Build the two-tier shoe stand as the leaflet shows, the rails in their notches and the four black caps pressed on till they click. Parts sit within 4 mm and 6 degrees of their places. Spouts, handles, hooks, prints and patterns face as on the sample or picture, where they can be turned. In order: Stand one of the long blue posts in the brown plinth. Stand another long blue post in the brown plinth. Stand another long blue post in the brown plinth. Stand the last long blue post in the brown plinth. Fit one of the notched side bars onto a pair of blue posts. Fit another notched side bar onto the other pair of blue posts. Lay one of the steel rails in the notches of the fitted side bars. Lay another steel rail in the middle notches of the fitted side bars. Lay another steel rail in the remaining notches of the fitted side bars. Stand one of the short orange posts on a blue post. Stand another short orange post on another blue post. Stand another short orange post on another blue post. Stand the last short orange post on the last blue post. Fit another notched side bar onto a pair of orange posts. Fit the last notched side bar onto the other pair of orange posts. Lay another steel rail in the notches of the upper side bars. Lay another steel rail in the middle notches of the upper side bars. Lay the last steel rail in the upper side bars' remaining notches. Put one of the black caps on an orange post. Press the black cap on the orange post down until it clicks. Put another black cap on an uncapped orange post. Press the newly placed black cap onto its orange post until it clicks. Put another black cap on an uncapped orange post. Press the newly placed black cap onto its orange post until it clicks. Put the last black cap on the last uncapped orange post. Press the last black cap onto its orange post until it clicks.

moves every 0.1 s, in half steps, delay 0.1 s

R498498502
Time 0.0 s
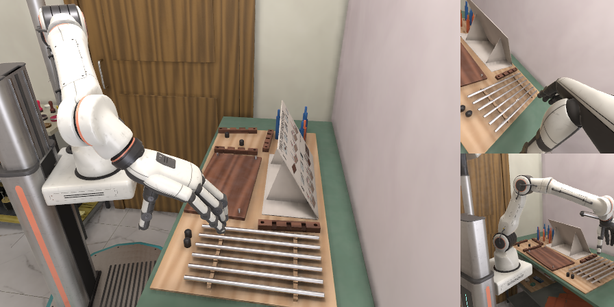C530 R470619392500600500599500511136t521485675i530648677m506649678r482650673l460647646e394529473

hold
Ri501500500m501500500r500485502l500497502
R500498502i503500500m502500500r501441491l502469509
Rm503500500r502417458l509424494
Ri502501500r503433425l510416454
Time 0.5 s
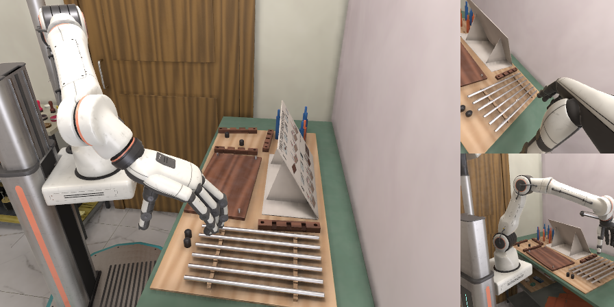C530 R470619392500600500599500511136t521485675i533648677m508649678r483585659l464605654e394529473

Rr502472437l506449436
Rr501496469l501488453
Rr501500493l500501483
Ri501499500r501500497l501501493
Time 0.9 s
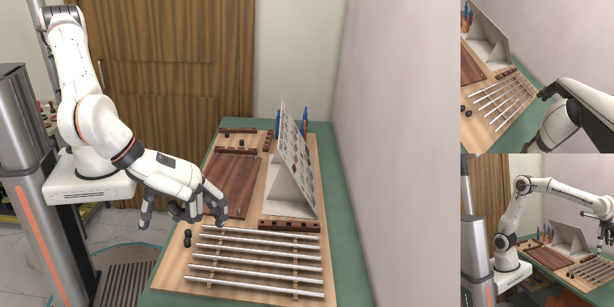C530 R470619392500600500599500511136t521484675i533648677m509649678r486557596l469554589e394529473

R498496502t500506502i501494501m500494500r500500498l501501495
R498490502t500511501i500490500m500488500
R500486502t500511501i500494499m500488500
R500486502t500511500i500496498m500488500
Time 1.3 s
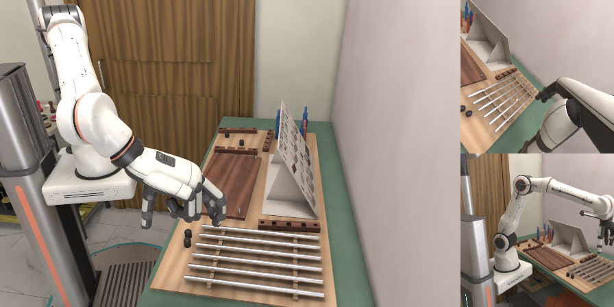C530 R470618392500600500599500511124t522493677i533636680m509640678r486557594l470555585e394529474

Rt500511500i500493499m500488500
R498496502t500511500i500489500m500488500
Rt500511500i500489500m500488500
Rt500511500i500488500m500488500
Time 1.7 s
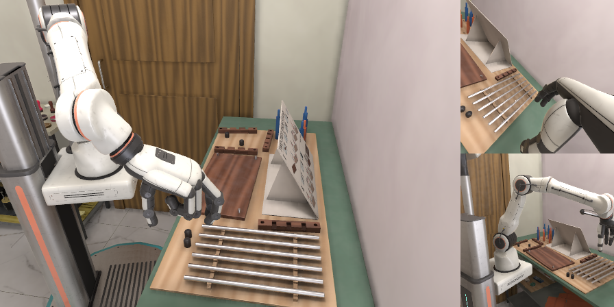C530 R470617392500600500599500511097t522507677i533626678m509624678r486557594l470555585e394529474

Rt500510500i500489500m500488500
Rt500509500i500489500m500488500
R501498504t500509500i500488500m500488500
Rt500509500i500488500m500488500
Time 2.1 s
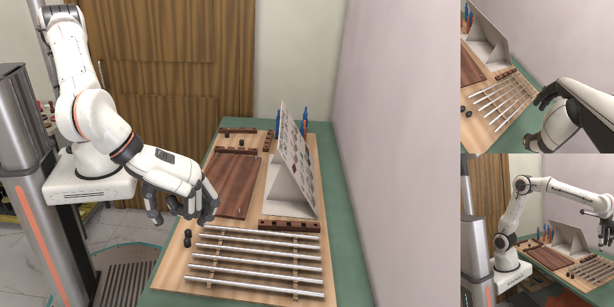C530 R470617392500600500599500511069t522520677i533611678m509608678r486557594l470555585e394529474

R499496504t500510500i500488500m500488500
Rt500510500i500488500m500495500
Rt500510500i500494500m500495500
Rt500502500i500499500m500499500
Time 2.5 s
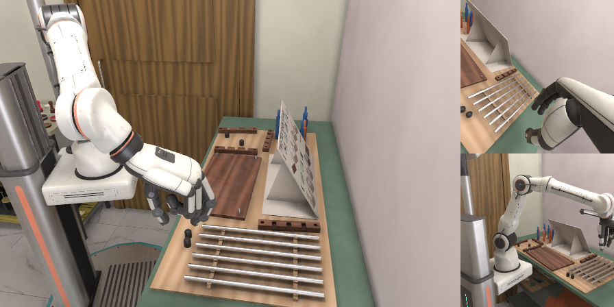C530 R470616392500600500599500511043t522532677i533595678m509596678r486557594l470555585e394529474

Rt500509498i500494499m500492498r500500498l500500498
Rt500503500i500497500m500498500r500501500l501500500
Rt500504500r500500501
Rt500504500i500498500m500499500r500500501 B500501499
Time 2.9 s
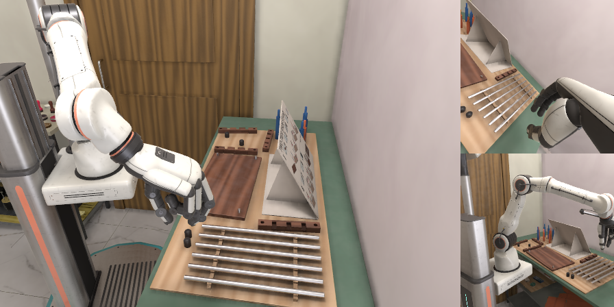C530 R470616392500600500599500511032t522539676i533591678m509591677r486557593l470555584e394529474

Rt500501500i500501500m500501500 B502509491
B505523479
B508538466
B510549457
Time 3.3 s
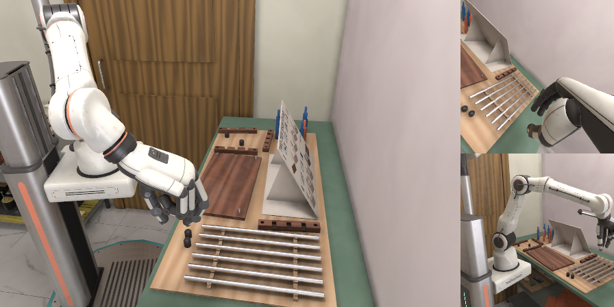C530 R464616395500600501600500505031t522540676i533593678m509593678r486557594l470555585e393529482

B511555451
B511554450
B511550453
B509541462
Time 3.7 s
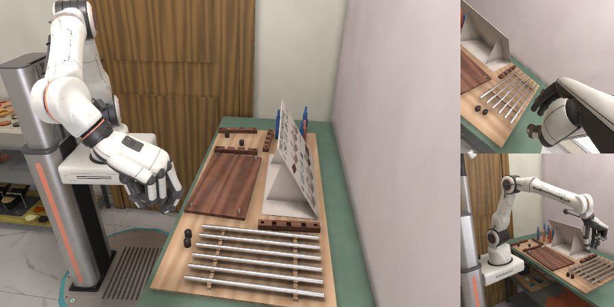C530 R449616406500600500600500490032t522540676i533593678m509593678r486557594l470555585e392529501

B506529473
B503514486
hold
hold
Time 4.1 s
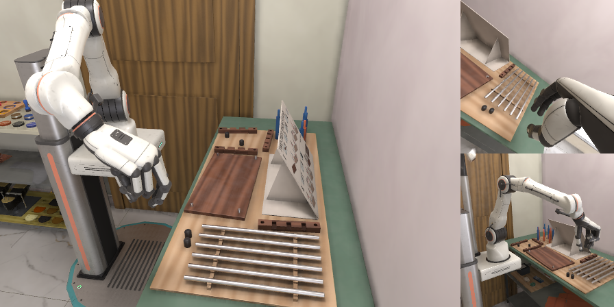C530 R445616410500600500599500485032t522540676i533593678m509593678r486557594l470555585e393529508

hold
hold
R512498512500504500500
R527496521500508500500
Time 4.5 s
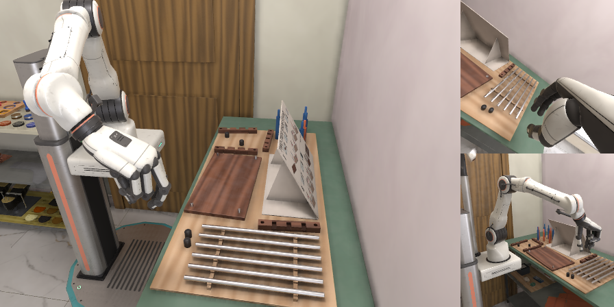C530 R445616409500600500599500485032t522540676i533593678m509593678r486557594l470555585e393529508

R550494535500512500500
R569492549498516501500
R581492557498520501500
R587492561499522498500
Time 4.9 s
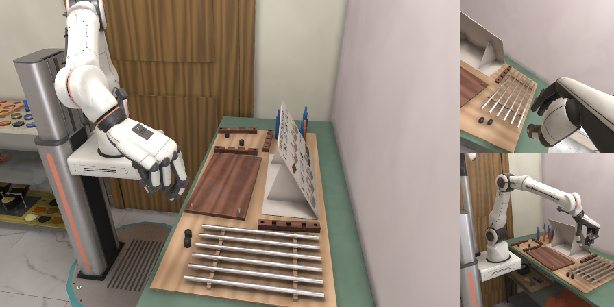C530 R457616418499600501597501474032t522540676i533593678m509593678r486557594l470555585e394526515

R587492561499522498500
R587492561499524498500
R589490560499524498500
R586492559497522499500
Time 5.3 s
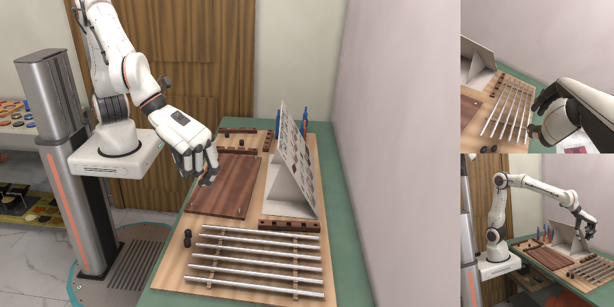C530 R476615431499600501590501457032t522540676i533593678m509593678r486557594l470555585e395524525

R587492561497522499500
R587492561499522498500
R587492561499522498500
R586492559499522498500
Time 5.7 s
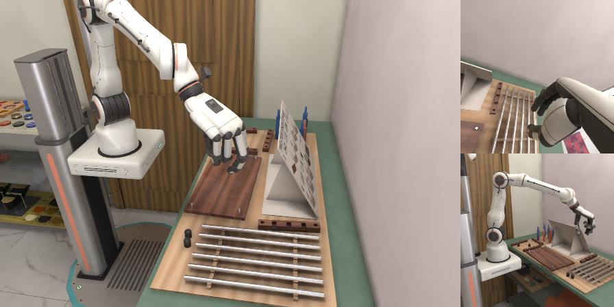C530 R496613443499600500582501443032t522540676i533593678m509593678r486557594l470555585e397523531

R586492559501522497500
R586492559501524497500
R586492559499524498500
R586492559499522498500
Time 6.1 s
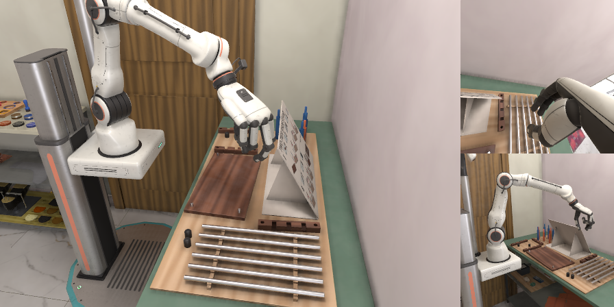C530 R515612456499600500571501429032t522540676i533593678m509593678r486557594l470555585e403524531

R586494559499522498500
R583494558499522498500
R584492560501522497500
R586492559501522497500
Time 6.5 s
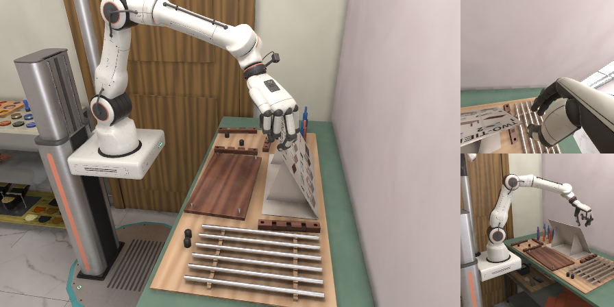C530 R534611469500600500557500418032t522540676i533593678m509593678r486557594l470555585e414527531

R584494560500522500500
R584494558500522500500
R574494551500520500500
R559496542502516499500
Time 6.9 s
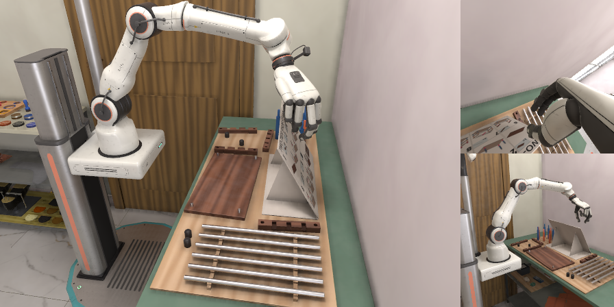C530 R553609482500600500542500409032t522540676i533593678m509593678r486557594l470555585e431535532

R541496530501510497500
R523496518499506498500
R508496508
hold
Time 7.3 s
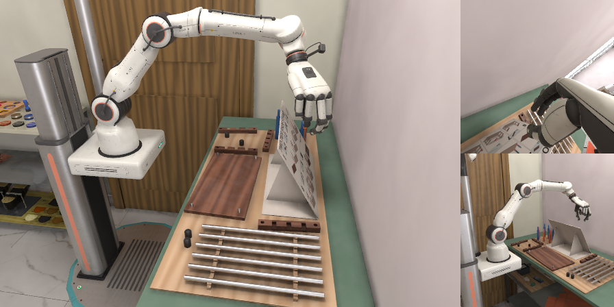C530 R561609488500600499535499406032t522540676i533593678m509593678r486557594l470555585e443542534

hold
hold
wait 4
R497498499
R496498495
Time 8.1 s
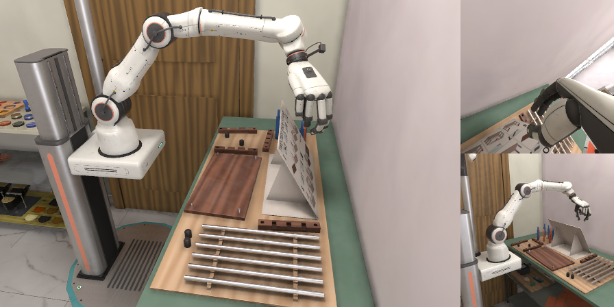C530 R561609488500600500535500406032t522540676i533593678m509593678r486557594l470555585e442542534

hold
R497498497
hold
hold
R497498514500498500500
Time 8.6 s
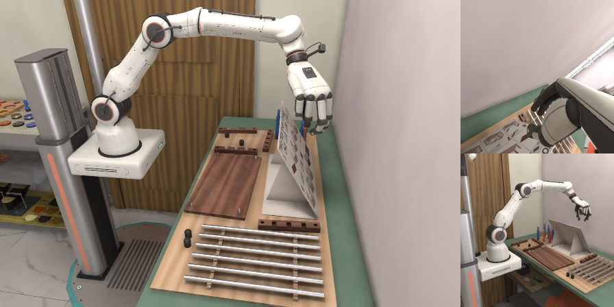C530 R561609487500600500535500406032t522540676i533593678m509593678r486557594l470555585e442542534

R495498535500496500500
R493498566500492500500
R493500590499490498500
R493498605499488498500
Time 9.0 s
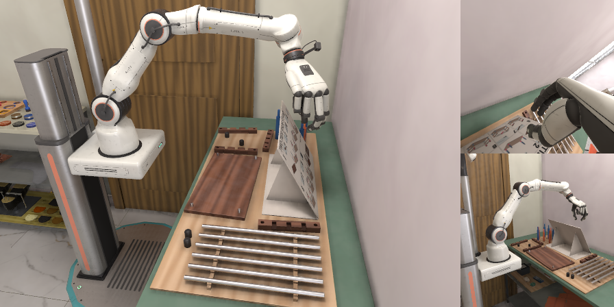C530 R561609500501600499540499409032t522540676i533593678m509593678r486557594l470555585e439539538

R490500609500488500500
R490500609500488500500
R491500611500488500500
R493500610500486500500
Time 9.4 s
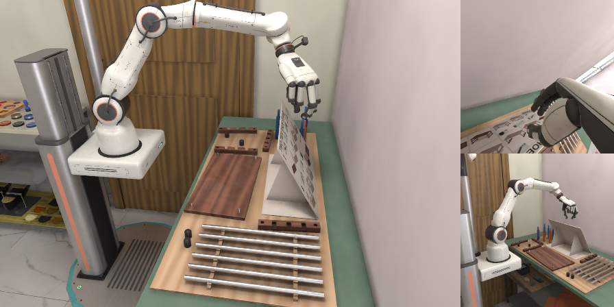C530 R559609521501600498548498412032t522540676i533593678m509593678r486557594l470555585e435536544

R493500610500486500500
R490500609500488500500
R490500609500488500500
R492500608502486499500
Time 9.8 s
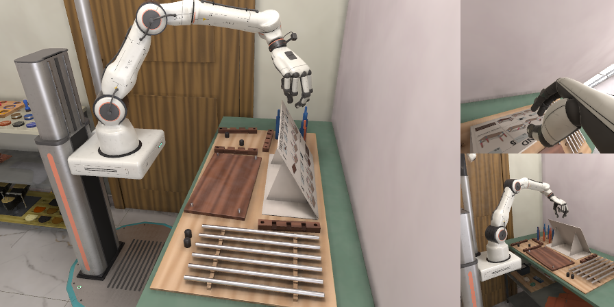C530 R558609546502600497556496417032t522540676i533593678m509593678r486557594l470555585e432535551

R491500606502486499500
R491500606500486500500
R491500606500488500500
R491500611502488499500
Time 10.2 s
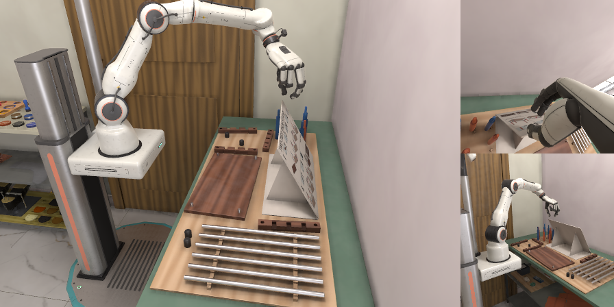C530 R556610573503600496565495424032t522540676i533593678m509593678r486557594l470555585e432536561

R492498608502486499500
R491500606500486500500
R491502606502488499500
R492510597502488499500
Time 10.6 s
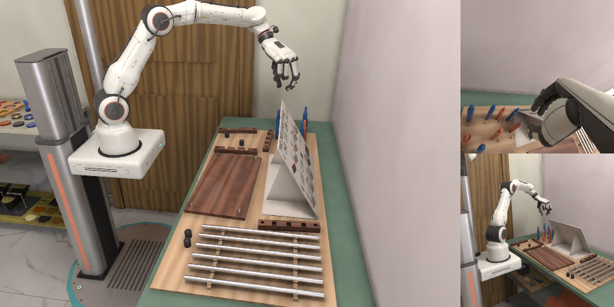C530 R555610597504600496572495430032t522540676i533593678m509593678r486557594l470555585e434540569

R493518586501488497500
R493534570502492499500
R495552554502494499500
R497572534500494500500
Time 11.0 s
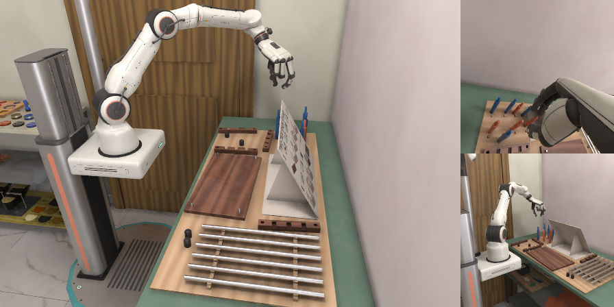C530 R554618614504600496576494435032t522540676i533593678m509593678r486557594l470555585e436545576

R497586519
R498586505
R497576499
R497556497
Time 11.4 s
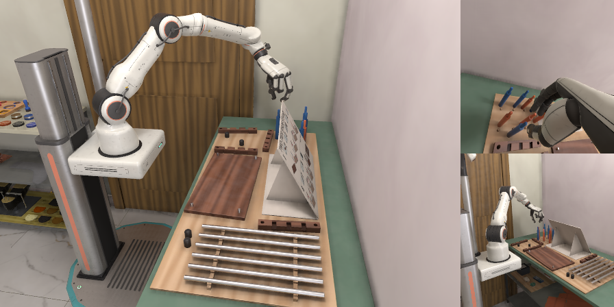C530 R554637616504600495577494437032t522540676i533593678m509593678r486557594l470555585e439549579

R497534497
R497512497
hold
hold
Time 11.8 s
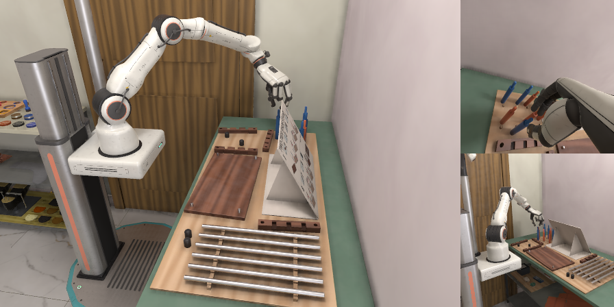C530 R553642616504600496577494437032t522540676i533593678m509593678r486557594l470555585e440550580

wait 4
R499504498
R501512497
R500524496
R500534496
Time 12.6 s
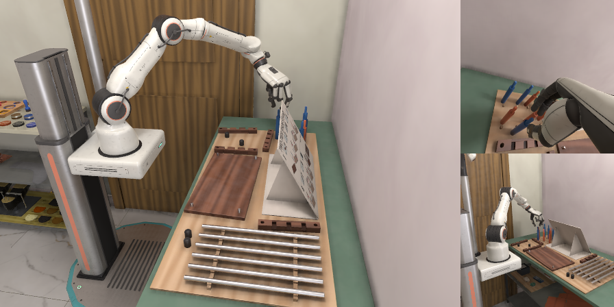C530 R554643616504600496577494437032t522540676i533593678m509593678r486557594l470555585e440550580

R500538496
R498538496t500502500i500497500m500497500
R497536497t500508500i500491500m500492500
R497534499t500511500i500489500m500489500
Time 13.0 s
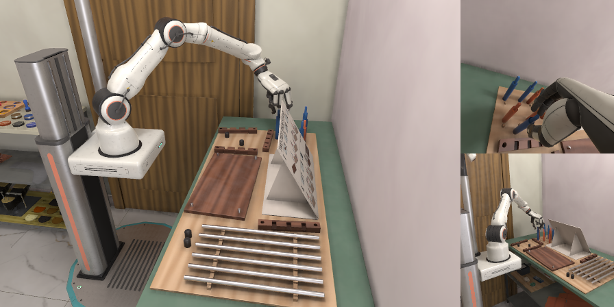C530 R554652616504600496577494437031t522540676i533592678m509592678r486557594l470555585e442553581

R499528498t500510500i500494500m500495500
R499520498t500503500i500496500m500495500
R497510497t500504498i499496498m500497498r500500499l500500499
R497508497t501516494i498490496m500491496r500500496l500500497
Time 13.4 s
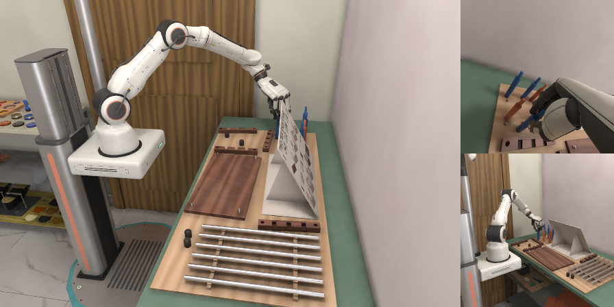C530 R554657616505600496577494437013t522549677i534583679m509584678r486557594l470555585e443554582

Rt503527490i498487495m499489495r500500496l501500496
Rt503527490m499488495r500500496l501501496
Rt503528489i497486495r500500496l501501496
Rt503527490r500500496l501501496
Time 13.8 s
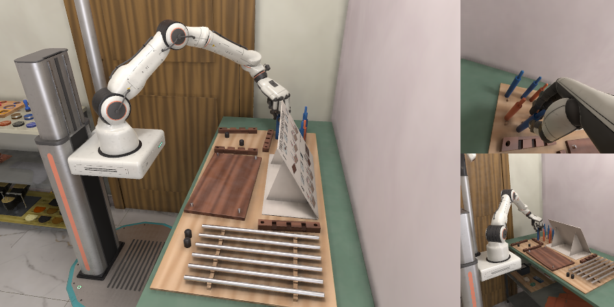C530 R554658616505600496577494437010t522551676i534581678m508582677r486557590l470556581e444555582

Rt503526490r500501496l500501497
Ri497487495r500501496l500501497
Rt503525491r500501496l500501497
hold
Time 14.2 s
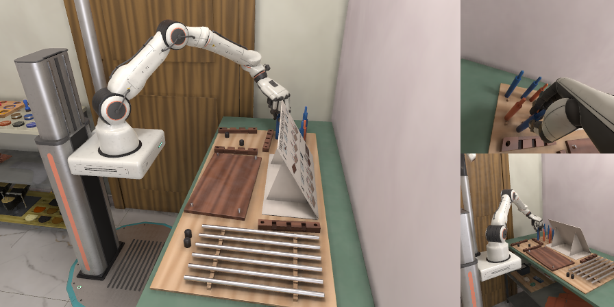C530 R554658616505600496577494437010t521551675i533581678m508582677r486557584l470557576e443555582

R497502497t503524491i498487495m500489495r499501497l500501498
R497490497r499502498l500501498
R497472497t503523492l500501498
R496440495r500502499
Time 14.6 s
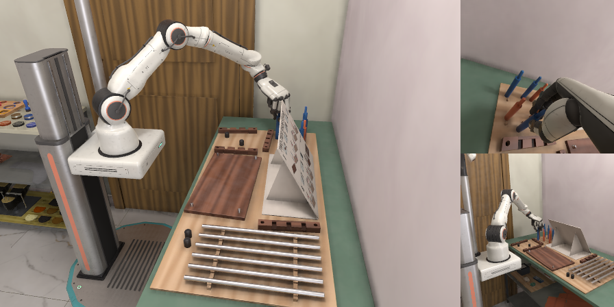C530 R554657615504600496577494437010t522551676i534581678m508582677r486559580l469559573e443554581

R488420492i497488496m500490496r500502499
R467432475500498500500
R447456457
R430478443t502522492
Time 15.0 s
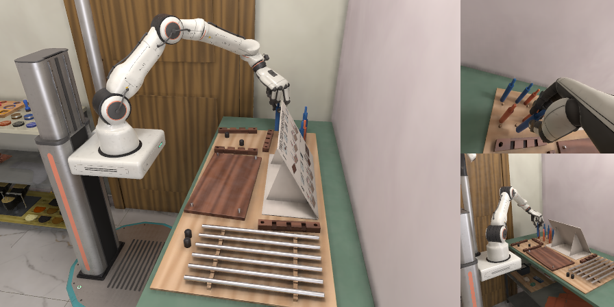C530 R551644613505600496578494437010t522551676i533582678m509582677r486561579l469559572e438547578

R422490435500498500500
R425498428t502521493i498488496
R433498420m500490496
R444498415499498503500
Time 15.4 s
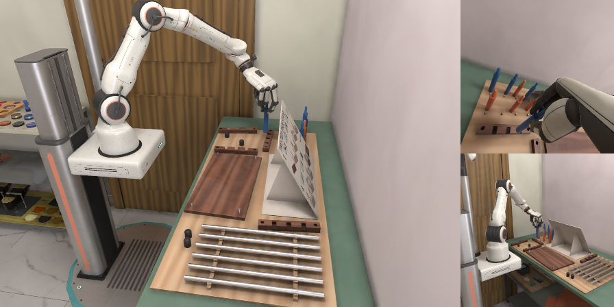C530 R536642600506600497578493438010t522551676i533582678m509582677r486561579l469559572e424534568

R457496410t502521493i498489496m499491496
R471496402
R480496398t502519493i498490496
R484496407498498501500
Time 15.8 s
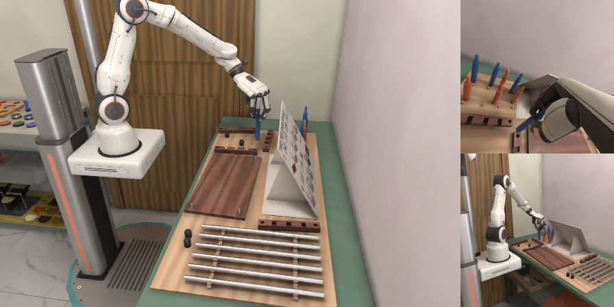C530 R526641580505600497579494439010t522550676i534581678m508582677r486561579l469559572e414527557

R486496421m500492496
R492498445t502520493i498489496m500491496
R495498467t502522492i498488496m500490496
R496498486t502523492
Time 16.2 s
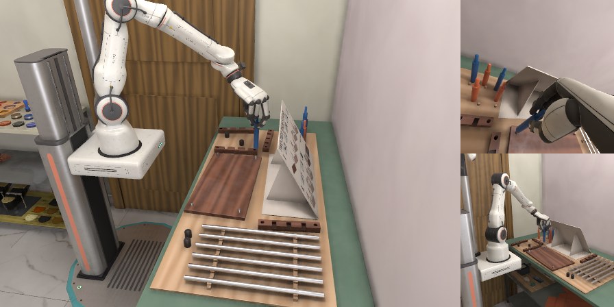C530 R524641563505600497580494440010t522550676i534581678m508582677r486561579l469559572e408524551

R498496494
hold
hold
Rt502521493
hold
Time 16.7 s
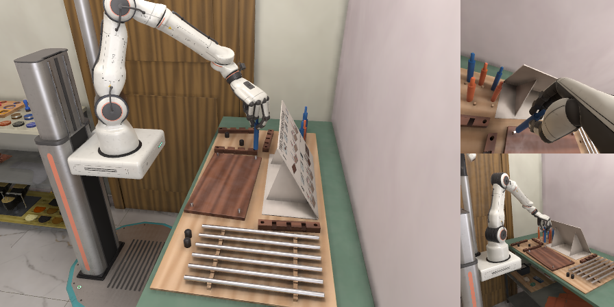C530 R523641561505600496580494440010t522551676i534581678m508582677r486561579l469559572e407524551

hold
R497506499
R497516499499500498500
R497526499t502520493i497490496m500491496
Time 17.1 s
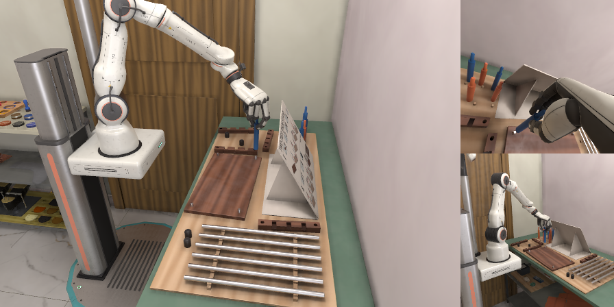C530 R523642561505600496580494440010t522550676i534581678m508582677r486561579l469559572e408525551

R497532499499500498500
R497532497
R497528497499500498500
R497520499t502521493i498489496
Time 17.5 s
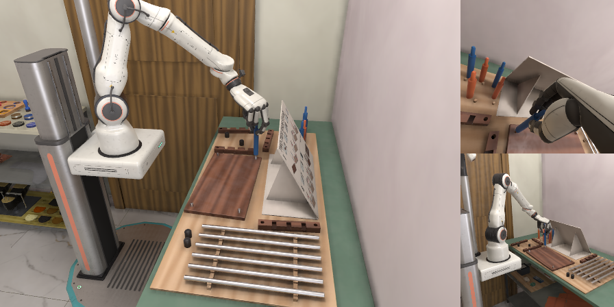C530 R523648561505600495580493440010t522550676i534581678m509582677r486561579l469559572e411525552

R497518499
R497518499
R497524497
R497528497
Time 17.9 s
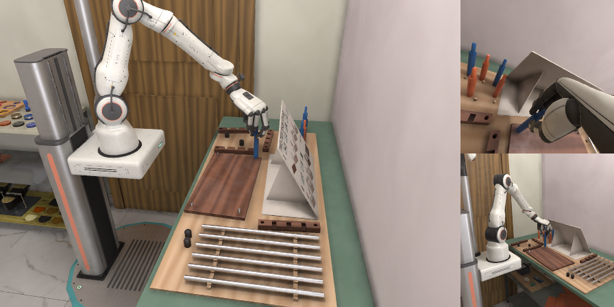C530 R523652561507600495580492440010t522550676i534581678m509582677r486561579l469559572e413526553

R497532497t503522493i497488496
R497532497
R497526497t502523492m499489496
R494526496
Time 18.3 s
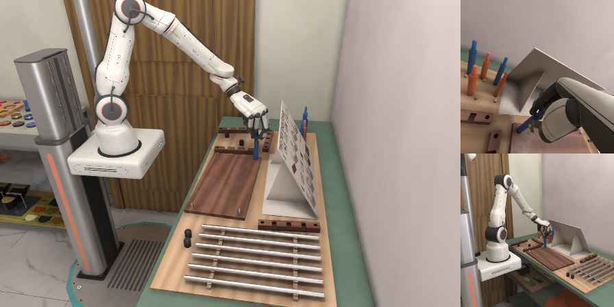C530 R524654561507600495580491440010t522551676i534581678m509582677r486561579l469559572e415527553

hold
R496526495
hold
Rt502518494i498491497m500492497
R496518495t501506498i499497499m500497499
R494512496t500499500i500501500m500501500
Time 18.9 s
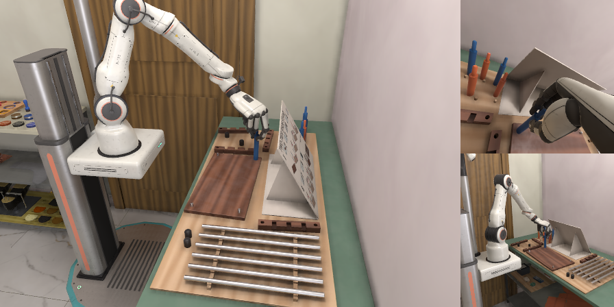C530 R523654561507600495580491440009t521551675i534581678m508582677r486561579l469559572e415527553

R497506497t500499500i500501500m500501500
R497498497t500499500i500502500m500502500
Rt500498500i500502500m500502500
Rt500494500i500507500m500506500r500499502l500499502
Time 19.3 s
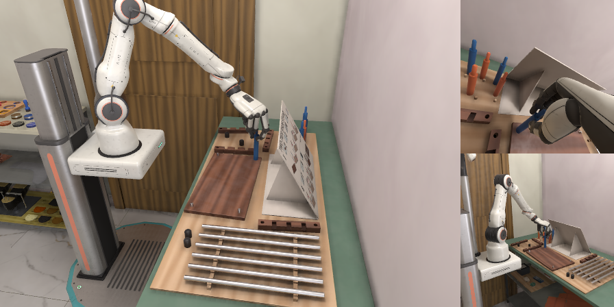C530 R523654561506600495580492440014t521549676i534583678m508584677r486561579l469559572e414527553

Rt500492501i500510500m501509501r500496505
Rt500494501i500508500m501507501r500497508l500499506
Ri500503500m501503501r500499505l502496506
Rr500500503l501498507
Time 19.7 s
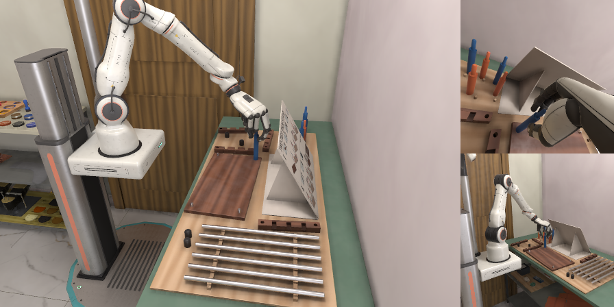C530 R523654561506600495580492440030t521541676i534593678m509592678r486557585l469558575e414527553

R497496499i500499500r500500503l501499506
R497482499
R497464499r500500503
R499436498r500500503l500500501
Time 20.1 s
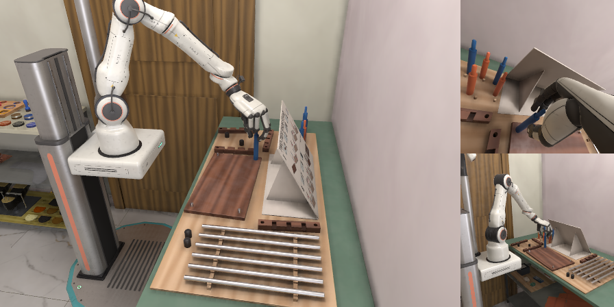C530 R523653561506600495580492440031t521540676i534593678m509593678r486557590l470555583e413526553

R499412498r500500503
R498400501
R501402506
R506418519500498500500r500500501
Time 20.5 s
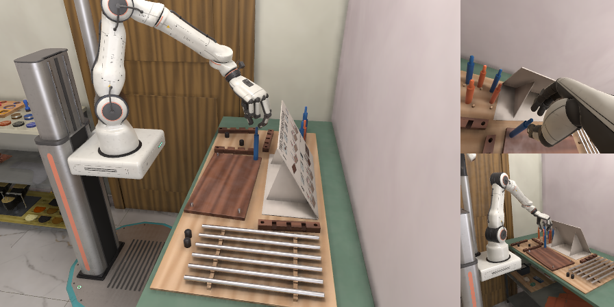C530 R523636561507600495580492440031t521540676i534593678m509593678r486557593l469555584e404524550

R510436533501494502500
R514460548501492502500
R520480563500492500500
R524504581500490500500
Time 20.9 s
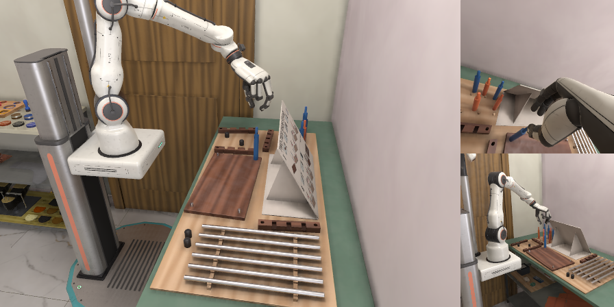C530 R525621568506600495582492443031t521540676i534593678m509593678r486557594l469555584e401523550

R528518590501488502500
R531526593501488502500
R536526589502488499500
R545528579502488499500
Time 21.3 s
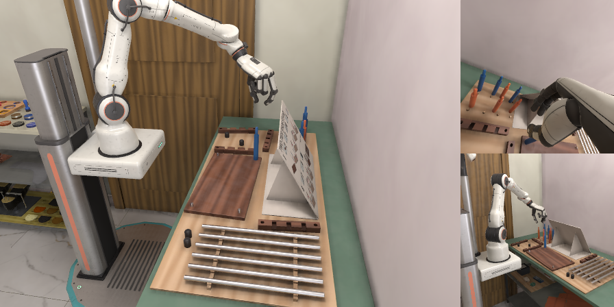C530 R532624587505600495586493450031t521540676i534593678m509593678r486557594l469555584e411526557

R554526564502488499500
R565528546504488498500
R576526530504488498500
R590526516502486499500
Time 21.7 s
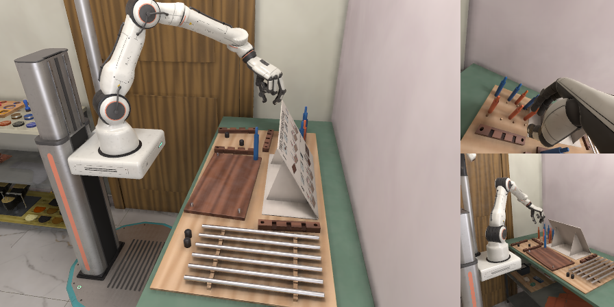C530 R544631603505600496590494458031t521540676i534593678m509593678r486557594l469555584e424533565

R597526504502486499500
R603526497503488497500
R602524493503488497500
R591522494503490497500
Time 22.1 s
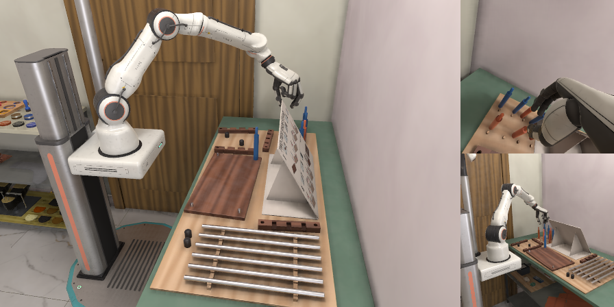C530 R567638606504600497595495468031t521540676i534593678m509593678r486557594l469555584e444549570

R577518493503492497500
R556512493500494496500
R534506494500496496500
R514500496
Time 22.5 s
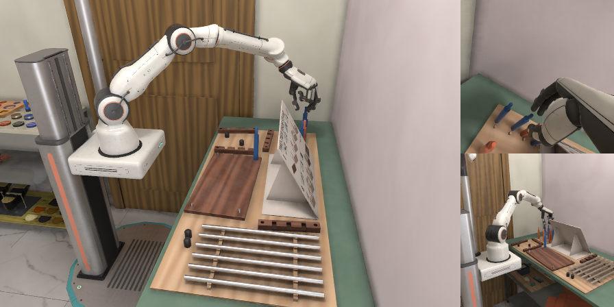C530 R582642605503600497596496473031t521540676i534593678m509593678r486557594l469555584e452558571

hold
hold
hold
hold
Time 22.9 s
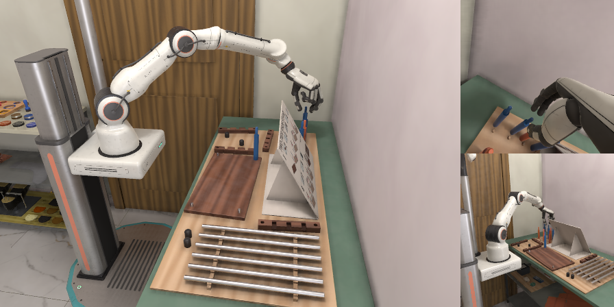C530 R584642605505600498596495474031t521540676i534593678m509593678r486557594l469555584e453559571

hold
hold
R499502498
R499510498
R501522497
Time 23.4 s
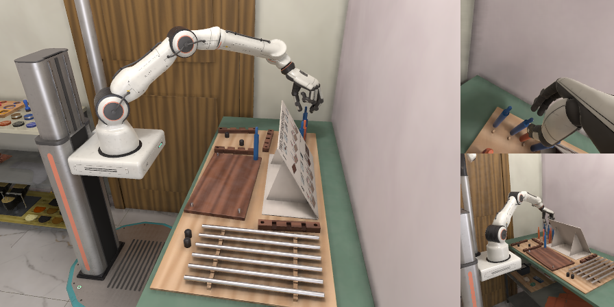C530 R584643605505600498596494474031t521540676i534593678m509593678r486557594l469555584e453559571

R501530497
R500534496
R498536496t500502500i500497500m500497500
R497536499t500508500i500492500m500491500
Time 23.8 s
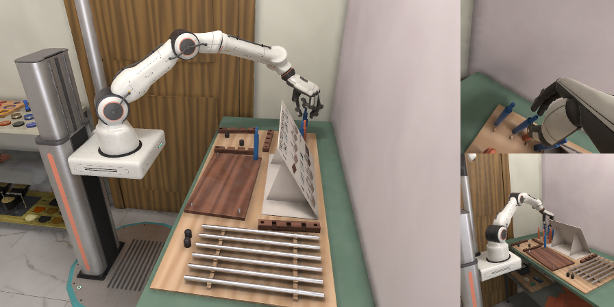C530 R584650605505600498596495474031t521541676i534592678m509593678r486557594l469555584e455561571

R497536499t500505500i500495500m500496500
R497528499t501509498i499496499m500496498r500500498l501500499
R497518499t500501500i500498500m500497500r499500500l501500501
R497506499t500502500i500496500m500496500r500500501
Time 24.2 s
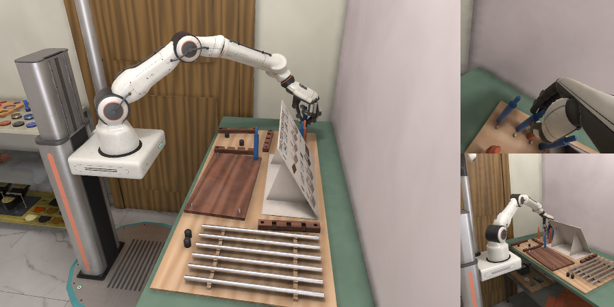C530 R584658605505600498596495474016t522549676i533586678m509586677r486557593l470555584e456564572

Rt500496501m500502501r500500501l500500501
R499500498502500499500t500503499i500499499m500498499
Rt502517495i499494498m499492497r500500496l500501497
Rt502524492i498490496m499488495l501501496
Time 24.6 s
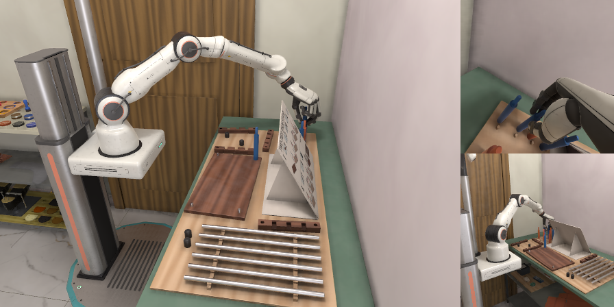C530 R584659605505600498596494474014t521548676i534583677m509584677r486557594l470555585e456564572

Rt501518494i498491497m499491496r500500496l501501496
Rt502520493i498489496m500490495r500500496l501501496
Rt502521492m500489495r500500496
Rt502522492i498488496m500488495r500501496l500501497
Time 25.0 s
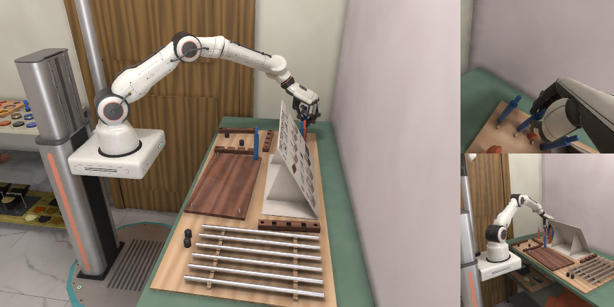C530 R584659605505600498596494474010t522551675i533582677m509583677r486557588l470557579e456564572

Rr500501496l500501497
Rt502521493i498489496r500501496l500501497
hold
R497492497t502520493i498490496m499489495r499501497l500501497
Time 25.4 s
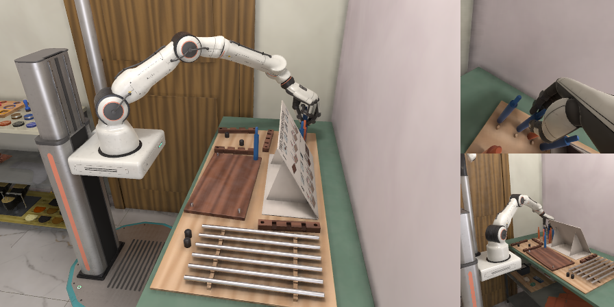C530 R584659605505600498596494474010t522551675i534582677m509583677r486558583l470558575e456564572

R497484497r499501497
R497466499t502519494i498491497m499490496r499502498
R497448499r500502499
R492436497r500502499
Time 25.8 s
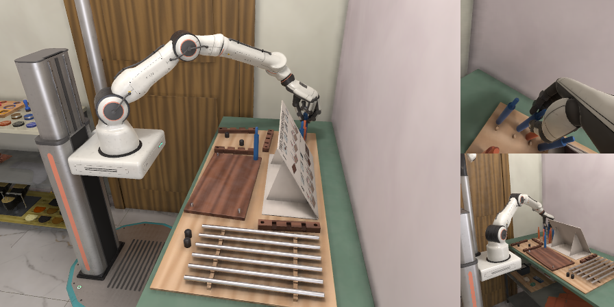C530 R584654605506600499596494474010t522551676i534582677m509583677r486560580l469559573e456563572

R487430495
R478424494500498500500
R471422493t501518494
R464420492
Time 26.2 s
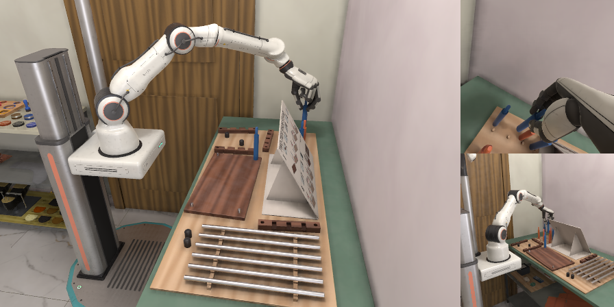C530 R580637604506600499596494475010t521551676i534582677m509583677r486561580l469559573e449553569

R457416490498498501500t502520493i498490496m500489495
R447416488t502523492i497488496m499488494
R441416484501496502500t502526490i497487495m499486493
R438422483501496502500
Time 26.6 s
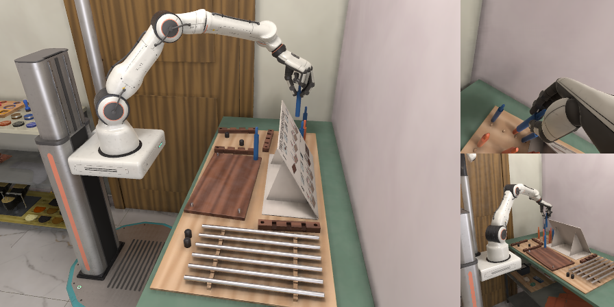C530 R572621602507600498597493476010t521551676i533582677m508583677r486561580l469559573e441545567

R443432483499496503500m500487494
R445444482t503526490
R448454481499498503500
R449466478501496502500
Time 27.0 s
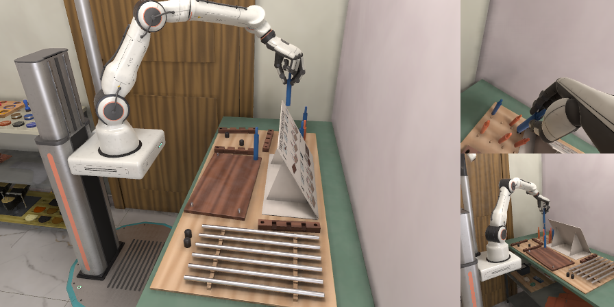C530 R560607599506600498597493478010t521551676i533582677m509583677r486561580l469559573e429534561

R451476477501496502500
R456486473499496503500
R459494470498496501500
R459500461t502522492i498489496m499488495
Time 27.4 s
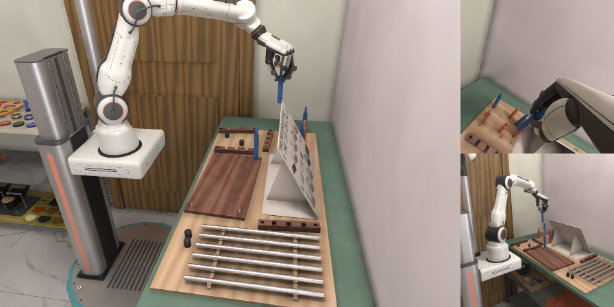C530 R549603593506600498598493482010t521551675i533582677m509583677r486561580l469559573e416528555

R459504450501496502500t501516495i499492497m499491496l500500499
R461510440
R462516431500496500500t502517494i498491497m500490496
R463522424t502521493i498490497m500489495
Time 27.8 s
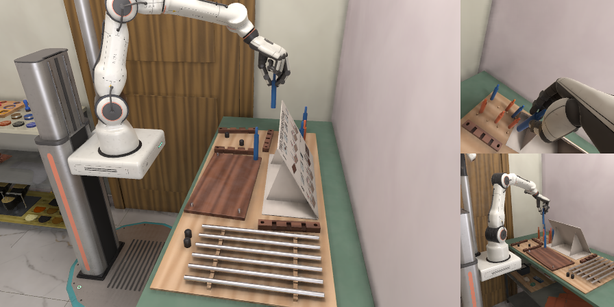C530 R541605582506600499599494484010t521551676i534581677m508583677r486561579l468559572e408525551

R464524415499498503500t502523491i497489496m499488494l501500500
R464528407499496503500t502525491i497488496m499487494
R465530404500496500500t502524491
R465530404500498500500i498488495
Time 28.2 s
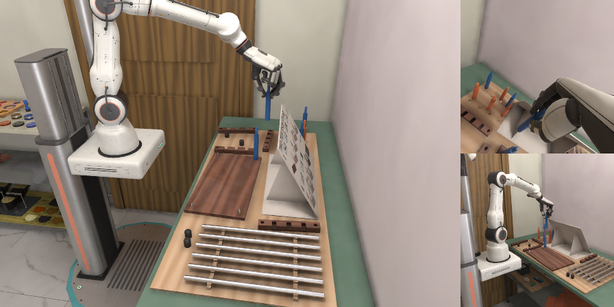C530 R534611563506600499599494487010t521551676i533582677m508583677r486561579l469559572e399522546

R465530404498498501500
R465530404498496501500
R465530404
R465530404500498500500
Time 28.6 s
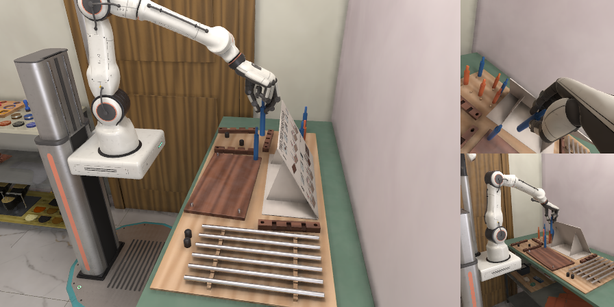C530 R527618543506600500599494490010t521551676i533581677m508583677r486561579l469559572e392522543

R465532404498496501500t503525491m500486494
R465530404498496501500
R465530404498496501500
R465532404498496501500
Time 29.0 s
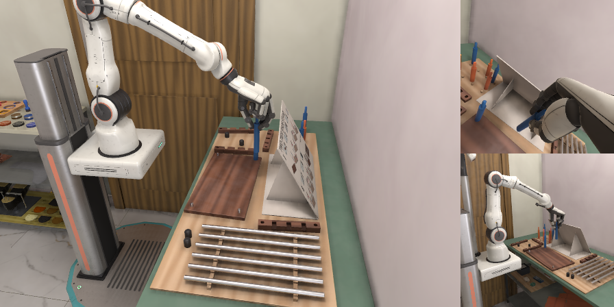C530 R519625522506600500600494492010t521551676i533581677m509583677r486561579l469559572e390522542

R466532406498496501500
R465532404498496501500
R464532407t502524491m499487494
R465532404498496501500
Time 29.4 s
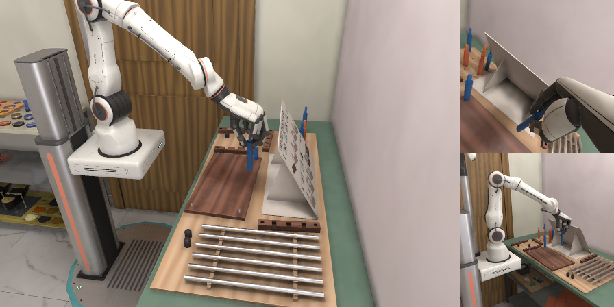C530 R512632501506600500600494495010t521551676i533581677m509583677r486561579l469559572e393522540

R466532406
R468530409498496501500
R471526421
R477518442498498501500
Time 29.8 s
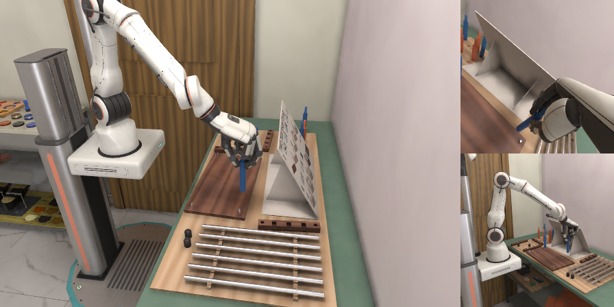C530 R505639481506600501600494498010t521551676i533581677m509583677r486561579l469559572e399523533

R484512463
R492506482
R497500493t502521493i498490497m499488495
Rt501515495i498493498m499491496
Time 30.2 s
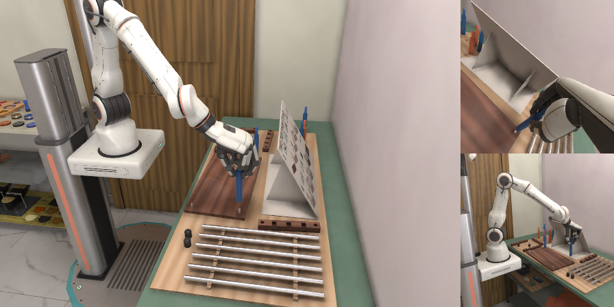C530 R502642473506600501600494499010t521551676i533581677m509583677r486561579l469559572e402524528

hold
hold
hold
hold
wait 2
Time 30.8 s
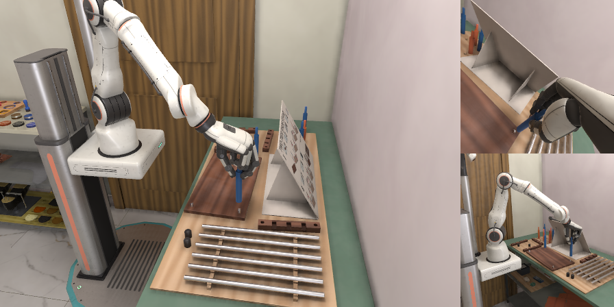C530 R502642473506600500600494499011t521551676i533582678m509583677r486561579l469559572e402524528

hold
R499500503
hold
hold
R499498503
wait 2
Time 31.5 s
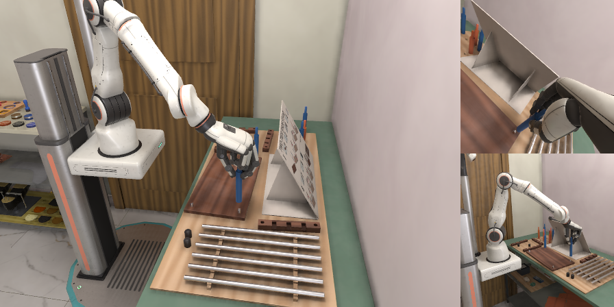C530 R502642473506600500600494499011t521551676i533582678m509583677r486561579l469559572e402524528

R500506500
R497514499
R497524499502500499500
R497530499503500497500
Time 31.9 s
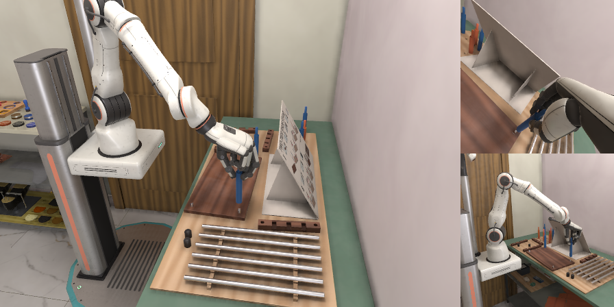C530 R502644473506600500600494499011t521551676i533582678m509583677r486561579l469559572e403525527

R498530501
R498528501
R498522501
R498520501
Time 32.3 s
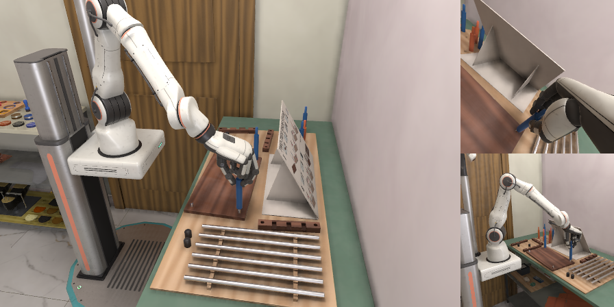C530 R502650473507600502600493498011t521551676i533582678m509583677r486561579l469559572e405526524

R498518501
R498522501t501517495i499491497m500490495
R498528501t501521493i498489496m499488494
R496532502t502524491i498487495m499486493
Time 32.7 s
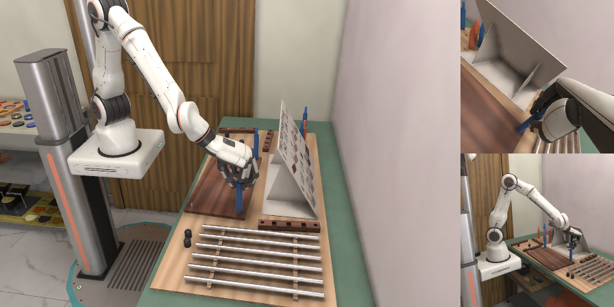C530 R503653473507600501600493498010t521551675i534582677m509583677r486561579l469559572e407526523

R497530503t502526490m499485493
R499526503t503527490i497487495
Rt504530488i497487495m500486494
Rt504531488i497486495m500485494
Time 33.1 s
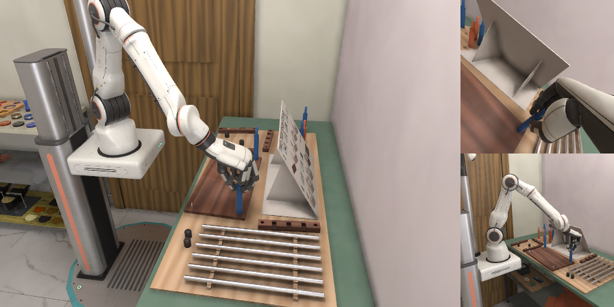C530 R503655473508600501600492498009t521551675i533581677m508582676r486561579l469559572e408527522

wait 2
R497518503t503523491i498489496m499489495
R497510503t501508498i499496499m500496499
R499506503t500499500i500501500m501500500
R499500503t500499500i500501500m500501500
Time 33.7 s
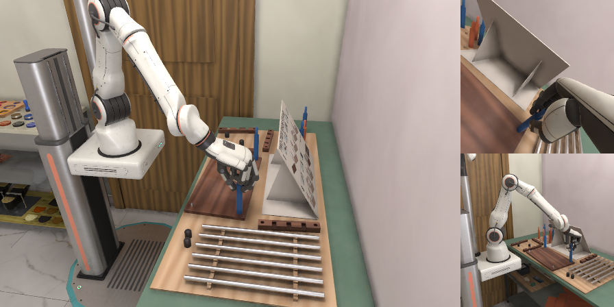C530 R503655473507600501600493498011t521550675i534582677m509583677r486561579l469559572e408527522

Rt500499500i500502500m500502500
Rt500498500i500502500m500502500
R498500501t500494500i500507500m500506500r500499502l500499502
Rt500491500i500509500m500509500l501496504
Rt500494501m500508501r500497508l500499506
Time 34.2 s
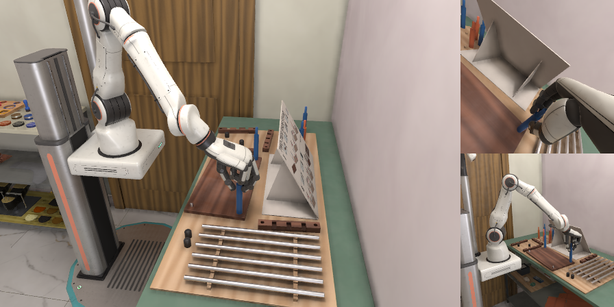C530 R502655474507600502600493498018t521547675i534586677m509586677r486561580l469559572e408527522

Ri500503501m500503501r500498505l502497506
R500496500r500496506l501499508
R498484501m500499500r500498505
R498464501
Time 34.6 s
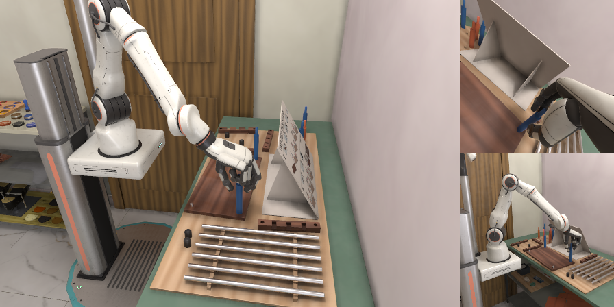C530 R502655474507600502600493498031t521541676i534593678m509593678r486556588l470555582e407526523

R498434501r500500503l501500502
R499412503r500501502
R498406512r500501502
R499414524
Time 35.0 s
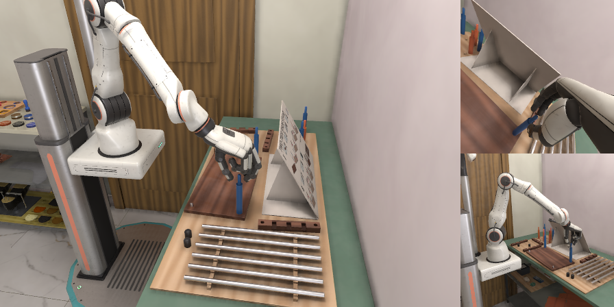C530 R502642474507600501600493498031t521541676i534593678m509593678r486556592l470555585e402524528

R502430540501498502500
R503448558
R502468575500498500500
R502484591500498500500
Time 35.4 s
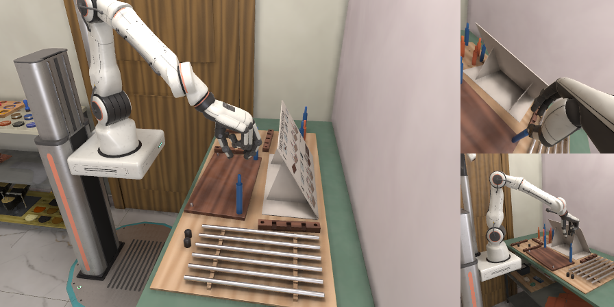C530 R503626484507600501600493499031t521541676i534593678m509593678r486557593l470555585e391522539

R501494604501496502500
R503500608
R503502608502496499500
R502502610
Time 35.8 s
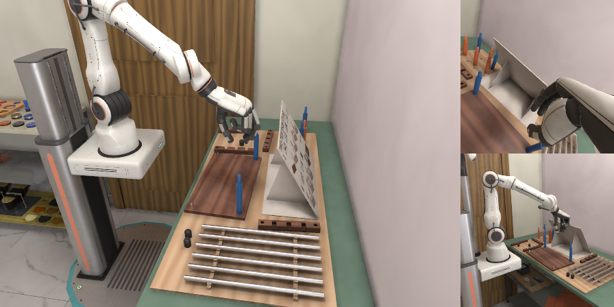C530 R503625503506600500600494501031t521541676i534593678m509593678r486557593l470555585e384521544

R503502608502496499500
R503502608
R503502610502496499500
R505502609
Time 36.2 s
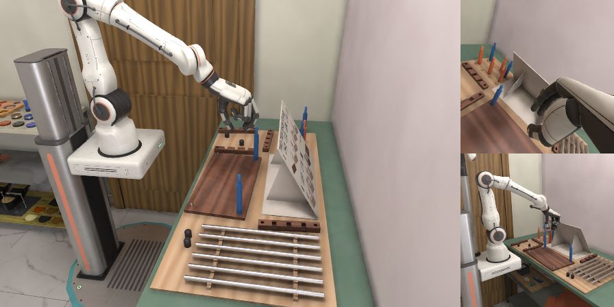C530 R504626530506600500600494503031t521541676i534593678m509593678r486557593l470555585e375522546

R512502604503498501500
R519502601503498501500
R526502596502496499500
R531502593
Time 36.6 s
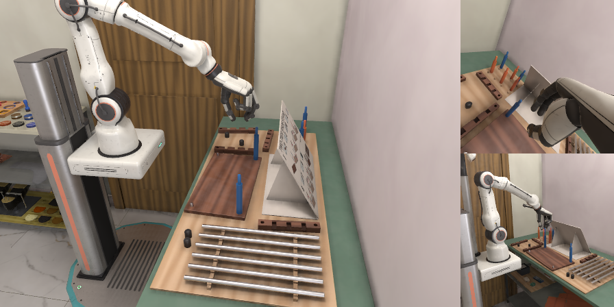C530 R507626553506600500600494506031t521541676i534593678m509593678r486557593l470555585e377522543

R540502589503498501500
R547504584503498501500
R555504577504498498500
R560502574504496498500
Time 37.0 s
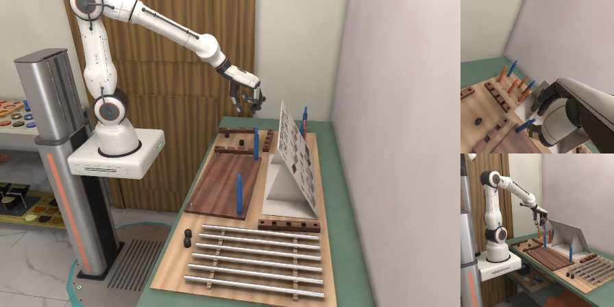C530 R517627572505600499600495508031t521541676i534593678m509593678r486557593l470555585e391522544

R569502570
R576502565502498499500
R582502560501498497500
R587502556501498497500
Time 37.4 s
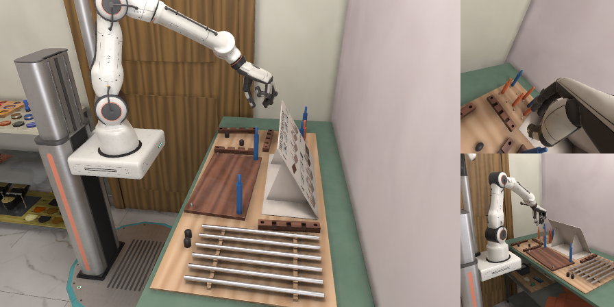C530 R530628586505600500599495510031t521541676i534593678m509593678r486557593l470555585e404523549

R591502555
R593502554503498497500
R593502554503496497500
R593500554
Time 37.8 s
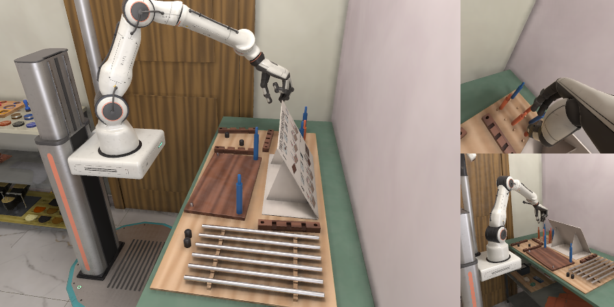C530 R550629600505600500599495512031t521541676i534593678m509593678r486557593l470555585e423531557

R590500553501498497500
R590500553
R584502549501498497500
R581500546
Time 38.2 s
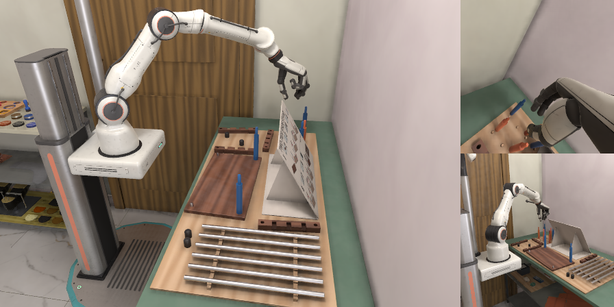C530 R572629614504600499599496514031t521541676i534593678m509593678r486557593l470555585e445548567

R569510538
R554526529503498497500
R535542516
R514550503
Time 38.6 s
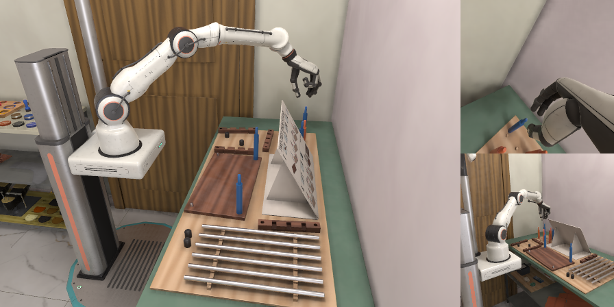C530 R585632623504600499599496516031t521541676i534593678m509593678r486557593l470555585e455562572

R502542495
R499528494
R499514494
hold
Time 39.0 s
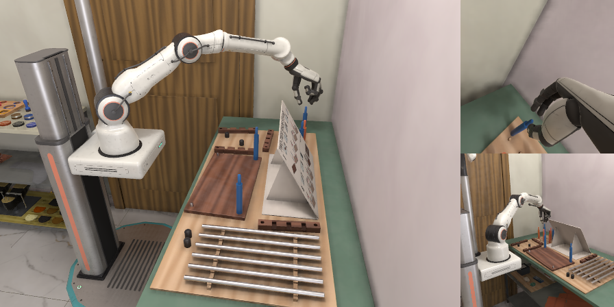C530 R587641624505600500599495516031t521541676i534593678m509593678r486557593l470555585e457565573

hold
hold
hold
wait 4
R497496497
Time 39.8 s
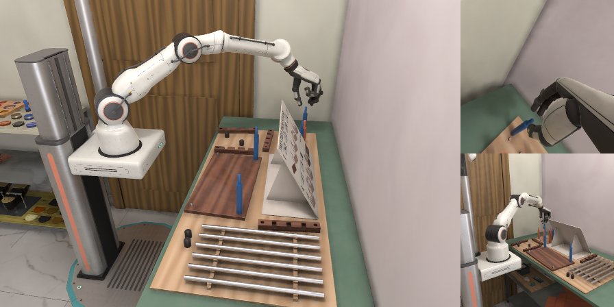C530 R587642623505600500599495516031t521541676i534593678m509593678r486557593l470555585e457565573

R496496495
hold
hold
hold
R498504496
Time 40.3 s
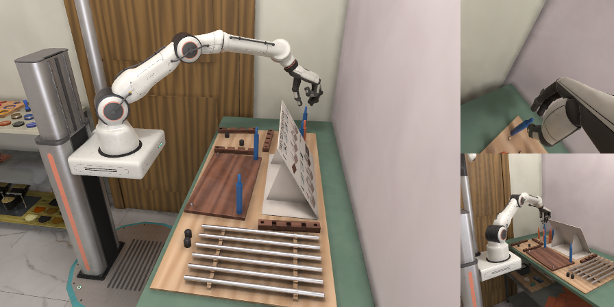C530 R587642623505600500599495516031t521541676i534593678m509593678r486557593l470555585e456565572

R498510496
R500522496
R500530496
R498536496500502500500
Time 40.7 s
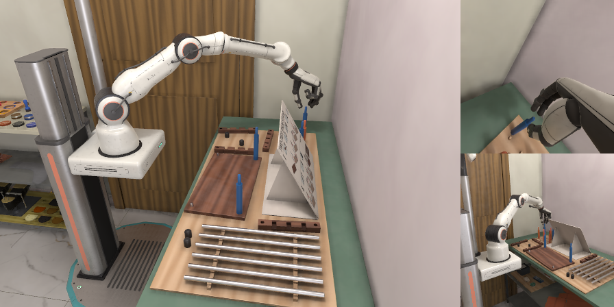C530 R587646622505600500599495516031t521541676i534593678m509593678r486557593l470555585e457566572

R497534499t500502500i500496500m500497500
R497534499t500508500i500491500m500492500
R497534499t500505500i500495500m500496500
R497530499t501509498i499495499m500496499r500501499l500500498
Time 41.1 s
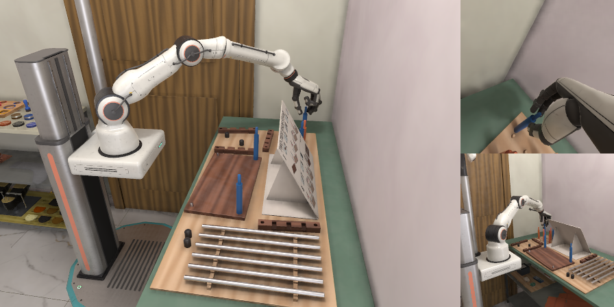C530 R587656622505600500599495515019t521546676i534586678m509587678r486557593l470555585e459569573

R497520499t500501500i500497500m500498500r500500501l500501500
Rt500502501i500495500m500496501l500500501
R497502497t500496501i500501500m500496501l500500501
Rt500503499i499497499m500498499
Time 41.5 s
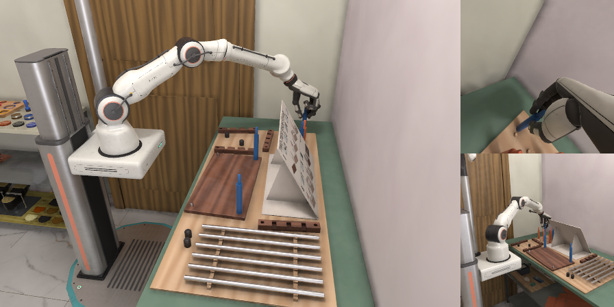C530 R587658622505600500599495515014t521548677i534583678m509584678r486557594l470555585e459569573

Rt502517494i498491497m500494496r500501497l500500497
R499498498t503529490i498485495m499490494r500500496l501501496
Rt502522493i498489496m499492496r500500496
Ri498489496m500492496r500500496l501501496
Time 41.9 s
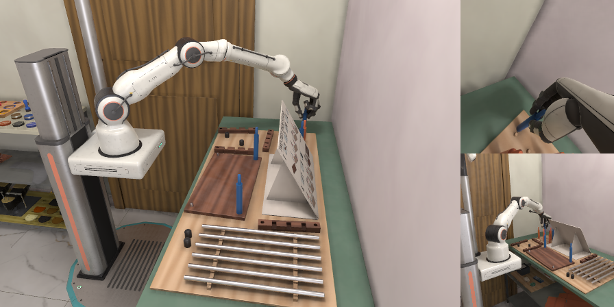C530 R587659622505600500599495515010t521551676i534582678m508583677r486557591l470556582e459570573

Rm500492497r500500496
Rt502519493r500500496l501501497
Rt502519494r500501496l500501497
R497494499
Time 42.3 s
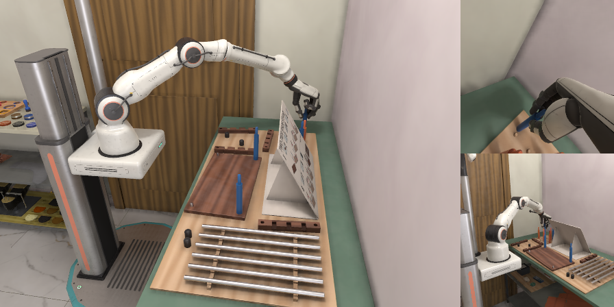C530 R587659622505600500599495515010t521551676i534582678m509583677r486557585l470557577e459570573

R497482499t502517495i498490497m500493497r499501496l500501497
R497464499t502517494r499501496l500501497
R497436499l500501497
R497412497t502516495r500502498l500501498
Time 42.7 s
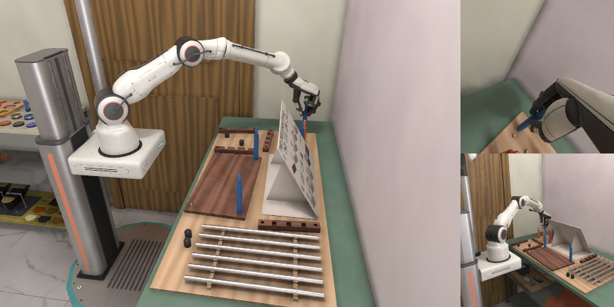C530 R587654622505600500599495515011t521550676i534582678m509583677r486558581l469559574e458568573

R497396497
R497392497t502515495m499494497r500502499
R495396498t502518494i498490496m499493497
R491400495t502516495i498491497m500494498
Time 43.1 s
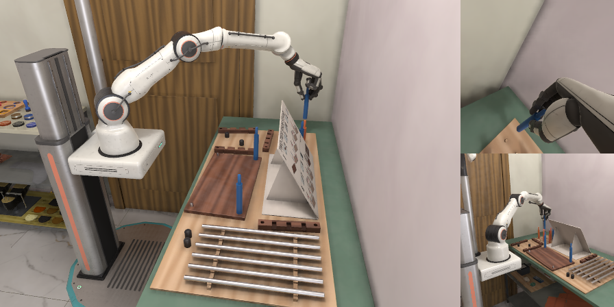C530 R587632622506600500599494515011t521550676i534582678m509583677r486560580l469560572e456564572

R479416487t502518494i498490496m500494497r499501499
R467434479500498500500t503520493i498488496m500492497
R452454470t502515495i498491497m500494498
R440472462500496500500t502518494i498490496m500493497
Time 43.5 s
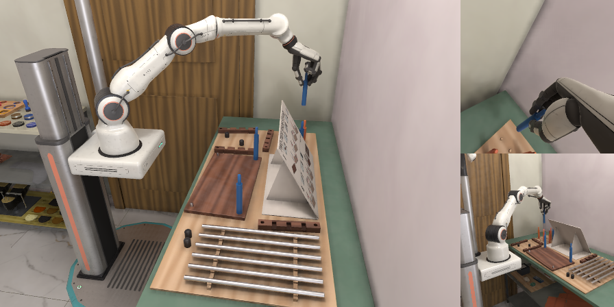C530 R581615619506600501599494516011t521550676i534582678m509583678r485561579l469560572e449553569

R428490455t502515495i498491496m499494497
R420504450499496503500t502517495i498490497m499493497
R414512446499496503500
R411514445t503520493i497488496m500492497
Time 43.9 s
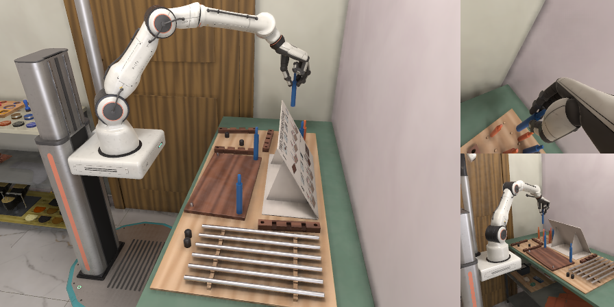C530 R566615610506600501598494518011t521550676i534582678m509583677r485561579l469560572e437540562

R411514445499496503500t503522492i497487495m500491496
R409514445t503523492i497485495m500490496
R408516444499496503500i497486495
R411516445499496503500t503522492
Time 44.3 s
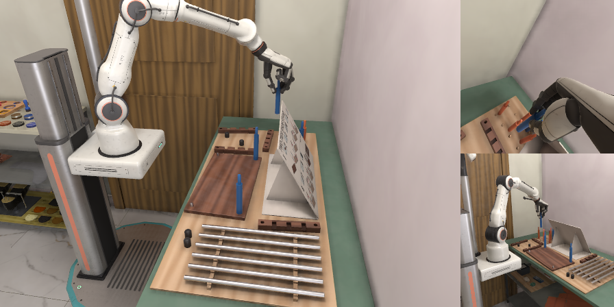C530 R547618598507600501598493521010t521551676i534581678m509583677r485561579l469560572e419528554

R411514445499496503500t503521493i497487495m499491496
R412514442499496503500t503520493
R413516439499496503500m499492497
R417516438500496504500t503519494i498488496
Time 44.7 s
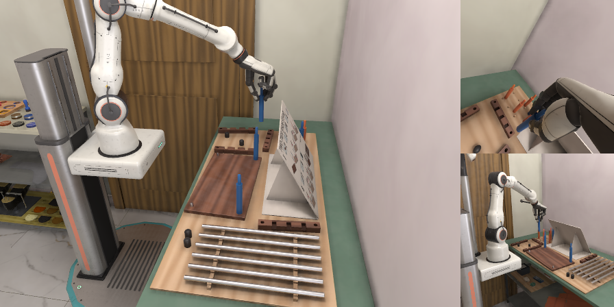C530 R527622585507600501597493524010t521550676i533581678m509582677r485561579l469560572e401523547

R422514435500496504500
R427514431499496503500
R430514428499494503500t503518494m500493497
R433514424
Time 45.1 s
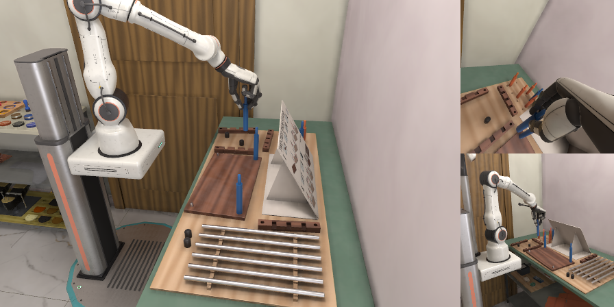C530 R510625571507600501596493526010t521550676i534581678m508582678r485561579l469560572e384521543

R435516419499496503500t503517495
R441516419499496503500m500494498
R444516415499496503500
R447514412499496503500i498489496
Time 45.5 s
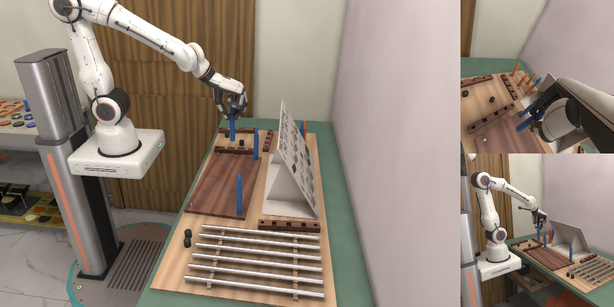C530 R496629554507600502595493529011t521550676i534581678m509582678r485561579l469560572e370523544

R450516408497494503500t502516495
R455516404t502515495i498490496m500495497
R456516403499496503500m500495498
R456516402499496503500t502514496
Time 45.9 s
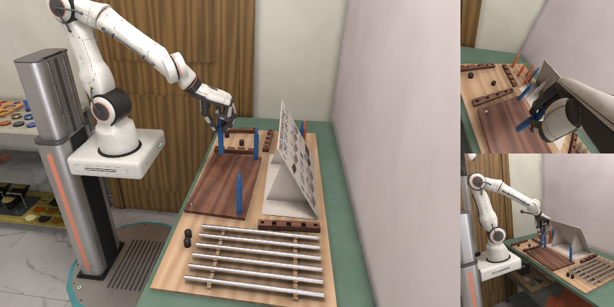C530 R485632534507600502594493532011t521550676i534581678m509582678r485561579l469560572e365524551

R456516402499496503500t503516495
R456516402497496503500t503517495
R456516402497496503500
R456516402499496503500i497489496m500494497
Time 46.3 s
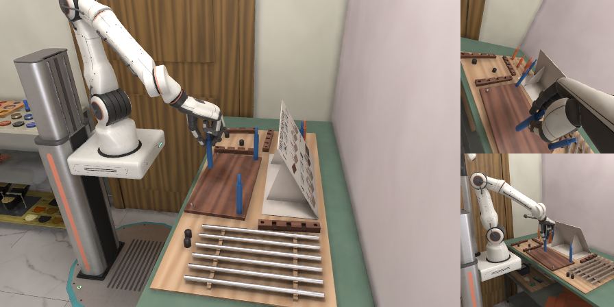C530 R475636514507600502593493535011t521550676i535581678m509583678r485561579l469560572e373523554

R457516401499496503500t503516495
R456518403498496505500
R460514411498496505500
R466512425499496503500
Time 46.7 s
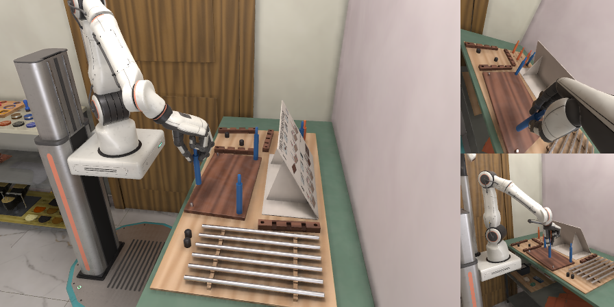C530 R465640493506600503592493537011t522550676i534581678m509583678r485561579l469560572e383522547

R476508445
R487504464
R495502483
Rt503515495i498490496m499495498
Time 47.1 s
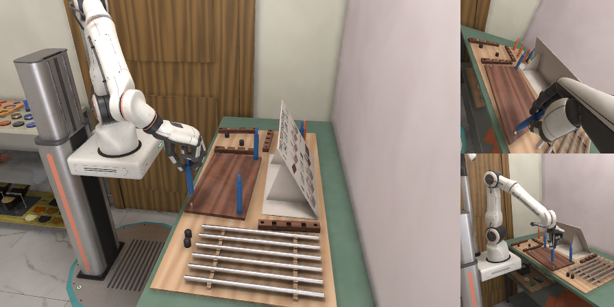C530 R461641483506600503592493539011t522550676i534581678m509583678r485561579l469560572e388522539

R499498498t502512497i498491497m499497499
R500498500498498501500
hold
Rt503512496
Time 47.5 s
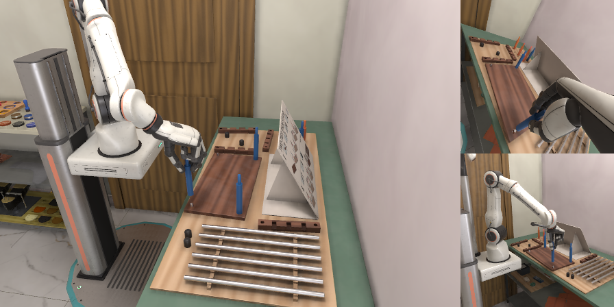C530 R461641483505600502592494540011t521550676i534582678m508583678r485561579l469560572e388522539

hold
hold
hold
Rt503514496i498490497m500496499
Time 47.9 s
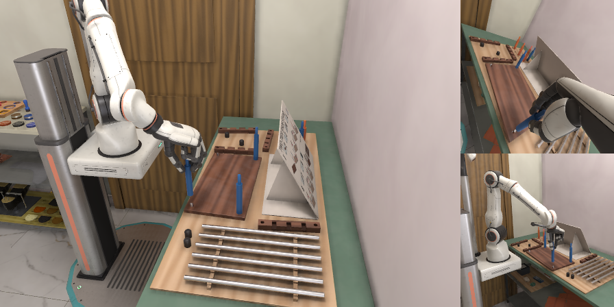C530 R461641483505600502592494540011t522550676i534582678m508583678r485561579l469560572e388522539

R501500502t503515495i497489496m500495498
hold
R501500502
Rt503516495
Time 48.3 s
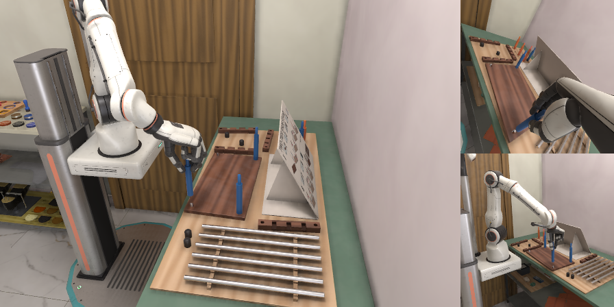C530 R461642483505600502592494540011t522550676i533581678m509582678r485561579l469560572e388522539

Rt503517495i498488496
Rt503518495m500495498
R500506500
R500512500
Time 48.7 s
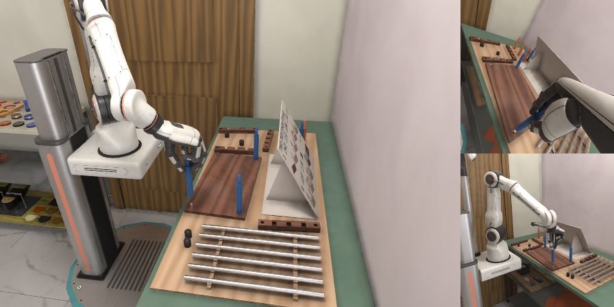C530 R461642483505600502592494540010t522550676i534582678m509582678r485561579l469560572e388522539

R500522500t502516495
R500530500499500498500t502514495i498489496m500496498
R500532500
R498528501t503514496
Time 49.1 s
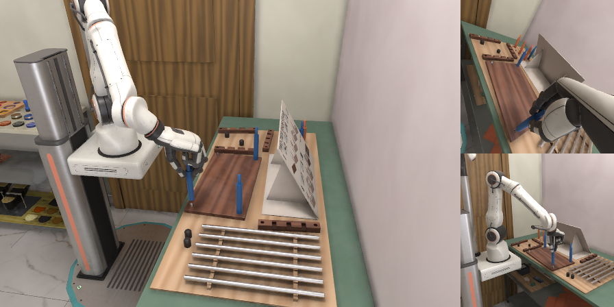C530 R461647483506600503592494540011t521550676i534581678m509583678r485561579l469560572e390522535

R498522501i497489496
R499520503t503516495m500495498
R500520500
R500522500
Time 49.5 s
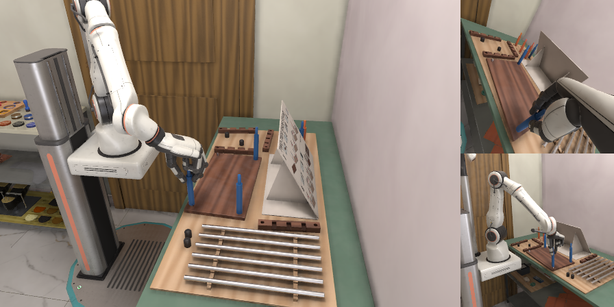C530 R461652483506600502592493540010t521550676i534581678m509583678r485561579l469560572e392522532

R498526501500500500500t503516495i498488496
R499528503
R499526503t503517495m500494498
R499526503t502517495i498490497m499492497
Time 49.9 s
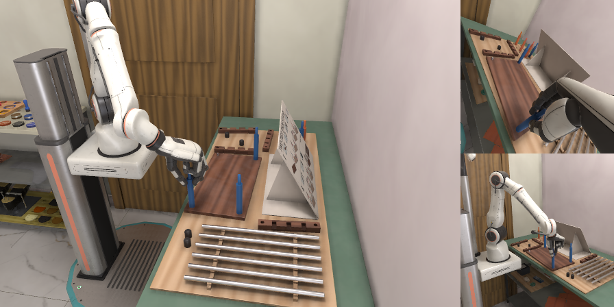C530 R461655483507600503592493539010t522551676i534581678m509582677r485561579l469560572e393523530

Rt502518494m499492496
hold
Rt502519494i497489496
Rt503521493i497488496m500490496
Rt502518494i497490496m500492497
R499516503t501507498i499496499m500497499
R499508503t500499500i501500500m500501500
R499504503t500499500i501501500m500501500
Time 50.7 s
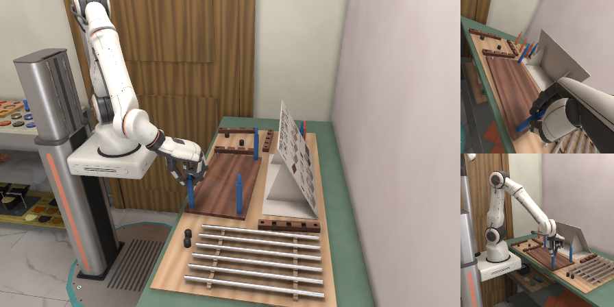C530 R461655483507600502592493539010t521551675i534581678m508582677r485561579l469560572e393523530

R498500501t500499500i500502500m500502500
Rt500498500i499503500m500502500
R500500500t500495500i500506500m500506500r500499501l500499501
Rt500491501i500511500m500509501r500498506l501498505
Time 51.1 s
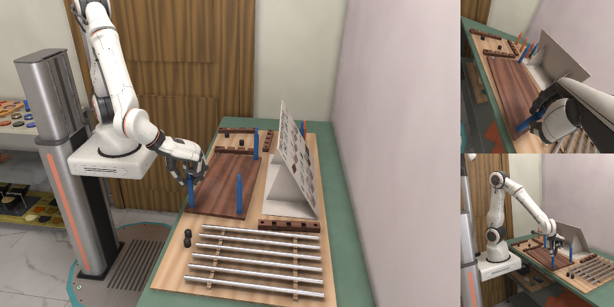C530 R461655483506600502592493540016t521548676i534584678m508585677r485561579l469560572e393523530

Rt501494501i499508500r500498505l500498504
Ri499504500m500503501r500498509l501498507
Ri499500500r500500506l500500505
R500498500r500500505l500501504
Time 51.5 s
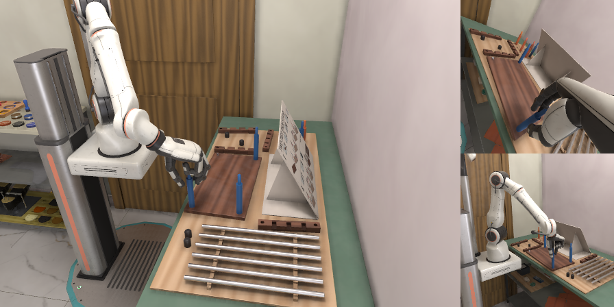C530 R461655483506600502592493540031t521541677i534593678m508593678r486558586l469557578e393523530

R501486502r500500503l501500502
R501468502r500500503l501500502
R498440501r500499502l501499501
R498418501r500499502l501499501
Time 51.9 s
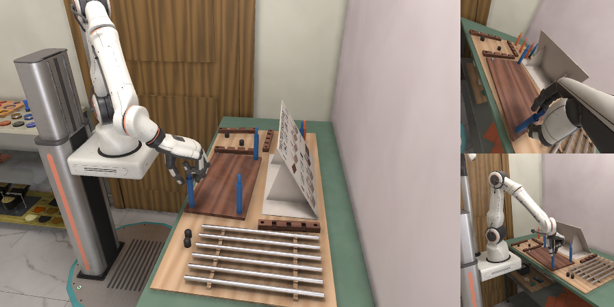C530 R461650483506600502592493540031t521541677i533593678m508593678r486558592l469557583e390522535

R501404502l501499501
R504400505
R514410513500504500500l500499501
R525422522500506500500
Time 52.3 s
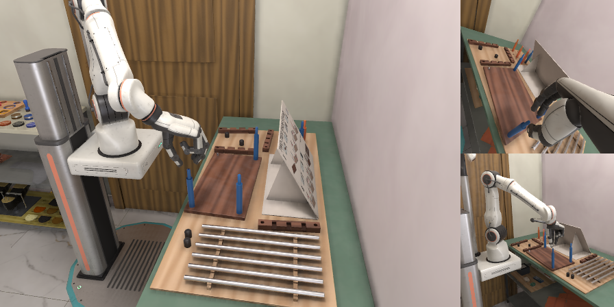C530 R462632483507600502592493539031t521541677i533593678m508593678r486557594l470556584e385521544

R539440535498506501500
R552454545496508502500
R564470558496512500500
R572482567495514498500
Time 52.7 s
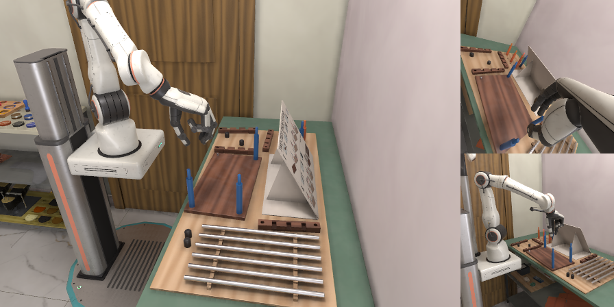C530 R470618490506600499594495535031t521541677i533593678m508593678r486557594l469555584e379522553

R579490573494514496500
R579492573494514496500
R582492574492516497500
R581492572492516497500
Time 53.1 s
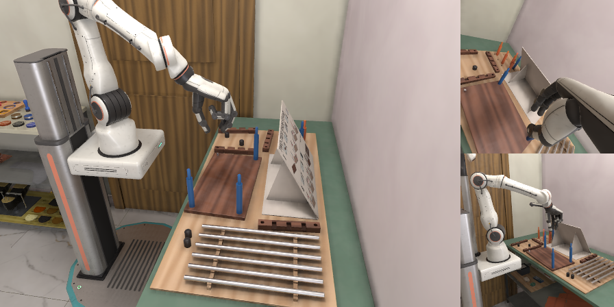C530 R486615505504600494597497524031t522541677i533593678m508593678r486557594l469555584e372523553

R577492569494514496500
R575492568494514496500
R572492567494514496500
R575492568494514496500
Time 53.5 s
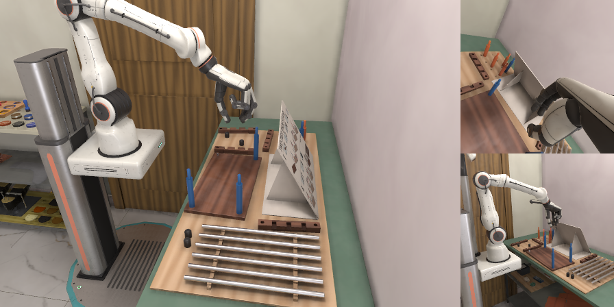C530 R505613521503599486599499511031t522541677i533593678m508593678r486557594l469555584e376522546

R577494569494512496500
R578494571494514496500
R582494574494514496500
R581494572492514497500
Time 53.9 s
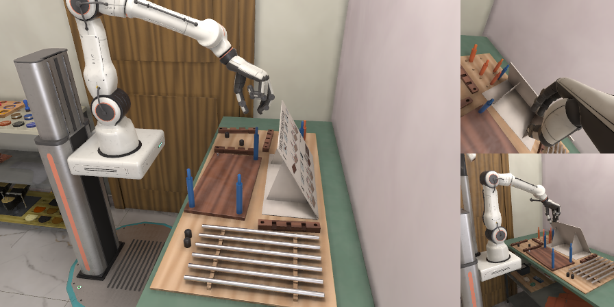C530 R520612534502598482600499502031t522541677i533593678m508593678r486557594l469555584e386521543

R581494572492514497500
R581494572493514499500
R580492570493514499500
R577492569492514497500
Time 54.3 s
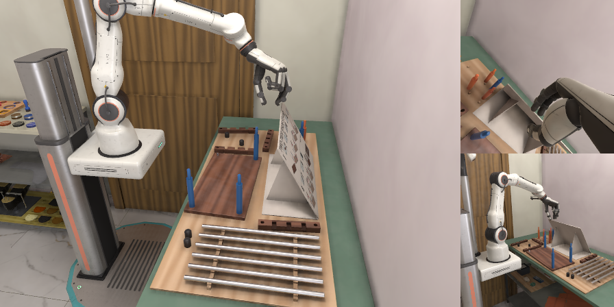C530 R538610550500597476600498491031t522541677i533593678m508593678r486557594l469555584e405524546

R578492571492514497500
R578494571493514499500
R577496569495514498500
R573500564495514498500
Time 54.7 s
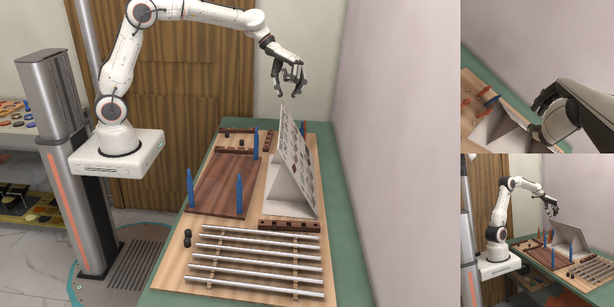C530 R556609565496595470598497479031t521541677i533593678m508593678r486557594l469555584e426532556

R566510557495512498500
R553526547495510498500
R541544535495506498500
R529562522497504497500
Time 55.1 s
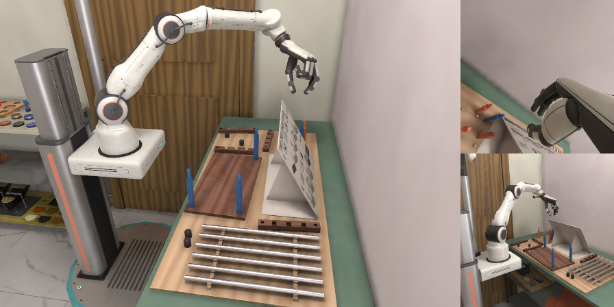C530 R570612578493594467595496469031t522541677i533593678m508593678r486557594l469555584e445548566

R516576513
R506590504499500498500
R499594498
R497586497
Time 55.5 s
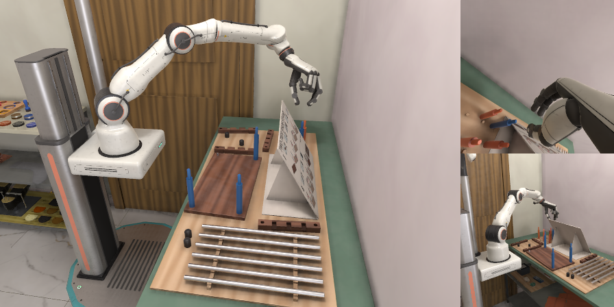C530 R575628582493593465594495467031t522541677i533593678m508593678r486557594l469555584e451556571

R497564497
R497542499
R497520499
hold
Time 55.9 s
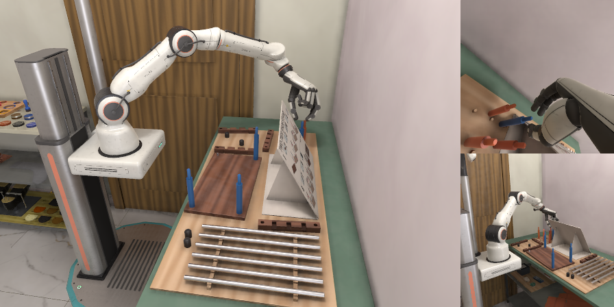C530 R575644582493593465594495468031t522541677i533593678m508593678r486557594l469555584e453559571

hold
hold
hold
hold
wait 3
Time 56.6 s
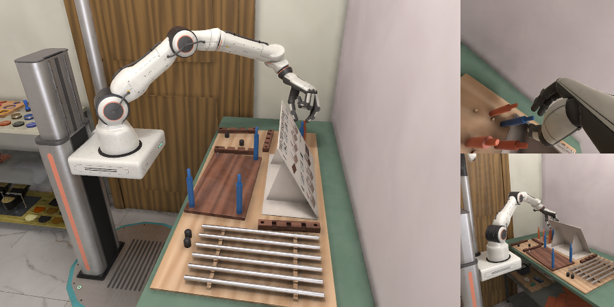C530 R575645582493593465594494468031t522541677i533593678m508593678r486557594l469555584e453559571

hold
R496496495
hold
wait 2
R499502498
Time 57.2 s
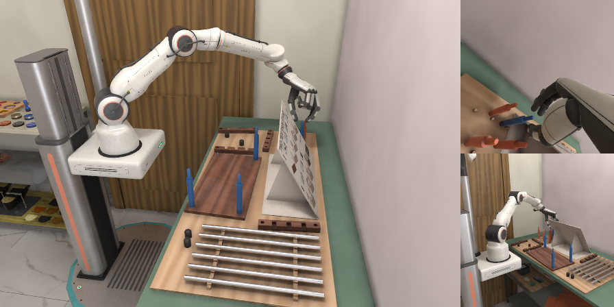C530 R575644582493593465594494468031t522541677i533593678m508593678r486557594l469555584e453559571

R498506496
R500512496
R500518496
R498526496502502499500
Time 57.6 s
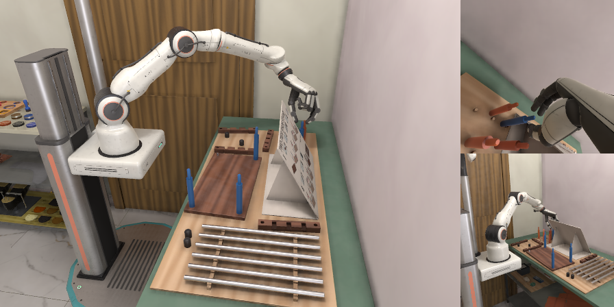C530 R575647581493593465594495468031t522541677i533593678m508593678r486557594l469555584e453559571

R498532496t500503500i500497500m501497500
R498536496500500500500t500508500i500491500m501492500
R497536499t500505500i500494500m500496500
R497528499t500509497i500495498m499496498r500500498l501501499
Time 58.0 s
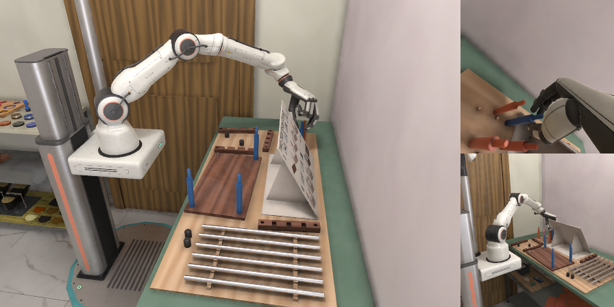C530 R575655581493594465594495467020t522546677i533587678m509588678r486557594l469555584e455562571

R497518499t500501500i500497500m500498500r500501500l501500500
R497508499t500497501i500499501m500496501
Rt500495502i500502501r500500501
Rt500503499i500497499m500499499
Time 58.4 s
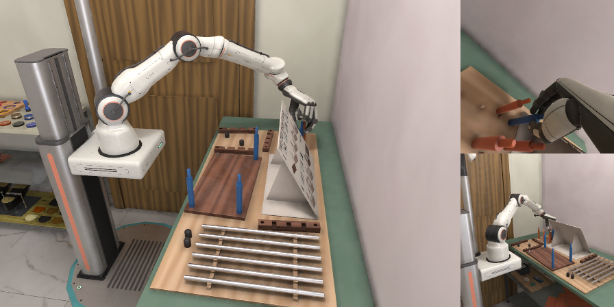C530 R575658581493594465594495467017t521546677i534585679m509584678r486558594l470555584e456563572

Rt502520494i499489497m500492496r500500497l500501498
Rt503532488i497483494m499486493r500500496l501500496
Rt504534486i497482493m499484492r500500496l501501496
Rt504532488m499485493r500500496l501501496
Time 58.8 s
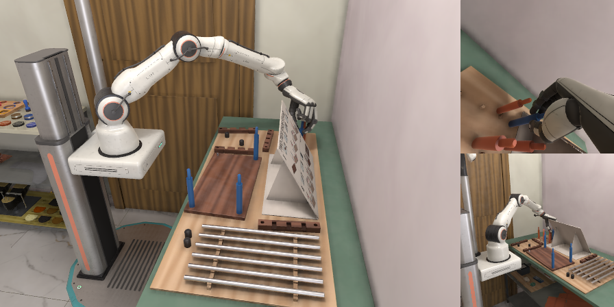C530 R575658581493594465594495467011t521550676i534582678m509582677r486557591l470556581e456563572

Rt504531488i497484494r500500496l501501496
Rt504529488m499486493r500501496
Rt504527490i496486495m499487494r500501496l500501497
R498496496t503524491i497487495m499488495r500501496l500501497
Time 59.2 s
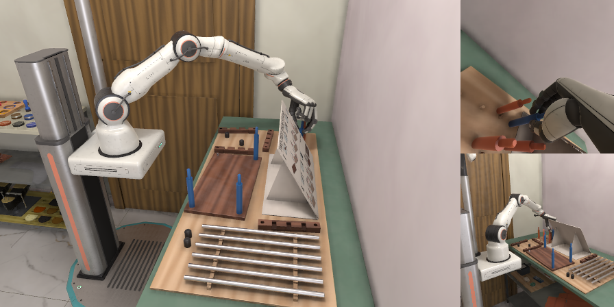C530 R575658581493594466594495467010t521551676i534582678m509582677r486557586l470557577e456563572

R498484496t503523492m499489495r499501496l500501497
R497466499t503522492r499501497l500501497
R497436499i497488495r499502497
R497412499t503521493i497488496m500490496l500501499
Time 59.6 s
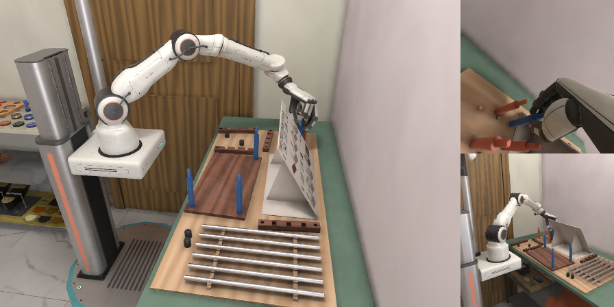C530 R575654581493594466594495467010t521551676i534582678m509582677r486559581l469559573e455562572

R497396499r500502499
R496396500t503523492i498487495m499489495r500502499
R488404503
R477418508500502500500
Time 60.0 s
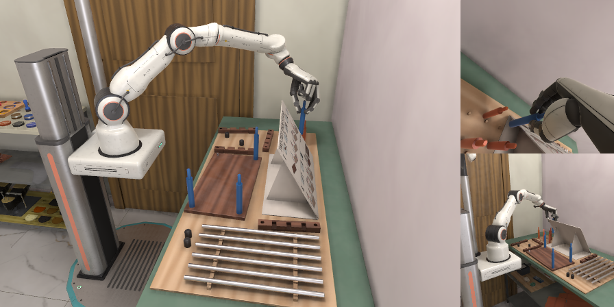C530 R575632581494594466594494467010t521550676i534582678m508582677r486561580l469559572e451557570

R464440513500504500500t503522493i497488496m500490496
R451460519498504501500
R434482528499506503500
R421498534499508503500
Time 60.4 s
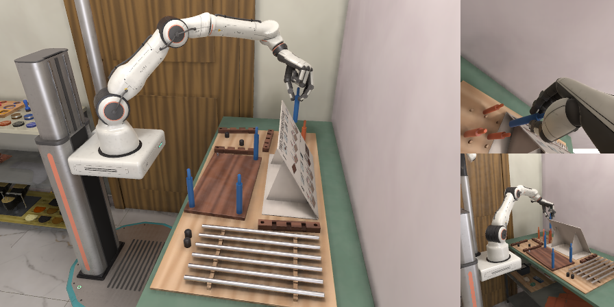C530 R564620586493594466593494464011t521550676i534582678m509582677r486561579l469559572e443548571

R412512538500508500500
R407520538500508500500t503520493m500491496
R405522536499508503500t503519494i498488496
R403524533499510503500
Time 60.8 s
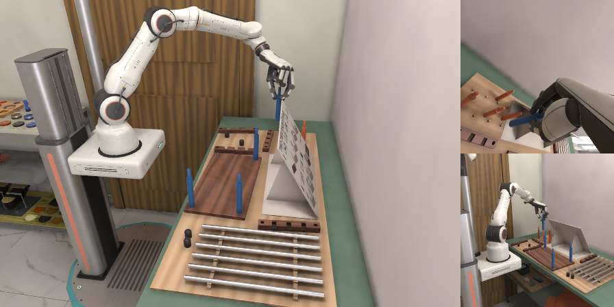C530 R547624593492594466591493459011t521550676i534582678m509582677r486561579l469559572e435542571

R405524523499510503500i498489496
R408524509501510502500t503518494m499492496
R411524495501508502500
R410524484500508504500
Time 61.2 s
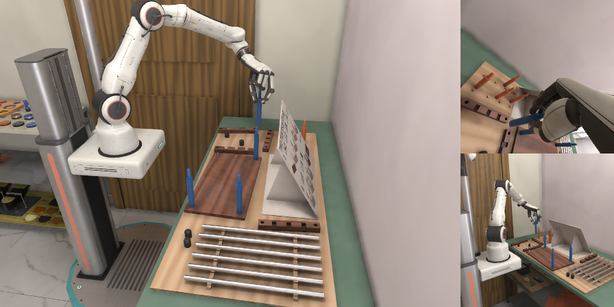C530 R525630597490594467588493453011t521550676i534582678m509582677r486561579l469559572e422534571

R410522469500510504500
R414522456501510502500
R414524446501508502500
R416524440499508503500
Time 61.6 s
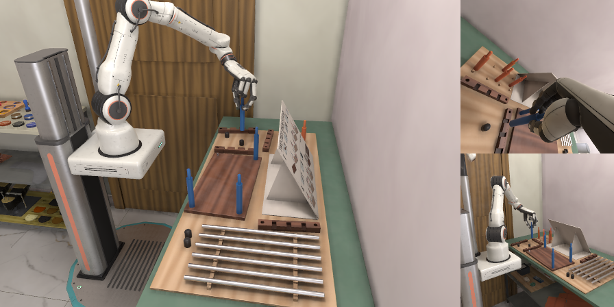C530 R508634590487594468585494448011t521550676i534582678m508582677r486561579l469559572e414529566

R417524438499510503500
R418522440499510503500
R426520445499508503500
R436518453499506503500
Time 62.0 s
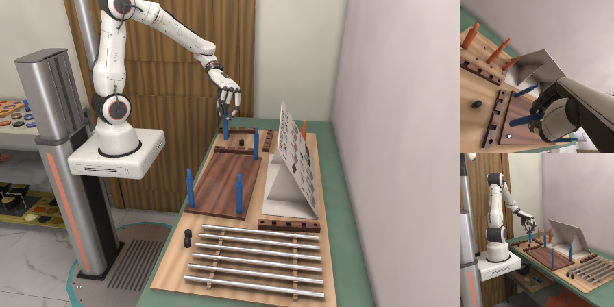C530 R490639577485594469582494443011t521550676i534582678m508582677r486561579l469559572e403524557

R455512467499506503500
R473508479
R489502489
R496500495
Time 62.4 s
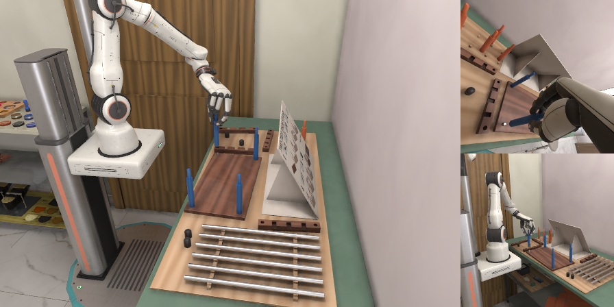C530 R481642571484594469580494440011t521550676i534582678m508582677r486561579l469559572e397523552

hold
hold
hold
hold
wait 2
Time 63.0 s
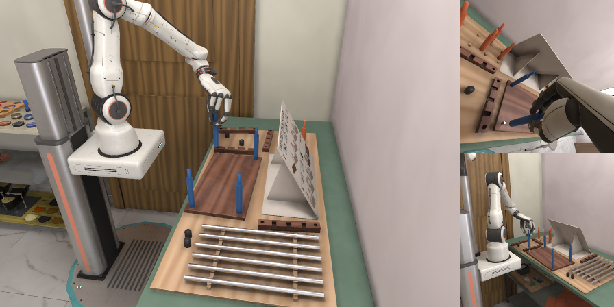C530 R481642571483593469580495440011t521550676i534582678m508582677r486561579l469559572e397523553

hold
R499500498
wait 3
R501506497501500497500
R501514497503500497500
R499522498505500496500
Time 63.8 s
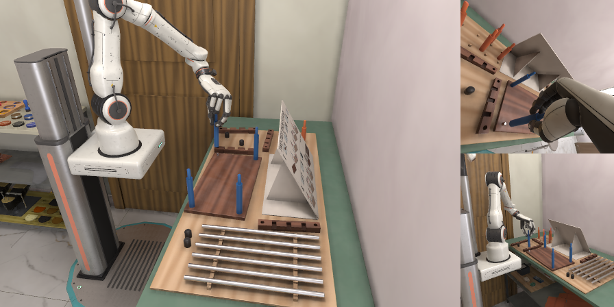C530 R482644571484594469580494440011t521550676i534582678m508582677r486561579l469559572e398523553

R500528500504500494500
R499530498
R499528498
R499522498502500499500
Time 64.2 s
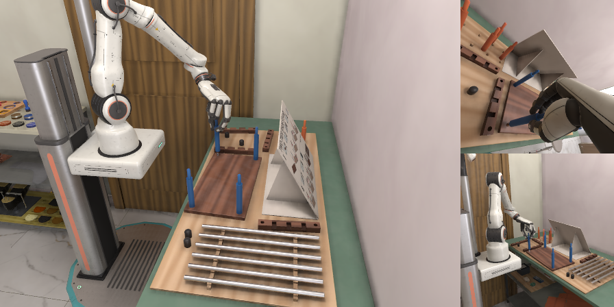C530 R482650571486595471580493440011t521550676i534582678m508582677r486561579l469559572e400523555

R497518497
R497518497
R497522497t503519494i497488496m500493497
R498526494t504520493m500492497
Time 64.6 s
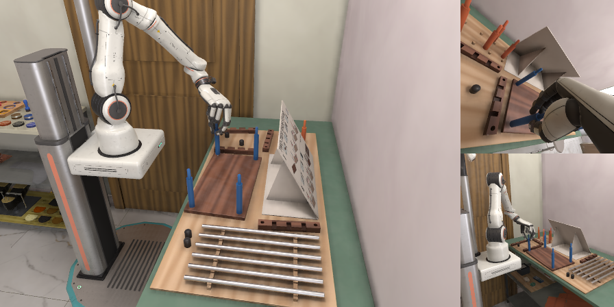C530 R482653571487595472580493440010t520550676i534582678m508582677r486561579l469559572e402524556

R498528494t504521493
R496524495i498487495
R496522495t504522492i498489496m500490496
Rt504523492
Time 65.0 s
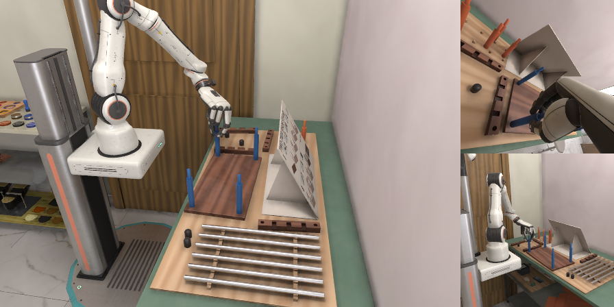C530 R482655571487595472580493440010t519550675i533582678m509582677r486561579l469559572e403524557

R496522495t504524492i498488496
Rt505526490i498487495m499489495
Rt505527490m499488495
Rt504520493i498490496m500491496
R496514495t501507498i499497499m501497499
R496508495t500499500i500501500m501500500
R496504495t500499500i500501500m500501500
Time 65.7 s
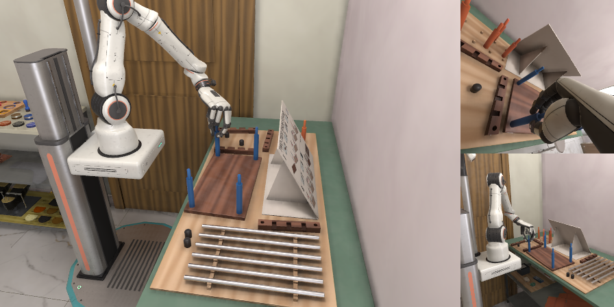C530 R482655571487595472580493440011t519550675i534582677m509583677r486561579l469559572e403524557

R496500495t500498500i500502500m500502500
R498498496t500498500i500502500m500502500
Rt500494500i500507500m500506500r500499502l500499502
Rt501493501i500509501m500509501r500500505
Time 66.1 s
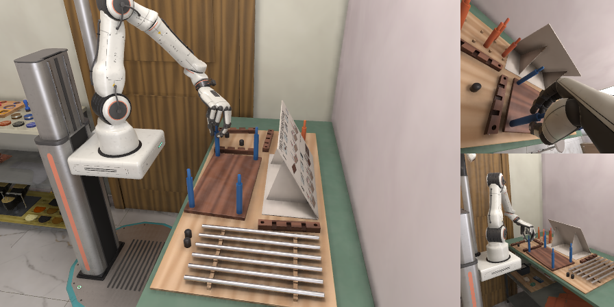C530 R482655571487595471580493440017t519547675i534585677m509585677r486561580l469559572e402524557

Rm500506501r500498505l501497507
Ri500502500r500495506l501499504
Rr500497506l501498507
R499496498t501500500r500500503l501499506
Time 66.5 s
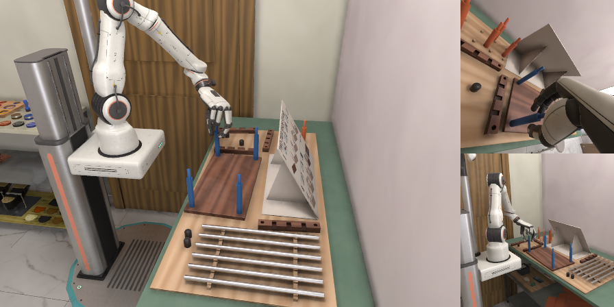C530 R482655571487595471580493440031t520541676i534592678m509592677r486556588l469557579e402524557

R499484498t501500500r500500503l501498504
R499466498r500500503l501500502
R499442498r500500503
R502426499499504498500t500497500i500503500m500503500r500500503
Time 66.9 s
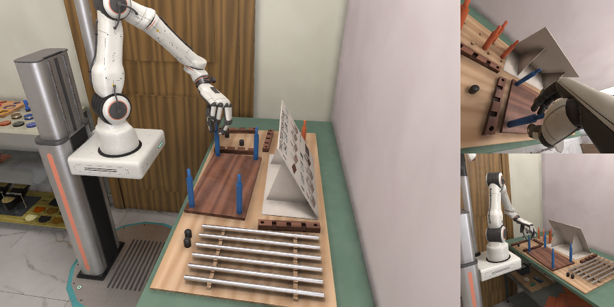C530 R482648571487595472580493440030t521541676i534592678m509592677r486557592l470555584e398523553

R509442501500512496500
R517472504500518496500
R527510506499526494500
R534532509501534491500
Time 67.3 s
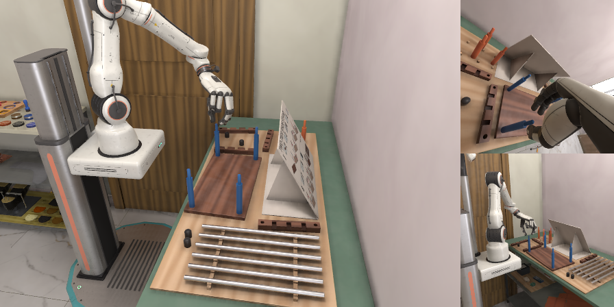C530 R486641572488596474571490430036t521538676i534595678m509595678r486557594l470556584e400523555

R534542509502536488500
R534542509502534488500
R534542507502534488500
R534542509502534488500
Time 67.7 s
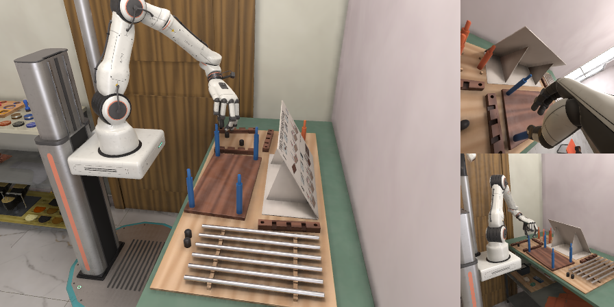C530 R493649575489597477551486415036t521538676i534595678m509595678r486557594l470556584e411527563

R533540510502534488500
R533540510502534488500
R532540508502534488500
R532540508502534490500
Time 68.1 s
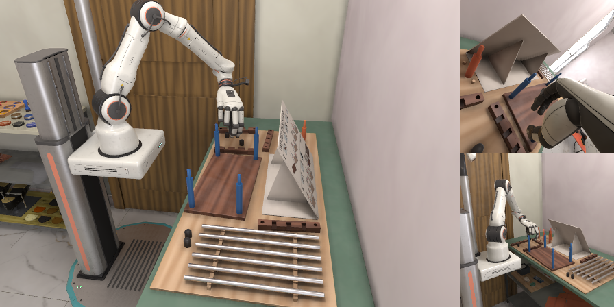C530 R501660578492598481522483404036t521538676i534595678m509595678r486557594l470556584e428538573

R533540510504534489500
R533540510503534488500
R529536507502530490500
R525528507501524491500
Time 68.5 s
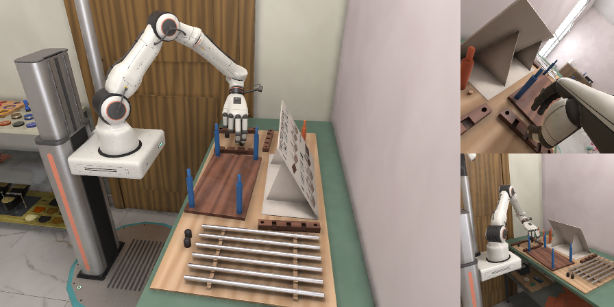C530 R508668580495599484498484401036t521538676i534595678m509595678r486557594l470556584e437546577

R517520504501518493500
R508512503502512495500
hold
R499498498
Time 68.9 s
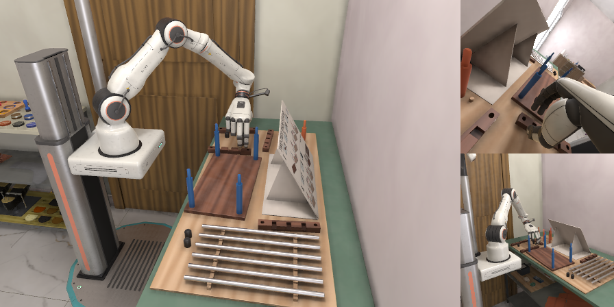C530 R512672581497599484485484402036t521538676i534595678m509595678r486557594l470556584e443552579

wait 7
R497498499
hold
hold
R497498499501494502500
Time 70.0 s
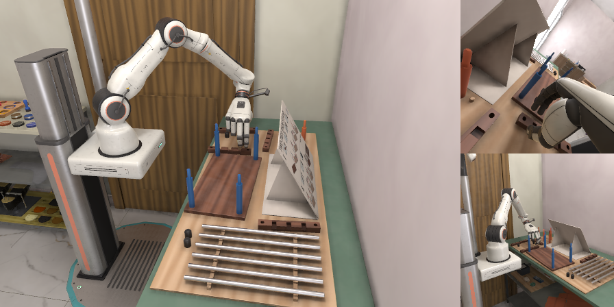C530 R512672581497599485485485402036t521538676i534595678m509595678r486557594l470556584e443552579

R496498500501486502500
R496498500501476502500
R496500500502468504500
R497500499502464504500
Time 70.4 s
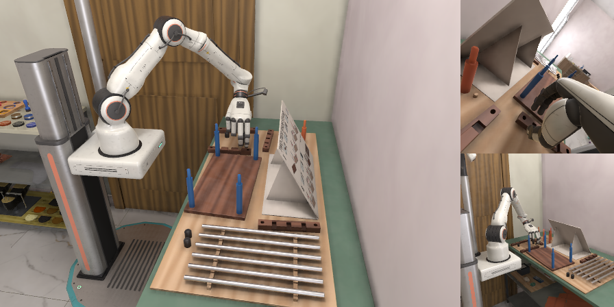C530 R511672581497599485499485401036t521538676i534595678m509595678r486557594l470556584e440549579

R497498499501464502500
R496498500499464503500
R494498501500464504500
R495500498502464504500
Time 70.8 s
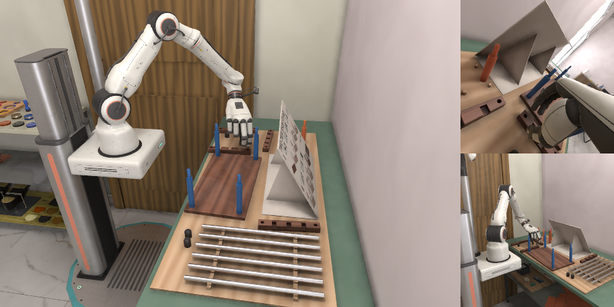C530 R511672581498599485523486404036t521538676i534595678m509595678r486557594l470556584e436545577

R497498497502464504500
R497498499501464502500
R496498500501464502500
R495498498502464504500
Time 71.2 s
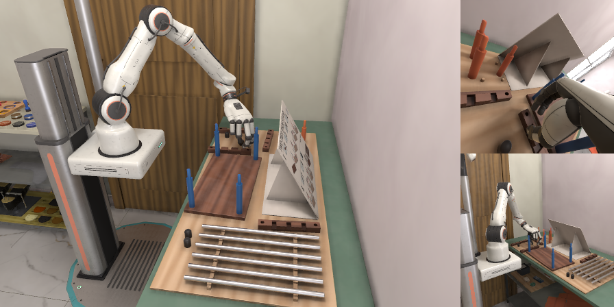C530 R511673581499599485550488414036t521538676i534595678m509595678r486557594l470556584e430540574

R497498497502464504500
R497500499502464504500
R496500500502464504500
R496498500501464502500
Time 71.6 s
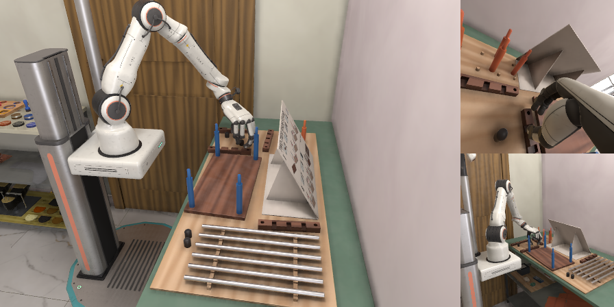C530 R510673581499599486572491432036t521538676i534595678m509595678r486557594l470556584e425535570

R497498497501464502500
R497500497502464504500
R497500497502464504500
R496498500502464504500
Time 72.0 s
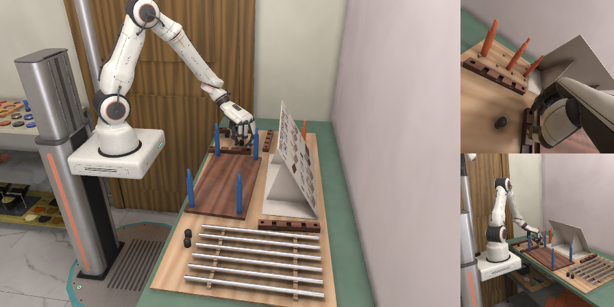C530 R510673582500599486589493455036t521538676i534595678m509595678r486557594l470556584e421532565

R497498499502466504500
R497498497502464504500
R497500497502464504500
R497500497502464504500
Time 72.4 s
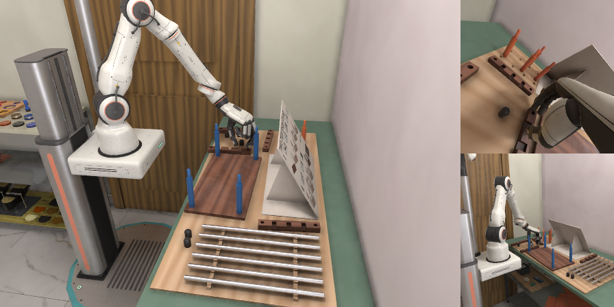C530 R509674582501599487598497481036t521538676i534595678m509595678r486557594l470556584e418529561

R497498499503464503500
R497498497503464503500
R498498496502466504500
R499498498502470504500
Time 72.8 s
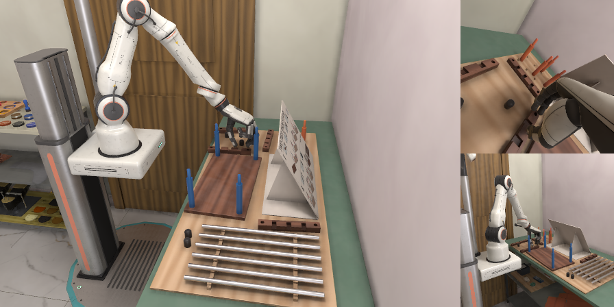C530 R509674582501599488600500509036t521538676i534595678m509595678r486557594l470556584e417528556

R497498499501472502500
R497498499503476501500
R497498499503482501500
R499498498501486502500
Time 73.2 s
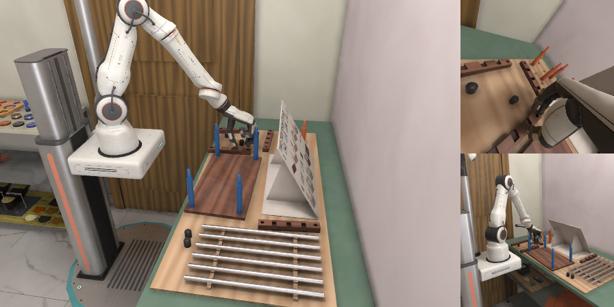C530 R508674582501599489595502531036t521538676i534595678m509595678r486557594l470556584e417528554

R498496501501488502500
R498498501500492500500
R500498500500494500500
hold
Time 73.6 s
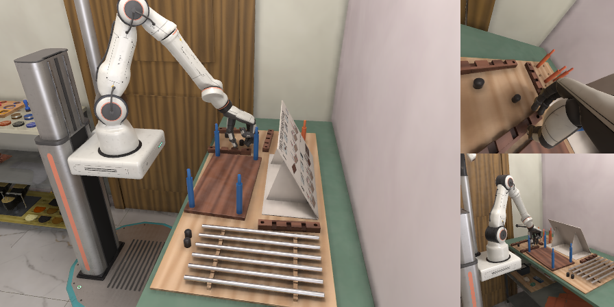C530 R508674582501599488592504539036t521538676i534595678m509595678r486557594l470556584e417528553

R498496501500496500500
hold
hold
R499498498
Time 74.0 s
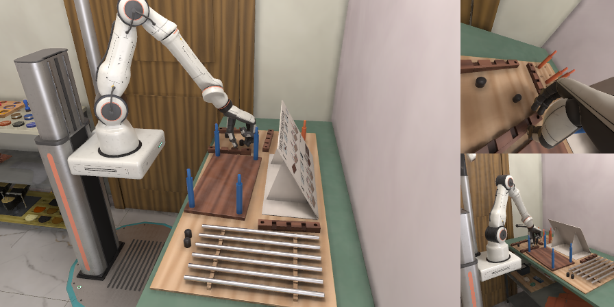C530 R508674582500599488591505541036t521538676i534595678m509595678r486557594l470556584e418528553

hold
hold
R497494499499502498500
R497492499498504496500
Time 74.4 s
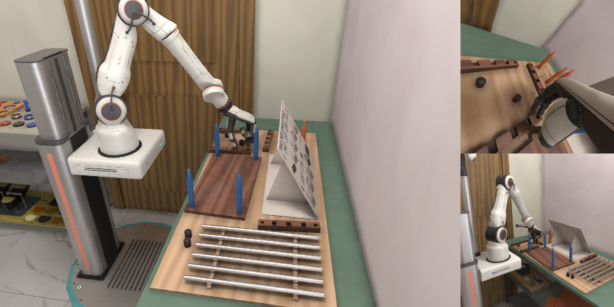C530 R508674582500599488591505541036t521538676i534595678m509595678r486557594l470556584e418528553

R498492501498504496500
R497494499497504497500
R497496499495502498500
R497496499494498501500
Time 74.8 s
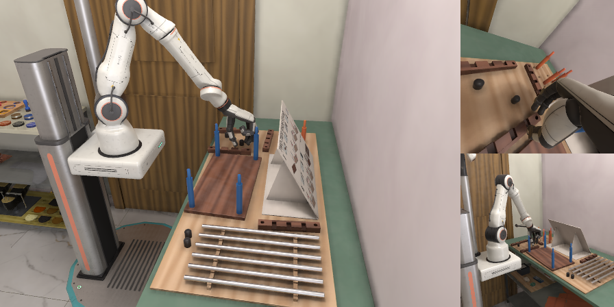C530 R508673582503599487592502539036t521538676i534595678m509595678r486557594l470556584e416527553

R500496500493494503500
R498496501493494503500
R497496499493494503500
R497496499493492503500
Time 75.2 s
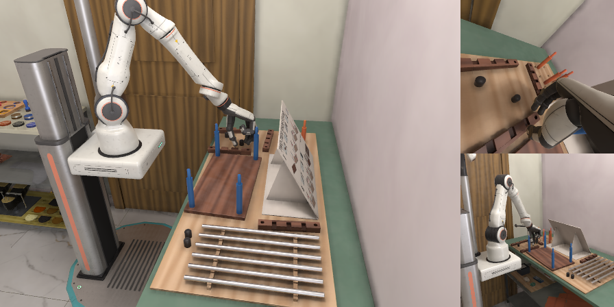C530 R508672583503598482591505542036t521538676i534595678m509595678r486557594l470556584e416527553

R500496500493490503500
R498496501495490504500
R497498499495490504500
R499498498495490504500
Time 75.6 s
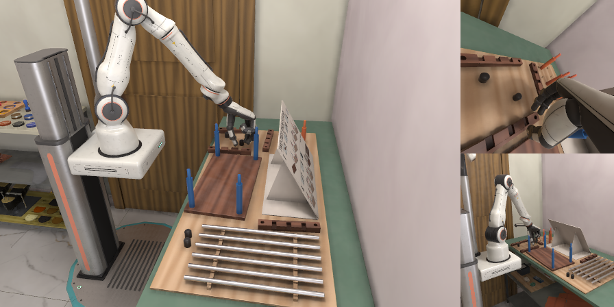C530 R508672583502597478588509547036t521538676i534595678m509595678r486557594l470556584e416527554

R500498500495488504500
R498496501495488504500
R497498499495488504500
R497498499497488503500
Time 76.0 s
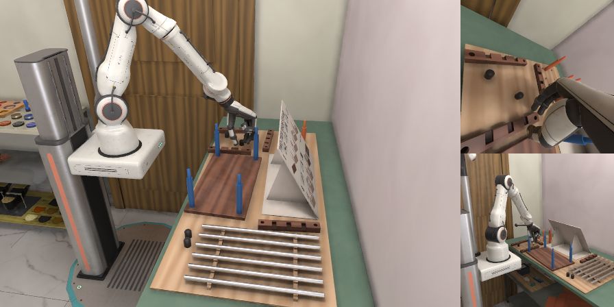C530 R508671583502596474583513554036t521538676i534595678m509595678r486557594l470556584e416527554

R497498499498488505500
R497498499498488505500
R497500499500486504500
R499498498502484506500
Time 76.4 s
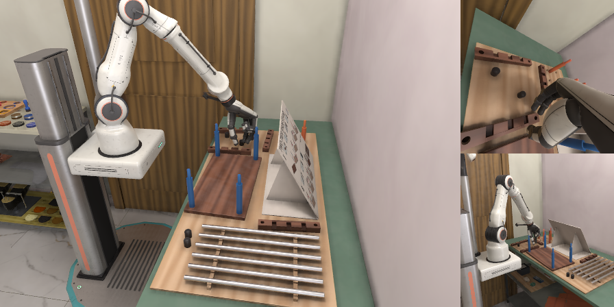C530 R508671582501596472578517561036t521538676i534595678m509595678r486557594l470556584e417528554

R499496498504484505500
R499496498504482505500
R497498497504478505500
R497498497507474506500
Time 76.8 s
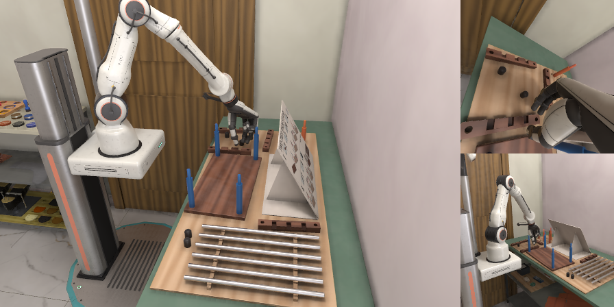C530 R508671582501596474567519572036t521538676i534595678m509595678r486557594l470556584e419528552

R498496496505470507500
R498496496505468507500
R496500495506468508500
R498500494508468508500
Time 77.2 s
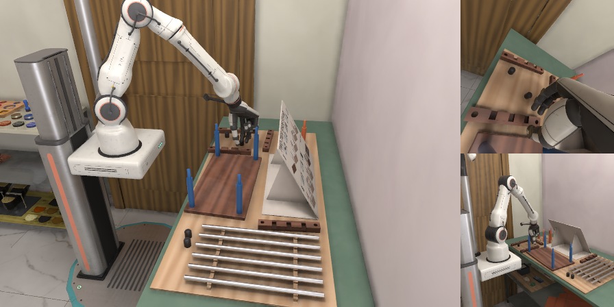C530 R508671582502597478548519586036t521538676i534595678m509595678r486557594l470556584e423530550

R498500494509470507500
R497500493512470508500
R497502493512474508500
R497506493511480506500
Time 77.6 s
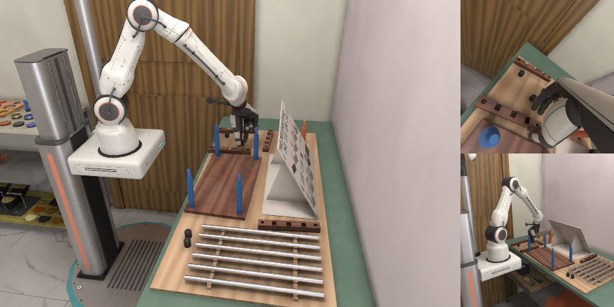C530 R508671582501599484528515595036t521538676i534595678m509595678r486557594l470556584e427532549

R496508495509486505500
R498508496506492504500
R497506499503496503500
R497500499
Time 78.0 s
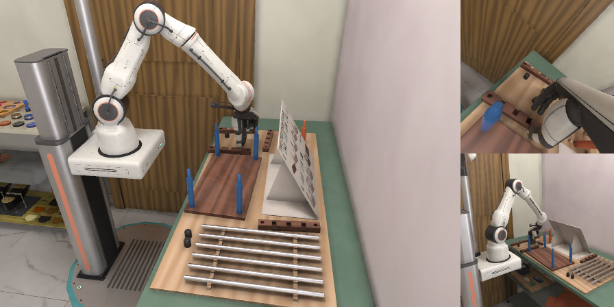C530 R507673582499600491516509598036t521538676i534595678m509595678r486557594l470556584e433535547

hold
hold
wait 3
R499502498
R498506496
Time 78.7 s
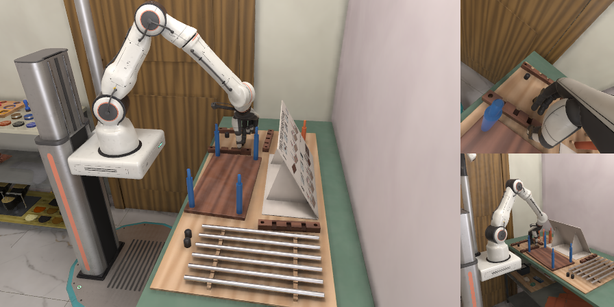C530 R507673582498600492516508598036t521538676i534595678m509595678r486557594l470556584e433535547

R497512497
R497516497t500503500i500499500m500498500
R497522499t500505500i500496500m500496500
R497524499m500496500
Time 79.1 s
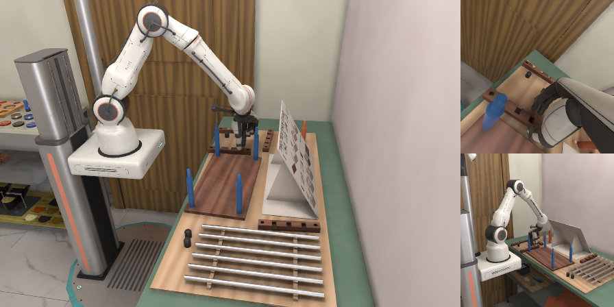C530 R507677582498600492516509598034t521539676i534594678m509594678r486557594l470556584e435536547

R497520499t500504500i500496500m500496500
R499514498t500499500i500496500m500496500
R499508498i500496500m500501500
Rt501507498i499499499m500498499
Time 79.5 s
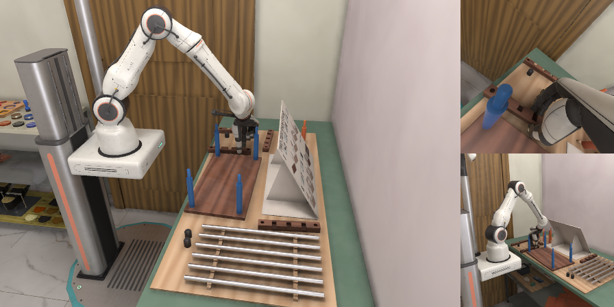C530 R507681582498600492516508598027t521541677i534589678m509589678r486557594l470556584e438538547

Rt502522494i499494498m500492497r500501497l500500497
Rt504534488i498487495m499485494r500500496
Rt504536487i498483495m499483493r500500496l501501496
Rr500500496l501501496
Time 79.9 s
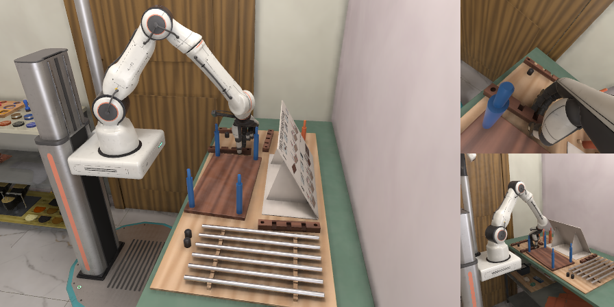C530 R507681582498600492516508598023t521546675i534589677m509590677r486557590l470556581e438538547

Rt504533488r500500496
Rt503532488i497484494m499484493r500501496l500501497
R497496499t503528490i497486495m499486494r500501496l500501497
R497484499t503526491i498487496r499501496l500501497
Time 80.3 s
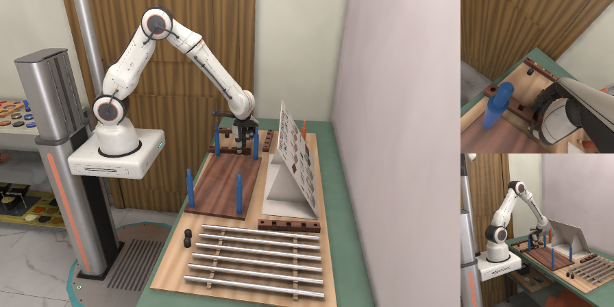C530 R507681582498600492516508598023t521545676i533589677m509589677r486557585l470557577e438538547

R497466499r499501496l500501497
R498436501t503525492i498487496m499487495l500501497
R500410500r500502498l500501498
R499396498t502524492i498488496r500502498
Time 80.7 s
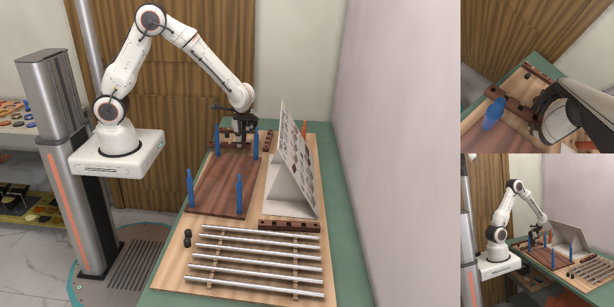C530 R507668582499600492516508598023t521545676i533589678m508589677r486559581l469559573e430533547

R499392498
R497390499m500488495r499502499
R497390499
R498396496
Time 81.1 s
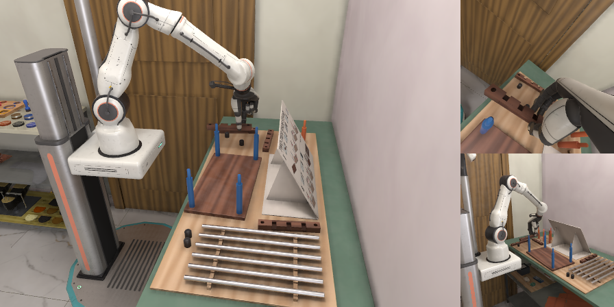C530 R507645582500600492516508598023t521545676i533589678m509589677r485561580l469559572e418527546

R498402490
R497414477
R494434461
R493454442
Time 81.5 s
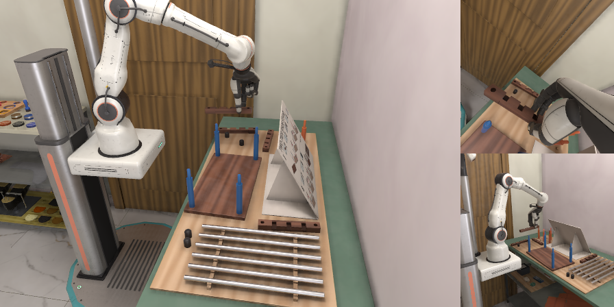C530 R507628578500600492516508598023t521545676i533589678m509589677r485561580l469559572e411525545

R490472426499502503500
R487490410
R487504399501502502500
R487510393
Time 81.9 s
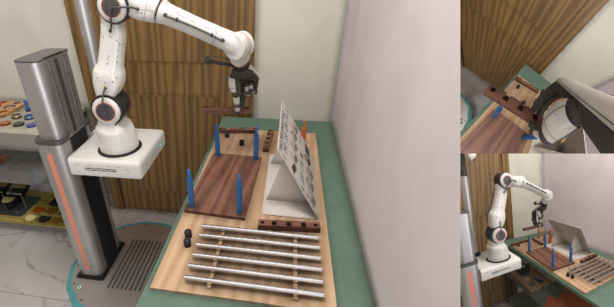C530 R505624562499600492517508598023t521545676i533589678m509589677r485561580l469559572e408524542

R485512393498502501500
R485514393496502502500
R485514393497502503500
R487512393
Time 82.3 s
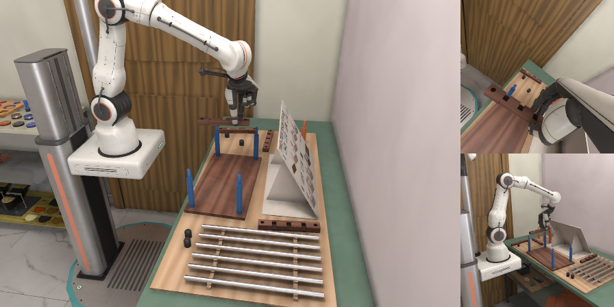C530 R502627536499600493518507598023t521545676i533589678m509589677r485561580l469559572e409525536

R486512391498502501500
R486512391
R486512391496502502500
R486512395
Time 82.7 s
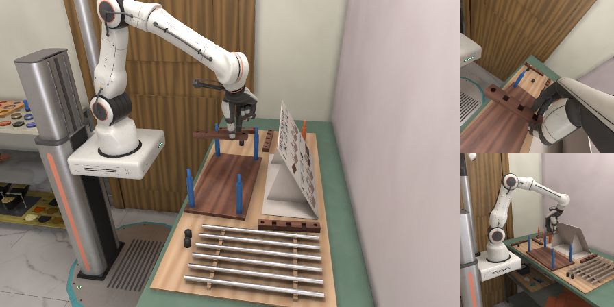C530 R500629515499600493520507598023t521545676i533589678m509589677r485561580l469559572e412526531

R486514395499502503500
R486514391498502501500
R487514393496502502500
R487510408
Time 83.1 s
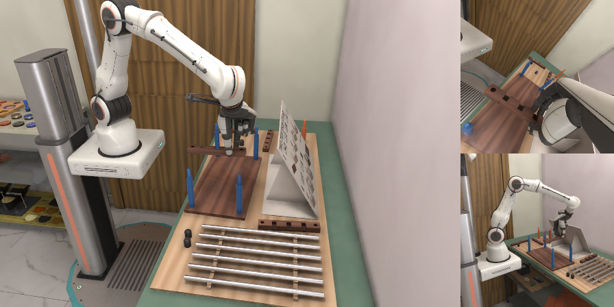C530 R497632492499600493521507598023t521545676i533589678m509589677r485561580l469559572e417530521

R488508420498502501500
R492506445t501524492i499487496m499487495
R496502469
R497500488
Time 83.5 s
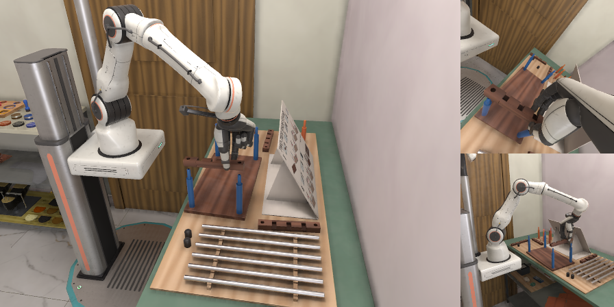C530 R495634477498600494522507597023t521545676i534589678m509589677r485561580l469559572e420534513

R497498497
hold
R498498501498500501500
hold
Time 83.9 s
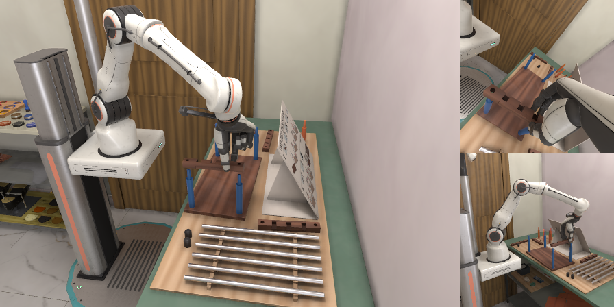C530 R495634476498600492522508597023t521545676i534589678m509589677r485561580l469559572e421535512

hold
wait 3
R500498504
hold
Rt501523492i498488496
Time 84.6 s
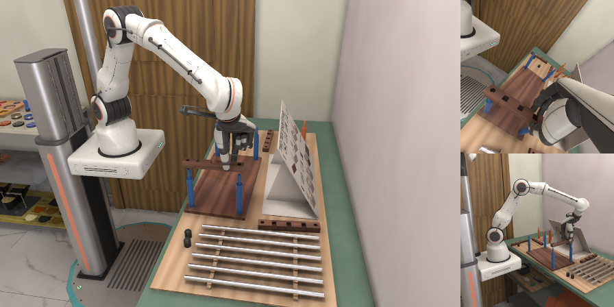C530 R495634476498600492522508597023t521545676i534589678m509589677r485561580l469559572e421535512

R496498502
hold
Rt502525492m500486494
R498500501502500499500
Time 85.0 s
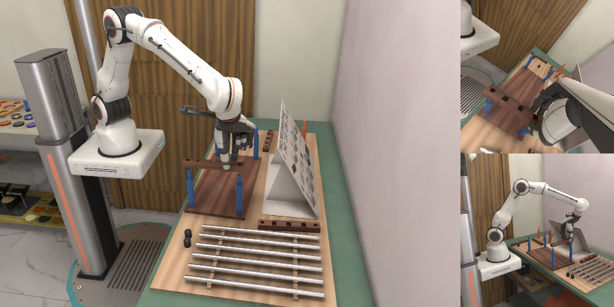C530 R495634476498600492522508597023t521545676i534589677m509589677r485561580l469559572e421534512

R497502499503502501500
R497506497505502502500
R497510497507502501500
R498516496
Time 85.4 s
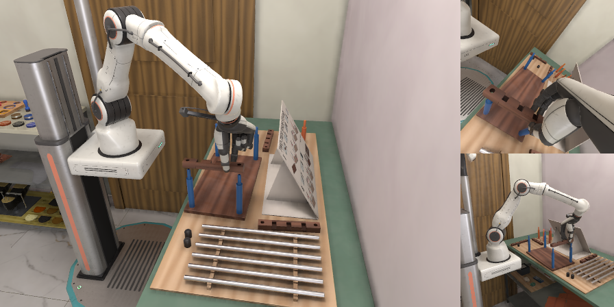C530 R495635476497600495523506597023t521545676i534589677m510589677r485561580l469559572e421535511

R497518499
R498520501
R499522503
R499524503
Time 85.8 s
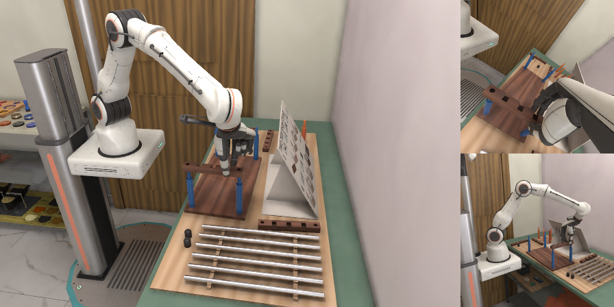C530 R495640475497600497524504597023t521545676i534589677m510589677r485561580l469559572e423537509

R498524501
R497522499
R496520500
R496516500
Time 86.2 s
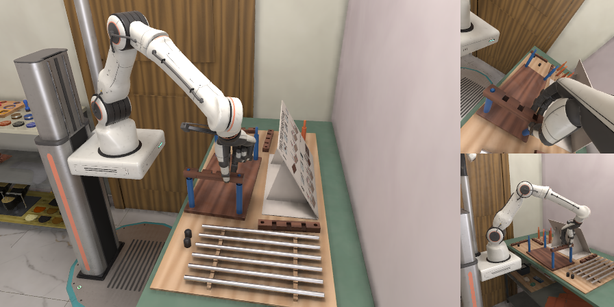C530 R495646475497600497524504597023t521545676i534589677m510589677r485561580l469559572e424538508

R498510501
R498504501
R498502501
hold
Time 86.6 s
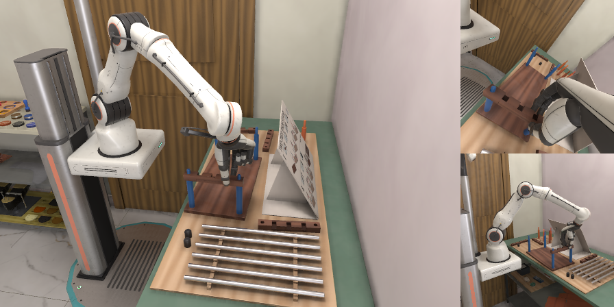C530 R494648475497600496524504597024t521544676i534589677m509590677r485561580l469559572e425539507

hold
R498500501t501513497i499494498m499493497
R498498501t500501500i500499500m500499500
Rt500499500i500501500m500501500
R498498501t500499500i500502500m500502500
Rt500499500i500502500m500502500
Rt500498500i500502500m500502500
Rt500497500i500503500m500503500
Rt500497500i500502500r500499502l500499502
Rt500497500r500500505
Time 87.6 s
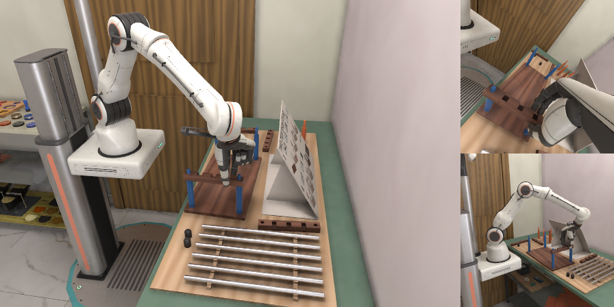C530 R494648475497600496523504597031t521541676i534593678m509594678r485561580l469559572e425539507

Ri500501500r500499506l501497507
Rr501495506l501499504
Rm500501500r501496506l502497505
R498494501t501499500r500499507l501498504
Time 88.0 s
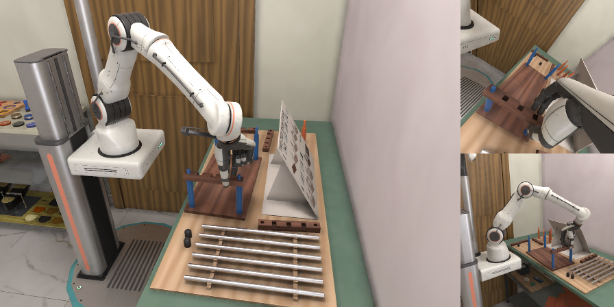C530 R494648475497600496523504597035t521538676i534595678m509595678r486558586l469556578e425539507

R498484501
R499470503r500500503l500500502
R499448507r500500501l501501502
R498436516
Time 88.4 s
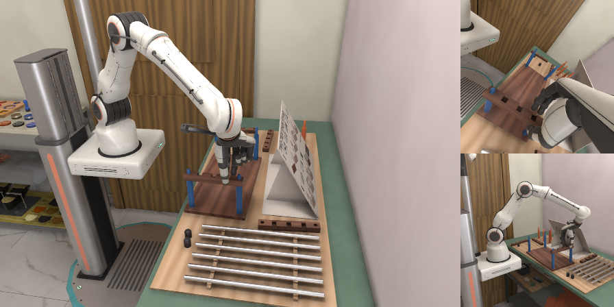C530 R495643475497600497523504597037t522538676i534595678m509596678r486557593l470555583e423537509

R501458543500498500500l500501502
R504492575l500500501
R507512597503498501500
R505518604502496499500
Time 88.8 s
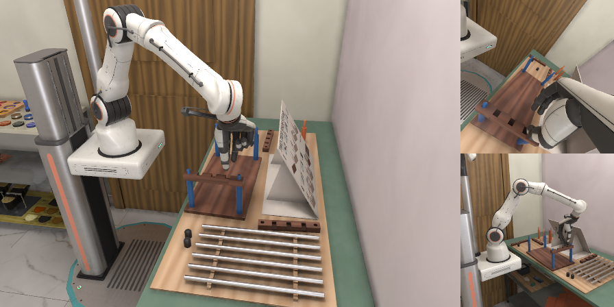C530 R495637487497600496523504597037t522537676i534595678m509596678r486557594l470555585e420532517

R505522604502496499500
R505522604504496498500
R506524606
R505524604504498498500
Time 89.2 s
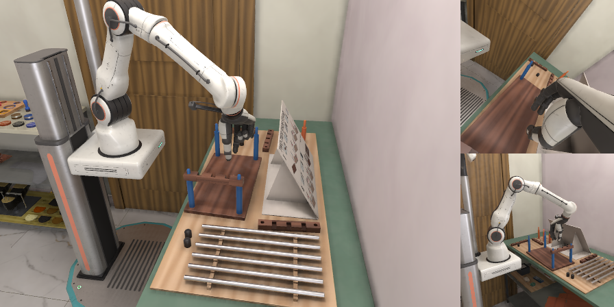C530 R497641507497600497520503598037t522537676i534595678m509596678r486557594l470555585e418530524

R505522604503496497500
R505522604503496497500
R504522607504496498500
R505522604
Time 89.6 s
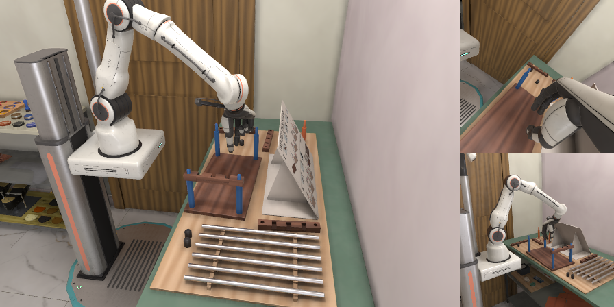C530 R498646530498600497517503598037t522537676i534595678m509596678r486557594l470555585e417528531

R507522603503498497500
R505522604505496496500
R505522604
R505524604506498498500
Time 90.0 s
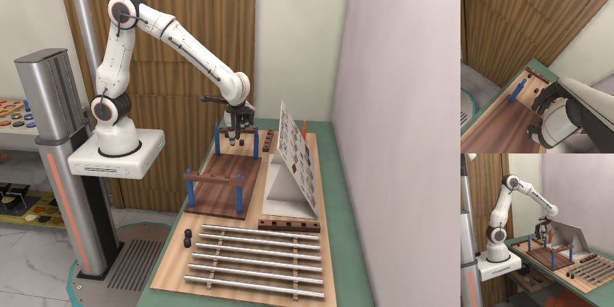C530 R500652556498600498515502599037t522537676i534595678m509596678r486557594l470555585e419528538

R505524604504496498500
R505522604504496498500
R507522603
R507522603505498496500
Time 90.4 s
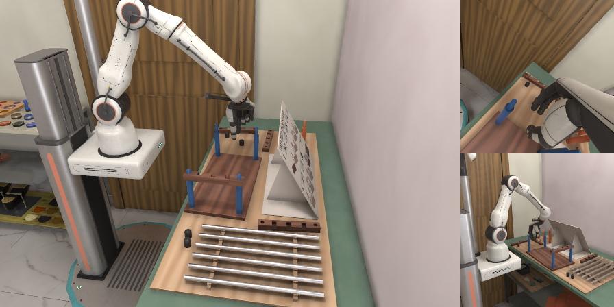C530 R501657576498600499512501599037t522537676i534595678m509596678r486557594l470555585e422529543

R505522604505496496500
R505522604505496496500
R507522603506496498500
R507522603
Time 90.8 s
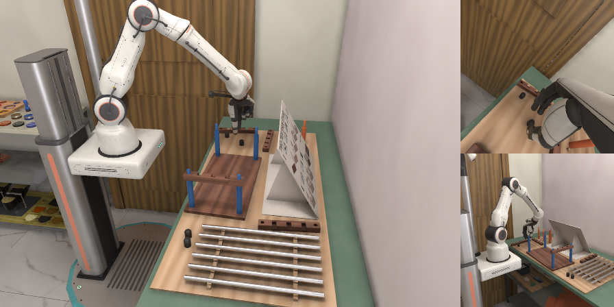C530 R503662599499600500510500600037t522537676i534595678m509596678r486557594l470555585e428532551

R505522604504498498500
R506522600505498496500
R506520591505496496500
R504516576
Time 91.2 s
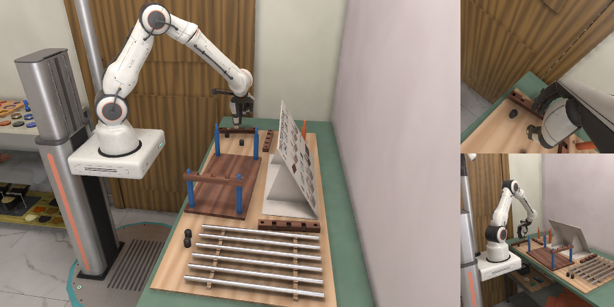C530 R505668622499600501508499600037t522537676i534595678m509596678r486557594l470555585e434537560

R504510555
R501504532504500498500
R499500513
R501498502
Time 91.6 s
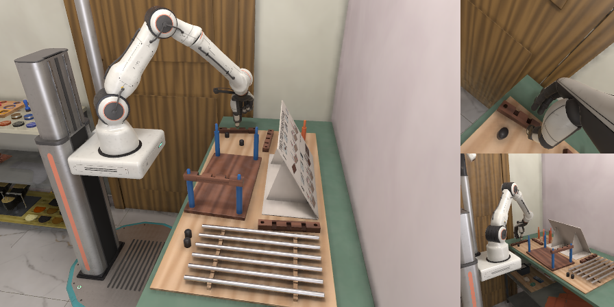C530 R505671635499600502506498600037t522537676i534595678m509596678r486557594l470555585e437541567

hold
hold
hold
hold
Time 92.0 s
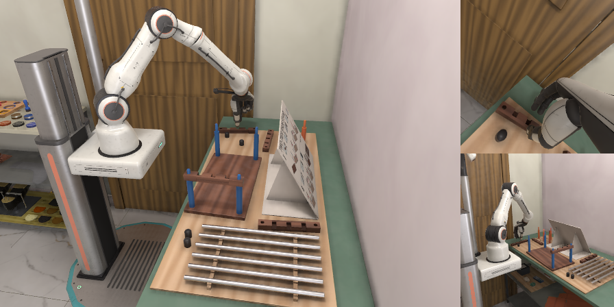C530 R506671635500600503506497600037t522537676i534595678m509596678r486557594l470555585e437541567

hold
hold
hold
R498498496
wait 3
R499504498
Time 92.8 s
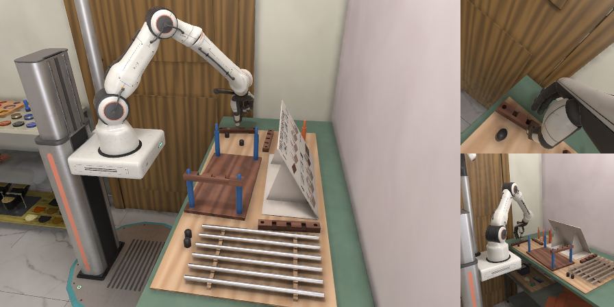C530 R506671635500600503506497600037t522537676i534595678m509596678r486557594l470555585e437541566

R498512496
R496524495502500499500
R496532495t500501500i500498500m500498500
R497534497t500507500i500496500m500495500
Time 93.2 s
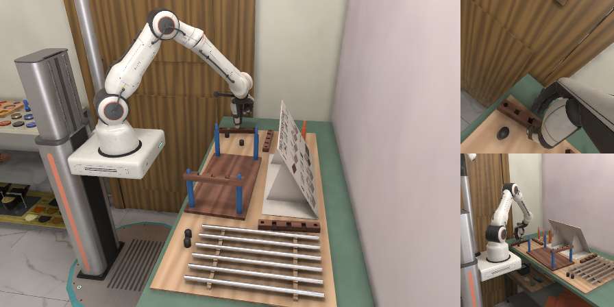C530 R506676635500600503506497600036t522538676i534595678m509595678r486557594l470555585e439543567

R497530499t500509500
R497520499t500503500i500496500m500495500
Rt500497500i500496500m500495500
R497502497t500505499i499498500m499498499
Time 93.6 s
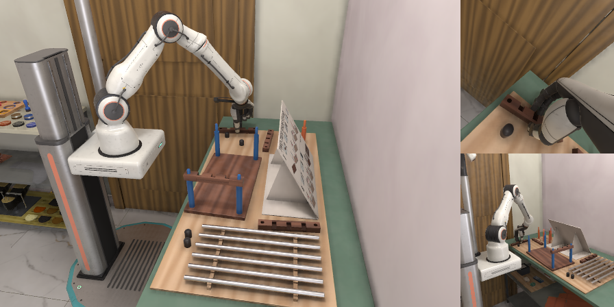C530 R506681635500600503506497600027t522543676i534591678m509591678r486557594l470555585e441545568

Rt502522494i498493498m499493497r500501496l500501497
Rt503535488i498487495m499488494r500500496l501501496
Rt504534487i498485495m499485494r500500496
Rt503533488i498484495m499484494r500500496l501501496
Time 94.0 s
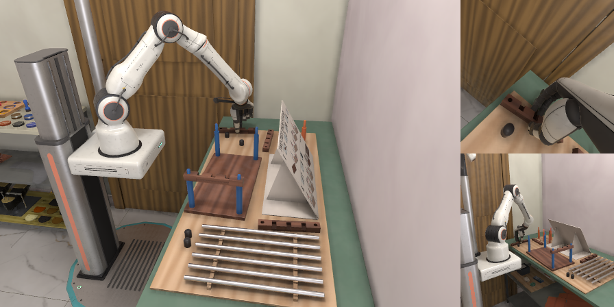C530 R506681634500600503506497600023t522546676i533590678m509590677r486557590l470556581e441545568

Rt503531489m499485494r500500496
R497496499t503530489i498485495m500486494r500501496l501501497
R497484499t503528490i498486496m500487495r500501496l500501497
R499464498t502527491i498487496r499501496l500501497
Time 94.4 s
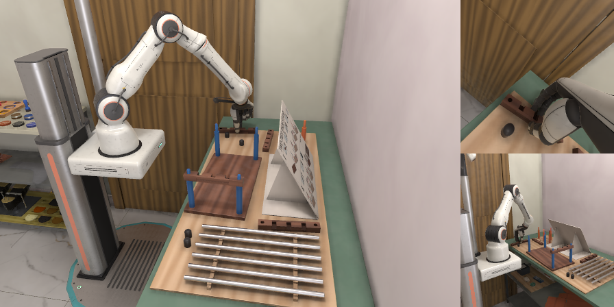C530 R505681634500600503506497600022t522546676i533590678m509589677r486558585l470558577e441545568

R499434498t502526491m499488495r499501496l500501497
R499410498t502525492i498488496l500501497
R498396501t502524492r500502498
R500390500r500502498
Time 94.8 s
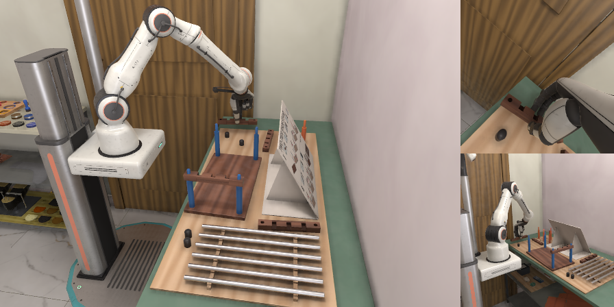C530 R506665635501600504506496600023t522546676i533590678m509589677r486559581l469559573e435540565

R499394498m500489496
R498400496500502500500r499502499
R499414492500508500500
R497430488498514501500
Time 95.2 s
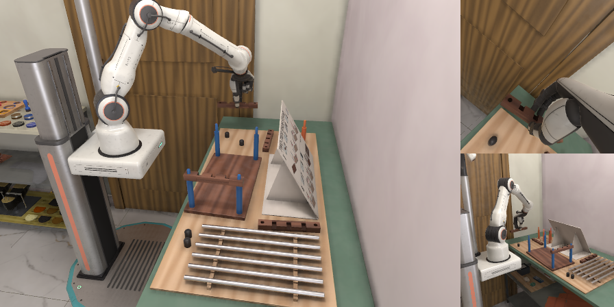C530 R506643634501600504508496600023t522546676i533590678m509590677r486561580l469559572e426533561

R497450484499520503500
R497466482500526500500
R497480477500532500500
R496490476500534500500
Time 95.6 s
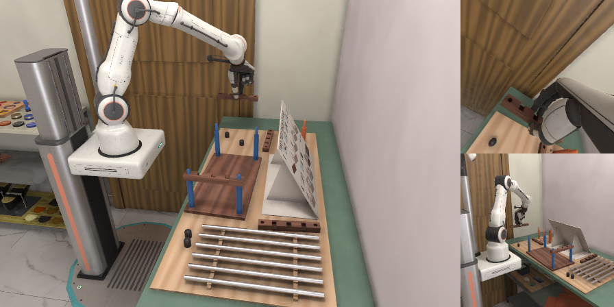C530 R506634630501600503529496596023t522546676i533590678m509590677r485561580l469559572e415527556

R497494473500534500500
R496494471499534498500
R496496471499536498500
R497496473497536499500
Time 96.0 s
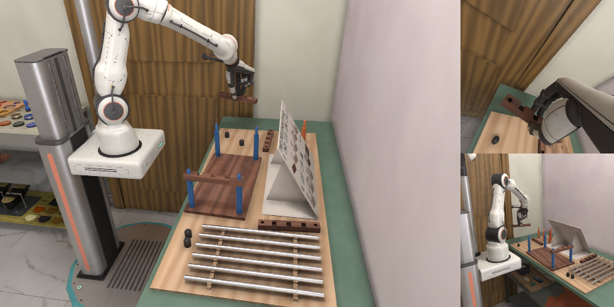C530 R505633625502600503550496586023t522546676i533590678m509590677r485561580l469559572e409525553

R497496473498536501500
R495496474498536501500
R497496473497536499500
R497496473499534498500
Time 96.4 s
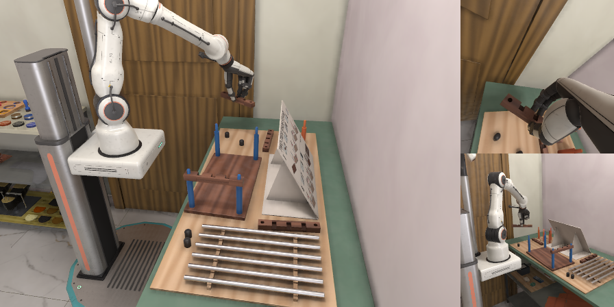C530 R505633619501600502572497569023t522546676i533590678m509590677r485561580l469559572e401523551

R497496473499534498500
R496496476497532499500
R497496477497530499500
R498498475497532499500
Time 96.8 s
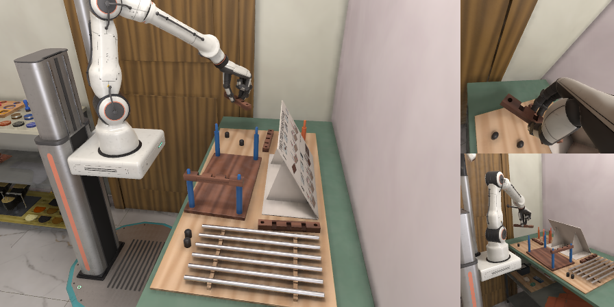C530 R505632614503600502588497548023t522546676i533590678m509590677r485561580l469559572e396522548

R500496474498534501500
R499494472498534501500
R498496470497536499500
R496498471497536499500
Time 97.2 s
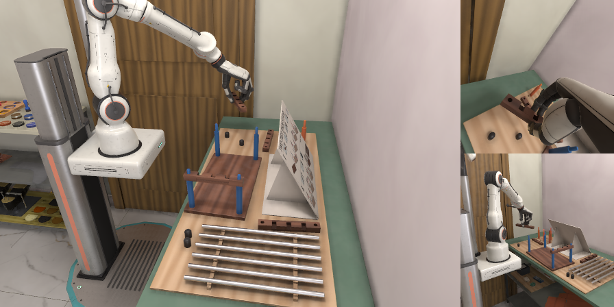C530 R505632609502600501597497524023t522546676i533590678m509590677r485561580l469559572e393522547

R499496472497536499500
R499496472496536502500t501523493i499489497
R499496472496536502500
R499496472497538499500
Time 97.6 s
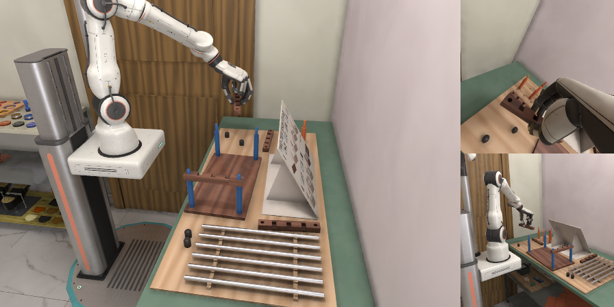C530 R504631602502600500600498493023t521546676i534590678m509590678r485561580l469559572e392522548

R498496470497538499500
R498496470498536501500
R498496470498536501500t501522493i499490497m499489496
R499496472498536501500t501521493
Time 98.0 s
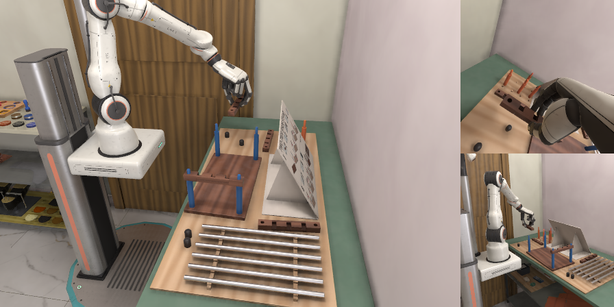C530 R504631596503600499594497466023t521546676i534589678m509590678r485561580l469559572e394522549

R497496473498536501500
R496498471496536502500
R498498470496536502500
R499498472498536501500
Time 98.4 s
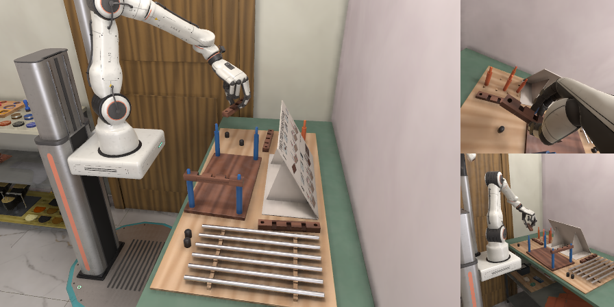C530 R504630591503600498583497444023t521546676i534589678m509590678r485561580l469559572e396522551

R499496472498538501500
R496496471499538503500
R497496473499536503500
R497498473498536501500
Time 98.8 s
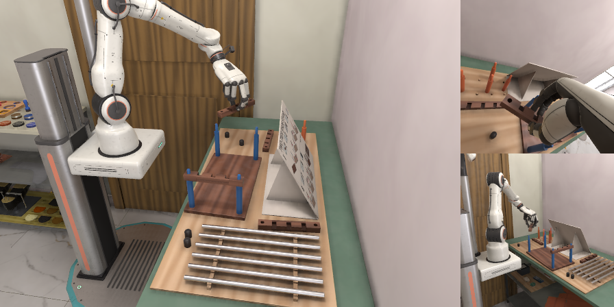C530 R504629585502600497564497423023t521546676i534589678m509590678r485561580l469559572e400523554

R498498470498536501500
R498498470498536501500
R498496470498536501500
R499496472500536500500
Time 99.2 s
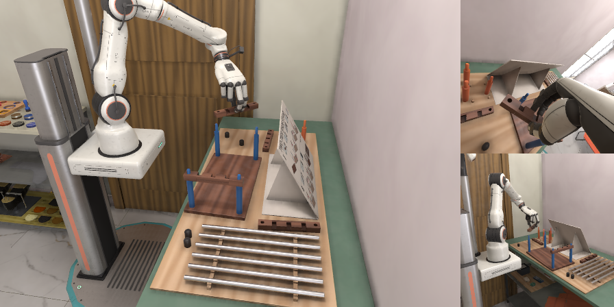C530 R503629579501600496537496407023t521546676i534589678m509590678r485561580l469559572e407525557

R499496472500536500500
R496498471499536503500
R496498471499536503500
R498496470500536500500
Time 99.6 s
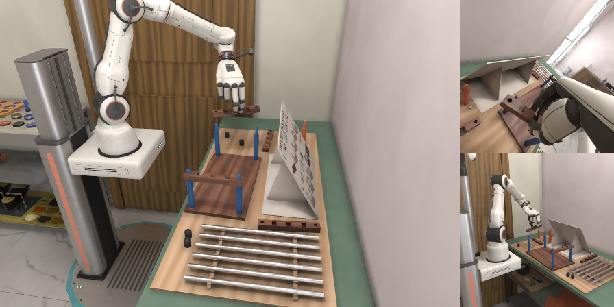C530 R503629574500600496513496401023t521546676i534589678m509590678r485561580l469559572e411526559

R498496470500536500500
R497496473500536500500
R499502477498530501500
R498510479498522501500
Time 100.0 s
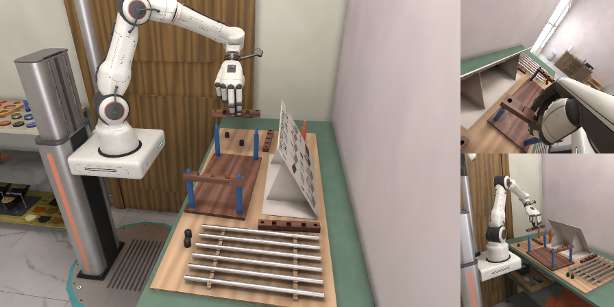C530 R503628568499600496484496401023t521546676i534589678m509590678r485561580l469559572e418529559

R496520486500514500500
R498522494
R499520498
R497514499
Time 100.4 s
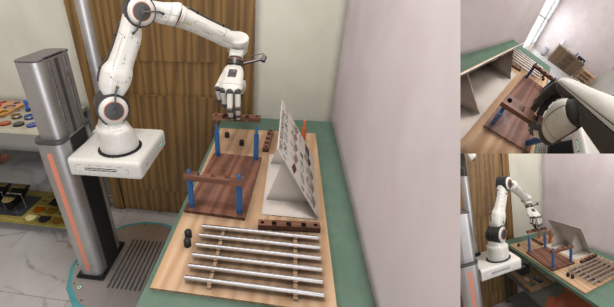C530 R503633566499600496477496403023t521546676i534589678m509590678r485561580l469559572e420530560

R497506497
R498500496500500500500
Rt502521494
hold
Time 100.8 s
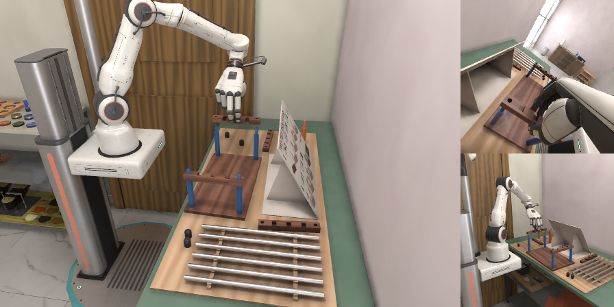C530 R503634566498600496477496403023t521545676i534589678m509590678r485561580l469559572e421530560

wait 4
Rt502520494m499490496
R497500499501500502500
R498504496
R498508496502502504500
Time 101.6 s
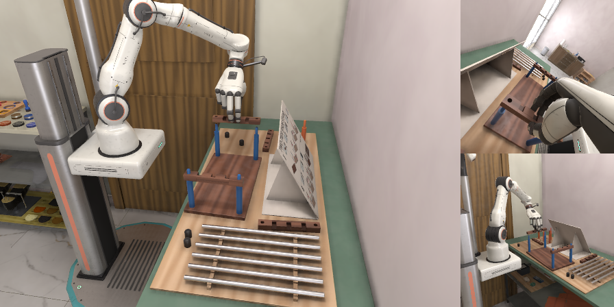C530 R503634566498600496477496403023t521545676i534589678m509590678r485561580l469559572e421531560

R498514496
R498518496
R497520497
R497520499
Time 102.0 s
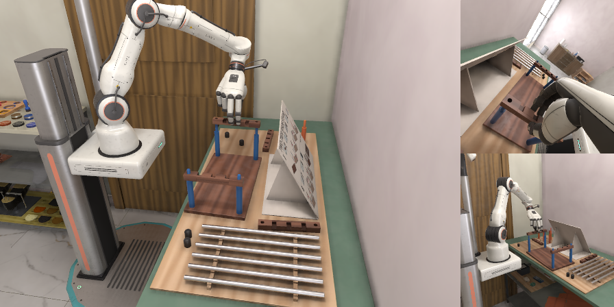C530 R503638566496600497477496403023t521545676i534589678m509590678r485561580l469559572e423532561

R497522499
R497524499
R497524499
R497520499
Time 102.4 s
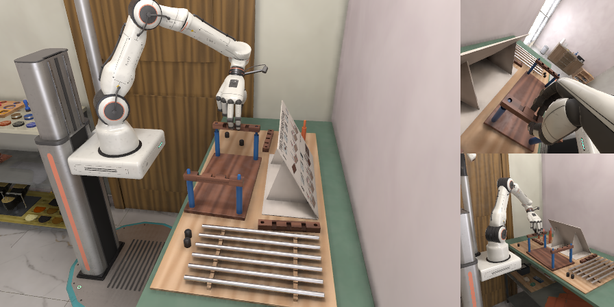C530 R503643566496600497477496403023t521545676i534589678m509590678r485561580l469559572e425533562

R497514499
R497510497
hold
hold
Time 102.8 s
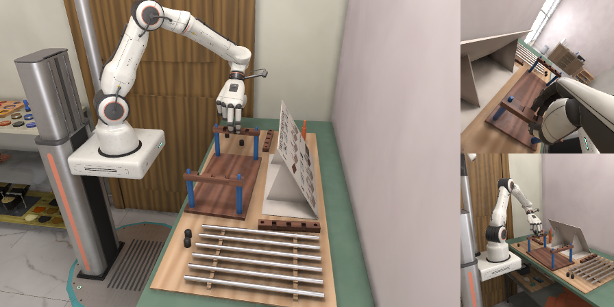C530 R503647566496600497477496403023t521545676i534589678m509590678r485561580l469559572e426533562

hold
Rt501510497i499495498m500495498
R499498498t501500500i500500501m500499500
Rt500499500i500501500m500501500
R497496499t500499500i500502500m500502500
Rt500499500m500502500
Rt500498500i500503500m500503500
Rt500495500i500504500m500504500r500497504l501498504
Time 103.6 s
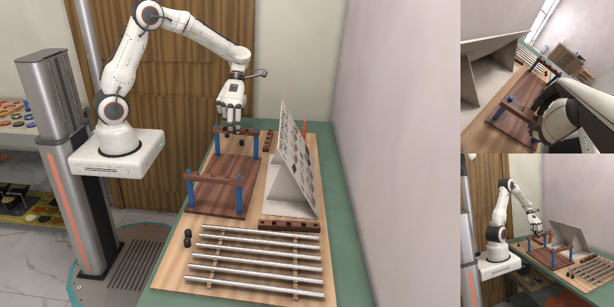C530 R503647566496600497477496403028t521543676i534592678m509593678r485561580l469559572e426533562

Ri500503500m500502500r501496505l500498504
Rm500501500r500497509l501497508
Rr500499507
Rt500499500r500500506l500500504
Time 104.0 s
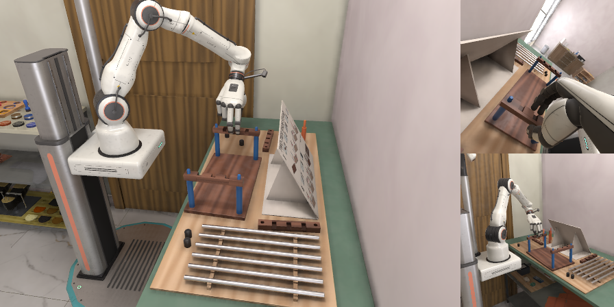C530 R503647566496600497477496403036t521538676i534595678m509595678r486557588l469556579e426533562

Rr500500503l501500502
Rr500500503l501500503
R498492496
R498482496r500500502
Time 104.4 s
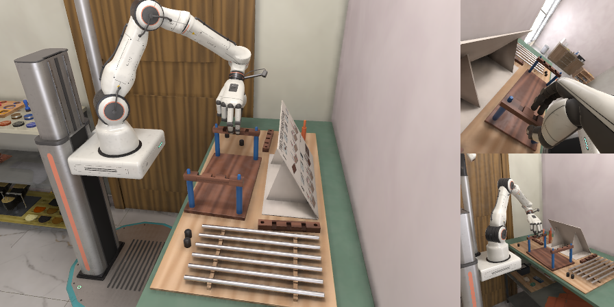C530 R503647566496600497477496403037t521537676i534595678m509595678r486557593l470556583e426533562

R499468492
R498460481t500502500i500497500m500497500
R500470450t500505500i500495500m500495500
R501484417502498499500m500495500
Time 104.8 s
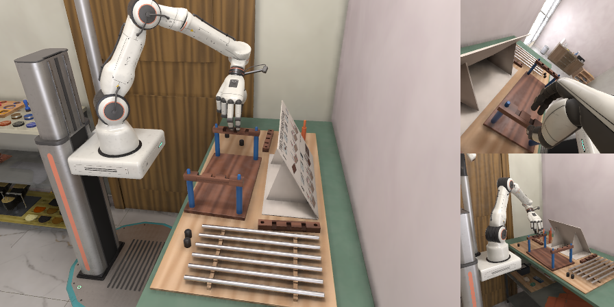C530 R503640563496600497477496403034t521538676i534594678m509594678r486557594l470556584e423531559

R503492396504498498500t500504500i500495500m500495500
R502492388t500504500
R502494388502500499500t500503499m500498499r500500499
R501494386501498497500t501510498i499495499m500495498r500500496l500500497
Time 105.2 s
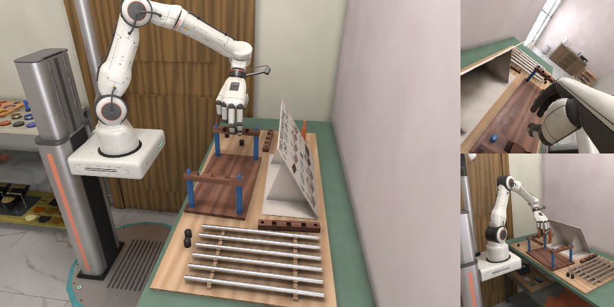C530 R504638544497600500478499403024t521543676i534588678m509588678r486557594l470556584e419528552

R502494388501498497500t500501500i499499500m500499500r499500500l500500501
R502494388t500504499i499497499m500497499r500500499l500500499
R502494388501500497500t499496501i500502500m500503501r500500502l500500502
R502494388501500497500
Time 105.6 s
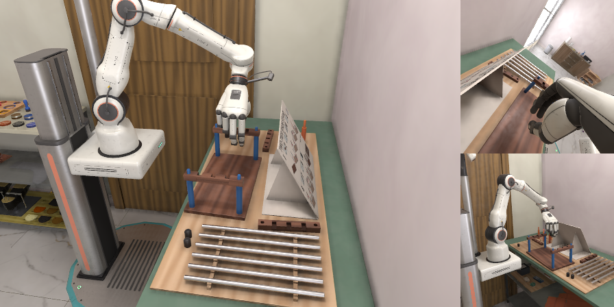C530 R505638520497600502479502402016t522549675i533585677m509585677r485557593l469556584e416527545

R501494386501498497500i501503501
R504494387l501500500
R504494387499500498500
R502496388501500497500
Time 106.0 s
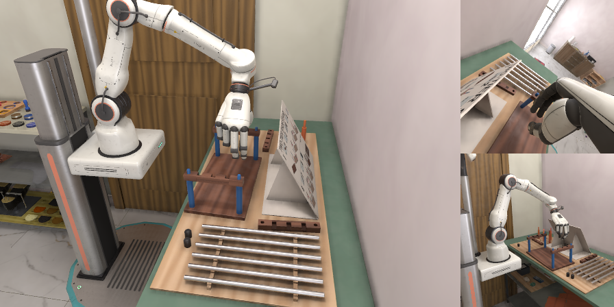C530 R506637495498600505480505402021t521546676i534588678m509588678r486557594l469556585e416527539

R503496390
R502494388501498497500
R504494387
R503494390501500497500
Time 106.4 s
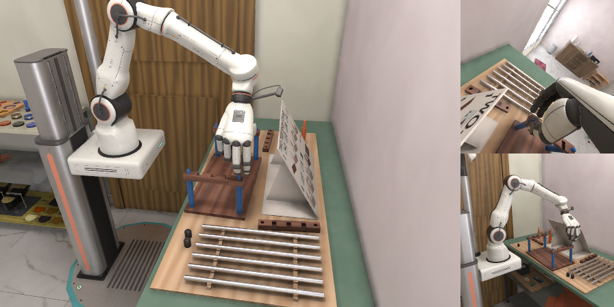C530 R507636468499600509481508402021t521546676i534588678m509588678r486557594l470556584e420530529

R503494390
R505494389499498498500
R505496389501498497500
R502496388
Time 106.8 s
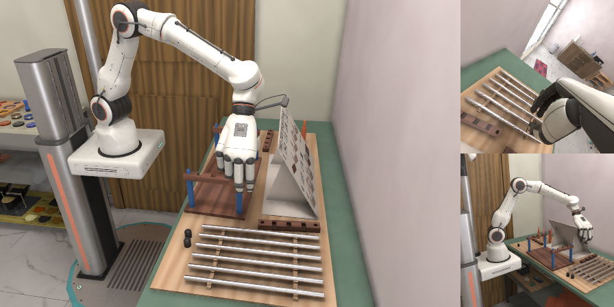C530 R508635447499599510482510402021t521546676i534588678m509588678r486557594l470556584e424533522

R502494388501500497500
R504494392501498497500
R504498394501498497500
R502504399
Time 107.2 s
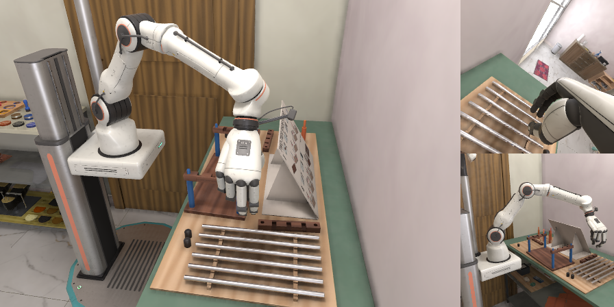C530 R509634422500599513483513402021t521546676i534588678m509588678r486557594l470556584e430541509

R502516412498500496500
R502532428500500496500
R503552446
R503572462
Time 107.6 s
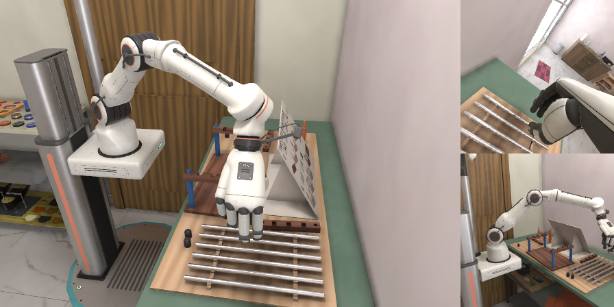C530 R510639401501599516484516403021t521546676i534588678m509588678r486557594l470556584e436555494

R503588481
R500600496
R502596504
R502584504
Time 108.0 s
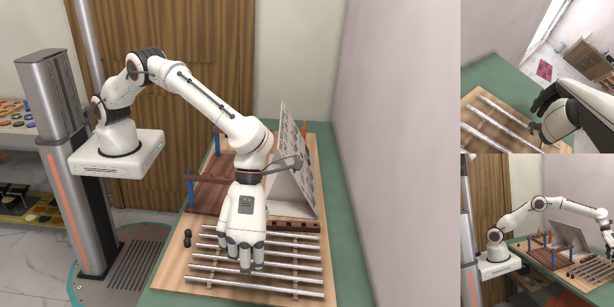C530 R510656397502599516484516403021t521546676i534588678m509588678r486557594l470556584e438561491

R502558504
R498536505
R500512504
R499502503500500500500
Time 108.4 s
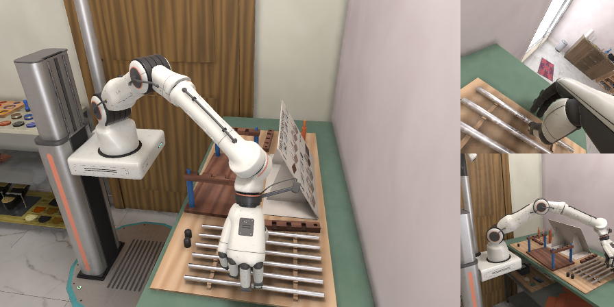C530 R510670397502599515484515403021t521546676i534588678m509588678r486557594l470556584e440565489

hold
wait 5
R499498503
R498498505
hold
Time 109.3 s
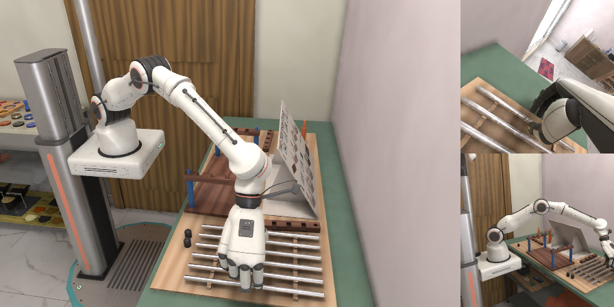C530 R510671397502599515484515403021t521546676i534588678m509588678r486557594l470556584e440565489

hold
hold
R499504503
R496512502
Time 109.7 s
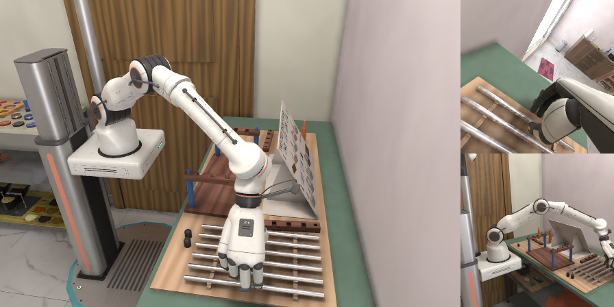C530 R510671398502599515484515403021t521546676i534588678m509588678r486557594l470556584e440565489

R494526502
R494534501t500502500i500497500m500498500
R496536502t500504500i500495500m500495500
R498530501i500494500
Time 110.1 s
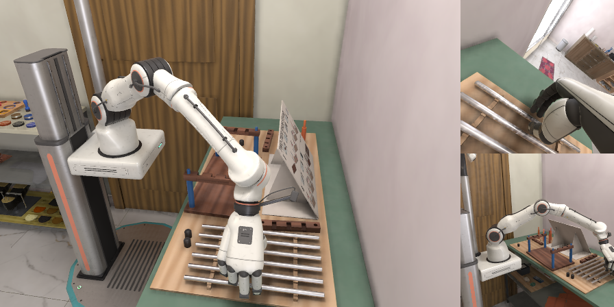C530 R509677398502599515484515403019t521547676i534586678m509587678r486557594l470556584e441567488

R499520503t500504500i500494500m500495500
R499506503t500503500i500495500m500495500
Rt501505499i499497499m500498499
Rt502519493i498491496m499493496r500501496l500500497
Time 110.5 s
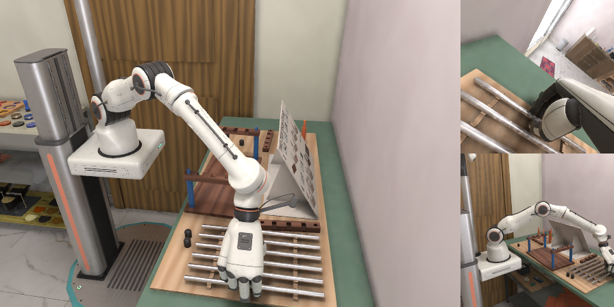C530 R509681398502599515484515403010t521549677i534581679m509581678r486557594l470556584e442569488

Rt504531488i497486494m499488493r500500496l501500496
Rt503528489r500500496l501501496
Rt503528489i497484494m499486494r500500496l501501496
Rr500501496
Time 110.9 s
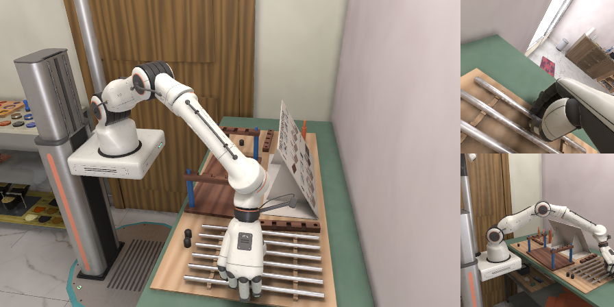C530 R509681398502599515484515403007t521552676i534580678m509581677r486557589l470556580e442569488

R498494501i496485494m499487494r500501496l500501497
R498482501t503527489r500501496l500501497
R498464501t503526490i497486494m499488494r500501496l500501497
R499436503t503525491i498486495r500501496l500501497
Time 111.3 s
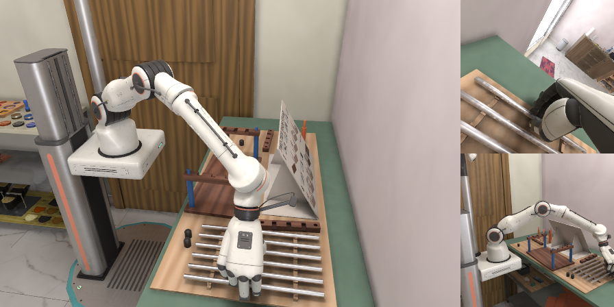C530 R509679398502599515484515403007t521552676i533580678m509580677r486558584l470558576e441569488

R498414505500498500500m500489495l500501497
R493406514500494500500i497487495r499502498l500501498
R489412524501492502500
R484424539501488502500t503523492r499502499
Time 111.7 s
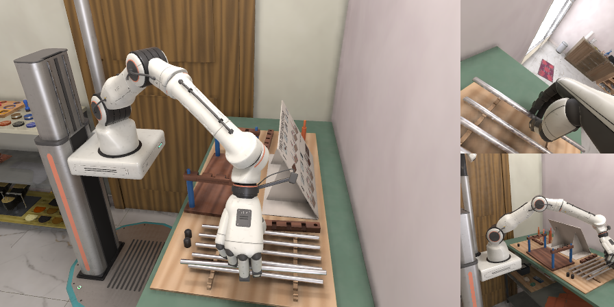C530 R508662399502599515486515402007t521552676i534580678m509581677r486560580l469559573e438560491

R479436553503482501500i497488496m499490495
R469448570503476501500t503522492
R465458580503472501500
R462466590503468501500t502521492
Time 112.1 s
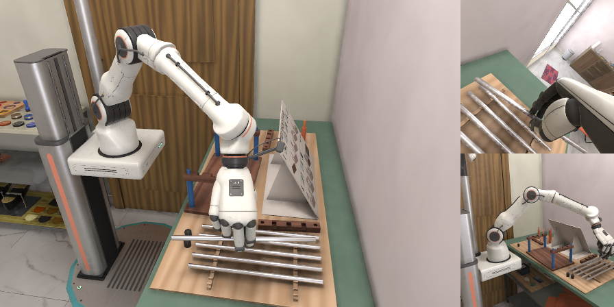C530 R503649412499599515501515401007t521552676i533580678m509580677r485561580l469559572e430546500

R461470593504468500500
R460472595504468500500
R461472597504466500500
R463472596504466500500
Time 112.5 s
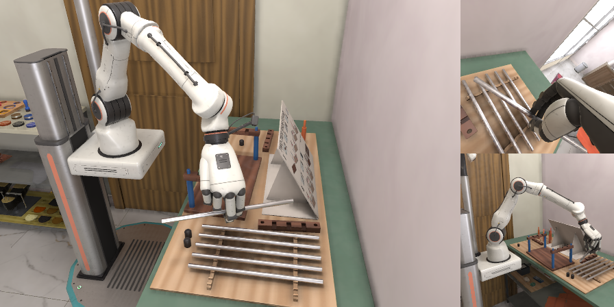C530 R495643432495599516526517405007t521552676i533580678m509580677r485561580l469559572e417532514

R465472596505468502500
R470472598505468502500
R475472600505466502500
R479472598505466502500
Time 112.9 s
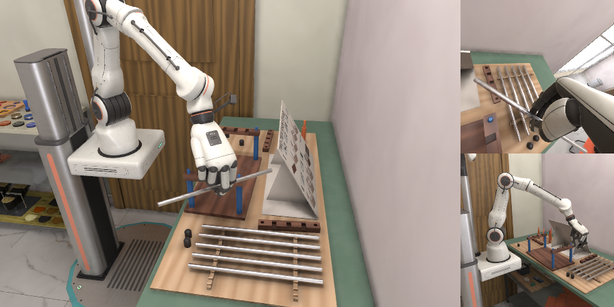C530 R488637454490598515548518414007t521552676i533580678m509580677r485561580l469559572e403524528

R482472599505468502500
R484472600505468502500
R487472601505466502500
R491472602505466502500
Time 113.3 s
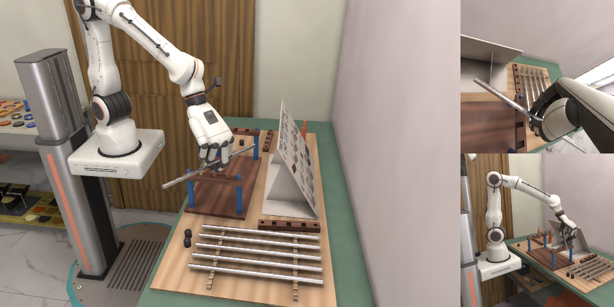C530 R483631475485598513568520429007t521552676i533580678m509580677r485561580l469559572e390522540

R497472604505466502500
R499472605505466502500
R499472605505468502500
R499472605505468502500
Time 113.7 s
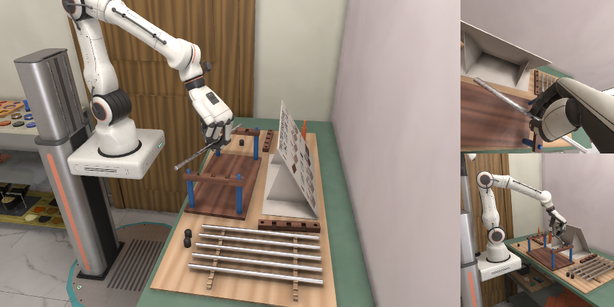C530 R482625500480598509585521452007t521552676i533580678m509580677r485561580l469559572e375522548

R500472602505466502500
R501480598505468502500
R500494587505472502500
R500520561505480502500
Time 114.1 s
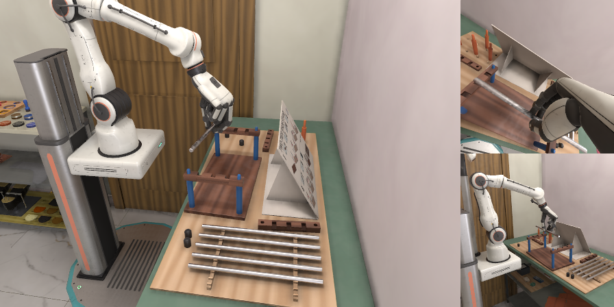C530 R481621519478597505593523471007t521552676i533580678m509580677r485561580l469559572e368523549

R501546537504488500500
R501562517
R502562504
R501546497
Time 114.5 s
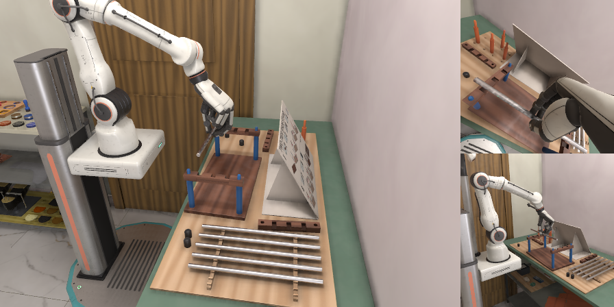C530 R481632526477597504595524479007t521552676i533580678m509580677r485561580l469559572e369523547

R501526497
R501510497
hold
R500498500500500500500
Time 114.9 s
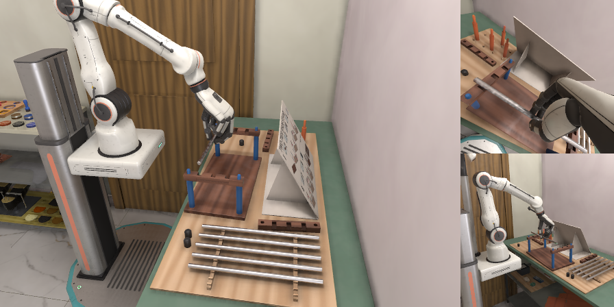C530 R481637526477597505595524479007t521552676i533580678m509580677r485561580l469559572e373522546

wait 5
R499500498
hold
R499500498
R499500498
hold
hold
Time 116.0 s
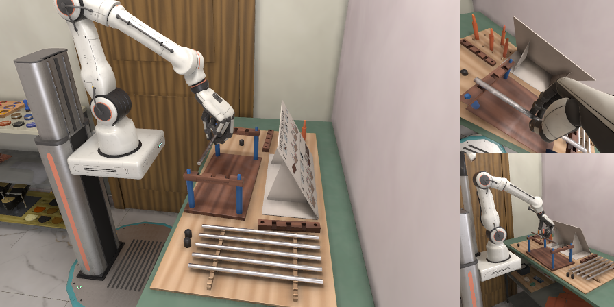C530 R481637526477597505595524479007t521552676i533580678m509580677r485561580l469559572e373522546

R499504498
R500512496
R499522494502502499500
R499526494
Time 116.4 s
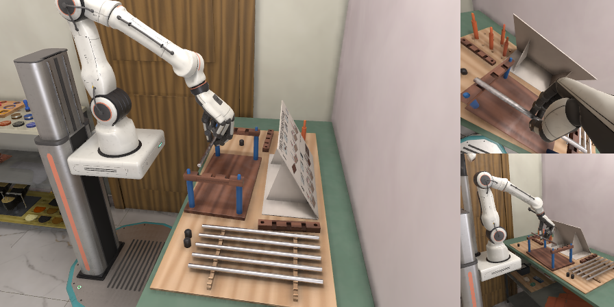C530 R481640525477597505595524479007t521552676i533580678m509580677r485561580l469559572e374522546

R498528496500502500500
R497526499
R498522501
R500518500
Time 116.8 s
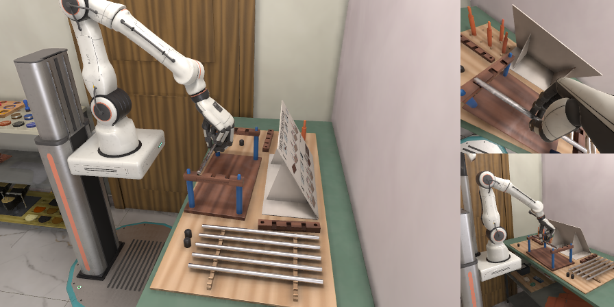C530 R481646525476597506594524477007t521552676i533580678m509580677r485561580l469559572e378522545

R500512500
R498508501
R499504498
hold
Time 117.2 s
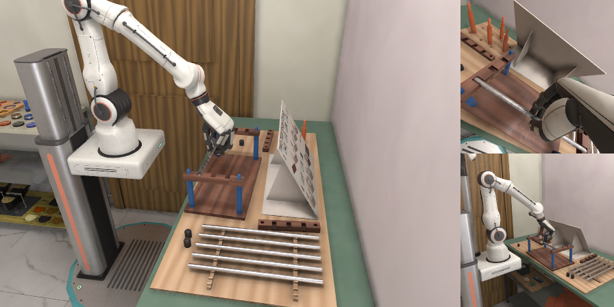C530 R481648525477597506594524478007t521552676i533580678m509580677r485561580l469559572e380522545

Rt501522492i498488495
hold
Rt501517495i499491497m499492497
R498500501t500506498i499497499m500497499
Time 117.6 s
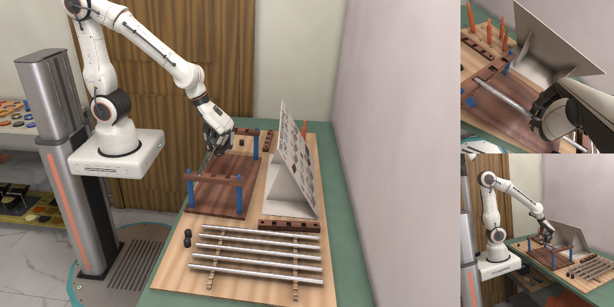C530 R481648525477597506594524477007t521551676i534580678m509580677r485561580l469559572e380522545

R498498501t500499500i499501500m500501500
Rt500499500i499501500m500501500
Rt500499500i500502500m500502500
R500498500t500498500i500502500m500502500
Rt500496500i500504500m500504500
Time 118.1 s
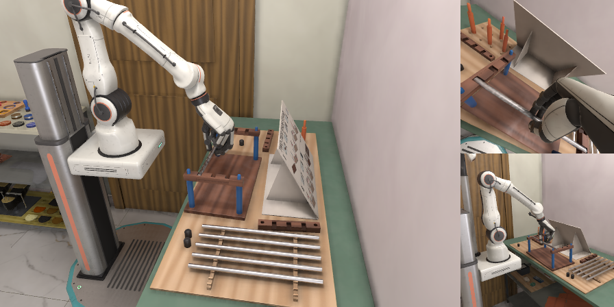C530 R481648525477597506594524477012t521549676i533582678m509583678r485561580l469559572e380522545

Ri500503500
Rt501499500i500504500m500503500r500499502l501497504
Rt501500500r500497509l501496505
Ri501502500r501498506l500499506
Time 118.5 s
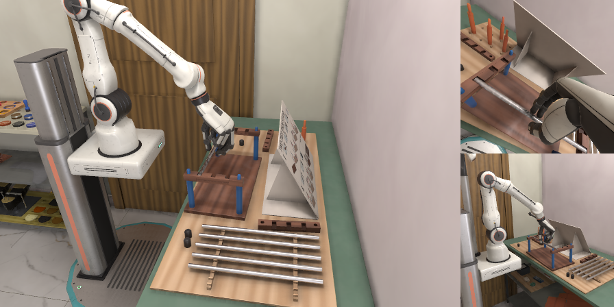C530 R481648525477597506594524478019t521546676i533587678m509587678r486560582l469557575e380522545

Rt500499500l500499504
Rr500500503l501500502
R499496498l501500502
R499484498t500500501r499500503l501500502
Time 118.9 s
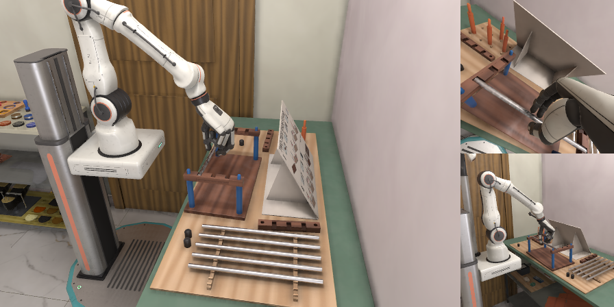C530 R481648525477597506594524478021t521546676i534588678m509587678r486558588l469556580e380522545

R499466498r500500503l500500502
R498438501r500500503l500500503
R499416498
R499410494500502500500r500499502l501500502
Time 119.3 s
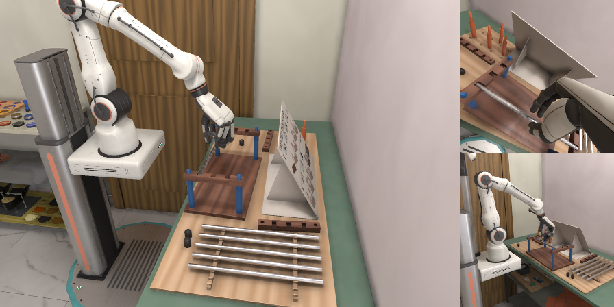C530 R481636525477597506595523477021t521546677i534588678m509587678r486558592l469556583e372523547

R500418485501506502500
R502438469501510502500
R502460454501516502500
R501486436500522500500
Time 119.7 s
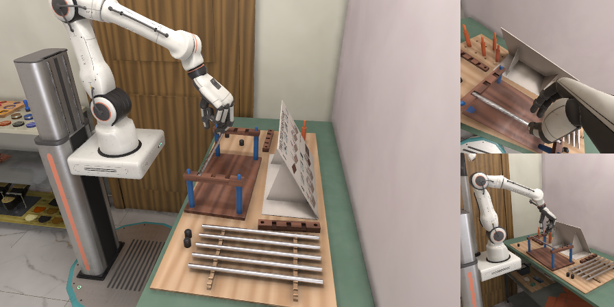C530 R482623520478597507593523472021t521546677i534588678m509587678r486557594l470556584e368523548

R501510421498526501500
R503528410497530499500
R503540405497532499500
R501544402497534499500
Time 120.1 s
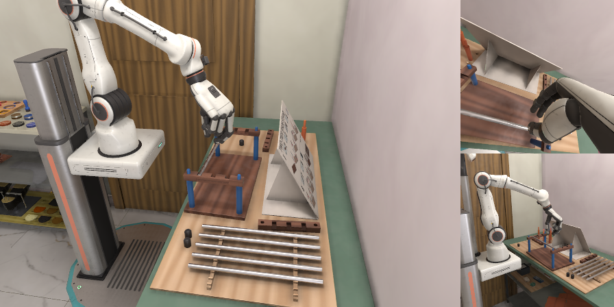C530 R482627500481597512584523450021t521546677i534588678m509587678r486557594l470556584e377522548

R502544399496534500500
R503544401495534498500
R507544404495534498500
R510544402495536498500
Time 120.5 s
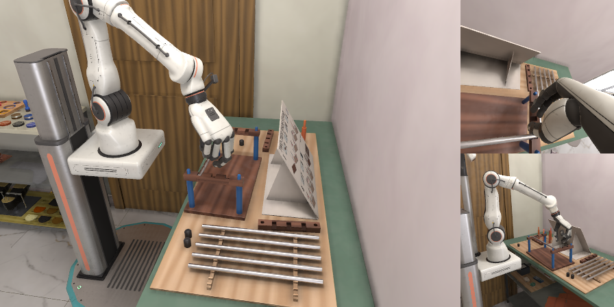C530 R483635482485598516570522433021t521546677i534588678m509587678r486557594l470556584e387521543

R515544402495534498500
R518544405493534499500
R521544406494536501500
R526544408496534500500
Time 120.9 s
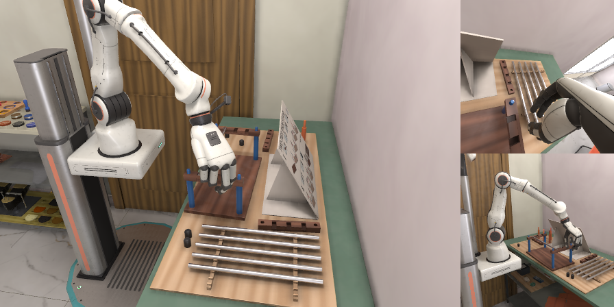C530 R487645461489598518550521416021t521546677i534588678m509587678r486557594l470556584e400523532

R530544409493534499500
R535544409493534499500
R537542413493534499500
R539542414493534499500
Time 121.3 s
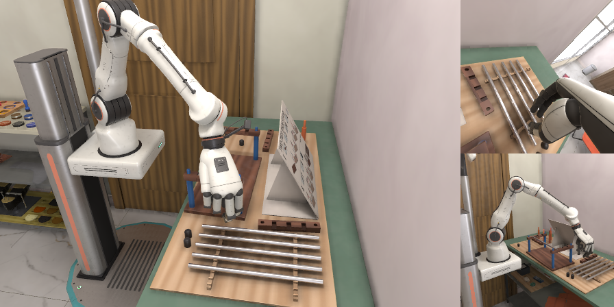C530 R495654441494598519527520406021t521546677i534588678m509587678r486557594l470556584e415530518

R541542413493534499500
R541544413496534500500
R540542415496534500500
R535538424493532499500
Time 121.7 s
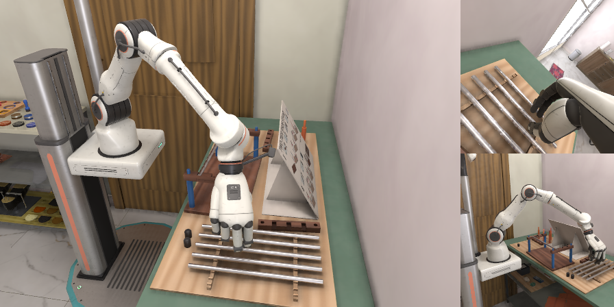C530 R504664421498598518502518402021t521546677i534588678m509587678r486557594l470556584e429543505

R530532437493526499500
R520522456496518500500
R513512475497510499500
R506504489
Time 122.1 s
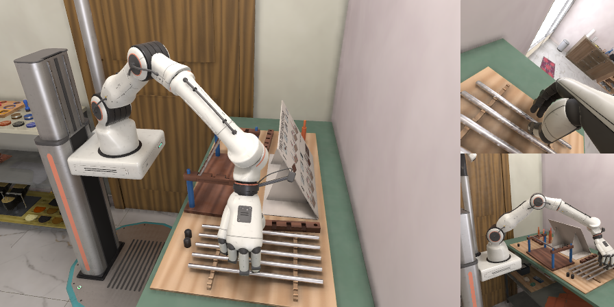C530 R510671408501599516484516403021t521546677i534588678m509587678r486557594l470556584e439558495

R501500497497502499500
hold
hold
R499498503
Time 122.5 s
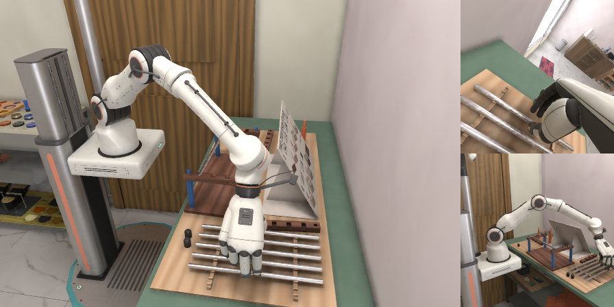C530 R510671408502599515483515403021t521546677i534588678m509587678r486557594l470556584e440559494

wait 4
R497496503
hold
R499496503
hold
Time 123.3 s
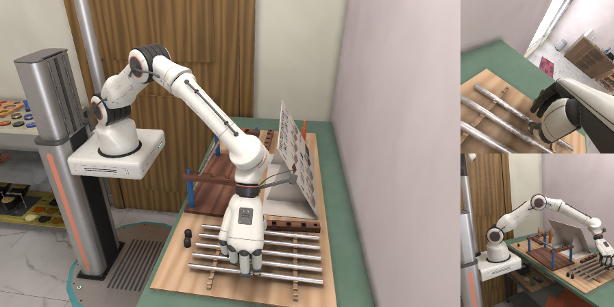C530 R510671408502599515483515403021t521546677i534588678m509587678r486557594l470556584e440559495

hold
R498504501
R500512500
R502522499
R504526498
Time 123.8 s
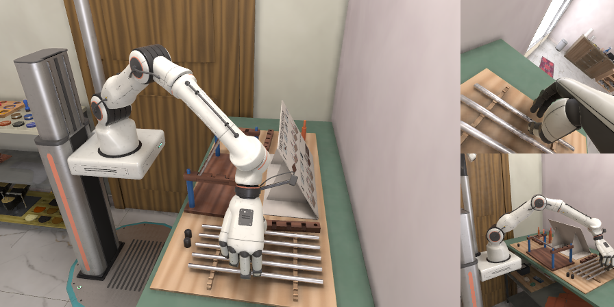C530 R510672408502599515483515403021t521546677i534588678m509587678r486557594l470556584e440560494

R502528499
R501526502t500504500i500497500m500498501
R499520503t500506500i500494500m500496501
R499516503t500506500m500495500
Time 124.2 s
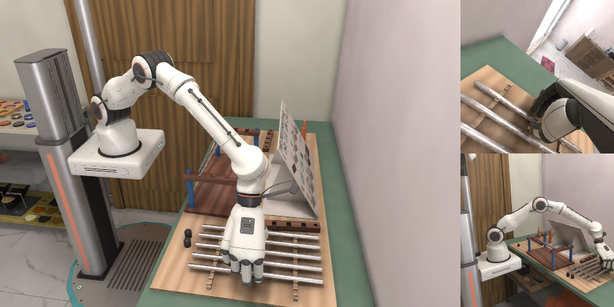C530 R511679407502599515483515403019t521547677i534587678m509587678r486557594l470556584e442563493

R498508501t500502500i500494500m500494500
Rt501505498i499498499m500498499
R498500501t501513496i499496498m499496498r500500497l500500497
Rt502520493i498494497m499494496r500500496l501500496
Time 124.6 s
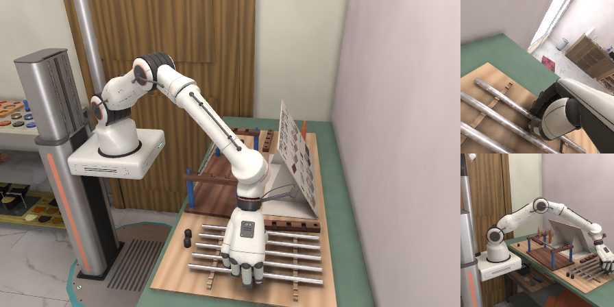C530 R511681407502599515483515403010t521550677i534581678m509581678r486557593l470556584e442564492

Rt502524492i498491497m499492496r500500496
Rt503526490i498490496m500490495r500500496l501501496
Rt503527490i498489496m500489495r500500496
Rr500501496l501501497
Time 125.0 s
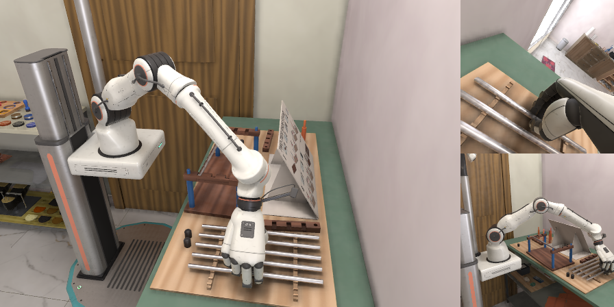C530 R511681408502599515483515403007t521552676i533580677m509581677r486557589l470556580e442564492

R497494499r500501496l500501497
R497482499t503526490i498490496m499490495r500501496l500501497
R497464499
R498434501t503525491r499501497l500501497
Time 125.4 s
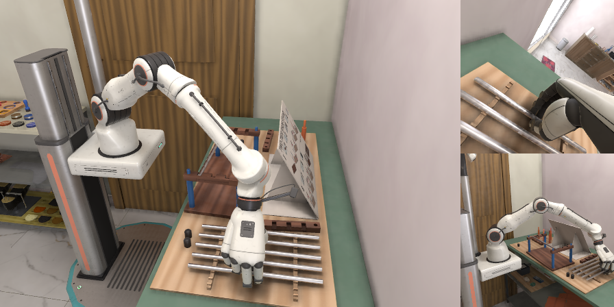C530 R511681408502599515483515403007t521552676i533581677m510581677r486558583l470558575e442564493

R499410503
R499394503
R497392503i498488496m499488495r500502499l500501499
R496396506501498502500
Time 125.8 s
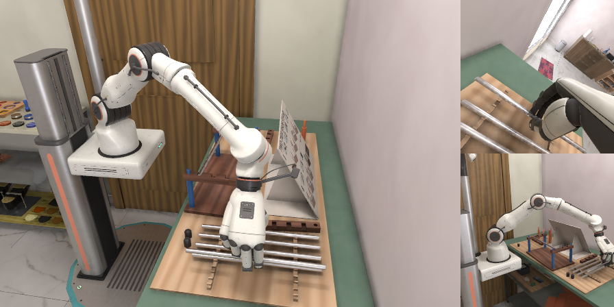C530 R511663407502599515483515403007t521553676i533581677m509581677r486558581l469559573e438556496

R495402509501496502500
R487416521502492499500r499502499
R477430534502486499500
R466446547501480502500t502523492i498489496m498489495
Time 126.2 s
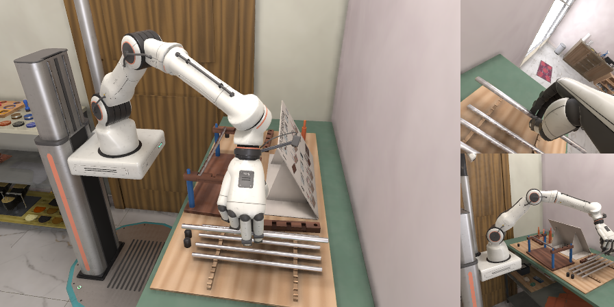C530 R509641410502599515488515402007t521553676i533581678m510581678r486561579l469560572e431546502

R460464559503476501500
R453482572503472501500
R444492583503468501500t502522492
R440498589503466501500
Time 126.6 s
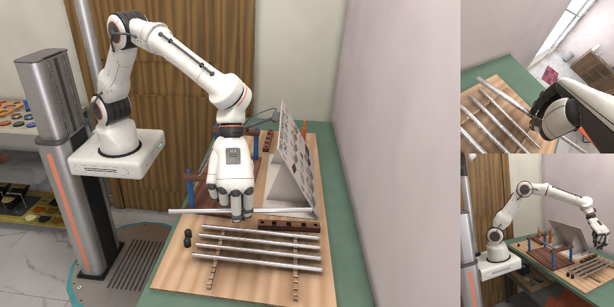C530 R502635422498599516504516401007t521553676i533582678m508581678r485561579l469560572e422536511

R442500588504466500500
R445500589504464500500
R449500589504464500500
R459500592505466502500
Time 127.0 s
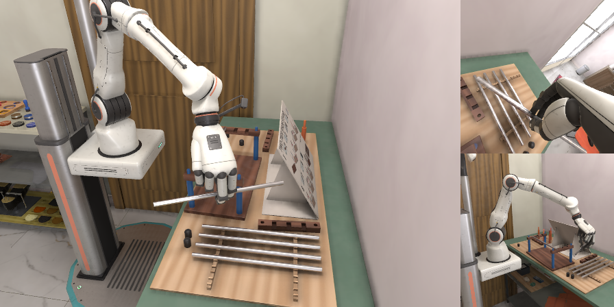C530 R489635441494599516530517406007t521553676i533581678m508581678r485561579l469560572e407526524

R468502592505466502500
R477502595503464503500
R487500597503464501500
R496500597505464502500
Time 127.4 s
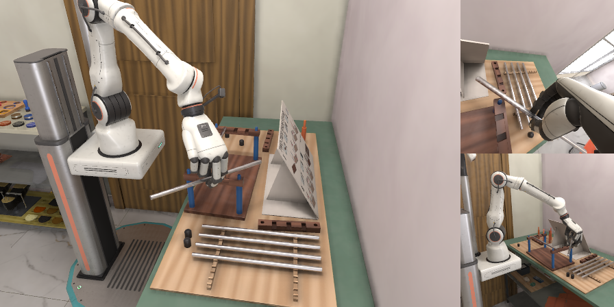C530 R481636464488598514556518420007t521553676i533581678m508581678r485561579l469560572e392522539

R505502598505464502500
R515502600505466502500
R523500603505466502500
R530500605505464502500
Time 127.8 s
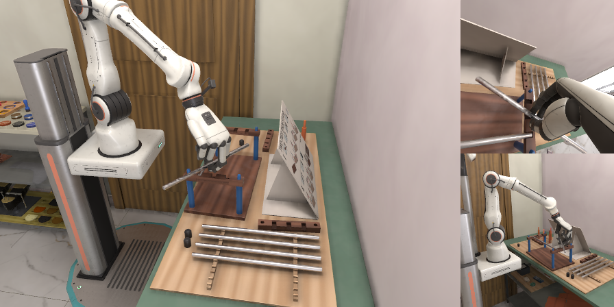C530 R481636482483598512573520435007t521553676i533581678m508581678r485561579l469560572e386521543

R531502602505464502500
R533502603504464500500
R533500603504466500500
R529500594505468502500
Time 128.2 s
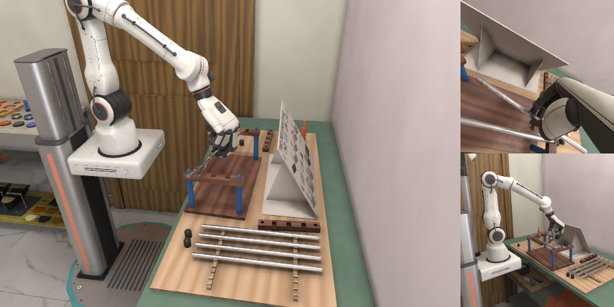C530 R488637507479597506589522461007t521553676i533581678m508581678r485561579l469560572e383521544

R525500579506474499500t501521492i499489496m500489494
R518500553506482499500
R512498532504490500500
R506498515
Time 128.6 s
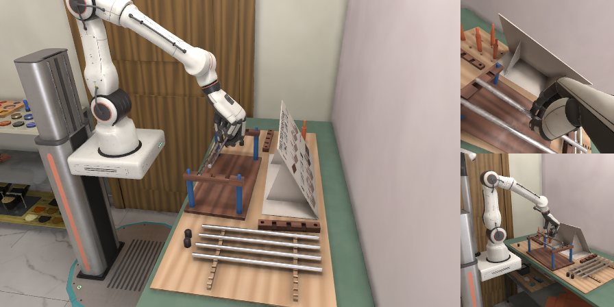C530 R492637522476597504594524477007t521553676i534581678m509582677r485561579l469560572e385521544

R502498504t501523492
R500498500502500499500
hold
hold
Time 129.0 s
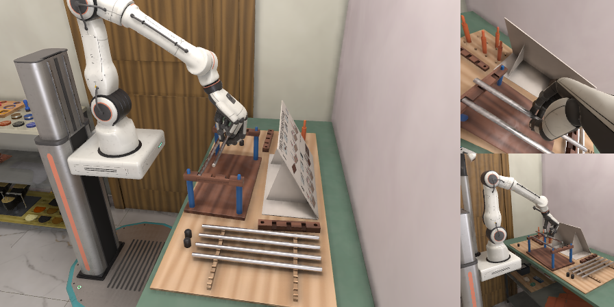C530 R493637523476597505595524478007t520553676i534581678m509582677r485561579l469560572e385521544

hold
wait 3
R499500498
hold
R499500498
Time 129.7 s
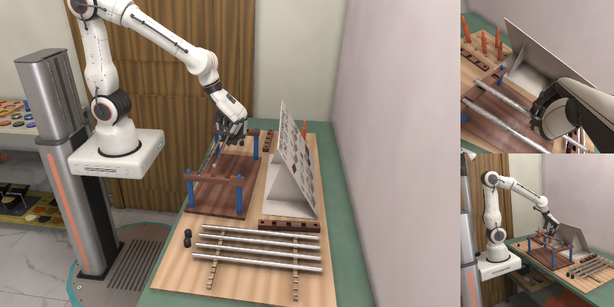C530 R493637523476597505595524478007t520553676i534581678m509582677r485561579l469560572e385521543

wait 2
R499504498
R498510496
R498520494502504499500
R498526494
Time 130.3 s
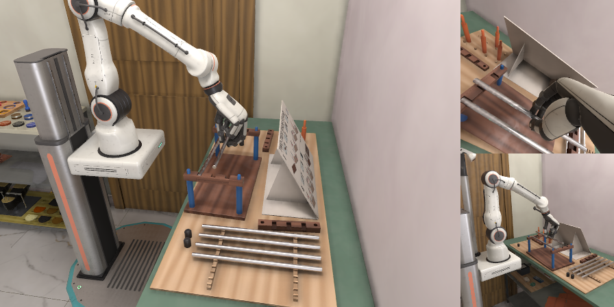C530 R493639523476597505595524478007t520553676i534581678m509582677r485561579l469560572e386521543

R497526497
R497524499
R497522499
R499518498
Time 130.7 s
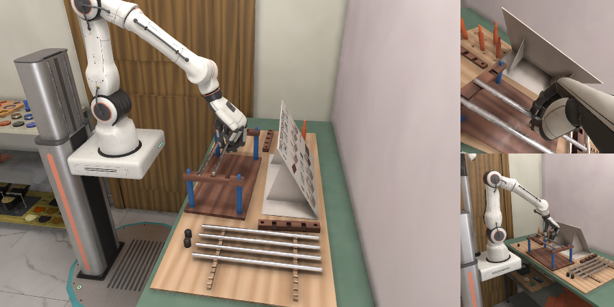C530 R492646522477597506594524477007t520553676i534581678m509582677r485561579l469560572e389521542

R500512500
R498508501
R498504501
hold
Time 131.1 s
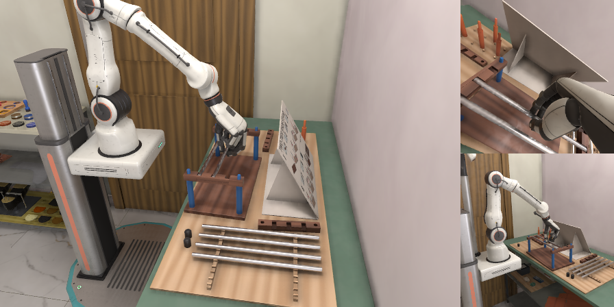C530 R492648522477597506594524477007t520553676i534581678m509582677r485561579l469560572e391522542

hold
Rt501511496i499494498m500494497
R499498498t500499500i500499500m500499500
Ri500501500m500501500
Rt500499500i500502500m500502500
R498498501t500499500i500503500m500502500
Rt500498500i500503500m500503500
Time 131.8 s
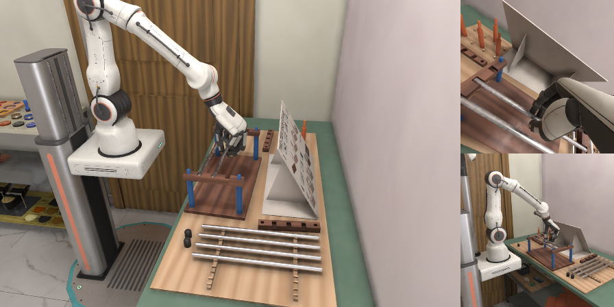C530 R492648522477597506594524477011t521551676i534583678m509583677r485561579l469560572e391522542

Rt500497500i500503500m500503500
Rt500496500r500499502l500499502
Rr500497509l501496505
Rt501498500i500501500r500498506l501497508
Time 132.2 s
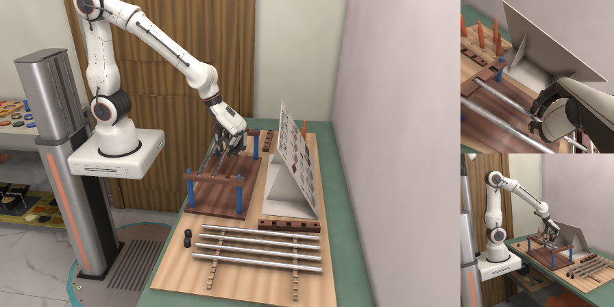C530 R492648522477597506594524477018t520547676i534586678m509587677r485561580l468560572e391522542

Rm500501500r501496506l501499504
Rr501497505l501500502
R499496498l501500502
R499484498r500500503
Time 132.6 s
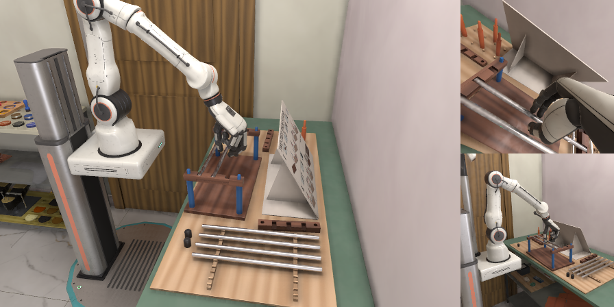C530 R492648522477597506594524477021t521546676i534587678m509588677r486556589l469557579e391522542

R500466500r499501502l500500502
R498438501r499501502l500500502
R497418499500502500500l500500503
R497412493r500501501
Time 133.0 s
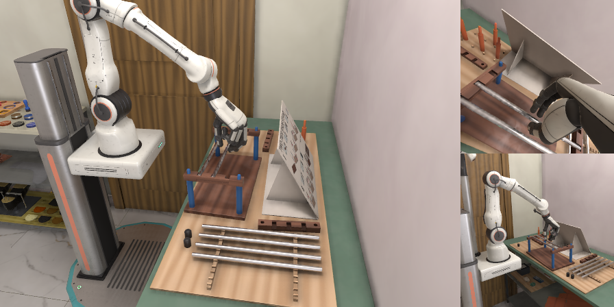C530 R493641522477597506594524477021t521546676i534587678m509588677r486556592l469556582e386521543

R496416486501504502500l501499502
R491436473501510502500
R486460458498516501500
R482484442500520500500
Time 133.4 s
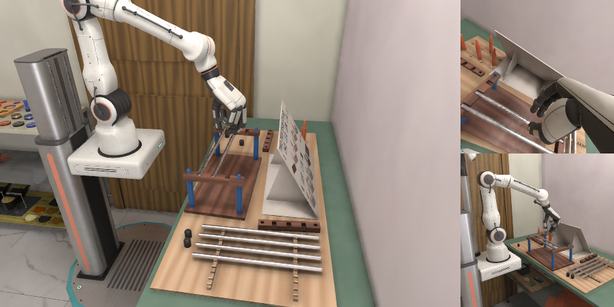C530 R492624519478597507593523473021t521546676i534587678m509588677r486557594l470556585e379522545

R479506431500524500500
R473526418498530501500
R472538410497534499500
R470544404497534499500
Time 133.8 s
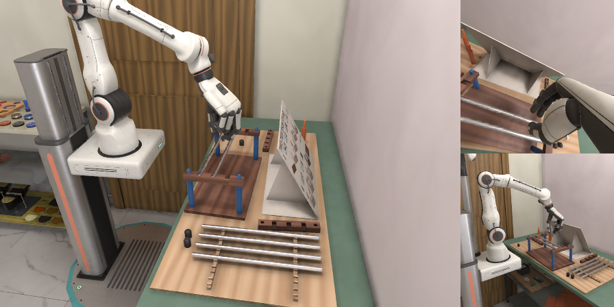C530 R487624505480597511587523456021t521546676i534587678m509588677r486557594l470555585e379522546

R471544406496534500500
R474546409496534500500
R477546410496534500500
R486544410496534500500
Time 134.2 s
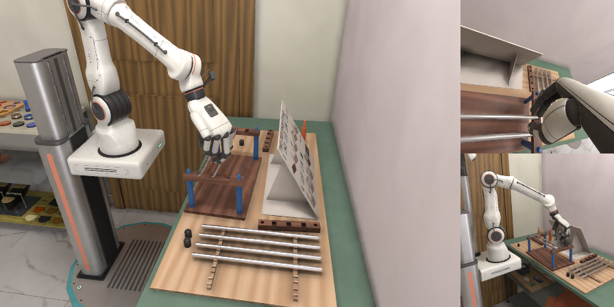C530 R481635482485598516570522432021t521546676i534587678m509588677r486557594l470555585e387521542

R495544413494534501500
R507544414494534501500
R517544417495534498500
R527544416495536498500
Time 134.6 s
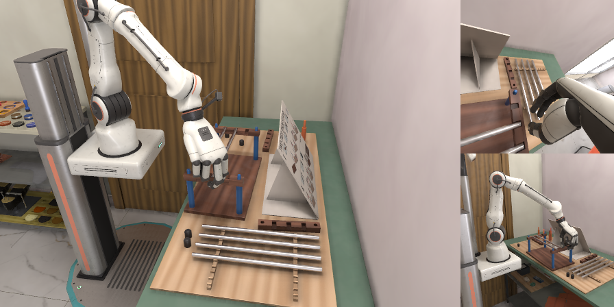C530 R481643466489598518553521418021t521546676i534587678m509588677r486557594l470555585e396522535

R535544420494534501500
R545544422494534501500
R553544425494534501500
R555544426494534501500
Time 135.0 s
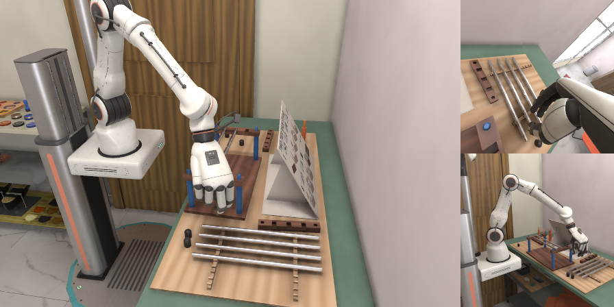C530 R490654446494598519527520406021t521546676i534587678m509588677r486557594l470555585e415530518

R557544425493534499500
R557544425495534498500
R556542428495534498500
R551538437494530501500
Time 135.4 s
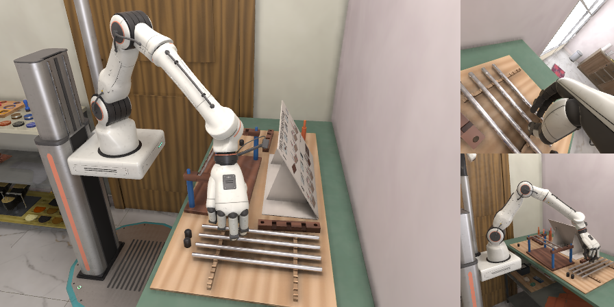C530 R501663431498598518504518402021t521546676i534587678m509588677r486557594l470555585e428540509

R543532449496526500500
R530522463495518498500
R517512478495510498500
R508504492497504499500
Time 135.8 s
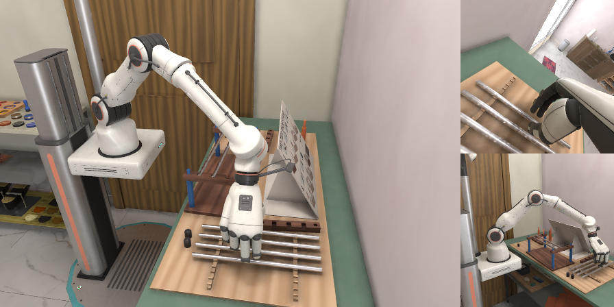C530 R511670418501599516485516402021t521546676i534587678m509588677r486557594l470555585e439554500

hold
hold
hold
hold
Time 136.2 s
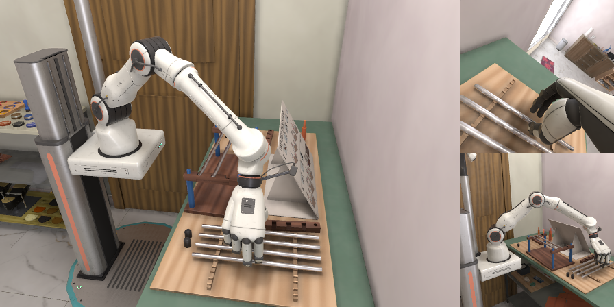C530 R512671418502599515483515403021t521546676i534587678m509588677r486557594l470555585e440555499

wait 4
R499496503
hold
hold
hold
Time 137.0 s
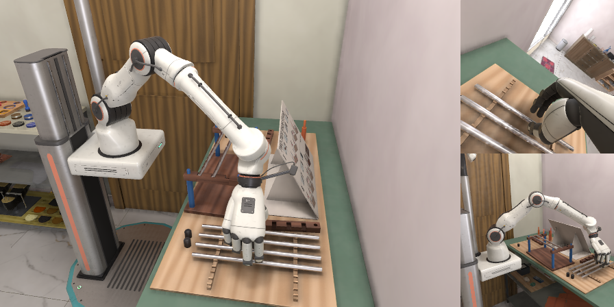C530 R512671418502599515484515403021t521546676i534587678m509588677r486557594l470555585e440555500

R498504501
R500514500
R502526499
R502532499t500502500i500498500m500498500
R500534500t500504500i500496500m500496500
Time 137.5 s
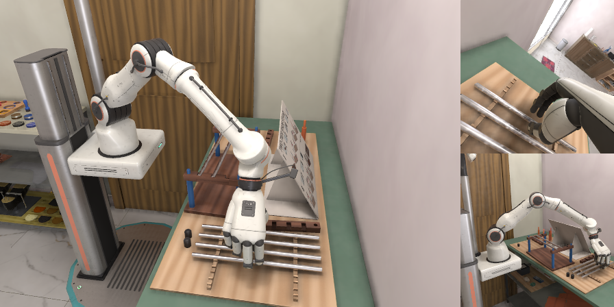C530 R513675418502599515484515403021t521546676i534587678m509588677r486557594l470555585e441557498

R500530500t500504500i500496500m500496500
R499520503t500504500i500496500m500496500
R499508503t500501500i500496500m500496500
Rt500499500i500496500m500496500
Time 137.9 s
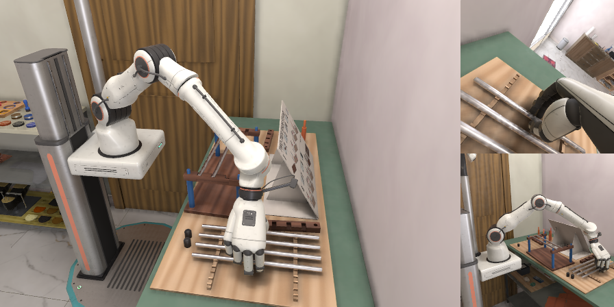C530 R513681418502599515484515403013t521549677i534583678m509583678r486557594l470555585e443560497

Rt501507498i499498499m500498499l500500499
Rt502522493i498493497m499493496r500501496l500500497
Rt504534487i497487495m499488494r500500496l501500496
Rt504532487i497485494m499487493r500500496l501501496
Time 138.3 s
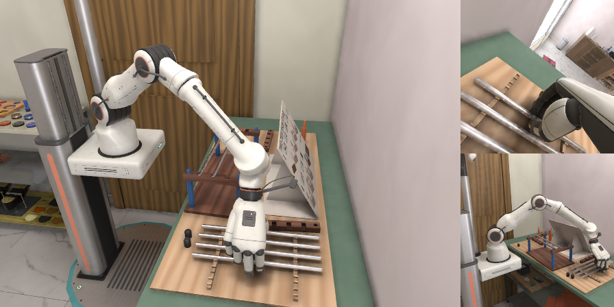C530 R513681418502599515484515403008t521552676i534580678m509581677r486558591l470556583e443560497

Rt504532487m499486493r500500496l501501496
R497494499t503530488r500500496l501501496
R497480499m499487494r500501496
R498462501t503529489i497486495r500501496l500501497
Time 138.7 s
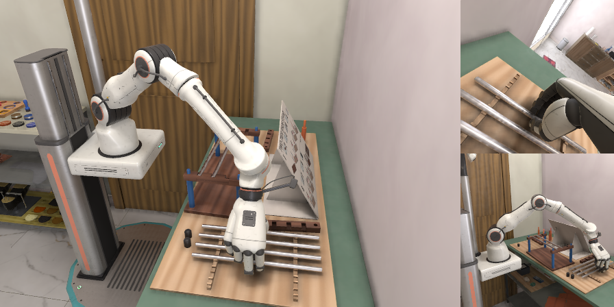C530 R513681418502599515484515403007t521552676i534580677m509580677r486557587l470557578e443560497

R498432501t503528489r500501496l500501497
R499408503t503527490i497487495m499488494r499501496l500501497
R500390500t503526490
R499388503t503525491i498487495m499488495r499502498l500501498
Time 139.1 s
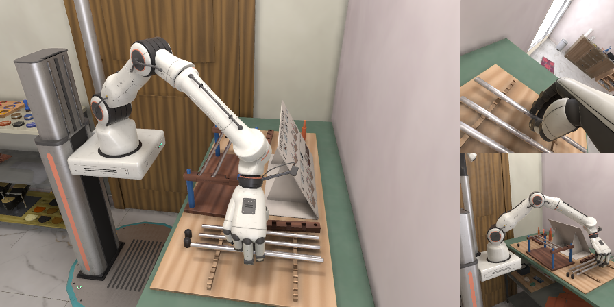C530 R513668417502599515483515403007t521553676i533581678m509581677r486558582l470558574e439554500

R494394507m500489495
R489402511501496502500r500502499l500501499
R479416522501490502500t503524491
R467434534503486501500
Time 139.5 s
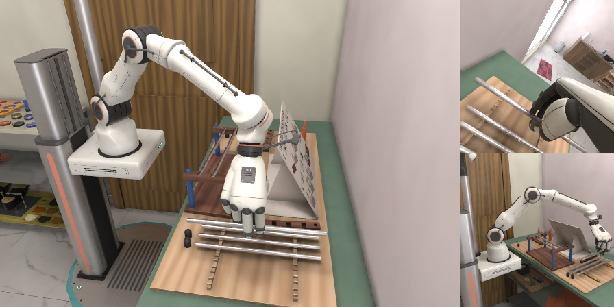C530 R512643419501599514486515402007t521553676i534580678m509581677r486560580l469559572e432544506

R452454546503480501500
R443470555503474501500t502523492i498488496
R432486566503470501500
R425496574503468501500
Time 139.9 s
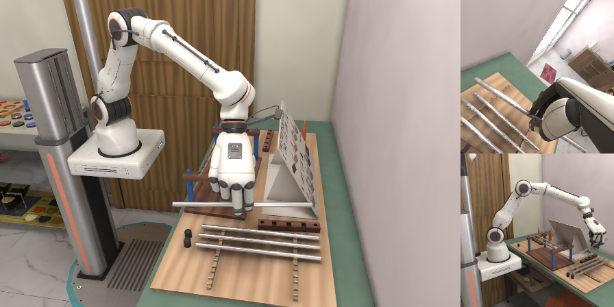C530 R502635428499599516499516401007t521553676i534580678m509581677r486561580l469560572e422535513

R422500577503466501500i497489496m499490495
R422500577504466500500t502522492
R425500578504466500500
R431500577504466500500m499490496
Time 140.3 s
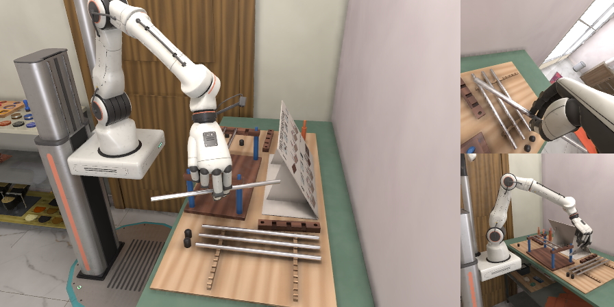C530 R486635444495599516525517405007t521552676i533581678m509581677r486561580l469560572e404525527

R444500578503466501500
R460502580503466503500
R479502583505466502500
R496502582505466502500
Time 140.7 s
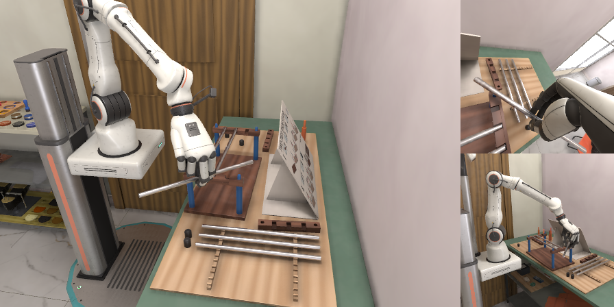C530 R473636462490598515549518414007t521552676i533581678m509581677r486561580l469560572e389522540

R515500585505464502500
R533500586505464502500
R550502587505466502500
R562502589505466502500
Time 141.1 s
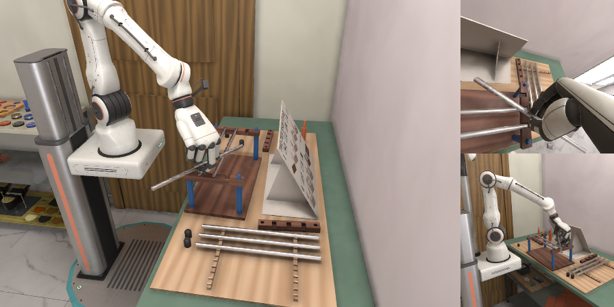C530 R476636482484598512572520433007t521552676i533581678m509581678r486561580l469560572e383521545

R567502591505466502500t502521493i499489496
R569502590504466500500
R571500589504464500500
R568500588504466500500
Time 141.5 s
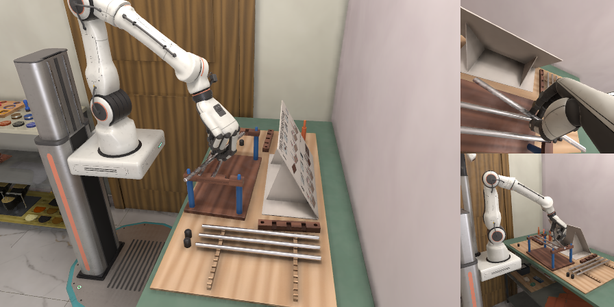C530 R488637499479597509585522452007t521552676i534580678m509581678r486561580l469560572e386521543

R561500581504470498500t502520493i498490496
R552500571504474498500m499490495
R538500549504482498500t502519493i498491496
R523500529504490498500t502520493
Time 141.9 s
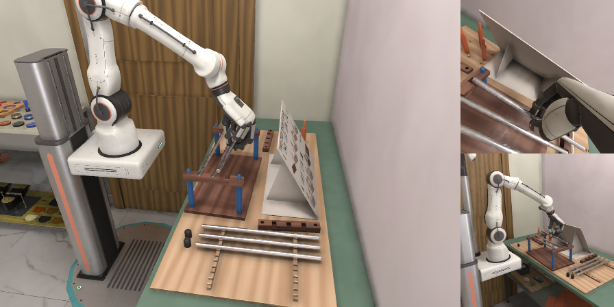C530 R502637518476597504594524475007t521552676i534580678m508581677r486561580l469560572e395522541

R512498512504496498500
Rt502523492i497489496m500489495
R500498500t503524491i497488496
R498498501502500499500m500488494
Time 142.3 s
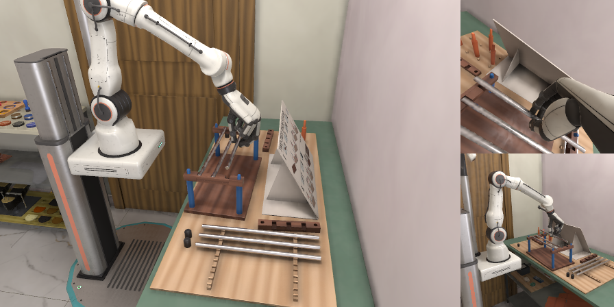C530 R504638520477597504595524478007t521553676i533581677m509581677r486561580l469560572e396522541

hold
hold
hold
Rt502523492m498489495
R499498498
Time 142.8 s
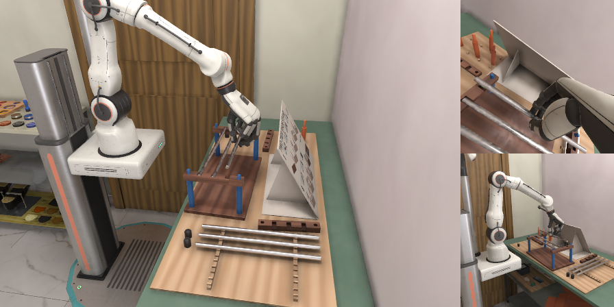C530 R504638520477597505595524479007t521553676i533581678m510581677r486561580l469560572e396522541

hold
R499500498
hold
hold
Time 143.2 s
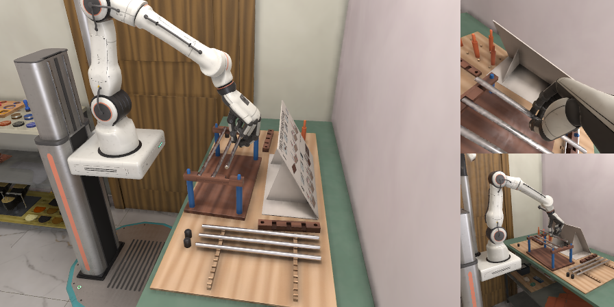C530 R504638520477597505595524479007t521553676i533581678m508581677r486561580l469560572e396522541

hold
R499502498
R498510496
R498520494
R498526494502500499500
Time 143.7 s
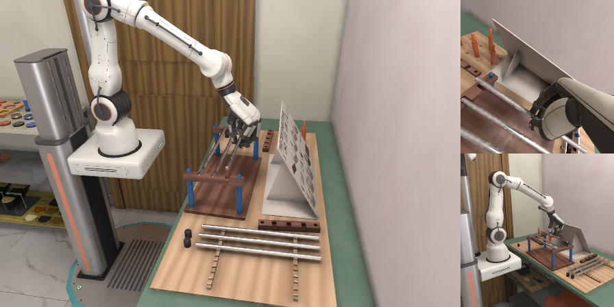C530 R504639520477597505595524479007t521553676i533581678m508581677r486561580l469560572e397522541

R498526496
R499524498
R498522501
R498518501
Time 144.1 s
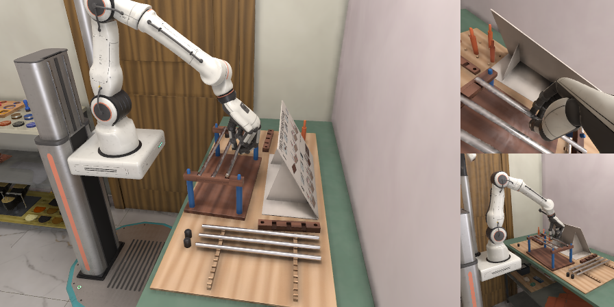C530 R504646519477597506595524479007t521553676i533581678m508581677r486561580l469560572e401523539

R498512501
R499508498
R499504498
hold
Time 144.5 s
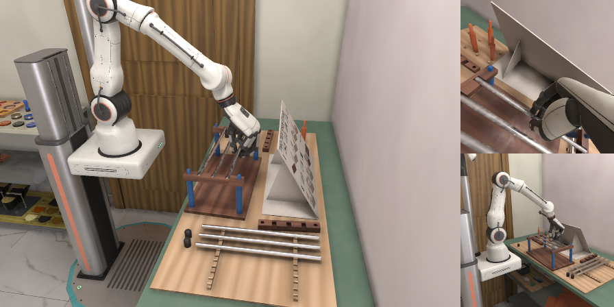C530 R504648519477597506595524479007t521553676i533581678m508581677r486561580l469560572e402523539

R498500501
hold
Rt501517494i499491497m500492496
Rt500506498i500497499m500497499
R497498499t500499500i500501500m500501500
Rt500499500
R498498501t500499500i499502500m500502500
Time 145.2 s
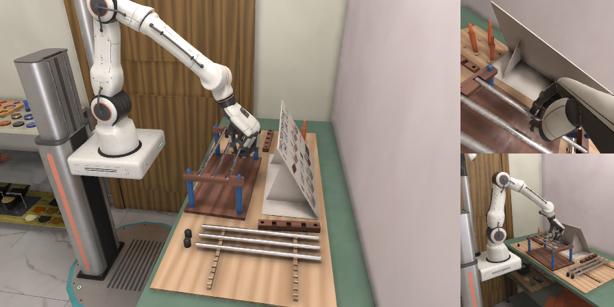C530 R504648519477597506595524479011t521550676i534582678m508582678r486561580l469560572e402523539

Rt500498500i500502500m500502500
Rt500496500i500504500m500504500
Rr500500501l500500501
Ri500503500r500498506l500499502
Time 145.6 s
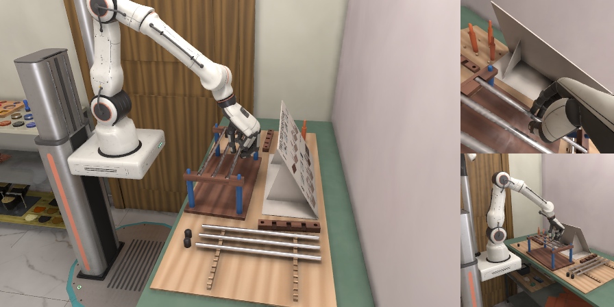C530 R504648519477597506595524479017t521547676i533585678m508586678r486561580l469560572e402523539

Rr500498505l501497507
Rm501501500r500498509l501498504
Rl501498507
Rt501499500r500499507l501499506
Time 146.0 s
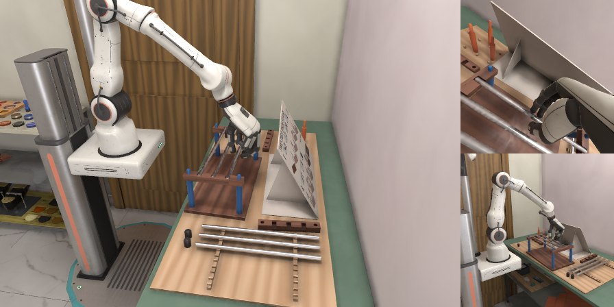C530 R504648519477597506595524479020t521546676i533587678m509587678r486558588l469557578e402523539

R497498499r500500503l501499505
R497490499r500500502
R498482501l500500501
R500468504
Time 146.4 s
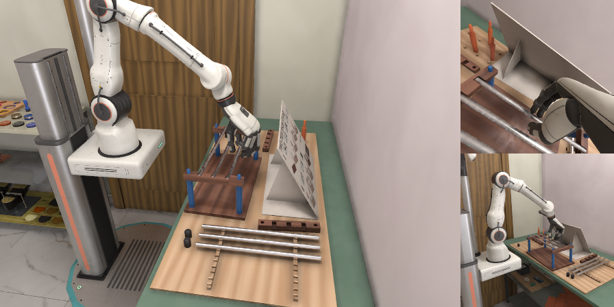C530 R504646519477597506595524479021t522545676i533587678m509587678r486558593l470556584e400523539

R500458515t500496500i500504500m500504500
R502458545498500496500t500495500i500505500m500505500
R506464576498500494500
R506468595498500494500
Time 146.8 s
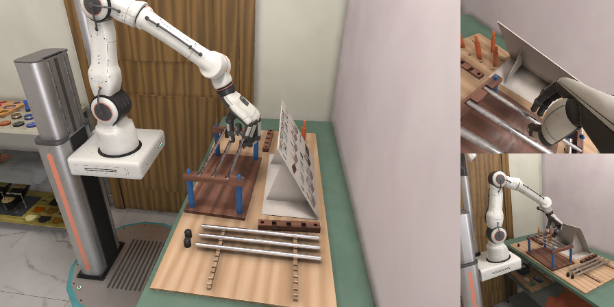C530 R505638529480598505595521478030t521541676i533592678m509592678r486558593l469556584e394522542

R507470602499502494500
R507470603499502492500
R507470603499500492500
R512470599501500493500
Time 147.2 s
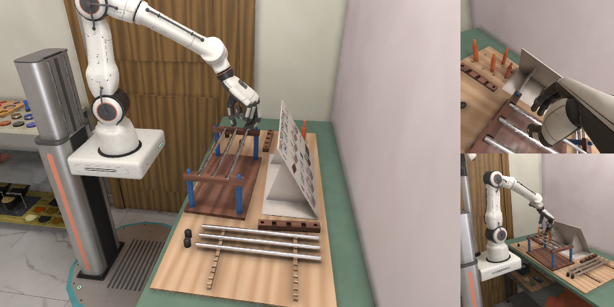C530 R507632548485599502596516477030t521541676i534592678m509592678r486558593l469556584e390521543

R519470594501502493500
R529472588501502493500
R539470581501500493500
R549470575499500494500
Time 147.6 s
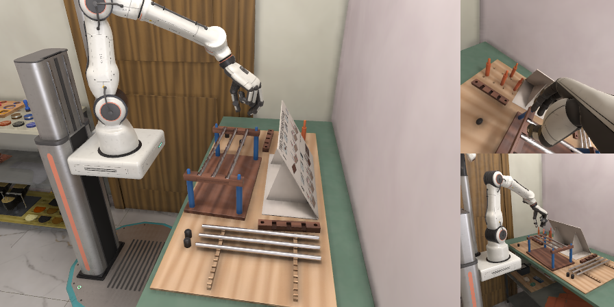C530 R513626569490600501597510476031t521541676i533592678m509592678r486558593l469556584e391522545

R558470569499500494500
R569470560499500492500
R579470551501502491500
R585470546501502491500
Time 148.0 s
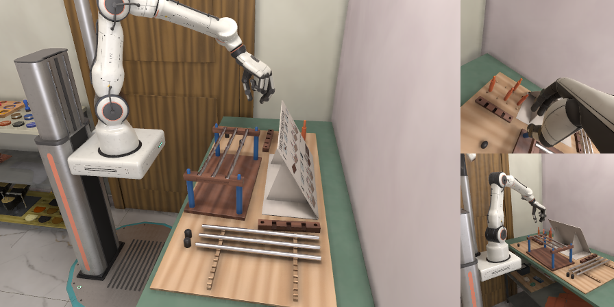C530 R527620584495600499597504475031t521541676i533592678m509592678r486558593l469556584e403523550

R586470544499500492500
R585474542498500490500
R582480539500502489500
R571498535501500491500
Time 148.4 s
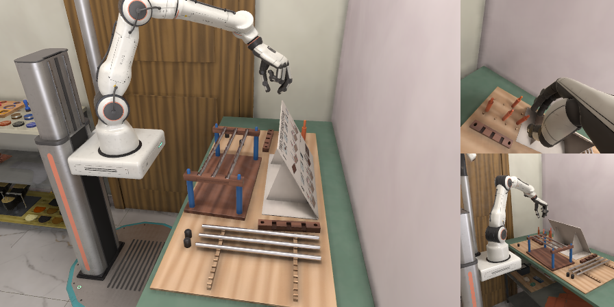C530 R547614594500600498597499474031t521541676i533592678m509592678r486558593l469556584e418529557

R558516528499500494500
R543540519499500494500
R529560512
R512584503
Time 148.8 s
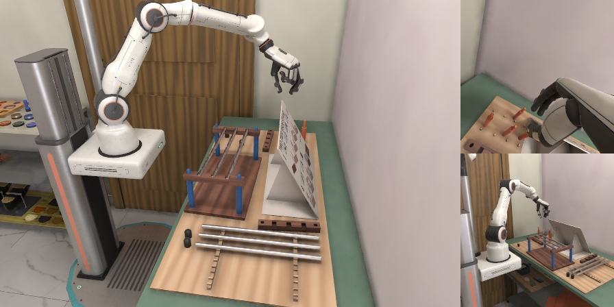C530 R560622600504600497596496474031t521541676i534592678m509592678r486558593l469556584e432537564

R503596497500500496500
R498596494
R497580497
R497556497
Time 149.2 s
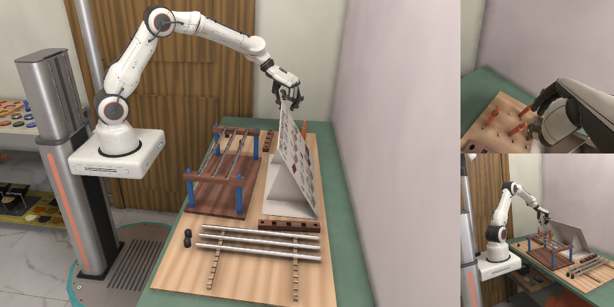C530 R560640600505600497596495474031t521541676i534592678m509592678r486558593l469556584e435540565

R496534495
R497512497
R497502497
hold
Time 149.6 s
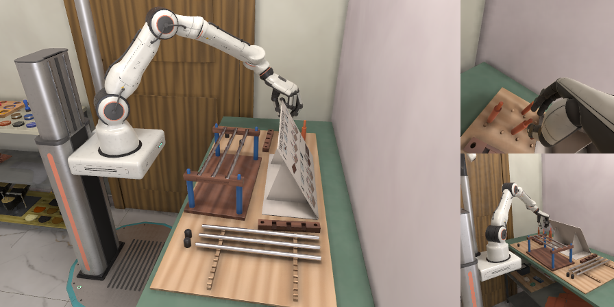C530 R560647600505600497596494474031t521541676i534592678m509592678r486558593l469556584e437542566

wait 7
R497496497
hold
hold
hold
R497504499
R497510499
R498522501
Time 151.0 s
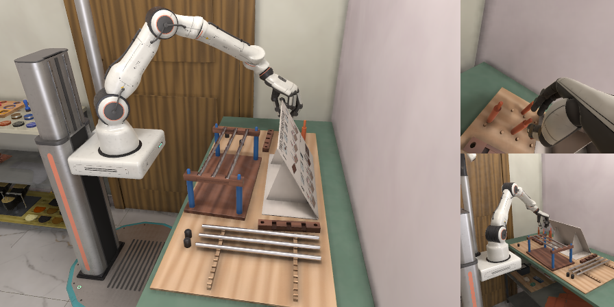C530 R560647600505600497596494474031t521541676i534592678m509592678r486558593l469556584e437542566

R498530501503500501500
R497536499
R497534497t500502500i500498500m500498500
R497536499t500508500i500492500m500492500
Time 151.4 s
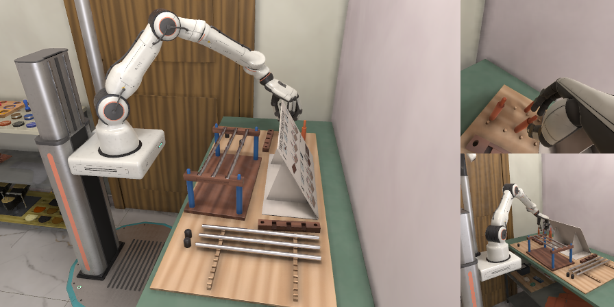C530 R560655600505600498596495474031t521541676i534592678m509592678r486558593l469556584e440544567

R497536499t500511500i500489500m500489500
R497528499t500508498i500496499m499497499r500500499l501500499
R497520499t502520494i498491497m499492496r500500496l501501497
R497512499t503531488i497486494m499486493l501501496
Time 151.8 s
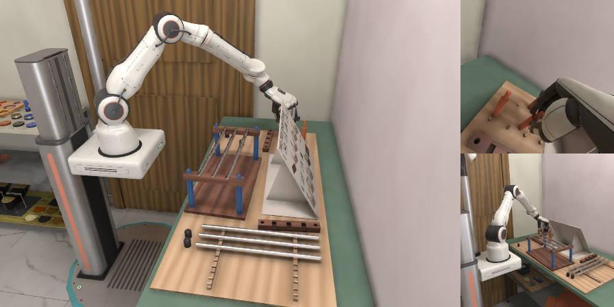C530 R560661600505600498596495474013t521550675i534584678m509585677r486558593l470556584e442546568

Rt504532487i497483494m499484493r500500496l501501496
Rr500500496l501501497
Rr500500496l500501497
Rm500484493r500501496l500501497
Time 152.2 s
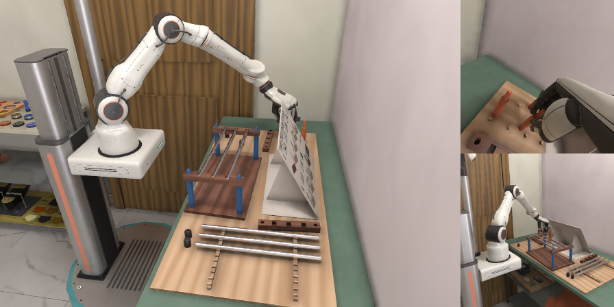C530 R560662601505600499596495474009t521553675i533583677m508584676r486558588l470557579e442546568

Ri497483493r500501496l500501497
hold
Rr499501496l500501497
hold
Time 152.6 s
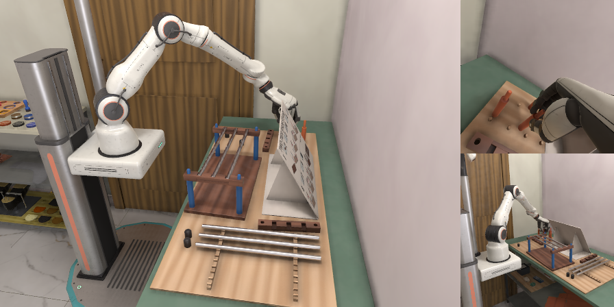C530 R560662601505600499596495474009t521553675i533583677m509584676r486558583l470558575e442546568

hold
R497494497i497483494r500502498l500500499
R497474497
R497438497
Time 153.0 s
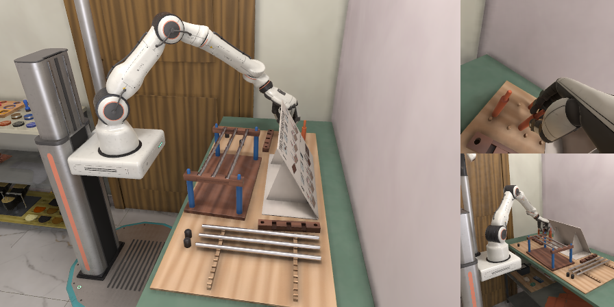C530 R560661601505600498596495474009t522553675i534583677m509584677r486560580l469559573e441546568

R497406497t503529488
R494394496
R487396495t503528489i497484494m499485494
R474408489
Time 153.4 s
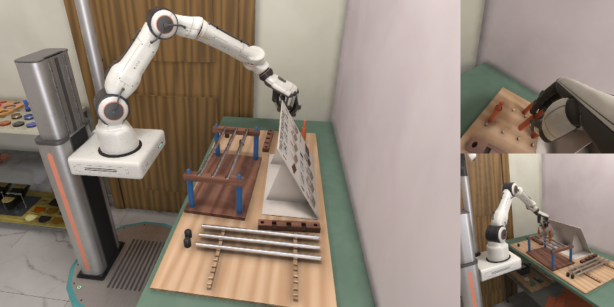C530 R560645600505600499596495474009t522553675i534583677m509584677r486561579l469559572e436541566

R461420484t503527489i497485494
R445434478t503526490m500486494
R432444473500498500500m500487494
R419456463t502525490i497486495
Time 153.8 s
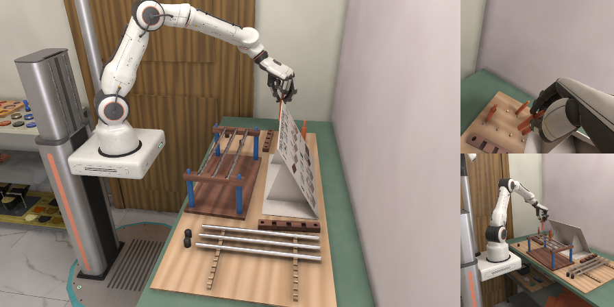C530 R552627597505600499596494474009t522553675i534583677m509583677r486561579l469559572e425533561

R413464455499498503500
R421470442499498503500
R435470430
R446468414499498503500
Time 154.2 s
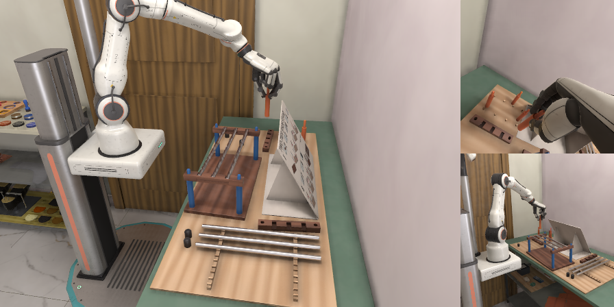C530 R533618586506600499597493476010t522552675i533583677m509583677r486561579l469559572e403523550

R455468406
R465472413499498503500
R472478425
R481484445
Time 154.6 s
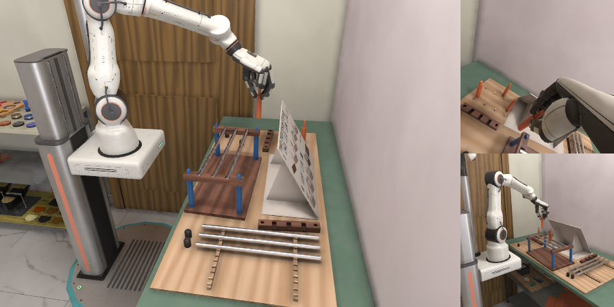C530 R525612570506600499597494477010t522552675i533583677m509583677r486561579l469559572e392522545

R488490466
R496494485
R498498494
R499498498
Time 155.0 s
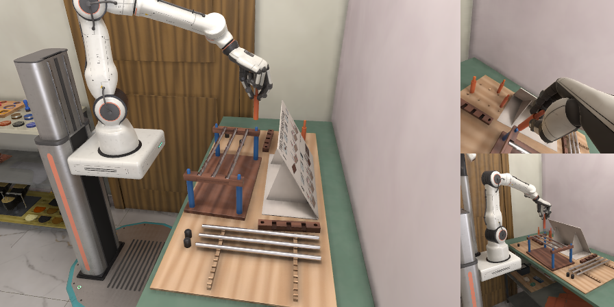C530 R522610561505600499597495477010t522552675i533583677m509583677r486561579l469559572e387521544

hold
hold
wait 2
R499506498
R499514498499500498500
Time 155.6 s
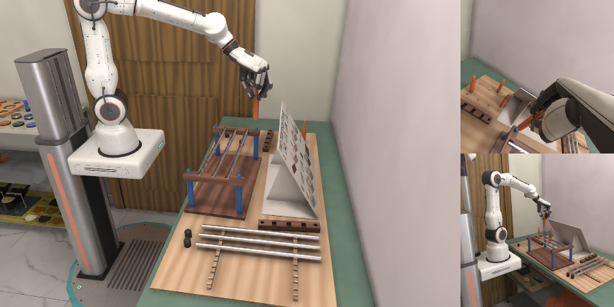C530 R522610561505600498597495477010t522552675i533583677m509583677r486561579l469559572e388521544

R498524496500500496500
R498532496
R498530496
R499528498t502524491
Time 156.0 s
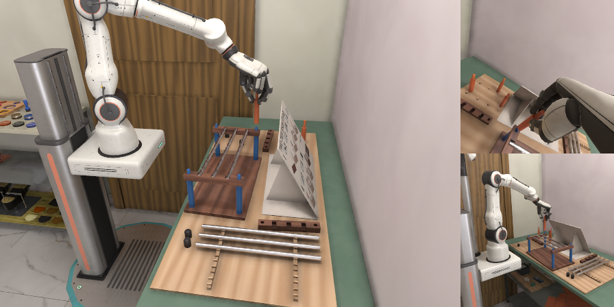C530 R523615561507600498597493477010t522552675i533583677m509583677r486561579l469559572e388521544

R499522498
R499520498
R499518498
R497524499
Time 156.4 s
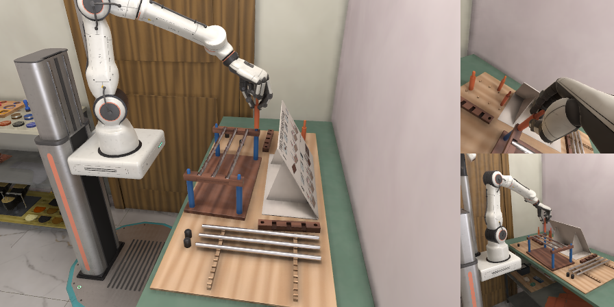C530 R523620561507600498597493477010t522552675i533583677m509583677r486561579l469559572e390521544

R497530497t502525490
R497534497
R497534497t502527489i497485494m499486493
R497528497
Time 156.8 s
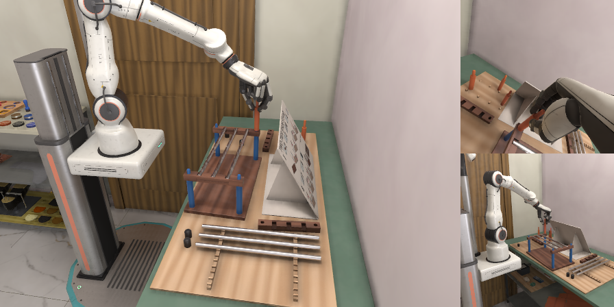C530 R523623561508600498597492477009t522553675i533583677m509583677r486561579l469559572e391522544

R497526497t504530487
Rt504531487i497484494m499485494
R497526497499500503500
hold
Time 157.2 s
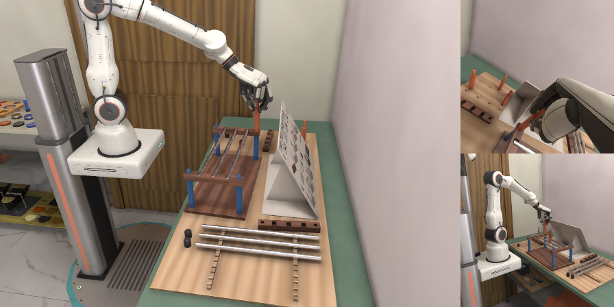C530 R523623561508600498597491477009t522553674i533583677m509584676r486561579l469559572e392522544

hold
R497520497t503523491i498488496m499488495
R497514497t501508498i499496499m500496499
R497508497t500499500i500501500m500501500
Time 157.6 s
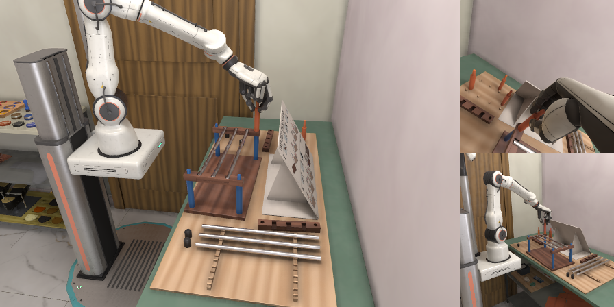C530 R523623561508600498597492478010t522553675i534584677m508584677r486561579l469559572e391522544

R497500497t500499500i500501500
R498498496t500499500i500502500m500502500
Rt500498500i500502500m500502500
Rt500494500i500505500m500506500r500499502l500499502
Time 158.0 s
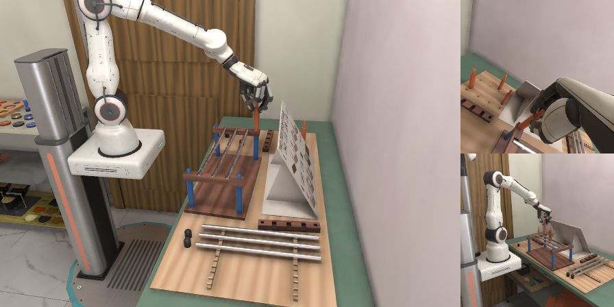C530 R523623561507600498597493477014t522550675i534586677m508586677r486561579l469559572e391522544

Rt500491501i500507500m501507501r500496504
Ri500505500m501504501r500498508l501497507
Rr500499506l501499504
R497496499t500498501r500500504l502497505
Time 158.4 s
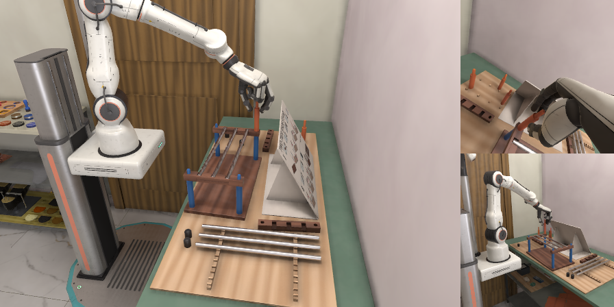C530 R523623561507600498597493477030t521542676i534593677m509592678r486558587l469556578e391522544

R497486499r500500503l501498504
R498472501r500500503
R501454502r500500503l501500503
R505444511r500500503
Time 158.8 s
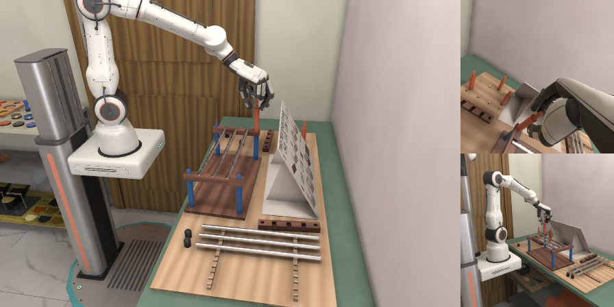C530 R523617561507600498597492477031t521540677i534593677m509592678r486557591l470554582e389521544

R512470538r500500503l500501502
R524506566
R531532582501502502500
R533538588m500501500
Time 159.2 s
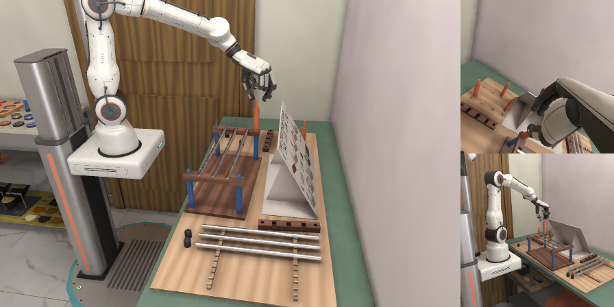C530 R528616574506600498597493477031t521540677i534593677m509592678r486557593l470555584e397522547

R534540590
R535540587
R542542573
R552542560502502499500
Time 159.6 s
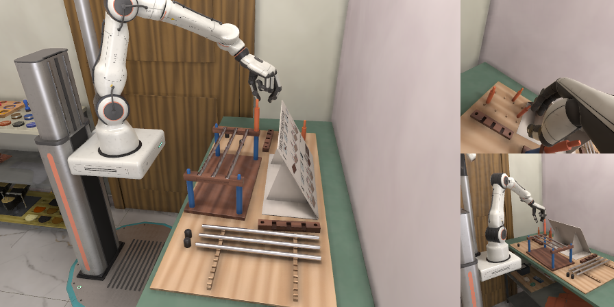C530 R535624591506600497597494476031t521540677i534593677m509593678r486557593l470555584e408525553

R562540539
R572538521
R582538499
R592540487501502497500
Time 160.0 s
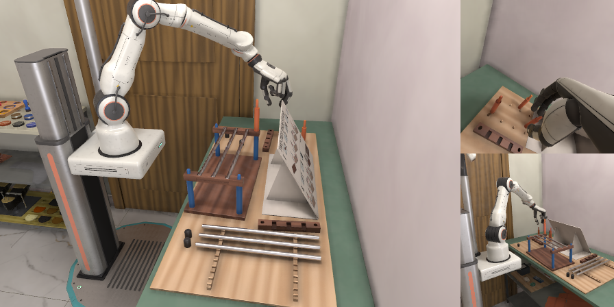C530 R550633599505600497597495475031t521540677i534593677m509593678r486557593l470555584e424532561

R595540479
R593536478
R585532479
R572526480501502497500
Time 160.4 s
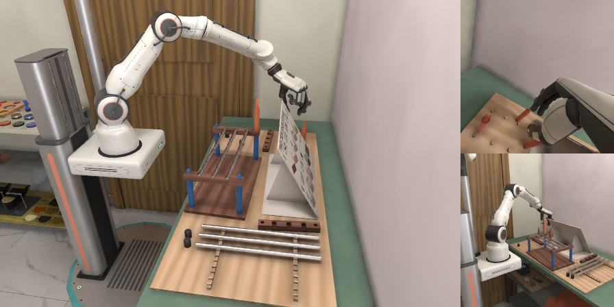C530 R570643596504600497597495475031t521540677i534593677m509593678r486557593l470555584e441544565

R550518485
R530508489
R512500493
hold
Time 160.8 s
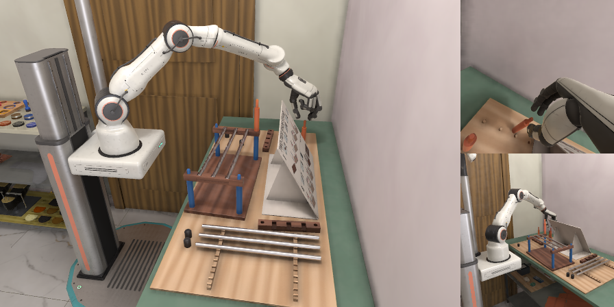C530 R580647594504600498596495474031t521540677i534593677m509593678r486557593l470555584e450553566

R498498496
hold
hold
hold
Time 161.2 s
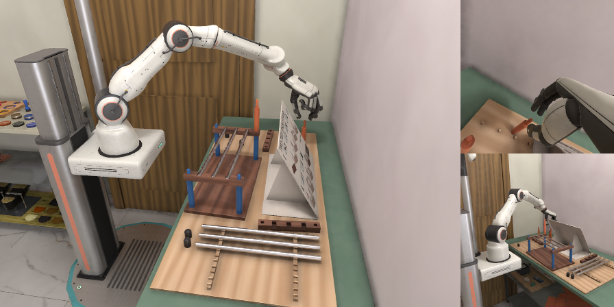C530 R580647594505600498596494474031t521540677i534593677m509593678r486557593l470555584e450553566

hold
R499502498
R499510498
R498522501
R498530501
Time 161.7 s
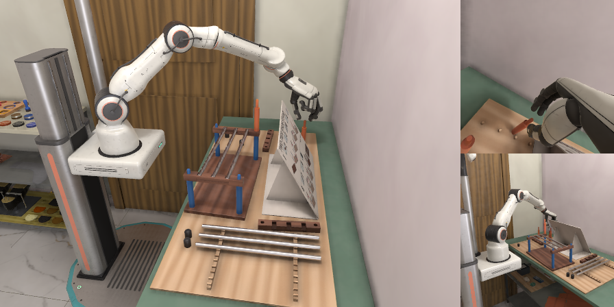C530 R581650594505600498596494474031t521540677i534593677m509593678r486557593l470555584e451554566

R497536499
R497536499t500503500i500499500m500498500
R497536499t500509500i500493500m500492500
R497534499t500511500i500490500m500489500
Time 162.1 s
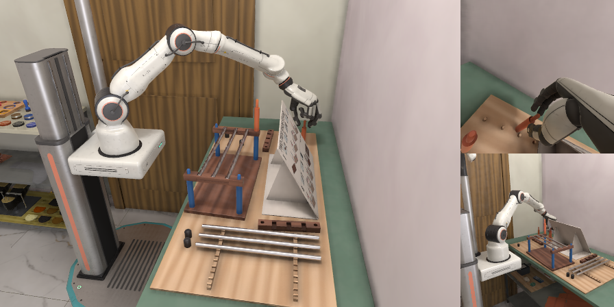C530 R581657594505600498596494474028t521542677i534592678m509592678r486557593l470555584e453556567

R499528498t500505500i500490500m500495500
R499518498i500496500
R497514497t500506498i499499500m499497499
Rt502520494i498495498m499491497r500500497l501501497
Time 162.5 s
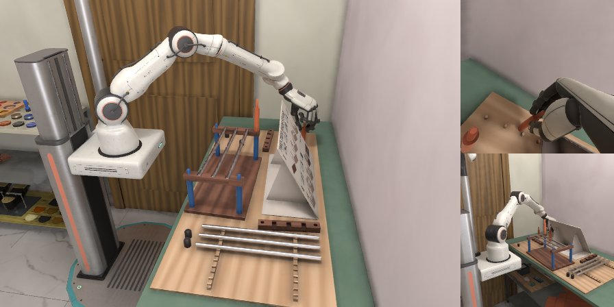C530 R581662594505600498596494474014t521548677i534582678m509585678r486557593l470555584e454558567

Rt503530488i497488495m499485493r500500496l501501496
Rt503530488i498487495m499484493r500500496
Rt503528489r500500496l501501496
Rt502526490r500500496
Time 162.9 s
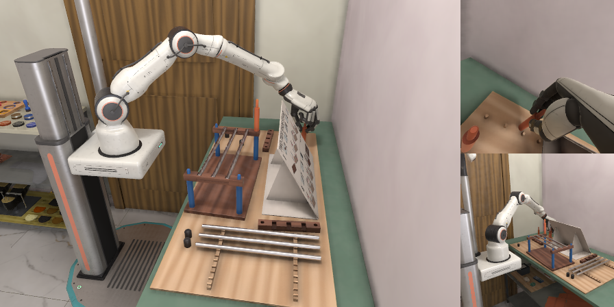C530 R581663594506600498596494474010t522552676i533582677m508584677r486557589l470556580e454559567

Rm500485494r500501496l500501497
Rt502525491i498488496m500486494r499501496l500501497
Rt502524491i498489496r499501496l500501497
Rr499501496l500501497
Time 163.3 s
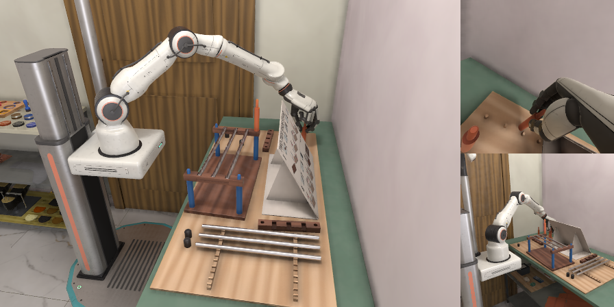C530 R581663594506600498596494474010t522552676i534582677m509584678r486558584l470558576e454559567

R497498499t501522492i497490496m499487494r500501497l500501497
R497486499r500502498
R497466499t501519493i498492497m499489495r500502498
R497430499t501516495i499493498m500490496
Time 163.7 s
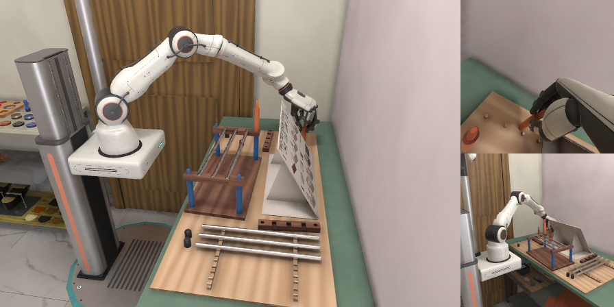C530 R581661594505600498596494474010t522552676i533583677m509584678r486560580l469559573e454559567

R497404497t500515495r499501499
R497390497t500517494i499492497
R497390499t501520493i498491497m499488495
R497388499t501522493i498490497
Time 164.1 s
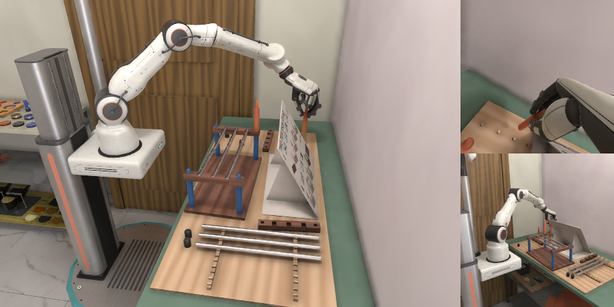C530 R581641594506600498596494474010t522551676i534582677m509584678r485561579l469559572e450552566

R497386499t501523492i498490496m499487494
R497388499t501522492i498490496
R497390499t501521493m500488495
R496392495i498491497
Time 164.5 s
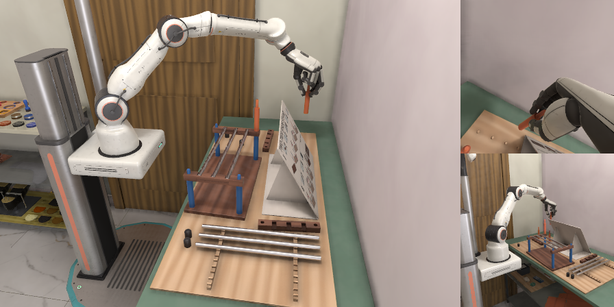C530 R581614594506600498596494474010t522552676i534582677m508584678r485561579l469559572e446548564

R493396488
R485410476
R476430465t500520493
R465448448i498491497
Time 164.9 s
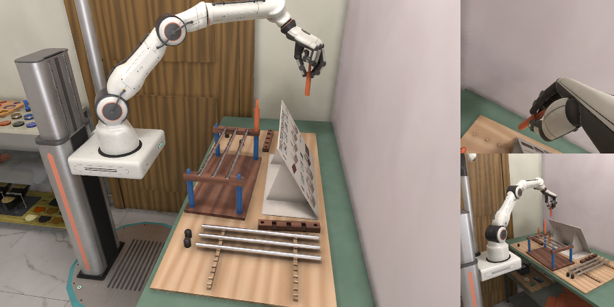C530 R579596591506600498596494474010t522552676i534582677m509584678r485561579l469559572e445547563

R455462435t500519493
R446476421t500517494i499493497m500490495
R441488412500498500500t500519493i498491497m500489495
R438494407t500517494i498493497
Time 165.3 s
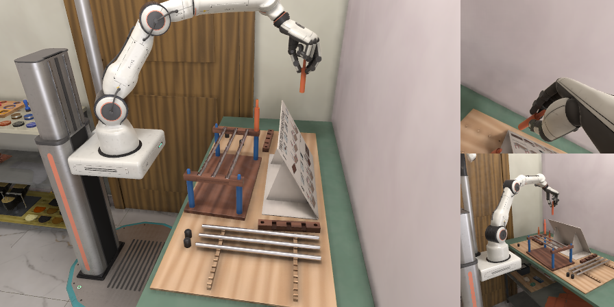C530 R569589576506600498596494474010t522551676i534582677m509584678r485561579l469559572e434536556

R438496407t500521493i498491497m499488495
R438496407
R436494408t500522492m499487495
R436492408
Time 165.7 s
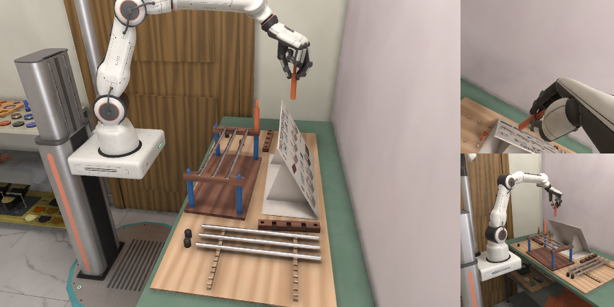C530 R556589556507600498597493475010t521552676i533582677m509584678r485561579l469559572e417527548

R438494407499498503500
R438496407
R438496407
R436494408t500520493m499488495
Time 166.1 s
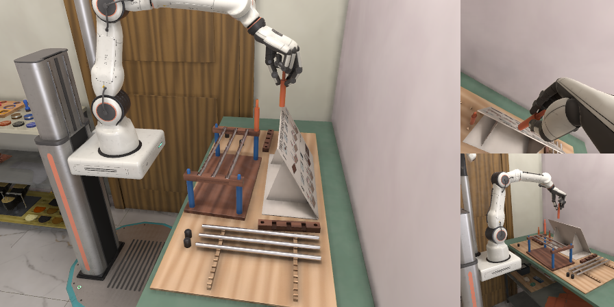C530 R541588533506600498597494476010t521552676i533582677m509584678r485561579l469559572e400523542

R437494409
R436494408
R438494407
R439494409498498501500
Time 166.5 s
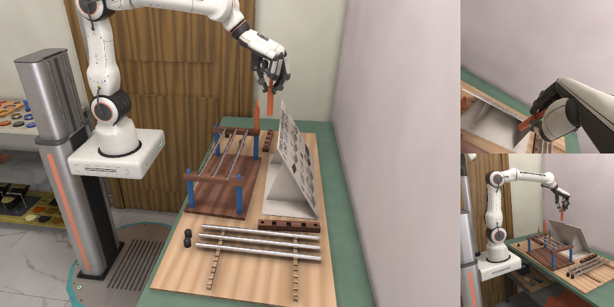C530 R527587513506600499597494476010t521552676i533582677m508584678r485561579l469559572e390521542

R439496409
R439496409
R439496409
R441500412
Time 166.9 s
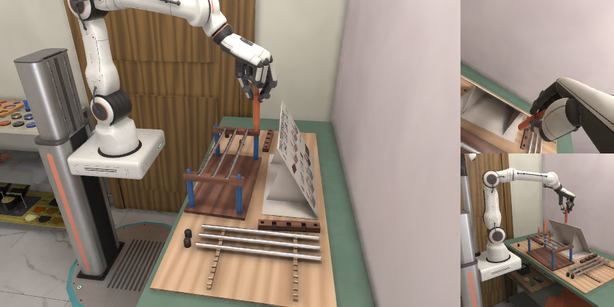C530 R516587495507600499597493477010t521552676i533582677m508584678r485561579l469559572e385521543

R444504415499500503500
R452518429
R463536444
R475558463
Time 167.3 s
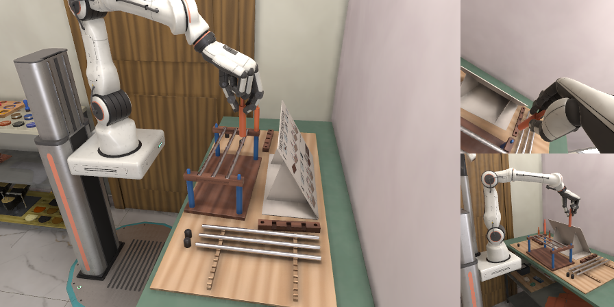C530 R504591477506600499597494477010t521552676i533582677m508584678r485561579l469559572e385521544

R486572478
R492576492
R497570499
R498550501t499519493m500488494
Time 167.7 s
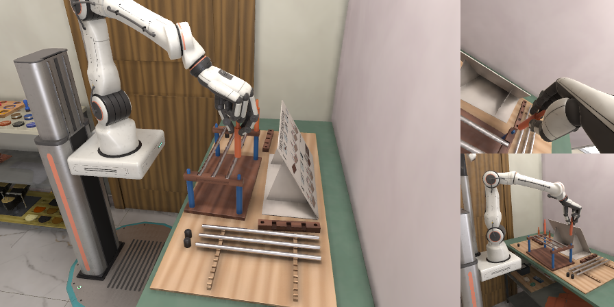C530 R502607474506600499597494477010t521552676i533582677m508584678r485561579l469559572e388521542

R498530501
R498512501
Rt499514495i499495498m500491496
hold
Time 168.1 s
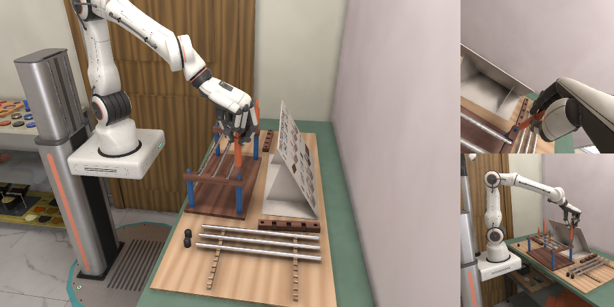C530 R502611474506600498597494477010t521551676i533582677m509584677r485561579l469559572e388521541

hold
Rt499516495i499494498m500490496
Rt499517495
hold
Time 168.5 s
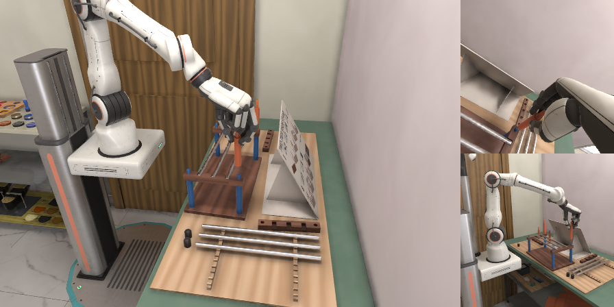C530 R502611474506600498597494477011t521551676i534581677m509584678r485561579l469559572e388521541

hold
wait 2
R499500503t499515495i499495498
hold
hold
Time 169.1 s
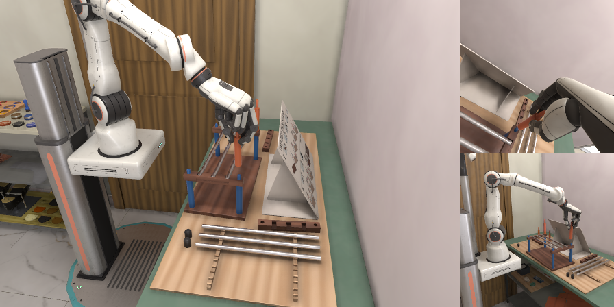C530 R502611474506600498597494477011t521551676i534581677m509584678r485561579l469559572e388521541

hold
R501506502500498500500
R503514501498498501500
R504526500
R504532500496500500500
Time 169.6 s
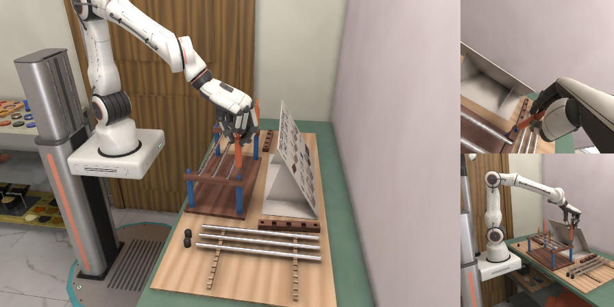C530 R502613474505600498597494478011t521551676i534581677m509584678r485561579l469559572e389521541

R501532502
R498526501t500516495
R497522499t500517494i498494498m499489495
R499520498
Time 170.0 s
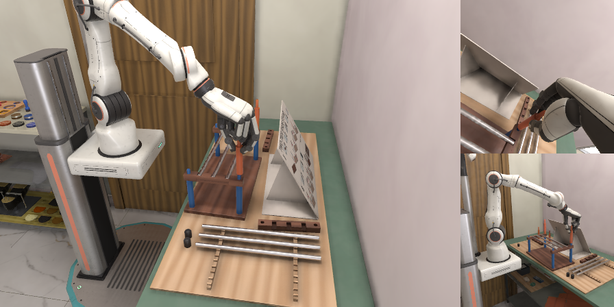C530 R503619474505600496597494478011t521551676i534581677m509584678r485561579l469559572e390522540

R498524501t500519494i498493498m499488495
R498530501t501523492i498491497m499486494
R496538502t504528489i498488496
R498540501t504529489
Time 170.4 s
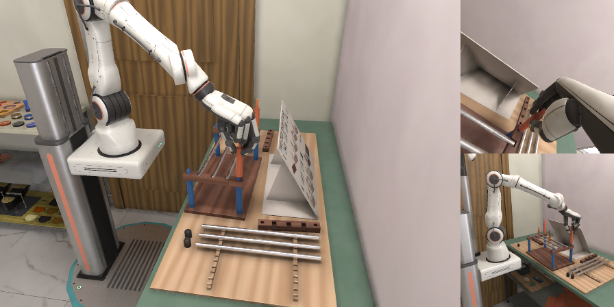C530 R503622474506600495597493478010t521552676i533582677m509584677r485561579l469559572e392522539

R497534503
R497538503m499485494
Rt503528489i497487495
Rt504529489m500484494
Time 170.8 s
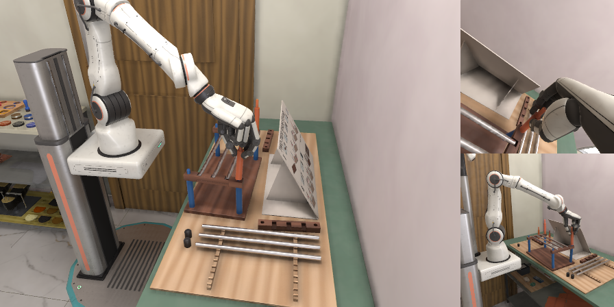C530 R503623473507600494597492478009t521553675i534582677m508584677r485561579l469559572e392522539

Ri497486495
Rt504530488
Rt503523492i498489496m499487495
R495530504504500505500t501508498i499496499m500495499
R495524504t500499500i500501500m500500501
R496514502t500499500i500501500m500501500
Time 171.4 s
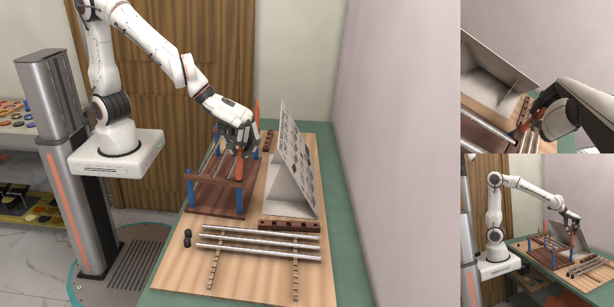C530 R503623474506600495597493478010t521553675i534583678m508585677r485561579l469559572e392522539

R496506502t500498500i500502500m500502500
R496504502t500498500i500502500m500502500
R498502501t500493500i500506500m500506500r500499502l500499502
Rt500490501i500507500m501507501r501496504
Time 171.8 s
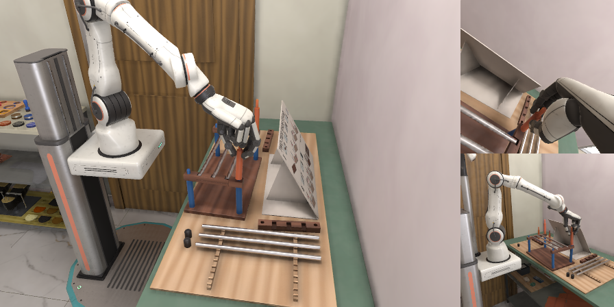C530 R503623474505600496597494478015t521550675i534585678m508587677r485561579l469559572e392522539

Rt500492501r500498508l501497507
Rm500501501r500499506l501499504
Rm500499500r500500504l502497505
Rt500503501i500499501m500497500r500499507l501499506
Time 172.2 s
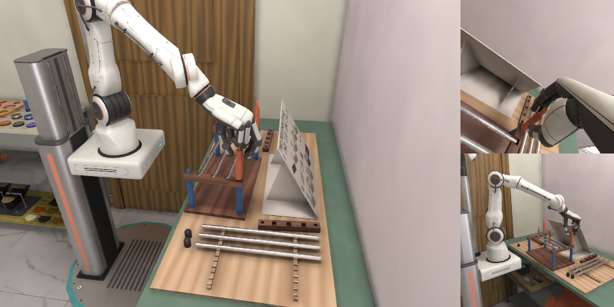C530 R503624474505600496597495478031t521541676i534592678m509594678r486558587l469557578e392522538

R498498501t500509501i500493501m500492500l501499506
R499496498t500511500i500488500m500488500r500500504
R499494498t501509497i499494498m500495498r500501500l500501500
R499494498t502521492i498490496m499490495r500500496l500501497
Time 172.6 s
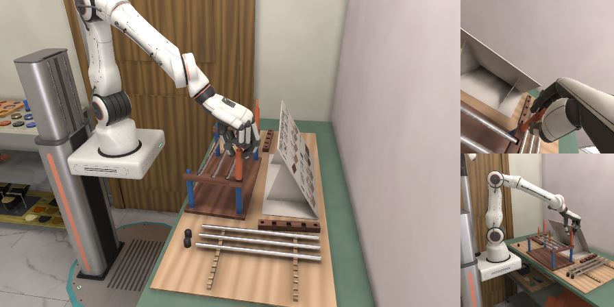C530 R503623474505600496597495478014t521549677i534583678m509585679r486557594l470555585e392522538

Rt502524491i498491496m499488494l501501496
Rt502526491i498489496m499485494r500500496l501501496
Rt502522493i499491497m500487495r500500496l501501496
Rt502522492r500501496
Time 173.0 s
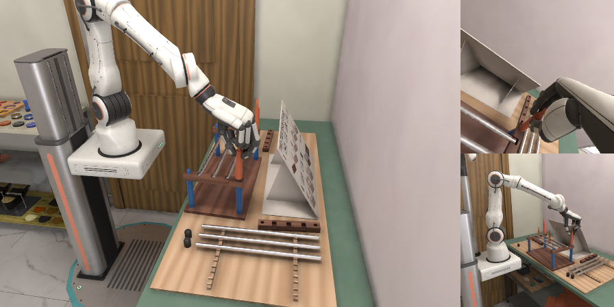C530 R503623473504600496597495478010t522552675i533581677m508585678r486557589l470556580e392522538

Rr500501496l500501497
Rt501520493r500501496l500501497
Rt501519493i498492497r500501496l500501497
Rt500518494i498493498m499488495r500501496l500501497
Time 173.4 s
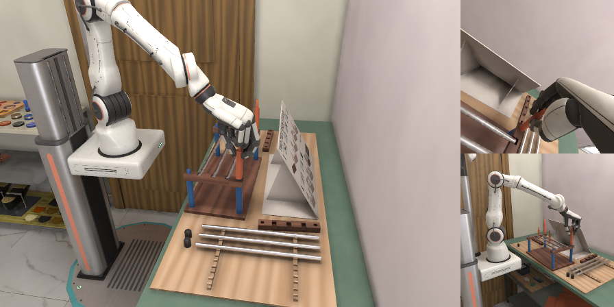C530 R503623473505600496597495478010t522552676i534581677m509585678r486558584l470558576e392522538

Rl500501497
Rt500517494r499502498
Rm499489495
Rt500516495i499494498r499502499
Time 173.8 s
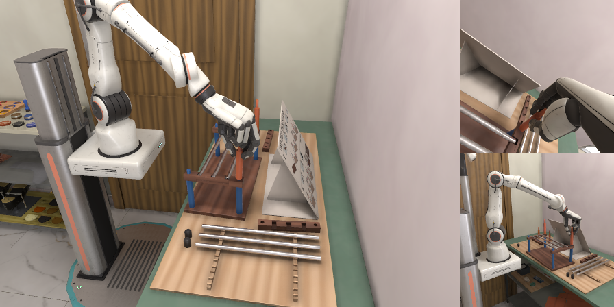C530 R503623473505600496597495478010t522552676i533581677m508585678r485561580l469559572e392522538

R498494501
Rt500515495
hold
Rm500490495
hold
R498494501
R497494499
R497494497501500497500
R495494493505500496500
R493494490509500496500
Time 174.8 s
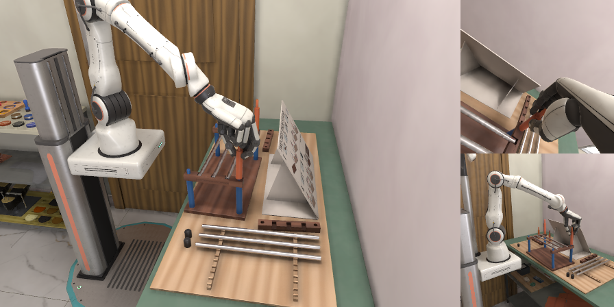C530 R503623473506600497597494477011t522552676i533581677m509585678r485561580l469559572e392522538

R494496487509500496500
R496500491
R497504497502500499500m499489495
R496510502t499514495m499490495
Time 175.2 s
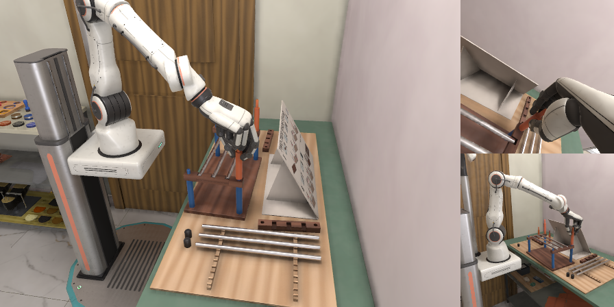C530 R502623471508600502597493477010t522552676i533581677m509585678r485561580l469559572e393522537

R496512502
R496514502t500517494i499493497m500488494
R498516501t501522492i498490496m500485493
Rt502527489i498488495m500483492
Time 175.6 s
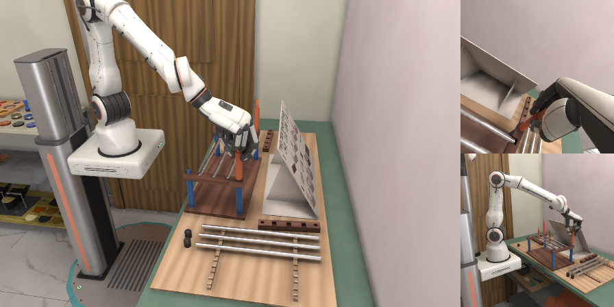C530 R502623471508600502597493477009t521552675i533581676m509585677r485561580l469559572e394522536

R497514503t502529489m499482492
hold
Ri497488496
R499510503
R499506503
R499500503500498500500t501527490i498489496
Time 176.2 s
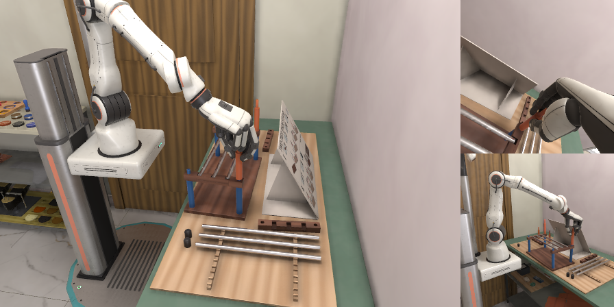C530 R502623471508600502597493477009t521553675i533580677m508585678r485561580l469559572e394522536

R499494503500492500500t501526490m499483492
R499492503500484500500t500522492i498491497m500484493r500501499
R500492500499478498500t499516494i498494497m500488494
R499494498501478497500t500519493i498493497m500486494
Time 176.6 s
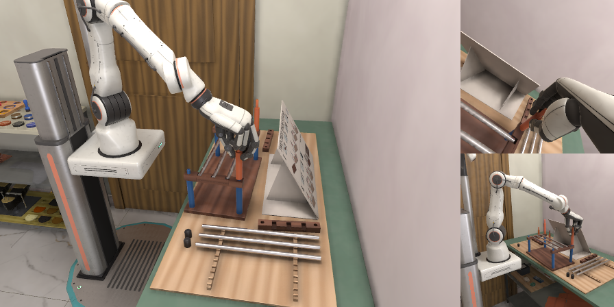C530 R502623471508600503599493485009t521552676i533580677m509585678r486561579l469559572e394522535

R497498499502482499500t500521492i498491496
Rt500523492m499485493
R499500503500508500500t500521492i498492497
R499500503500522500500t499515495i499494498m499488495
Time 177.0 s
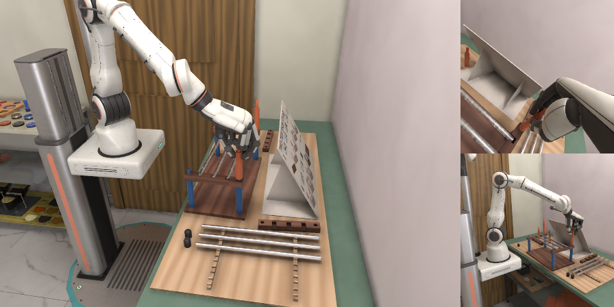C530 R502623471508600504600492495009t521552676i533580676m509585678r486561579l469559572e397523532

R499502503501530502500
R499504503501532502500t501519494i499493498m500486494
R497504503498532501500t503522492i498492497m500484493
R497506503498528501500t505525491i498492497m499483492
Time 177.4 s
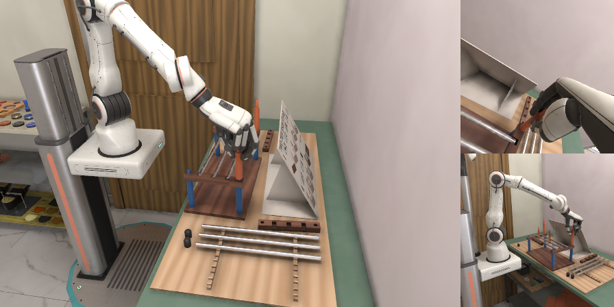C530 R502623471508600503596493473009t518552676i533579676m509586678r486561579l469559572e394522536

R499508503499524503500i498493497
R499510503t505524491
R499512503500498500500
R498514501500486500500
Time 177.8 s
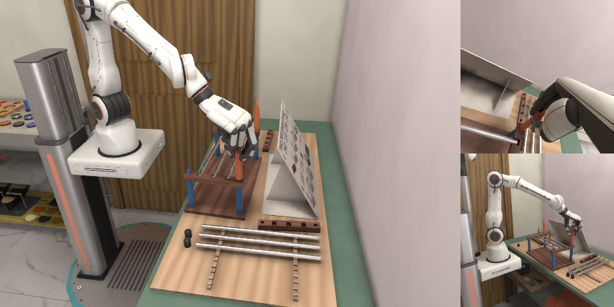C530 R502623471508600501592494461009t518552675i533579676m508586678r486561579l469559572e391522539

R498518501500480500500t505525491i499492497
R498520501500480500500
R496520502503482501500
R497520503503488501500t503525490i498490496m500483492
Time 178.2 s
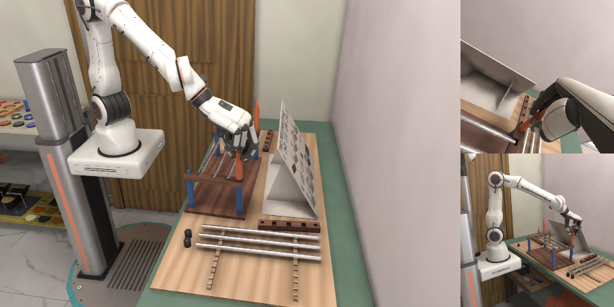C530 R502623471508600502596493474009t521553675i533580676m508585677r486561579l469559572e393522537

Rt504528489m500485494
R499518503501498502500
Rt503529488i497489496m499484493
hold
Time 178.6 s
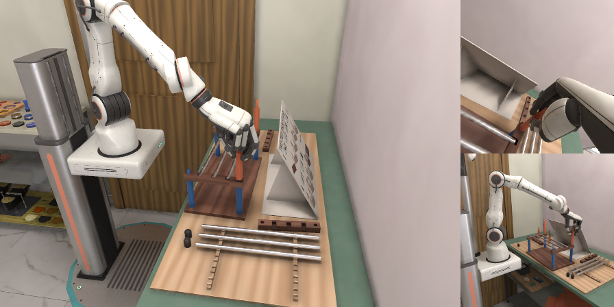C530 R503624471508600502597492476008t522553675i534580676m509585677r486561579l469559572e393522536

R496516502t503528489
R496510502
R497504503
R497498503
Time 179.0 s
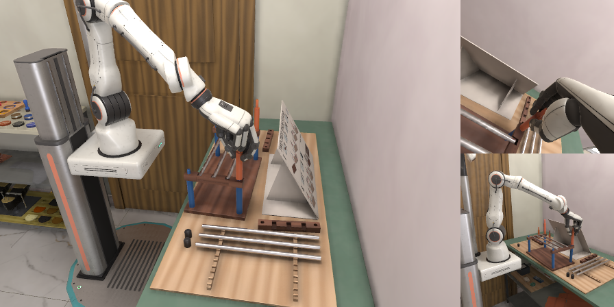C530 R502623471508600502597493476009t521553675i533581677m508586678r486561579l469559572e393522536

R498494505
R497494508t503524491i498490496m500485494
R498494510t502517494i499494498m500489496
R498494510
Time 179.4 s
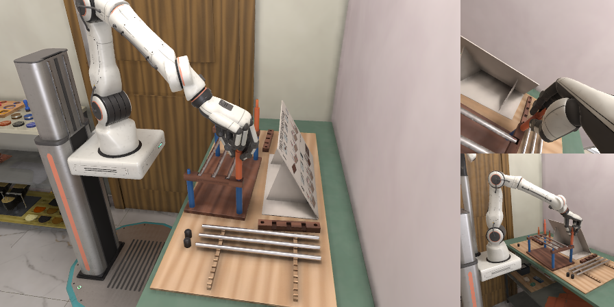C530 R502623473507600503597493477009t522553675i533581677m508585678r486561579l469559572e392522537

R499488507
R498478505t501517494
R497468503t501518494m500488495
R496464502t502521492i498492497m500487494
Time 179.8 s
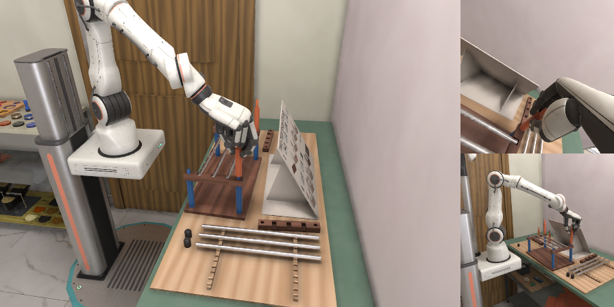C530 R502621474508600503597493477009t522553675i533581677m508586678r486561579l469559572e392522538

R498470501t501520493
R498480501t501517495i499494498m500489496
R500488500t501517494m500489495
hold
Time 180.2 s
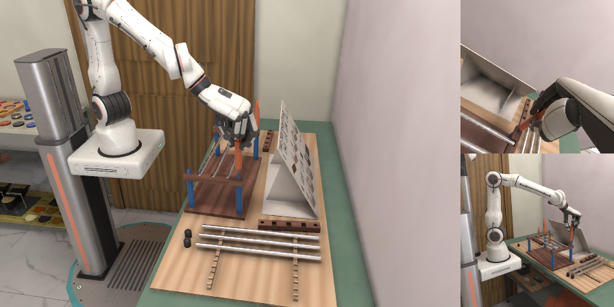C530 R502615474508600503597493477010t522553676i533581677m508586678r486561579l469559572e390522540

hold
R498500501
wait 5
Rt500516495
R498502501
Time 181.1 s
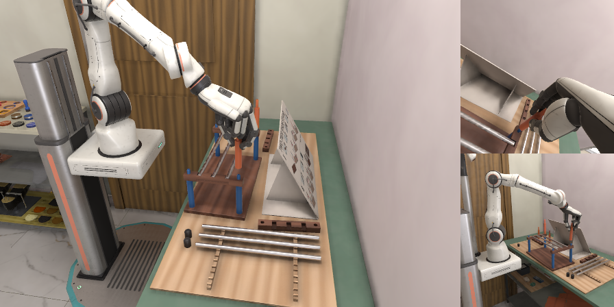C530 R502615474508600503597493477009t522553676i533581677m509586678r486561579l469559572e390522540

hold
R500500500
Ri499495498
hold
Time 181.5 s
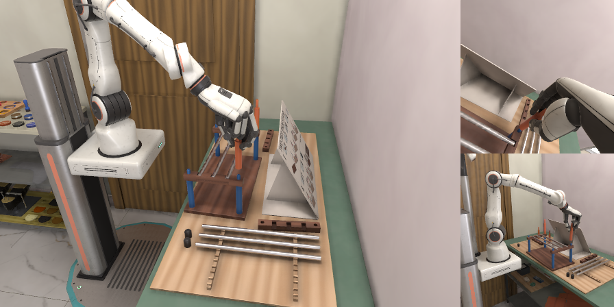C530 R502615474508600503597493477010t522552676i533581677m509586678r486561579l469559572e390522540

hold
R498502501499504498500
R499508503497510499500
R499514503494516501500
R501518502494518501500t501517494i499494498
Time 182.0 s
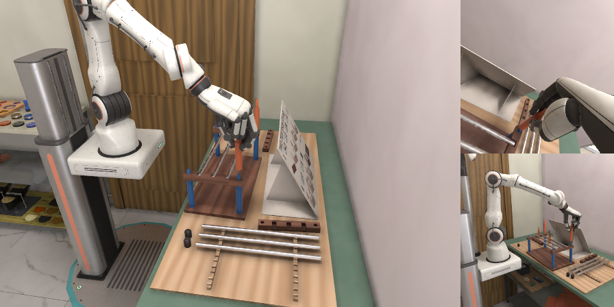C530 R502616474508600502596493473010t522552676i533581677m509586678r486561579l469559572e389522540

R501520502496514500500t501520493i498493498m499487495
R501520502t501523491i498492497m499486494
R498518501498502501500t501521492m500487494
R498518501t500515495i499495498m500490495
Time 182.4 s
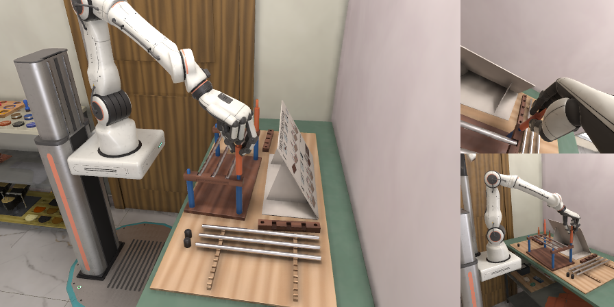C530 R502621474508600498593492464009t522553676i533581677m508585678r486561579l469559572e389521541

R498518501
R498520501t500517494i499494498m500488495
R498522501t501521492i498492497m500486494
R498522501t502525490i498490496m500484493
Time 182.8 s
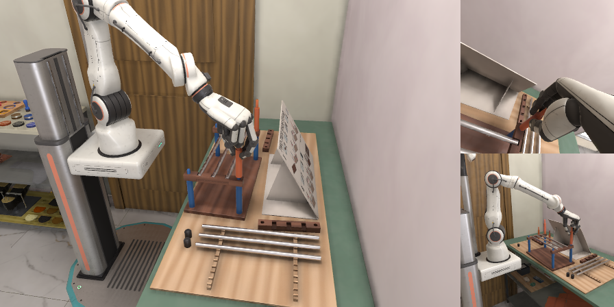C530 R502623474508600497593492464009t522553675i533581677m509586677r486561579l469559572e389521541

Rt502526490i498489496m499483493
Rt502527489
Ri497489496m499482492
hold
R499518503
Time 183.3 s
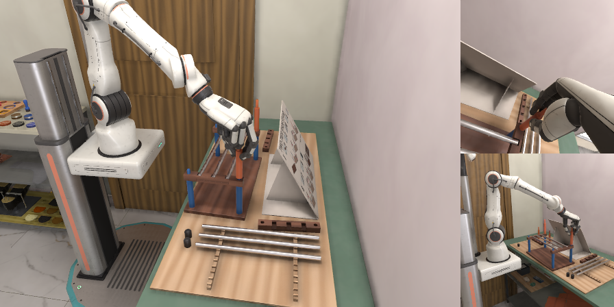C530 R502624474508600497593491464008t521554675i533581676m508586677r486561579l469559572e390522540

R499520503
R497524503
R497528503t504528489m500483493
R496532502
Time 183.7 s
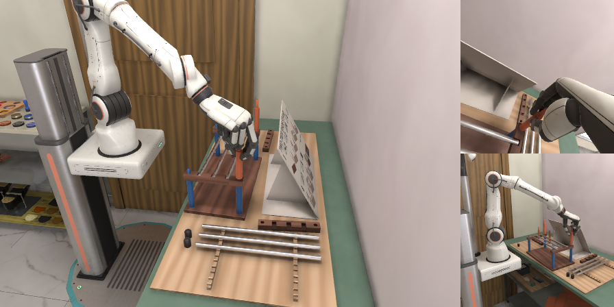C530 R503624474508600497593491464008t521554675i533581676m508586677r486561579l469559572e390522540

R496532502
R497528503
R497526503
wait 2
R497520503t501514495i499494498m500492497
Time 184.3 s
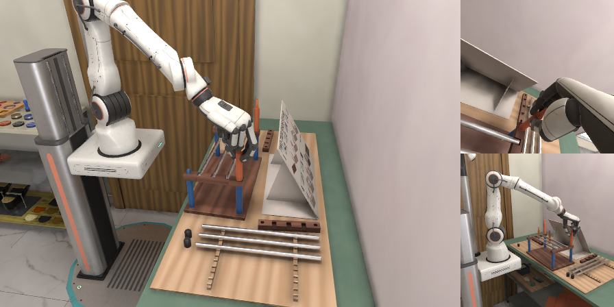C530 R503626474508600496593491464008t522554675i533581677m508586677r486561579l469559572e390522540

R497514503t500499500i500499500m500499500
R499506503i500501500m500501500
R499500503t500499500i500502500m500501500
R498500501t500499500i500503500m500502500
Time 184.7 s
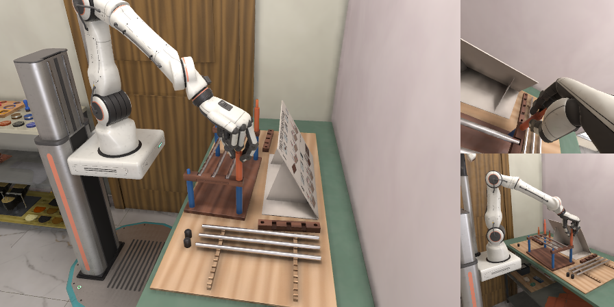C530 R502625474508600497593492464012t522552675i533582677m508587678r486561579l469559572e390522540

R498500501t500498500i500503500m500503500
Rt500490501i500509501m500507500r500498505l501498505
Ri500511501m501507500l500498505
Ri500507501m501503500r500497509l501498508
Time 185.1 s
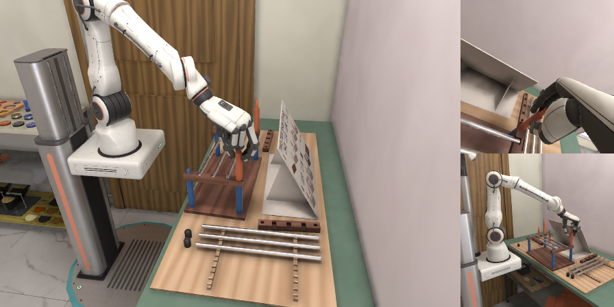C530 R502626474507600497593492464025t522545676i533589677m508593678r486560582l469558575e390522540

Rt500497500i500501500m501499500r500499506l501499506
R500496500i500499500m500498500r500500505l500500504
R498484501m500498500r500500503l500500502
R498466501r500500503l500500502
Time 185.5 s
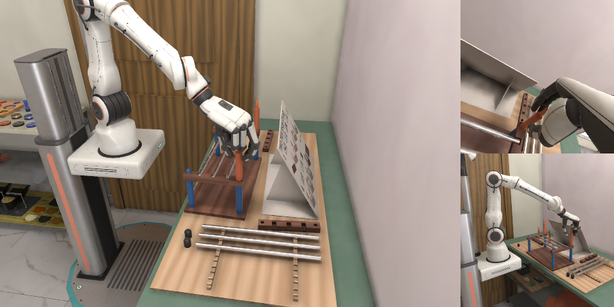C530 R502625474507600497593492464031t522541676i533593678m509593678r486558590l469557582e390522540

R499438503
R504420509r500499502l501499502
R512430532
R522452556500502500500r500499501
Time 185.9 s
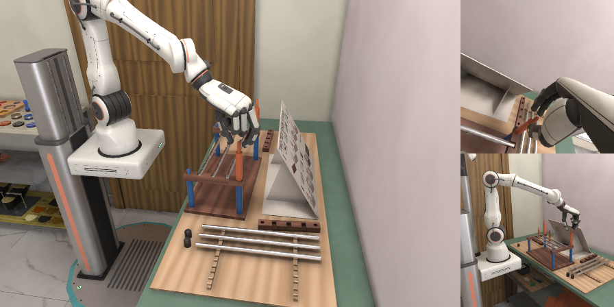C530 R504610477508600497593492464031t522541676i533593678m509592678r486557593l470555584e385521544

R533478577
R540492594501502502500
R541500602
R541500602502502499500
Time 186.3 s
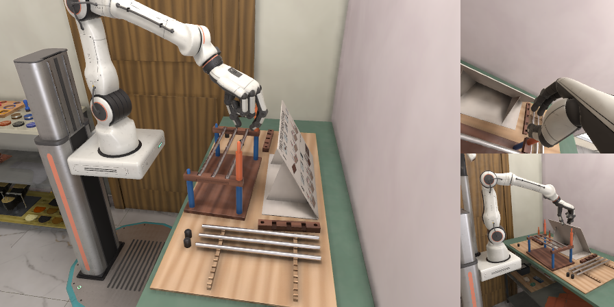C530 R512607496506600497592493462031t522541676i533593678m509592678r486557594l470555585e382522545

R541502600
R541502602502502499500
R541502600
R543502601502502499500
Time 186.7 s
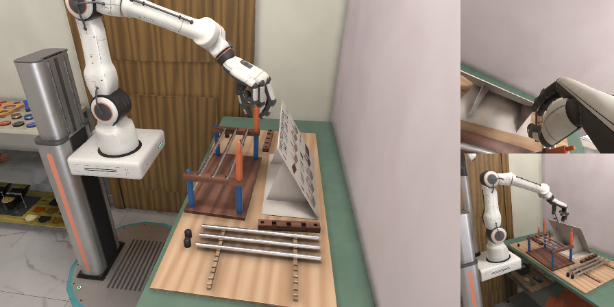C530 R521607519506600496592493461031t522541676i533593678m509592678r486557594l470555585e385521543

R543502601
R541502600
R541500600502502499500
R541500600
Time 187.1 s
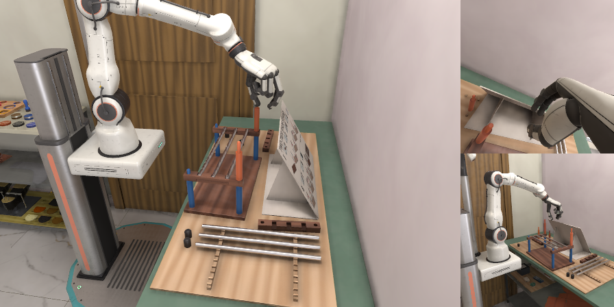C530 R529608538506600496591493460031t522541676i533593678m509592678r486557594l470555585e391522543

R541500600
R540500598503500501500
R540500598503502501500
R540502598502502499500
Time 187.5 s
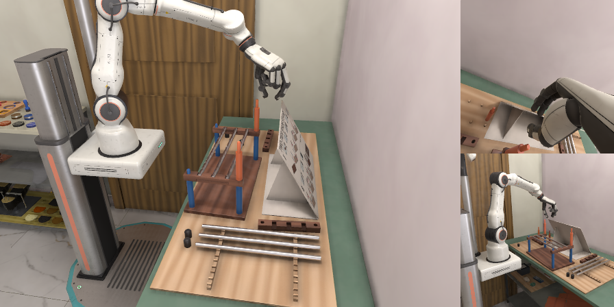C530 R539608561505600496591494458031t522541676i533593678m509592678r486557594l470555585e403523547

R541500600
R540500598502502499500
R540500598
R540500598
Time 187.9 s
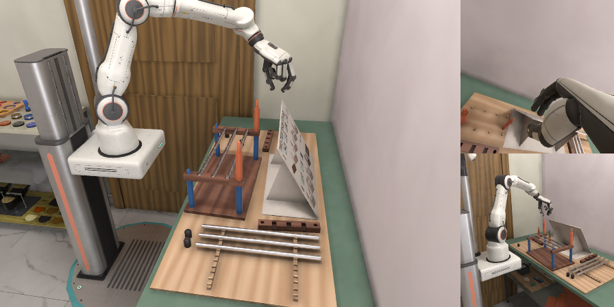C530 R548609583505600496590494456031t522541676i533593678m509592678r486557594l470555585e417528555

R539498596502500499500
R539500596502502499500
R538502595
R537508591
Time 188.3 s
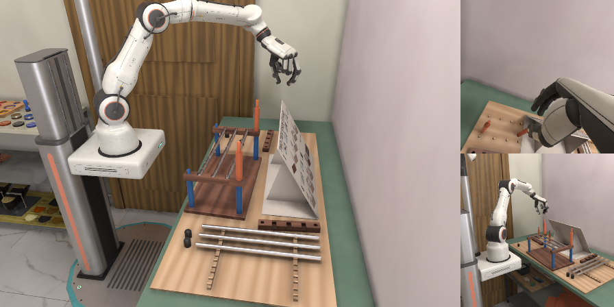C530 R557609605505600496589494455031t522541676i533593678m509592678r486557594l470555585e430537566

R531520578502502499500
R525536563
R518556547
R513570529
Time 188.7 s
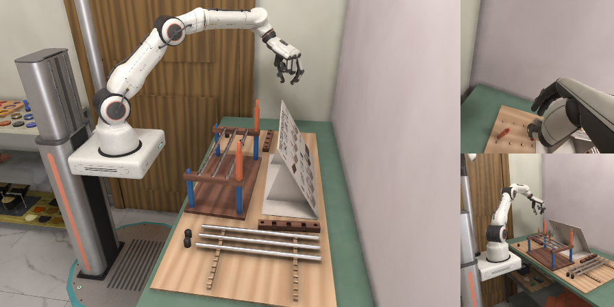C530 R565617623504600496589495454031t522541676i533593678m509592678r486557594l470555585e443552580

R506586515
R502596504
R499592498
R497580497
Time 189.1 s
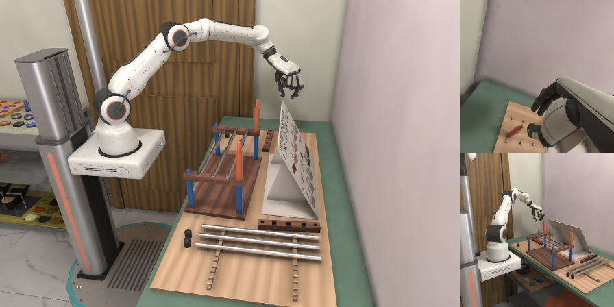C530 R566638625504600496589494454031t522541676i533593678m509592678r486557594l470555585e446557582

R497556497
R498530496
R498512496
hold
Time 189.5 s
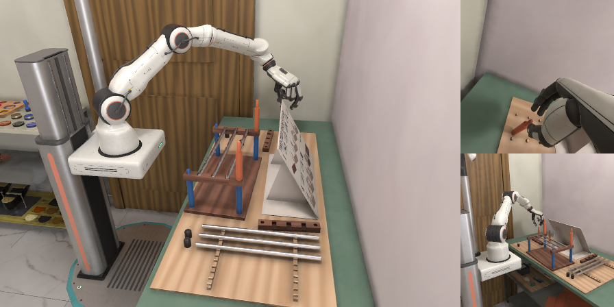C530 R566646625505600496589494454031t522541676i533593678m509592678r486557594l470555585e446558583

hold
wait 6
R497496497
hold
R497496497
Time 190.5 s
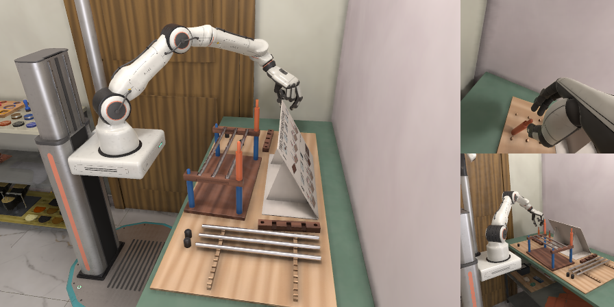C530 R566646625505600497589494454031t522541676i533593678m509592678r486557594l470555585e446558582

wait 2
R497504499
R497512499
R497522499
R497530499
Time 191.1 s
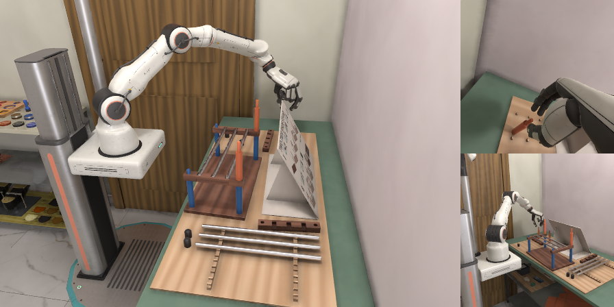C530 R566648625505600497589494454031t522541676i533593678m509592678r486557594l470555585e447559583

R497536499
R497536497t500501500i500499500m500498500
R497536497t500506500i500493500m500492500
R497536497t500510500i500489500m500489500
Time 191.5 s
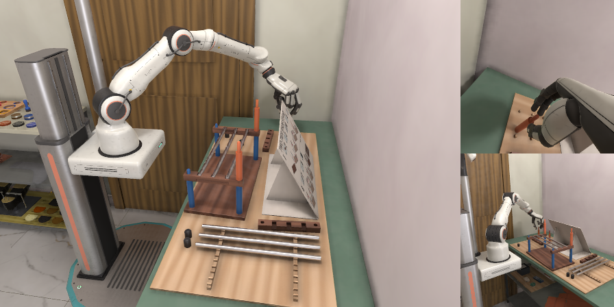C530 R565657625505600497589494454029t522541676i533592678m509591678r486557594l470555585e448561584

R499528498t500510500i500490500m500495500
R499516498t500502500i500496500m500496500
R497510499t500503499i499498499m500497499
Rt502517494i498492497m499491496r500501496l500501497
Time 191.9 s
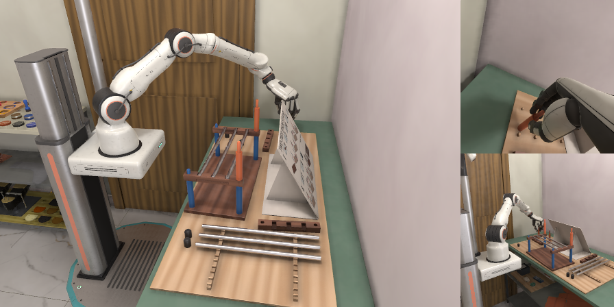C530 R566661625505600497589494454013t521549676i534583678m509583678r486557594l470555585e449563584

Rt504530488i498486494m499486493r500500496l501501496
Rt504531487i498485494m499486493r500500496
Rt504531488m499485494r500500496l501501496
Ri497484494m499485493r500500496
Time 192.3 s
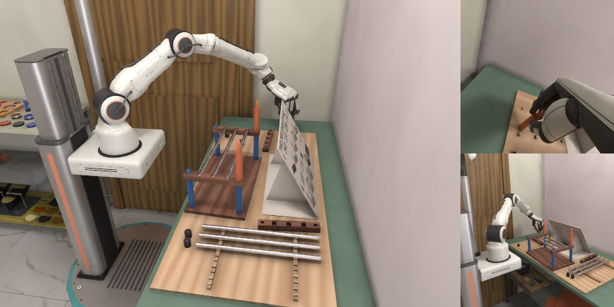C530 R566662625505600497589494454009t522551675i534582677m509581677r486557590l470556581e449563584

Rr500501496l501501497
Rt504529489i497486495m500486494r500501496l500501497
Rt503528489r500501496l500501497
Rt503527490m499487495r499501496l500501497
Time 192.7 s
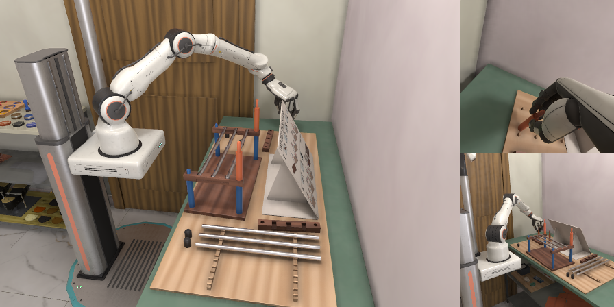C530 R566662625505600497589494454009t522551675i534582677m509581677r486558585l470558577e449563584

R497504497t503525491i497487496m499488495l500501497
R497494497i497488496r499502498
R495482498t503524491r500502498
R492458497t502523492m499489495
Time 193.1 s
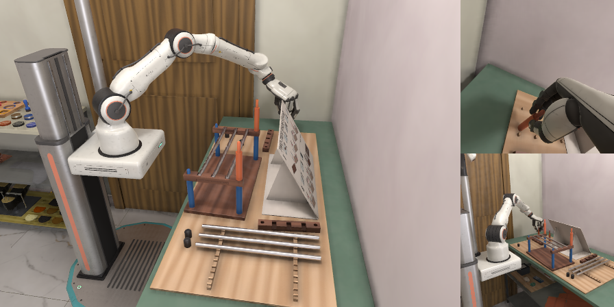C530 R565662625505600497589494454010t522551675i534582678m509581677r486559581l469559573e449563584

R485438491500502500500t502522492r500501499
R461434475500504500500i497489495
R436446458500508500500i497489496m499490496
R421452449500510500500
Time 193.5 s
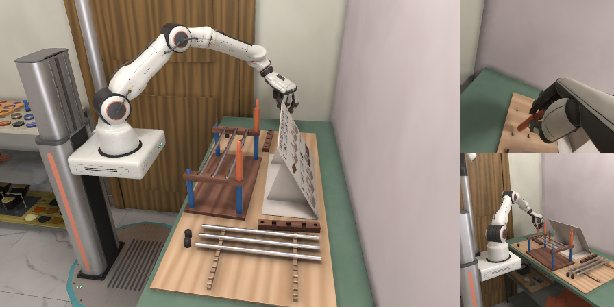C530 R561651622505600497588494453010t522551675i534582678m509581677r486561580l469559572e444555581

R414456447498512501500t502523492i498487496m500489495
R413456444499512503500
R413456444499512503500
R413456444499512503500
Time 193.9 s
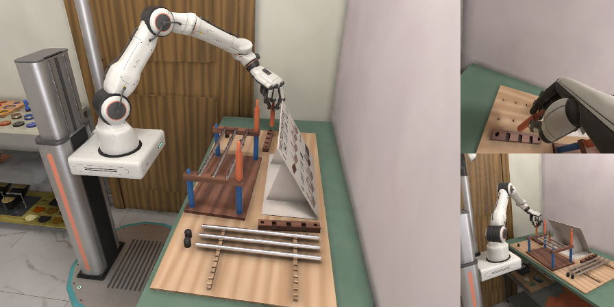C530 R544642611506600497584493446010t522550676i534582678m509581677r486561580l469559572e430539573

R411456445499512503500
R412456446499512503500t502522492i498489495m499490495
R414456446497510503500
R413456444497510503500
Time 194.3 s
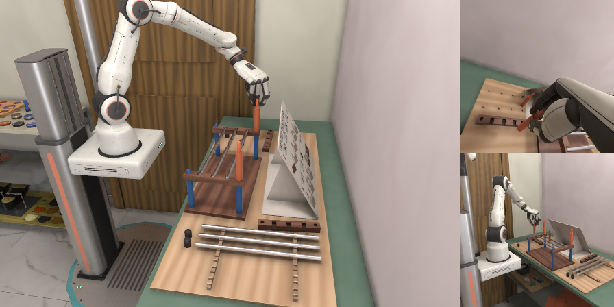C530 R523631598506600496578493438010t522550676i534582677m509581677r486561580l469559572e410526560

R413456444499512503500t502523492i497488496
R413456444499512503500t502526491i497487496m499489495
R413456444500512504500t502526490i497486495
R413456444498512505500
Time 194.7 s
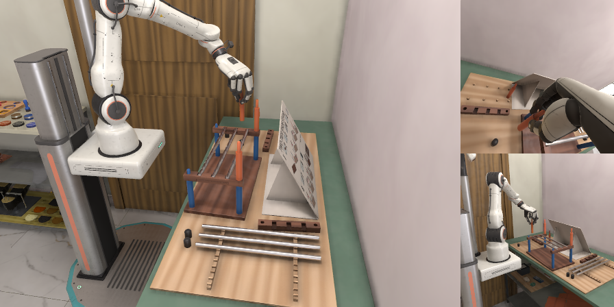C530 R504622586506600496573493432010t522551676i533583678m508581677r486561580l469559572e393522548

R414458447497512503500t502524491m500489495
R423462452499510503500i498486495
R436466458499508503500
R454476470499506503500
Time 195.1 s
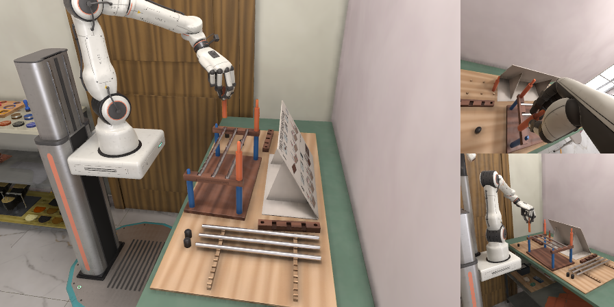C530 R487613575505600496567493427010t522551676i534582678m508581677r486561580l469559572e377522537

R472486481497504503500t501523491i497487495m500490495
R487494490t501523492
R497498497499502503500t501522492
hold
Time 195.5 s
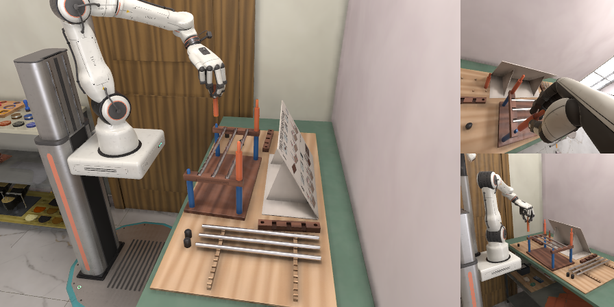C530 R481610571504600494566493425010t522551676i533582678m509581677r486561580l469559572e374523534

hold
hold
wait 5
R500500500
hold
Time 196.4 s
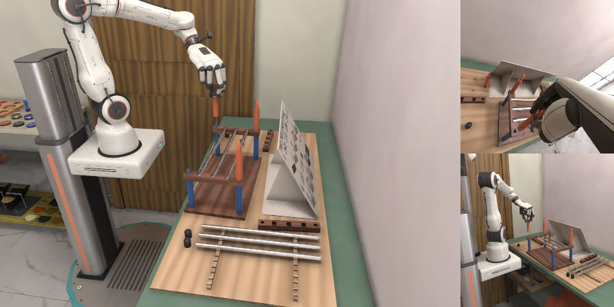C530 R482610571504600494565493425010t522551676i533582678m509581677r486561580l469559572e375523535

hold
hold
R498506496
R498514496
R498524496499500498500
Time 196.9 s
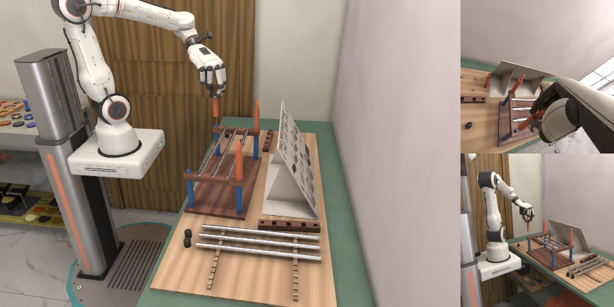C530 R482611571504600494565493425010t522551676i533582678m509581677r486561580l469559572e375522535

R501528497
R499530498
R499526498
R499522498
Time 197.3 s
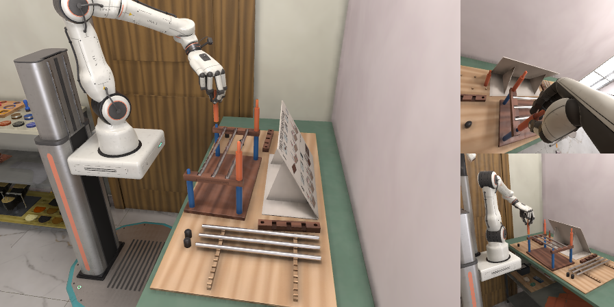C530 R482617571504600494565492425010t522551676i533582678m509581677r486561580l469559572e376522536

R499520498
R499520498
R498522496t500523491m500490496
R498526496500500500500
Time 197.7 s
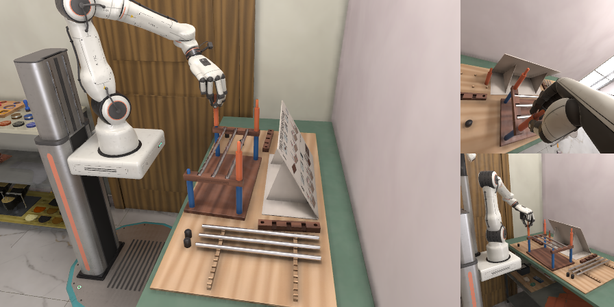C530 R482621571505600494565492425010t522551676i533582677m509581677r486561580l469559572e378522537

R498528496t500525491i498486495m499489496
R499524498t501526491
R497524499t503527490m499487494
Ri497487495
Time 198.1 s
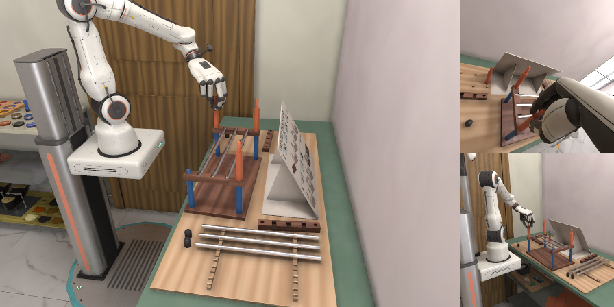C530 R482623571506600494565492425009t521551675i534582677m508581677r486561580l469559572e378522537

R498524496
hold
Rt503528489i497486495m499487494
Rt502522493i498489497m500490496
R498518496t501507498i499496499m500496499
R498510496t500499500i500501500m501500500
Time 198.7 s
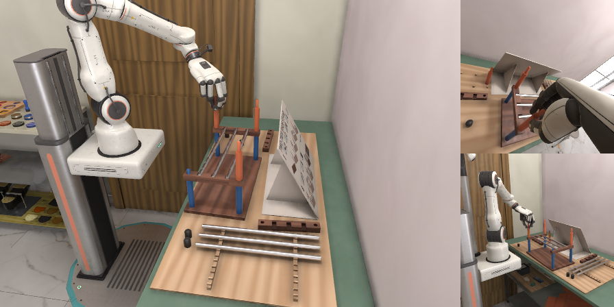C530 R482623571506600494565492425010t522551675i534582678m509581676r486561580l469559572e378522537

R498506496t500499500m500501500
R499500498t500499500i500502500m500502500
R499498498t500498500i500502500m500502500
Rt500494500i500506500m500508500r500499502l500499502
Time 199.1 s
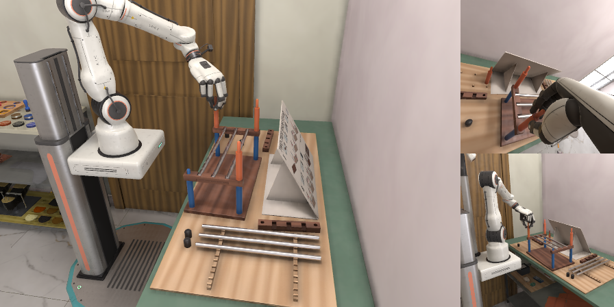C530 R482623571505600494565492425014t522548675i534584678m509583676r486561580l469559572e378522537

Rt500492501i500508500m500510501r500496504l500499504
Rt500495501r500498508l500498504
Rt500497501m500503501r500499506l501498508
Rr500500504
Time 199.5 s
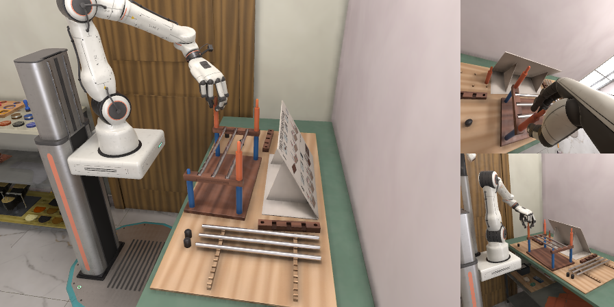C530 R482623571505600494565492425031t521541676i534593678m509593677r486558587l469557578e378522537

R499498498r500500503l500501504
R499488498r500500503l501500502
R499472498r500500503
R502454499498498501500r500500503l501499501
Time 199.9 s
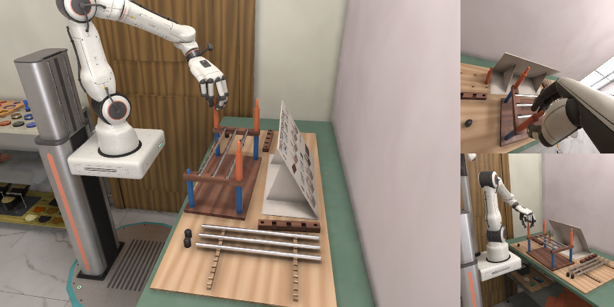C530 R482621571505600494565492425031t521540677i534593678m509593678r486557590l469557583e378522537

R509446505496496502500r500500503l500499501
R531468517493488505500l500499501
R556498528487480510500
R572520537483476512500
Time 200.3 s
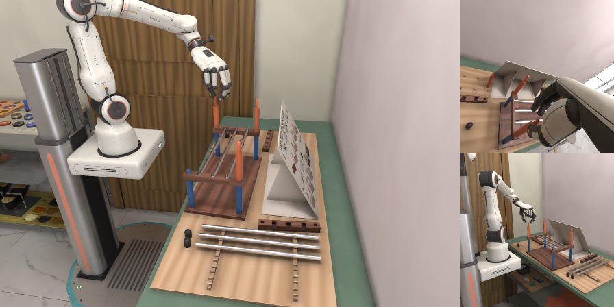C530 R486613573502599490570491429031t521540677i534593678m509593678r486557594l469555584e378522537

R576528539481474512500
R574532540481472512500
R576534541483470512500
R575532538482470510500
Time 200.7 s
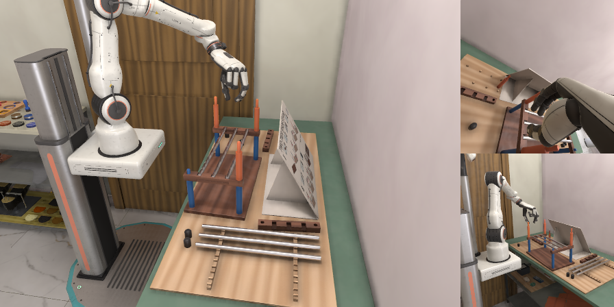C530 R502619582495597475584491446031t521540677i534593678m509593678r486557594l470555584e396522551

R575532533482472510500
R575532527483472507500
R578532519481472506500
R576532511480470504500
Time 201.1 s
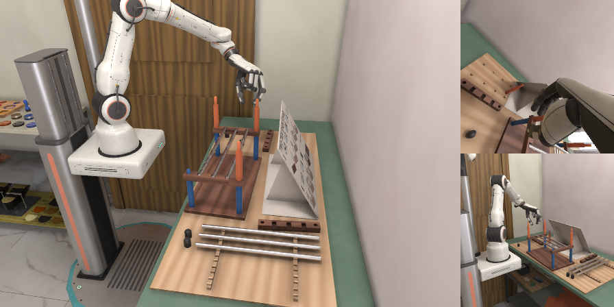C530 R519626588493592460594493467031t521540677i534593678m509593678r486557594l470555584e412527562

R579532506481470502500
R578532499480470500500
R579532492478470501500
R579534490478470499500
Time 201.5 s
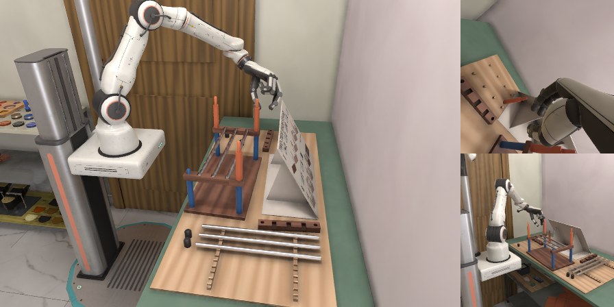C530 R537633588500584445599493489031t521540677i534593678m509593678r486557594l470555584e424534569

R577532491480472498500
R572534491480472500500
R565534490482474499500
R545536483488480497500
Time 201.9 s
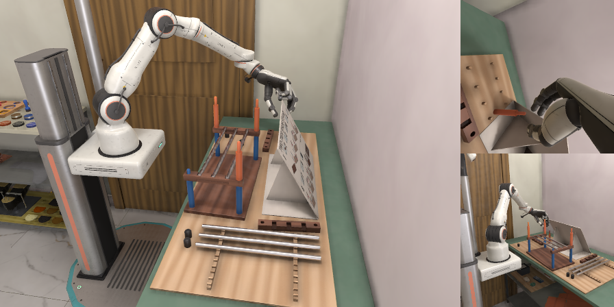C530 R556641585512573432599496512031t521540677i534593678m509593678r486557594l470555584e437544574

R524536481492488497500
R507532482
R499530483
R496518486502498499500
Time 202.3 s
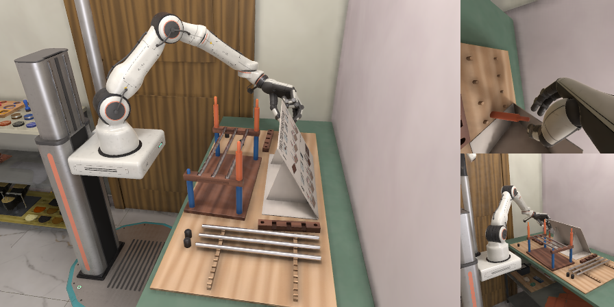C530 R560649582516570430598495518031t521540677i534593678m509593678r486557594l470555584e441547574

R496512491
hold
hold
R497498499
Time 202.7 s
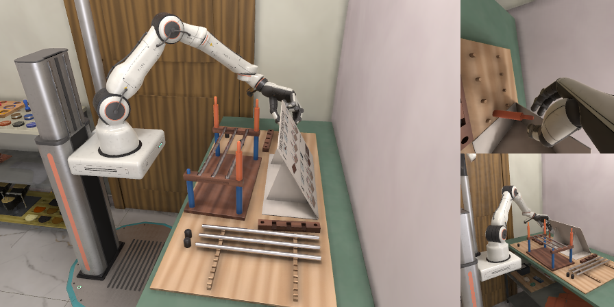C530 R560651581516570431598495518031t521540677i534593678m509593678r486557594l470555584e441547573

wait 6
R497496497
hold
hold
hold
R497500499
R497506499
R497514499
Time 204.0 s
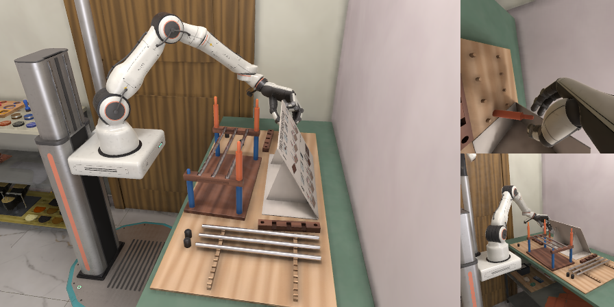C530 R560651581516570431598495518031t521540677i534593678m509593678r486557594l470555584e441547573

R495520498499500498500
R495528498
R497534499t500503500i500499500m500498500
R499536498t500508500i500493500m500492500
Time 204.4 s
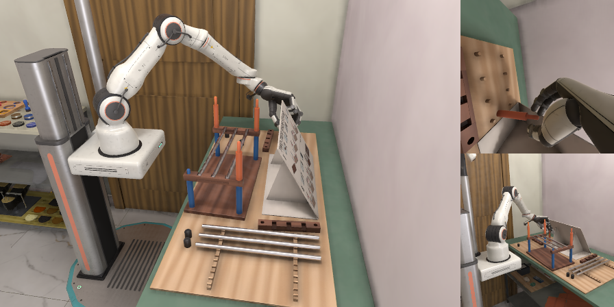C530 R559656581517570431598495518031t521540677i534593678m509593678r486557594l470555584e443550575

R497536499t500511500i500490500m500489500
R497526499t500504500i500490500m500495500
R497518499t500504500i500496500
R497516497t501507498i499499499m500497499r500500499
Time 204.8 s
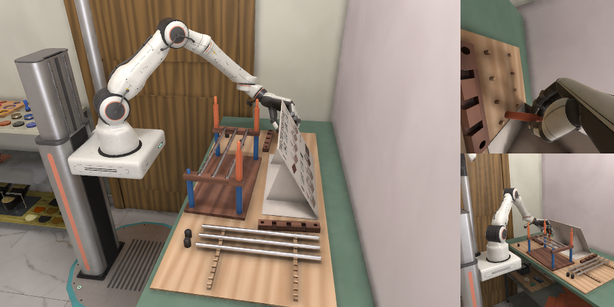C530 R560662581517570430598494518015t521548677i534584678m509584678r486557594l470555584e445552576

Rt503521493i498494497m500490496r500500496l501501497
Rt506532487i497487495m499483492l501501496
Rr500500496
Rt506531488i498486495m499482492r500500496l501501496
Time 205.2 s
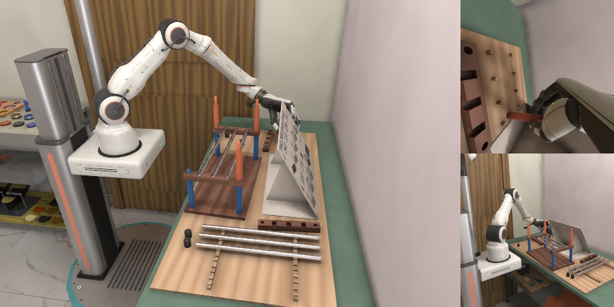C530 R559664581517570430598494518012t520551676i533584677m509585678r486557590l470556581e445553576

Rr500500496
Rr500501496l501501497
Ri497486495r500501496l500501497
hold
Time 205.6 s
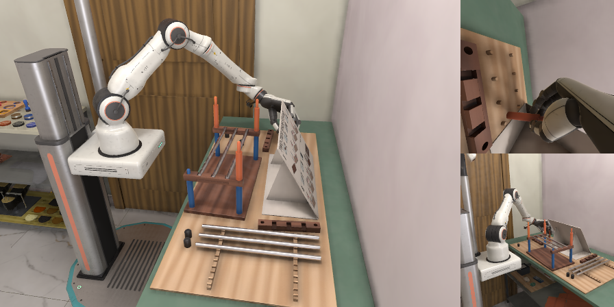C530 R559664581517570431598494518012t520551676i534583677m509585678r486558586l470557577e445553576

Rt506529489i497487496m499483493r499501496l500501497
R497500497
R497488497r499501497l500501498
R497468497t506528489r500502498
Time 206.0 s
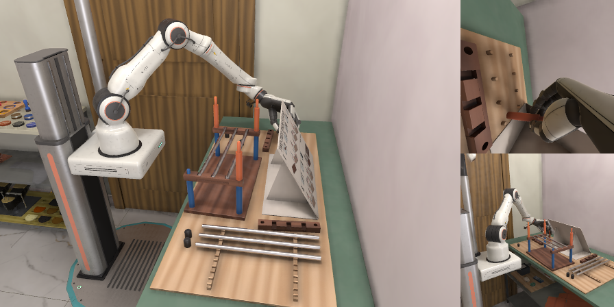C530 R559664581517570431598494518012t520551676i533583678m508585678r486559581l470559574e445553576

R498434496t504525491i498488496m500486494l500501499
R497406499t503519493i499491496m500490495r500502499
R497392499t502519494i499491497
R497390499t501517494i498492497
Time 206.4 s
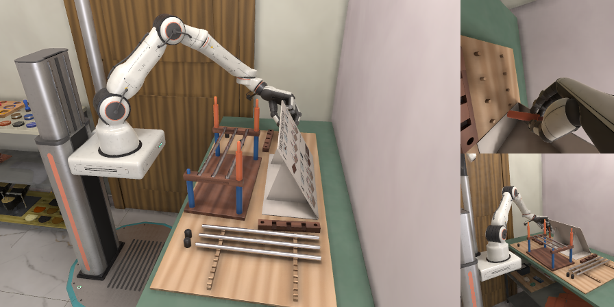C530 R559651581517570431598494519013t523550676i534584678m509584678r486560579l469560572e441547573

R499388498t502521493i498490497m499489495
R499388498t502524491i498488496m499487494
R497388499t502523492i498489496m500488495
R497390499t501521493i498490497m500489495
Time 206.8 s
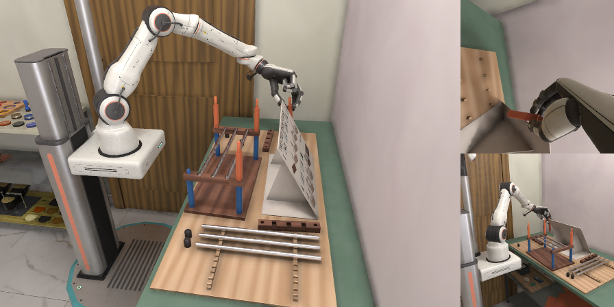C530 R560627581517570431598494519013t523550676i534584678m508583678r486561579l469560572e433539569

R497388497500500500500t501519494i498491497m500490496
R496392495
R492404491500504500500t501522493i498490497m499488495
R482416484500506500500t501524491i498488496m499487494
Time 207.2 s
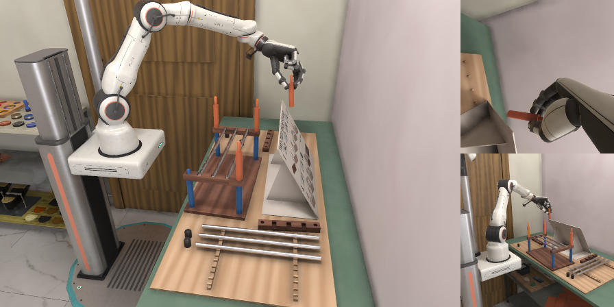C530 R559604581517570431598494519013t523550676i534584678m509584678r486561579l469560572e427535566

R473436472500510500500t502527490i498487495m499486493
R461454460500516500500t501520493i498490497m499489495
R449480448498520501500
R438498437498524501500t501523492i498489496m499488494
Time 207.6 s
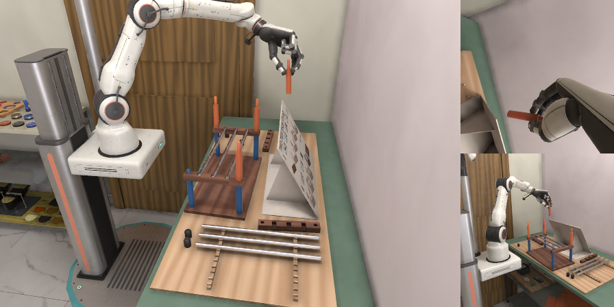C530 R554589575512571430599494511012t522550676i534584678m509584678r486561579l469560572e423532563

R431512430500528500500t501525491i498488496m500486494
R428518424498528501500
R428520422498528501500
R425520421498530501500
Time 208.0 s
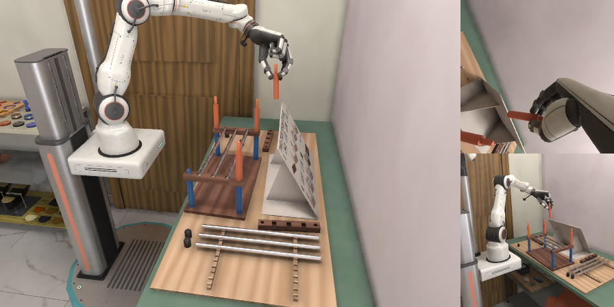C530 R537592559498570429599494491012t522550676i534584678m509584678r486561579l469560572e413527557

R426520423499530503500
R426522423499530503500
R426522423498530501500
R424522419498530501500t501524492i498489496m498487494
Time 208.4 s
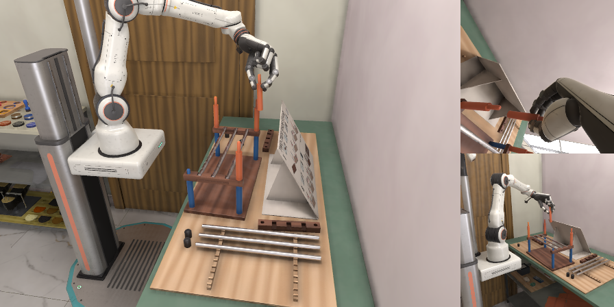C530 R520596542482571431595494470012t522550676i534584678m510584678r486561579l469560572e405524552

R426522419499530503500
R427522420499530503500
R428520422498530501500
R425520421498530501500
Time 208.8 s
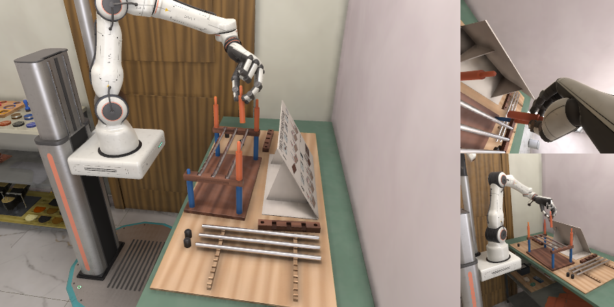C530 R503601525468571437586494449012t522550676i534584678m508584678r486561579l469560572e399522547

R425522421498530501500
R425522421499530503500t501523492m500487494
R426522419499530503500
R426522419498528501500
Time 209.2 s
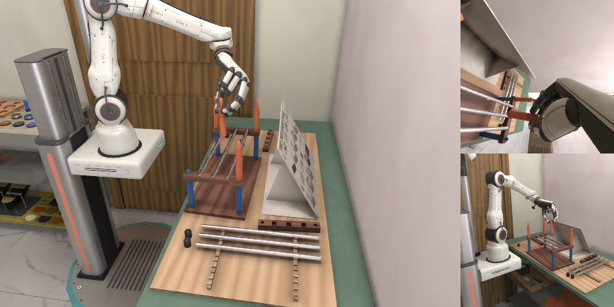C530 R489605511456571445575494434012t522550676i534584678m508584678r486561579l469560572e394522545

R424522419498528501500
R425520421498528501500
R434520426498526501500
R443516437498522501500
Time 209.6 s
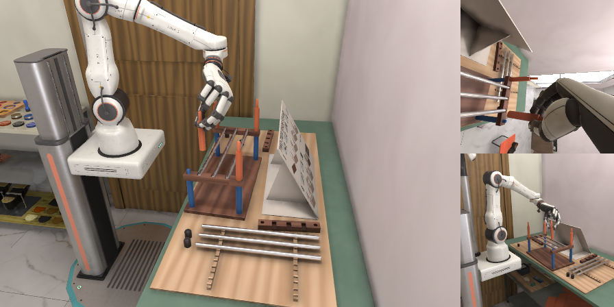C530 R470610493444571457557495418012t521550676i534584678m508584678r486561579l469560572e389521543

R460512456496516502500
R476506473496508502500
R488504488
R496502495498500501500t500519494i498491497m500488495
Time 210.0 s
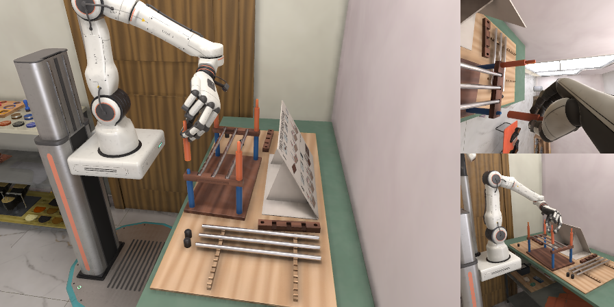C530 R462612485440570462548495413012t521550676i534584678m508584678r486561579l469560572e388521543

Rt500515495i499493497m500491495
Ri499493498
Rm500491496
Rt500518494m500490496
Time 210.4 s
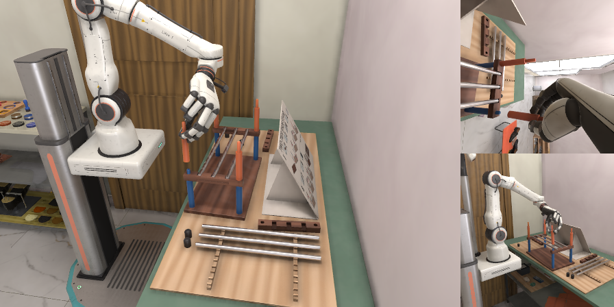C530 R462612485440570462549494413013t521550676i534584678m509584677r486561579l469560572e388521543

Ri498492497
hold
Ri499493497
R497498499
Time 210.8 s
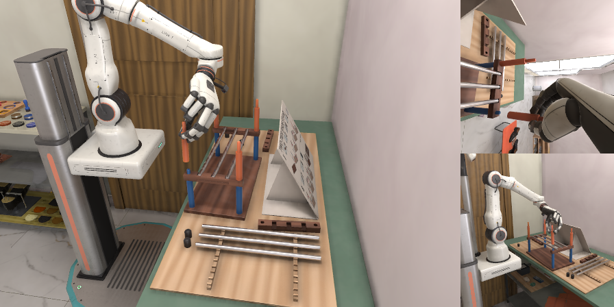C530 R462612485440570462549494413013t521550676i533584677m509584678r486561579l469560572e388521543

hold
R500504500502500499500
R502514499t501519494m499489495
R503522497504500498500
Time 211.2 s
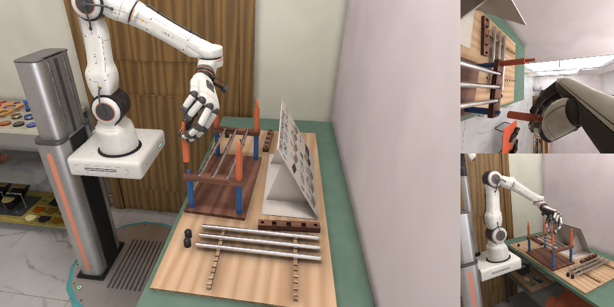C530 R462613485440570462549495413013t521550676i534584677m509584678r486561579l469560572e388521543

R503528497504500498500
R502530499t501520493i498492498m499488495
R500528500502500499500t501519494
R497524499
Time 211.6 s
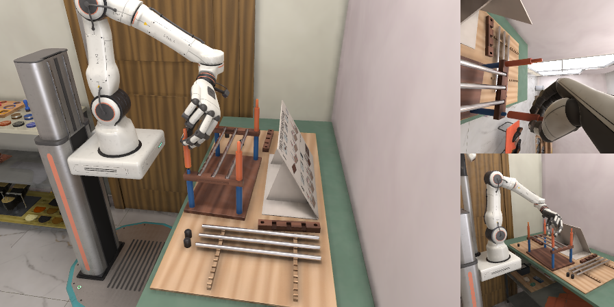C530 R463619484440571464548496413013t521550676i534584677m509584678r486561579l469560572e391522543

R495520498t501520493
R495518498t501518494i499493497m499489495
R495522498t503521493i499492497m499488495
R495526498t504524492i498491497m500487494
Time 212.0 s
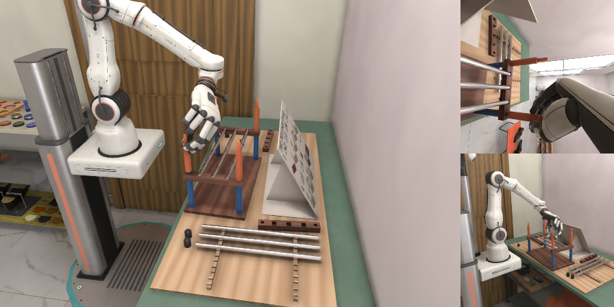C530 R463623484440572464548496413013t519549676i534583677m508584677r486561579l469560572e393522543

R495528498t505529489i498489496m500485493
R493524499t506530489
R493522499t506530488i498488496m499486494
R493522499t506531488m499485494
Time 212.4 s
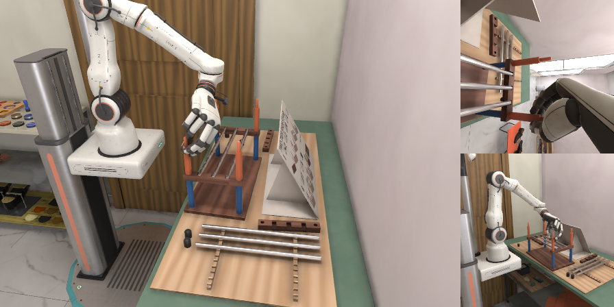C530 R463625484441572464548496413012t518550676i533582677m508584677r486561579l469560572e395522542

hold
Rt507532487i498487495m500484493
hold
Rt506525491i498490497m500488495
R491514499t502509498i499497499m500496499
R491508499t500499500i500501500m500501500
R491502499t500499500i500501500m500501500
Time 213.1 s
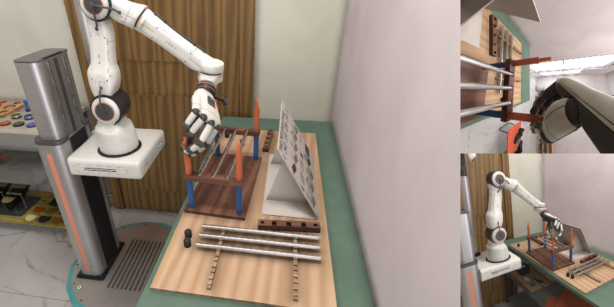C530 R463625484441572463548496413012t517550676i533582677m507584677r486561579l469560572e395522542

R493498499t500499500i500502500m500501500
Rt500498500i500502500m500502500
Rt501494500i501506500m500506500r500499502l500499502
Rt502493500i501509501m501507500l499500504
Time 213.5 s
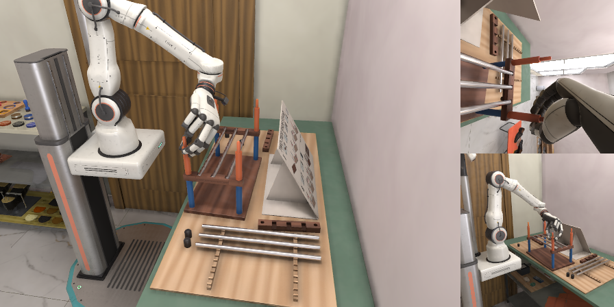C530 R462625484440572464548497413017t517547676i533585677m507587677r486561579l469560572e394522542

Rt503495500i501509501m501504500r500497508l500498505
Ri500503501r500498506l502497508
R500498500t502499501i500499501l502497505
Rm501500501r500500503l501498504
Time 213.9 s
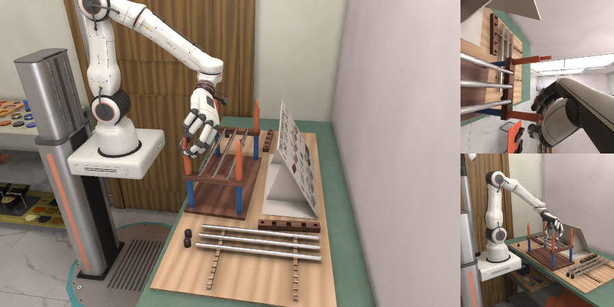C530 R462625484440572464548497413031t520541676i534594678m508593677r486558586l469557579e394522542

Ri500499500r500500503l500500503
Rr500500503
R500502500r500500503l501500502
Rr500500503
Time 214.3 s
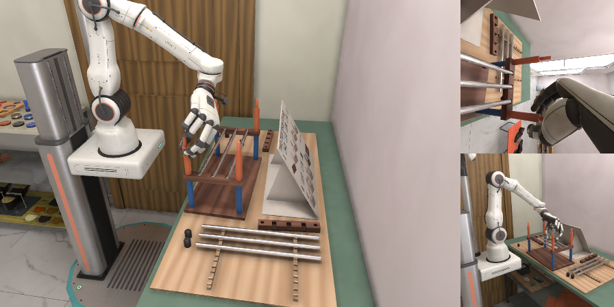C530 R462625484440572464548497413031t521540677i534592678m509593678r486558591l469556584e394522542

R498500501
Rr500499502
hold
R500492500
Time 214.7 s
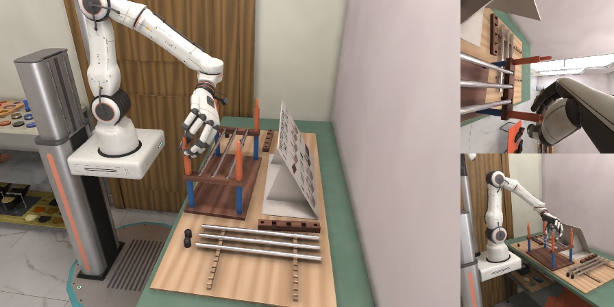C530 R462625484440572464548497413031t521540677i534592678m509593678r486557593l470556585e394522543

R500478500
R500454500
R499430503
R505424517501498497500t500497500i500503500m500503500
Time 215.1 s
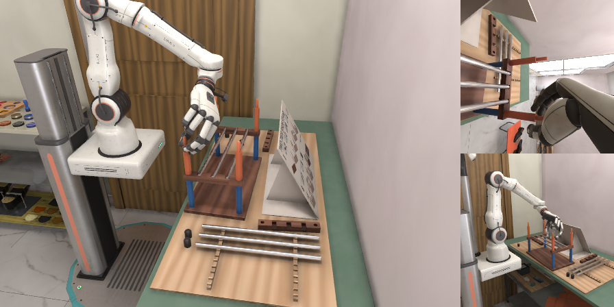C530 R462620484440572464548497413031t521540677i534592678m509593678r486557594l470556585e391522543

R514440538505494496500
R524464561506490493500
R533486582509486492500
R538500593511484489500
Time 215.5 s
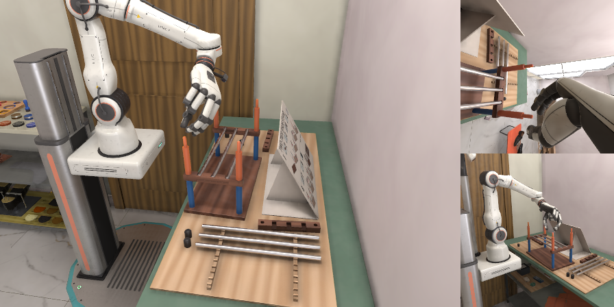C530 R466607492445575463552497415037t521537677i534595678m509596678r486557594l470556585e383521543

R539504596511482489500
R537506597512482488500
R537506597514484487500
R539506596514484487500
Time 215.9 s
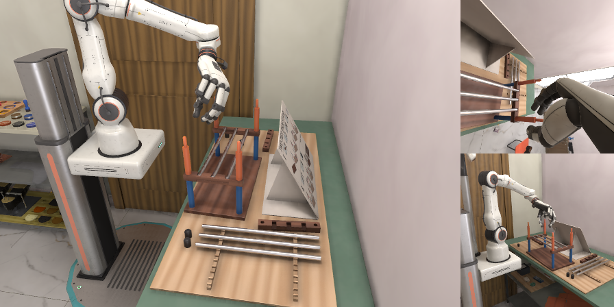C530 R476608515458582462565497424037t521537677i534595678m509596678r486557594l470556585e382522542

R543504595515484489500
R544504592515484489500
R545506590515484489500
R547506589515482489500
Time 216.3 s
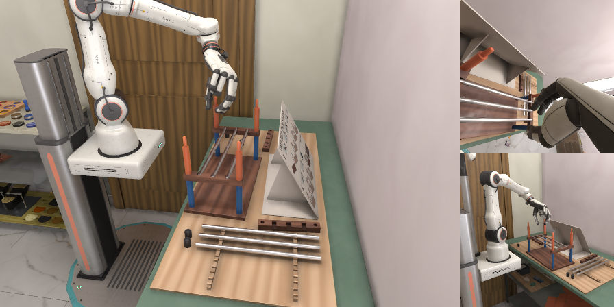C530 R485609534468588464572498431037t521537677i534595678m509596678r486557594l470556585e384521543

R550506587515482489500
R553506584515484489500
R558504584515484489500
R560504583515482489500
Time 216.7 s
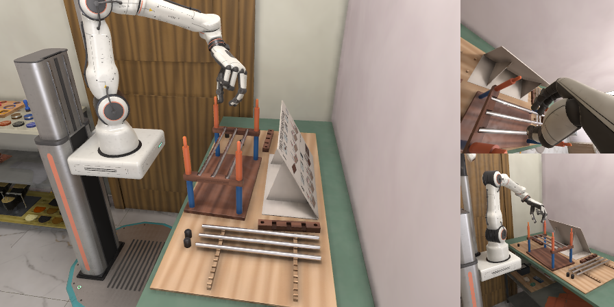C530 R496610553479593469581498441037t521537677i534595678m509596678r486557594l470556585e390522545

R561506581518482490500
R564506577518482490500
R567504576518482490500
R569504575516482491500
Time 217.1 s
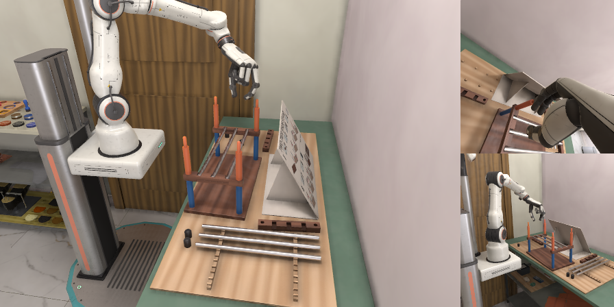C530 R510612572489596476588499452037t521537677i534595678m509596678r486557594l470556585e398523550

R571506574518482490500
R567508571518484490500
R567506571518484490500
R563512566516484491500
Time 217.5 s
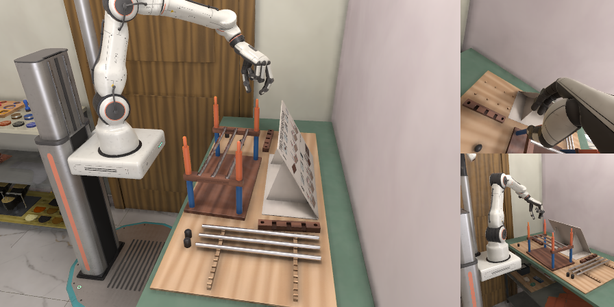C530 R528613591497599487594499465037t521537677i534595678m509596678r486557594l470556585e411526557

R557524556514486492500
R548540547512488493500
R535556535511490495500
R523574523509494496500
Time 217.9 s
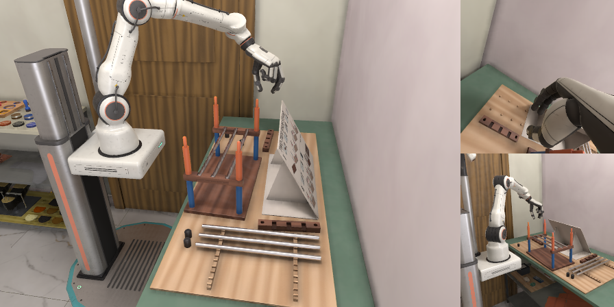C530 R539618603501600494596498474037t521537677i534595678m509596678r486557594l470556585e417529561

R514588512
R504600505503498497500
R500604500
R497608497
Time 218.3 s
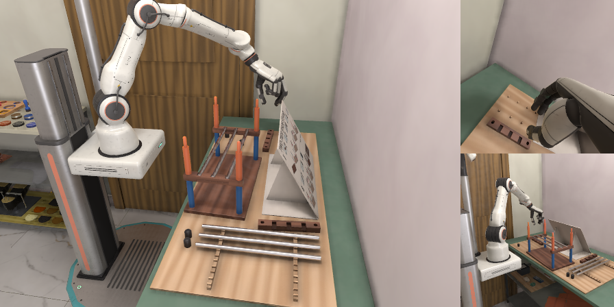C530 R543636607502600498597497477037t521537677i534595678m509596678r486557594l470556585e424533564

R497610497
R497602499
R497588497
R497566497
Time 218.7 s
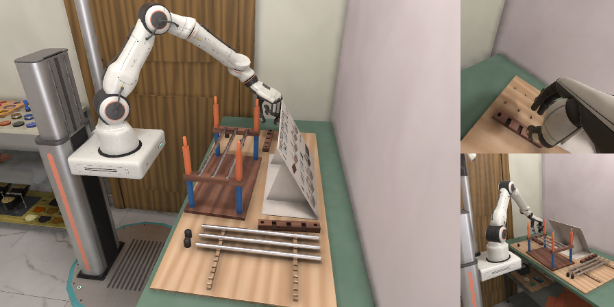C530 R543662607502600498597497477037t521537677i534595678m509596678r486557594l470556585e434540570

R497544497
R497522499
R497508499
hold
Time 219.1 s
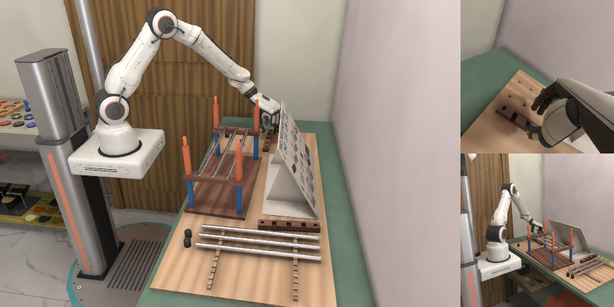C530 R543671607503600498597497477037t521537677i534595678m509596678r486557594l470556585e436543571

hold
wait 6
R497496497
hold
R498496496
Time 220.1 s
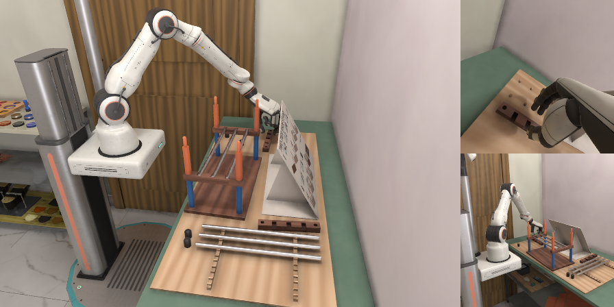C530 R542671607503600498597497477037t521537677i534595678m509596678r486557594l470556585e436543571

hold
hold
R497504499
R497514499
R496526500
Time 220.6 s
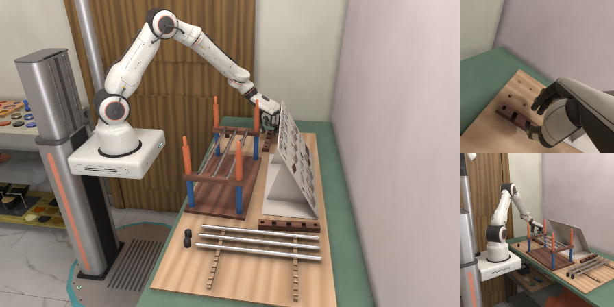C530 R543671606503600498597497477037t521537677i534595678m509596678r486557594l470556585e437543571

R496534500502500499500t501505500i500497500m500496500
R497536499t500507500i500495500m500494500
R499532498i500495500m500494500
R497518499t500505500i500495500m500495500
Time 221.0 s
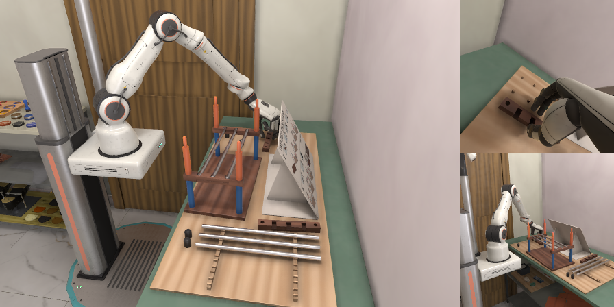C530 R542678607503600499597497477030t521541677i534593678m509592678r486557594l470556585e439546572

R497506499t501503499i500498500m500498499r500500499
Rt501511496i499495498m500494497r500501497l500500497
Rt502519494i498492497m499491496r500500496
Rr500500496l501501496
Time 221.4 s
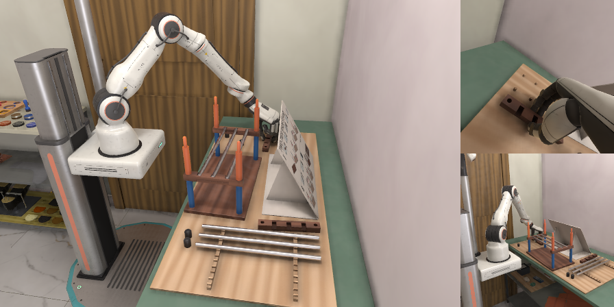C530 R542681607503600499597497477023t521545676i534589678m509588678r486557593l470556584e441547573

Rt502520494i499491497m499490496r500500496l501501496
Rt502521494i499490497r500500496
Rr500501496l500501497
R497496499t501520494i499491498r499501496l500501497
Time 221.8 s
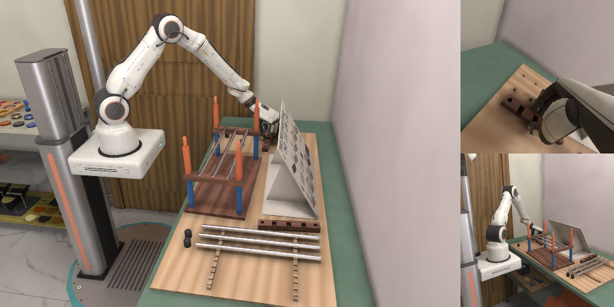C530 R542681607503600499597497477020t521546676i533588677m508588677r486557587l470557578e441547573

R497484499t501518495m500491497r499501496l500501497
R497464499t501517495i499492498m500492497r500501496l500501497
R499434498t501515495i499493498r500501497l500501497
R499412498t501513496i499494498m500493497r500502498
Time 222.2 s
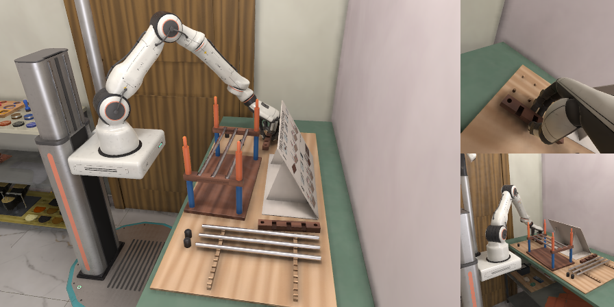C530 R542678607503600499597497477020t521546676i534588678m509588678r486558582l469558575e439545572

R497396499t501512497i499495499m500494498r499502498l500501498
R497392499
R497388499r499502499
R496392495t500511497i499495498m499495498
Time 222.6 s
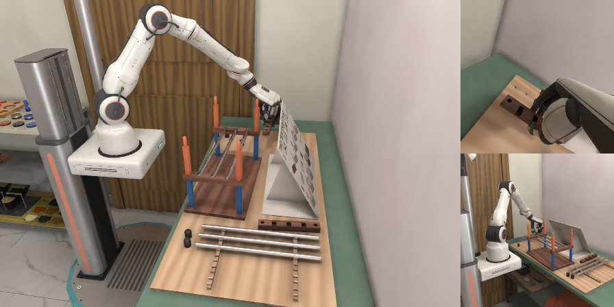C530 R542657607504600499597496477021t521546676i534588678m509588678r486560580l469560572e430537568

R489400489500504500500t500510497i499496498
R481408482500508500500t500509497
R468422472499512503500t500510497m500495498
R457438462499516503500t501513497i500494499m500494498
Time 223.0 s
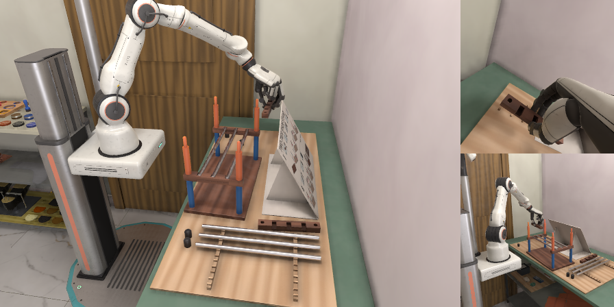C530 R540633604504600499596496473021t521546676i533588677m509588678r485561579l469560572e419530561

R446452449500520500500t501517495i499493498m500492497
R434464437500526500500
R426472429499530503500t501515495
R423478426499530503500t501514496m500493497
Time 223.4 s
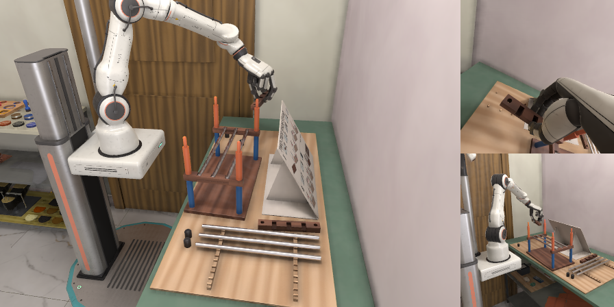C530 R530624594504600499591496460021t521546676i533588678m509588678r485561579l469560572e409526556

R423480426499532503500
R421480423497532503500
R426478423497532503500
R429478421499532503500
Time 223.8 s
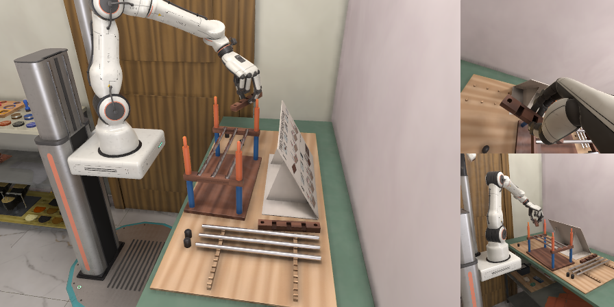C530 R511619577503600498578496437021t521546676i533588677m509588678r485561579l469560572e392522547

R433480420497532503500
R438480416497532503500
R445480413497532503500
R452480409499532503500
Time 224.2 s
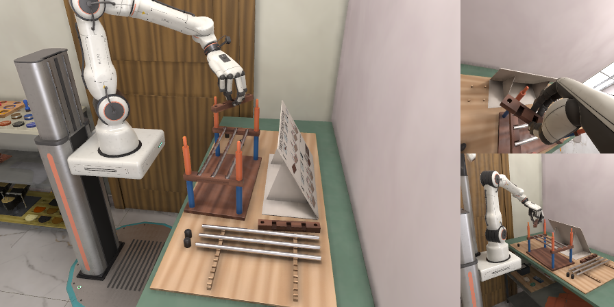C530 R498615562503600498563497423021t521546676i533588677m509588678r485561579l469560572e383521542

R458480407499532503500
R464480405496532502500
R469480402496532502500
R476478399496534502500
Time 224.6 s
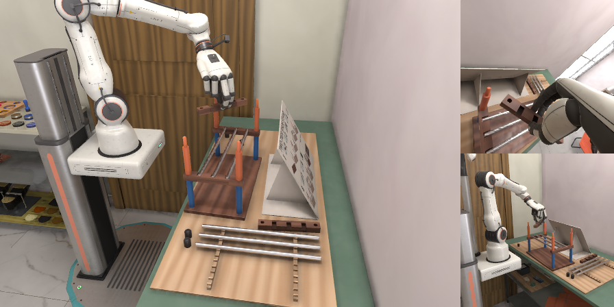C530 R488610540502600498541497409021t521546676i533588677m509588678r485561579l469560572e372523539

R481478395496534502500
R487480394496532502500
R490480391496532502500
R492478390496532502500
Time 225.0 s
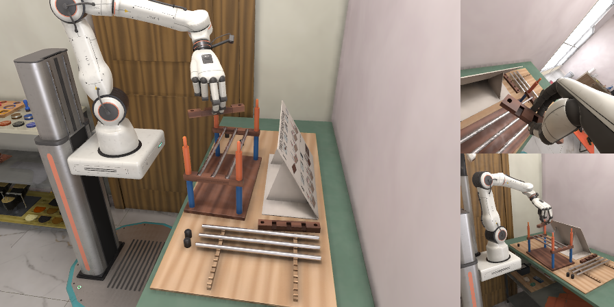C530 R485606520501600498521498402021t521546676i533588677m509588678r485561579l469560572e372523542

R492478390496532502500
R493478392496532502500
R492480390496532502500
R492482395496532500500
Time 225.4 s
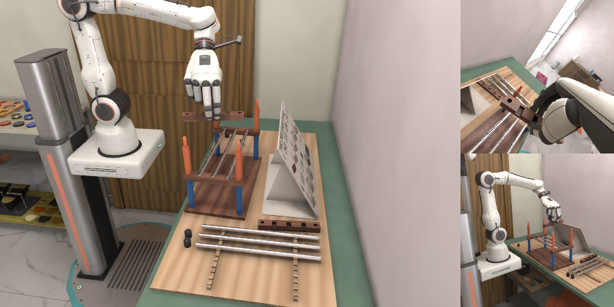C530 R483601497499600498497498400021t521546676i533588677m509588678r485561579l469560572e378522544

R493494418496526500500
R495506443496518502500
R498518470
R498522490
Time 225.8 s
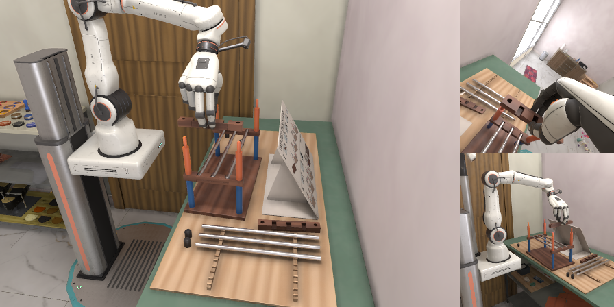C530 R482600480498600498479498402021t521546676i533588677m509588678r485561579l469560572e387521543

R497518499497500499500
R498510501
R500504500t500514496i500494499
hold
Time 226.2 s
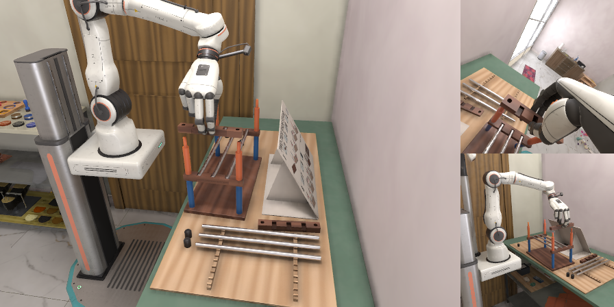C530 R482604478498600497478497403021t521546676i533588677m509588678r485561579l469560572e388521543

hold
hold
Rt500513496i499495498m499494498
Rt500512497
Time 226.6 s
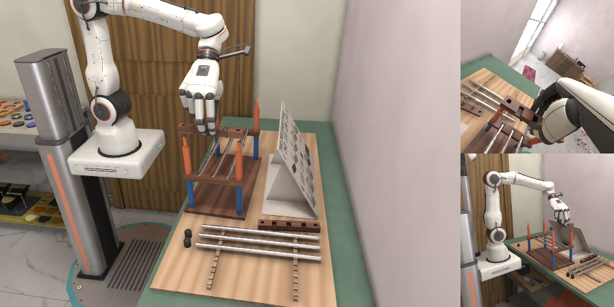C530 R482604478499600497478497403021t521546676i534588678m509588678r485561579l469560572e388521543

Ri499496498
hold
Ri499495499
Rt501514496
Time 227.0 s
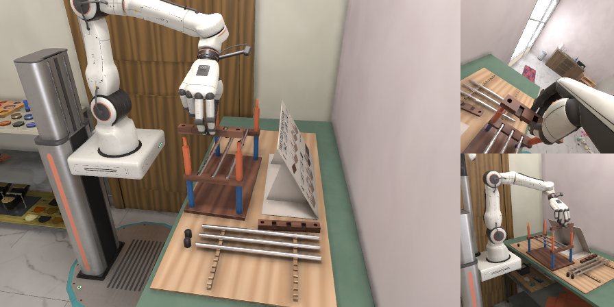C530 R482604478499600497478497403021t521546676i534588677m509588678r485561579l469560572e388521543

Rt501515496i499493499m500492498
hold
R498500501t501513496
Rt501512497i500495498m499494497
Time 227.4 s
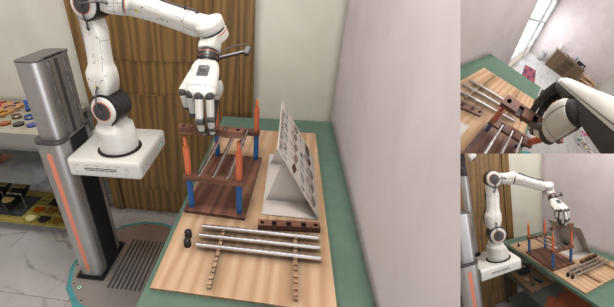C530 R482604478499600497478497403021t521546676i533588678m509588678r485561579l469560572e388521543

Rt500510498i500496499m499495498
Rt500508498i500497499m500496498
hold
Rt500507498i499498499
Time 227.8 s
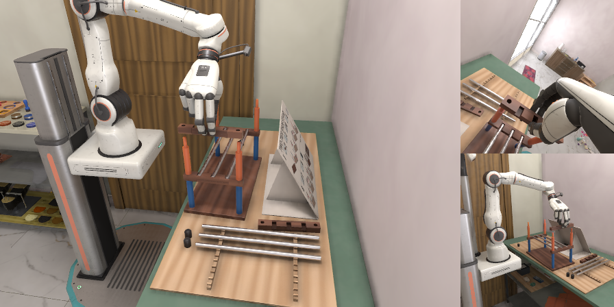C530 R482604479499600497478497403021t521545677i534588678m509588678r485561579l469560572e388521543

R499500498t500506498m500497499
R499502498l501500501
R500504496t501509497i500497499m499496498
R500508496503500501500t501512497i500495499m499494498
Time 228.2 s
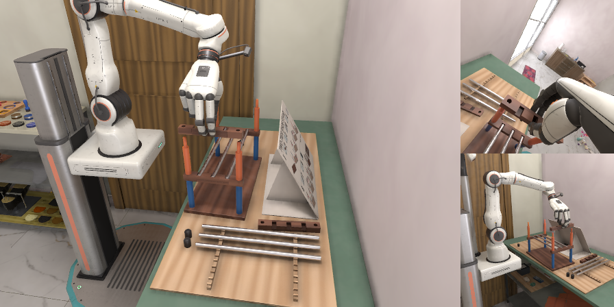C530 R482605478499600497478497403022t521545676i533588678m509588678r485561580l469560572e388521543

R500512496t501514496i499494498m499493497
R500516496t501516496i499493498m500492497
R499520498
R498522501
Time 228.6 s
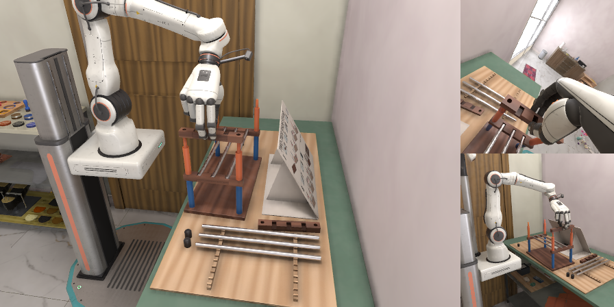C530 R482609477498600498478498402021t521546676i534588678m509588678r485561580l469560573e390521542

R498524501t501514496
R499522498
R497522499t501512497i499495499m500494498
R498524501t501511497r500500499
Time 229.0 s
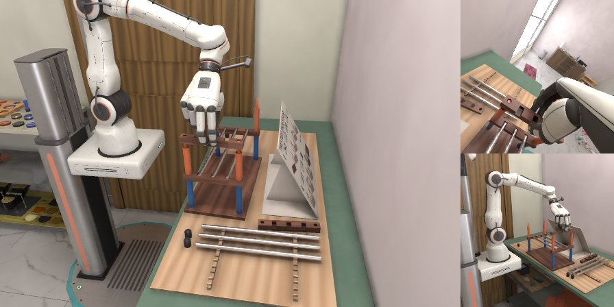C530 R482613477498600498478498402021t521546676i534588678m509588678r485561580l469560573e391522542

R498522501
R500514500t500510497m499494498
R500508500t500509497i500496498m499495498
Rt501509498i500496499
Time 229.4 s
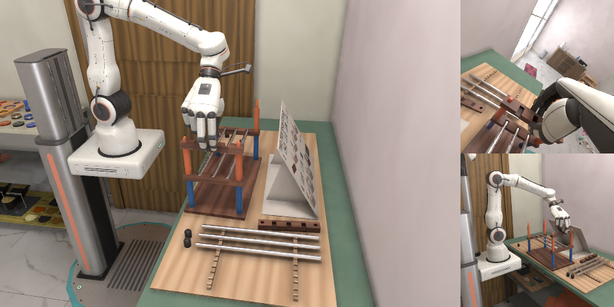C530 R482617477498600498478498402021t520546676i534588677m509588678r485561580l469560573e392522541

Rt501510498
Rt501514496i499494498m500493497
hold
R497502499t501507498i499497499m500496499
R497500499t500499500i500500501m499500500l500500501
R498498501t500499500i500501500m500501500l500500501
Rt500498500i500502500m500502500l501500500
Rt500498500i500503500m500502500l501500500
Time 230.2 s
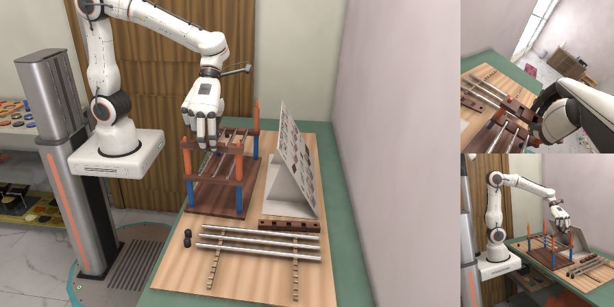C530 R482617477498600498478498402024t521544676i534589678m508589678r485561580l468560573e392522541

Rt500497500i500503500m500503500
Rt500493500i500505500m500505500r500498505l501497503
Rt501495500l500499505
Rm500503500r501496506l501498507
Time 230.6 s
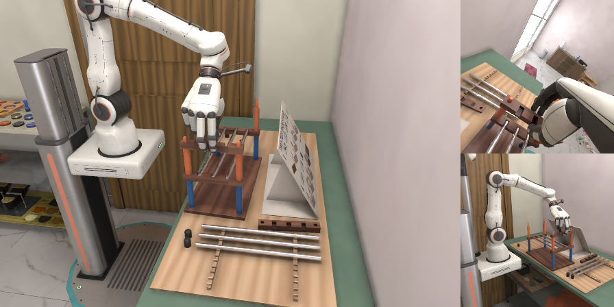C530 R482617477498600498478498402034t520539676i534594678m509594678r486560582l469558575e392522541

Rr500498507l501499504
Rr500499506l500500504
Rr500501505l500500502
Rr500500503l500500502
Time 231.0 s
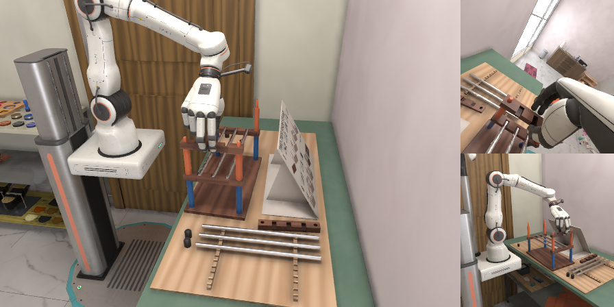C530 R482617477498600498478498402037t521538676i534595678m509596678r486557590l469557581e392522541

Rr500500503l501499502
hold
R497494499
R497488499l501499501
R498480501
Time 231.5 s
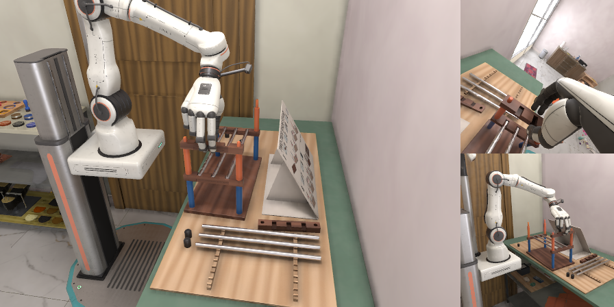C530 R482617477498600498478498402037t521537676i534595678m509596678r486557594l469556583e392522541

R500468500
R500460500
R498464501
R498470501
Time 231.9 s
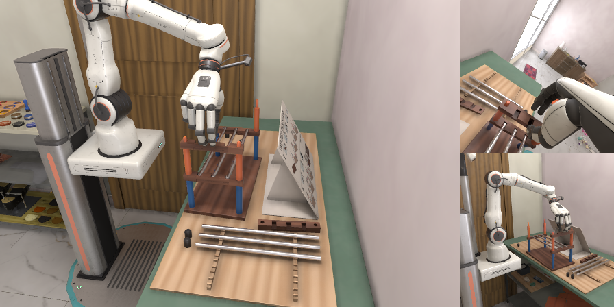C530 R482610477498600498478498402037t521537676i534595678m509596678r486557594l470555584e389521542

R499476498
R497484499
R500488500
R500492500
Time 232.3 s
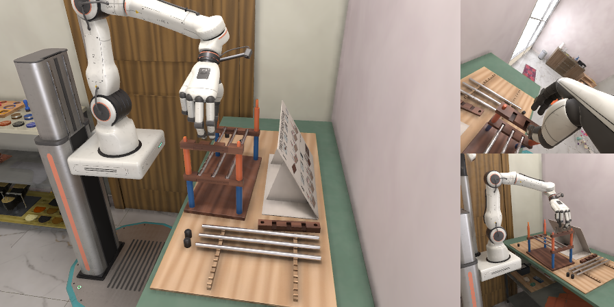C530 R482605477498600498478498402037t521537676i534595678m509596678r486557594l470555584e389521542

hold
hold
B500499500
B500493500
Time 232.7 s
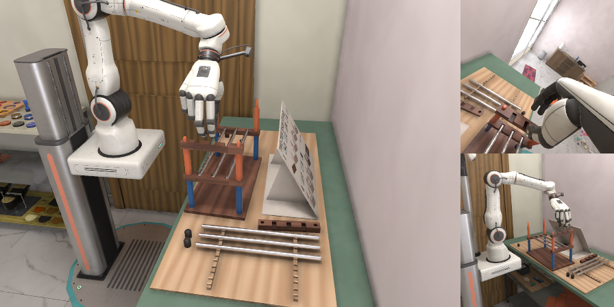C530 R482604477498600498478498402037t521537676i534595678m509596678r486557594l470555584e389521542

B500483500
B500470500
R498500494502500499500 B500459500
B500450501
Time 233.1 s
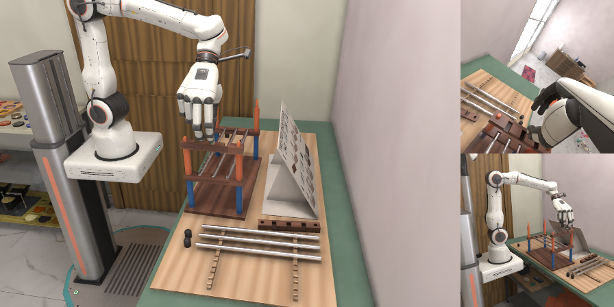C530 R481604468498600498478497403037t521537676i534595678m509596678r486557594l470555584e388521535

B500444501
B500439501
B500437501
B500437501
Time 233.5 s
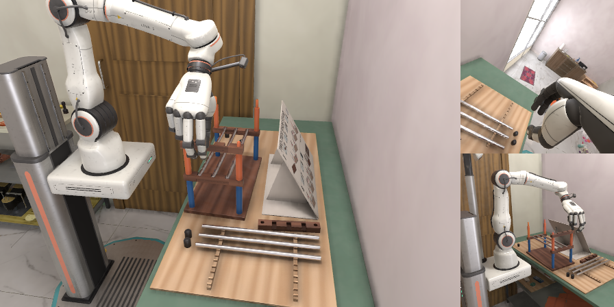C530 R477604443498600498478498402037t521537676i534595678m509596678r486557594l470555584e384521511

B500440500
B500445500
B500453501
B500463501
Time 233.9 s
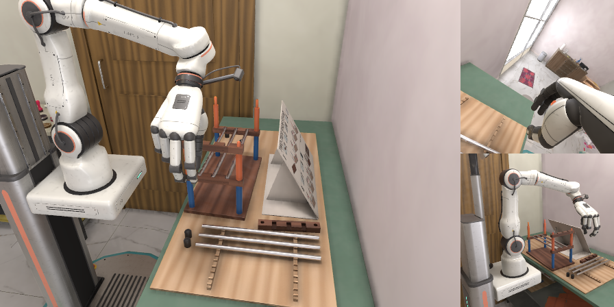C530 R473605418498600499478498402037t521537676i534595678m509596678r486557594l470555584e380521485

B500473500
B500485500
hold
hold
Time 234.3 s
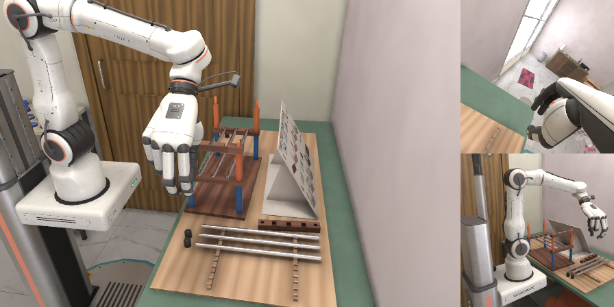C530 R472605408498600499479498402037t521537676i534595678m509596678r486557594l470555584e378521473

hold
hold
hold
R504502498500496500500t500501500m500499500
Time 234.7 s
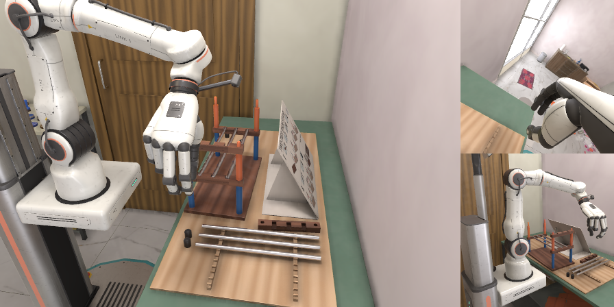C530 R472604409498600498478498402037t521537676i534595678m509596678r486557594l470555584e378521473

R511506500500488500500t500506499i499497499m500497499r500500498l500500499
R519514499498478501500t500501500i500499500m500499500r500500499l500500501
R528518499498472501500t501506499i500497500m500497499r500500498l500500498
R534520499498466501500t500499500i500502500m501500500r500500501l500500501
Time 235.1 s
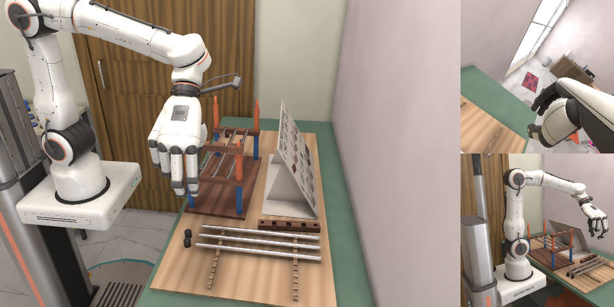C530 R476607408497600497493497400031t521541676i534593678m509593677r486557593l470555584e378521473

R536522498498464501500t500498501i500501501
R533522497497464499500
R533522497497464499500i500499500
R534520499497464499500
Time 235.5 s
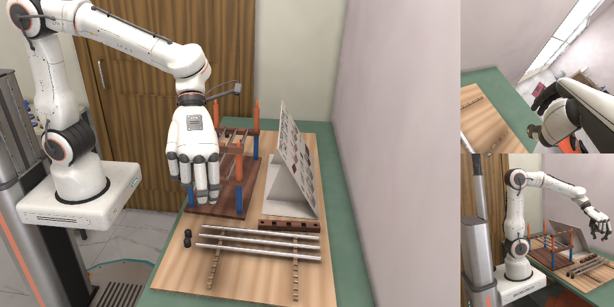C530 R483612408497600496517496402034t521539677i534595679m509593677r486557594l469555585e379522472

R536522498499464498500
R535522496499464498500
R533522497497464499500
R534520499497464497500
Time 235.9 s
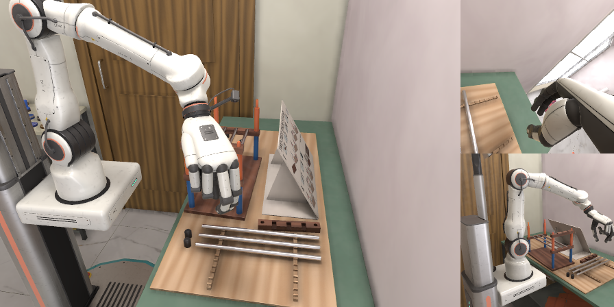C530 R491617407497600494544496410033t521539677i533594678m509593677r486557594l469555585e381522472

R533520497497464499500
R533522497497464499500
R536524498499462498500
R536522498499464498500
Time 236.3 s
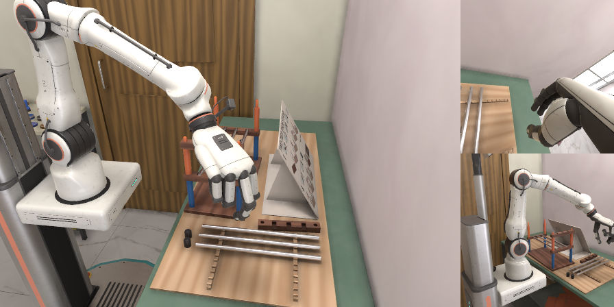C530 R500623406498600492569496428033t521539677i534594678m509594677r486557594l469555585e386522469

R535522496497464499500
R533522497497464499500
R533520497499464498500
R533518497499464498500
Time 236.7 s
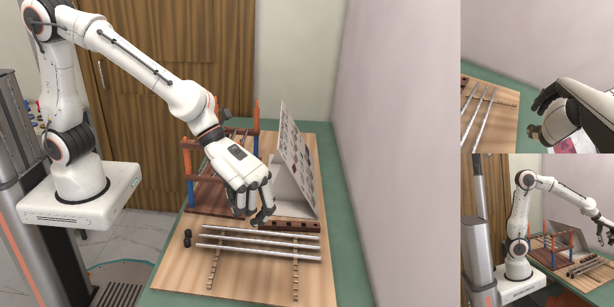C530 R507628406499600490585495447033t521539677i534594678m509594677r486557594l469555585e390523467

R531520496499466498500
R530520498499468498500
R529520501499468498500
R526518506499466498500
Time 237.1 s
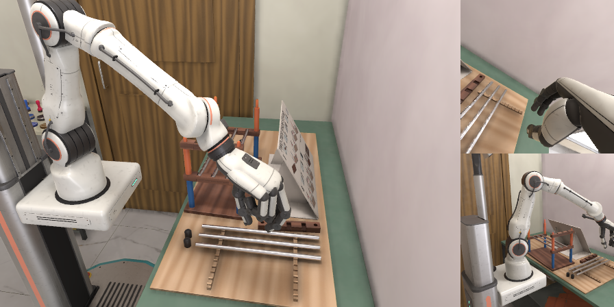C530 R514633405501599490595496470033t521539677i534594678m509594677r486557594l469555585e397525462

R525520513499464498500
R523520519498464496500
R519522525500464496500
R516520528500464496500
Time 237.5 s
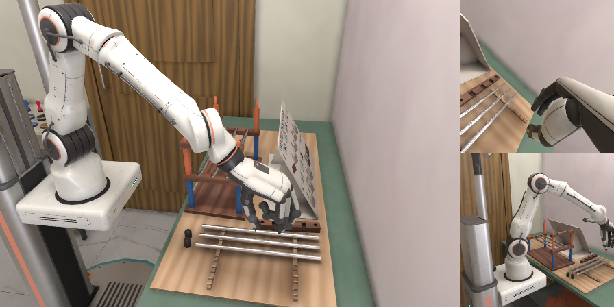C530 R520638408504599489600495497033t521539677i534594678m509594677r486557594l469555585e403528458

R513522531500464496500
R514522533500464496500
R515520535500464496500
R515520535500464496500
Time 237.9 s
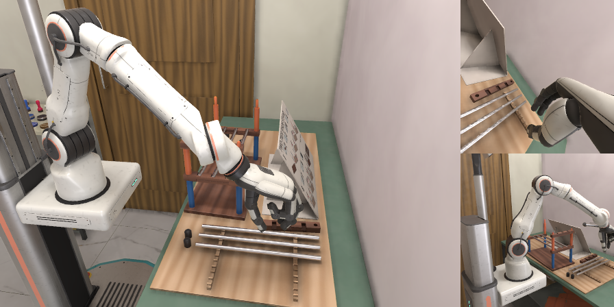C530 R524643415509599490597494524033t521539677i534594678m509594677r486557594l469555585e408530454

R512520534501464497500
R512522534501462497500
R512522534501462497500
R512522534501464497500
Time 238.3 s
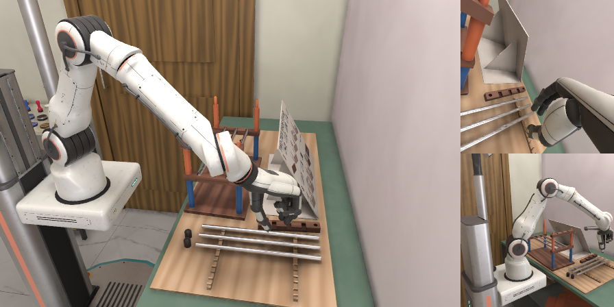C530 R527648423513599492586492550033t521539677i534594678m509594677r486557594l469555585e414534451

R512522534501464497500
R512522534501464497500
R511522532501464497500
R513522531499466498500
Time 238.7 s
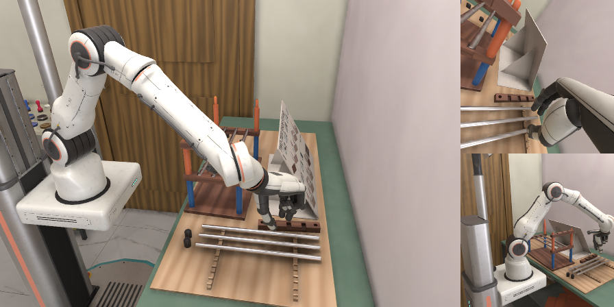C530 R530653430517599496569491572033t521539677i534594678m509594677r486557594l469555585e421539448

R514522533499464498500
R514522533499464498500
R513522531501466497500
R513522531501466497500
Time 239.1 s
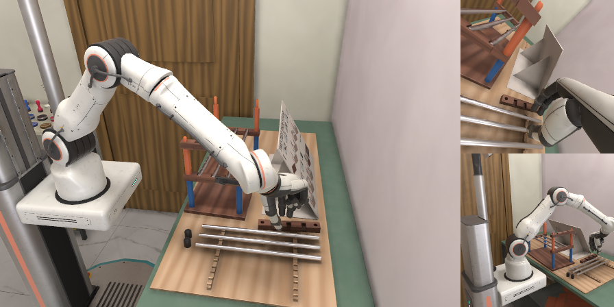C530 R534659438519598501543491590033t521539677i534594678m509594677r486557594l469555585e431547446

R511522532499464498500
R512522534499464498500
R512524534499468498500
R505528537499476498500
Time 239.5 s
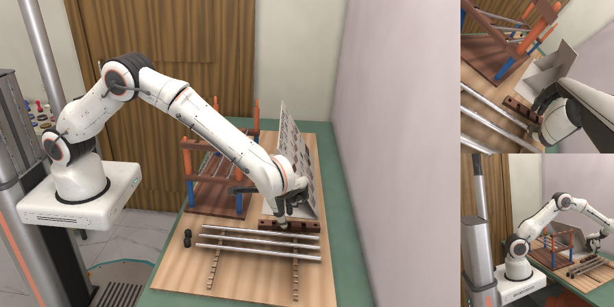C530 R537664445520598505520491597033t521539677i534594678m509594677r486557594l469555585e438554445

R496530541500484500500
R488530540500492500500
R485530537
R486522530
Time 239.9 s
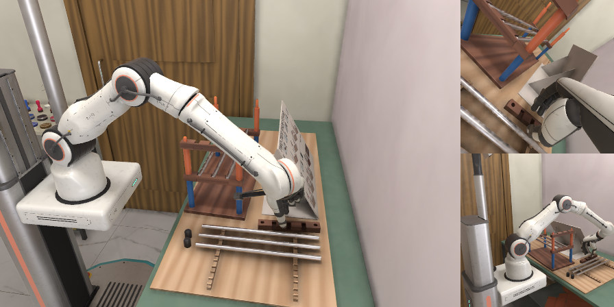C530 R536671454519598506510492599033t521539677i534594678m509594677r486557594l469555585e442558448

R491512519
R495504509
hold
hold
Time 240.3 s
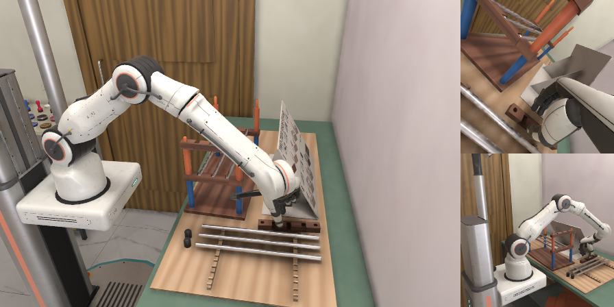C530 R535674457519598506510492599033t521539677i534594678m509594677r486557594l469555585e442557449

R498498501
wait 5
R498498501
hold
hold
R498498501
R498502501
R497510499
R497518497
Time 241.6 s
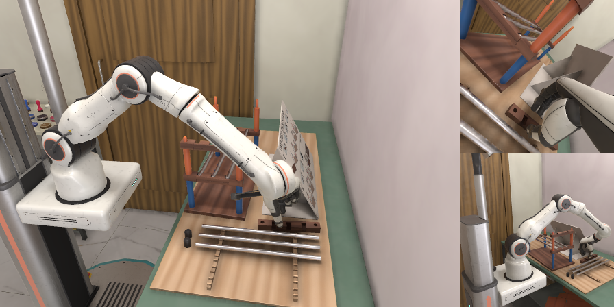C530 R535675458519598506510492599033t521539677i534594678m509594677r486557594l469555585e442557449

R497520499
R498516505502504499500
R498508512502508499500
R499502513500508500500
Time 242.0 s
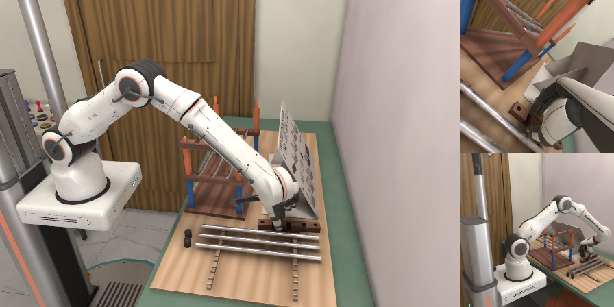C530 R534679458520598507512491599033t521539677i534594678m509594677r486557594l469555585e443559449

R500498511499508498500
hold
R497498499
R498498496500500500500
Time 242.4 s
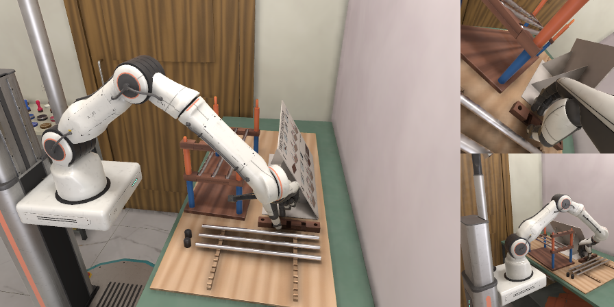C530 R535679460520598506516491598033t521539677i534594678m509594677r486557594l469555585e442557450

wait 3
R498498501
hold
hold
R500502500t500506500i500496500m499496501
R500506500
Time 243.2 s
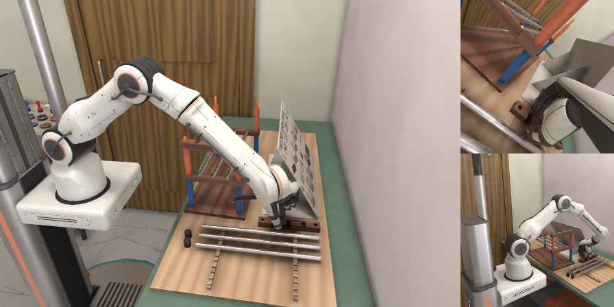C530 R535679460520598506517491598033t521539677i534594678m509594677r486557594l469555585e442557450

R500508500t500505500i500496500m500495500
R499506498t500501499i500499500m500499499
R499506498t501512497i499495499m500495498r500500498l501500498
Rt502522493i499490497m499490496r500500496l501501496
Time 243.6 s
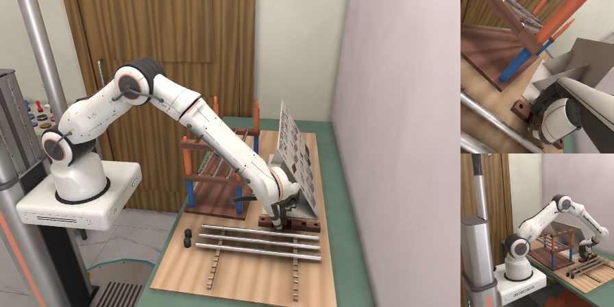C530 R535680459520598506516491598026t521543677i534590678m509590678r486557594l469555585e443558450

Rt503528491i498487496m499487495r500500496
Rr500500496l501501496
Rt503526491r500500496l501501497
Rt503525492r500500496l501501497
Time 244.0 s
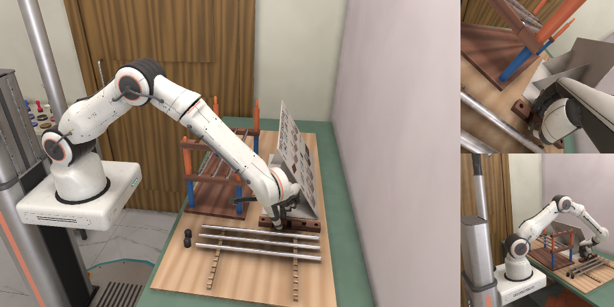C530 R535680459520598506516491598023t521545676i533589678m508589677r486557588l470557580e443558450

Rt503524492r500501496l500501497
hold
Rt503523493i499489497m500488496r499501496l500501497
R497494497r499501496l500501497
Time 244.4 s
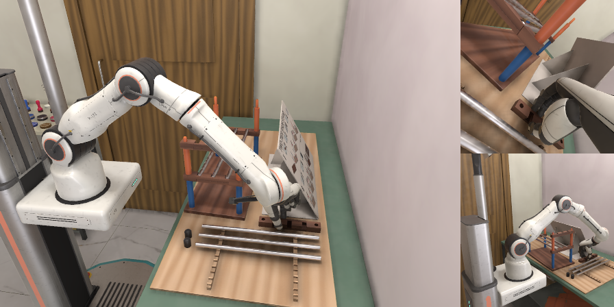C530 R535680459520598506516491598023t521545676i533589678m508589677r486558584l470558576e443558450

R496484491l500501497
R495466483t502522493m499489496r500502498l500501498
R494452474t502521494i498490497
R494442470t502520494m500490496r500502499
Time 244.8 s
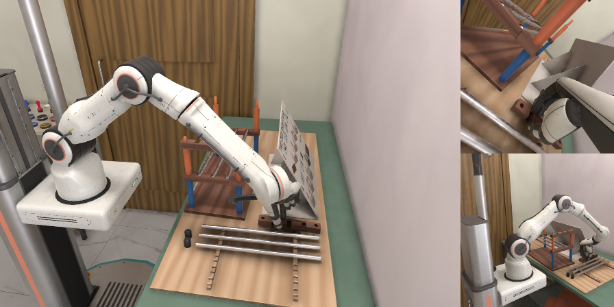C530 R535676457520598506516491598023t522545676i534589678m509589678r486559580l469559573e441555449

R492442471t502519494
R494434474i499491497m500491496
R494428476
R497418484
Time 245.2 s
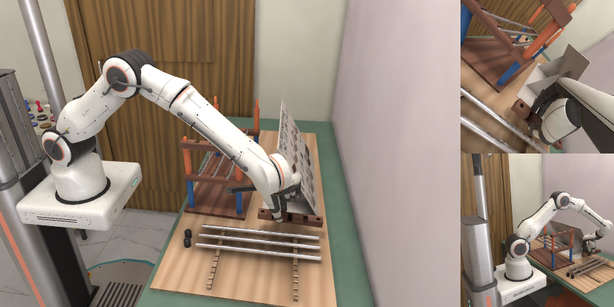C530 R534664451521598506516491598023t522545676i533589678m509589678r486560580l469560572e437552448

R499406492t501519494
R497396499t501520494i498490497m499490496
R498392501
R499392503
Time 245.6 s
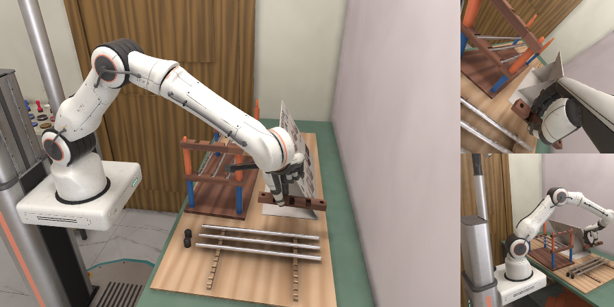C530 R534641449521598506516491598023t521545676i533589678m509589678r486560580l469560572e430544450

R499394503
R498394501i499490497
R497396503
R495406513
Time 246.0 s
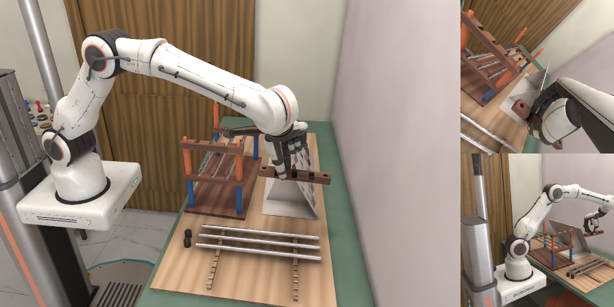C530 R534618449521598505517491598023t521545676i533589678m509589678r486560580l469560572e426540452

R493420525
R487436540500502500500
R481452553
R474470572
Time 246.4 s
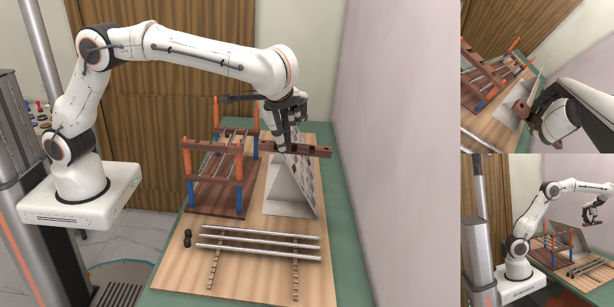C530 R532602456521598505517491598023t521545676i533589678m509589678r486560580l469560572e420536457

R470486584
R467496592500502500500
R466500599
R466502599
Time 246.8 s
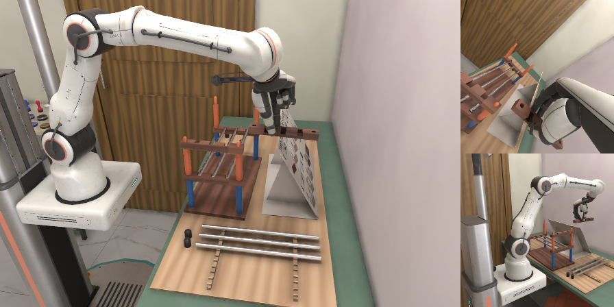C530 R526600474520598504519492598023t521545676i533589678m509589678r486560580l469560572e410529465

R466502599
R466500599
R464500600502502499500
R463502598
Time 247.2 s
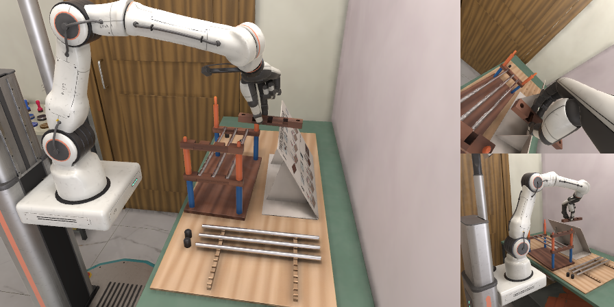C530 R519601494520598504519492598023t521545676i533589678m509589678r486560580l469560572e403526470

R464502600
R466502599
R466500599502502499500
R466500599
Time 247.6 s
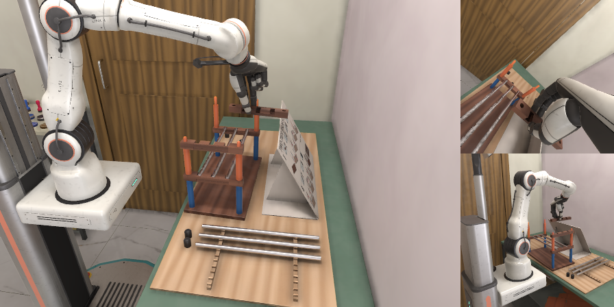C530 R512602516520598503520493598023t521545676i533589678m509589678r486560580l469560572e396524475

R465502597
R466502599
R466500599502502499500
R465502597
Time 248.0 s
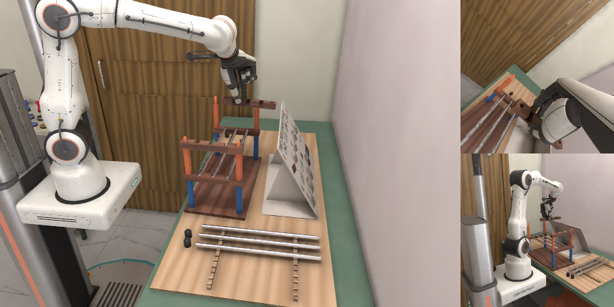C530 R505603538520598503521493598023t521545676i533589678m509589678r486560580l469560572e391523478

R466502595
R469500587504500498500
R475500574
R482500551
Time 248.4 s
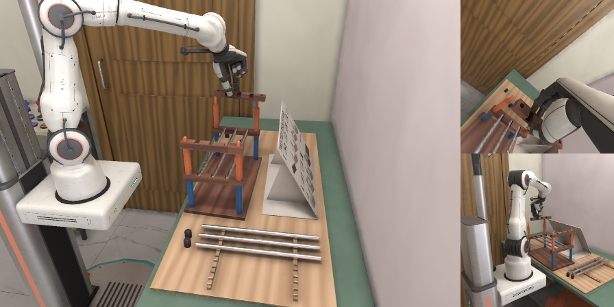C530 R498603559520598502522493597023t521545676i533589678m509589678r486561580l469560572e390523481

R490500528
R496498510
hold
hold
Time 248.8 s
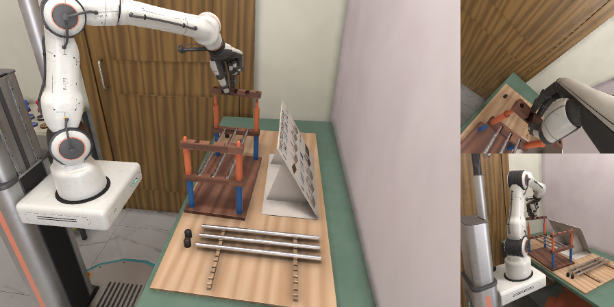C530 R495604567521598503522492597023t521545676i533589678m509589678r486561580l469560572e391523482

hold
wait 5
R498498496
hold
hold
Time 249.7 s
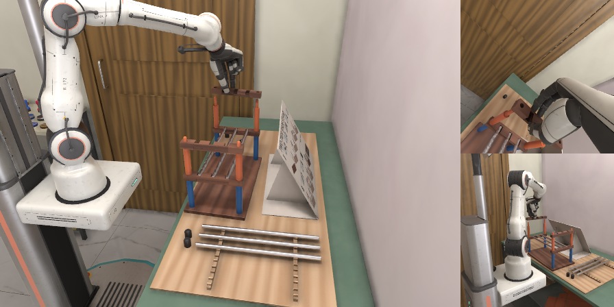C530 R495604567521598504522492597023t521545676i533589678m509589678r486560580l469560572e391523482

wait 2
R497500497498500496500
R495504498496500495500
R494508500496498495500
R496514500
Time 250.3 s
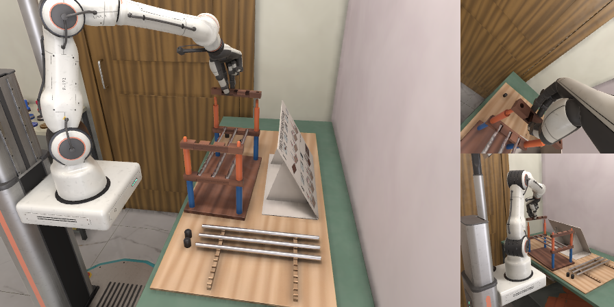C530 R495605567523597502522493597023t521545676i533589678m509589678r486561580l469560572e390523482

R499518498499500498500
R498522496499500498500
R497522497
R497522499
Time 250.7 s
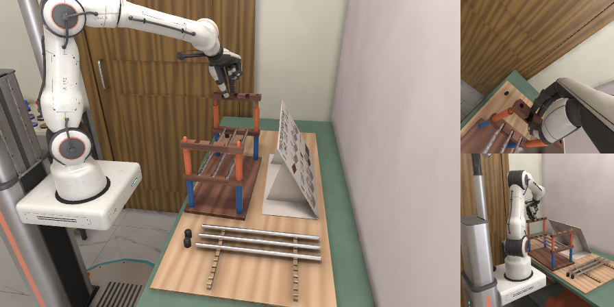C530 R495609567524597501521494598023t521545676i533589678m509589678r486561580l469560572e390523482

R499522498
R499524498
R498522496
R498516496
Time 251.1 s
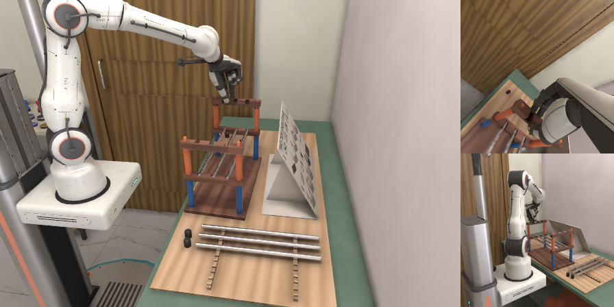C530 R495615567524597501521494598023t521545676i533589678m509589678r486561580l469560572e391523483

R499510498
R497504499
hold
hold
hold
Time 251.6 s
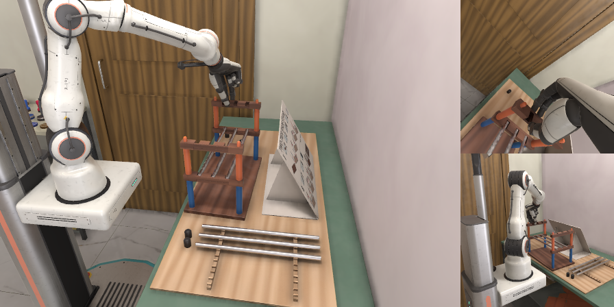C530 R495617567524597501521494598023t521545676i533589678m509589678r486561580l469560572e392523483

Rt500510497i499495498m500495498
R498498496t499500500i500499500m500499500
R498496496t500499500i500501500m500501500
Rt500499500i500502500m500502500
Rt500499500i500502500m500502500
Rt500498500i500503500m500503500
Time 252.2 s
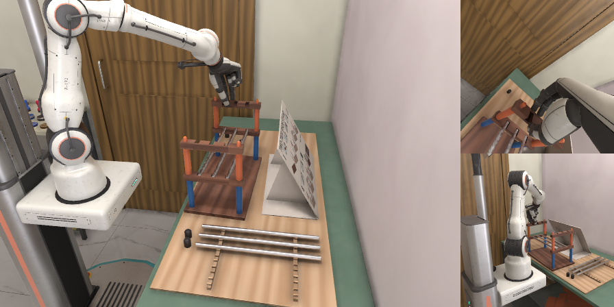C530 R495617567524597501521494598028t521542677i533591678m509591678r486561580l469560572e392523483

Rt500495500i500504500m500504500r500500504l501497503
Ri500503500r500498505l500498503
Rr500496506l501497508
Rr500498508l500499505
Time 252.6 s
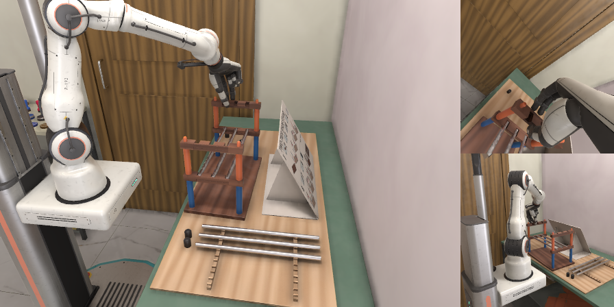C530 R495617567524597501521494598036t521538677i533595678m509595678r486559584l469557575e392523483

hold
Rr500501505l501500502
R497496499r500500503l501500502
R497490499r500500503l501500502
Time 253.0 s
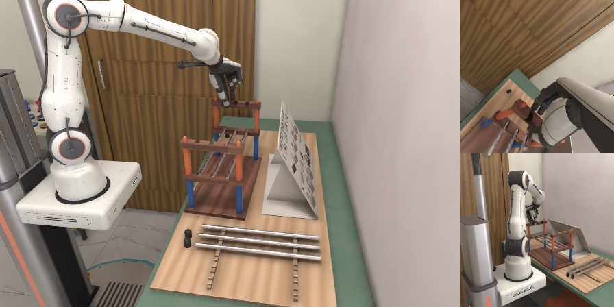C530 R495617567524597501521494598037t521538677i533595678m509595678r486558592l470556581e392523483

R499482498l500500503
R500468496500502500500
R502460488501506502500t500503500i500498500m500497500
R506470474501516502500t500505500i500496500m500495500
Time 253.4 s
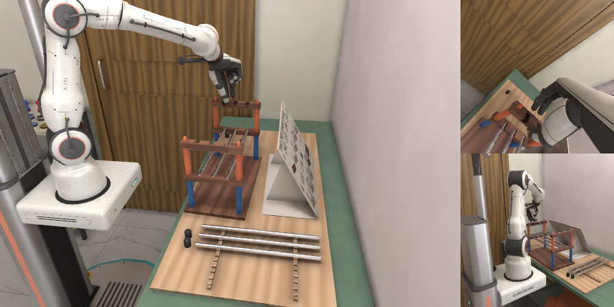C530 R495611566524597501523494597036t521538677i533595678m509595678r486558594l469556584e390523482

R513486458501528502500t500505500m500495500
R518494449502534504500t500504500i500496500m500495500
R518494445502536504500t500503500i500496500
R517498443499536503500i500499500m500499499
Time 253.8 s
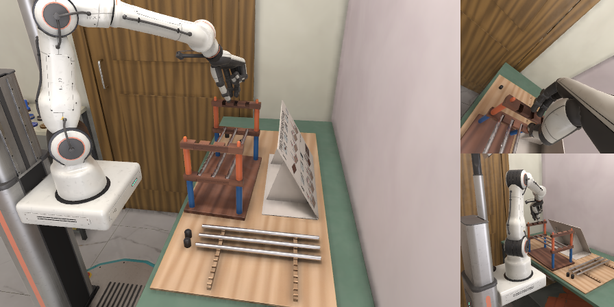C530 R499609556520598497546493589024t521544677i533590678m509588678r486558594l469556584e386522479

R518498445499536503500t501510497i500496499m500495498r500500497l501500498
R520500444500536504500t500502500i501500500m500499500r500499500l501499500
R519498442499538503500t500506498i500497499m500497499r500500498l501500499
R519496442499538503500t501509498i499495499m500495499r500500496l500500496
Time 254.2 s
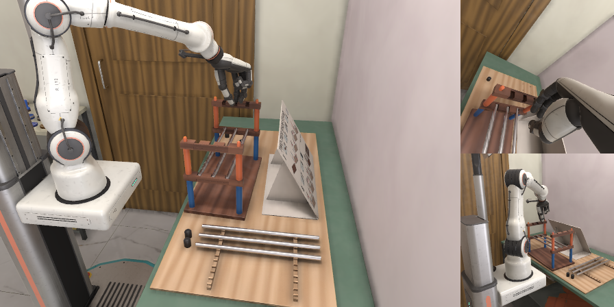C530 R502609545516598493566495575017t522549676i534588677m509586677r486557593l470555584e384522478

R519496442499536503500t500496501i500500501m500502501r500500501l500500501
R519498442499536503500
R518500440499538503500
R519498442499538503500
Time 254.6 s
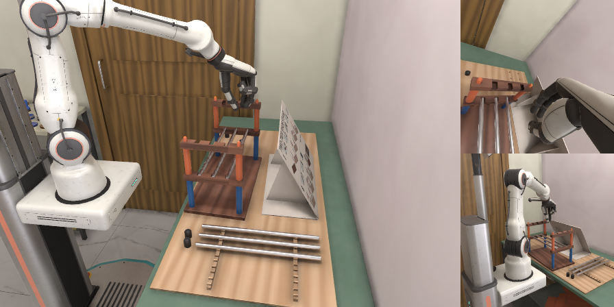C530 R506609533511599490584496553019t522547676i534587678m509587678r486557594l470555584e382522477

R521498441499538503500
R519498442498536505500
R519498442498536505500
R520498439499538503500
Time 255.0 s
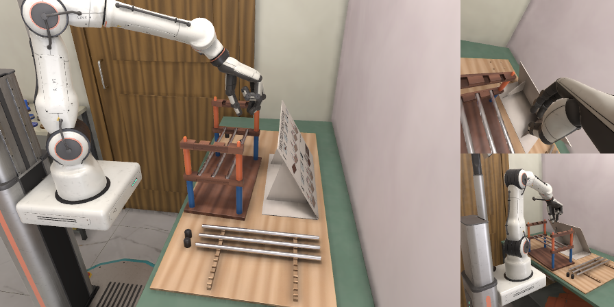C530 R511608519503599488597500524021t521545676i534587678m509587678r486557594l470555584e384522477

R517500438499538503500
R516498441499536503500
R515498442499536503500
R511498439499536503500
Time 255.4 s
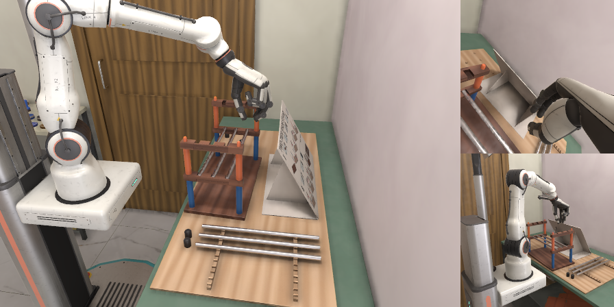C530 R515609506497599489600502496021t521545676i534587678m509587678r486557594l470555584e387522477

R511498439501538502500
R509498438501538502500
R505500439501536502500
R504498438501536502500
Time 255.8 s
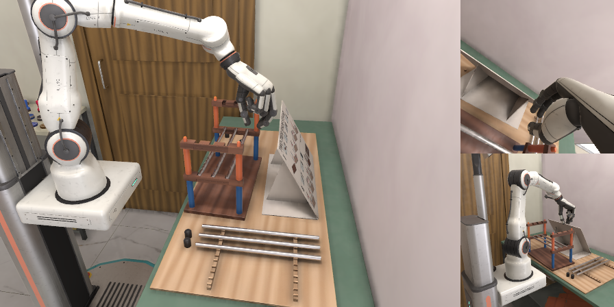C530 R517608493493599492595504468021t521545676i534587678m509587678r486557594l470555584e389523477

R502500438503536501500
R500500437502538499500
R498498438502538499500
R496498439503536501500
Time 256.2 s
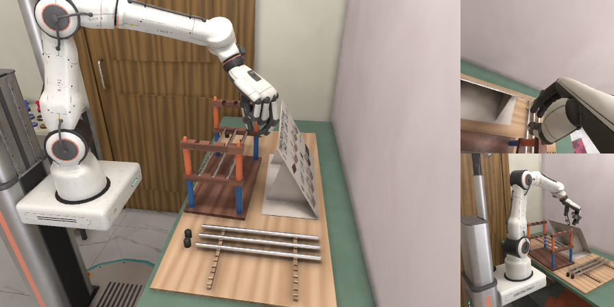C530 R517608481492600497584505446021t521545676i534587678m509587678r486557594l470555584e391523477

R496500439503536501500
R495500437503538501500
R495498437502538499500
R496500439502536499500
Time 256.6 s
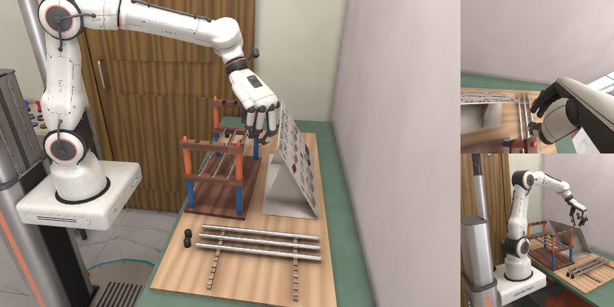C530 R517608467492600503563507422021t521545676i534587678m509587678r486557594l470555584e395524476

R496500439503536501500
R495500437503536501500
R496498439503536501500
R496498439503536501500
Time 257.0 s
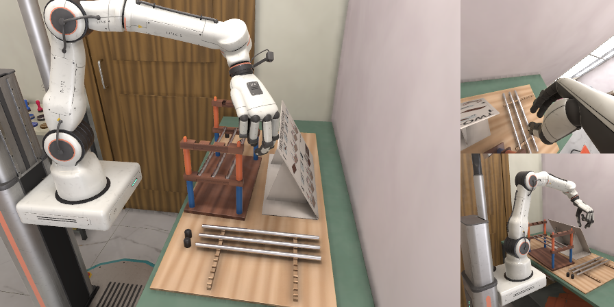C530 R516608454494599508539510408021t521545676i534587678m509587678r486557594l470555584e400525474

R496498439502538499500
R495500437502538499500
R494500440503536501500
R495502441503534501500
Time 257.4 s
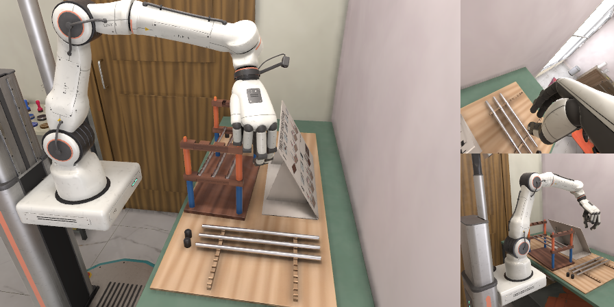C530 R516608440497599512512512401021t521545676i534587678m509587678r486557594l470555584e406527472

R496508443502534499500
R495522452502530499500
R494538461502524499500
R497556473502516499500
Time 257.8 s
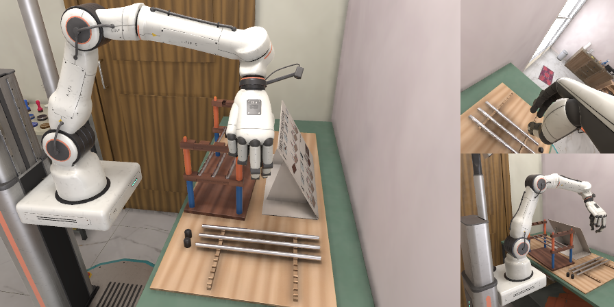C530 R516612431500599514491514401021t521545676i534587678m509587678r486557594l470555584e411529469

R497572482500510500500
R496590491500506500500
R498600496
R497604499
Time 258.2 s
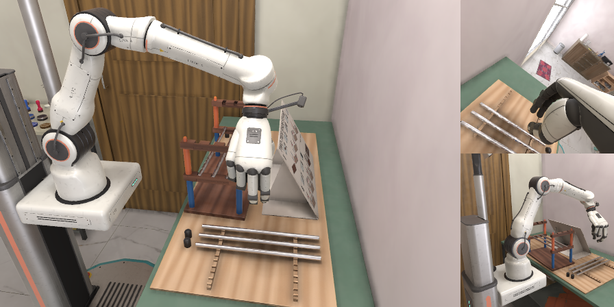C530 R516633427501599515484515402021t521545676i534587678m509587678r486557594l470555584e418532467

R497606499
R497608499
R498604501
R496596502
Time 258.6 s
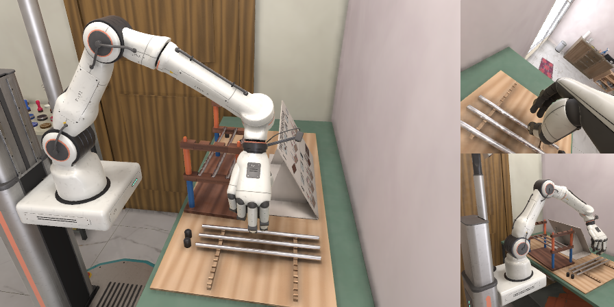C530 R515657427501599515484515402021t522545676i534587678m509587678r486557594l470555584e426537465

R498580501
R498556501
R498532501
R497510499
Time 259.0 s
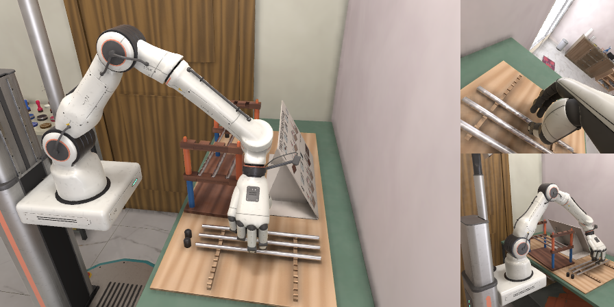C530 R515670427501599515484515402021t522545676i534587678m509587678r486557594l470555584e431542465

R497502499
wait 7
R498498501
hold
hold
hold
R496504502
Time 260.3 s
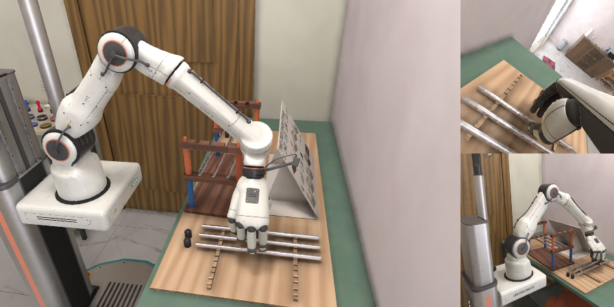C530 R515671428502599515484515402021t522545676i534587678m509587678r486557594l470555584e431542465

R496512500
R495524498
R495530498
R496528500500502500500
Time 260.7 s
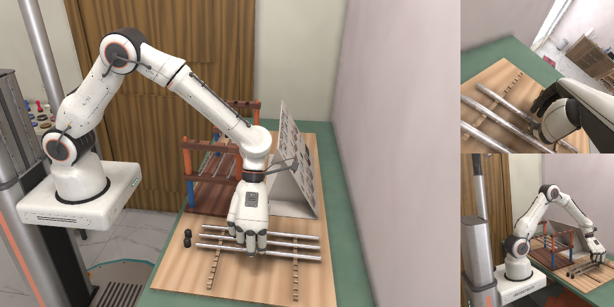C530 R515675427501599515484515402021t522545676i534587678m509587678r486557594l470555584e432543464

R496524500t500503500i500497500m500497500
R498520501t500505500i500494500m500495500
R498516501m500495500
R500508500t500504500i500494500m500495500
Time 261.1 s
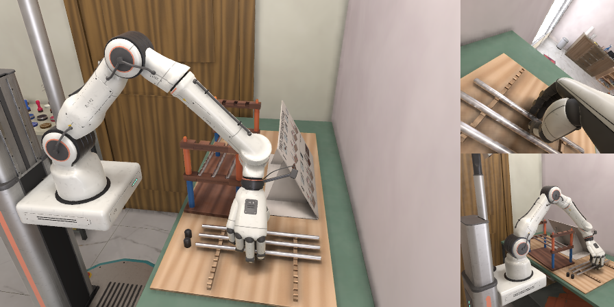C530 R514680428501599515483515403013t522549677i534583678m509584678r486557594l470555584e435545464

R497504499t499500500i500499500m501500500
Rt501513495i498494497m500495497r500500498l500500498
Rt503527490i497488495m499489494r500500496l501500496
Rt503530488i497486494m499487493r500500496
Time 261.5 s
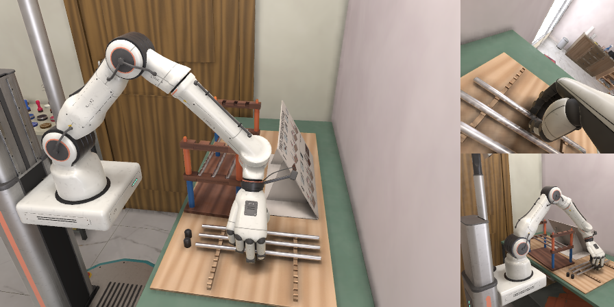C530 R514681427501599515483515403008t521551676i533580678m509581677r486557593l470555583e436546464

Rt504532487i497484494m499486493r500500496l501501496
Rt504532487r500500496l501501496
Rr499500496
R499494498t504531487i497485494r499501496l500501497
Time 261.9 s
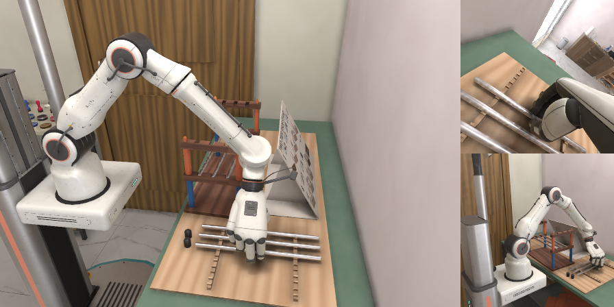C530 R514681428501599515483515403007t521552676i533580678m509580677r487557587l471556578e436546464

R499482498t504530488m499487494r500501496l500501497
R497462499t503529488i498486494m499488494r500501496l500501497
R497432499t503528489r500501497l500501497
R500406500t503527489r499501497
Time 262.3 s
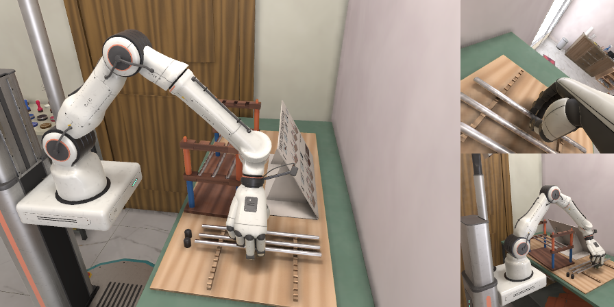C530 R514673427502599515483515403007t521552675i534580677m509581677r486558582l470558574e432542464

R500392500i497486495r499502498l500501499
R498390501i497487495
R498388501
R498388501r500502499
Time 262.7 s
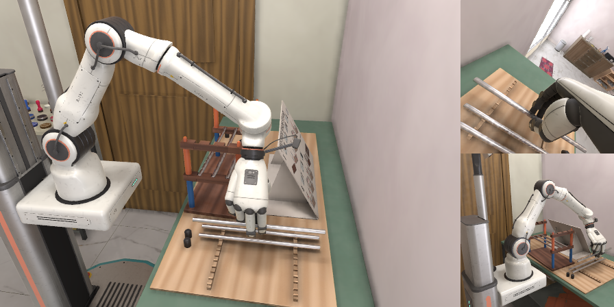C530 R514650427502599515483515403007t521553675i534580678m509581677r486559580l469559573e422535466

R500388500
R499390498
R498390501
R497390503500498500500
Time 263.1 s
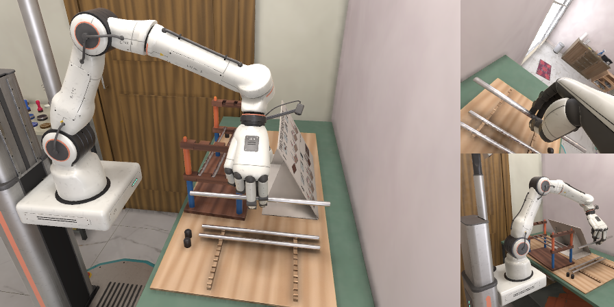C530 R514629427502599515483515403007t521553675i534580678m509581677r486561580l469559573e416532467

R495400509500494500500
R493416518500490500500
R488434533498486501500
R483452546497480499500
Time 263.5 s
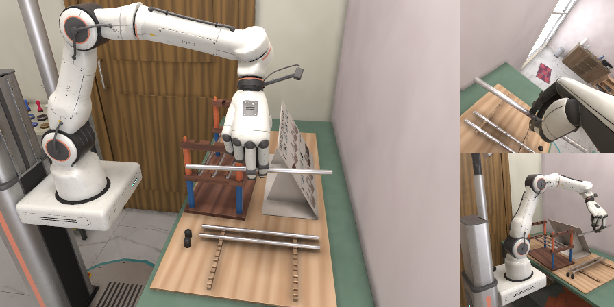C530 R514608430502599514488514402007t521553675i534580678m509581677r486561580l469559572e410529468

R477472559497474497500
R476486571497470497500
R472496579497466497500
R471500582497464497500
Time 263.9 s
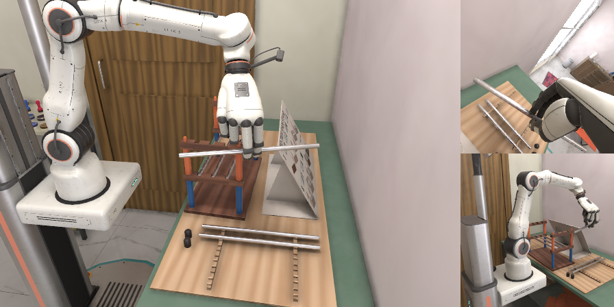C530 R509604444500599511509511401007t521553675i534580678m509581677r486561580l469559572e399525472

R468500583497464497500
R470500582497464497500
R471502582497464497500
R471502580497464497500
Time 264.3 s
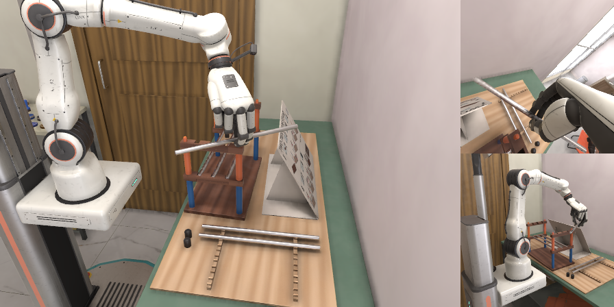C530 R503604462500600507537507407007t521553675i534580678m509581677r486561580l469559572e385522475

R470502582499464498500
R470502582499464498500
R470502582497464497500
R471500580497464497500
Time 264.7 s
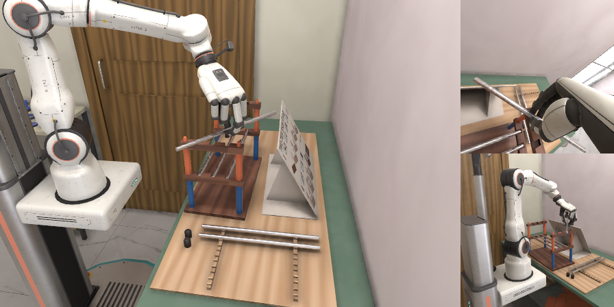C530 R496605483501600503564502423007t521553675i534580678m509581677r486561580l469559572e373521473

R470500582498462496500
R470502582499462498500
R471502582499464498500
R471502582499464498500
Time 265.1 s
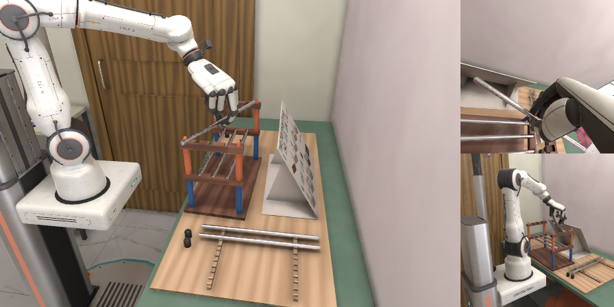C530 R490606499502600500581499441007t521553675i534580678m509581677r486561580l469559572e368522470

R471502582499464498500i497485494
R471502580498464496500
R474502572499468498500
R478500561499472498500
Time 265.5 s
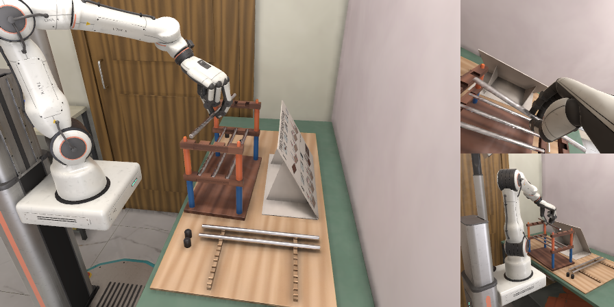C530 R484607516505600498594495465007t521553675i534580677m509581677r486561580l469559572e365522467

R486498543500480500500
R491498525500488500500
R496498510503494501500
hold
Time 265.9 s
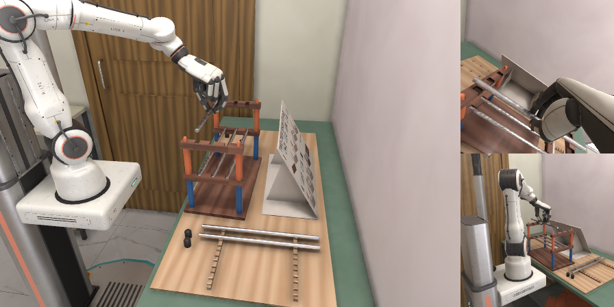C530 R481607525506600497597494478007t521553675i534580677m509581677r486561580l469559572e365522466

hold
hold
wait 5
R501500497
hold
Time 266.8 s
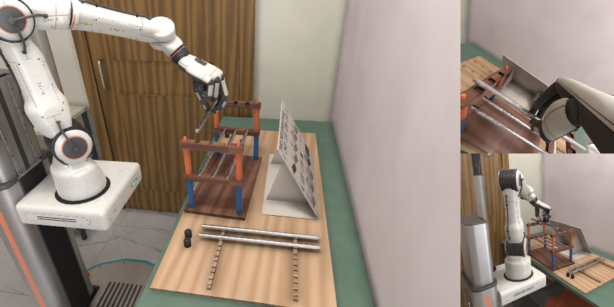C530 R481607525505600498597495478007t521553675i534580677m509581677r486561580l469559572e365522466

hold
hold
R498502496
R498510494
R500520494499502498500
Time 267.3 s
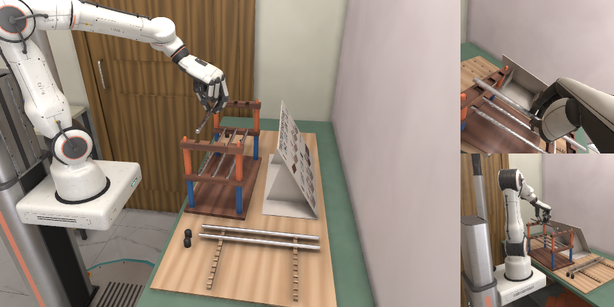C530 R481608525505600498597495478007t521553675i534580677m509581677r486561580l469559572e365522466

R500526494501504497500
R498526494
R498524494
R499520498
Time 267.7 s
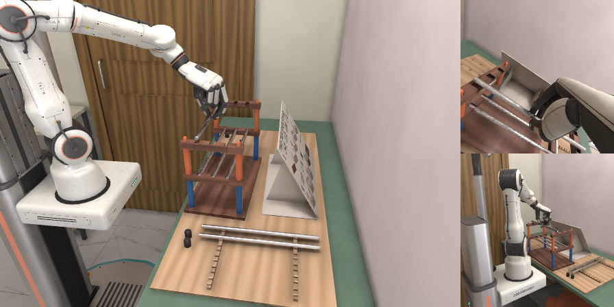C530 R481614524506600498597494476007t521553675i534580677m509581677r486561580l469559572e366522466

R499518498
R499514498
R499510498
hold
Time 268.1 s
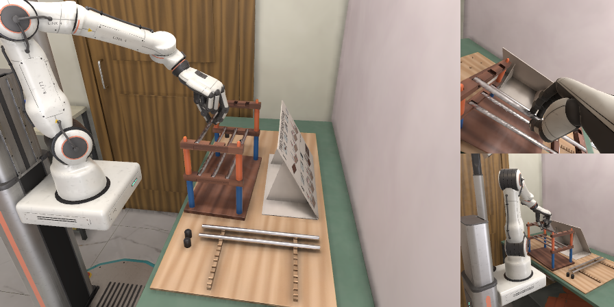C530 R481618524506600498597494476007t521553675i534580677m509581677r486561580l469559572e367522467

hold
Rt503520493i497489496m499491496
R499498498t501507498i499496499m500497499
Rt500499500i500501500m500501500
Rt500499500m500501500
R499498498t500499500i500502500m500502500
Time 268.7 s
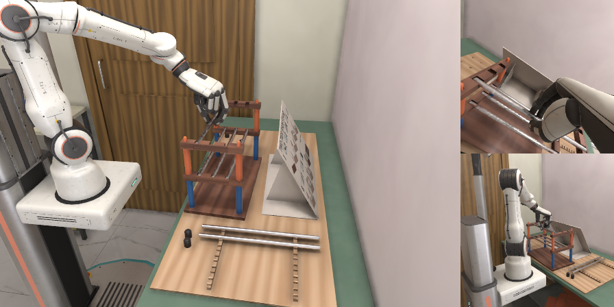C530 R481618524506600498597494476010t521551676i534582678m509582677r486561580l469559572e367522467

Rt500498500i500502500m500502500
Rt500497500i500503500m500503500
hold
Ri500503500m500502500r500497504l501498505
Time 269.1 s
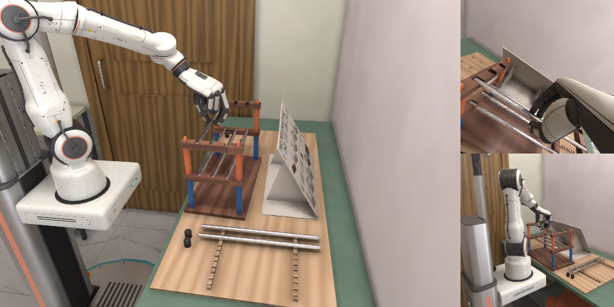C530 R481618524506600498597494476017t521547676i534585678m509586677r486561580l469559572e367522467

Rt500499500r500497509l500498505
Rt500498500i500502500m500501500r500500507l501497505
Rt500498501m500501501r500499504l501499506
R499496498r500500503l501499506
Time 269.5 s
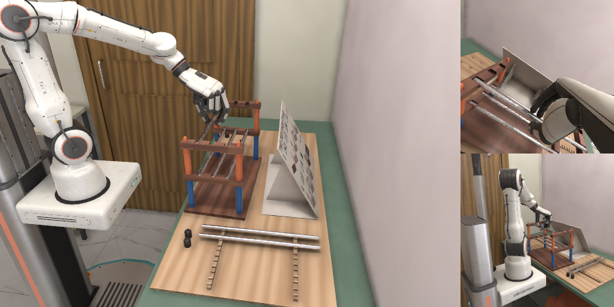C530 R481618524506600498597494476020t521546676i534587678m509587677r486559588l469556578e367522467

R499486498r500500503
R499470498r500500503l500500503
R502448495r500500503
R510434492499494503500r500499502
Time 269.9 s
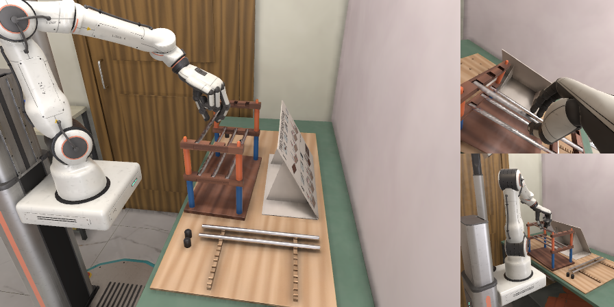C530 R481612524506600498597493476021t521545677i534587678m509587678r486558592l469556585e365522466

R526454480500484504500r500499502
R545484468500474504500
R559504460500466504500
R563508458499464503500
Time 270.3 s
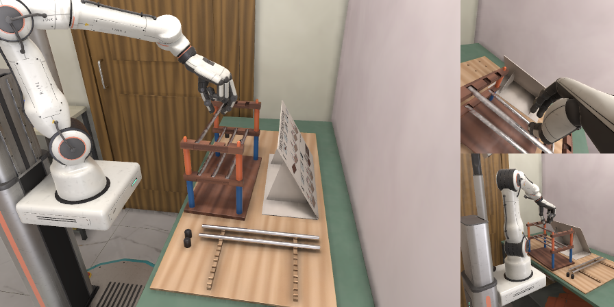C530 R488606519503600499600497491021t521545677i534587678m509587678r486557594l469556585e364522467

R562510457501466502500
R560510457501468502500
R558510458501468502500
R557512461501468502500
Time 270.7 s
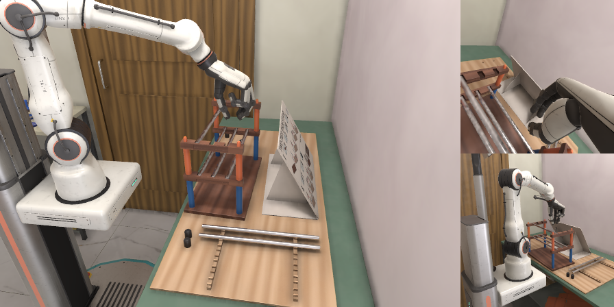C530 R501608511499600499598501517021t521545677i534587678m509587678r486557594l469556585e371521473

R558512458501466502500
R558512456501466502500
R550512453501466502500
R539512449499466503500
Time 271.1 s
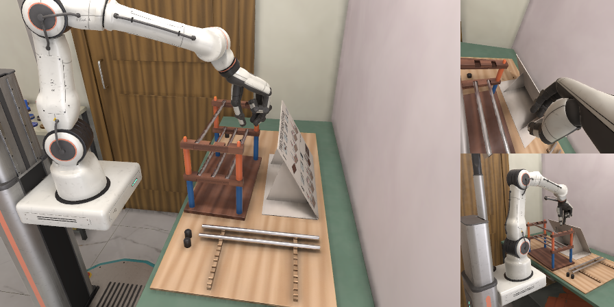C530 R514611502497600498591504542021t521545677i534587678m509587678r486557594l469556585e386522475

R529512444499466503500
R518512440497464503500
R505512435496464502500
R493512431496464502500
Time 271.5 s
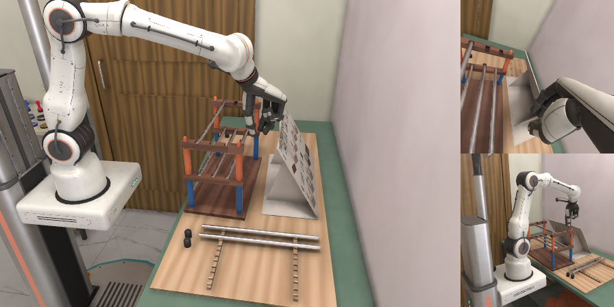C530 R520614490495600496576507565021t521545677i534587678m509587678r486557594l469556585e399525473

R485512428496464502500
R484512426497464503500
R484512426495464504500
R482514427493464505500
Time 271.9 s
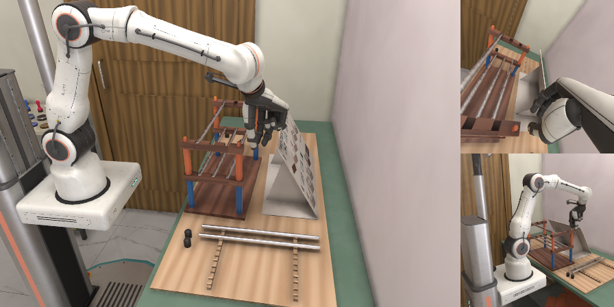C530 R518617474496600492555509583021t521545677i534587678m509587678r486557594l469556585e406527468

R481514430495466504500
R482516432495466504500
R484526437495468504500
R487540449495474504500
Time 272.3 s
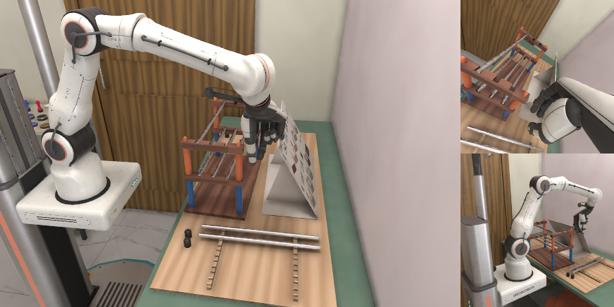C530 R514620459497599489531512595021t521545677i534587678m509587678r486557594l469556585e413531463

R490556461495480504500
R490572472495486504500
R493586483496492502500
R496596491
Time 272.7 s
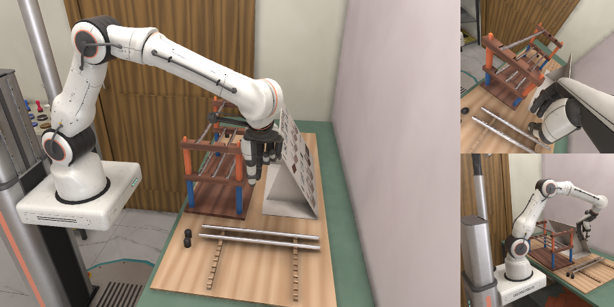C530 R513634451497599486517514598021t521545677i534587678m509587678r486557594l469556585e420535458

R497602499
R498606501500500500500
R498598501
R498588501
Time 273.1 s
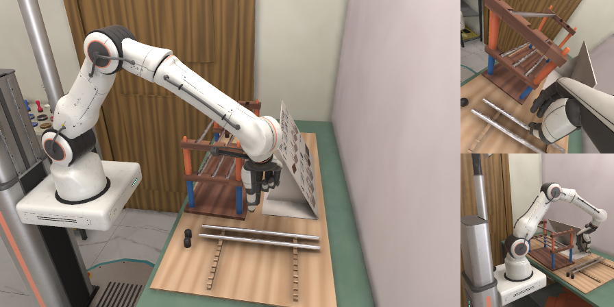C530 R513657450496599486516515598021t521545677i534587678m509587678r486557594l469556585e427540456

R498566501
R498544501
R498522501
hold
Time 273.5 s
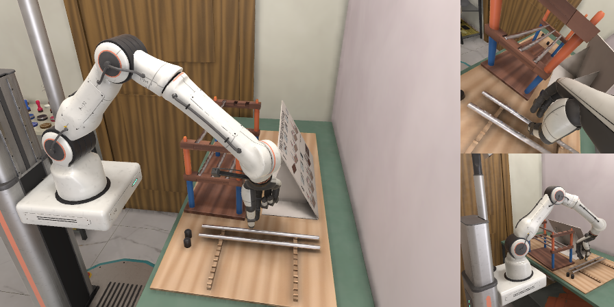C530 R512670450496599486516515598021t521545677i534587678m509587678r486557594l469556585e432545454

hold
hold
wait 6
R496498502
hold
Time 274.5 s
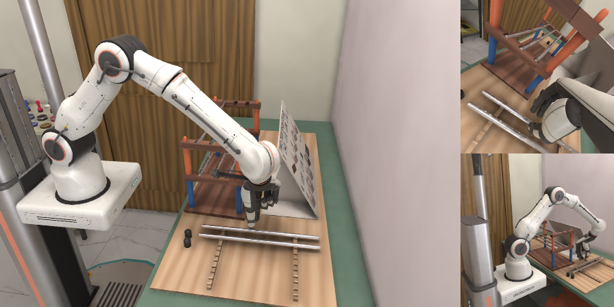C530 R512671450497599486516515598021t521545677i534587678m509587678r486557594l469556585e432545454

hold
hold
R497504499
R497512499
R497522499
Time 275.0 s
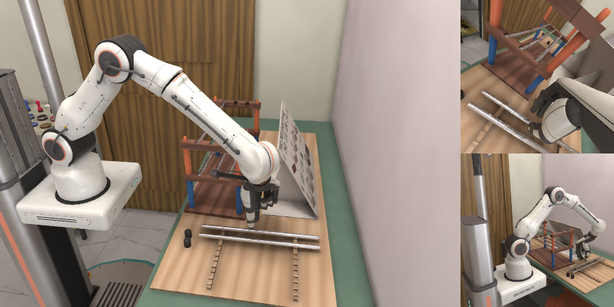C530 R512671451497599486516515598021t521545677i534587678m509587678r486557594l469556585e432545454

R497528497
R497528497
R497524499t500503500i500498500m500497500
R498520501t500506500i500496500m500494500
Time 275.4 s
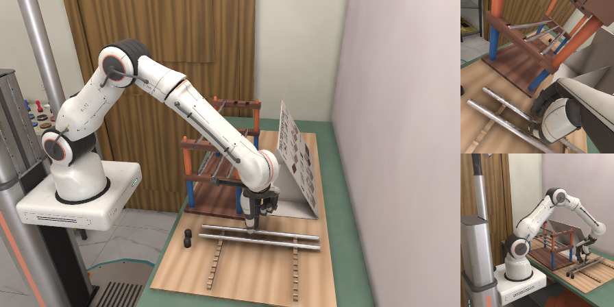C530 R512677450497599486516515598021t521545677i534587678m509587678r486557594l469556585e435547453

R498516501i500496500
R498508501t500505500i500495500m500494500
R498504501t500500499i500495500
R498502501t500503499i499500500m500499499
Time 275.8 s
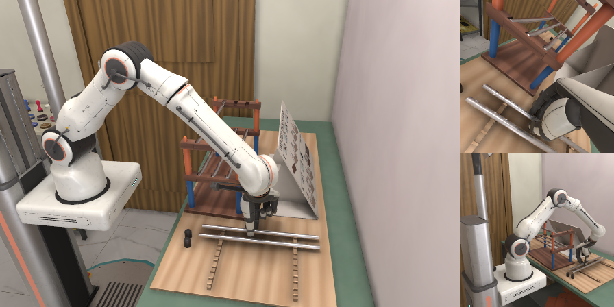C530 R512680450497599486516515598011t521549677i534582678m509581679r486557594l469556585e436549453

Rt501514496i499497498m499496497r500501498l501500498
Rt502524493i498493497m499491496r500500496l501501496
Rt503530489i498489496m499488494r500500496
Ri498489496m499487494r500500496l501501496
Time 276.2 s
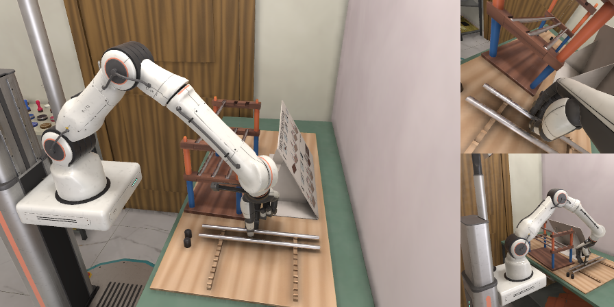C530 R512681450497599486516515598008t521551677i533580677m509580678r486557591l470556582e436549452

Rr500500496l501501497
R499496503t503527490r500500496l501501497
R499484503t503526491m499488495r500501496l500501497
R499464503i498490497r499501496l500500497
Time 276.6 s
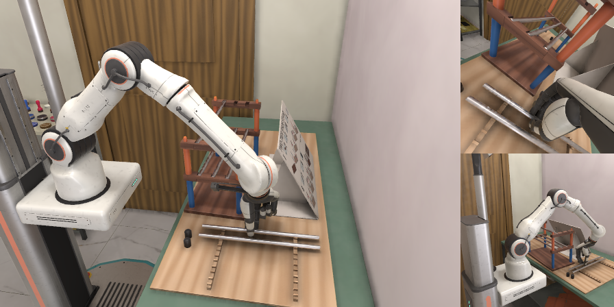C530 R512681450497599486516515598007t521551676i533580677m509580678r486557586l470558578e436549452

R498434501t503525491r499501496l500500497
R497410499t503523491i498490496r499501496l500501497
R497394499t502521492i498490496m499489494l500501497
R500390500t502520493i498491497m500489495r500502498l500501498
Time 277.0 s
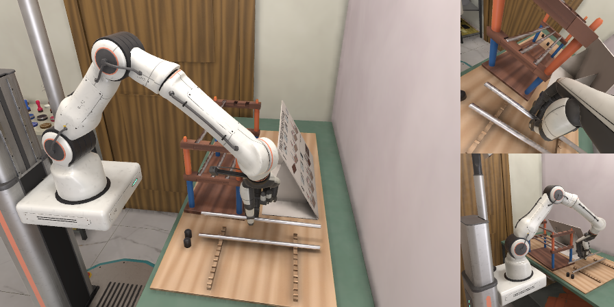C530 R512662450497599486516515598007t521552676i533581677m508580678r486558581l469559573e429542455

R500388500r500502499
R498390501t502522492i499490496r500502499
R499388498
R499390498
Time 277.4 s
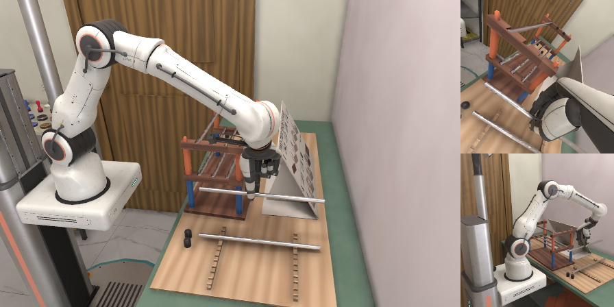C530 R512638450498599486516514598007t521552676i534580677m510580678r486560579l469559572e421536458

R498390501
R496392502
R493398505500504500500
R489412509501508502500
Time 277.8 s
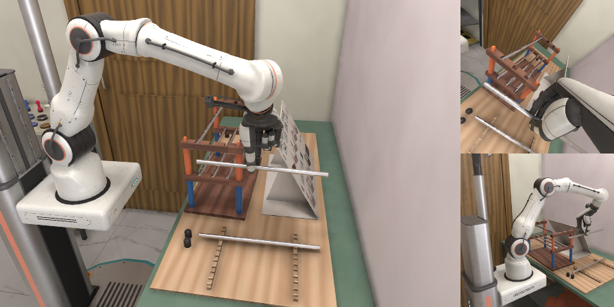C530 R512616451498599486517514597007t521552676i534580677m510580678r486560579l469559572e416532460

R479428517501514502500
R471448525498518501500
R460468534498524501500
R452482542500530500500
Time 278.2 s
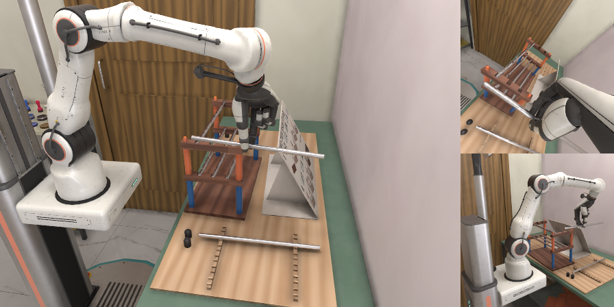C530 R507605455496599485528515595007t521552676i534580677m510580678r486560579l469559572e409529462

R449492548502534499500t502522493i498491497m498488494
R446498551502534499500
R441500551500536500500
R442500548500536500500
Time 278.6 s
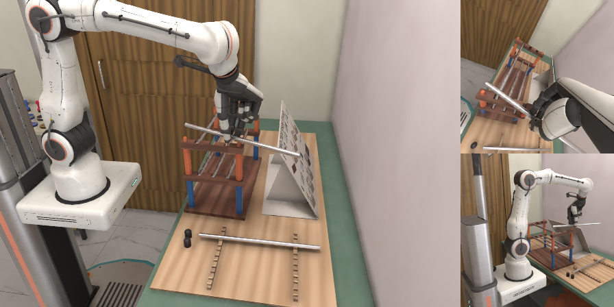C530 R496604465492599487551515585008t521552677i533581677m509580678r486560579l469559572e392523469

R443500550502536499500
R447502550502536499500t502520493m500489495
R457502553500536500500
R467500555500536500500
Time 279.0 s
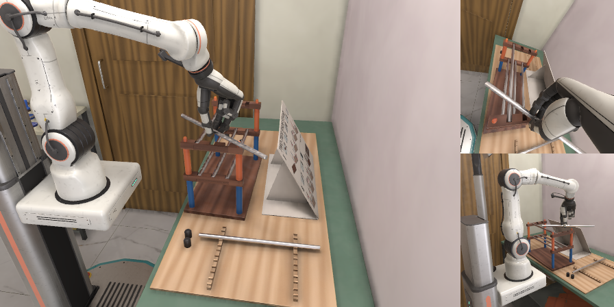C530 R484605477489599490573515567008t521552677i533581677m509580678r486560579l469559572e372521474

R478500557500534500500
R491502560500536500500
R506502565502536499500t501519494i498491497
R516500565501536497500
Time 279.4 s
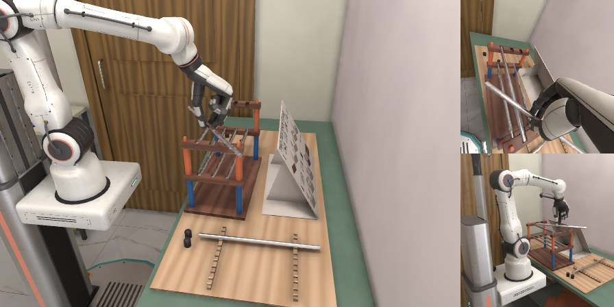C530 R480605490486599493588516544008t521552677i533581677m510580678r486560579l469559572e360523474

R522502567501536497500i498492497
R527502569502536499500m499490495
R527502569502536499500
R529500568502536499500
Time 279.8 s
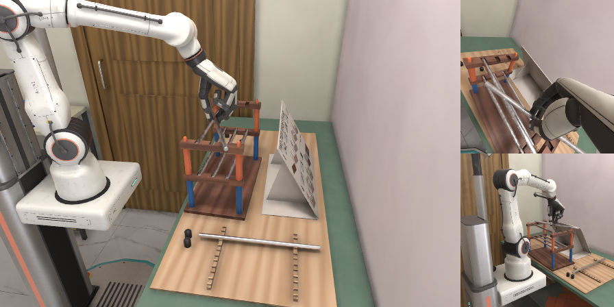C530 R486606507485599497598516515008t521552677i533581677m510580678r486560579l469559572e366522471

R527502569500538500500
R526502567499536498500
R523502560501532497500
R519500551502528499500
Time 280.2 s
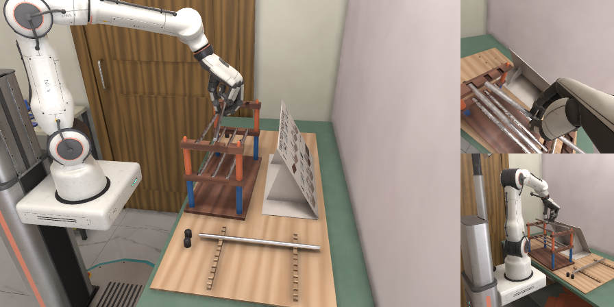C530 R492607522485599501598515488008t521552677i533581677m510580678r486560579l469559572e377521475

R512500534502520499500
R506500519502510499500
R503500507500504500500
R500498500
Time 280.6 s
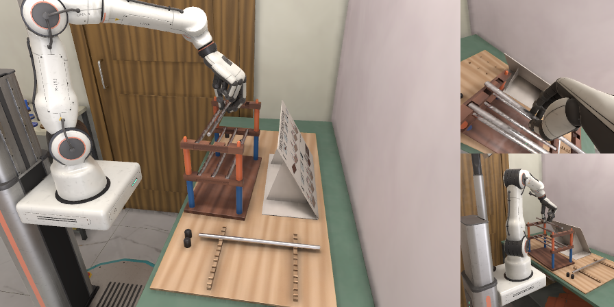C530 R494607528485599503597515479008t521552677i533581677m510580678r486560579l469559572e381522477

hold
R498498496502500499500
R498498496
hold
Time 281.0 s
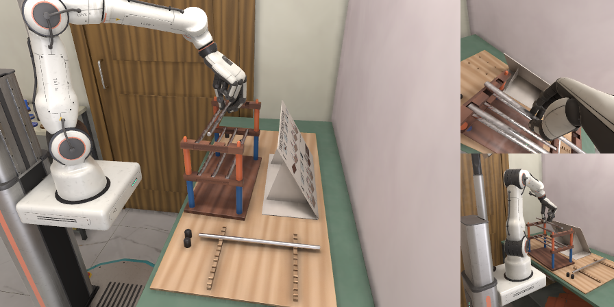C530 R494607528485599503596515478008t521552677i533581677m510580678r486560579l469559572e382522477

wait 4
R498498496
hold
hold
hold
R498502496498500501500
R498508496498498501500
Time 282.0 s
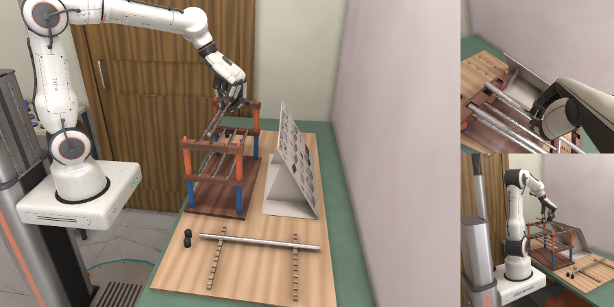C530 R494607528485599503597515478008t521552677i533581677m510580678r486560579l469559572e381522477

R499518498498496501500
R499524498496496502500
R499526498
R499524498
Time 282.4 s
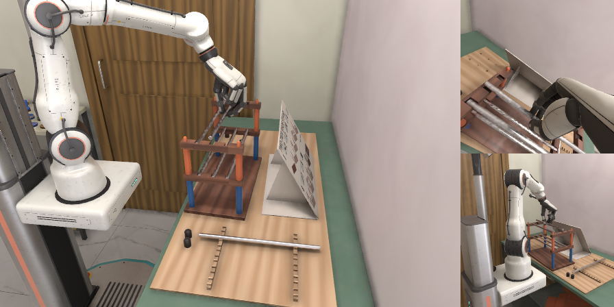C530 R494612527484599500597516480008t521552677i533581677m510580678r486560579l469559572e383522478

R499522498
R499518498
R499514498
R497508497
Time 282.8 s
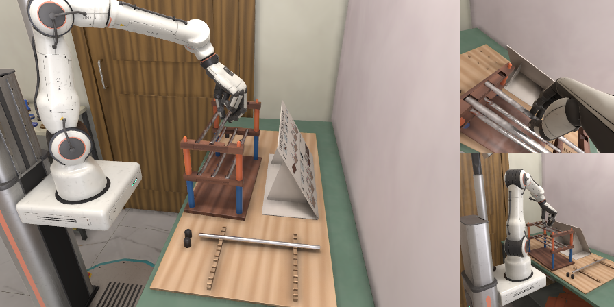C530 R494617527484599500597516480008t521552677i533581677m510580678r486560579l469559572e384522479

hold
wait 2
Rt500509497i500496498m499494497
R499498498t500501500i500499500m500499500
Rt500499500i500501500m500501500
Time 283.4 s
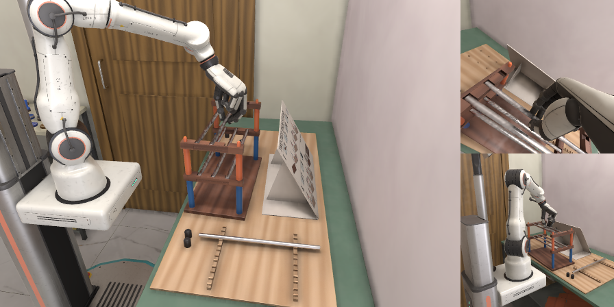C530 R494618527484599500597515480008t521551677i533581677m510580678r486560579l469559572e384522479

Rt500499500i499502500m500502500
Rt500499500i500502500m500502500
Rt500498500i500503500m500503500
Rt500495499i500505500m500505499r500500504l501498504
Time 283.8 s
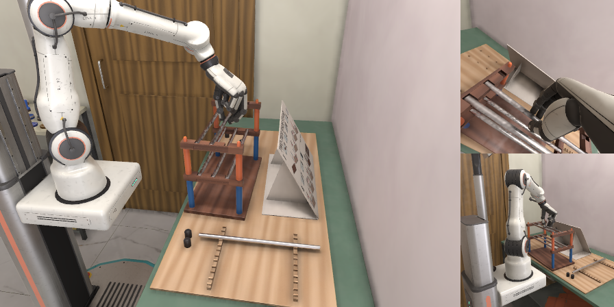C530 R494618527484599500597515480013t521549677i533583677m510583678r486560579l469559572e384522479

Rt500496500i500503501m500504500r500498505l500498504
Rt500498500i501501501r500496506l501497508
Ri501500500r500498508l500499505
Rm499500500l500500504
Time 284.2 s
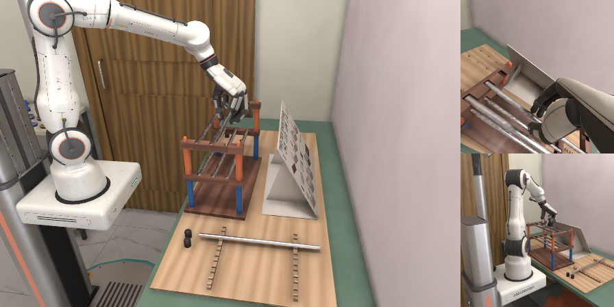C530 R494618527484599500597515480021t521545677i533587678m510587678r486557586l469556579e384522479

Rr500501505l501500502
Rr500500503l501500502
Rr500500503l501500502
Rl500500502
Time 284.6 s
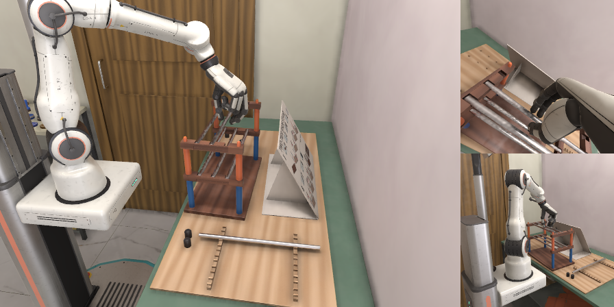C530 R494618527484599500597515480021t521545677i534587678m509587678r486558592l470556582e384522479

hold
Rl501499501
Rl501499501
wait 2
R499490498
R498480496
R500468494500498500500
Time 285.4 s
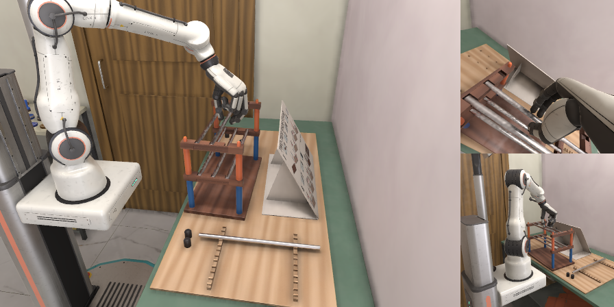C530 R494617527484599500597515480021t521545677i534587678m509587678r486557594l470555585e384522479

R503462488500494500500
R515472470501484497500
R525488451501474497500
R532498437501468497500
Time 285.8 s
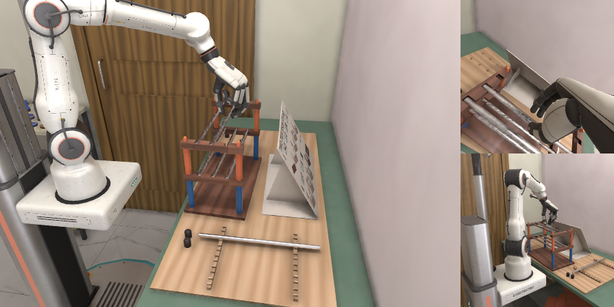C530 R496611525485599499598515486021t521545677i534587678m509587678r486557594l470555585e382522477

R535500433501464497500
R534502431501464497500
R534502431503464497500
R534502431502464495500
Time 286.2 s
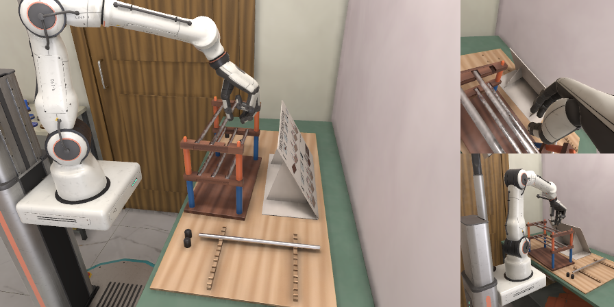C530 R504611511486599496598514513021t521545677i534587678m509587678r486557594l470555585e383522476

R535502429500464496500
R531502430501464497500
R527504430501464497500
R522502430501462497500
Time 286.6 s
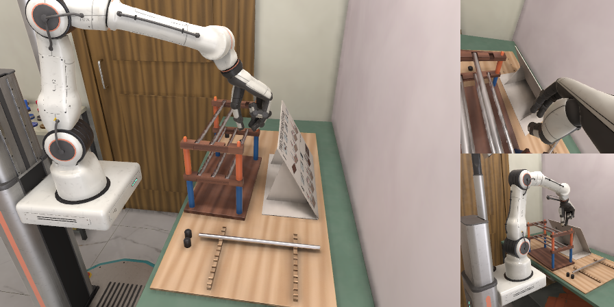C530 R512612496490599495591512540021t521545677i534587678m509587678r486557594l470555585e389523475

R517502428501462497500
R512502425501464497500
R508504425501464497500
R501504426502464499500
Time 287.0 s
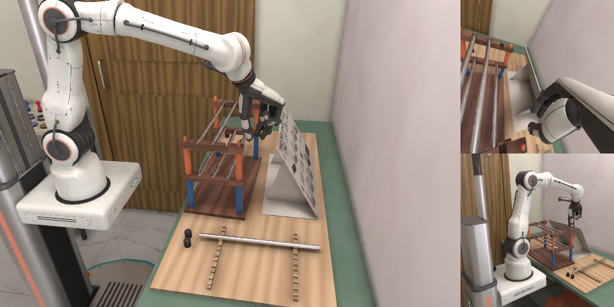C530 R517612480493600494576509564021t521545677i534587678m509587678r486557594l470555585e398524471

R498504423503464501500
R495502422502464499500
R496502424502464499500
R496502424501464502500
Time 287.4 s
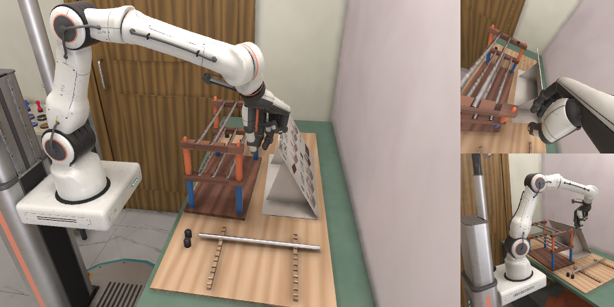C530 R517613463497600494556506583021t521545677i534587678m509587678r486557594l470555585e407528464

R496506424501464502500
R495516431501466502500
R494526440501470502500
R495542452499476503500
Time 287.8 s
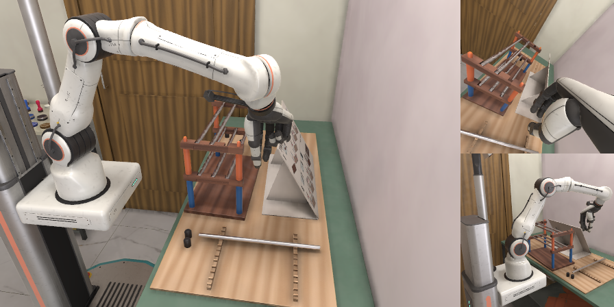C530 R517616446499600496529504596021t521545677i534587678m509587678r486557594l470555585e420536454

R497560462499482503500
R497578477498488501500
R497592488498494501500
R498600496
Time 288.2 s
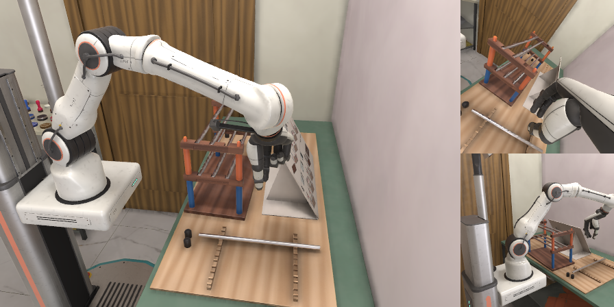C530 R517628439499600497517503598021t521545677i534587678m509587678r486557594l470555585e425540450

R497604499
R496606502
R499604503
R499596503
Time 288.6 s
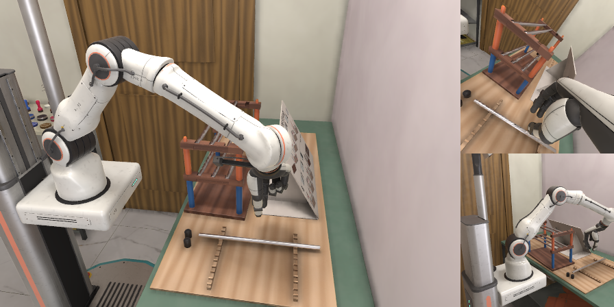C530 R516651438498600496517504599021t521545677i534587678m509587678r486557594l470555585e431546448

R498580501
R496554502
R498532501
R498512501
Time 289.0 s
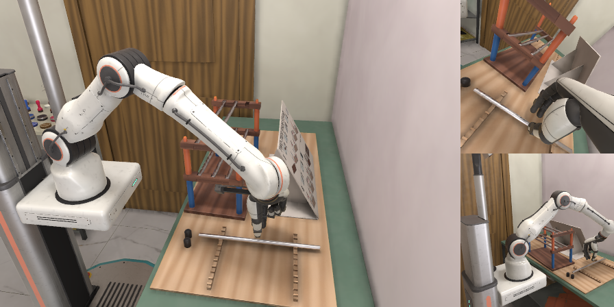C530 R516669439498600496517504599021t521545677i534587678m509587678r486557594l470555585e436552445

hold
hold
hold
hold
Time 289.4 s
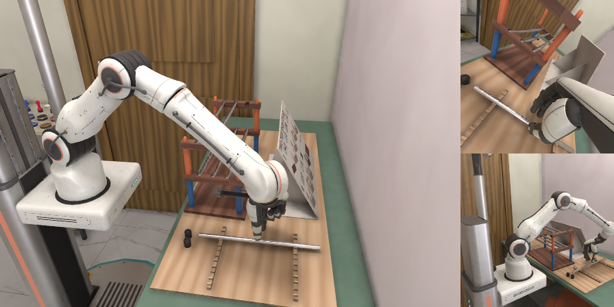C530 R516671439499600496517504598021t521545677i534587678m509587678r486557594l470555585e436552445

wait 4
R499500503
hold
hold
hold
R498504501
R497512499
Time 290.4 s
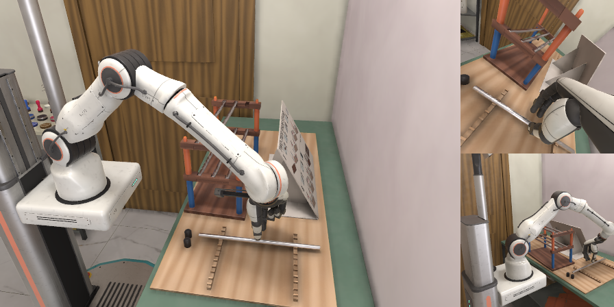C530 R516671439499600496517504598021t521545677i534587678m509587678r486557594l470555585e436552445

R497524499
R497532499500498500500t500504500i500498500m500497500
R497536499t500506500i500496500m500494500
R500532500i500496500
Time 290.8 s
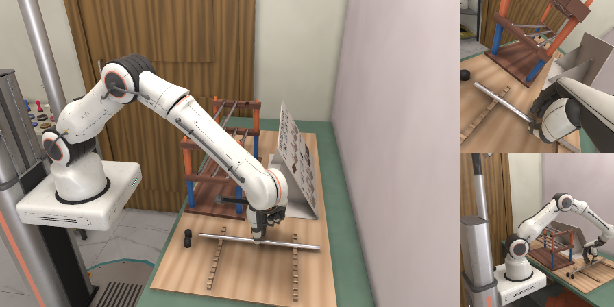C530 R516677439498600496516504599018t521547677i534586678m509586678r486557594l470555585e438555444

R500518500t500505500i500496500m500494500
R498506501t500500499i500496501
R498500501t500502499i500498500m500499499
Rt501513496i499496498m500494497r500500498l500501498
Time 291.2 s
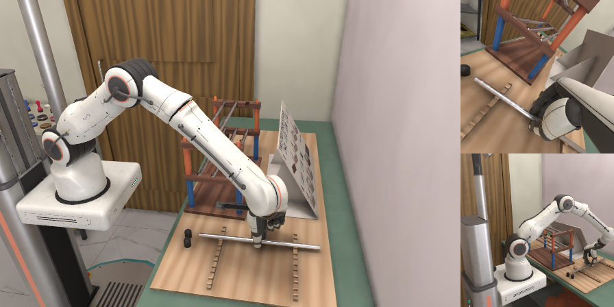C530 R516681439499600496516504599011t521549677i534581679m509581679r486557594l470555585e440557444

Rt503525492i498492496m500490495r500500496l501500496
Rt503529490i498489496m499487494r500500496l501501496
Rt503527490r500500496l501501496
Ri498490496r500500496l501501496
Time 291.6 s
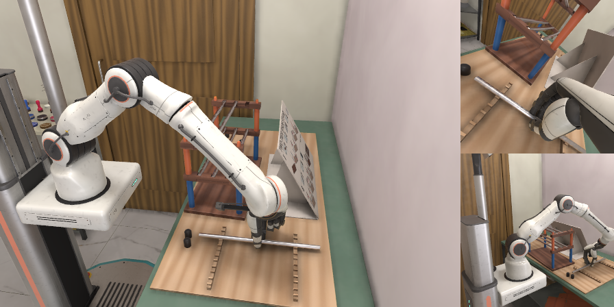C530 R516681438499600496516504599007t521552676i534581678m509580678r486557590l470556581e440557443

R498496501t503524491i498491496m499488494r500500496
R498484501t502523492r499501496l500501497
R499464503i498491497r499501496l500501497
R498434501r500501496l500501497
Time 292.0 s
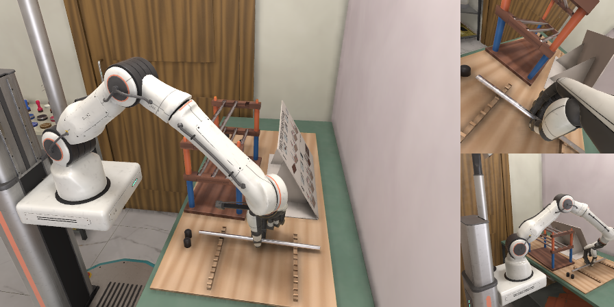C530 R517677439499600496516504599007t521552676i534581677m508580678r486558584l470558576e438555444

R498410501r500501496l500501497
R497396499
R498392501m500489495r499502498l500501498
R498390501
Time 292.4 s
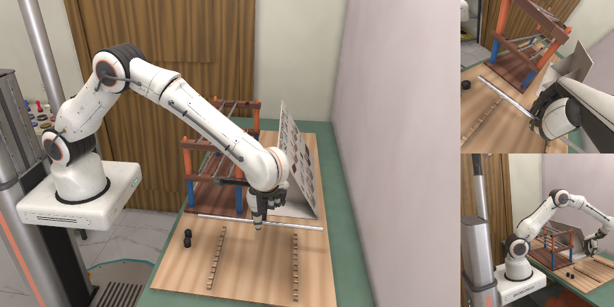C530 R516659439500600496516504599007t521552676i533581678m508580678r486559581l469559573e433549446

R500390500
R497390499
R497390499t502521493r500501499
R498390501
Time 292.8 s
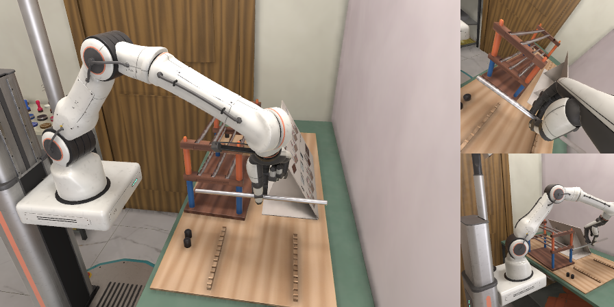C530 R516635439500600496516504599007t521552676i533581678m509580678r486560580l469559572e427542449

R498392501501502502500
R492400506501504502500i498491497
R482414510501508502500
R471430519499514503500
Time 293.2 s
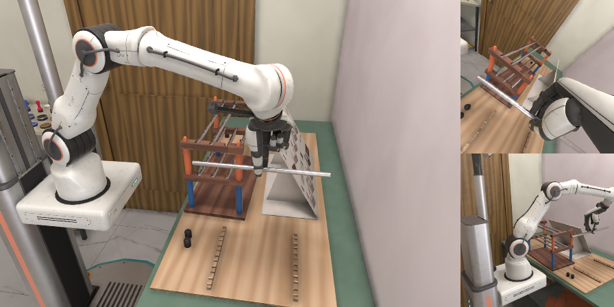C530 R515611440499600496519504598007t522552676i533582678m509580678r486561579l469559572e421537452

R459448526498518501500t501520493i499491497
R444468537498524501500
R432482544499530503500
R425492549499534503500
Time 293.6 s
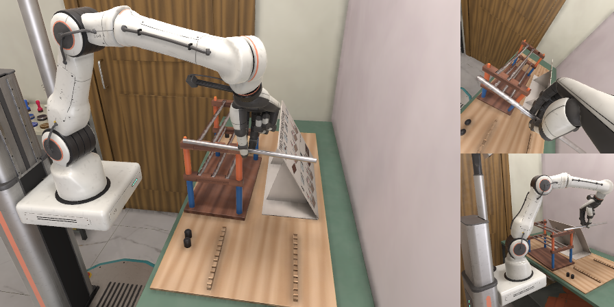C530 R505604446498600495534506594007t522552676i534581678m509580678r486561579l469559572e410530458

R422498552498534501500
R420500553498534501500
R421500550498536501500
R424500552498536501500
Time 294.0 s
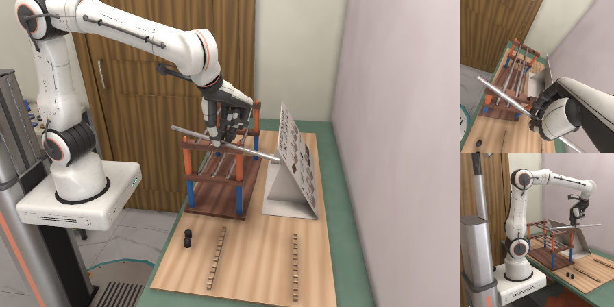C530 R489604457495600494557508581007t522552676i534581678m509580678r486561579l469559572e386522469

R426502555501536502500
R441502555501536502500
R459500556499536503500
R480500561499536503500
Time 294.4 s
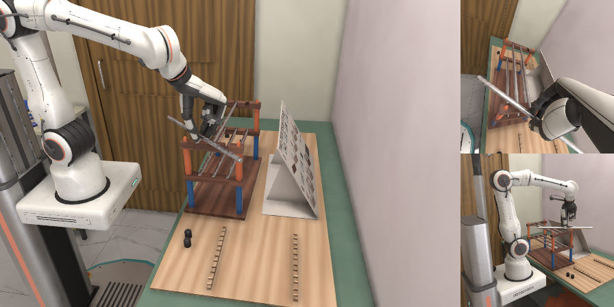C530 R474605469493600495578509562007t522552676i534581678m509580678r486561579l469559572e361523479

R500502563499536503500
R522502567499536503500
R540500568501536502500
R552500571503536501500
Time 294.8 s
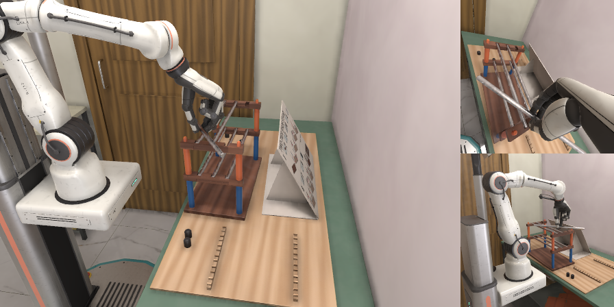C530 R477606485488599496593512535007t522552676i534581678m509580678r486561579l469559572e353524474

R559502573502536499500
R561502572500536500500
R561502572500536500500
R563502571500536500500
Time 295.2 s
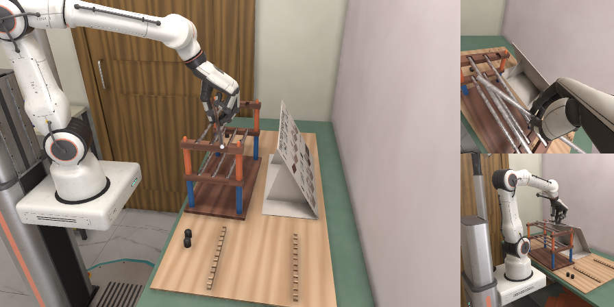C530 R488606500486599498598514511007t522552676i534581678m509580678r486561579l469559572e362522472

R560502570501536502500
R552502563501532502500
R544502553502528499500
R531500537501520497500
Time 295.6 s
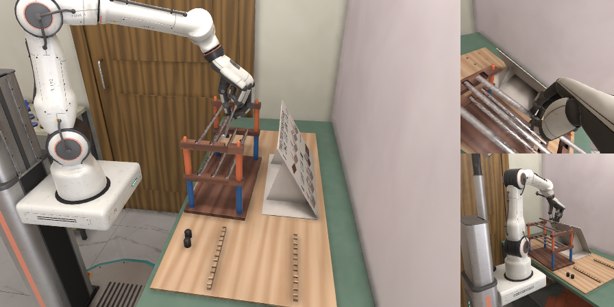C530 R501607515484599501598516486007t522552676i534581678m509580678r486561579l469559572e380522475

R517498519499512498500
R507498506
R500500500502500499500
hold
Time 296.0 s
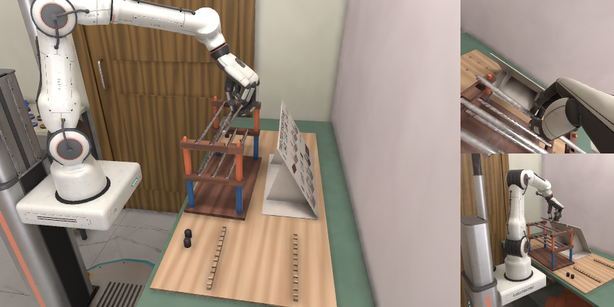C530 R504607519485599502596515478007t522552676i534581678m509580678r486561579l469559572e387522479

hold
hold
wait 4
R498496496
hold
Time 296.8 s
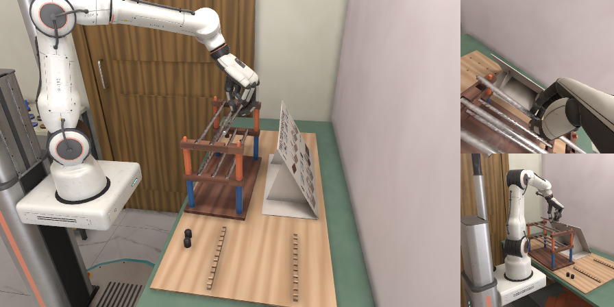C530 R504607519485599503597515479007t522552676i534581678m509580678r486561579l469559572e387522479

R498498496
hold
hold
R497504497
R497510497500498500500
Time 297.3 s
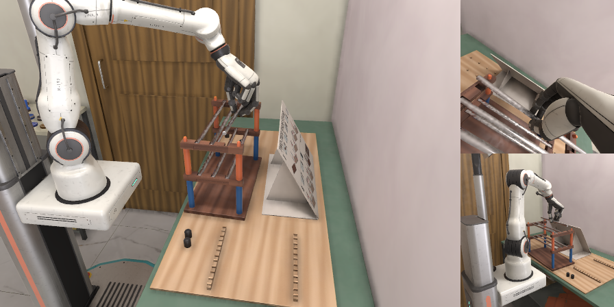C530 R504608519485599503597515479007t522552676i534581678m509580678r486561579l469559572e386522479

R498520496502496499500
R498526496502496499500
R498526496
R498524496
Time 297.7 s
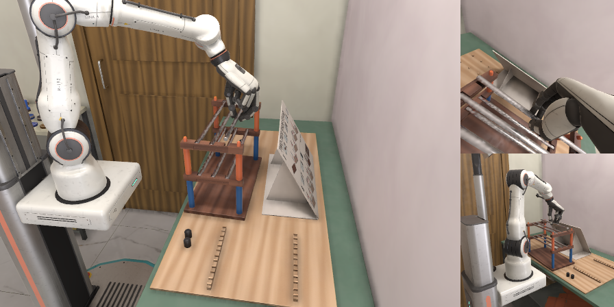C530 R504612519485599503597515481007t522552676i534581678m509580678r486561579l469559572e387522479

R498522496
R497518499
R497514499
R497508499t500519493i499492497
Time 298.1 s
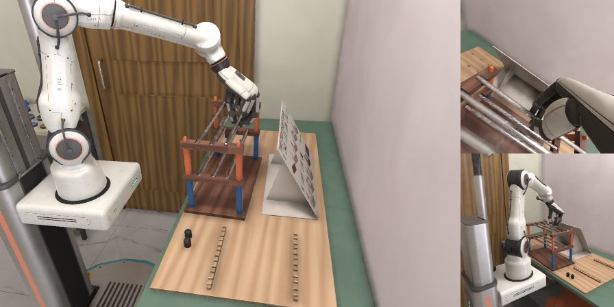C530 R504617519485599503597515481007t522552676i534581678m509580678r486561579l469559572e388522479

hold
R499500498
hold
Rt500521493
Rt500517495i498494498m499491496
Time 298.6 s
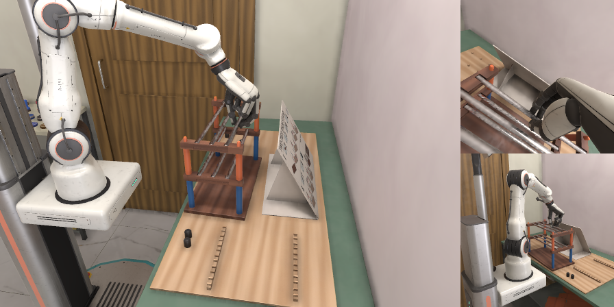C530 R504618519486599503597515481007t521552676i534581677m509580678r486561579l469559572e388522479

Rt500506499i499498500m500497499
R497498497t500499500i500501500m500501500
R497498497t500499500i501501500m500501500
Rt500498499i500502499m500502499
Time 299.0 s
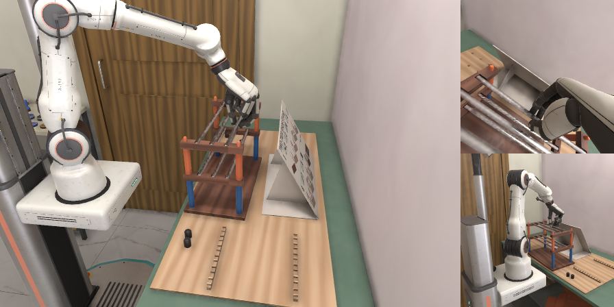C530 R504618518486599503597515481011t522550677i534582678m509582678r486561579l469559572e388522479

R499498498t500498500i500502500m500502500
Rt500496500i500505500m500506500r500499502l500499502
Ri500504500r500496504l501496504
Ri500502500r500498508l500499506
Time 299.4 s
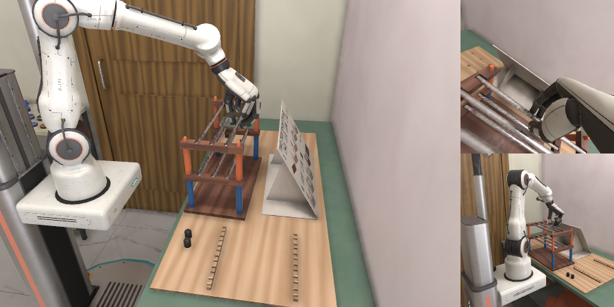C530 R504618519485599503597515481016t521548677i534585678m509585678r486560580l469559572e388522479

Rr500499506l501499504
Rr500500504l501499507
Rr500500503
Rr500500503l501499505
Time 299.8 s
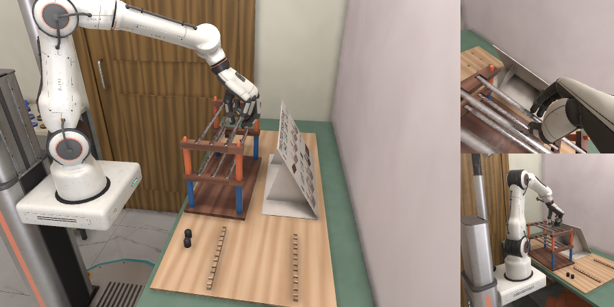C530 R504618518485599503597515481021t521546677i534587678m509588678r486558588l469556579e388522479

R497496499r500500503
R497490499r500500503
R497482499r500500503
R499470503
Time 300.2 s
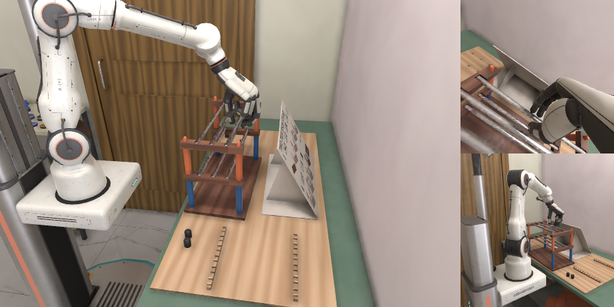C530 R504617519486599503597515481021t521546677i534587678m509588678r486557592l470555584e388522479

R499460513t500496500i500503500m499503500
R501468548501498497500t500494500i500505500m499505500
R501482580500498494500m500504500
R503490601497500493500t500498500
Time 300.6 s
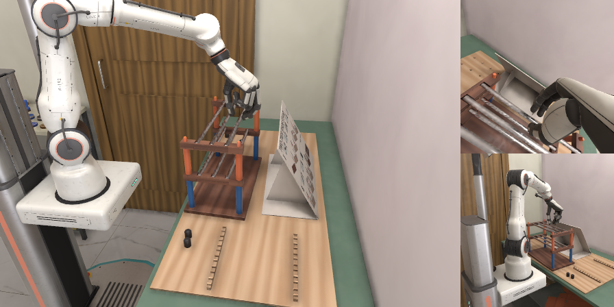C530 R505610526487599503597513482029t521541677i534591678m509592678r486557594l470555584e389523481

R503492610499498492500
R503494610499498492500
R501494606499498492500
R502492608501498493500
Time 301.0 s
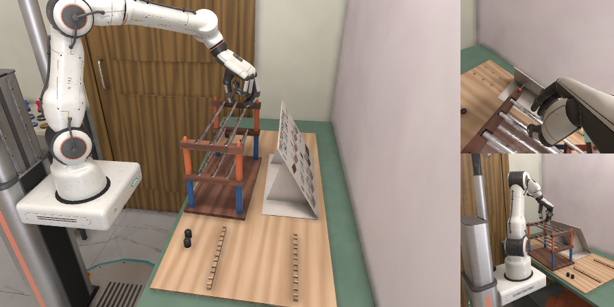C530 R506609550493600500598507482031t521540677i534592678m509593678r486557594l470555584e396525490

R504492607501498493500
R504492607499498492500
R503494605499498492500
R501498601501498493500
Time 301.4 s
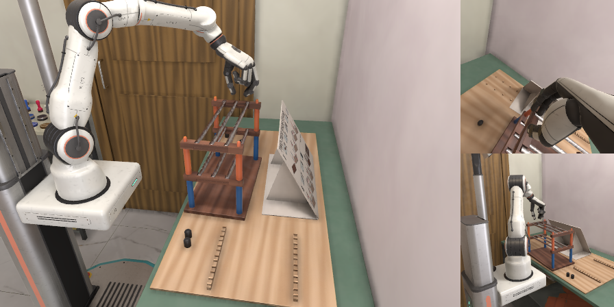C530 R507607574499600498599501483031t521540677i534592678m509593678r486557594l470555584e403531503

R502502597501498493500
R503516584501498493500
R501534569501498493500
R501554548
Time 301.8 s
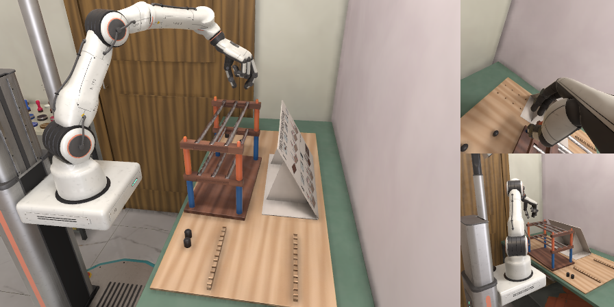C530 R508609593503600498599497484031t521540677i534592678m509593678r486557594l470555584e408538513

R501570532501500497500
R502588514
R500602504
R499608498
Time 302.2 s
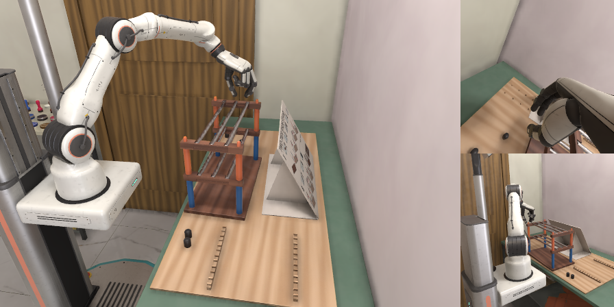C530 R509627601505600497599494484031t521540677i534592678m509593678r486557594l470555584e411545522

R498608496
R498608496
R498604496
R498596496
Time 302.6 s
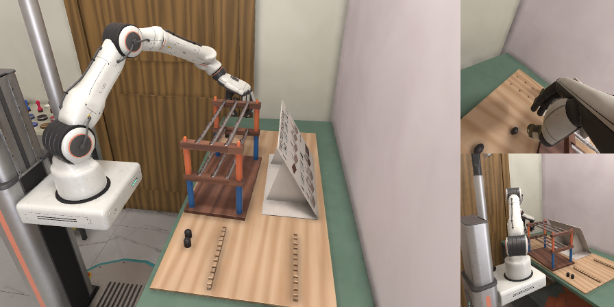C530 R509648601505600498599495484031t521540677i534592678m509593678r486557594l470555584e414549525

R499580498
R497556497
R497532497
R499512498
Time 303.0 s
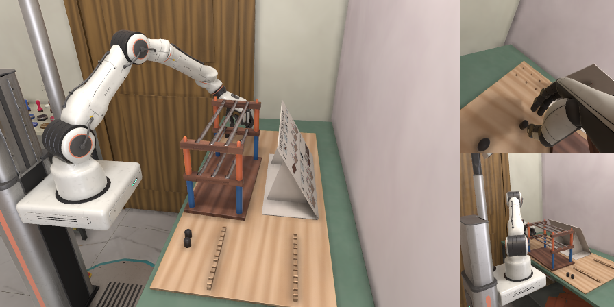C530 R509667601505600498599495484031t521540677i534592678m509593678r486557594l470555584e417555529

R499502498
hold
hold
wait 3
R499504498
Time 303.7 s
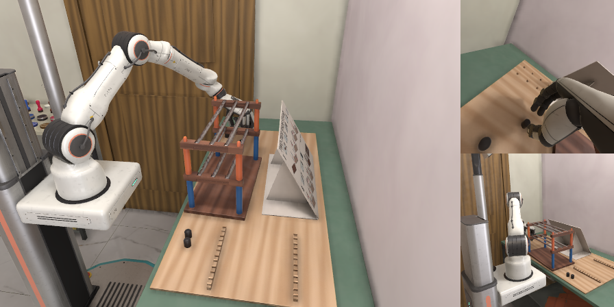C530 R509669601505600498599495484031t521540677i534592678m509593678r486557594l470555584e417555530

R497514499
R498528501
R498538501499500498500t500503500i500498500m500497500
R497538499t500509500i500493500m500492500
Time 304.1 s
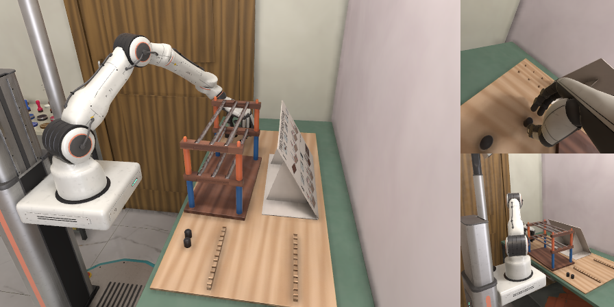C530 R509675601506600498599494484030t521541677i534592678m509592678r486557594l470555584e419558531

R497532499t500504500i500496501m500497500
R499520498t501510497i499496499m500496498r500500498l500501499
R499508498t500501500i499498500m500498500r500499500l500500501
Rt500498501i500495500m500500501r500500501l500500501
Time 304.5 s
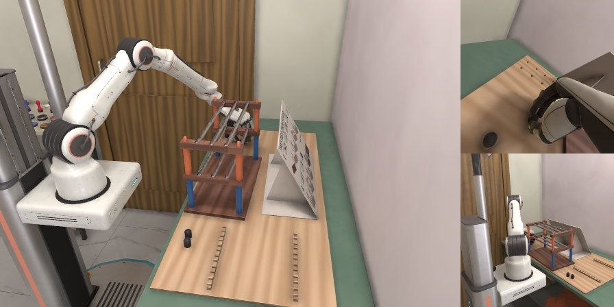C530 R509680601506600498599494484016t522549675i534586677m509587677r486557593l470556584e419561533

Rt500504499i500498499m500498499r499500500l501500500
Rt502520493i499493497m499492496r500501496l501501497
Rt503525491i498492496m499490495r500500496l501500496
Rt502522492i498491497r500500496l501500496
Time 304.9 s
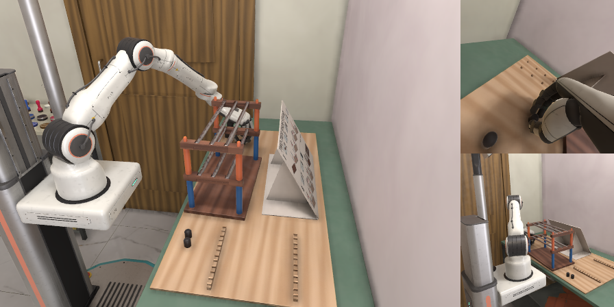C530 R509680601506600498599494484013t522551675i534585677m509586677r486558591l470556583e420561533

R499498498t502521493i498489497m500489496r500500496l501501496
Rt502522492r500500496
Ri498488496m500488495r500501496l500501497
R497496499t502525491i498487496m499487495r500501496l500500497
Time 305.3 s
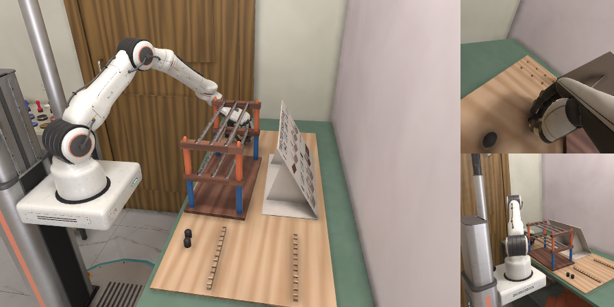C530 R509680601506600498599494484012t522551675i534584677m509585677r486557586l471557578e420561533

R497484499r500501496l500501497
R497464499t502527490i497487495m499486494r500501496l500501497
R499434498r499501497
R499410498t502526490r499502498l500501498
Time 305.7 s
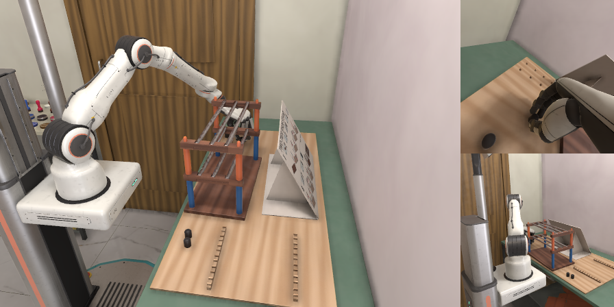C530 R509675601506600498599494484012t522551675i534584677m509585677r486558581l470558574e419559532

R498396496t503527489i498486495
R496394495t503529489m499486494r500502499l500501499
R492394492t503529488i497485495m499485494
R485398485
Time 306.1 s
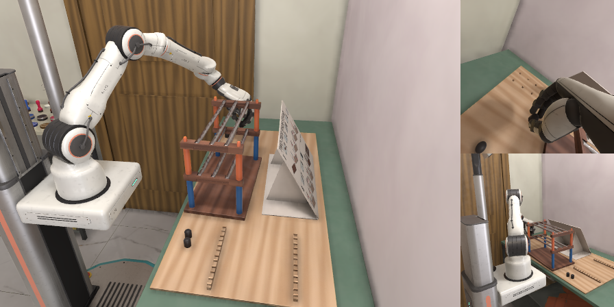C530 R509653601506600498599493484011t522552675i534584677m508585677r486560580l469559572e415550526

R477402475500502500500
R468410466t502527490i497486495m500486494
R460416456498502501500
R452420449499504503500t502526490m500487494
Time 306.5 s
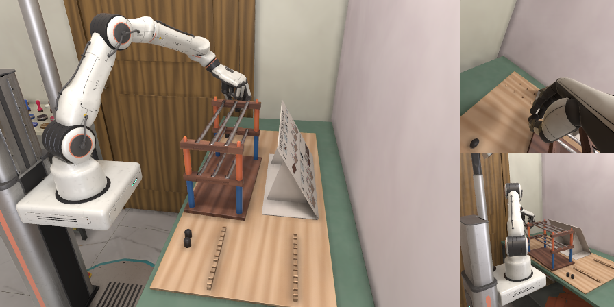C530 R503632595507600498598493483012t522552675i533584678m508585677r486561580l469559572e408540518

R448424444t502525490i498487495
R445424441498504501500t502524491m500488495
R445426441498504501500
R445428443498504501500
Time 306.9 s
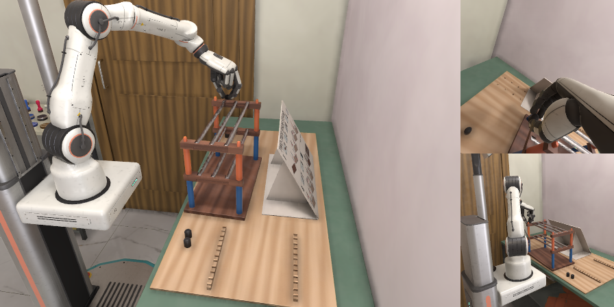C530 R492615583507600498598493481012t522552675i533584677m508585678r486561580l469559572e397530505

R451436447
R459444454497502503500
R471460467497502503500
R483476479498502501500
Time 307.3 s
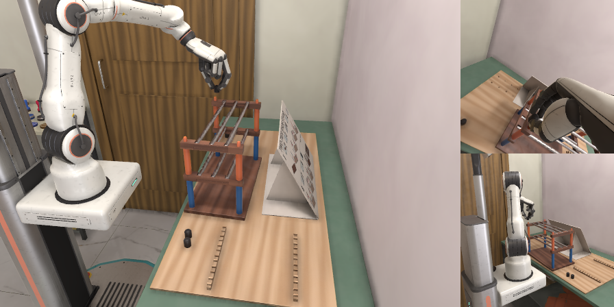C530 R482601572507600498597493479012t522551675i534584677m508585678r486561580l469559572e387524490

hold
R498498496
hold
hold
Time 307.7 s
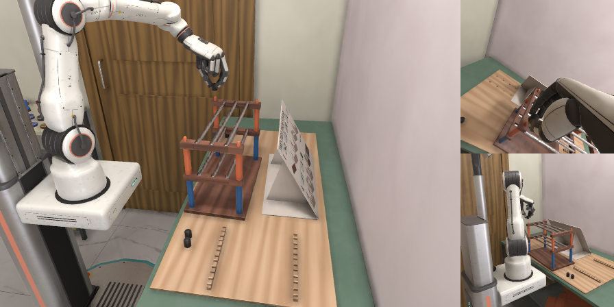C530 R481600571506600497597493478012t522551675i534584677m508585678r486561580l469559572e386523489

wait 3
R499502498
R499506498498500501500
R498514496
R501520497497500499500
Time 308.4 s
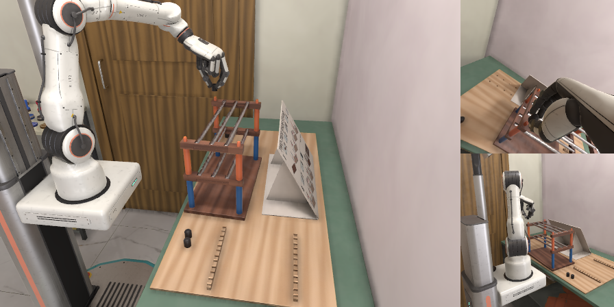C530 R481601571506600497597493478012t522551675i534584677m508585678r486561580l469559572e386524490

R501524497
R499524498
R498520496
R498518496
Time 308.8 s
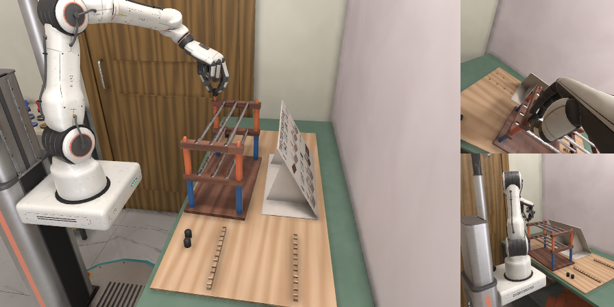C530 R481606571506600495597493479012t522551675i534584677m508585678r486561580l469559572e387524491

R499518498
R499516498
R499512498t501524491
R499506498
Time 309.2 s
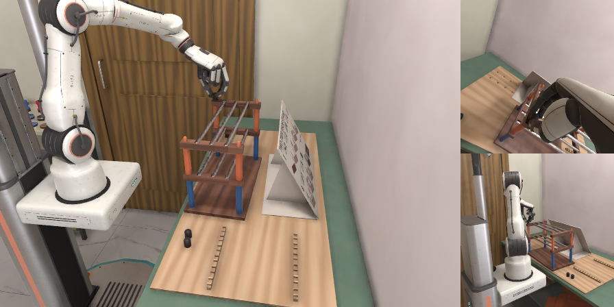C530 R481610571507600495597493479012t522551675i534584677m508585678r486561580l469559572e387524492

hold
R499504498
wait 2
R498502496t500513496i499494498m500494497
R498500496t501500500i500499500m500499500
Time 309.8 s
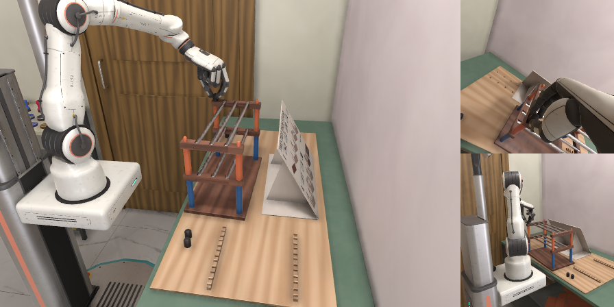C530 R481611571507600496597492479012t521551675i533584677m508585678r486561580l469559572e387524492

R498498496t500499500i500501500m500501500
Rt500499500i500502500m500501500
R497498499t500499500i500502500m500502500
Rt500498500i500502500m500503500
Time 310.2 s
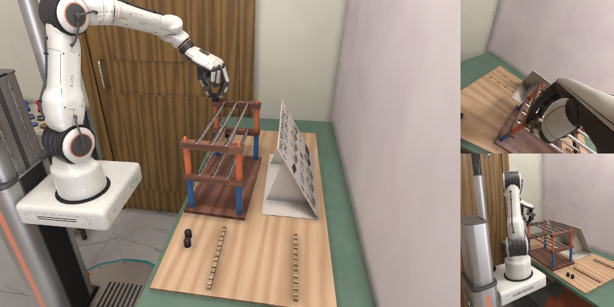C530 R481611571507600495597493479016t522549676i534586678m508587678r486561580l469559572e387524492

R499498498t500493500i500506500m500506500r500500504l501498504
Rt500493500i499508500m500507500r500498505l500498504
Ri500505500m500504500r500497509l501497508
Ri500501500m501500500r500498507l500499505
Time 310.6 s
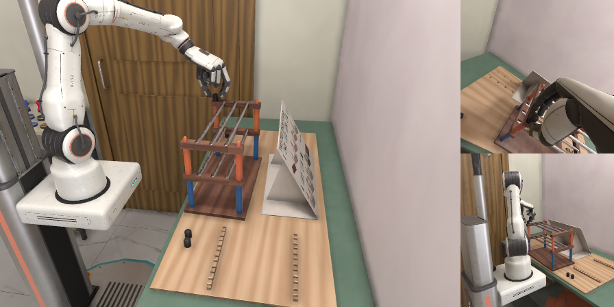C530 R481610571507600495597493479030t521542676i533593678m508594678r486559584l469557576e387524492

Rt500499501r500500505l500500504
Rt500499501m500499500r500500503l501500502
R499496498r500500503l501500502
R499488498l501500502
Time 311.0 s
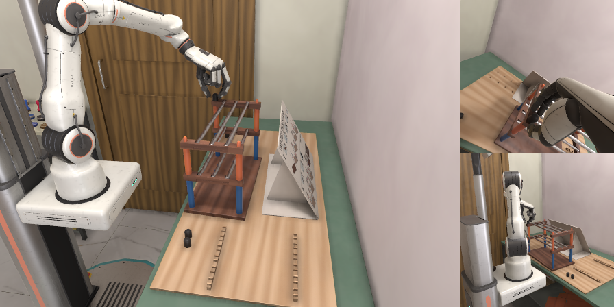C530 R481610571507600495597493479031t521541677i534593678m509593678r486558592l470556582e387524492

R497480499t500503500i500499500m500498500r500499502l501499503
R497476499t500505500i500497500m500495500
R497478499t500505500i500496500
Rt500505500i500496500m500495500
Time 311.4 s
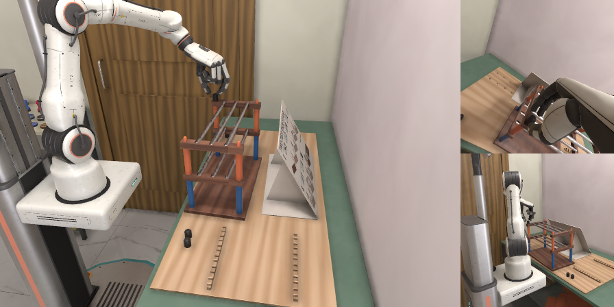C530 R481606571507600496597493478025t521544677i534591678m509590678r486557594l470555585e387524491

R499496498t500505500i500496500m500495500
Rt500505500i500496500m500495500
Rt500505500i500496500m500495500
Rt500505500i500496500m500495500
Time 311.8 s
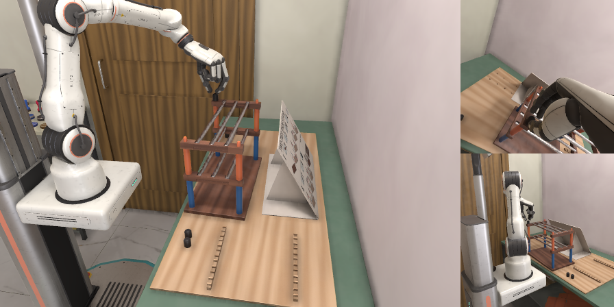C530 R481606571507600495597493479012t522551677i534585678m509583678r486557594l470555585e387524491

Rt500505500i500496500m500495500
Rt500505500i500496500m500495500
Rt500505500i500496500m500495500
Ri500496500m500495500
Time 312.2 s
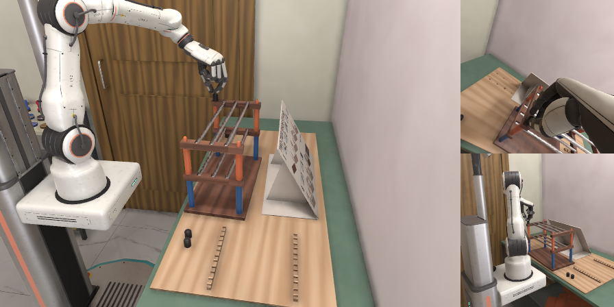C530 R481606571507600495597493479001t522557677i534581678m509577678r486557594l470555585e387524491

R499500498i500496500m500497500
R499508498i500495500
R499516498i500499500
R499520498t500511496i499497498m500496498r500501498l500500498
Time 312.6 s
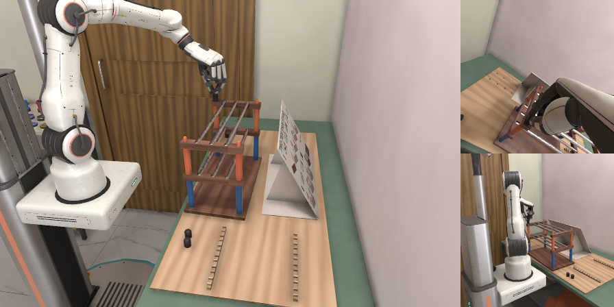C530 R481607571507600496597492479000t522558677i534575678m509572677r486557594l470555585e387524491

R499526498t501515495i498496498m500494498r500500496l501500496
R498534496t500509497i499497499m500497500r500500496
R498542496t500506498i499496499m500499500r500500496l500501497
R500546496r499501498
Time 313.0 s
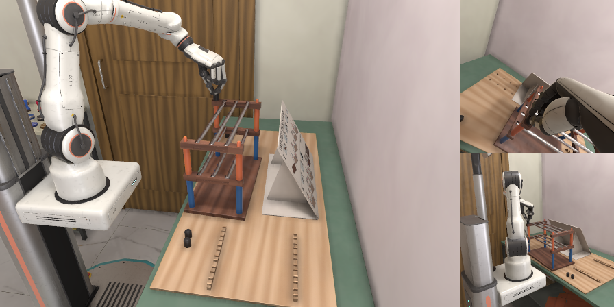C530 R481608571508600496597491479000t523560676i534579679m509570676r486557590l471555581e387524491

R500546496t499507498
R500546494
Rt500508498i498494498m500498500
Rt500509497i498493498
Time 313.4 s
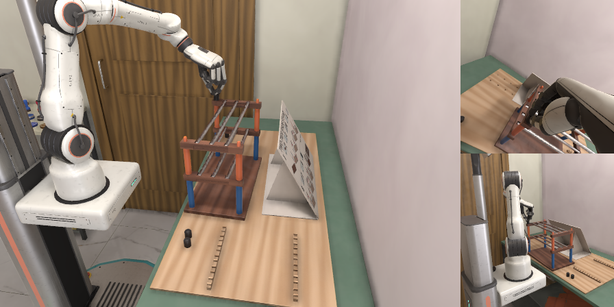C530 R481608572509600497597491479000t523561676i535579679m508570676r486557588l470556580e387524491

Rt500510497r500501499
Rt500511496i498492497m500497499l500500499
hold
R500538494t500513496i498491497m500496499r500500499
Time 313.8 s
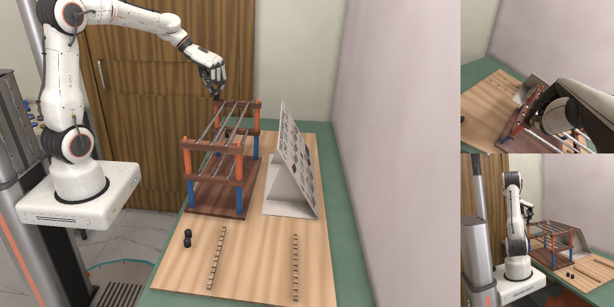C530 R481608572509600497597491479000t523561676i535579679m509570676r486558588l469556579e387524491

R500528494
R500516494t500515495i497490497m500495498r500500499l501501499
R500502494
R500488496t500516494i497489496m499494497r500501498
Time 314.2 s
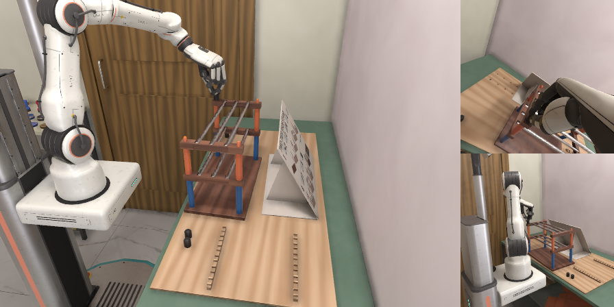C530 R481608571508600496597492479000t523562676i535579679m509570677r486558587l470557578e387524491

R498478496l500500499
R498476496t500511496i499495498m499496498
R498482496t500513495i498495498
R499490498t500514495i498494498m500495498l501500500
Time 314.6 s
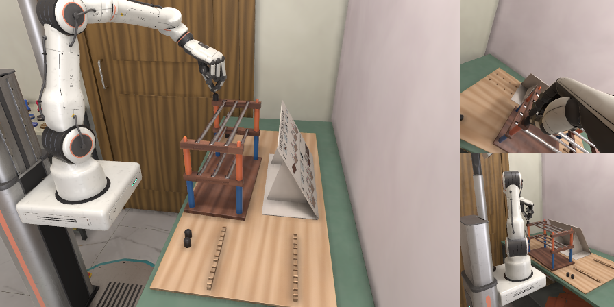C530 R481604571507600496597493479000t523562676i534576678m508571677r486559585l469557577e387524491

Rt500515494i498493497m500494497
Rt500516494
Rt500517494i498492497
Rt500514495i499493498r500501497l500501497
Rt500506497i500497499m499498499r500501496
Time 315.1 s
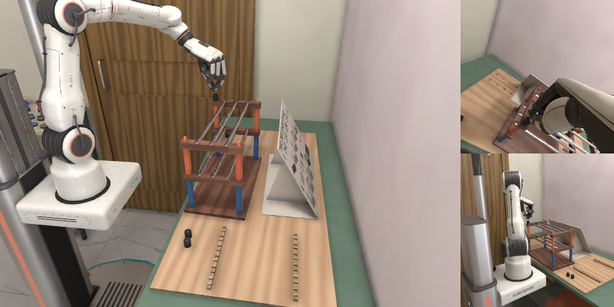C530 R481603571507600495597493479000t523563676i533576678m509571677r486559584l469558577e387524491

Rt499499500i501500500m500502501l500501497
Rt499500499r499500500l501500500
Rm500501500r500500502l501499502
R499496498i499499500r500500503l501499503
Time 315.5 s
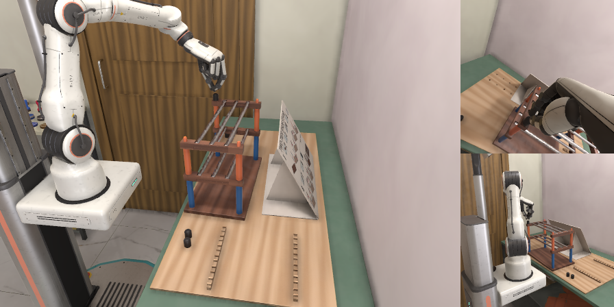C530 R481603571507600495597493479000t523561676i535577678m508572677r486559583l469558575e387524491

R499494498r500500502
R501490502r500499502
R502494510
R507516536t499496500i500503499m500506501r500499502l501499502
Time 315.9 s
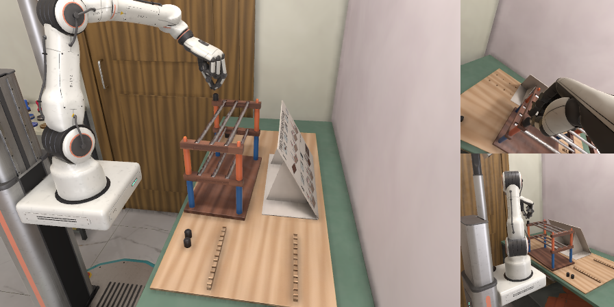C530 R481602572507600496597493479000t523561676i534576678m508572677r486559585l470557577e387524491

R511540563500498500500t499486501i501512501m500515502r500498504l501499505
R516556578t499480501i502518502m500519502r500497505l500499506
R517560582503496501500i500512500m500514500r500498504l500499505
R518562584m501506499r500500503
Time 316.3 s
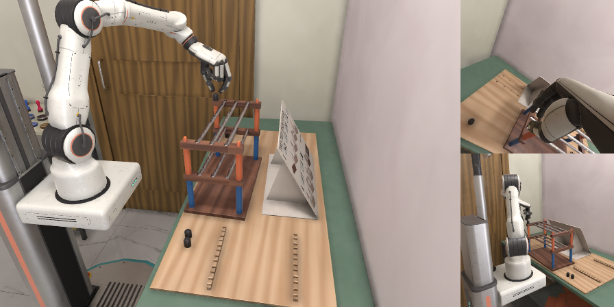C530 R484611586506600495598493480024t522545677i535591679m508589679r486556590l470556583e393528502

R518562584504496498500
R517562586r500501502
R516562584504496498500
R516566578
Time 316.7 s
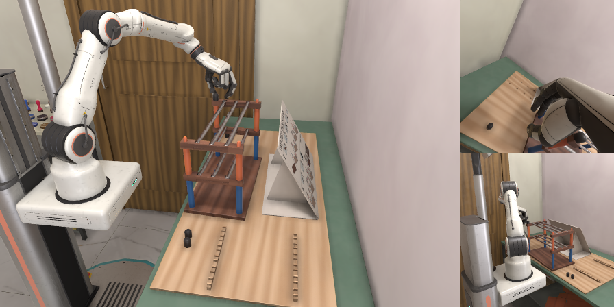C530 R488627607506600496598494483031t522540677i534593678m509592678r486557593l470555584e402541522

R514570568504498500500
R511576556
R509584542504498498500
R505592528
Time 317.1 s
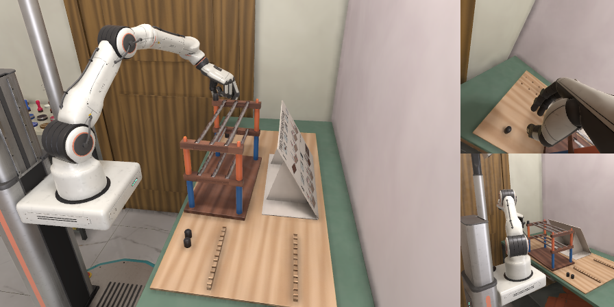C530 R491642619505600496598494483031t522540677i534593678m509592678r486557594l470555584e406551532

R504596514504498498500
R502592504
R499580498
R499554498
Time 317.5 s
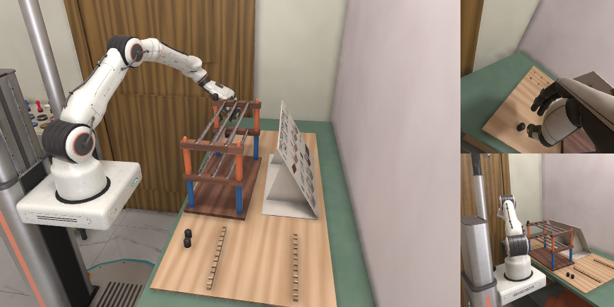C530 R491664622506600497599494484031t522540677i534593678m509592678r486557594l470555584e410561539

R499534498
R499512498
hold
hold
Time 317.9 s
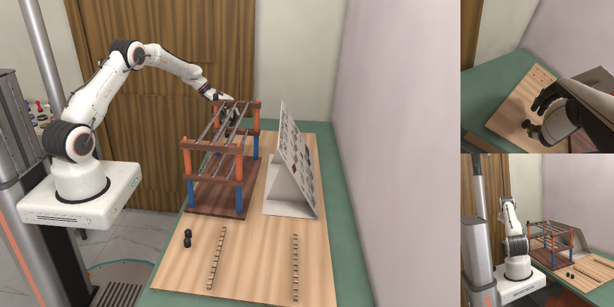C530 R491669622506600498599494484031t522540677i534593678m509592678r486557594l470555584e410563540

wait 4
R499506498
R499514498
R499528498
R499536498t500503500i500497500m500498500
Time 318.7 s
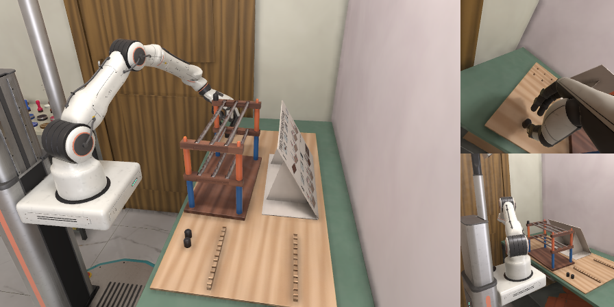C530 R491671622506600498599494484031t522540677i534593678m509592678r486557594l470555584e411564541

R499538498t500508500i500492500m500492500
R499532498500500500500t500503500i499499500m500499500
R499520498t501514496i499494498m499494497r499501497l500500498
R497508499t499503500i500495500m500496500r499500500l501500500
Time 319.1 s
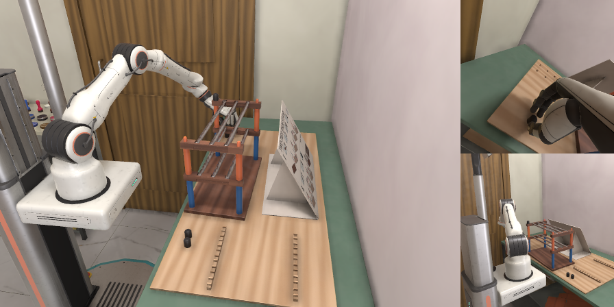C530 R492679622506600498599494484021t522545677i534588678m509587678r486557594l470555584e412567543

R497502499t499501501i500497501m500497501r500500501l500500501
Rt500504499i499500500m500499500r500500501l501500500
R498502496t502521493i498494497m499493496r500501497l500501497
Rt504532486i498488494m499487493r500500496l501501496
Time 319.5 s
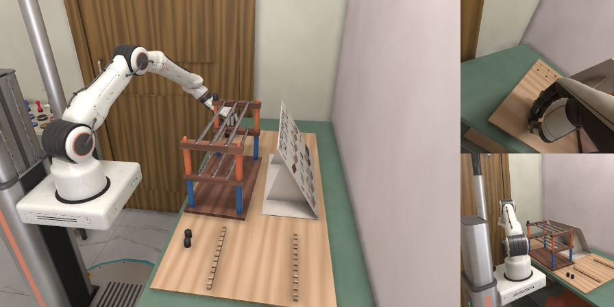C530 R491680623506600498599494484016t522548676i533585678m509586678r486557593l470555584e412568543

Ri498486494m499486493r500500496l501501496
Rt503531487i498483494m500483493r500500496l501501496
Rr500501496
Rt501527489i497484495m500485494r500501496l500501497
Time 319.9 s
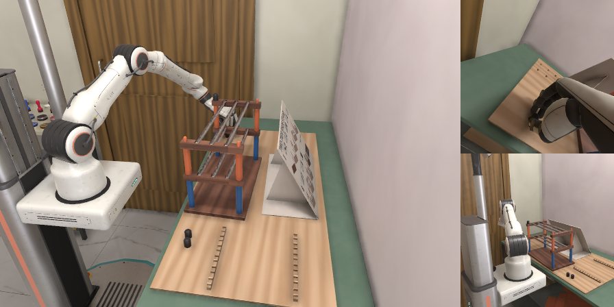C530 R491680622506600498599494484011t524553674i533585677m508586676r486557588l470557579e412568543

R499496498t501531487i497483494m499484493r500501496l500501497
R499484498r500501496l500501497
R499464498r500501496l500501497
R498434496t500530488i497484494r499501497l500501497
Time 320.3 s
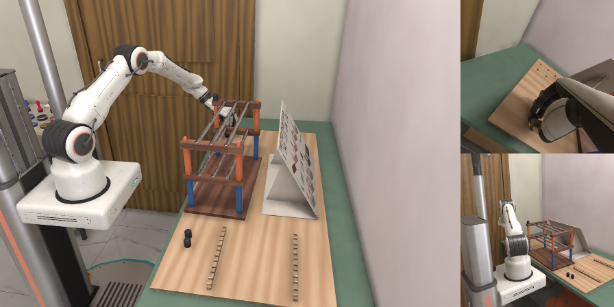C530 R491678622506600498599494484011t524553675i534584677m508585677r486558582l469558575e411566542

R501412493
R507402482r499502499
R515404468
R523414451498502501500t500528488i497485494m500485493r500502499
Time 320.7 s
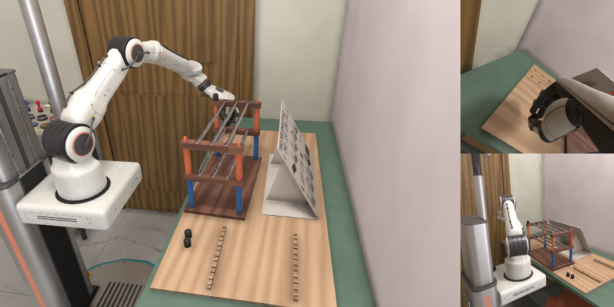C530 R492662621506600498599494484011t524553675i534584677m508585677r486559580l469559572e410559538

R530422437
R535426429501502502500
R535426424500504500500
R537428424
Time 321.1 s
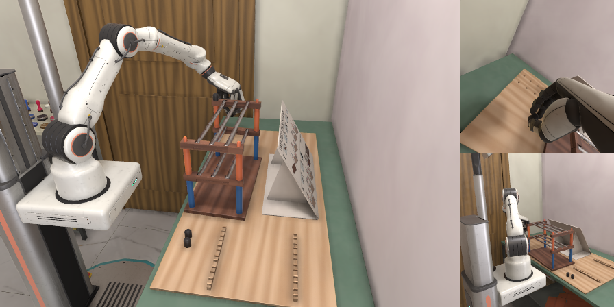C530 R499644608505600498598494483011t524552675i534584677m509585677r486561579l469559572e409547527

R536428426498502501500
R537426424
R535428424500502500500
R535430424499504498500
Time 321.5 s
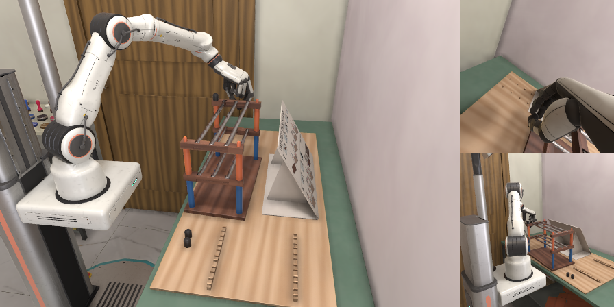C530 R507628592505600498598495482011t524552675i534584677m509585677r486561579l469559572e408539515

R535426424
R535426424498502501500
R535428424498504501500
R532436432
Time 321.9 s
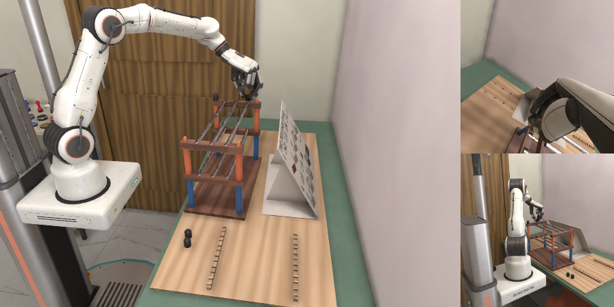C530 R515613575505600498598494480011t524552675i534584677m509585677r486561579l469559572e407533505

R527444441
R517460458
R510476476499502498500t499528488i497486495
R502488490
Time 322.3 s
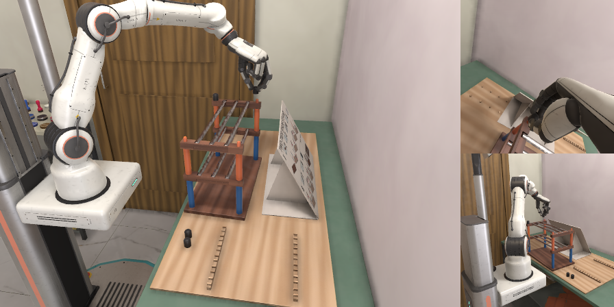C530 R522601563505600498598495479011t524552675i534584677m509585677r486561579l469559572e406531500

R498496496
hold
hold
hold
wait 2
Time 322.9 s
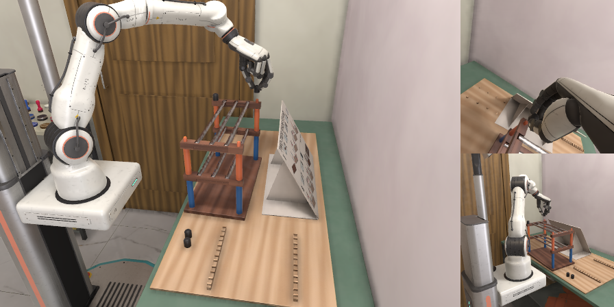C530 R522600562506600497597494478011t524552675i534584677m509585677r486561579l469559572e406531499

R499500498
R499506498497500499500
R498514501494500496500
R498520501494500496500
R498522501497500497500
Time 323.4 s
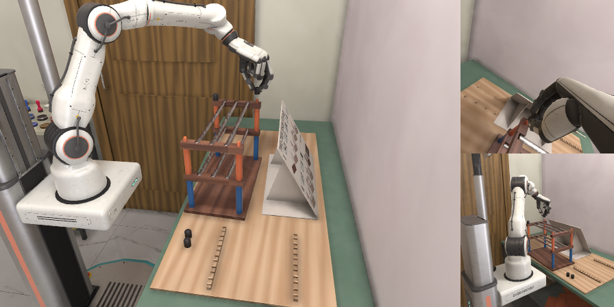C530 R523602562507600494597492478011t524552675i534584677m509585677r486561579l469559572e406531500

R498522496
R498520496
R498516496
R497516497
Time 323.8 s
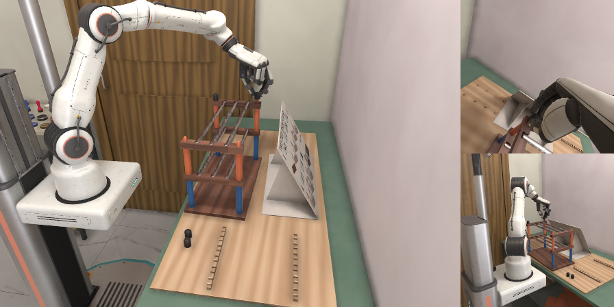C530 R523608562508599493597491478011t524552675i534584677m509585677r486561579l469559572e407532501

R497514497
R497512497
R497508497
hold
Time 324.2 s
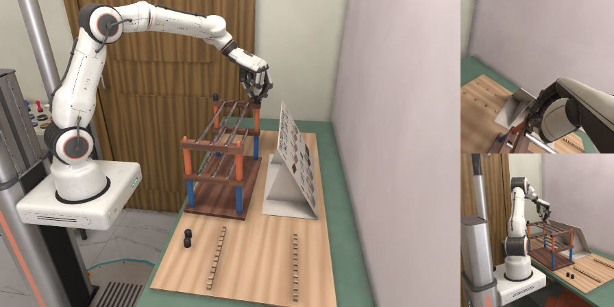C530 R523611562508599494597491478011t524552675i534584677m509585677r486561579l469559572e407532501

hold
R498500496t499515495i498493498m499492497
R498496496t500500501i500499500m500499500
Rt500499500i500501500m500501500
R497496497t500499500i500501500m501502500
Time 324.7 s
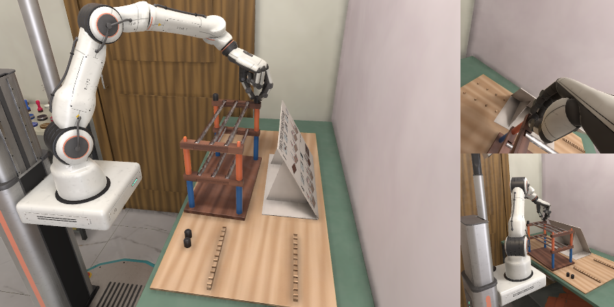C530 R523610562508599493597491478014t524550676i534585678m509586677r486561579l469559572e407532501

Rt500499499i500502500m500502500
Rt500498499i500503499m500502499
Rt499493500i500506500m500505500r500498505l501498504
Rt498493501i500506500m500506500l500498504
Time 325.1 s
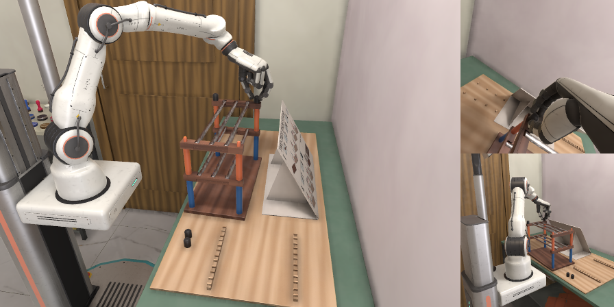C530 R522610562508599493597491478019t524548675i534588677m509589677r486561580l469559572e407532501

Rt498494501i500503501m500503501r500496506l501497508
Rt499497501r500498507l500499505
R499496498r500499506l500500504
R497488499i499500500r500501505l501500502
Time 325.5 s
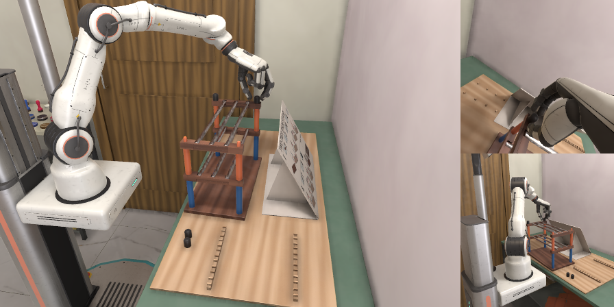C530 R523610562508599493597491478031t522541676i534593678m509593678r486557589l469556580e407532501

R498478501t500503500i499497500m500498500r500500504l501499504
R498476501t500505500i500495500m500495500r500500503
R498482501i500495500
R497490499t499504500i500495500m500495500
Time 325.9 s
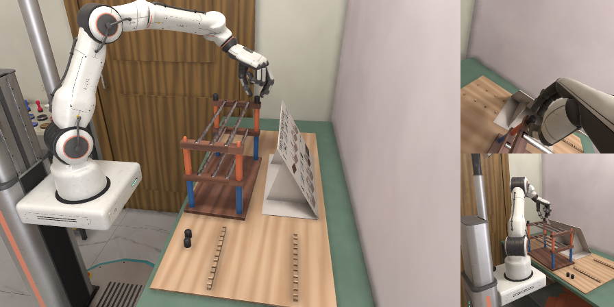C530 R523607562508599494597491478024t522544676i534589678m509590678r486557594l470555584e406532501

Rt499504500i500495500m500495500
Rt500504500i500495500m500495500
Rt500504500i500495500m500495500
Rt500504500i500495500m500495500
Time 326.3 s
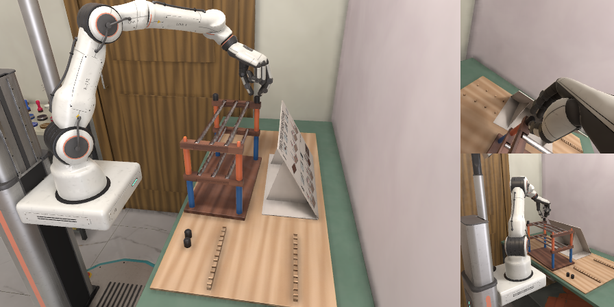C530 R523606562508599494597491478014t521548677i534584678m509584678r486557594l470555585e406531501

Rt500504500i500495500m500495500
Rt500504500i500494500m500495500
Rt500504500i500494500m500495500
R499504498t500504500m500495500
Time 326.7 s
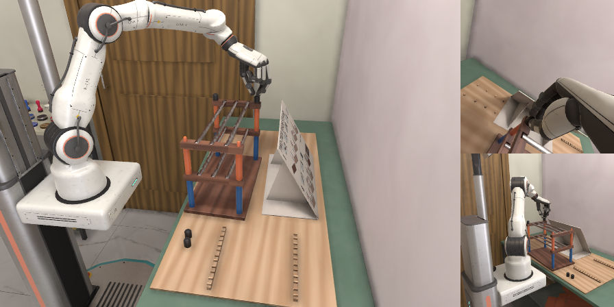C530 R523606562508599493597491478003t521553677i534577678m509578678r486557594l470555585e406531501

R499510498t500504500m500497500
R498518496t500501500
R497526497t501509497i499495498m500497499r500500498l501500499
R497534499t501511496i498492498m500497499r500500496l501501497
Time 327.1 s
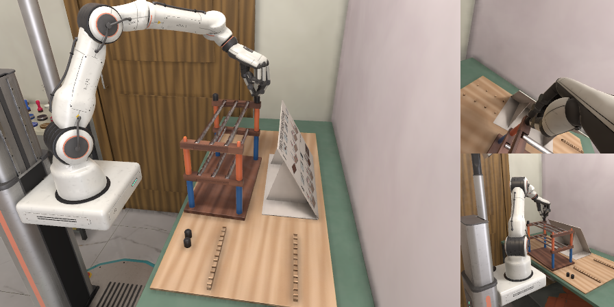C530 R523607562509599494597490478000t522557677i534574679m509571677r486557594l470555585e407532501

R497542499t500506498i498494498m500499500l501501497
R497546497m500500501r500501497l500501498
R496550495l500500499
Rm500501501
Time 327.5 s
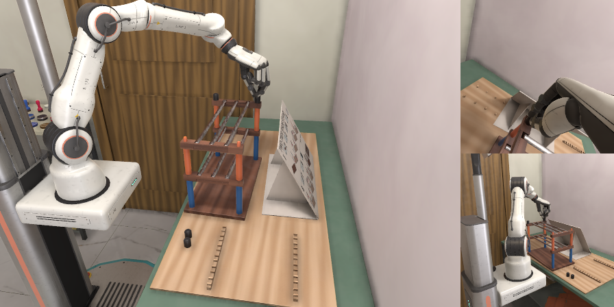C530 R523608563511599495597488479000t522558676i534574679m509569676r486557590l470556581e406531501

hold
hold
R498540494
R496530495
R497518497t500507498i498492497m500499500
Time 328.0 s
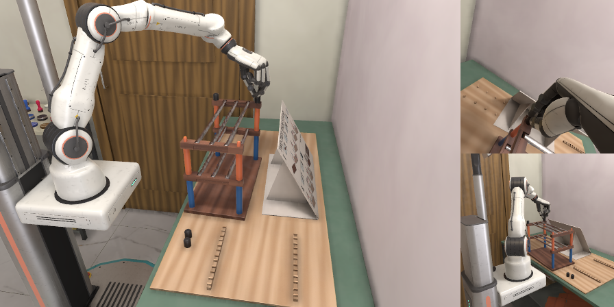C530 R523608562511599495597488479000t522558676i535575679m508569676r486558589l470556581e406531501

R497502497
R497490497t501509497i498491497r500500499l500500499
R497478497
R497476497t500504499i499496499m501500500
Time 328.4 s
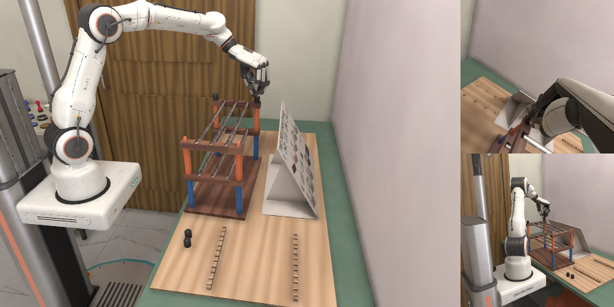C530 R523607562508599494597490478000t522558676i534572678m508570676r486558589l470556581e406532501

R497480497t500505499i498499499m500499500l501500500
R499490498t500506498i498498498
Rt500508497m499498499
Rt501509497i499496498l500500499
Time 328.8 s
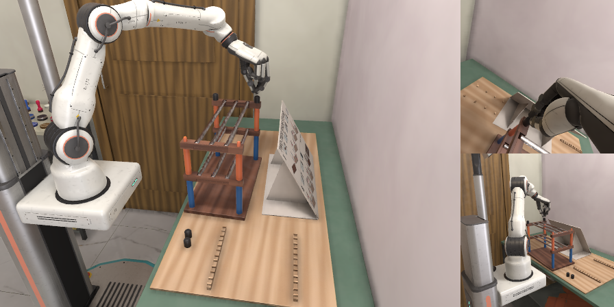C530 R523603562508599494597491478000t522559676i533572678m509571677r486558588l470556580e406531501

Rt501509497m500497498r499501499
Rt500506498i499496499m500498499r499501496l500501497
Rt500501500i500499500m501500500l501501497
Rr500501497l501501498
Rr500501500
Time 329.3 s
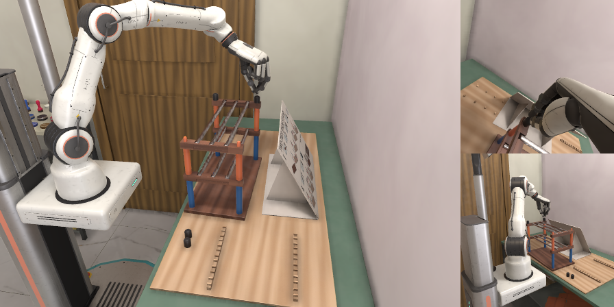C530 R523604562508599493597491478000t522559676i534573678m509571677r486558585l469557577e406531501

Rt500501499m499500500l500500501
R497504499r500500501
R497510499
R497516499t500502499
R498518501t500502500
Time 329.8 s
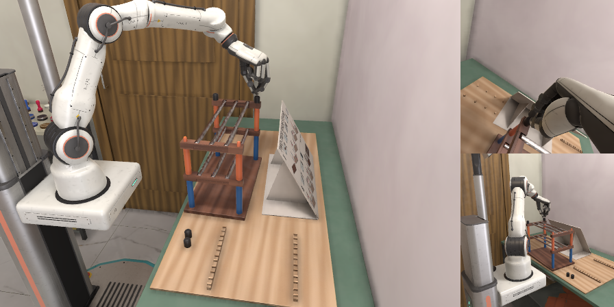C530 R523605562508599493597491478000t522558676i534573678m508572677r486559586l469558577e406532501

R497518499m501500500
R497514497
R495512493500500500500t500508498i499496499m500498500r500500501l501499501
R494510492t500509497i498493498
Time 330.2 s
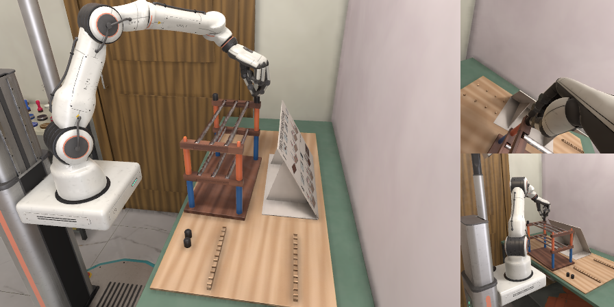C530 R523607562509599494597490478000t522558676i534573678m509571676r486559586l469558578e407532501

R494500492t500505499i499495499m500499501r500500501l501499501
R496488495r500499502l501500502
R497478497
R497476497t500503499i499499499m500501500r500500502
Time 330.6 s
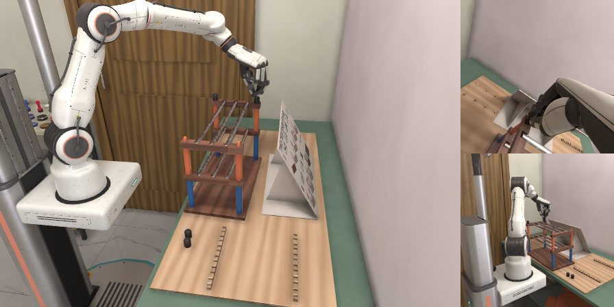C530 R522606562508599493597490478000t522558677i534572678m509571677r486558588l470557580e406531500

R498484496r500500502l500499501
Rt500505498m500499499l500499501
Rt500508497i499496498m500497498r499500500
Rt500510497i499495498r500500499l501501499
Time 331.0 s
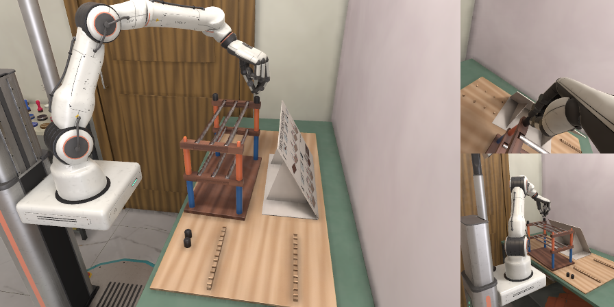C530 R522604561508599493597490478000t522559676i534573678m509572677r486558590l470556581e406531500

Rt500510497m499496499r500500498
Rt500503499i499498499m500499500r500501496l501501497
Rt500501499i499499499m500500501l500501497
Rm501500500r500501497
R497496499m500500499
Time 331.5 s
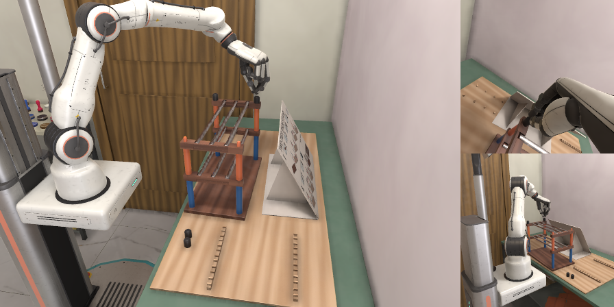C530 R522604561508599493597490478000t522559676i534573678m509572677r486559586l470557578e406531500

R497490499r499500500
R497480497i500498500m499500500
R495464493r500500501
R492454486500498500500l501499501
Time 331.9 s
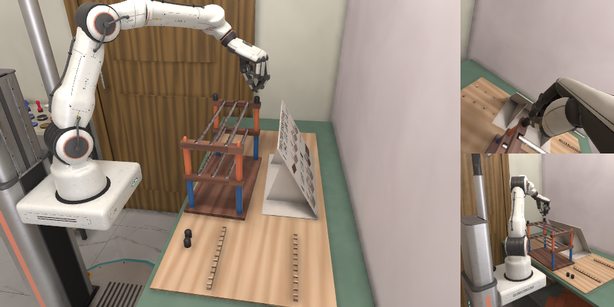C530 R522601561508599493597490478000t522559676i534573678m508572677r485558585l469558577e405531500

R478468459503492501500t499497501i500503500m501504501r500500502l501499502
R462490431505486502500t499488501i501512500m501514501r500500503l500499502
R453504414507482501500t499483501i501520502m500514501l500500504
R450510408505480502500t500485500i500515500m500515500r500500503l500500504
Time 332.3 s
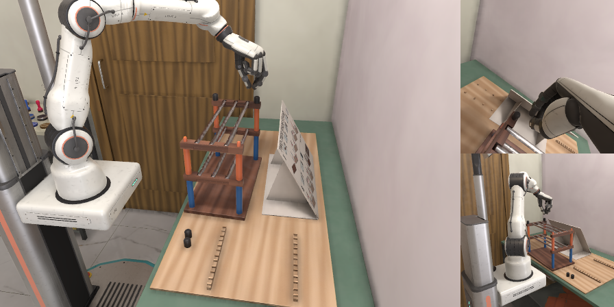C530 R517596551508600496599492486008t521552677i534581678m509581678r486558588l469556580e398526492

R449512404505480502500t500492500r500500503
R449512404505480502500r500500503l501500502
R447512405505480502500r500500502l501499501
R449514404506480504500r500499502l501499501
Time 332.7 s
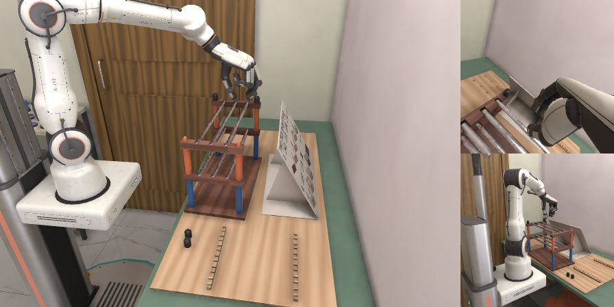C530 R506599531507600502600493502031t521540677i534592678m509593678r486558592l470556584e380522477

R450514406506482504500
R451514404503482503500
R452512407503482503500
R453512414504482505500r500500501
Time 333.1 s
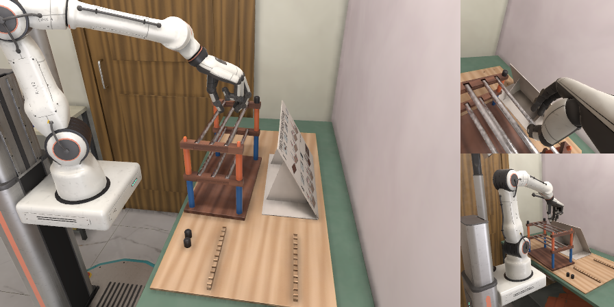C530 R493603508505600508598494517031t521540677i534592678m509593678r486557593l470555584e359523470

R453514414504480505500
R455514415504480505500
R455514413504482505500
R452514407504480505500
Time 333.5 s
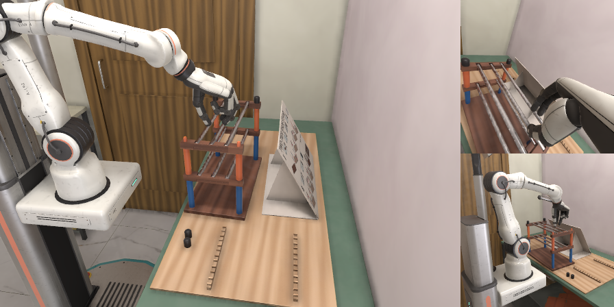C530 R484606492502599512595494529031t521540677i534592678m509593678r486557594l470555584e352524474

R452514407504478505500
R452514407504480505500
R452518407505480507500
R450518406503478507500
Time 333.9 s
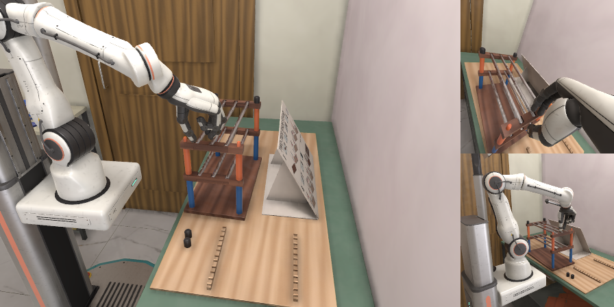C530 R474608472500599517590493543031t521540677i534592678m509593678r486557594l470555584e353525483

R455526413503480507500
R461534423503482507500
R469550442503486507500
R476564454502488506500
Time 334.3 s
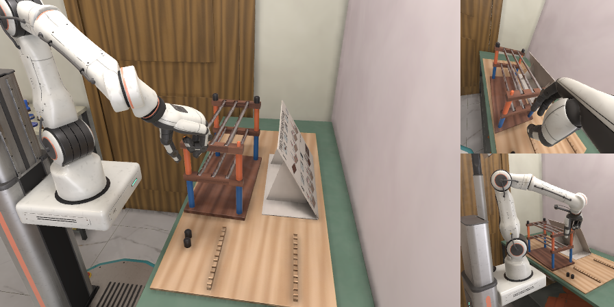C530 R464615454496598520584492554031t521540677i534592678m509593678r486557594l470555584e365522482

R483578470500492506500
R490590482500496504500
R495598493
R497604499
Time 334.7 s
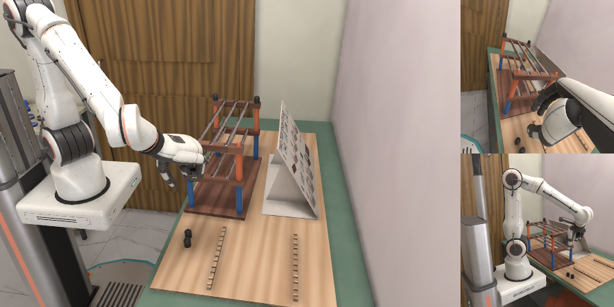C530 R461635449493597521581493558031t521540677i534592678m509593678r486557594l470555584e378521471

R498606501
R501604502
R501598502
R498586501
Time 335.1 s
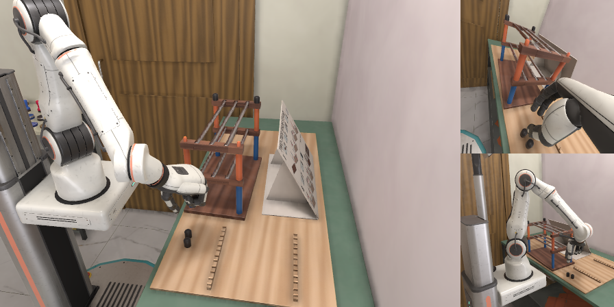C530 R461656449492597521581494558031t521540677i534592678m509593678r486557594l470555584e387523463

R498564501
R499540503
R499520503
hold
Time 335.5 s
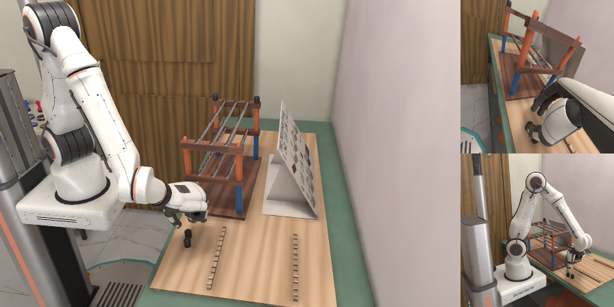C530 R461668449492597521581494558031t521540677i534592678m509593678r486557594l470555584e396526454

hold
hold
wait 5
R501500502
hold
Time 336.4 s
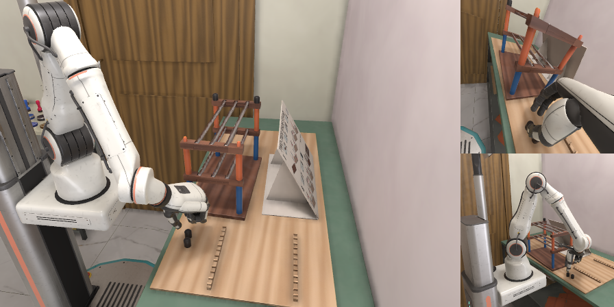C530 R461668449493598520581494558031t521540677i534592678m509593678r486557594l470555584e396526454

hold
R500500500
R500506500
R500514500
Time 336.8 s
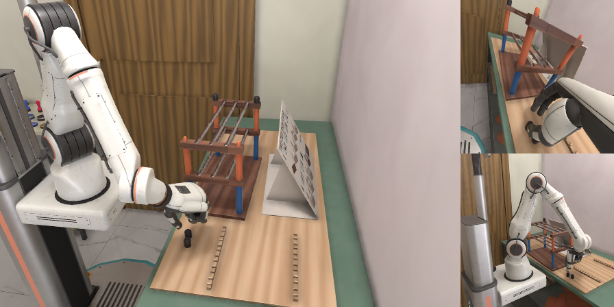C530 R461669449493598520581494558031t521540677i534592678m509593678r486557594l470555584e396526454

R500528500
R500538500t500503500i500497500m500497500
R500538500t500509500i500492500m500492500
R500532500500500500500t500504499i499499500m500499500
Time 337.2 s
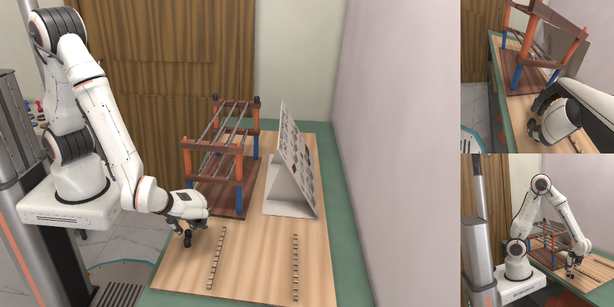C530 R461677449493598521581494558024t521544677i534589678m509589678r486557594l470555584e402529449

R497522499t501515496i498493498m500494498r500500497l500500498
R498510501t500503500i500495500m500496500r499500500l500500501
R498502501t500495501i501497500m500501500r500500501l500500501
Rt501508498i499497499m499496498r500500499l501500500
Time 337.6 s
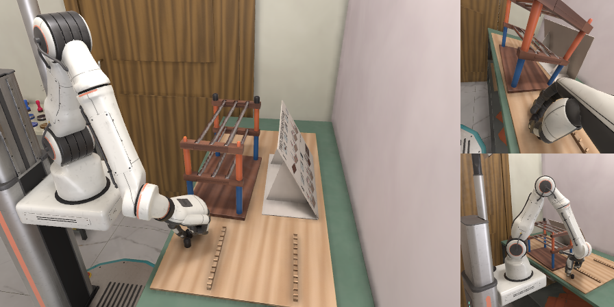C530 R461679449493598521581494558017t522548676i534584678m509587678r486557594l470555585e404531447

Rt502524491i498492496m499490495r500500496l501500496
Rt503530489i498490496m499487495r500500496
Rt502521492i498491497m500490496r500500496l501501496
Rt502522492i498489496m500488495r500500496l501501496
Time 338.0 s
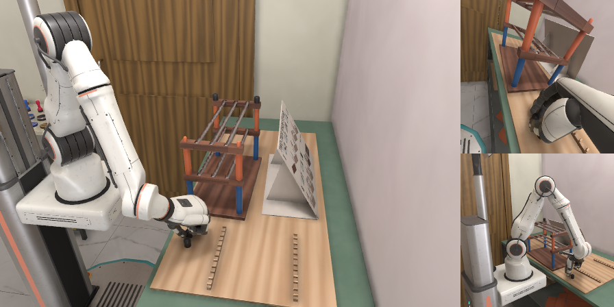C530 R461680449493598521581494558012t522552675i534585677m508586677r486557590l470556581e404531447

Rr500501496
Rt502523491i498488496r500501496l500501497
R500496500t502524491m499487495r500501496l500501497
R500484500t502525491i498488496r499501496l500501497
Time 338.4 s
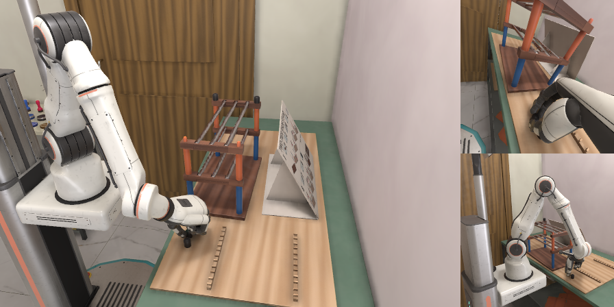C530 R461680449493598521581494558012t522552675i533585677m509586677r486558585l470557576e404531447

R498468501t502526490i498487495r499501497l500501497
R498438501m500486494r500501497
R500414500t503527489i497486495r500502498l500501498
R500398500t503530487i497485495m500484493
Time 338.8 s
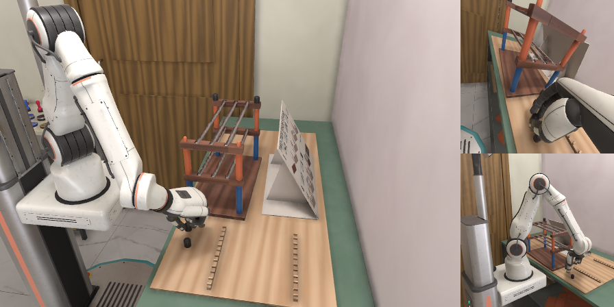C530 R461670449493598520581494558012t522552675i534584677m509586677r486559580l469558573e399528452

R498394501t503531487r499502499
R500390500i497484494
R501394502
R509398505
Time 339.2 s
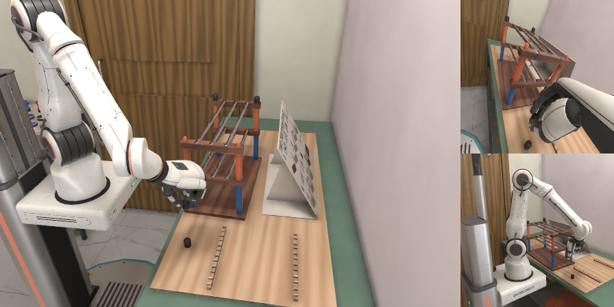C530 R461647449494598520581494558012t522552675i534584677m509586677r485561579l469559572e385522465

R517406510t503530488i497485495
R530412515
R542418523501502502500
R554430531t503528488m499485493
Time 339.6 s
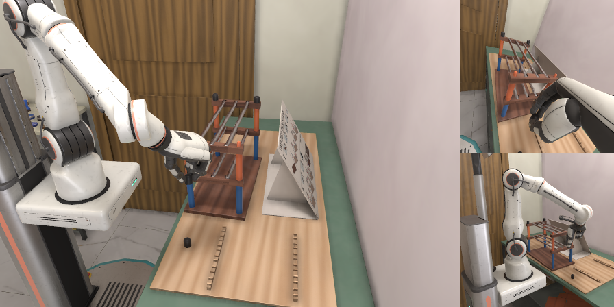C530 R466627451493598520581494558012t522552675i534584677m509586677r485561579l469559572e376521473

R566438537502502499500
R574442542502504499500t503527489i497486495
R578446545
R580446546501504497500
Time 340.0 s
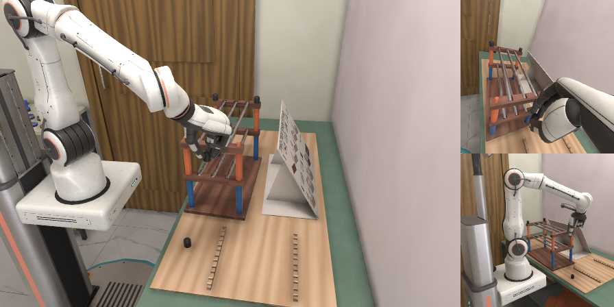C530 R483612461492598520582496556012t522552675i533584678m509586677r485561579l469559572e377521473

R578448545
R569452540501504497500
R557460532503504497500
R540472522502504495500
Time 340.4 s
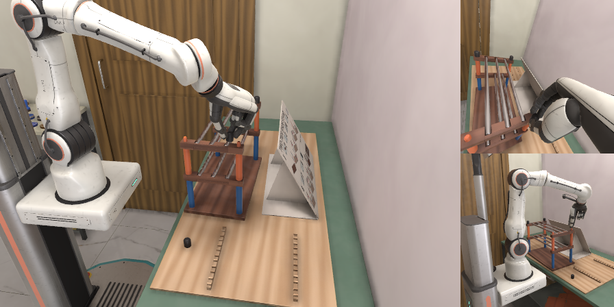C530 R498603469492598520584496555012t522552675i533584678m509586677r485561579l469559572e382522471

R523484514
R509490507501502497500
hold
hold
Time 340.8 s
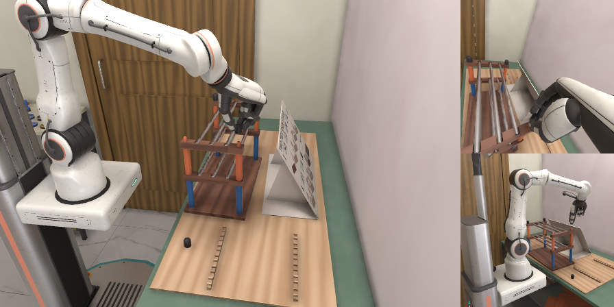C530 R502600472493598520584495553012t522552675i533584678m509586677r485561579l469559572e385522470

hold
hold
hold
R499498498
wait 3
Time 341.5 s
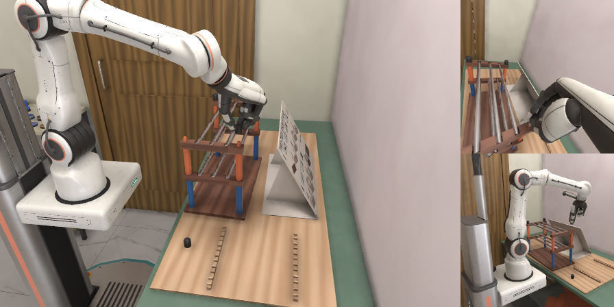C530 R503600472494598521584494553012t522552675i533584678m509586677r485561579l469559572e385522470

hold
R497504499501500497500
R497510499503500497500
R495516498507500495500
R494522496508500494500
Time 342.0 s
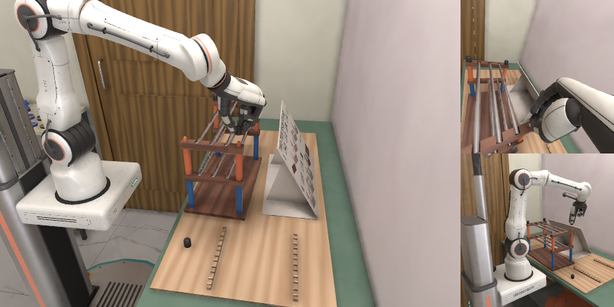C530 R502602472496597523584491553012t522552675i533584678m509586677r485561579l469559572e385522470

R497526497507500495500
R497524499
R497522499
R497518499
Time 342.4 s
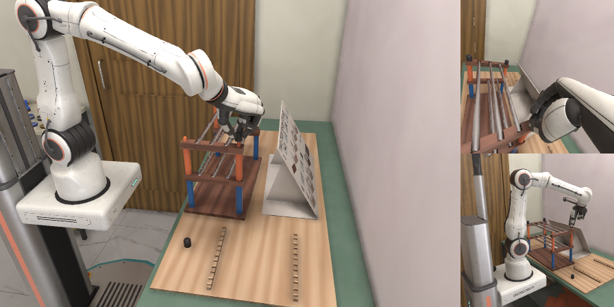C530 R502607472498597526584488553012t522552675i533584678m509586677r485561579l469559572e385522470

R498518501t502527489
R498518501
R498512501
R498506501
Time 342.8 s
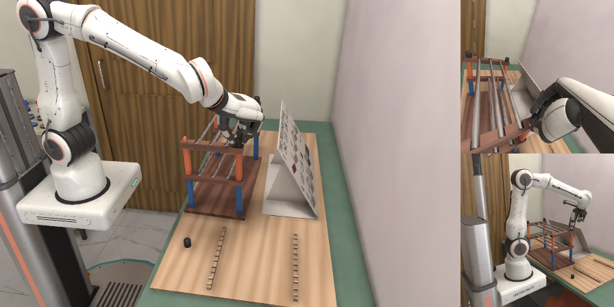C530 R502611472498597526584488553012t522552675i533584678m509586677r485561579l469559572e387522469

R497504499
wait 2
Rt501521492i498489496m499489495
R498500501t500507498i499496499m500496499
Rt500499500i500501500m500501500
R497498499t500499500i500501500
Rt500499500i500502500m500502500
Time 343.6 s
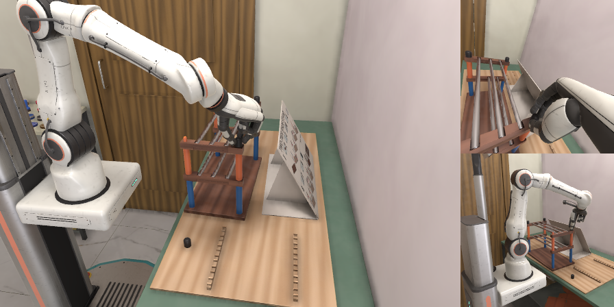C530 R502611472498597526584487553014t522550675i533585678m509587677r485561579l469559572e387522469

Rt500498500i500502500m500502500
R500498500t500494500i500505500m500505500r500499502l500499502
Rt500492501i500506500m500506500r501496505
Ri500504500m500504500r500498508l501497507
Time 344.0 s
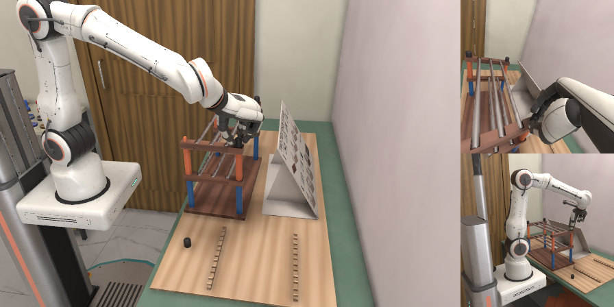C530 R502611472498597526584488553024t522546675i534590678m509591677r486560581l468558573e387522469

Ri500501500m500500501r500499505l501499505
Rt500498500r500500503l502497505
Rr500500503l501498504
R497496499r500500503
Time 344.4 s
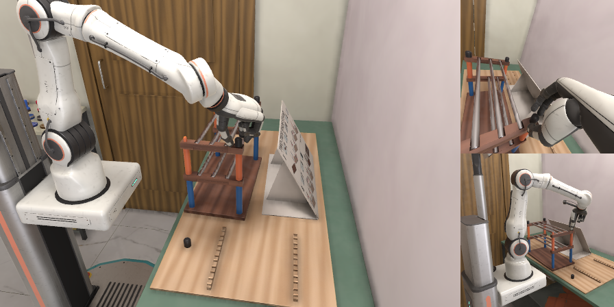C530 R502611472498597526584488553030t522541676i534592678m509593678r486558587l469556579e387522469

R497488497r500500503l500500502
R498480494t500501500i500498500m500497499r500500504l500501503
R498476494497500499500t500503500i500496500m500494499
R498478496495500498500i500496500m500495500r500500502
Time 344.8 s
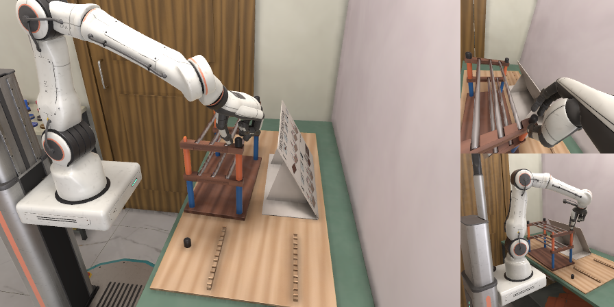C530 R502609472498597526584487553030t522541676i534592678m509592678r486557592l469555583e386522469

R498486501492498497500t500503500i500496500m500496500
R498492505490498496500t500503500i500496500m500496500
R496496506488498497500i500496500m500495500
R495498504488498497500t499503500i500496500m500496500
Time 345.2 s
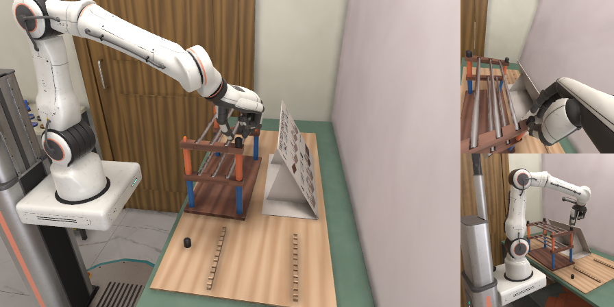C530 R502606471500598520583489554020t522544676i534586678m509585678r486557594l469555585e383522471

R497498503488498497500t499503500i500496500m500495500
R498498505487498495500i500495500m500495500
R498498505487498495500t500503500i500495500m500495500
R496498506488498497500t500503500i500495500m500495500
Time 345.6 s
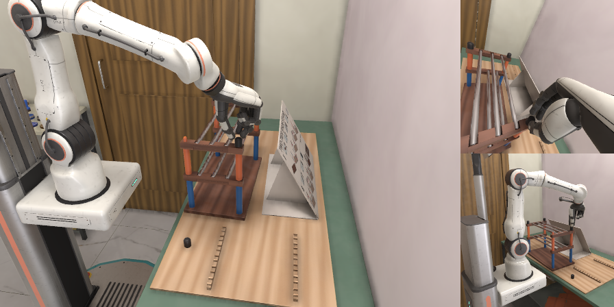C530 R502606472503600509582492557010t521548676i534580678m509578678r486557594l469555585e379521473

R497504503492498497500t500503500i500495500m500496500
R498512501495498498500t500503501i500495500
R498520501t500504501
R498526501t500505500
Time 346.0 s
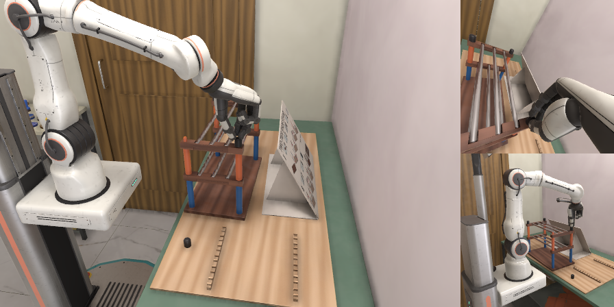C530 R502607472505600504581494558001t521551676i534575678m509572677r486557594l469555585e378521473

R497532499t500506500
R496540500t501508497i499497499m500503502
R496542502r500500498l501500498
R496546502r500500497
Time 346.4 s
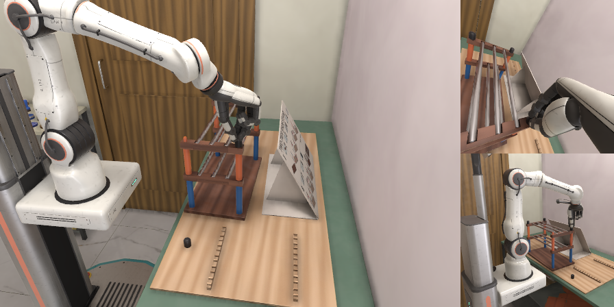C530 R502608472507600503581493558000t521555677i534574678m508568674r486557594l469555585e378521473

R496546500l501501497
hold
hold
hold
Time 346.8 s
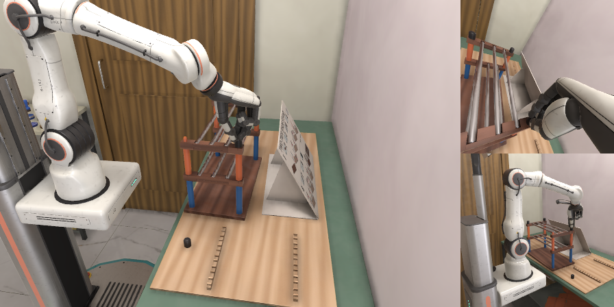C530 R502608472507600503581492558000t521554676i534573678m508568673r486557591l470556582e378521473

hold
hold
R496536500
R496528500
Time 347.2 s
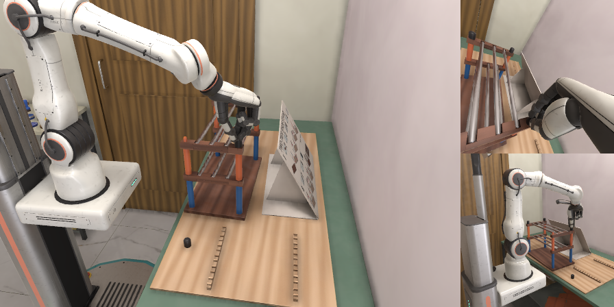C530 R502608472507600503581492558000t521554676i534573678m508568673r486557591l470556581e378521473

R496514500
R495500498
R497486499r500500499
R497476499
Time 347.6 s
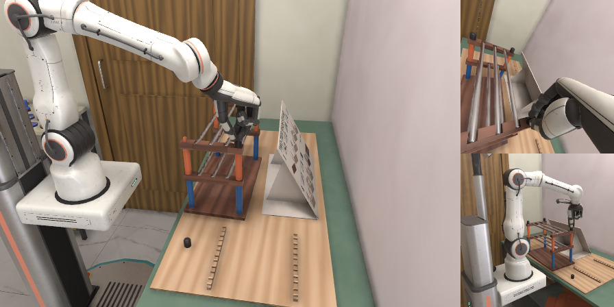C530 R502608472505600503581494558000t521555676i534574678m508569674r486557591l470556581e378522473

R497476499t500504499
R497482499t500505499m500499500r500500499l500500499
Rt500506499i499497499
Rt500507498i499496498r500501498l500500499
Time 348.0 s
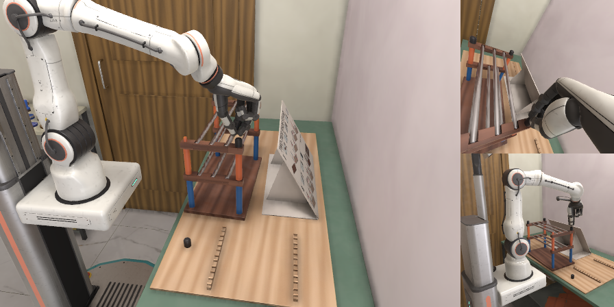C530 R502603472505600503581494558000t522558676i533572678m508572676r486557589l470556581e377521473

Rt500508497m500498499l500500499
Rt501509497i499495498m500497499
Rt500501500i500498500m500500501r499501496l501501497
Rt500499500i500499500m500501501l501501497
Rt500501500l500501498
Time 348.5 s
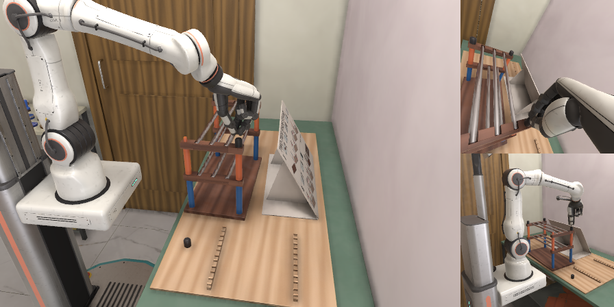C530 R502603472505600503581494558000t522558676i534572678m508572677r486559586l470557578e377521473

Rr500501500
R500498500r500500501l500500501
R500496500
R497494499
R497490497
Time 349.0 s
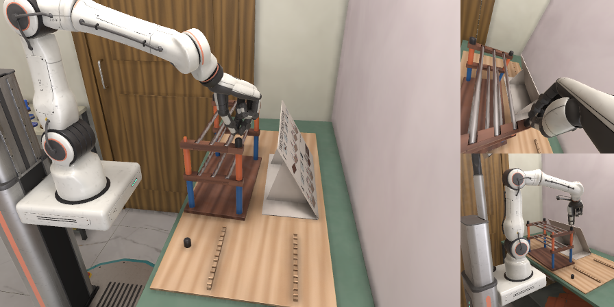C530 R502603472505600503581494558000t522558676i534573678m508572677r486559586l469558578e377521473

R490490491500498500500
R470504476500494500500t500497500i500504500m501505500r500499502l501499502
R450524458500492500500t499488501i500507499m501514501r500498504l500500502
R434536447500488500500t499483501i500517501m500518501r500499507l500500502
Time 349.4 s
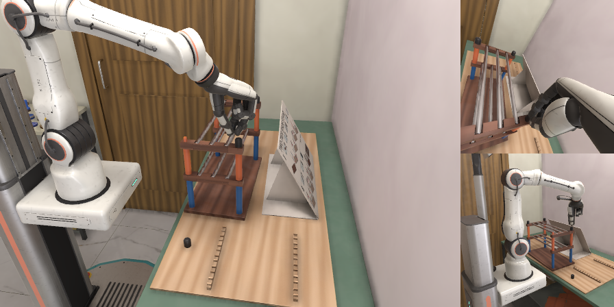C530 R497603469505600503579494561000t522557676i534575678m509576677r486558587l469557579e375521474

R428542442500486500500i500517500m500514500l500500502
R427544440499486503500t500493500i500511500r500500503l500500502
R427546440500486504500r500500502l500500502
R429546441500486504500r500500501l501500502
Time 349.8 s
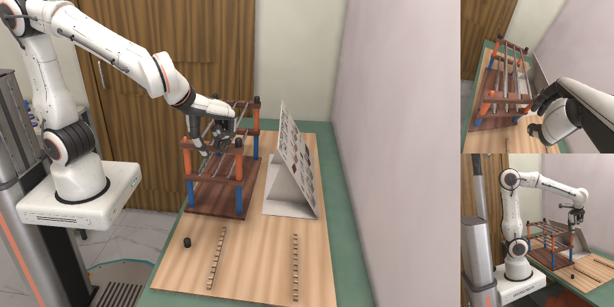C530 R480613455506600504572493569030t521541677i534592678m509592678r486557593l469557582e371522476

R429550441499488503500
R436554447499488503500l501499501
R445562456500490504500
R457572466498492505500l500499501
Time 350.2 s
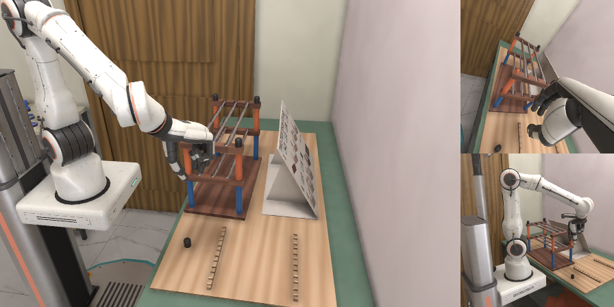C530 R466625444506600505566492575031t521540677i534592678m509593678r486557594l470556583e374521474

R468582475498494505500
R480590484499496503500
R490596491l501500501
R497600497
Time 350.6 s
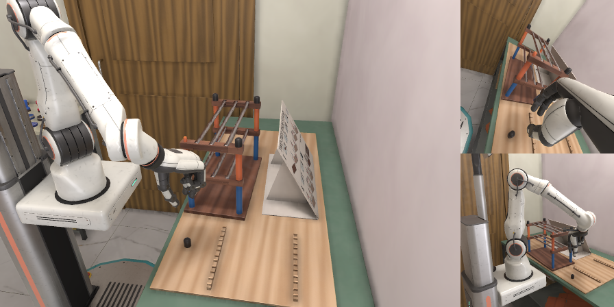C530 R462642440504600505563493577031t521540677i534592678m509593678r486557594l469556584e380522469

R498600501
R498590501
R498574501
R500550500
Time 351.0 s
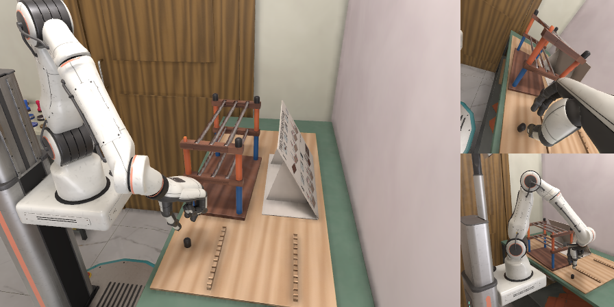C530 R461662440503600505563494577031t521540677i534592678m509593678r486557594l470556585e391524458

R500530500
hold
R499502503
hold
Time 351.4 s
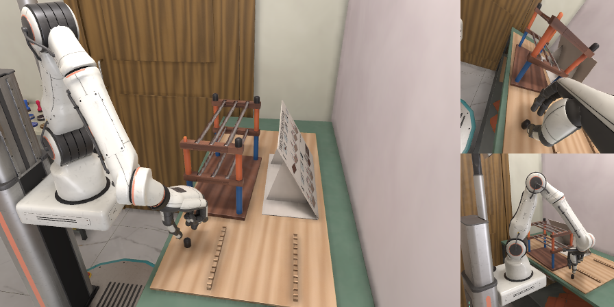C530 R461668440504600505563494577031t521540677i534592678m509593678r486557594l470556585e395526454

R498500501
hold
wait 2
R500506500500498500500
R499516498
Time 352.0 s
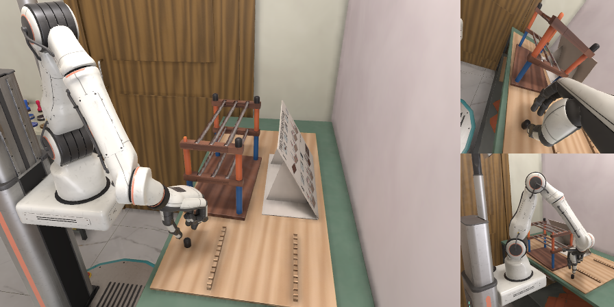C530 R461668440504600505563494577031t521540677i534592678m509593678r486557594l470556585e395526454

R499528498
R498538496t500504500i500498500m500498500
R499538498500500500500t500509500i500493500m500492500
R498534501t500502499i500499500m499500500
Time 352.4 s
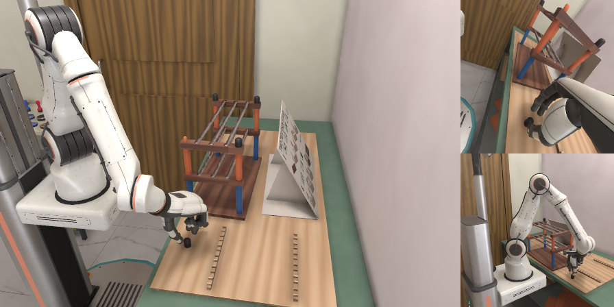C530 R461674439504600505563494578030t521541677i534592678m509592678r486557594l470556585e399528449

R498522501t501510497i499496499m499496498r500500498l500500498
R498510501t500502500i500498500m500498500r500500499l500499500
Ri500497501r500500501
Rt500501500i500499500m501500500r500500501l500500501
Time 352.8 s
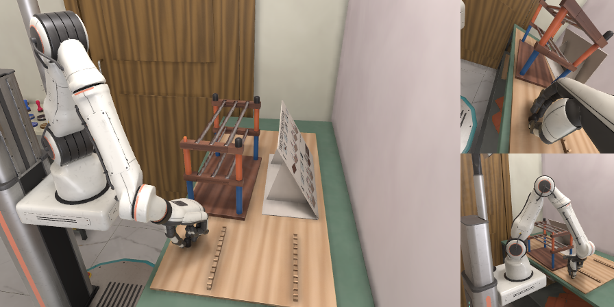C530 R461680439504600505563494578016t522550675i533587677m508587677r486557593l470555584e403530446

Rt502516494i498493497m500494497r500501497l501501497
Rt503529488i498487495m499488494r500500496
R500500500t504532486i498485494m499485493r500500496l501501496
Ri497483494m499484493r500500496l501501496
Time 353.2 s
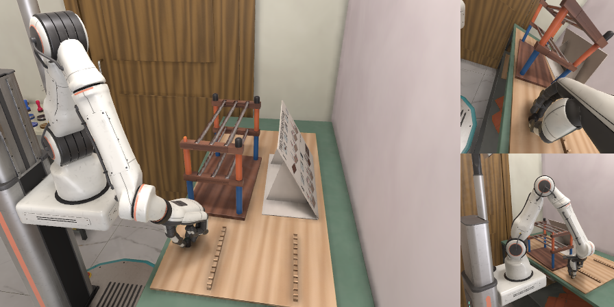C530 R461680439504600505563494578012t522553675i534586677m509587677r486557591l470556582e403530446

Rt503530488r500500496
Rr500501496l500501497
R498496501m499484493r500501496l500501497
R498484501
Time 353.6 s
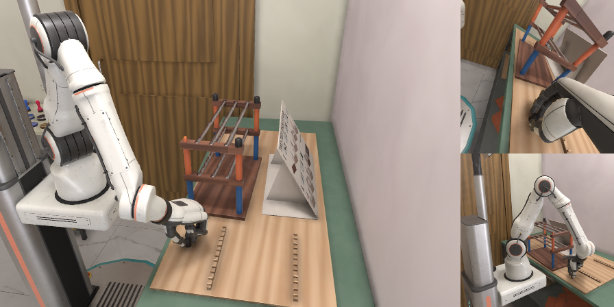C530 R461680439504600505563494578012t522553675i533586677m509586676r486557586l470557578e403530446

R498464501r499501496l500501497
R500434500
R500410500
R498394501r500502498l500501498
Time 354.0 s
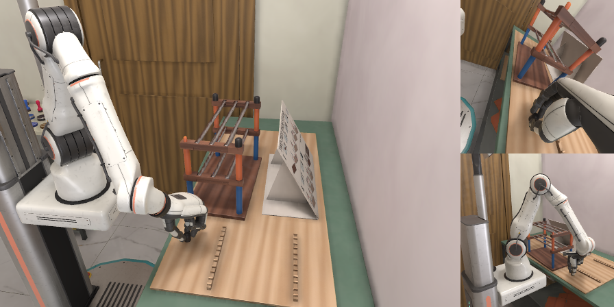C530 R461669439504600504563494578011t522553675i533586677m508586676r486559581l469559574e394526455

R498392501
R500392504501498502500
R500394511501496502500
R499402524501492502500
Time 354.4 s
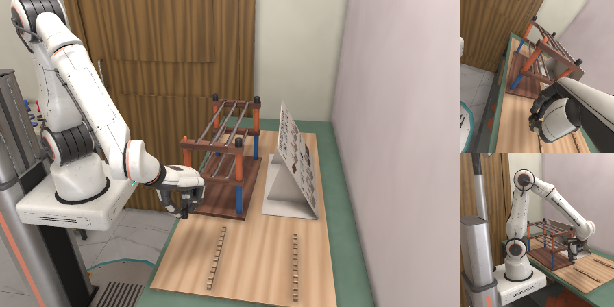C530 R461648439505600504562494578011t522553675i533586677m508586676r486560580l469560572e384522465

R501408539503488501500
R501414554503484503500
R499420565502480504500
R500426576503476501500
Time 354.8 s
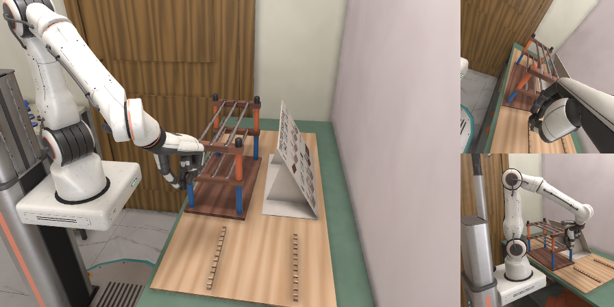C530 R461626449504600504554495584011t522553675i533586677m508586676r486560580l469560572e372522477

R502428586503474501500
R501432589503472501500
R500434587503472501500
R498438579504474500500
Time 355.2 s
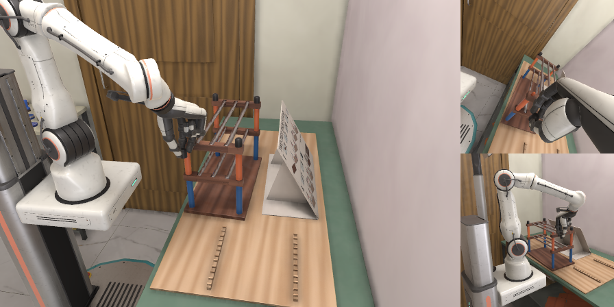C530 R461612465503600504539495592011t522553675i533586677m508586676r486560580l469560572e365522480

R500446567504478500500t502530487r499501499
R501462548503486501500
R499478529503492501500
R499490513504496500500
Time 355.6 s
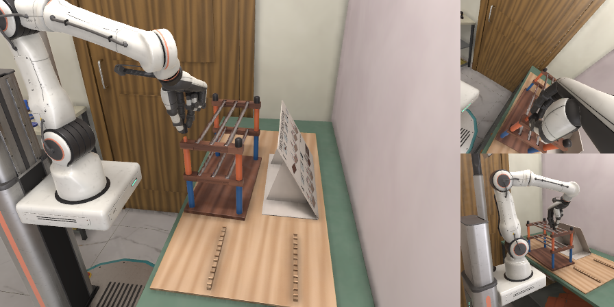C530 R461601479502600504524496597011t522553675i533585677m508586676r485561579l469560572e362523479

hold
hold
hold
R500498500
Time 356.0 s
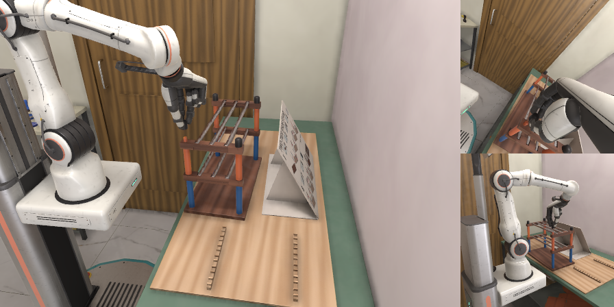C530 R461600481502600506522494597011t522553675i533585677m508586676r485561579l469560572e362523479

hold
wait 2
R499504498
R499508498
R499514498503500501500i498484495m500484493
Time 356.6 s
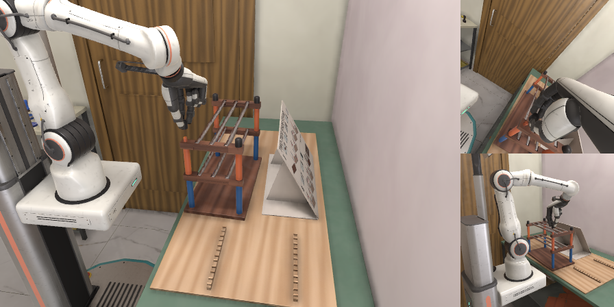C530 R461600481502600506522494597011t522553675i533585677m508586676r485561579l469560572e362523479

R499520498
R501524497503500501500
R499522498
R499520498t501529488i497486495
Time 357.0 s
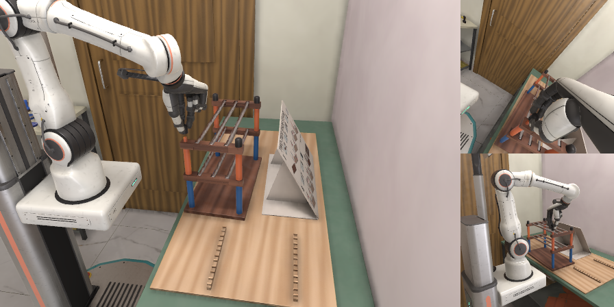C530 R461605481501600508522492597011t522553675i534585678m509586677r485561579l469560572e364522478

R498518501
R500518500
R499518498
R499514498
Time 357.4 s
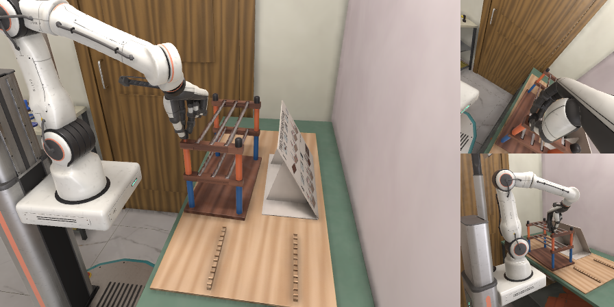C530 R461609481501600508522492597011t522553675i534585678m509586677r485561579l469560572e365522478

R500508500
hold
Rt501528489m499484493
R499502498
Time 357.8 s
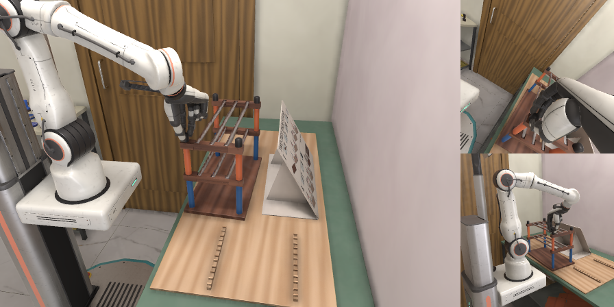C530 R461611481501600508522492597011t522553675i534585678m509586677r485561579l469560572e365522477

hold
Rt501521492i498490497m500488495
R499500498t500507498i499497499m500496499
Rt500499500i500501500m500501500
R500498500t500499500i500501500m500501500
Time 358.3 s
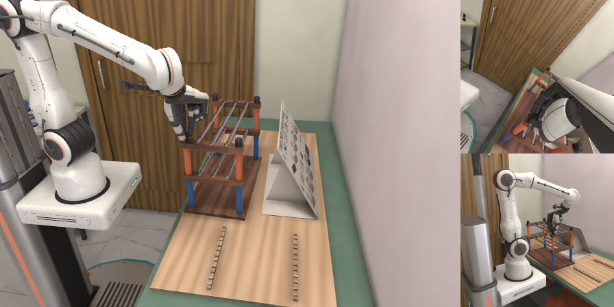C530 R461611481501600508522492597013t521551675i533586678m508586677r485561579l469560572e365522478

Rt500499500i500502500m500502500
Rt500499500i500502500m500502500
Rt500494500i500505500m500505500r500499502l500499502
Rt500492500i500506500m500506500
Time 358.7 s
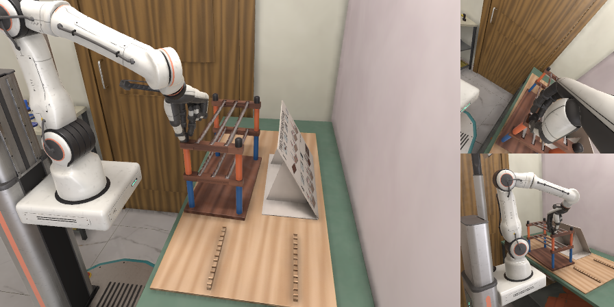C530 R461611481501600508522492597018t521549675i534588678m508589677r485561579l469560572e365522478

Rt500493501i500503500r500497508l501497507
Rt500496501m501500501r500498506l502496506
Rl501498507
Rr500500503l501500505
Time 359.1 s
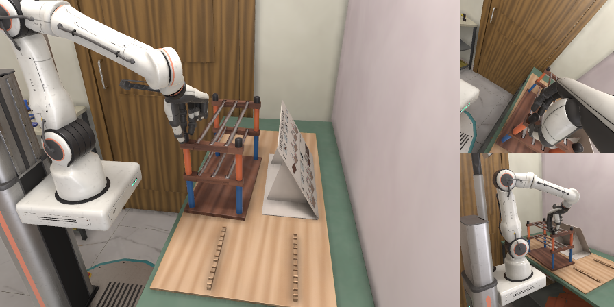C530 R461611481501600508522492597031t521541676i534593678m509594678r486558587l469555579e365522478

Rr500500503
R497496499r500500503l501500503
R497488499r500500503
R497478499t500502500i500498500m500497500r500499504
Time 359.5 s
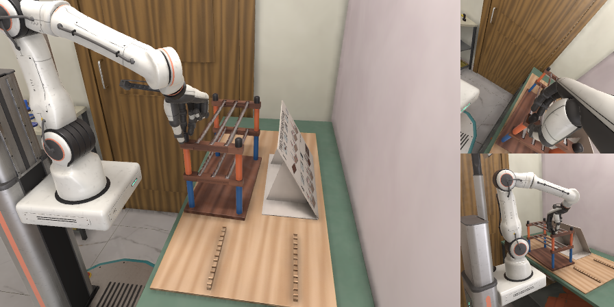C530 R461610481501600508522492597031t521541676i534592678m509593678r486558591l470556584e365522478

R497476499t500504500i500496500m500495500
R497478499t500504500i500496500m500495500
R499486498t500504500i500496500m500494500
Rt500503500i500496500m500494500
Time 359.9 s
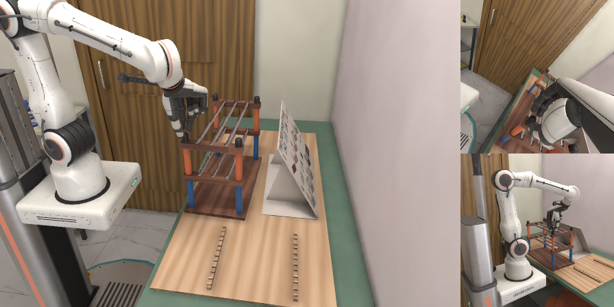C530 R461606481501600508522492597023t521544676i534589678m509588678r486557594l470556585e364522478

Rt500503500i500495500m500494500
Rt500504500i500495500m500494500
Rt500504500i500495500m500494500
Rt500504500i500495500m500494500
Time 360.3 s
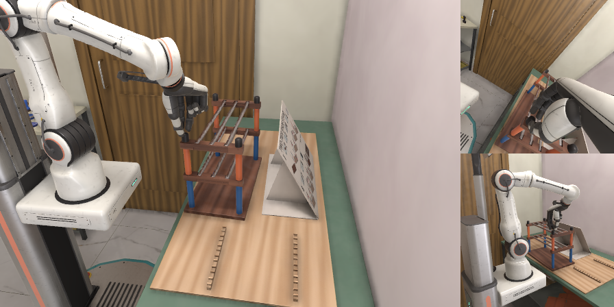C530 R461605481501600508522492597011t521549676i534582678m509579678r486557594l470556585e364522478

Rt500504500i500495500m500495499
R499500498t500504500i500495500
R499506498t500504500i500495500m500498500
R500512500t500504500i500496500
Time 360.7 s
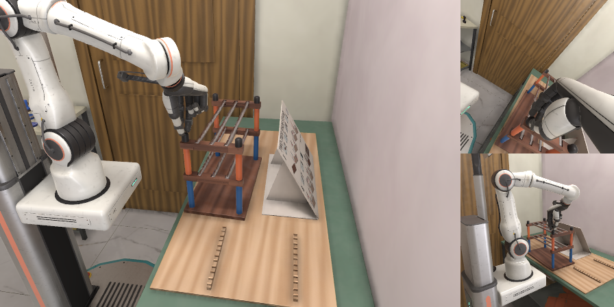C530 R461605481501600508522492597001t521553676i534577678m509574678r486557594l470556585e364522478

R500518500t500504500
R498524501t500501500
R497530499t500503499i499497499m500501501r500501498l500500498
R497538499t500506497i499496498m500501501r500501496l500500497
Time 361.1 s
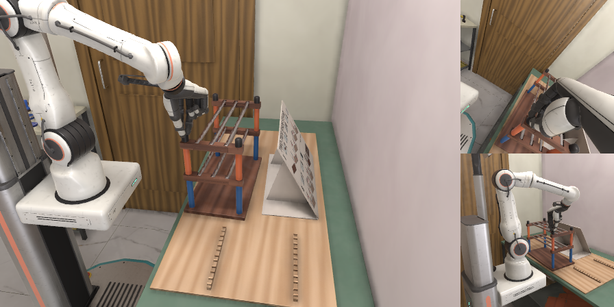C530 R461607481501600508522492597000t522556677i534574679m509569675r486557594l470556585e364522478

R497540499t500507498l500501497
R497542499
Rr500500499l501500499
R498542496
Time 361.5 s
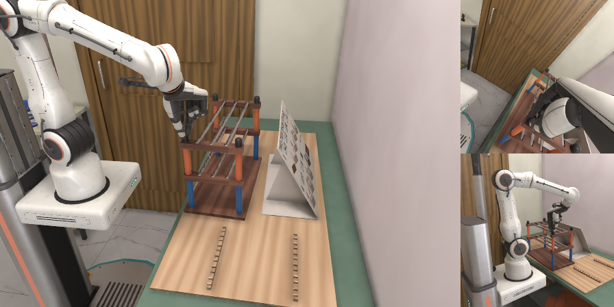C530 R461608482502600509523491597000t521555677i534573678m508566672r486558590l469556582e364522478

hold
hold
R497534497
R498524496
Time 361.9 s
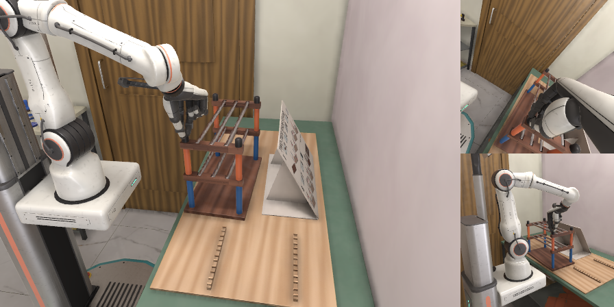C530 R461608482502600509522491597000t521555677i534573678m508566673r486557590l470556581e364522478

R498510496
R498496496
R497484499
R497474499t500507498m500501502
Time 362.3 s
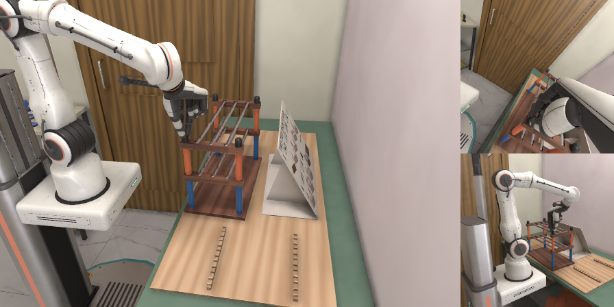C530 R461607481501600508522492597000t522557677i534573678m509569675r486557590l470556581e364522478

R499474498t500507497i499497499r500501499l500500499
R499484498t500508497m500499500r500501498
R500494500t500509497i499496499m500499499
Rt500509497m500498499l501501499
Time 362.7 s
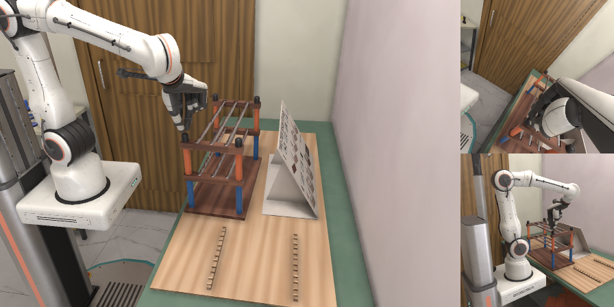C530 R461603481501600508522492597000t522558676i534572677m509570677r486558588l469556580e363522478

Rt500510497i498495499m500498499r500500499
Rt500511496i498495498r500500499l501500499
Rt500504499i499498499m500501500r500501496l501501497
Rt500502500i500500499m500502501l500501497
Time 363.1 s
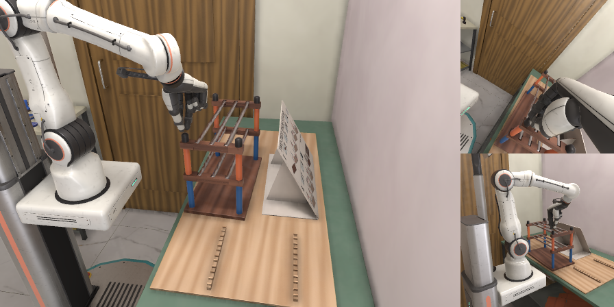C530 R461603481501600508522492597000t522558676i533572678m509570676r486559586l470557578e363522478

hold
Ri500499500
Rr500500501l501499501
hold
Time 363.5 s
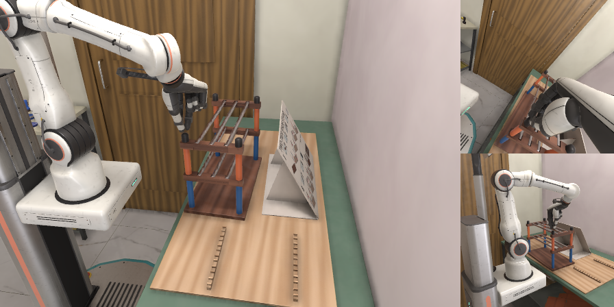C530 R461603481501600508522492597000t522558677i534573678m509571677r486559584l469558576e363522478

R499494498
R499488498
R499476498
R500462500
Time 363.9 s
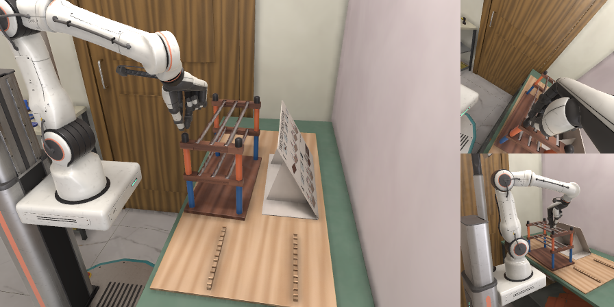C530 R461600481501600508522492597000t522558677i534573678m509571677r486559585l470557577e363522479

R498450501t499495501i501505501m501507502r499500501l500500501
R500444500t498468504i505530505m501529506r499499503l500499502
R499444498t499445503i502558503m501565503r500498507l500500504
R499448498t500438497i501556499m499565498r500499507l500500504
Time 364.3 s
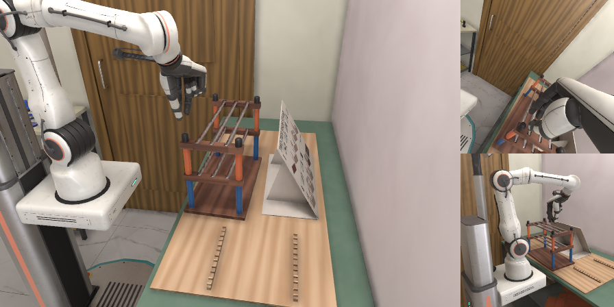C530 R461588481501600508522492597058t521526681i538606683m510606683r486557589l469556580e362523479

R499458498t501458494i497541494r500499504
R500472500i497521495m499516496r500500502l500500502
R500486500m500505499
Rl501499501
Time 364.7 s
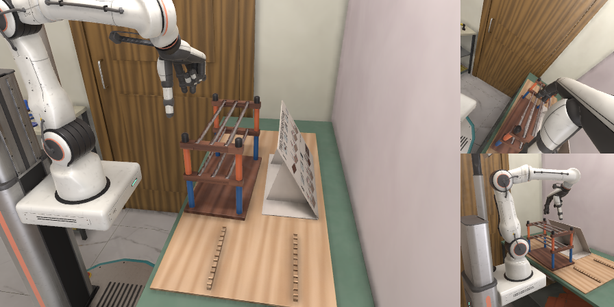C530 R461582481501600508522492597136t521485675i534648677m509649678r486557594l469557583e362523479

Rl501499501
Rl501499501
hold
hold
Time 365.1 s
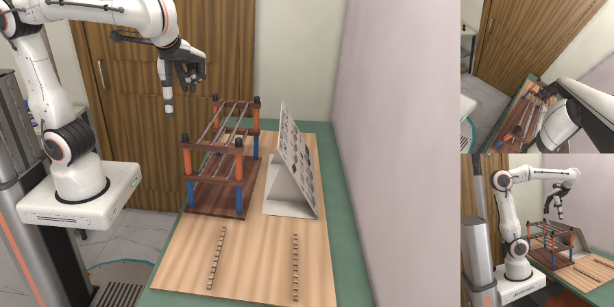C530 R461582481501600508522492597136t521485675i534648677m509649678r486557594l470555584e362523479

hold
hold
hold
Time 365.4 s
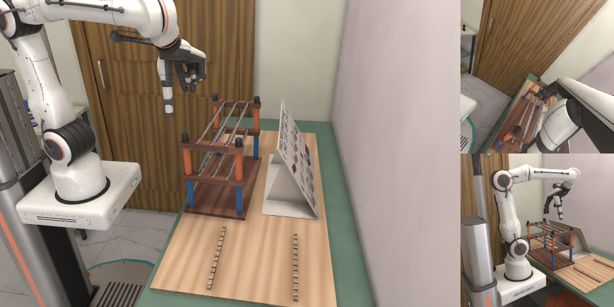C530 R461582481501600508522492597136t521485675i534648677m509649678r486557594l470555584e362523479

hold
hold
hold
hold
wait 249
done
